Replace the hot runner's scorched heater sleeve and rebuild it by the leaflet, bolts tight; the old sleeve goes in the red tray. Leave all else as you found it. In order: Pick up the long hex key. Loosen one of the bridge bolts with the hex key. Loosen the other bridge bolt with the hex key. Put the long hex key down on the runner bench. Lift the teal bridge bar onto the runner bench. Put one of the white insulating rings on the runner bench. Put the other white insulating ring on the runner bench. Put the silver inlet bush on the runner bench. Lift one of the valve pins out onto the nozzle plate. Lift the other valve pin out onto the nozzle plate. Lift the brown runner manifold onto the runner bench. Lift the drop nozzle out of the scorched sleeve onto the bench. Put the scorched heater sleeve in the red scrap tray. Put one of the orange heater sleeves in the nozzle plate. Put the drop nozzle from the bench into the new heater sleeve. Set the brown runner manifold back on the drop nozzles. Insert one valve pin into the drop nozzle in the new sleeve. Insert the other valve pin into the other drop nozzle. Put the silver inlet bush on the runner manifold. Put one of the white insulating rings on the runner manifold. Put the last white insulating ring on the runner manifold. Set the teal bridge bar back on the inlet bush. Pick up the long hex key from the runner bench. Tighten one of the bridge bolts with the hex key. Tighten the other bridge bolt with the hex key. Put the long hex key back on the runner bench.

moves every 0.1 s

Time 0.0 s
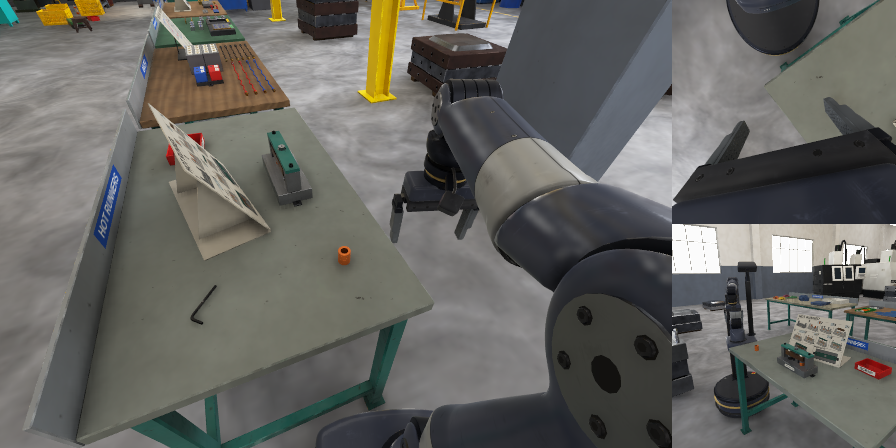C544 R541599344501600500400501492110e536528260

hold
R500497500
R500491500e500491500
R500483500e500482500
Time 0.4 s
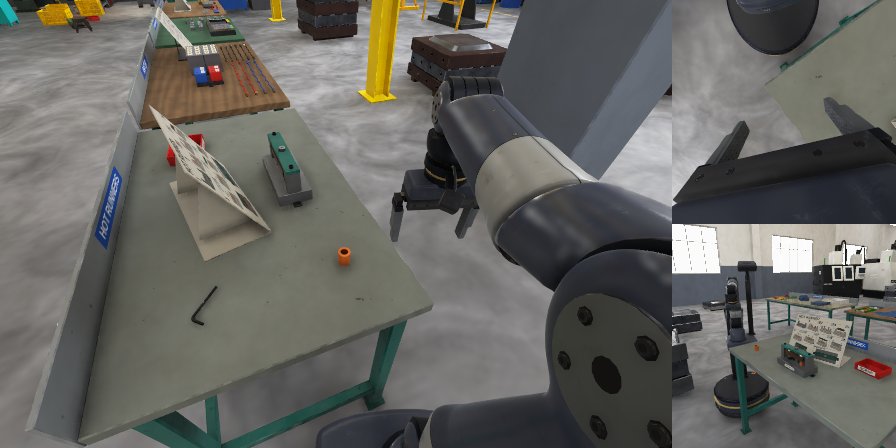C544 R541598344501600500400501492110e536530260

R501477500e500478500
R501474500e500480499
R500477500e500480499
R500481499e500480500
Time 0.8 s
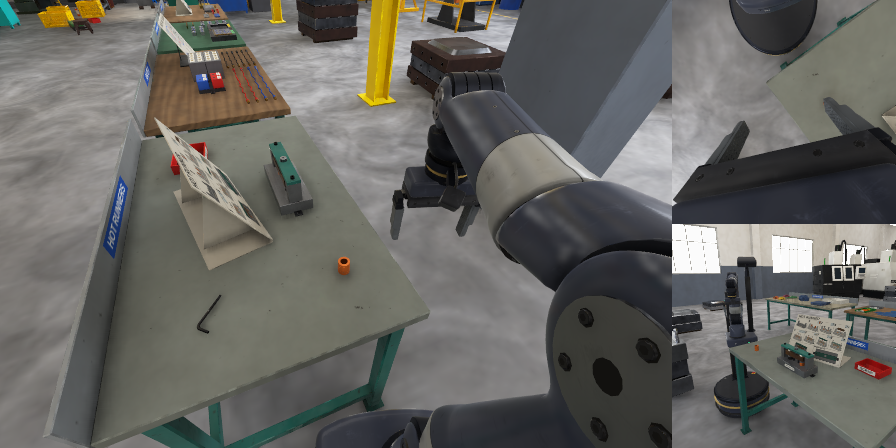C544 R541597344501600500400501492110e536529260

R500480500e500480500
R501480500e500480500
R501482500e500479500
R501487500e500480501
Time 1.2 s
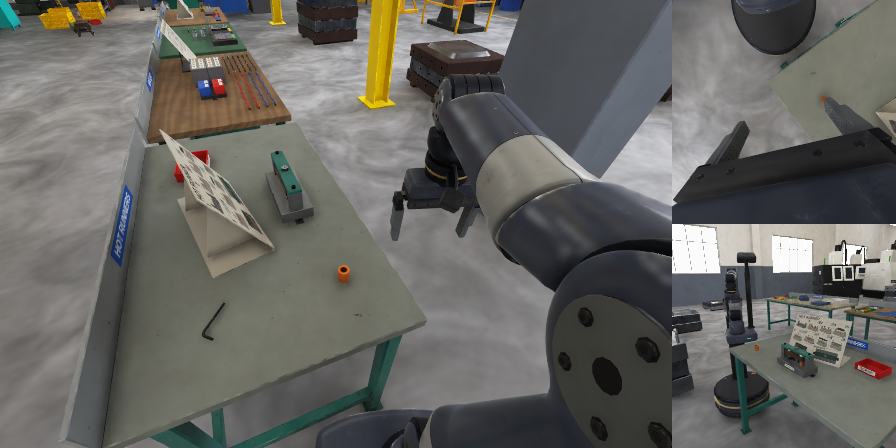C544 R541598344501600500400501492110e536529260

R500494500e500489501
hold
hold
hold
hold
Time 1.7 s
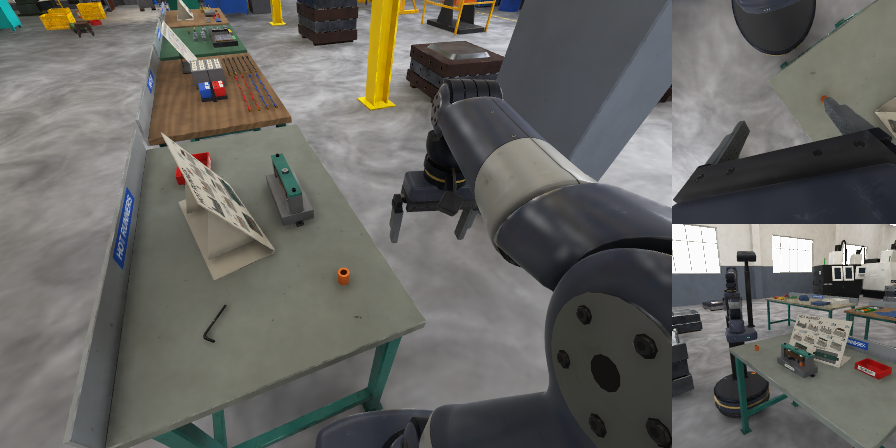C544 R541599344501600500400501492110e536528260

R480503499500502500460
R459508497500504500460
R451513497500505500460
R451517497500505501460
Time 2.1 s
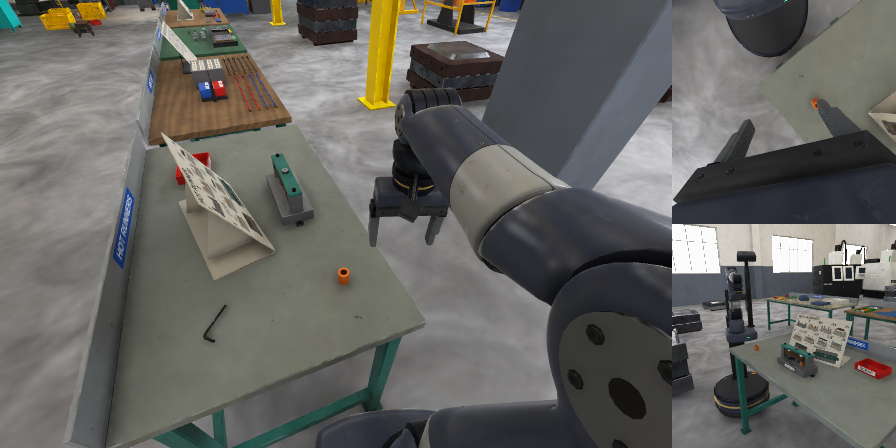C544 R527602343501600500400501497088e537528260

R451519498500505501460
R452519497500505501460
R452520497500505501460
R453520498500505501463
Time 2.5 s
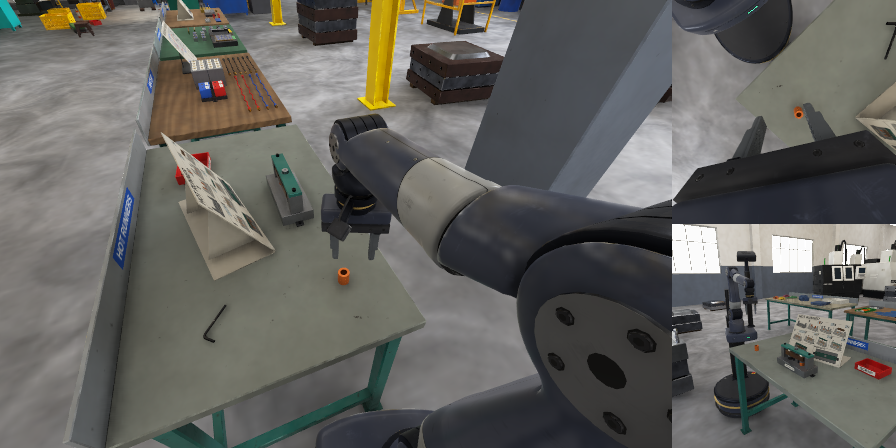C544 R506611341501600500400501505052e535528266

R452521498500505501500
R452521497500504501500
R454521497500504501500
R454521498500505501500
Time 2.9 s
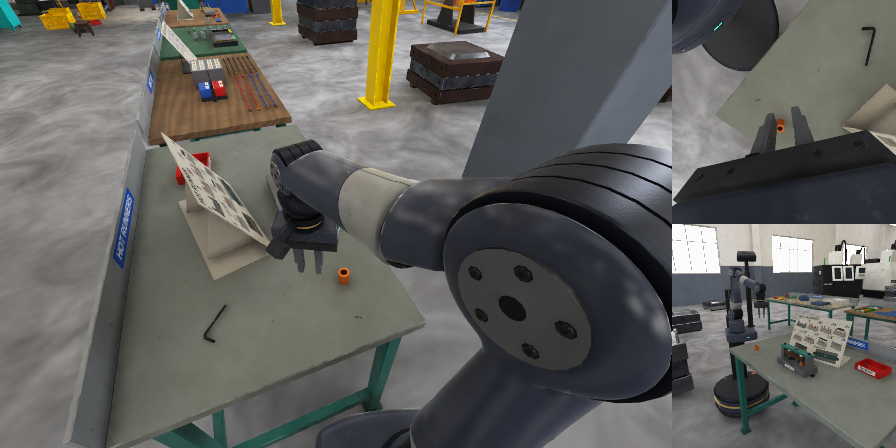C544 R485620340501600500401501511024e528529275

R452521498500505501500
R453521498500505501500
R454521497500505501500
R454522497500504501500
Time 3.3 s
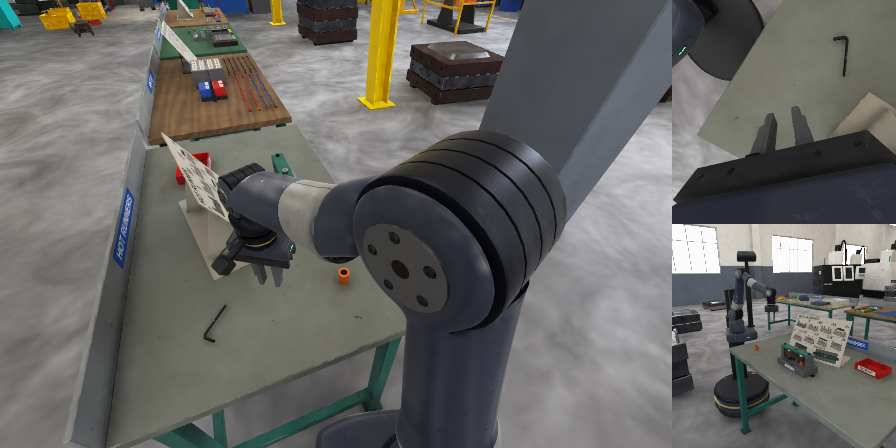C544 R464630339501600500402501519024e516533284

R454523498500504501500
R455522498500505501500
R454523497500505501500
R454523498500505501500
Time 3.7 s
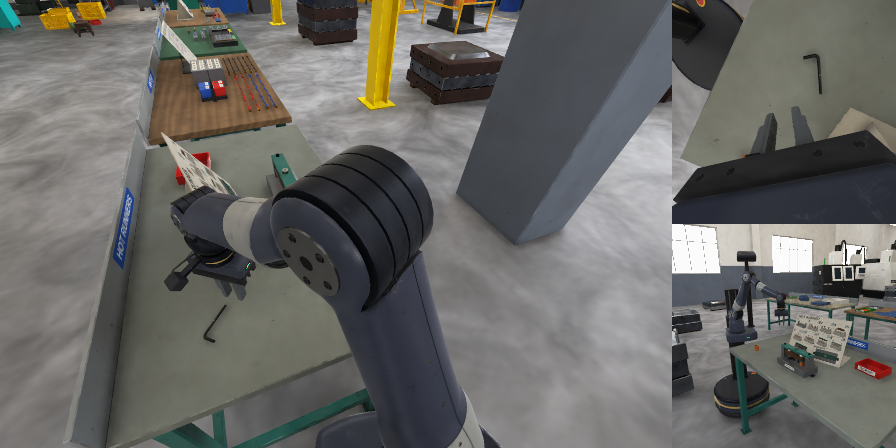C544 R444640338501600499403501526024e501540292

R455523498500504501500
R457524497501504501500
R458527497501504501500
R462528498500504501500
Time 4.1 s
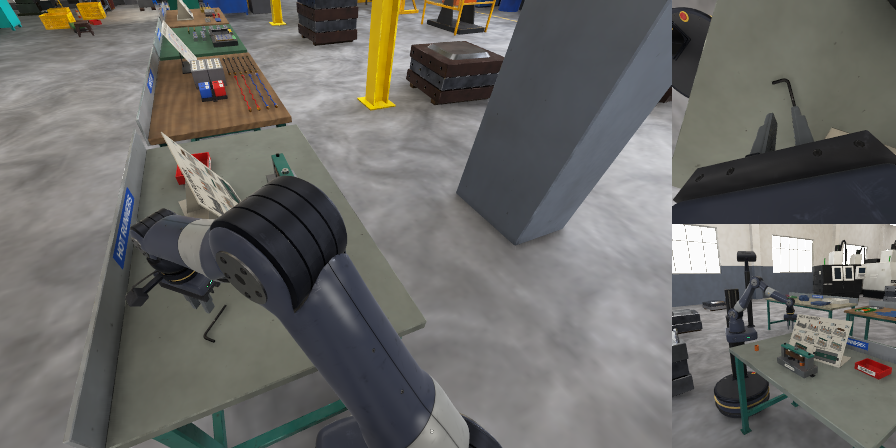C544 R424651337500600500405500532024e486551296

R477524499
R493517500
R501508500
hold
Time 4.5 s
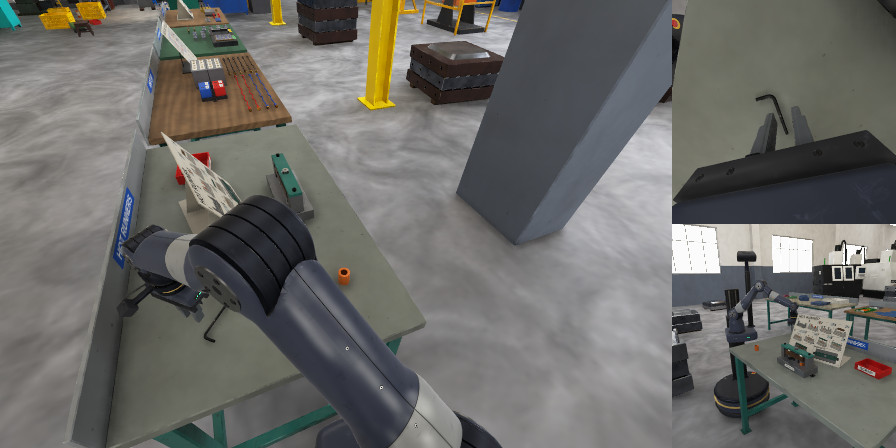C544 R418659337500600500406500534024e480557298

hold
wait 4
R502499499
hold
hold
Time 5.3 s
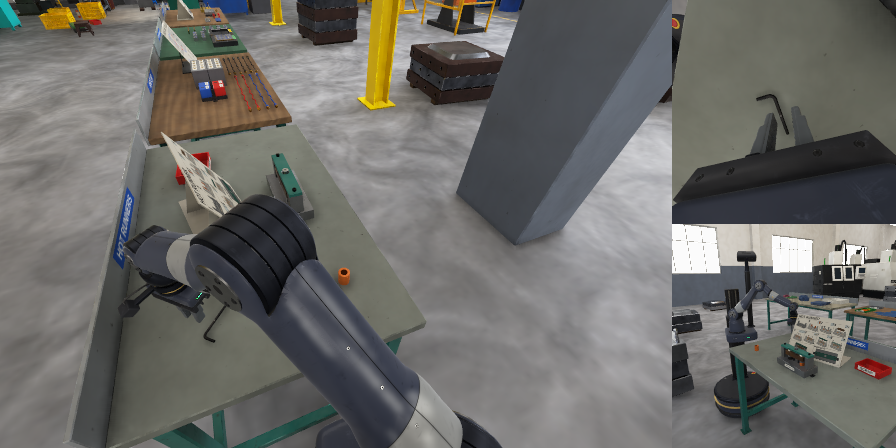C544 R419659336500600500406500534024e481557298

hold
R508516500
R514533500
R511533500
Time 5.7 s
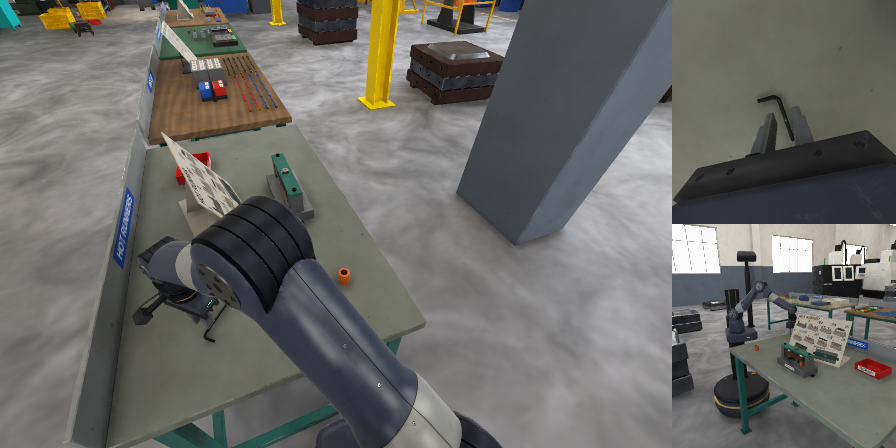C544 R422668336500600500406500534024e480558300

R504525500
R501516500
R501507499
R501502499
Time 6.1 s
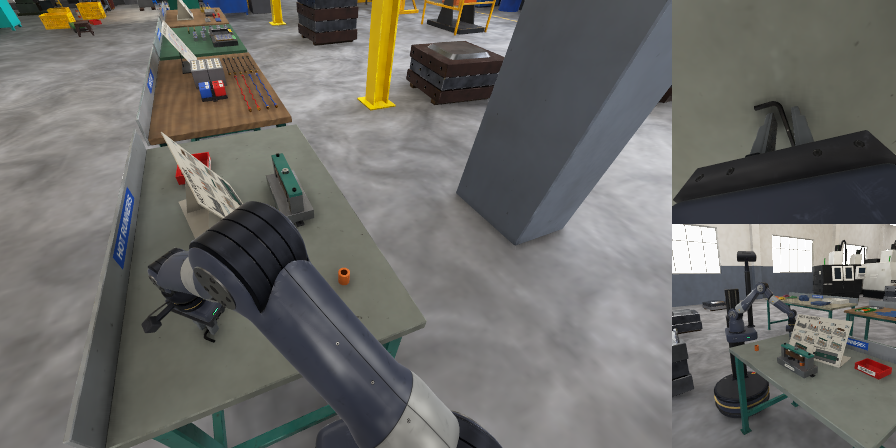C544 R422675336500600500406500534024e478561301

hold
hold
R501499500500500500476
hold
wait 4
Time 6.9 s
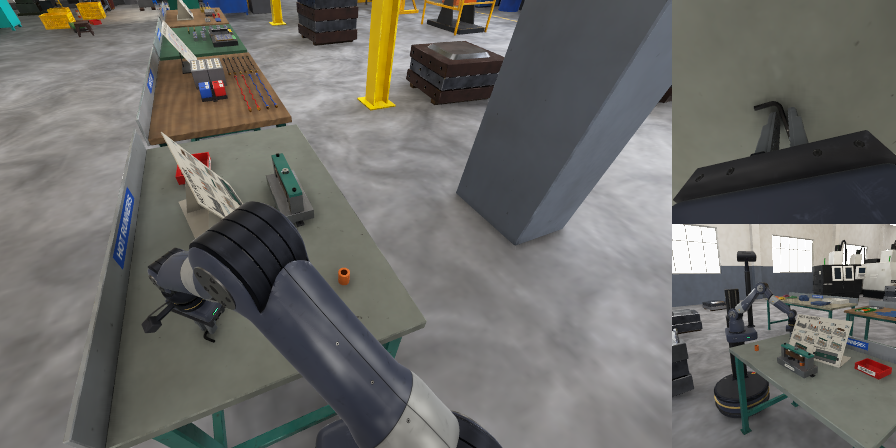C544 R422674336500600500406500534011e477562301

hold
hold
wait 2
R501496499
R501491499
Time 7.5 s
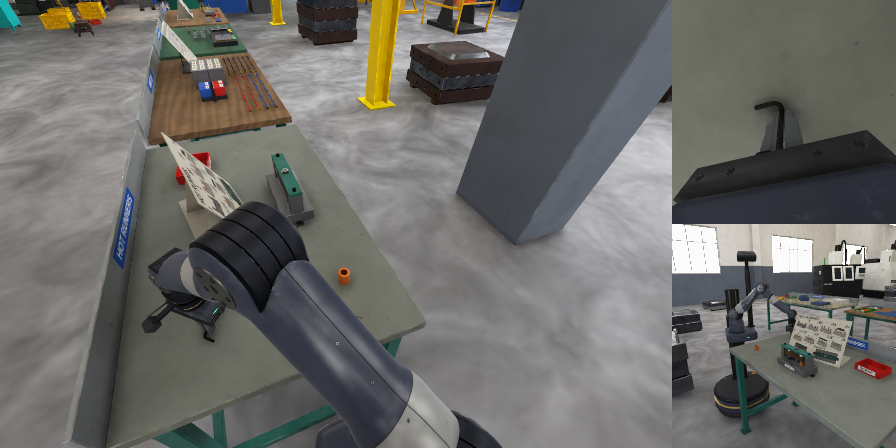C544 R422674336500600500406500534006e478561301

R501485499
R501481500
R511476503500499500500
R528473509500497500500
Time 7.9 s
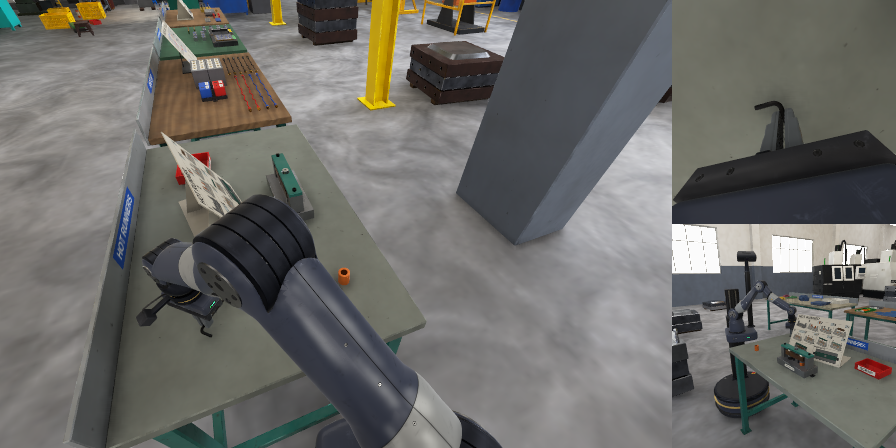C544 R424666337500600500406500533006e481557300

R542471514500495500500
R547474515500495499500
R548477515500495499500
R549478516500495500500
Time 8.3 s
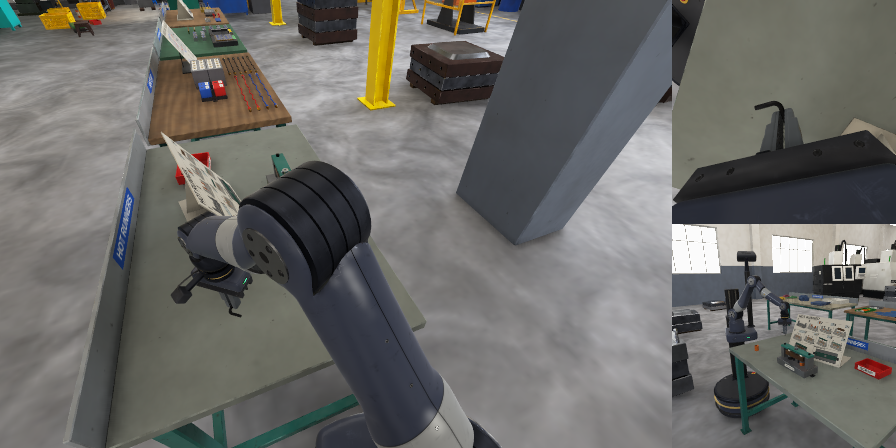C544 R443655343500600500403500526006e495546299

R549478516500495500500
R549479516501494499500
R549480516501494499500
R550480516500495499500
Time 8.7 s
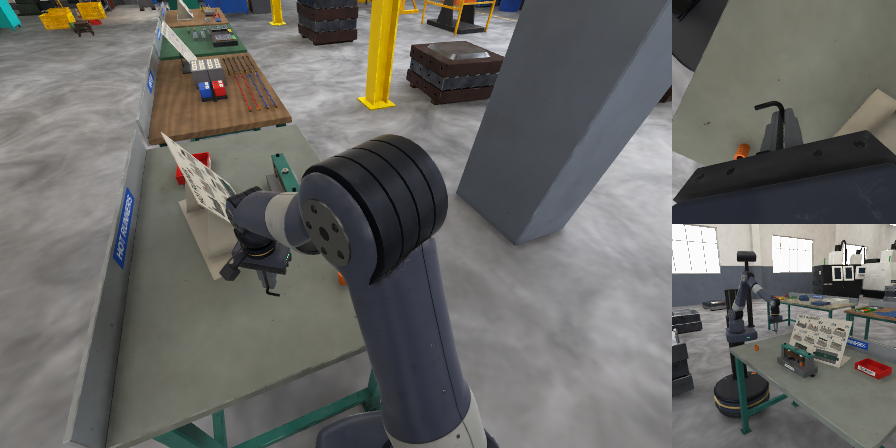C544 R464646351500600500402500518006e509539297

R549480515500495500500
R549480516500494500500
R550481516500494499500
R549482516500495499500
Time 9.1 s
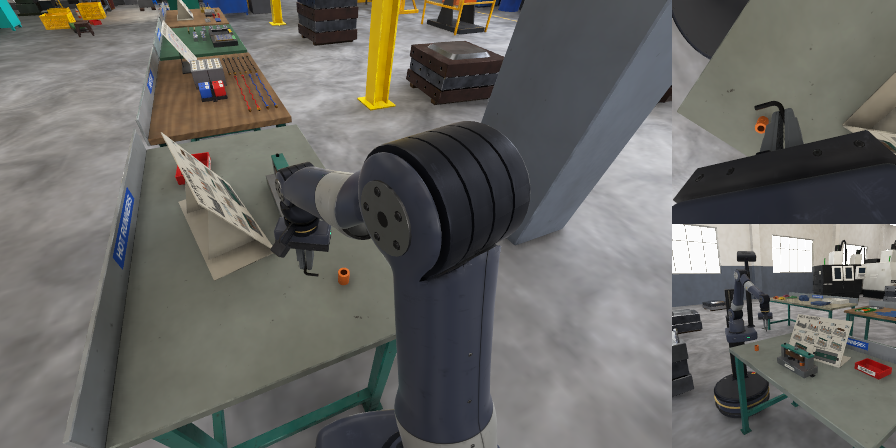C544 R483638357499600500401499510006e520535294

R550482516500495499500
R551481517501494500500
R549483516501494500500
R551483517500495499500
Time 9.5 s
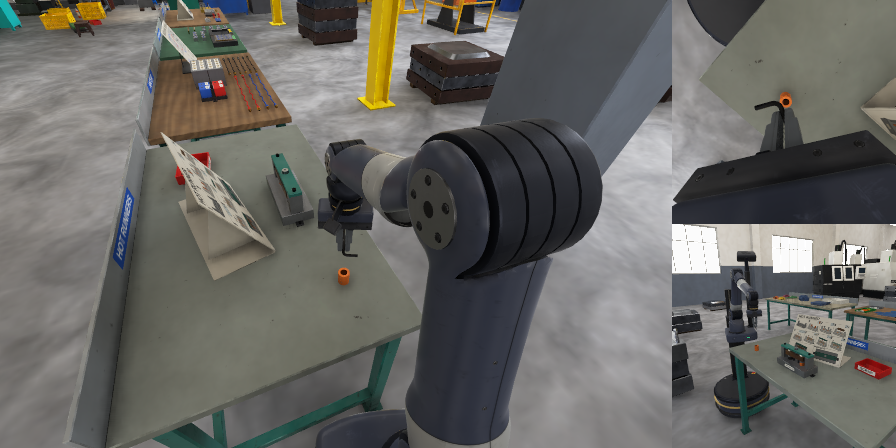C544 R507630365499600500400499501006e528533292

R551487517500495499500
R551491517500494499500
R539495512500496499500
R518498505
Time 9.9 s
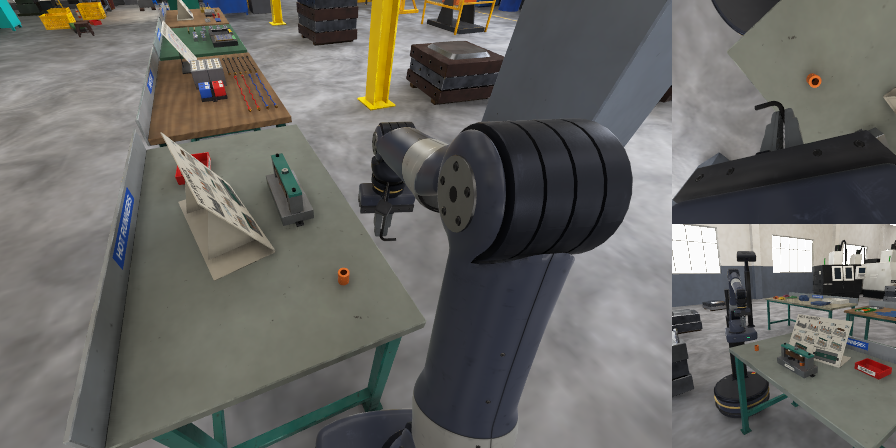C544 R527626372500600500400500493006e534534295

hold
hold
hold
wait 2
R499499500
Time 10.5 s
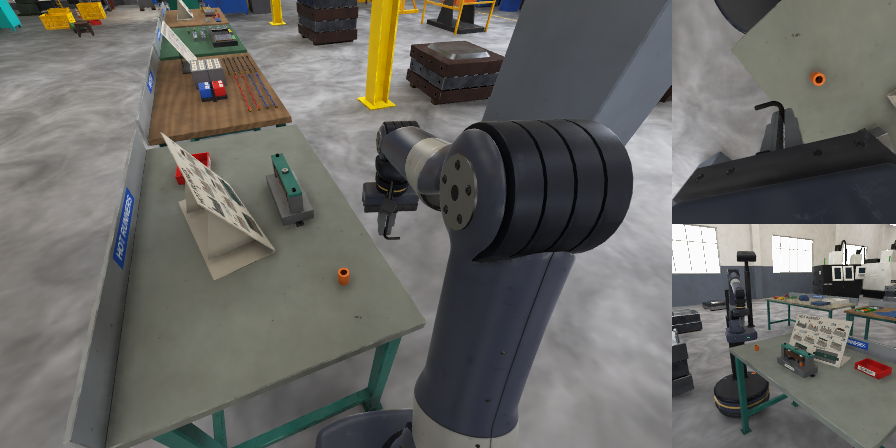C544 R528626373500600500400500493006e534534295

hold
R500500499
R501500499
hold
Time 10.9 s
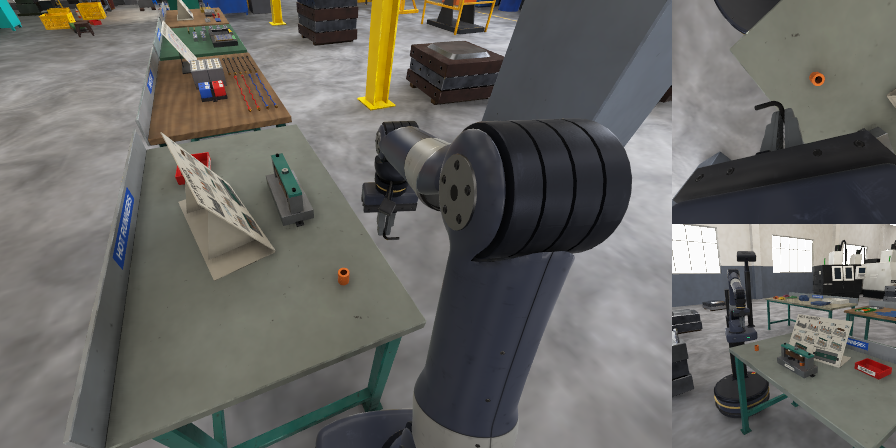C544 R528626373500600500400500493006e534534295

B500497502
B499490509
B498480518
B497469527
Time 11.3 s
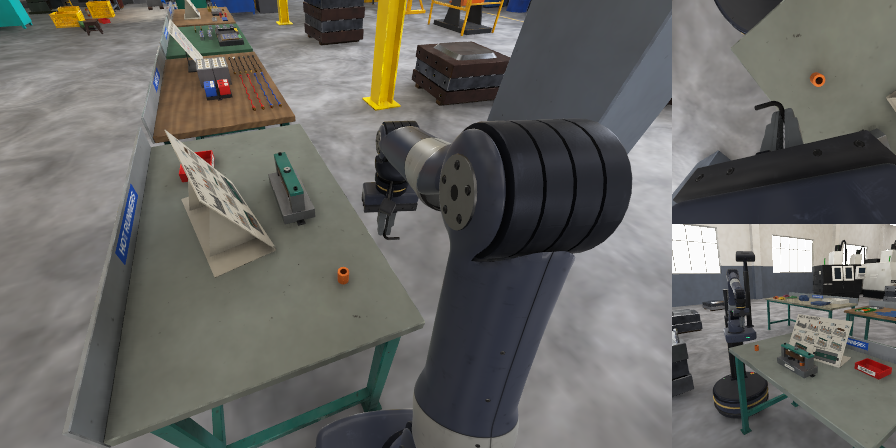C544 R528626373501600500400501493006e535534295

B497459536
B496450544
B496444549
B496438554
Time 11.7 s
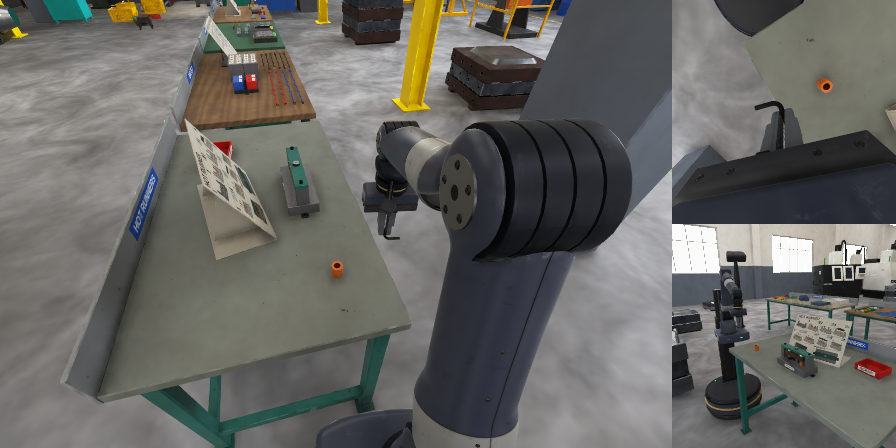C544 R528626373501600500400500493006e534534295

B496435556
B496435557
B496435557
B496438555
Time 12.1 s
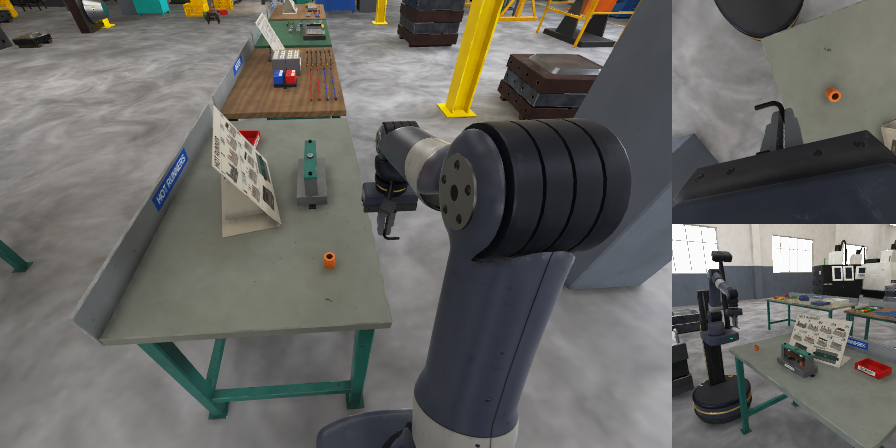C544 R528626373500600500400500493006e534534295

B496442551
B497448546
B497456539
B497465530
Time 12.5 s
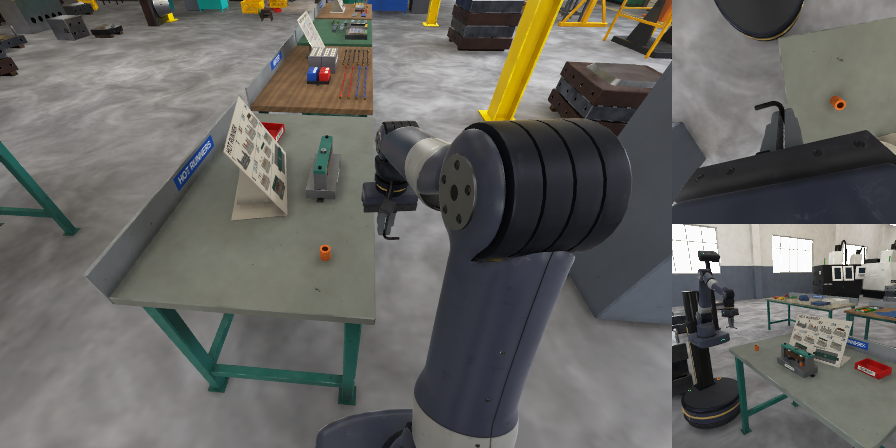C544 R528626373500600500400500493006e535534295

B498474523
B499485514
B500494506
R498500499500499500500 B501494507
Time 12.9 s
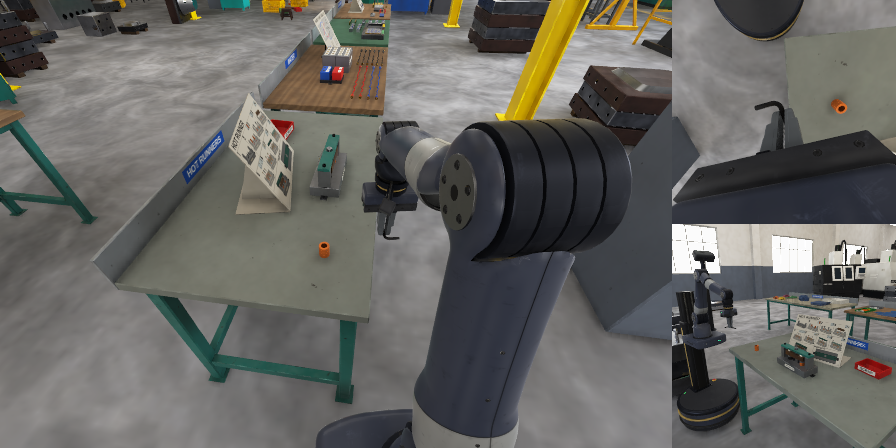C544 R528626373500600500400500493006e534534295

B503486515
R502499500 B505475526
B507466536
B508459544
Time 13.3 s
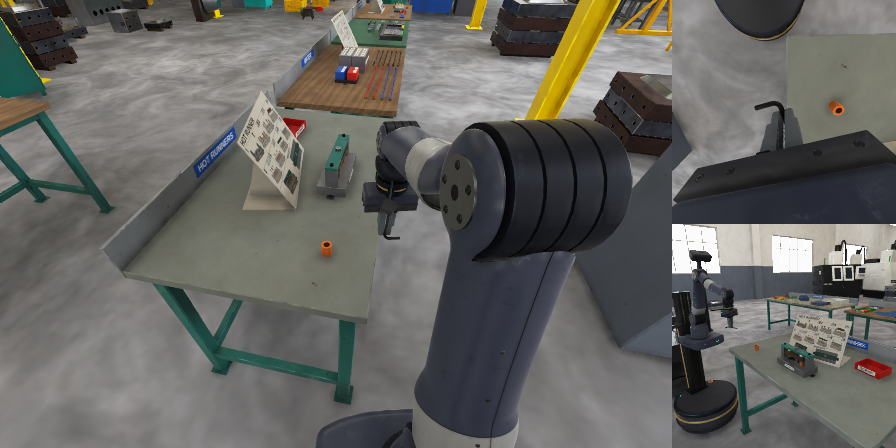C544 R528625373500600500400500492006e536534296

B510453551
B513447558
B514442564
B515439567
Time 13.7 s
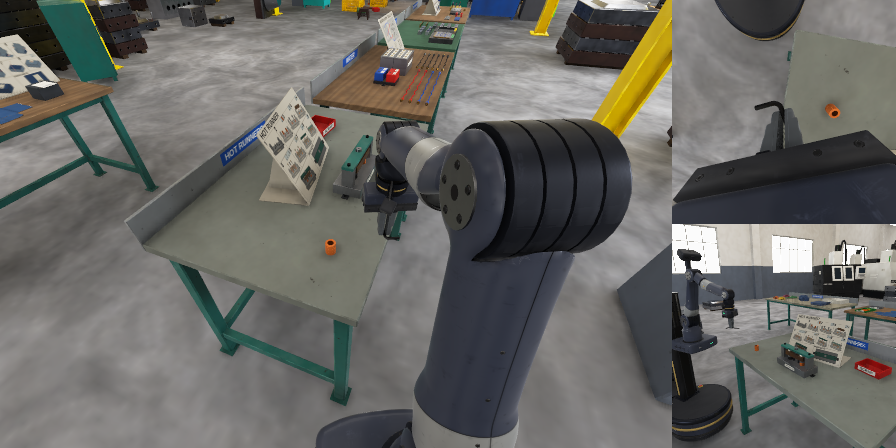C544 R528626373500600500400500492006e534534295

B516435571
B516435571
B516433573
B515435570
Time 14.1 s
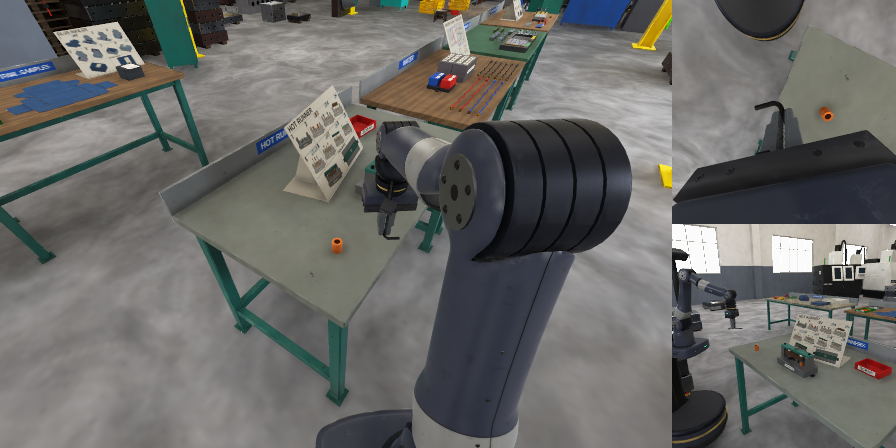C544 R528626373500600500400500492006e534534295

B515438567
B514442564
B513447559
B511453552
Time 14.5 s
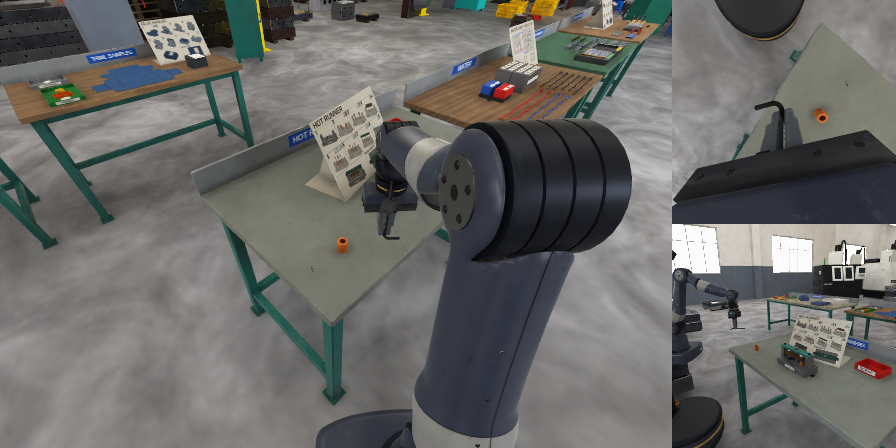C544 R528626373500600500400500492006e533534295

B509458546
B507466537
B505474528
B503483518
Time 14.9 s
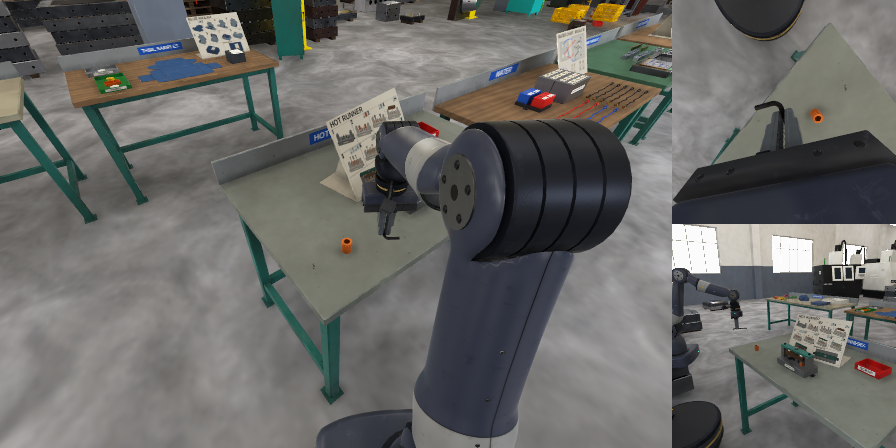C544 R528626373500600500400500492006e534534295

B502492508
B502496504
B503490507
B507480513
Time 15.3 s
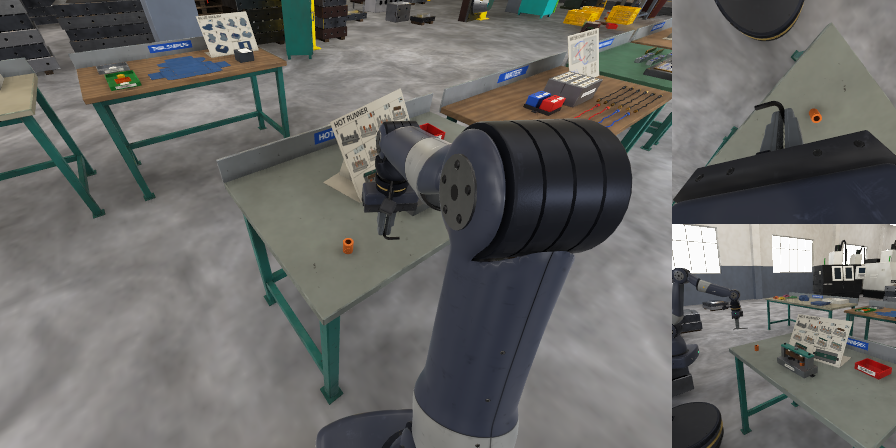C544 R528626373500600500400500492006e535534295

B510471520
B514463527
B516457532
B519451536
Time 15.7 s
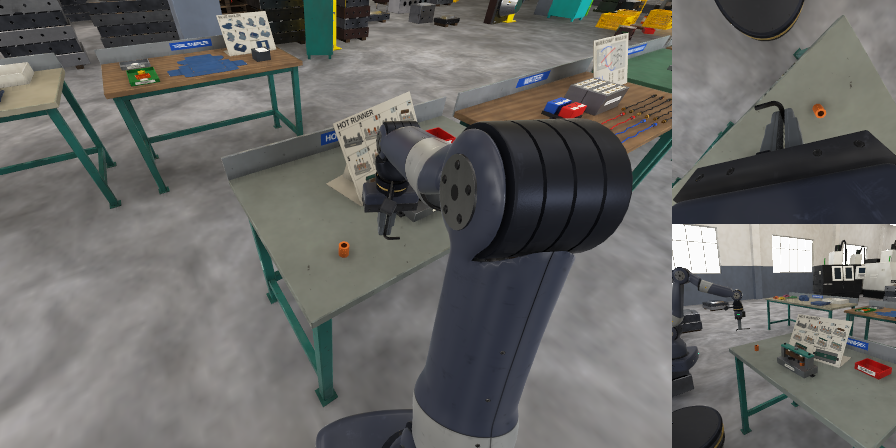C544 R528626373500600500400500492006e534534295

B520446539
B522441543
B524438545
B524438545
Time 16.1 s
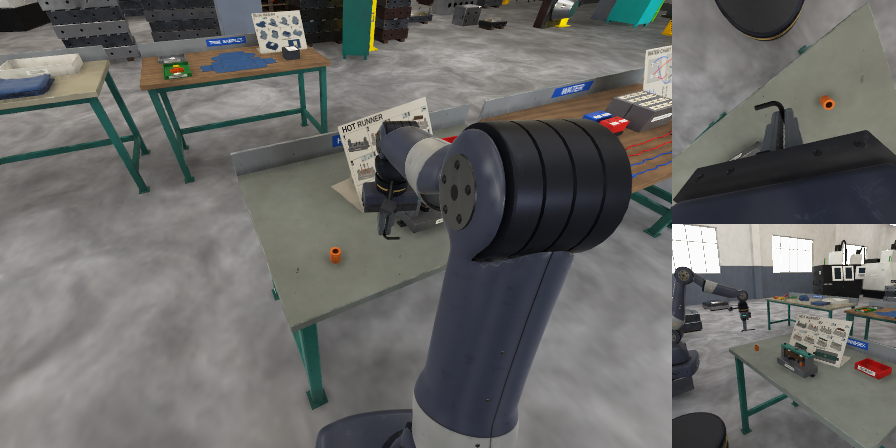C544 R528626373500600500400500492006e534534295

B525436546
B524437545
B523440544
B521445541
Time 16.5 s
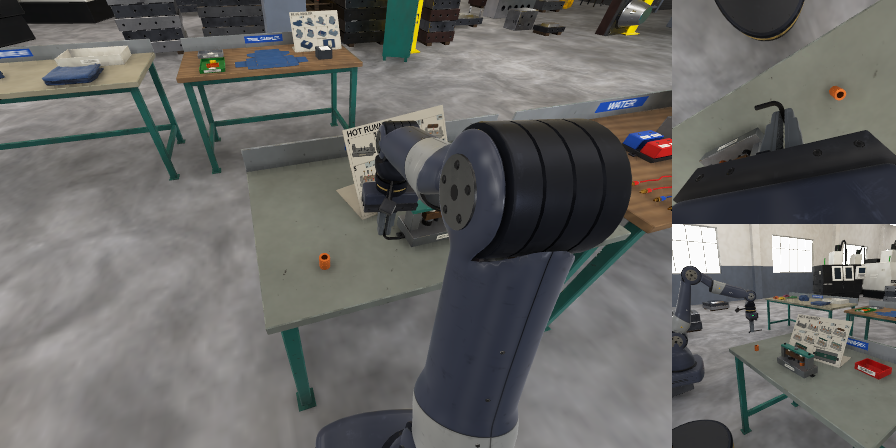C544 R528626373500600500400500492006e536534296

B519449537
B517456532
B514462528
B511470521
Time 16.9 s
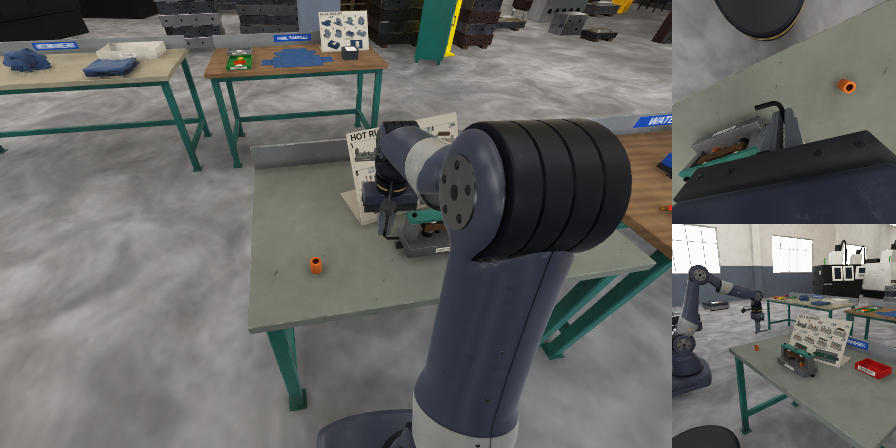C544 R528626373500600500400500492006e535534296

B508477516
B505487509
B502495504
B501494501
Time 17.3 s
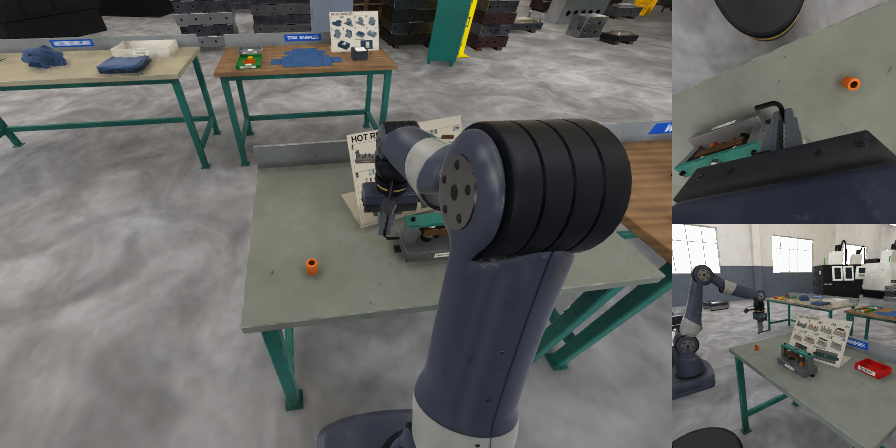C544 R528626373500600500400500492006e534534295

B503486501
B507476502
B510467503
B511459504
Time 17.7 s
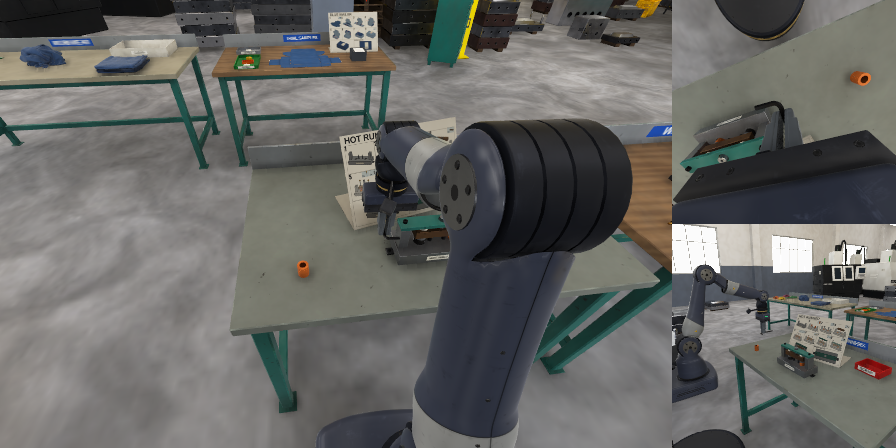C544 R528625373500600500400500492006e537534296

B513452505
B515446505
B516442506
B517438506
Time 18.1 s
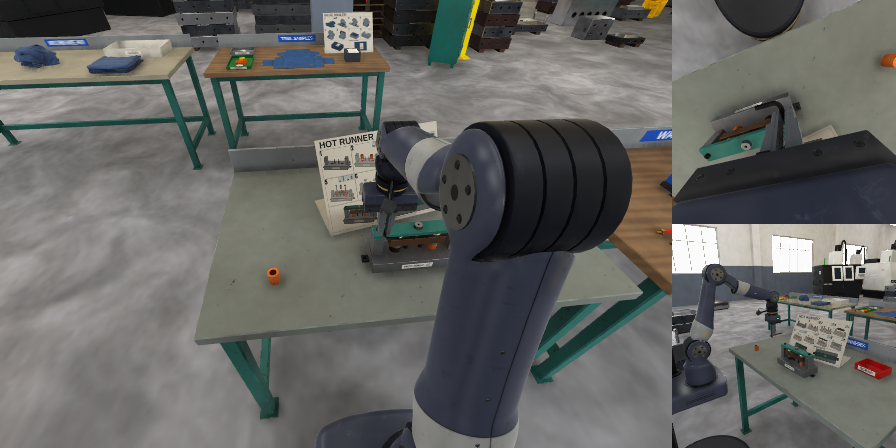C544 R528626373500600500400500492006e537534296

B518435506
B519434507
B519434507
B517438506
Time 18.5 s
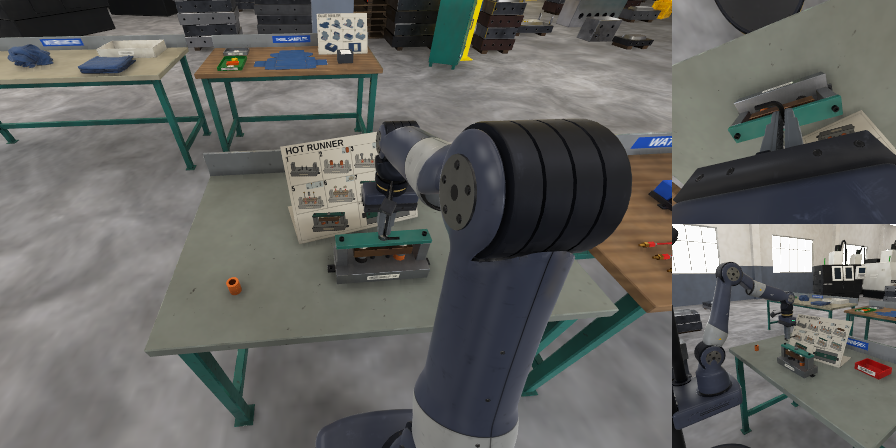C544 R528626373500600500400500492006e534534295

B516441506
B515445506
B514449505
B512457504
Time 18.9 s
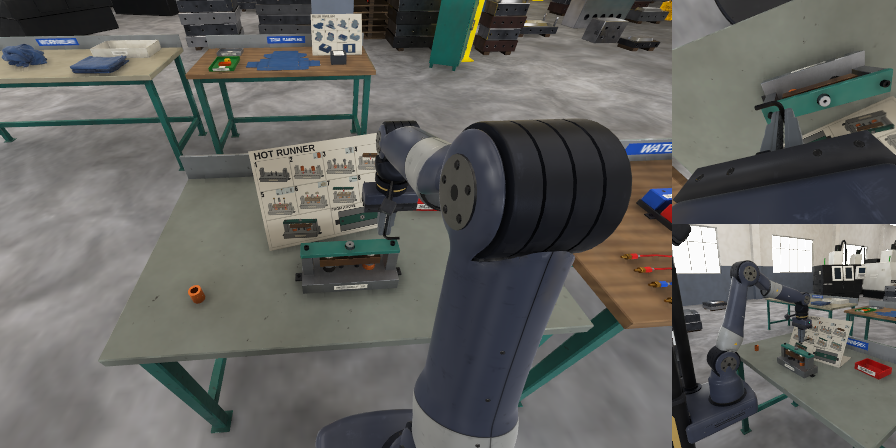C544 R528626373500600500400500492006e534534295

B510466503
B507474503
B505482502
B502492501
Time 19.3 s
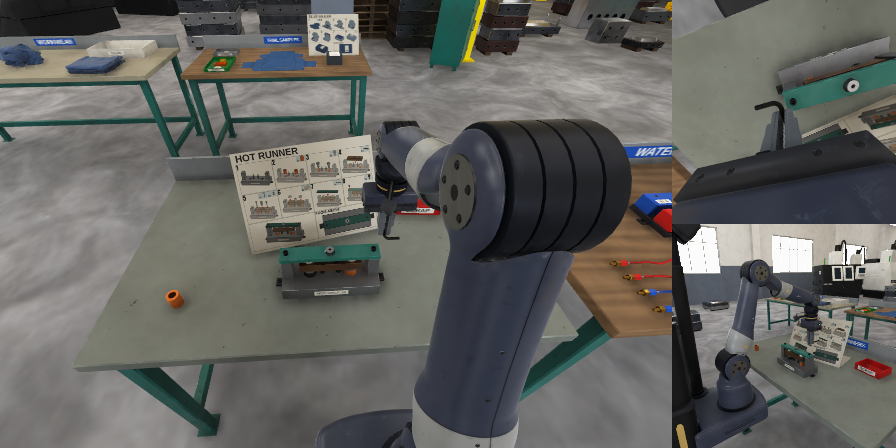C544 R528626373500600500400500492006e533534295

hold
hold
hold
hold
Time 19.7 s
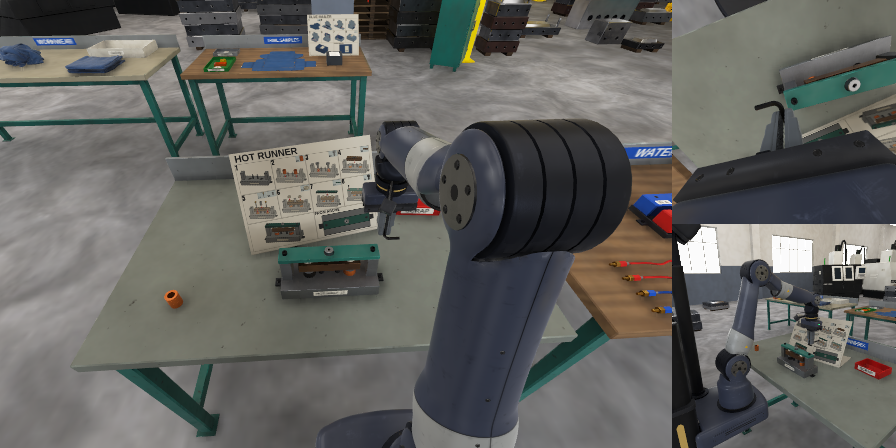C544 R528626373500600500400500492006e534534295

B502500500
B510501500
B520502499
B523502499
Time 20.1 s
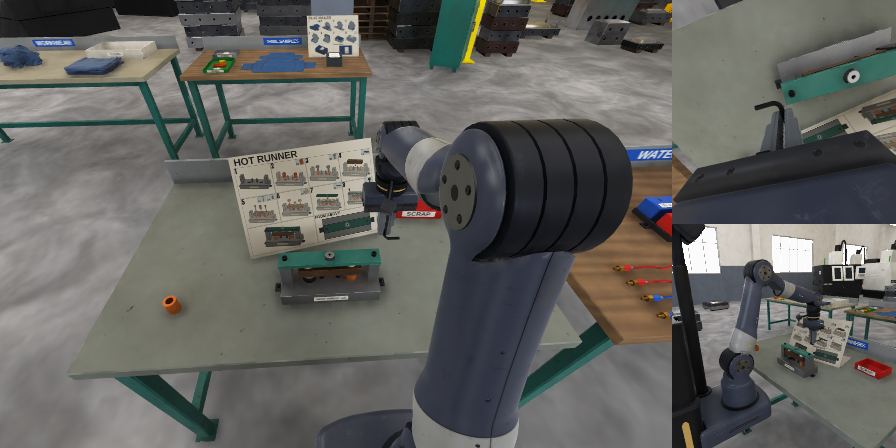C544 R528626373500600500400500492006e534534294

B514501499
hold
hold
hold
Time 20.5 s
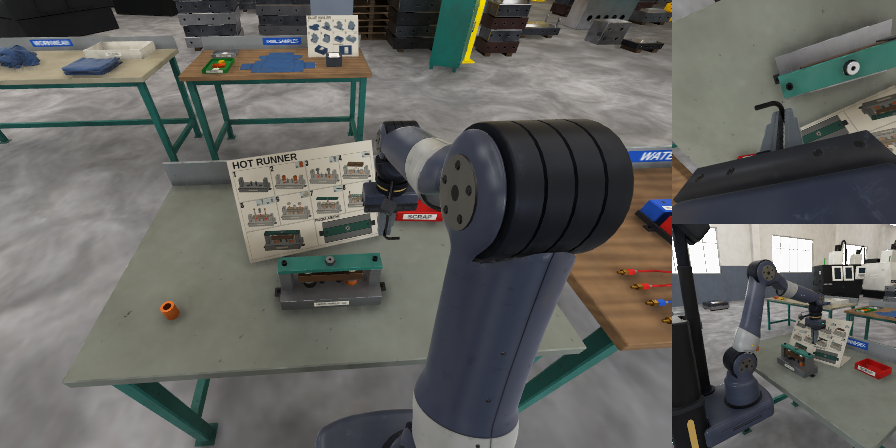C544 R528625373500600500400500492006e534534295

hold
hold
hold
R499499498496500510500
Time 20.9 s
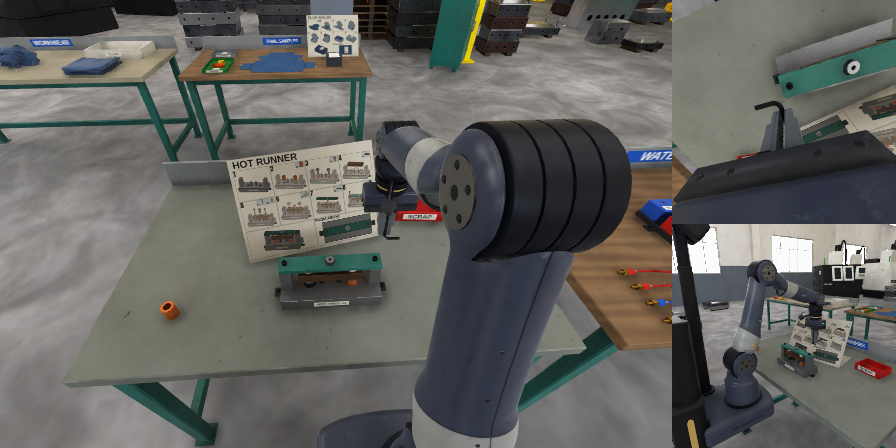C544 R528626373498600499400498492006e534534295

R497498498492499519500
R497498498492498523500
R496498498493498525500
R496497498494498526500
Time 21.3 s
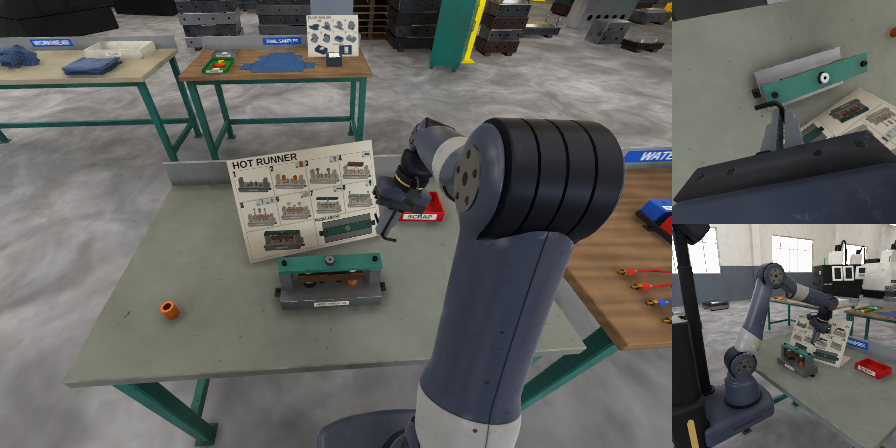C544 R526625372464592487408462492006e539537301

R497496499496498527500
R497496499498499528500
R497495499499499529500
R497495500500499530500
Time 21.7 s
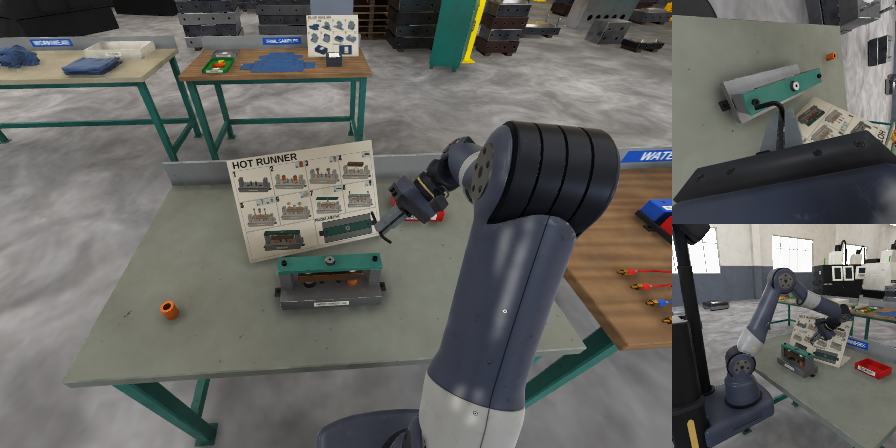C544 R524623372429568483432427493006e547541309

R498494501502500531500
R498493500503501532500
R498493500503503531500
R499492501498506534500
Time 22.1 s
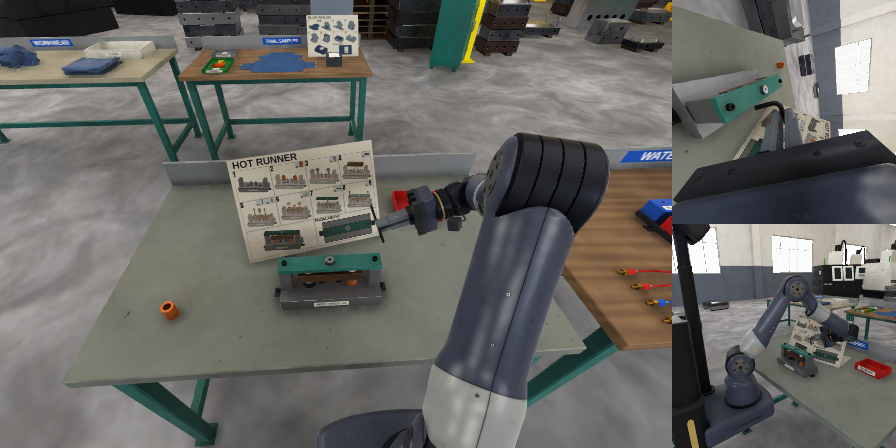C544 R523620372405528487473404492006e556549317

R501492501492507535500
R502495500493505523500
hold
hold
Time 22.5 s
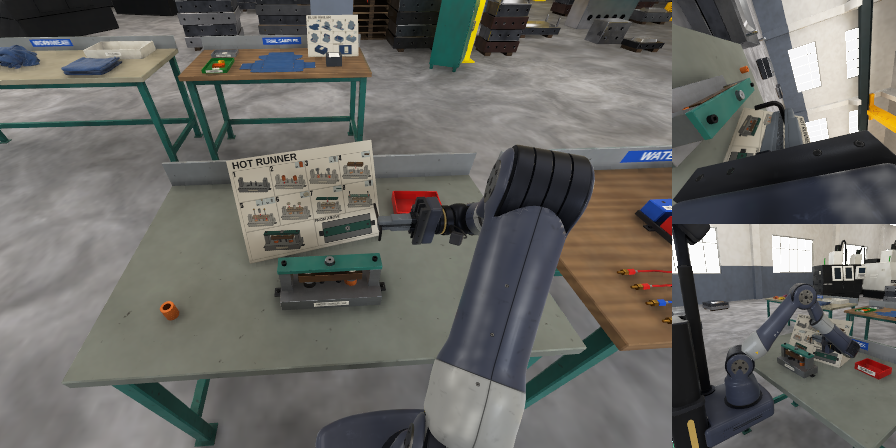C544 R523618373400500493500400500006e561556324

R499499499500500500500
hold
R500503499
R500521499
R499538500
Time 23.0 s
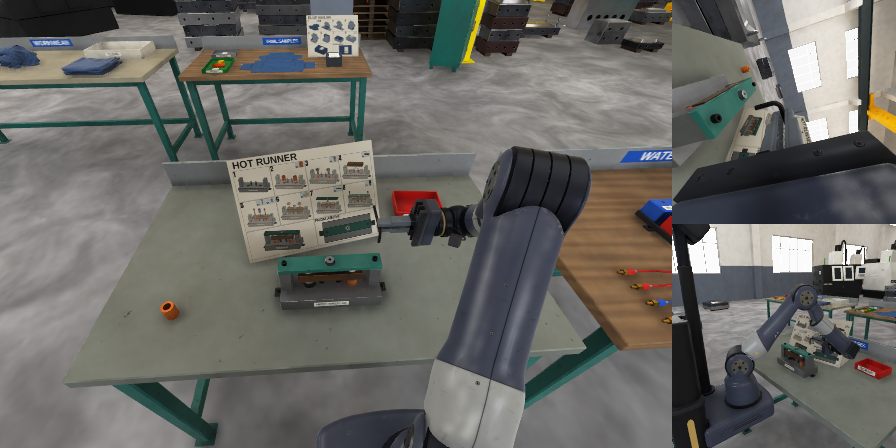C544 R523622373400500493500400500006e561558326

R499534500
R500520499
R500508499
R500502499
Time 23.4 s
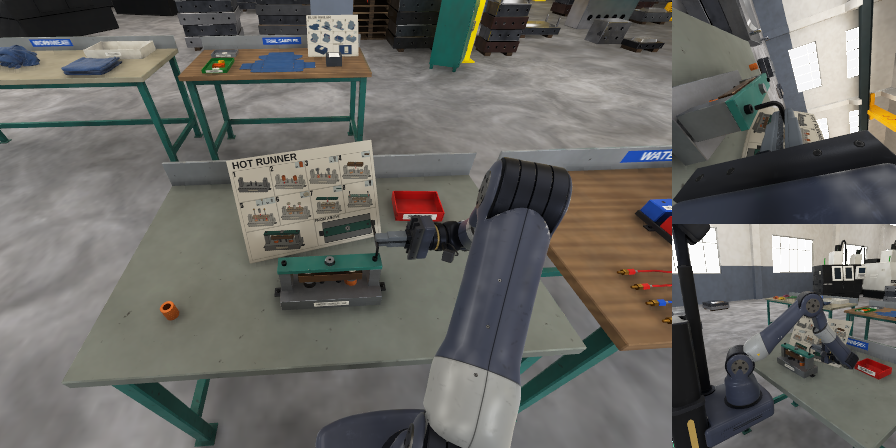C544 R523633373400500492500400500006e563564331

hold
hold
R499504502485500499500
R498509504472500498500
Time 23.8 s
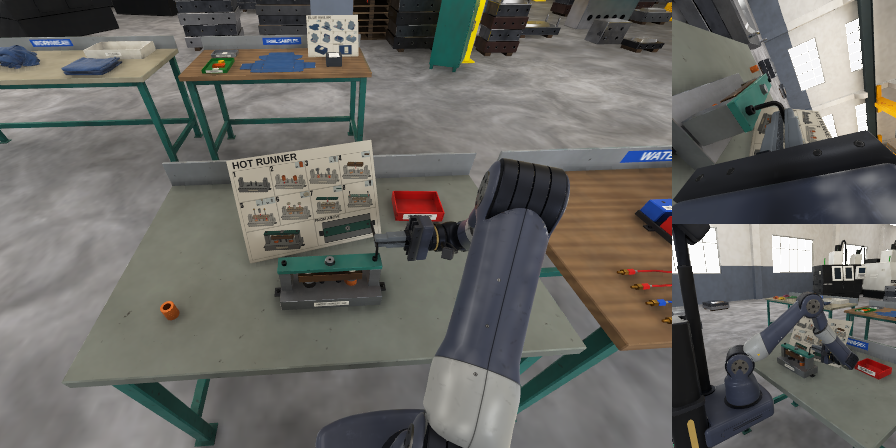C544 R523634373400500492499401515006e563565331

R498509502479500499500
R499505500
R501502500
R502501501
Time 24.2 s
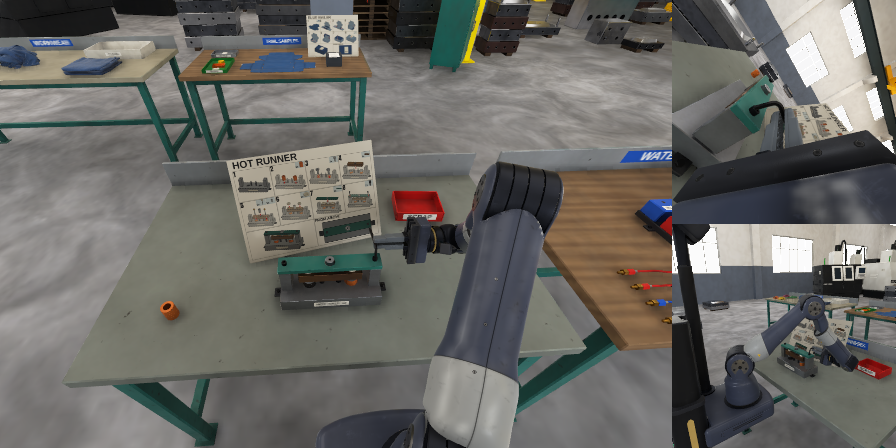C544 R523636374400499493499404528006e563567333

R500501502
R497501502502500499500
R498499499508500500500
R501497497515500501500
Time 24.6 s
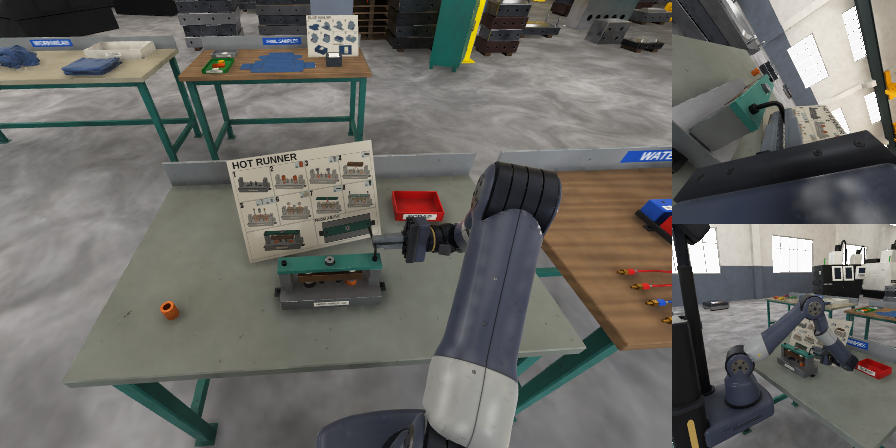C544 R522636374400500492499402521006e563567333

R502496496519501501500
R501497495518501501500
R501498496512500501500
hold
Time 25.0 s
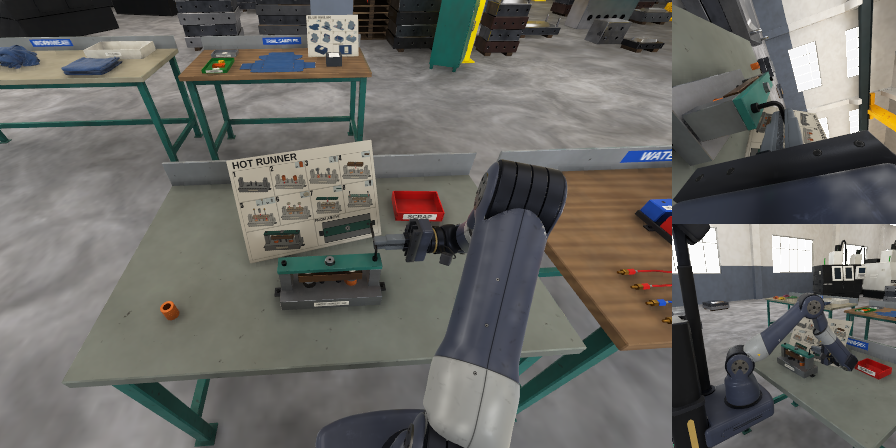C544 R522635373400499492501400500006e563566332

hold
hold
R500500499500500499516
hold
R500500499500500500500
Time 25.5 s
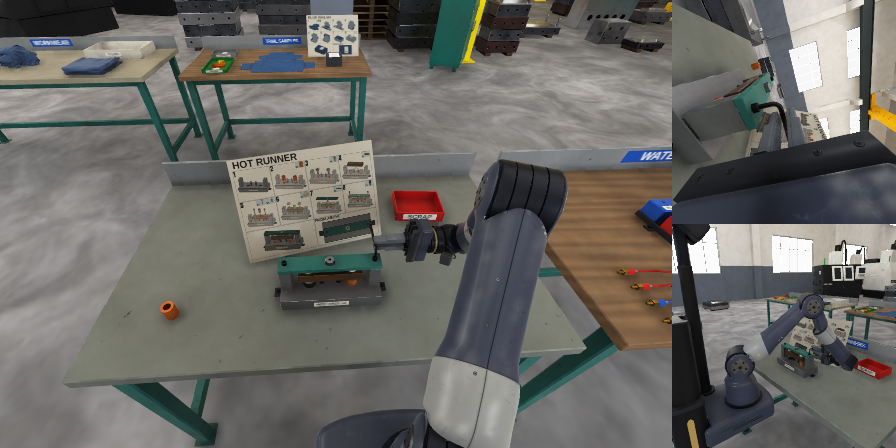C544 R522635373400500492500400500011e563566332

hold
R501499500
R507499500
R512499500501499498478
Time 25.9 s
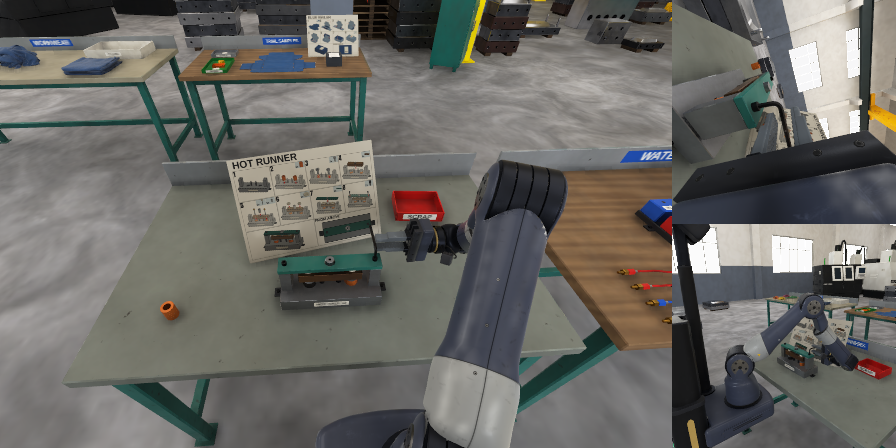C544 R523635373400500492500400500022e564566332

R509499500505496489500
R503499499510492479500
R500499500513490474500
R501499501513489473500
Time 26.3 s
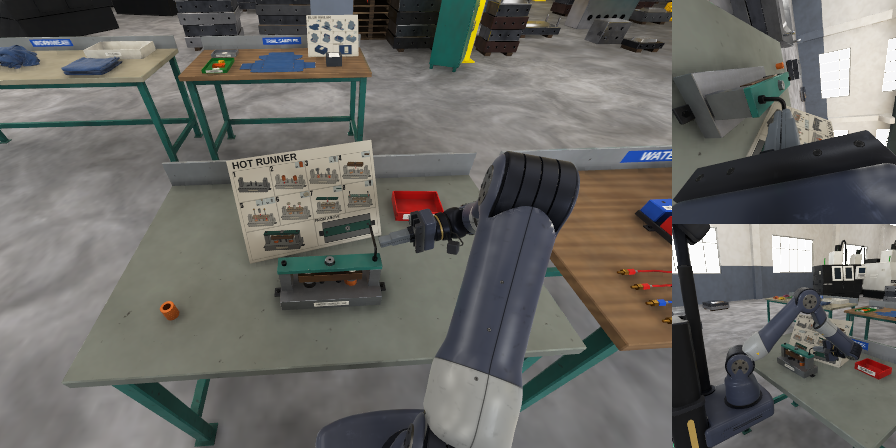C544 R526635373405527484475404486000e561559327

R502498501513489473500
R503498501513489474500
R504498501513489475500
R504498502513488476500
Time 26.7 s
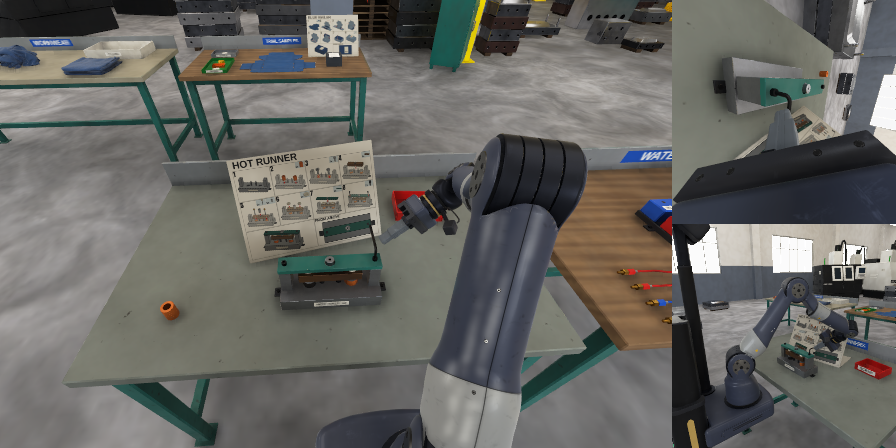C544 R528635374427565479445426461000e552549319

R504498503513488477500
R505497503513488477500
R505496503512487478500
R505496503512487478500
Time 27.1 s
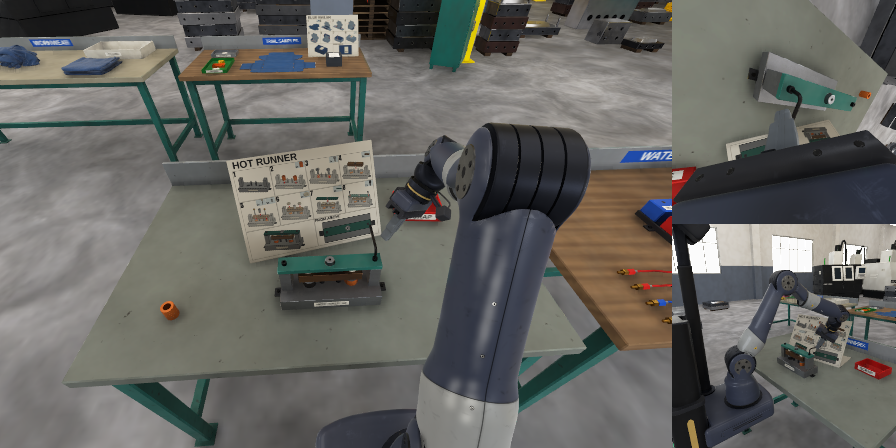C544 R530634376458589483435457438000e544543312

R505496504513486479500
R505495504512486480500
R505494504511486481500
R504498504510486483500
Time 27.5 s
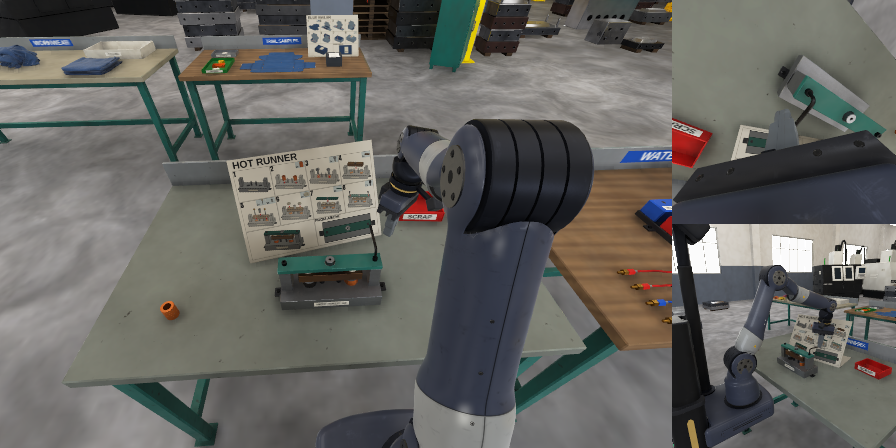C544 R532632378490599494442490419000e537538304

R502513502507491489500
R501527500
R501520500
R501506500500500500500
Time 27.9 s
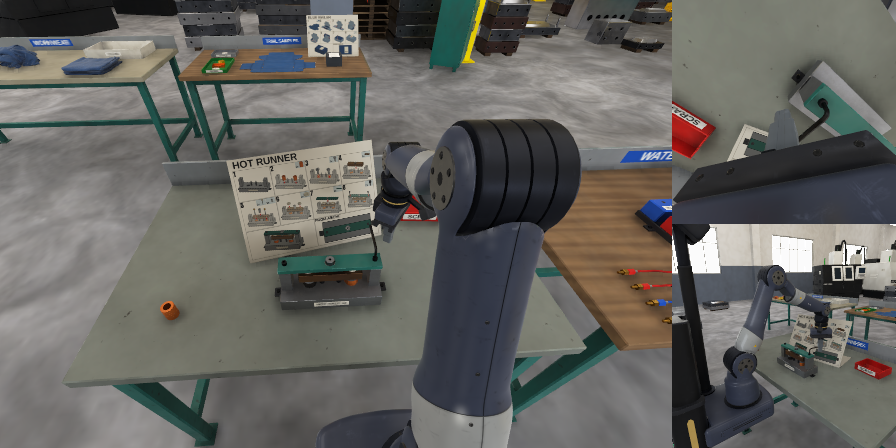C544 R533639379500600500449500414000e535539305

hold
R500499499
R497500500
R482500503
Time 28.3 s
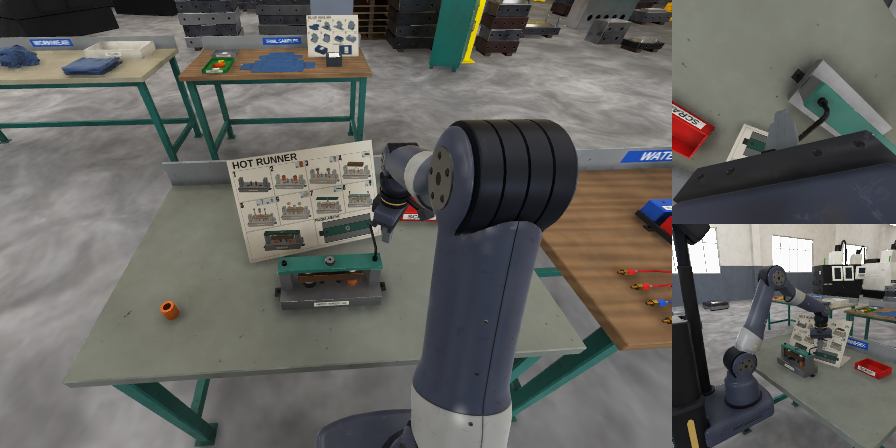C544 R531640379500600500449500414000e535539306

R467499505
R461499497
R463499486
R472500466500504500500
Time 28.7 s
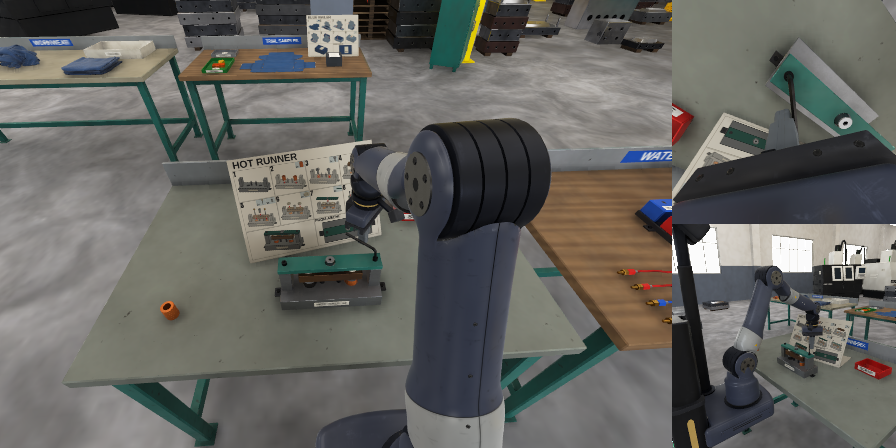C544 R515639375500600500448500414000e529539305

R485500451500508501500
R508499450500509501500
R528499458500509500500
R543499480499508500500
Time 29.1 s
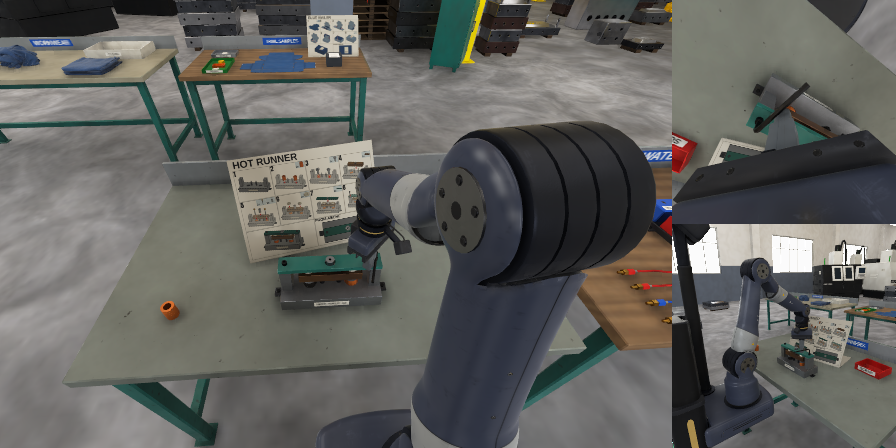C544 R521639357500600501437501422000e532532289

R549500502499508500500
R540500527499509500500
R522500543500509500500
R497500546500508500500
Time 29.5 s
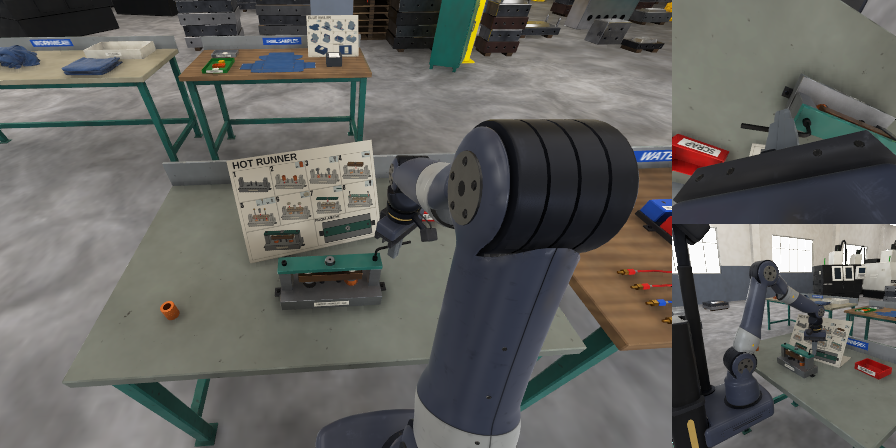C544 R534639369499600500427500431000e536534296

R475500541500509499500
R458499520500509499500
R451499497500509500500
R461499473501508501500
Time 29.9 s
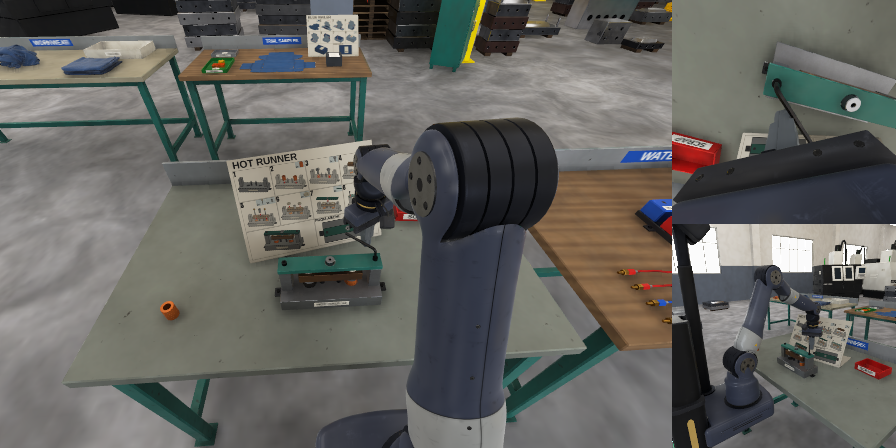C544 R519639376500600499420500441000e530538304

R479500457501508501500
R505499452500509500500
R527499459500509500500
R543499479500509501500
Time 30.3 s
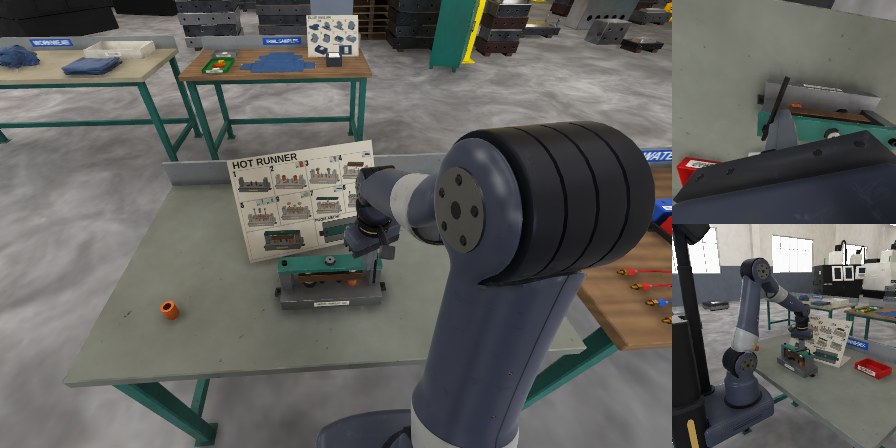C544 R521639357500600501412500453000e532532289

R549500502499508501500
R541500526499509500500
R522500542500509499500
R497500547500508499500
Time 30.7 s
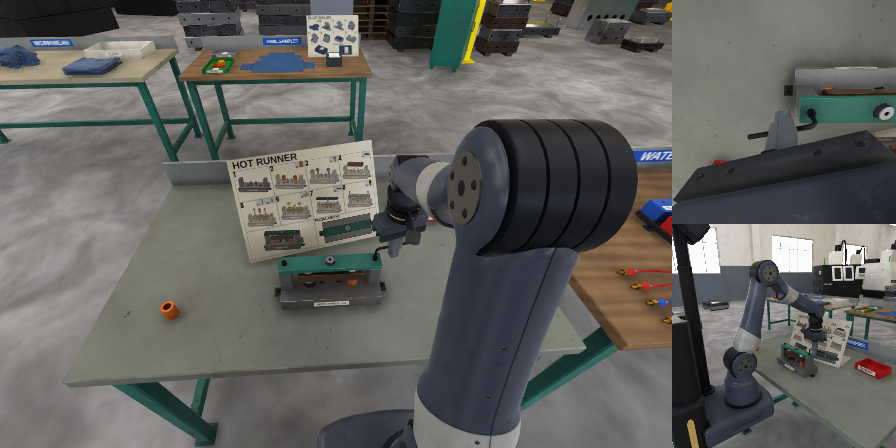C544 R534639369500600500406500466000e536534296

R475500540500508500500
R458499520500509500500
R453499497500509500500
R462499473501508500500
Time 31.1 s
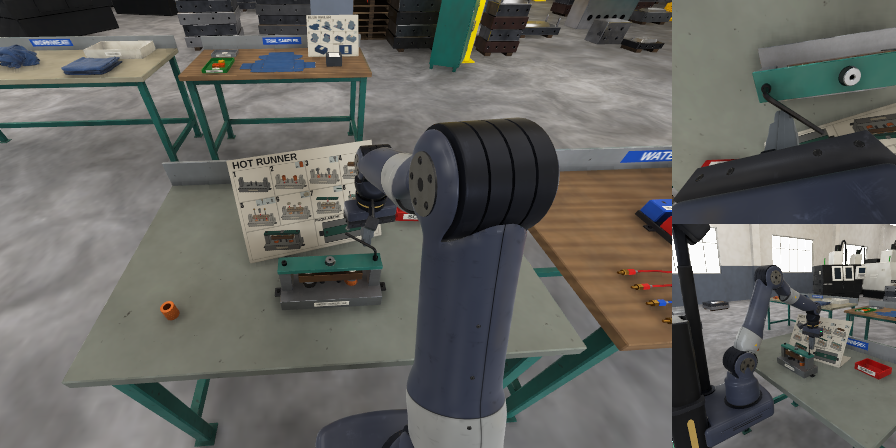C544 R517639375500600500402500478000e530538304

R478500457501508500500
R503499452500509500500
R526499459500509501500
R543500479500509501500
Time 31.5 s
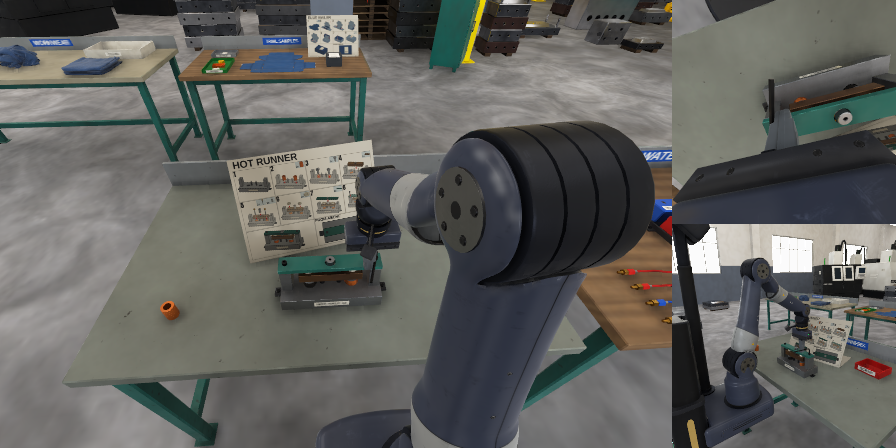C544 R521639357500600501400500492000e532532290

R549500502499509500500
R539500526499508500500
R524500542500508500500
R499500547500509499500
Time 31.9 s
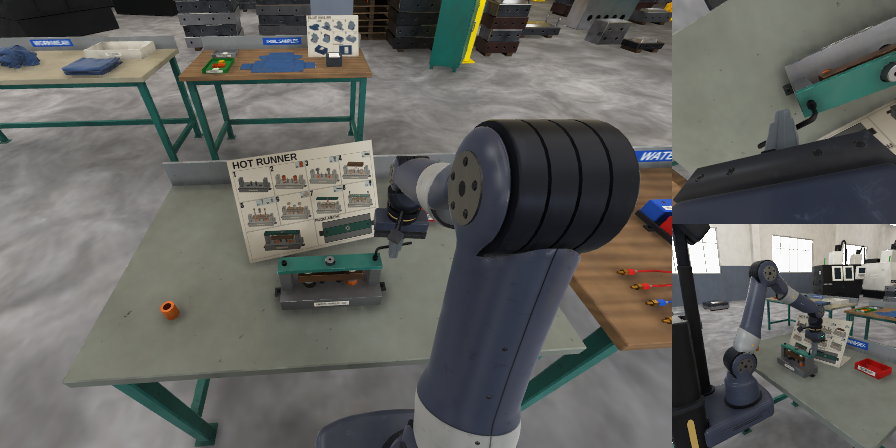C544 R534639367499600500400499503000e536534296

R476499541500509499500
R458499521500508500500
R452500498500509500500
R461500473501509500500
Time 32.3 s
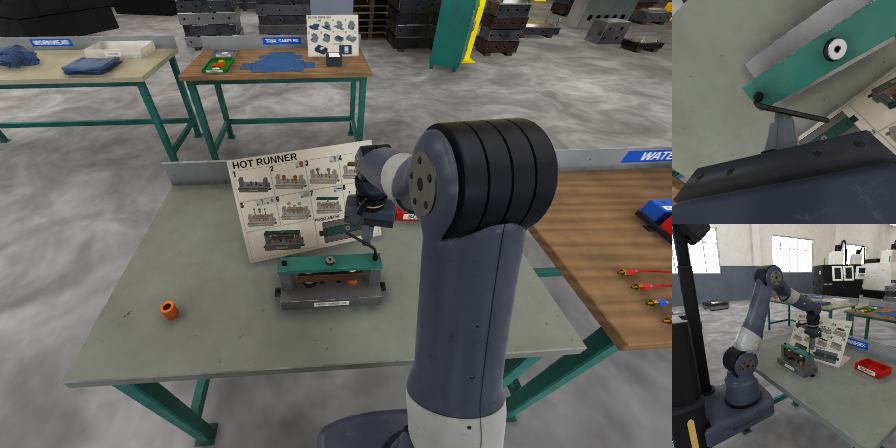C544 R517640375500600499402501519000e530538304

R477499457501508500500
R503498453500508501500
R526499458500509501500
R543500477500509501500
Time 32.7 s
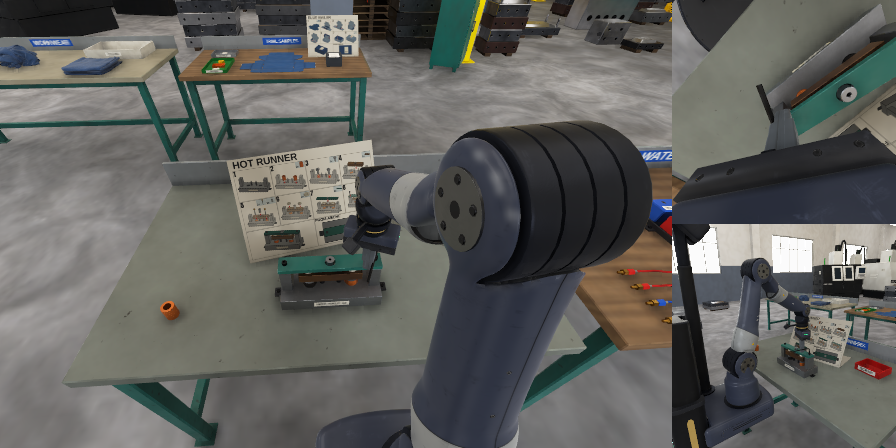C544 R521639357500600501405500531000e532532290

R549500500499509500500
R541500525499509500500
R526500541500508499500
R510500538500505499500
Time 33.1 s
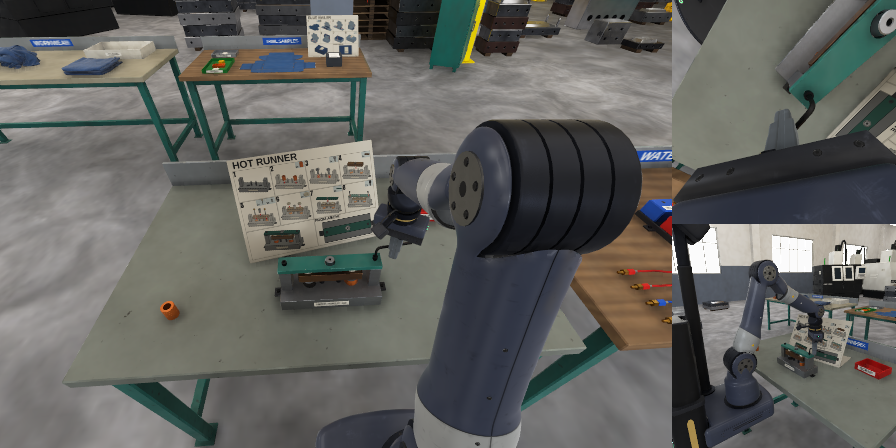C544 R535639368500600500410500543000e536534295

R498500527
R492499517
R491499512
R495499506
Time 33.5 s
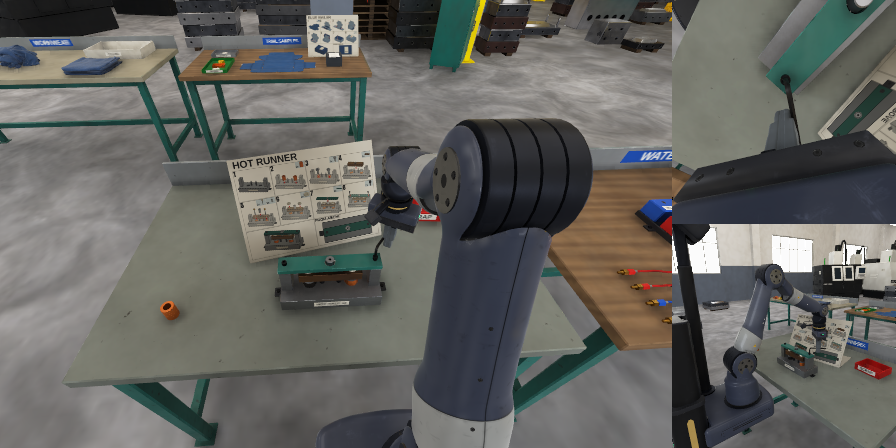C544 R532639376500600500410500543000e535537303

hold
hold
R500485500
R499472498500500500524
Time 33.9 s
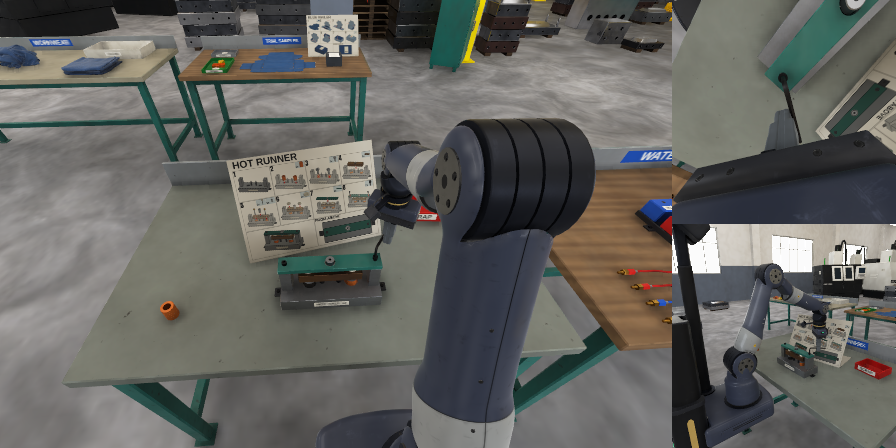C544 R532635376500600500410500543000e535537302

R494473493499500501500
R489482487497500502500
R485496484496500502500
R484509483495500502500
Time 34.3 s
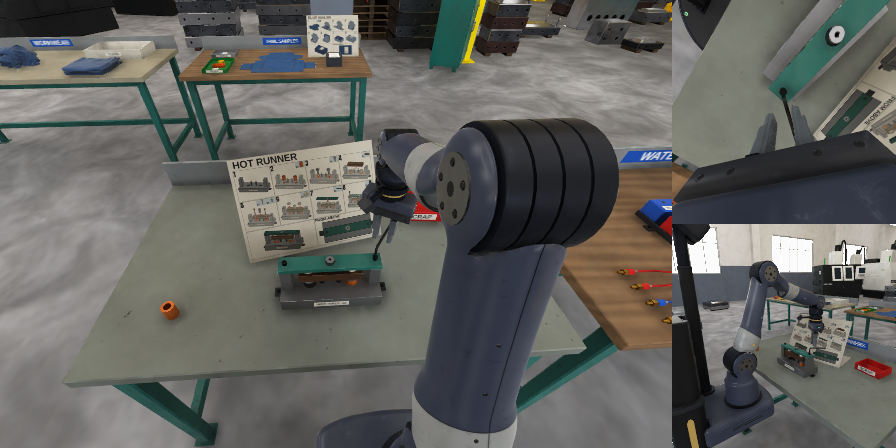C544 R527630371498600496410500543024e534535297

R490519489
R497522496
R501516499
R501507500
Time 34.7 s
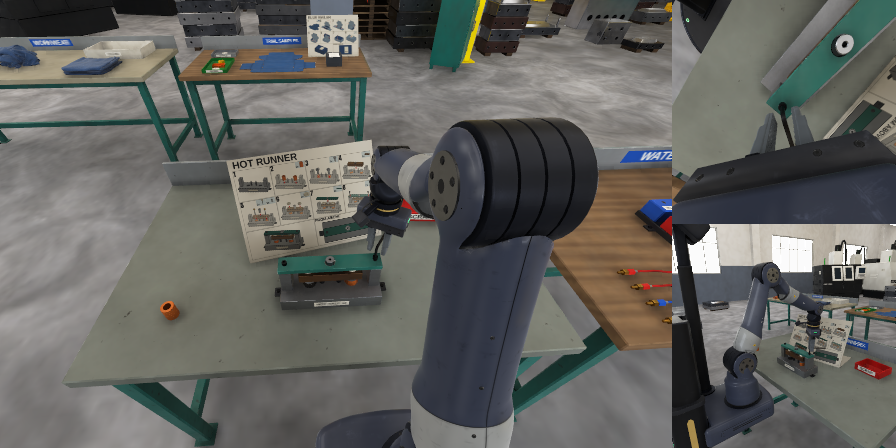C544 R525638369497600494410500543024e533536300

hold
hold
R501500499500500500476
hold
hold
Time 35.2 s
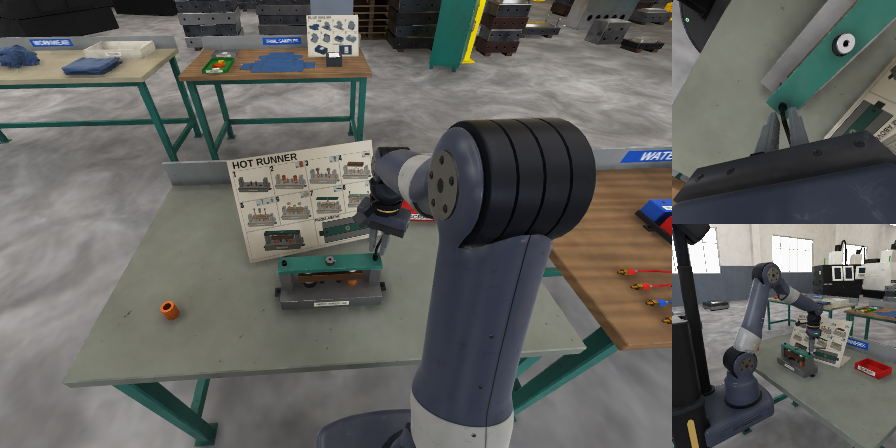C544 R525638369497600494410500543012e533536300

hold
hold
hold
R500499499501500500500
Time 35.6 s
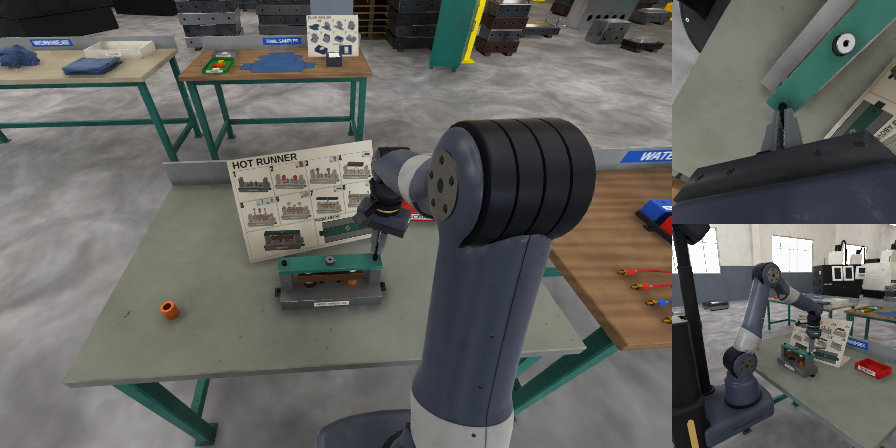C544 R525638369497600494410500543005e533536300

R500499499504500499500
R500498498506497498500
R499498499504482498500
R499499499502467499500
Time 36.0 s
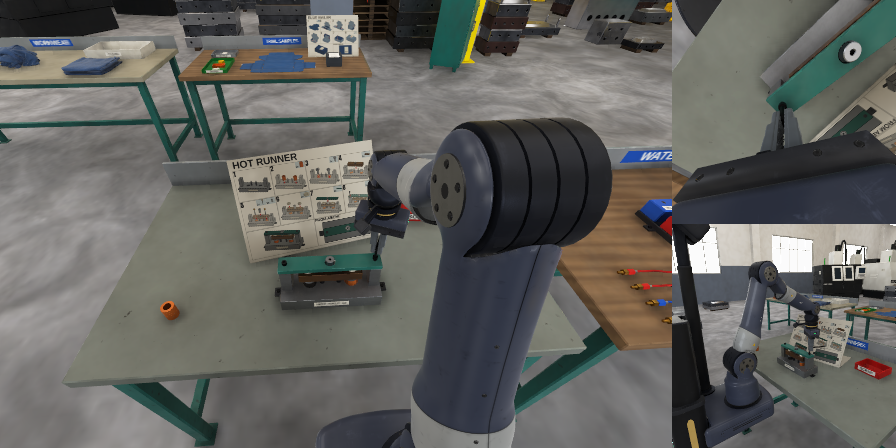C544 R525638369500600500403500525005e533535297

R498499499500460500500
R498499499500460500500
R498499499500460500500
R499499498500459500500
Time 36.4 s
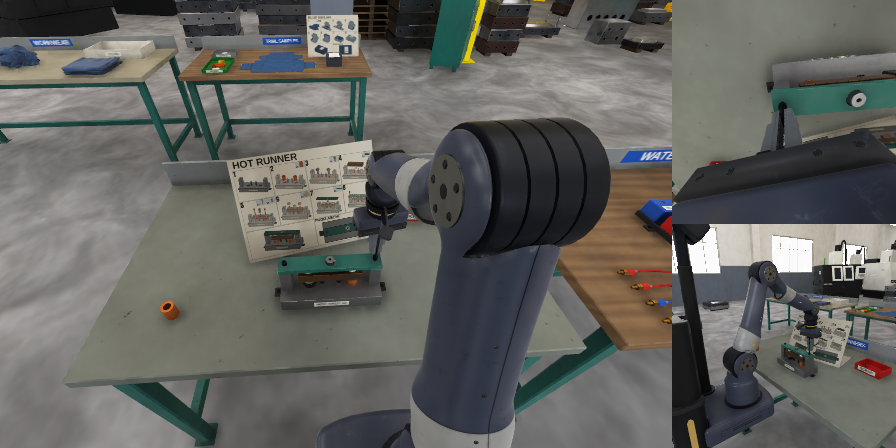C544 R524638369500600500404500472005e532535297

R499499498500458500500
R499500498500459500500
R499500498500459500500
R499498498501462500500
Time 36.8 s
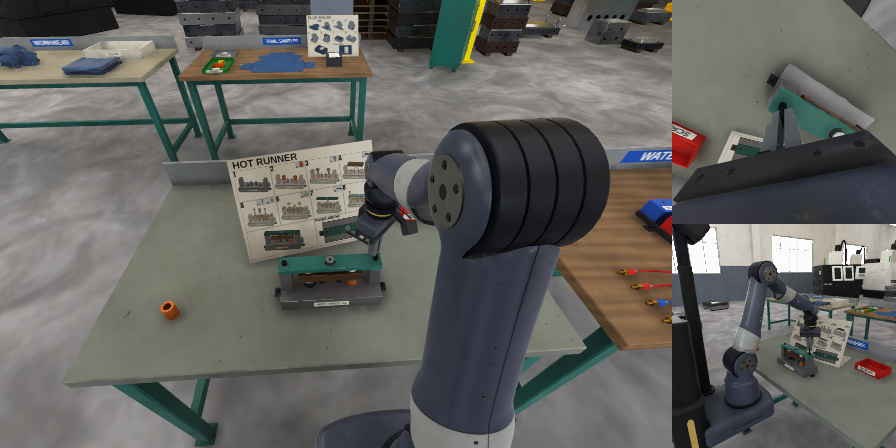C544 R523638368500600500445499417005e532535297

R500492498501476500500
R498487498500489500500
R486484497500483500500
R472484497500470500500
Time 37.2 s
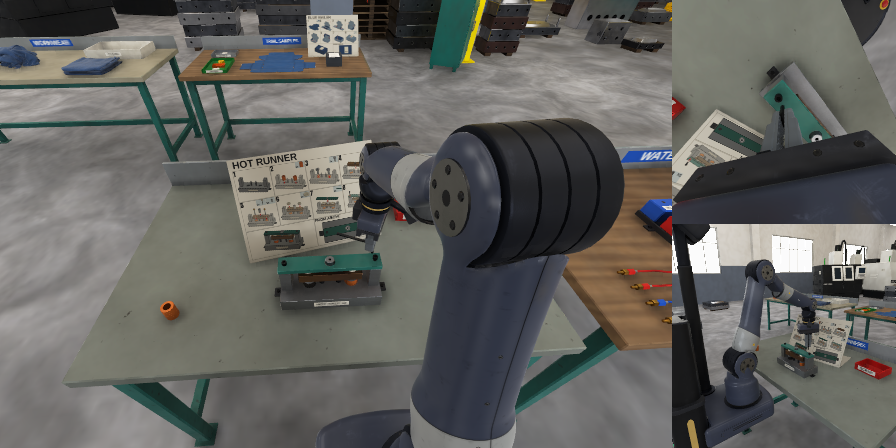C544 R518632367500600500473500404005e532534294

R466489495500463500500
R465494495500461500500
R465496495500461500500
R465498496500461500500
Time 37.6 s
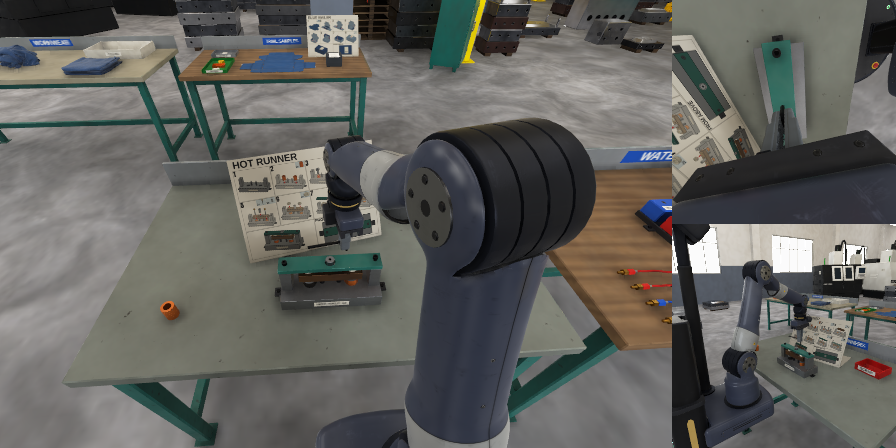C544 R503630365501600500532500405005e527534293

R466499496500461501500
R465499495500460501500
R465500495501461501500
R465501495501461501500
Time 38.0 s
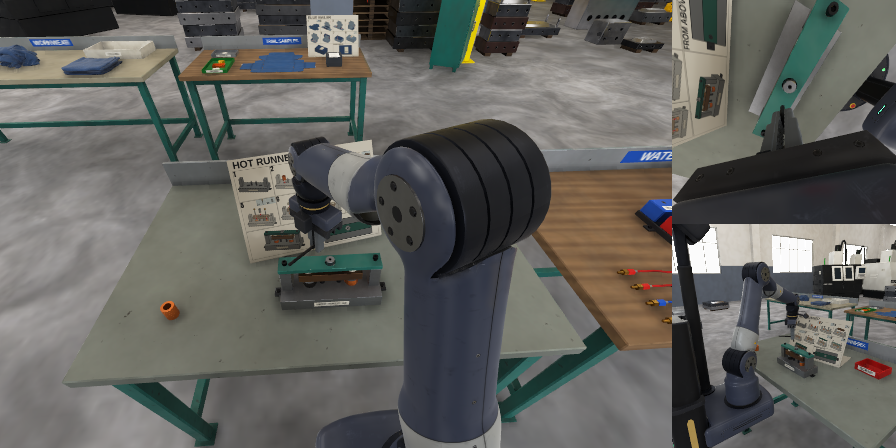C544 R487630363500600500580500440005e522535294

R465502495500460501500
R465503495500461500500
R467508496500463500500
R469512496500465501500
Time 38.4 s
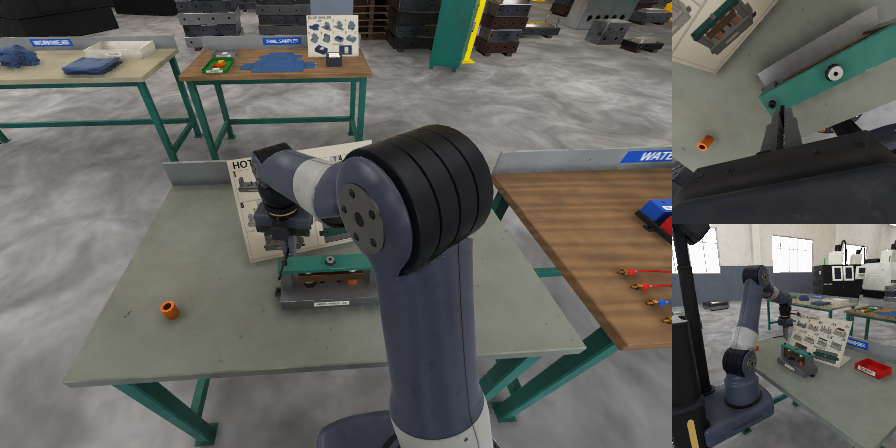C544 R472633362501600500600499495005e515538297

R482512498500479501500
R495510499500493501500
R501506499
R502503499
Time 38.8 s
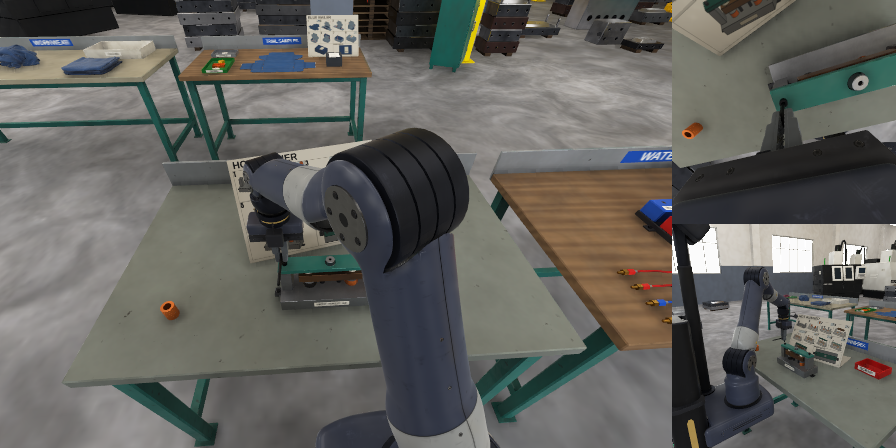C544 R468637361500600500600500508005e512539299

hold
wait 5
R502499499
hold
hold
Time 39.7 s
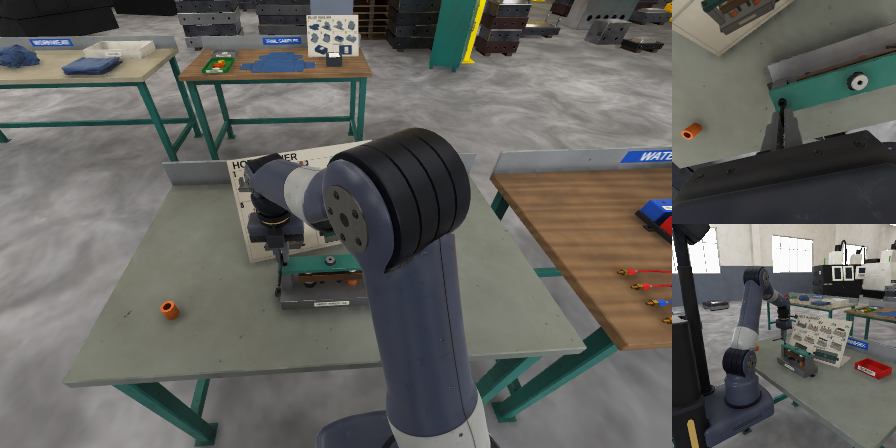C544 R469637361500600500600500507005e512539299

hold
R502501501509500500500
R502503502515500501500
R502503500511500501500
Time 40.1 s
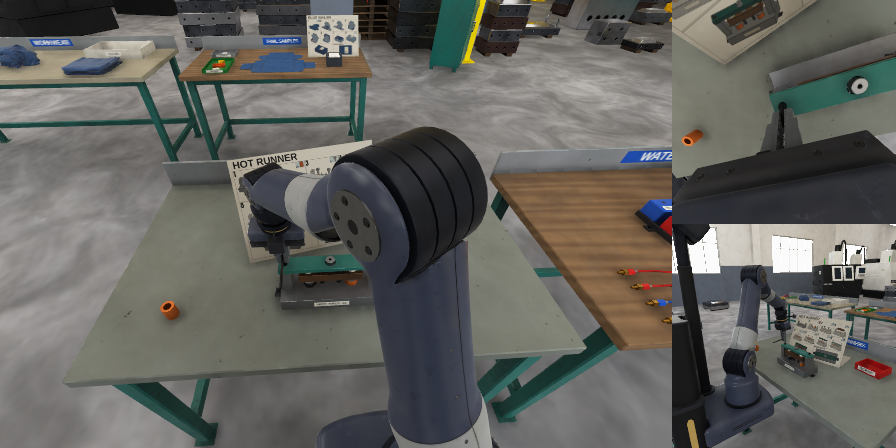C544 R469638362499599513600500508005e513537296

R501503500
R499502500
R498502498
R499502497500500500500
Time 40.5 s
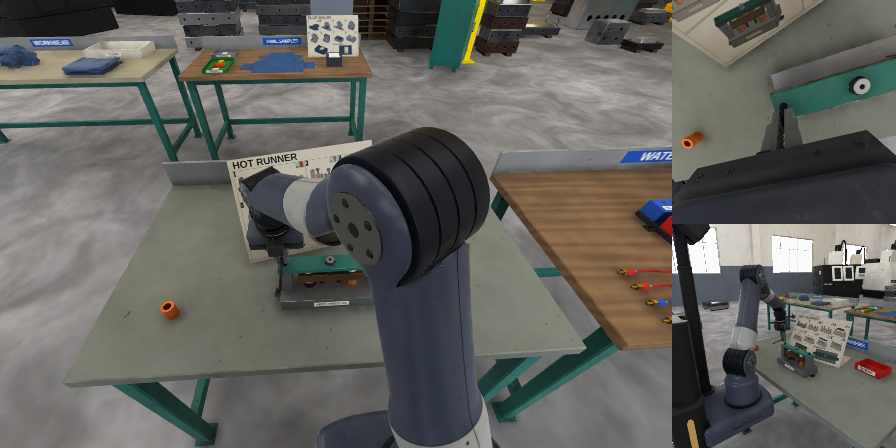C544 R469638362499599515600500508005e513537295

R502502496499500500500
R502502496495500500500
R501501499491500500500
R501501500489500499500
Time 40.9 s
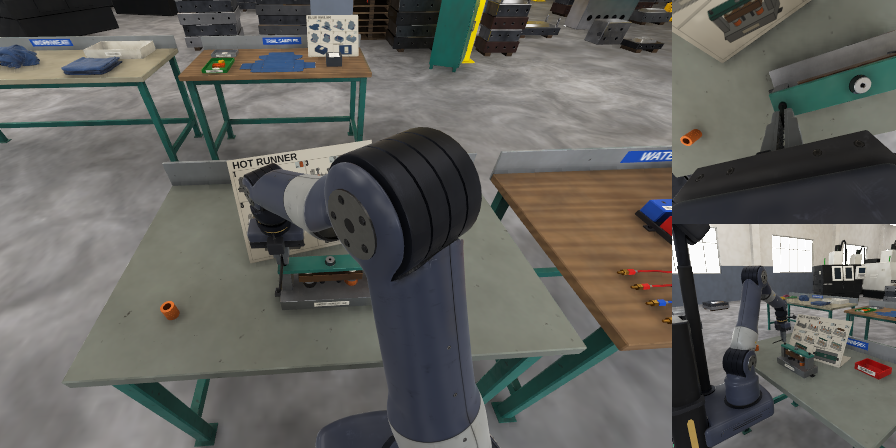C544 R469639361499600507600500507005e513538296

R501501500491500499500
R501500500494500500500
R501499499498500500500
R501499499
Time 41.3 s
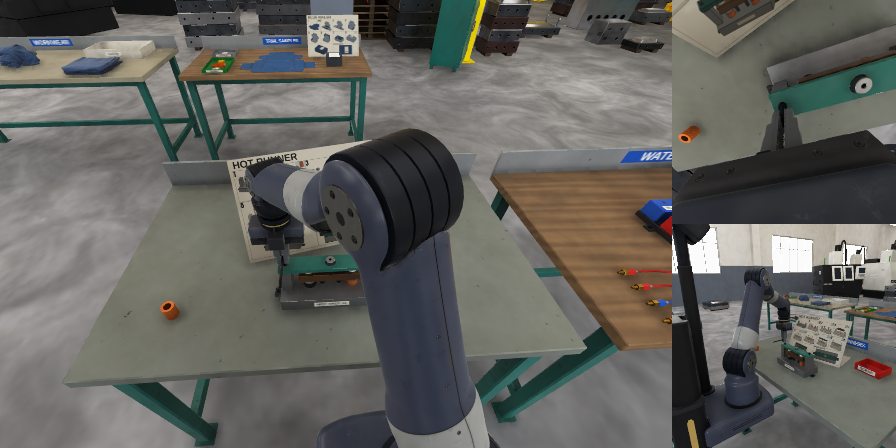C544 R469639361500600500600500507005e511540300

hold
R501499499500500500517
hold
hold
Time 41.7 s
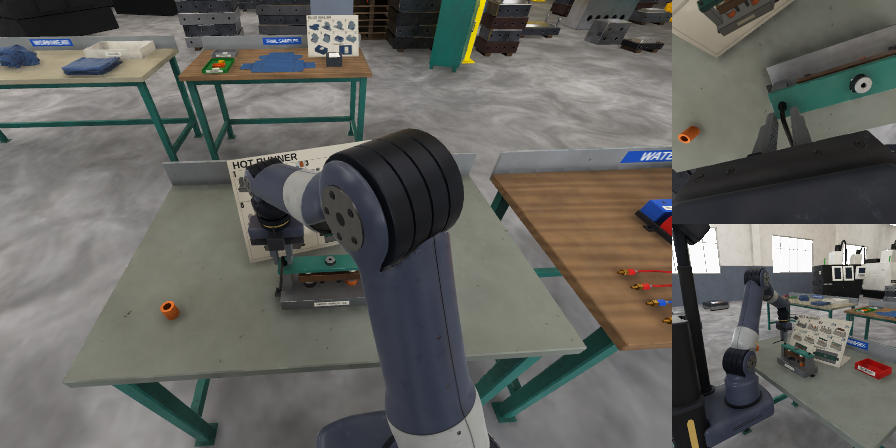C544 R469639361500600500600500507022e511540300

hold
R501497500
R501487500
R500477498500500500478
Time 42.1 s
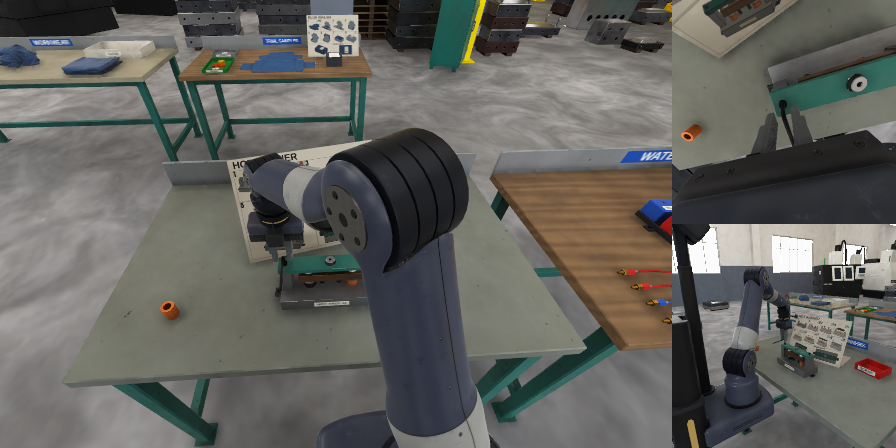C544 R469635362500600500600500507022e512539299

R493480489
R486488481500501500500
R482495477
R483502478
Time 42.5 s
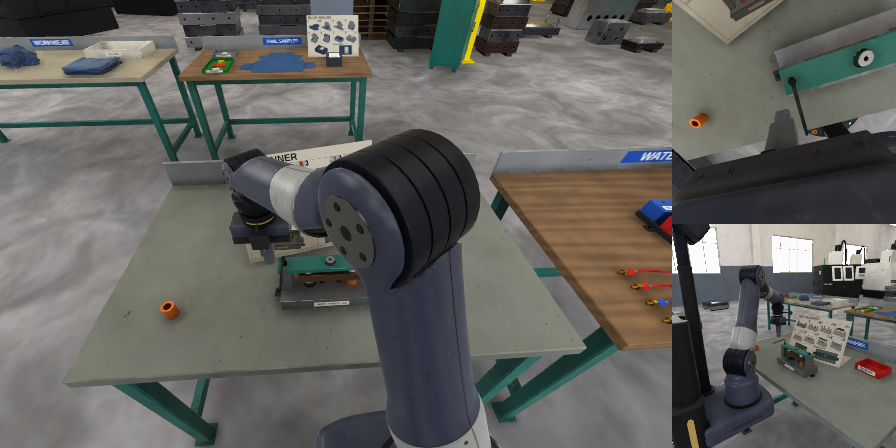C544 R462631354500600501600499506000e512537294

R490517486
R497528495
R501521499499501501500
hold
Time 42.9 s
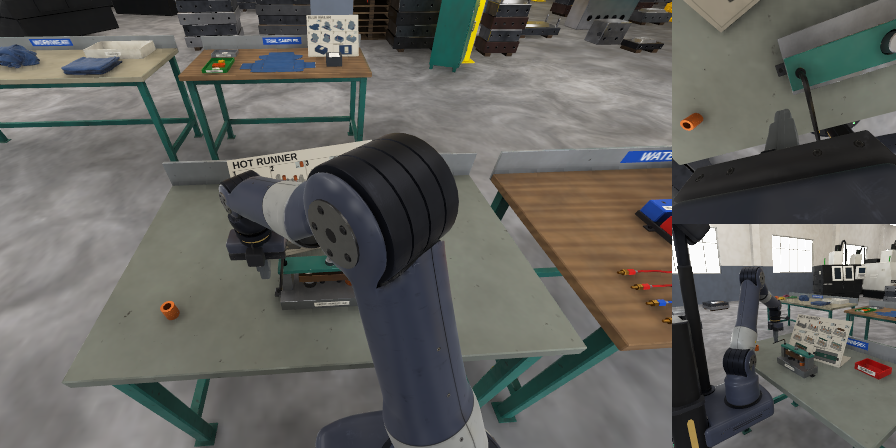C544 R460640351500600500600500506000e509539296

hold
hold
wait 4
R518498496
R534498494
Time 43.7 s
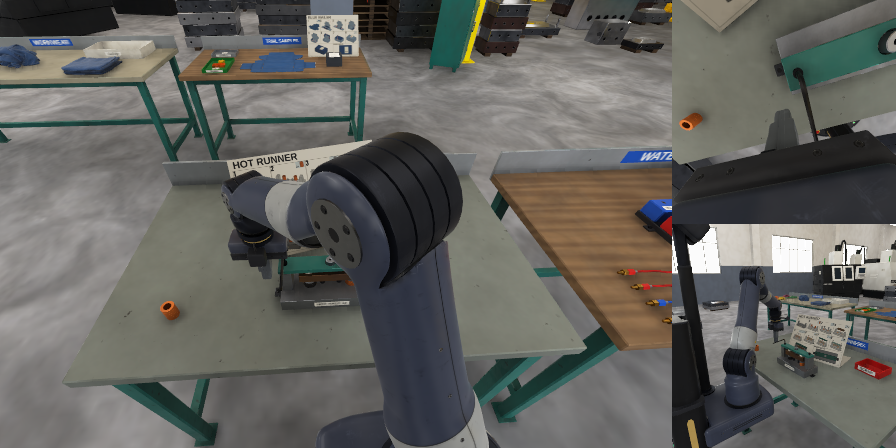C544 R464639351500600500600500506000e511538295

R540497502
R537499513500500499500
R529499532500501499500
R517500546500502500500
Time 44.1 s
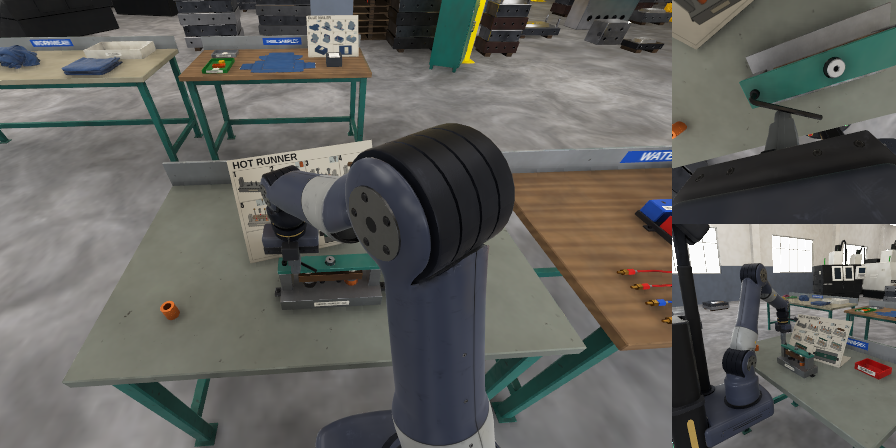C544 R477639355500600500600500506000e516537296

R496500549500502500500
R476499540501502500500
R460499522501502500500
R453500500500502500500
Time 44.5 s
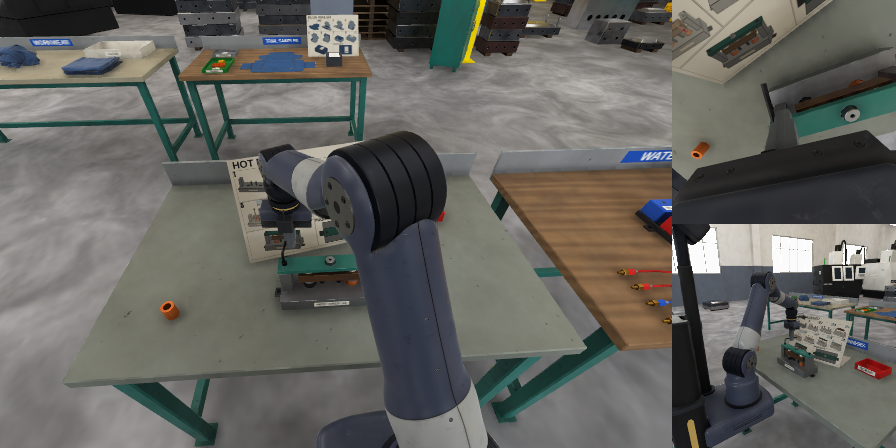C544 R469639374500600500600500502000e509545308

R461500476500503500500
R474499459501503500500
R499498454501502500500
R521499457500502501500
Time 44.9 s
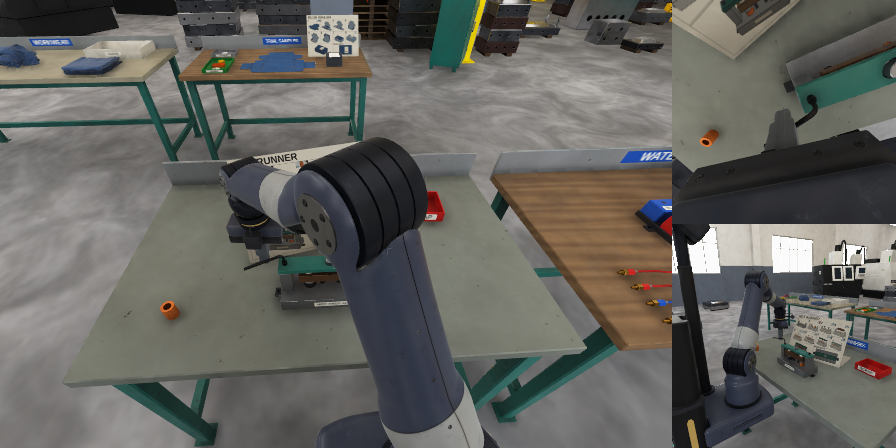C544 R459639360501600500600499498000e507542301

R539499474500503501500
R548499494500503500500
R543500518499502500500
R530500536499502500500
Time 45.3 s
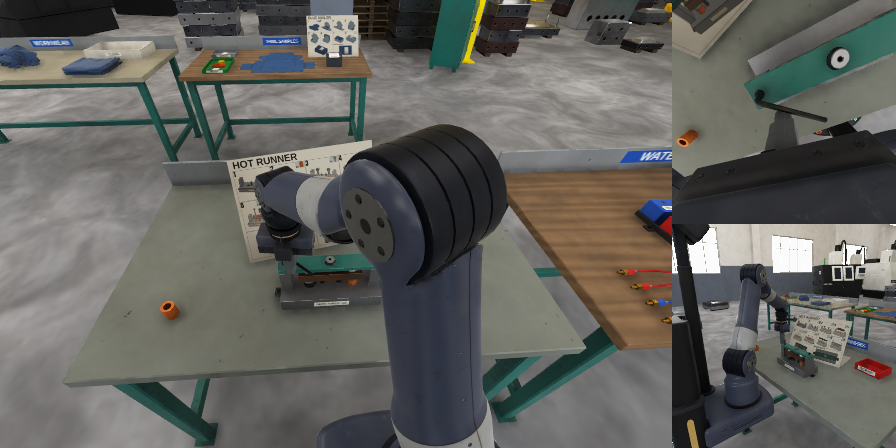C544 R476639357499600500600501494000e516537296

R508500546500502499500
R486499544500502499500
R466499529500503500500
R454499510
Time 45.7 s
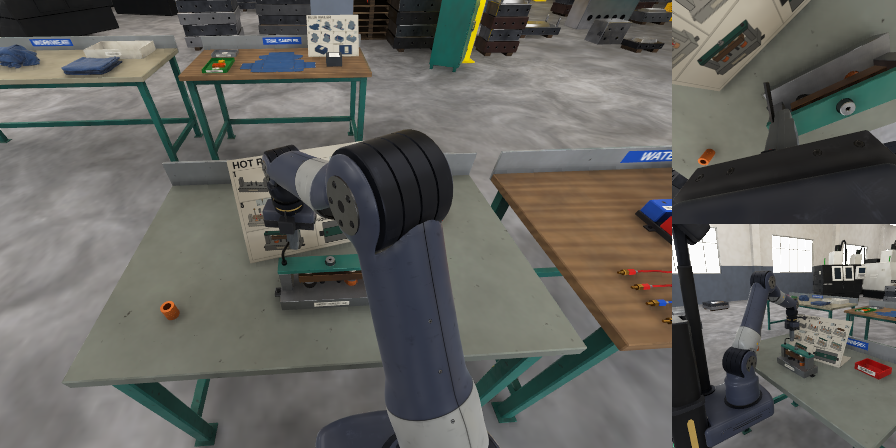C544 R472639373500600499600500491000e510544307

R456499485501502500500
R467500465501503500500
R490499454500503501500
R512499453500502501500
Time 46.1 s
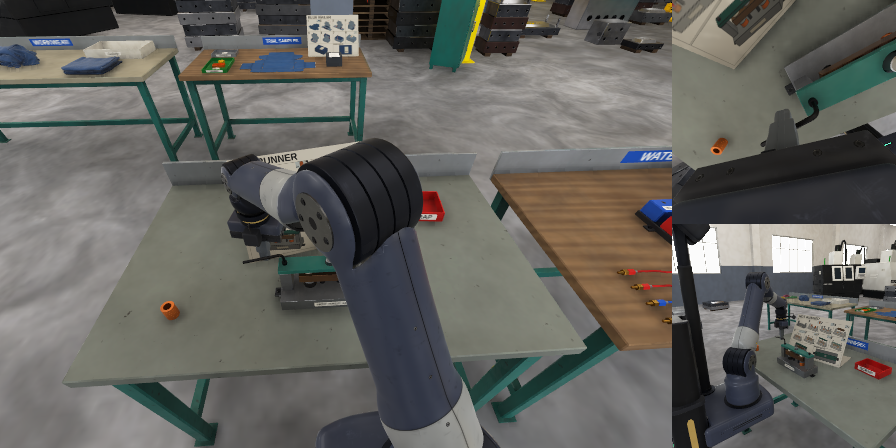C544 R458639362500600500599500487000e506543302

R534499466500502500500
R546499485500503500500
R546499510
R536499529499502500500
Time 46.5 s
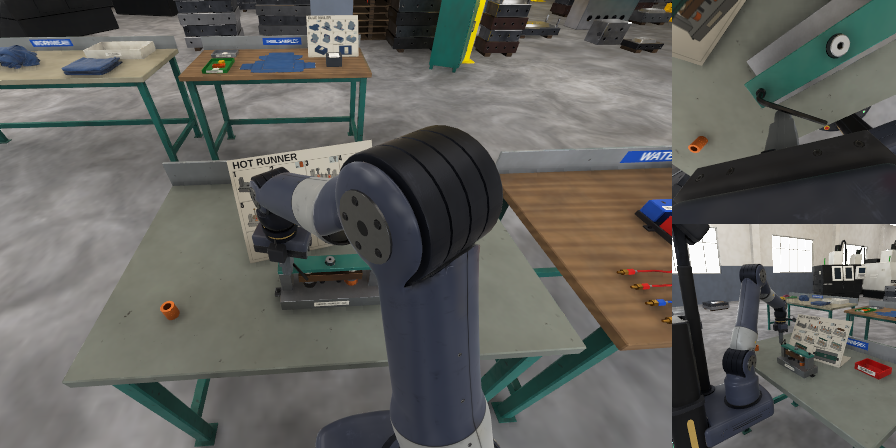C544 R475639355500600501599501484000e515536295

R517500543499503500500
R495500546500502499500
R473500535501502499500
R457499518501502500500
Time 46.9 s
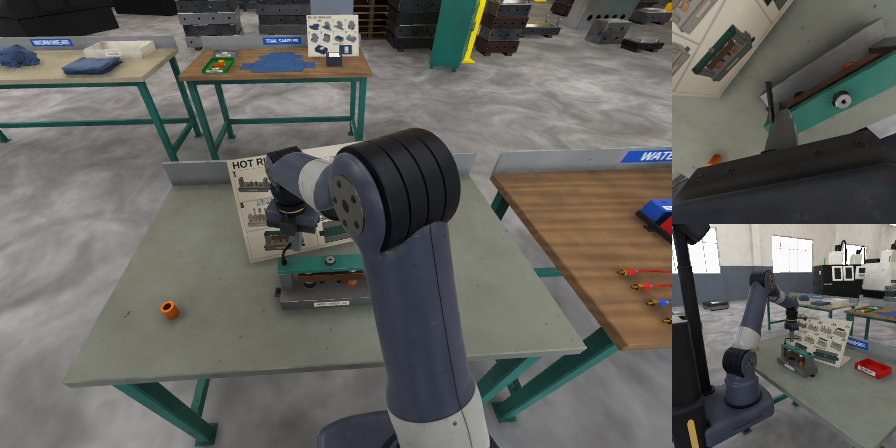C544 R474639373500600500598500480000e512543307

R454499493500502500500
R462500472500503500500
R481499457
R503499453500502501500
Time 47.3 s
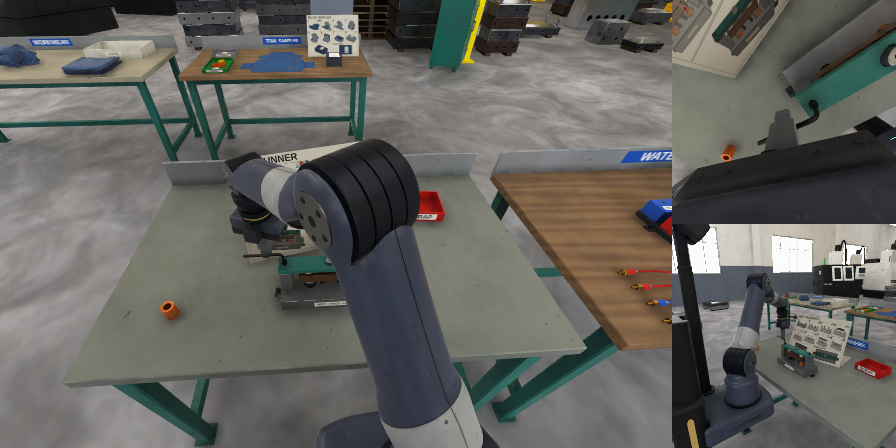C544 R458639364501600500597499477000e505544303

R526498461500503501500
R542499476500503500500
R547499500500503500500
R542500522
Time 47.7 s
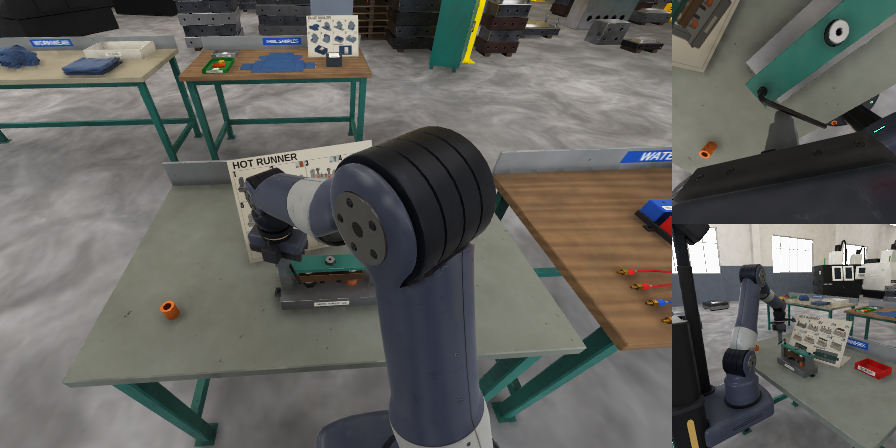C544 R473639354500600501596500472000e515536295

R524500539499502500500
R504499547500502500500
R480499541500502499500
R462500526500503499500
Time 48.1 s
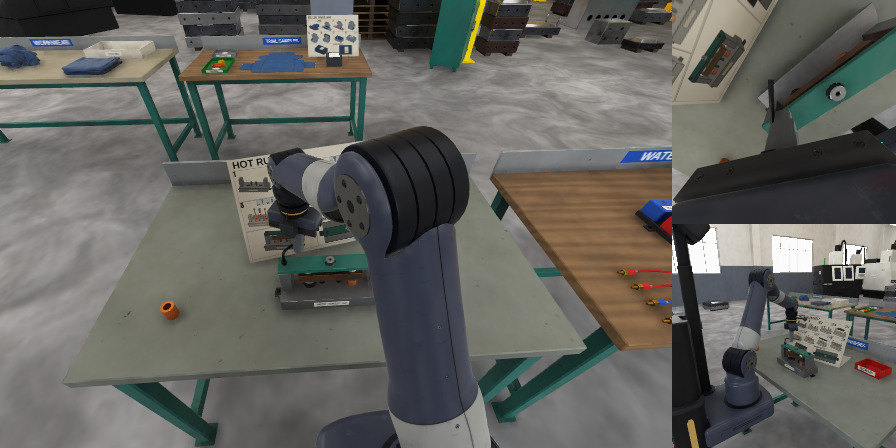C544 R475639372500600499595500469000e512542306

R455500503501503500500
R457499481
R473499462500502501500
R493499453500503500500
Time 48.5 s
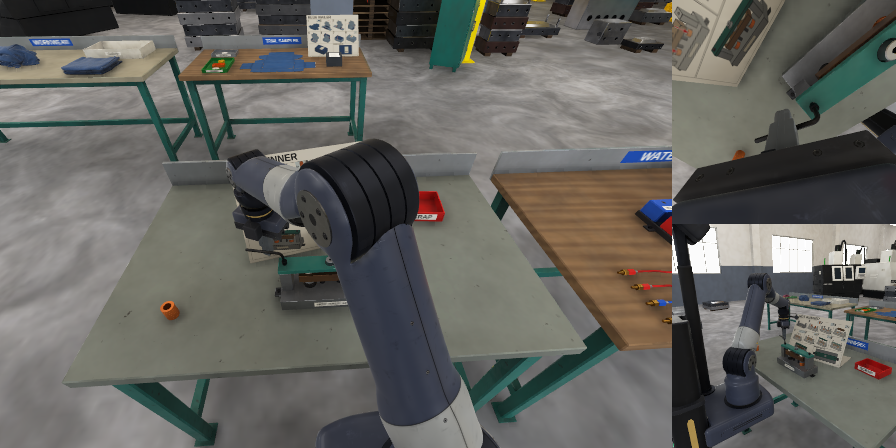C544 R459639368500600500594500467000e505545305

R512499458
R524499469
R529499483
R527499493
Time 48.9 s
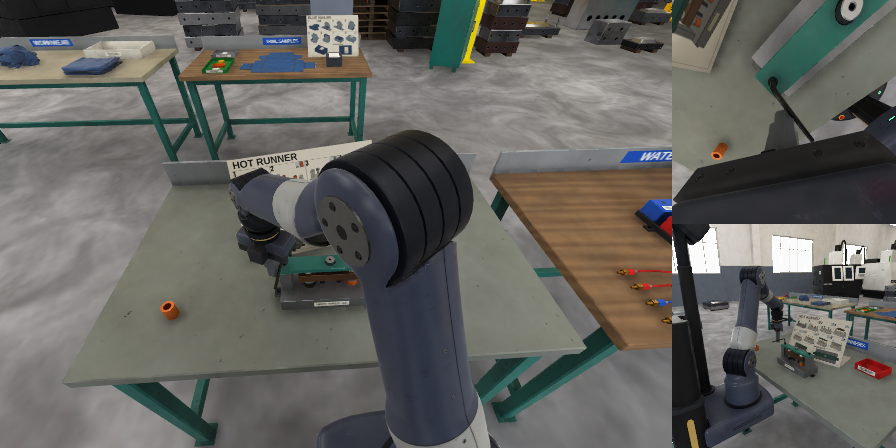C544 R465639353500600500593500464000e512537295

R523500499
R518500502
R513499504
R509499504
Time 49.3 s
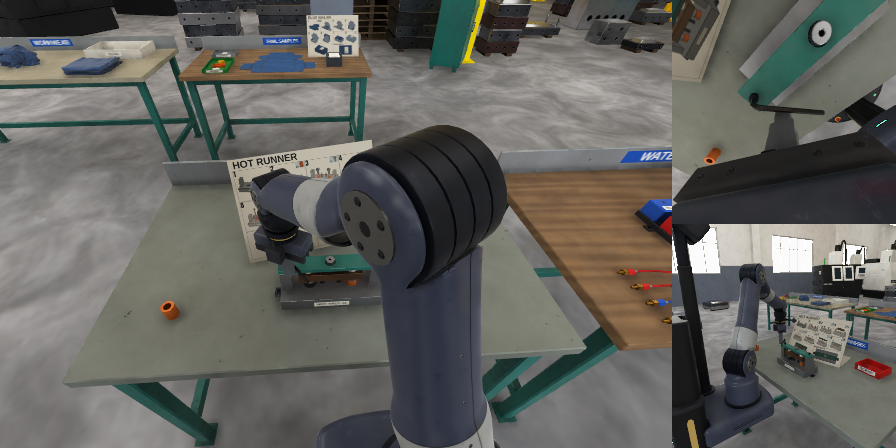C544 R474639353500600500593500464000e515536294

R505499502
hold
hold
R501485499
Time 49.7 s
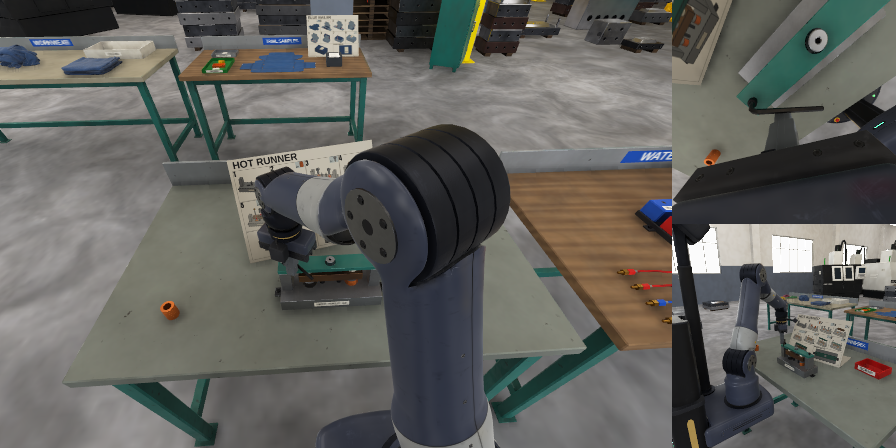C544 R475639354500600500593500464000e516536294

R501473499501499499524
R501478499503493492500
R501490500506488483500
R501498500507486478500
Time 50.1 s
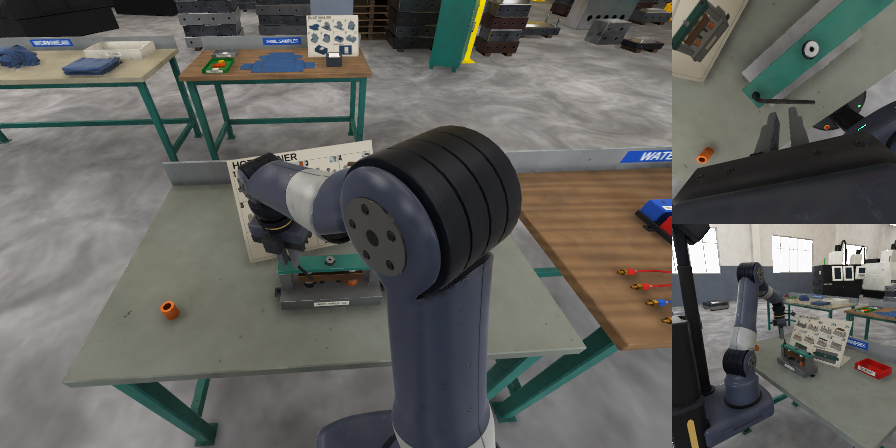C544 R475631353509600504595493471017e515535291

R501500500507485477500
R501501500508485476500
R501501501509486476500
R501501501509486475500
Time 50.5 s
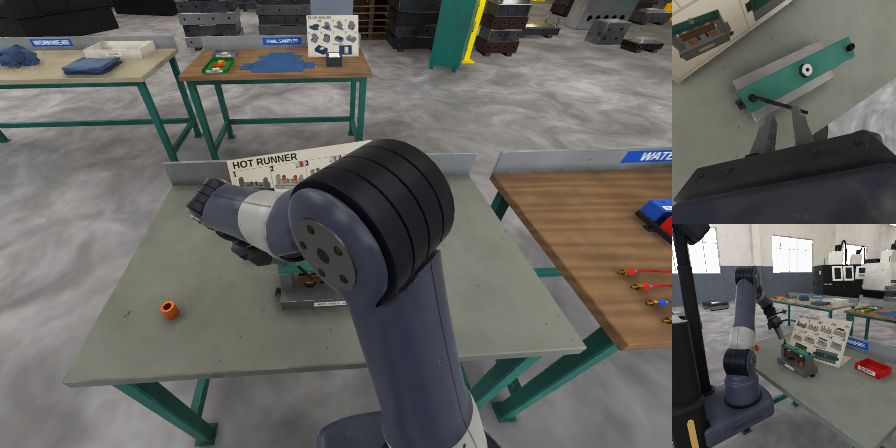C544 R475631354543587523590457491024e505538291

R500501501510486475500
R500501501510487475500
R499500501511487475500
R498499501512486475500
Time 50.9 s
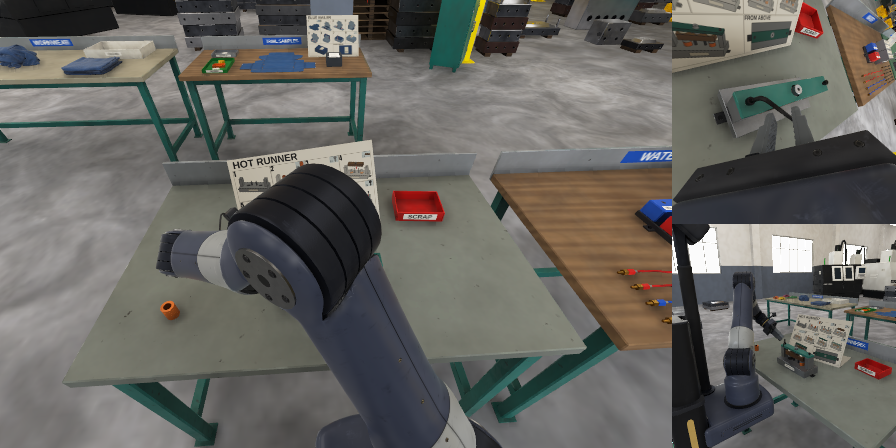C544 R475631355563564544571430499024e493544291

R498499501512486475500
R497500501512486475500
R496500501512486475500
R495500500512488474500
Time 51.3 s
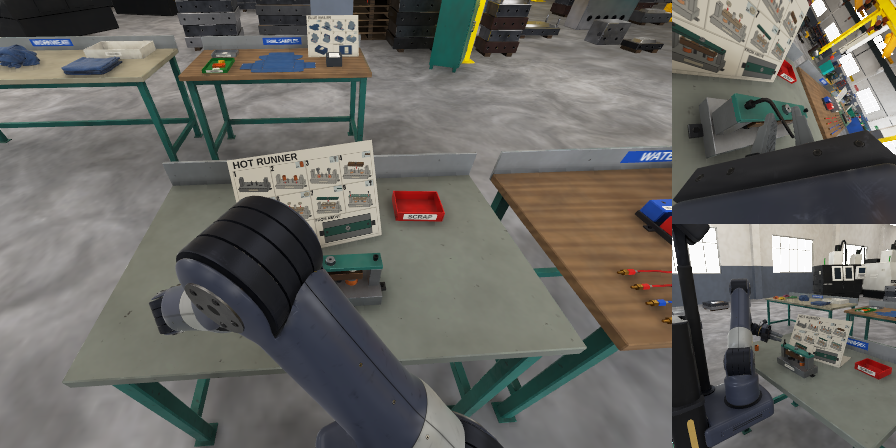C544 R473631355568523570537407495024e481552291

R495502500511490475500
R498507501507495485500
R502510501
R503507500500500500500
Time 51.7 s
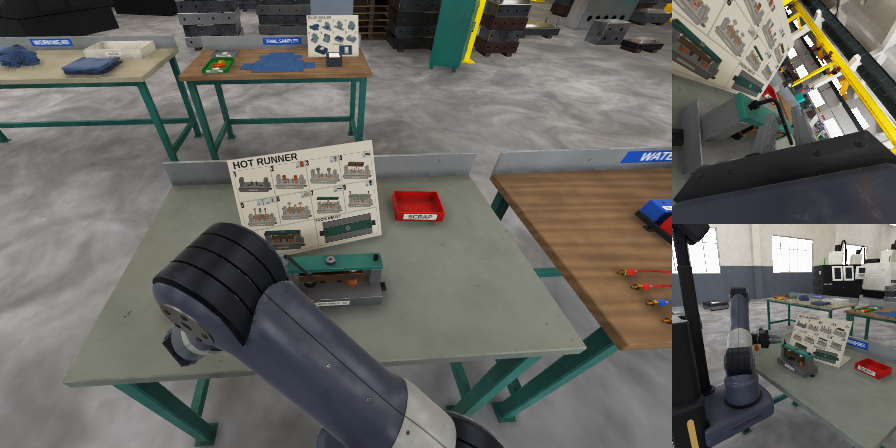C544 R471634356564500577515402487024e473561293

hold
hold
hold
R506500507500500500500
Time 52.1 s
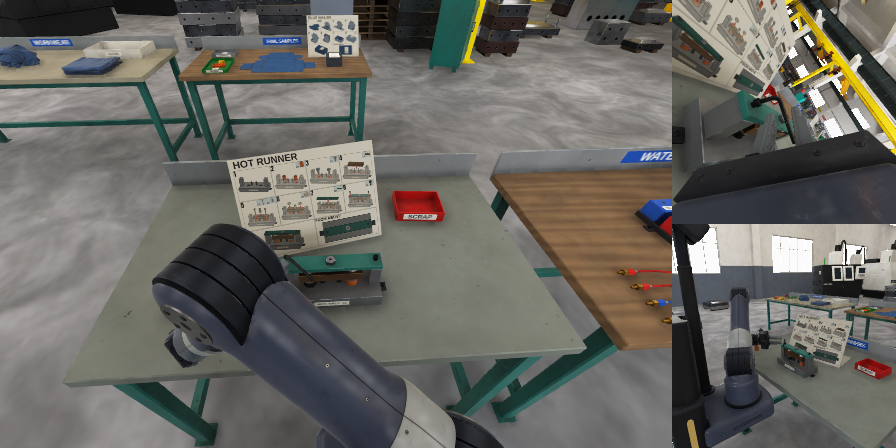C544 R472635356564500577515402488024e473561293

R511500513
R510499511
R505499505500500500476
R502500501
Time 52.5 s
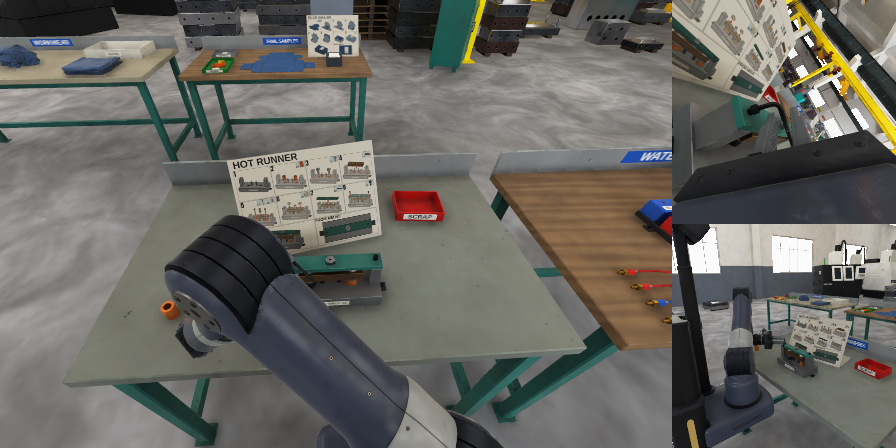C544 R475635360564500577515402488020e474561295

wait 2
R501499500
hold
R501499500500500500500
R500498501497500496500
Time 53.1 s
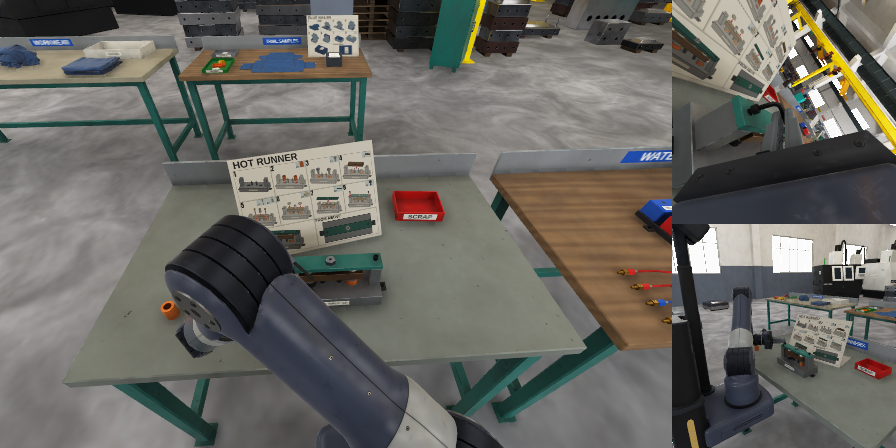C544 R475635360564500577514402488006e474561296

R499496502494500492500
R499496502492500491500
R499496502492500492500
R500495501495500495500
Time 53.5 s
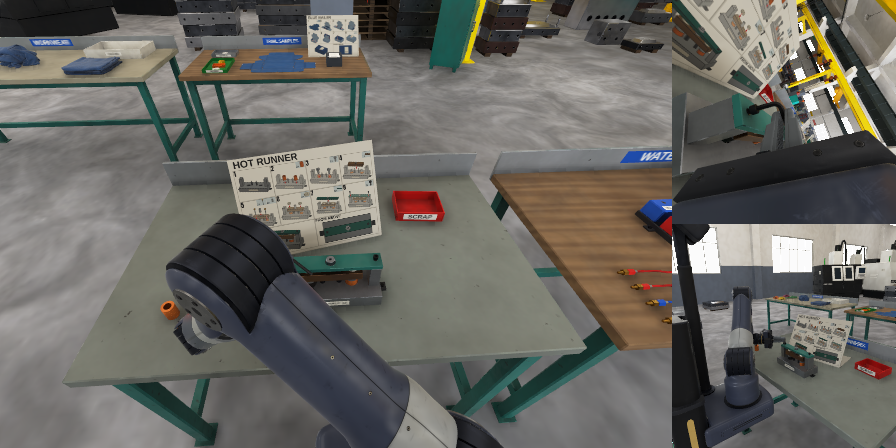C544 R474633361564500577502400499006e475561296

R501494500
R501491500
R502488499501500501500
R511488499502503510500
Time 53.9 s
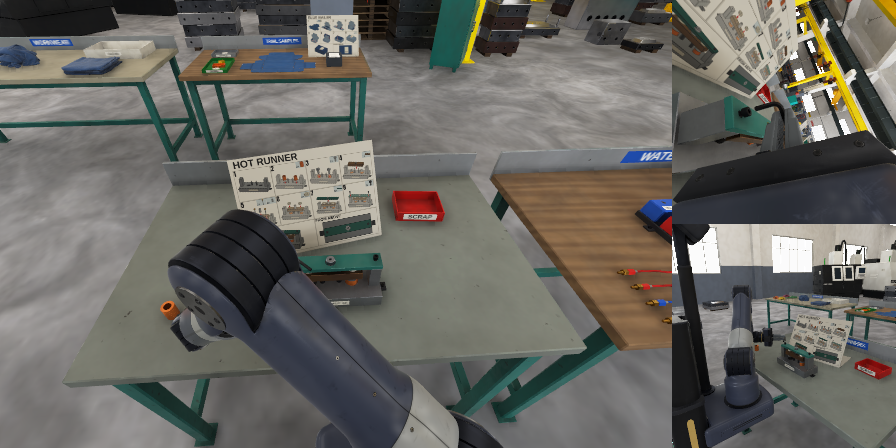C544 R474630361564500577501400500006e477558295

R520490498503506520500
R524493498504508524500
R523496497504509524500
R523498497505511523500
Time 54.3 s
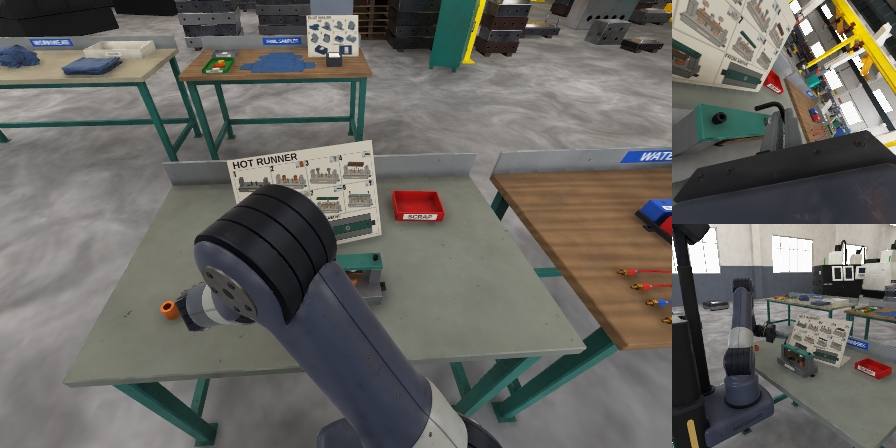C544 R482627360569516571529404494006e487549293

R523498497505512523500
R523499498506512523500
R523500498506513523500
R523500497507515523500
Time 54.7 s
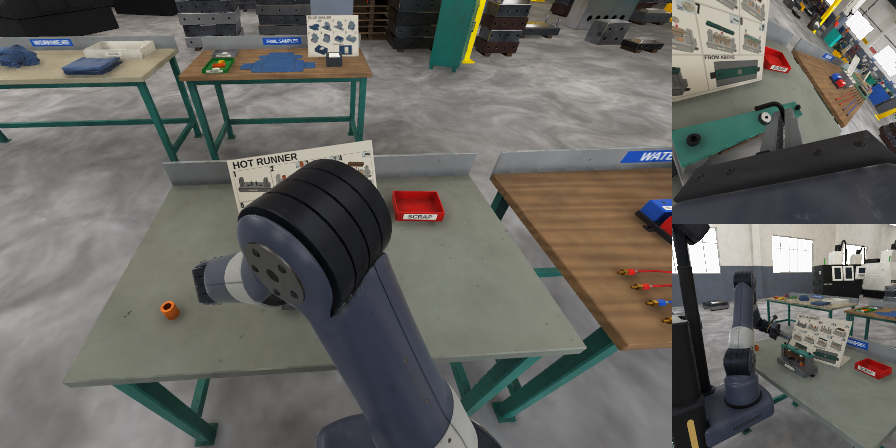C544 R492627359571536560558422478006e498542291

R522500497507515523500
R522501497508517523500
R522501497508518521500
R522502497508519521500
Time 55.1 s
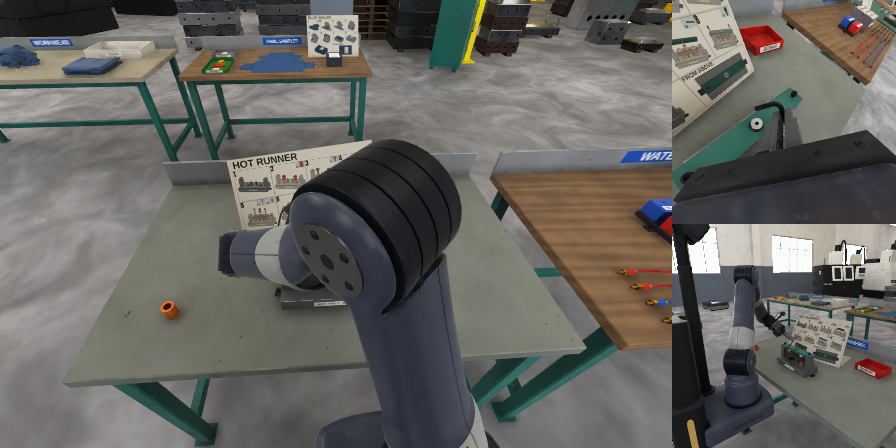C544 R502627358568557546573452451006e508537289

R522502497508519521500
R522502497509520520500
R521502498509521520500
R521503498509522519500
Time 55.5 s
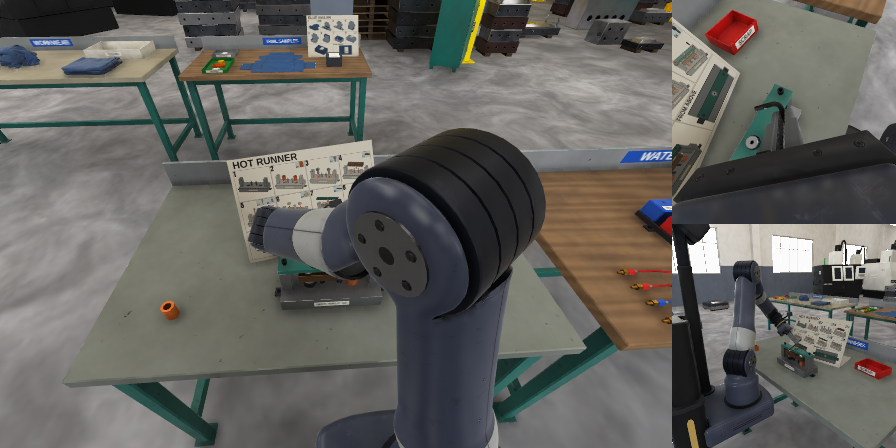C544 R511629357560572535564483425006e518533286

R521503497509523519500
R521503497509524518500
R521504498509525518500
R520505498509526517500
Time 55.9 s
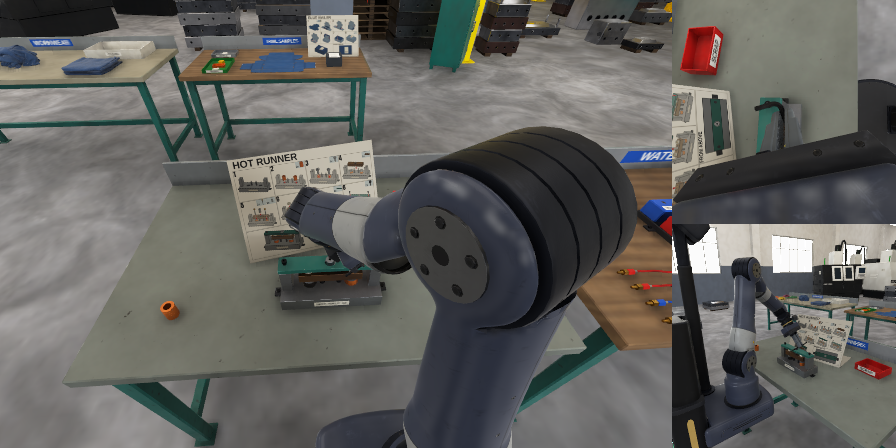C544 R520631356549584525533509406006e526531282

R520505498509526516500
R521505498508527515500
R521506499508527515500
R521507499508528515500
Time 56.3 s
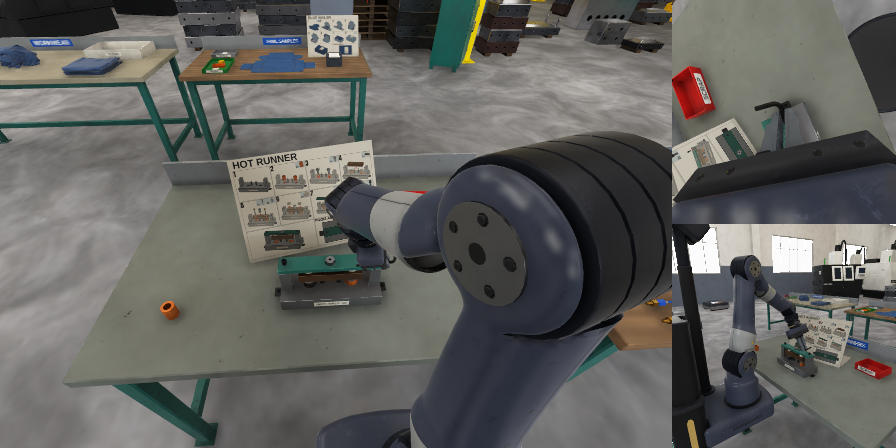C544 R529633356536591519488524404006e531530280

R521507499508529514500
R521508499508529513500
R520509499507529513500
R521511499506530513500
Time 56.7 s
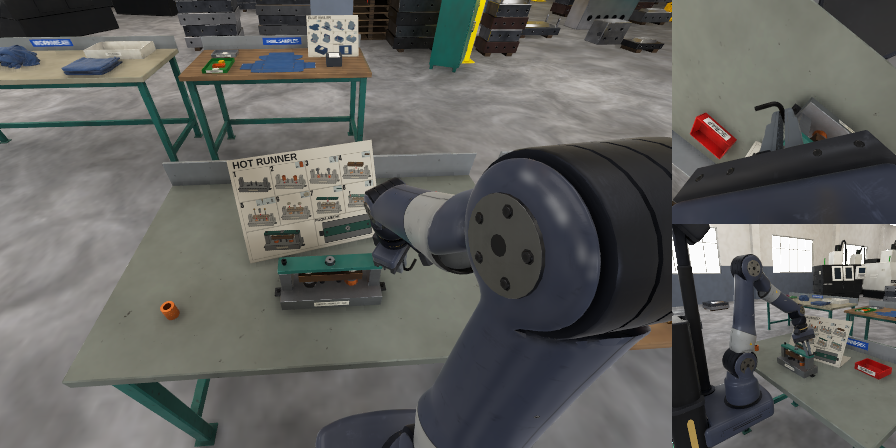C544 R538637355524596516442527423006e534530279

R520513499505530512500
R521515499505531511500
R521516499504530510500
R521520499503531510500
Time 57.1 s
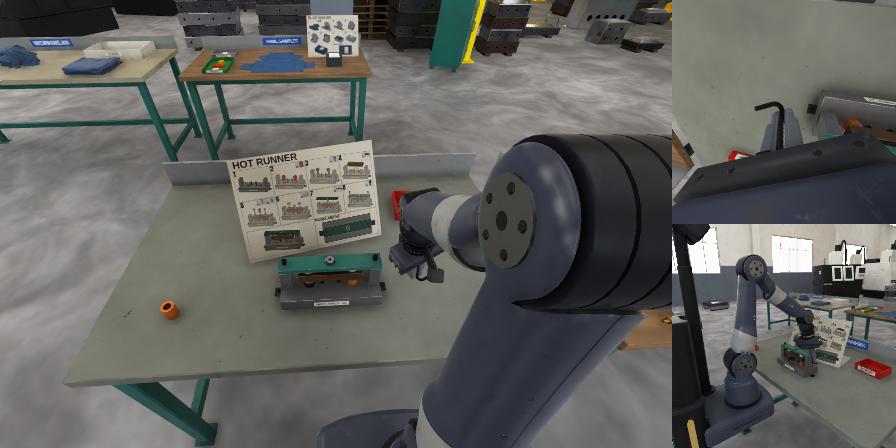C544 R547644355514598514410518460006e537530283

R521526499502532511500
R520533499500531510500
R519540498497529509500
R514547498493521507500
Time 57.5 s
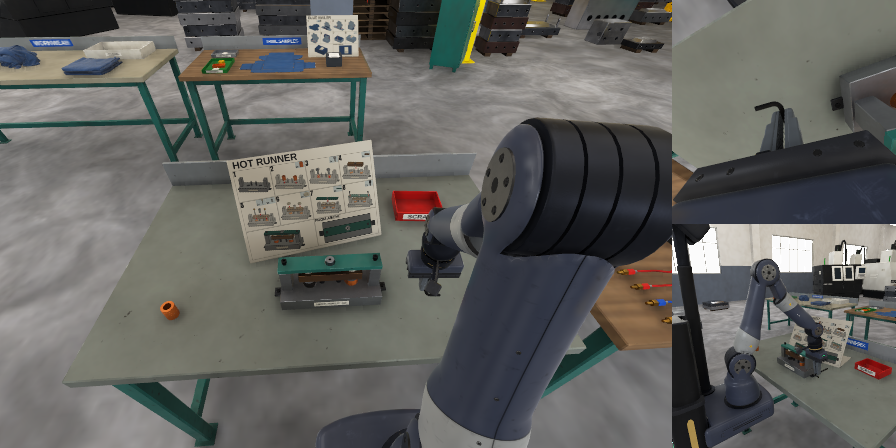C544 R556658354504600509400504507006e543535296

R508547497491513505500
R503534498494506503500
R501518499
R500508499
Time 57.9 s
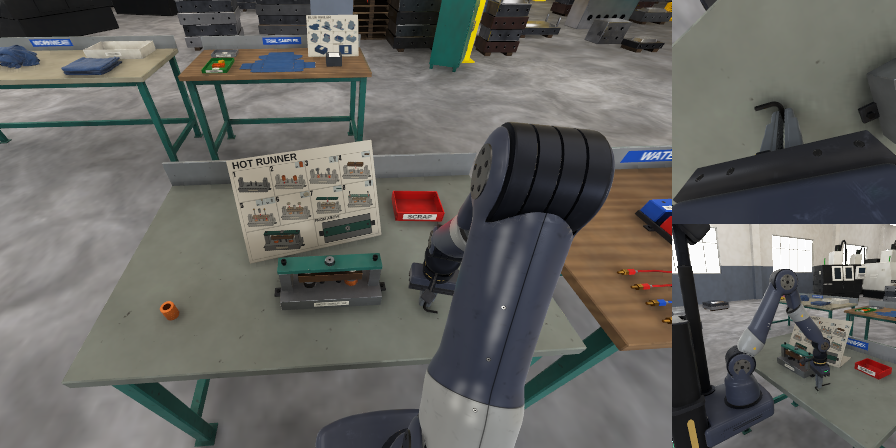C544 R558673354500600500402500518006e548543311

R500504499
R500502500
hold
hold
R500502500500500500518
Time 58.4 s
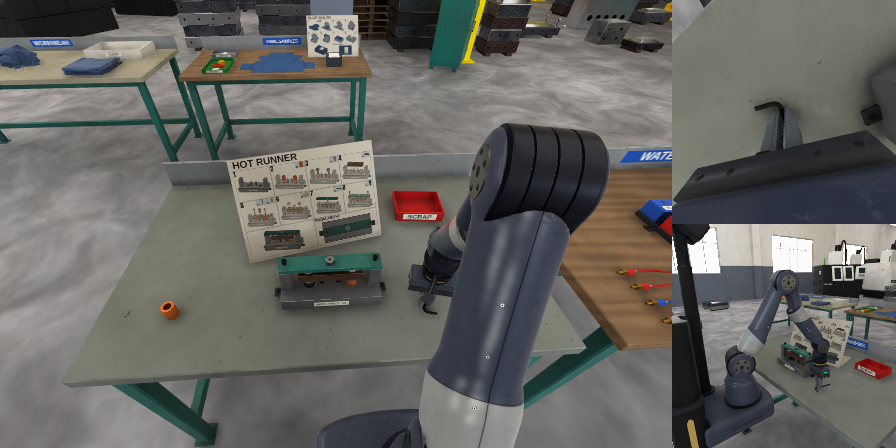C544 R558674354500600500402500518006e548543312

hold
hold
hold
R503502499
hold
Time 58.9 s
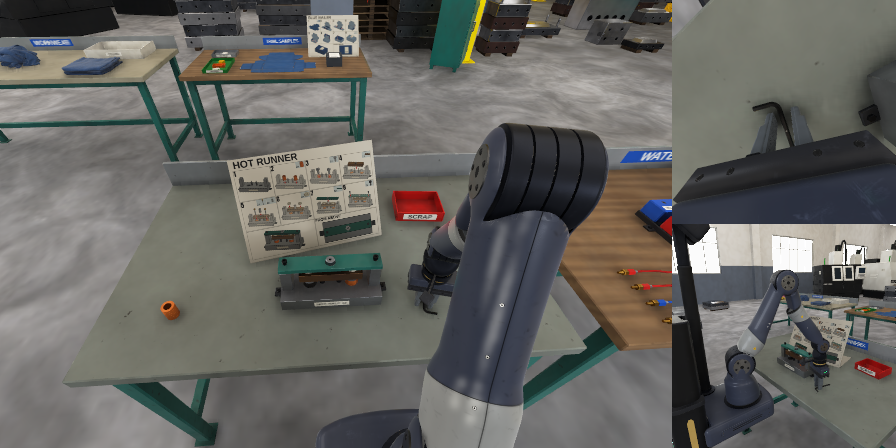C544 R557674354499600500402500518023e548543312

R503499499
R502495499
R499481500500501499538
R495461500500503500500
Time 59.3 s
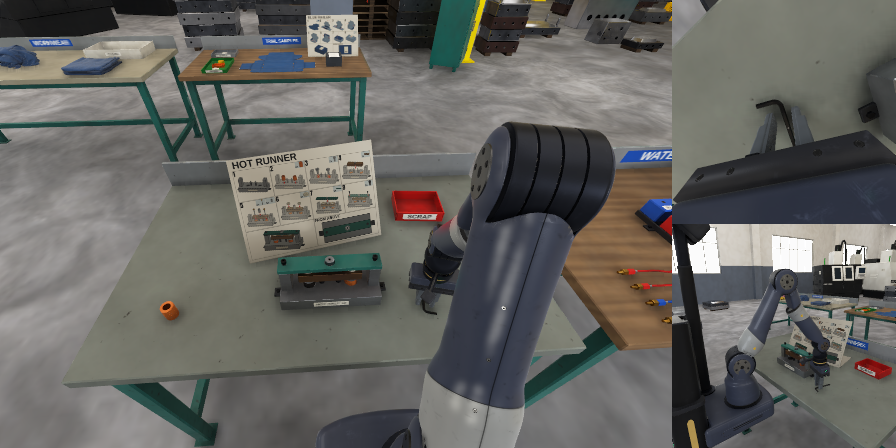C544 R557671354500600500402500519025e547541309

R489449501501507500500
R481449503500511500500
R472454505499516500500
R464460506500522501500
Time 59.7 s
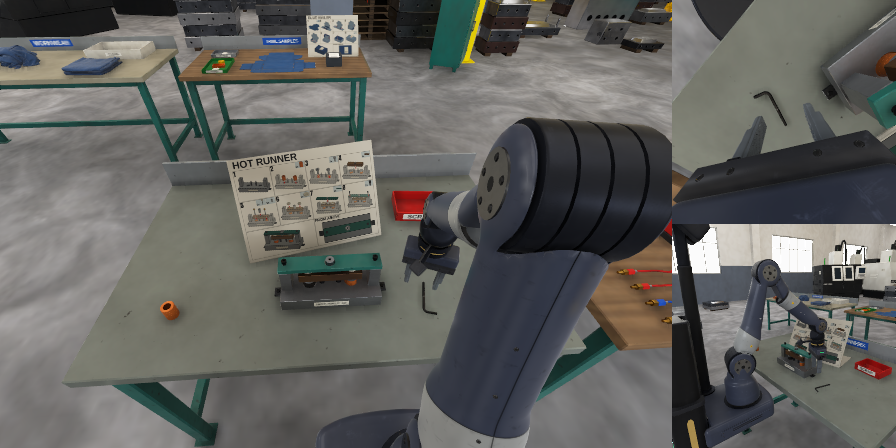C544 R550649356501600500406500535061e541534294

R458467507500526501500
R454473508499528501500
R451480509499530501500
R449486510500531501500
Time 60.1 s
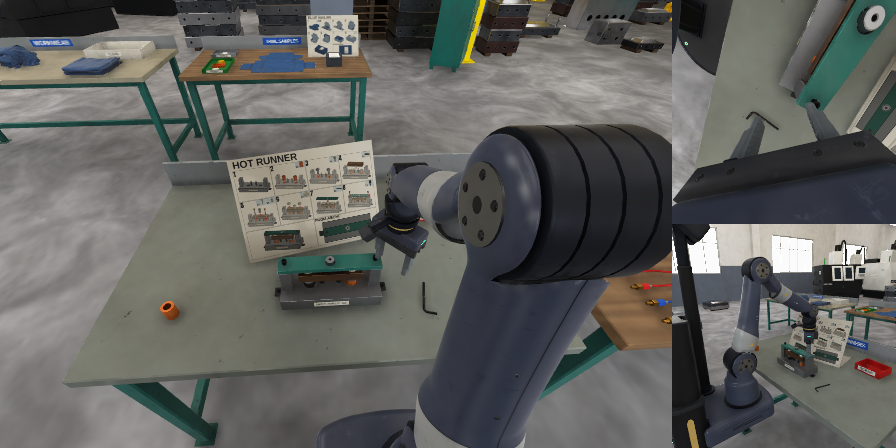C544 R530637359500600500430500571062e535532289

R447492510500532501500
R446497510500533501500
R447504510500533501500
R449511510500532501500
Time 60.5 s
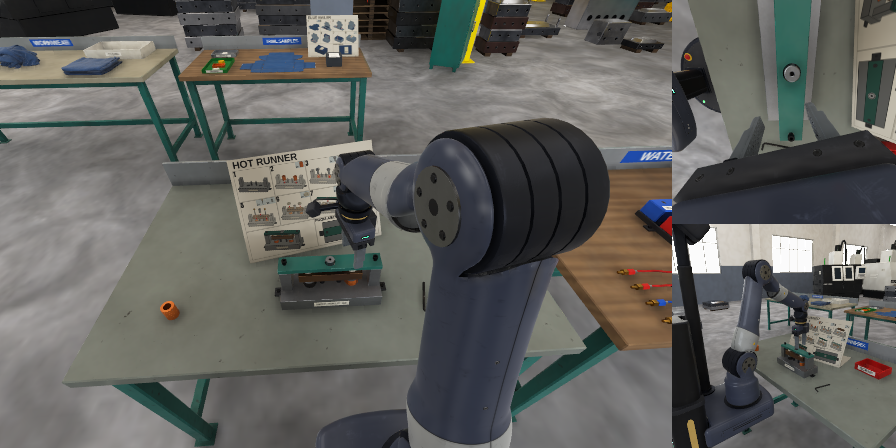C544 R507636364500600500471500596062e527534294

R462516508500524501500
R482517503500511501500
R497515500
R501513500
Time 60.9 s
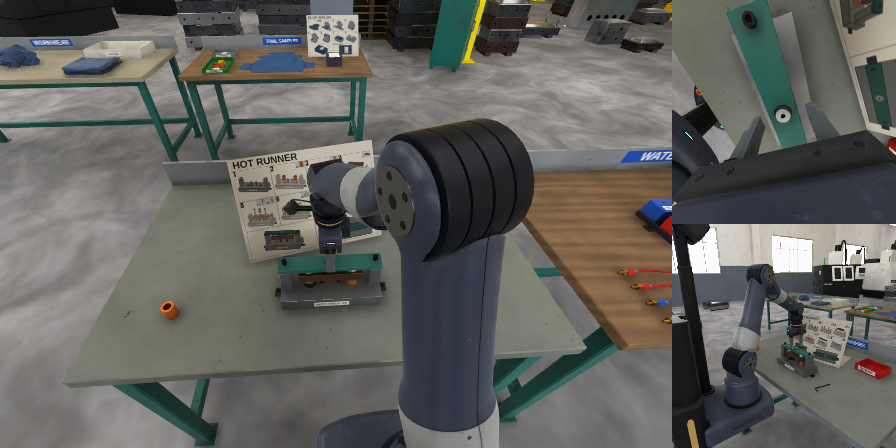C544 R496642365500600500493500600062e522537299

R502511500500500500500
R501508500
R501505499500500500460
R501502499500500500460
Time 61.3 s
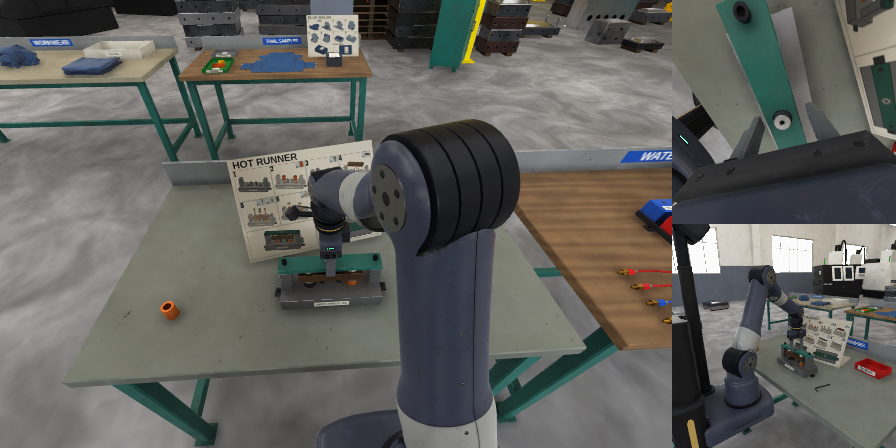C544 R496646366500600500493500600062e522538301

R501500499500500500460
R501499500500500500460
R500499501500500500460
R500499500500500500490
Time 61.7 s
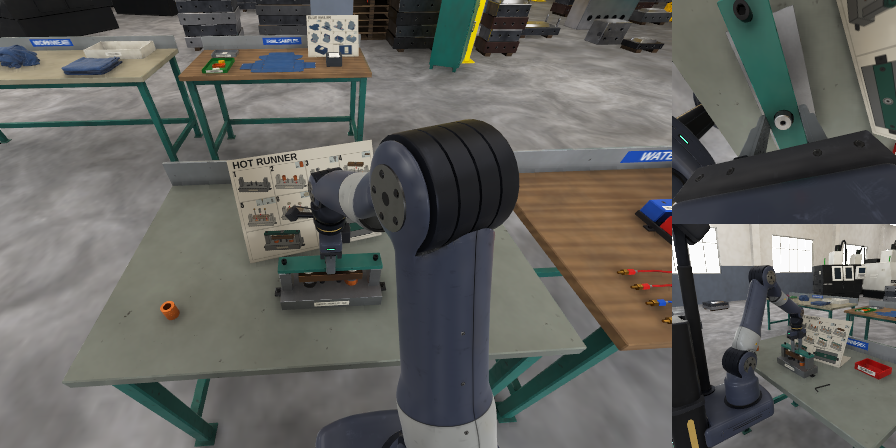C544 R497646366500600500493500600044e521538302

R501499500500500501490
R501499500500500501490
hold
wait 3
R501484500
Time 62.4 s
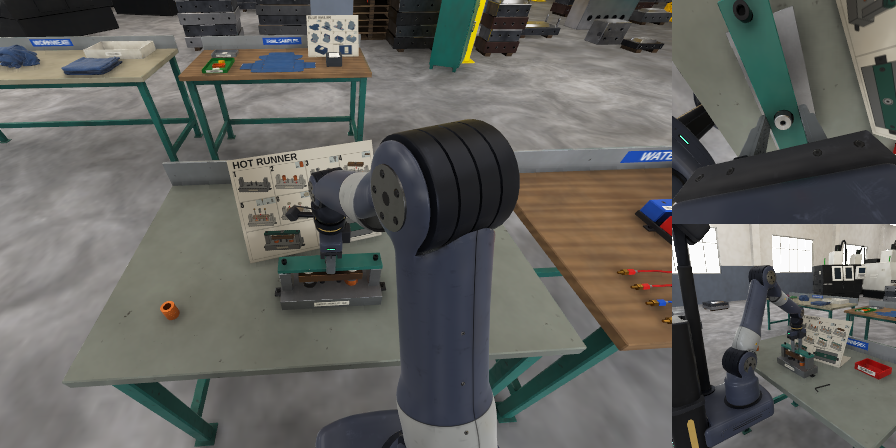C544 R497646366500600500493500600044e522538302

R503471501
R516471510501500500500
R530480520
R537494525
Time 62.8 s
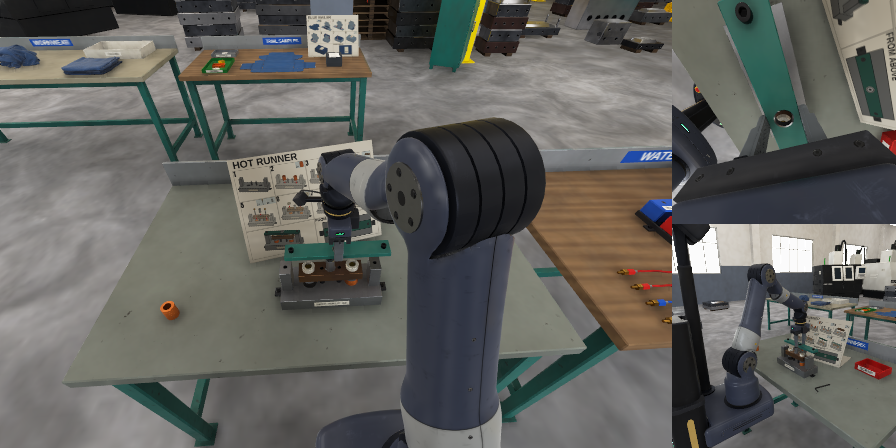C544 R503637370500600500493500600044e525537300

R539505527
R537514525
R536518525
R535522524
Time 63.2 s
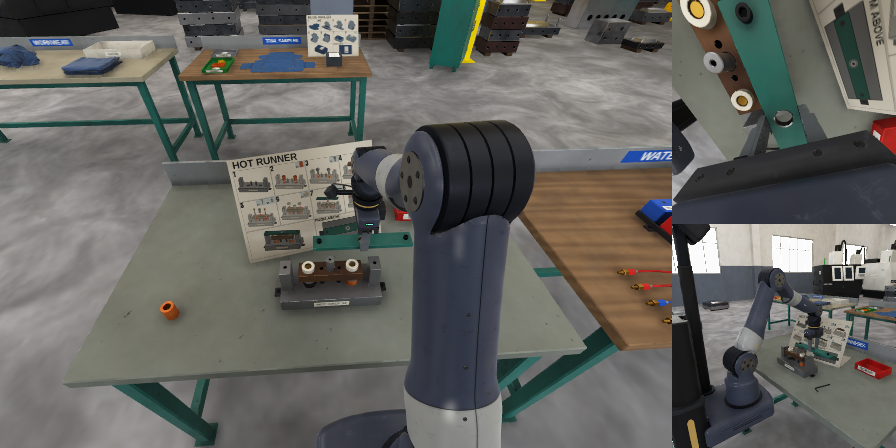C544 R519644382500600500493500600044e530541310

R533526522
R529530519
R524534516
R518539512
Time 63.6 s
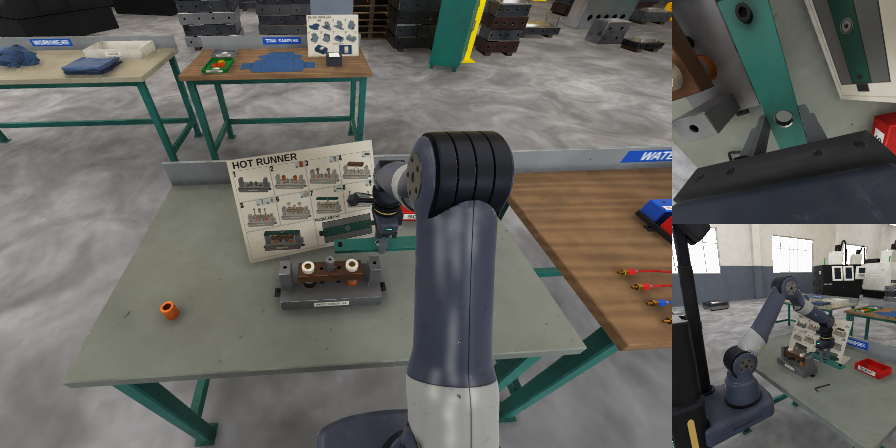C544 R531657390500600500493500600044e534550322

R511539507
R505529503
R501514500
R500504499
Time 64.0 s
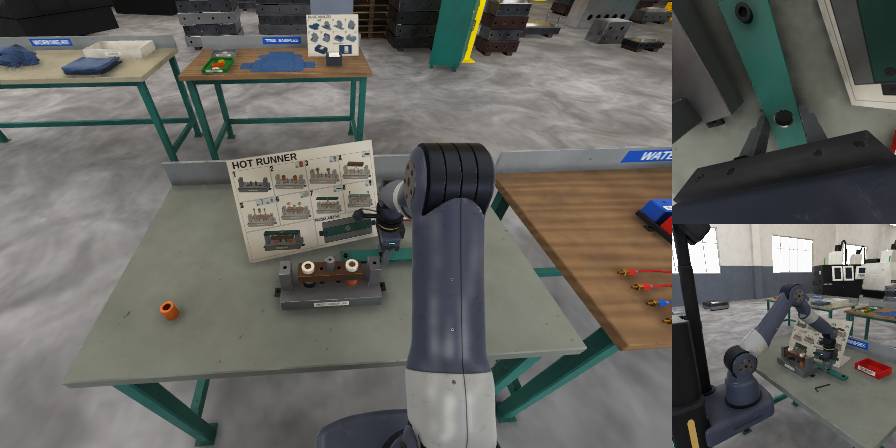C544 R535673393500600500493500600044e536557330

R500501498
R500499499
hold
hold
R500501499501500500518
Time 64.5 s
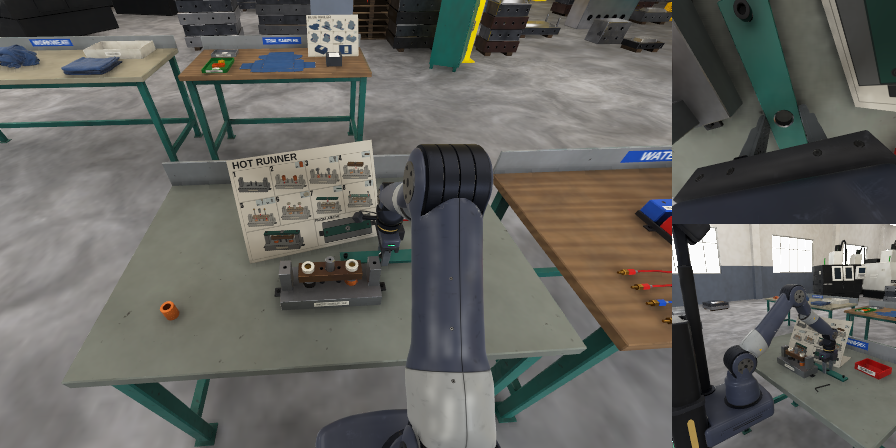C544 R535674393500600500493500600044e536558330

hold
hold
R500500499
hold
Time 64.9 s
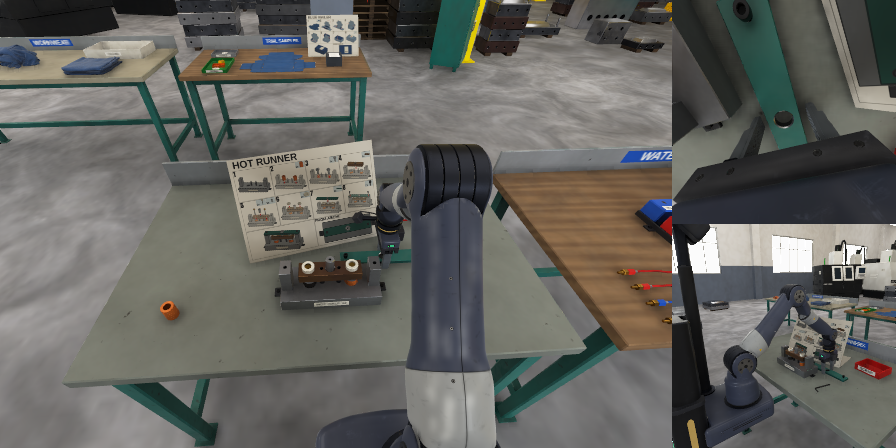C544 R535674393500600500493500600062e536558331

hold
R500495499
R500488499
R500475498500500500485
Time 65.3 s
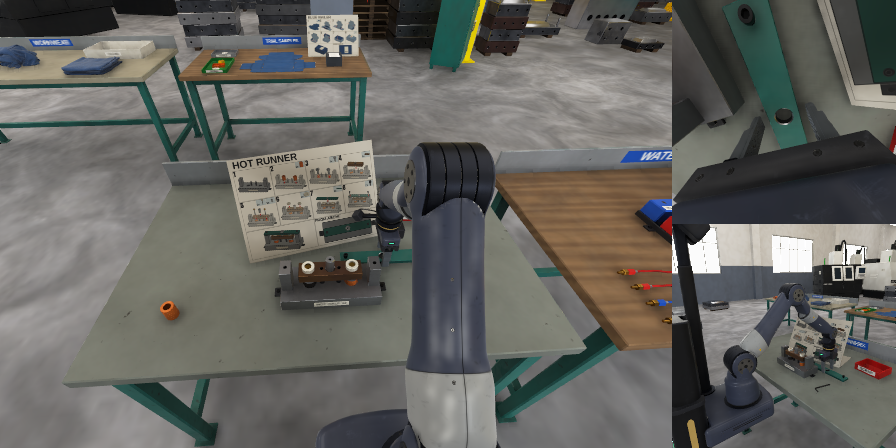C544 R535671393500600500493500600062e536557329

R498460496
R494452493
R490452487
R484456480
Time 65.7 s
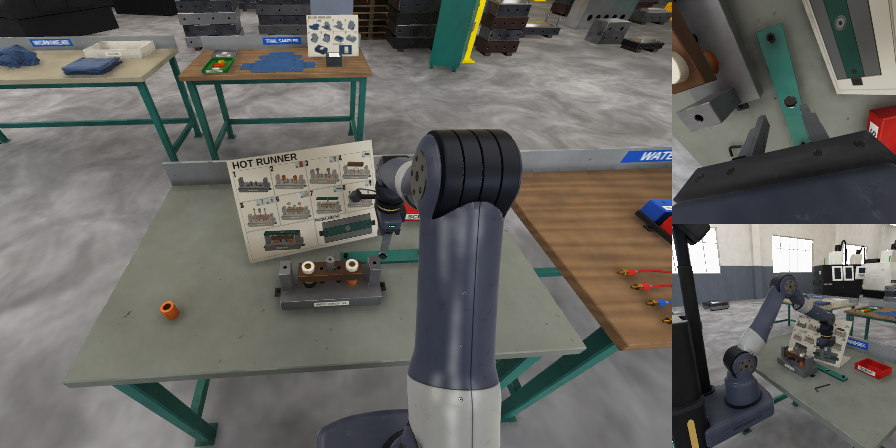C544 R531651389500600501493499600047e534548319

R477463474
R472475468
R468487465
R467500464
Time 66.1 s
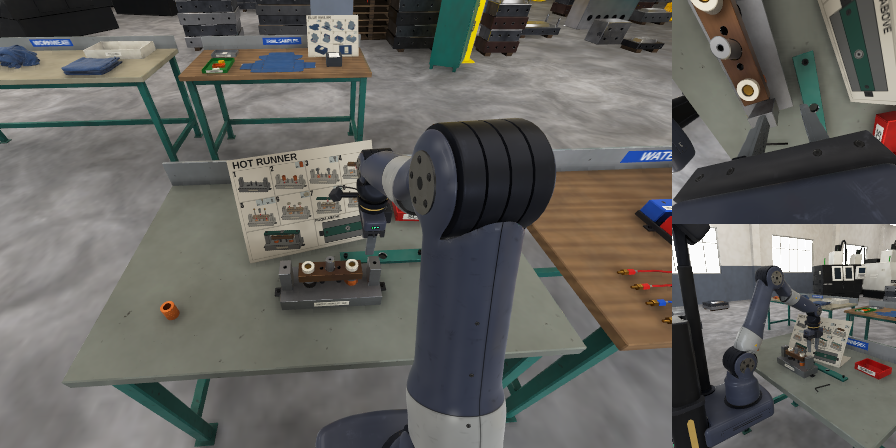C544 R518642375500600501493499600047e530539305

R468512465
R477516474
R490514488
R498511497
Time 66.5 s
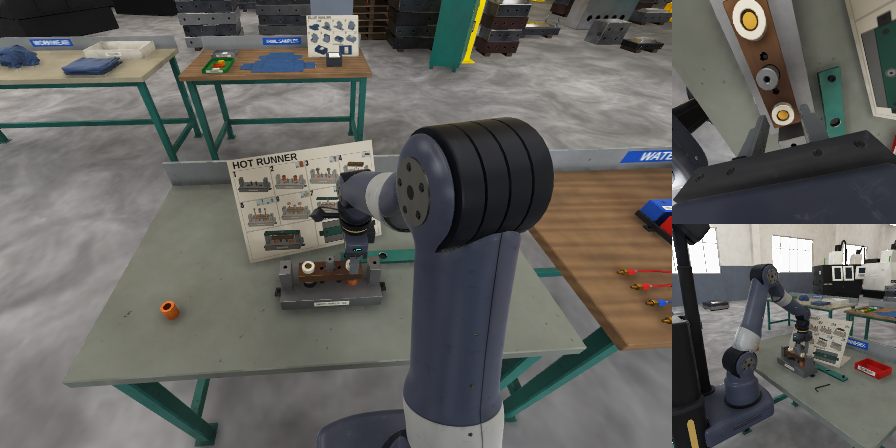C544 R510647366501600501493499600047e527537301

R501508500
R501505499
hold
hold
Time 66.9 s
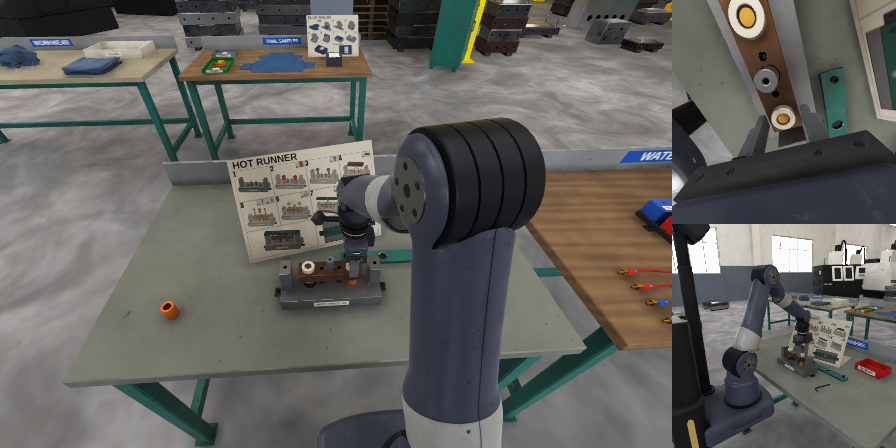C544 R510650366500600500493500600047e527538302

R501499500500500500460
R501499500500500500460
R501500500500500500460
R500500499500500500464
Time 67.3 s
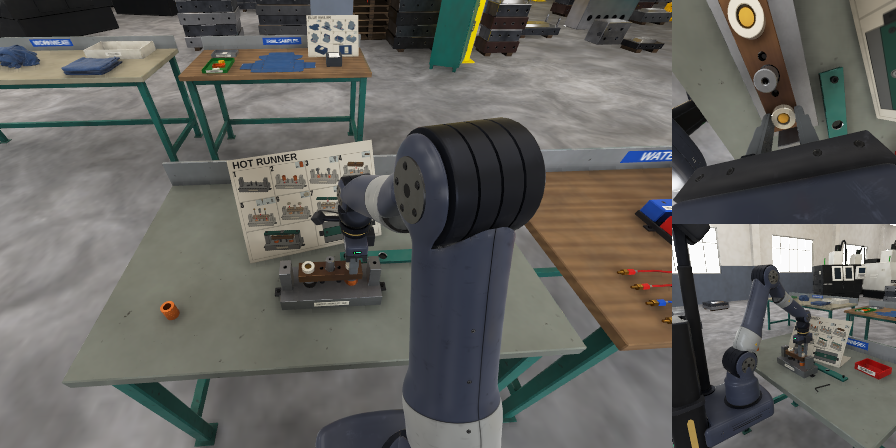C544 R510650366500600500493500600031e527538302

hold
hold
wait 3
R501490500
R503482497
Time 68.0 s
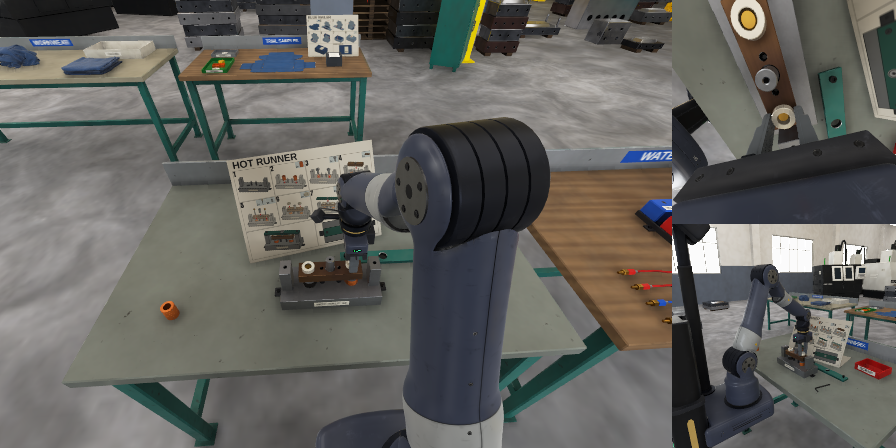C544 R510647366500600500493500600031e527537301

R516482486
R530489475
R538498468
R540507467
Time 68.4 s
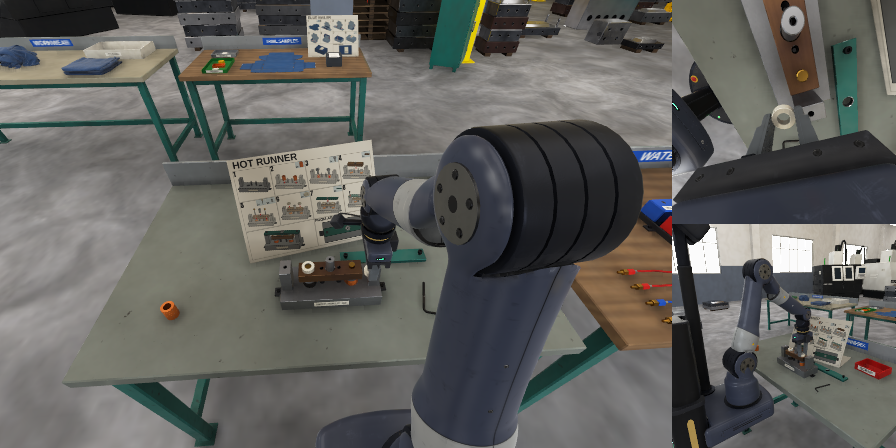C544 R521644357500600501493499600031e532533291

R540513467
R538516468
R538520468
R537522470
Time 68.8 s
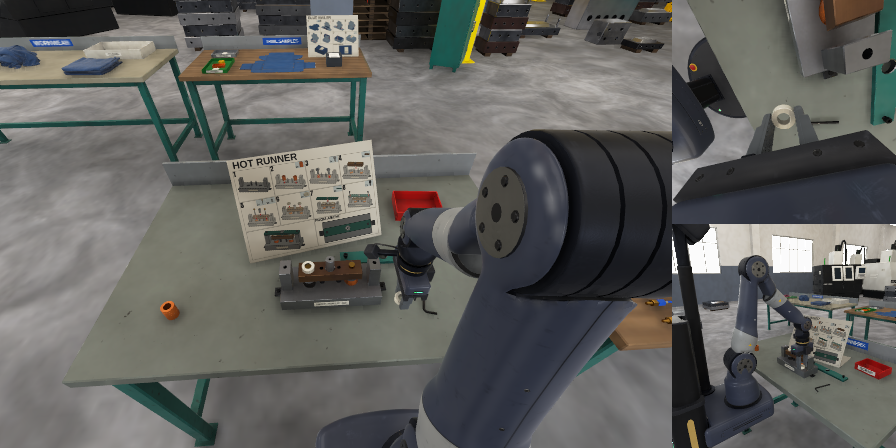C544 R538651343500600500493500600031e537531285

R535526472
R533530473
R527537478
R520540484
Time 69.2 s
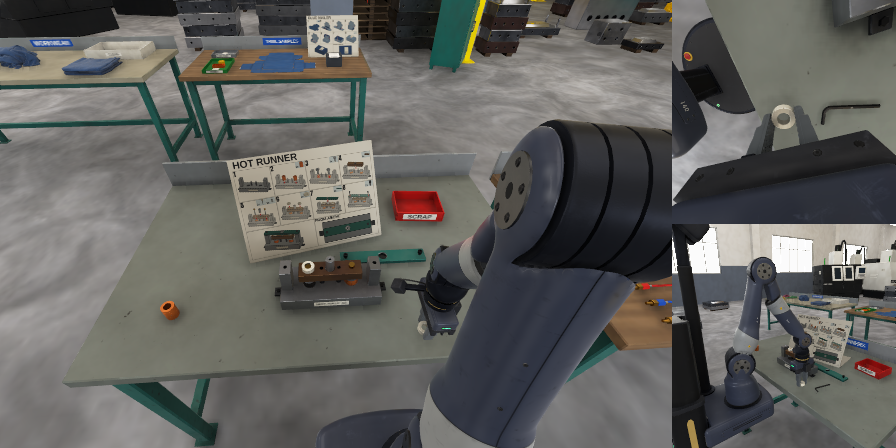C544 R552664332499600500493500600031e543532290

R511531491
R503517497
R500509500
R500505500
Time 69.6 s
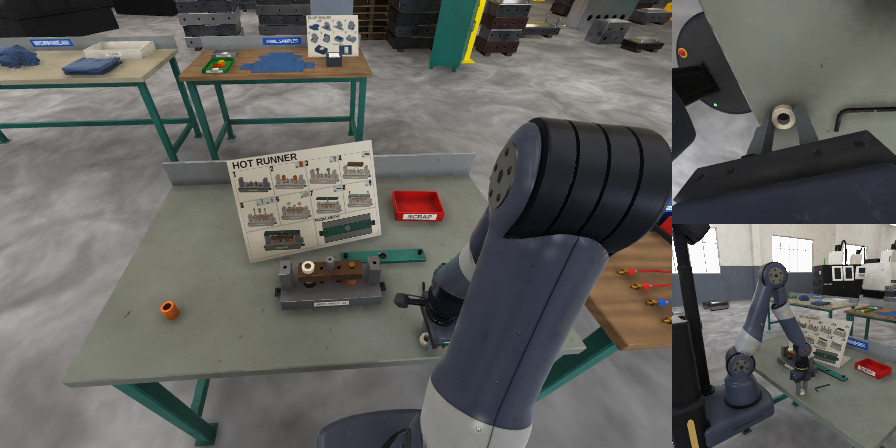C544 R554674329500600500493500600031e546536300

hold
hold
R501502500500500500516
hold
R500502500
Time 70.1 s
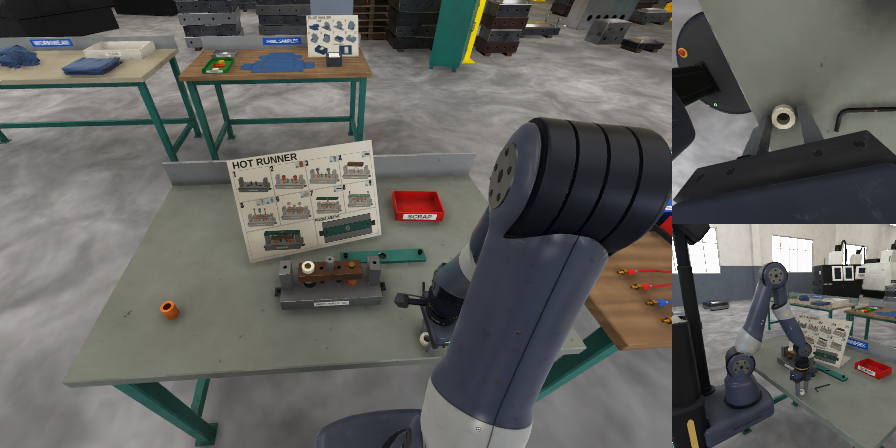C544 R555674329500600500493500600043e547536300

hold
R500497499
R500488499
R492477503
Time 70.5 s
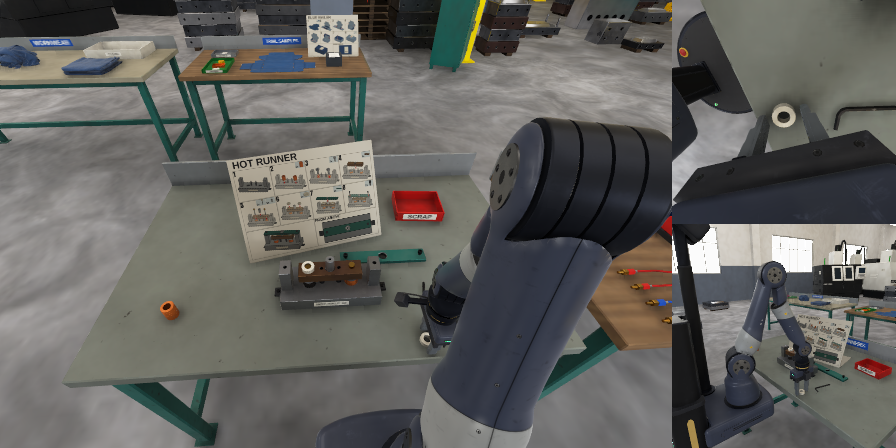C544 R554672329500600500493500600047e546535297

R479468510
R468466515
R462468518
R460472520
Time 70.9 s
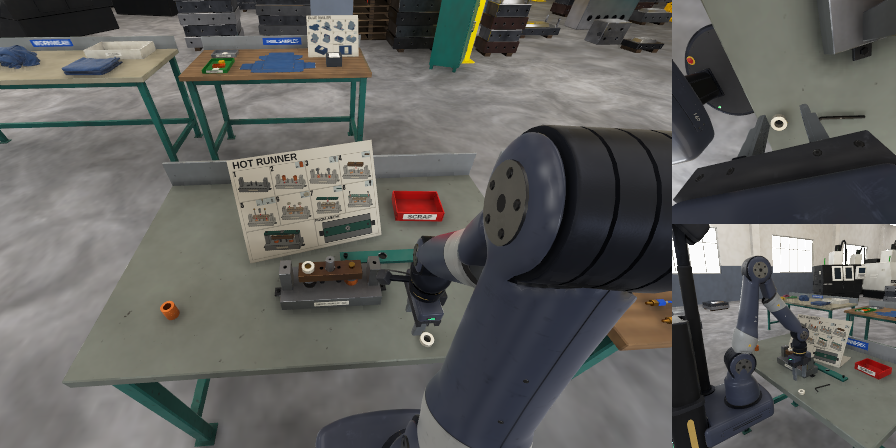C544 R542658335501600500493500600047e538531286

R458474520
R457476520
R456477521
R456479522
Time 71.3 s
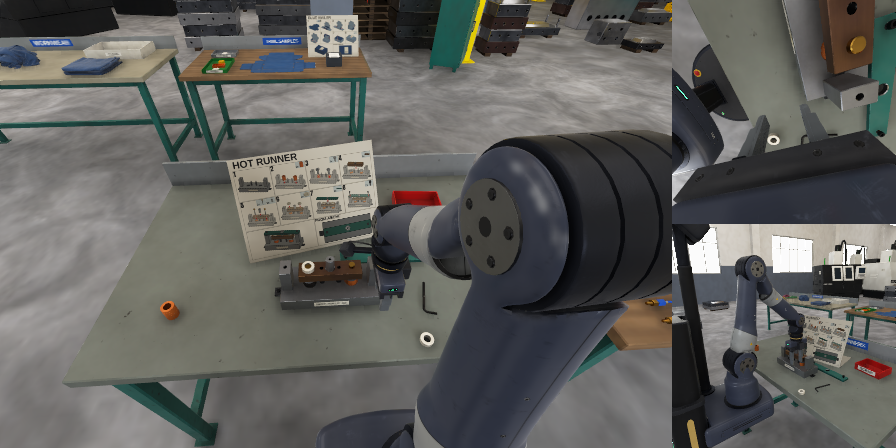C544 R524648344501600500493500600047e533530283

R455481522
R455483521
R455485522
R454488523
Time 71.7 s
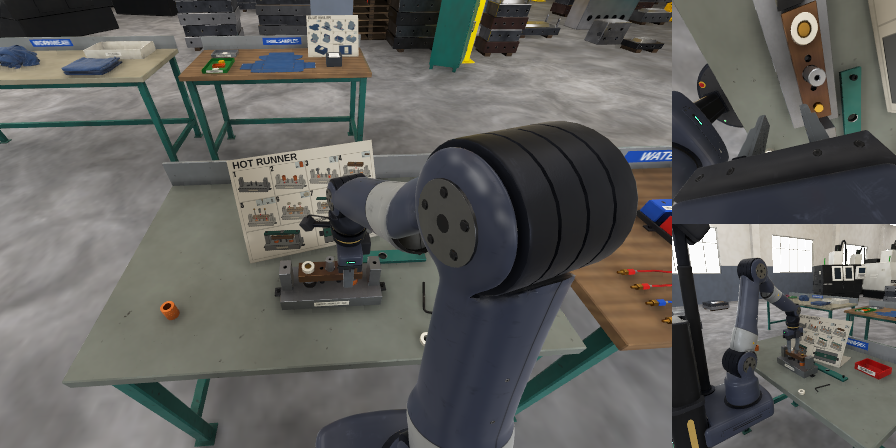C544 R504640354501600500493500600047e527532289

R454494522
R458505520
R464521518
R477526512
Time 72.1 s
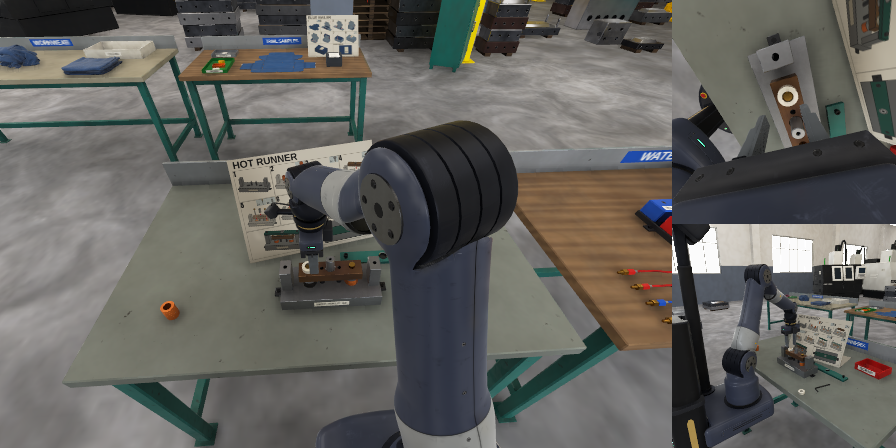C544 R485643363501600500493500600047e518538300

R491519505
R500511500
R502508499500500501500
R501505500
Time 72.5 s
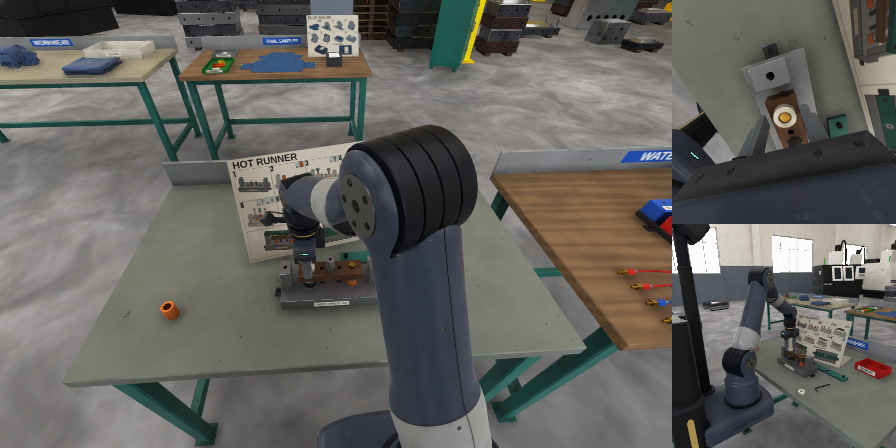C544 R483649364500600500493500600047e515540304

hold
hold
R501499499500500500460
R501500499500500500460
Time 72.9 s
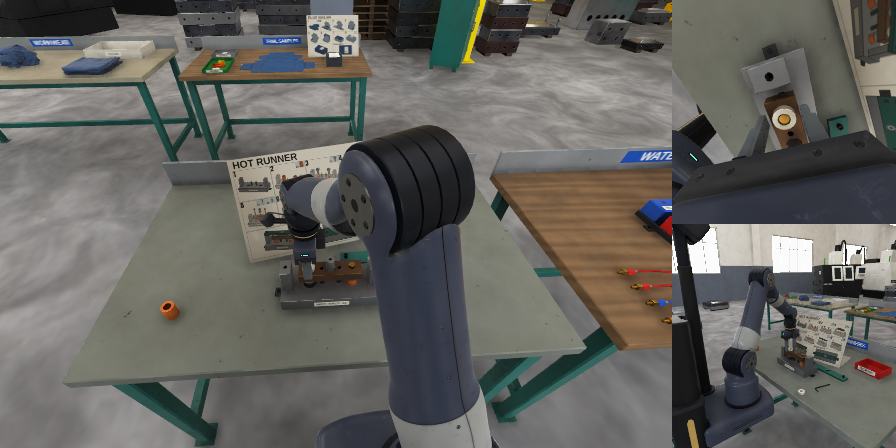C544 R483650364500600500493500600043e515541304

R501500499500500500460
R501499499500500500466
hold
hold
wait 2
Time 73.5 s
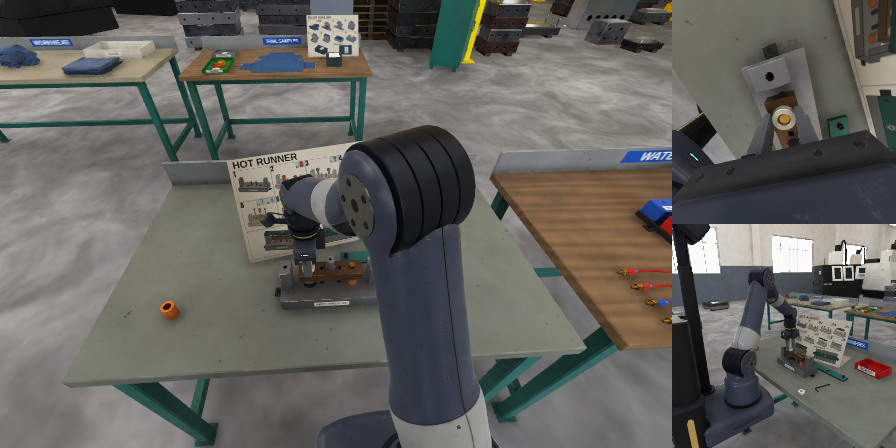C544 R483650364500600500493500600031e515541304

R501490500
R498482499
R483481498
R465485497
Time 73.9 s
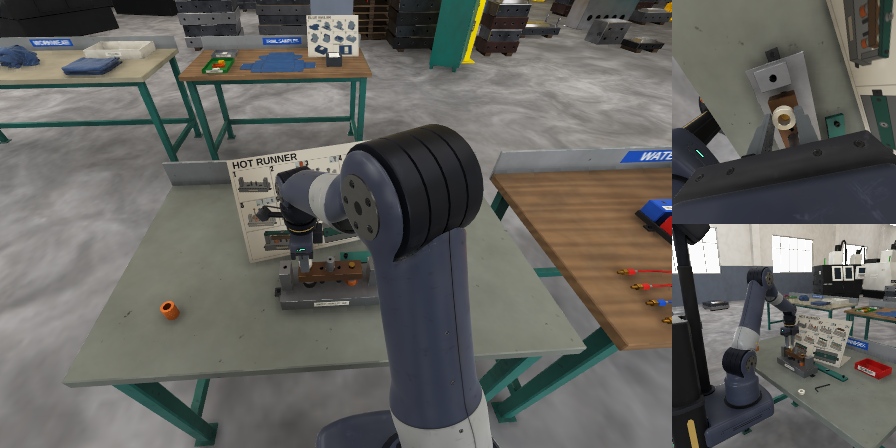C544 R479644364500600500493500600031e515540302

R456493496
R454501496
R455508497
R456513497
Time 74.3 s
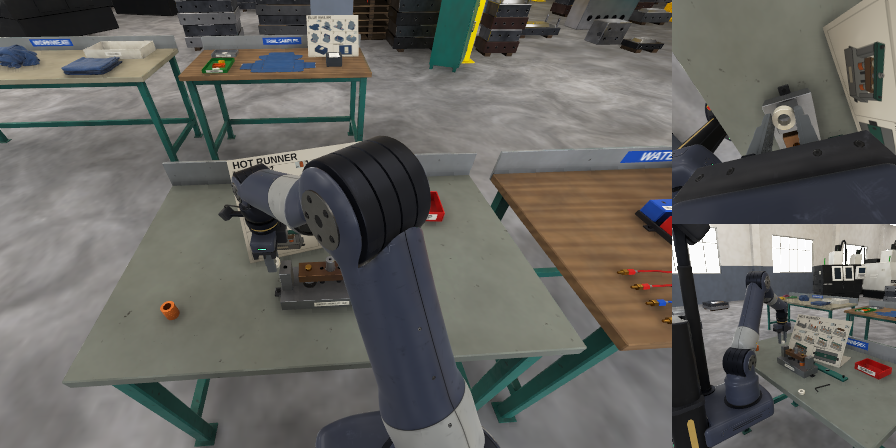C544 R460644363501600500493500600031e505544304

R458519497
R462524497
R467531497
R475536498
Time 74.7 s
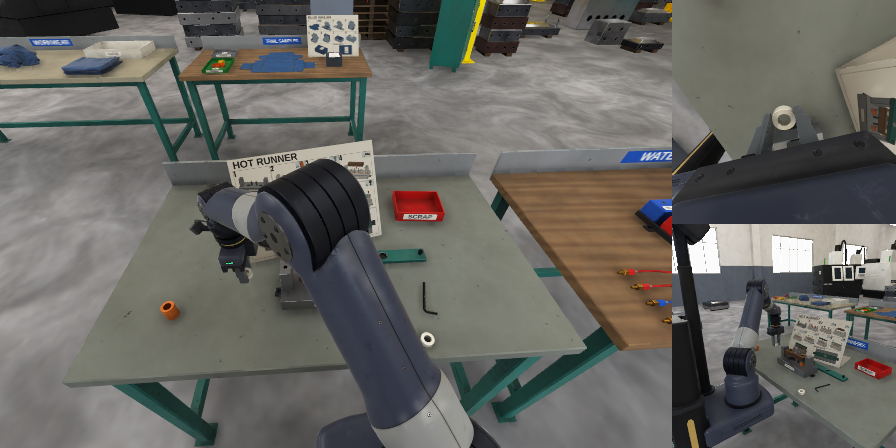C544 R442655361501600500493500600031e493554309

R483540499
R490541499
R496530499
R500517499
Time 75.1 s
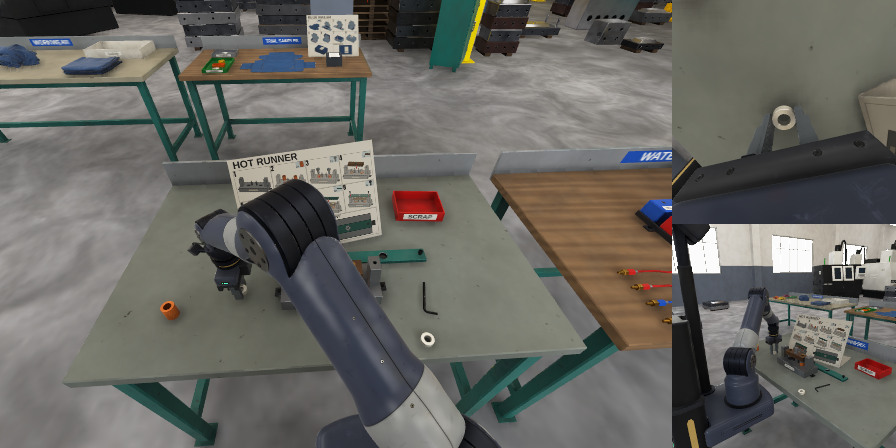C544 R437672361501600500493500600031e486563313

R501508500
R501505499
hold
R501500499
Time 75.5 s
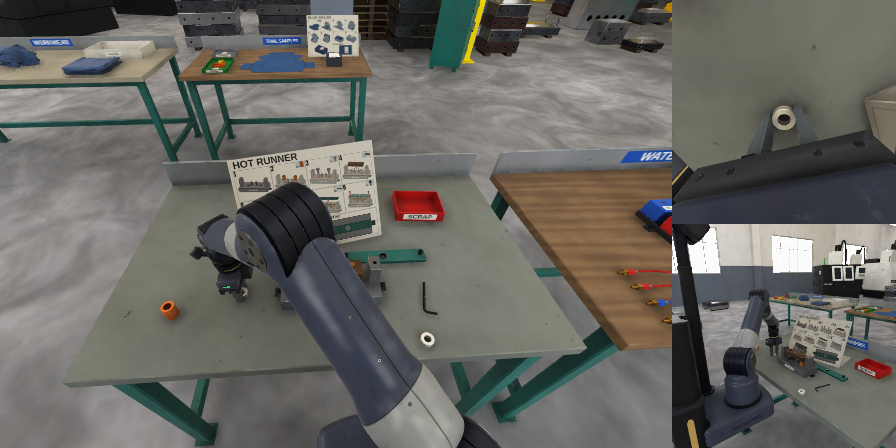C544 R437674361500600500493500600031e485564314

hold
hold
R501500499500500500516
hold
hold
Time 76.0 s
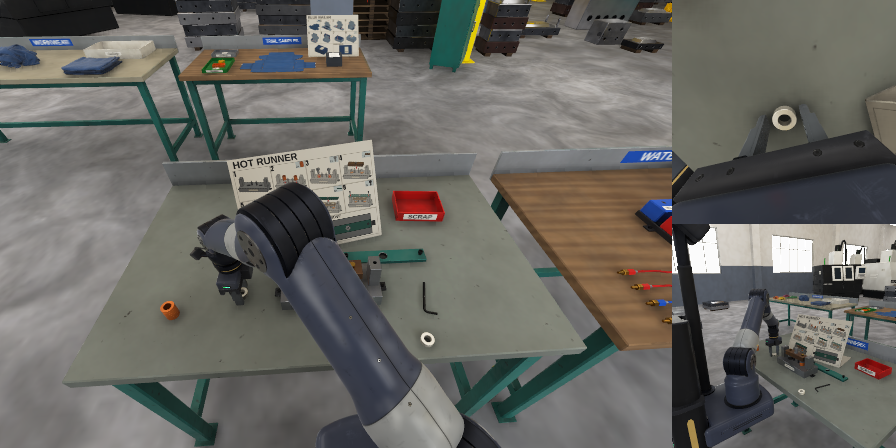C544 R437674361500600500493500600047e485564314

R501499500
R501495500
R501487500
R504475499500500500490
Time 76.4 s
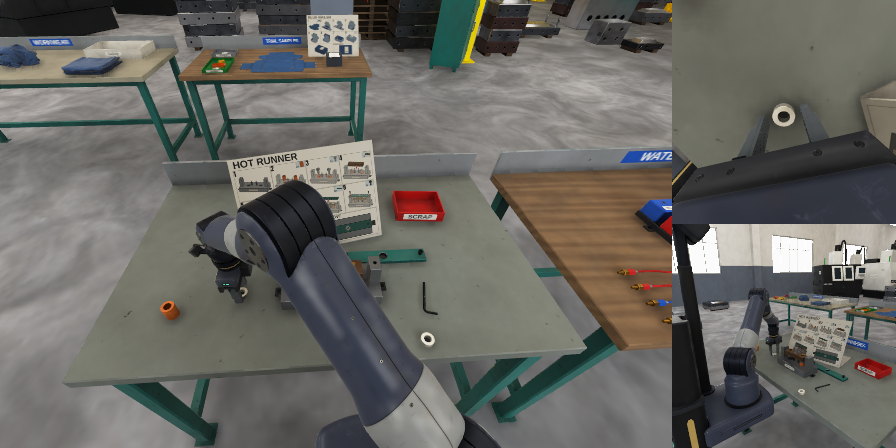C544 R437671361500600500493500600047e486563313

R510463499
R518458500
R527460501
R534466502
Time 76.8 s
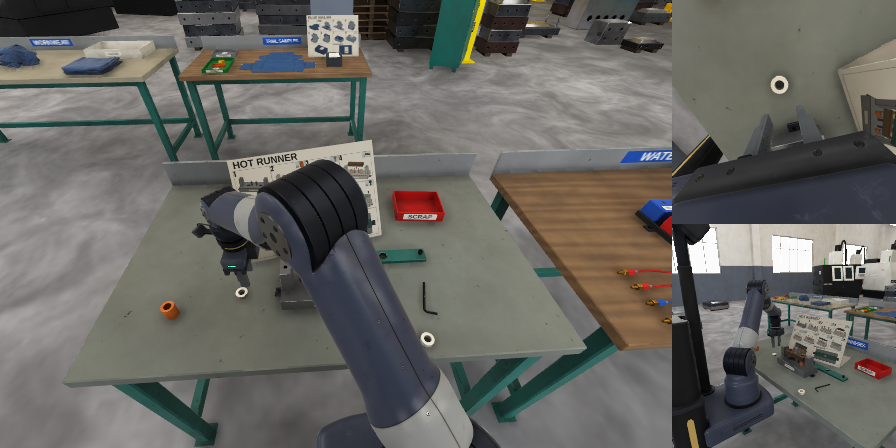C544 R446654362500600500493500600037e494553309

R539471502500500500500
R543475502
R545479502
R546482502
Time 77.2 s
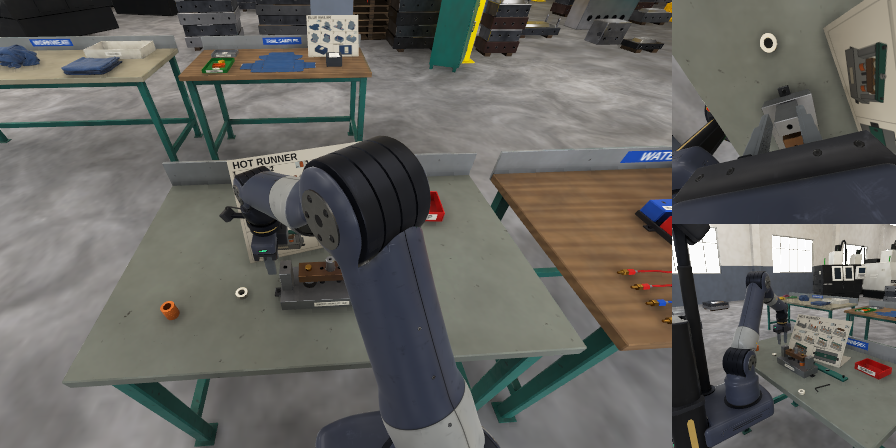C544 R462644363500600500493500600037e506543304

R546485503
R548487503
R547491503
R547495503
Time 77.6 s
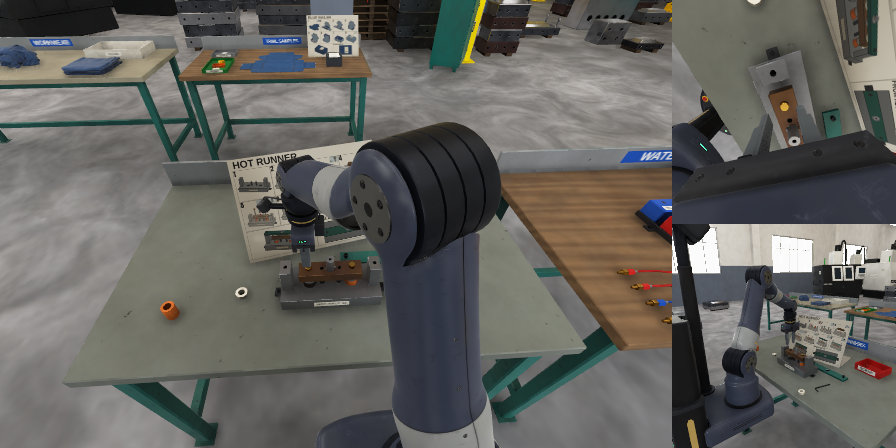C544 R482639364500600500493500600037e517538299

R547502503
R536510502
R516518500
R504519499
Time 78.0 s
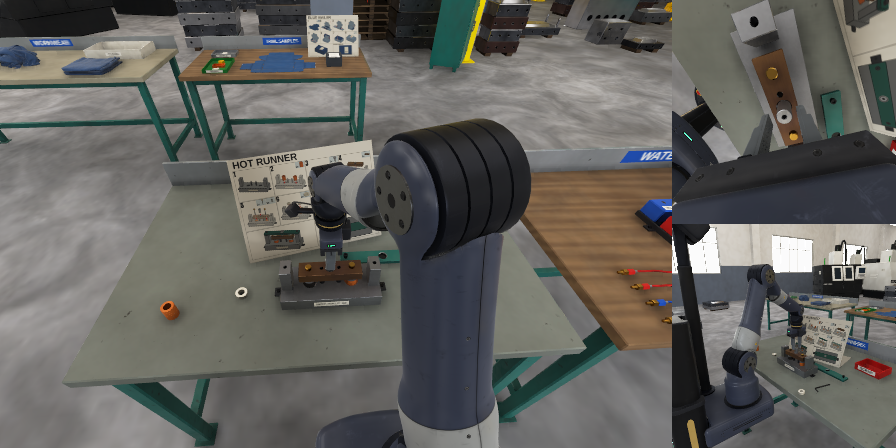C544 R497644365500600500493500600037e522537300

R500513500
R500505500
hold
hold
R501500499500500500463
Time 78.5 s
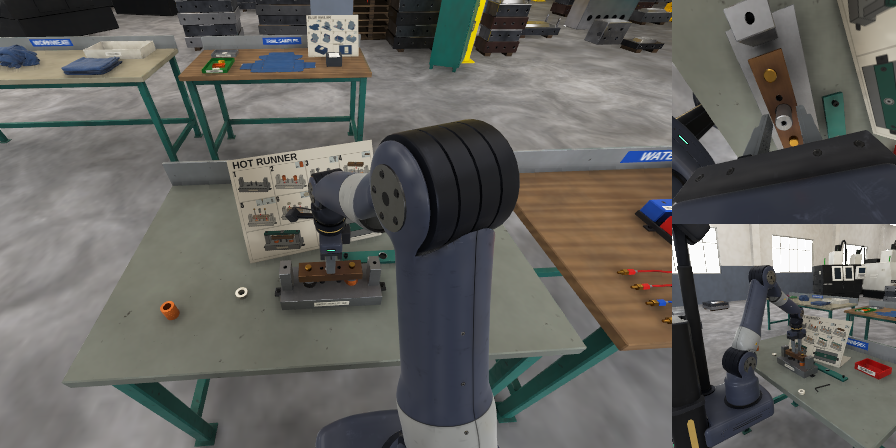C544 R497647365500600500493500600037e522538302

hold
hold
hold
hold
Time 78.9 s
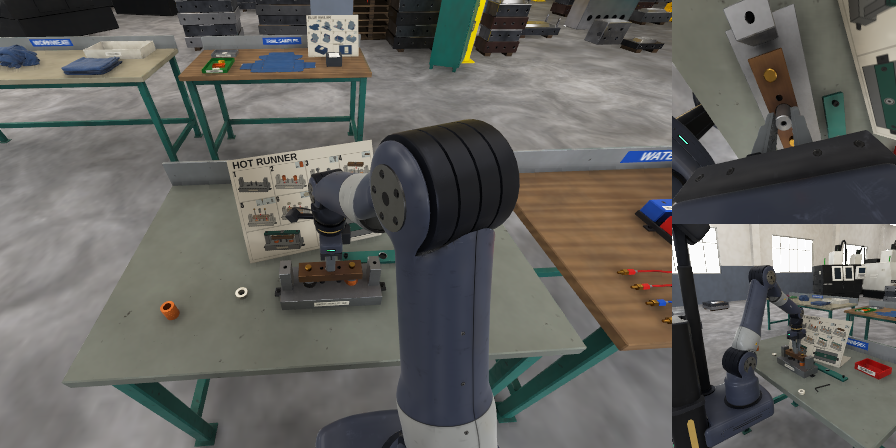C544 R497647365500600500493500600021e522538302

hold
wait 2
R500491499
R497482499
R482476498
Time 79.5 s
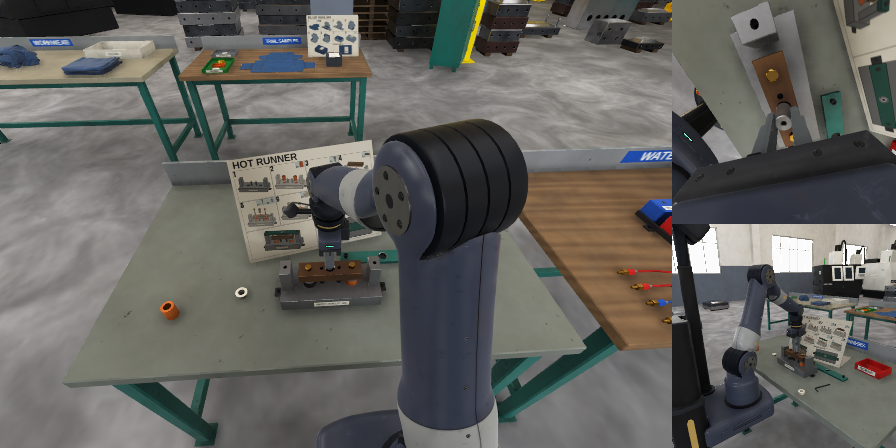C544 R495642365500600500493500600021e522537300

R465475497
R455481496
R452491496
R449499496
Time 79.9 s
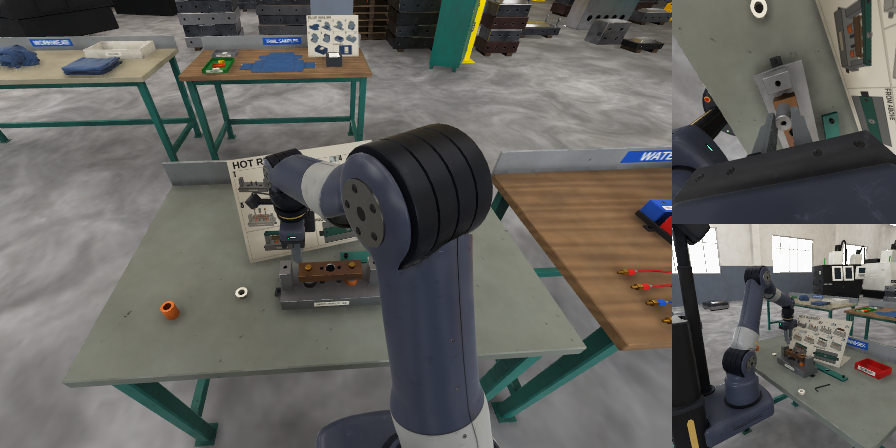C544 R475636364501600500493500600021e516538299

R451507496
R454518496
R460528497
R468537498
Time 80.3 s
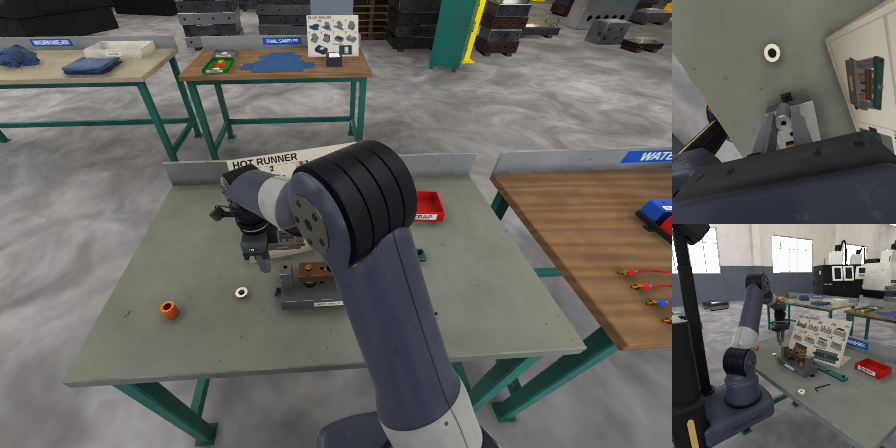C544 R455646362501600500493500600021e504545304

R476544498
R486547499
R494547499
R499533500
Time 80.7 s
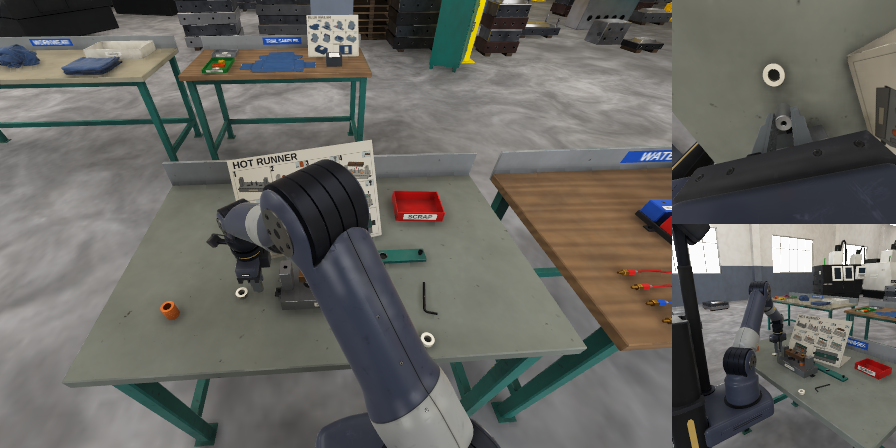C544 R450664362501600500493500600021e494554311

R501517500
R502508499
R501504499
hold
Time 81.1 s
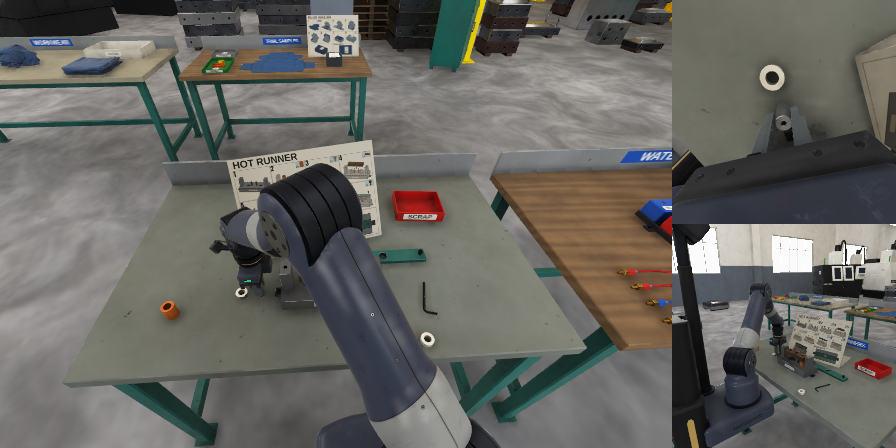C544 R450669362500600500493500600021e493557313

hold
R501501499500500500516
hold
hold
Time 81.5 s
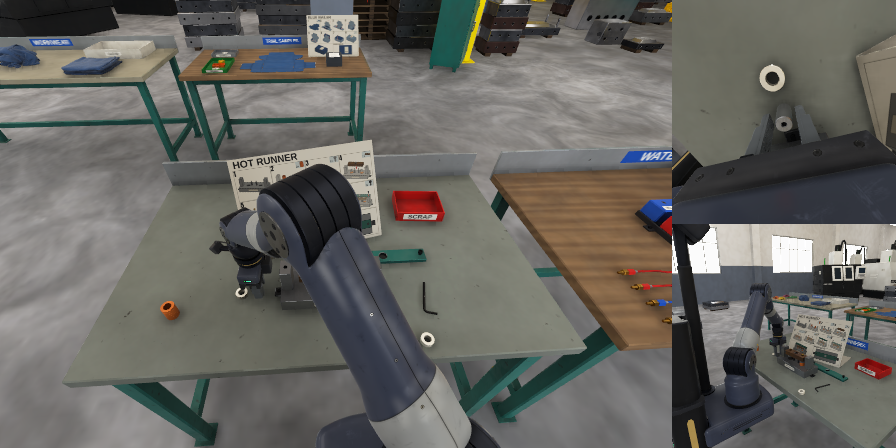C544 R450670362500600500493500600037e493557313

hold
R501496500
R501485500
R502472499500500501494
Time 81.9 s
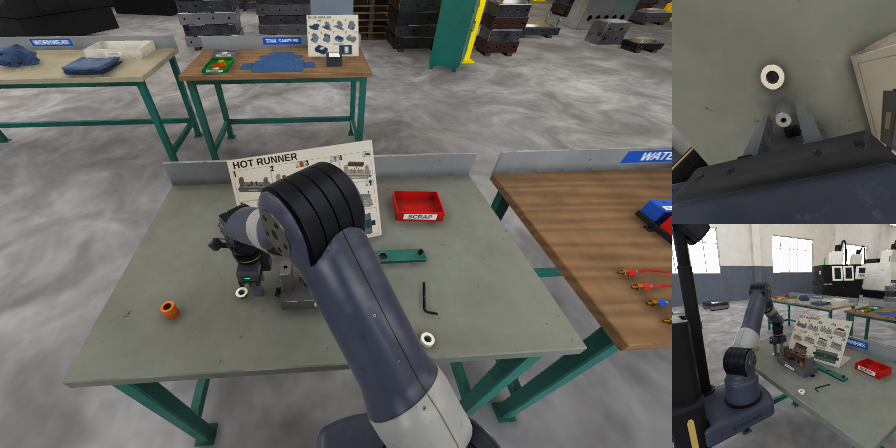C544 R450667362500600500493500600037e494556312

R507462499
R513457500500500500500
R523460501
R533466501
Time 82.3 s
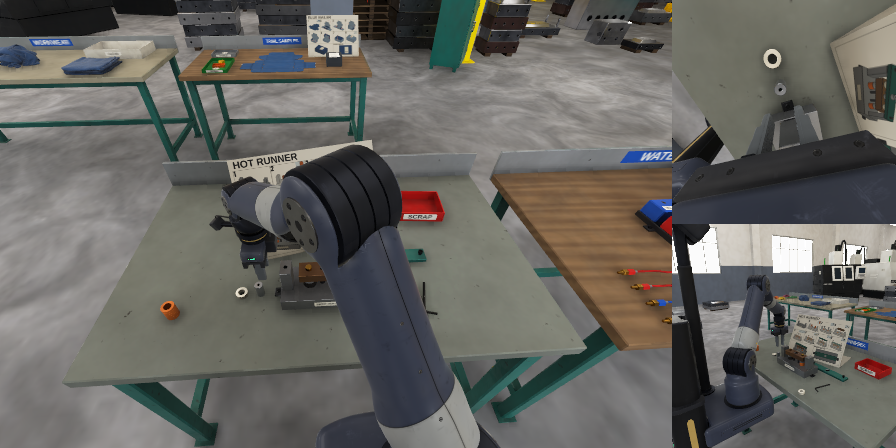C544 R455650362500600500493500600031e501547306

R540474502
R543480502
R545486503
R548491503
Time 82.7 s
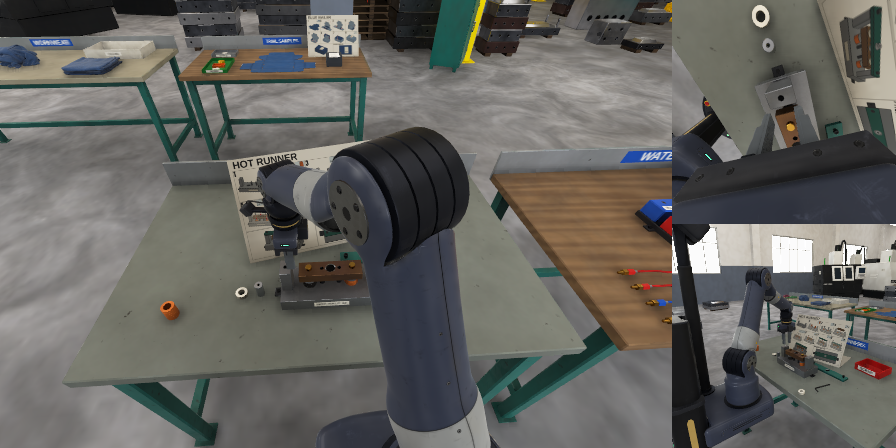C544 R476641364500600500493500600031e513540301

R548495503
R548498502
R548501502
R547504503
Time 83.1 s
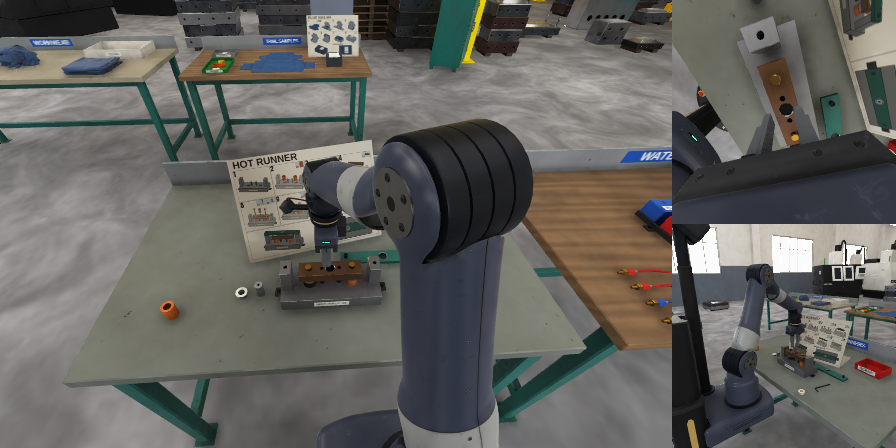C544 R497641365499600500493500600031e522537299

R546510503
R541515502
R525512501
R508507500
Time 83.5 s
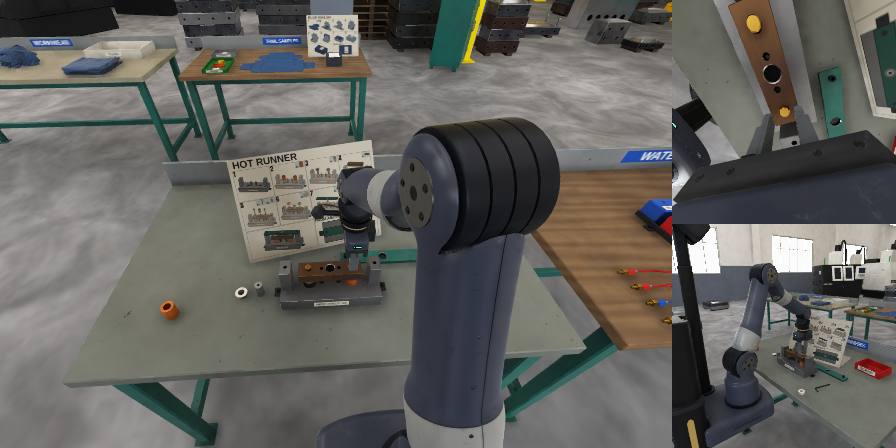C544 R510646366499600500493500600031e527536300

R501506500
R500507500
R500507500
R500506499
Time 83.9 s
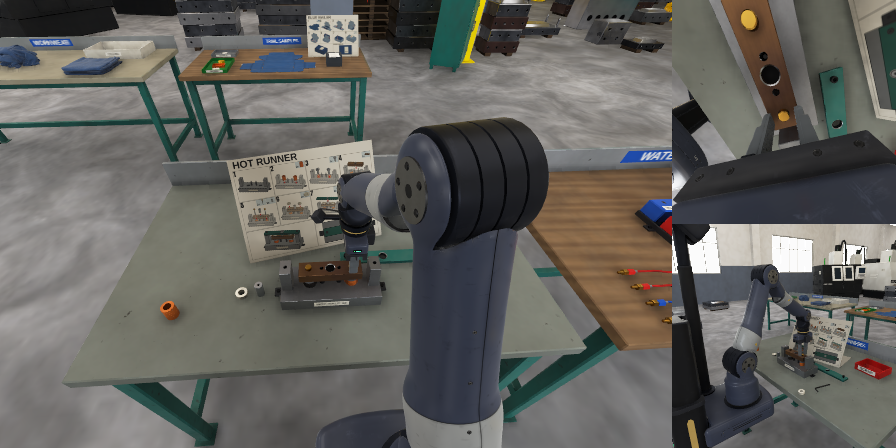C544 R510649366500600500493500600031e527537302

R500503499
hold
hold
R501500499501500500469
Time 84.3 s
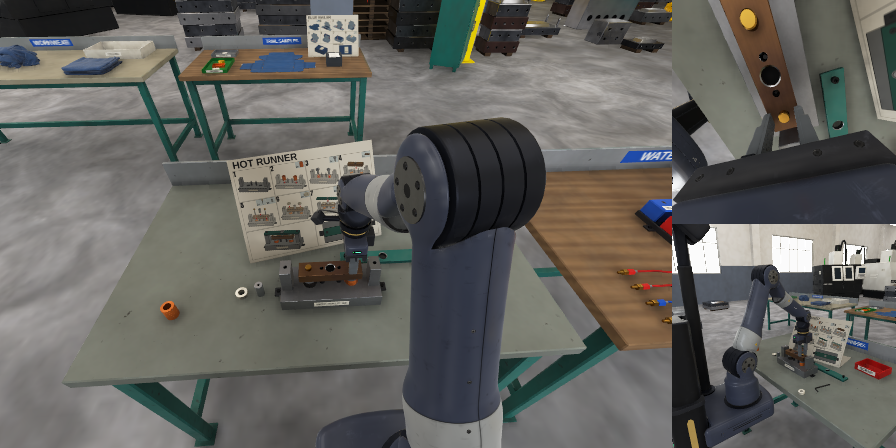C544 R510650366500600500493500600031e527538302

hold
R501499500500500500500
R500499500
hold
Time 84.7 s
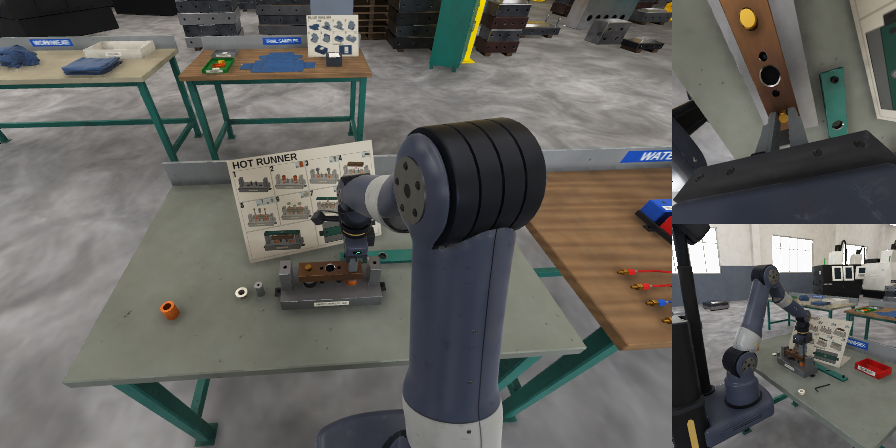C544 R510650366500600500493500600015e527538302

hold
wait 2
R501487499
R501475499
R501470499
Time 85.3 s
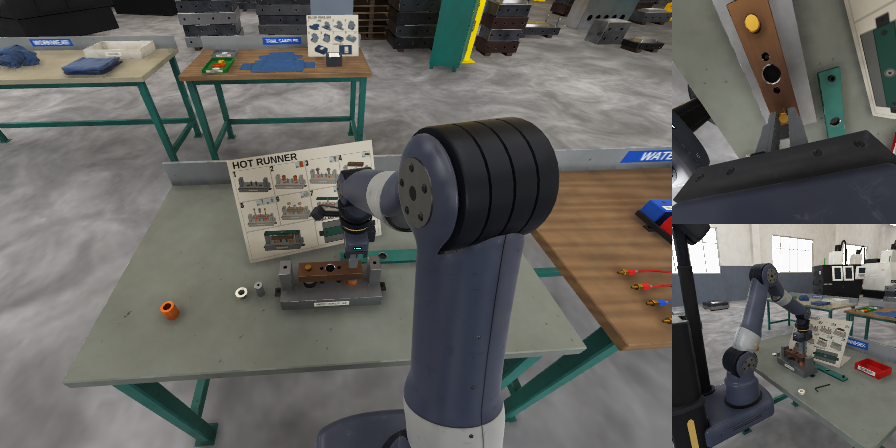C544 R510644366500600500493500600015e527536299

R501471499
R501472499
R503472499
R514477500
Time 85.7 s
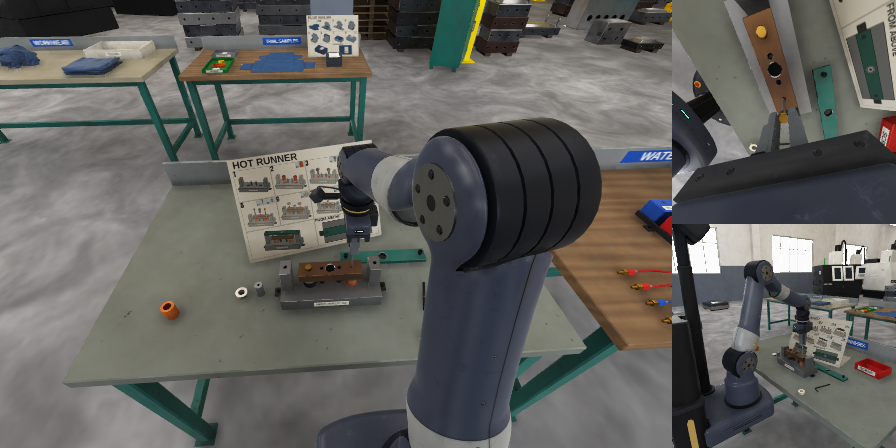C544 R511632366500600500493500600015e529534293

R526482501
R533489502
R532494501
R520501501
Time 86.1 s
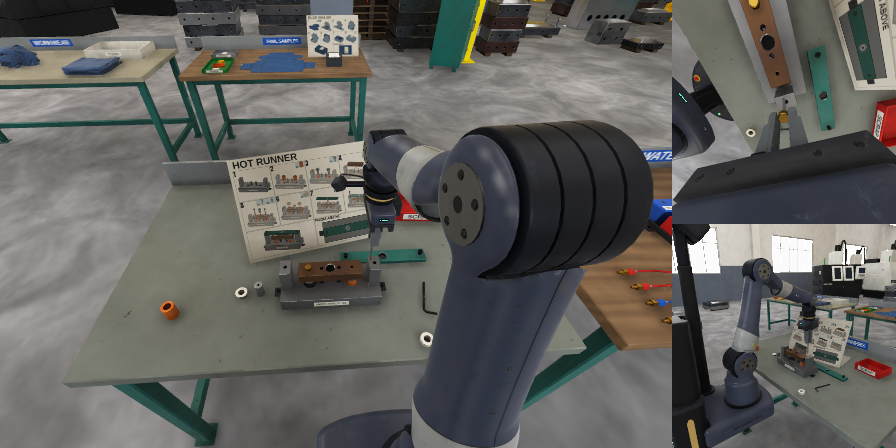C544 R522627367500600500493500600015e533532290

R506507500
hold
hold
hold
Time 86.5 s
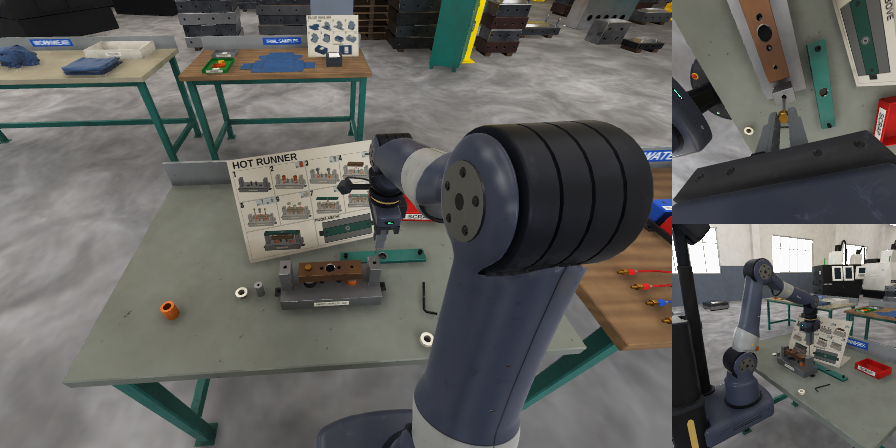C544 R525628367500600500493500600015e533533291

R500502500
R500505500
R500506500
R500505500
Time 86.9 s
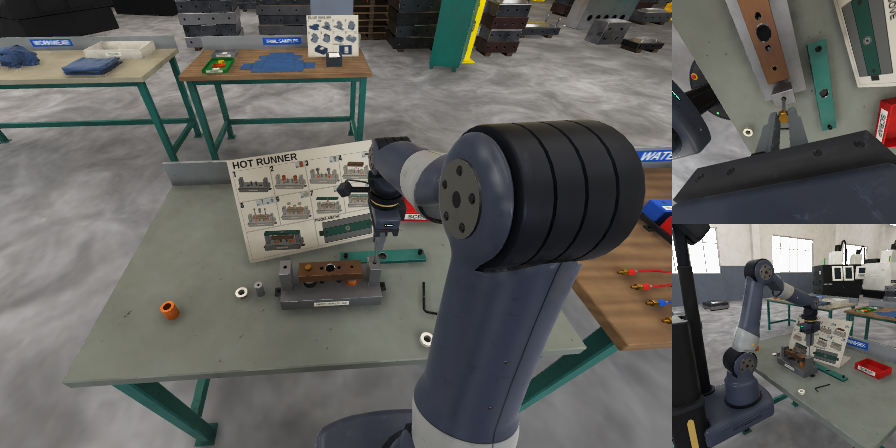C544 R524631367500600500493500600015e533533292

R501503499
R501501499
hold
hold
R500505499
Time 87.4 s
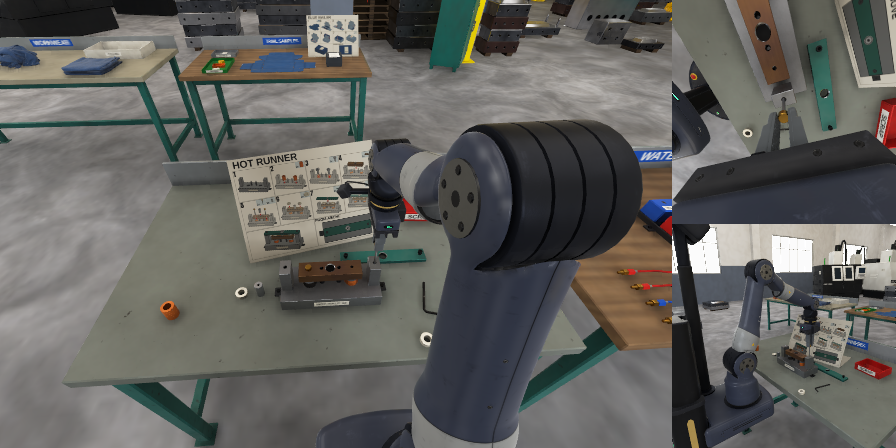C544 R525631367500600500493500600015e533533293

R500510499
R501510500
R501506500500500500516
hold
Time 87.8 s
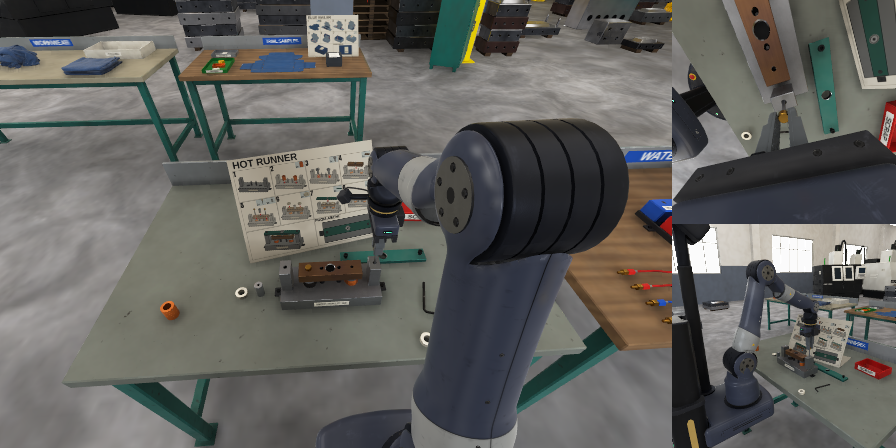C544 R525635367500600500493500600015e533534294

hold
R500500500
hold
hold
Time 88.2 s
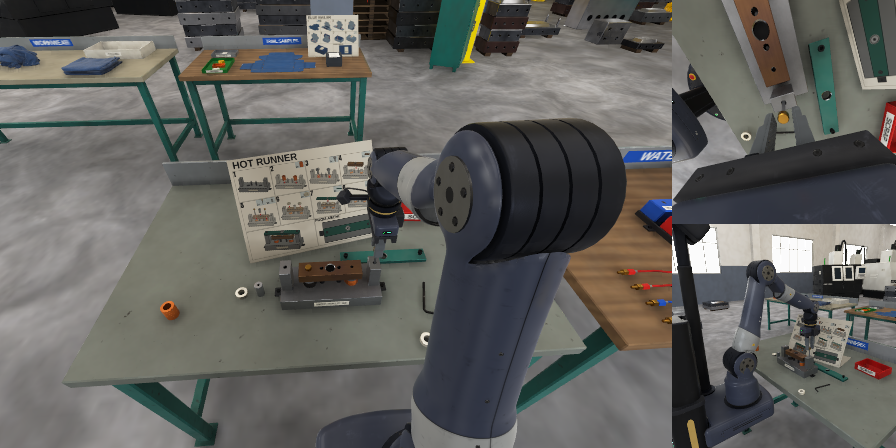C544 R524636367500600500493500600030e533534295

R501499499
hold
R501498499
R500493499
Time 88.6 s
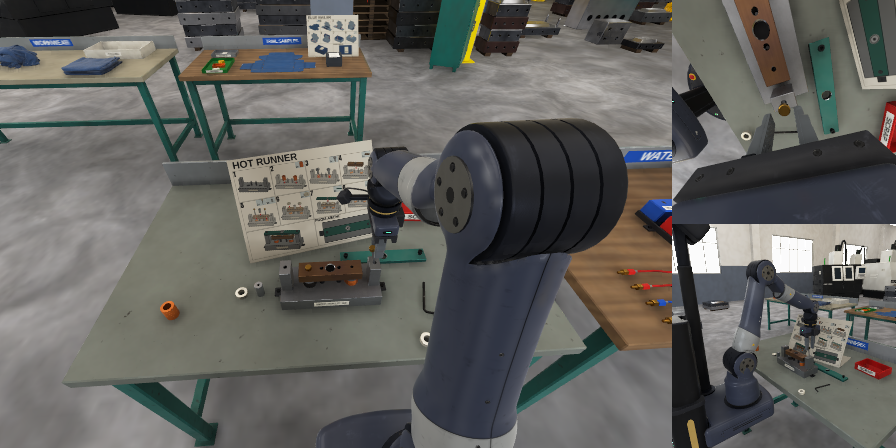C544 R525635367500600500493500600031e533534294

R497488499
R479491498
R461499497
R452508496
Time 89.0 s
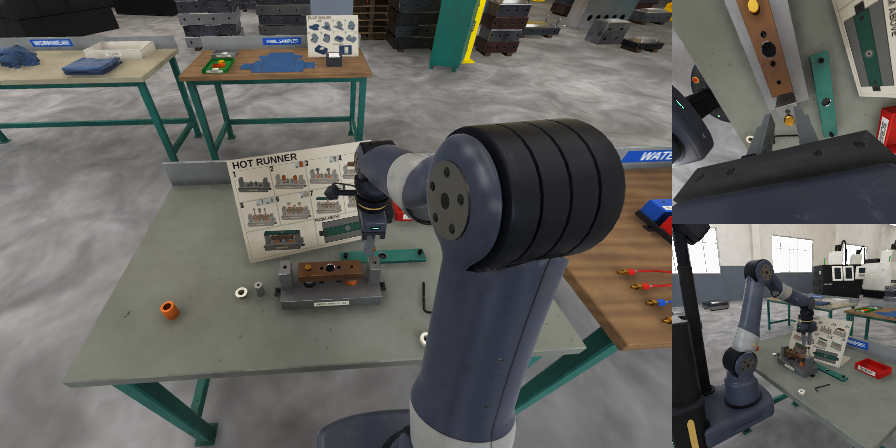C544 R516632366500600500493500600031e530534293

R450514496
R451516496
R452519496
R455523496
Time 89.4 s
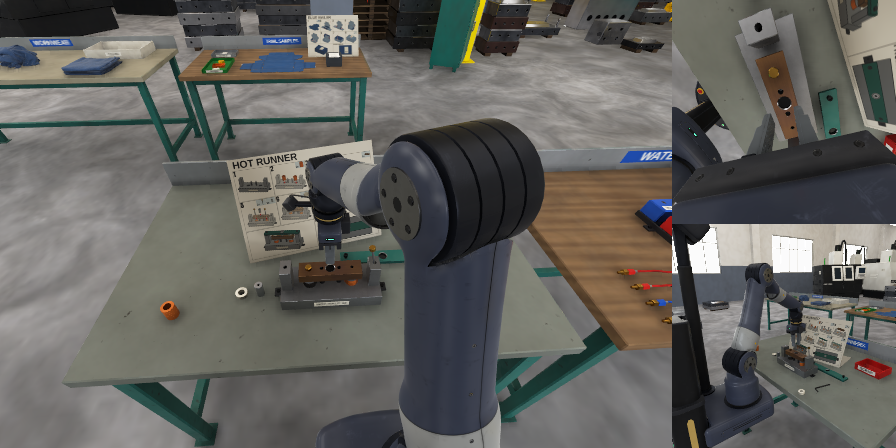C544 R496638365501600500493500600031e522537298

R461525497
R477519498
R494511499
R501508499
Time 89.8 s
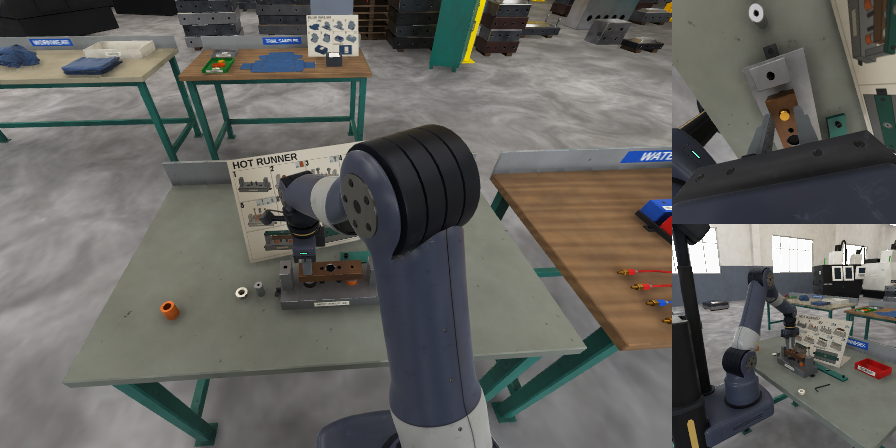C544 R483648364501600500493500600031e515540303

R501506500
R501503500
hold
hold
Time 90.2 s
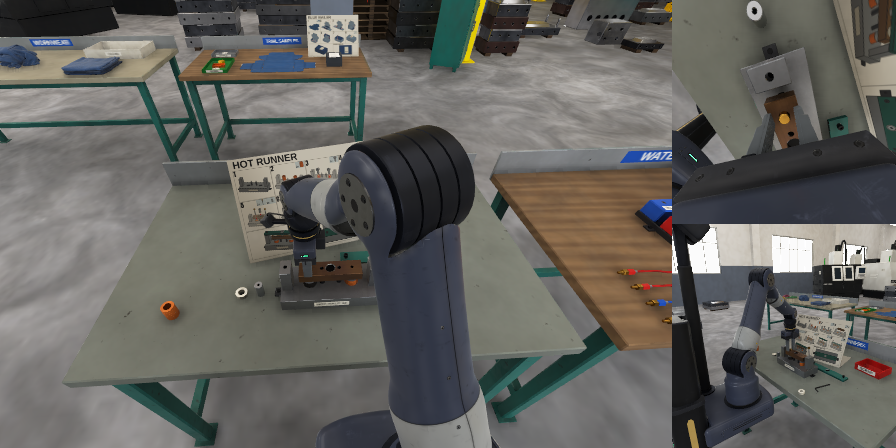C544 R483650364500600500493500600031e515541304

R501499499500500500469
hold
hold
hold
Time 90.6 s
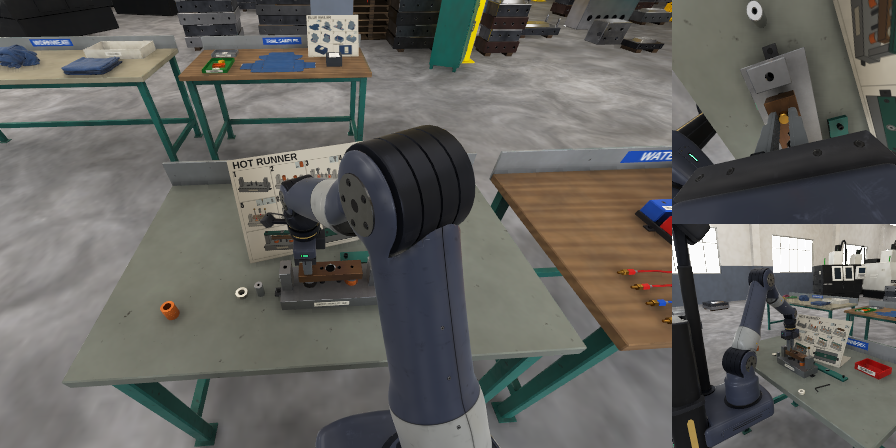C544 R483650364500600500493500600015e515541304

hold
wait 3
R501487499
R501475499
R501470499
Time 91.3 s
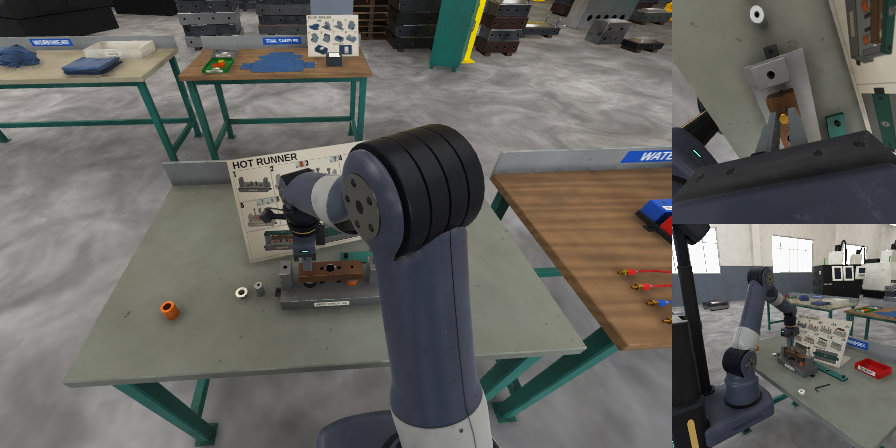C544 R483644364500600500493500600015e516539301

R501471499
R501471499
R499472499
R488476498
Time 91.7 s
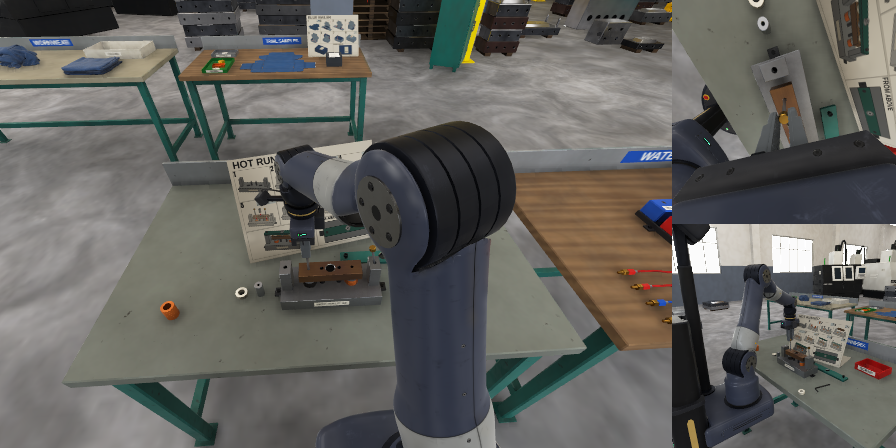C544 R482632364500600500493500600015e519536297

R476483498
R468489498
R470494498
R482501498
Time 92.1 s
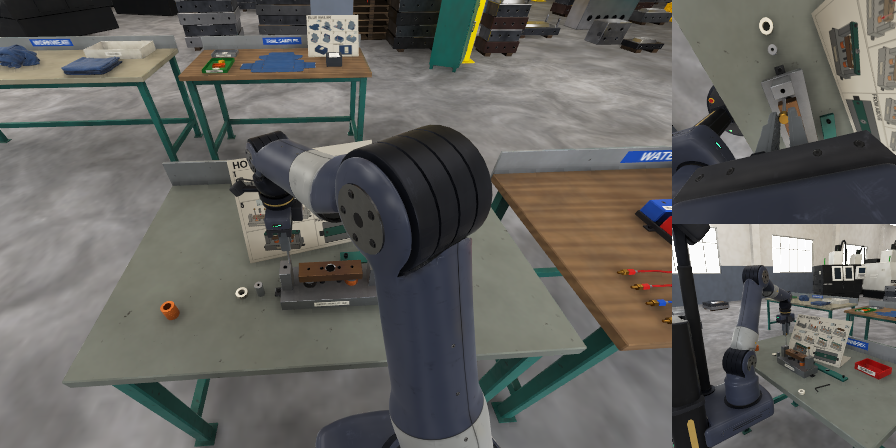C544 R470627363501600500493500600015e514538297

R494506499
hold
hold
hold
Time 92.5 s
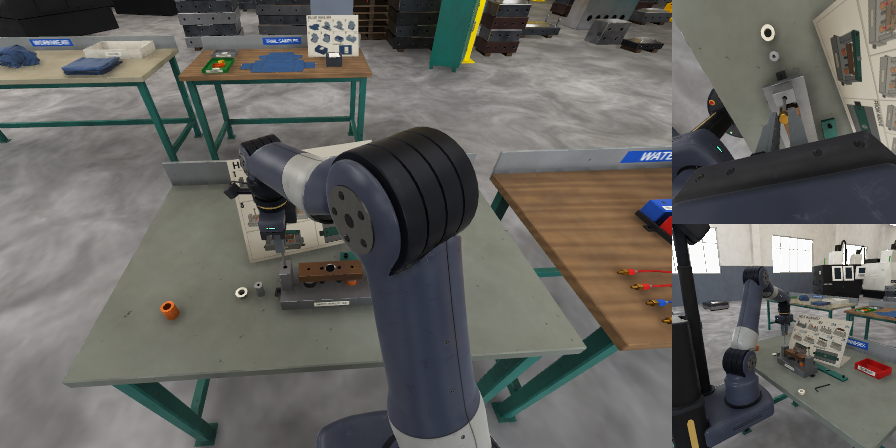C544 R469629363500600500493500600015e513539298

R502501500
R502503501
R501505501
R501505500
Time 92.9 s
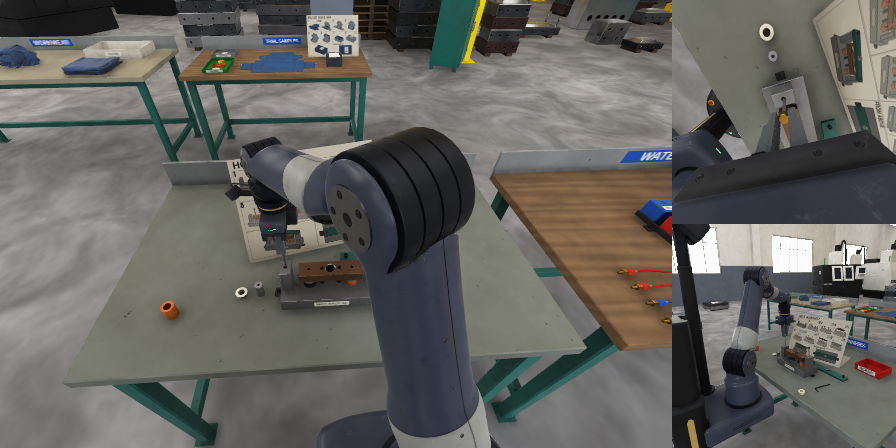C544 R469630364500600500493500600015e513539299

R501503499
hold
hold
R501505500
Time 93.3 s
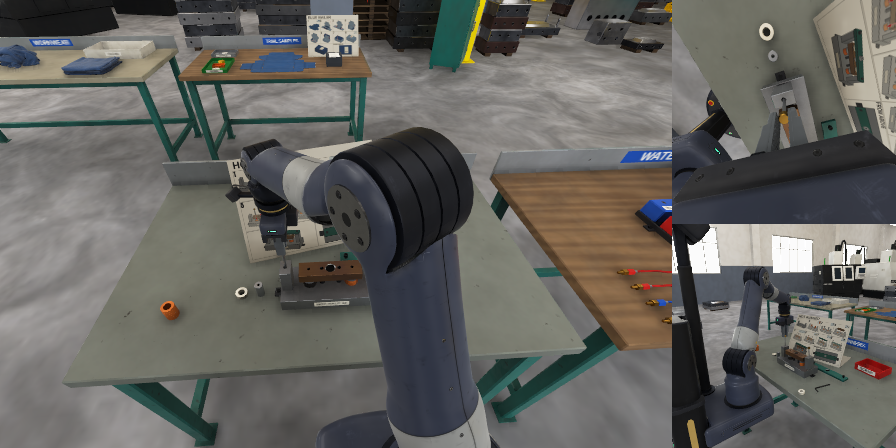C544 R469631364500600500493500600015e512539299

R501510500
R501510499
R501506499500500501516
hold
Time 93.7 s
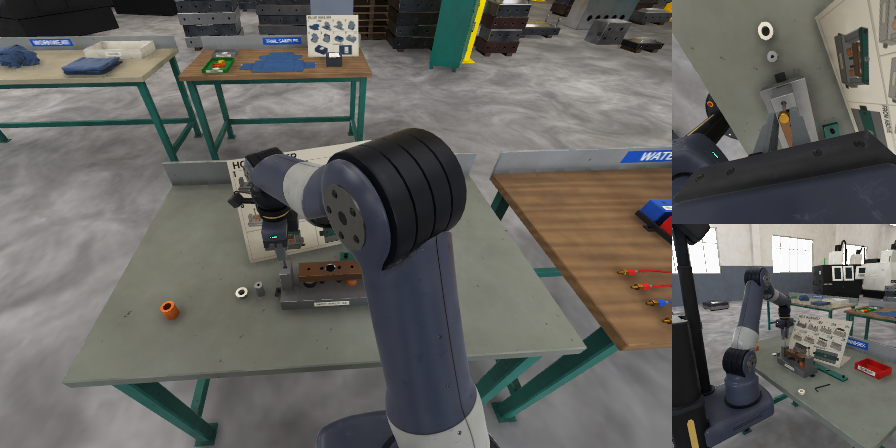C544 R469635364500600500493500600023e512540300

hold
hold
hold
R501493500
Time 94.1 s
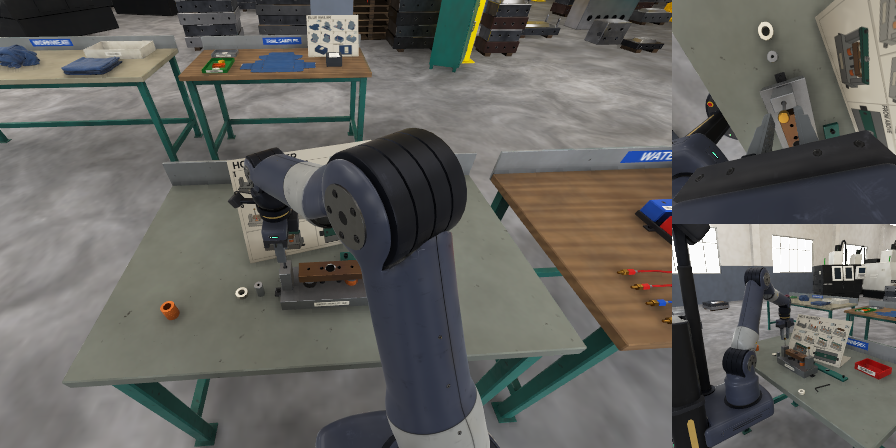C544 R469635363500600500493500600031e512540300

R504486500500500500532
R516484500
R529487501
R536501502
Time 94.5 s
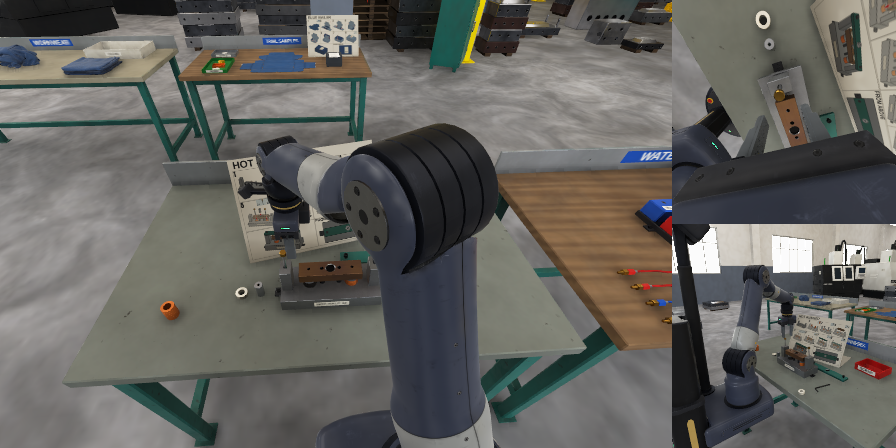C544 R475630364500600500493500600049e516537297

R539515502
R538524502
R535529502
R529534502
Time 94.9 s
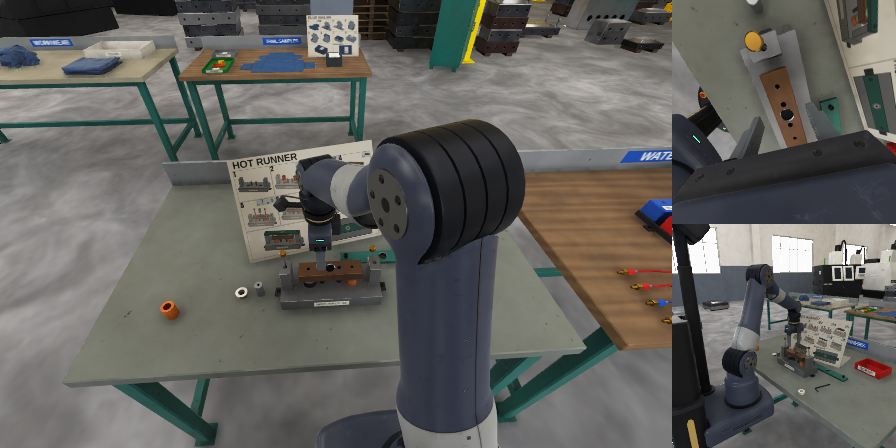C544 R492641365499600500493500600063e521537299

R522535501
R513529500
R504519500
R501512500
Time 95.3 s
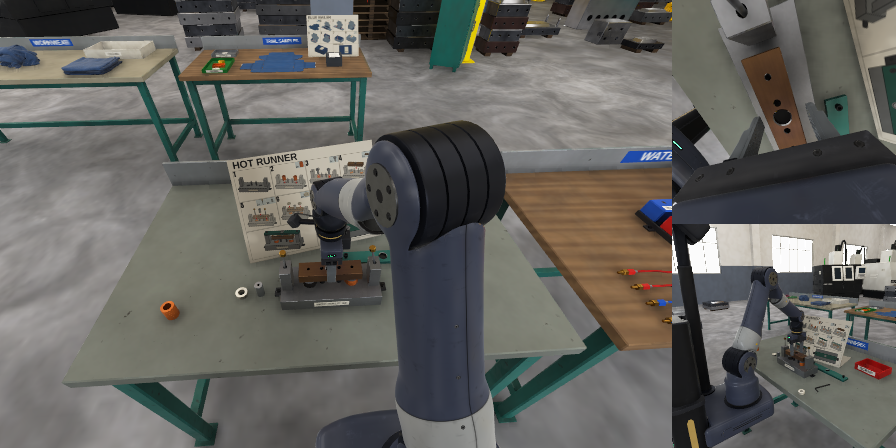C544 R497652365500600500493500600063e521540304

R501508499
hold
hold
R500499500500500500460
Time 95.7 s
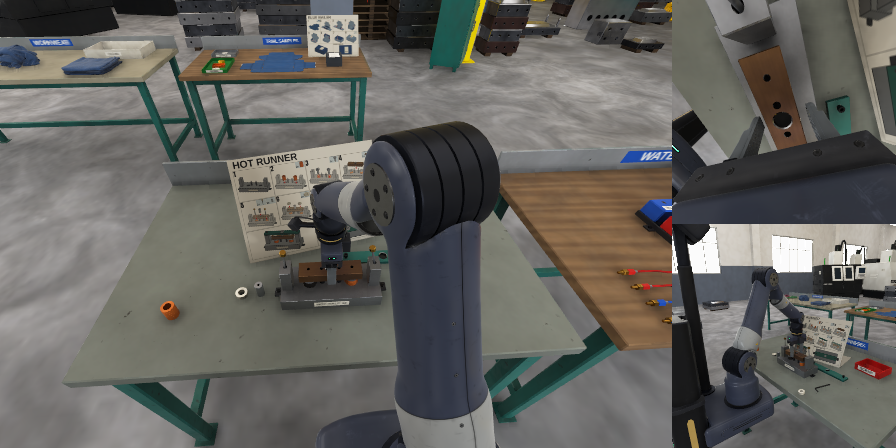C544 R497654365500600500493500600063e520540305

R500499500500500500460
R501500499500500500460
R501499499
hold
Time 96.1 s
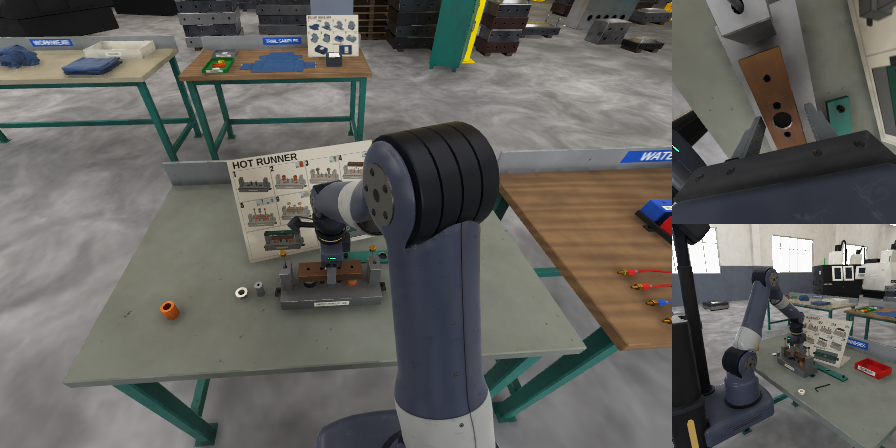C544 R497654365500600500493500600055e520540305

R500499500501500500460
R501500499501500500460
R501500501500500500460
R501500501500500500490
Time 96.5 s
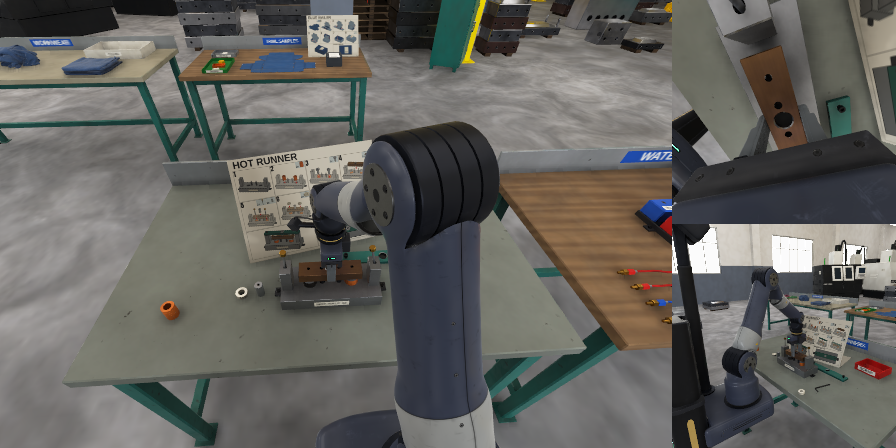C544 R497654365500600500493500600044e520540306

R501500501501500500490
R500500501500500500490
hold
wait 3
R501488500
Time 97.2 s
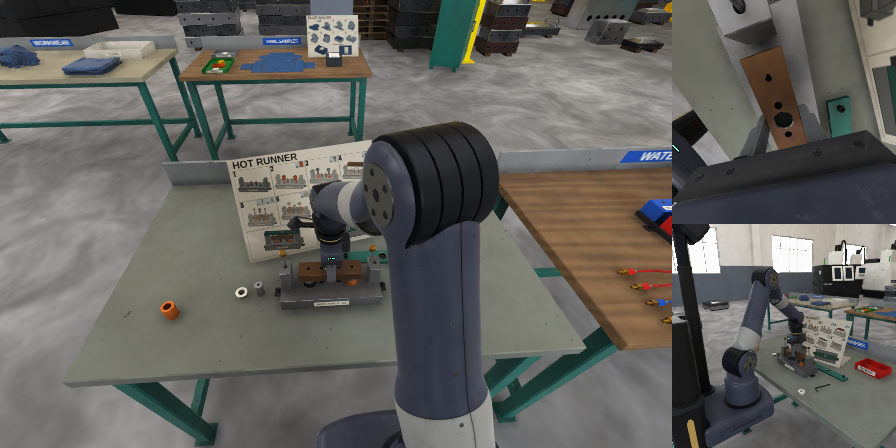C544 R497654365500600499493501600044e520540305

R501475500
R502458499
R505449495
R511445488
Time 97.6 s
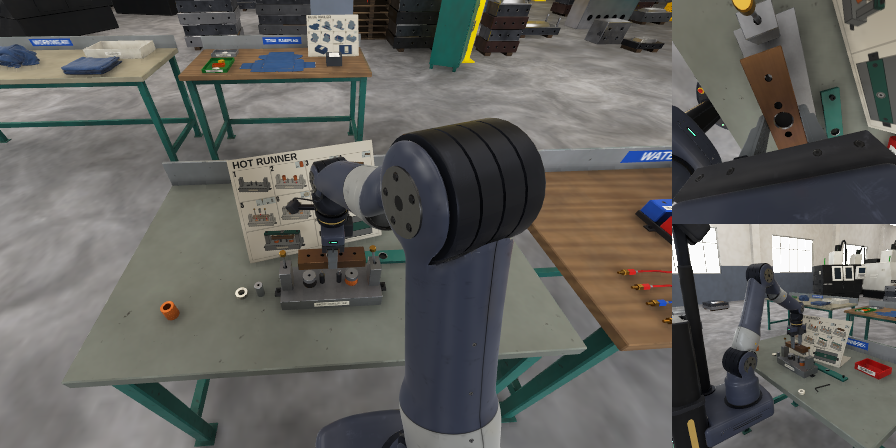C544 R498637363500600499493501600044e523536297

R519452480
R526475472
R531498467
R531515468
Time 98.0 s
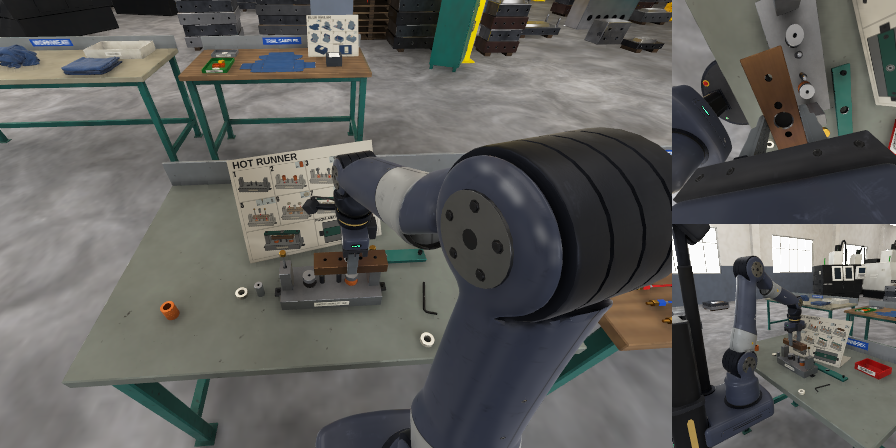C544 R510631352500600500493500600044e530530283

R528526472
R524533475500501500500
R521536478
R518538482
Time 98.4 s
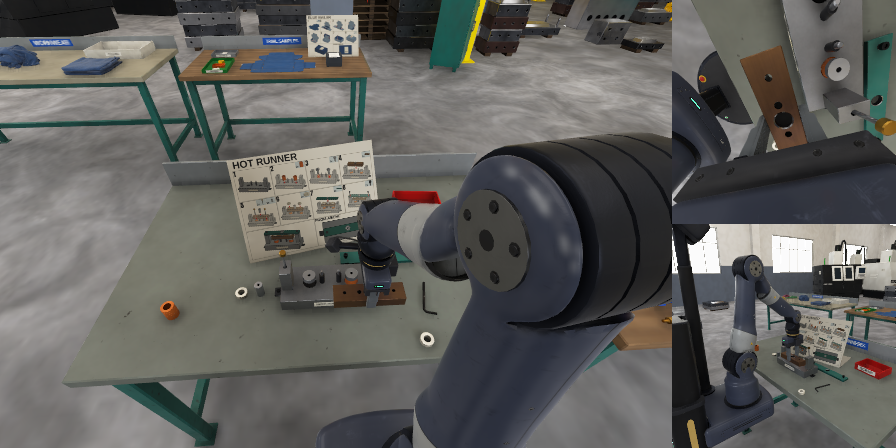C544 R520648341500600500493500600044e533530281

R515542484
R511544489
R507542493
R504529496
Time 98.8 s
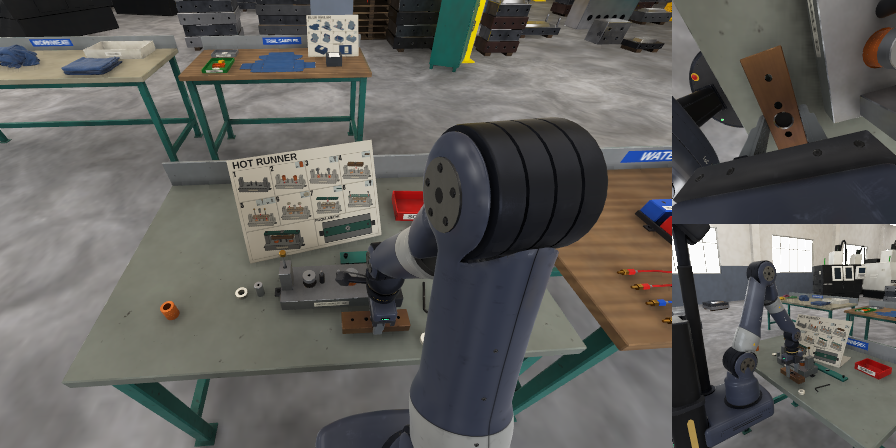C544 R524668337500600500493500600044e531534295

R501514498
R500504499
R500500499
hold
hold
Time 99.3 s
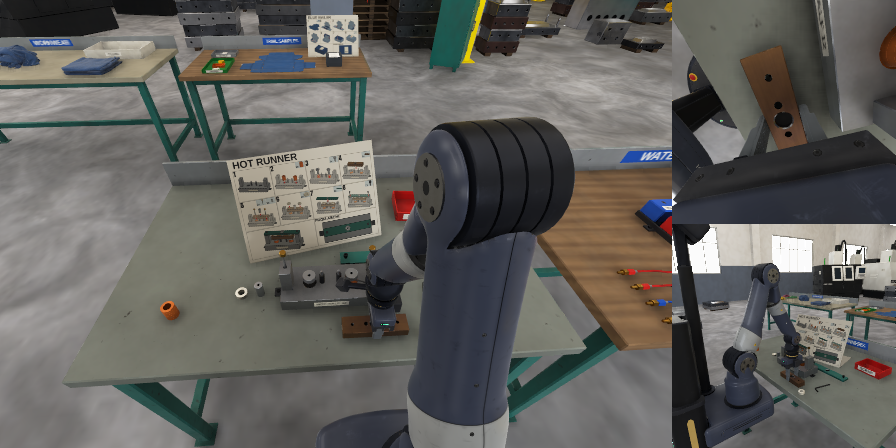C544 R524672337500600500493500600044e530537301

R500503499500500500518
hold
hold
R501499499
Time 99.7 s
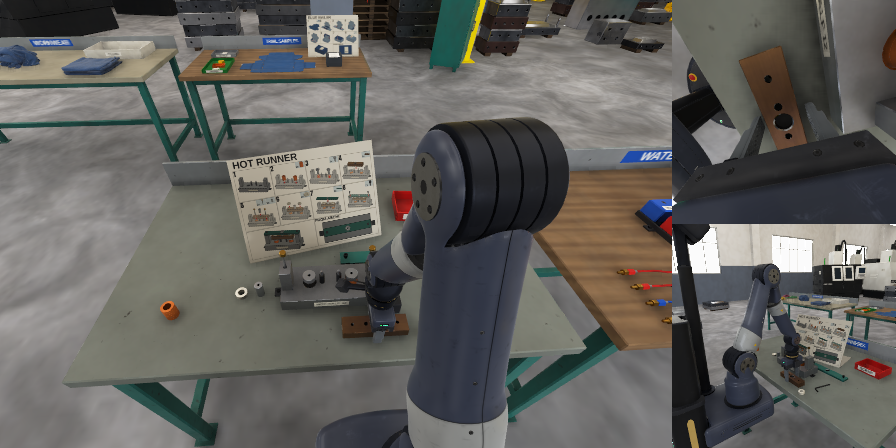C544 R524672337500600500493500600062e530537302

R501493499
R501482499
R496469502500500501486
R489459507500500504500
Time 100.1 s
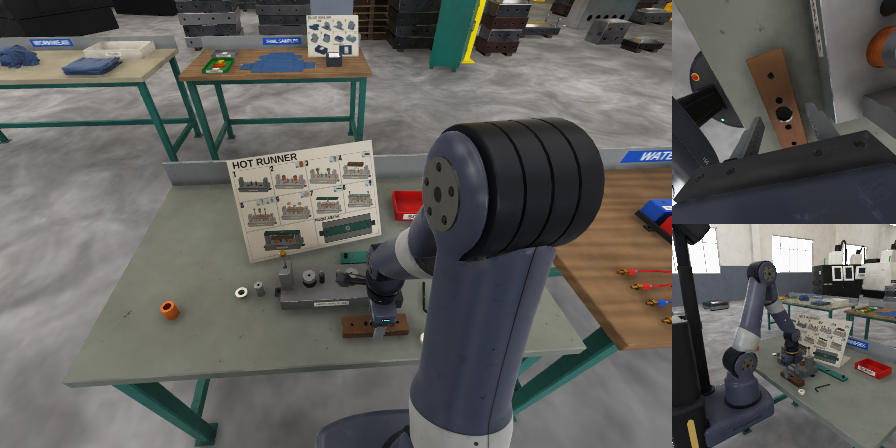C544 R523665337499600500493500600061e531534294

R479457513500500509500
R468465520499500515500
R460475526499500518500
R457484529499499519500
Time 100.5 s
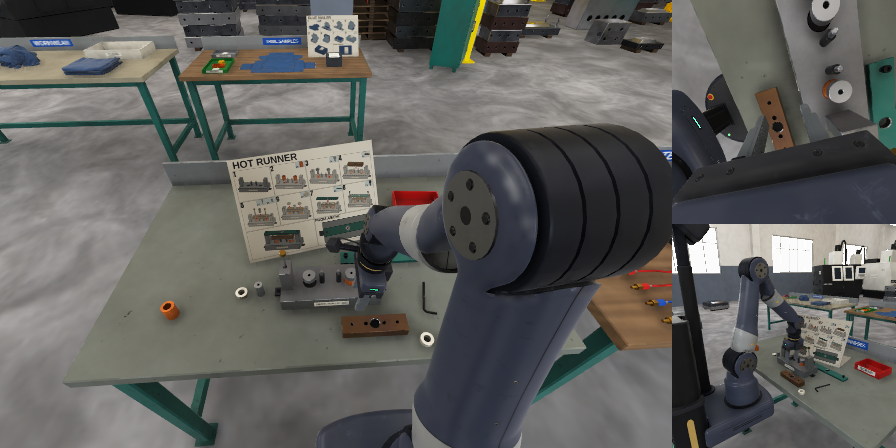C544 R510650346480598499494500600048e532532288

R453490531499499521500
R452496532498500522500
R456505530499500520500
R459515528499500519500
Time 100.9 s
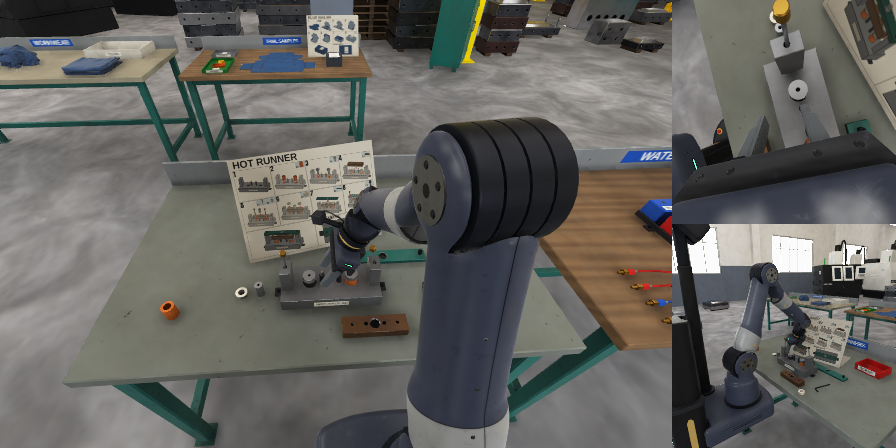C544 R490648359453588497493500600048e529537302

R470517521499500515500
R487512509
R498509501501501502500
R501512499
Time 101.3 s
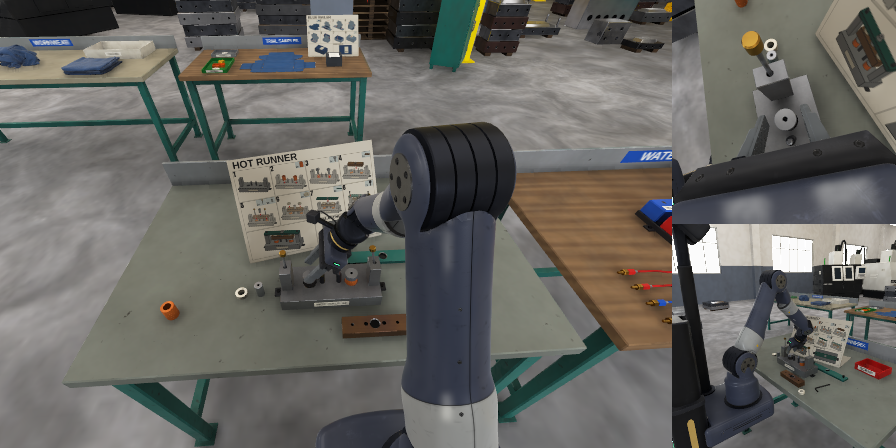C544 R482654364442581496493500600048e527543312

R501513500
R500510500
R500505499500500500460
R501502499500500500460
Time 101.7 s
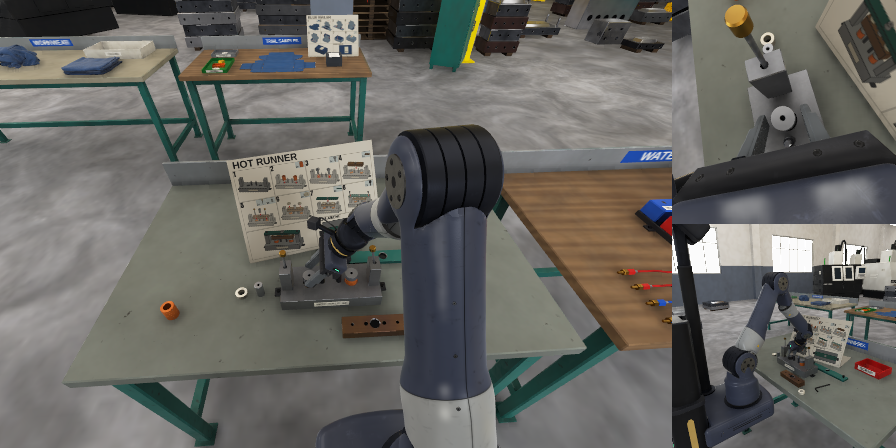C544 R482658364441581496493500600048e527545314

R501500499500500500460
R501499499500500500463
hold
hold
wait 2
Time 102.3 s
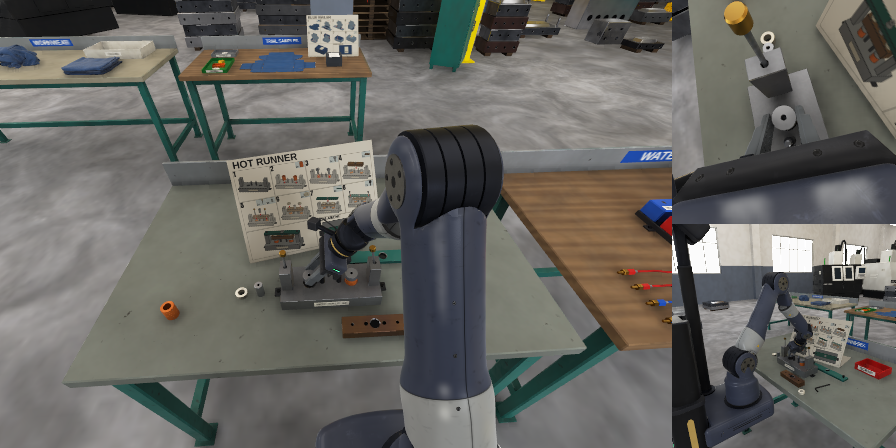C544 R482658364442581496493500600033e527545314

R501485500
R501470499
R501464499
R500467497500500499500
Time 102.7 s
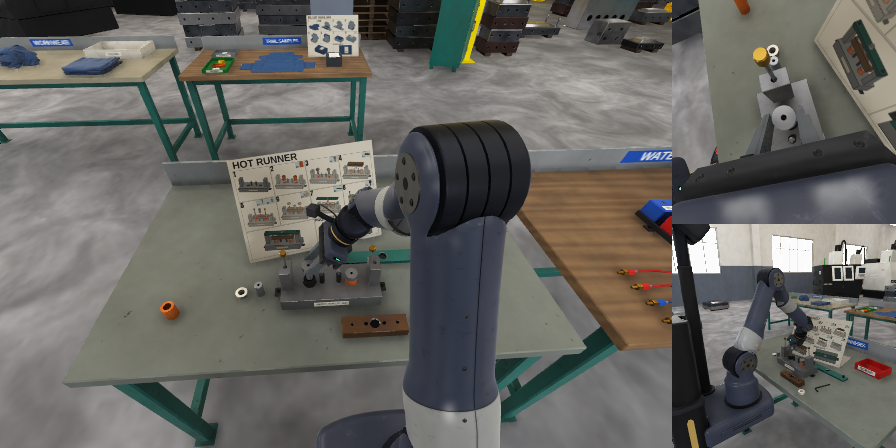C544 R482647364442581496494500600033e528540308

R500474488496499492500
R499483479493497484500
R499491475493498479500
R500496474494499477500
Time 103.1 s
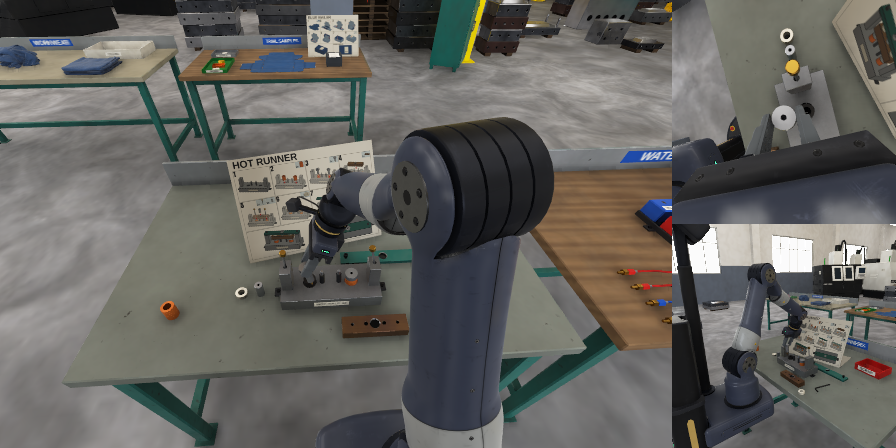C544 R482641357460591489492509599033e526536299

R501500474495500474500
R502502476497500473500
R502505477501500472500
R502508477504500470500
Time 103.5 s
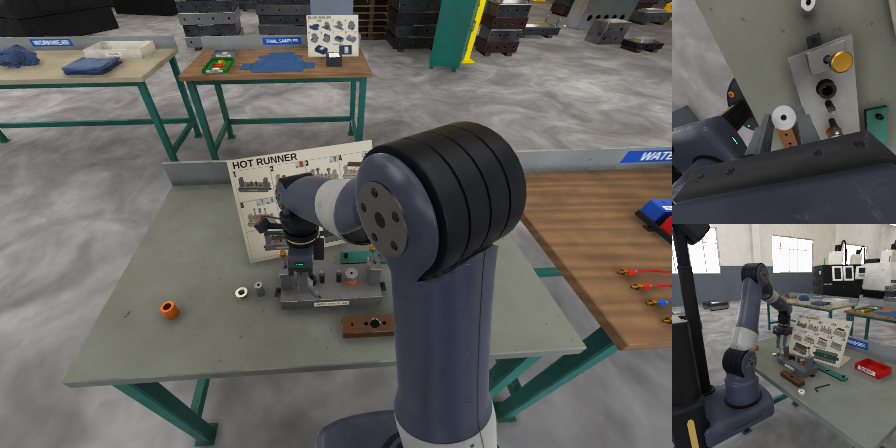C544 R482642345505599487497513599033e518536294

R502513477506500469500
R502519479508499469500
R503530481510496468500
R503538483510495469500
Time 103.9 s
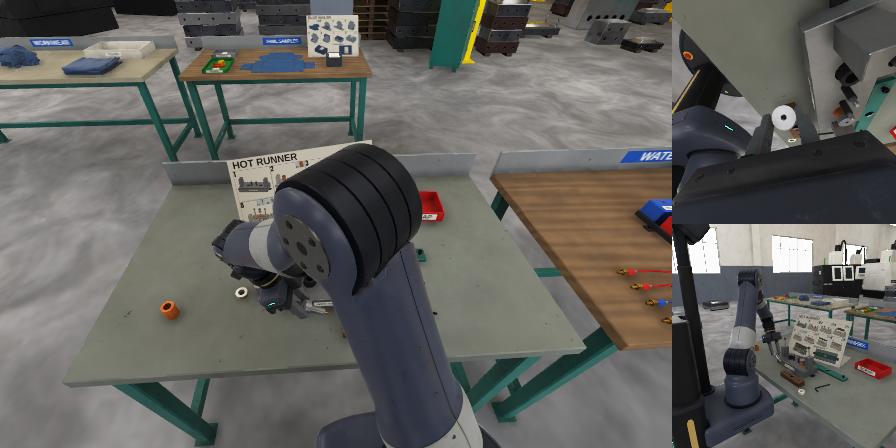C544 R483653337550586501497501600033e502541295

R502545488505495475500
R502547493500496482500
R503534496499498491500
R502518498
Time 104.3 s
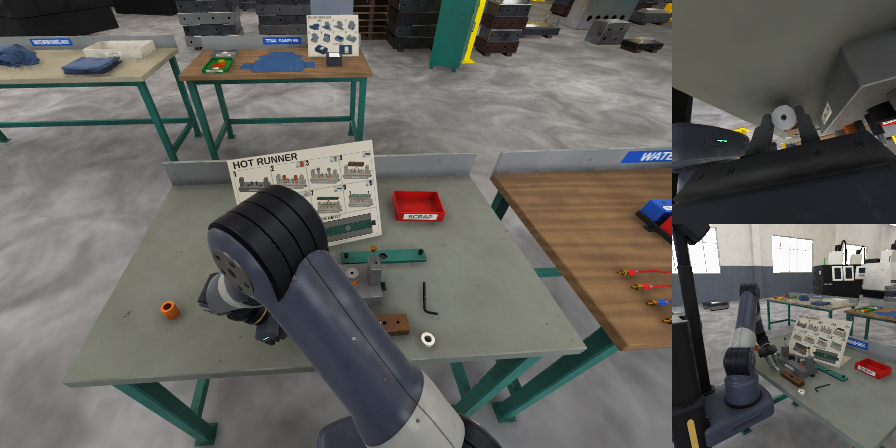C544 R484669334569573506492500600033e484557302

R501508499
R500505500
hold
R501504500500500501500
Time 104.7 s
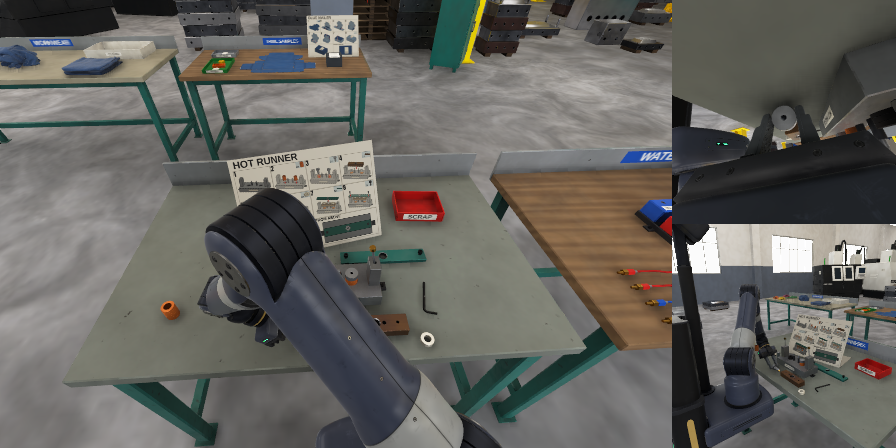C544 R484671334569572506492500600034e482558303

hold
hold
R502503500500500501515
hold
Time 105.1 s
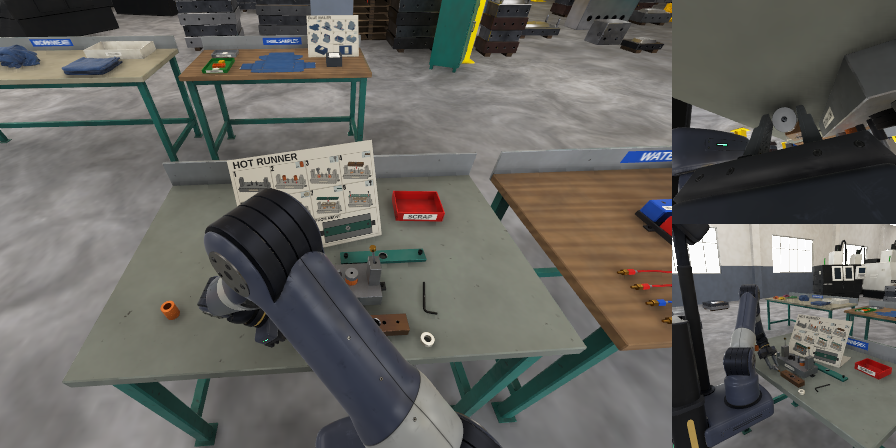C544 R484671334569572506492500600041e482558303

hold
hold
R501495499
R501486499
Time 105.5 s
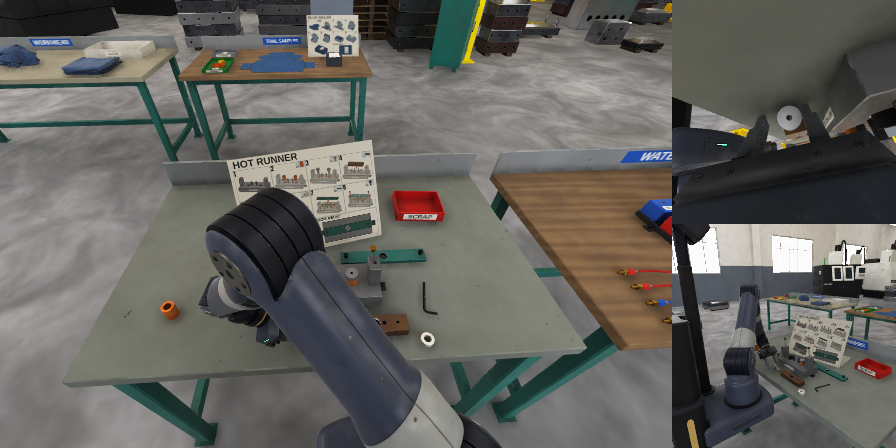C544 R484670334569573506492500600048e482558303

R501480499
R501478499
R501482500
R501489500
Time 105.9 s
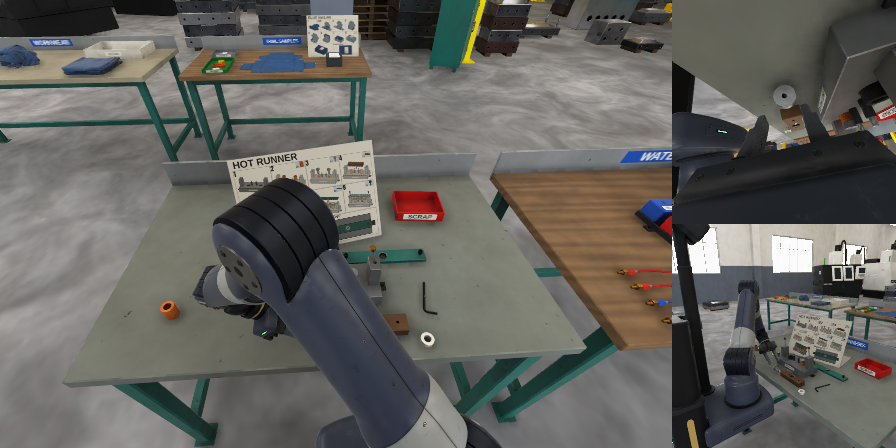C544 R484663334568573506492499600048e486553300

R500484501500501504500
R499468504501502512500
R500461510500503521500
R499468517495503529500
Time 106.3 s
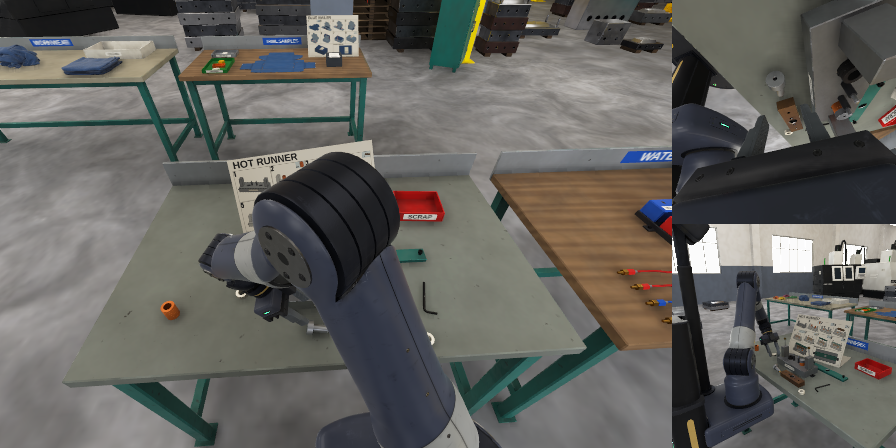C544 R483650337550587503496499600048e498543295

R499481522492502531500
R499492525492501530500
R499500526494500529500
R499506525497499527500
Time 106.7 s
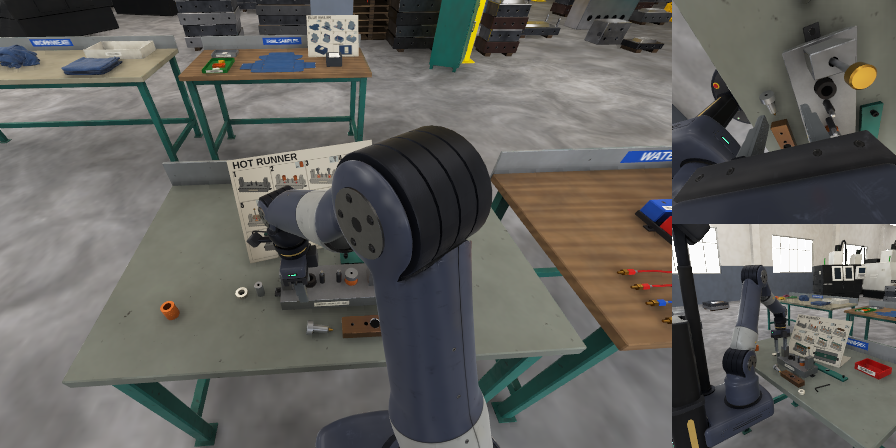C544 R482647348506599492495509600048e514537296

R500510526499499525500
R501513526502499522500
R501517527504500520500
R502523527505500519500
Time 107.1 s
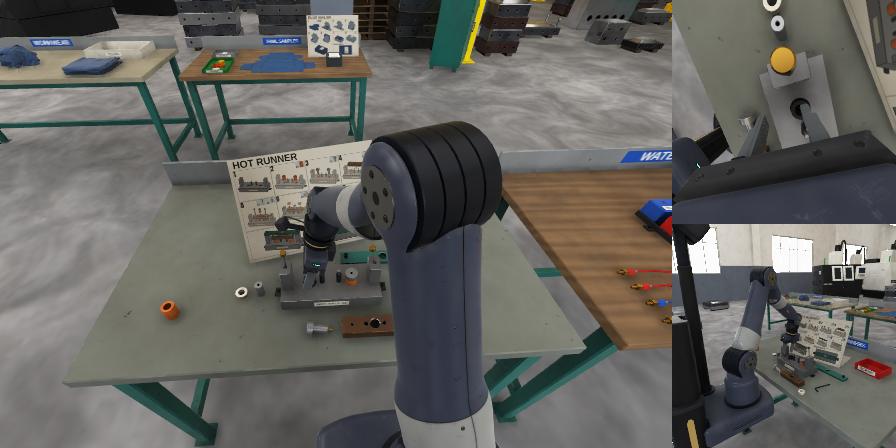C544 R482654360474596494492504600048e520539304

R502524521505500513500
R501520509
R500515501501500501500
R500510499
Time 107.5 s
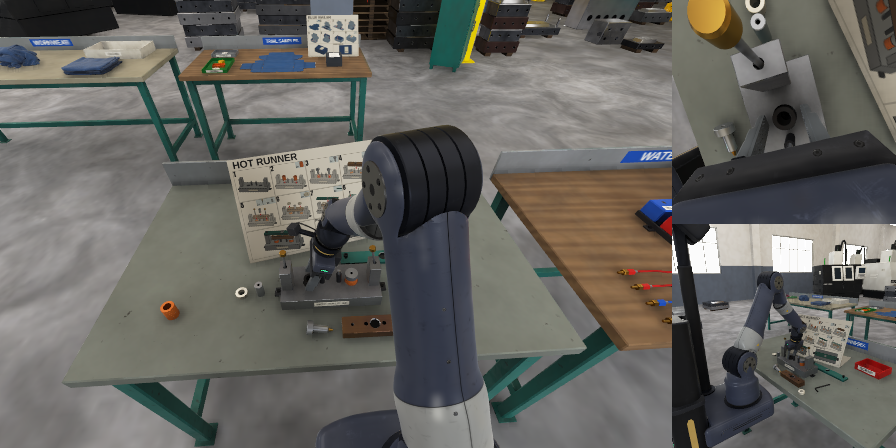C544 R482663364466594498492500600048e520544312

R501505499500500500460
R501501499500500500460
R501500499500500500460
R501500499500500500460
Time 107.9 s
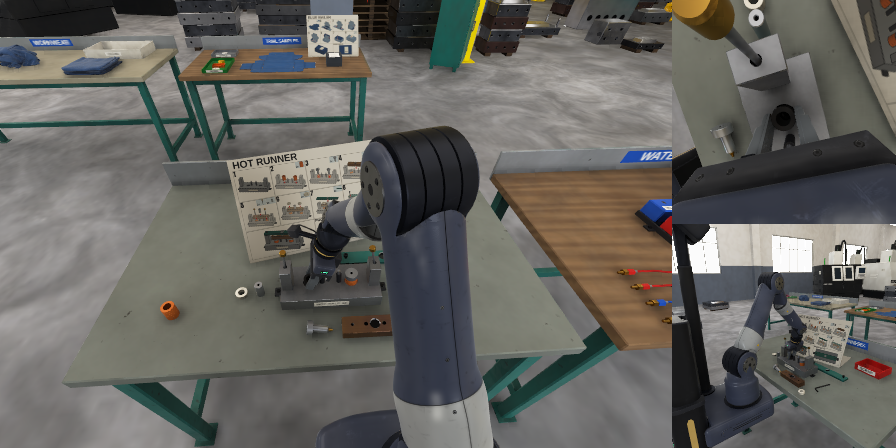C544 R483664364466594497492500600032e520544313

hold
hold
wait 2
R500485499
R501473499
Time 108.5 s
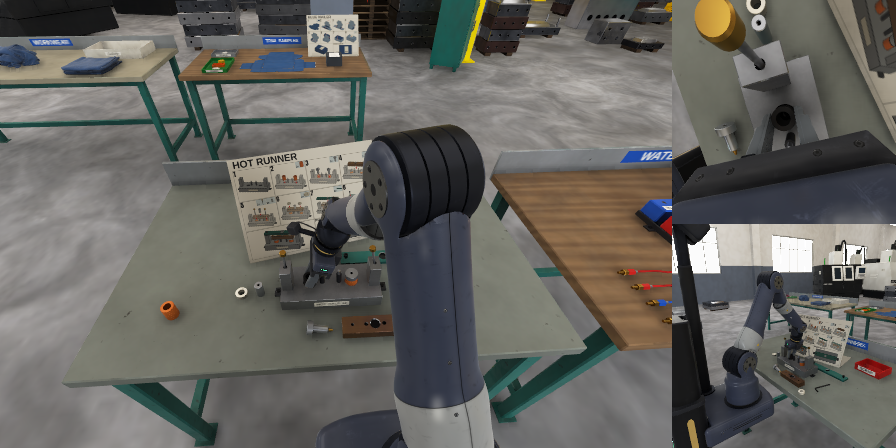C544 R482661364466594497492500600031e521543311

R501477499
R501484500
R506473505500502500500
R513458511500506500500
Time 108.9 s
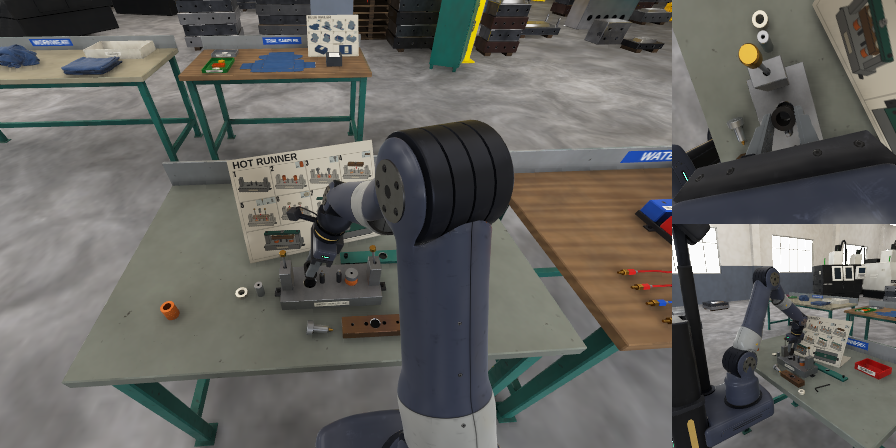C544 R484649365466594498495500600031e523540305

R522458520500511501500
R531466529500514501500
R536478534500516500500
R538485537500518500500
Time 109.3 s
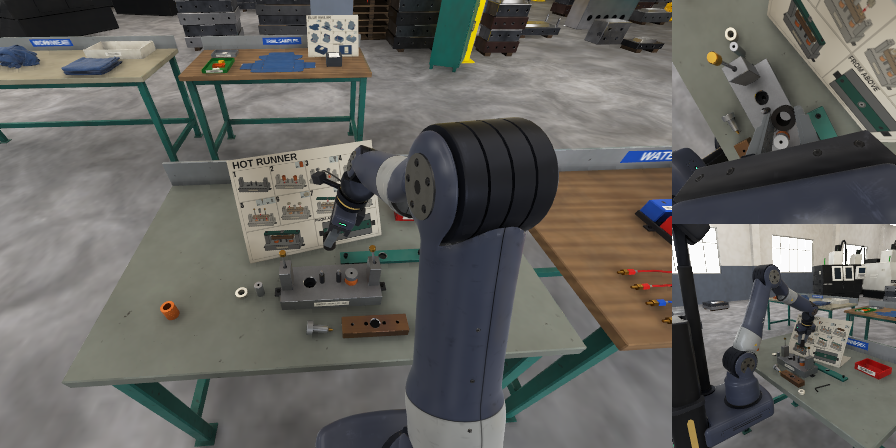C544 R495636377466594505514500599031e529538303

R540491538500519500500
R541495538500520500500
R541498538501520499500
R541501538501519499500
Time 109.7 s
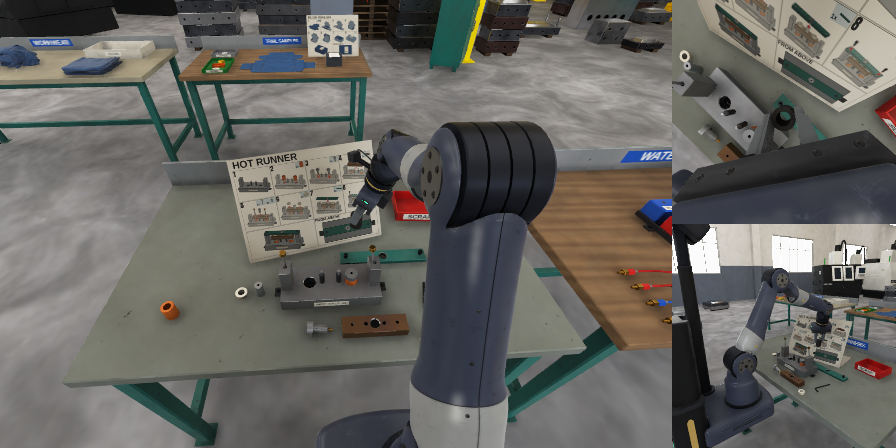C544 R515634396470594515546500589031e534541310

R541504538500519500500
R541505539500519500500
R540506538501519500500
R541507537501519500500
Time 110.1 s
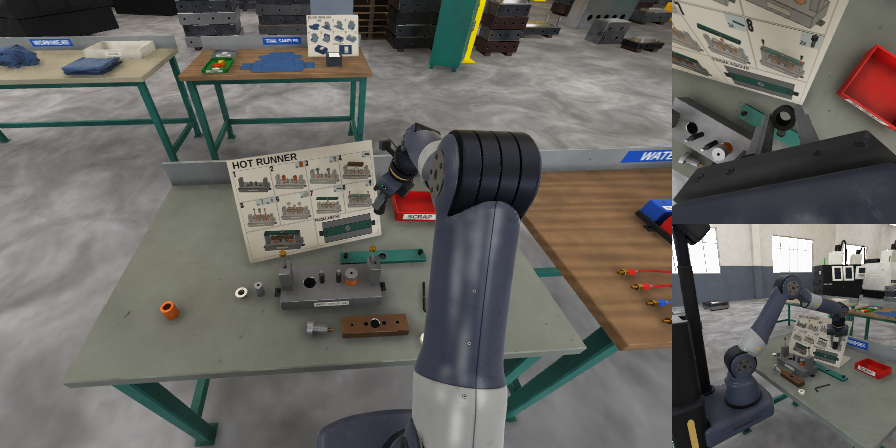C544 R533637413475594523569501572031e540548320

R540509537501519500500
R540510537501519500500
R540511536500519499500
R540512536500519499500
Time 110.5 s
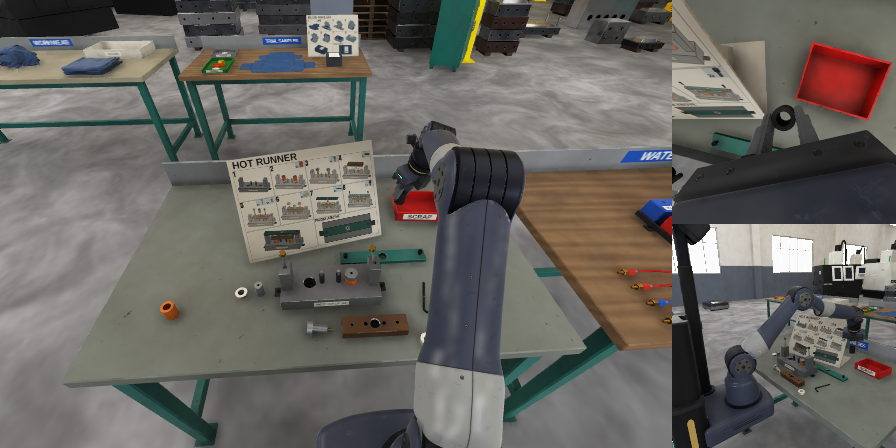C544 R551642430483594529587500549031e547560331

R538514535501518500500
R538515535501518500500
R538519535501518500500
R534521531501516500500
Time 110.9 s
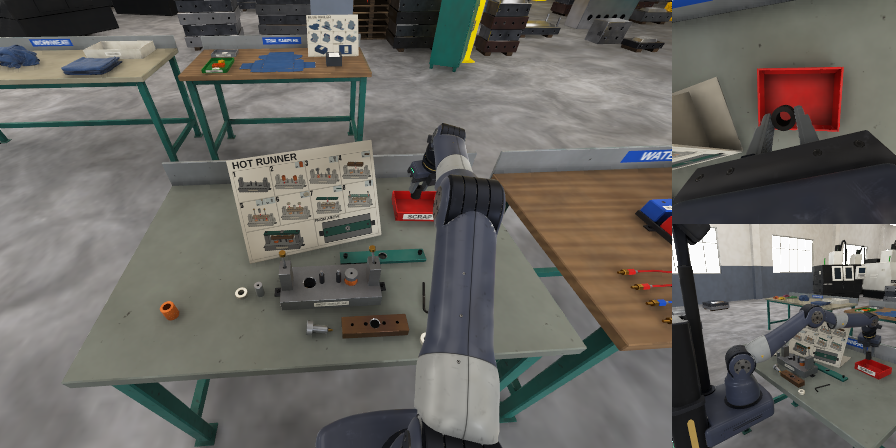C544 R565649444491594533596500527031e554579343

R519513517501509500500
R506504505500503499500
hold
R499499499500500500500
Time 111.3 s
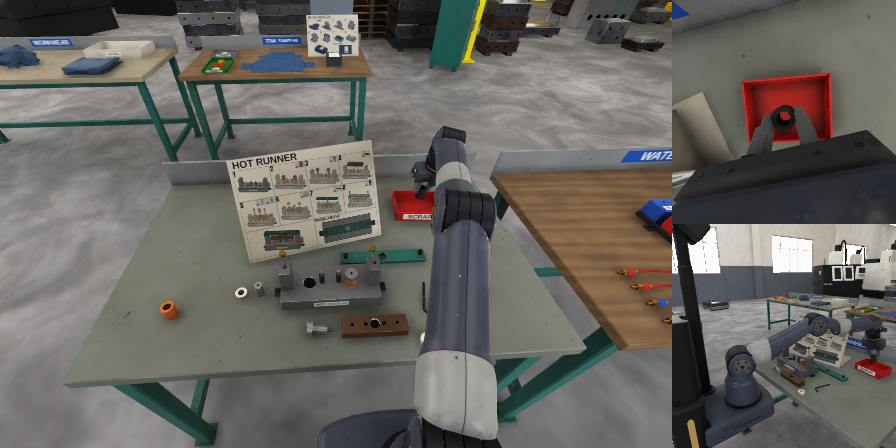C544 R571653449494594533598500518031e555589347

R499501499
R500511500
R500523501
R500529501
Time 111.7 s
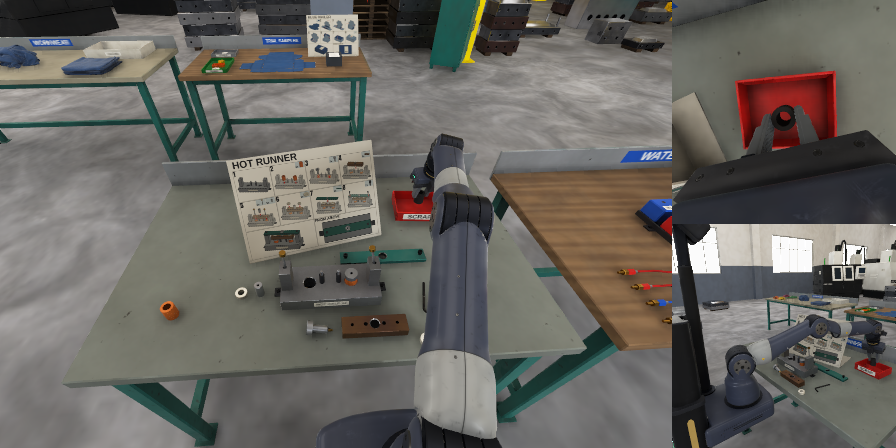C544 R571660449494594533598500518031e556592348

R500527500
R500518500
R500509499
R500501499
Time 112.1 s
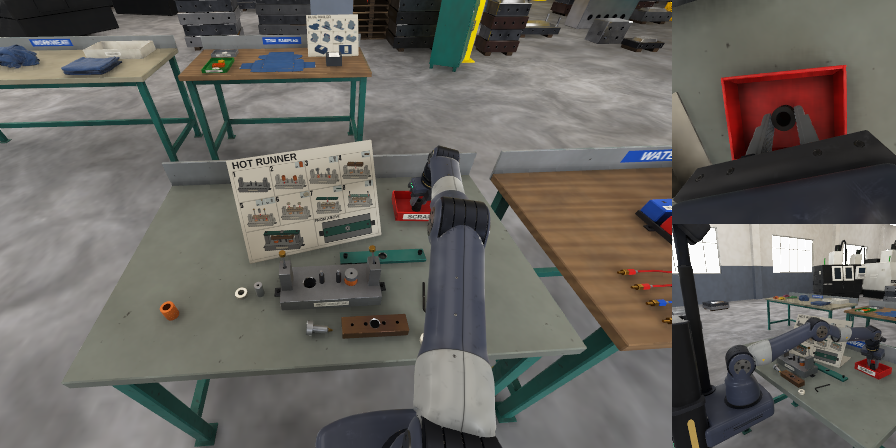C544 R571667449494594533598500519031e556595349

R500499499
hold
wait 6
R499500498
R499501499
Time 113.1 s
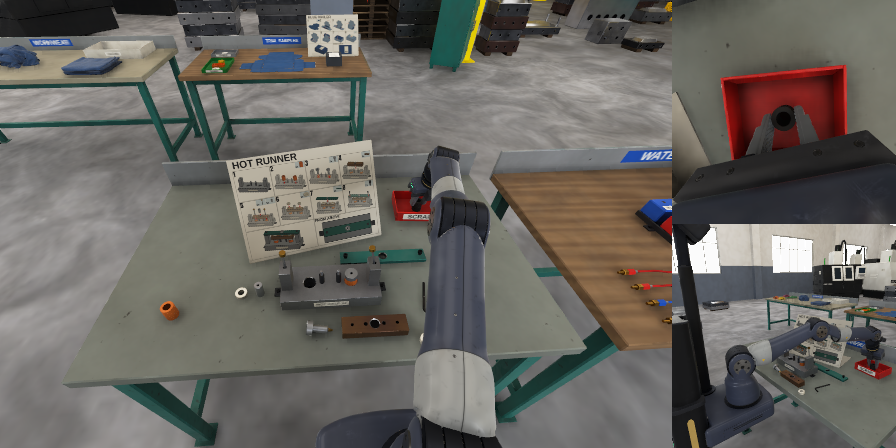C544 R571667449494594534598500518031e556595349

hold
hold
R500502499500500500516
hold
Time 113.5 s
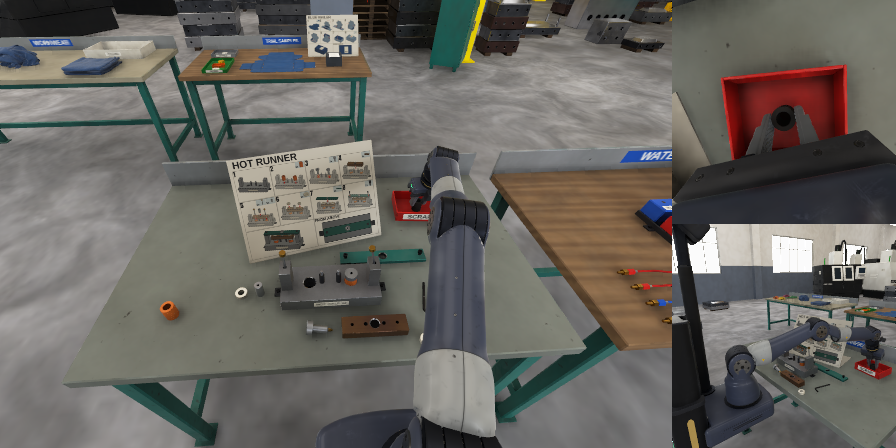C544 R570667450494594534598500518031e556595349

hold
hold
R500497499
R500486499
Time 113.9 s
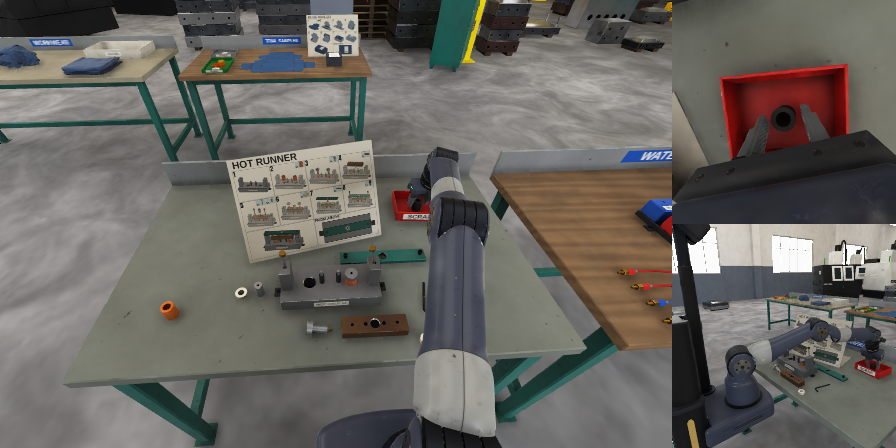C544 R570668449494594533598500518047e556596349

R498474498
R492461494500498500500
R484456489500496500500
R473459483500494500500
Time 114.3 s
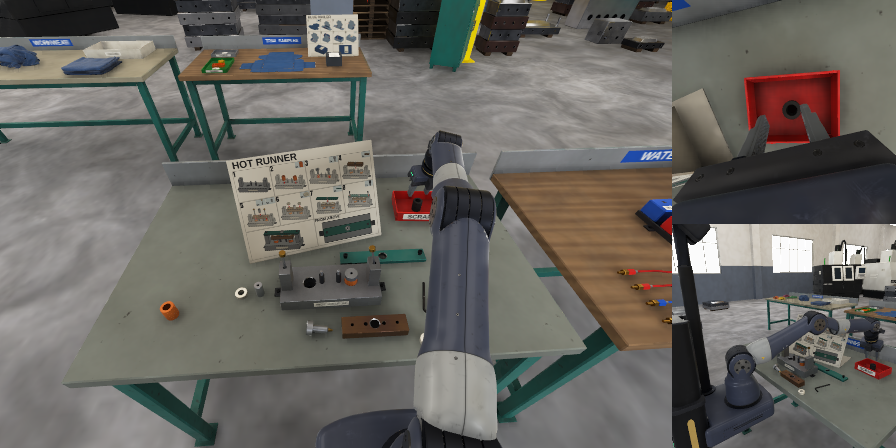C544 R567653447493594533598500521047e554585346

R464466479500491500500
R459475475500490500500
R455481473500490500500
R454486472500489500500
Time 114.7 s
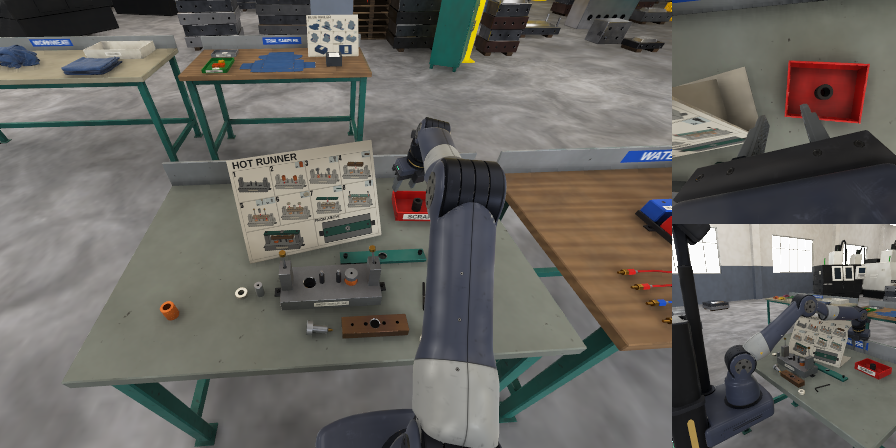C544 R552642439489594533594499533047e546566336

R454489473500489501500
R454492473499489501500
R453494472499489500500
R452496471500488500500
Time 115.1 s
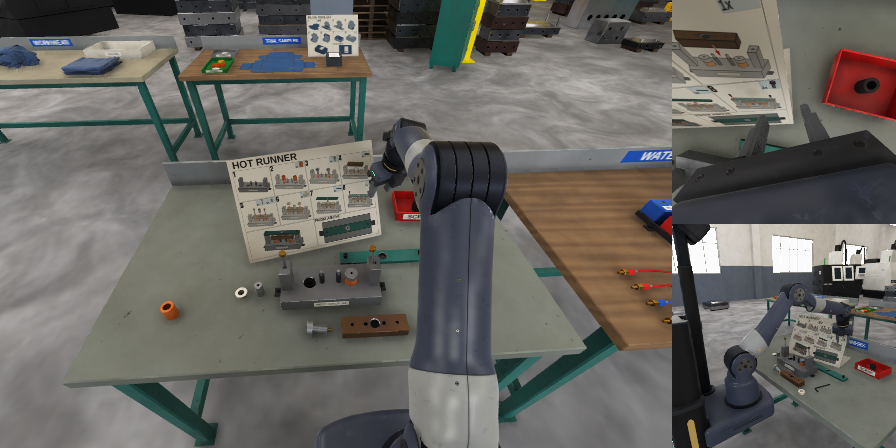C544 R529638425483594530586500550047e537555327

R454497472500488500500
R454498472499489500500
R453499471500489501500
R453500471500489501500
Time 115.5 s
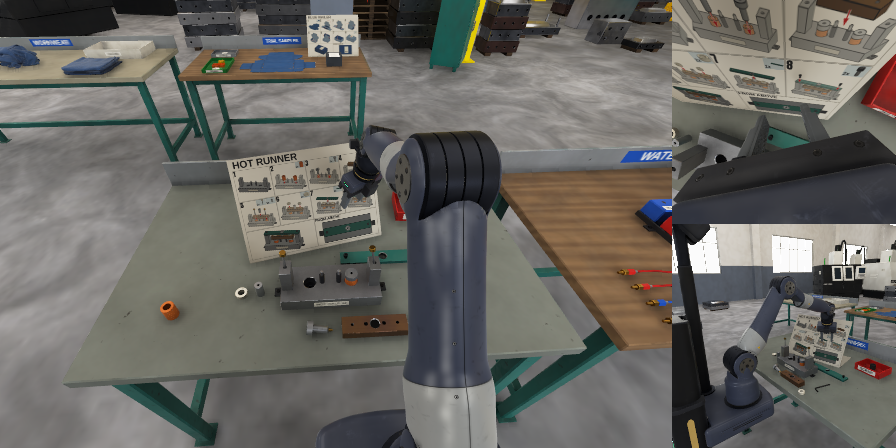C544 R508637413478594527576500565047e530548320

R454501472500489500500
R454501472500489500500
R453502471499488500500
R454503471499489501500
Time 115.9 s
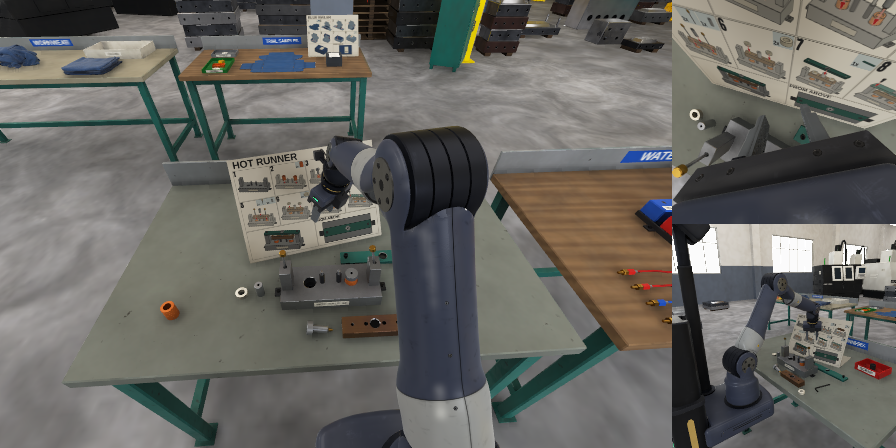C544 R487638400474594522564499577047e522545314

R454504472500489501500
R455504472500489500500
R453505471500488500500
R454505472500489501500
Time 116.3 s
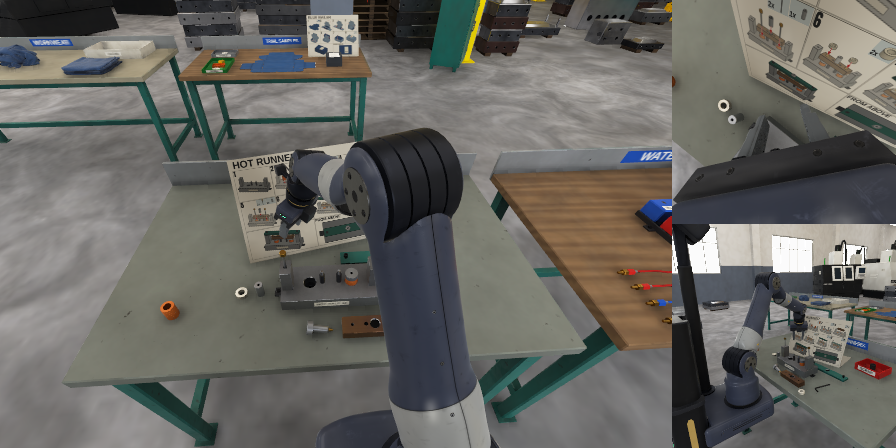C544 R467641388471594517550499587047e515544310

R454506471500489501500
R454507471500489500500
R454507471500488500500
R455507472500489501500
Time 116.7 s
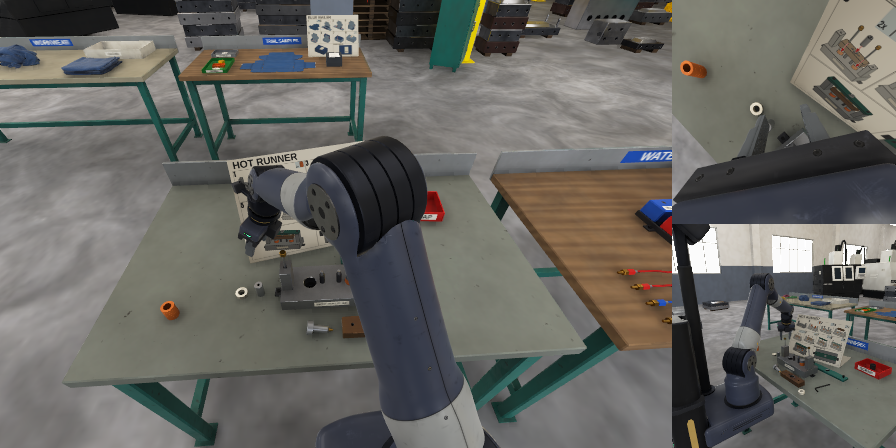C544 R446644376468594512534499594047e506546308

R455507472500489501500
R456508472500489500500
R455509472499489500500
R456510472499489501500
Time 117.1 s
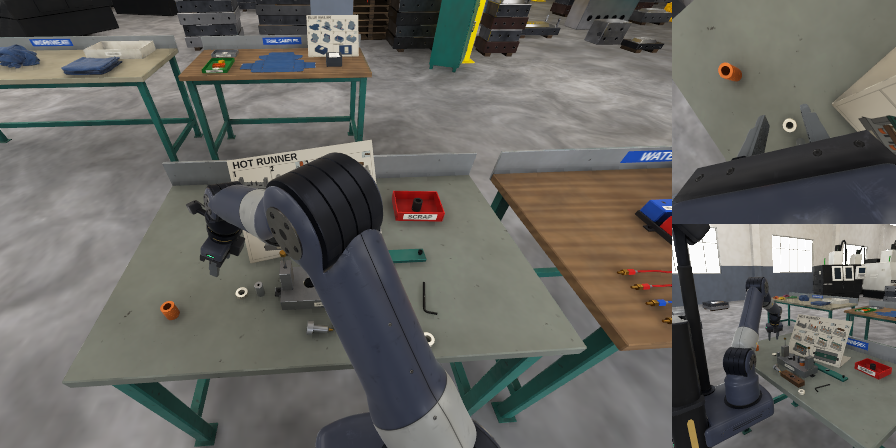C544 R425648363467594506518500598047e496550306

R456510472500489501500
R456511472501489501500
R456513472500489501500
R458517474500490500500
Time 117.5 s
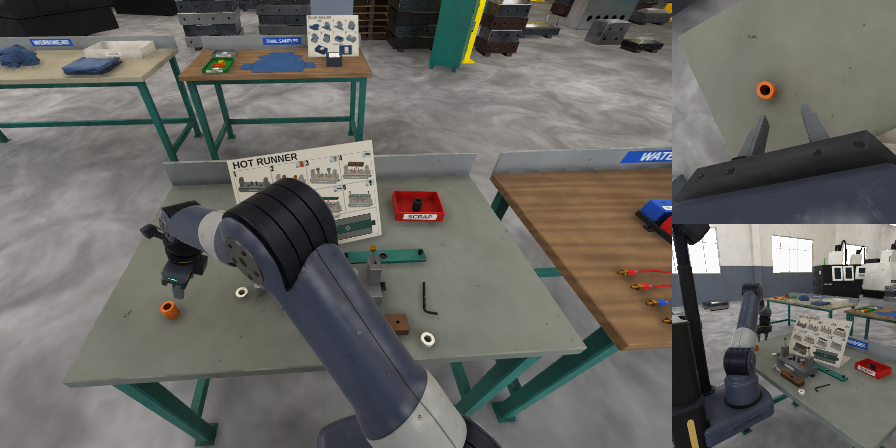C544 R406653351466594501501500600047e484557305

R462519476500491500500
R479515486500494501500
R494510495
hold
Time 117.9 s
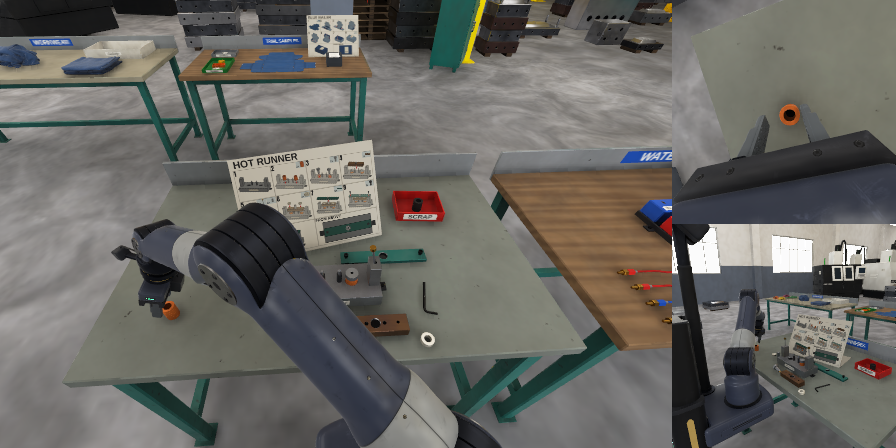C544 R395661344466594497492500600047e477564304

hold
hold
hold
hold
R502499501
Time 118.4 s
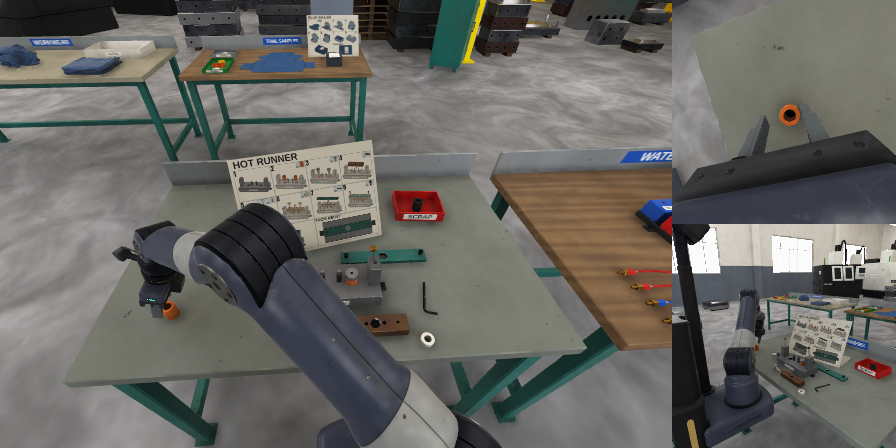C544 R395661345466594497492500600047e477564304

hold
hold
hold
R501501502
R501504504
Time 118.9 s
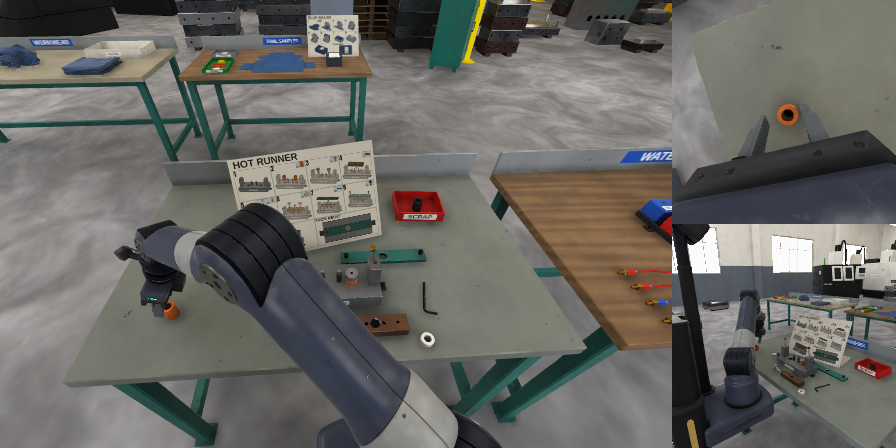C544 R395661346466594497492500600047e477565305

R501511503
R501517501
R501514500
R501507500
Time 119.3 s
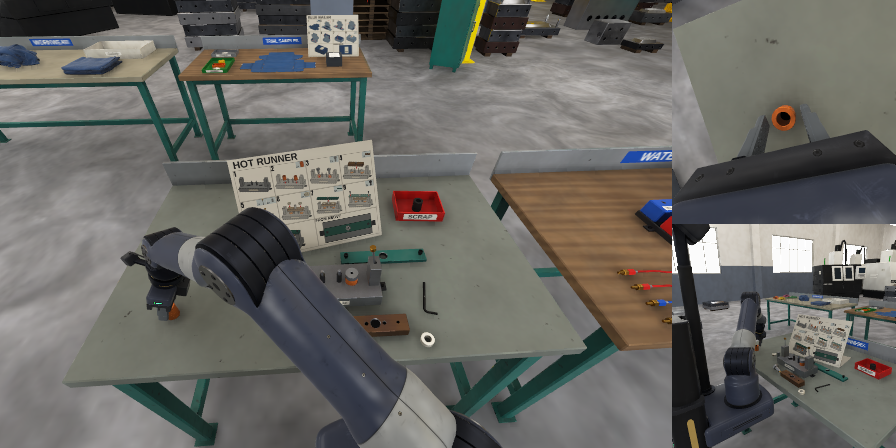C544 R395667346466594497492500600047e475568306

R501502499
hold
hold
R501499500500500500460
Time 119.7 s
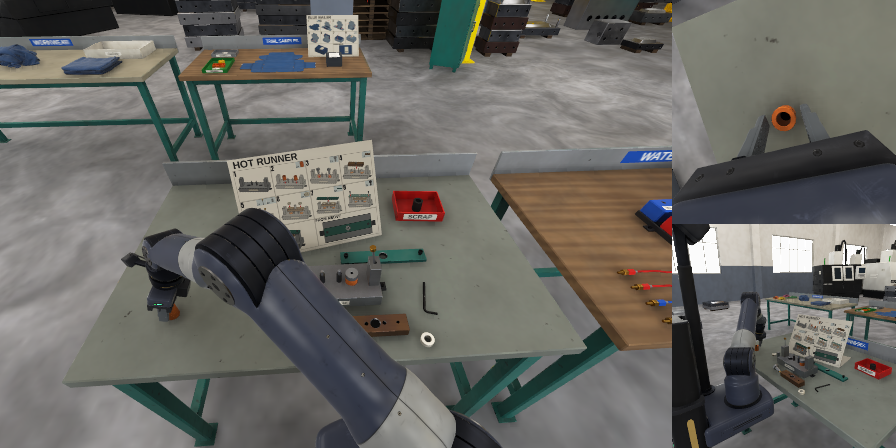C544 R395668346466594497492500600047e475568306

R501499500500500500460
R501499500500500500460
R501499499
R501498499
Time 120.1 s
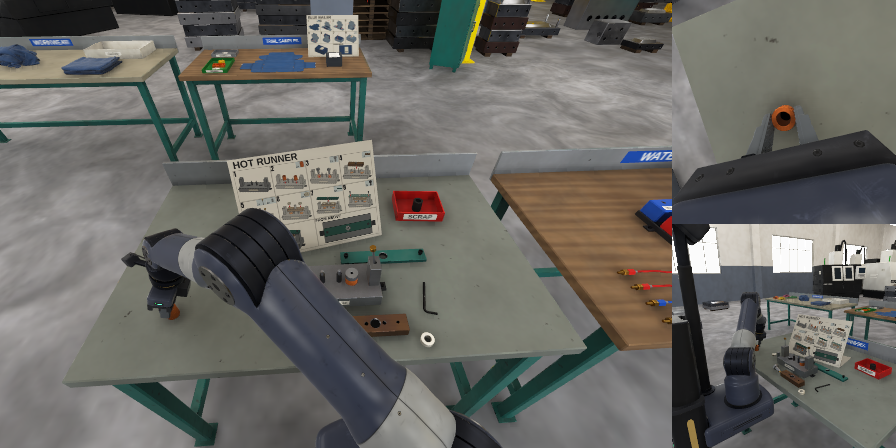C544 R395668346466594497492500600031e475568306

R501493499
R503485500
R515472502
R528461505
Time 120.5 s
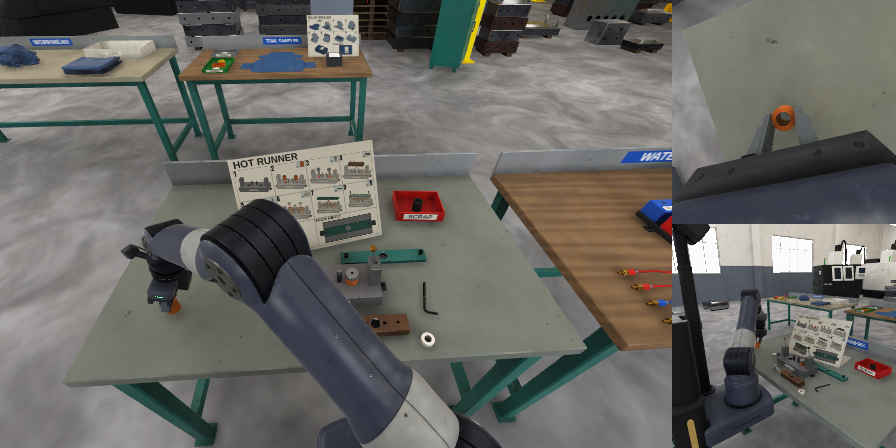C544 R398662347466594497492500600031e478564305

R535458506
R538460507
R540462507
R541464507
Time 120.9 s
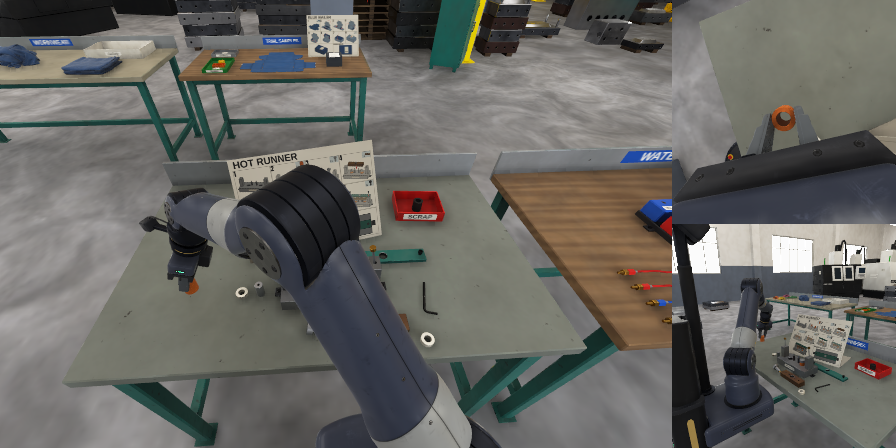C544 R416642350466594497492500600031e491551302

R543465507
R544466508
R545467508
R546471508
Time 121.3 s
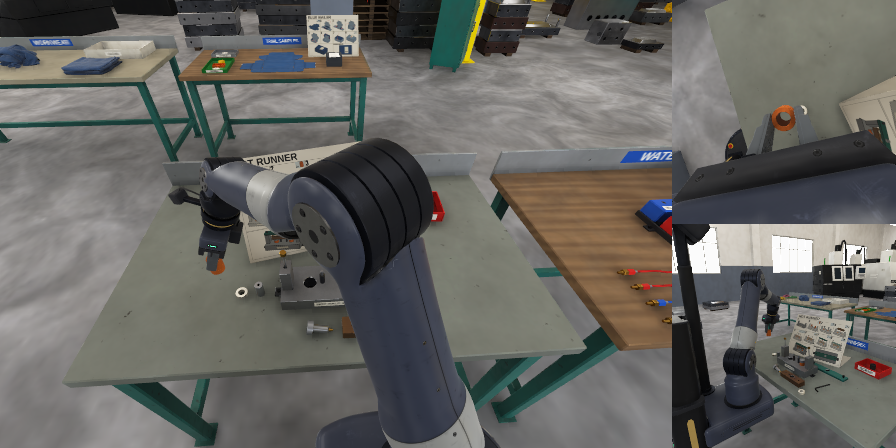C544 R435628354466594497492500600031e505541298

R548473509
R548476509
R551482510
R552489510
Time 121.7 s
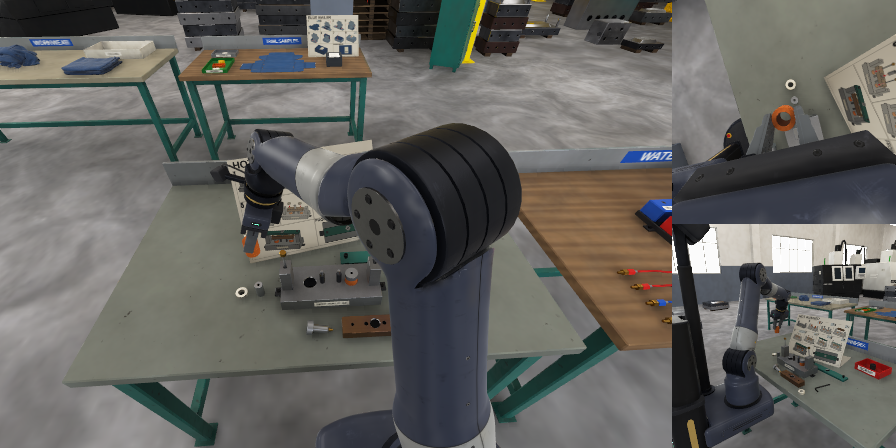C544 R453620358466594497492500600031e517535293

R552499510
R549511509
R543526509
R534537507
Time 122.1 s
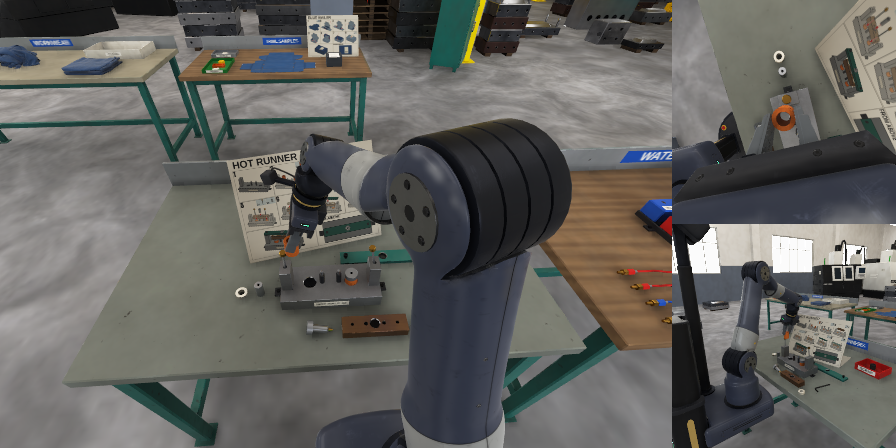C544 R476627363466594497492500600031e524534293

R524546505
R516550503
R509552502
R505549501
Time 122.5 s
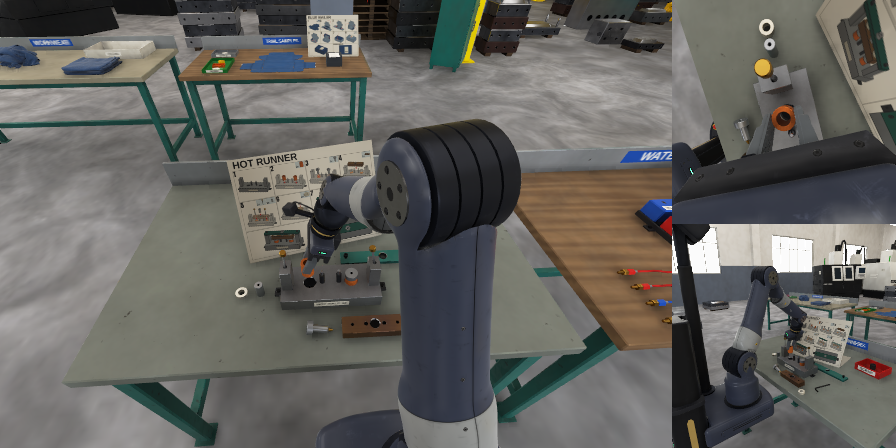C544 R482650364466594497492501600031e523539303

R503534499
R502516499
R501504499
hold
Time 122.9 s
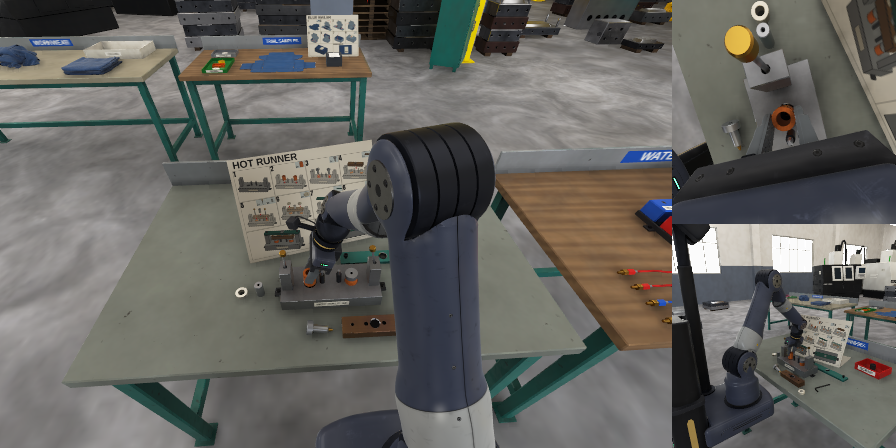C544 R482657364466594497492500600031e521542309

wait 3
R501500500
R501501500
R500503499
R500504499
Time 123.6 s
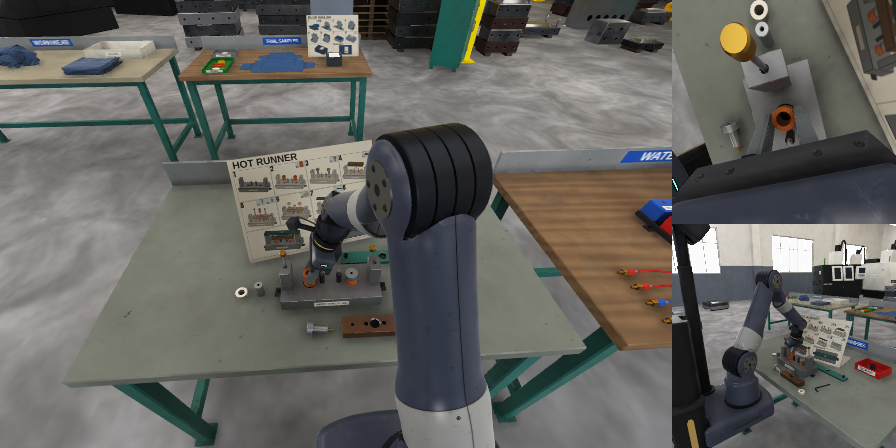C544 R482658364466594497492500600031e521542309

hold
R501500499
hold
hold
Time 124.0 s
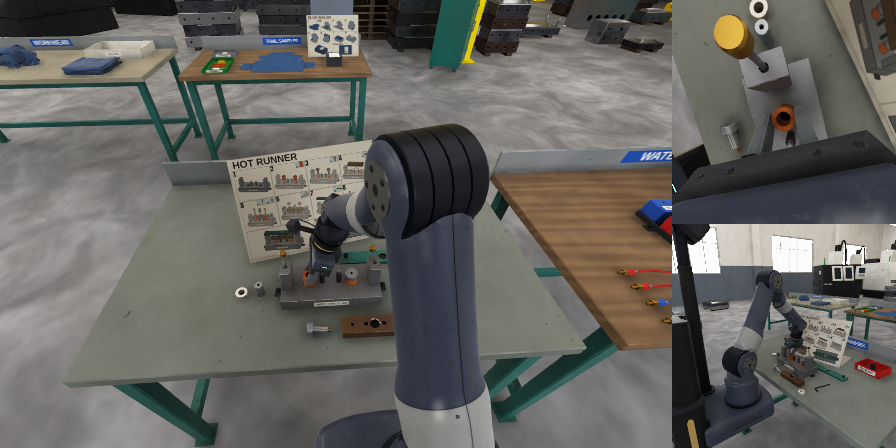C544 R482659364466594497492500600031e521543310

R501504500
R501509500
R501509500
R501507499501500500517
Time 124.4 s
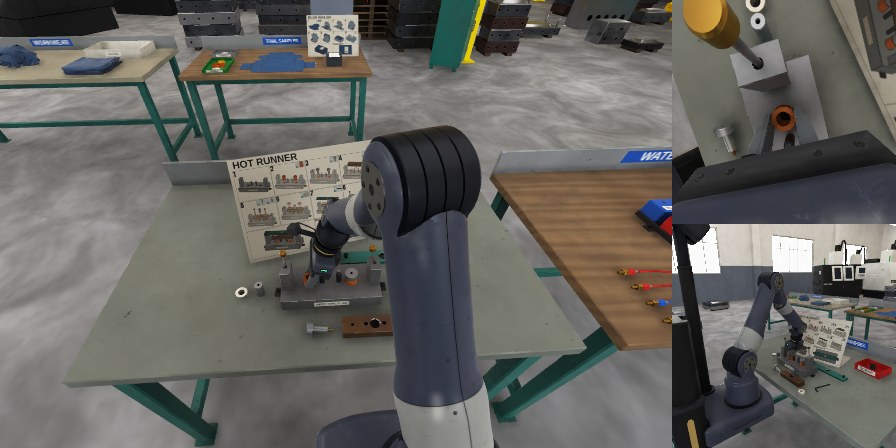C544 R482663364466594497492500600031e520544312

hold
hold
hold
R500498500
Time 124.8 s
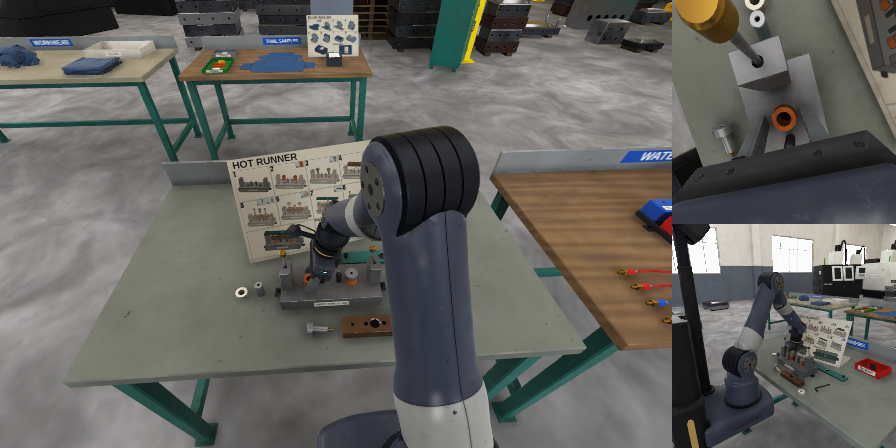C544 R482663364466594498492500600048e520544312

R500489499
R501479497499500499500
R501473488498500494500
R500472478497500488500
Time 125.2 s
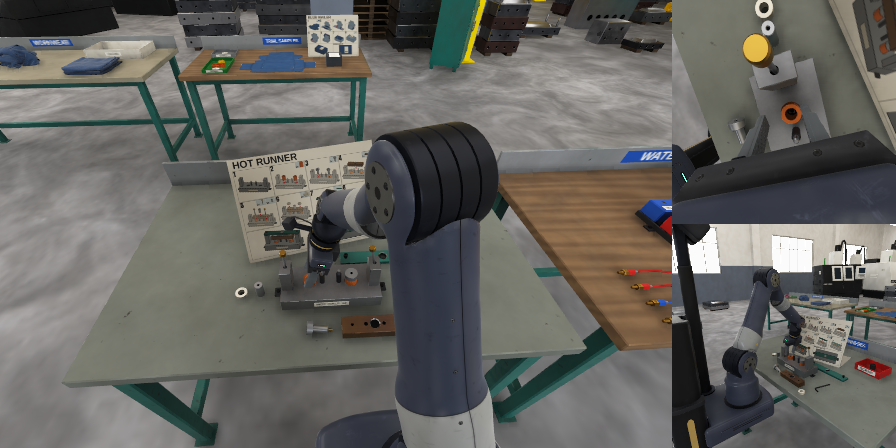C544 R482654360472596496492502600048e521541307

R500477473496500483500
R501484472496501480500
R501489472497501477500
R502492473499501475500
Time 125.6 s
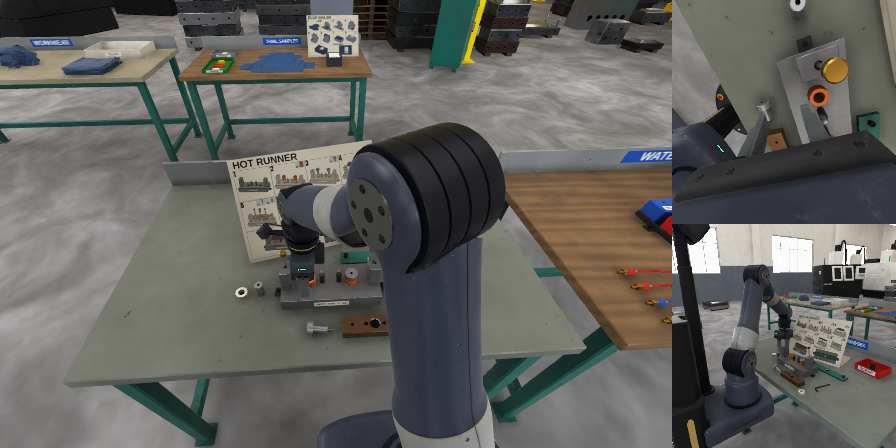C544 R482647349504600492495509599048e517537297

R503496474503501472500
R503501475505500471500
R503510475507498469500
R504520477508497467500
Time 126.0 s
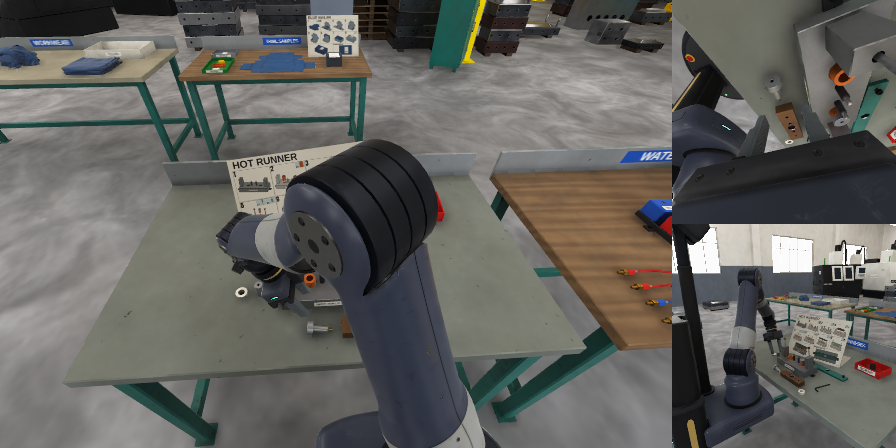C544 R484650338547588501495501600048e505540295

R504532482505497472500
R503539489501497479500
R503530495500498489500
R501515499500500497500
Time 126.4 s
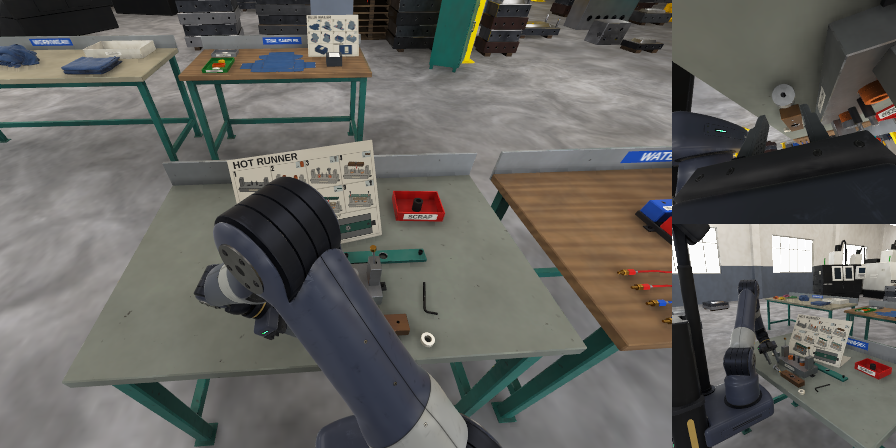C544 R485663334569573506492499600048e487553300

R501505499
hold
hold
hold
R503502503500502500500
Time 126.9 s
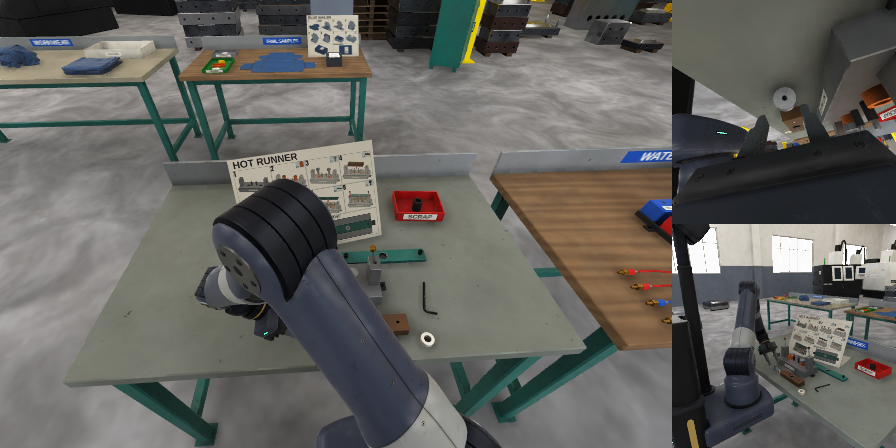C544 R485664334569573505492500600048e486554301

R505506506500505500500
R504512504
R501517501
R500514500
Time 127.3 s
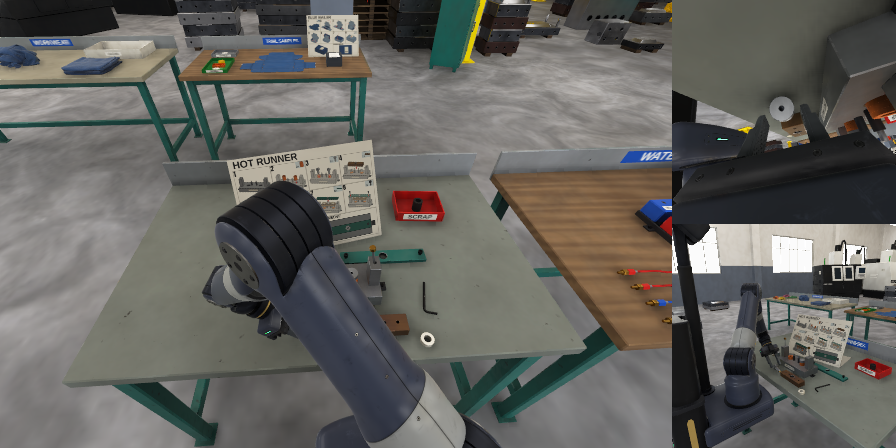C544 R486669336569573502497500600048e484557304

R501508500500500501460
R501502500500500501460
R501500499500500500460
R501500499500500500466
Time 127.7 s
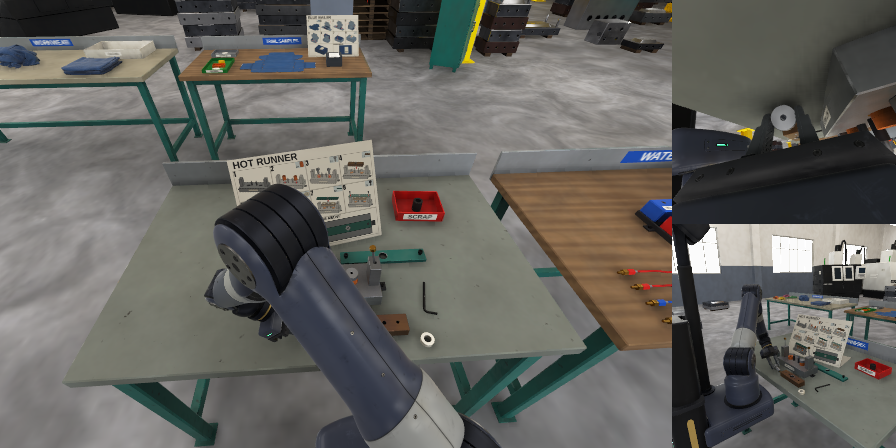C544 R486671336569573502497500600031e483558305

hold
hold
R501499499
R501494499
R501486500500500501500
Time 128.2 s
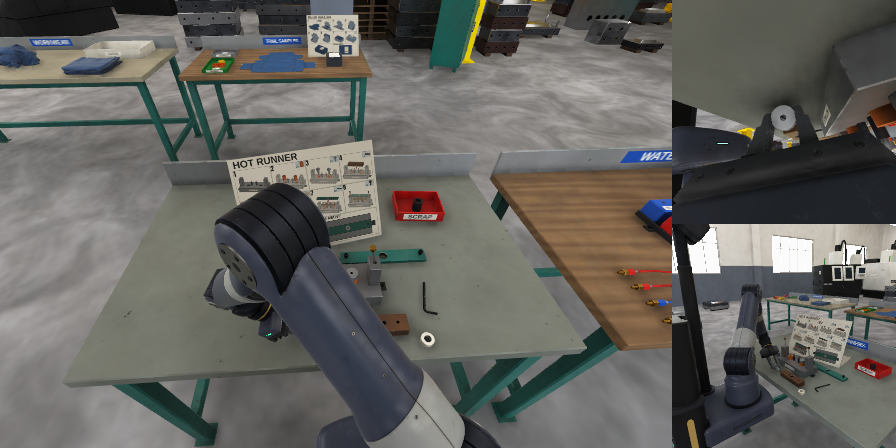C544 R486670335568573502497500600031e484558305

R500470501502501505500
R500457503503502511500
R500453506500503518500
R499457509496503522500
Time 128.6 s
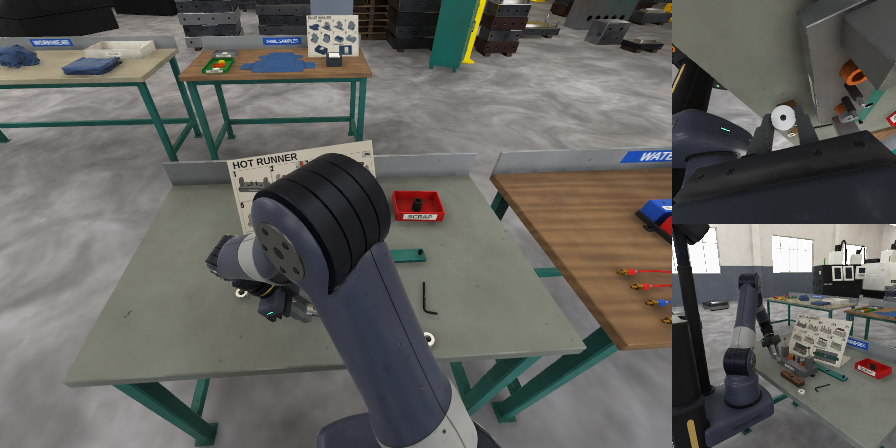C544 R485655337555583502500498600031e497545298

R498463513493503526500
R497470516492502529500
R498479517493501529500
R498486518494499528500
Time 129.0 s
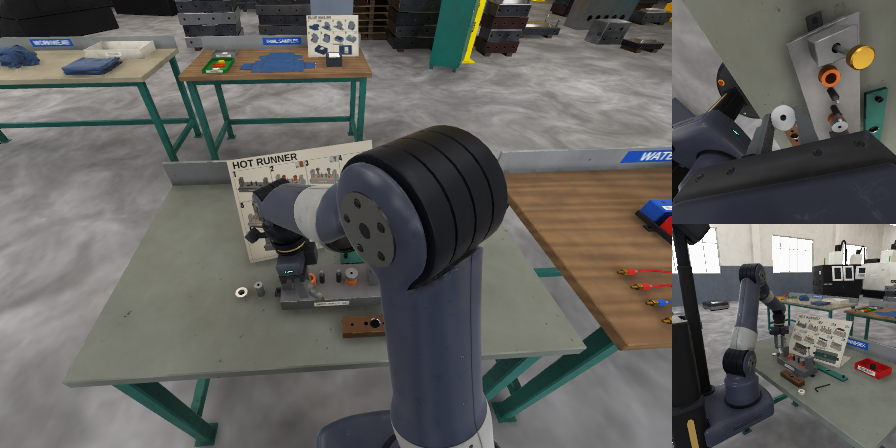C544 R483641345511599489501511599031e515536293

R499492518496498526500
R499494519498498526500
R499497518500498524500
R499500519502499524500
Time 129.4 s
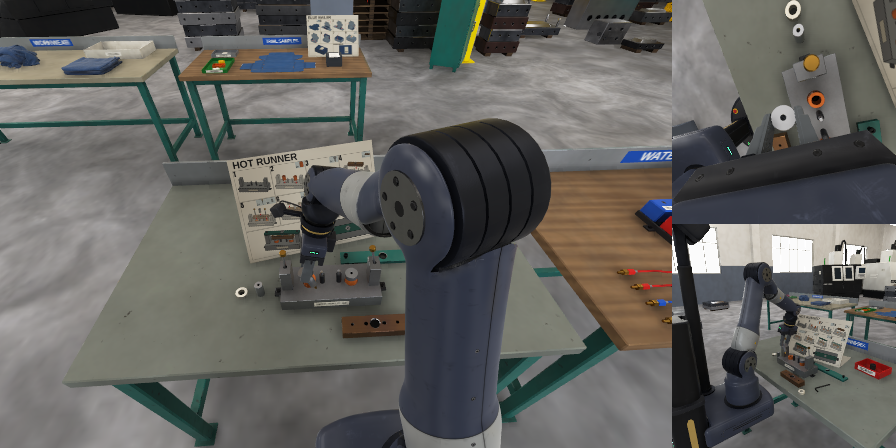C544 R482639353474595486493513599031e523535296

R500502520504499522500
R500504520506500521500
R500509520506501519500
R502512518506501516500
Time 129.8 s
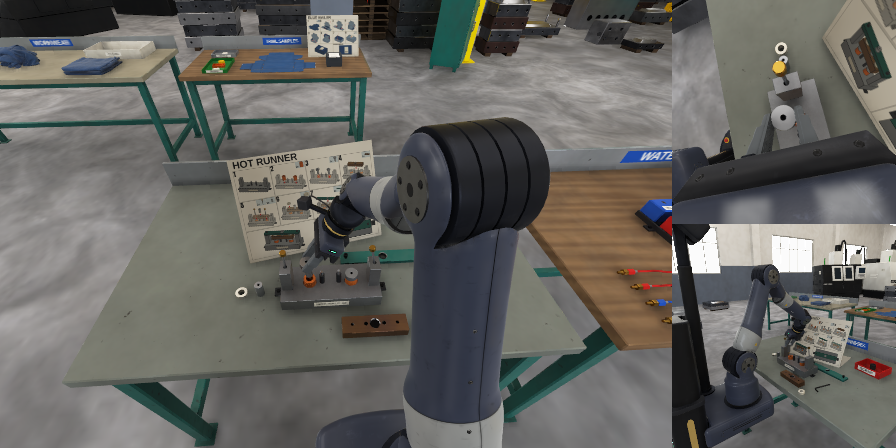C544 R482643362446584493491503600031e527537302

R502510512504501510500
R501507503
R500507499
R500509499
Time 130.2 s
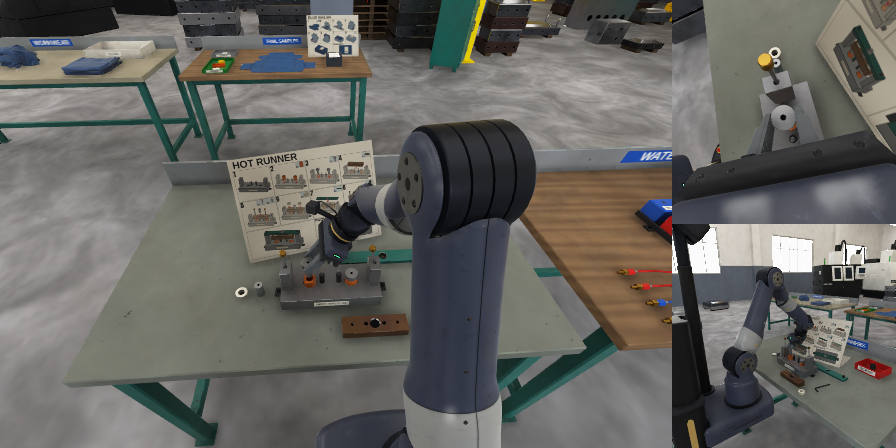C544 R482647364441581495492500600031e528540307

R501508499
R501506499
R501503499
hold
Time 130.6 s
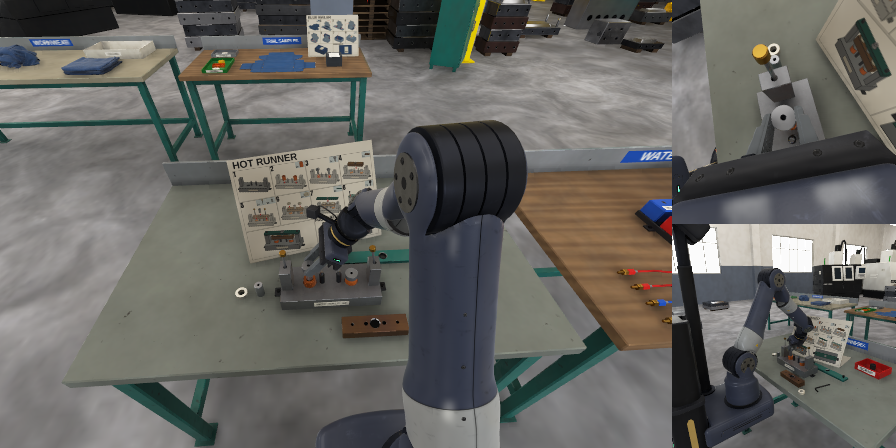C544 R482649364442581495492500600031e528541309

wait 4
R500499499
hold
hold
hold
R501507500
R501516500
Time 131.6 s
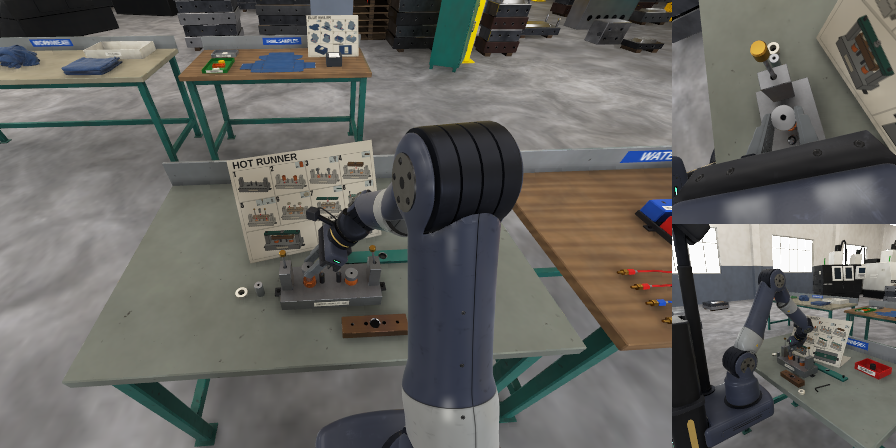C544 R482652364442581495492500600031e527541310

R501519499
R501517499
R501511499
R500507499
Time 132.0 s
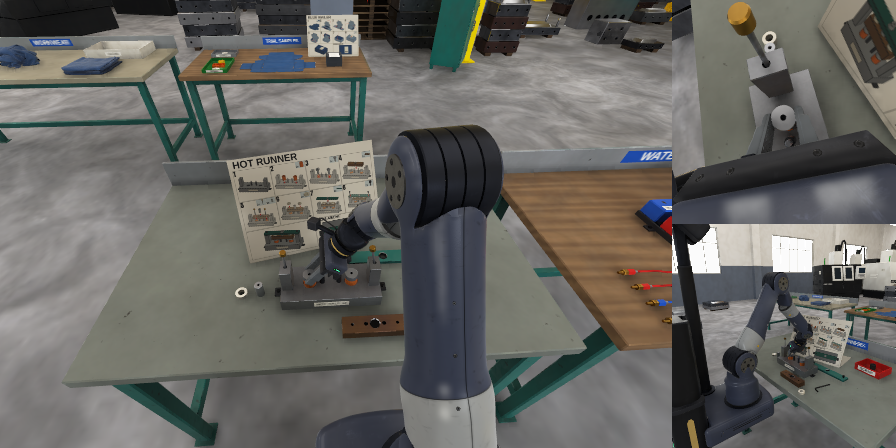C544 R482659364441581495492500600031e527545314

hold
hold
hold
R501500500500500500517
hold
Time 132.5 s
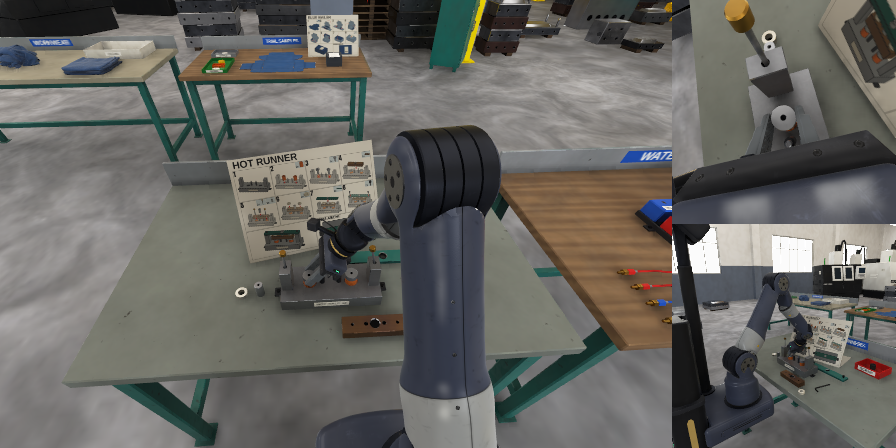C544 R482659364442581495492500600037e526545315

hold
hold
R501494499
R501484499
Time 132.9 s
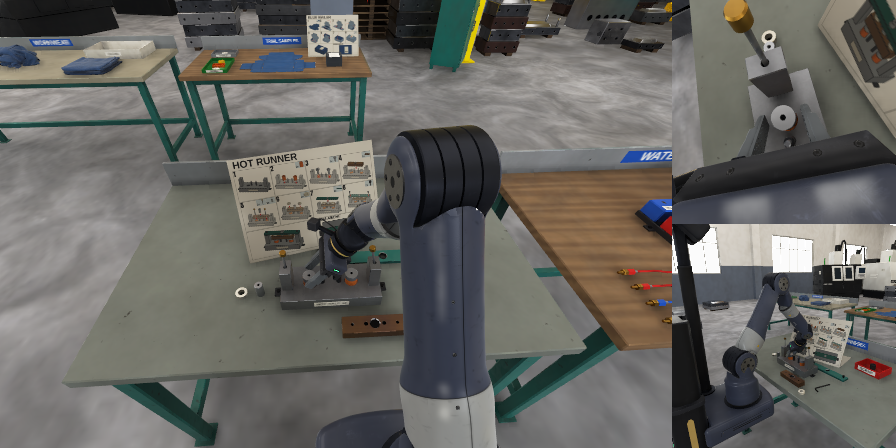C544 R482658364442581495492500600048e527545314

R500481499
R500488499
R509490494500500497514
R523485484501500490500
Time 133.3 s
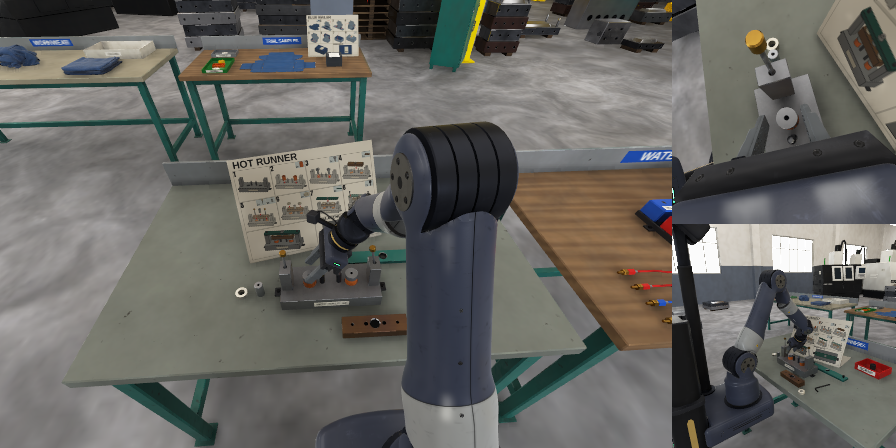C544 R483652363443582495492500600051e528541309

R535484475501500485500
R542490471501501482500
R545499471501501481500
R545505471501500480500
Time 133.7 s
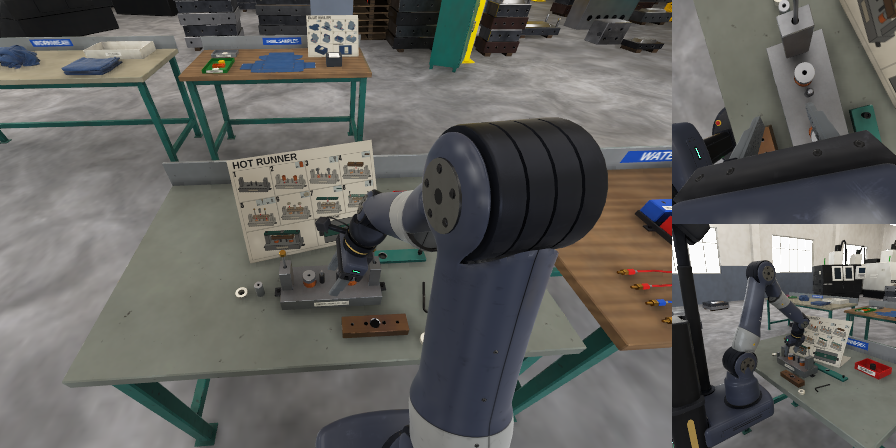C544 R498648353462592497493500600062e531534294

R545510471501500480500
R542514473501501481500
R538523476501501483500
R531533480501500486500
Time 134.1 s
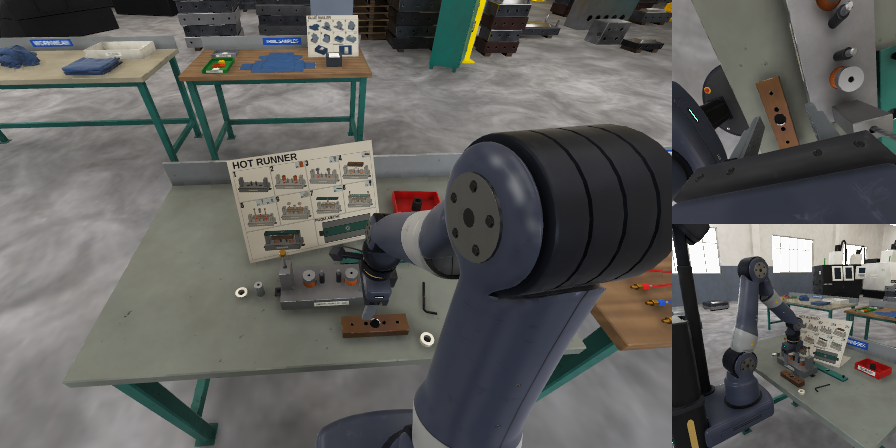C544 R518655340492600500494500600062e533531287

R520532487500500491500
R509520494500500496500
R502509499
R500503500500500499500
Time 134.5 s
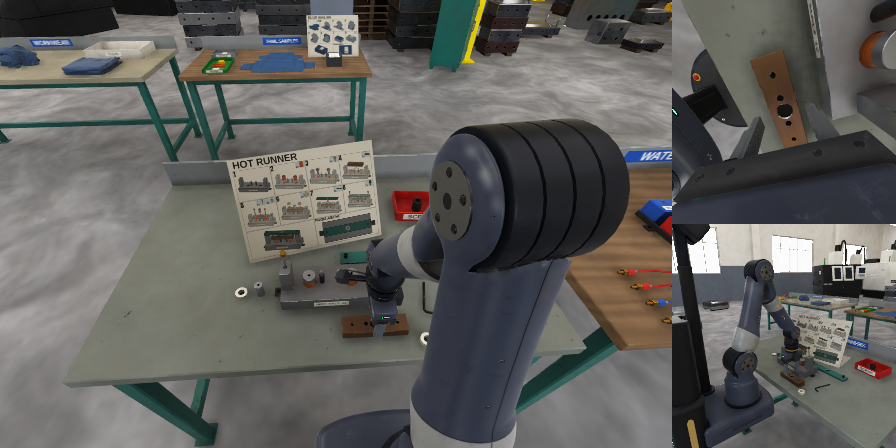C544 R523664337499600500493500600062e531533293

hold
hold
R501511499
R501521499500501500500
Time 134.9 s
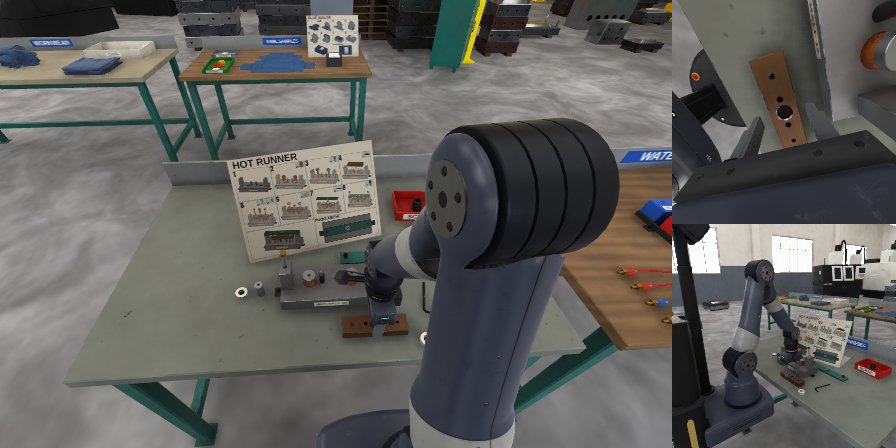C544 R523666337500600500493500600062e531534295

R501518500
R501509500
hold
hold
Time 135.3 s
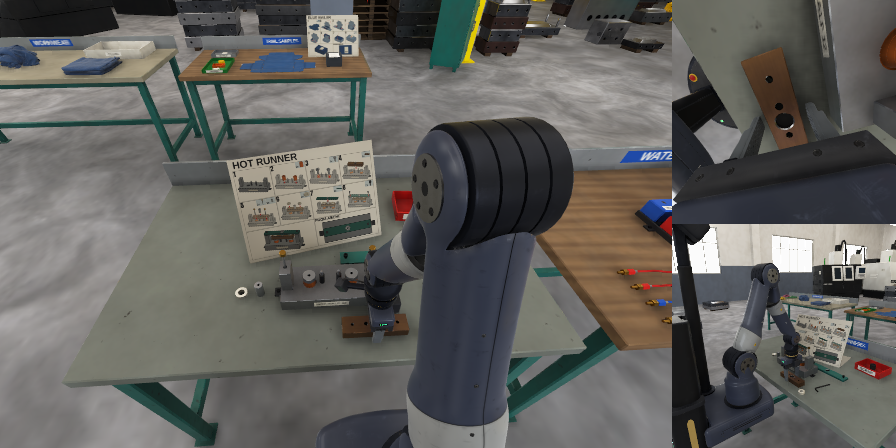C544 R524671337500600500494500600062e530536301

R500499499500500500460
R500500499500500500460
R501500500500500500460
R501500500500500500460
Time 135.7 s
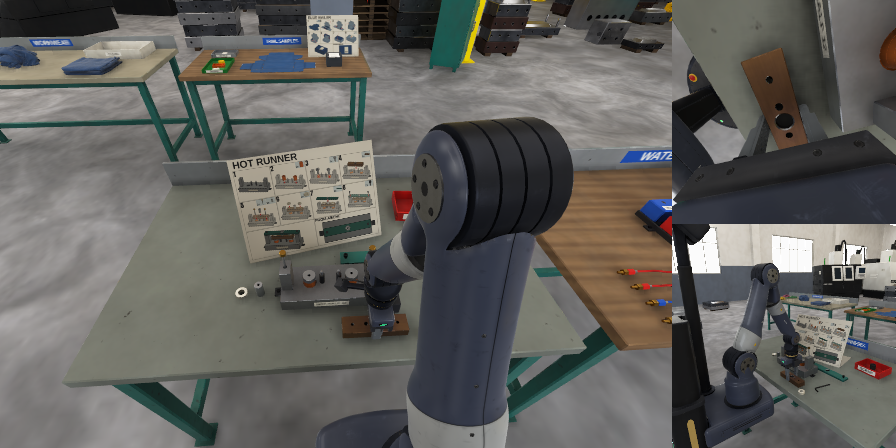C544 R524671337500600500494500600044e530536301

R501500499500500500490
R501500499500500500490
R501499499500500500490
R501494499
R500485500
R496468504
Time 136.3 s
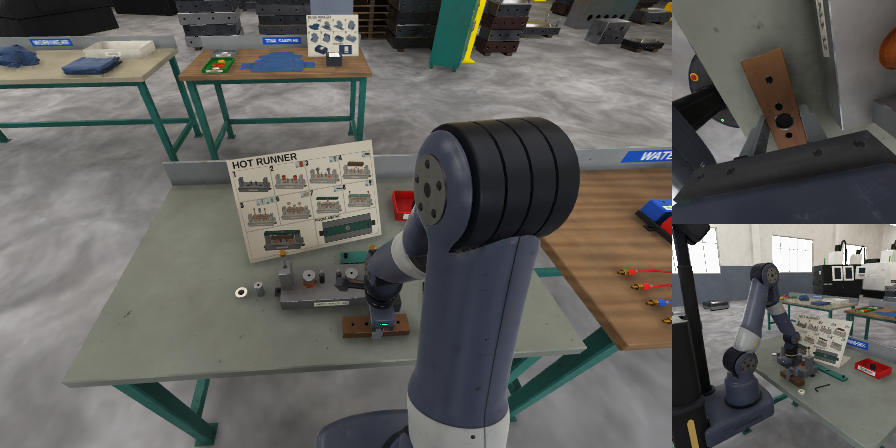C544 R524671336500600499494501600044e530536298

R492454508
R488445512
R485447516
R483453519
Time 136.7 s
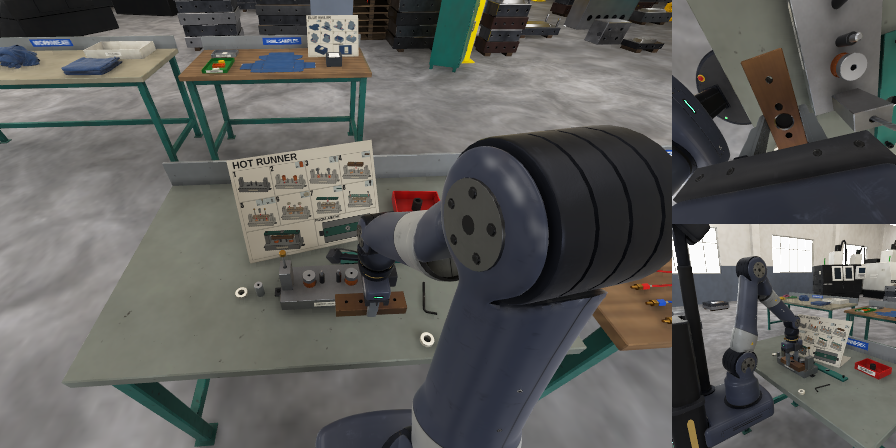C544 R519650342501600500494501600044e532531284

R481455521
R479458523
R476461525
R473468529501499501500
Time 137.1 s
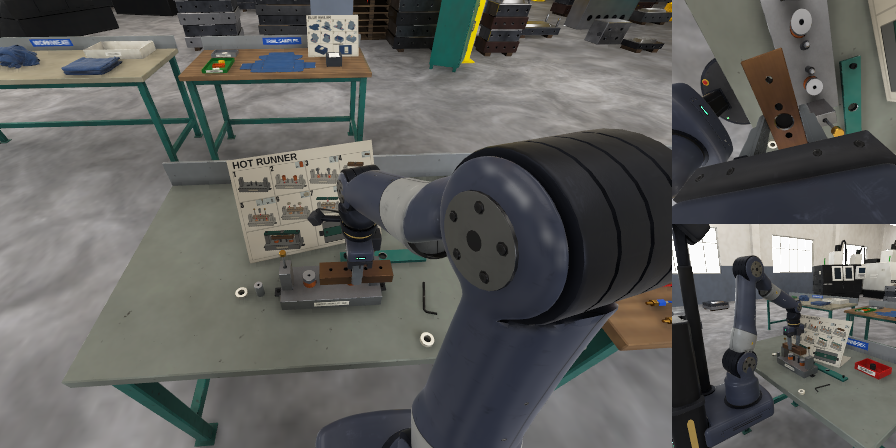C544 R509633352501600500494500600044e530530283

R471479530
R474502527
R481524521
R489538513
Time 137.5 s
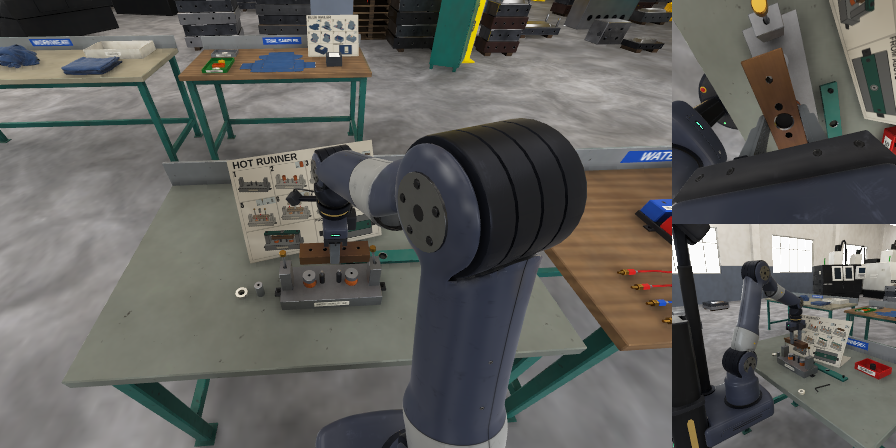C544 R498635363500600500493500600044e525534294

R495540506
R499529501
R501514499500500500500
R502505498
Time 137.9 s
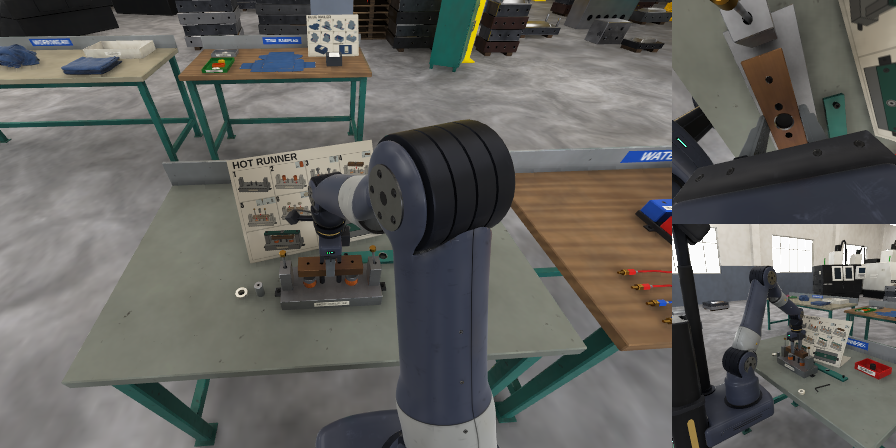C544 R496649365500600500493500600044e521539302

R502502499
R501499499
hold
hold
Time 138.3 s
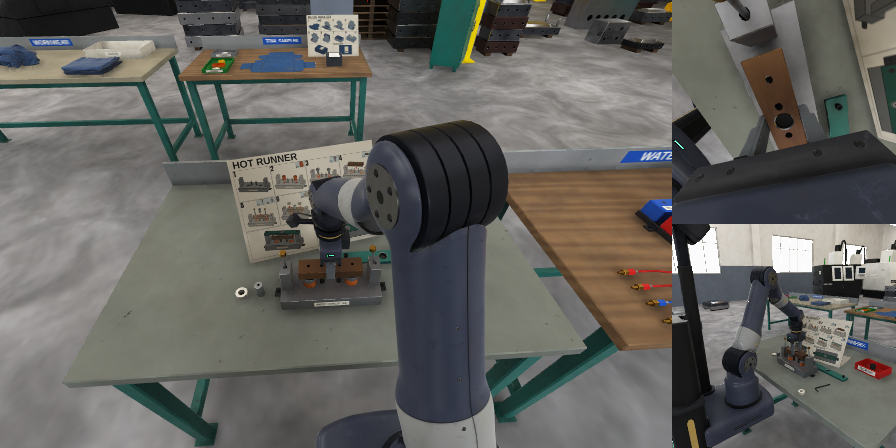C544 R496651365500600500493500600044e521539303

hold
R501501499
R501509499500500500518
R501507499
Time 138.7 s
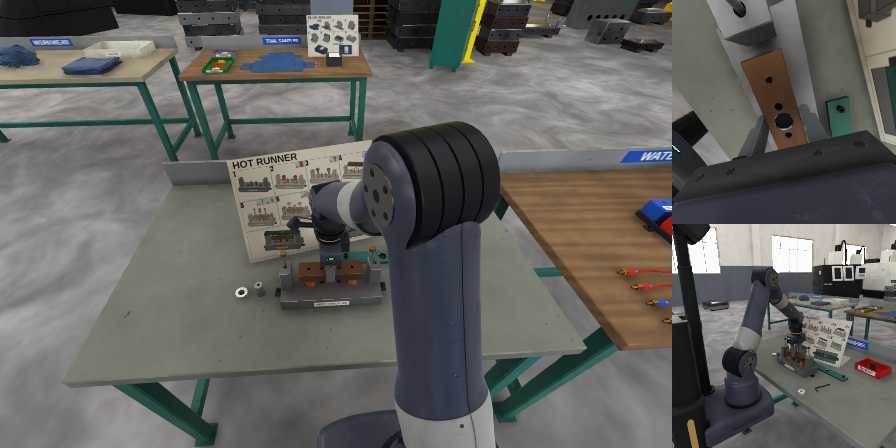C544 R496654365500600500493500600046e520540305

hold
hold
R501498498
R501490499
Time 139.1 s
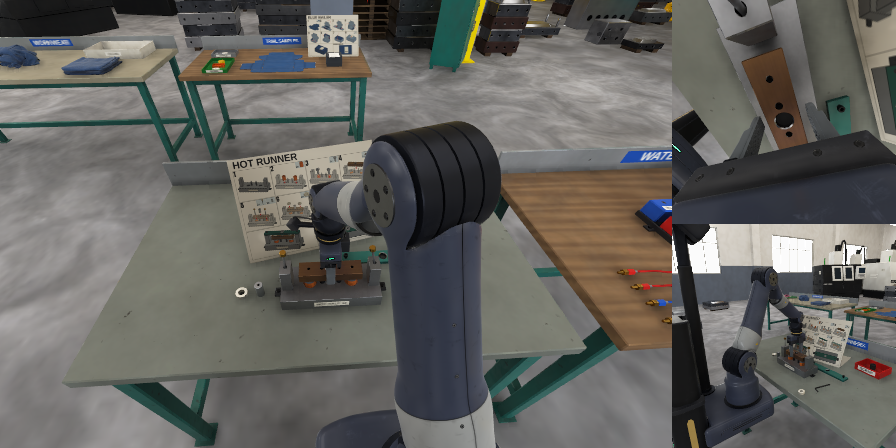C544 R496653365500600500493500600062e520540305

R499481499500500500469
R489474498
R478470497
R472470497
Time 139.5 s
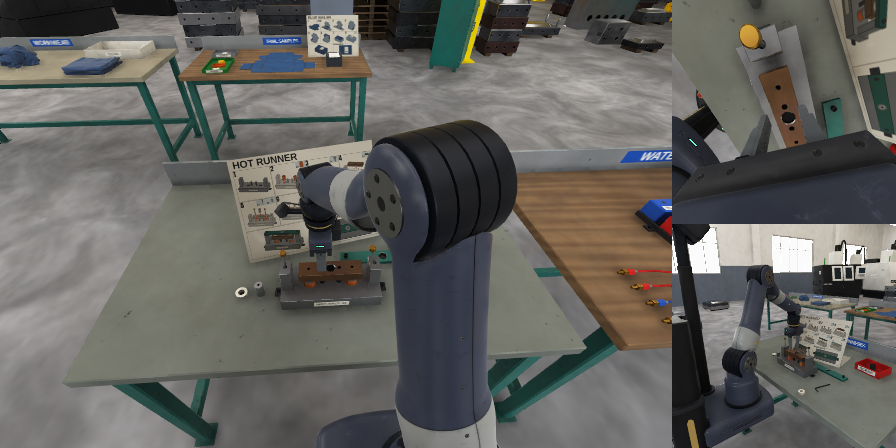C544 R490641365500600500493500600037e520538300

R471472498
R469473498
R468474497
R468477497
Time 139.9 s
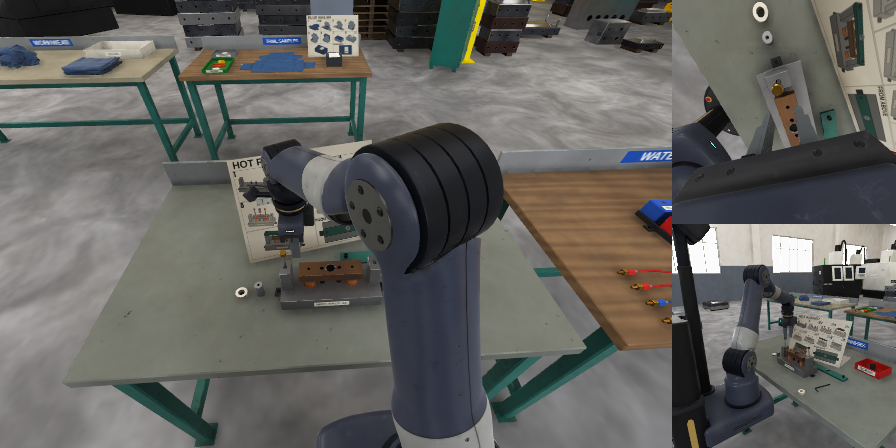C544 R476630364500600500493500600031e516537297

R470482498500499501500
R481493498
R494503499
R500504500
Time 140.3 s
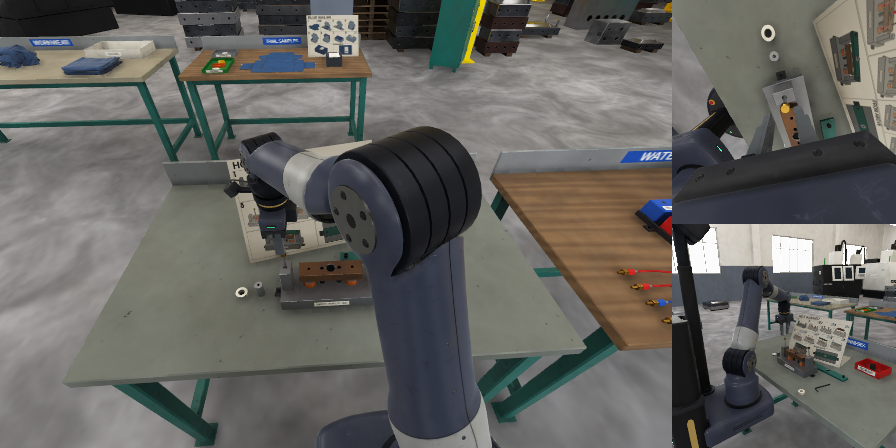C544 R469628363500600500492500600031e513538298

R501501500
hold
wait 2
R501510500
R500520500
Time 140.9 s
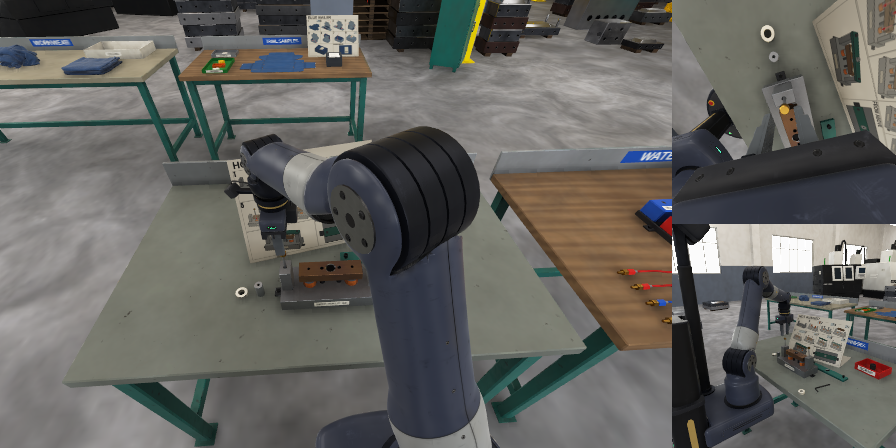C544 R469630364500600500492500600031e513539299

R500518500
R501509500
hold
hold
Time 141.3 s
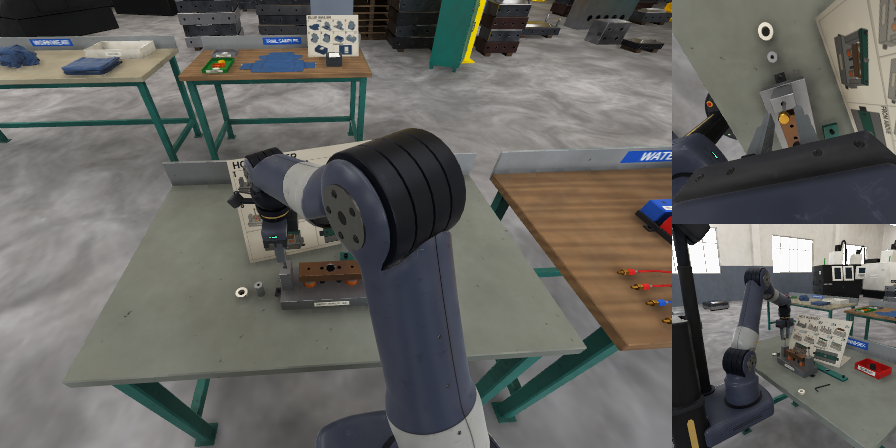C544 R468635364500600500492500600031e512540300

R501499499500500500469
hold
hold
hold
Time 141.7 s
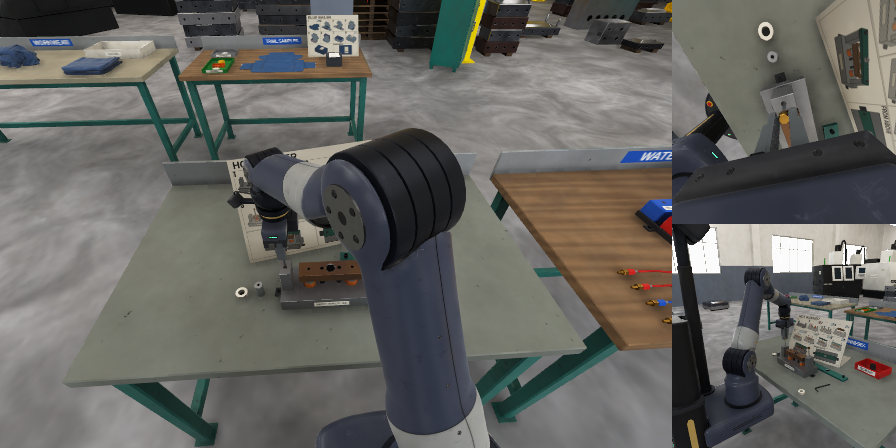C544 R468635364500600500492500600015e512540300

hold
hold
R501497500
R501485499
R503473499
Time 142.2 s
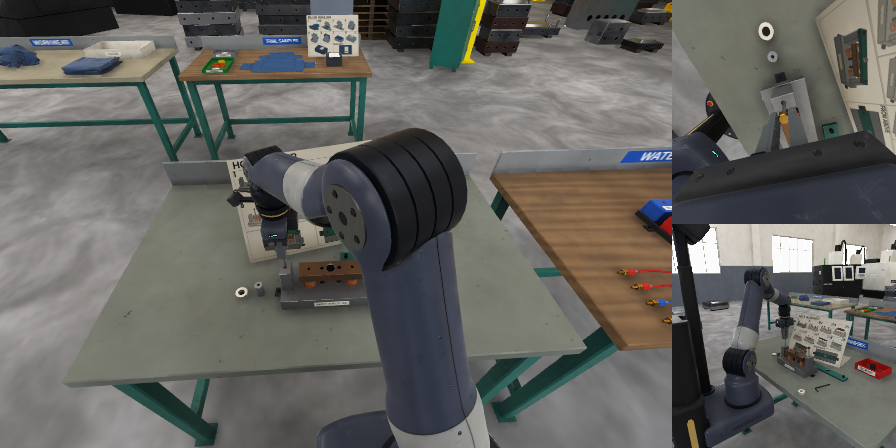C544 R469633363500600500492500600015e512539299

R515474500
R527484500
R533493500
R532498501
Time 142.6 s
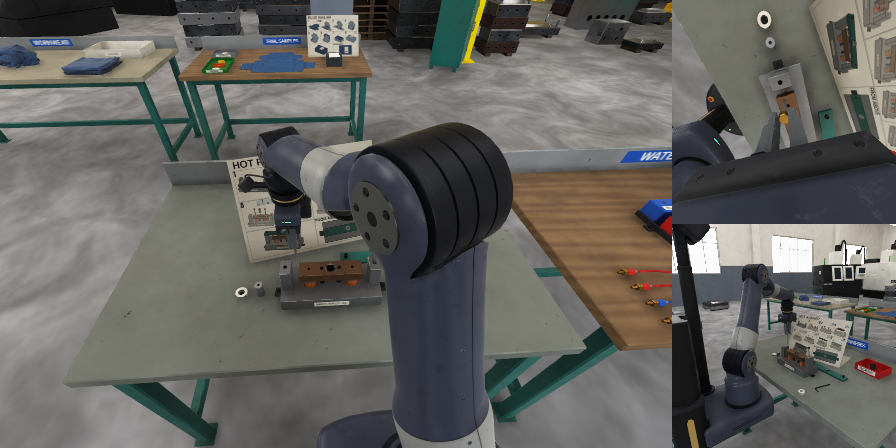C544 R478625364500600500492500600015e518536295

R520504500
R507507500
R501505500
hold
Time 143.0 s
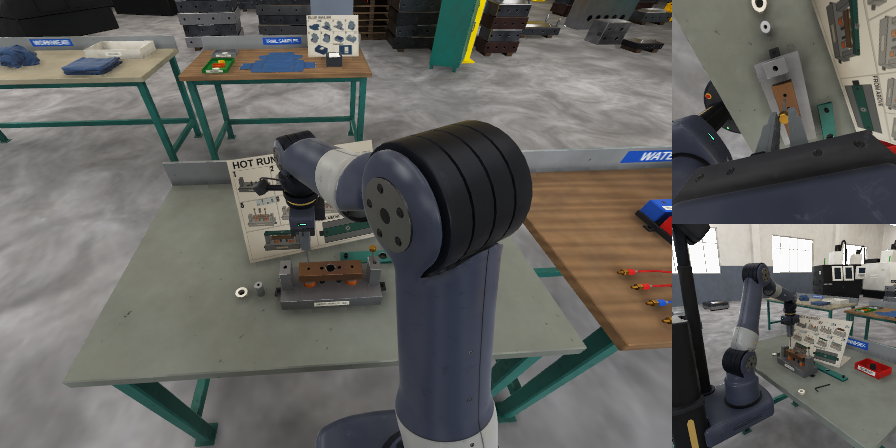C544 R483627364500600500492500600015e520536295

hold
R501509500500501501500
R501518501500501502500
R501517501500500502500
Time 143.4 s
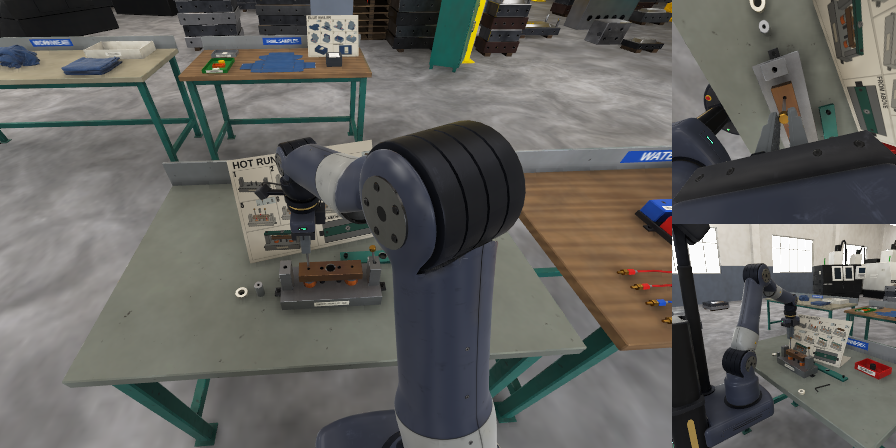C544 R483632364499600500493500600015e519536297

R501509500
hold
hold
hold
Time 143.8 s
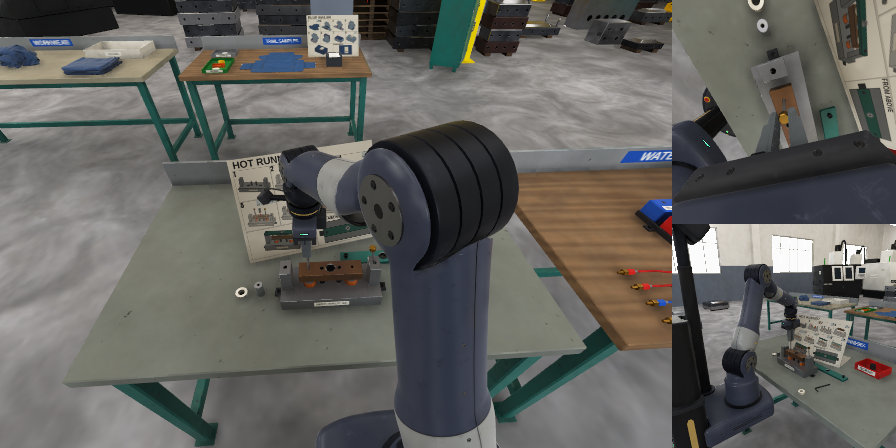C544 R483634365498600500493500600015e519537297

R500509499
R500518499
R501521500
R501520500
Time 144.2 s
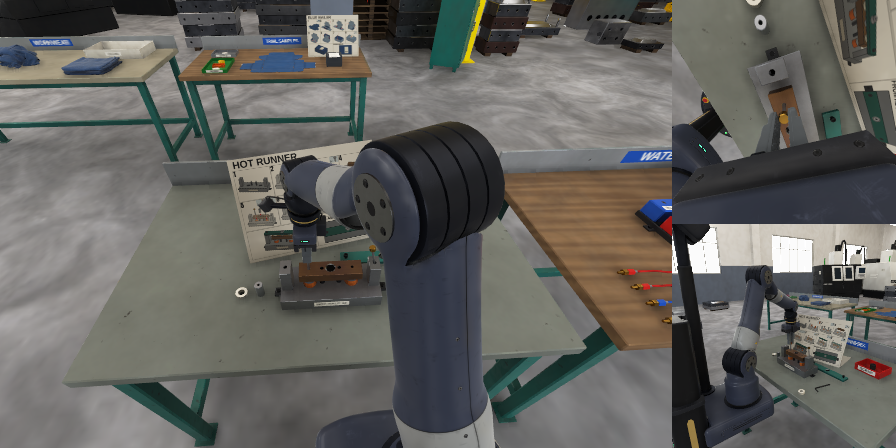C544 R483640364498600500493500600015e518538300

R501521500
R500520500
R501514500
R501507500
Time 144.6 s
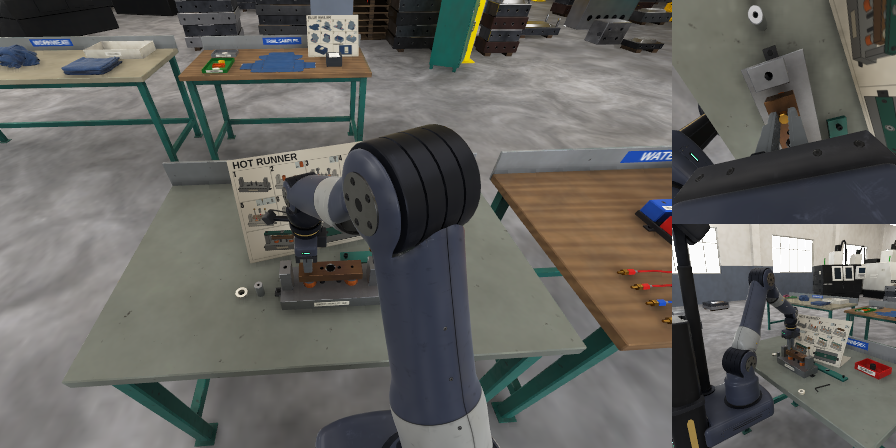C544 R483649364498600500493500600015e516540304

R501502500
hold
hold
R501500500500500500516
hold
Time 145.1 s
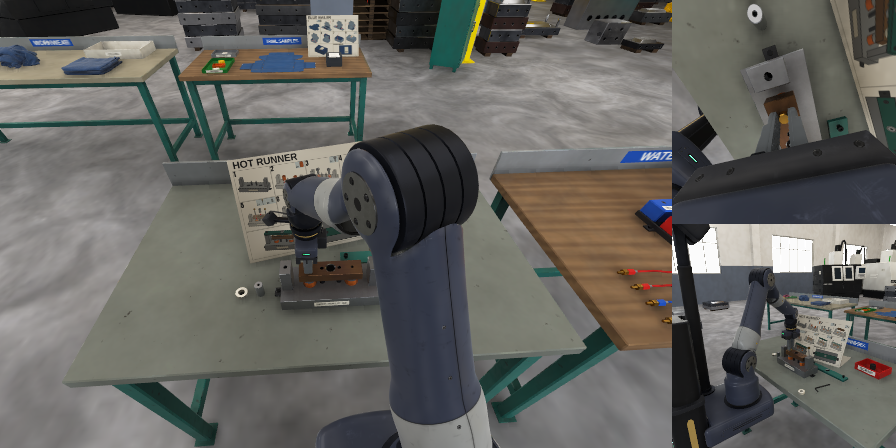C544 R483650365498600500493500600016e516541304

hold
hold
hold
hold
R501496499
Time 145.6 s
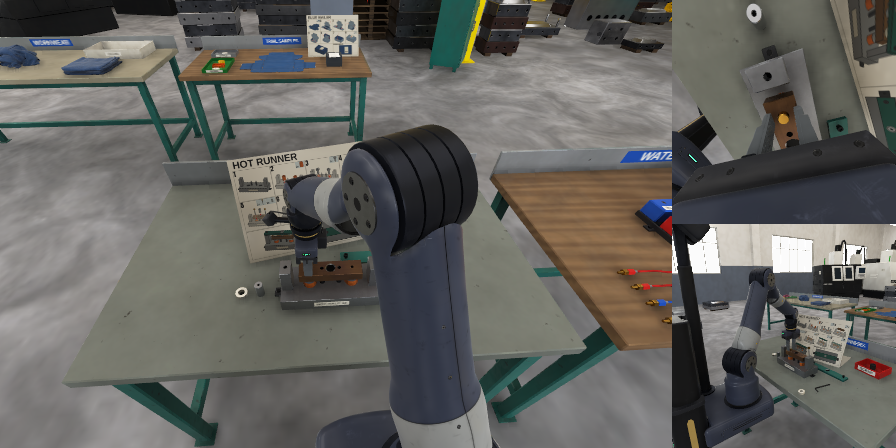C544 R483650364498600500493500600031e516541304

R501489499
R510480500
R527472501
R541469501
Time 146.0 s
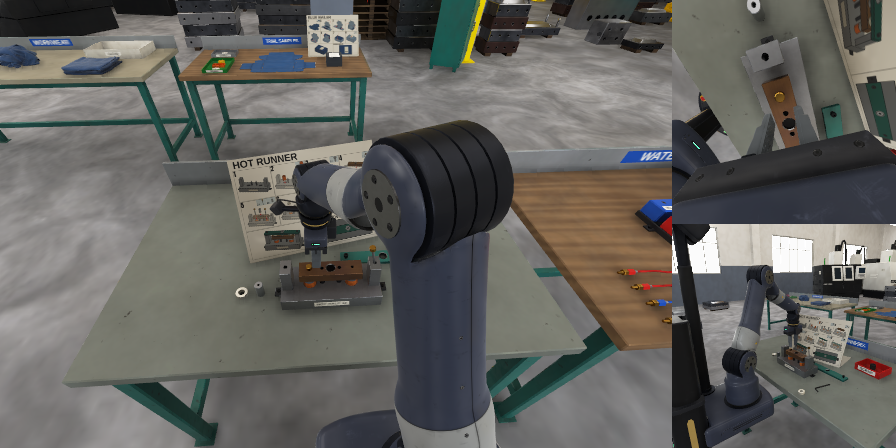C544 R491640365498600500493500600031e520538300

R546471501500500499500
R548474502
R549477502500500499500
R551481502500500498500
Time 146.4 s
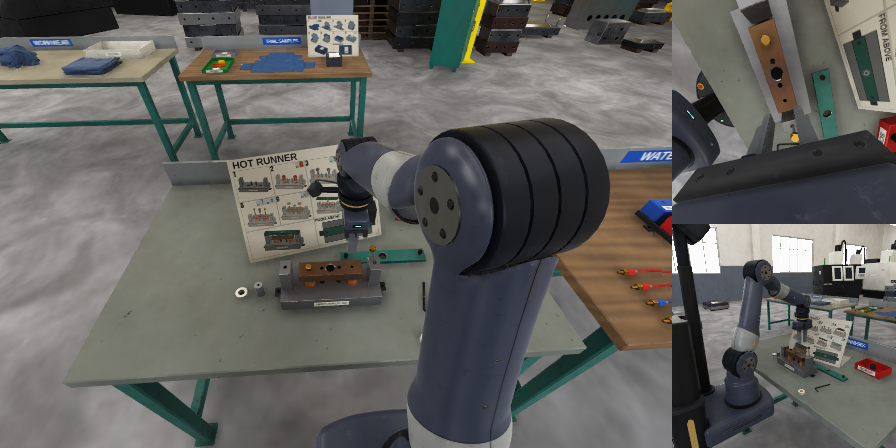C544 R511629366498600500493500600031e529533293

R550487502
R540494502
R520502501
R504506500
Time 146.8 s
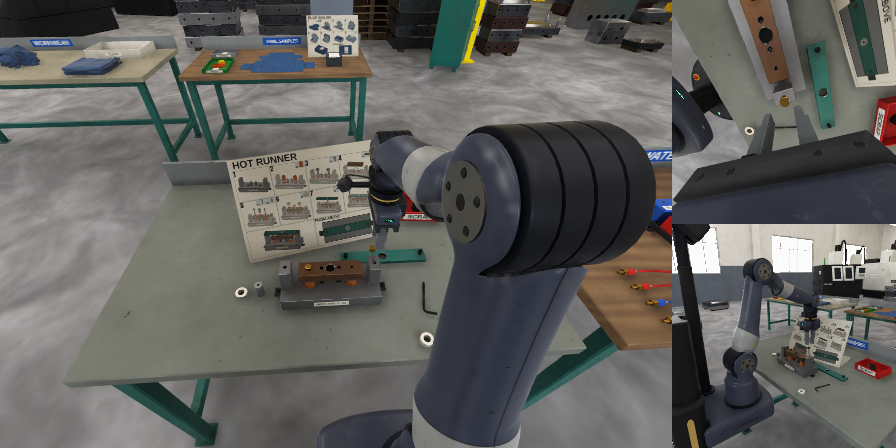C544 R524628367499600500493500600031e533533291

hold
hold
hold
R498501500499500495500
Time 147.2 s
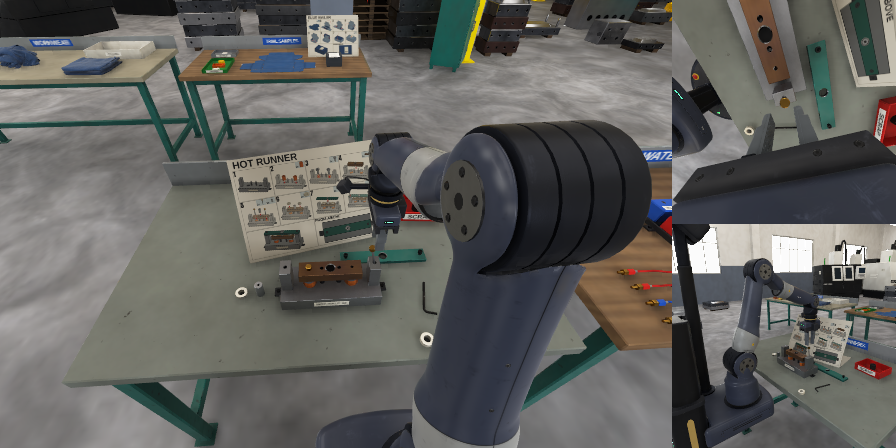C544 R524628367501600500493500600031e533533291

R496502501498500491500
R495502502497500490500
R496503501497500490500
R497511500498500494500
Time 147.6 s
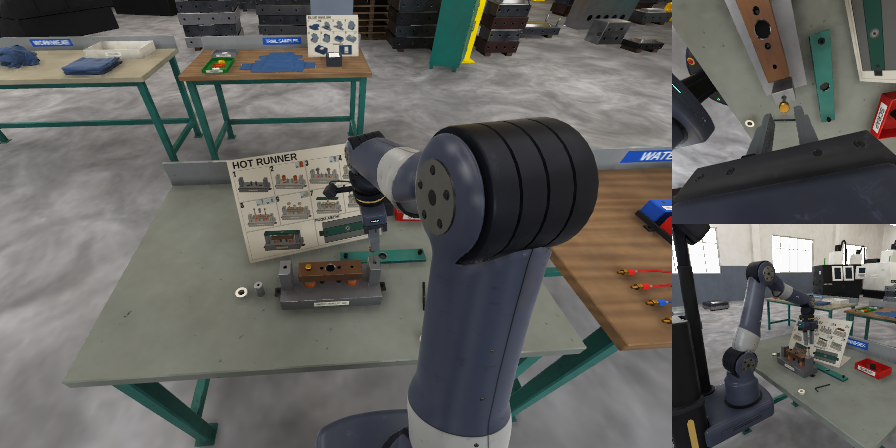C544 R522630368515599496493506600031e530534296

R499517500
R501514500
R501507499500500500469
R501503499
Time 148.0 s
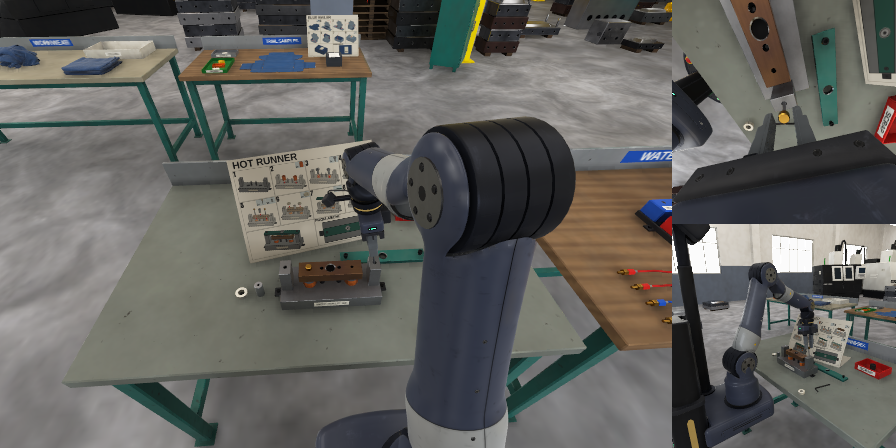C544 R522635368516599495493506600023e529536299

hold
hold
hold
hold
R500497499
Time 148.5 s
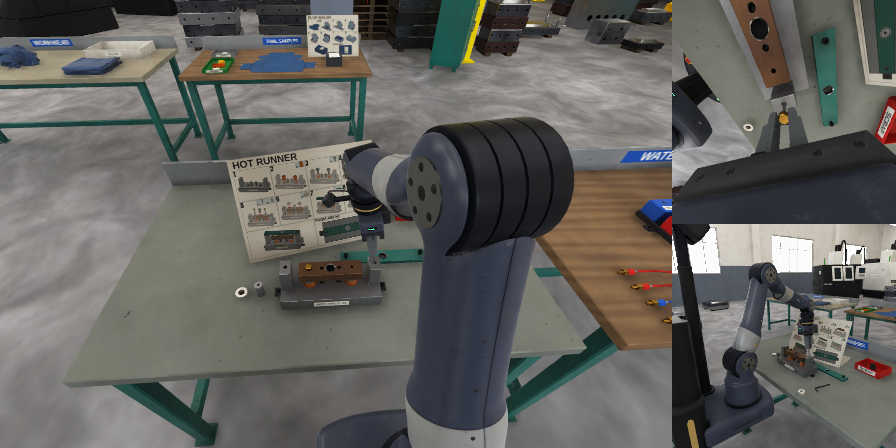C544 R522636368516599495493506600015e529536299

R498485500
R493473500501500501500
R477475496503500509500
R464482492505500516500
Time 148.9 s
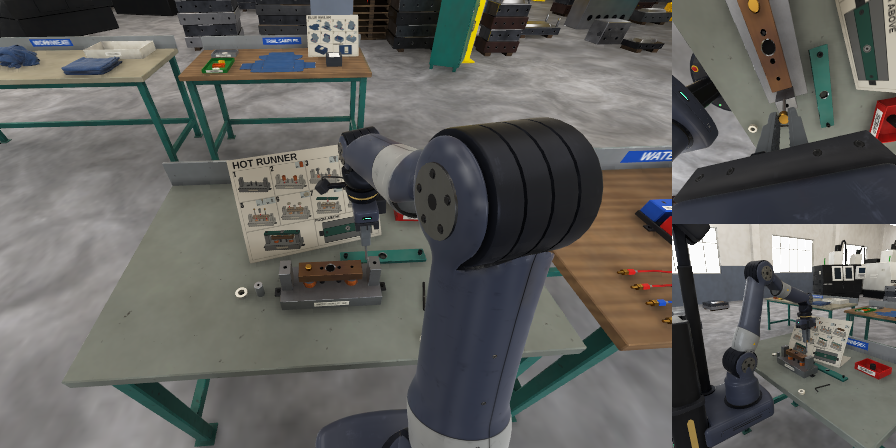C544 R515626367507600498493502600015e529534294

R474494493503500512500
R491504497501500505500
R500506500
hold
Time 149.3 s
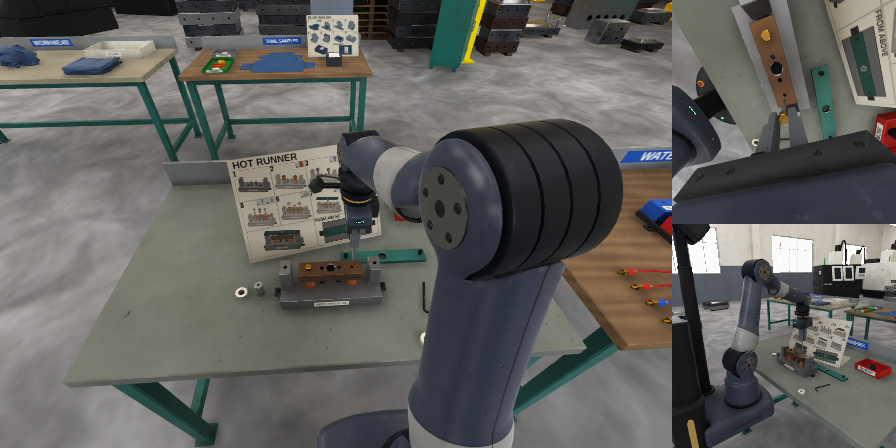C544 R510627366500600500493500600015e529533291

hold
hold
R500505500500500501500
R500511500
R501513500500500502500
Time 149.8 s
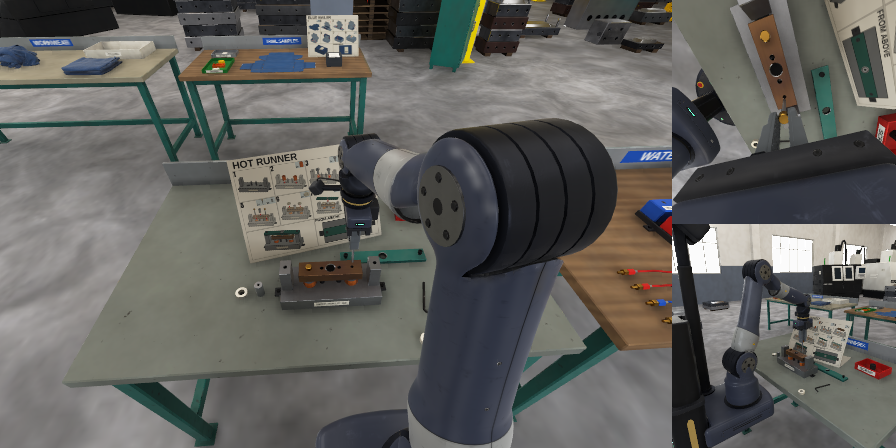C544 R510629366499600500493500600015e529533292

R501512500
R501510499
R500507499
R500503500
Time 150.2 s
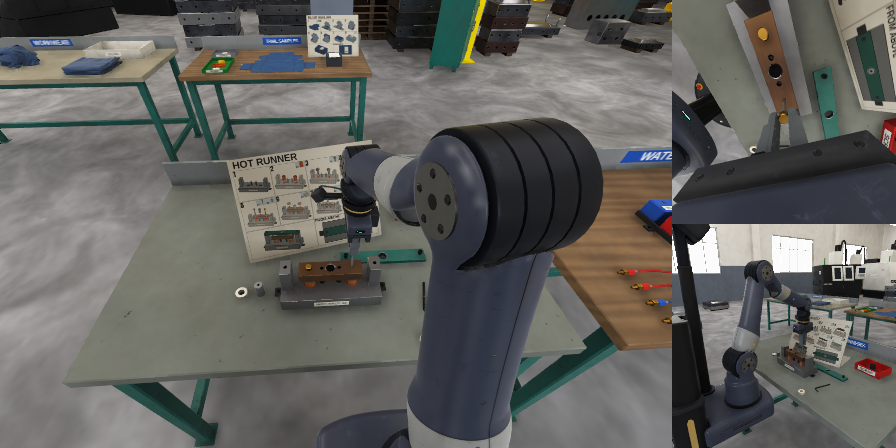C544 R510634366498600500493500600015e529534294

hold
hold
R501499499
R501501499
R501509499
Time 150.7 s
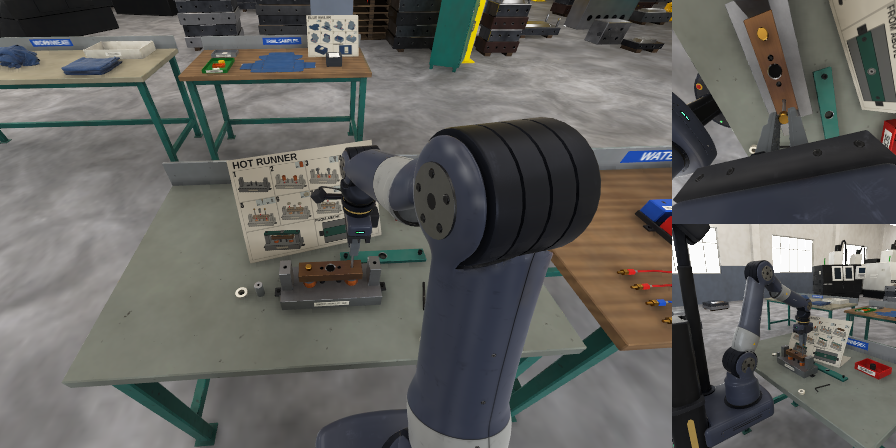C544 R510635366498600500493500600015e529534295

R501517500
R501521500
R500522500
R500521499
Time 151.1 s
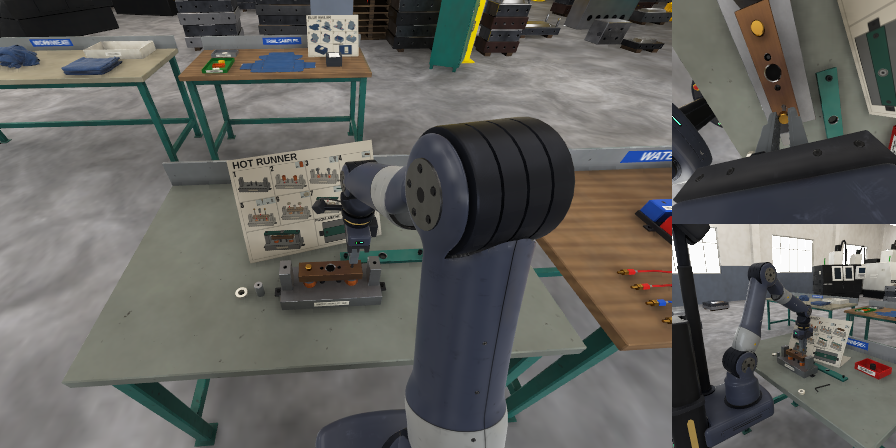C544 R510643366498600500493500600015e528536299

R501520499
R501514500
R501508500
hold
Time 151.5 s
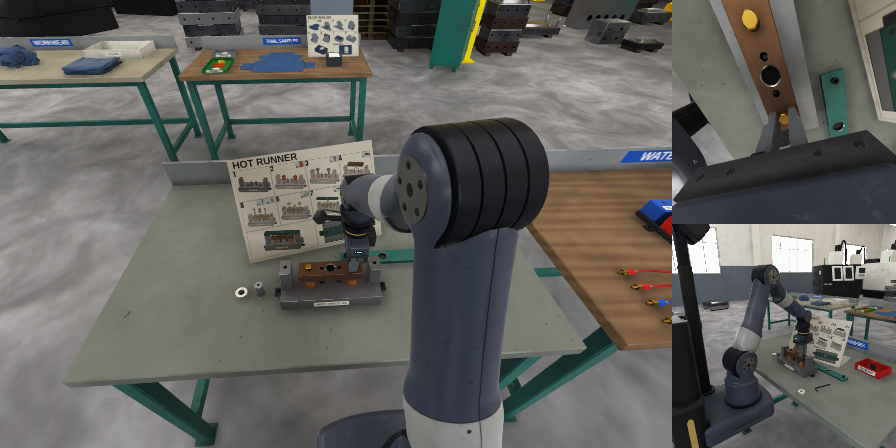C544 R510650366497600500493500600015e527538302

R501500499500500500500
hold
hold
R501500500500500500516
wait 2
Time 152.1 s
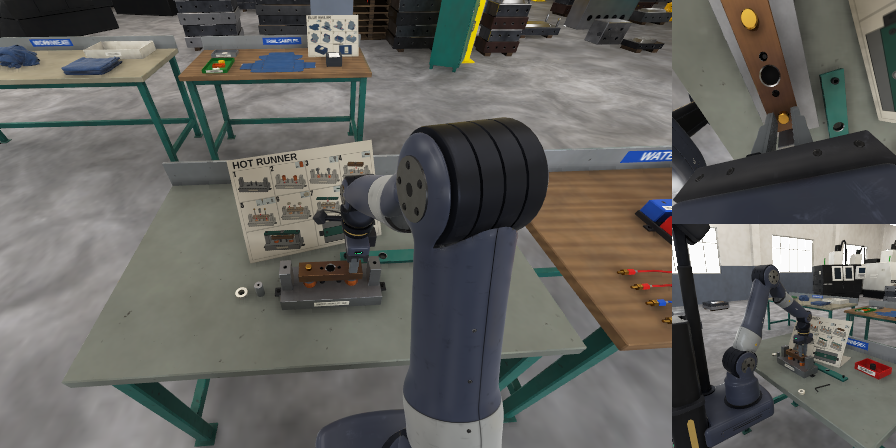C544 R510650366497600500493500600027e527538303

R500500499
R500496499
R500490499
R489484498500500500506
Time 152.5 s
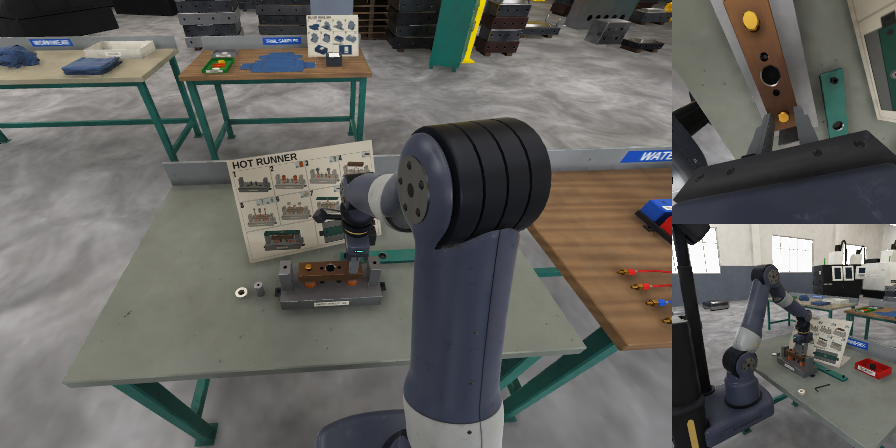C544 R510648366497600500493500600031e527537302

R470480497
R454482496
R449489496
R447495496500500499500
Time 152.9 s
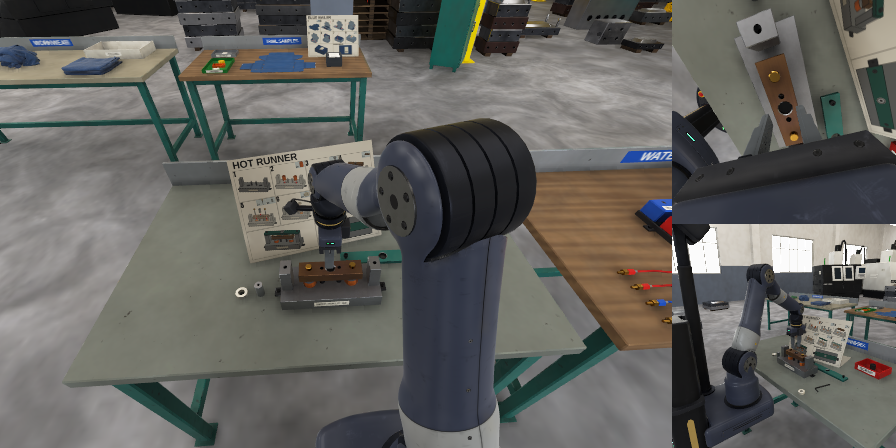C544 R493641365498600500493500600037e522537299

R445499495
R446503495
R448507496500500500500
R449514496
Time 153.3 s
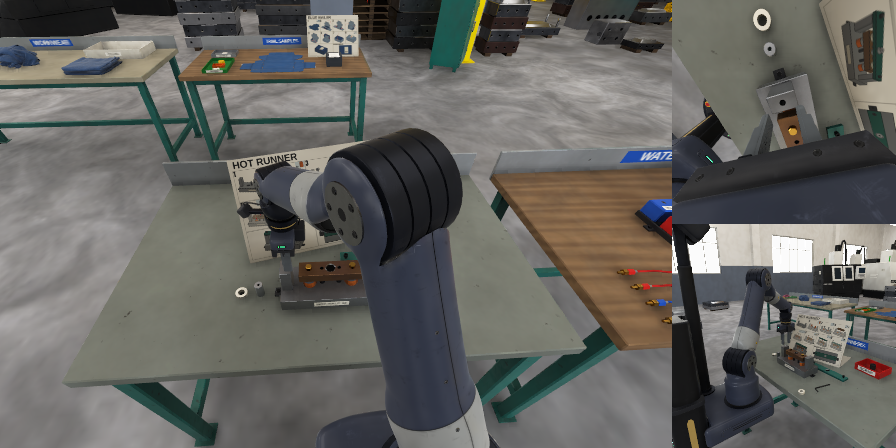C544 R469643363500600500493500600037e510541302

R452521496
R459530497
R471540498500500500500
R484537499
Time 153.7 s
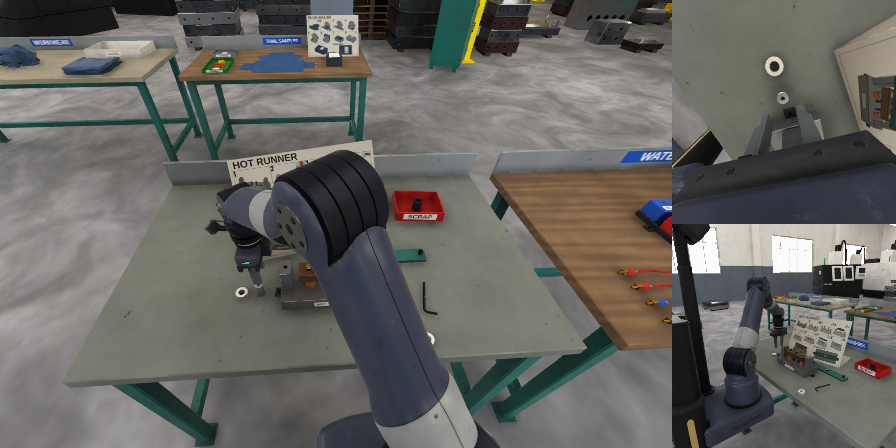C544 R451656362501600500493501600037e497551309

R495522499
R500509499
hold
R501500500
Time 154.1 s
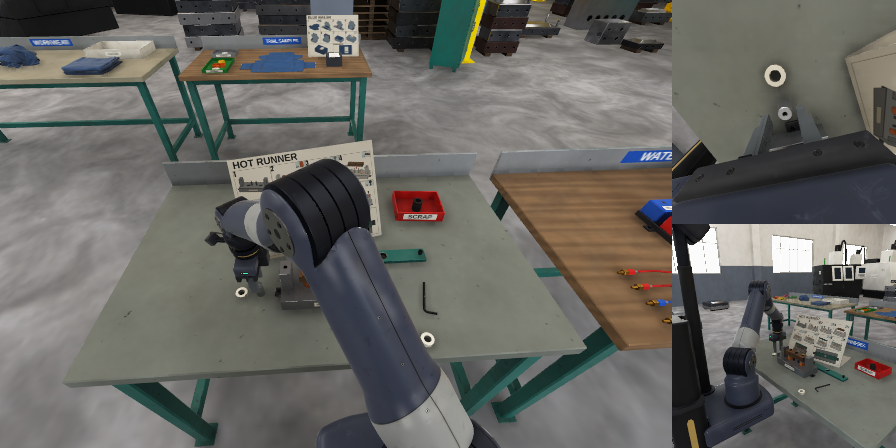C544 R449663362500600500493500600037e495554311

hold
hold
R501510500
R501520500
R501517500
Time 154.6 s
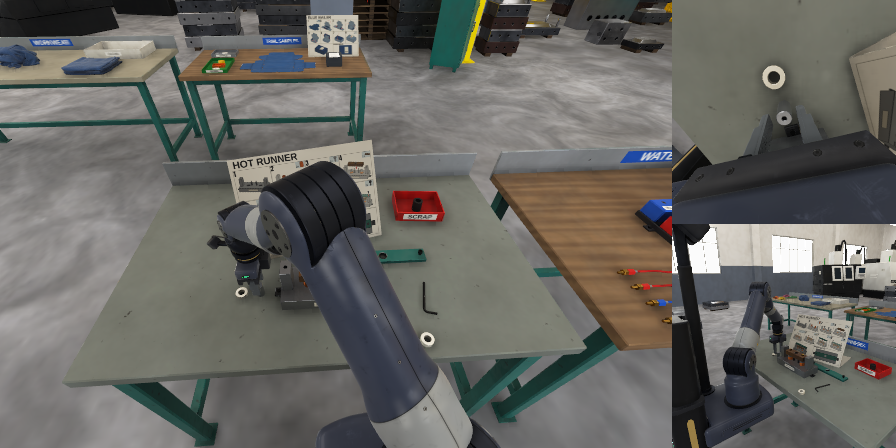C544 R449667362500600500493500600037e493556312

R501508500
R501503499
hold
hold
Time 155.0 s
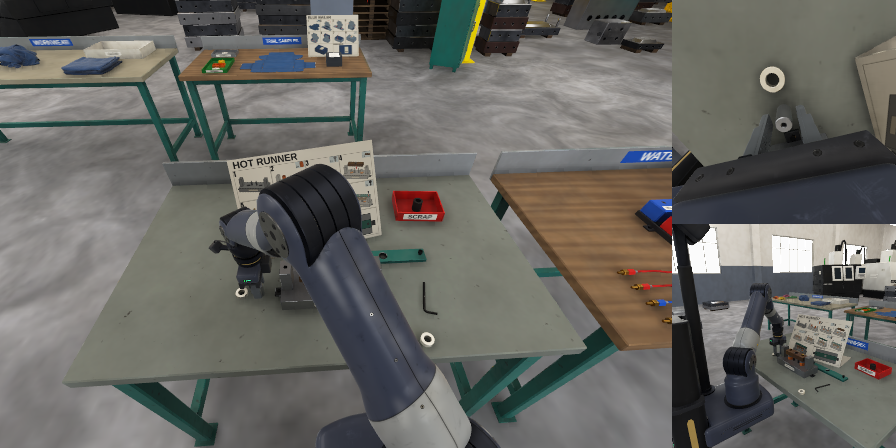C544 R449670362500600500493500600037e493557313

R501499499501500500463
hold
hold
hold
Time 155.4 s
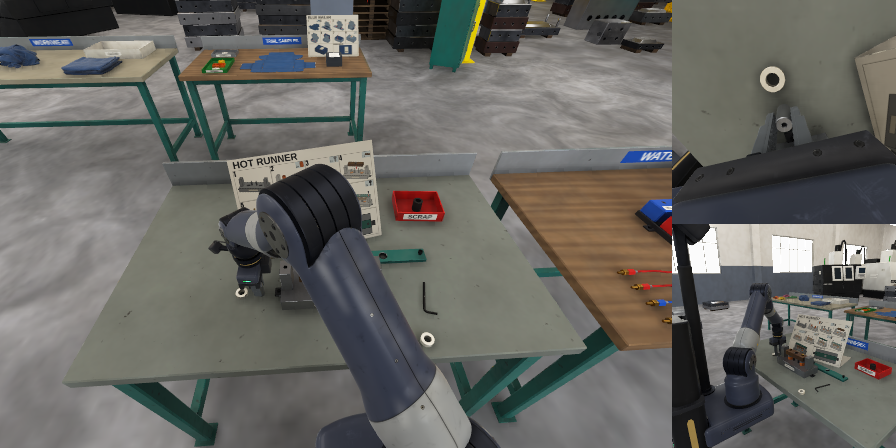C544 R449670362500600500493500600022e493557313

hold
hold
R501498500
R501493500
R501485499
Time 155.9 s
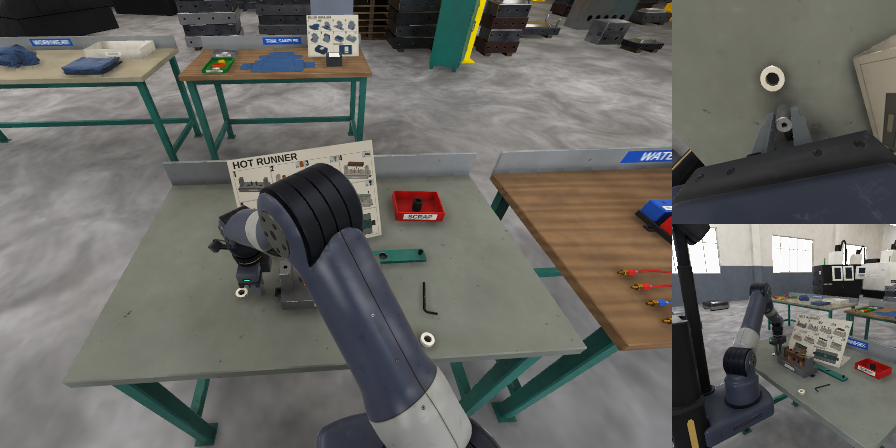C544 R449668362500600500493500600021e493556312

R503469499
R507453500
R514448500
R521451500
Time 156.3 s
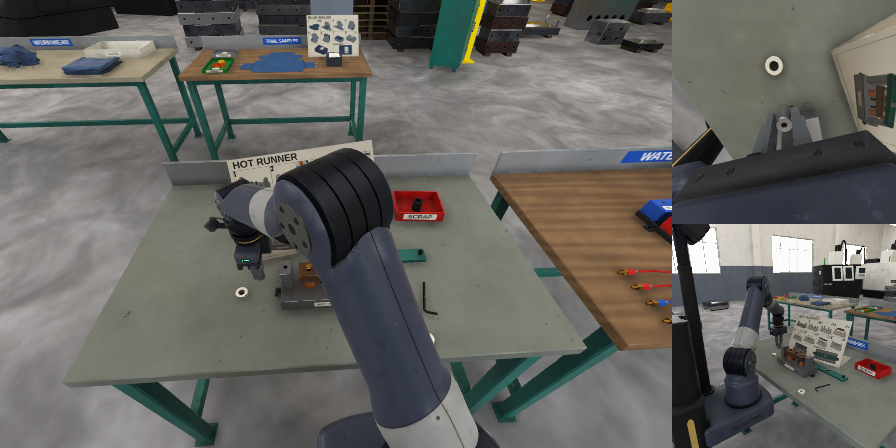C544 R453649362500600501493499600021e499548307

R530459501
R539465502
R546476503
R550486503
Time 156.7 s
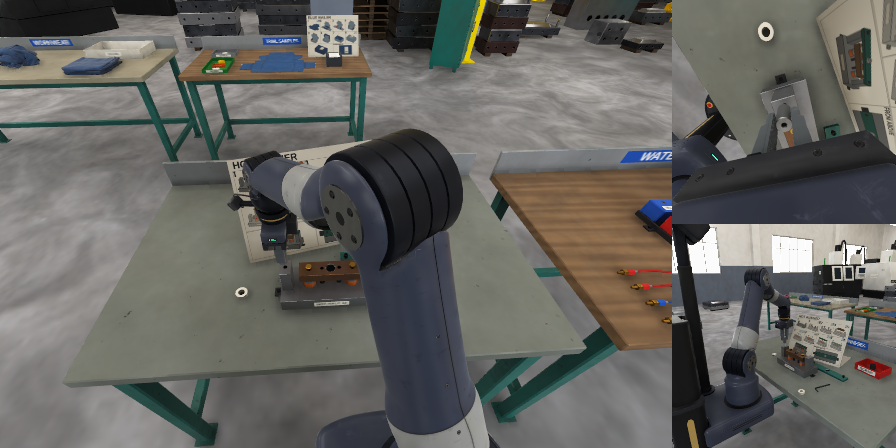C544 R471636363500600500493500600021e511540300

R552495503
R553503502
R549513502
R543520503500500501500
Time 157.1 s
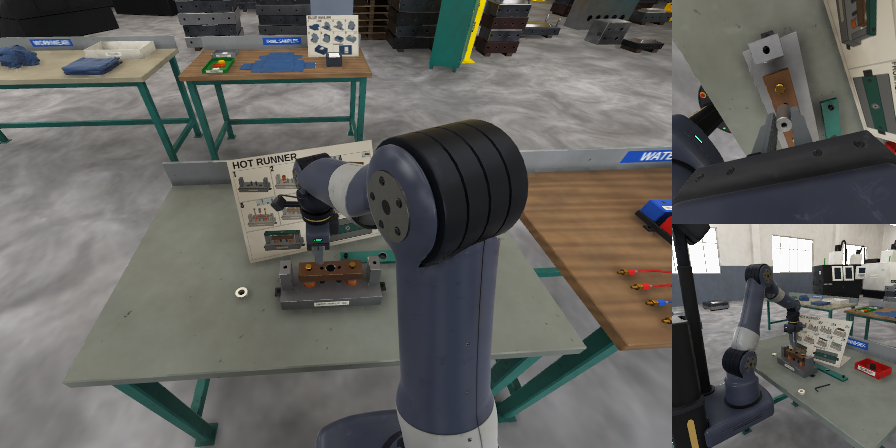C544 R492639365499600500493500600021e521537298

R526518503499500508500
R510513502499500514500
R502508501500500510500
R500505499
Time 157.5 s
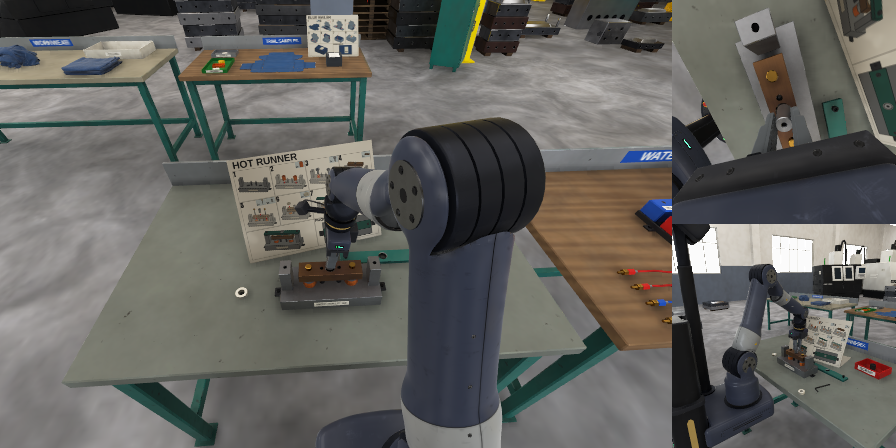C544 R497645365486599499493500600021e525537300

R500502497
R501500496
R503500498
R505500500
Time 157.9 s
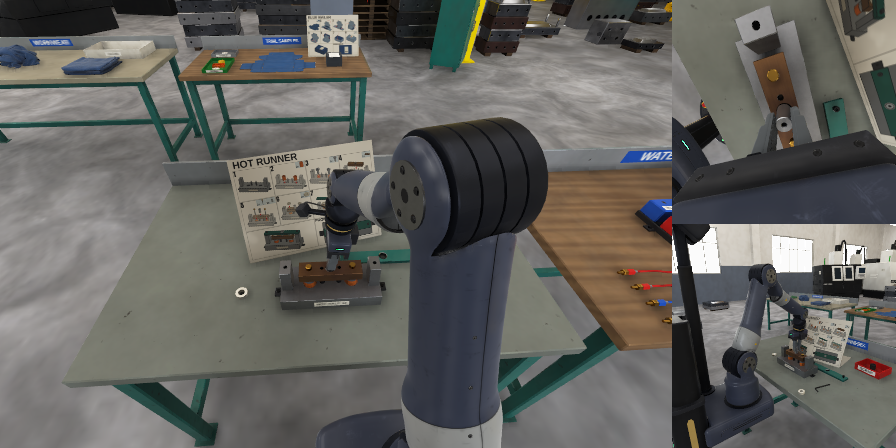C544 R497646365485599500493499600021e525537300

R503500500500500496500
R501500500500500492500
R500501500501500490500
R499501499501500491500
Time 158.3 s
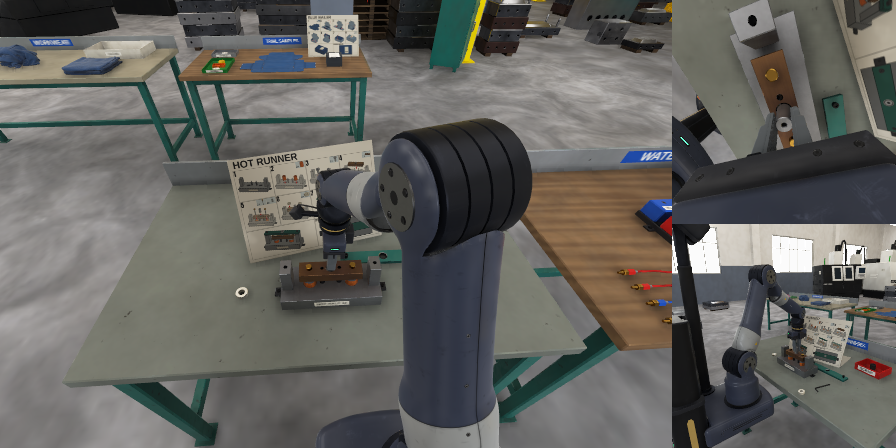C544 R497646365497600500493500600021e523537301

R499499499500500494500
R500499500500500498500
hold
hold
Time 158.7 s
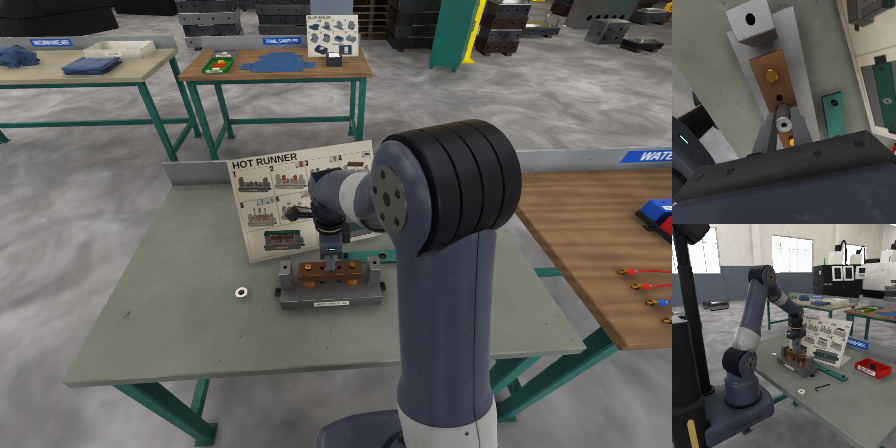C544 R497646365500600500493500600021e522538301

R501501499
R501503499500500500516
hold
hold
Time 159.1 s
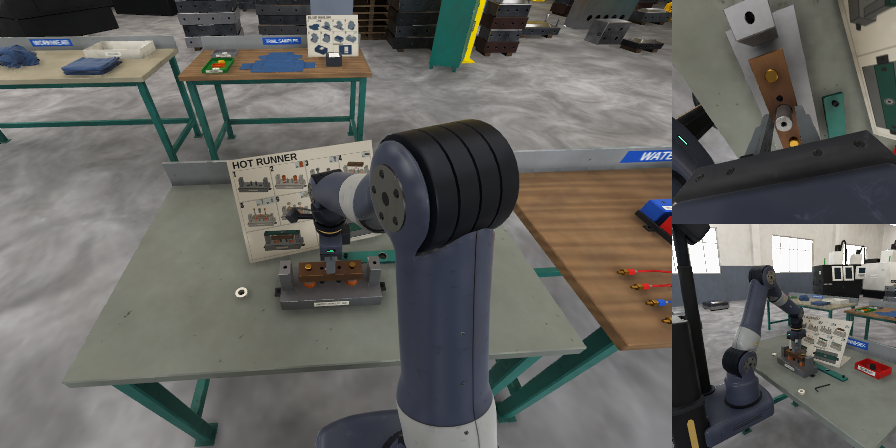C544 R497647365500600500493500600034e521538302

hold
R500497499
R500486499
R501476499
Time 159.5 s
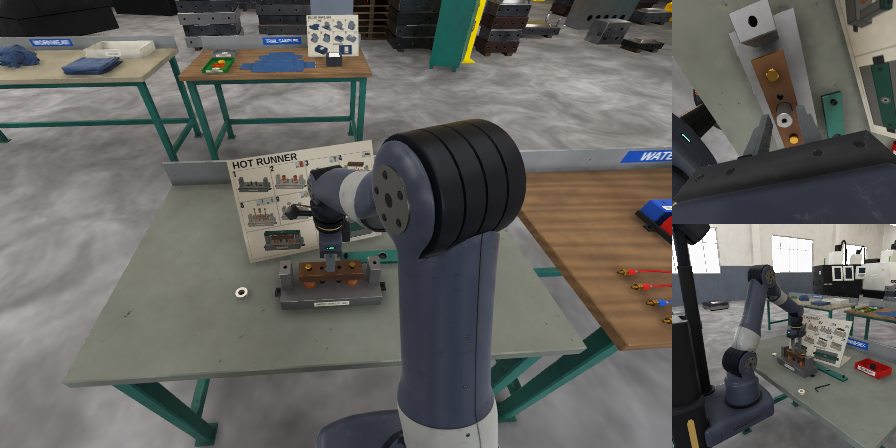C544 R496643365500600500493500600037e522537300

R501480499
R497491499500500500510
R479495499
R460496497
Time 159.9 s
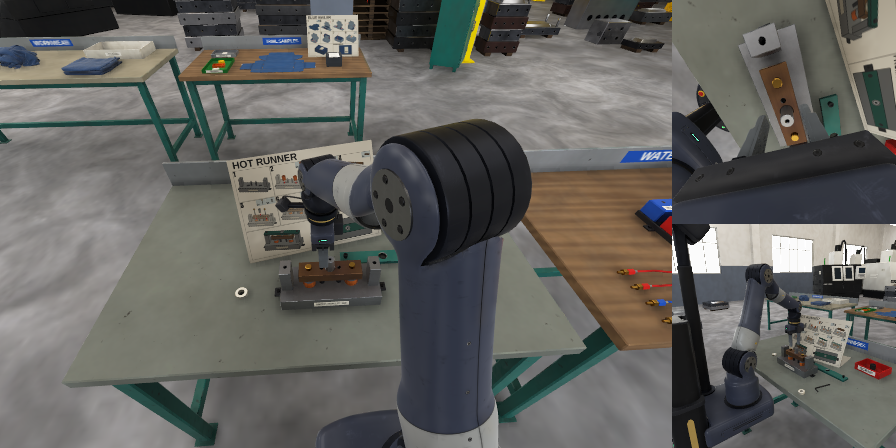C544 R490639365500600500493500600047e521537298

R451502496
R449508496
R449513496
R450515496
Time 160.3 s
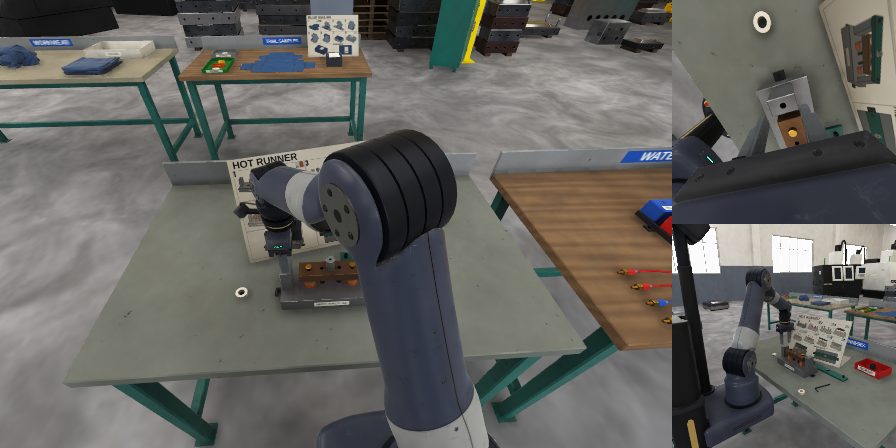C544 R468643363501600500493500600047e511541302

R451518496500500501500
R452520496
R454523496
R458527497
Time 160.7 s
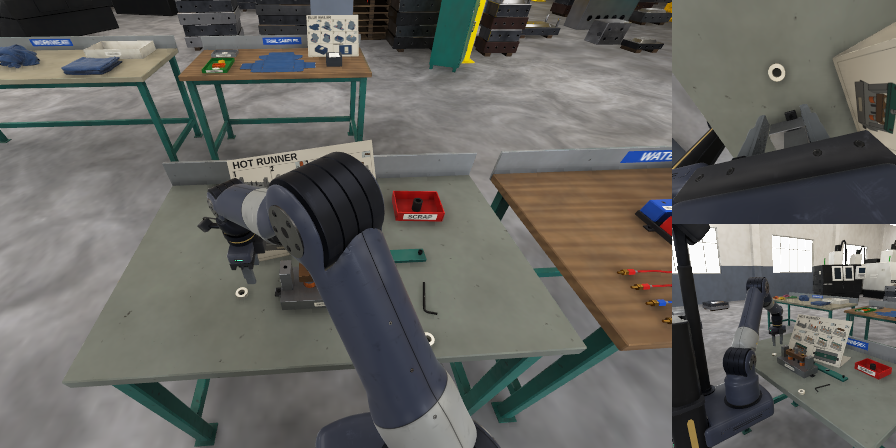C544 R447653361501600500493500600047e497550307

R465535497
R473539498
R486528499
R497513499
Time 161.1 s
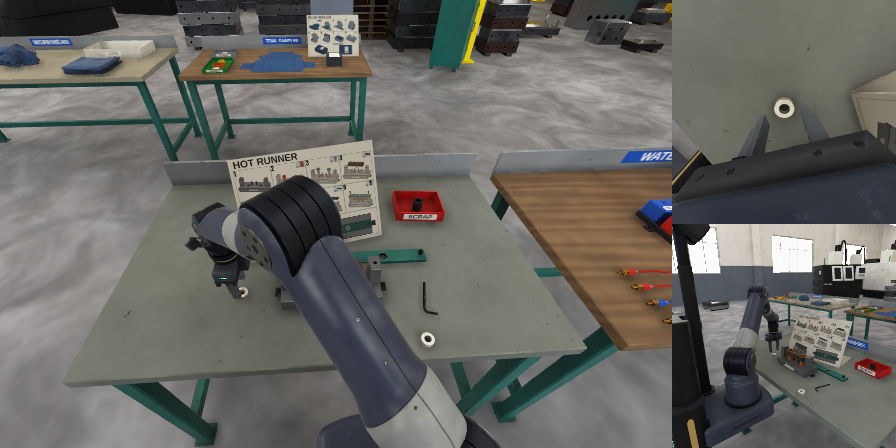C544 R437666361501600500493500600047e487560311

R501504499
hold
hold
hold
R501510500
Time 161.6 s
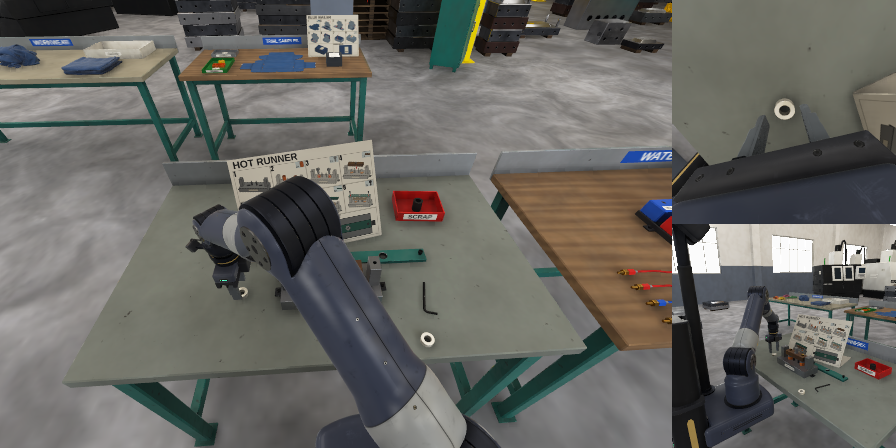C544 R437667361500600500493500600047e487560312

R501520500
R501518500
R501508500
hold
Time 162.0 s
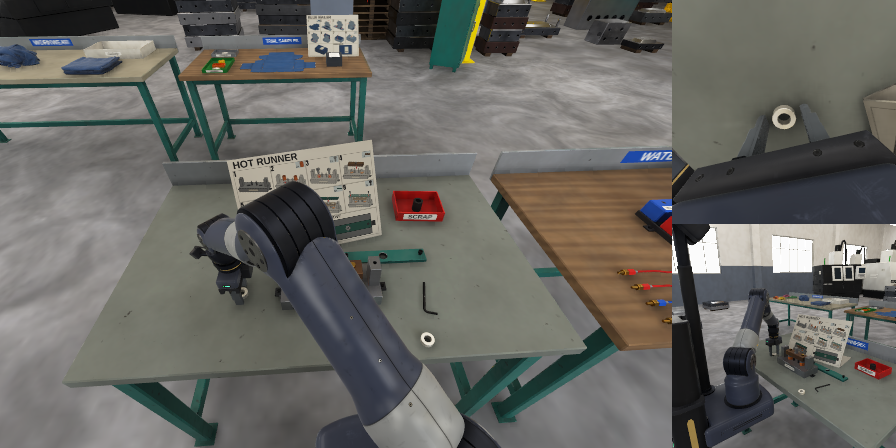C544 R437674361500600500493500600047e485564314

hold
R501499499500500500460
R501499499500500500460
R501499499500500500460
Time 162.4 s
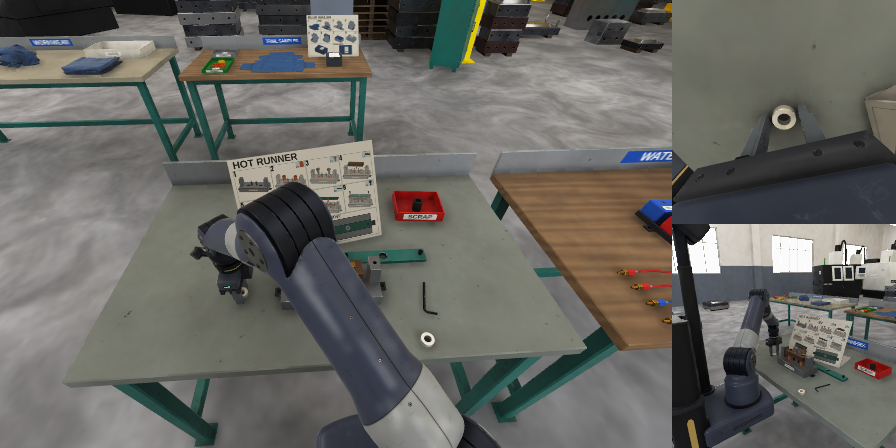C544 R437674361500600500493500600037e485564314

R501499500500500500463
hold
hold
R500498499
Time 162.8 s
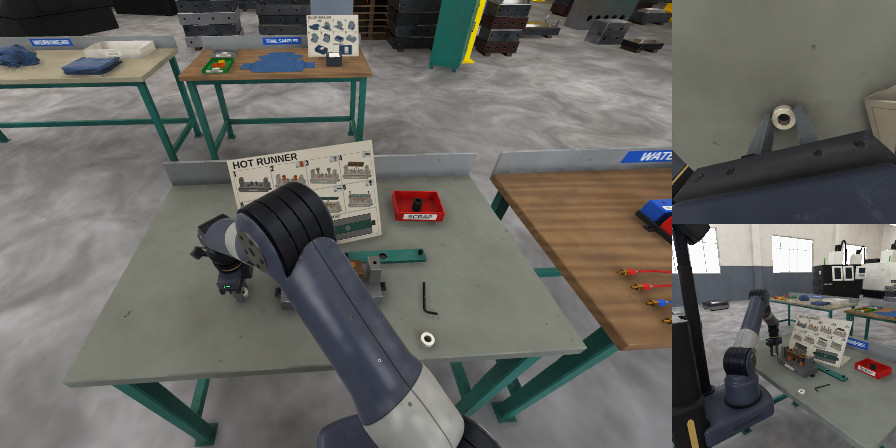C544 R437674361500600500493500600031e485564314

R501493499
R502485499
R505472500
R510460500
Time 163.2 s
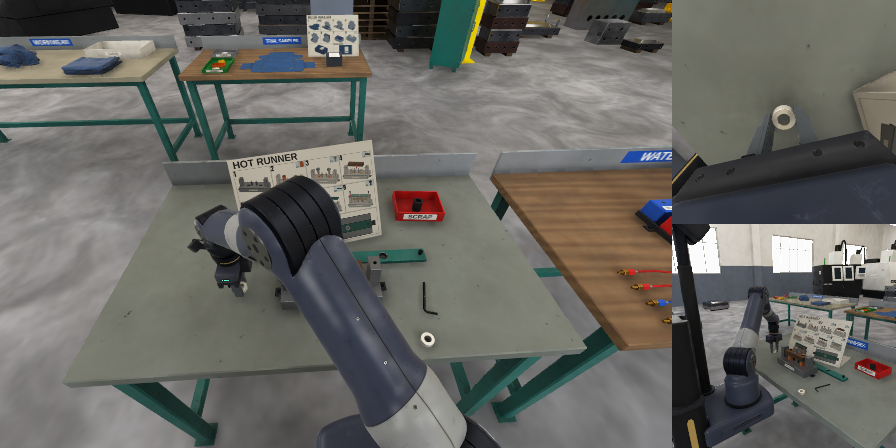C544 R438668361500600500493500600031e487560312

R518457500
R526460500
R533467501
R538472502
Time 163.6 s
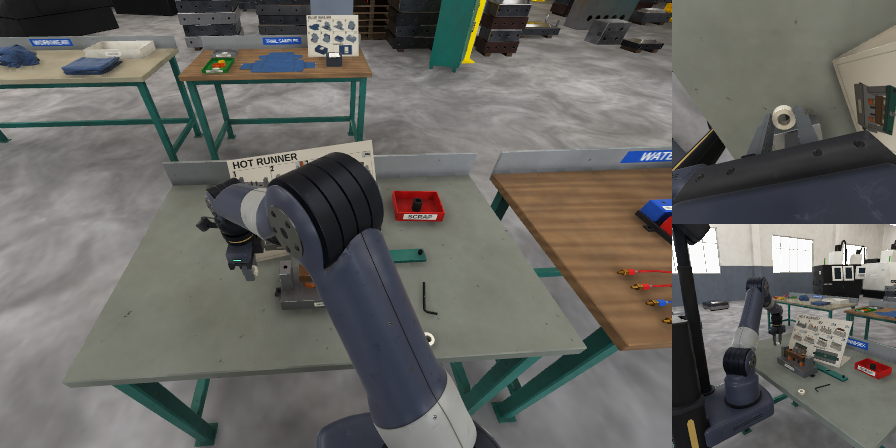C544 R450649362500600500493500600031e497550307

R542477502
R544482502
R546487502
R547491503
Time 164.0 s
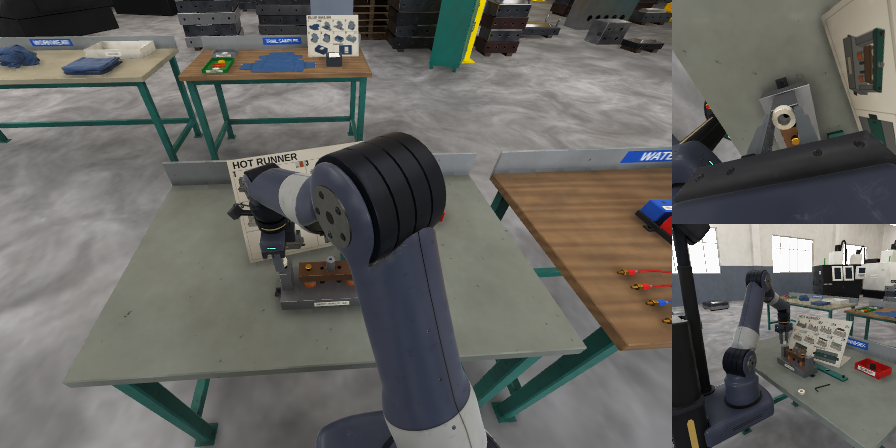C544 R469642363500600500493500600031e509542303

R546499503
R541506502
R526510501
R509510500
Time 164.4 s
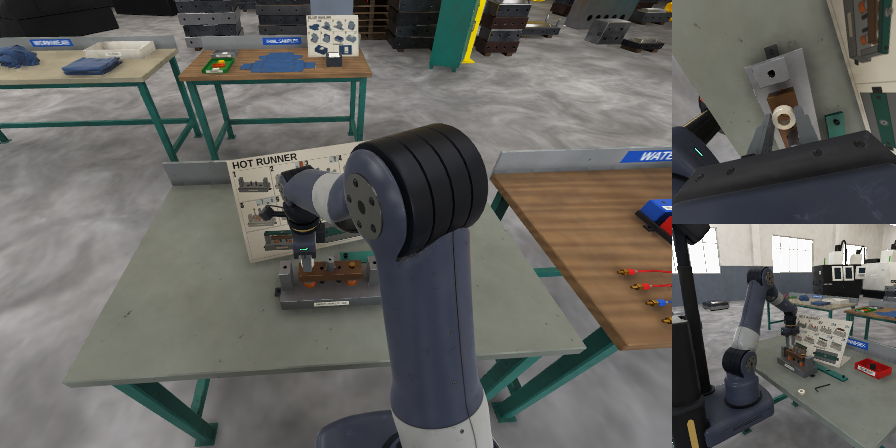C544 R483645364500600500493500600031e516539302

R501509500
R500507500
R500504499
hold
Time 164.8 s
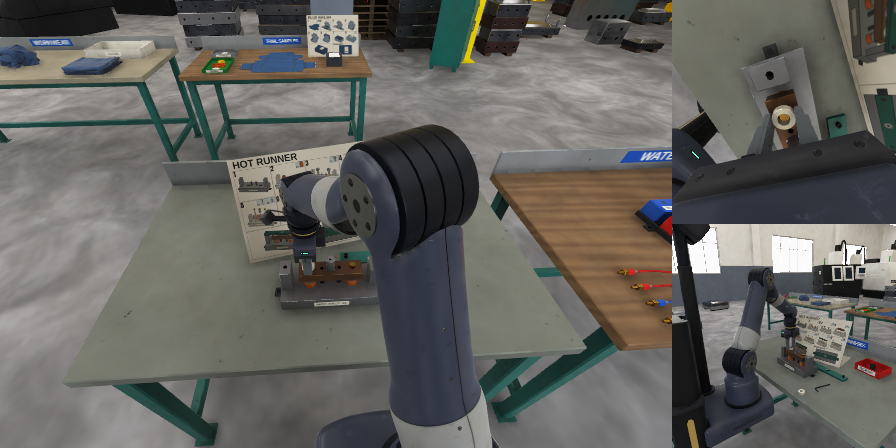C544 R483648364500600500493500600031e515540303

hold
hold
R501502500
R501505500500500501516
R500504499
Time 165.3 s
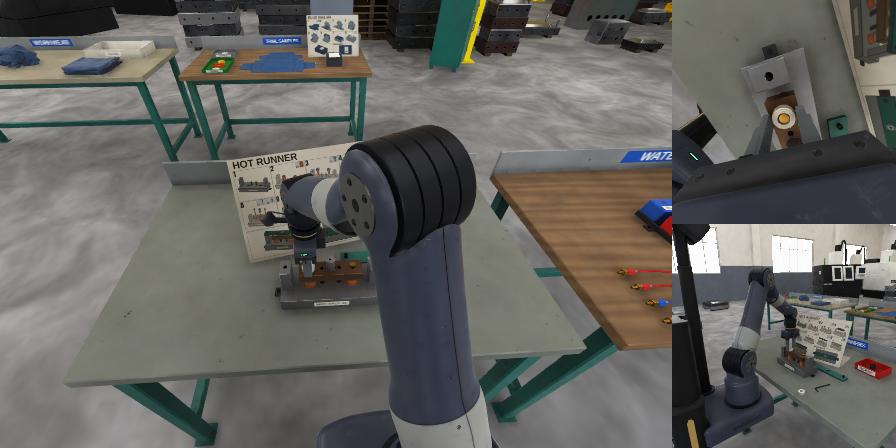C544 R483650364500600500493500600040e515541304

hold
hold
R501498500
R501492500
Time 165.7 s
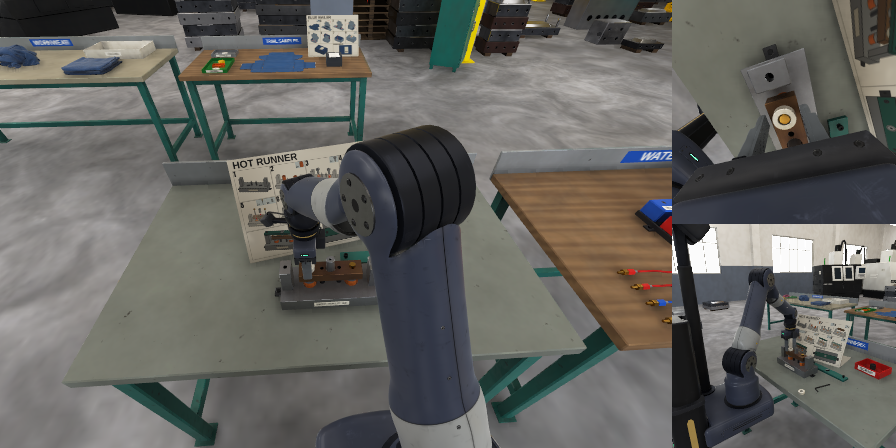C544 R483649364500600500493500600047e515541304

R504484498
R514475493
R527472486
R537482481
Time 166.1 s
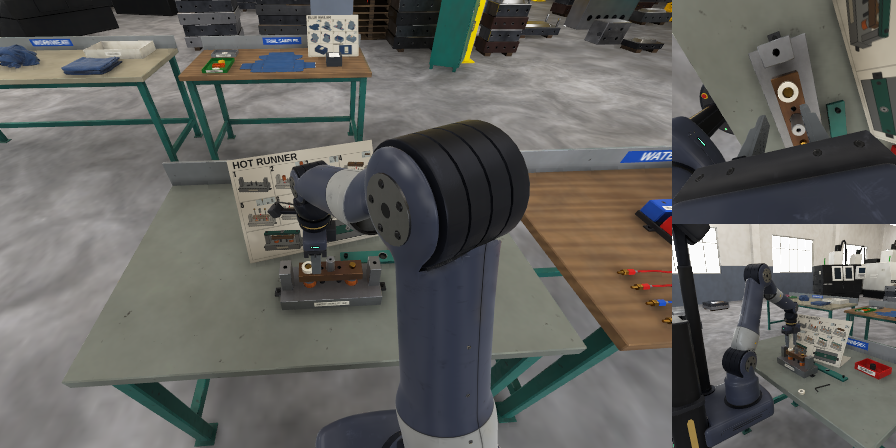C544 R491639360499600500493500600047e520536297

R544495478
R546504478500500499500
R545508478
R545511478
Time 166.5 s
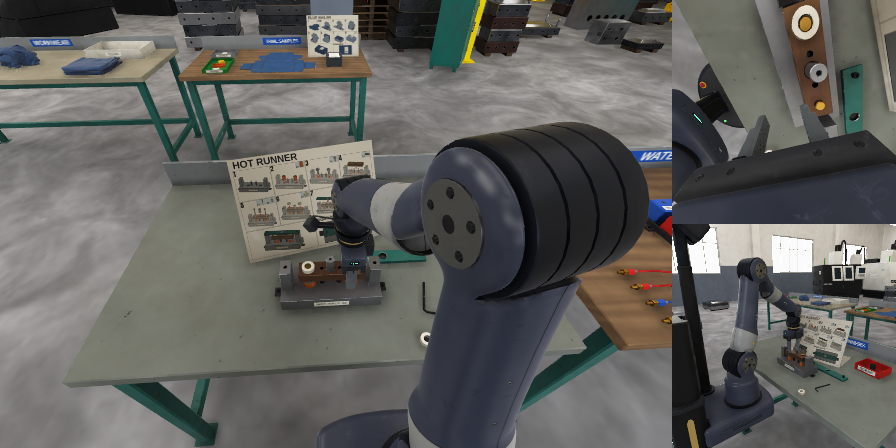C544 R510641351500600500493500600047e529532287

R545513478
R544515479
R543516479
R544518479
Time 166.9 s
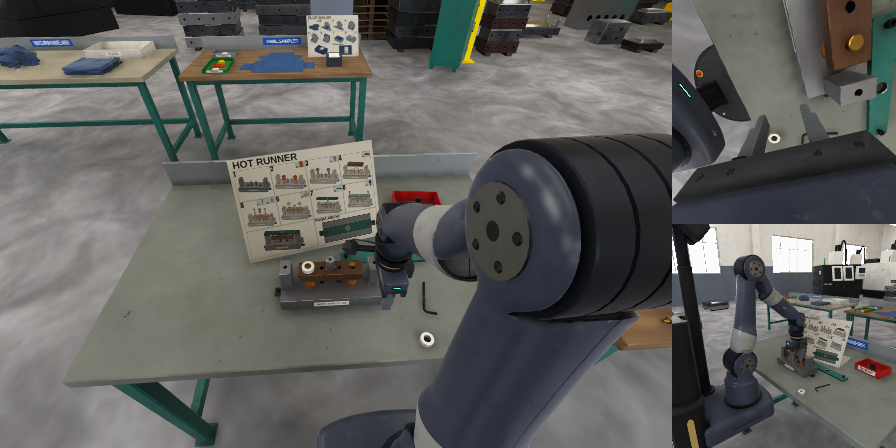C544 R529648341499600500493500600047e534530282

R543519479
R542521480
R541523481
R538528482
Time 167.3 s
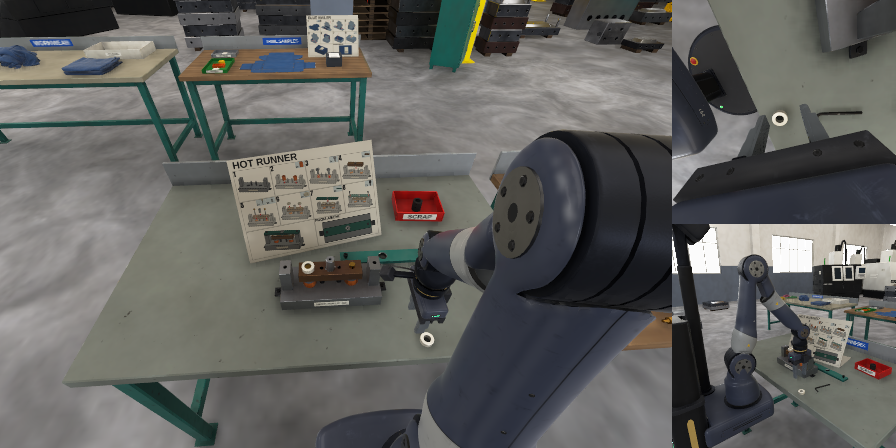C544 R547658333499600500493500600047e539530283

R533531484
R520524491
R507513497
R501505500
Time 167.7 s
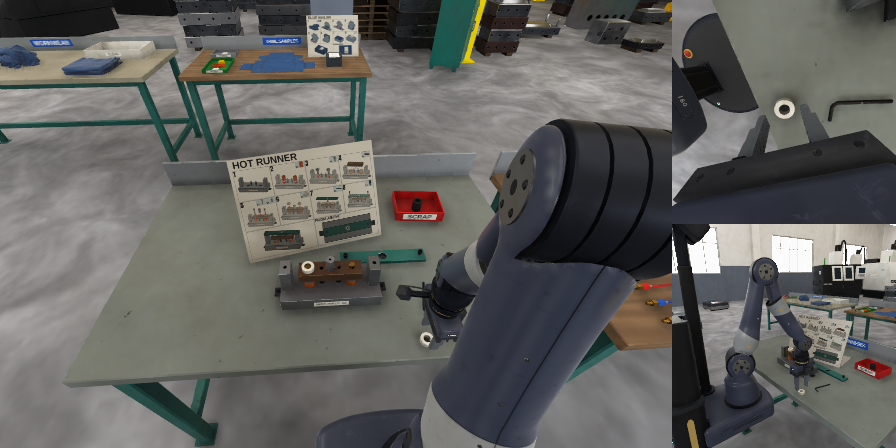C544 R554667329499600500493500600047e544533291

hold
hold
R500500500
R500502500
R500511500
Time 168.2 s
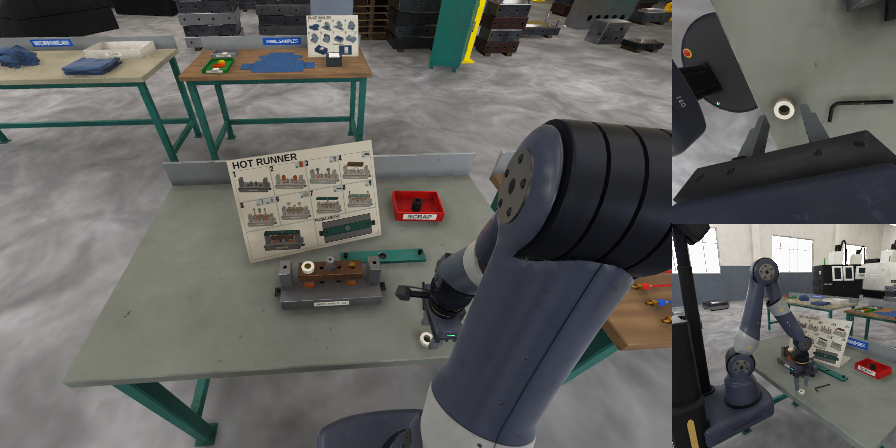C544 R554667329500600500493500600047e544533292

R501520500
R501518499
R501509500
hold
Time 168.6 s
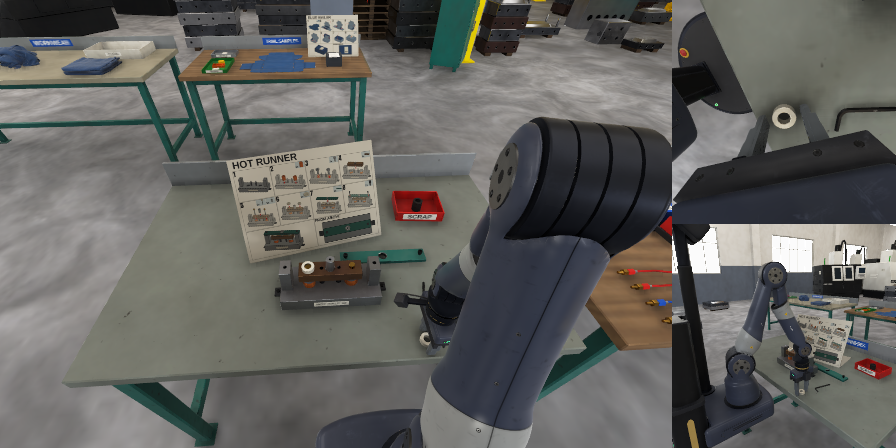C544 R554674329500600499493501600047e546536300

R500500500
R500500499501500500460
R500500499500500500460
R500499499500500500460
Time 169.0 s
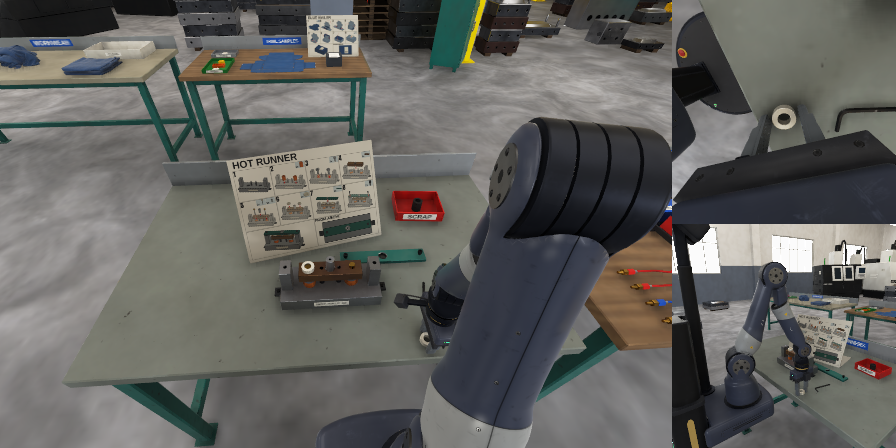C544 R554674329500600500493500600036e546536300

R500499500500500500464
hold
hold
hold
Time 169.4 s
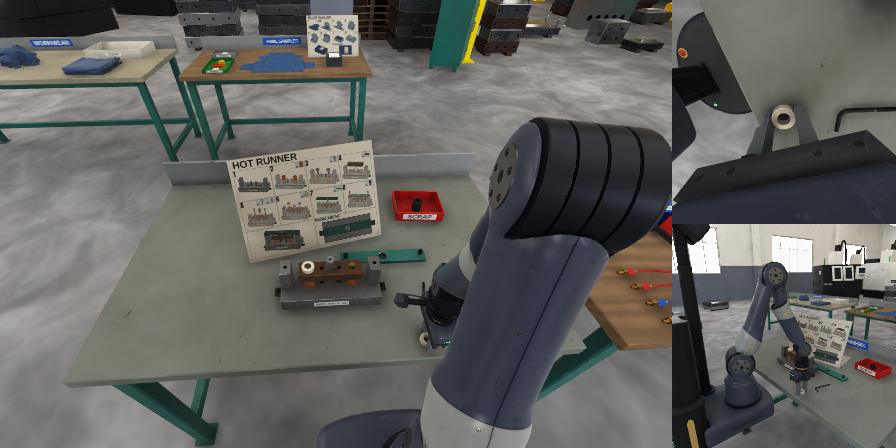C544 R554674329500600500493500600031e546536300

R500494500
R499486501
R491473507
R482463514
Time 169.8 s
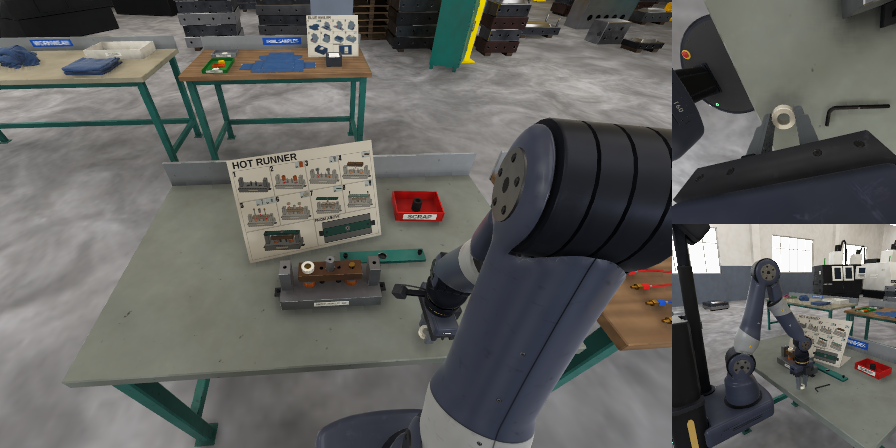C544 R552665331500600500493500600031e544534293

R474463520
R469468525
R466472529
R464475530
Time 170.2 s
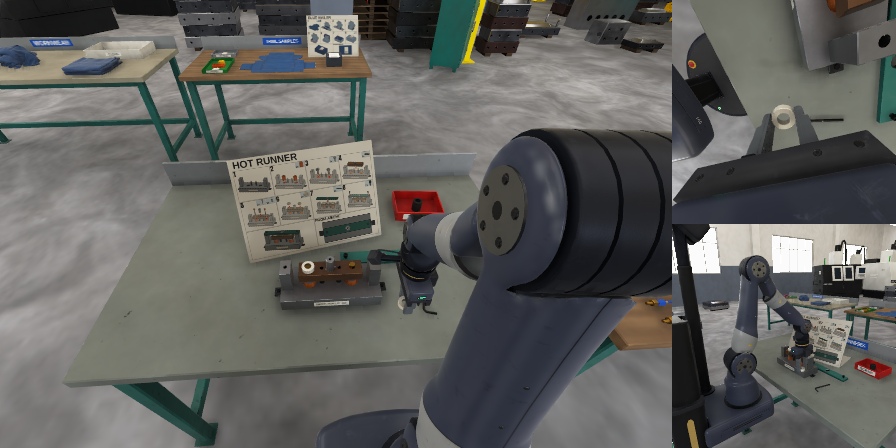C544 R538651343501600500493500600031e537531285

R463478530
R464481530
R463484531
R463487531
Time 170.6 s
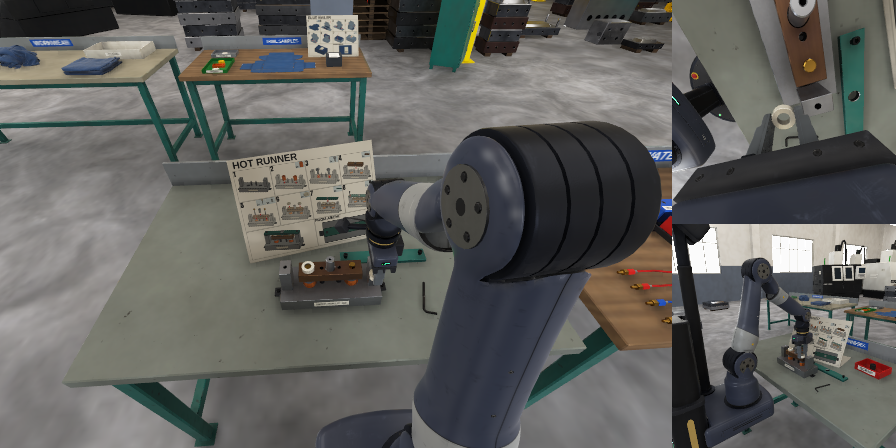C544 R521644357501600500493500600031e533532290

R463495531
R467504528
R480509517
R494510505
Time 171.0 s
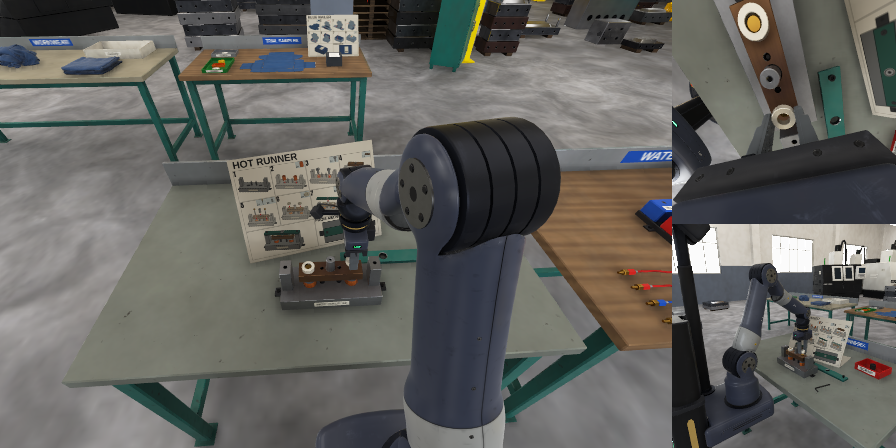C544 R510645366501600500493500600031e527536300

R501509500
R501507499
R501504499
R501501499
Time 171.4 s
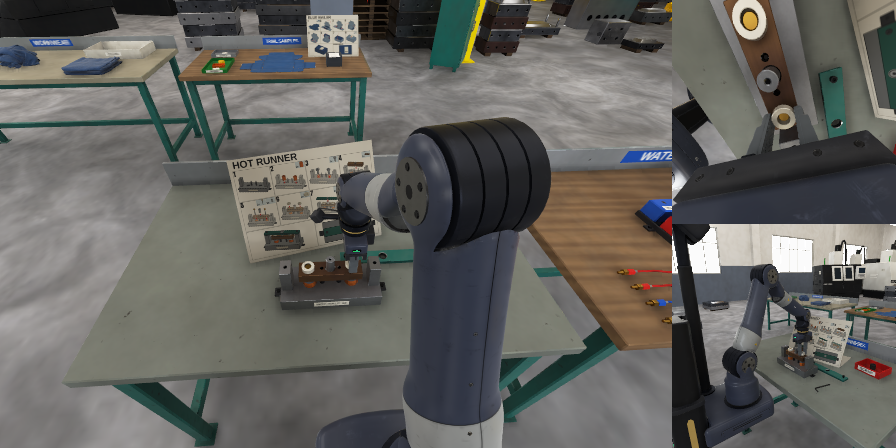C544 R510648366500600500493500600031e527537301

hold
hold
R500502499
R500505499500500500516
R501504500
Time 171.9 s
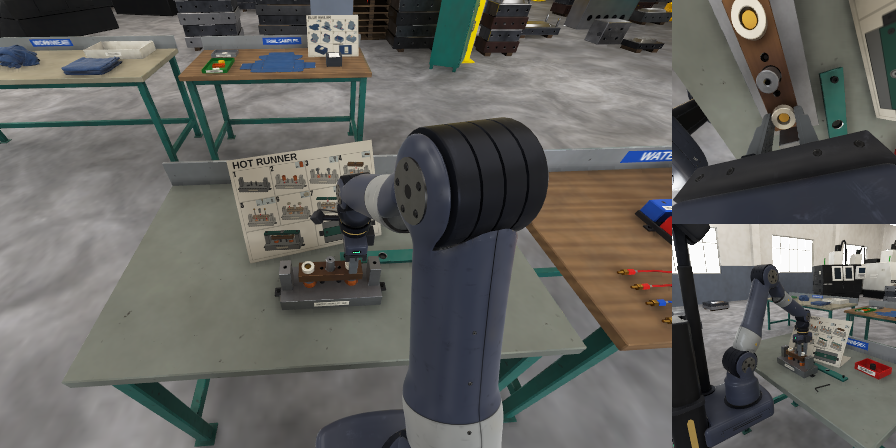C544 R510649366500600500493500600031e526537302

R501501500
hold
R500499499
R500492499
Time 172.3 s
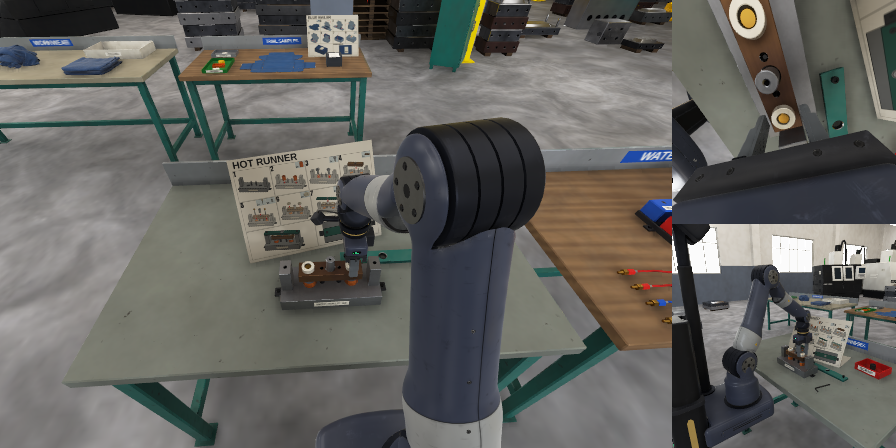C544 R510650366500600500493500600047e526538302

R503484501500500500515
R513481512
R524483525
R531491532
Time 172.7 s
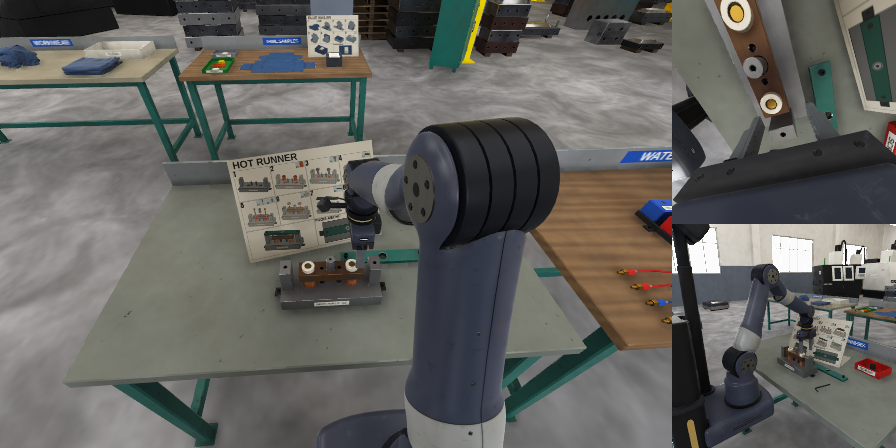C544 R515643372500600500493500600062e529537302

R532500533
R530509532
R529517531
R525527527
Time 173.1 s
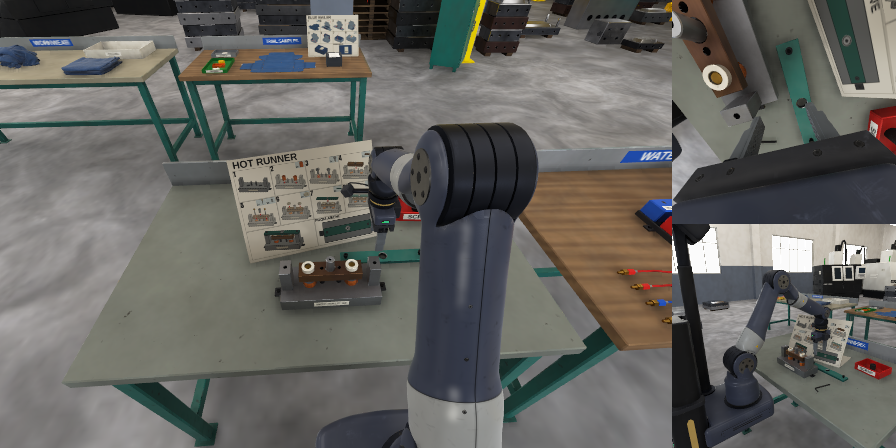C544 R527645384500600499493501600062e533544314

R520535520501500500500
R513541512
R507541507
R503528503
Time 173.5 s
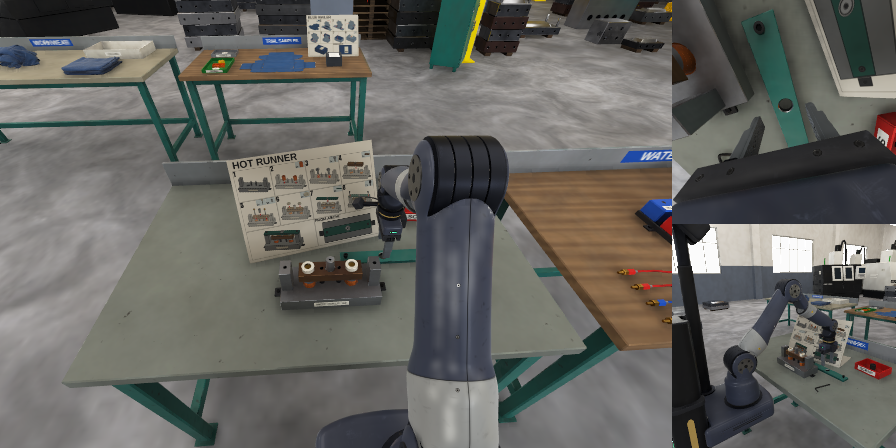C544 R534663393500600500493500600062e536553326

R501514500
R500505498
hold
R500499499
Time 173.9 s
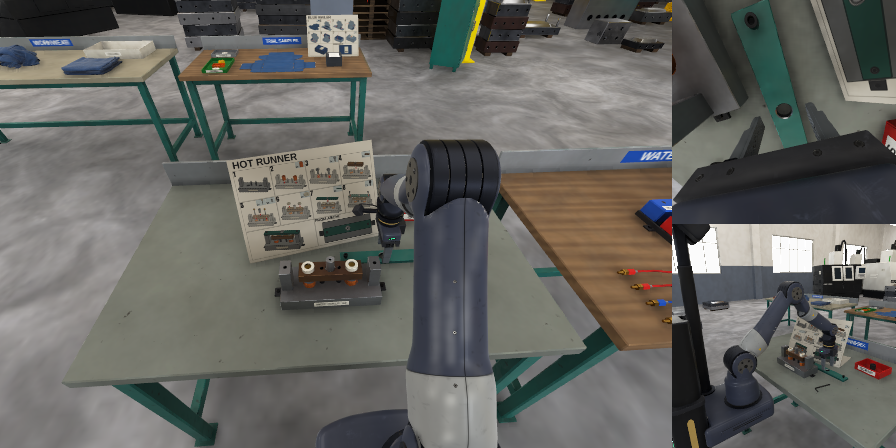C544 R535668393500600500493500600062e536555327

hold
R500501499
R500510499
R500519499500501500500
R500517499
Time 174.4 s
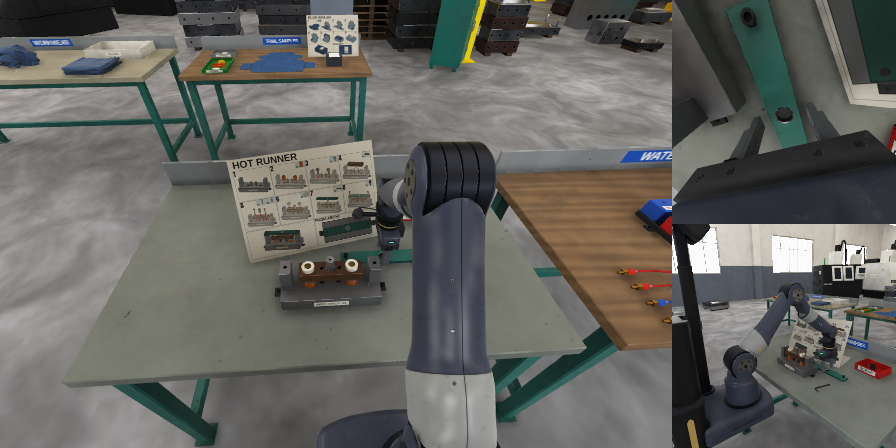C544 R534672393500600500493500600062e535557329

R500509499
hold
hold
R501499500500500500460
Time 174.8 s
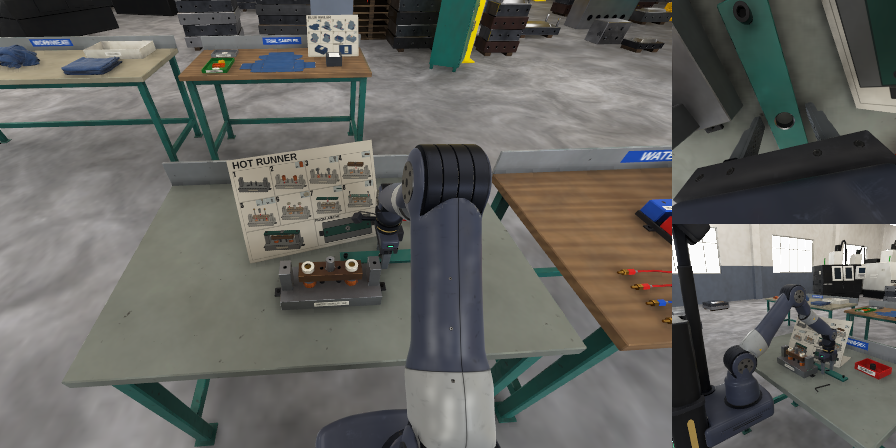C544 R534674393500600500494500600062e535558331

R501499500500500500460
R500499499500500500460
R500499499500500500460
R500499499500500500460
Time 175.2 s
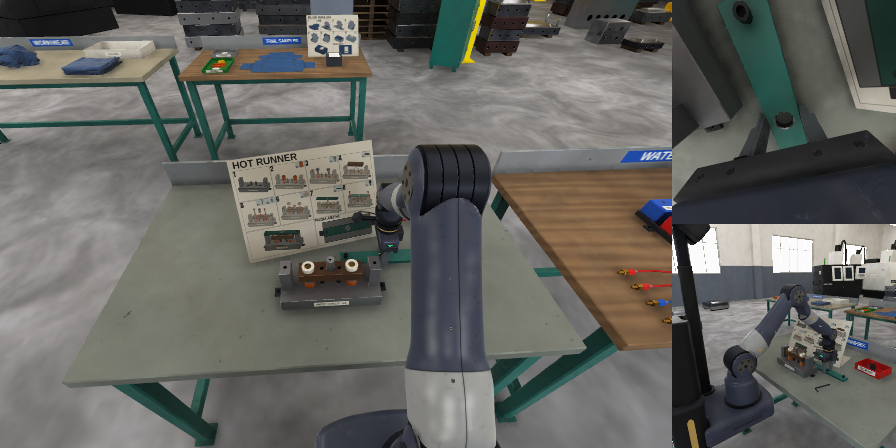C544 R534674393500600500493500600044e535558331

R500499499500500500490
R500498499500501500490
R500494499500501500490
R500485499
R498466498
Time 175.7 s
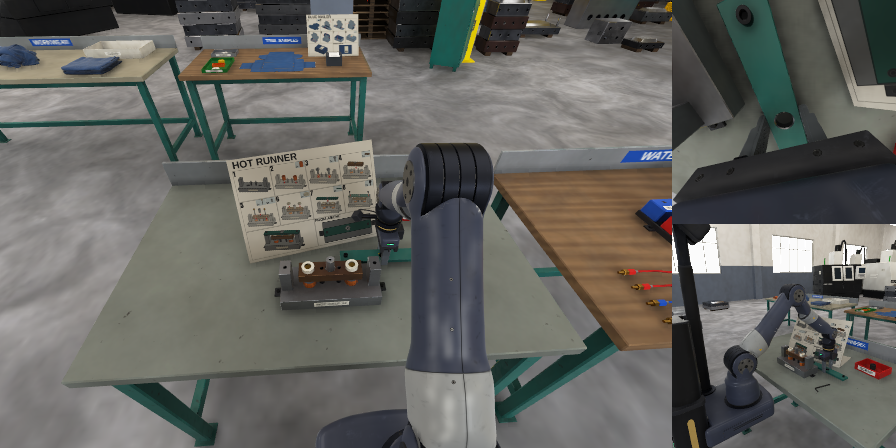C544 R534673392500600499494501600044e535557329

R494451495
R488445490501499500500
R482450486
R476456482
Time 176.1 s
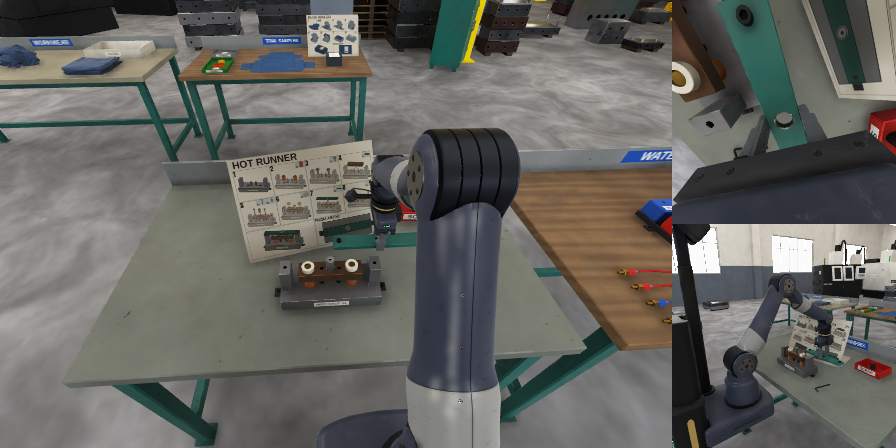C544 R528650388500600500494500600044e533547318

R471462478
R467469475
R463474473
R462480472
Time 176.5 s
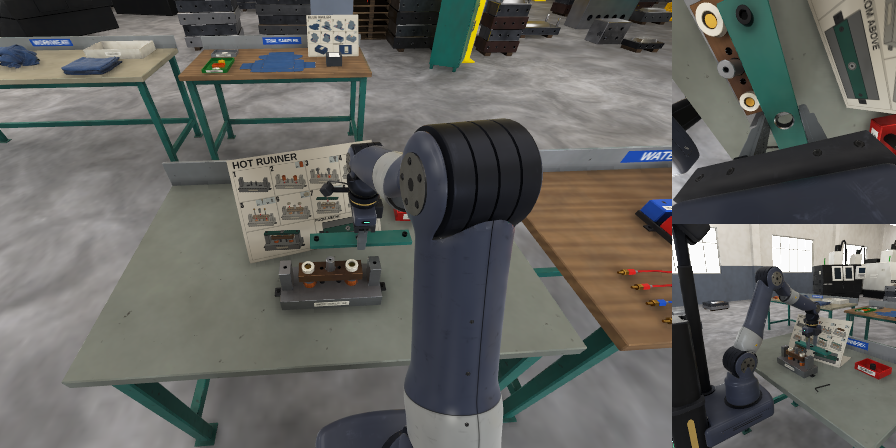C544 R513639377501600500494500600044e529539306

R460485471500499501500
R461494470
R464502473
R478507483
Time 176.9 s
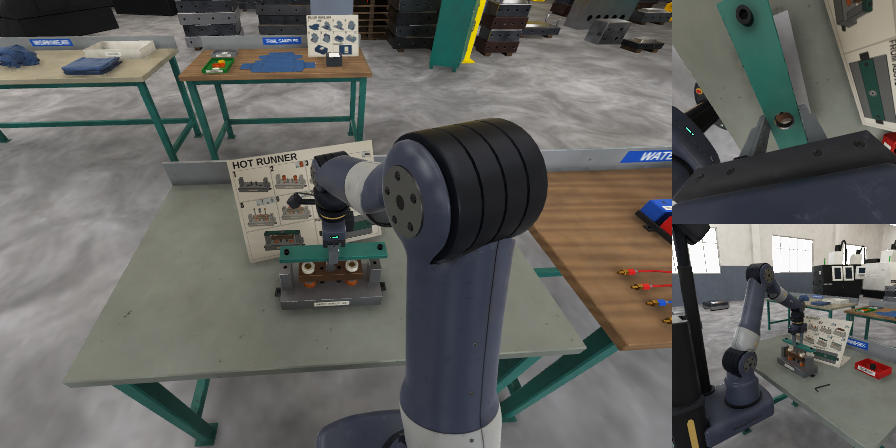C544 R497638366500600501493499600044e524536298

R494506495
R501503500
hold
hold
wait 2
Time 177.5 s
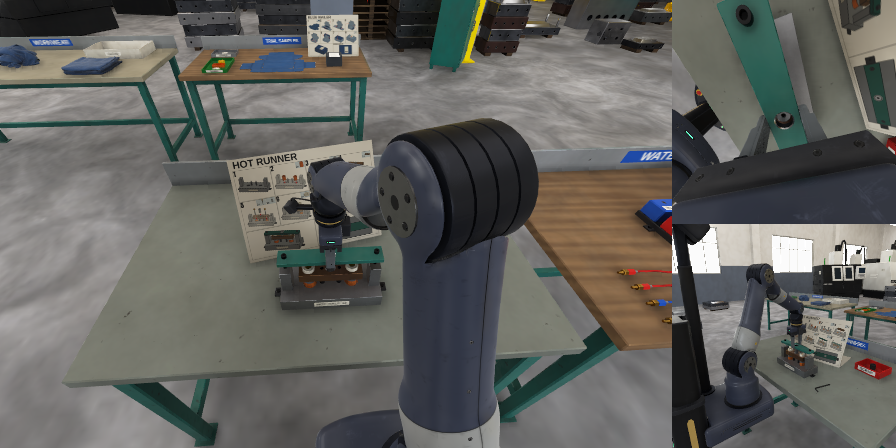C544 R496641365500600500493500600044e523536298

R501497498
R501500498
R501501498
R501500499
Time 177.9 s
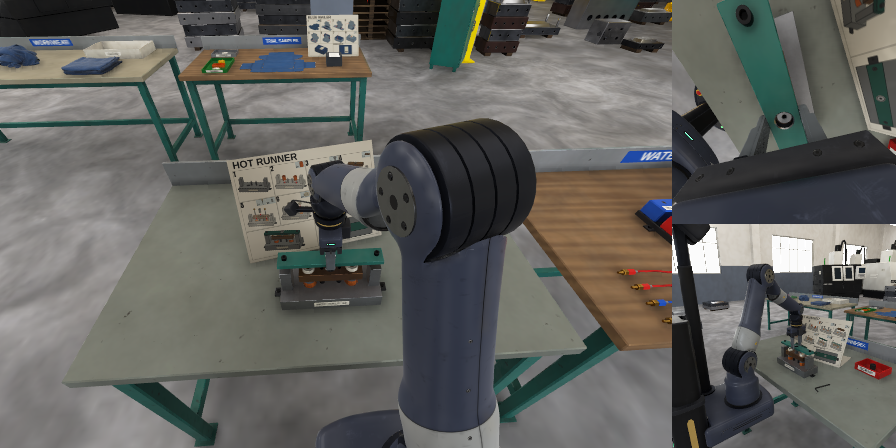C544 R496642365500600500493500600044e523537299

hold
hold
hold
R501503499
R501509499
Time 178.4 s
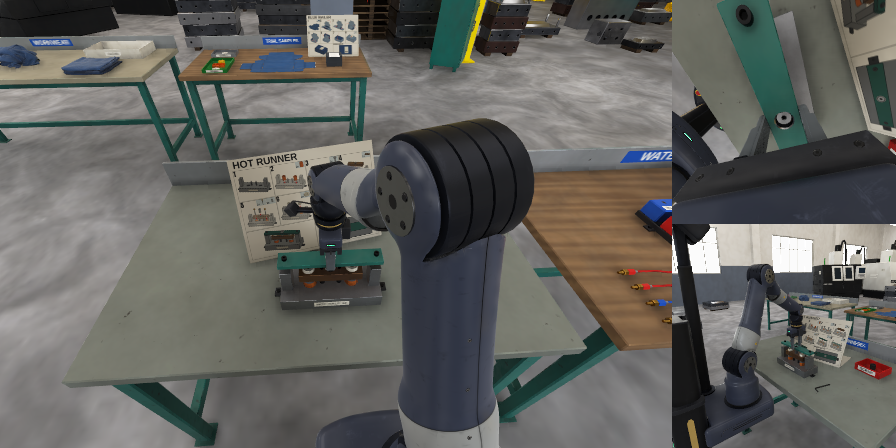C544 R496643365500600501493499600044e522537299

R501508499
R501503499
hold
R501497499
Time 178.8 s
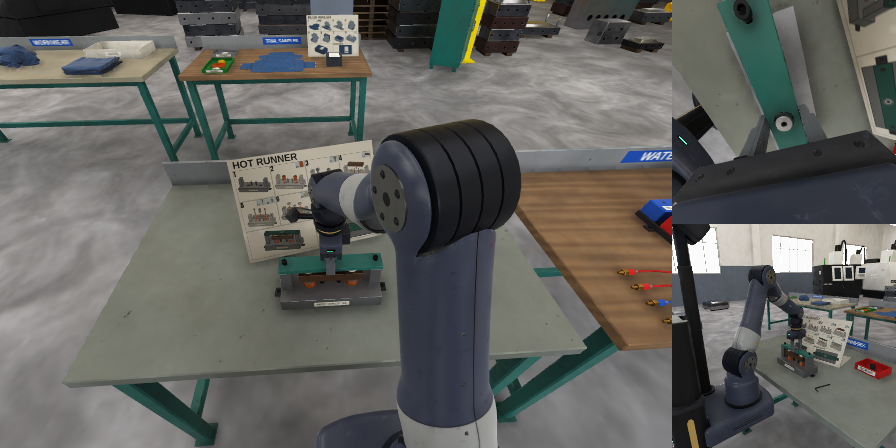C544 R497647365500600500493500600044e522538301

hold
hold
R500500499500500500518
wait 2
R501500499
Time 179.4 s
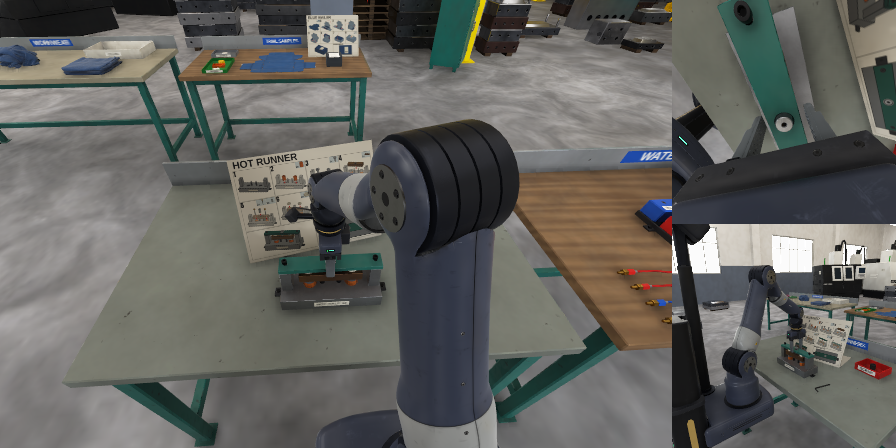C544 R496647365500600500493500600061e521538301

hold
hold
R501495499
R501488499
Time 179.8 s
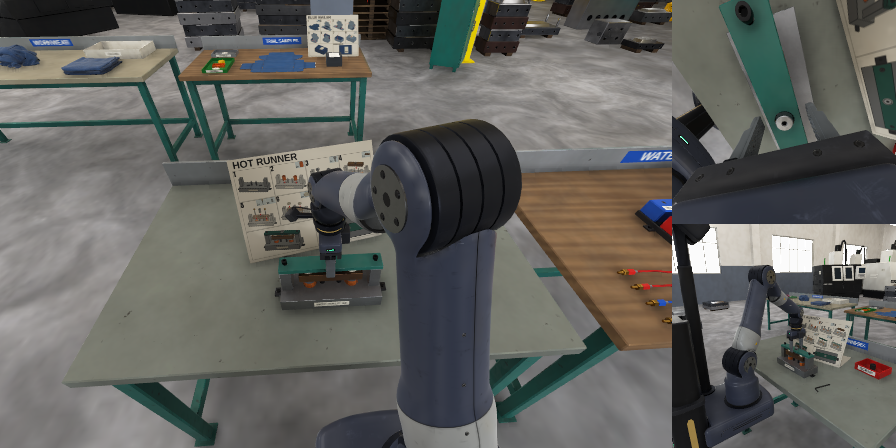C544 R496646365500600500493500600062e522538301

R501483499
R501482499
R511483498500494500462
R530484494500482500500
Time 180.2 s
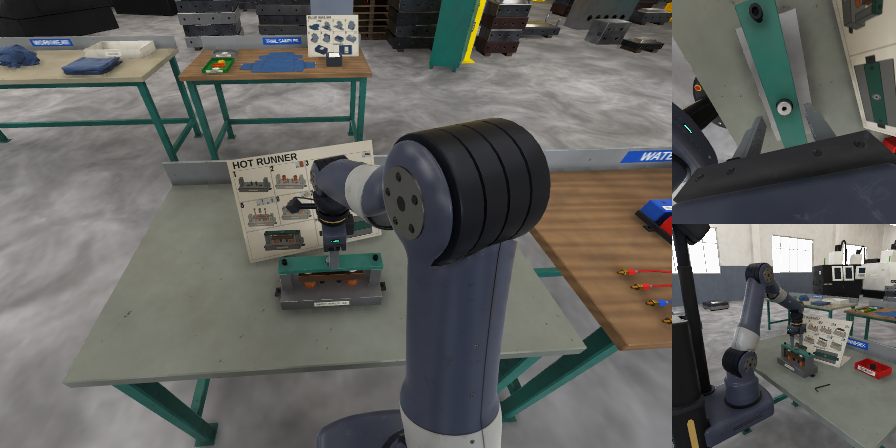C544 R500638365500600500485500599052e524536297

R544487491500474500500
R550492490500470500500
R550499490500469500500
R550504490500470499500
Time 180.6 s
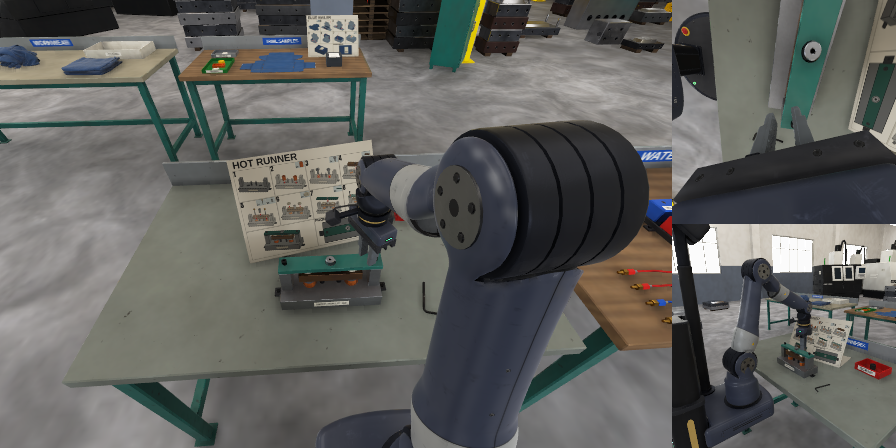C544 R518636361499600500449499586024e532532290

R551508490500469499500
R550511491500469499500
R548516491500471499500
R546522491500472499500
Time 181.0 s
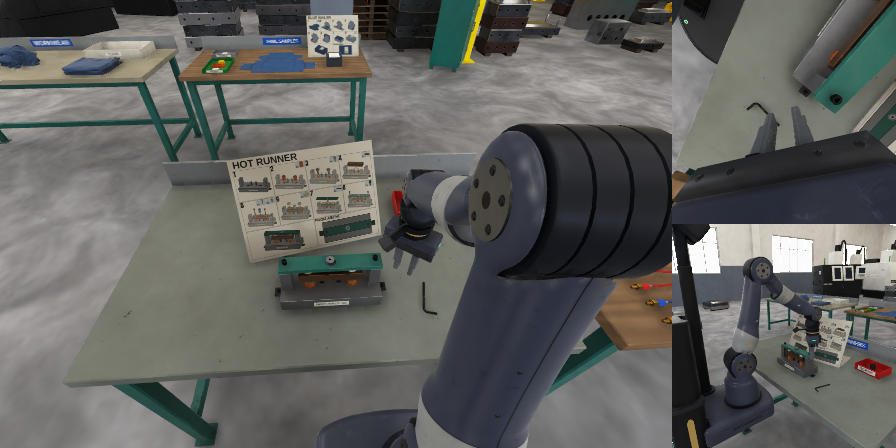C544 R542642357500600500413500550024e537532289

R542529492500474499500
R536535494501478499500
R528542495500483500500
R518547497500489500500
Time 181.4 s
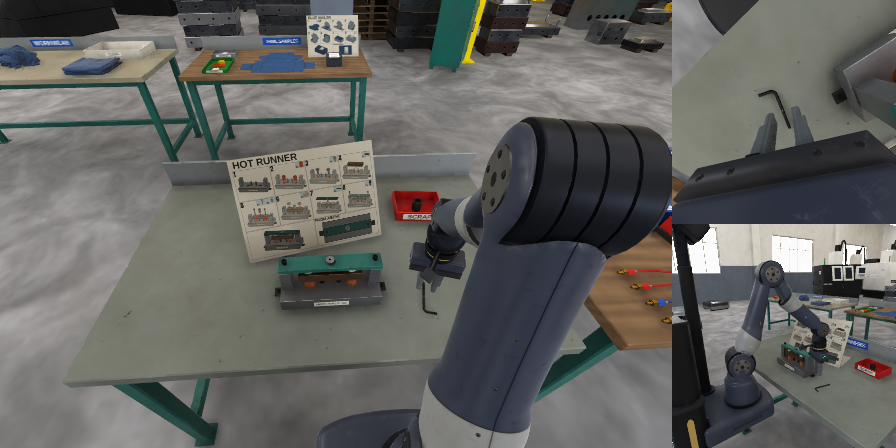C544 R556659354499600500402499522024e544535298

R510540498500494499500
R503522499
R501510499
hold
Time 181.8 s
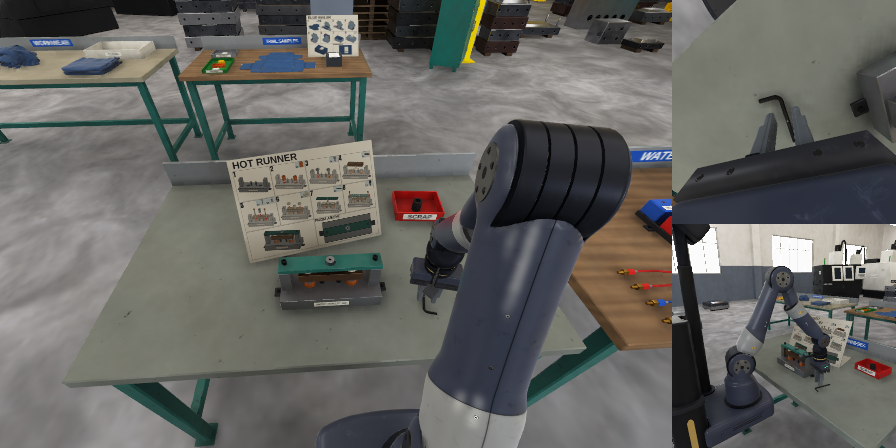C544 R558668354500600500402500518024e547540306

hold
hold
R500505500
R500511500
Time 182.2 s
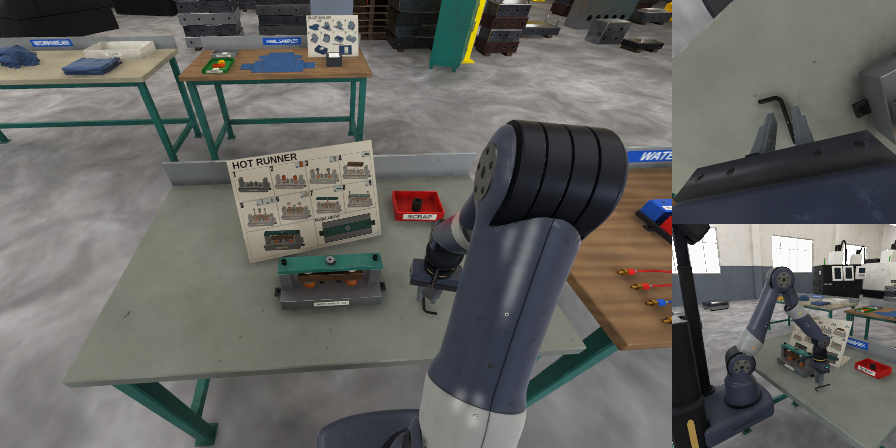C544 R558669354500600500402500518024e547540307

R501513500500501500500
R501513499
R501509499
R500506499
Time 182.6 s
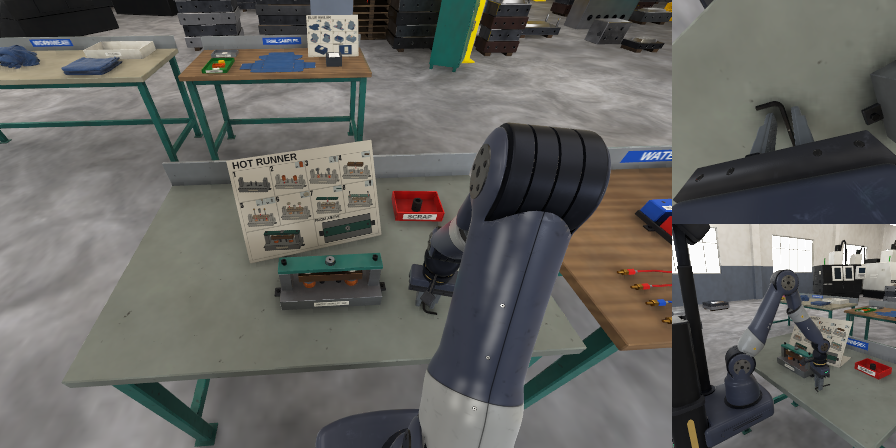C544 R558674354500600500402500519024e548543311

R500503500
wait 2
R500501500
R500500500501500500476
hold
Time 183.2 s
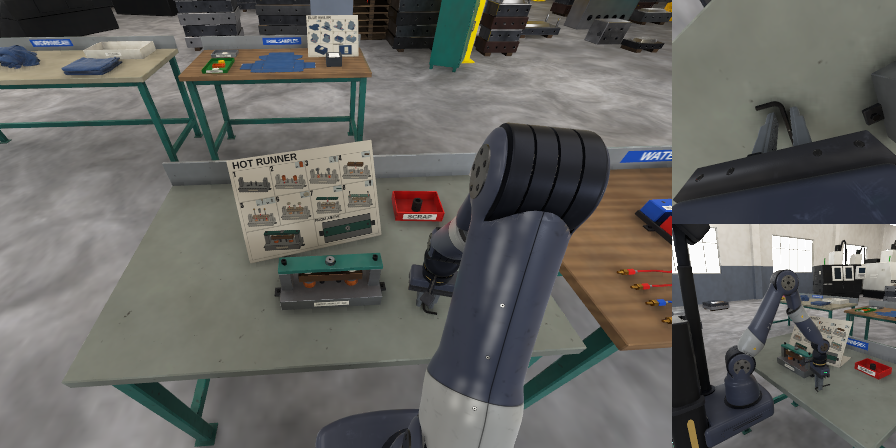C544 R558674354500600500402500519016e548543312

hold
hold
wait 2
R500499499
R500494499
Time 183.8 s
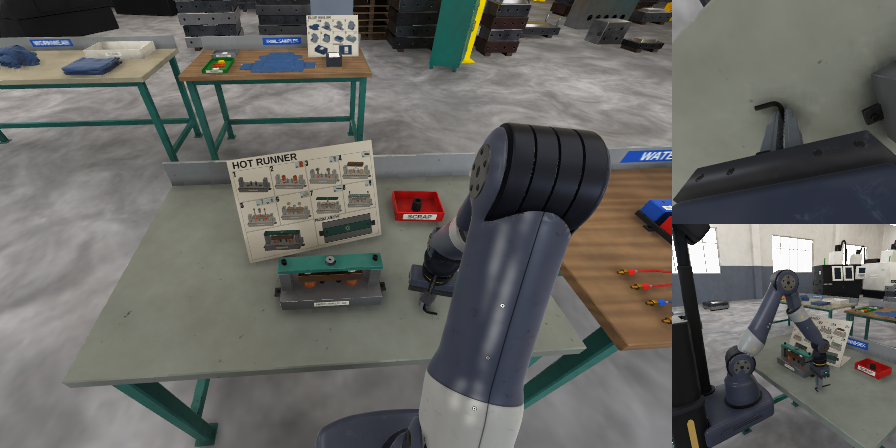C544 R558674354500600500402500519006e548543311

R498487500500500502500
R491475505499501508500
R483465510499502514500
R478462512499501519500
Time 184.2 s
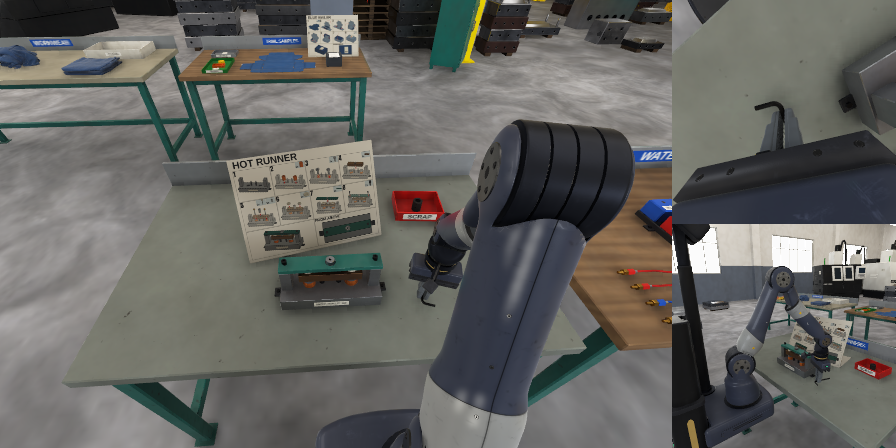C544 R554664356490599499403490521006e547539306

R476464512499500523500
R476465512500499525500
R476465513501498527500
R476464513503496530500
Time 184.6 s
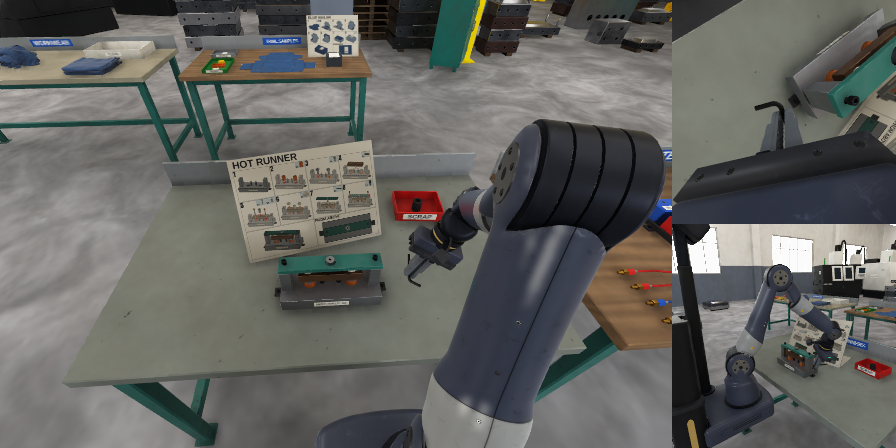C544 R543649361455589498413456520006e550539304

R477465513505495530500
R477464513507494532500
R477463512508493533500
R478464512509493534500
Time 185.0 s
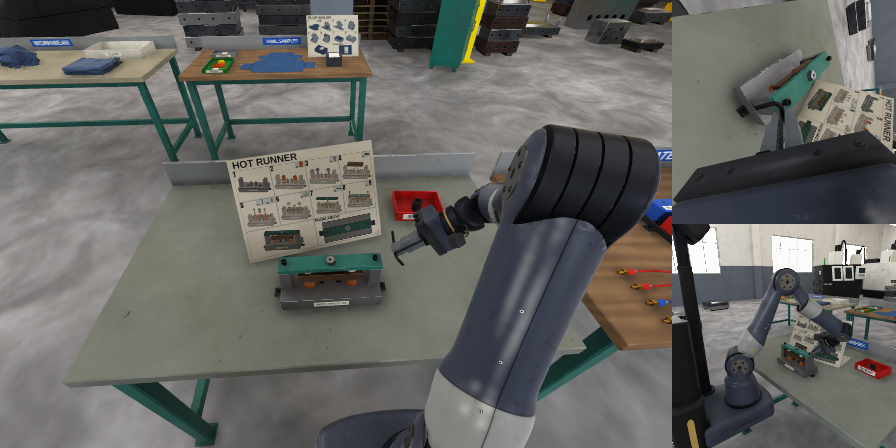C544 R533633367420559499441420508006e555543309

R479465511510493535500
R480467511505494538500
R482470510499495539500
R490482506498497526500
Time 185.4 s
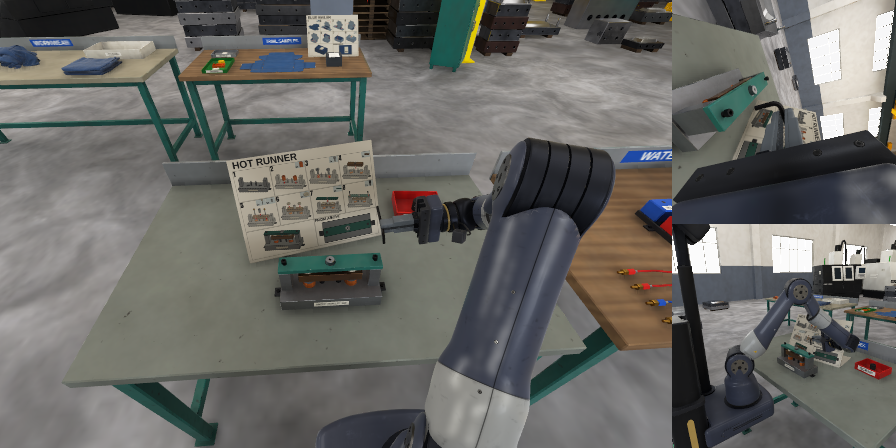C544 R524619372401509495491400499006e560553321

hold
R500499499500500502500
hold
R500504499
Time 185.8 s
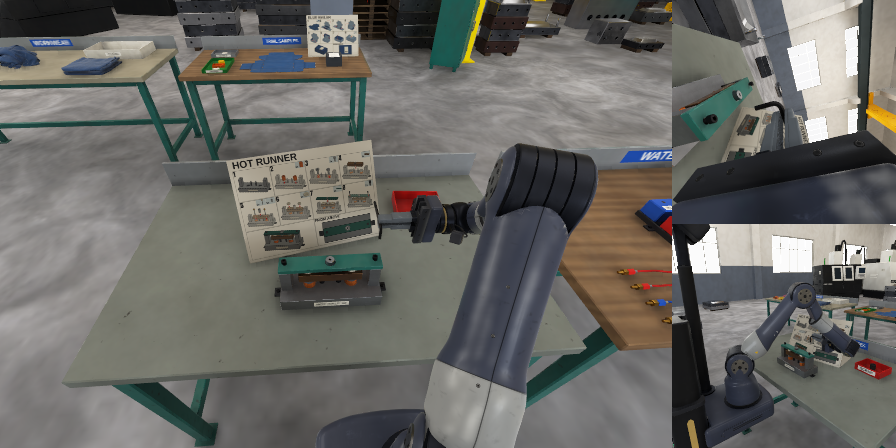C544 R523617373400500494500400500006e560555323

R499521499
R499538499
R500534500
R500519499
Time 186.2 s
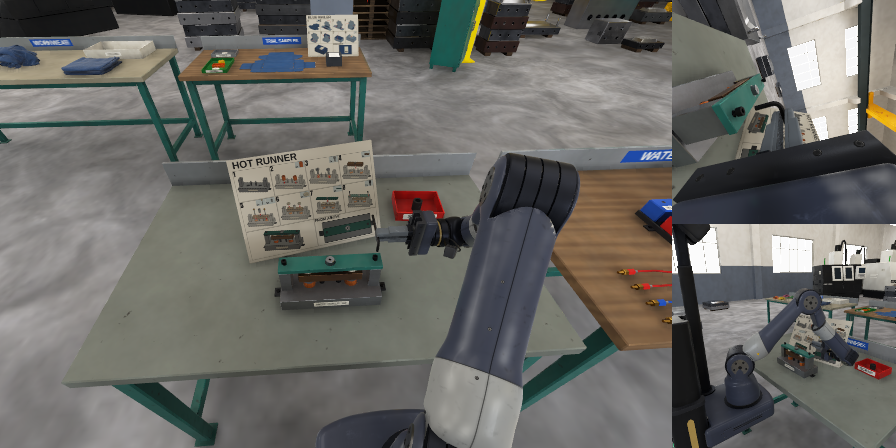C544 R523629373400499494501400500006e563562329

R500508499
hold
hold
hold
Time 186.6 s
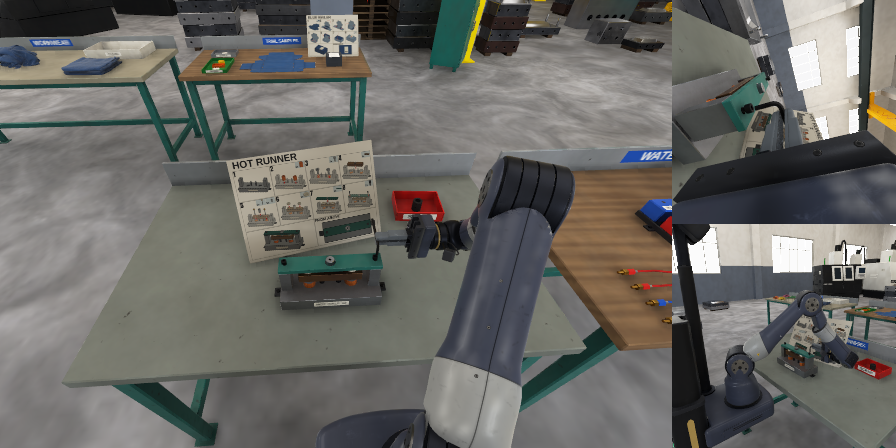C544 R523632373400500494500400500006e563563330

R499505501484500499500
R498510503471500499500
R498508502480500499500
R500504500
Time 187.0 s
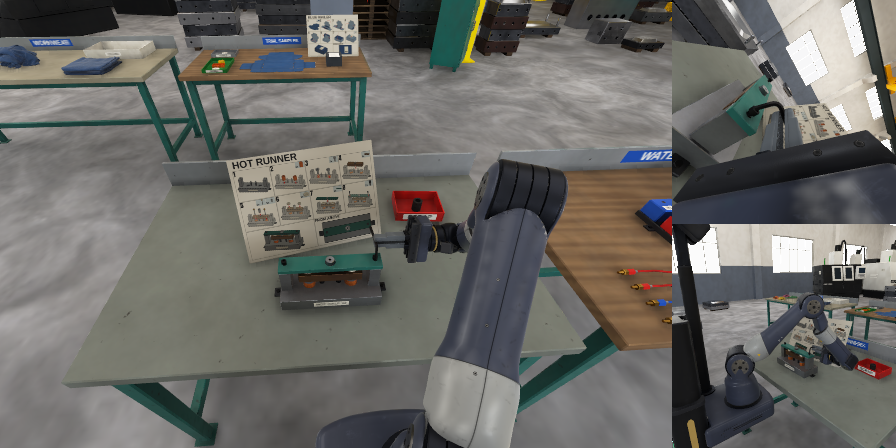C544 R523635374400500494498404527006e563566332

R501502500
R502502501500500500500
R499502502
R497502502502500499500
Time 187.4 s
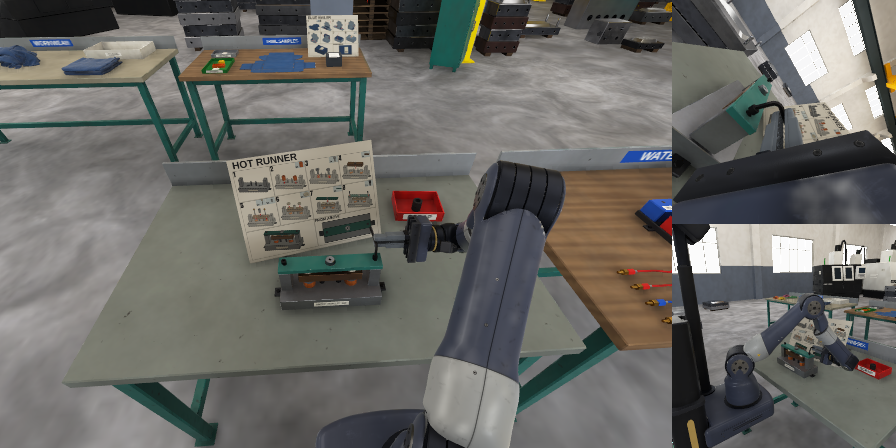C544 R522635375400499494499404528006e563567332

R498500499509500500500
R501497497516500500500
R502497495519501500500
R501497495518501501500
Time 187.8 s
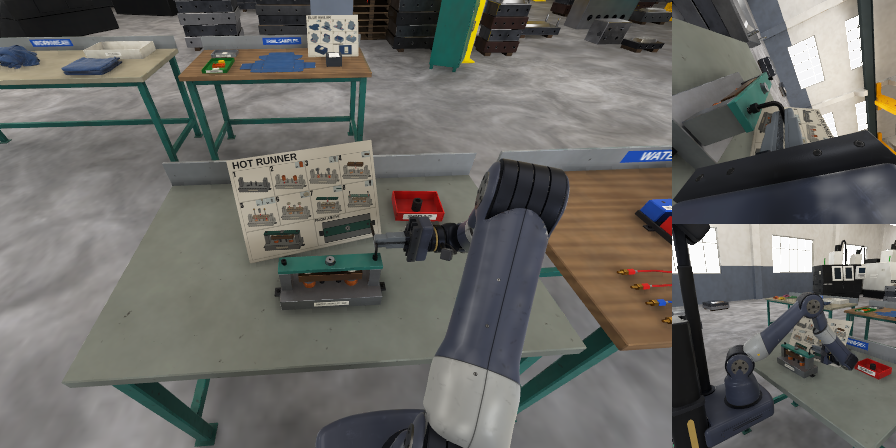C544 R523634373400500494500400506006e563565331

R500498496511500501500
hold
R500499499
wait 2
R500500499
R500500499500500500516
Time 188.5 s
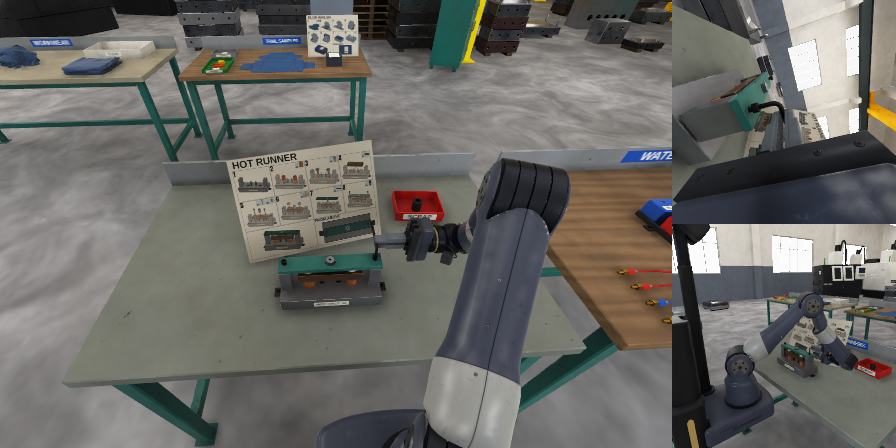C544 R523634373400500494500400500006e563565331

hold
hold
hold
R501500499
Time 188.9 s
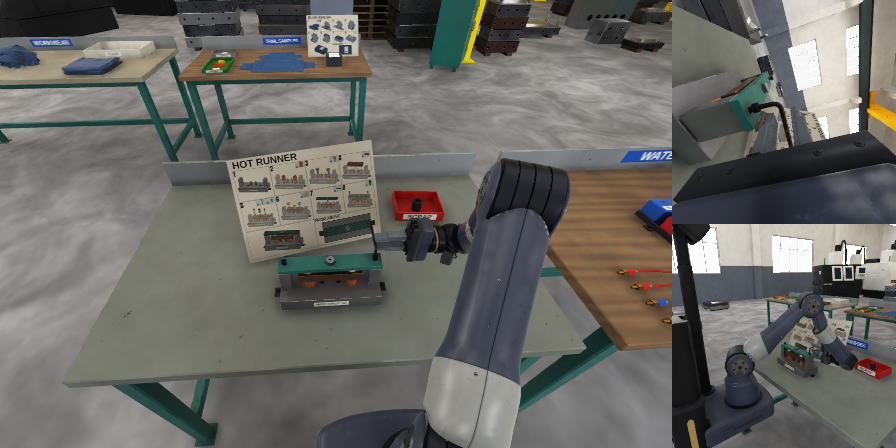C544 R523634373400500494500400500022e563565331

R507500500
R512497500502499498478
R506483499507496490500
R497470498513493481500
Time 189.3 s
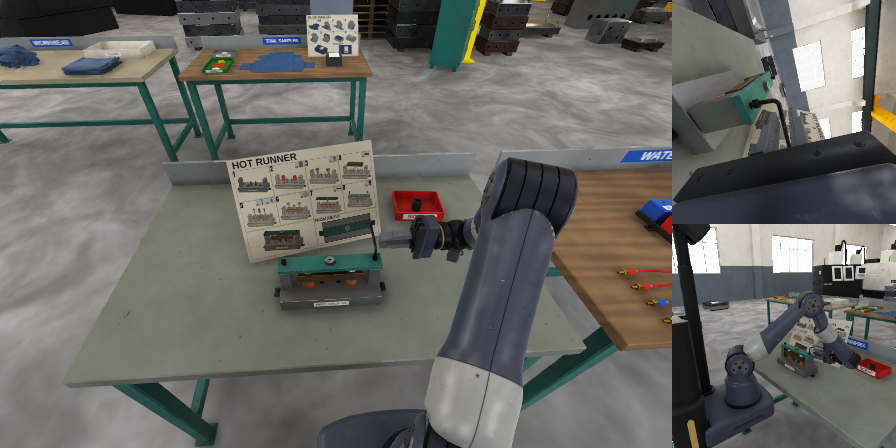C544 R526631373401506491494400496012e563562328

R492475498515491475500
R492487498513489472500
R492495500512489472500
R493499500512490473500
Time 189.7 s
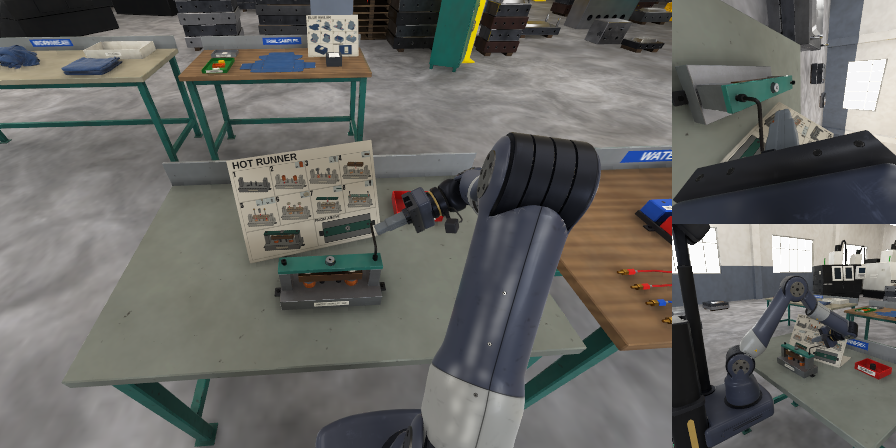C544 R523624373414548482458414472000e553548317

R494501500512489474500
R494502500512489475500
R494503501512489476500
R495504502512488476500
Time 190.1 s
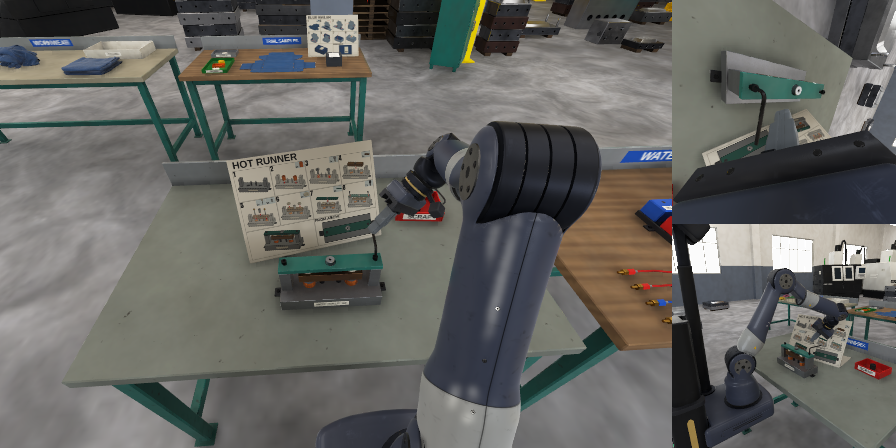C544 R520626373442579481437442449000e543541309

R495505502512488477500
R495505502511487479500
R495505502511486479500
R495506503512486480500
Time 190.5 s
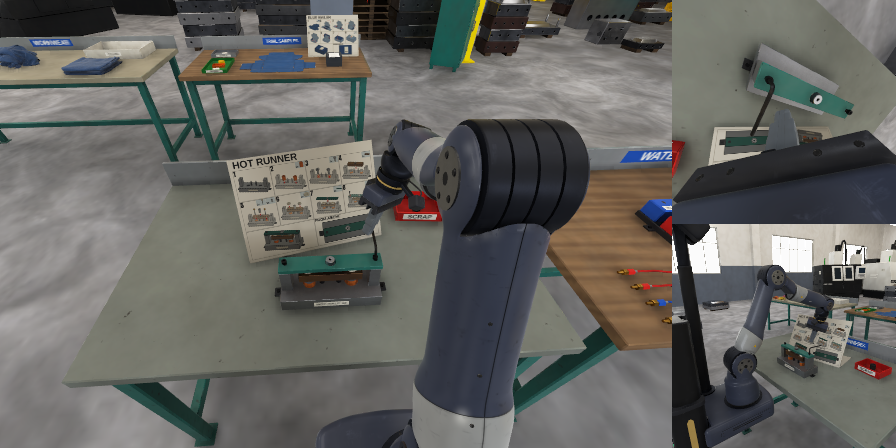C544 R518628375475596488436475428000e535538304

R495508503511486481500
R496511503510486482500
R498521501506491490500
R500529499502497497500
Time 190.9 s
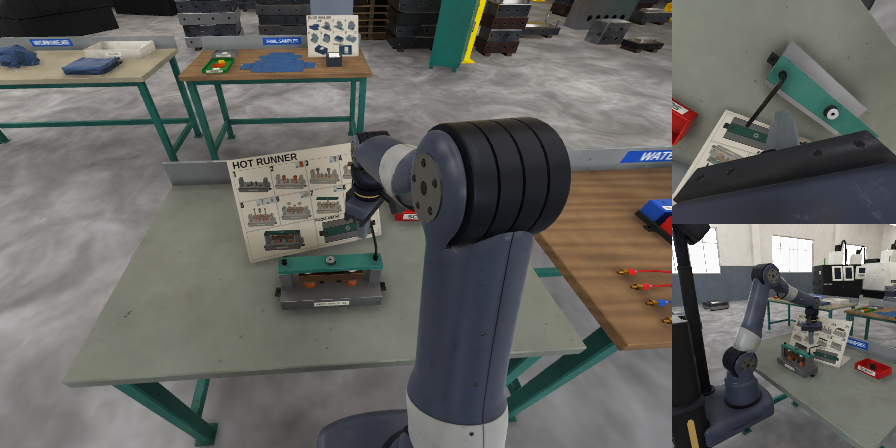C544 R516634376499600500448500415000e530537302

R501521500
hold
hold
hold
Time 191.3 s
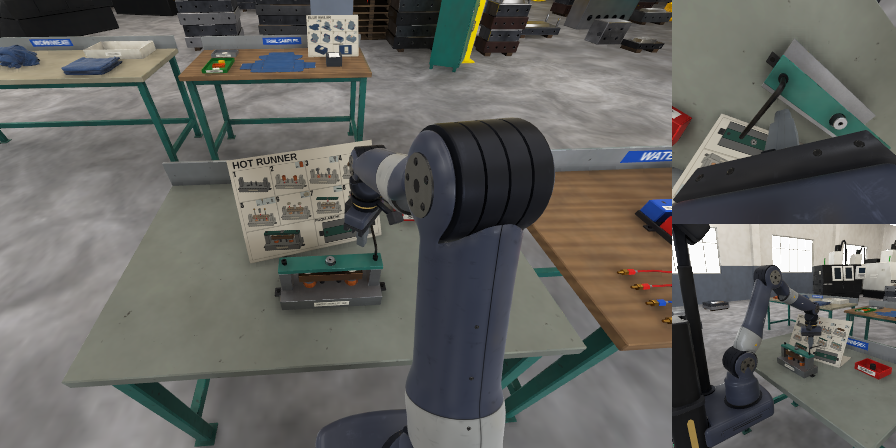C544 R516639376500600500448500414000e529538304

R524499504500504500500
R546499506500508500500
R549499490500510500500
R538499469500510500500
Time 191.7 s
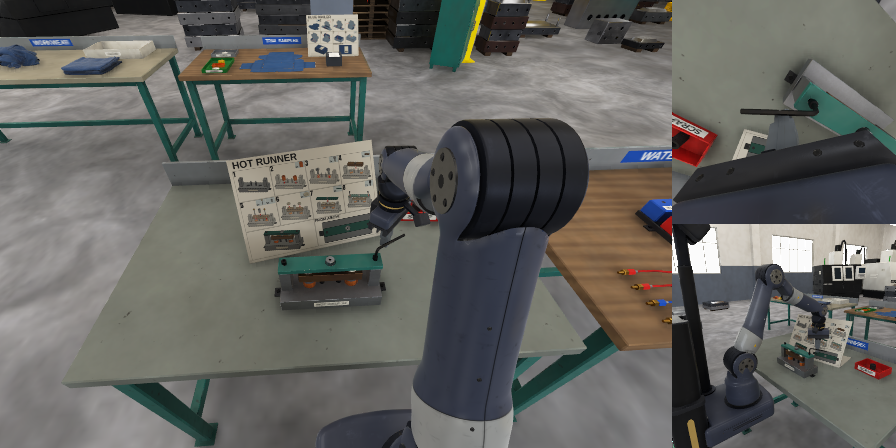C544 R533639373500600500438500421000e534537303

R515499454500510500500
R491500452500509499500
R468500464500509499500
R455499484499510500500
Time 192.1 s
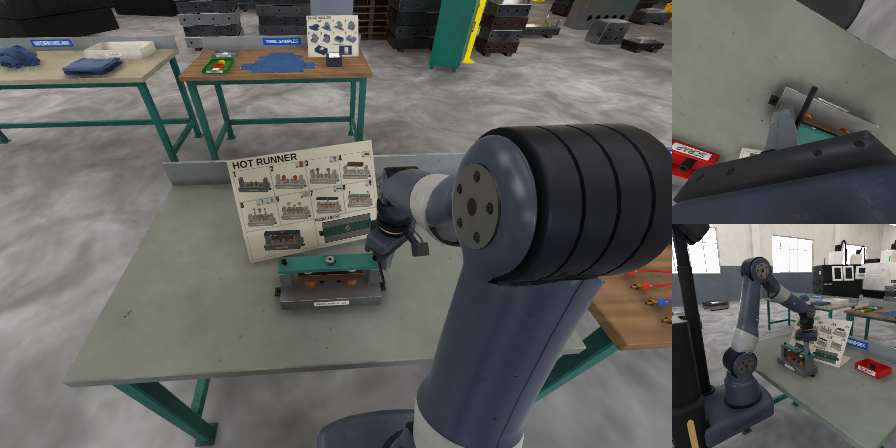C544 R526639357500600501428501431000e534532289

R454499510499510500500
R464500531500509501500
R485500545500509501500
R510500547500509501500
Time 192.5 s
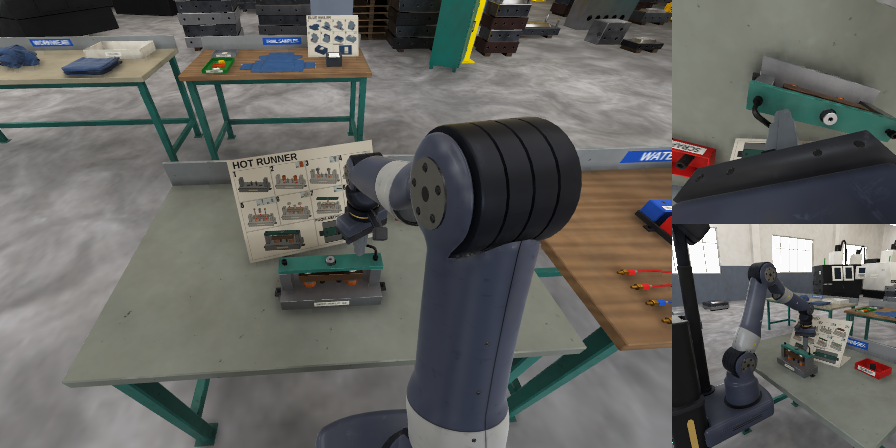C544 R515639371500600500418500442000e529535298

R533500535500510501500
R547499515500510500500
R547499489500510500500
R537499467501509500500
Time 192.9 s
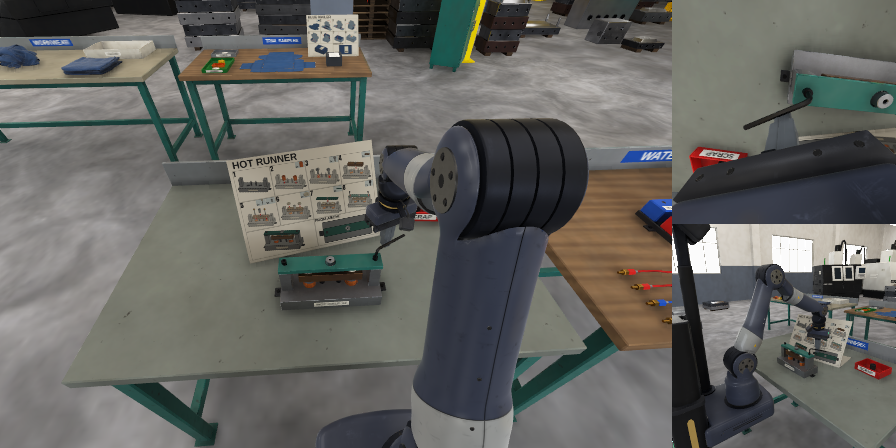C544 R533639373499600500411499455000e535537303

R514499453501509500500
R490499451500510499500
R467500466500509499500
R454500485499509500500
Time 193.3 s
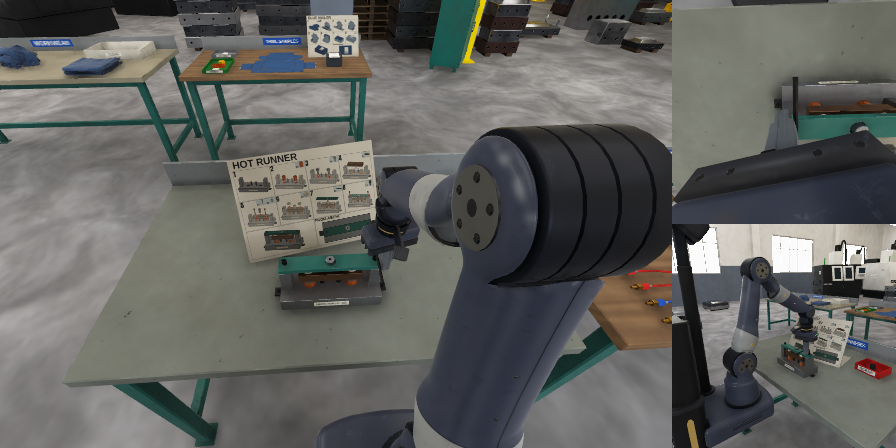C544 R526639357500600501405501468000e534532289

R455500511499510500500
R464500532499510500500
R488500544500509501500
R512500547500509501500
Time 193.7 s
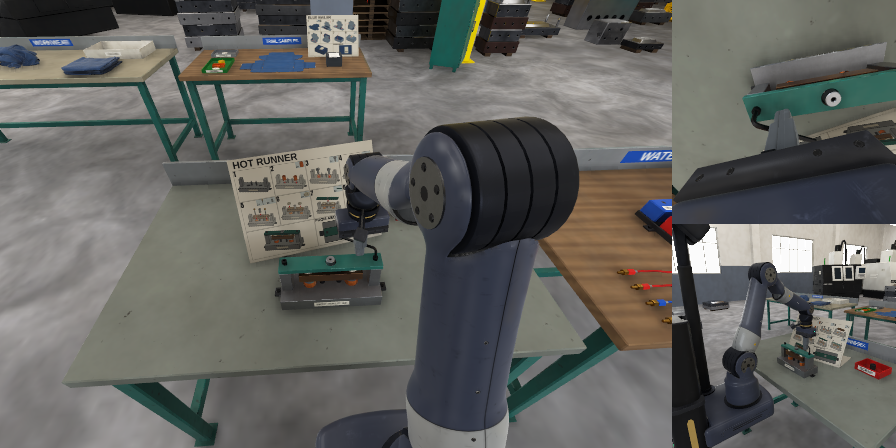C544 R515639371500600500402500483000e529536298

R535499534500510501500
R547499514501510501500
R546499487501509500500
R536499466500509499500
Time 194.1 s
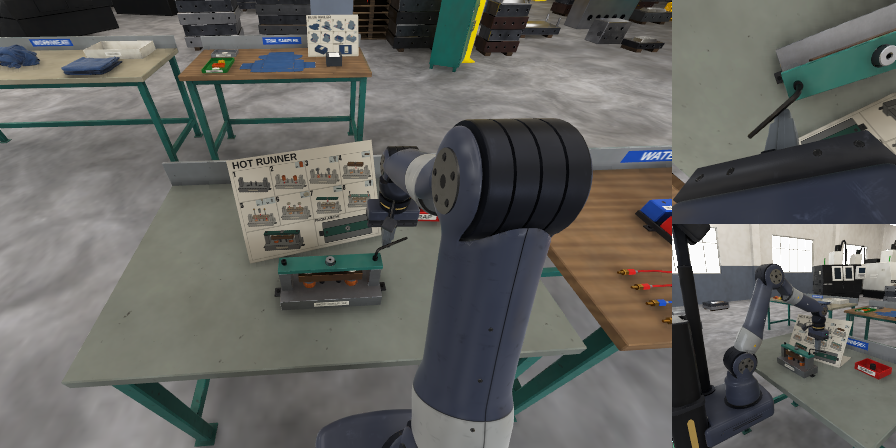C544 R533639373500600500400500497000e535537302

R512499454500509499500
R489500452500510500500
R466500467500510500500
R453499486500509500500
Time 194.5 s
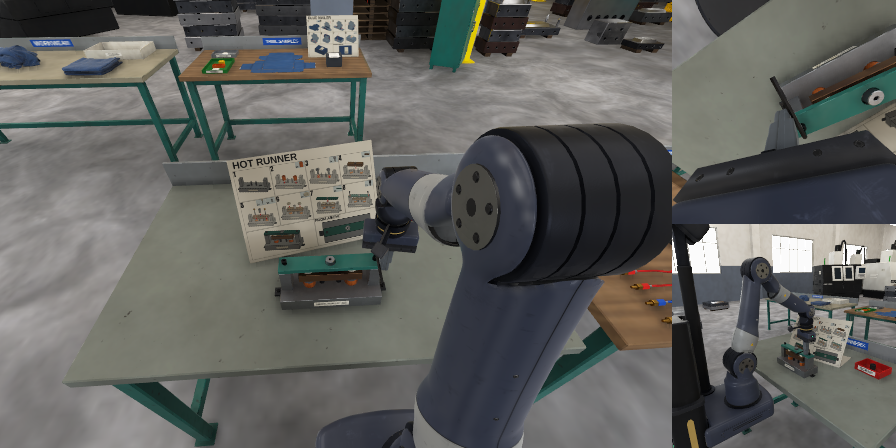C544 R525639357500600501401500513000e534532289

R455499513500509500500
R467500534499509500500
R489500545499509501500
R512500546500510501500
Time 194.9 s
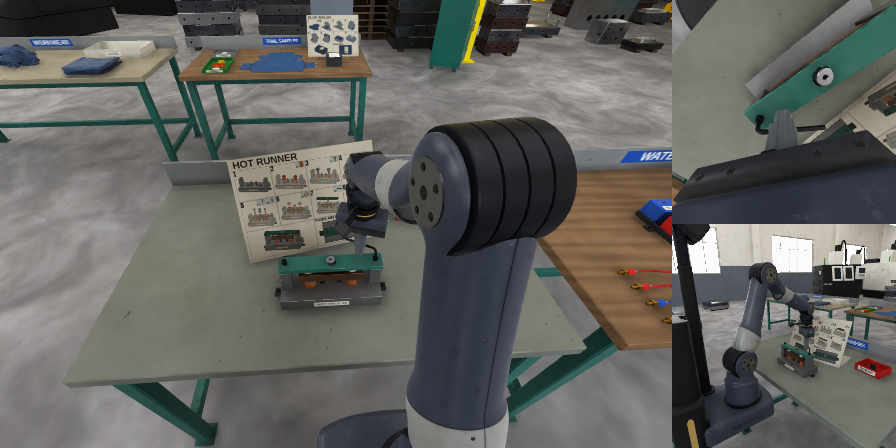C544 R515639372500600500404500526000e529536299

R535500532501510501500
R548500512501509500500
R546499486500509500500
R534499465500509500500
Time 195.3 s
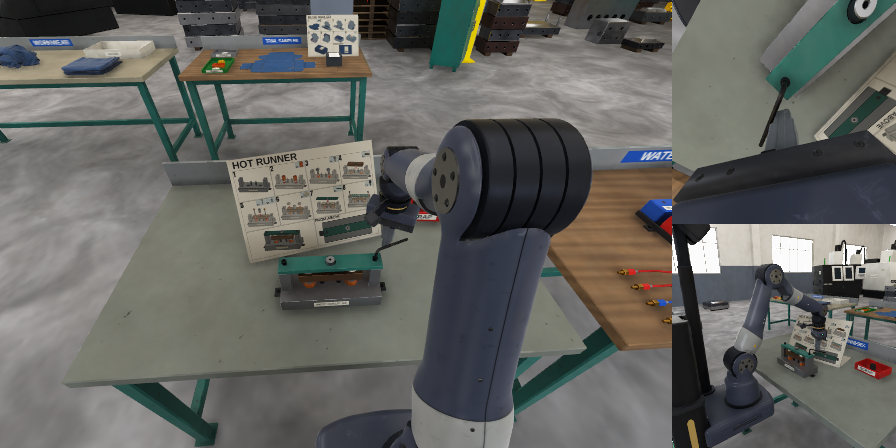C544 R533639373499600500409500541000e535537302

R511499453501510500500
R486499453500510499500
R465499468500509499500
R453500488500509500500
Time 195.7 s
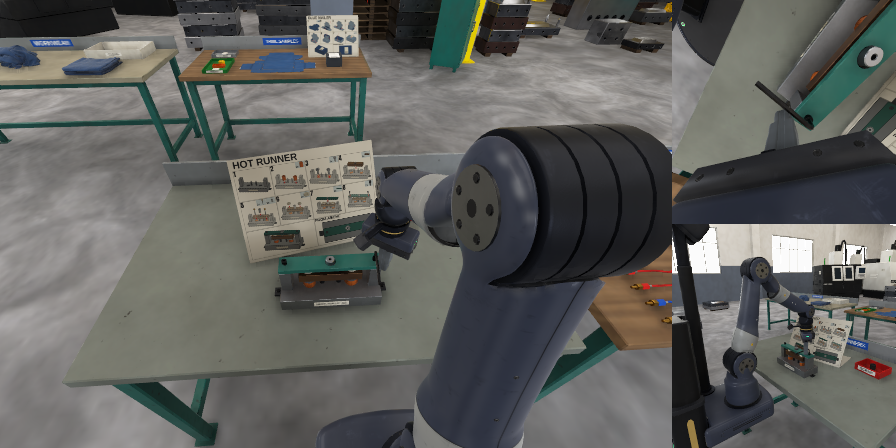C544 R525639357500600501415500553000e534532288

R455500514499510501500
R464500534499509501500
R479500542500505500500
R494500542500502500500
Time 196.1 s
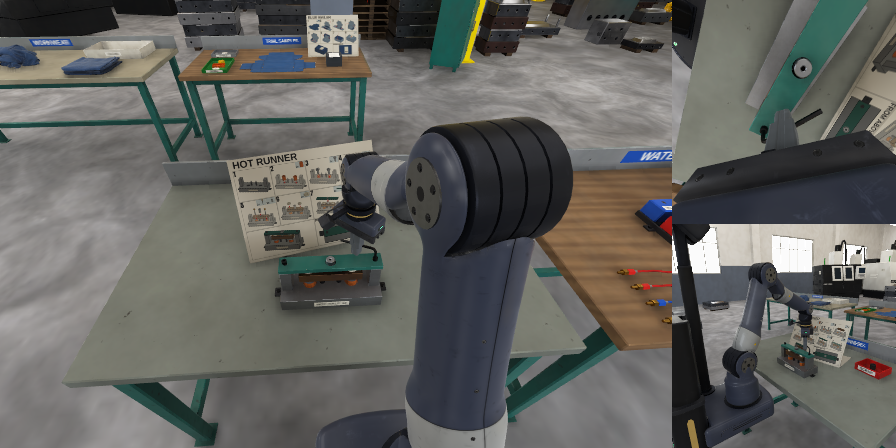C544 R512639371501600500421501562000e528536299

R511499539
R524499537
R529500524
R528500510
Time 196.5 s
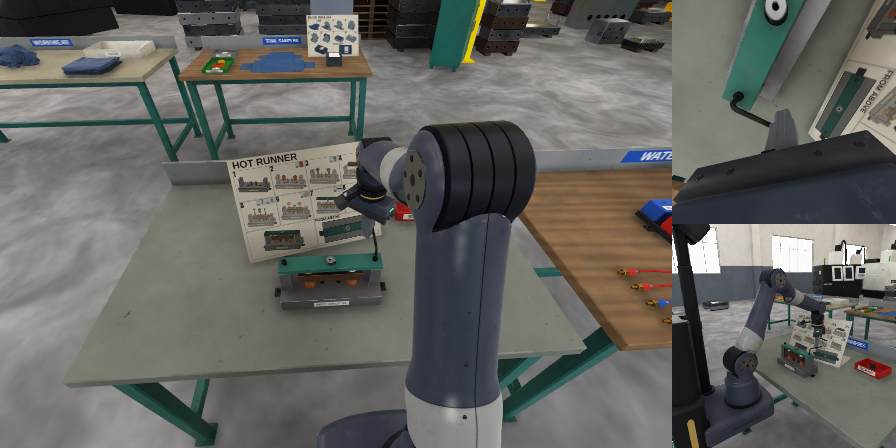C544 R521639384500600499422500562000e530541310

R528499501
R529499497
R529499493
R528499490
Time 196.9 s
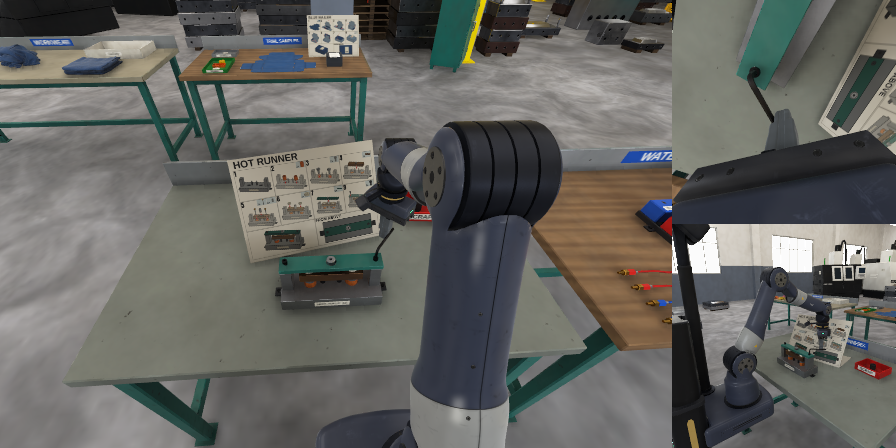C544 R532639382499600500422500562000e535540309

R519500492
hold
hold
R508500499
hold
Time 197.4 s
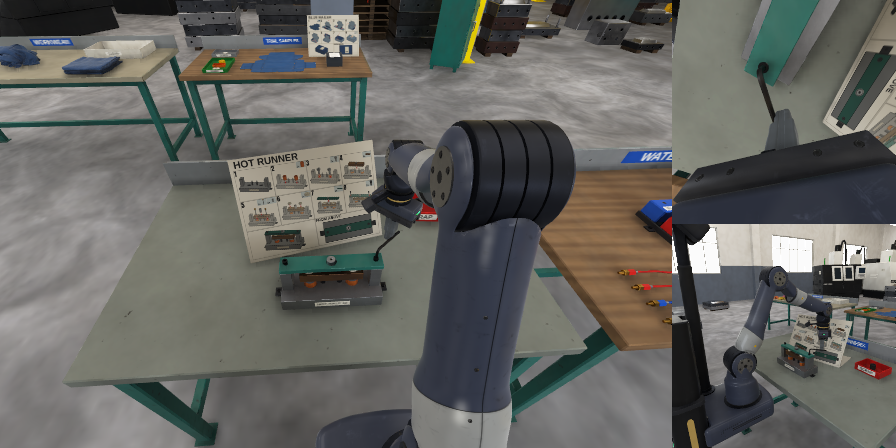C544 R534639381499600500422499563000e536539307

R502500502
R497498506
R496486504
R496474498500499500524
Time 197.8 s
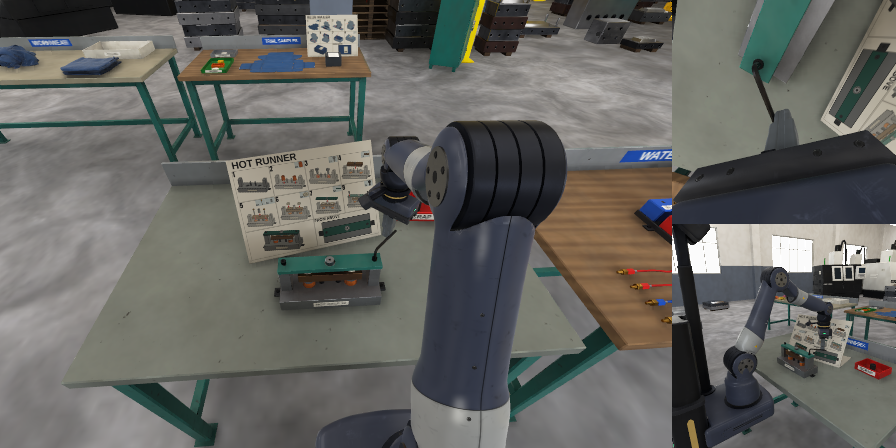C544 R532637383500600500422500562000e535540307

R493478485499499501500
R488490473497499502500
R485500468496499503500
R487506470497499503500
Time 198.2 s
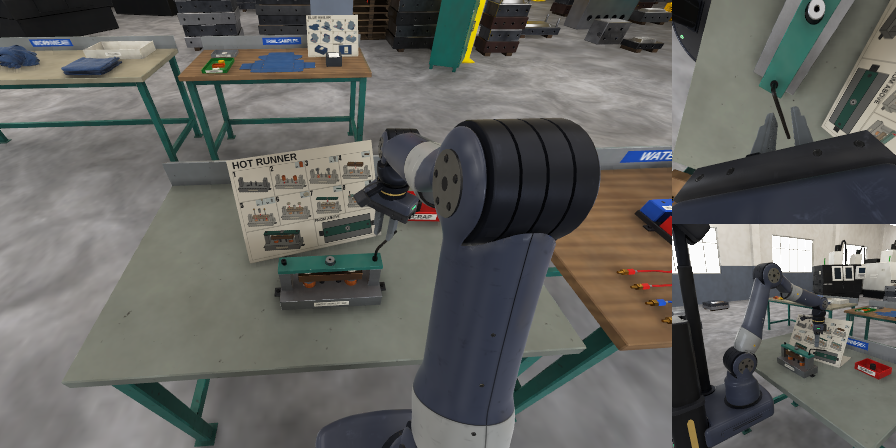C544 R529631375498600497421500561023e534536300

R492515481498499502500
R498521494
R500516499
R500507499
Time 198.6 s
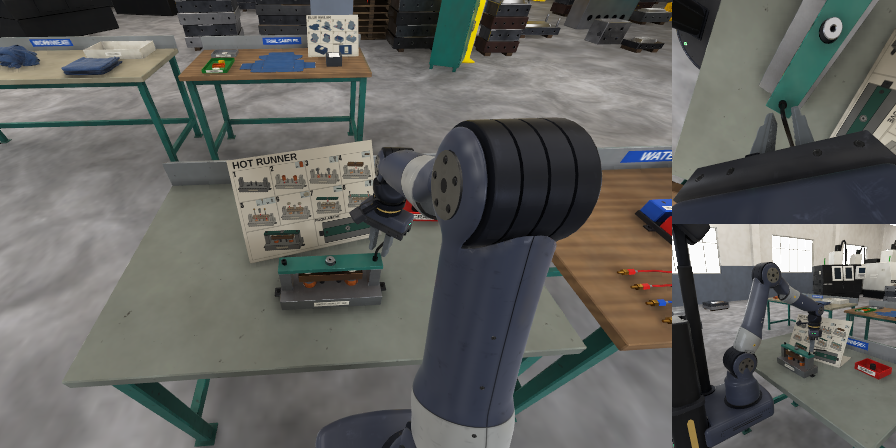C544 R526638369496600494420500561024e534536300

hold
R501500500
hold
hold
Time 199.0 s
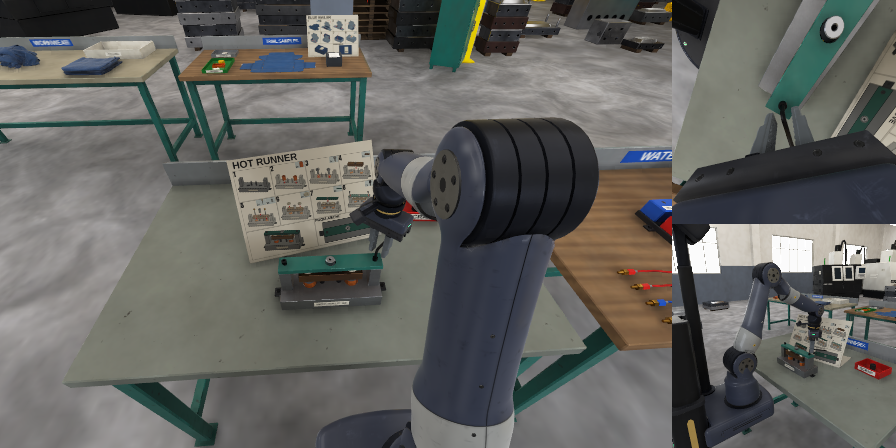C544 R526639369496600494420500561024e534536300

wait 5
R500500499500500500476
hold
hold
hold
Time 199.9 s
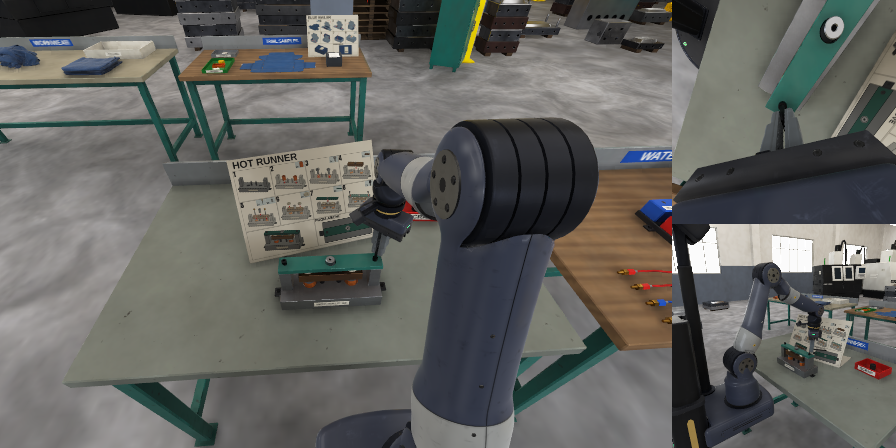C544 R526639369496600494420500561006e534536300

hold
hold
R501499499501500499500
R500498499504500497500
R500496499505500496500
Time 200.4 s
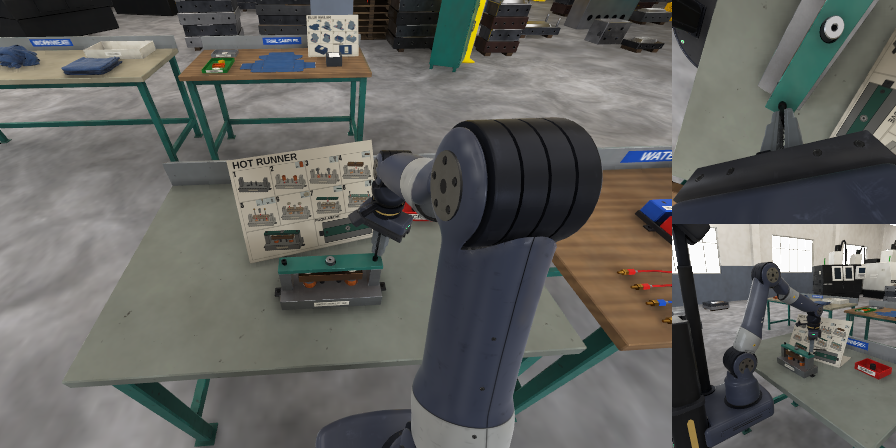C544 R526639369497600496421500561005e533535299

R500490499503500497500
R493485499501502499500
R475482497500507500500
R459483495500512500500
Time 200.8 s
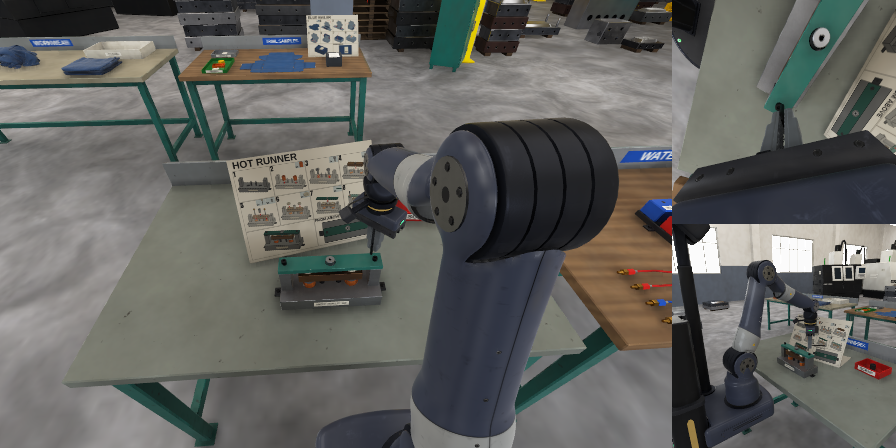C544 R523634369500600500422500563005e531534295

R451487495500514500500
R450492495500515501500
R449496495500515501500
R448497494500515501500
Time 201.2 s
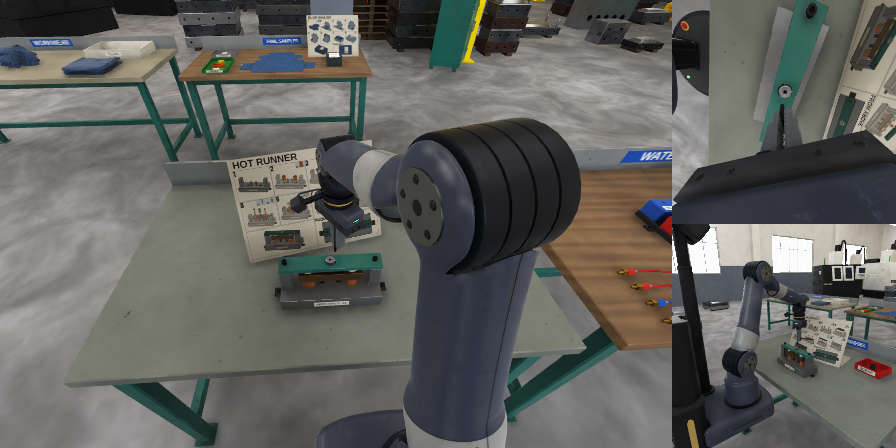C544 R498629366501600500440500580005e525534294

R449499495499515501500
R449503495500515501500
R451509495500514501500
R460512495500512501500
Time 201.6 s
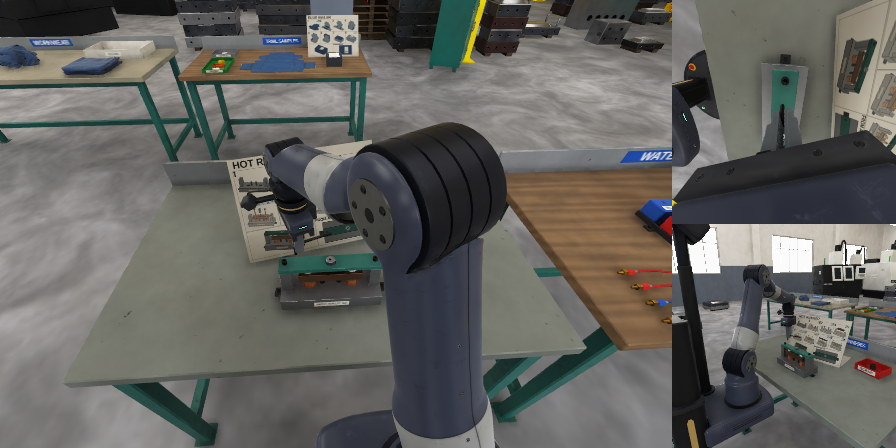C544 R476631364500600500460500591005e516538298

R480511498
R496508499
R502505500
R502503500500501500500
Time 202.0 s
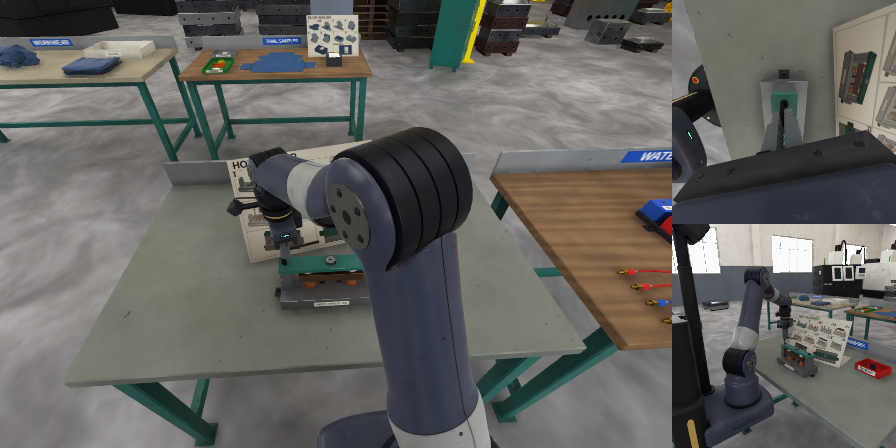C544 R470635363500600500464500593005e513539300

hold
hold
hold
R501500501497499508500
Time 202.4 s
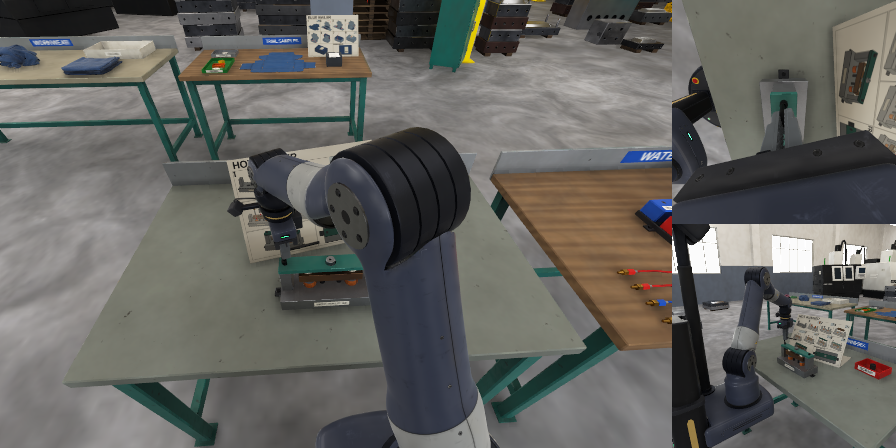C544 R470636364498600499465500594005e512540300

R501502503495499514500
R502503503497500510500
R501503500
R502502497500500501500
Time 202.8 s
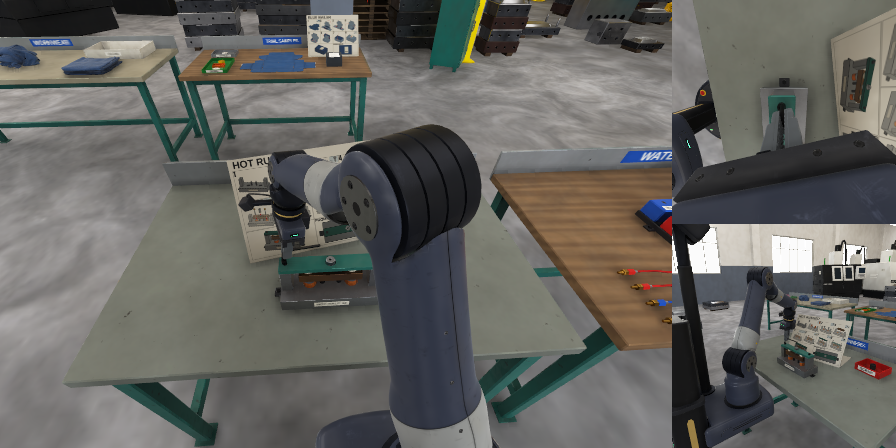C544 R470637364486599495465500594005e515540302

R503501496
R504501498
R504501501500500499500
R503501501501500495500
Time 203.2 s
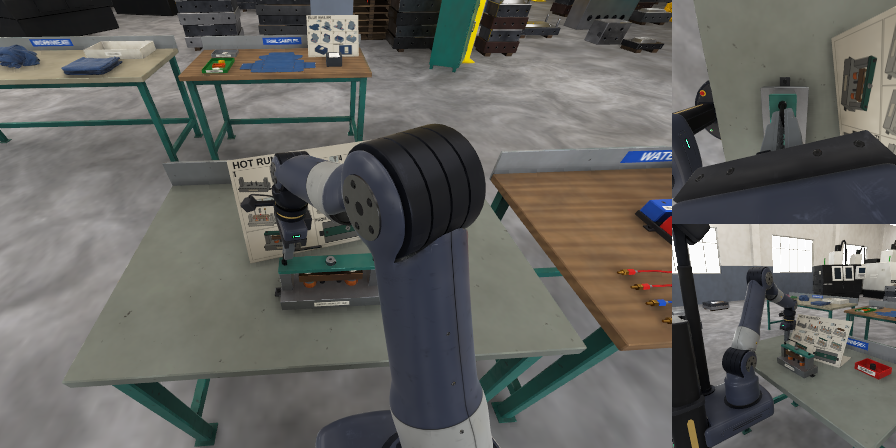C544 R471637364487599495465500594005e516539302

R501500500503500492500
R500501499504500490500
R500501499503500491500
hold
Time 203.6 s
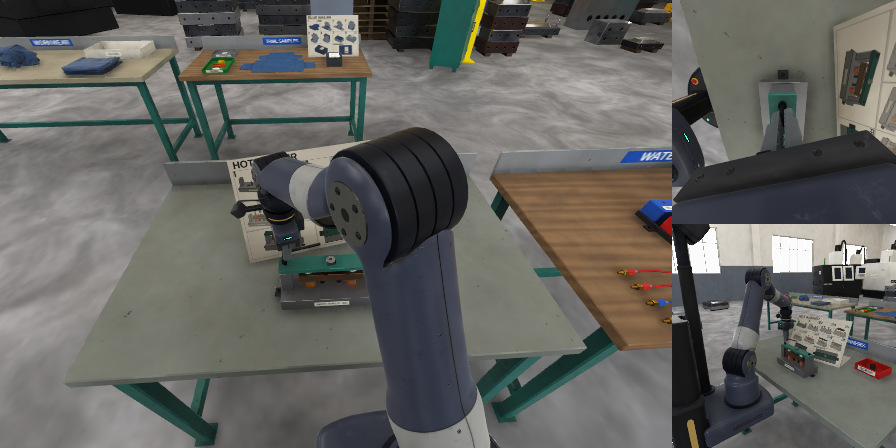C544 R471638364499600500465500594005e512540301

R501499499501500499500
hold
hold
R501499500500500500517
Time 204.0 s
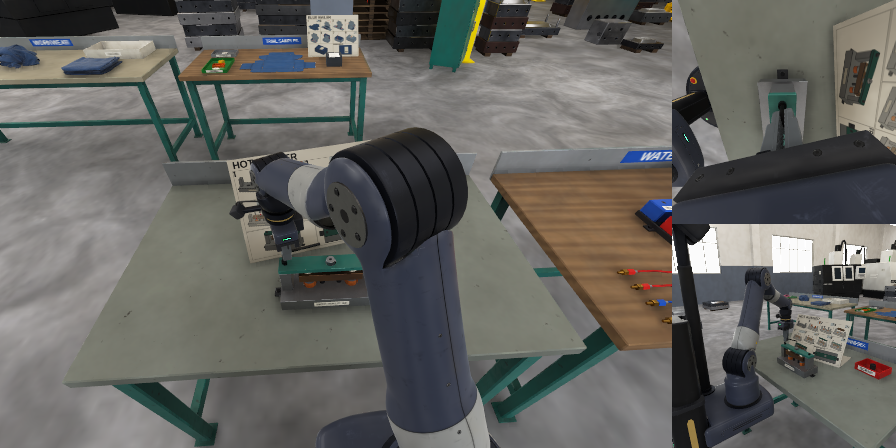C544 R471638364500600501465499594005e512540301

hold
hold
hold
R501497499
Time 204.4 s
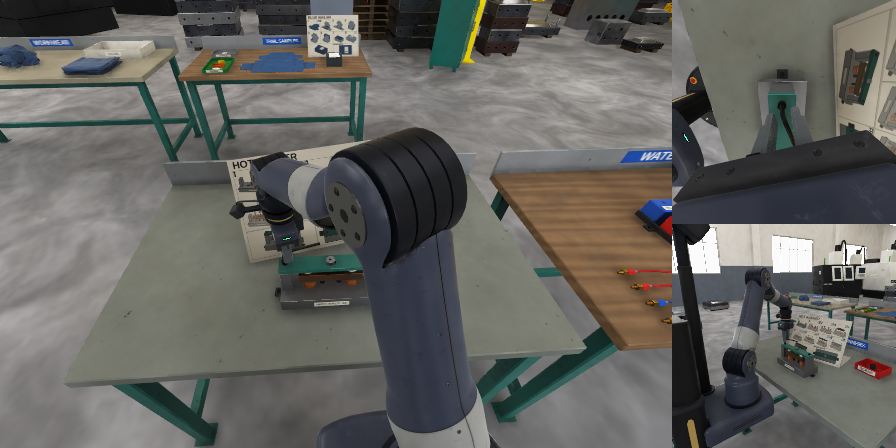C544 R471638364500600500465500594022e512540301

R501487499
R502477502500500500478
R509483518500499500500
R515497532
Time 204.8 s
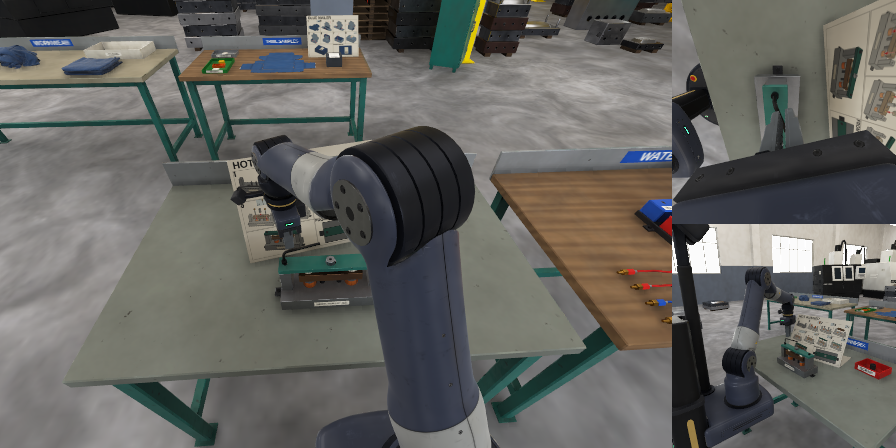C544 R473631370500600500464500593003e513540301

R511516525
R504527508
R501520499
R501506499
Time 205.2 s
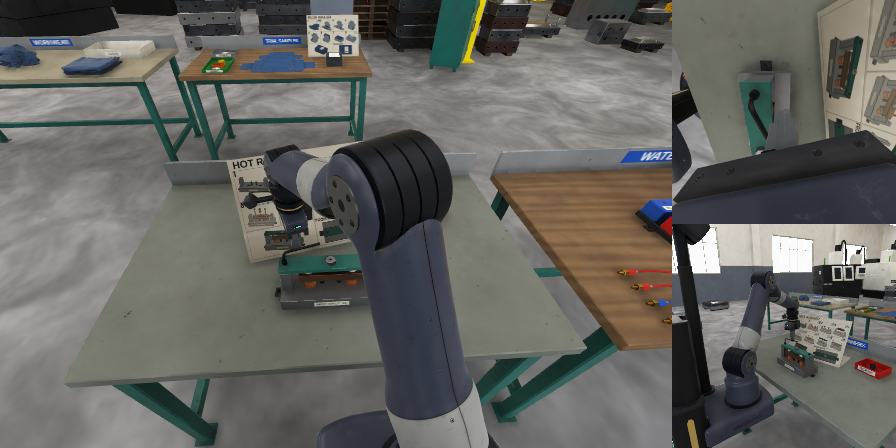C544 R475639374500600500464500593000e512543307

hold
hold
R512499479500498500500
R520499458500496500500
R505498451500495500500
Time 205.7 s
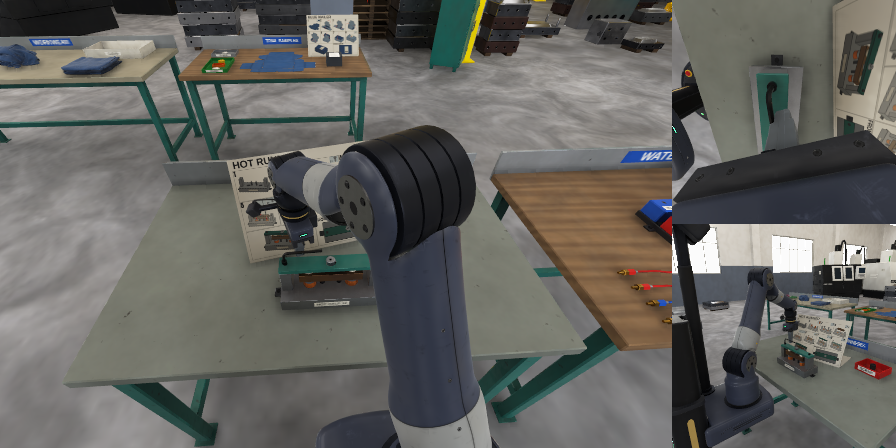C544 R479639365500600500461500592000e515539301

R483499455500495500500
R463500472500495500500
R453499494499495500500
R458500520499496500500
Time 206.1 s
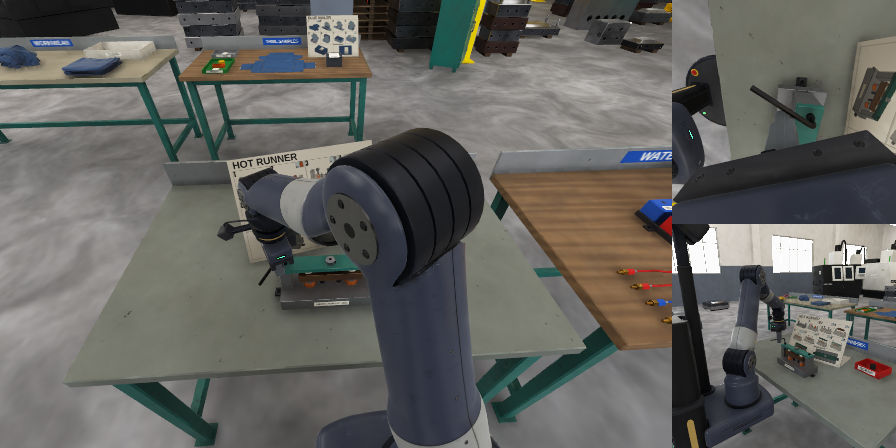C544 R465639354500600500454500589000e511538296

R473500538500496500500
R497500547500495501500
R521499543500495501500
R541499526500495501500
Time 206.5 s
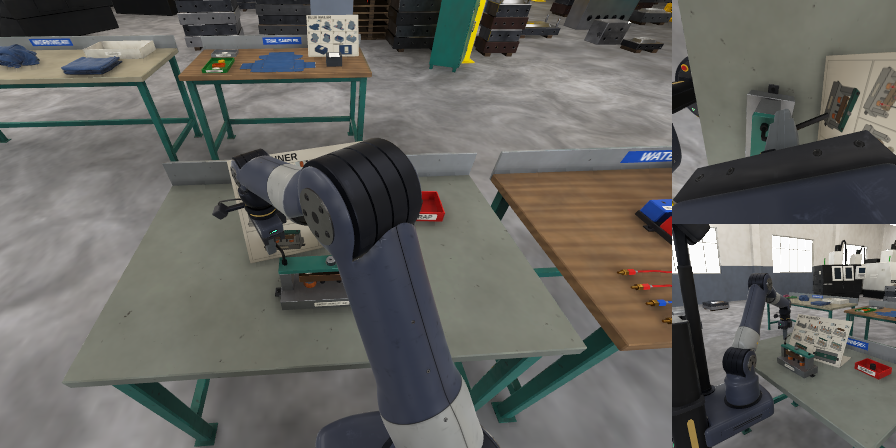C544 R462639371500600500448500585000e506546308

R549499504501495500500
R543498479501496500500
R528499460500496500500
R504499452500495500500
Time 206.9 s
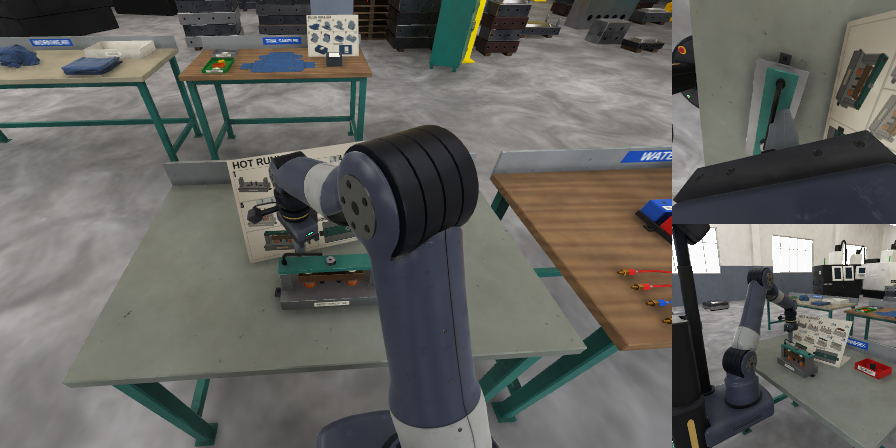C544 R479639365499600500442500582000e516539300

R480499456500495499500
R461500473500495499500
R453500496500496500500
R459500520499496500500
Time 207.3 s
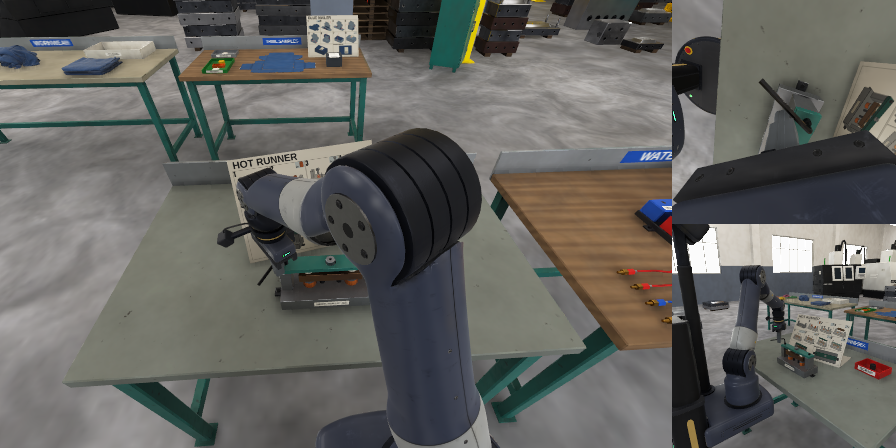C544 R468639353500600501437500577000e510538296

R474499539499495501500
R499499547500495501500
R522499543500496501500
R541499525501496501500
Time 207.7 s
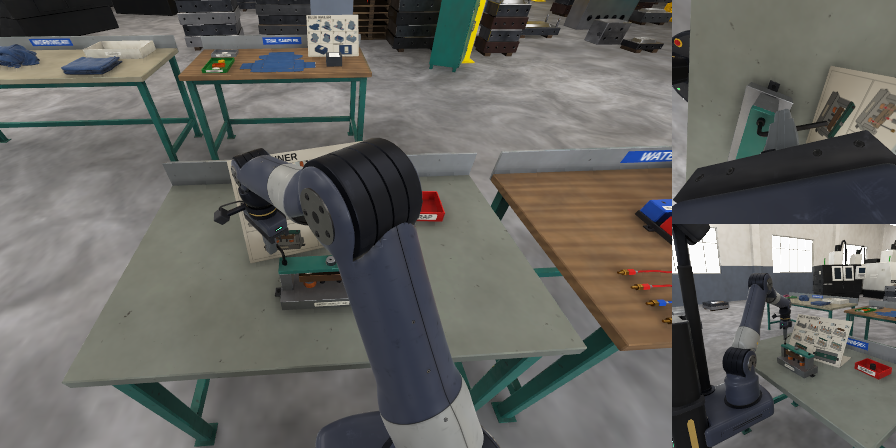C544 R462639372500600499431500572000e506546308

R550500503501495500500
R542499477501495500500
R526499459500496500500
R502499452500495499500
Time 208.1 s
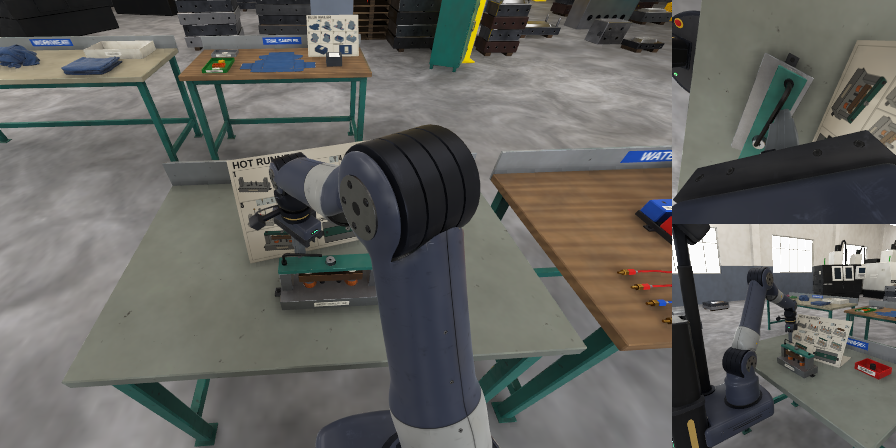C544 R479639364499600500426499567000e516539300

R479499457500495499500
R461499475500496500500
R452499497499496500500
R459500522499495500500
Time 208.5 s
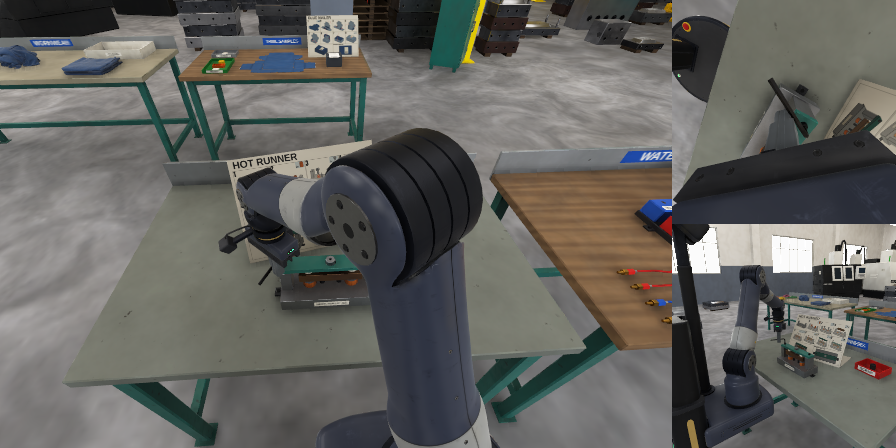C544 R465639354500600500422500562000e510538296

R474500541500495501500
R501500547500495501500
R524499542500495501500
R542499524501496501500
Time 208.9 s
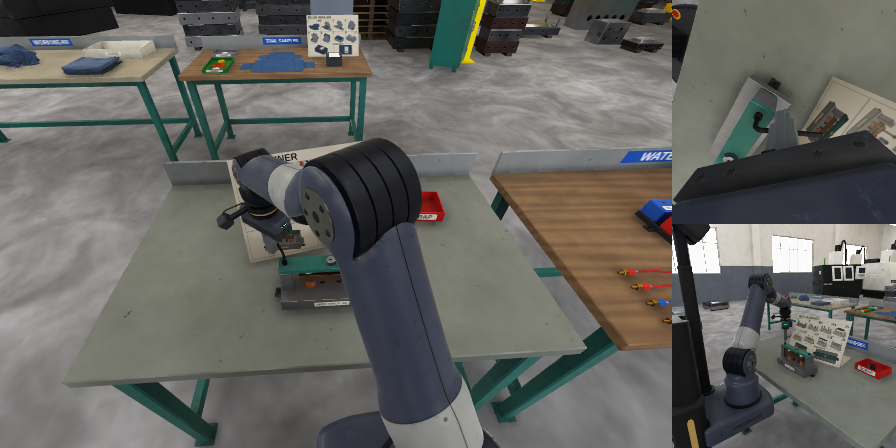C544 R463639372500600500417500556000e507546308

R549499501501496500500
R542499476501495500500
R526499458500495500500
R501499452500496499500
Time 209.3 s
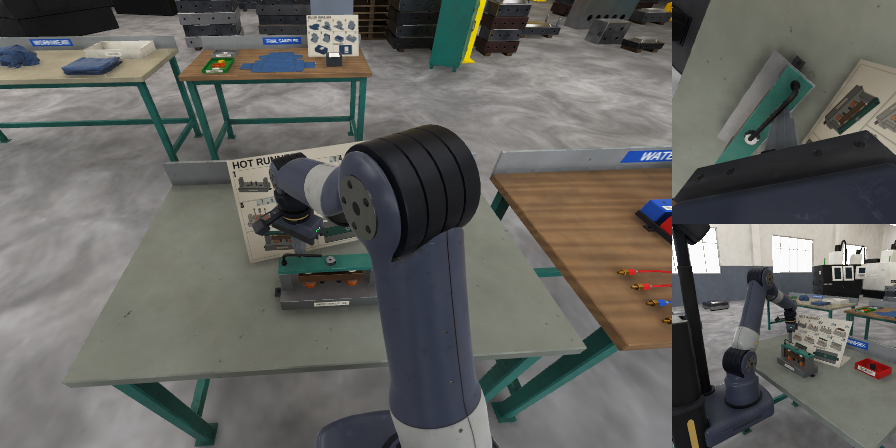C544 R478639367499600500414499551000e516539300

R478499456500496499500
R460499476500495500500
R452499498499495500500
R459500524499495500500
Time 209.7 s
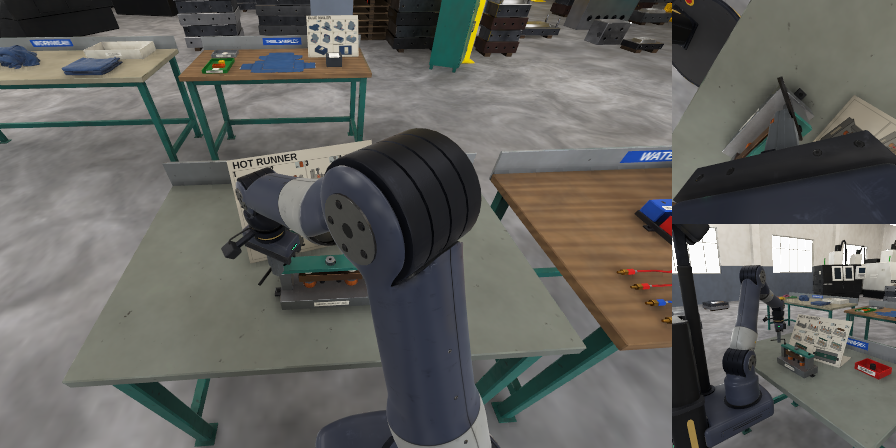C544 R464639354500600500410500543000e510539296

R476500541500495500500
R502500547500496501500
R524499544500496501500
R536499531
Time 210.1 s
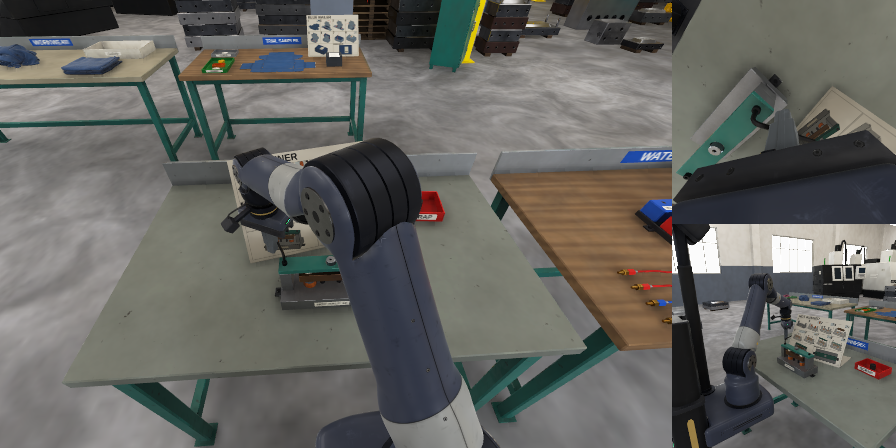C544 R463639373500600500407500537000e506546308

R539499517
R543499502
R543499489
R533499480
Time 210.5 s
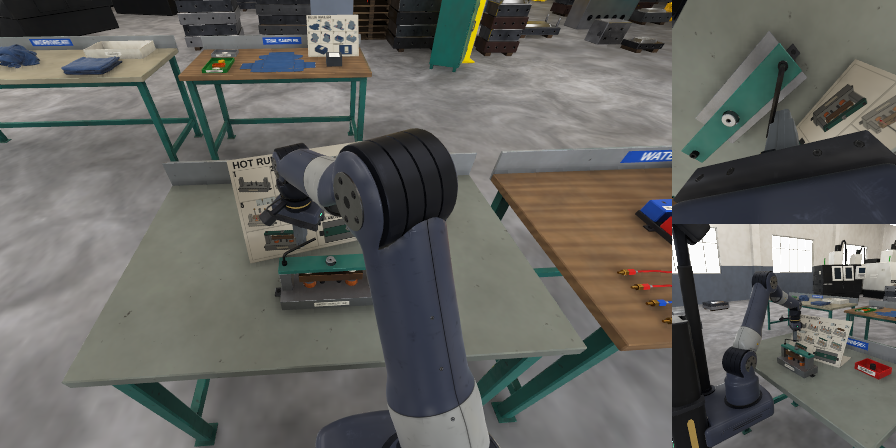C544 R478639376500600500407500537000e515543307

R519499476
R511500473
R507500471
R502500471
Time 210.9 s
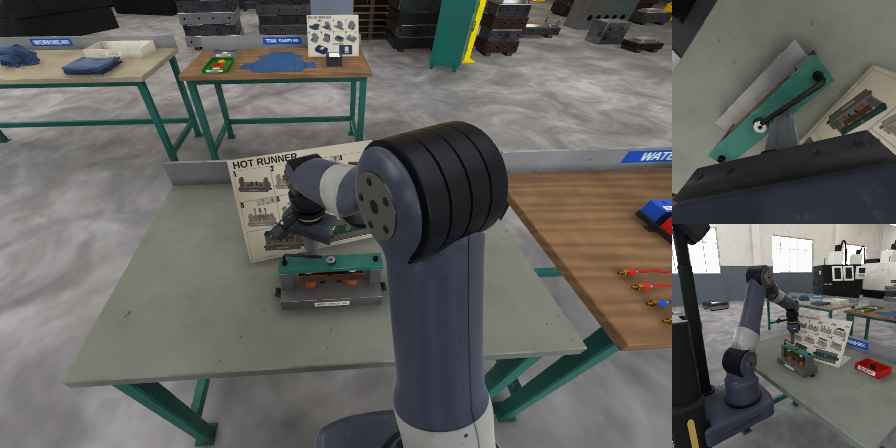C544 R486639365499600501407499537000e519537299

R500500470
R499500479
hold
hold
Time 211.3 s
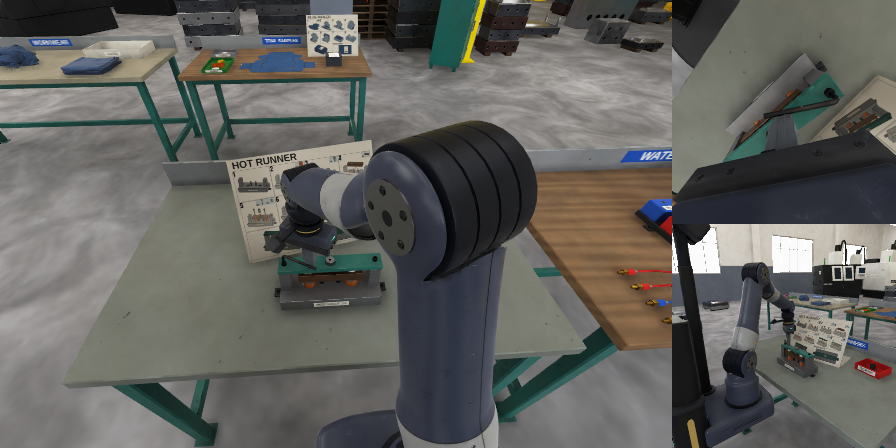C544 R485639358500600501407499537000e520535294

hold
R501500501
R503498507
R502485507
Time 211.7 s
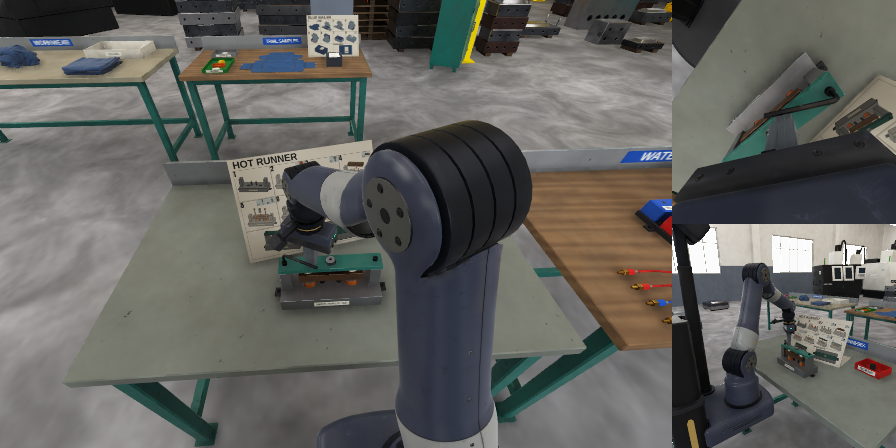C544 R486639360500600500407500537000e520536296

R501474502500498499524
R500477499502487496500
R499487499503476492500
R499494498503472490500
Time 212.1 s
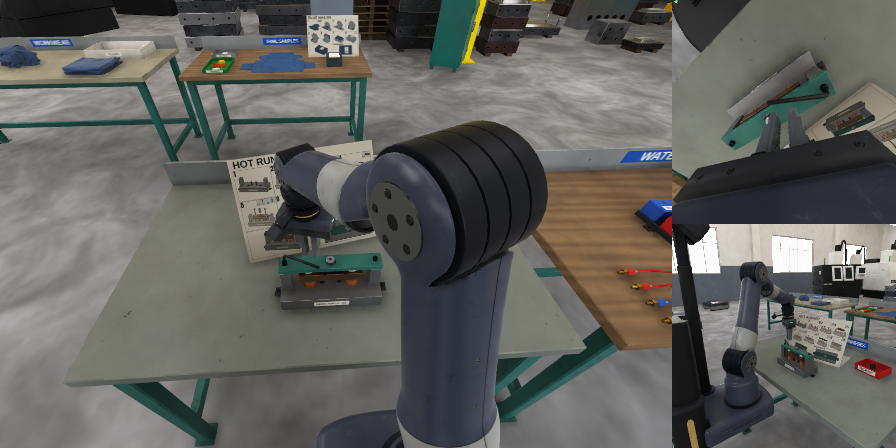C544 R486630360506600503402505518018e520535292

R499497498502471489500
R500498498501471488500
R499499499501472487500
R499499498500472487500
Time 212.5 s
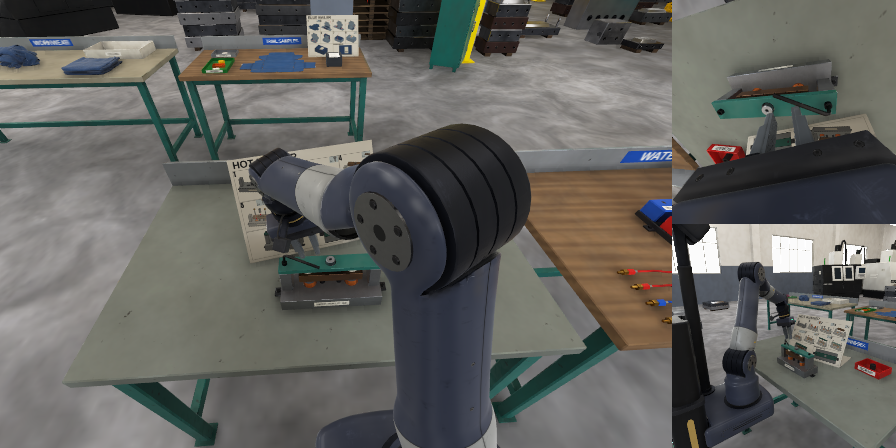C544 R485629360521597511406523475024e517535291

R500498498499472487500
R500498498498472486500
R499499499497472485500
R499499499497474485500
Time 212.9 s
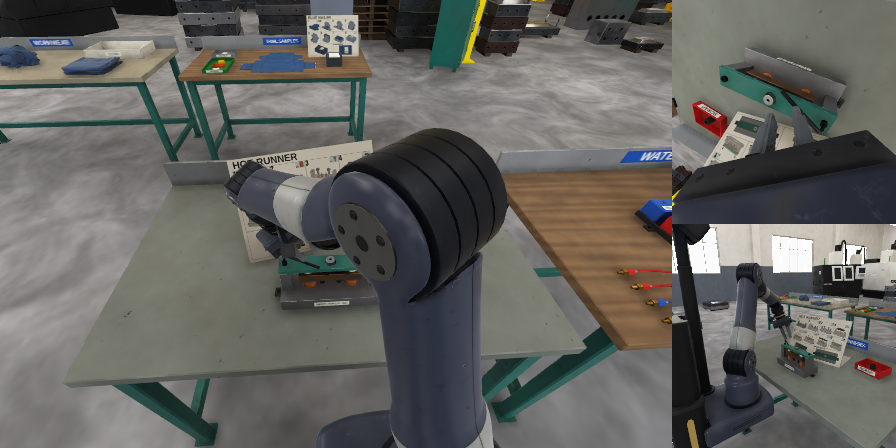C544 R485629359534592520432539438024e513536291

R499499498497474484500
R499499498496474483500
R499499499495474483500
R500499499495475482500
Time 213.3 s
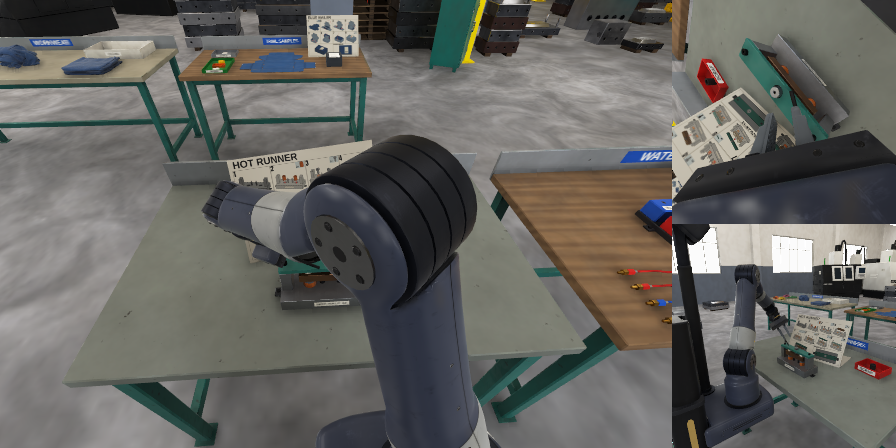C544 R484629359546583531473547416024e509537290

R499499499495476482500
R498499499494476481500
R499499499494476481500
R499499499493477480500
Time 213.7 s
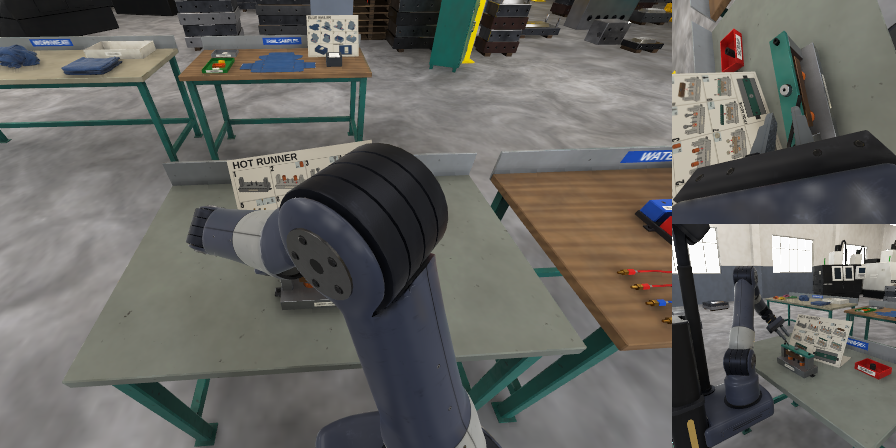C544 R483628359554573542514542410024e505538289

R498498499493478479500
R498499499493479478500
R498499499493479478500
R498499500493480478500
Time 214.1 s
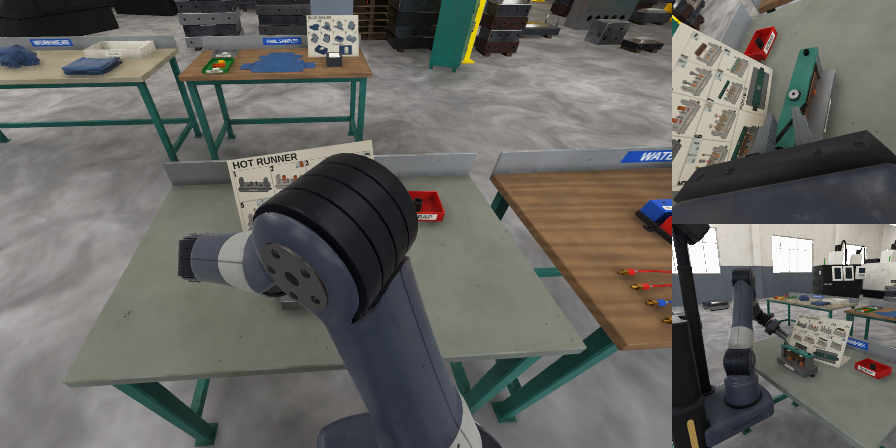C544 R481628358560558556558517420024e500540289

R498499499493480476500
R497499499493481476500
R497499499493482476500
R497499499493482475500
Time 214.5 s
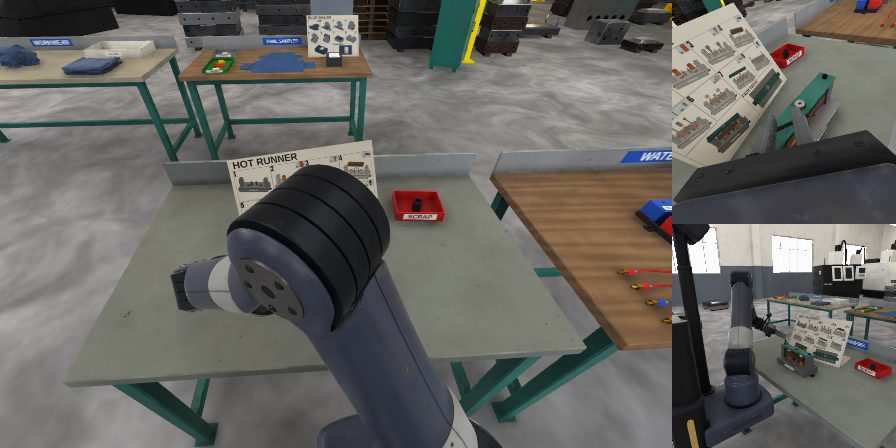C544 R480628358560544567578488438024e495542288

R497500499493483474500
R497500499493484474500
R496500499493484473500
R496500499494485473500
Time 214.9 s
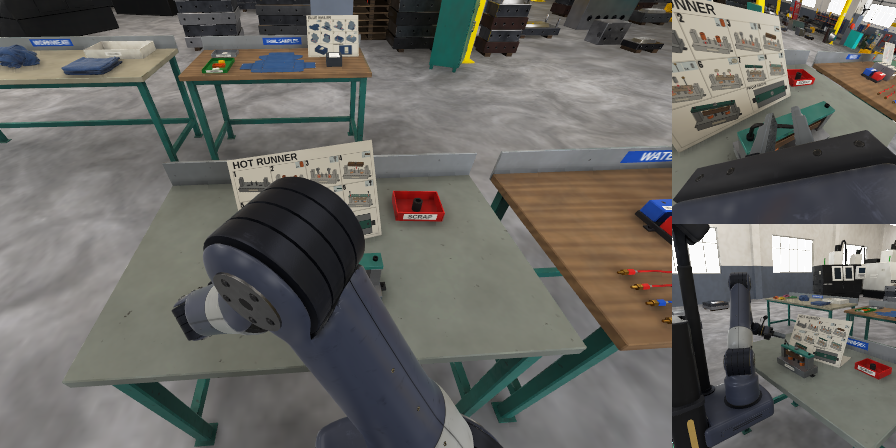C544 R478628358554526580577446466024e491544288

R496500499494486472500
R496501499495487473500
R495502499495487472500
R495502499495488472500
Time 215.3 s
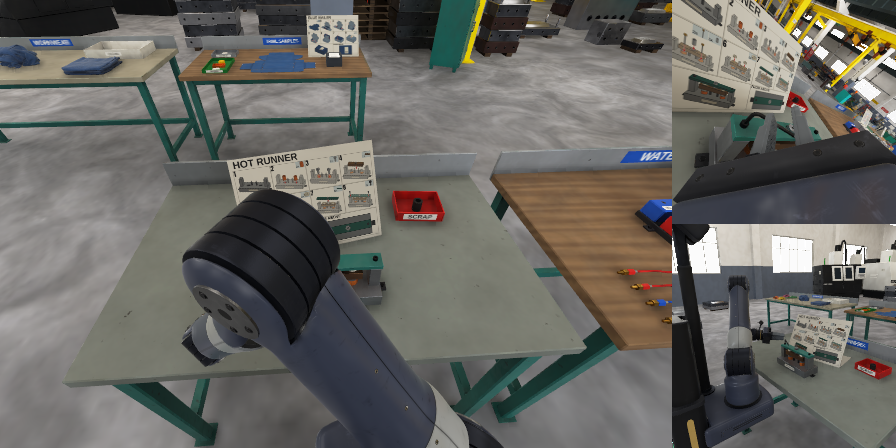C544 R476628358546513588555418483024e486548288

R496504498495490472500
R496507498495493471500
R496511498495496473500
R499513499497499484500
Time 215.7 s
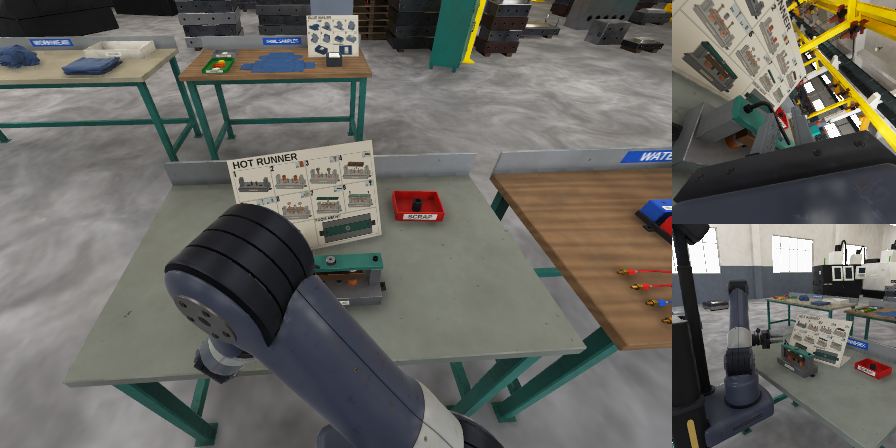C544 R473632357537501593511401497024e480553289

R501512501499500495500
R502507501
hold
R501499500500500500500
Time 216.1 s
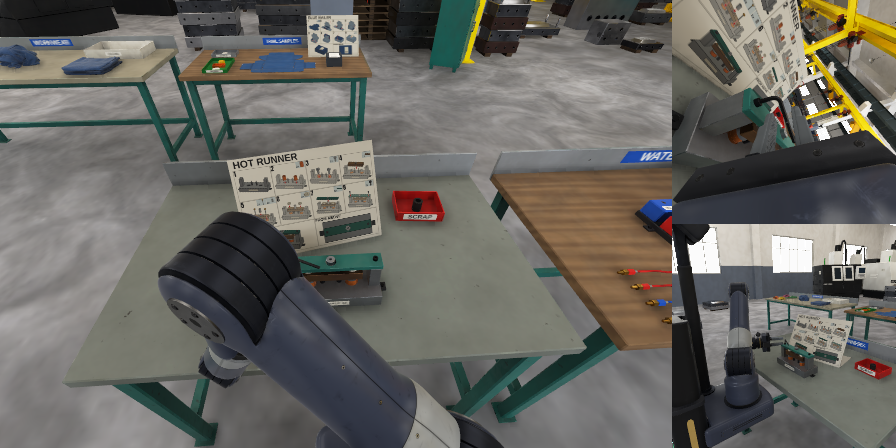C544 R473635357537500593507400497024e478556291

hold
hold
R503500508
R506500515
R506500513
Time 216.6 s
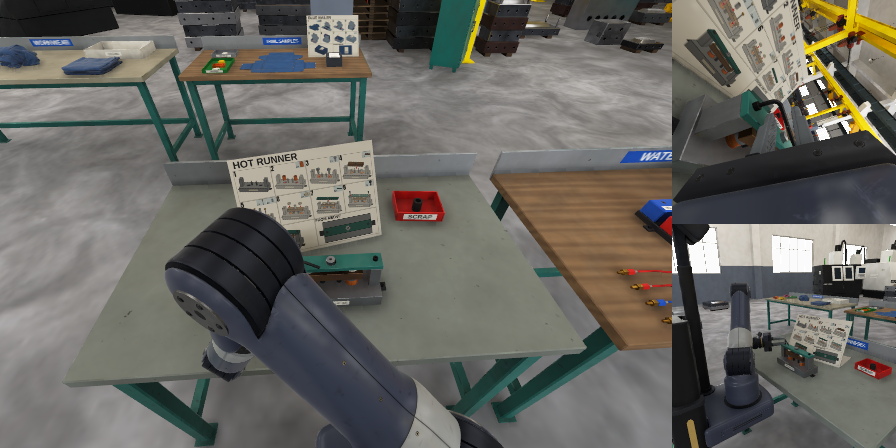C544 R474635360537500593506400497024e478556293

R503499507500500500476
hold
hold
hold
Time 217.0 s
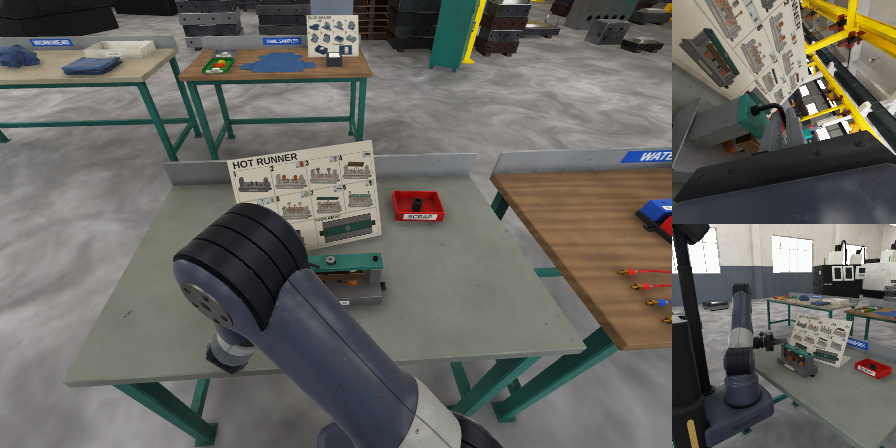C544 R475635362537500593506400498007e479556294

hold
hold
hold
R501498500499500497500
R500497500498500494500
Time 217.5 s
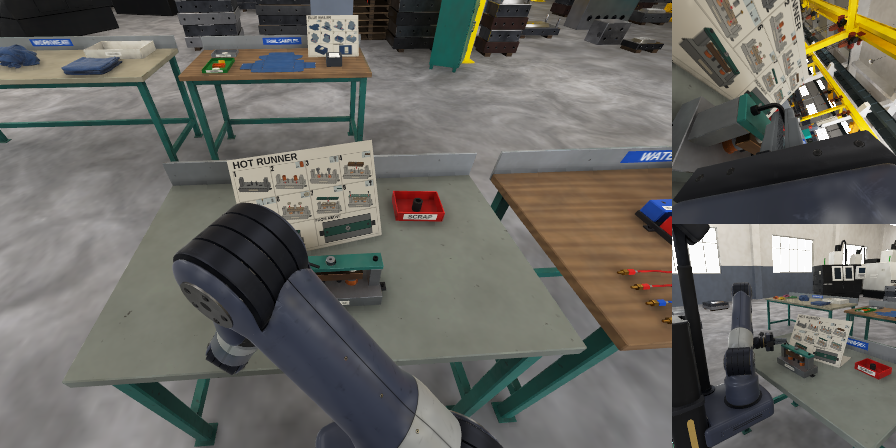C544 R475635362537500593506400498006e479556294

R500495500498500495500
R501494500
R501491499
R501488499
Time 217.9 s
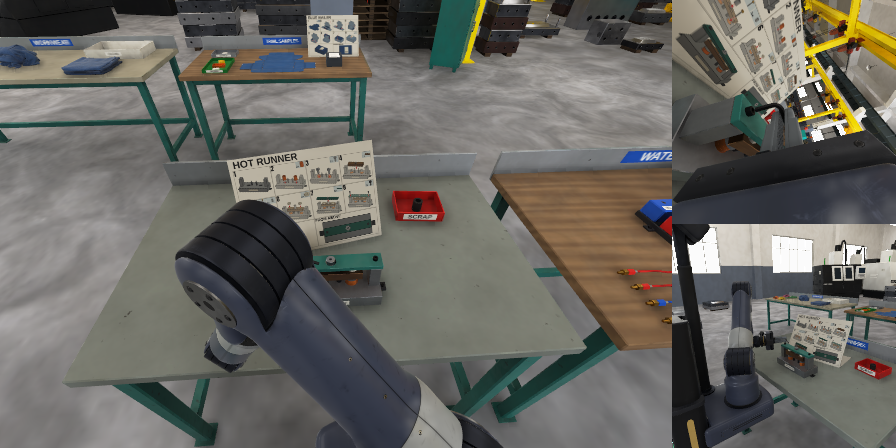C544 R474633362537500593500400500006e481554293

R501483500
R502480500501501503500
R508484501503505513500
R513488502505509524500
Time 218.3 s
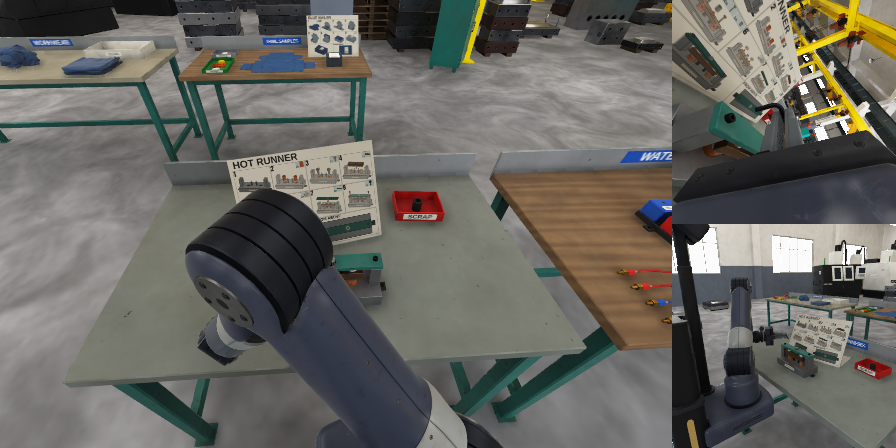C544 R475625363540501592508400498006e486549291

R516492503506512528500
R517495502505514527500
R516497502505514525500
R515497502505514524500
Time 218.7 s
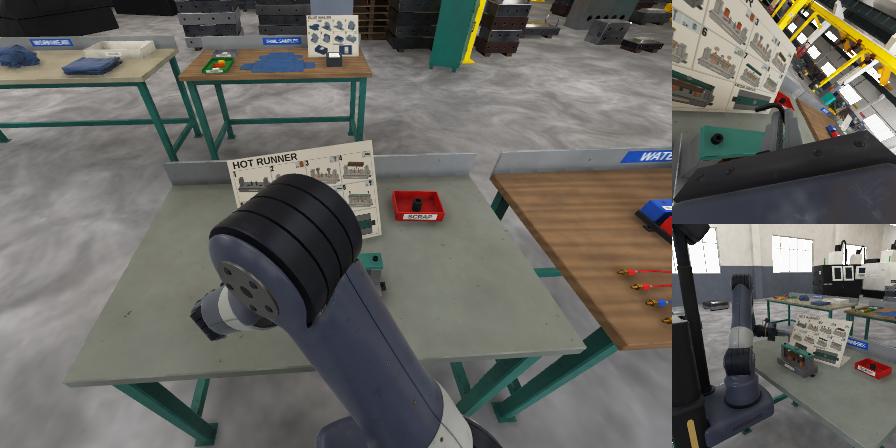C544 R482623364554514583546412485006e491545290

R516498502506514524500
R516498502506515524500
R515499502506516524500
R514499501506516523500
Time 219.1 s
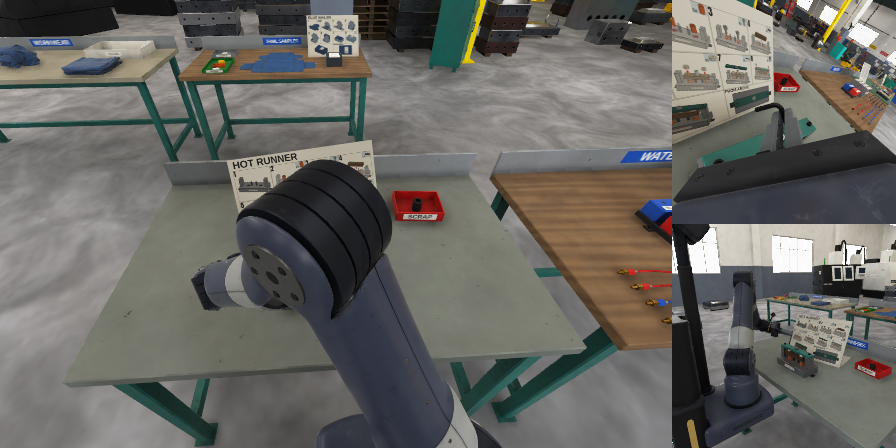C544 R488622365564529571568436464006e497542291

R515499501507517523500
R514499501507518522500
R514499501508519522500
R514499501508519521500
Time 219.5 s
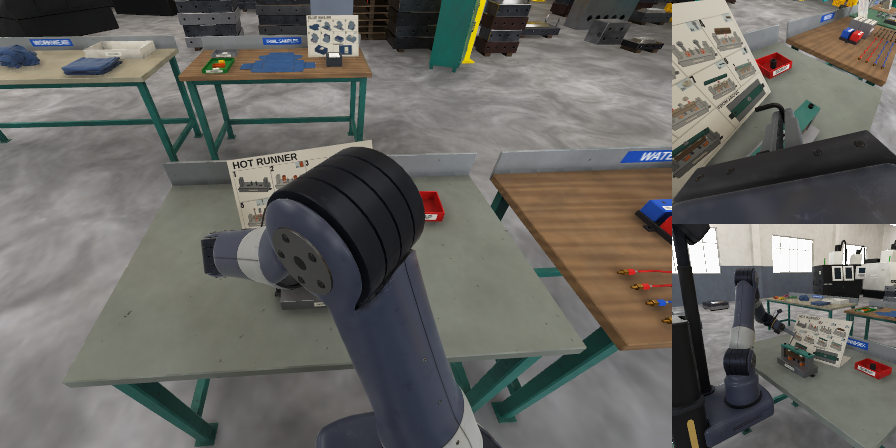C544 R494622366569546556572467439006e503540292

R514500502508519521500
R513500502508520521500
R513499501508521520500
R513499501508521520500
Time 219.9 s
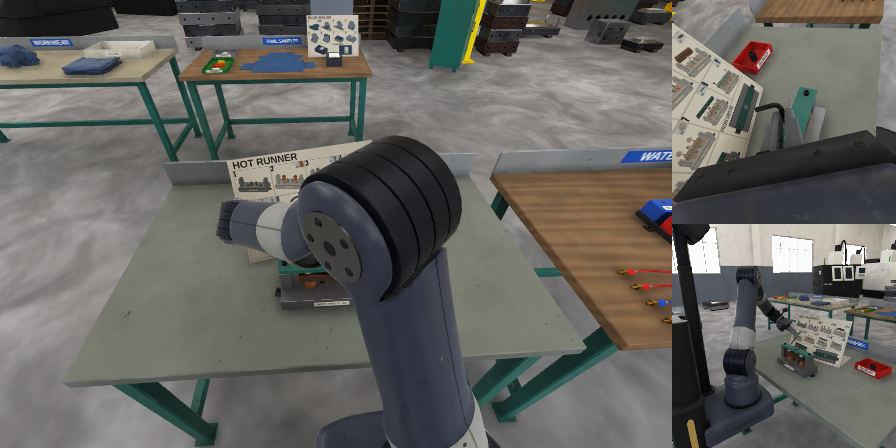C544 R500622367567561542555497417006e509538292

R513500501508522519500
R513500502508523518500
R512500502507523518500
R512500502507523517500
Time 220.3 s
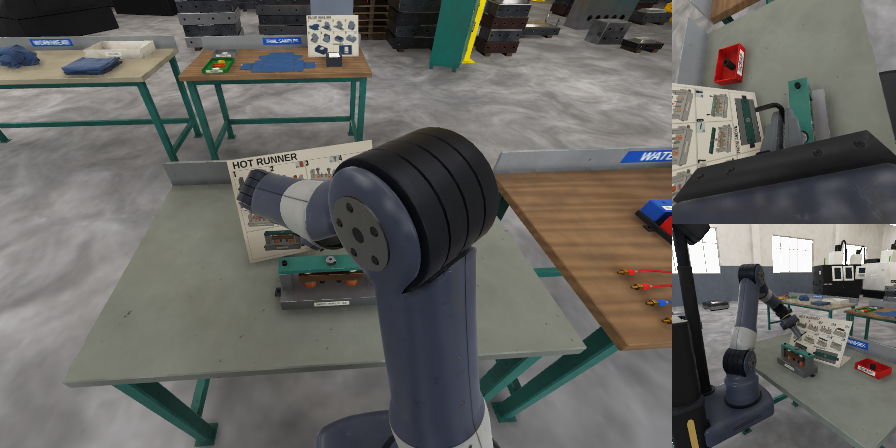C544 R504623367561574529526516405006e514536293

R512499502507524517500
R511500502507524516500
R511500502507525516500
R511499502506525515500
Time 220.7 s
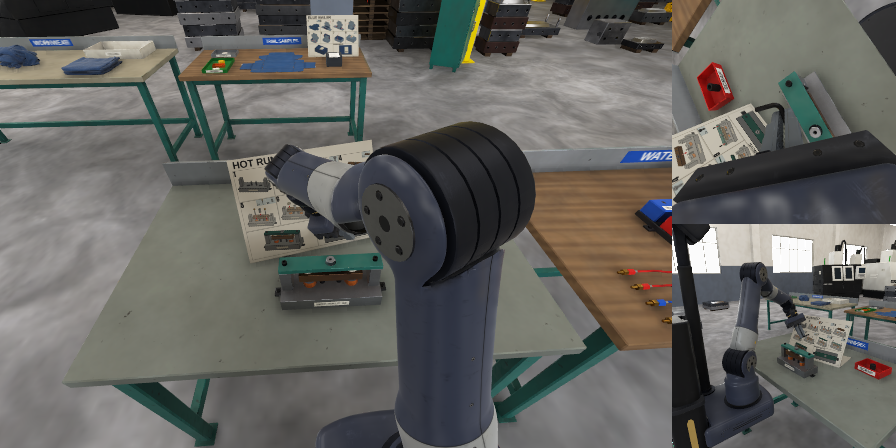C544 R510623369547587516479529407006e520535293

R512499502506525515500
R511500502505525514500
R511500502505526514500
R511500503504527514500
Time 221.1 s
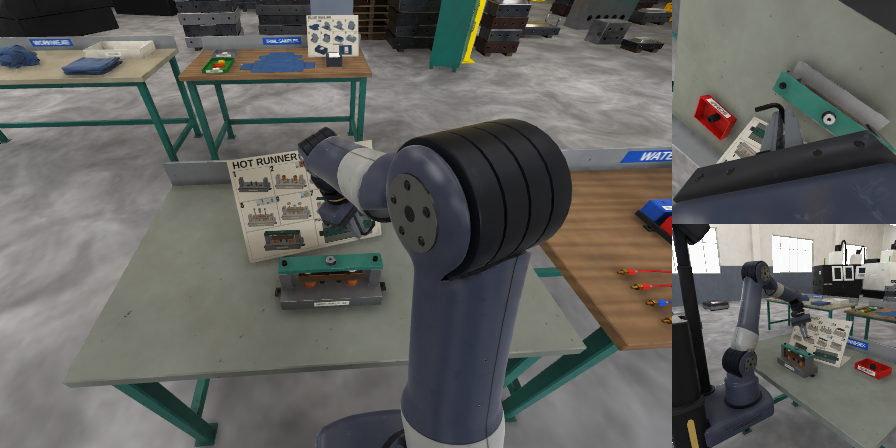C544 R514623370532595508439527426006e525534293

R511500503504527513500
R511500503503527513500
R510500503502526512500
R510501503502526512500
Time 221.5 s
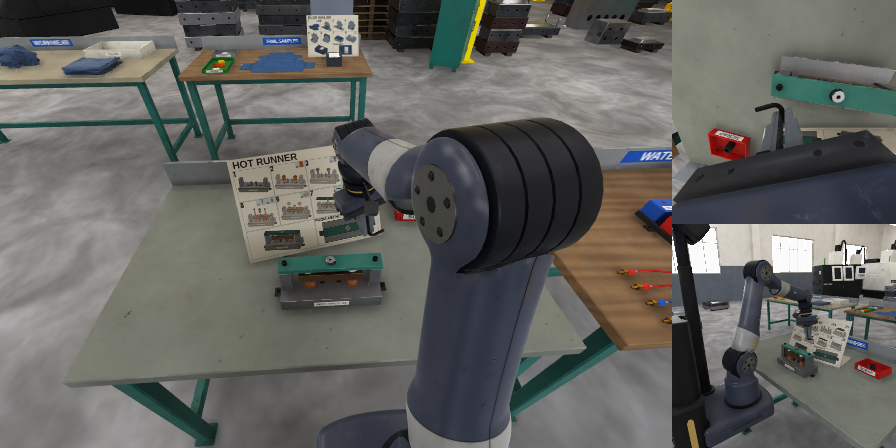C544 R518623371515599503410514459006e529534294

R510505503501527512500
R510506503499525511500
R507505502499516507500
hold
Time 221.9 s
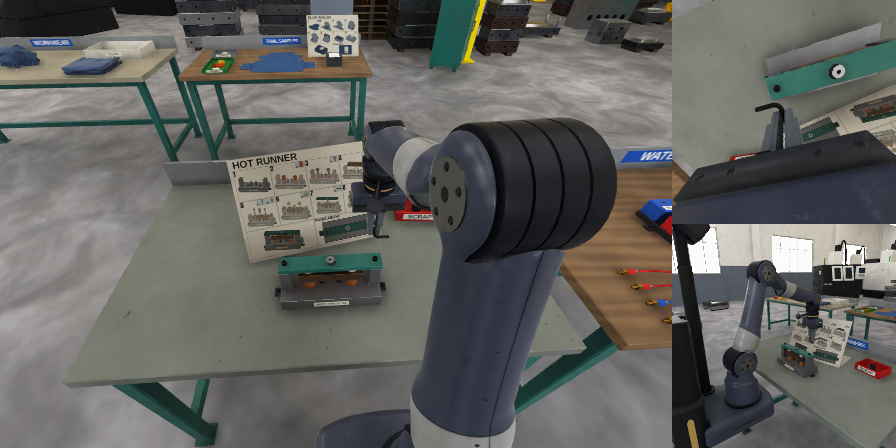C544 R522626373501600500400500491006e532534295

hold
hold
hold
B498505499
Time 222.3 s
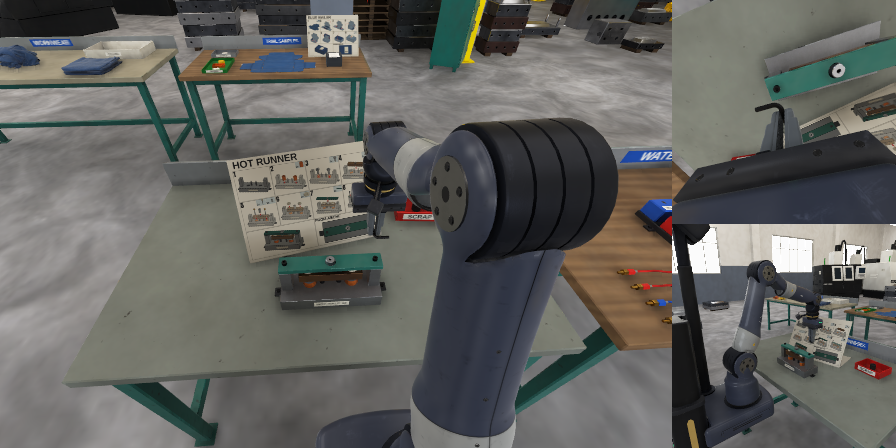C544 R522626373500600500400500492006e532534295

B496513497
B493522496
B490530494
B487538492
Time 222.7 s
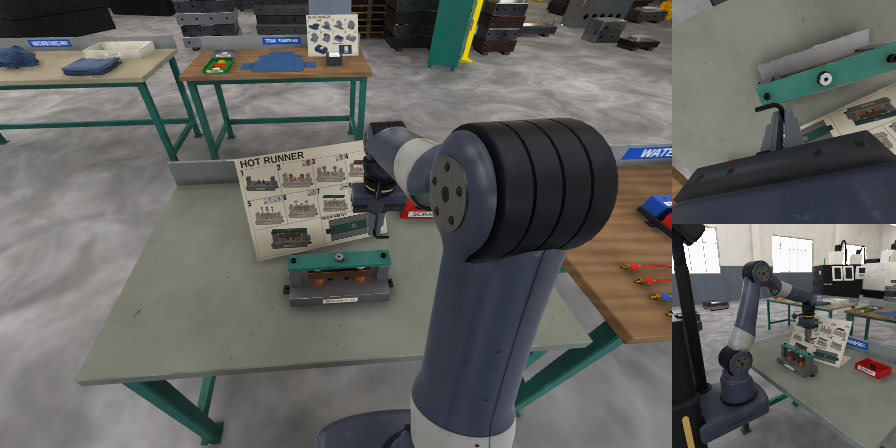C544 R522626373500600500400500492006e532534295

B484545491
B482551490
B481557488
B480560487
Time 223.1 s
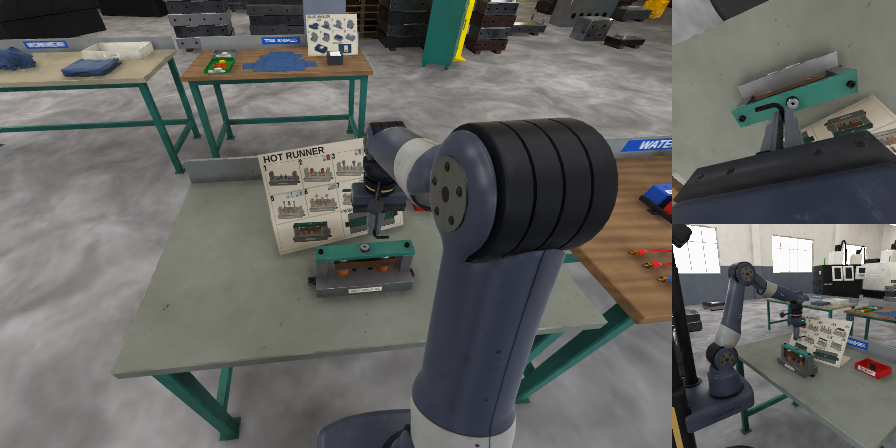C544 R522626373500600500400500492006e532534295

B479563487
B479565487
B479566487
B479563487
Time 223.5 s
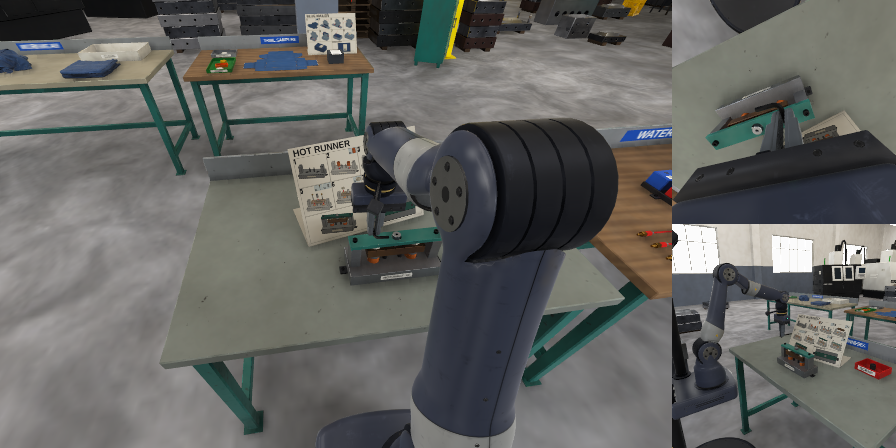C544 R522626373500600500400500492006e532534295

B480560487
B481556488
B482553489
B484547491
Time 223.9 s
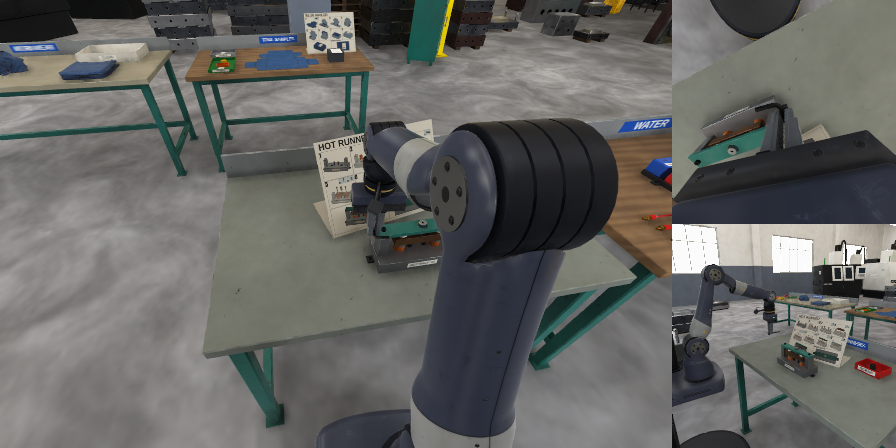C544 R522626373500600500400500492006e532534295

B487538492
B489531493
B492523495
B495515497
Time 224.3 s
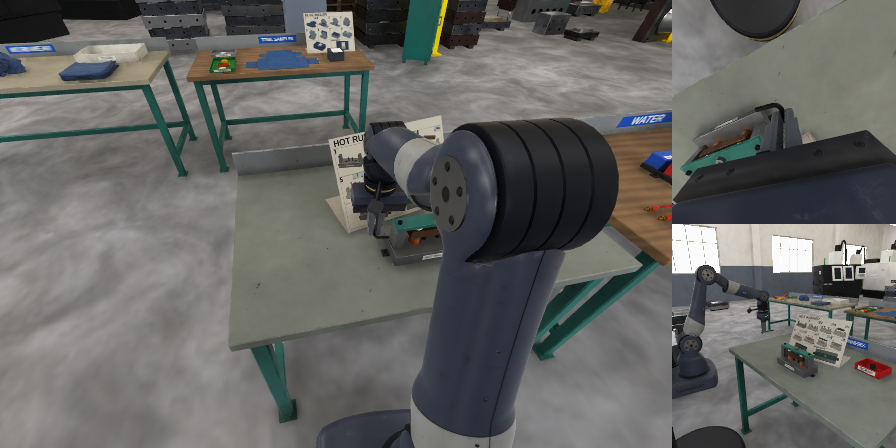C544 R522626373500600500400500492006e533534296

B498507499
B498505498
B496512493
B492522487
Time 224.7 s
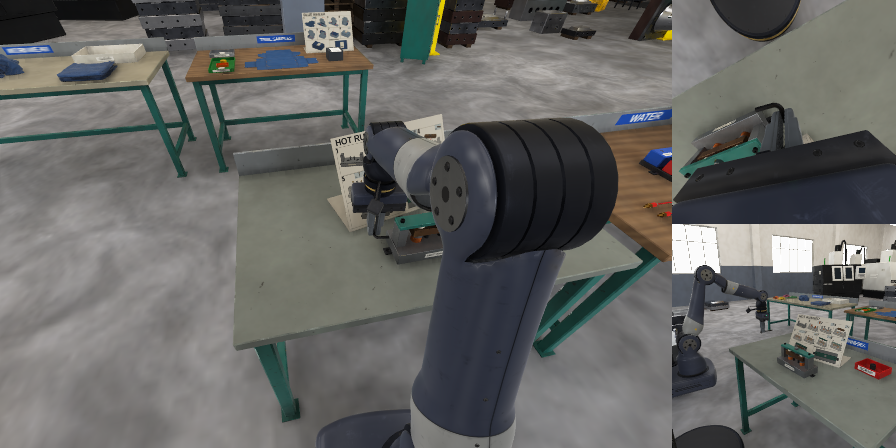C544 R522626373500600500400500492006e531534295

B488531482
B485538478
B483545474
B481551470
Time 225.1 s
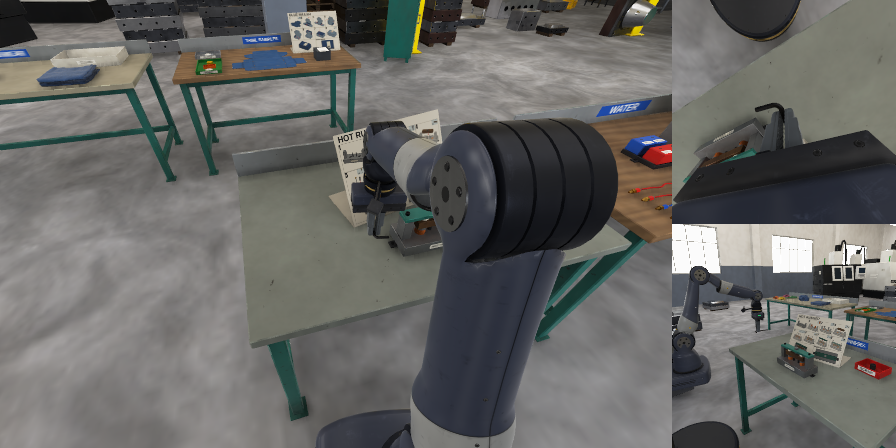C544 R522626373500600500400500492006e532534295

R499499499 B479556468
B478560465
B477563464
B477565463
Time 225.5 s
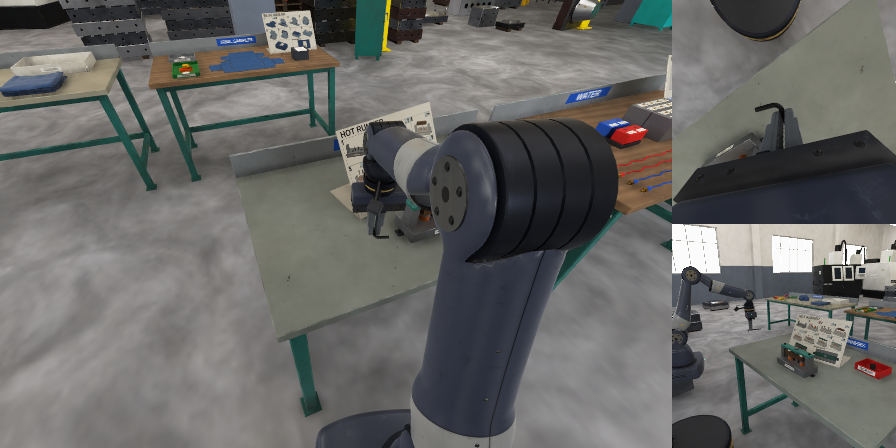C544 R522626373500600500400500492006e532534295

B477563464
B477562463
B479558466
B481554469
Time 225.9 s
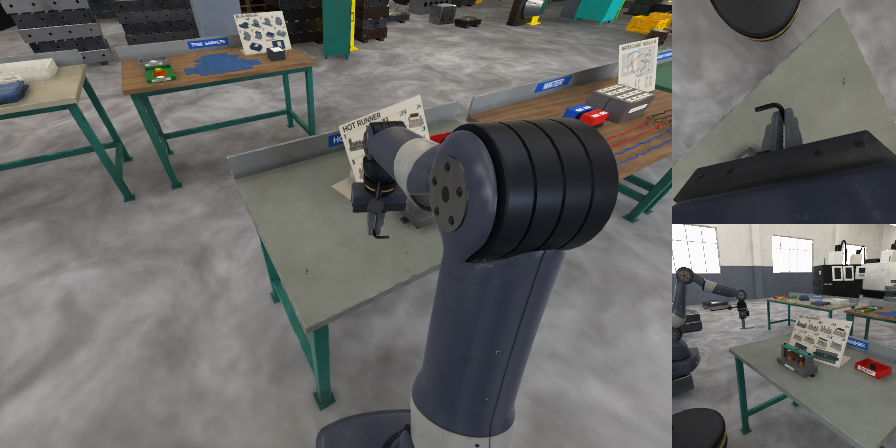C544 R522626373500600500400500492006e532534296

B482548472
B484542476
B487534480
B489527484
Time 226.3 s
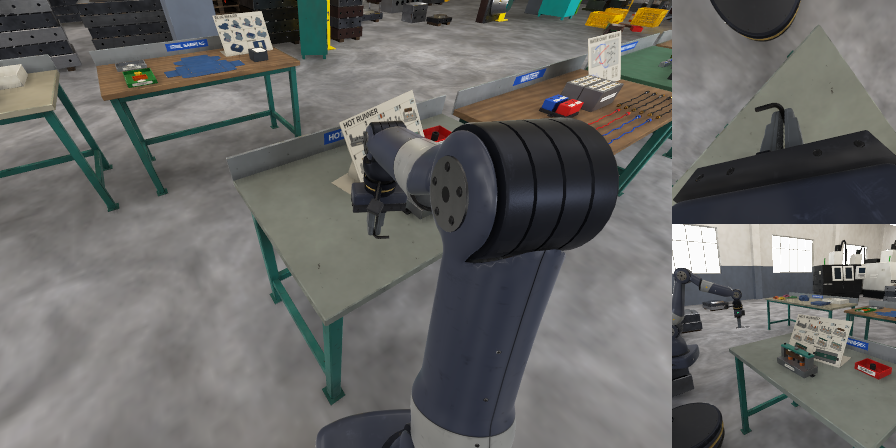C544 R522626373500600500400500492006e533534295

B493518490
B496510495
B499505497
B500509493
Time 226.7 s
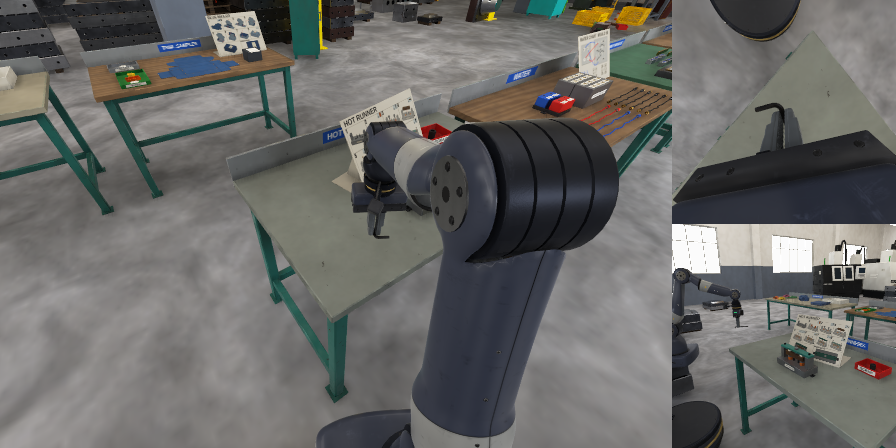C544 R522626373500600500400500492006e532534295

B501519487
B501530480
B501539474
B501546469
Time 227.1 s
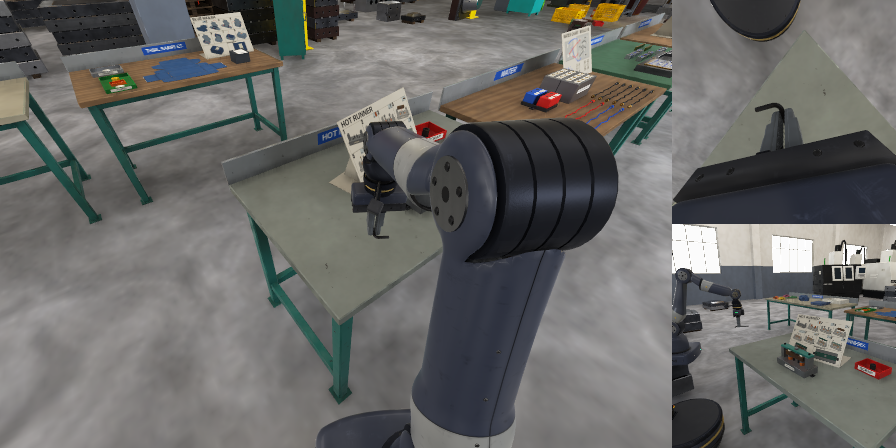C544 R522626373500600500400500492006e532534295

B502552465
B502557460
B502561457
B503565455
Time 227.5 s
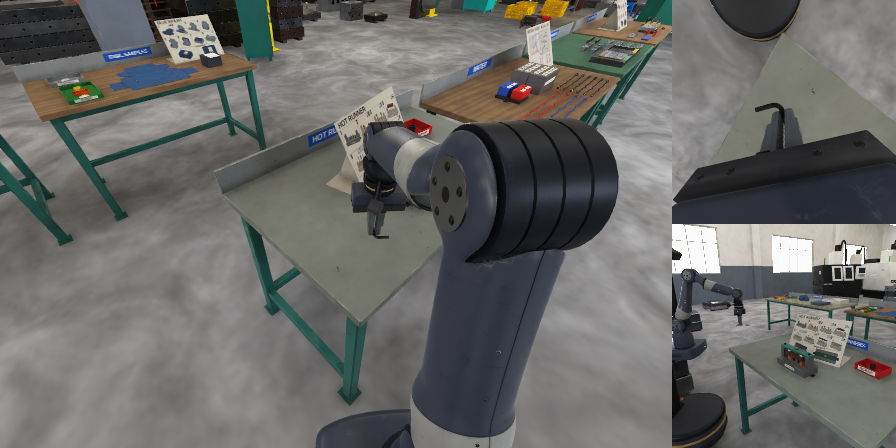C544 R522626373500600500400500492006e530534295

B503569453
B503568454
B503566455
B502562457
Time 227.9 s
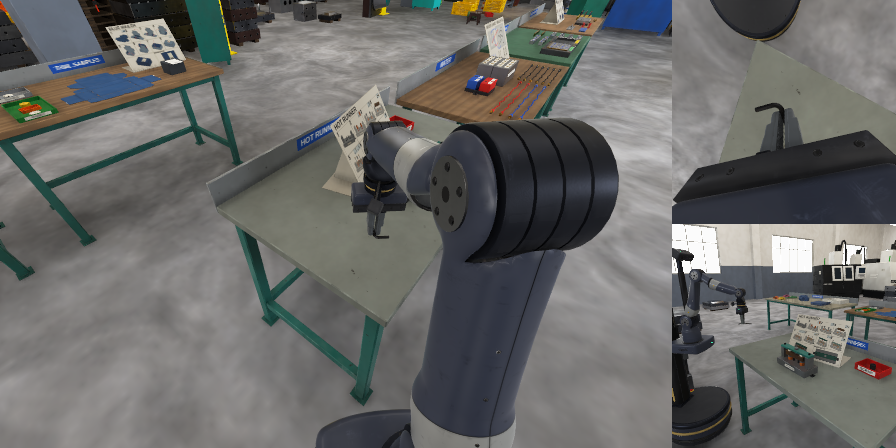C544 R522626373500600500400500492006e530534295

B502559459
B502555463
B502548467
B501538473
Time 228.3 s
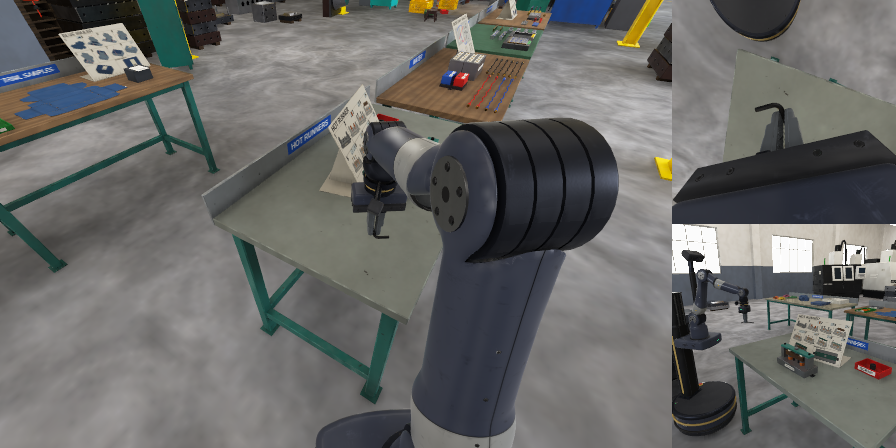C544 R522626373500600500400500492006e533534295

B500530479
B500522485
B500512492
B502506497
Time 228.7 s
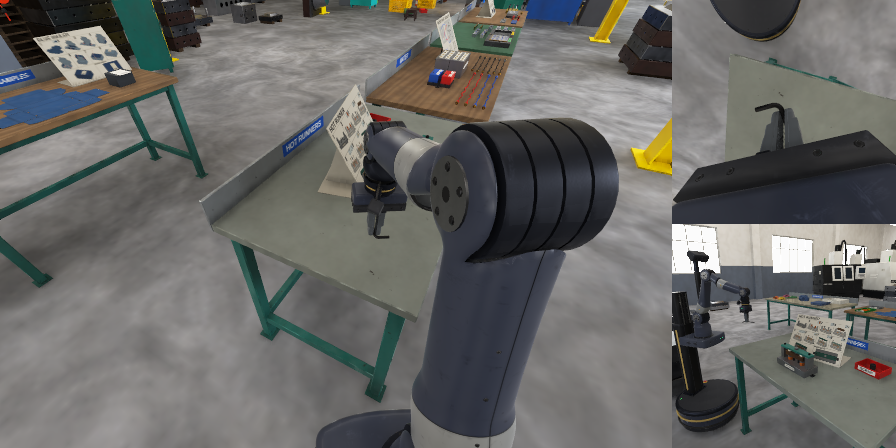C544 R522626373500600500400500492006e533534295

B506509495
B512518490
B519529484
B526538479
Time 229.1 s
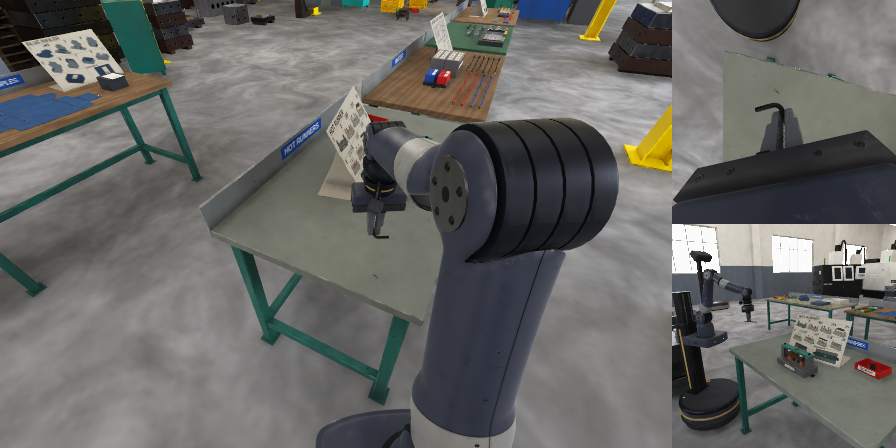C544 R522626373500600500400500492006e530534297

B530545476
B533549473
B534551471
B535552471
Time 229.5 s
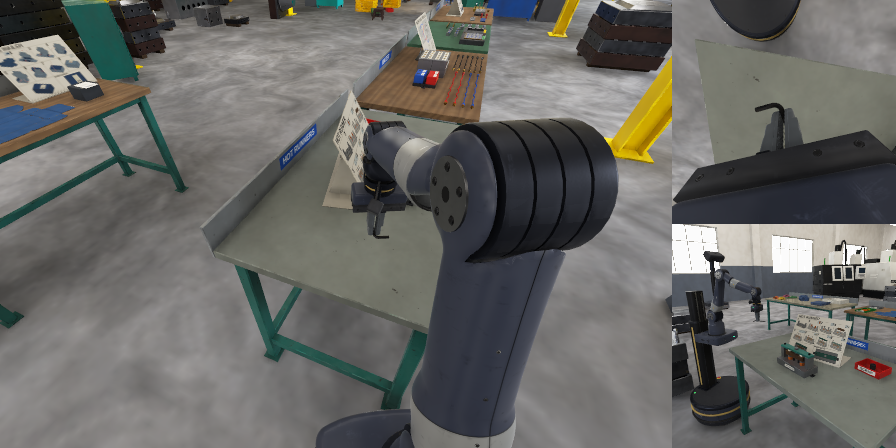C544 R522626373500600500400500492006e530534297

B533549473
B531545475
B526539479
B520530483
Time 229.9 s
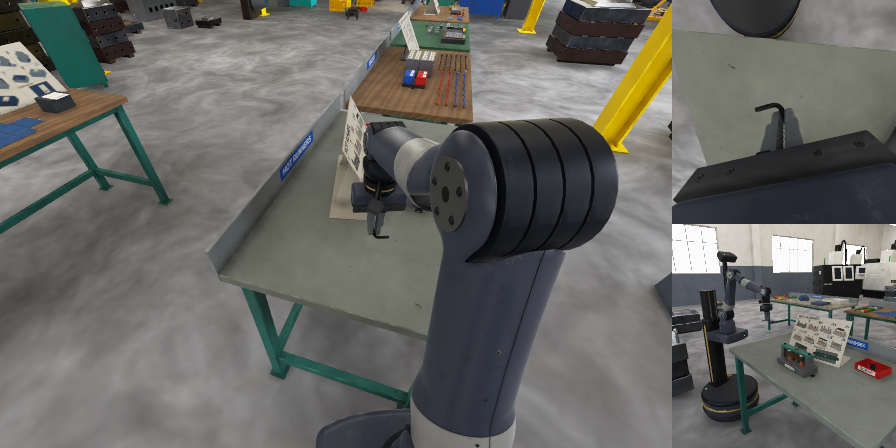C544 R522626373500600500400500492006e531534296

B513520489
B507510494
hold
hold
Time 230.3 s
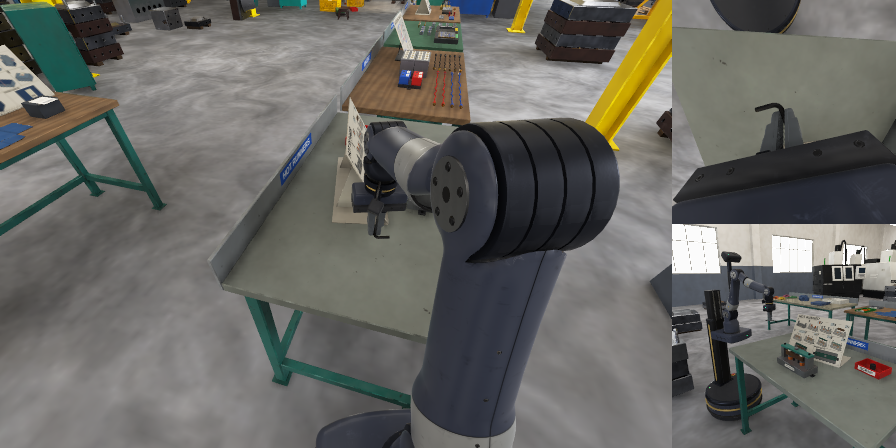C544 R522626373500600500400500492006e533534295

hold
hold
hold
hold
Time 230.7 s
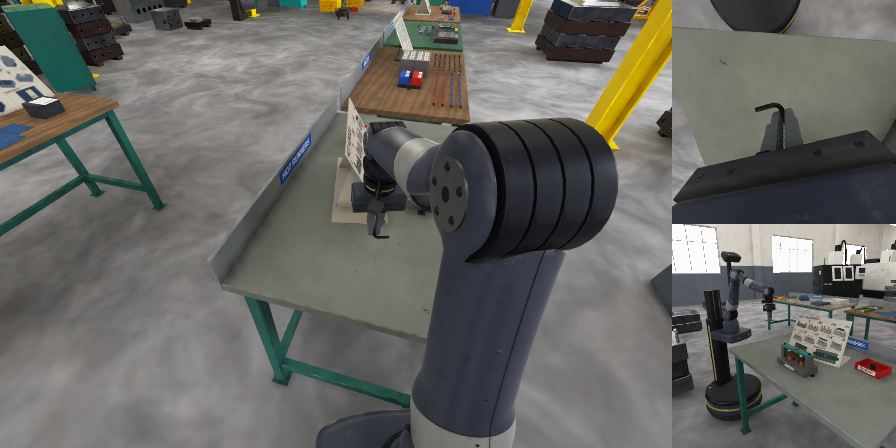C544 R522626373500600500400500492006e532534295

R485509509500511500500
R470519519500523500500
R465527522500526500500
R467530520500525501500
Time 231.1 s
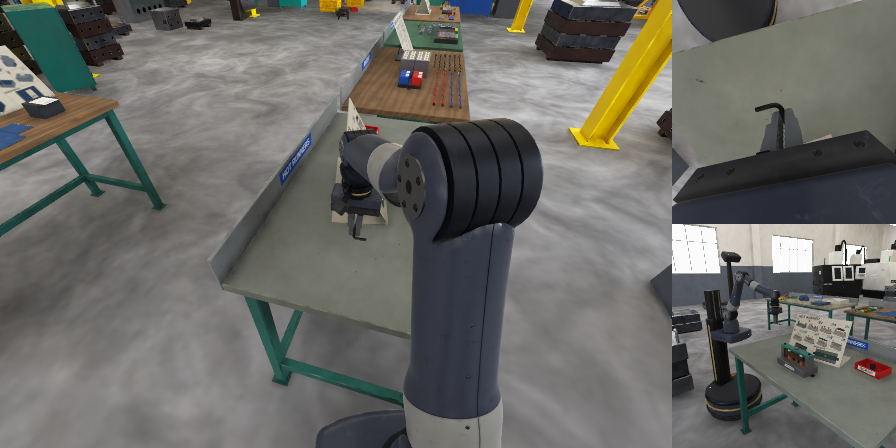C544 R510635380501600500403501524006e528539304

R468532520500524501500
R468533520501524500500
R468534519501524500500
R469534518500523501500
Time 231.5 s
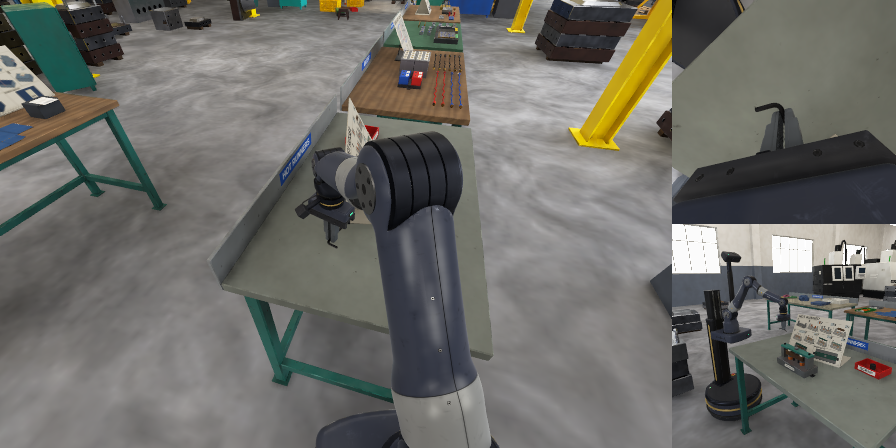C544 R495650389501600500418501557006e519548318

R470535519500522501500
R470536518501523501500
R473537516501521500500
R477537514501518500500
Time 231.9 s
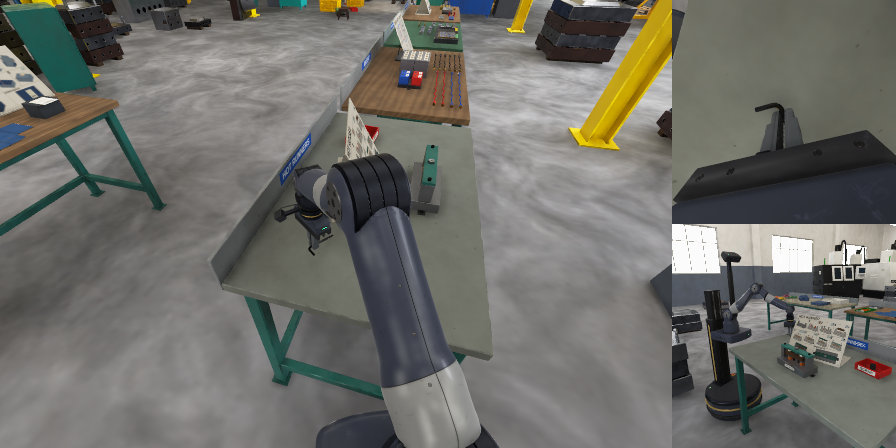C544 R483667397501600500441501581006e510562329

R487528509501510501500
R496517503501503501500
R501508500
R501506499500500500500
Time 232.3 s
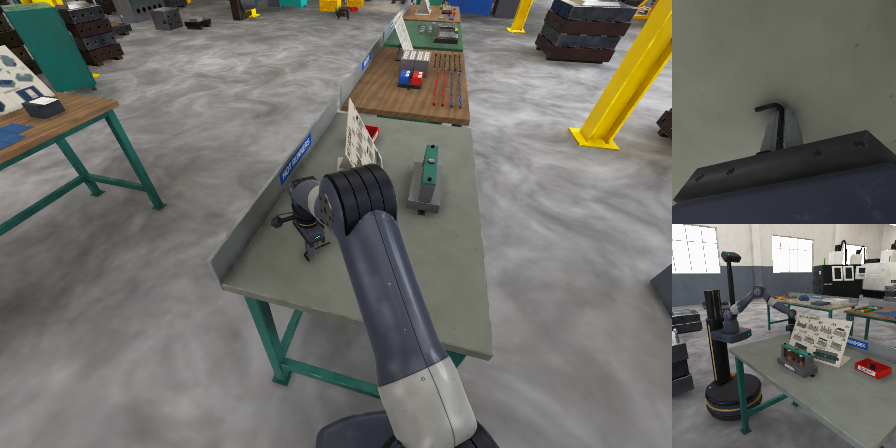C544 R480674398500600500446500584006e507569333

R501502499
hold
R501500499
hold
R501500499500500500518
hold
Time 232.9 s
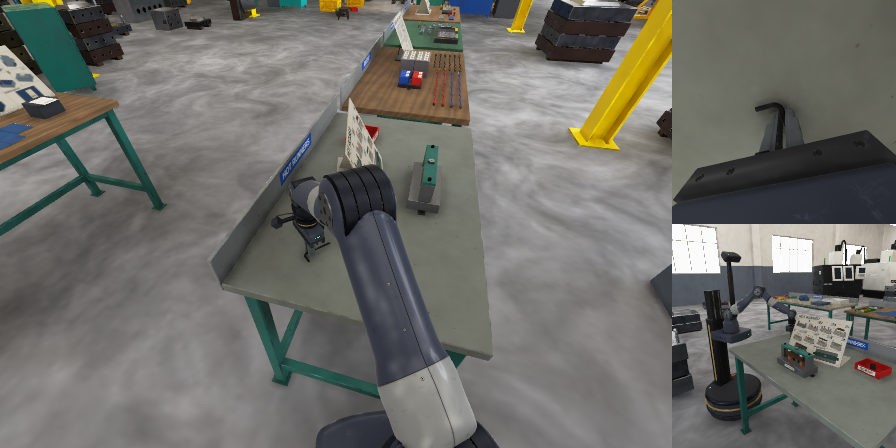C544 R480675399500600501446500584012e507569333

hold
hold
hold
R502496498
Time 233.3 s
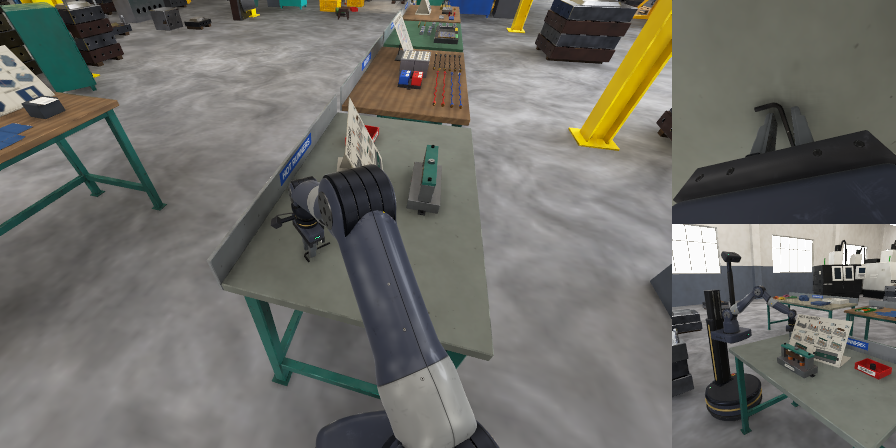C544 R480675399500600500446500584024e507569333

R502491498
R501483499
R501479498500500500540
R504471491500500500540
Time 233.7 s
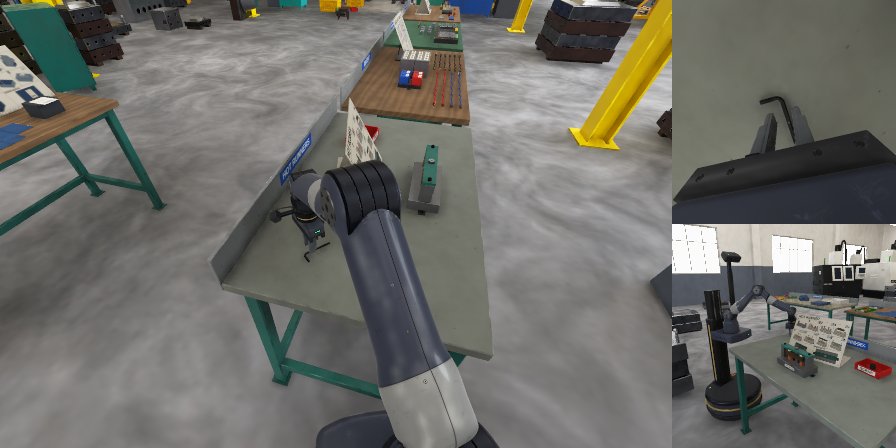C544 R480667398500600500446500584028e508566331

R507462484500500500540
R508459479500500500540
R509460478499500500540
R509462478499500500539
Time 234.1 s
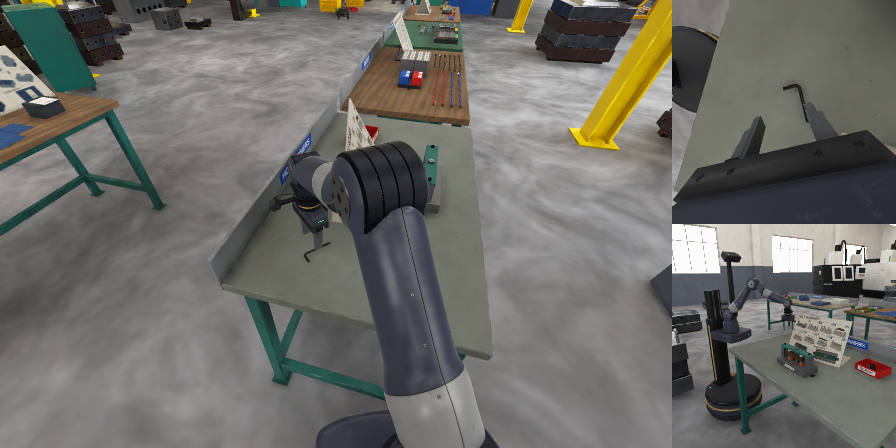C544 R484650389500600500446500584064e512553321

R509462477
R509462476
R509466477
R506480485
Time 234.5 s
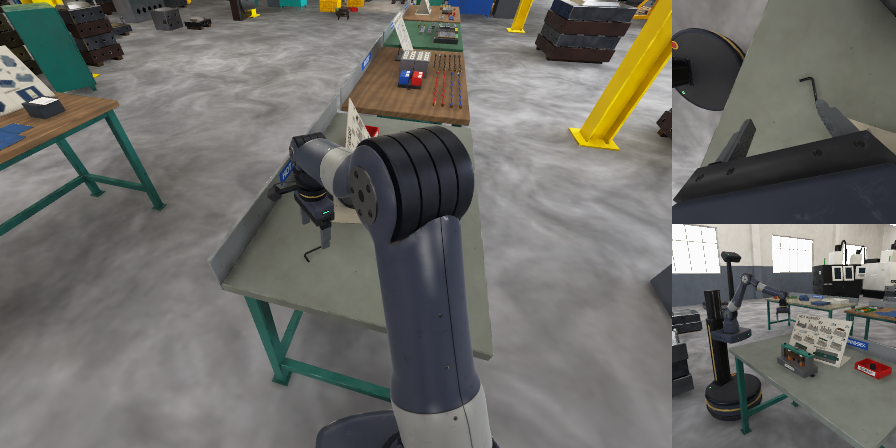C544 R487636381500600500446500584090e517543309

hold
hold
R501500500
hold
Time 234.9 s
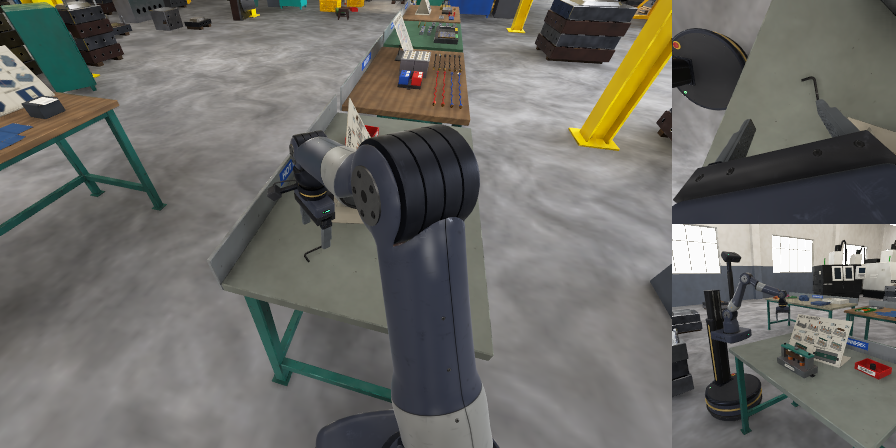C544 R487634379500600500446500584090e518542308

hold
hold
hold
hold
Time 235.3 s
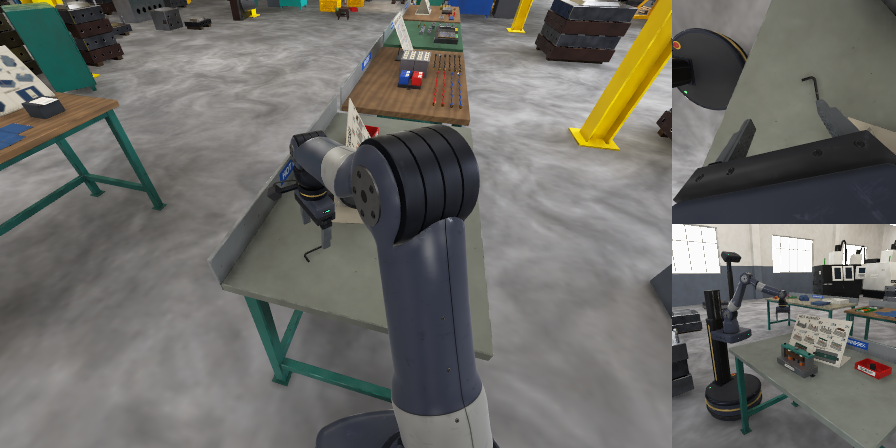C544 R487634379500600500446500584090e518542308

hold
hold
hold
hold
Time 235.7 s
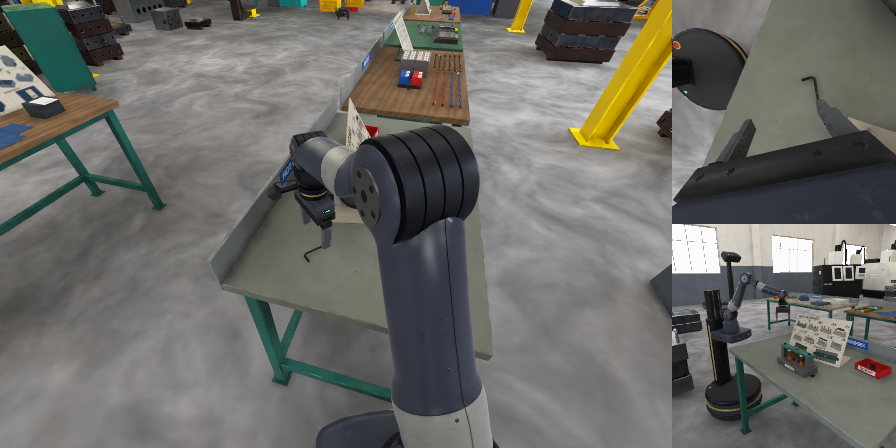C544 R487634379500600500446500584090e518542308

done
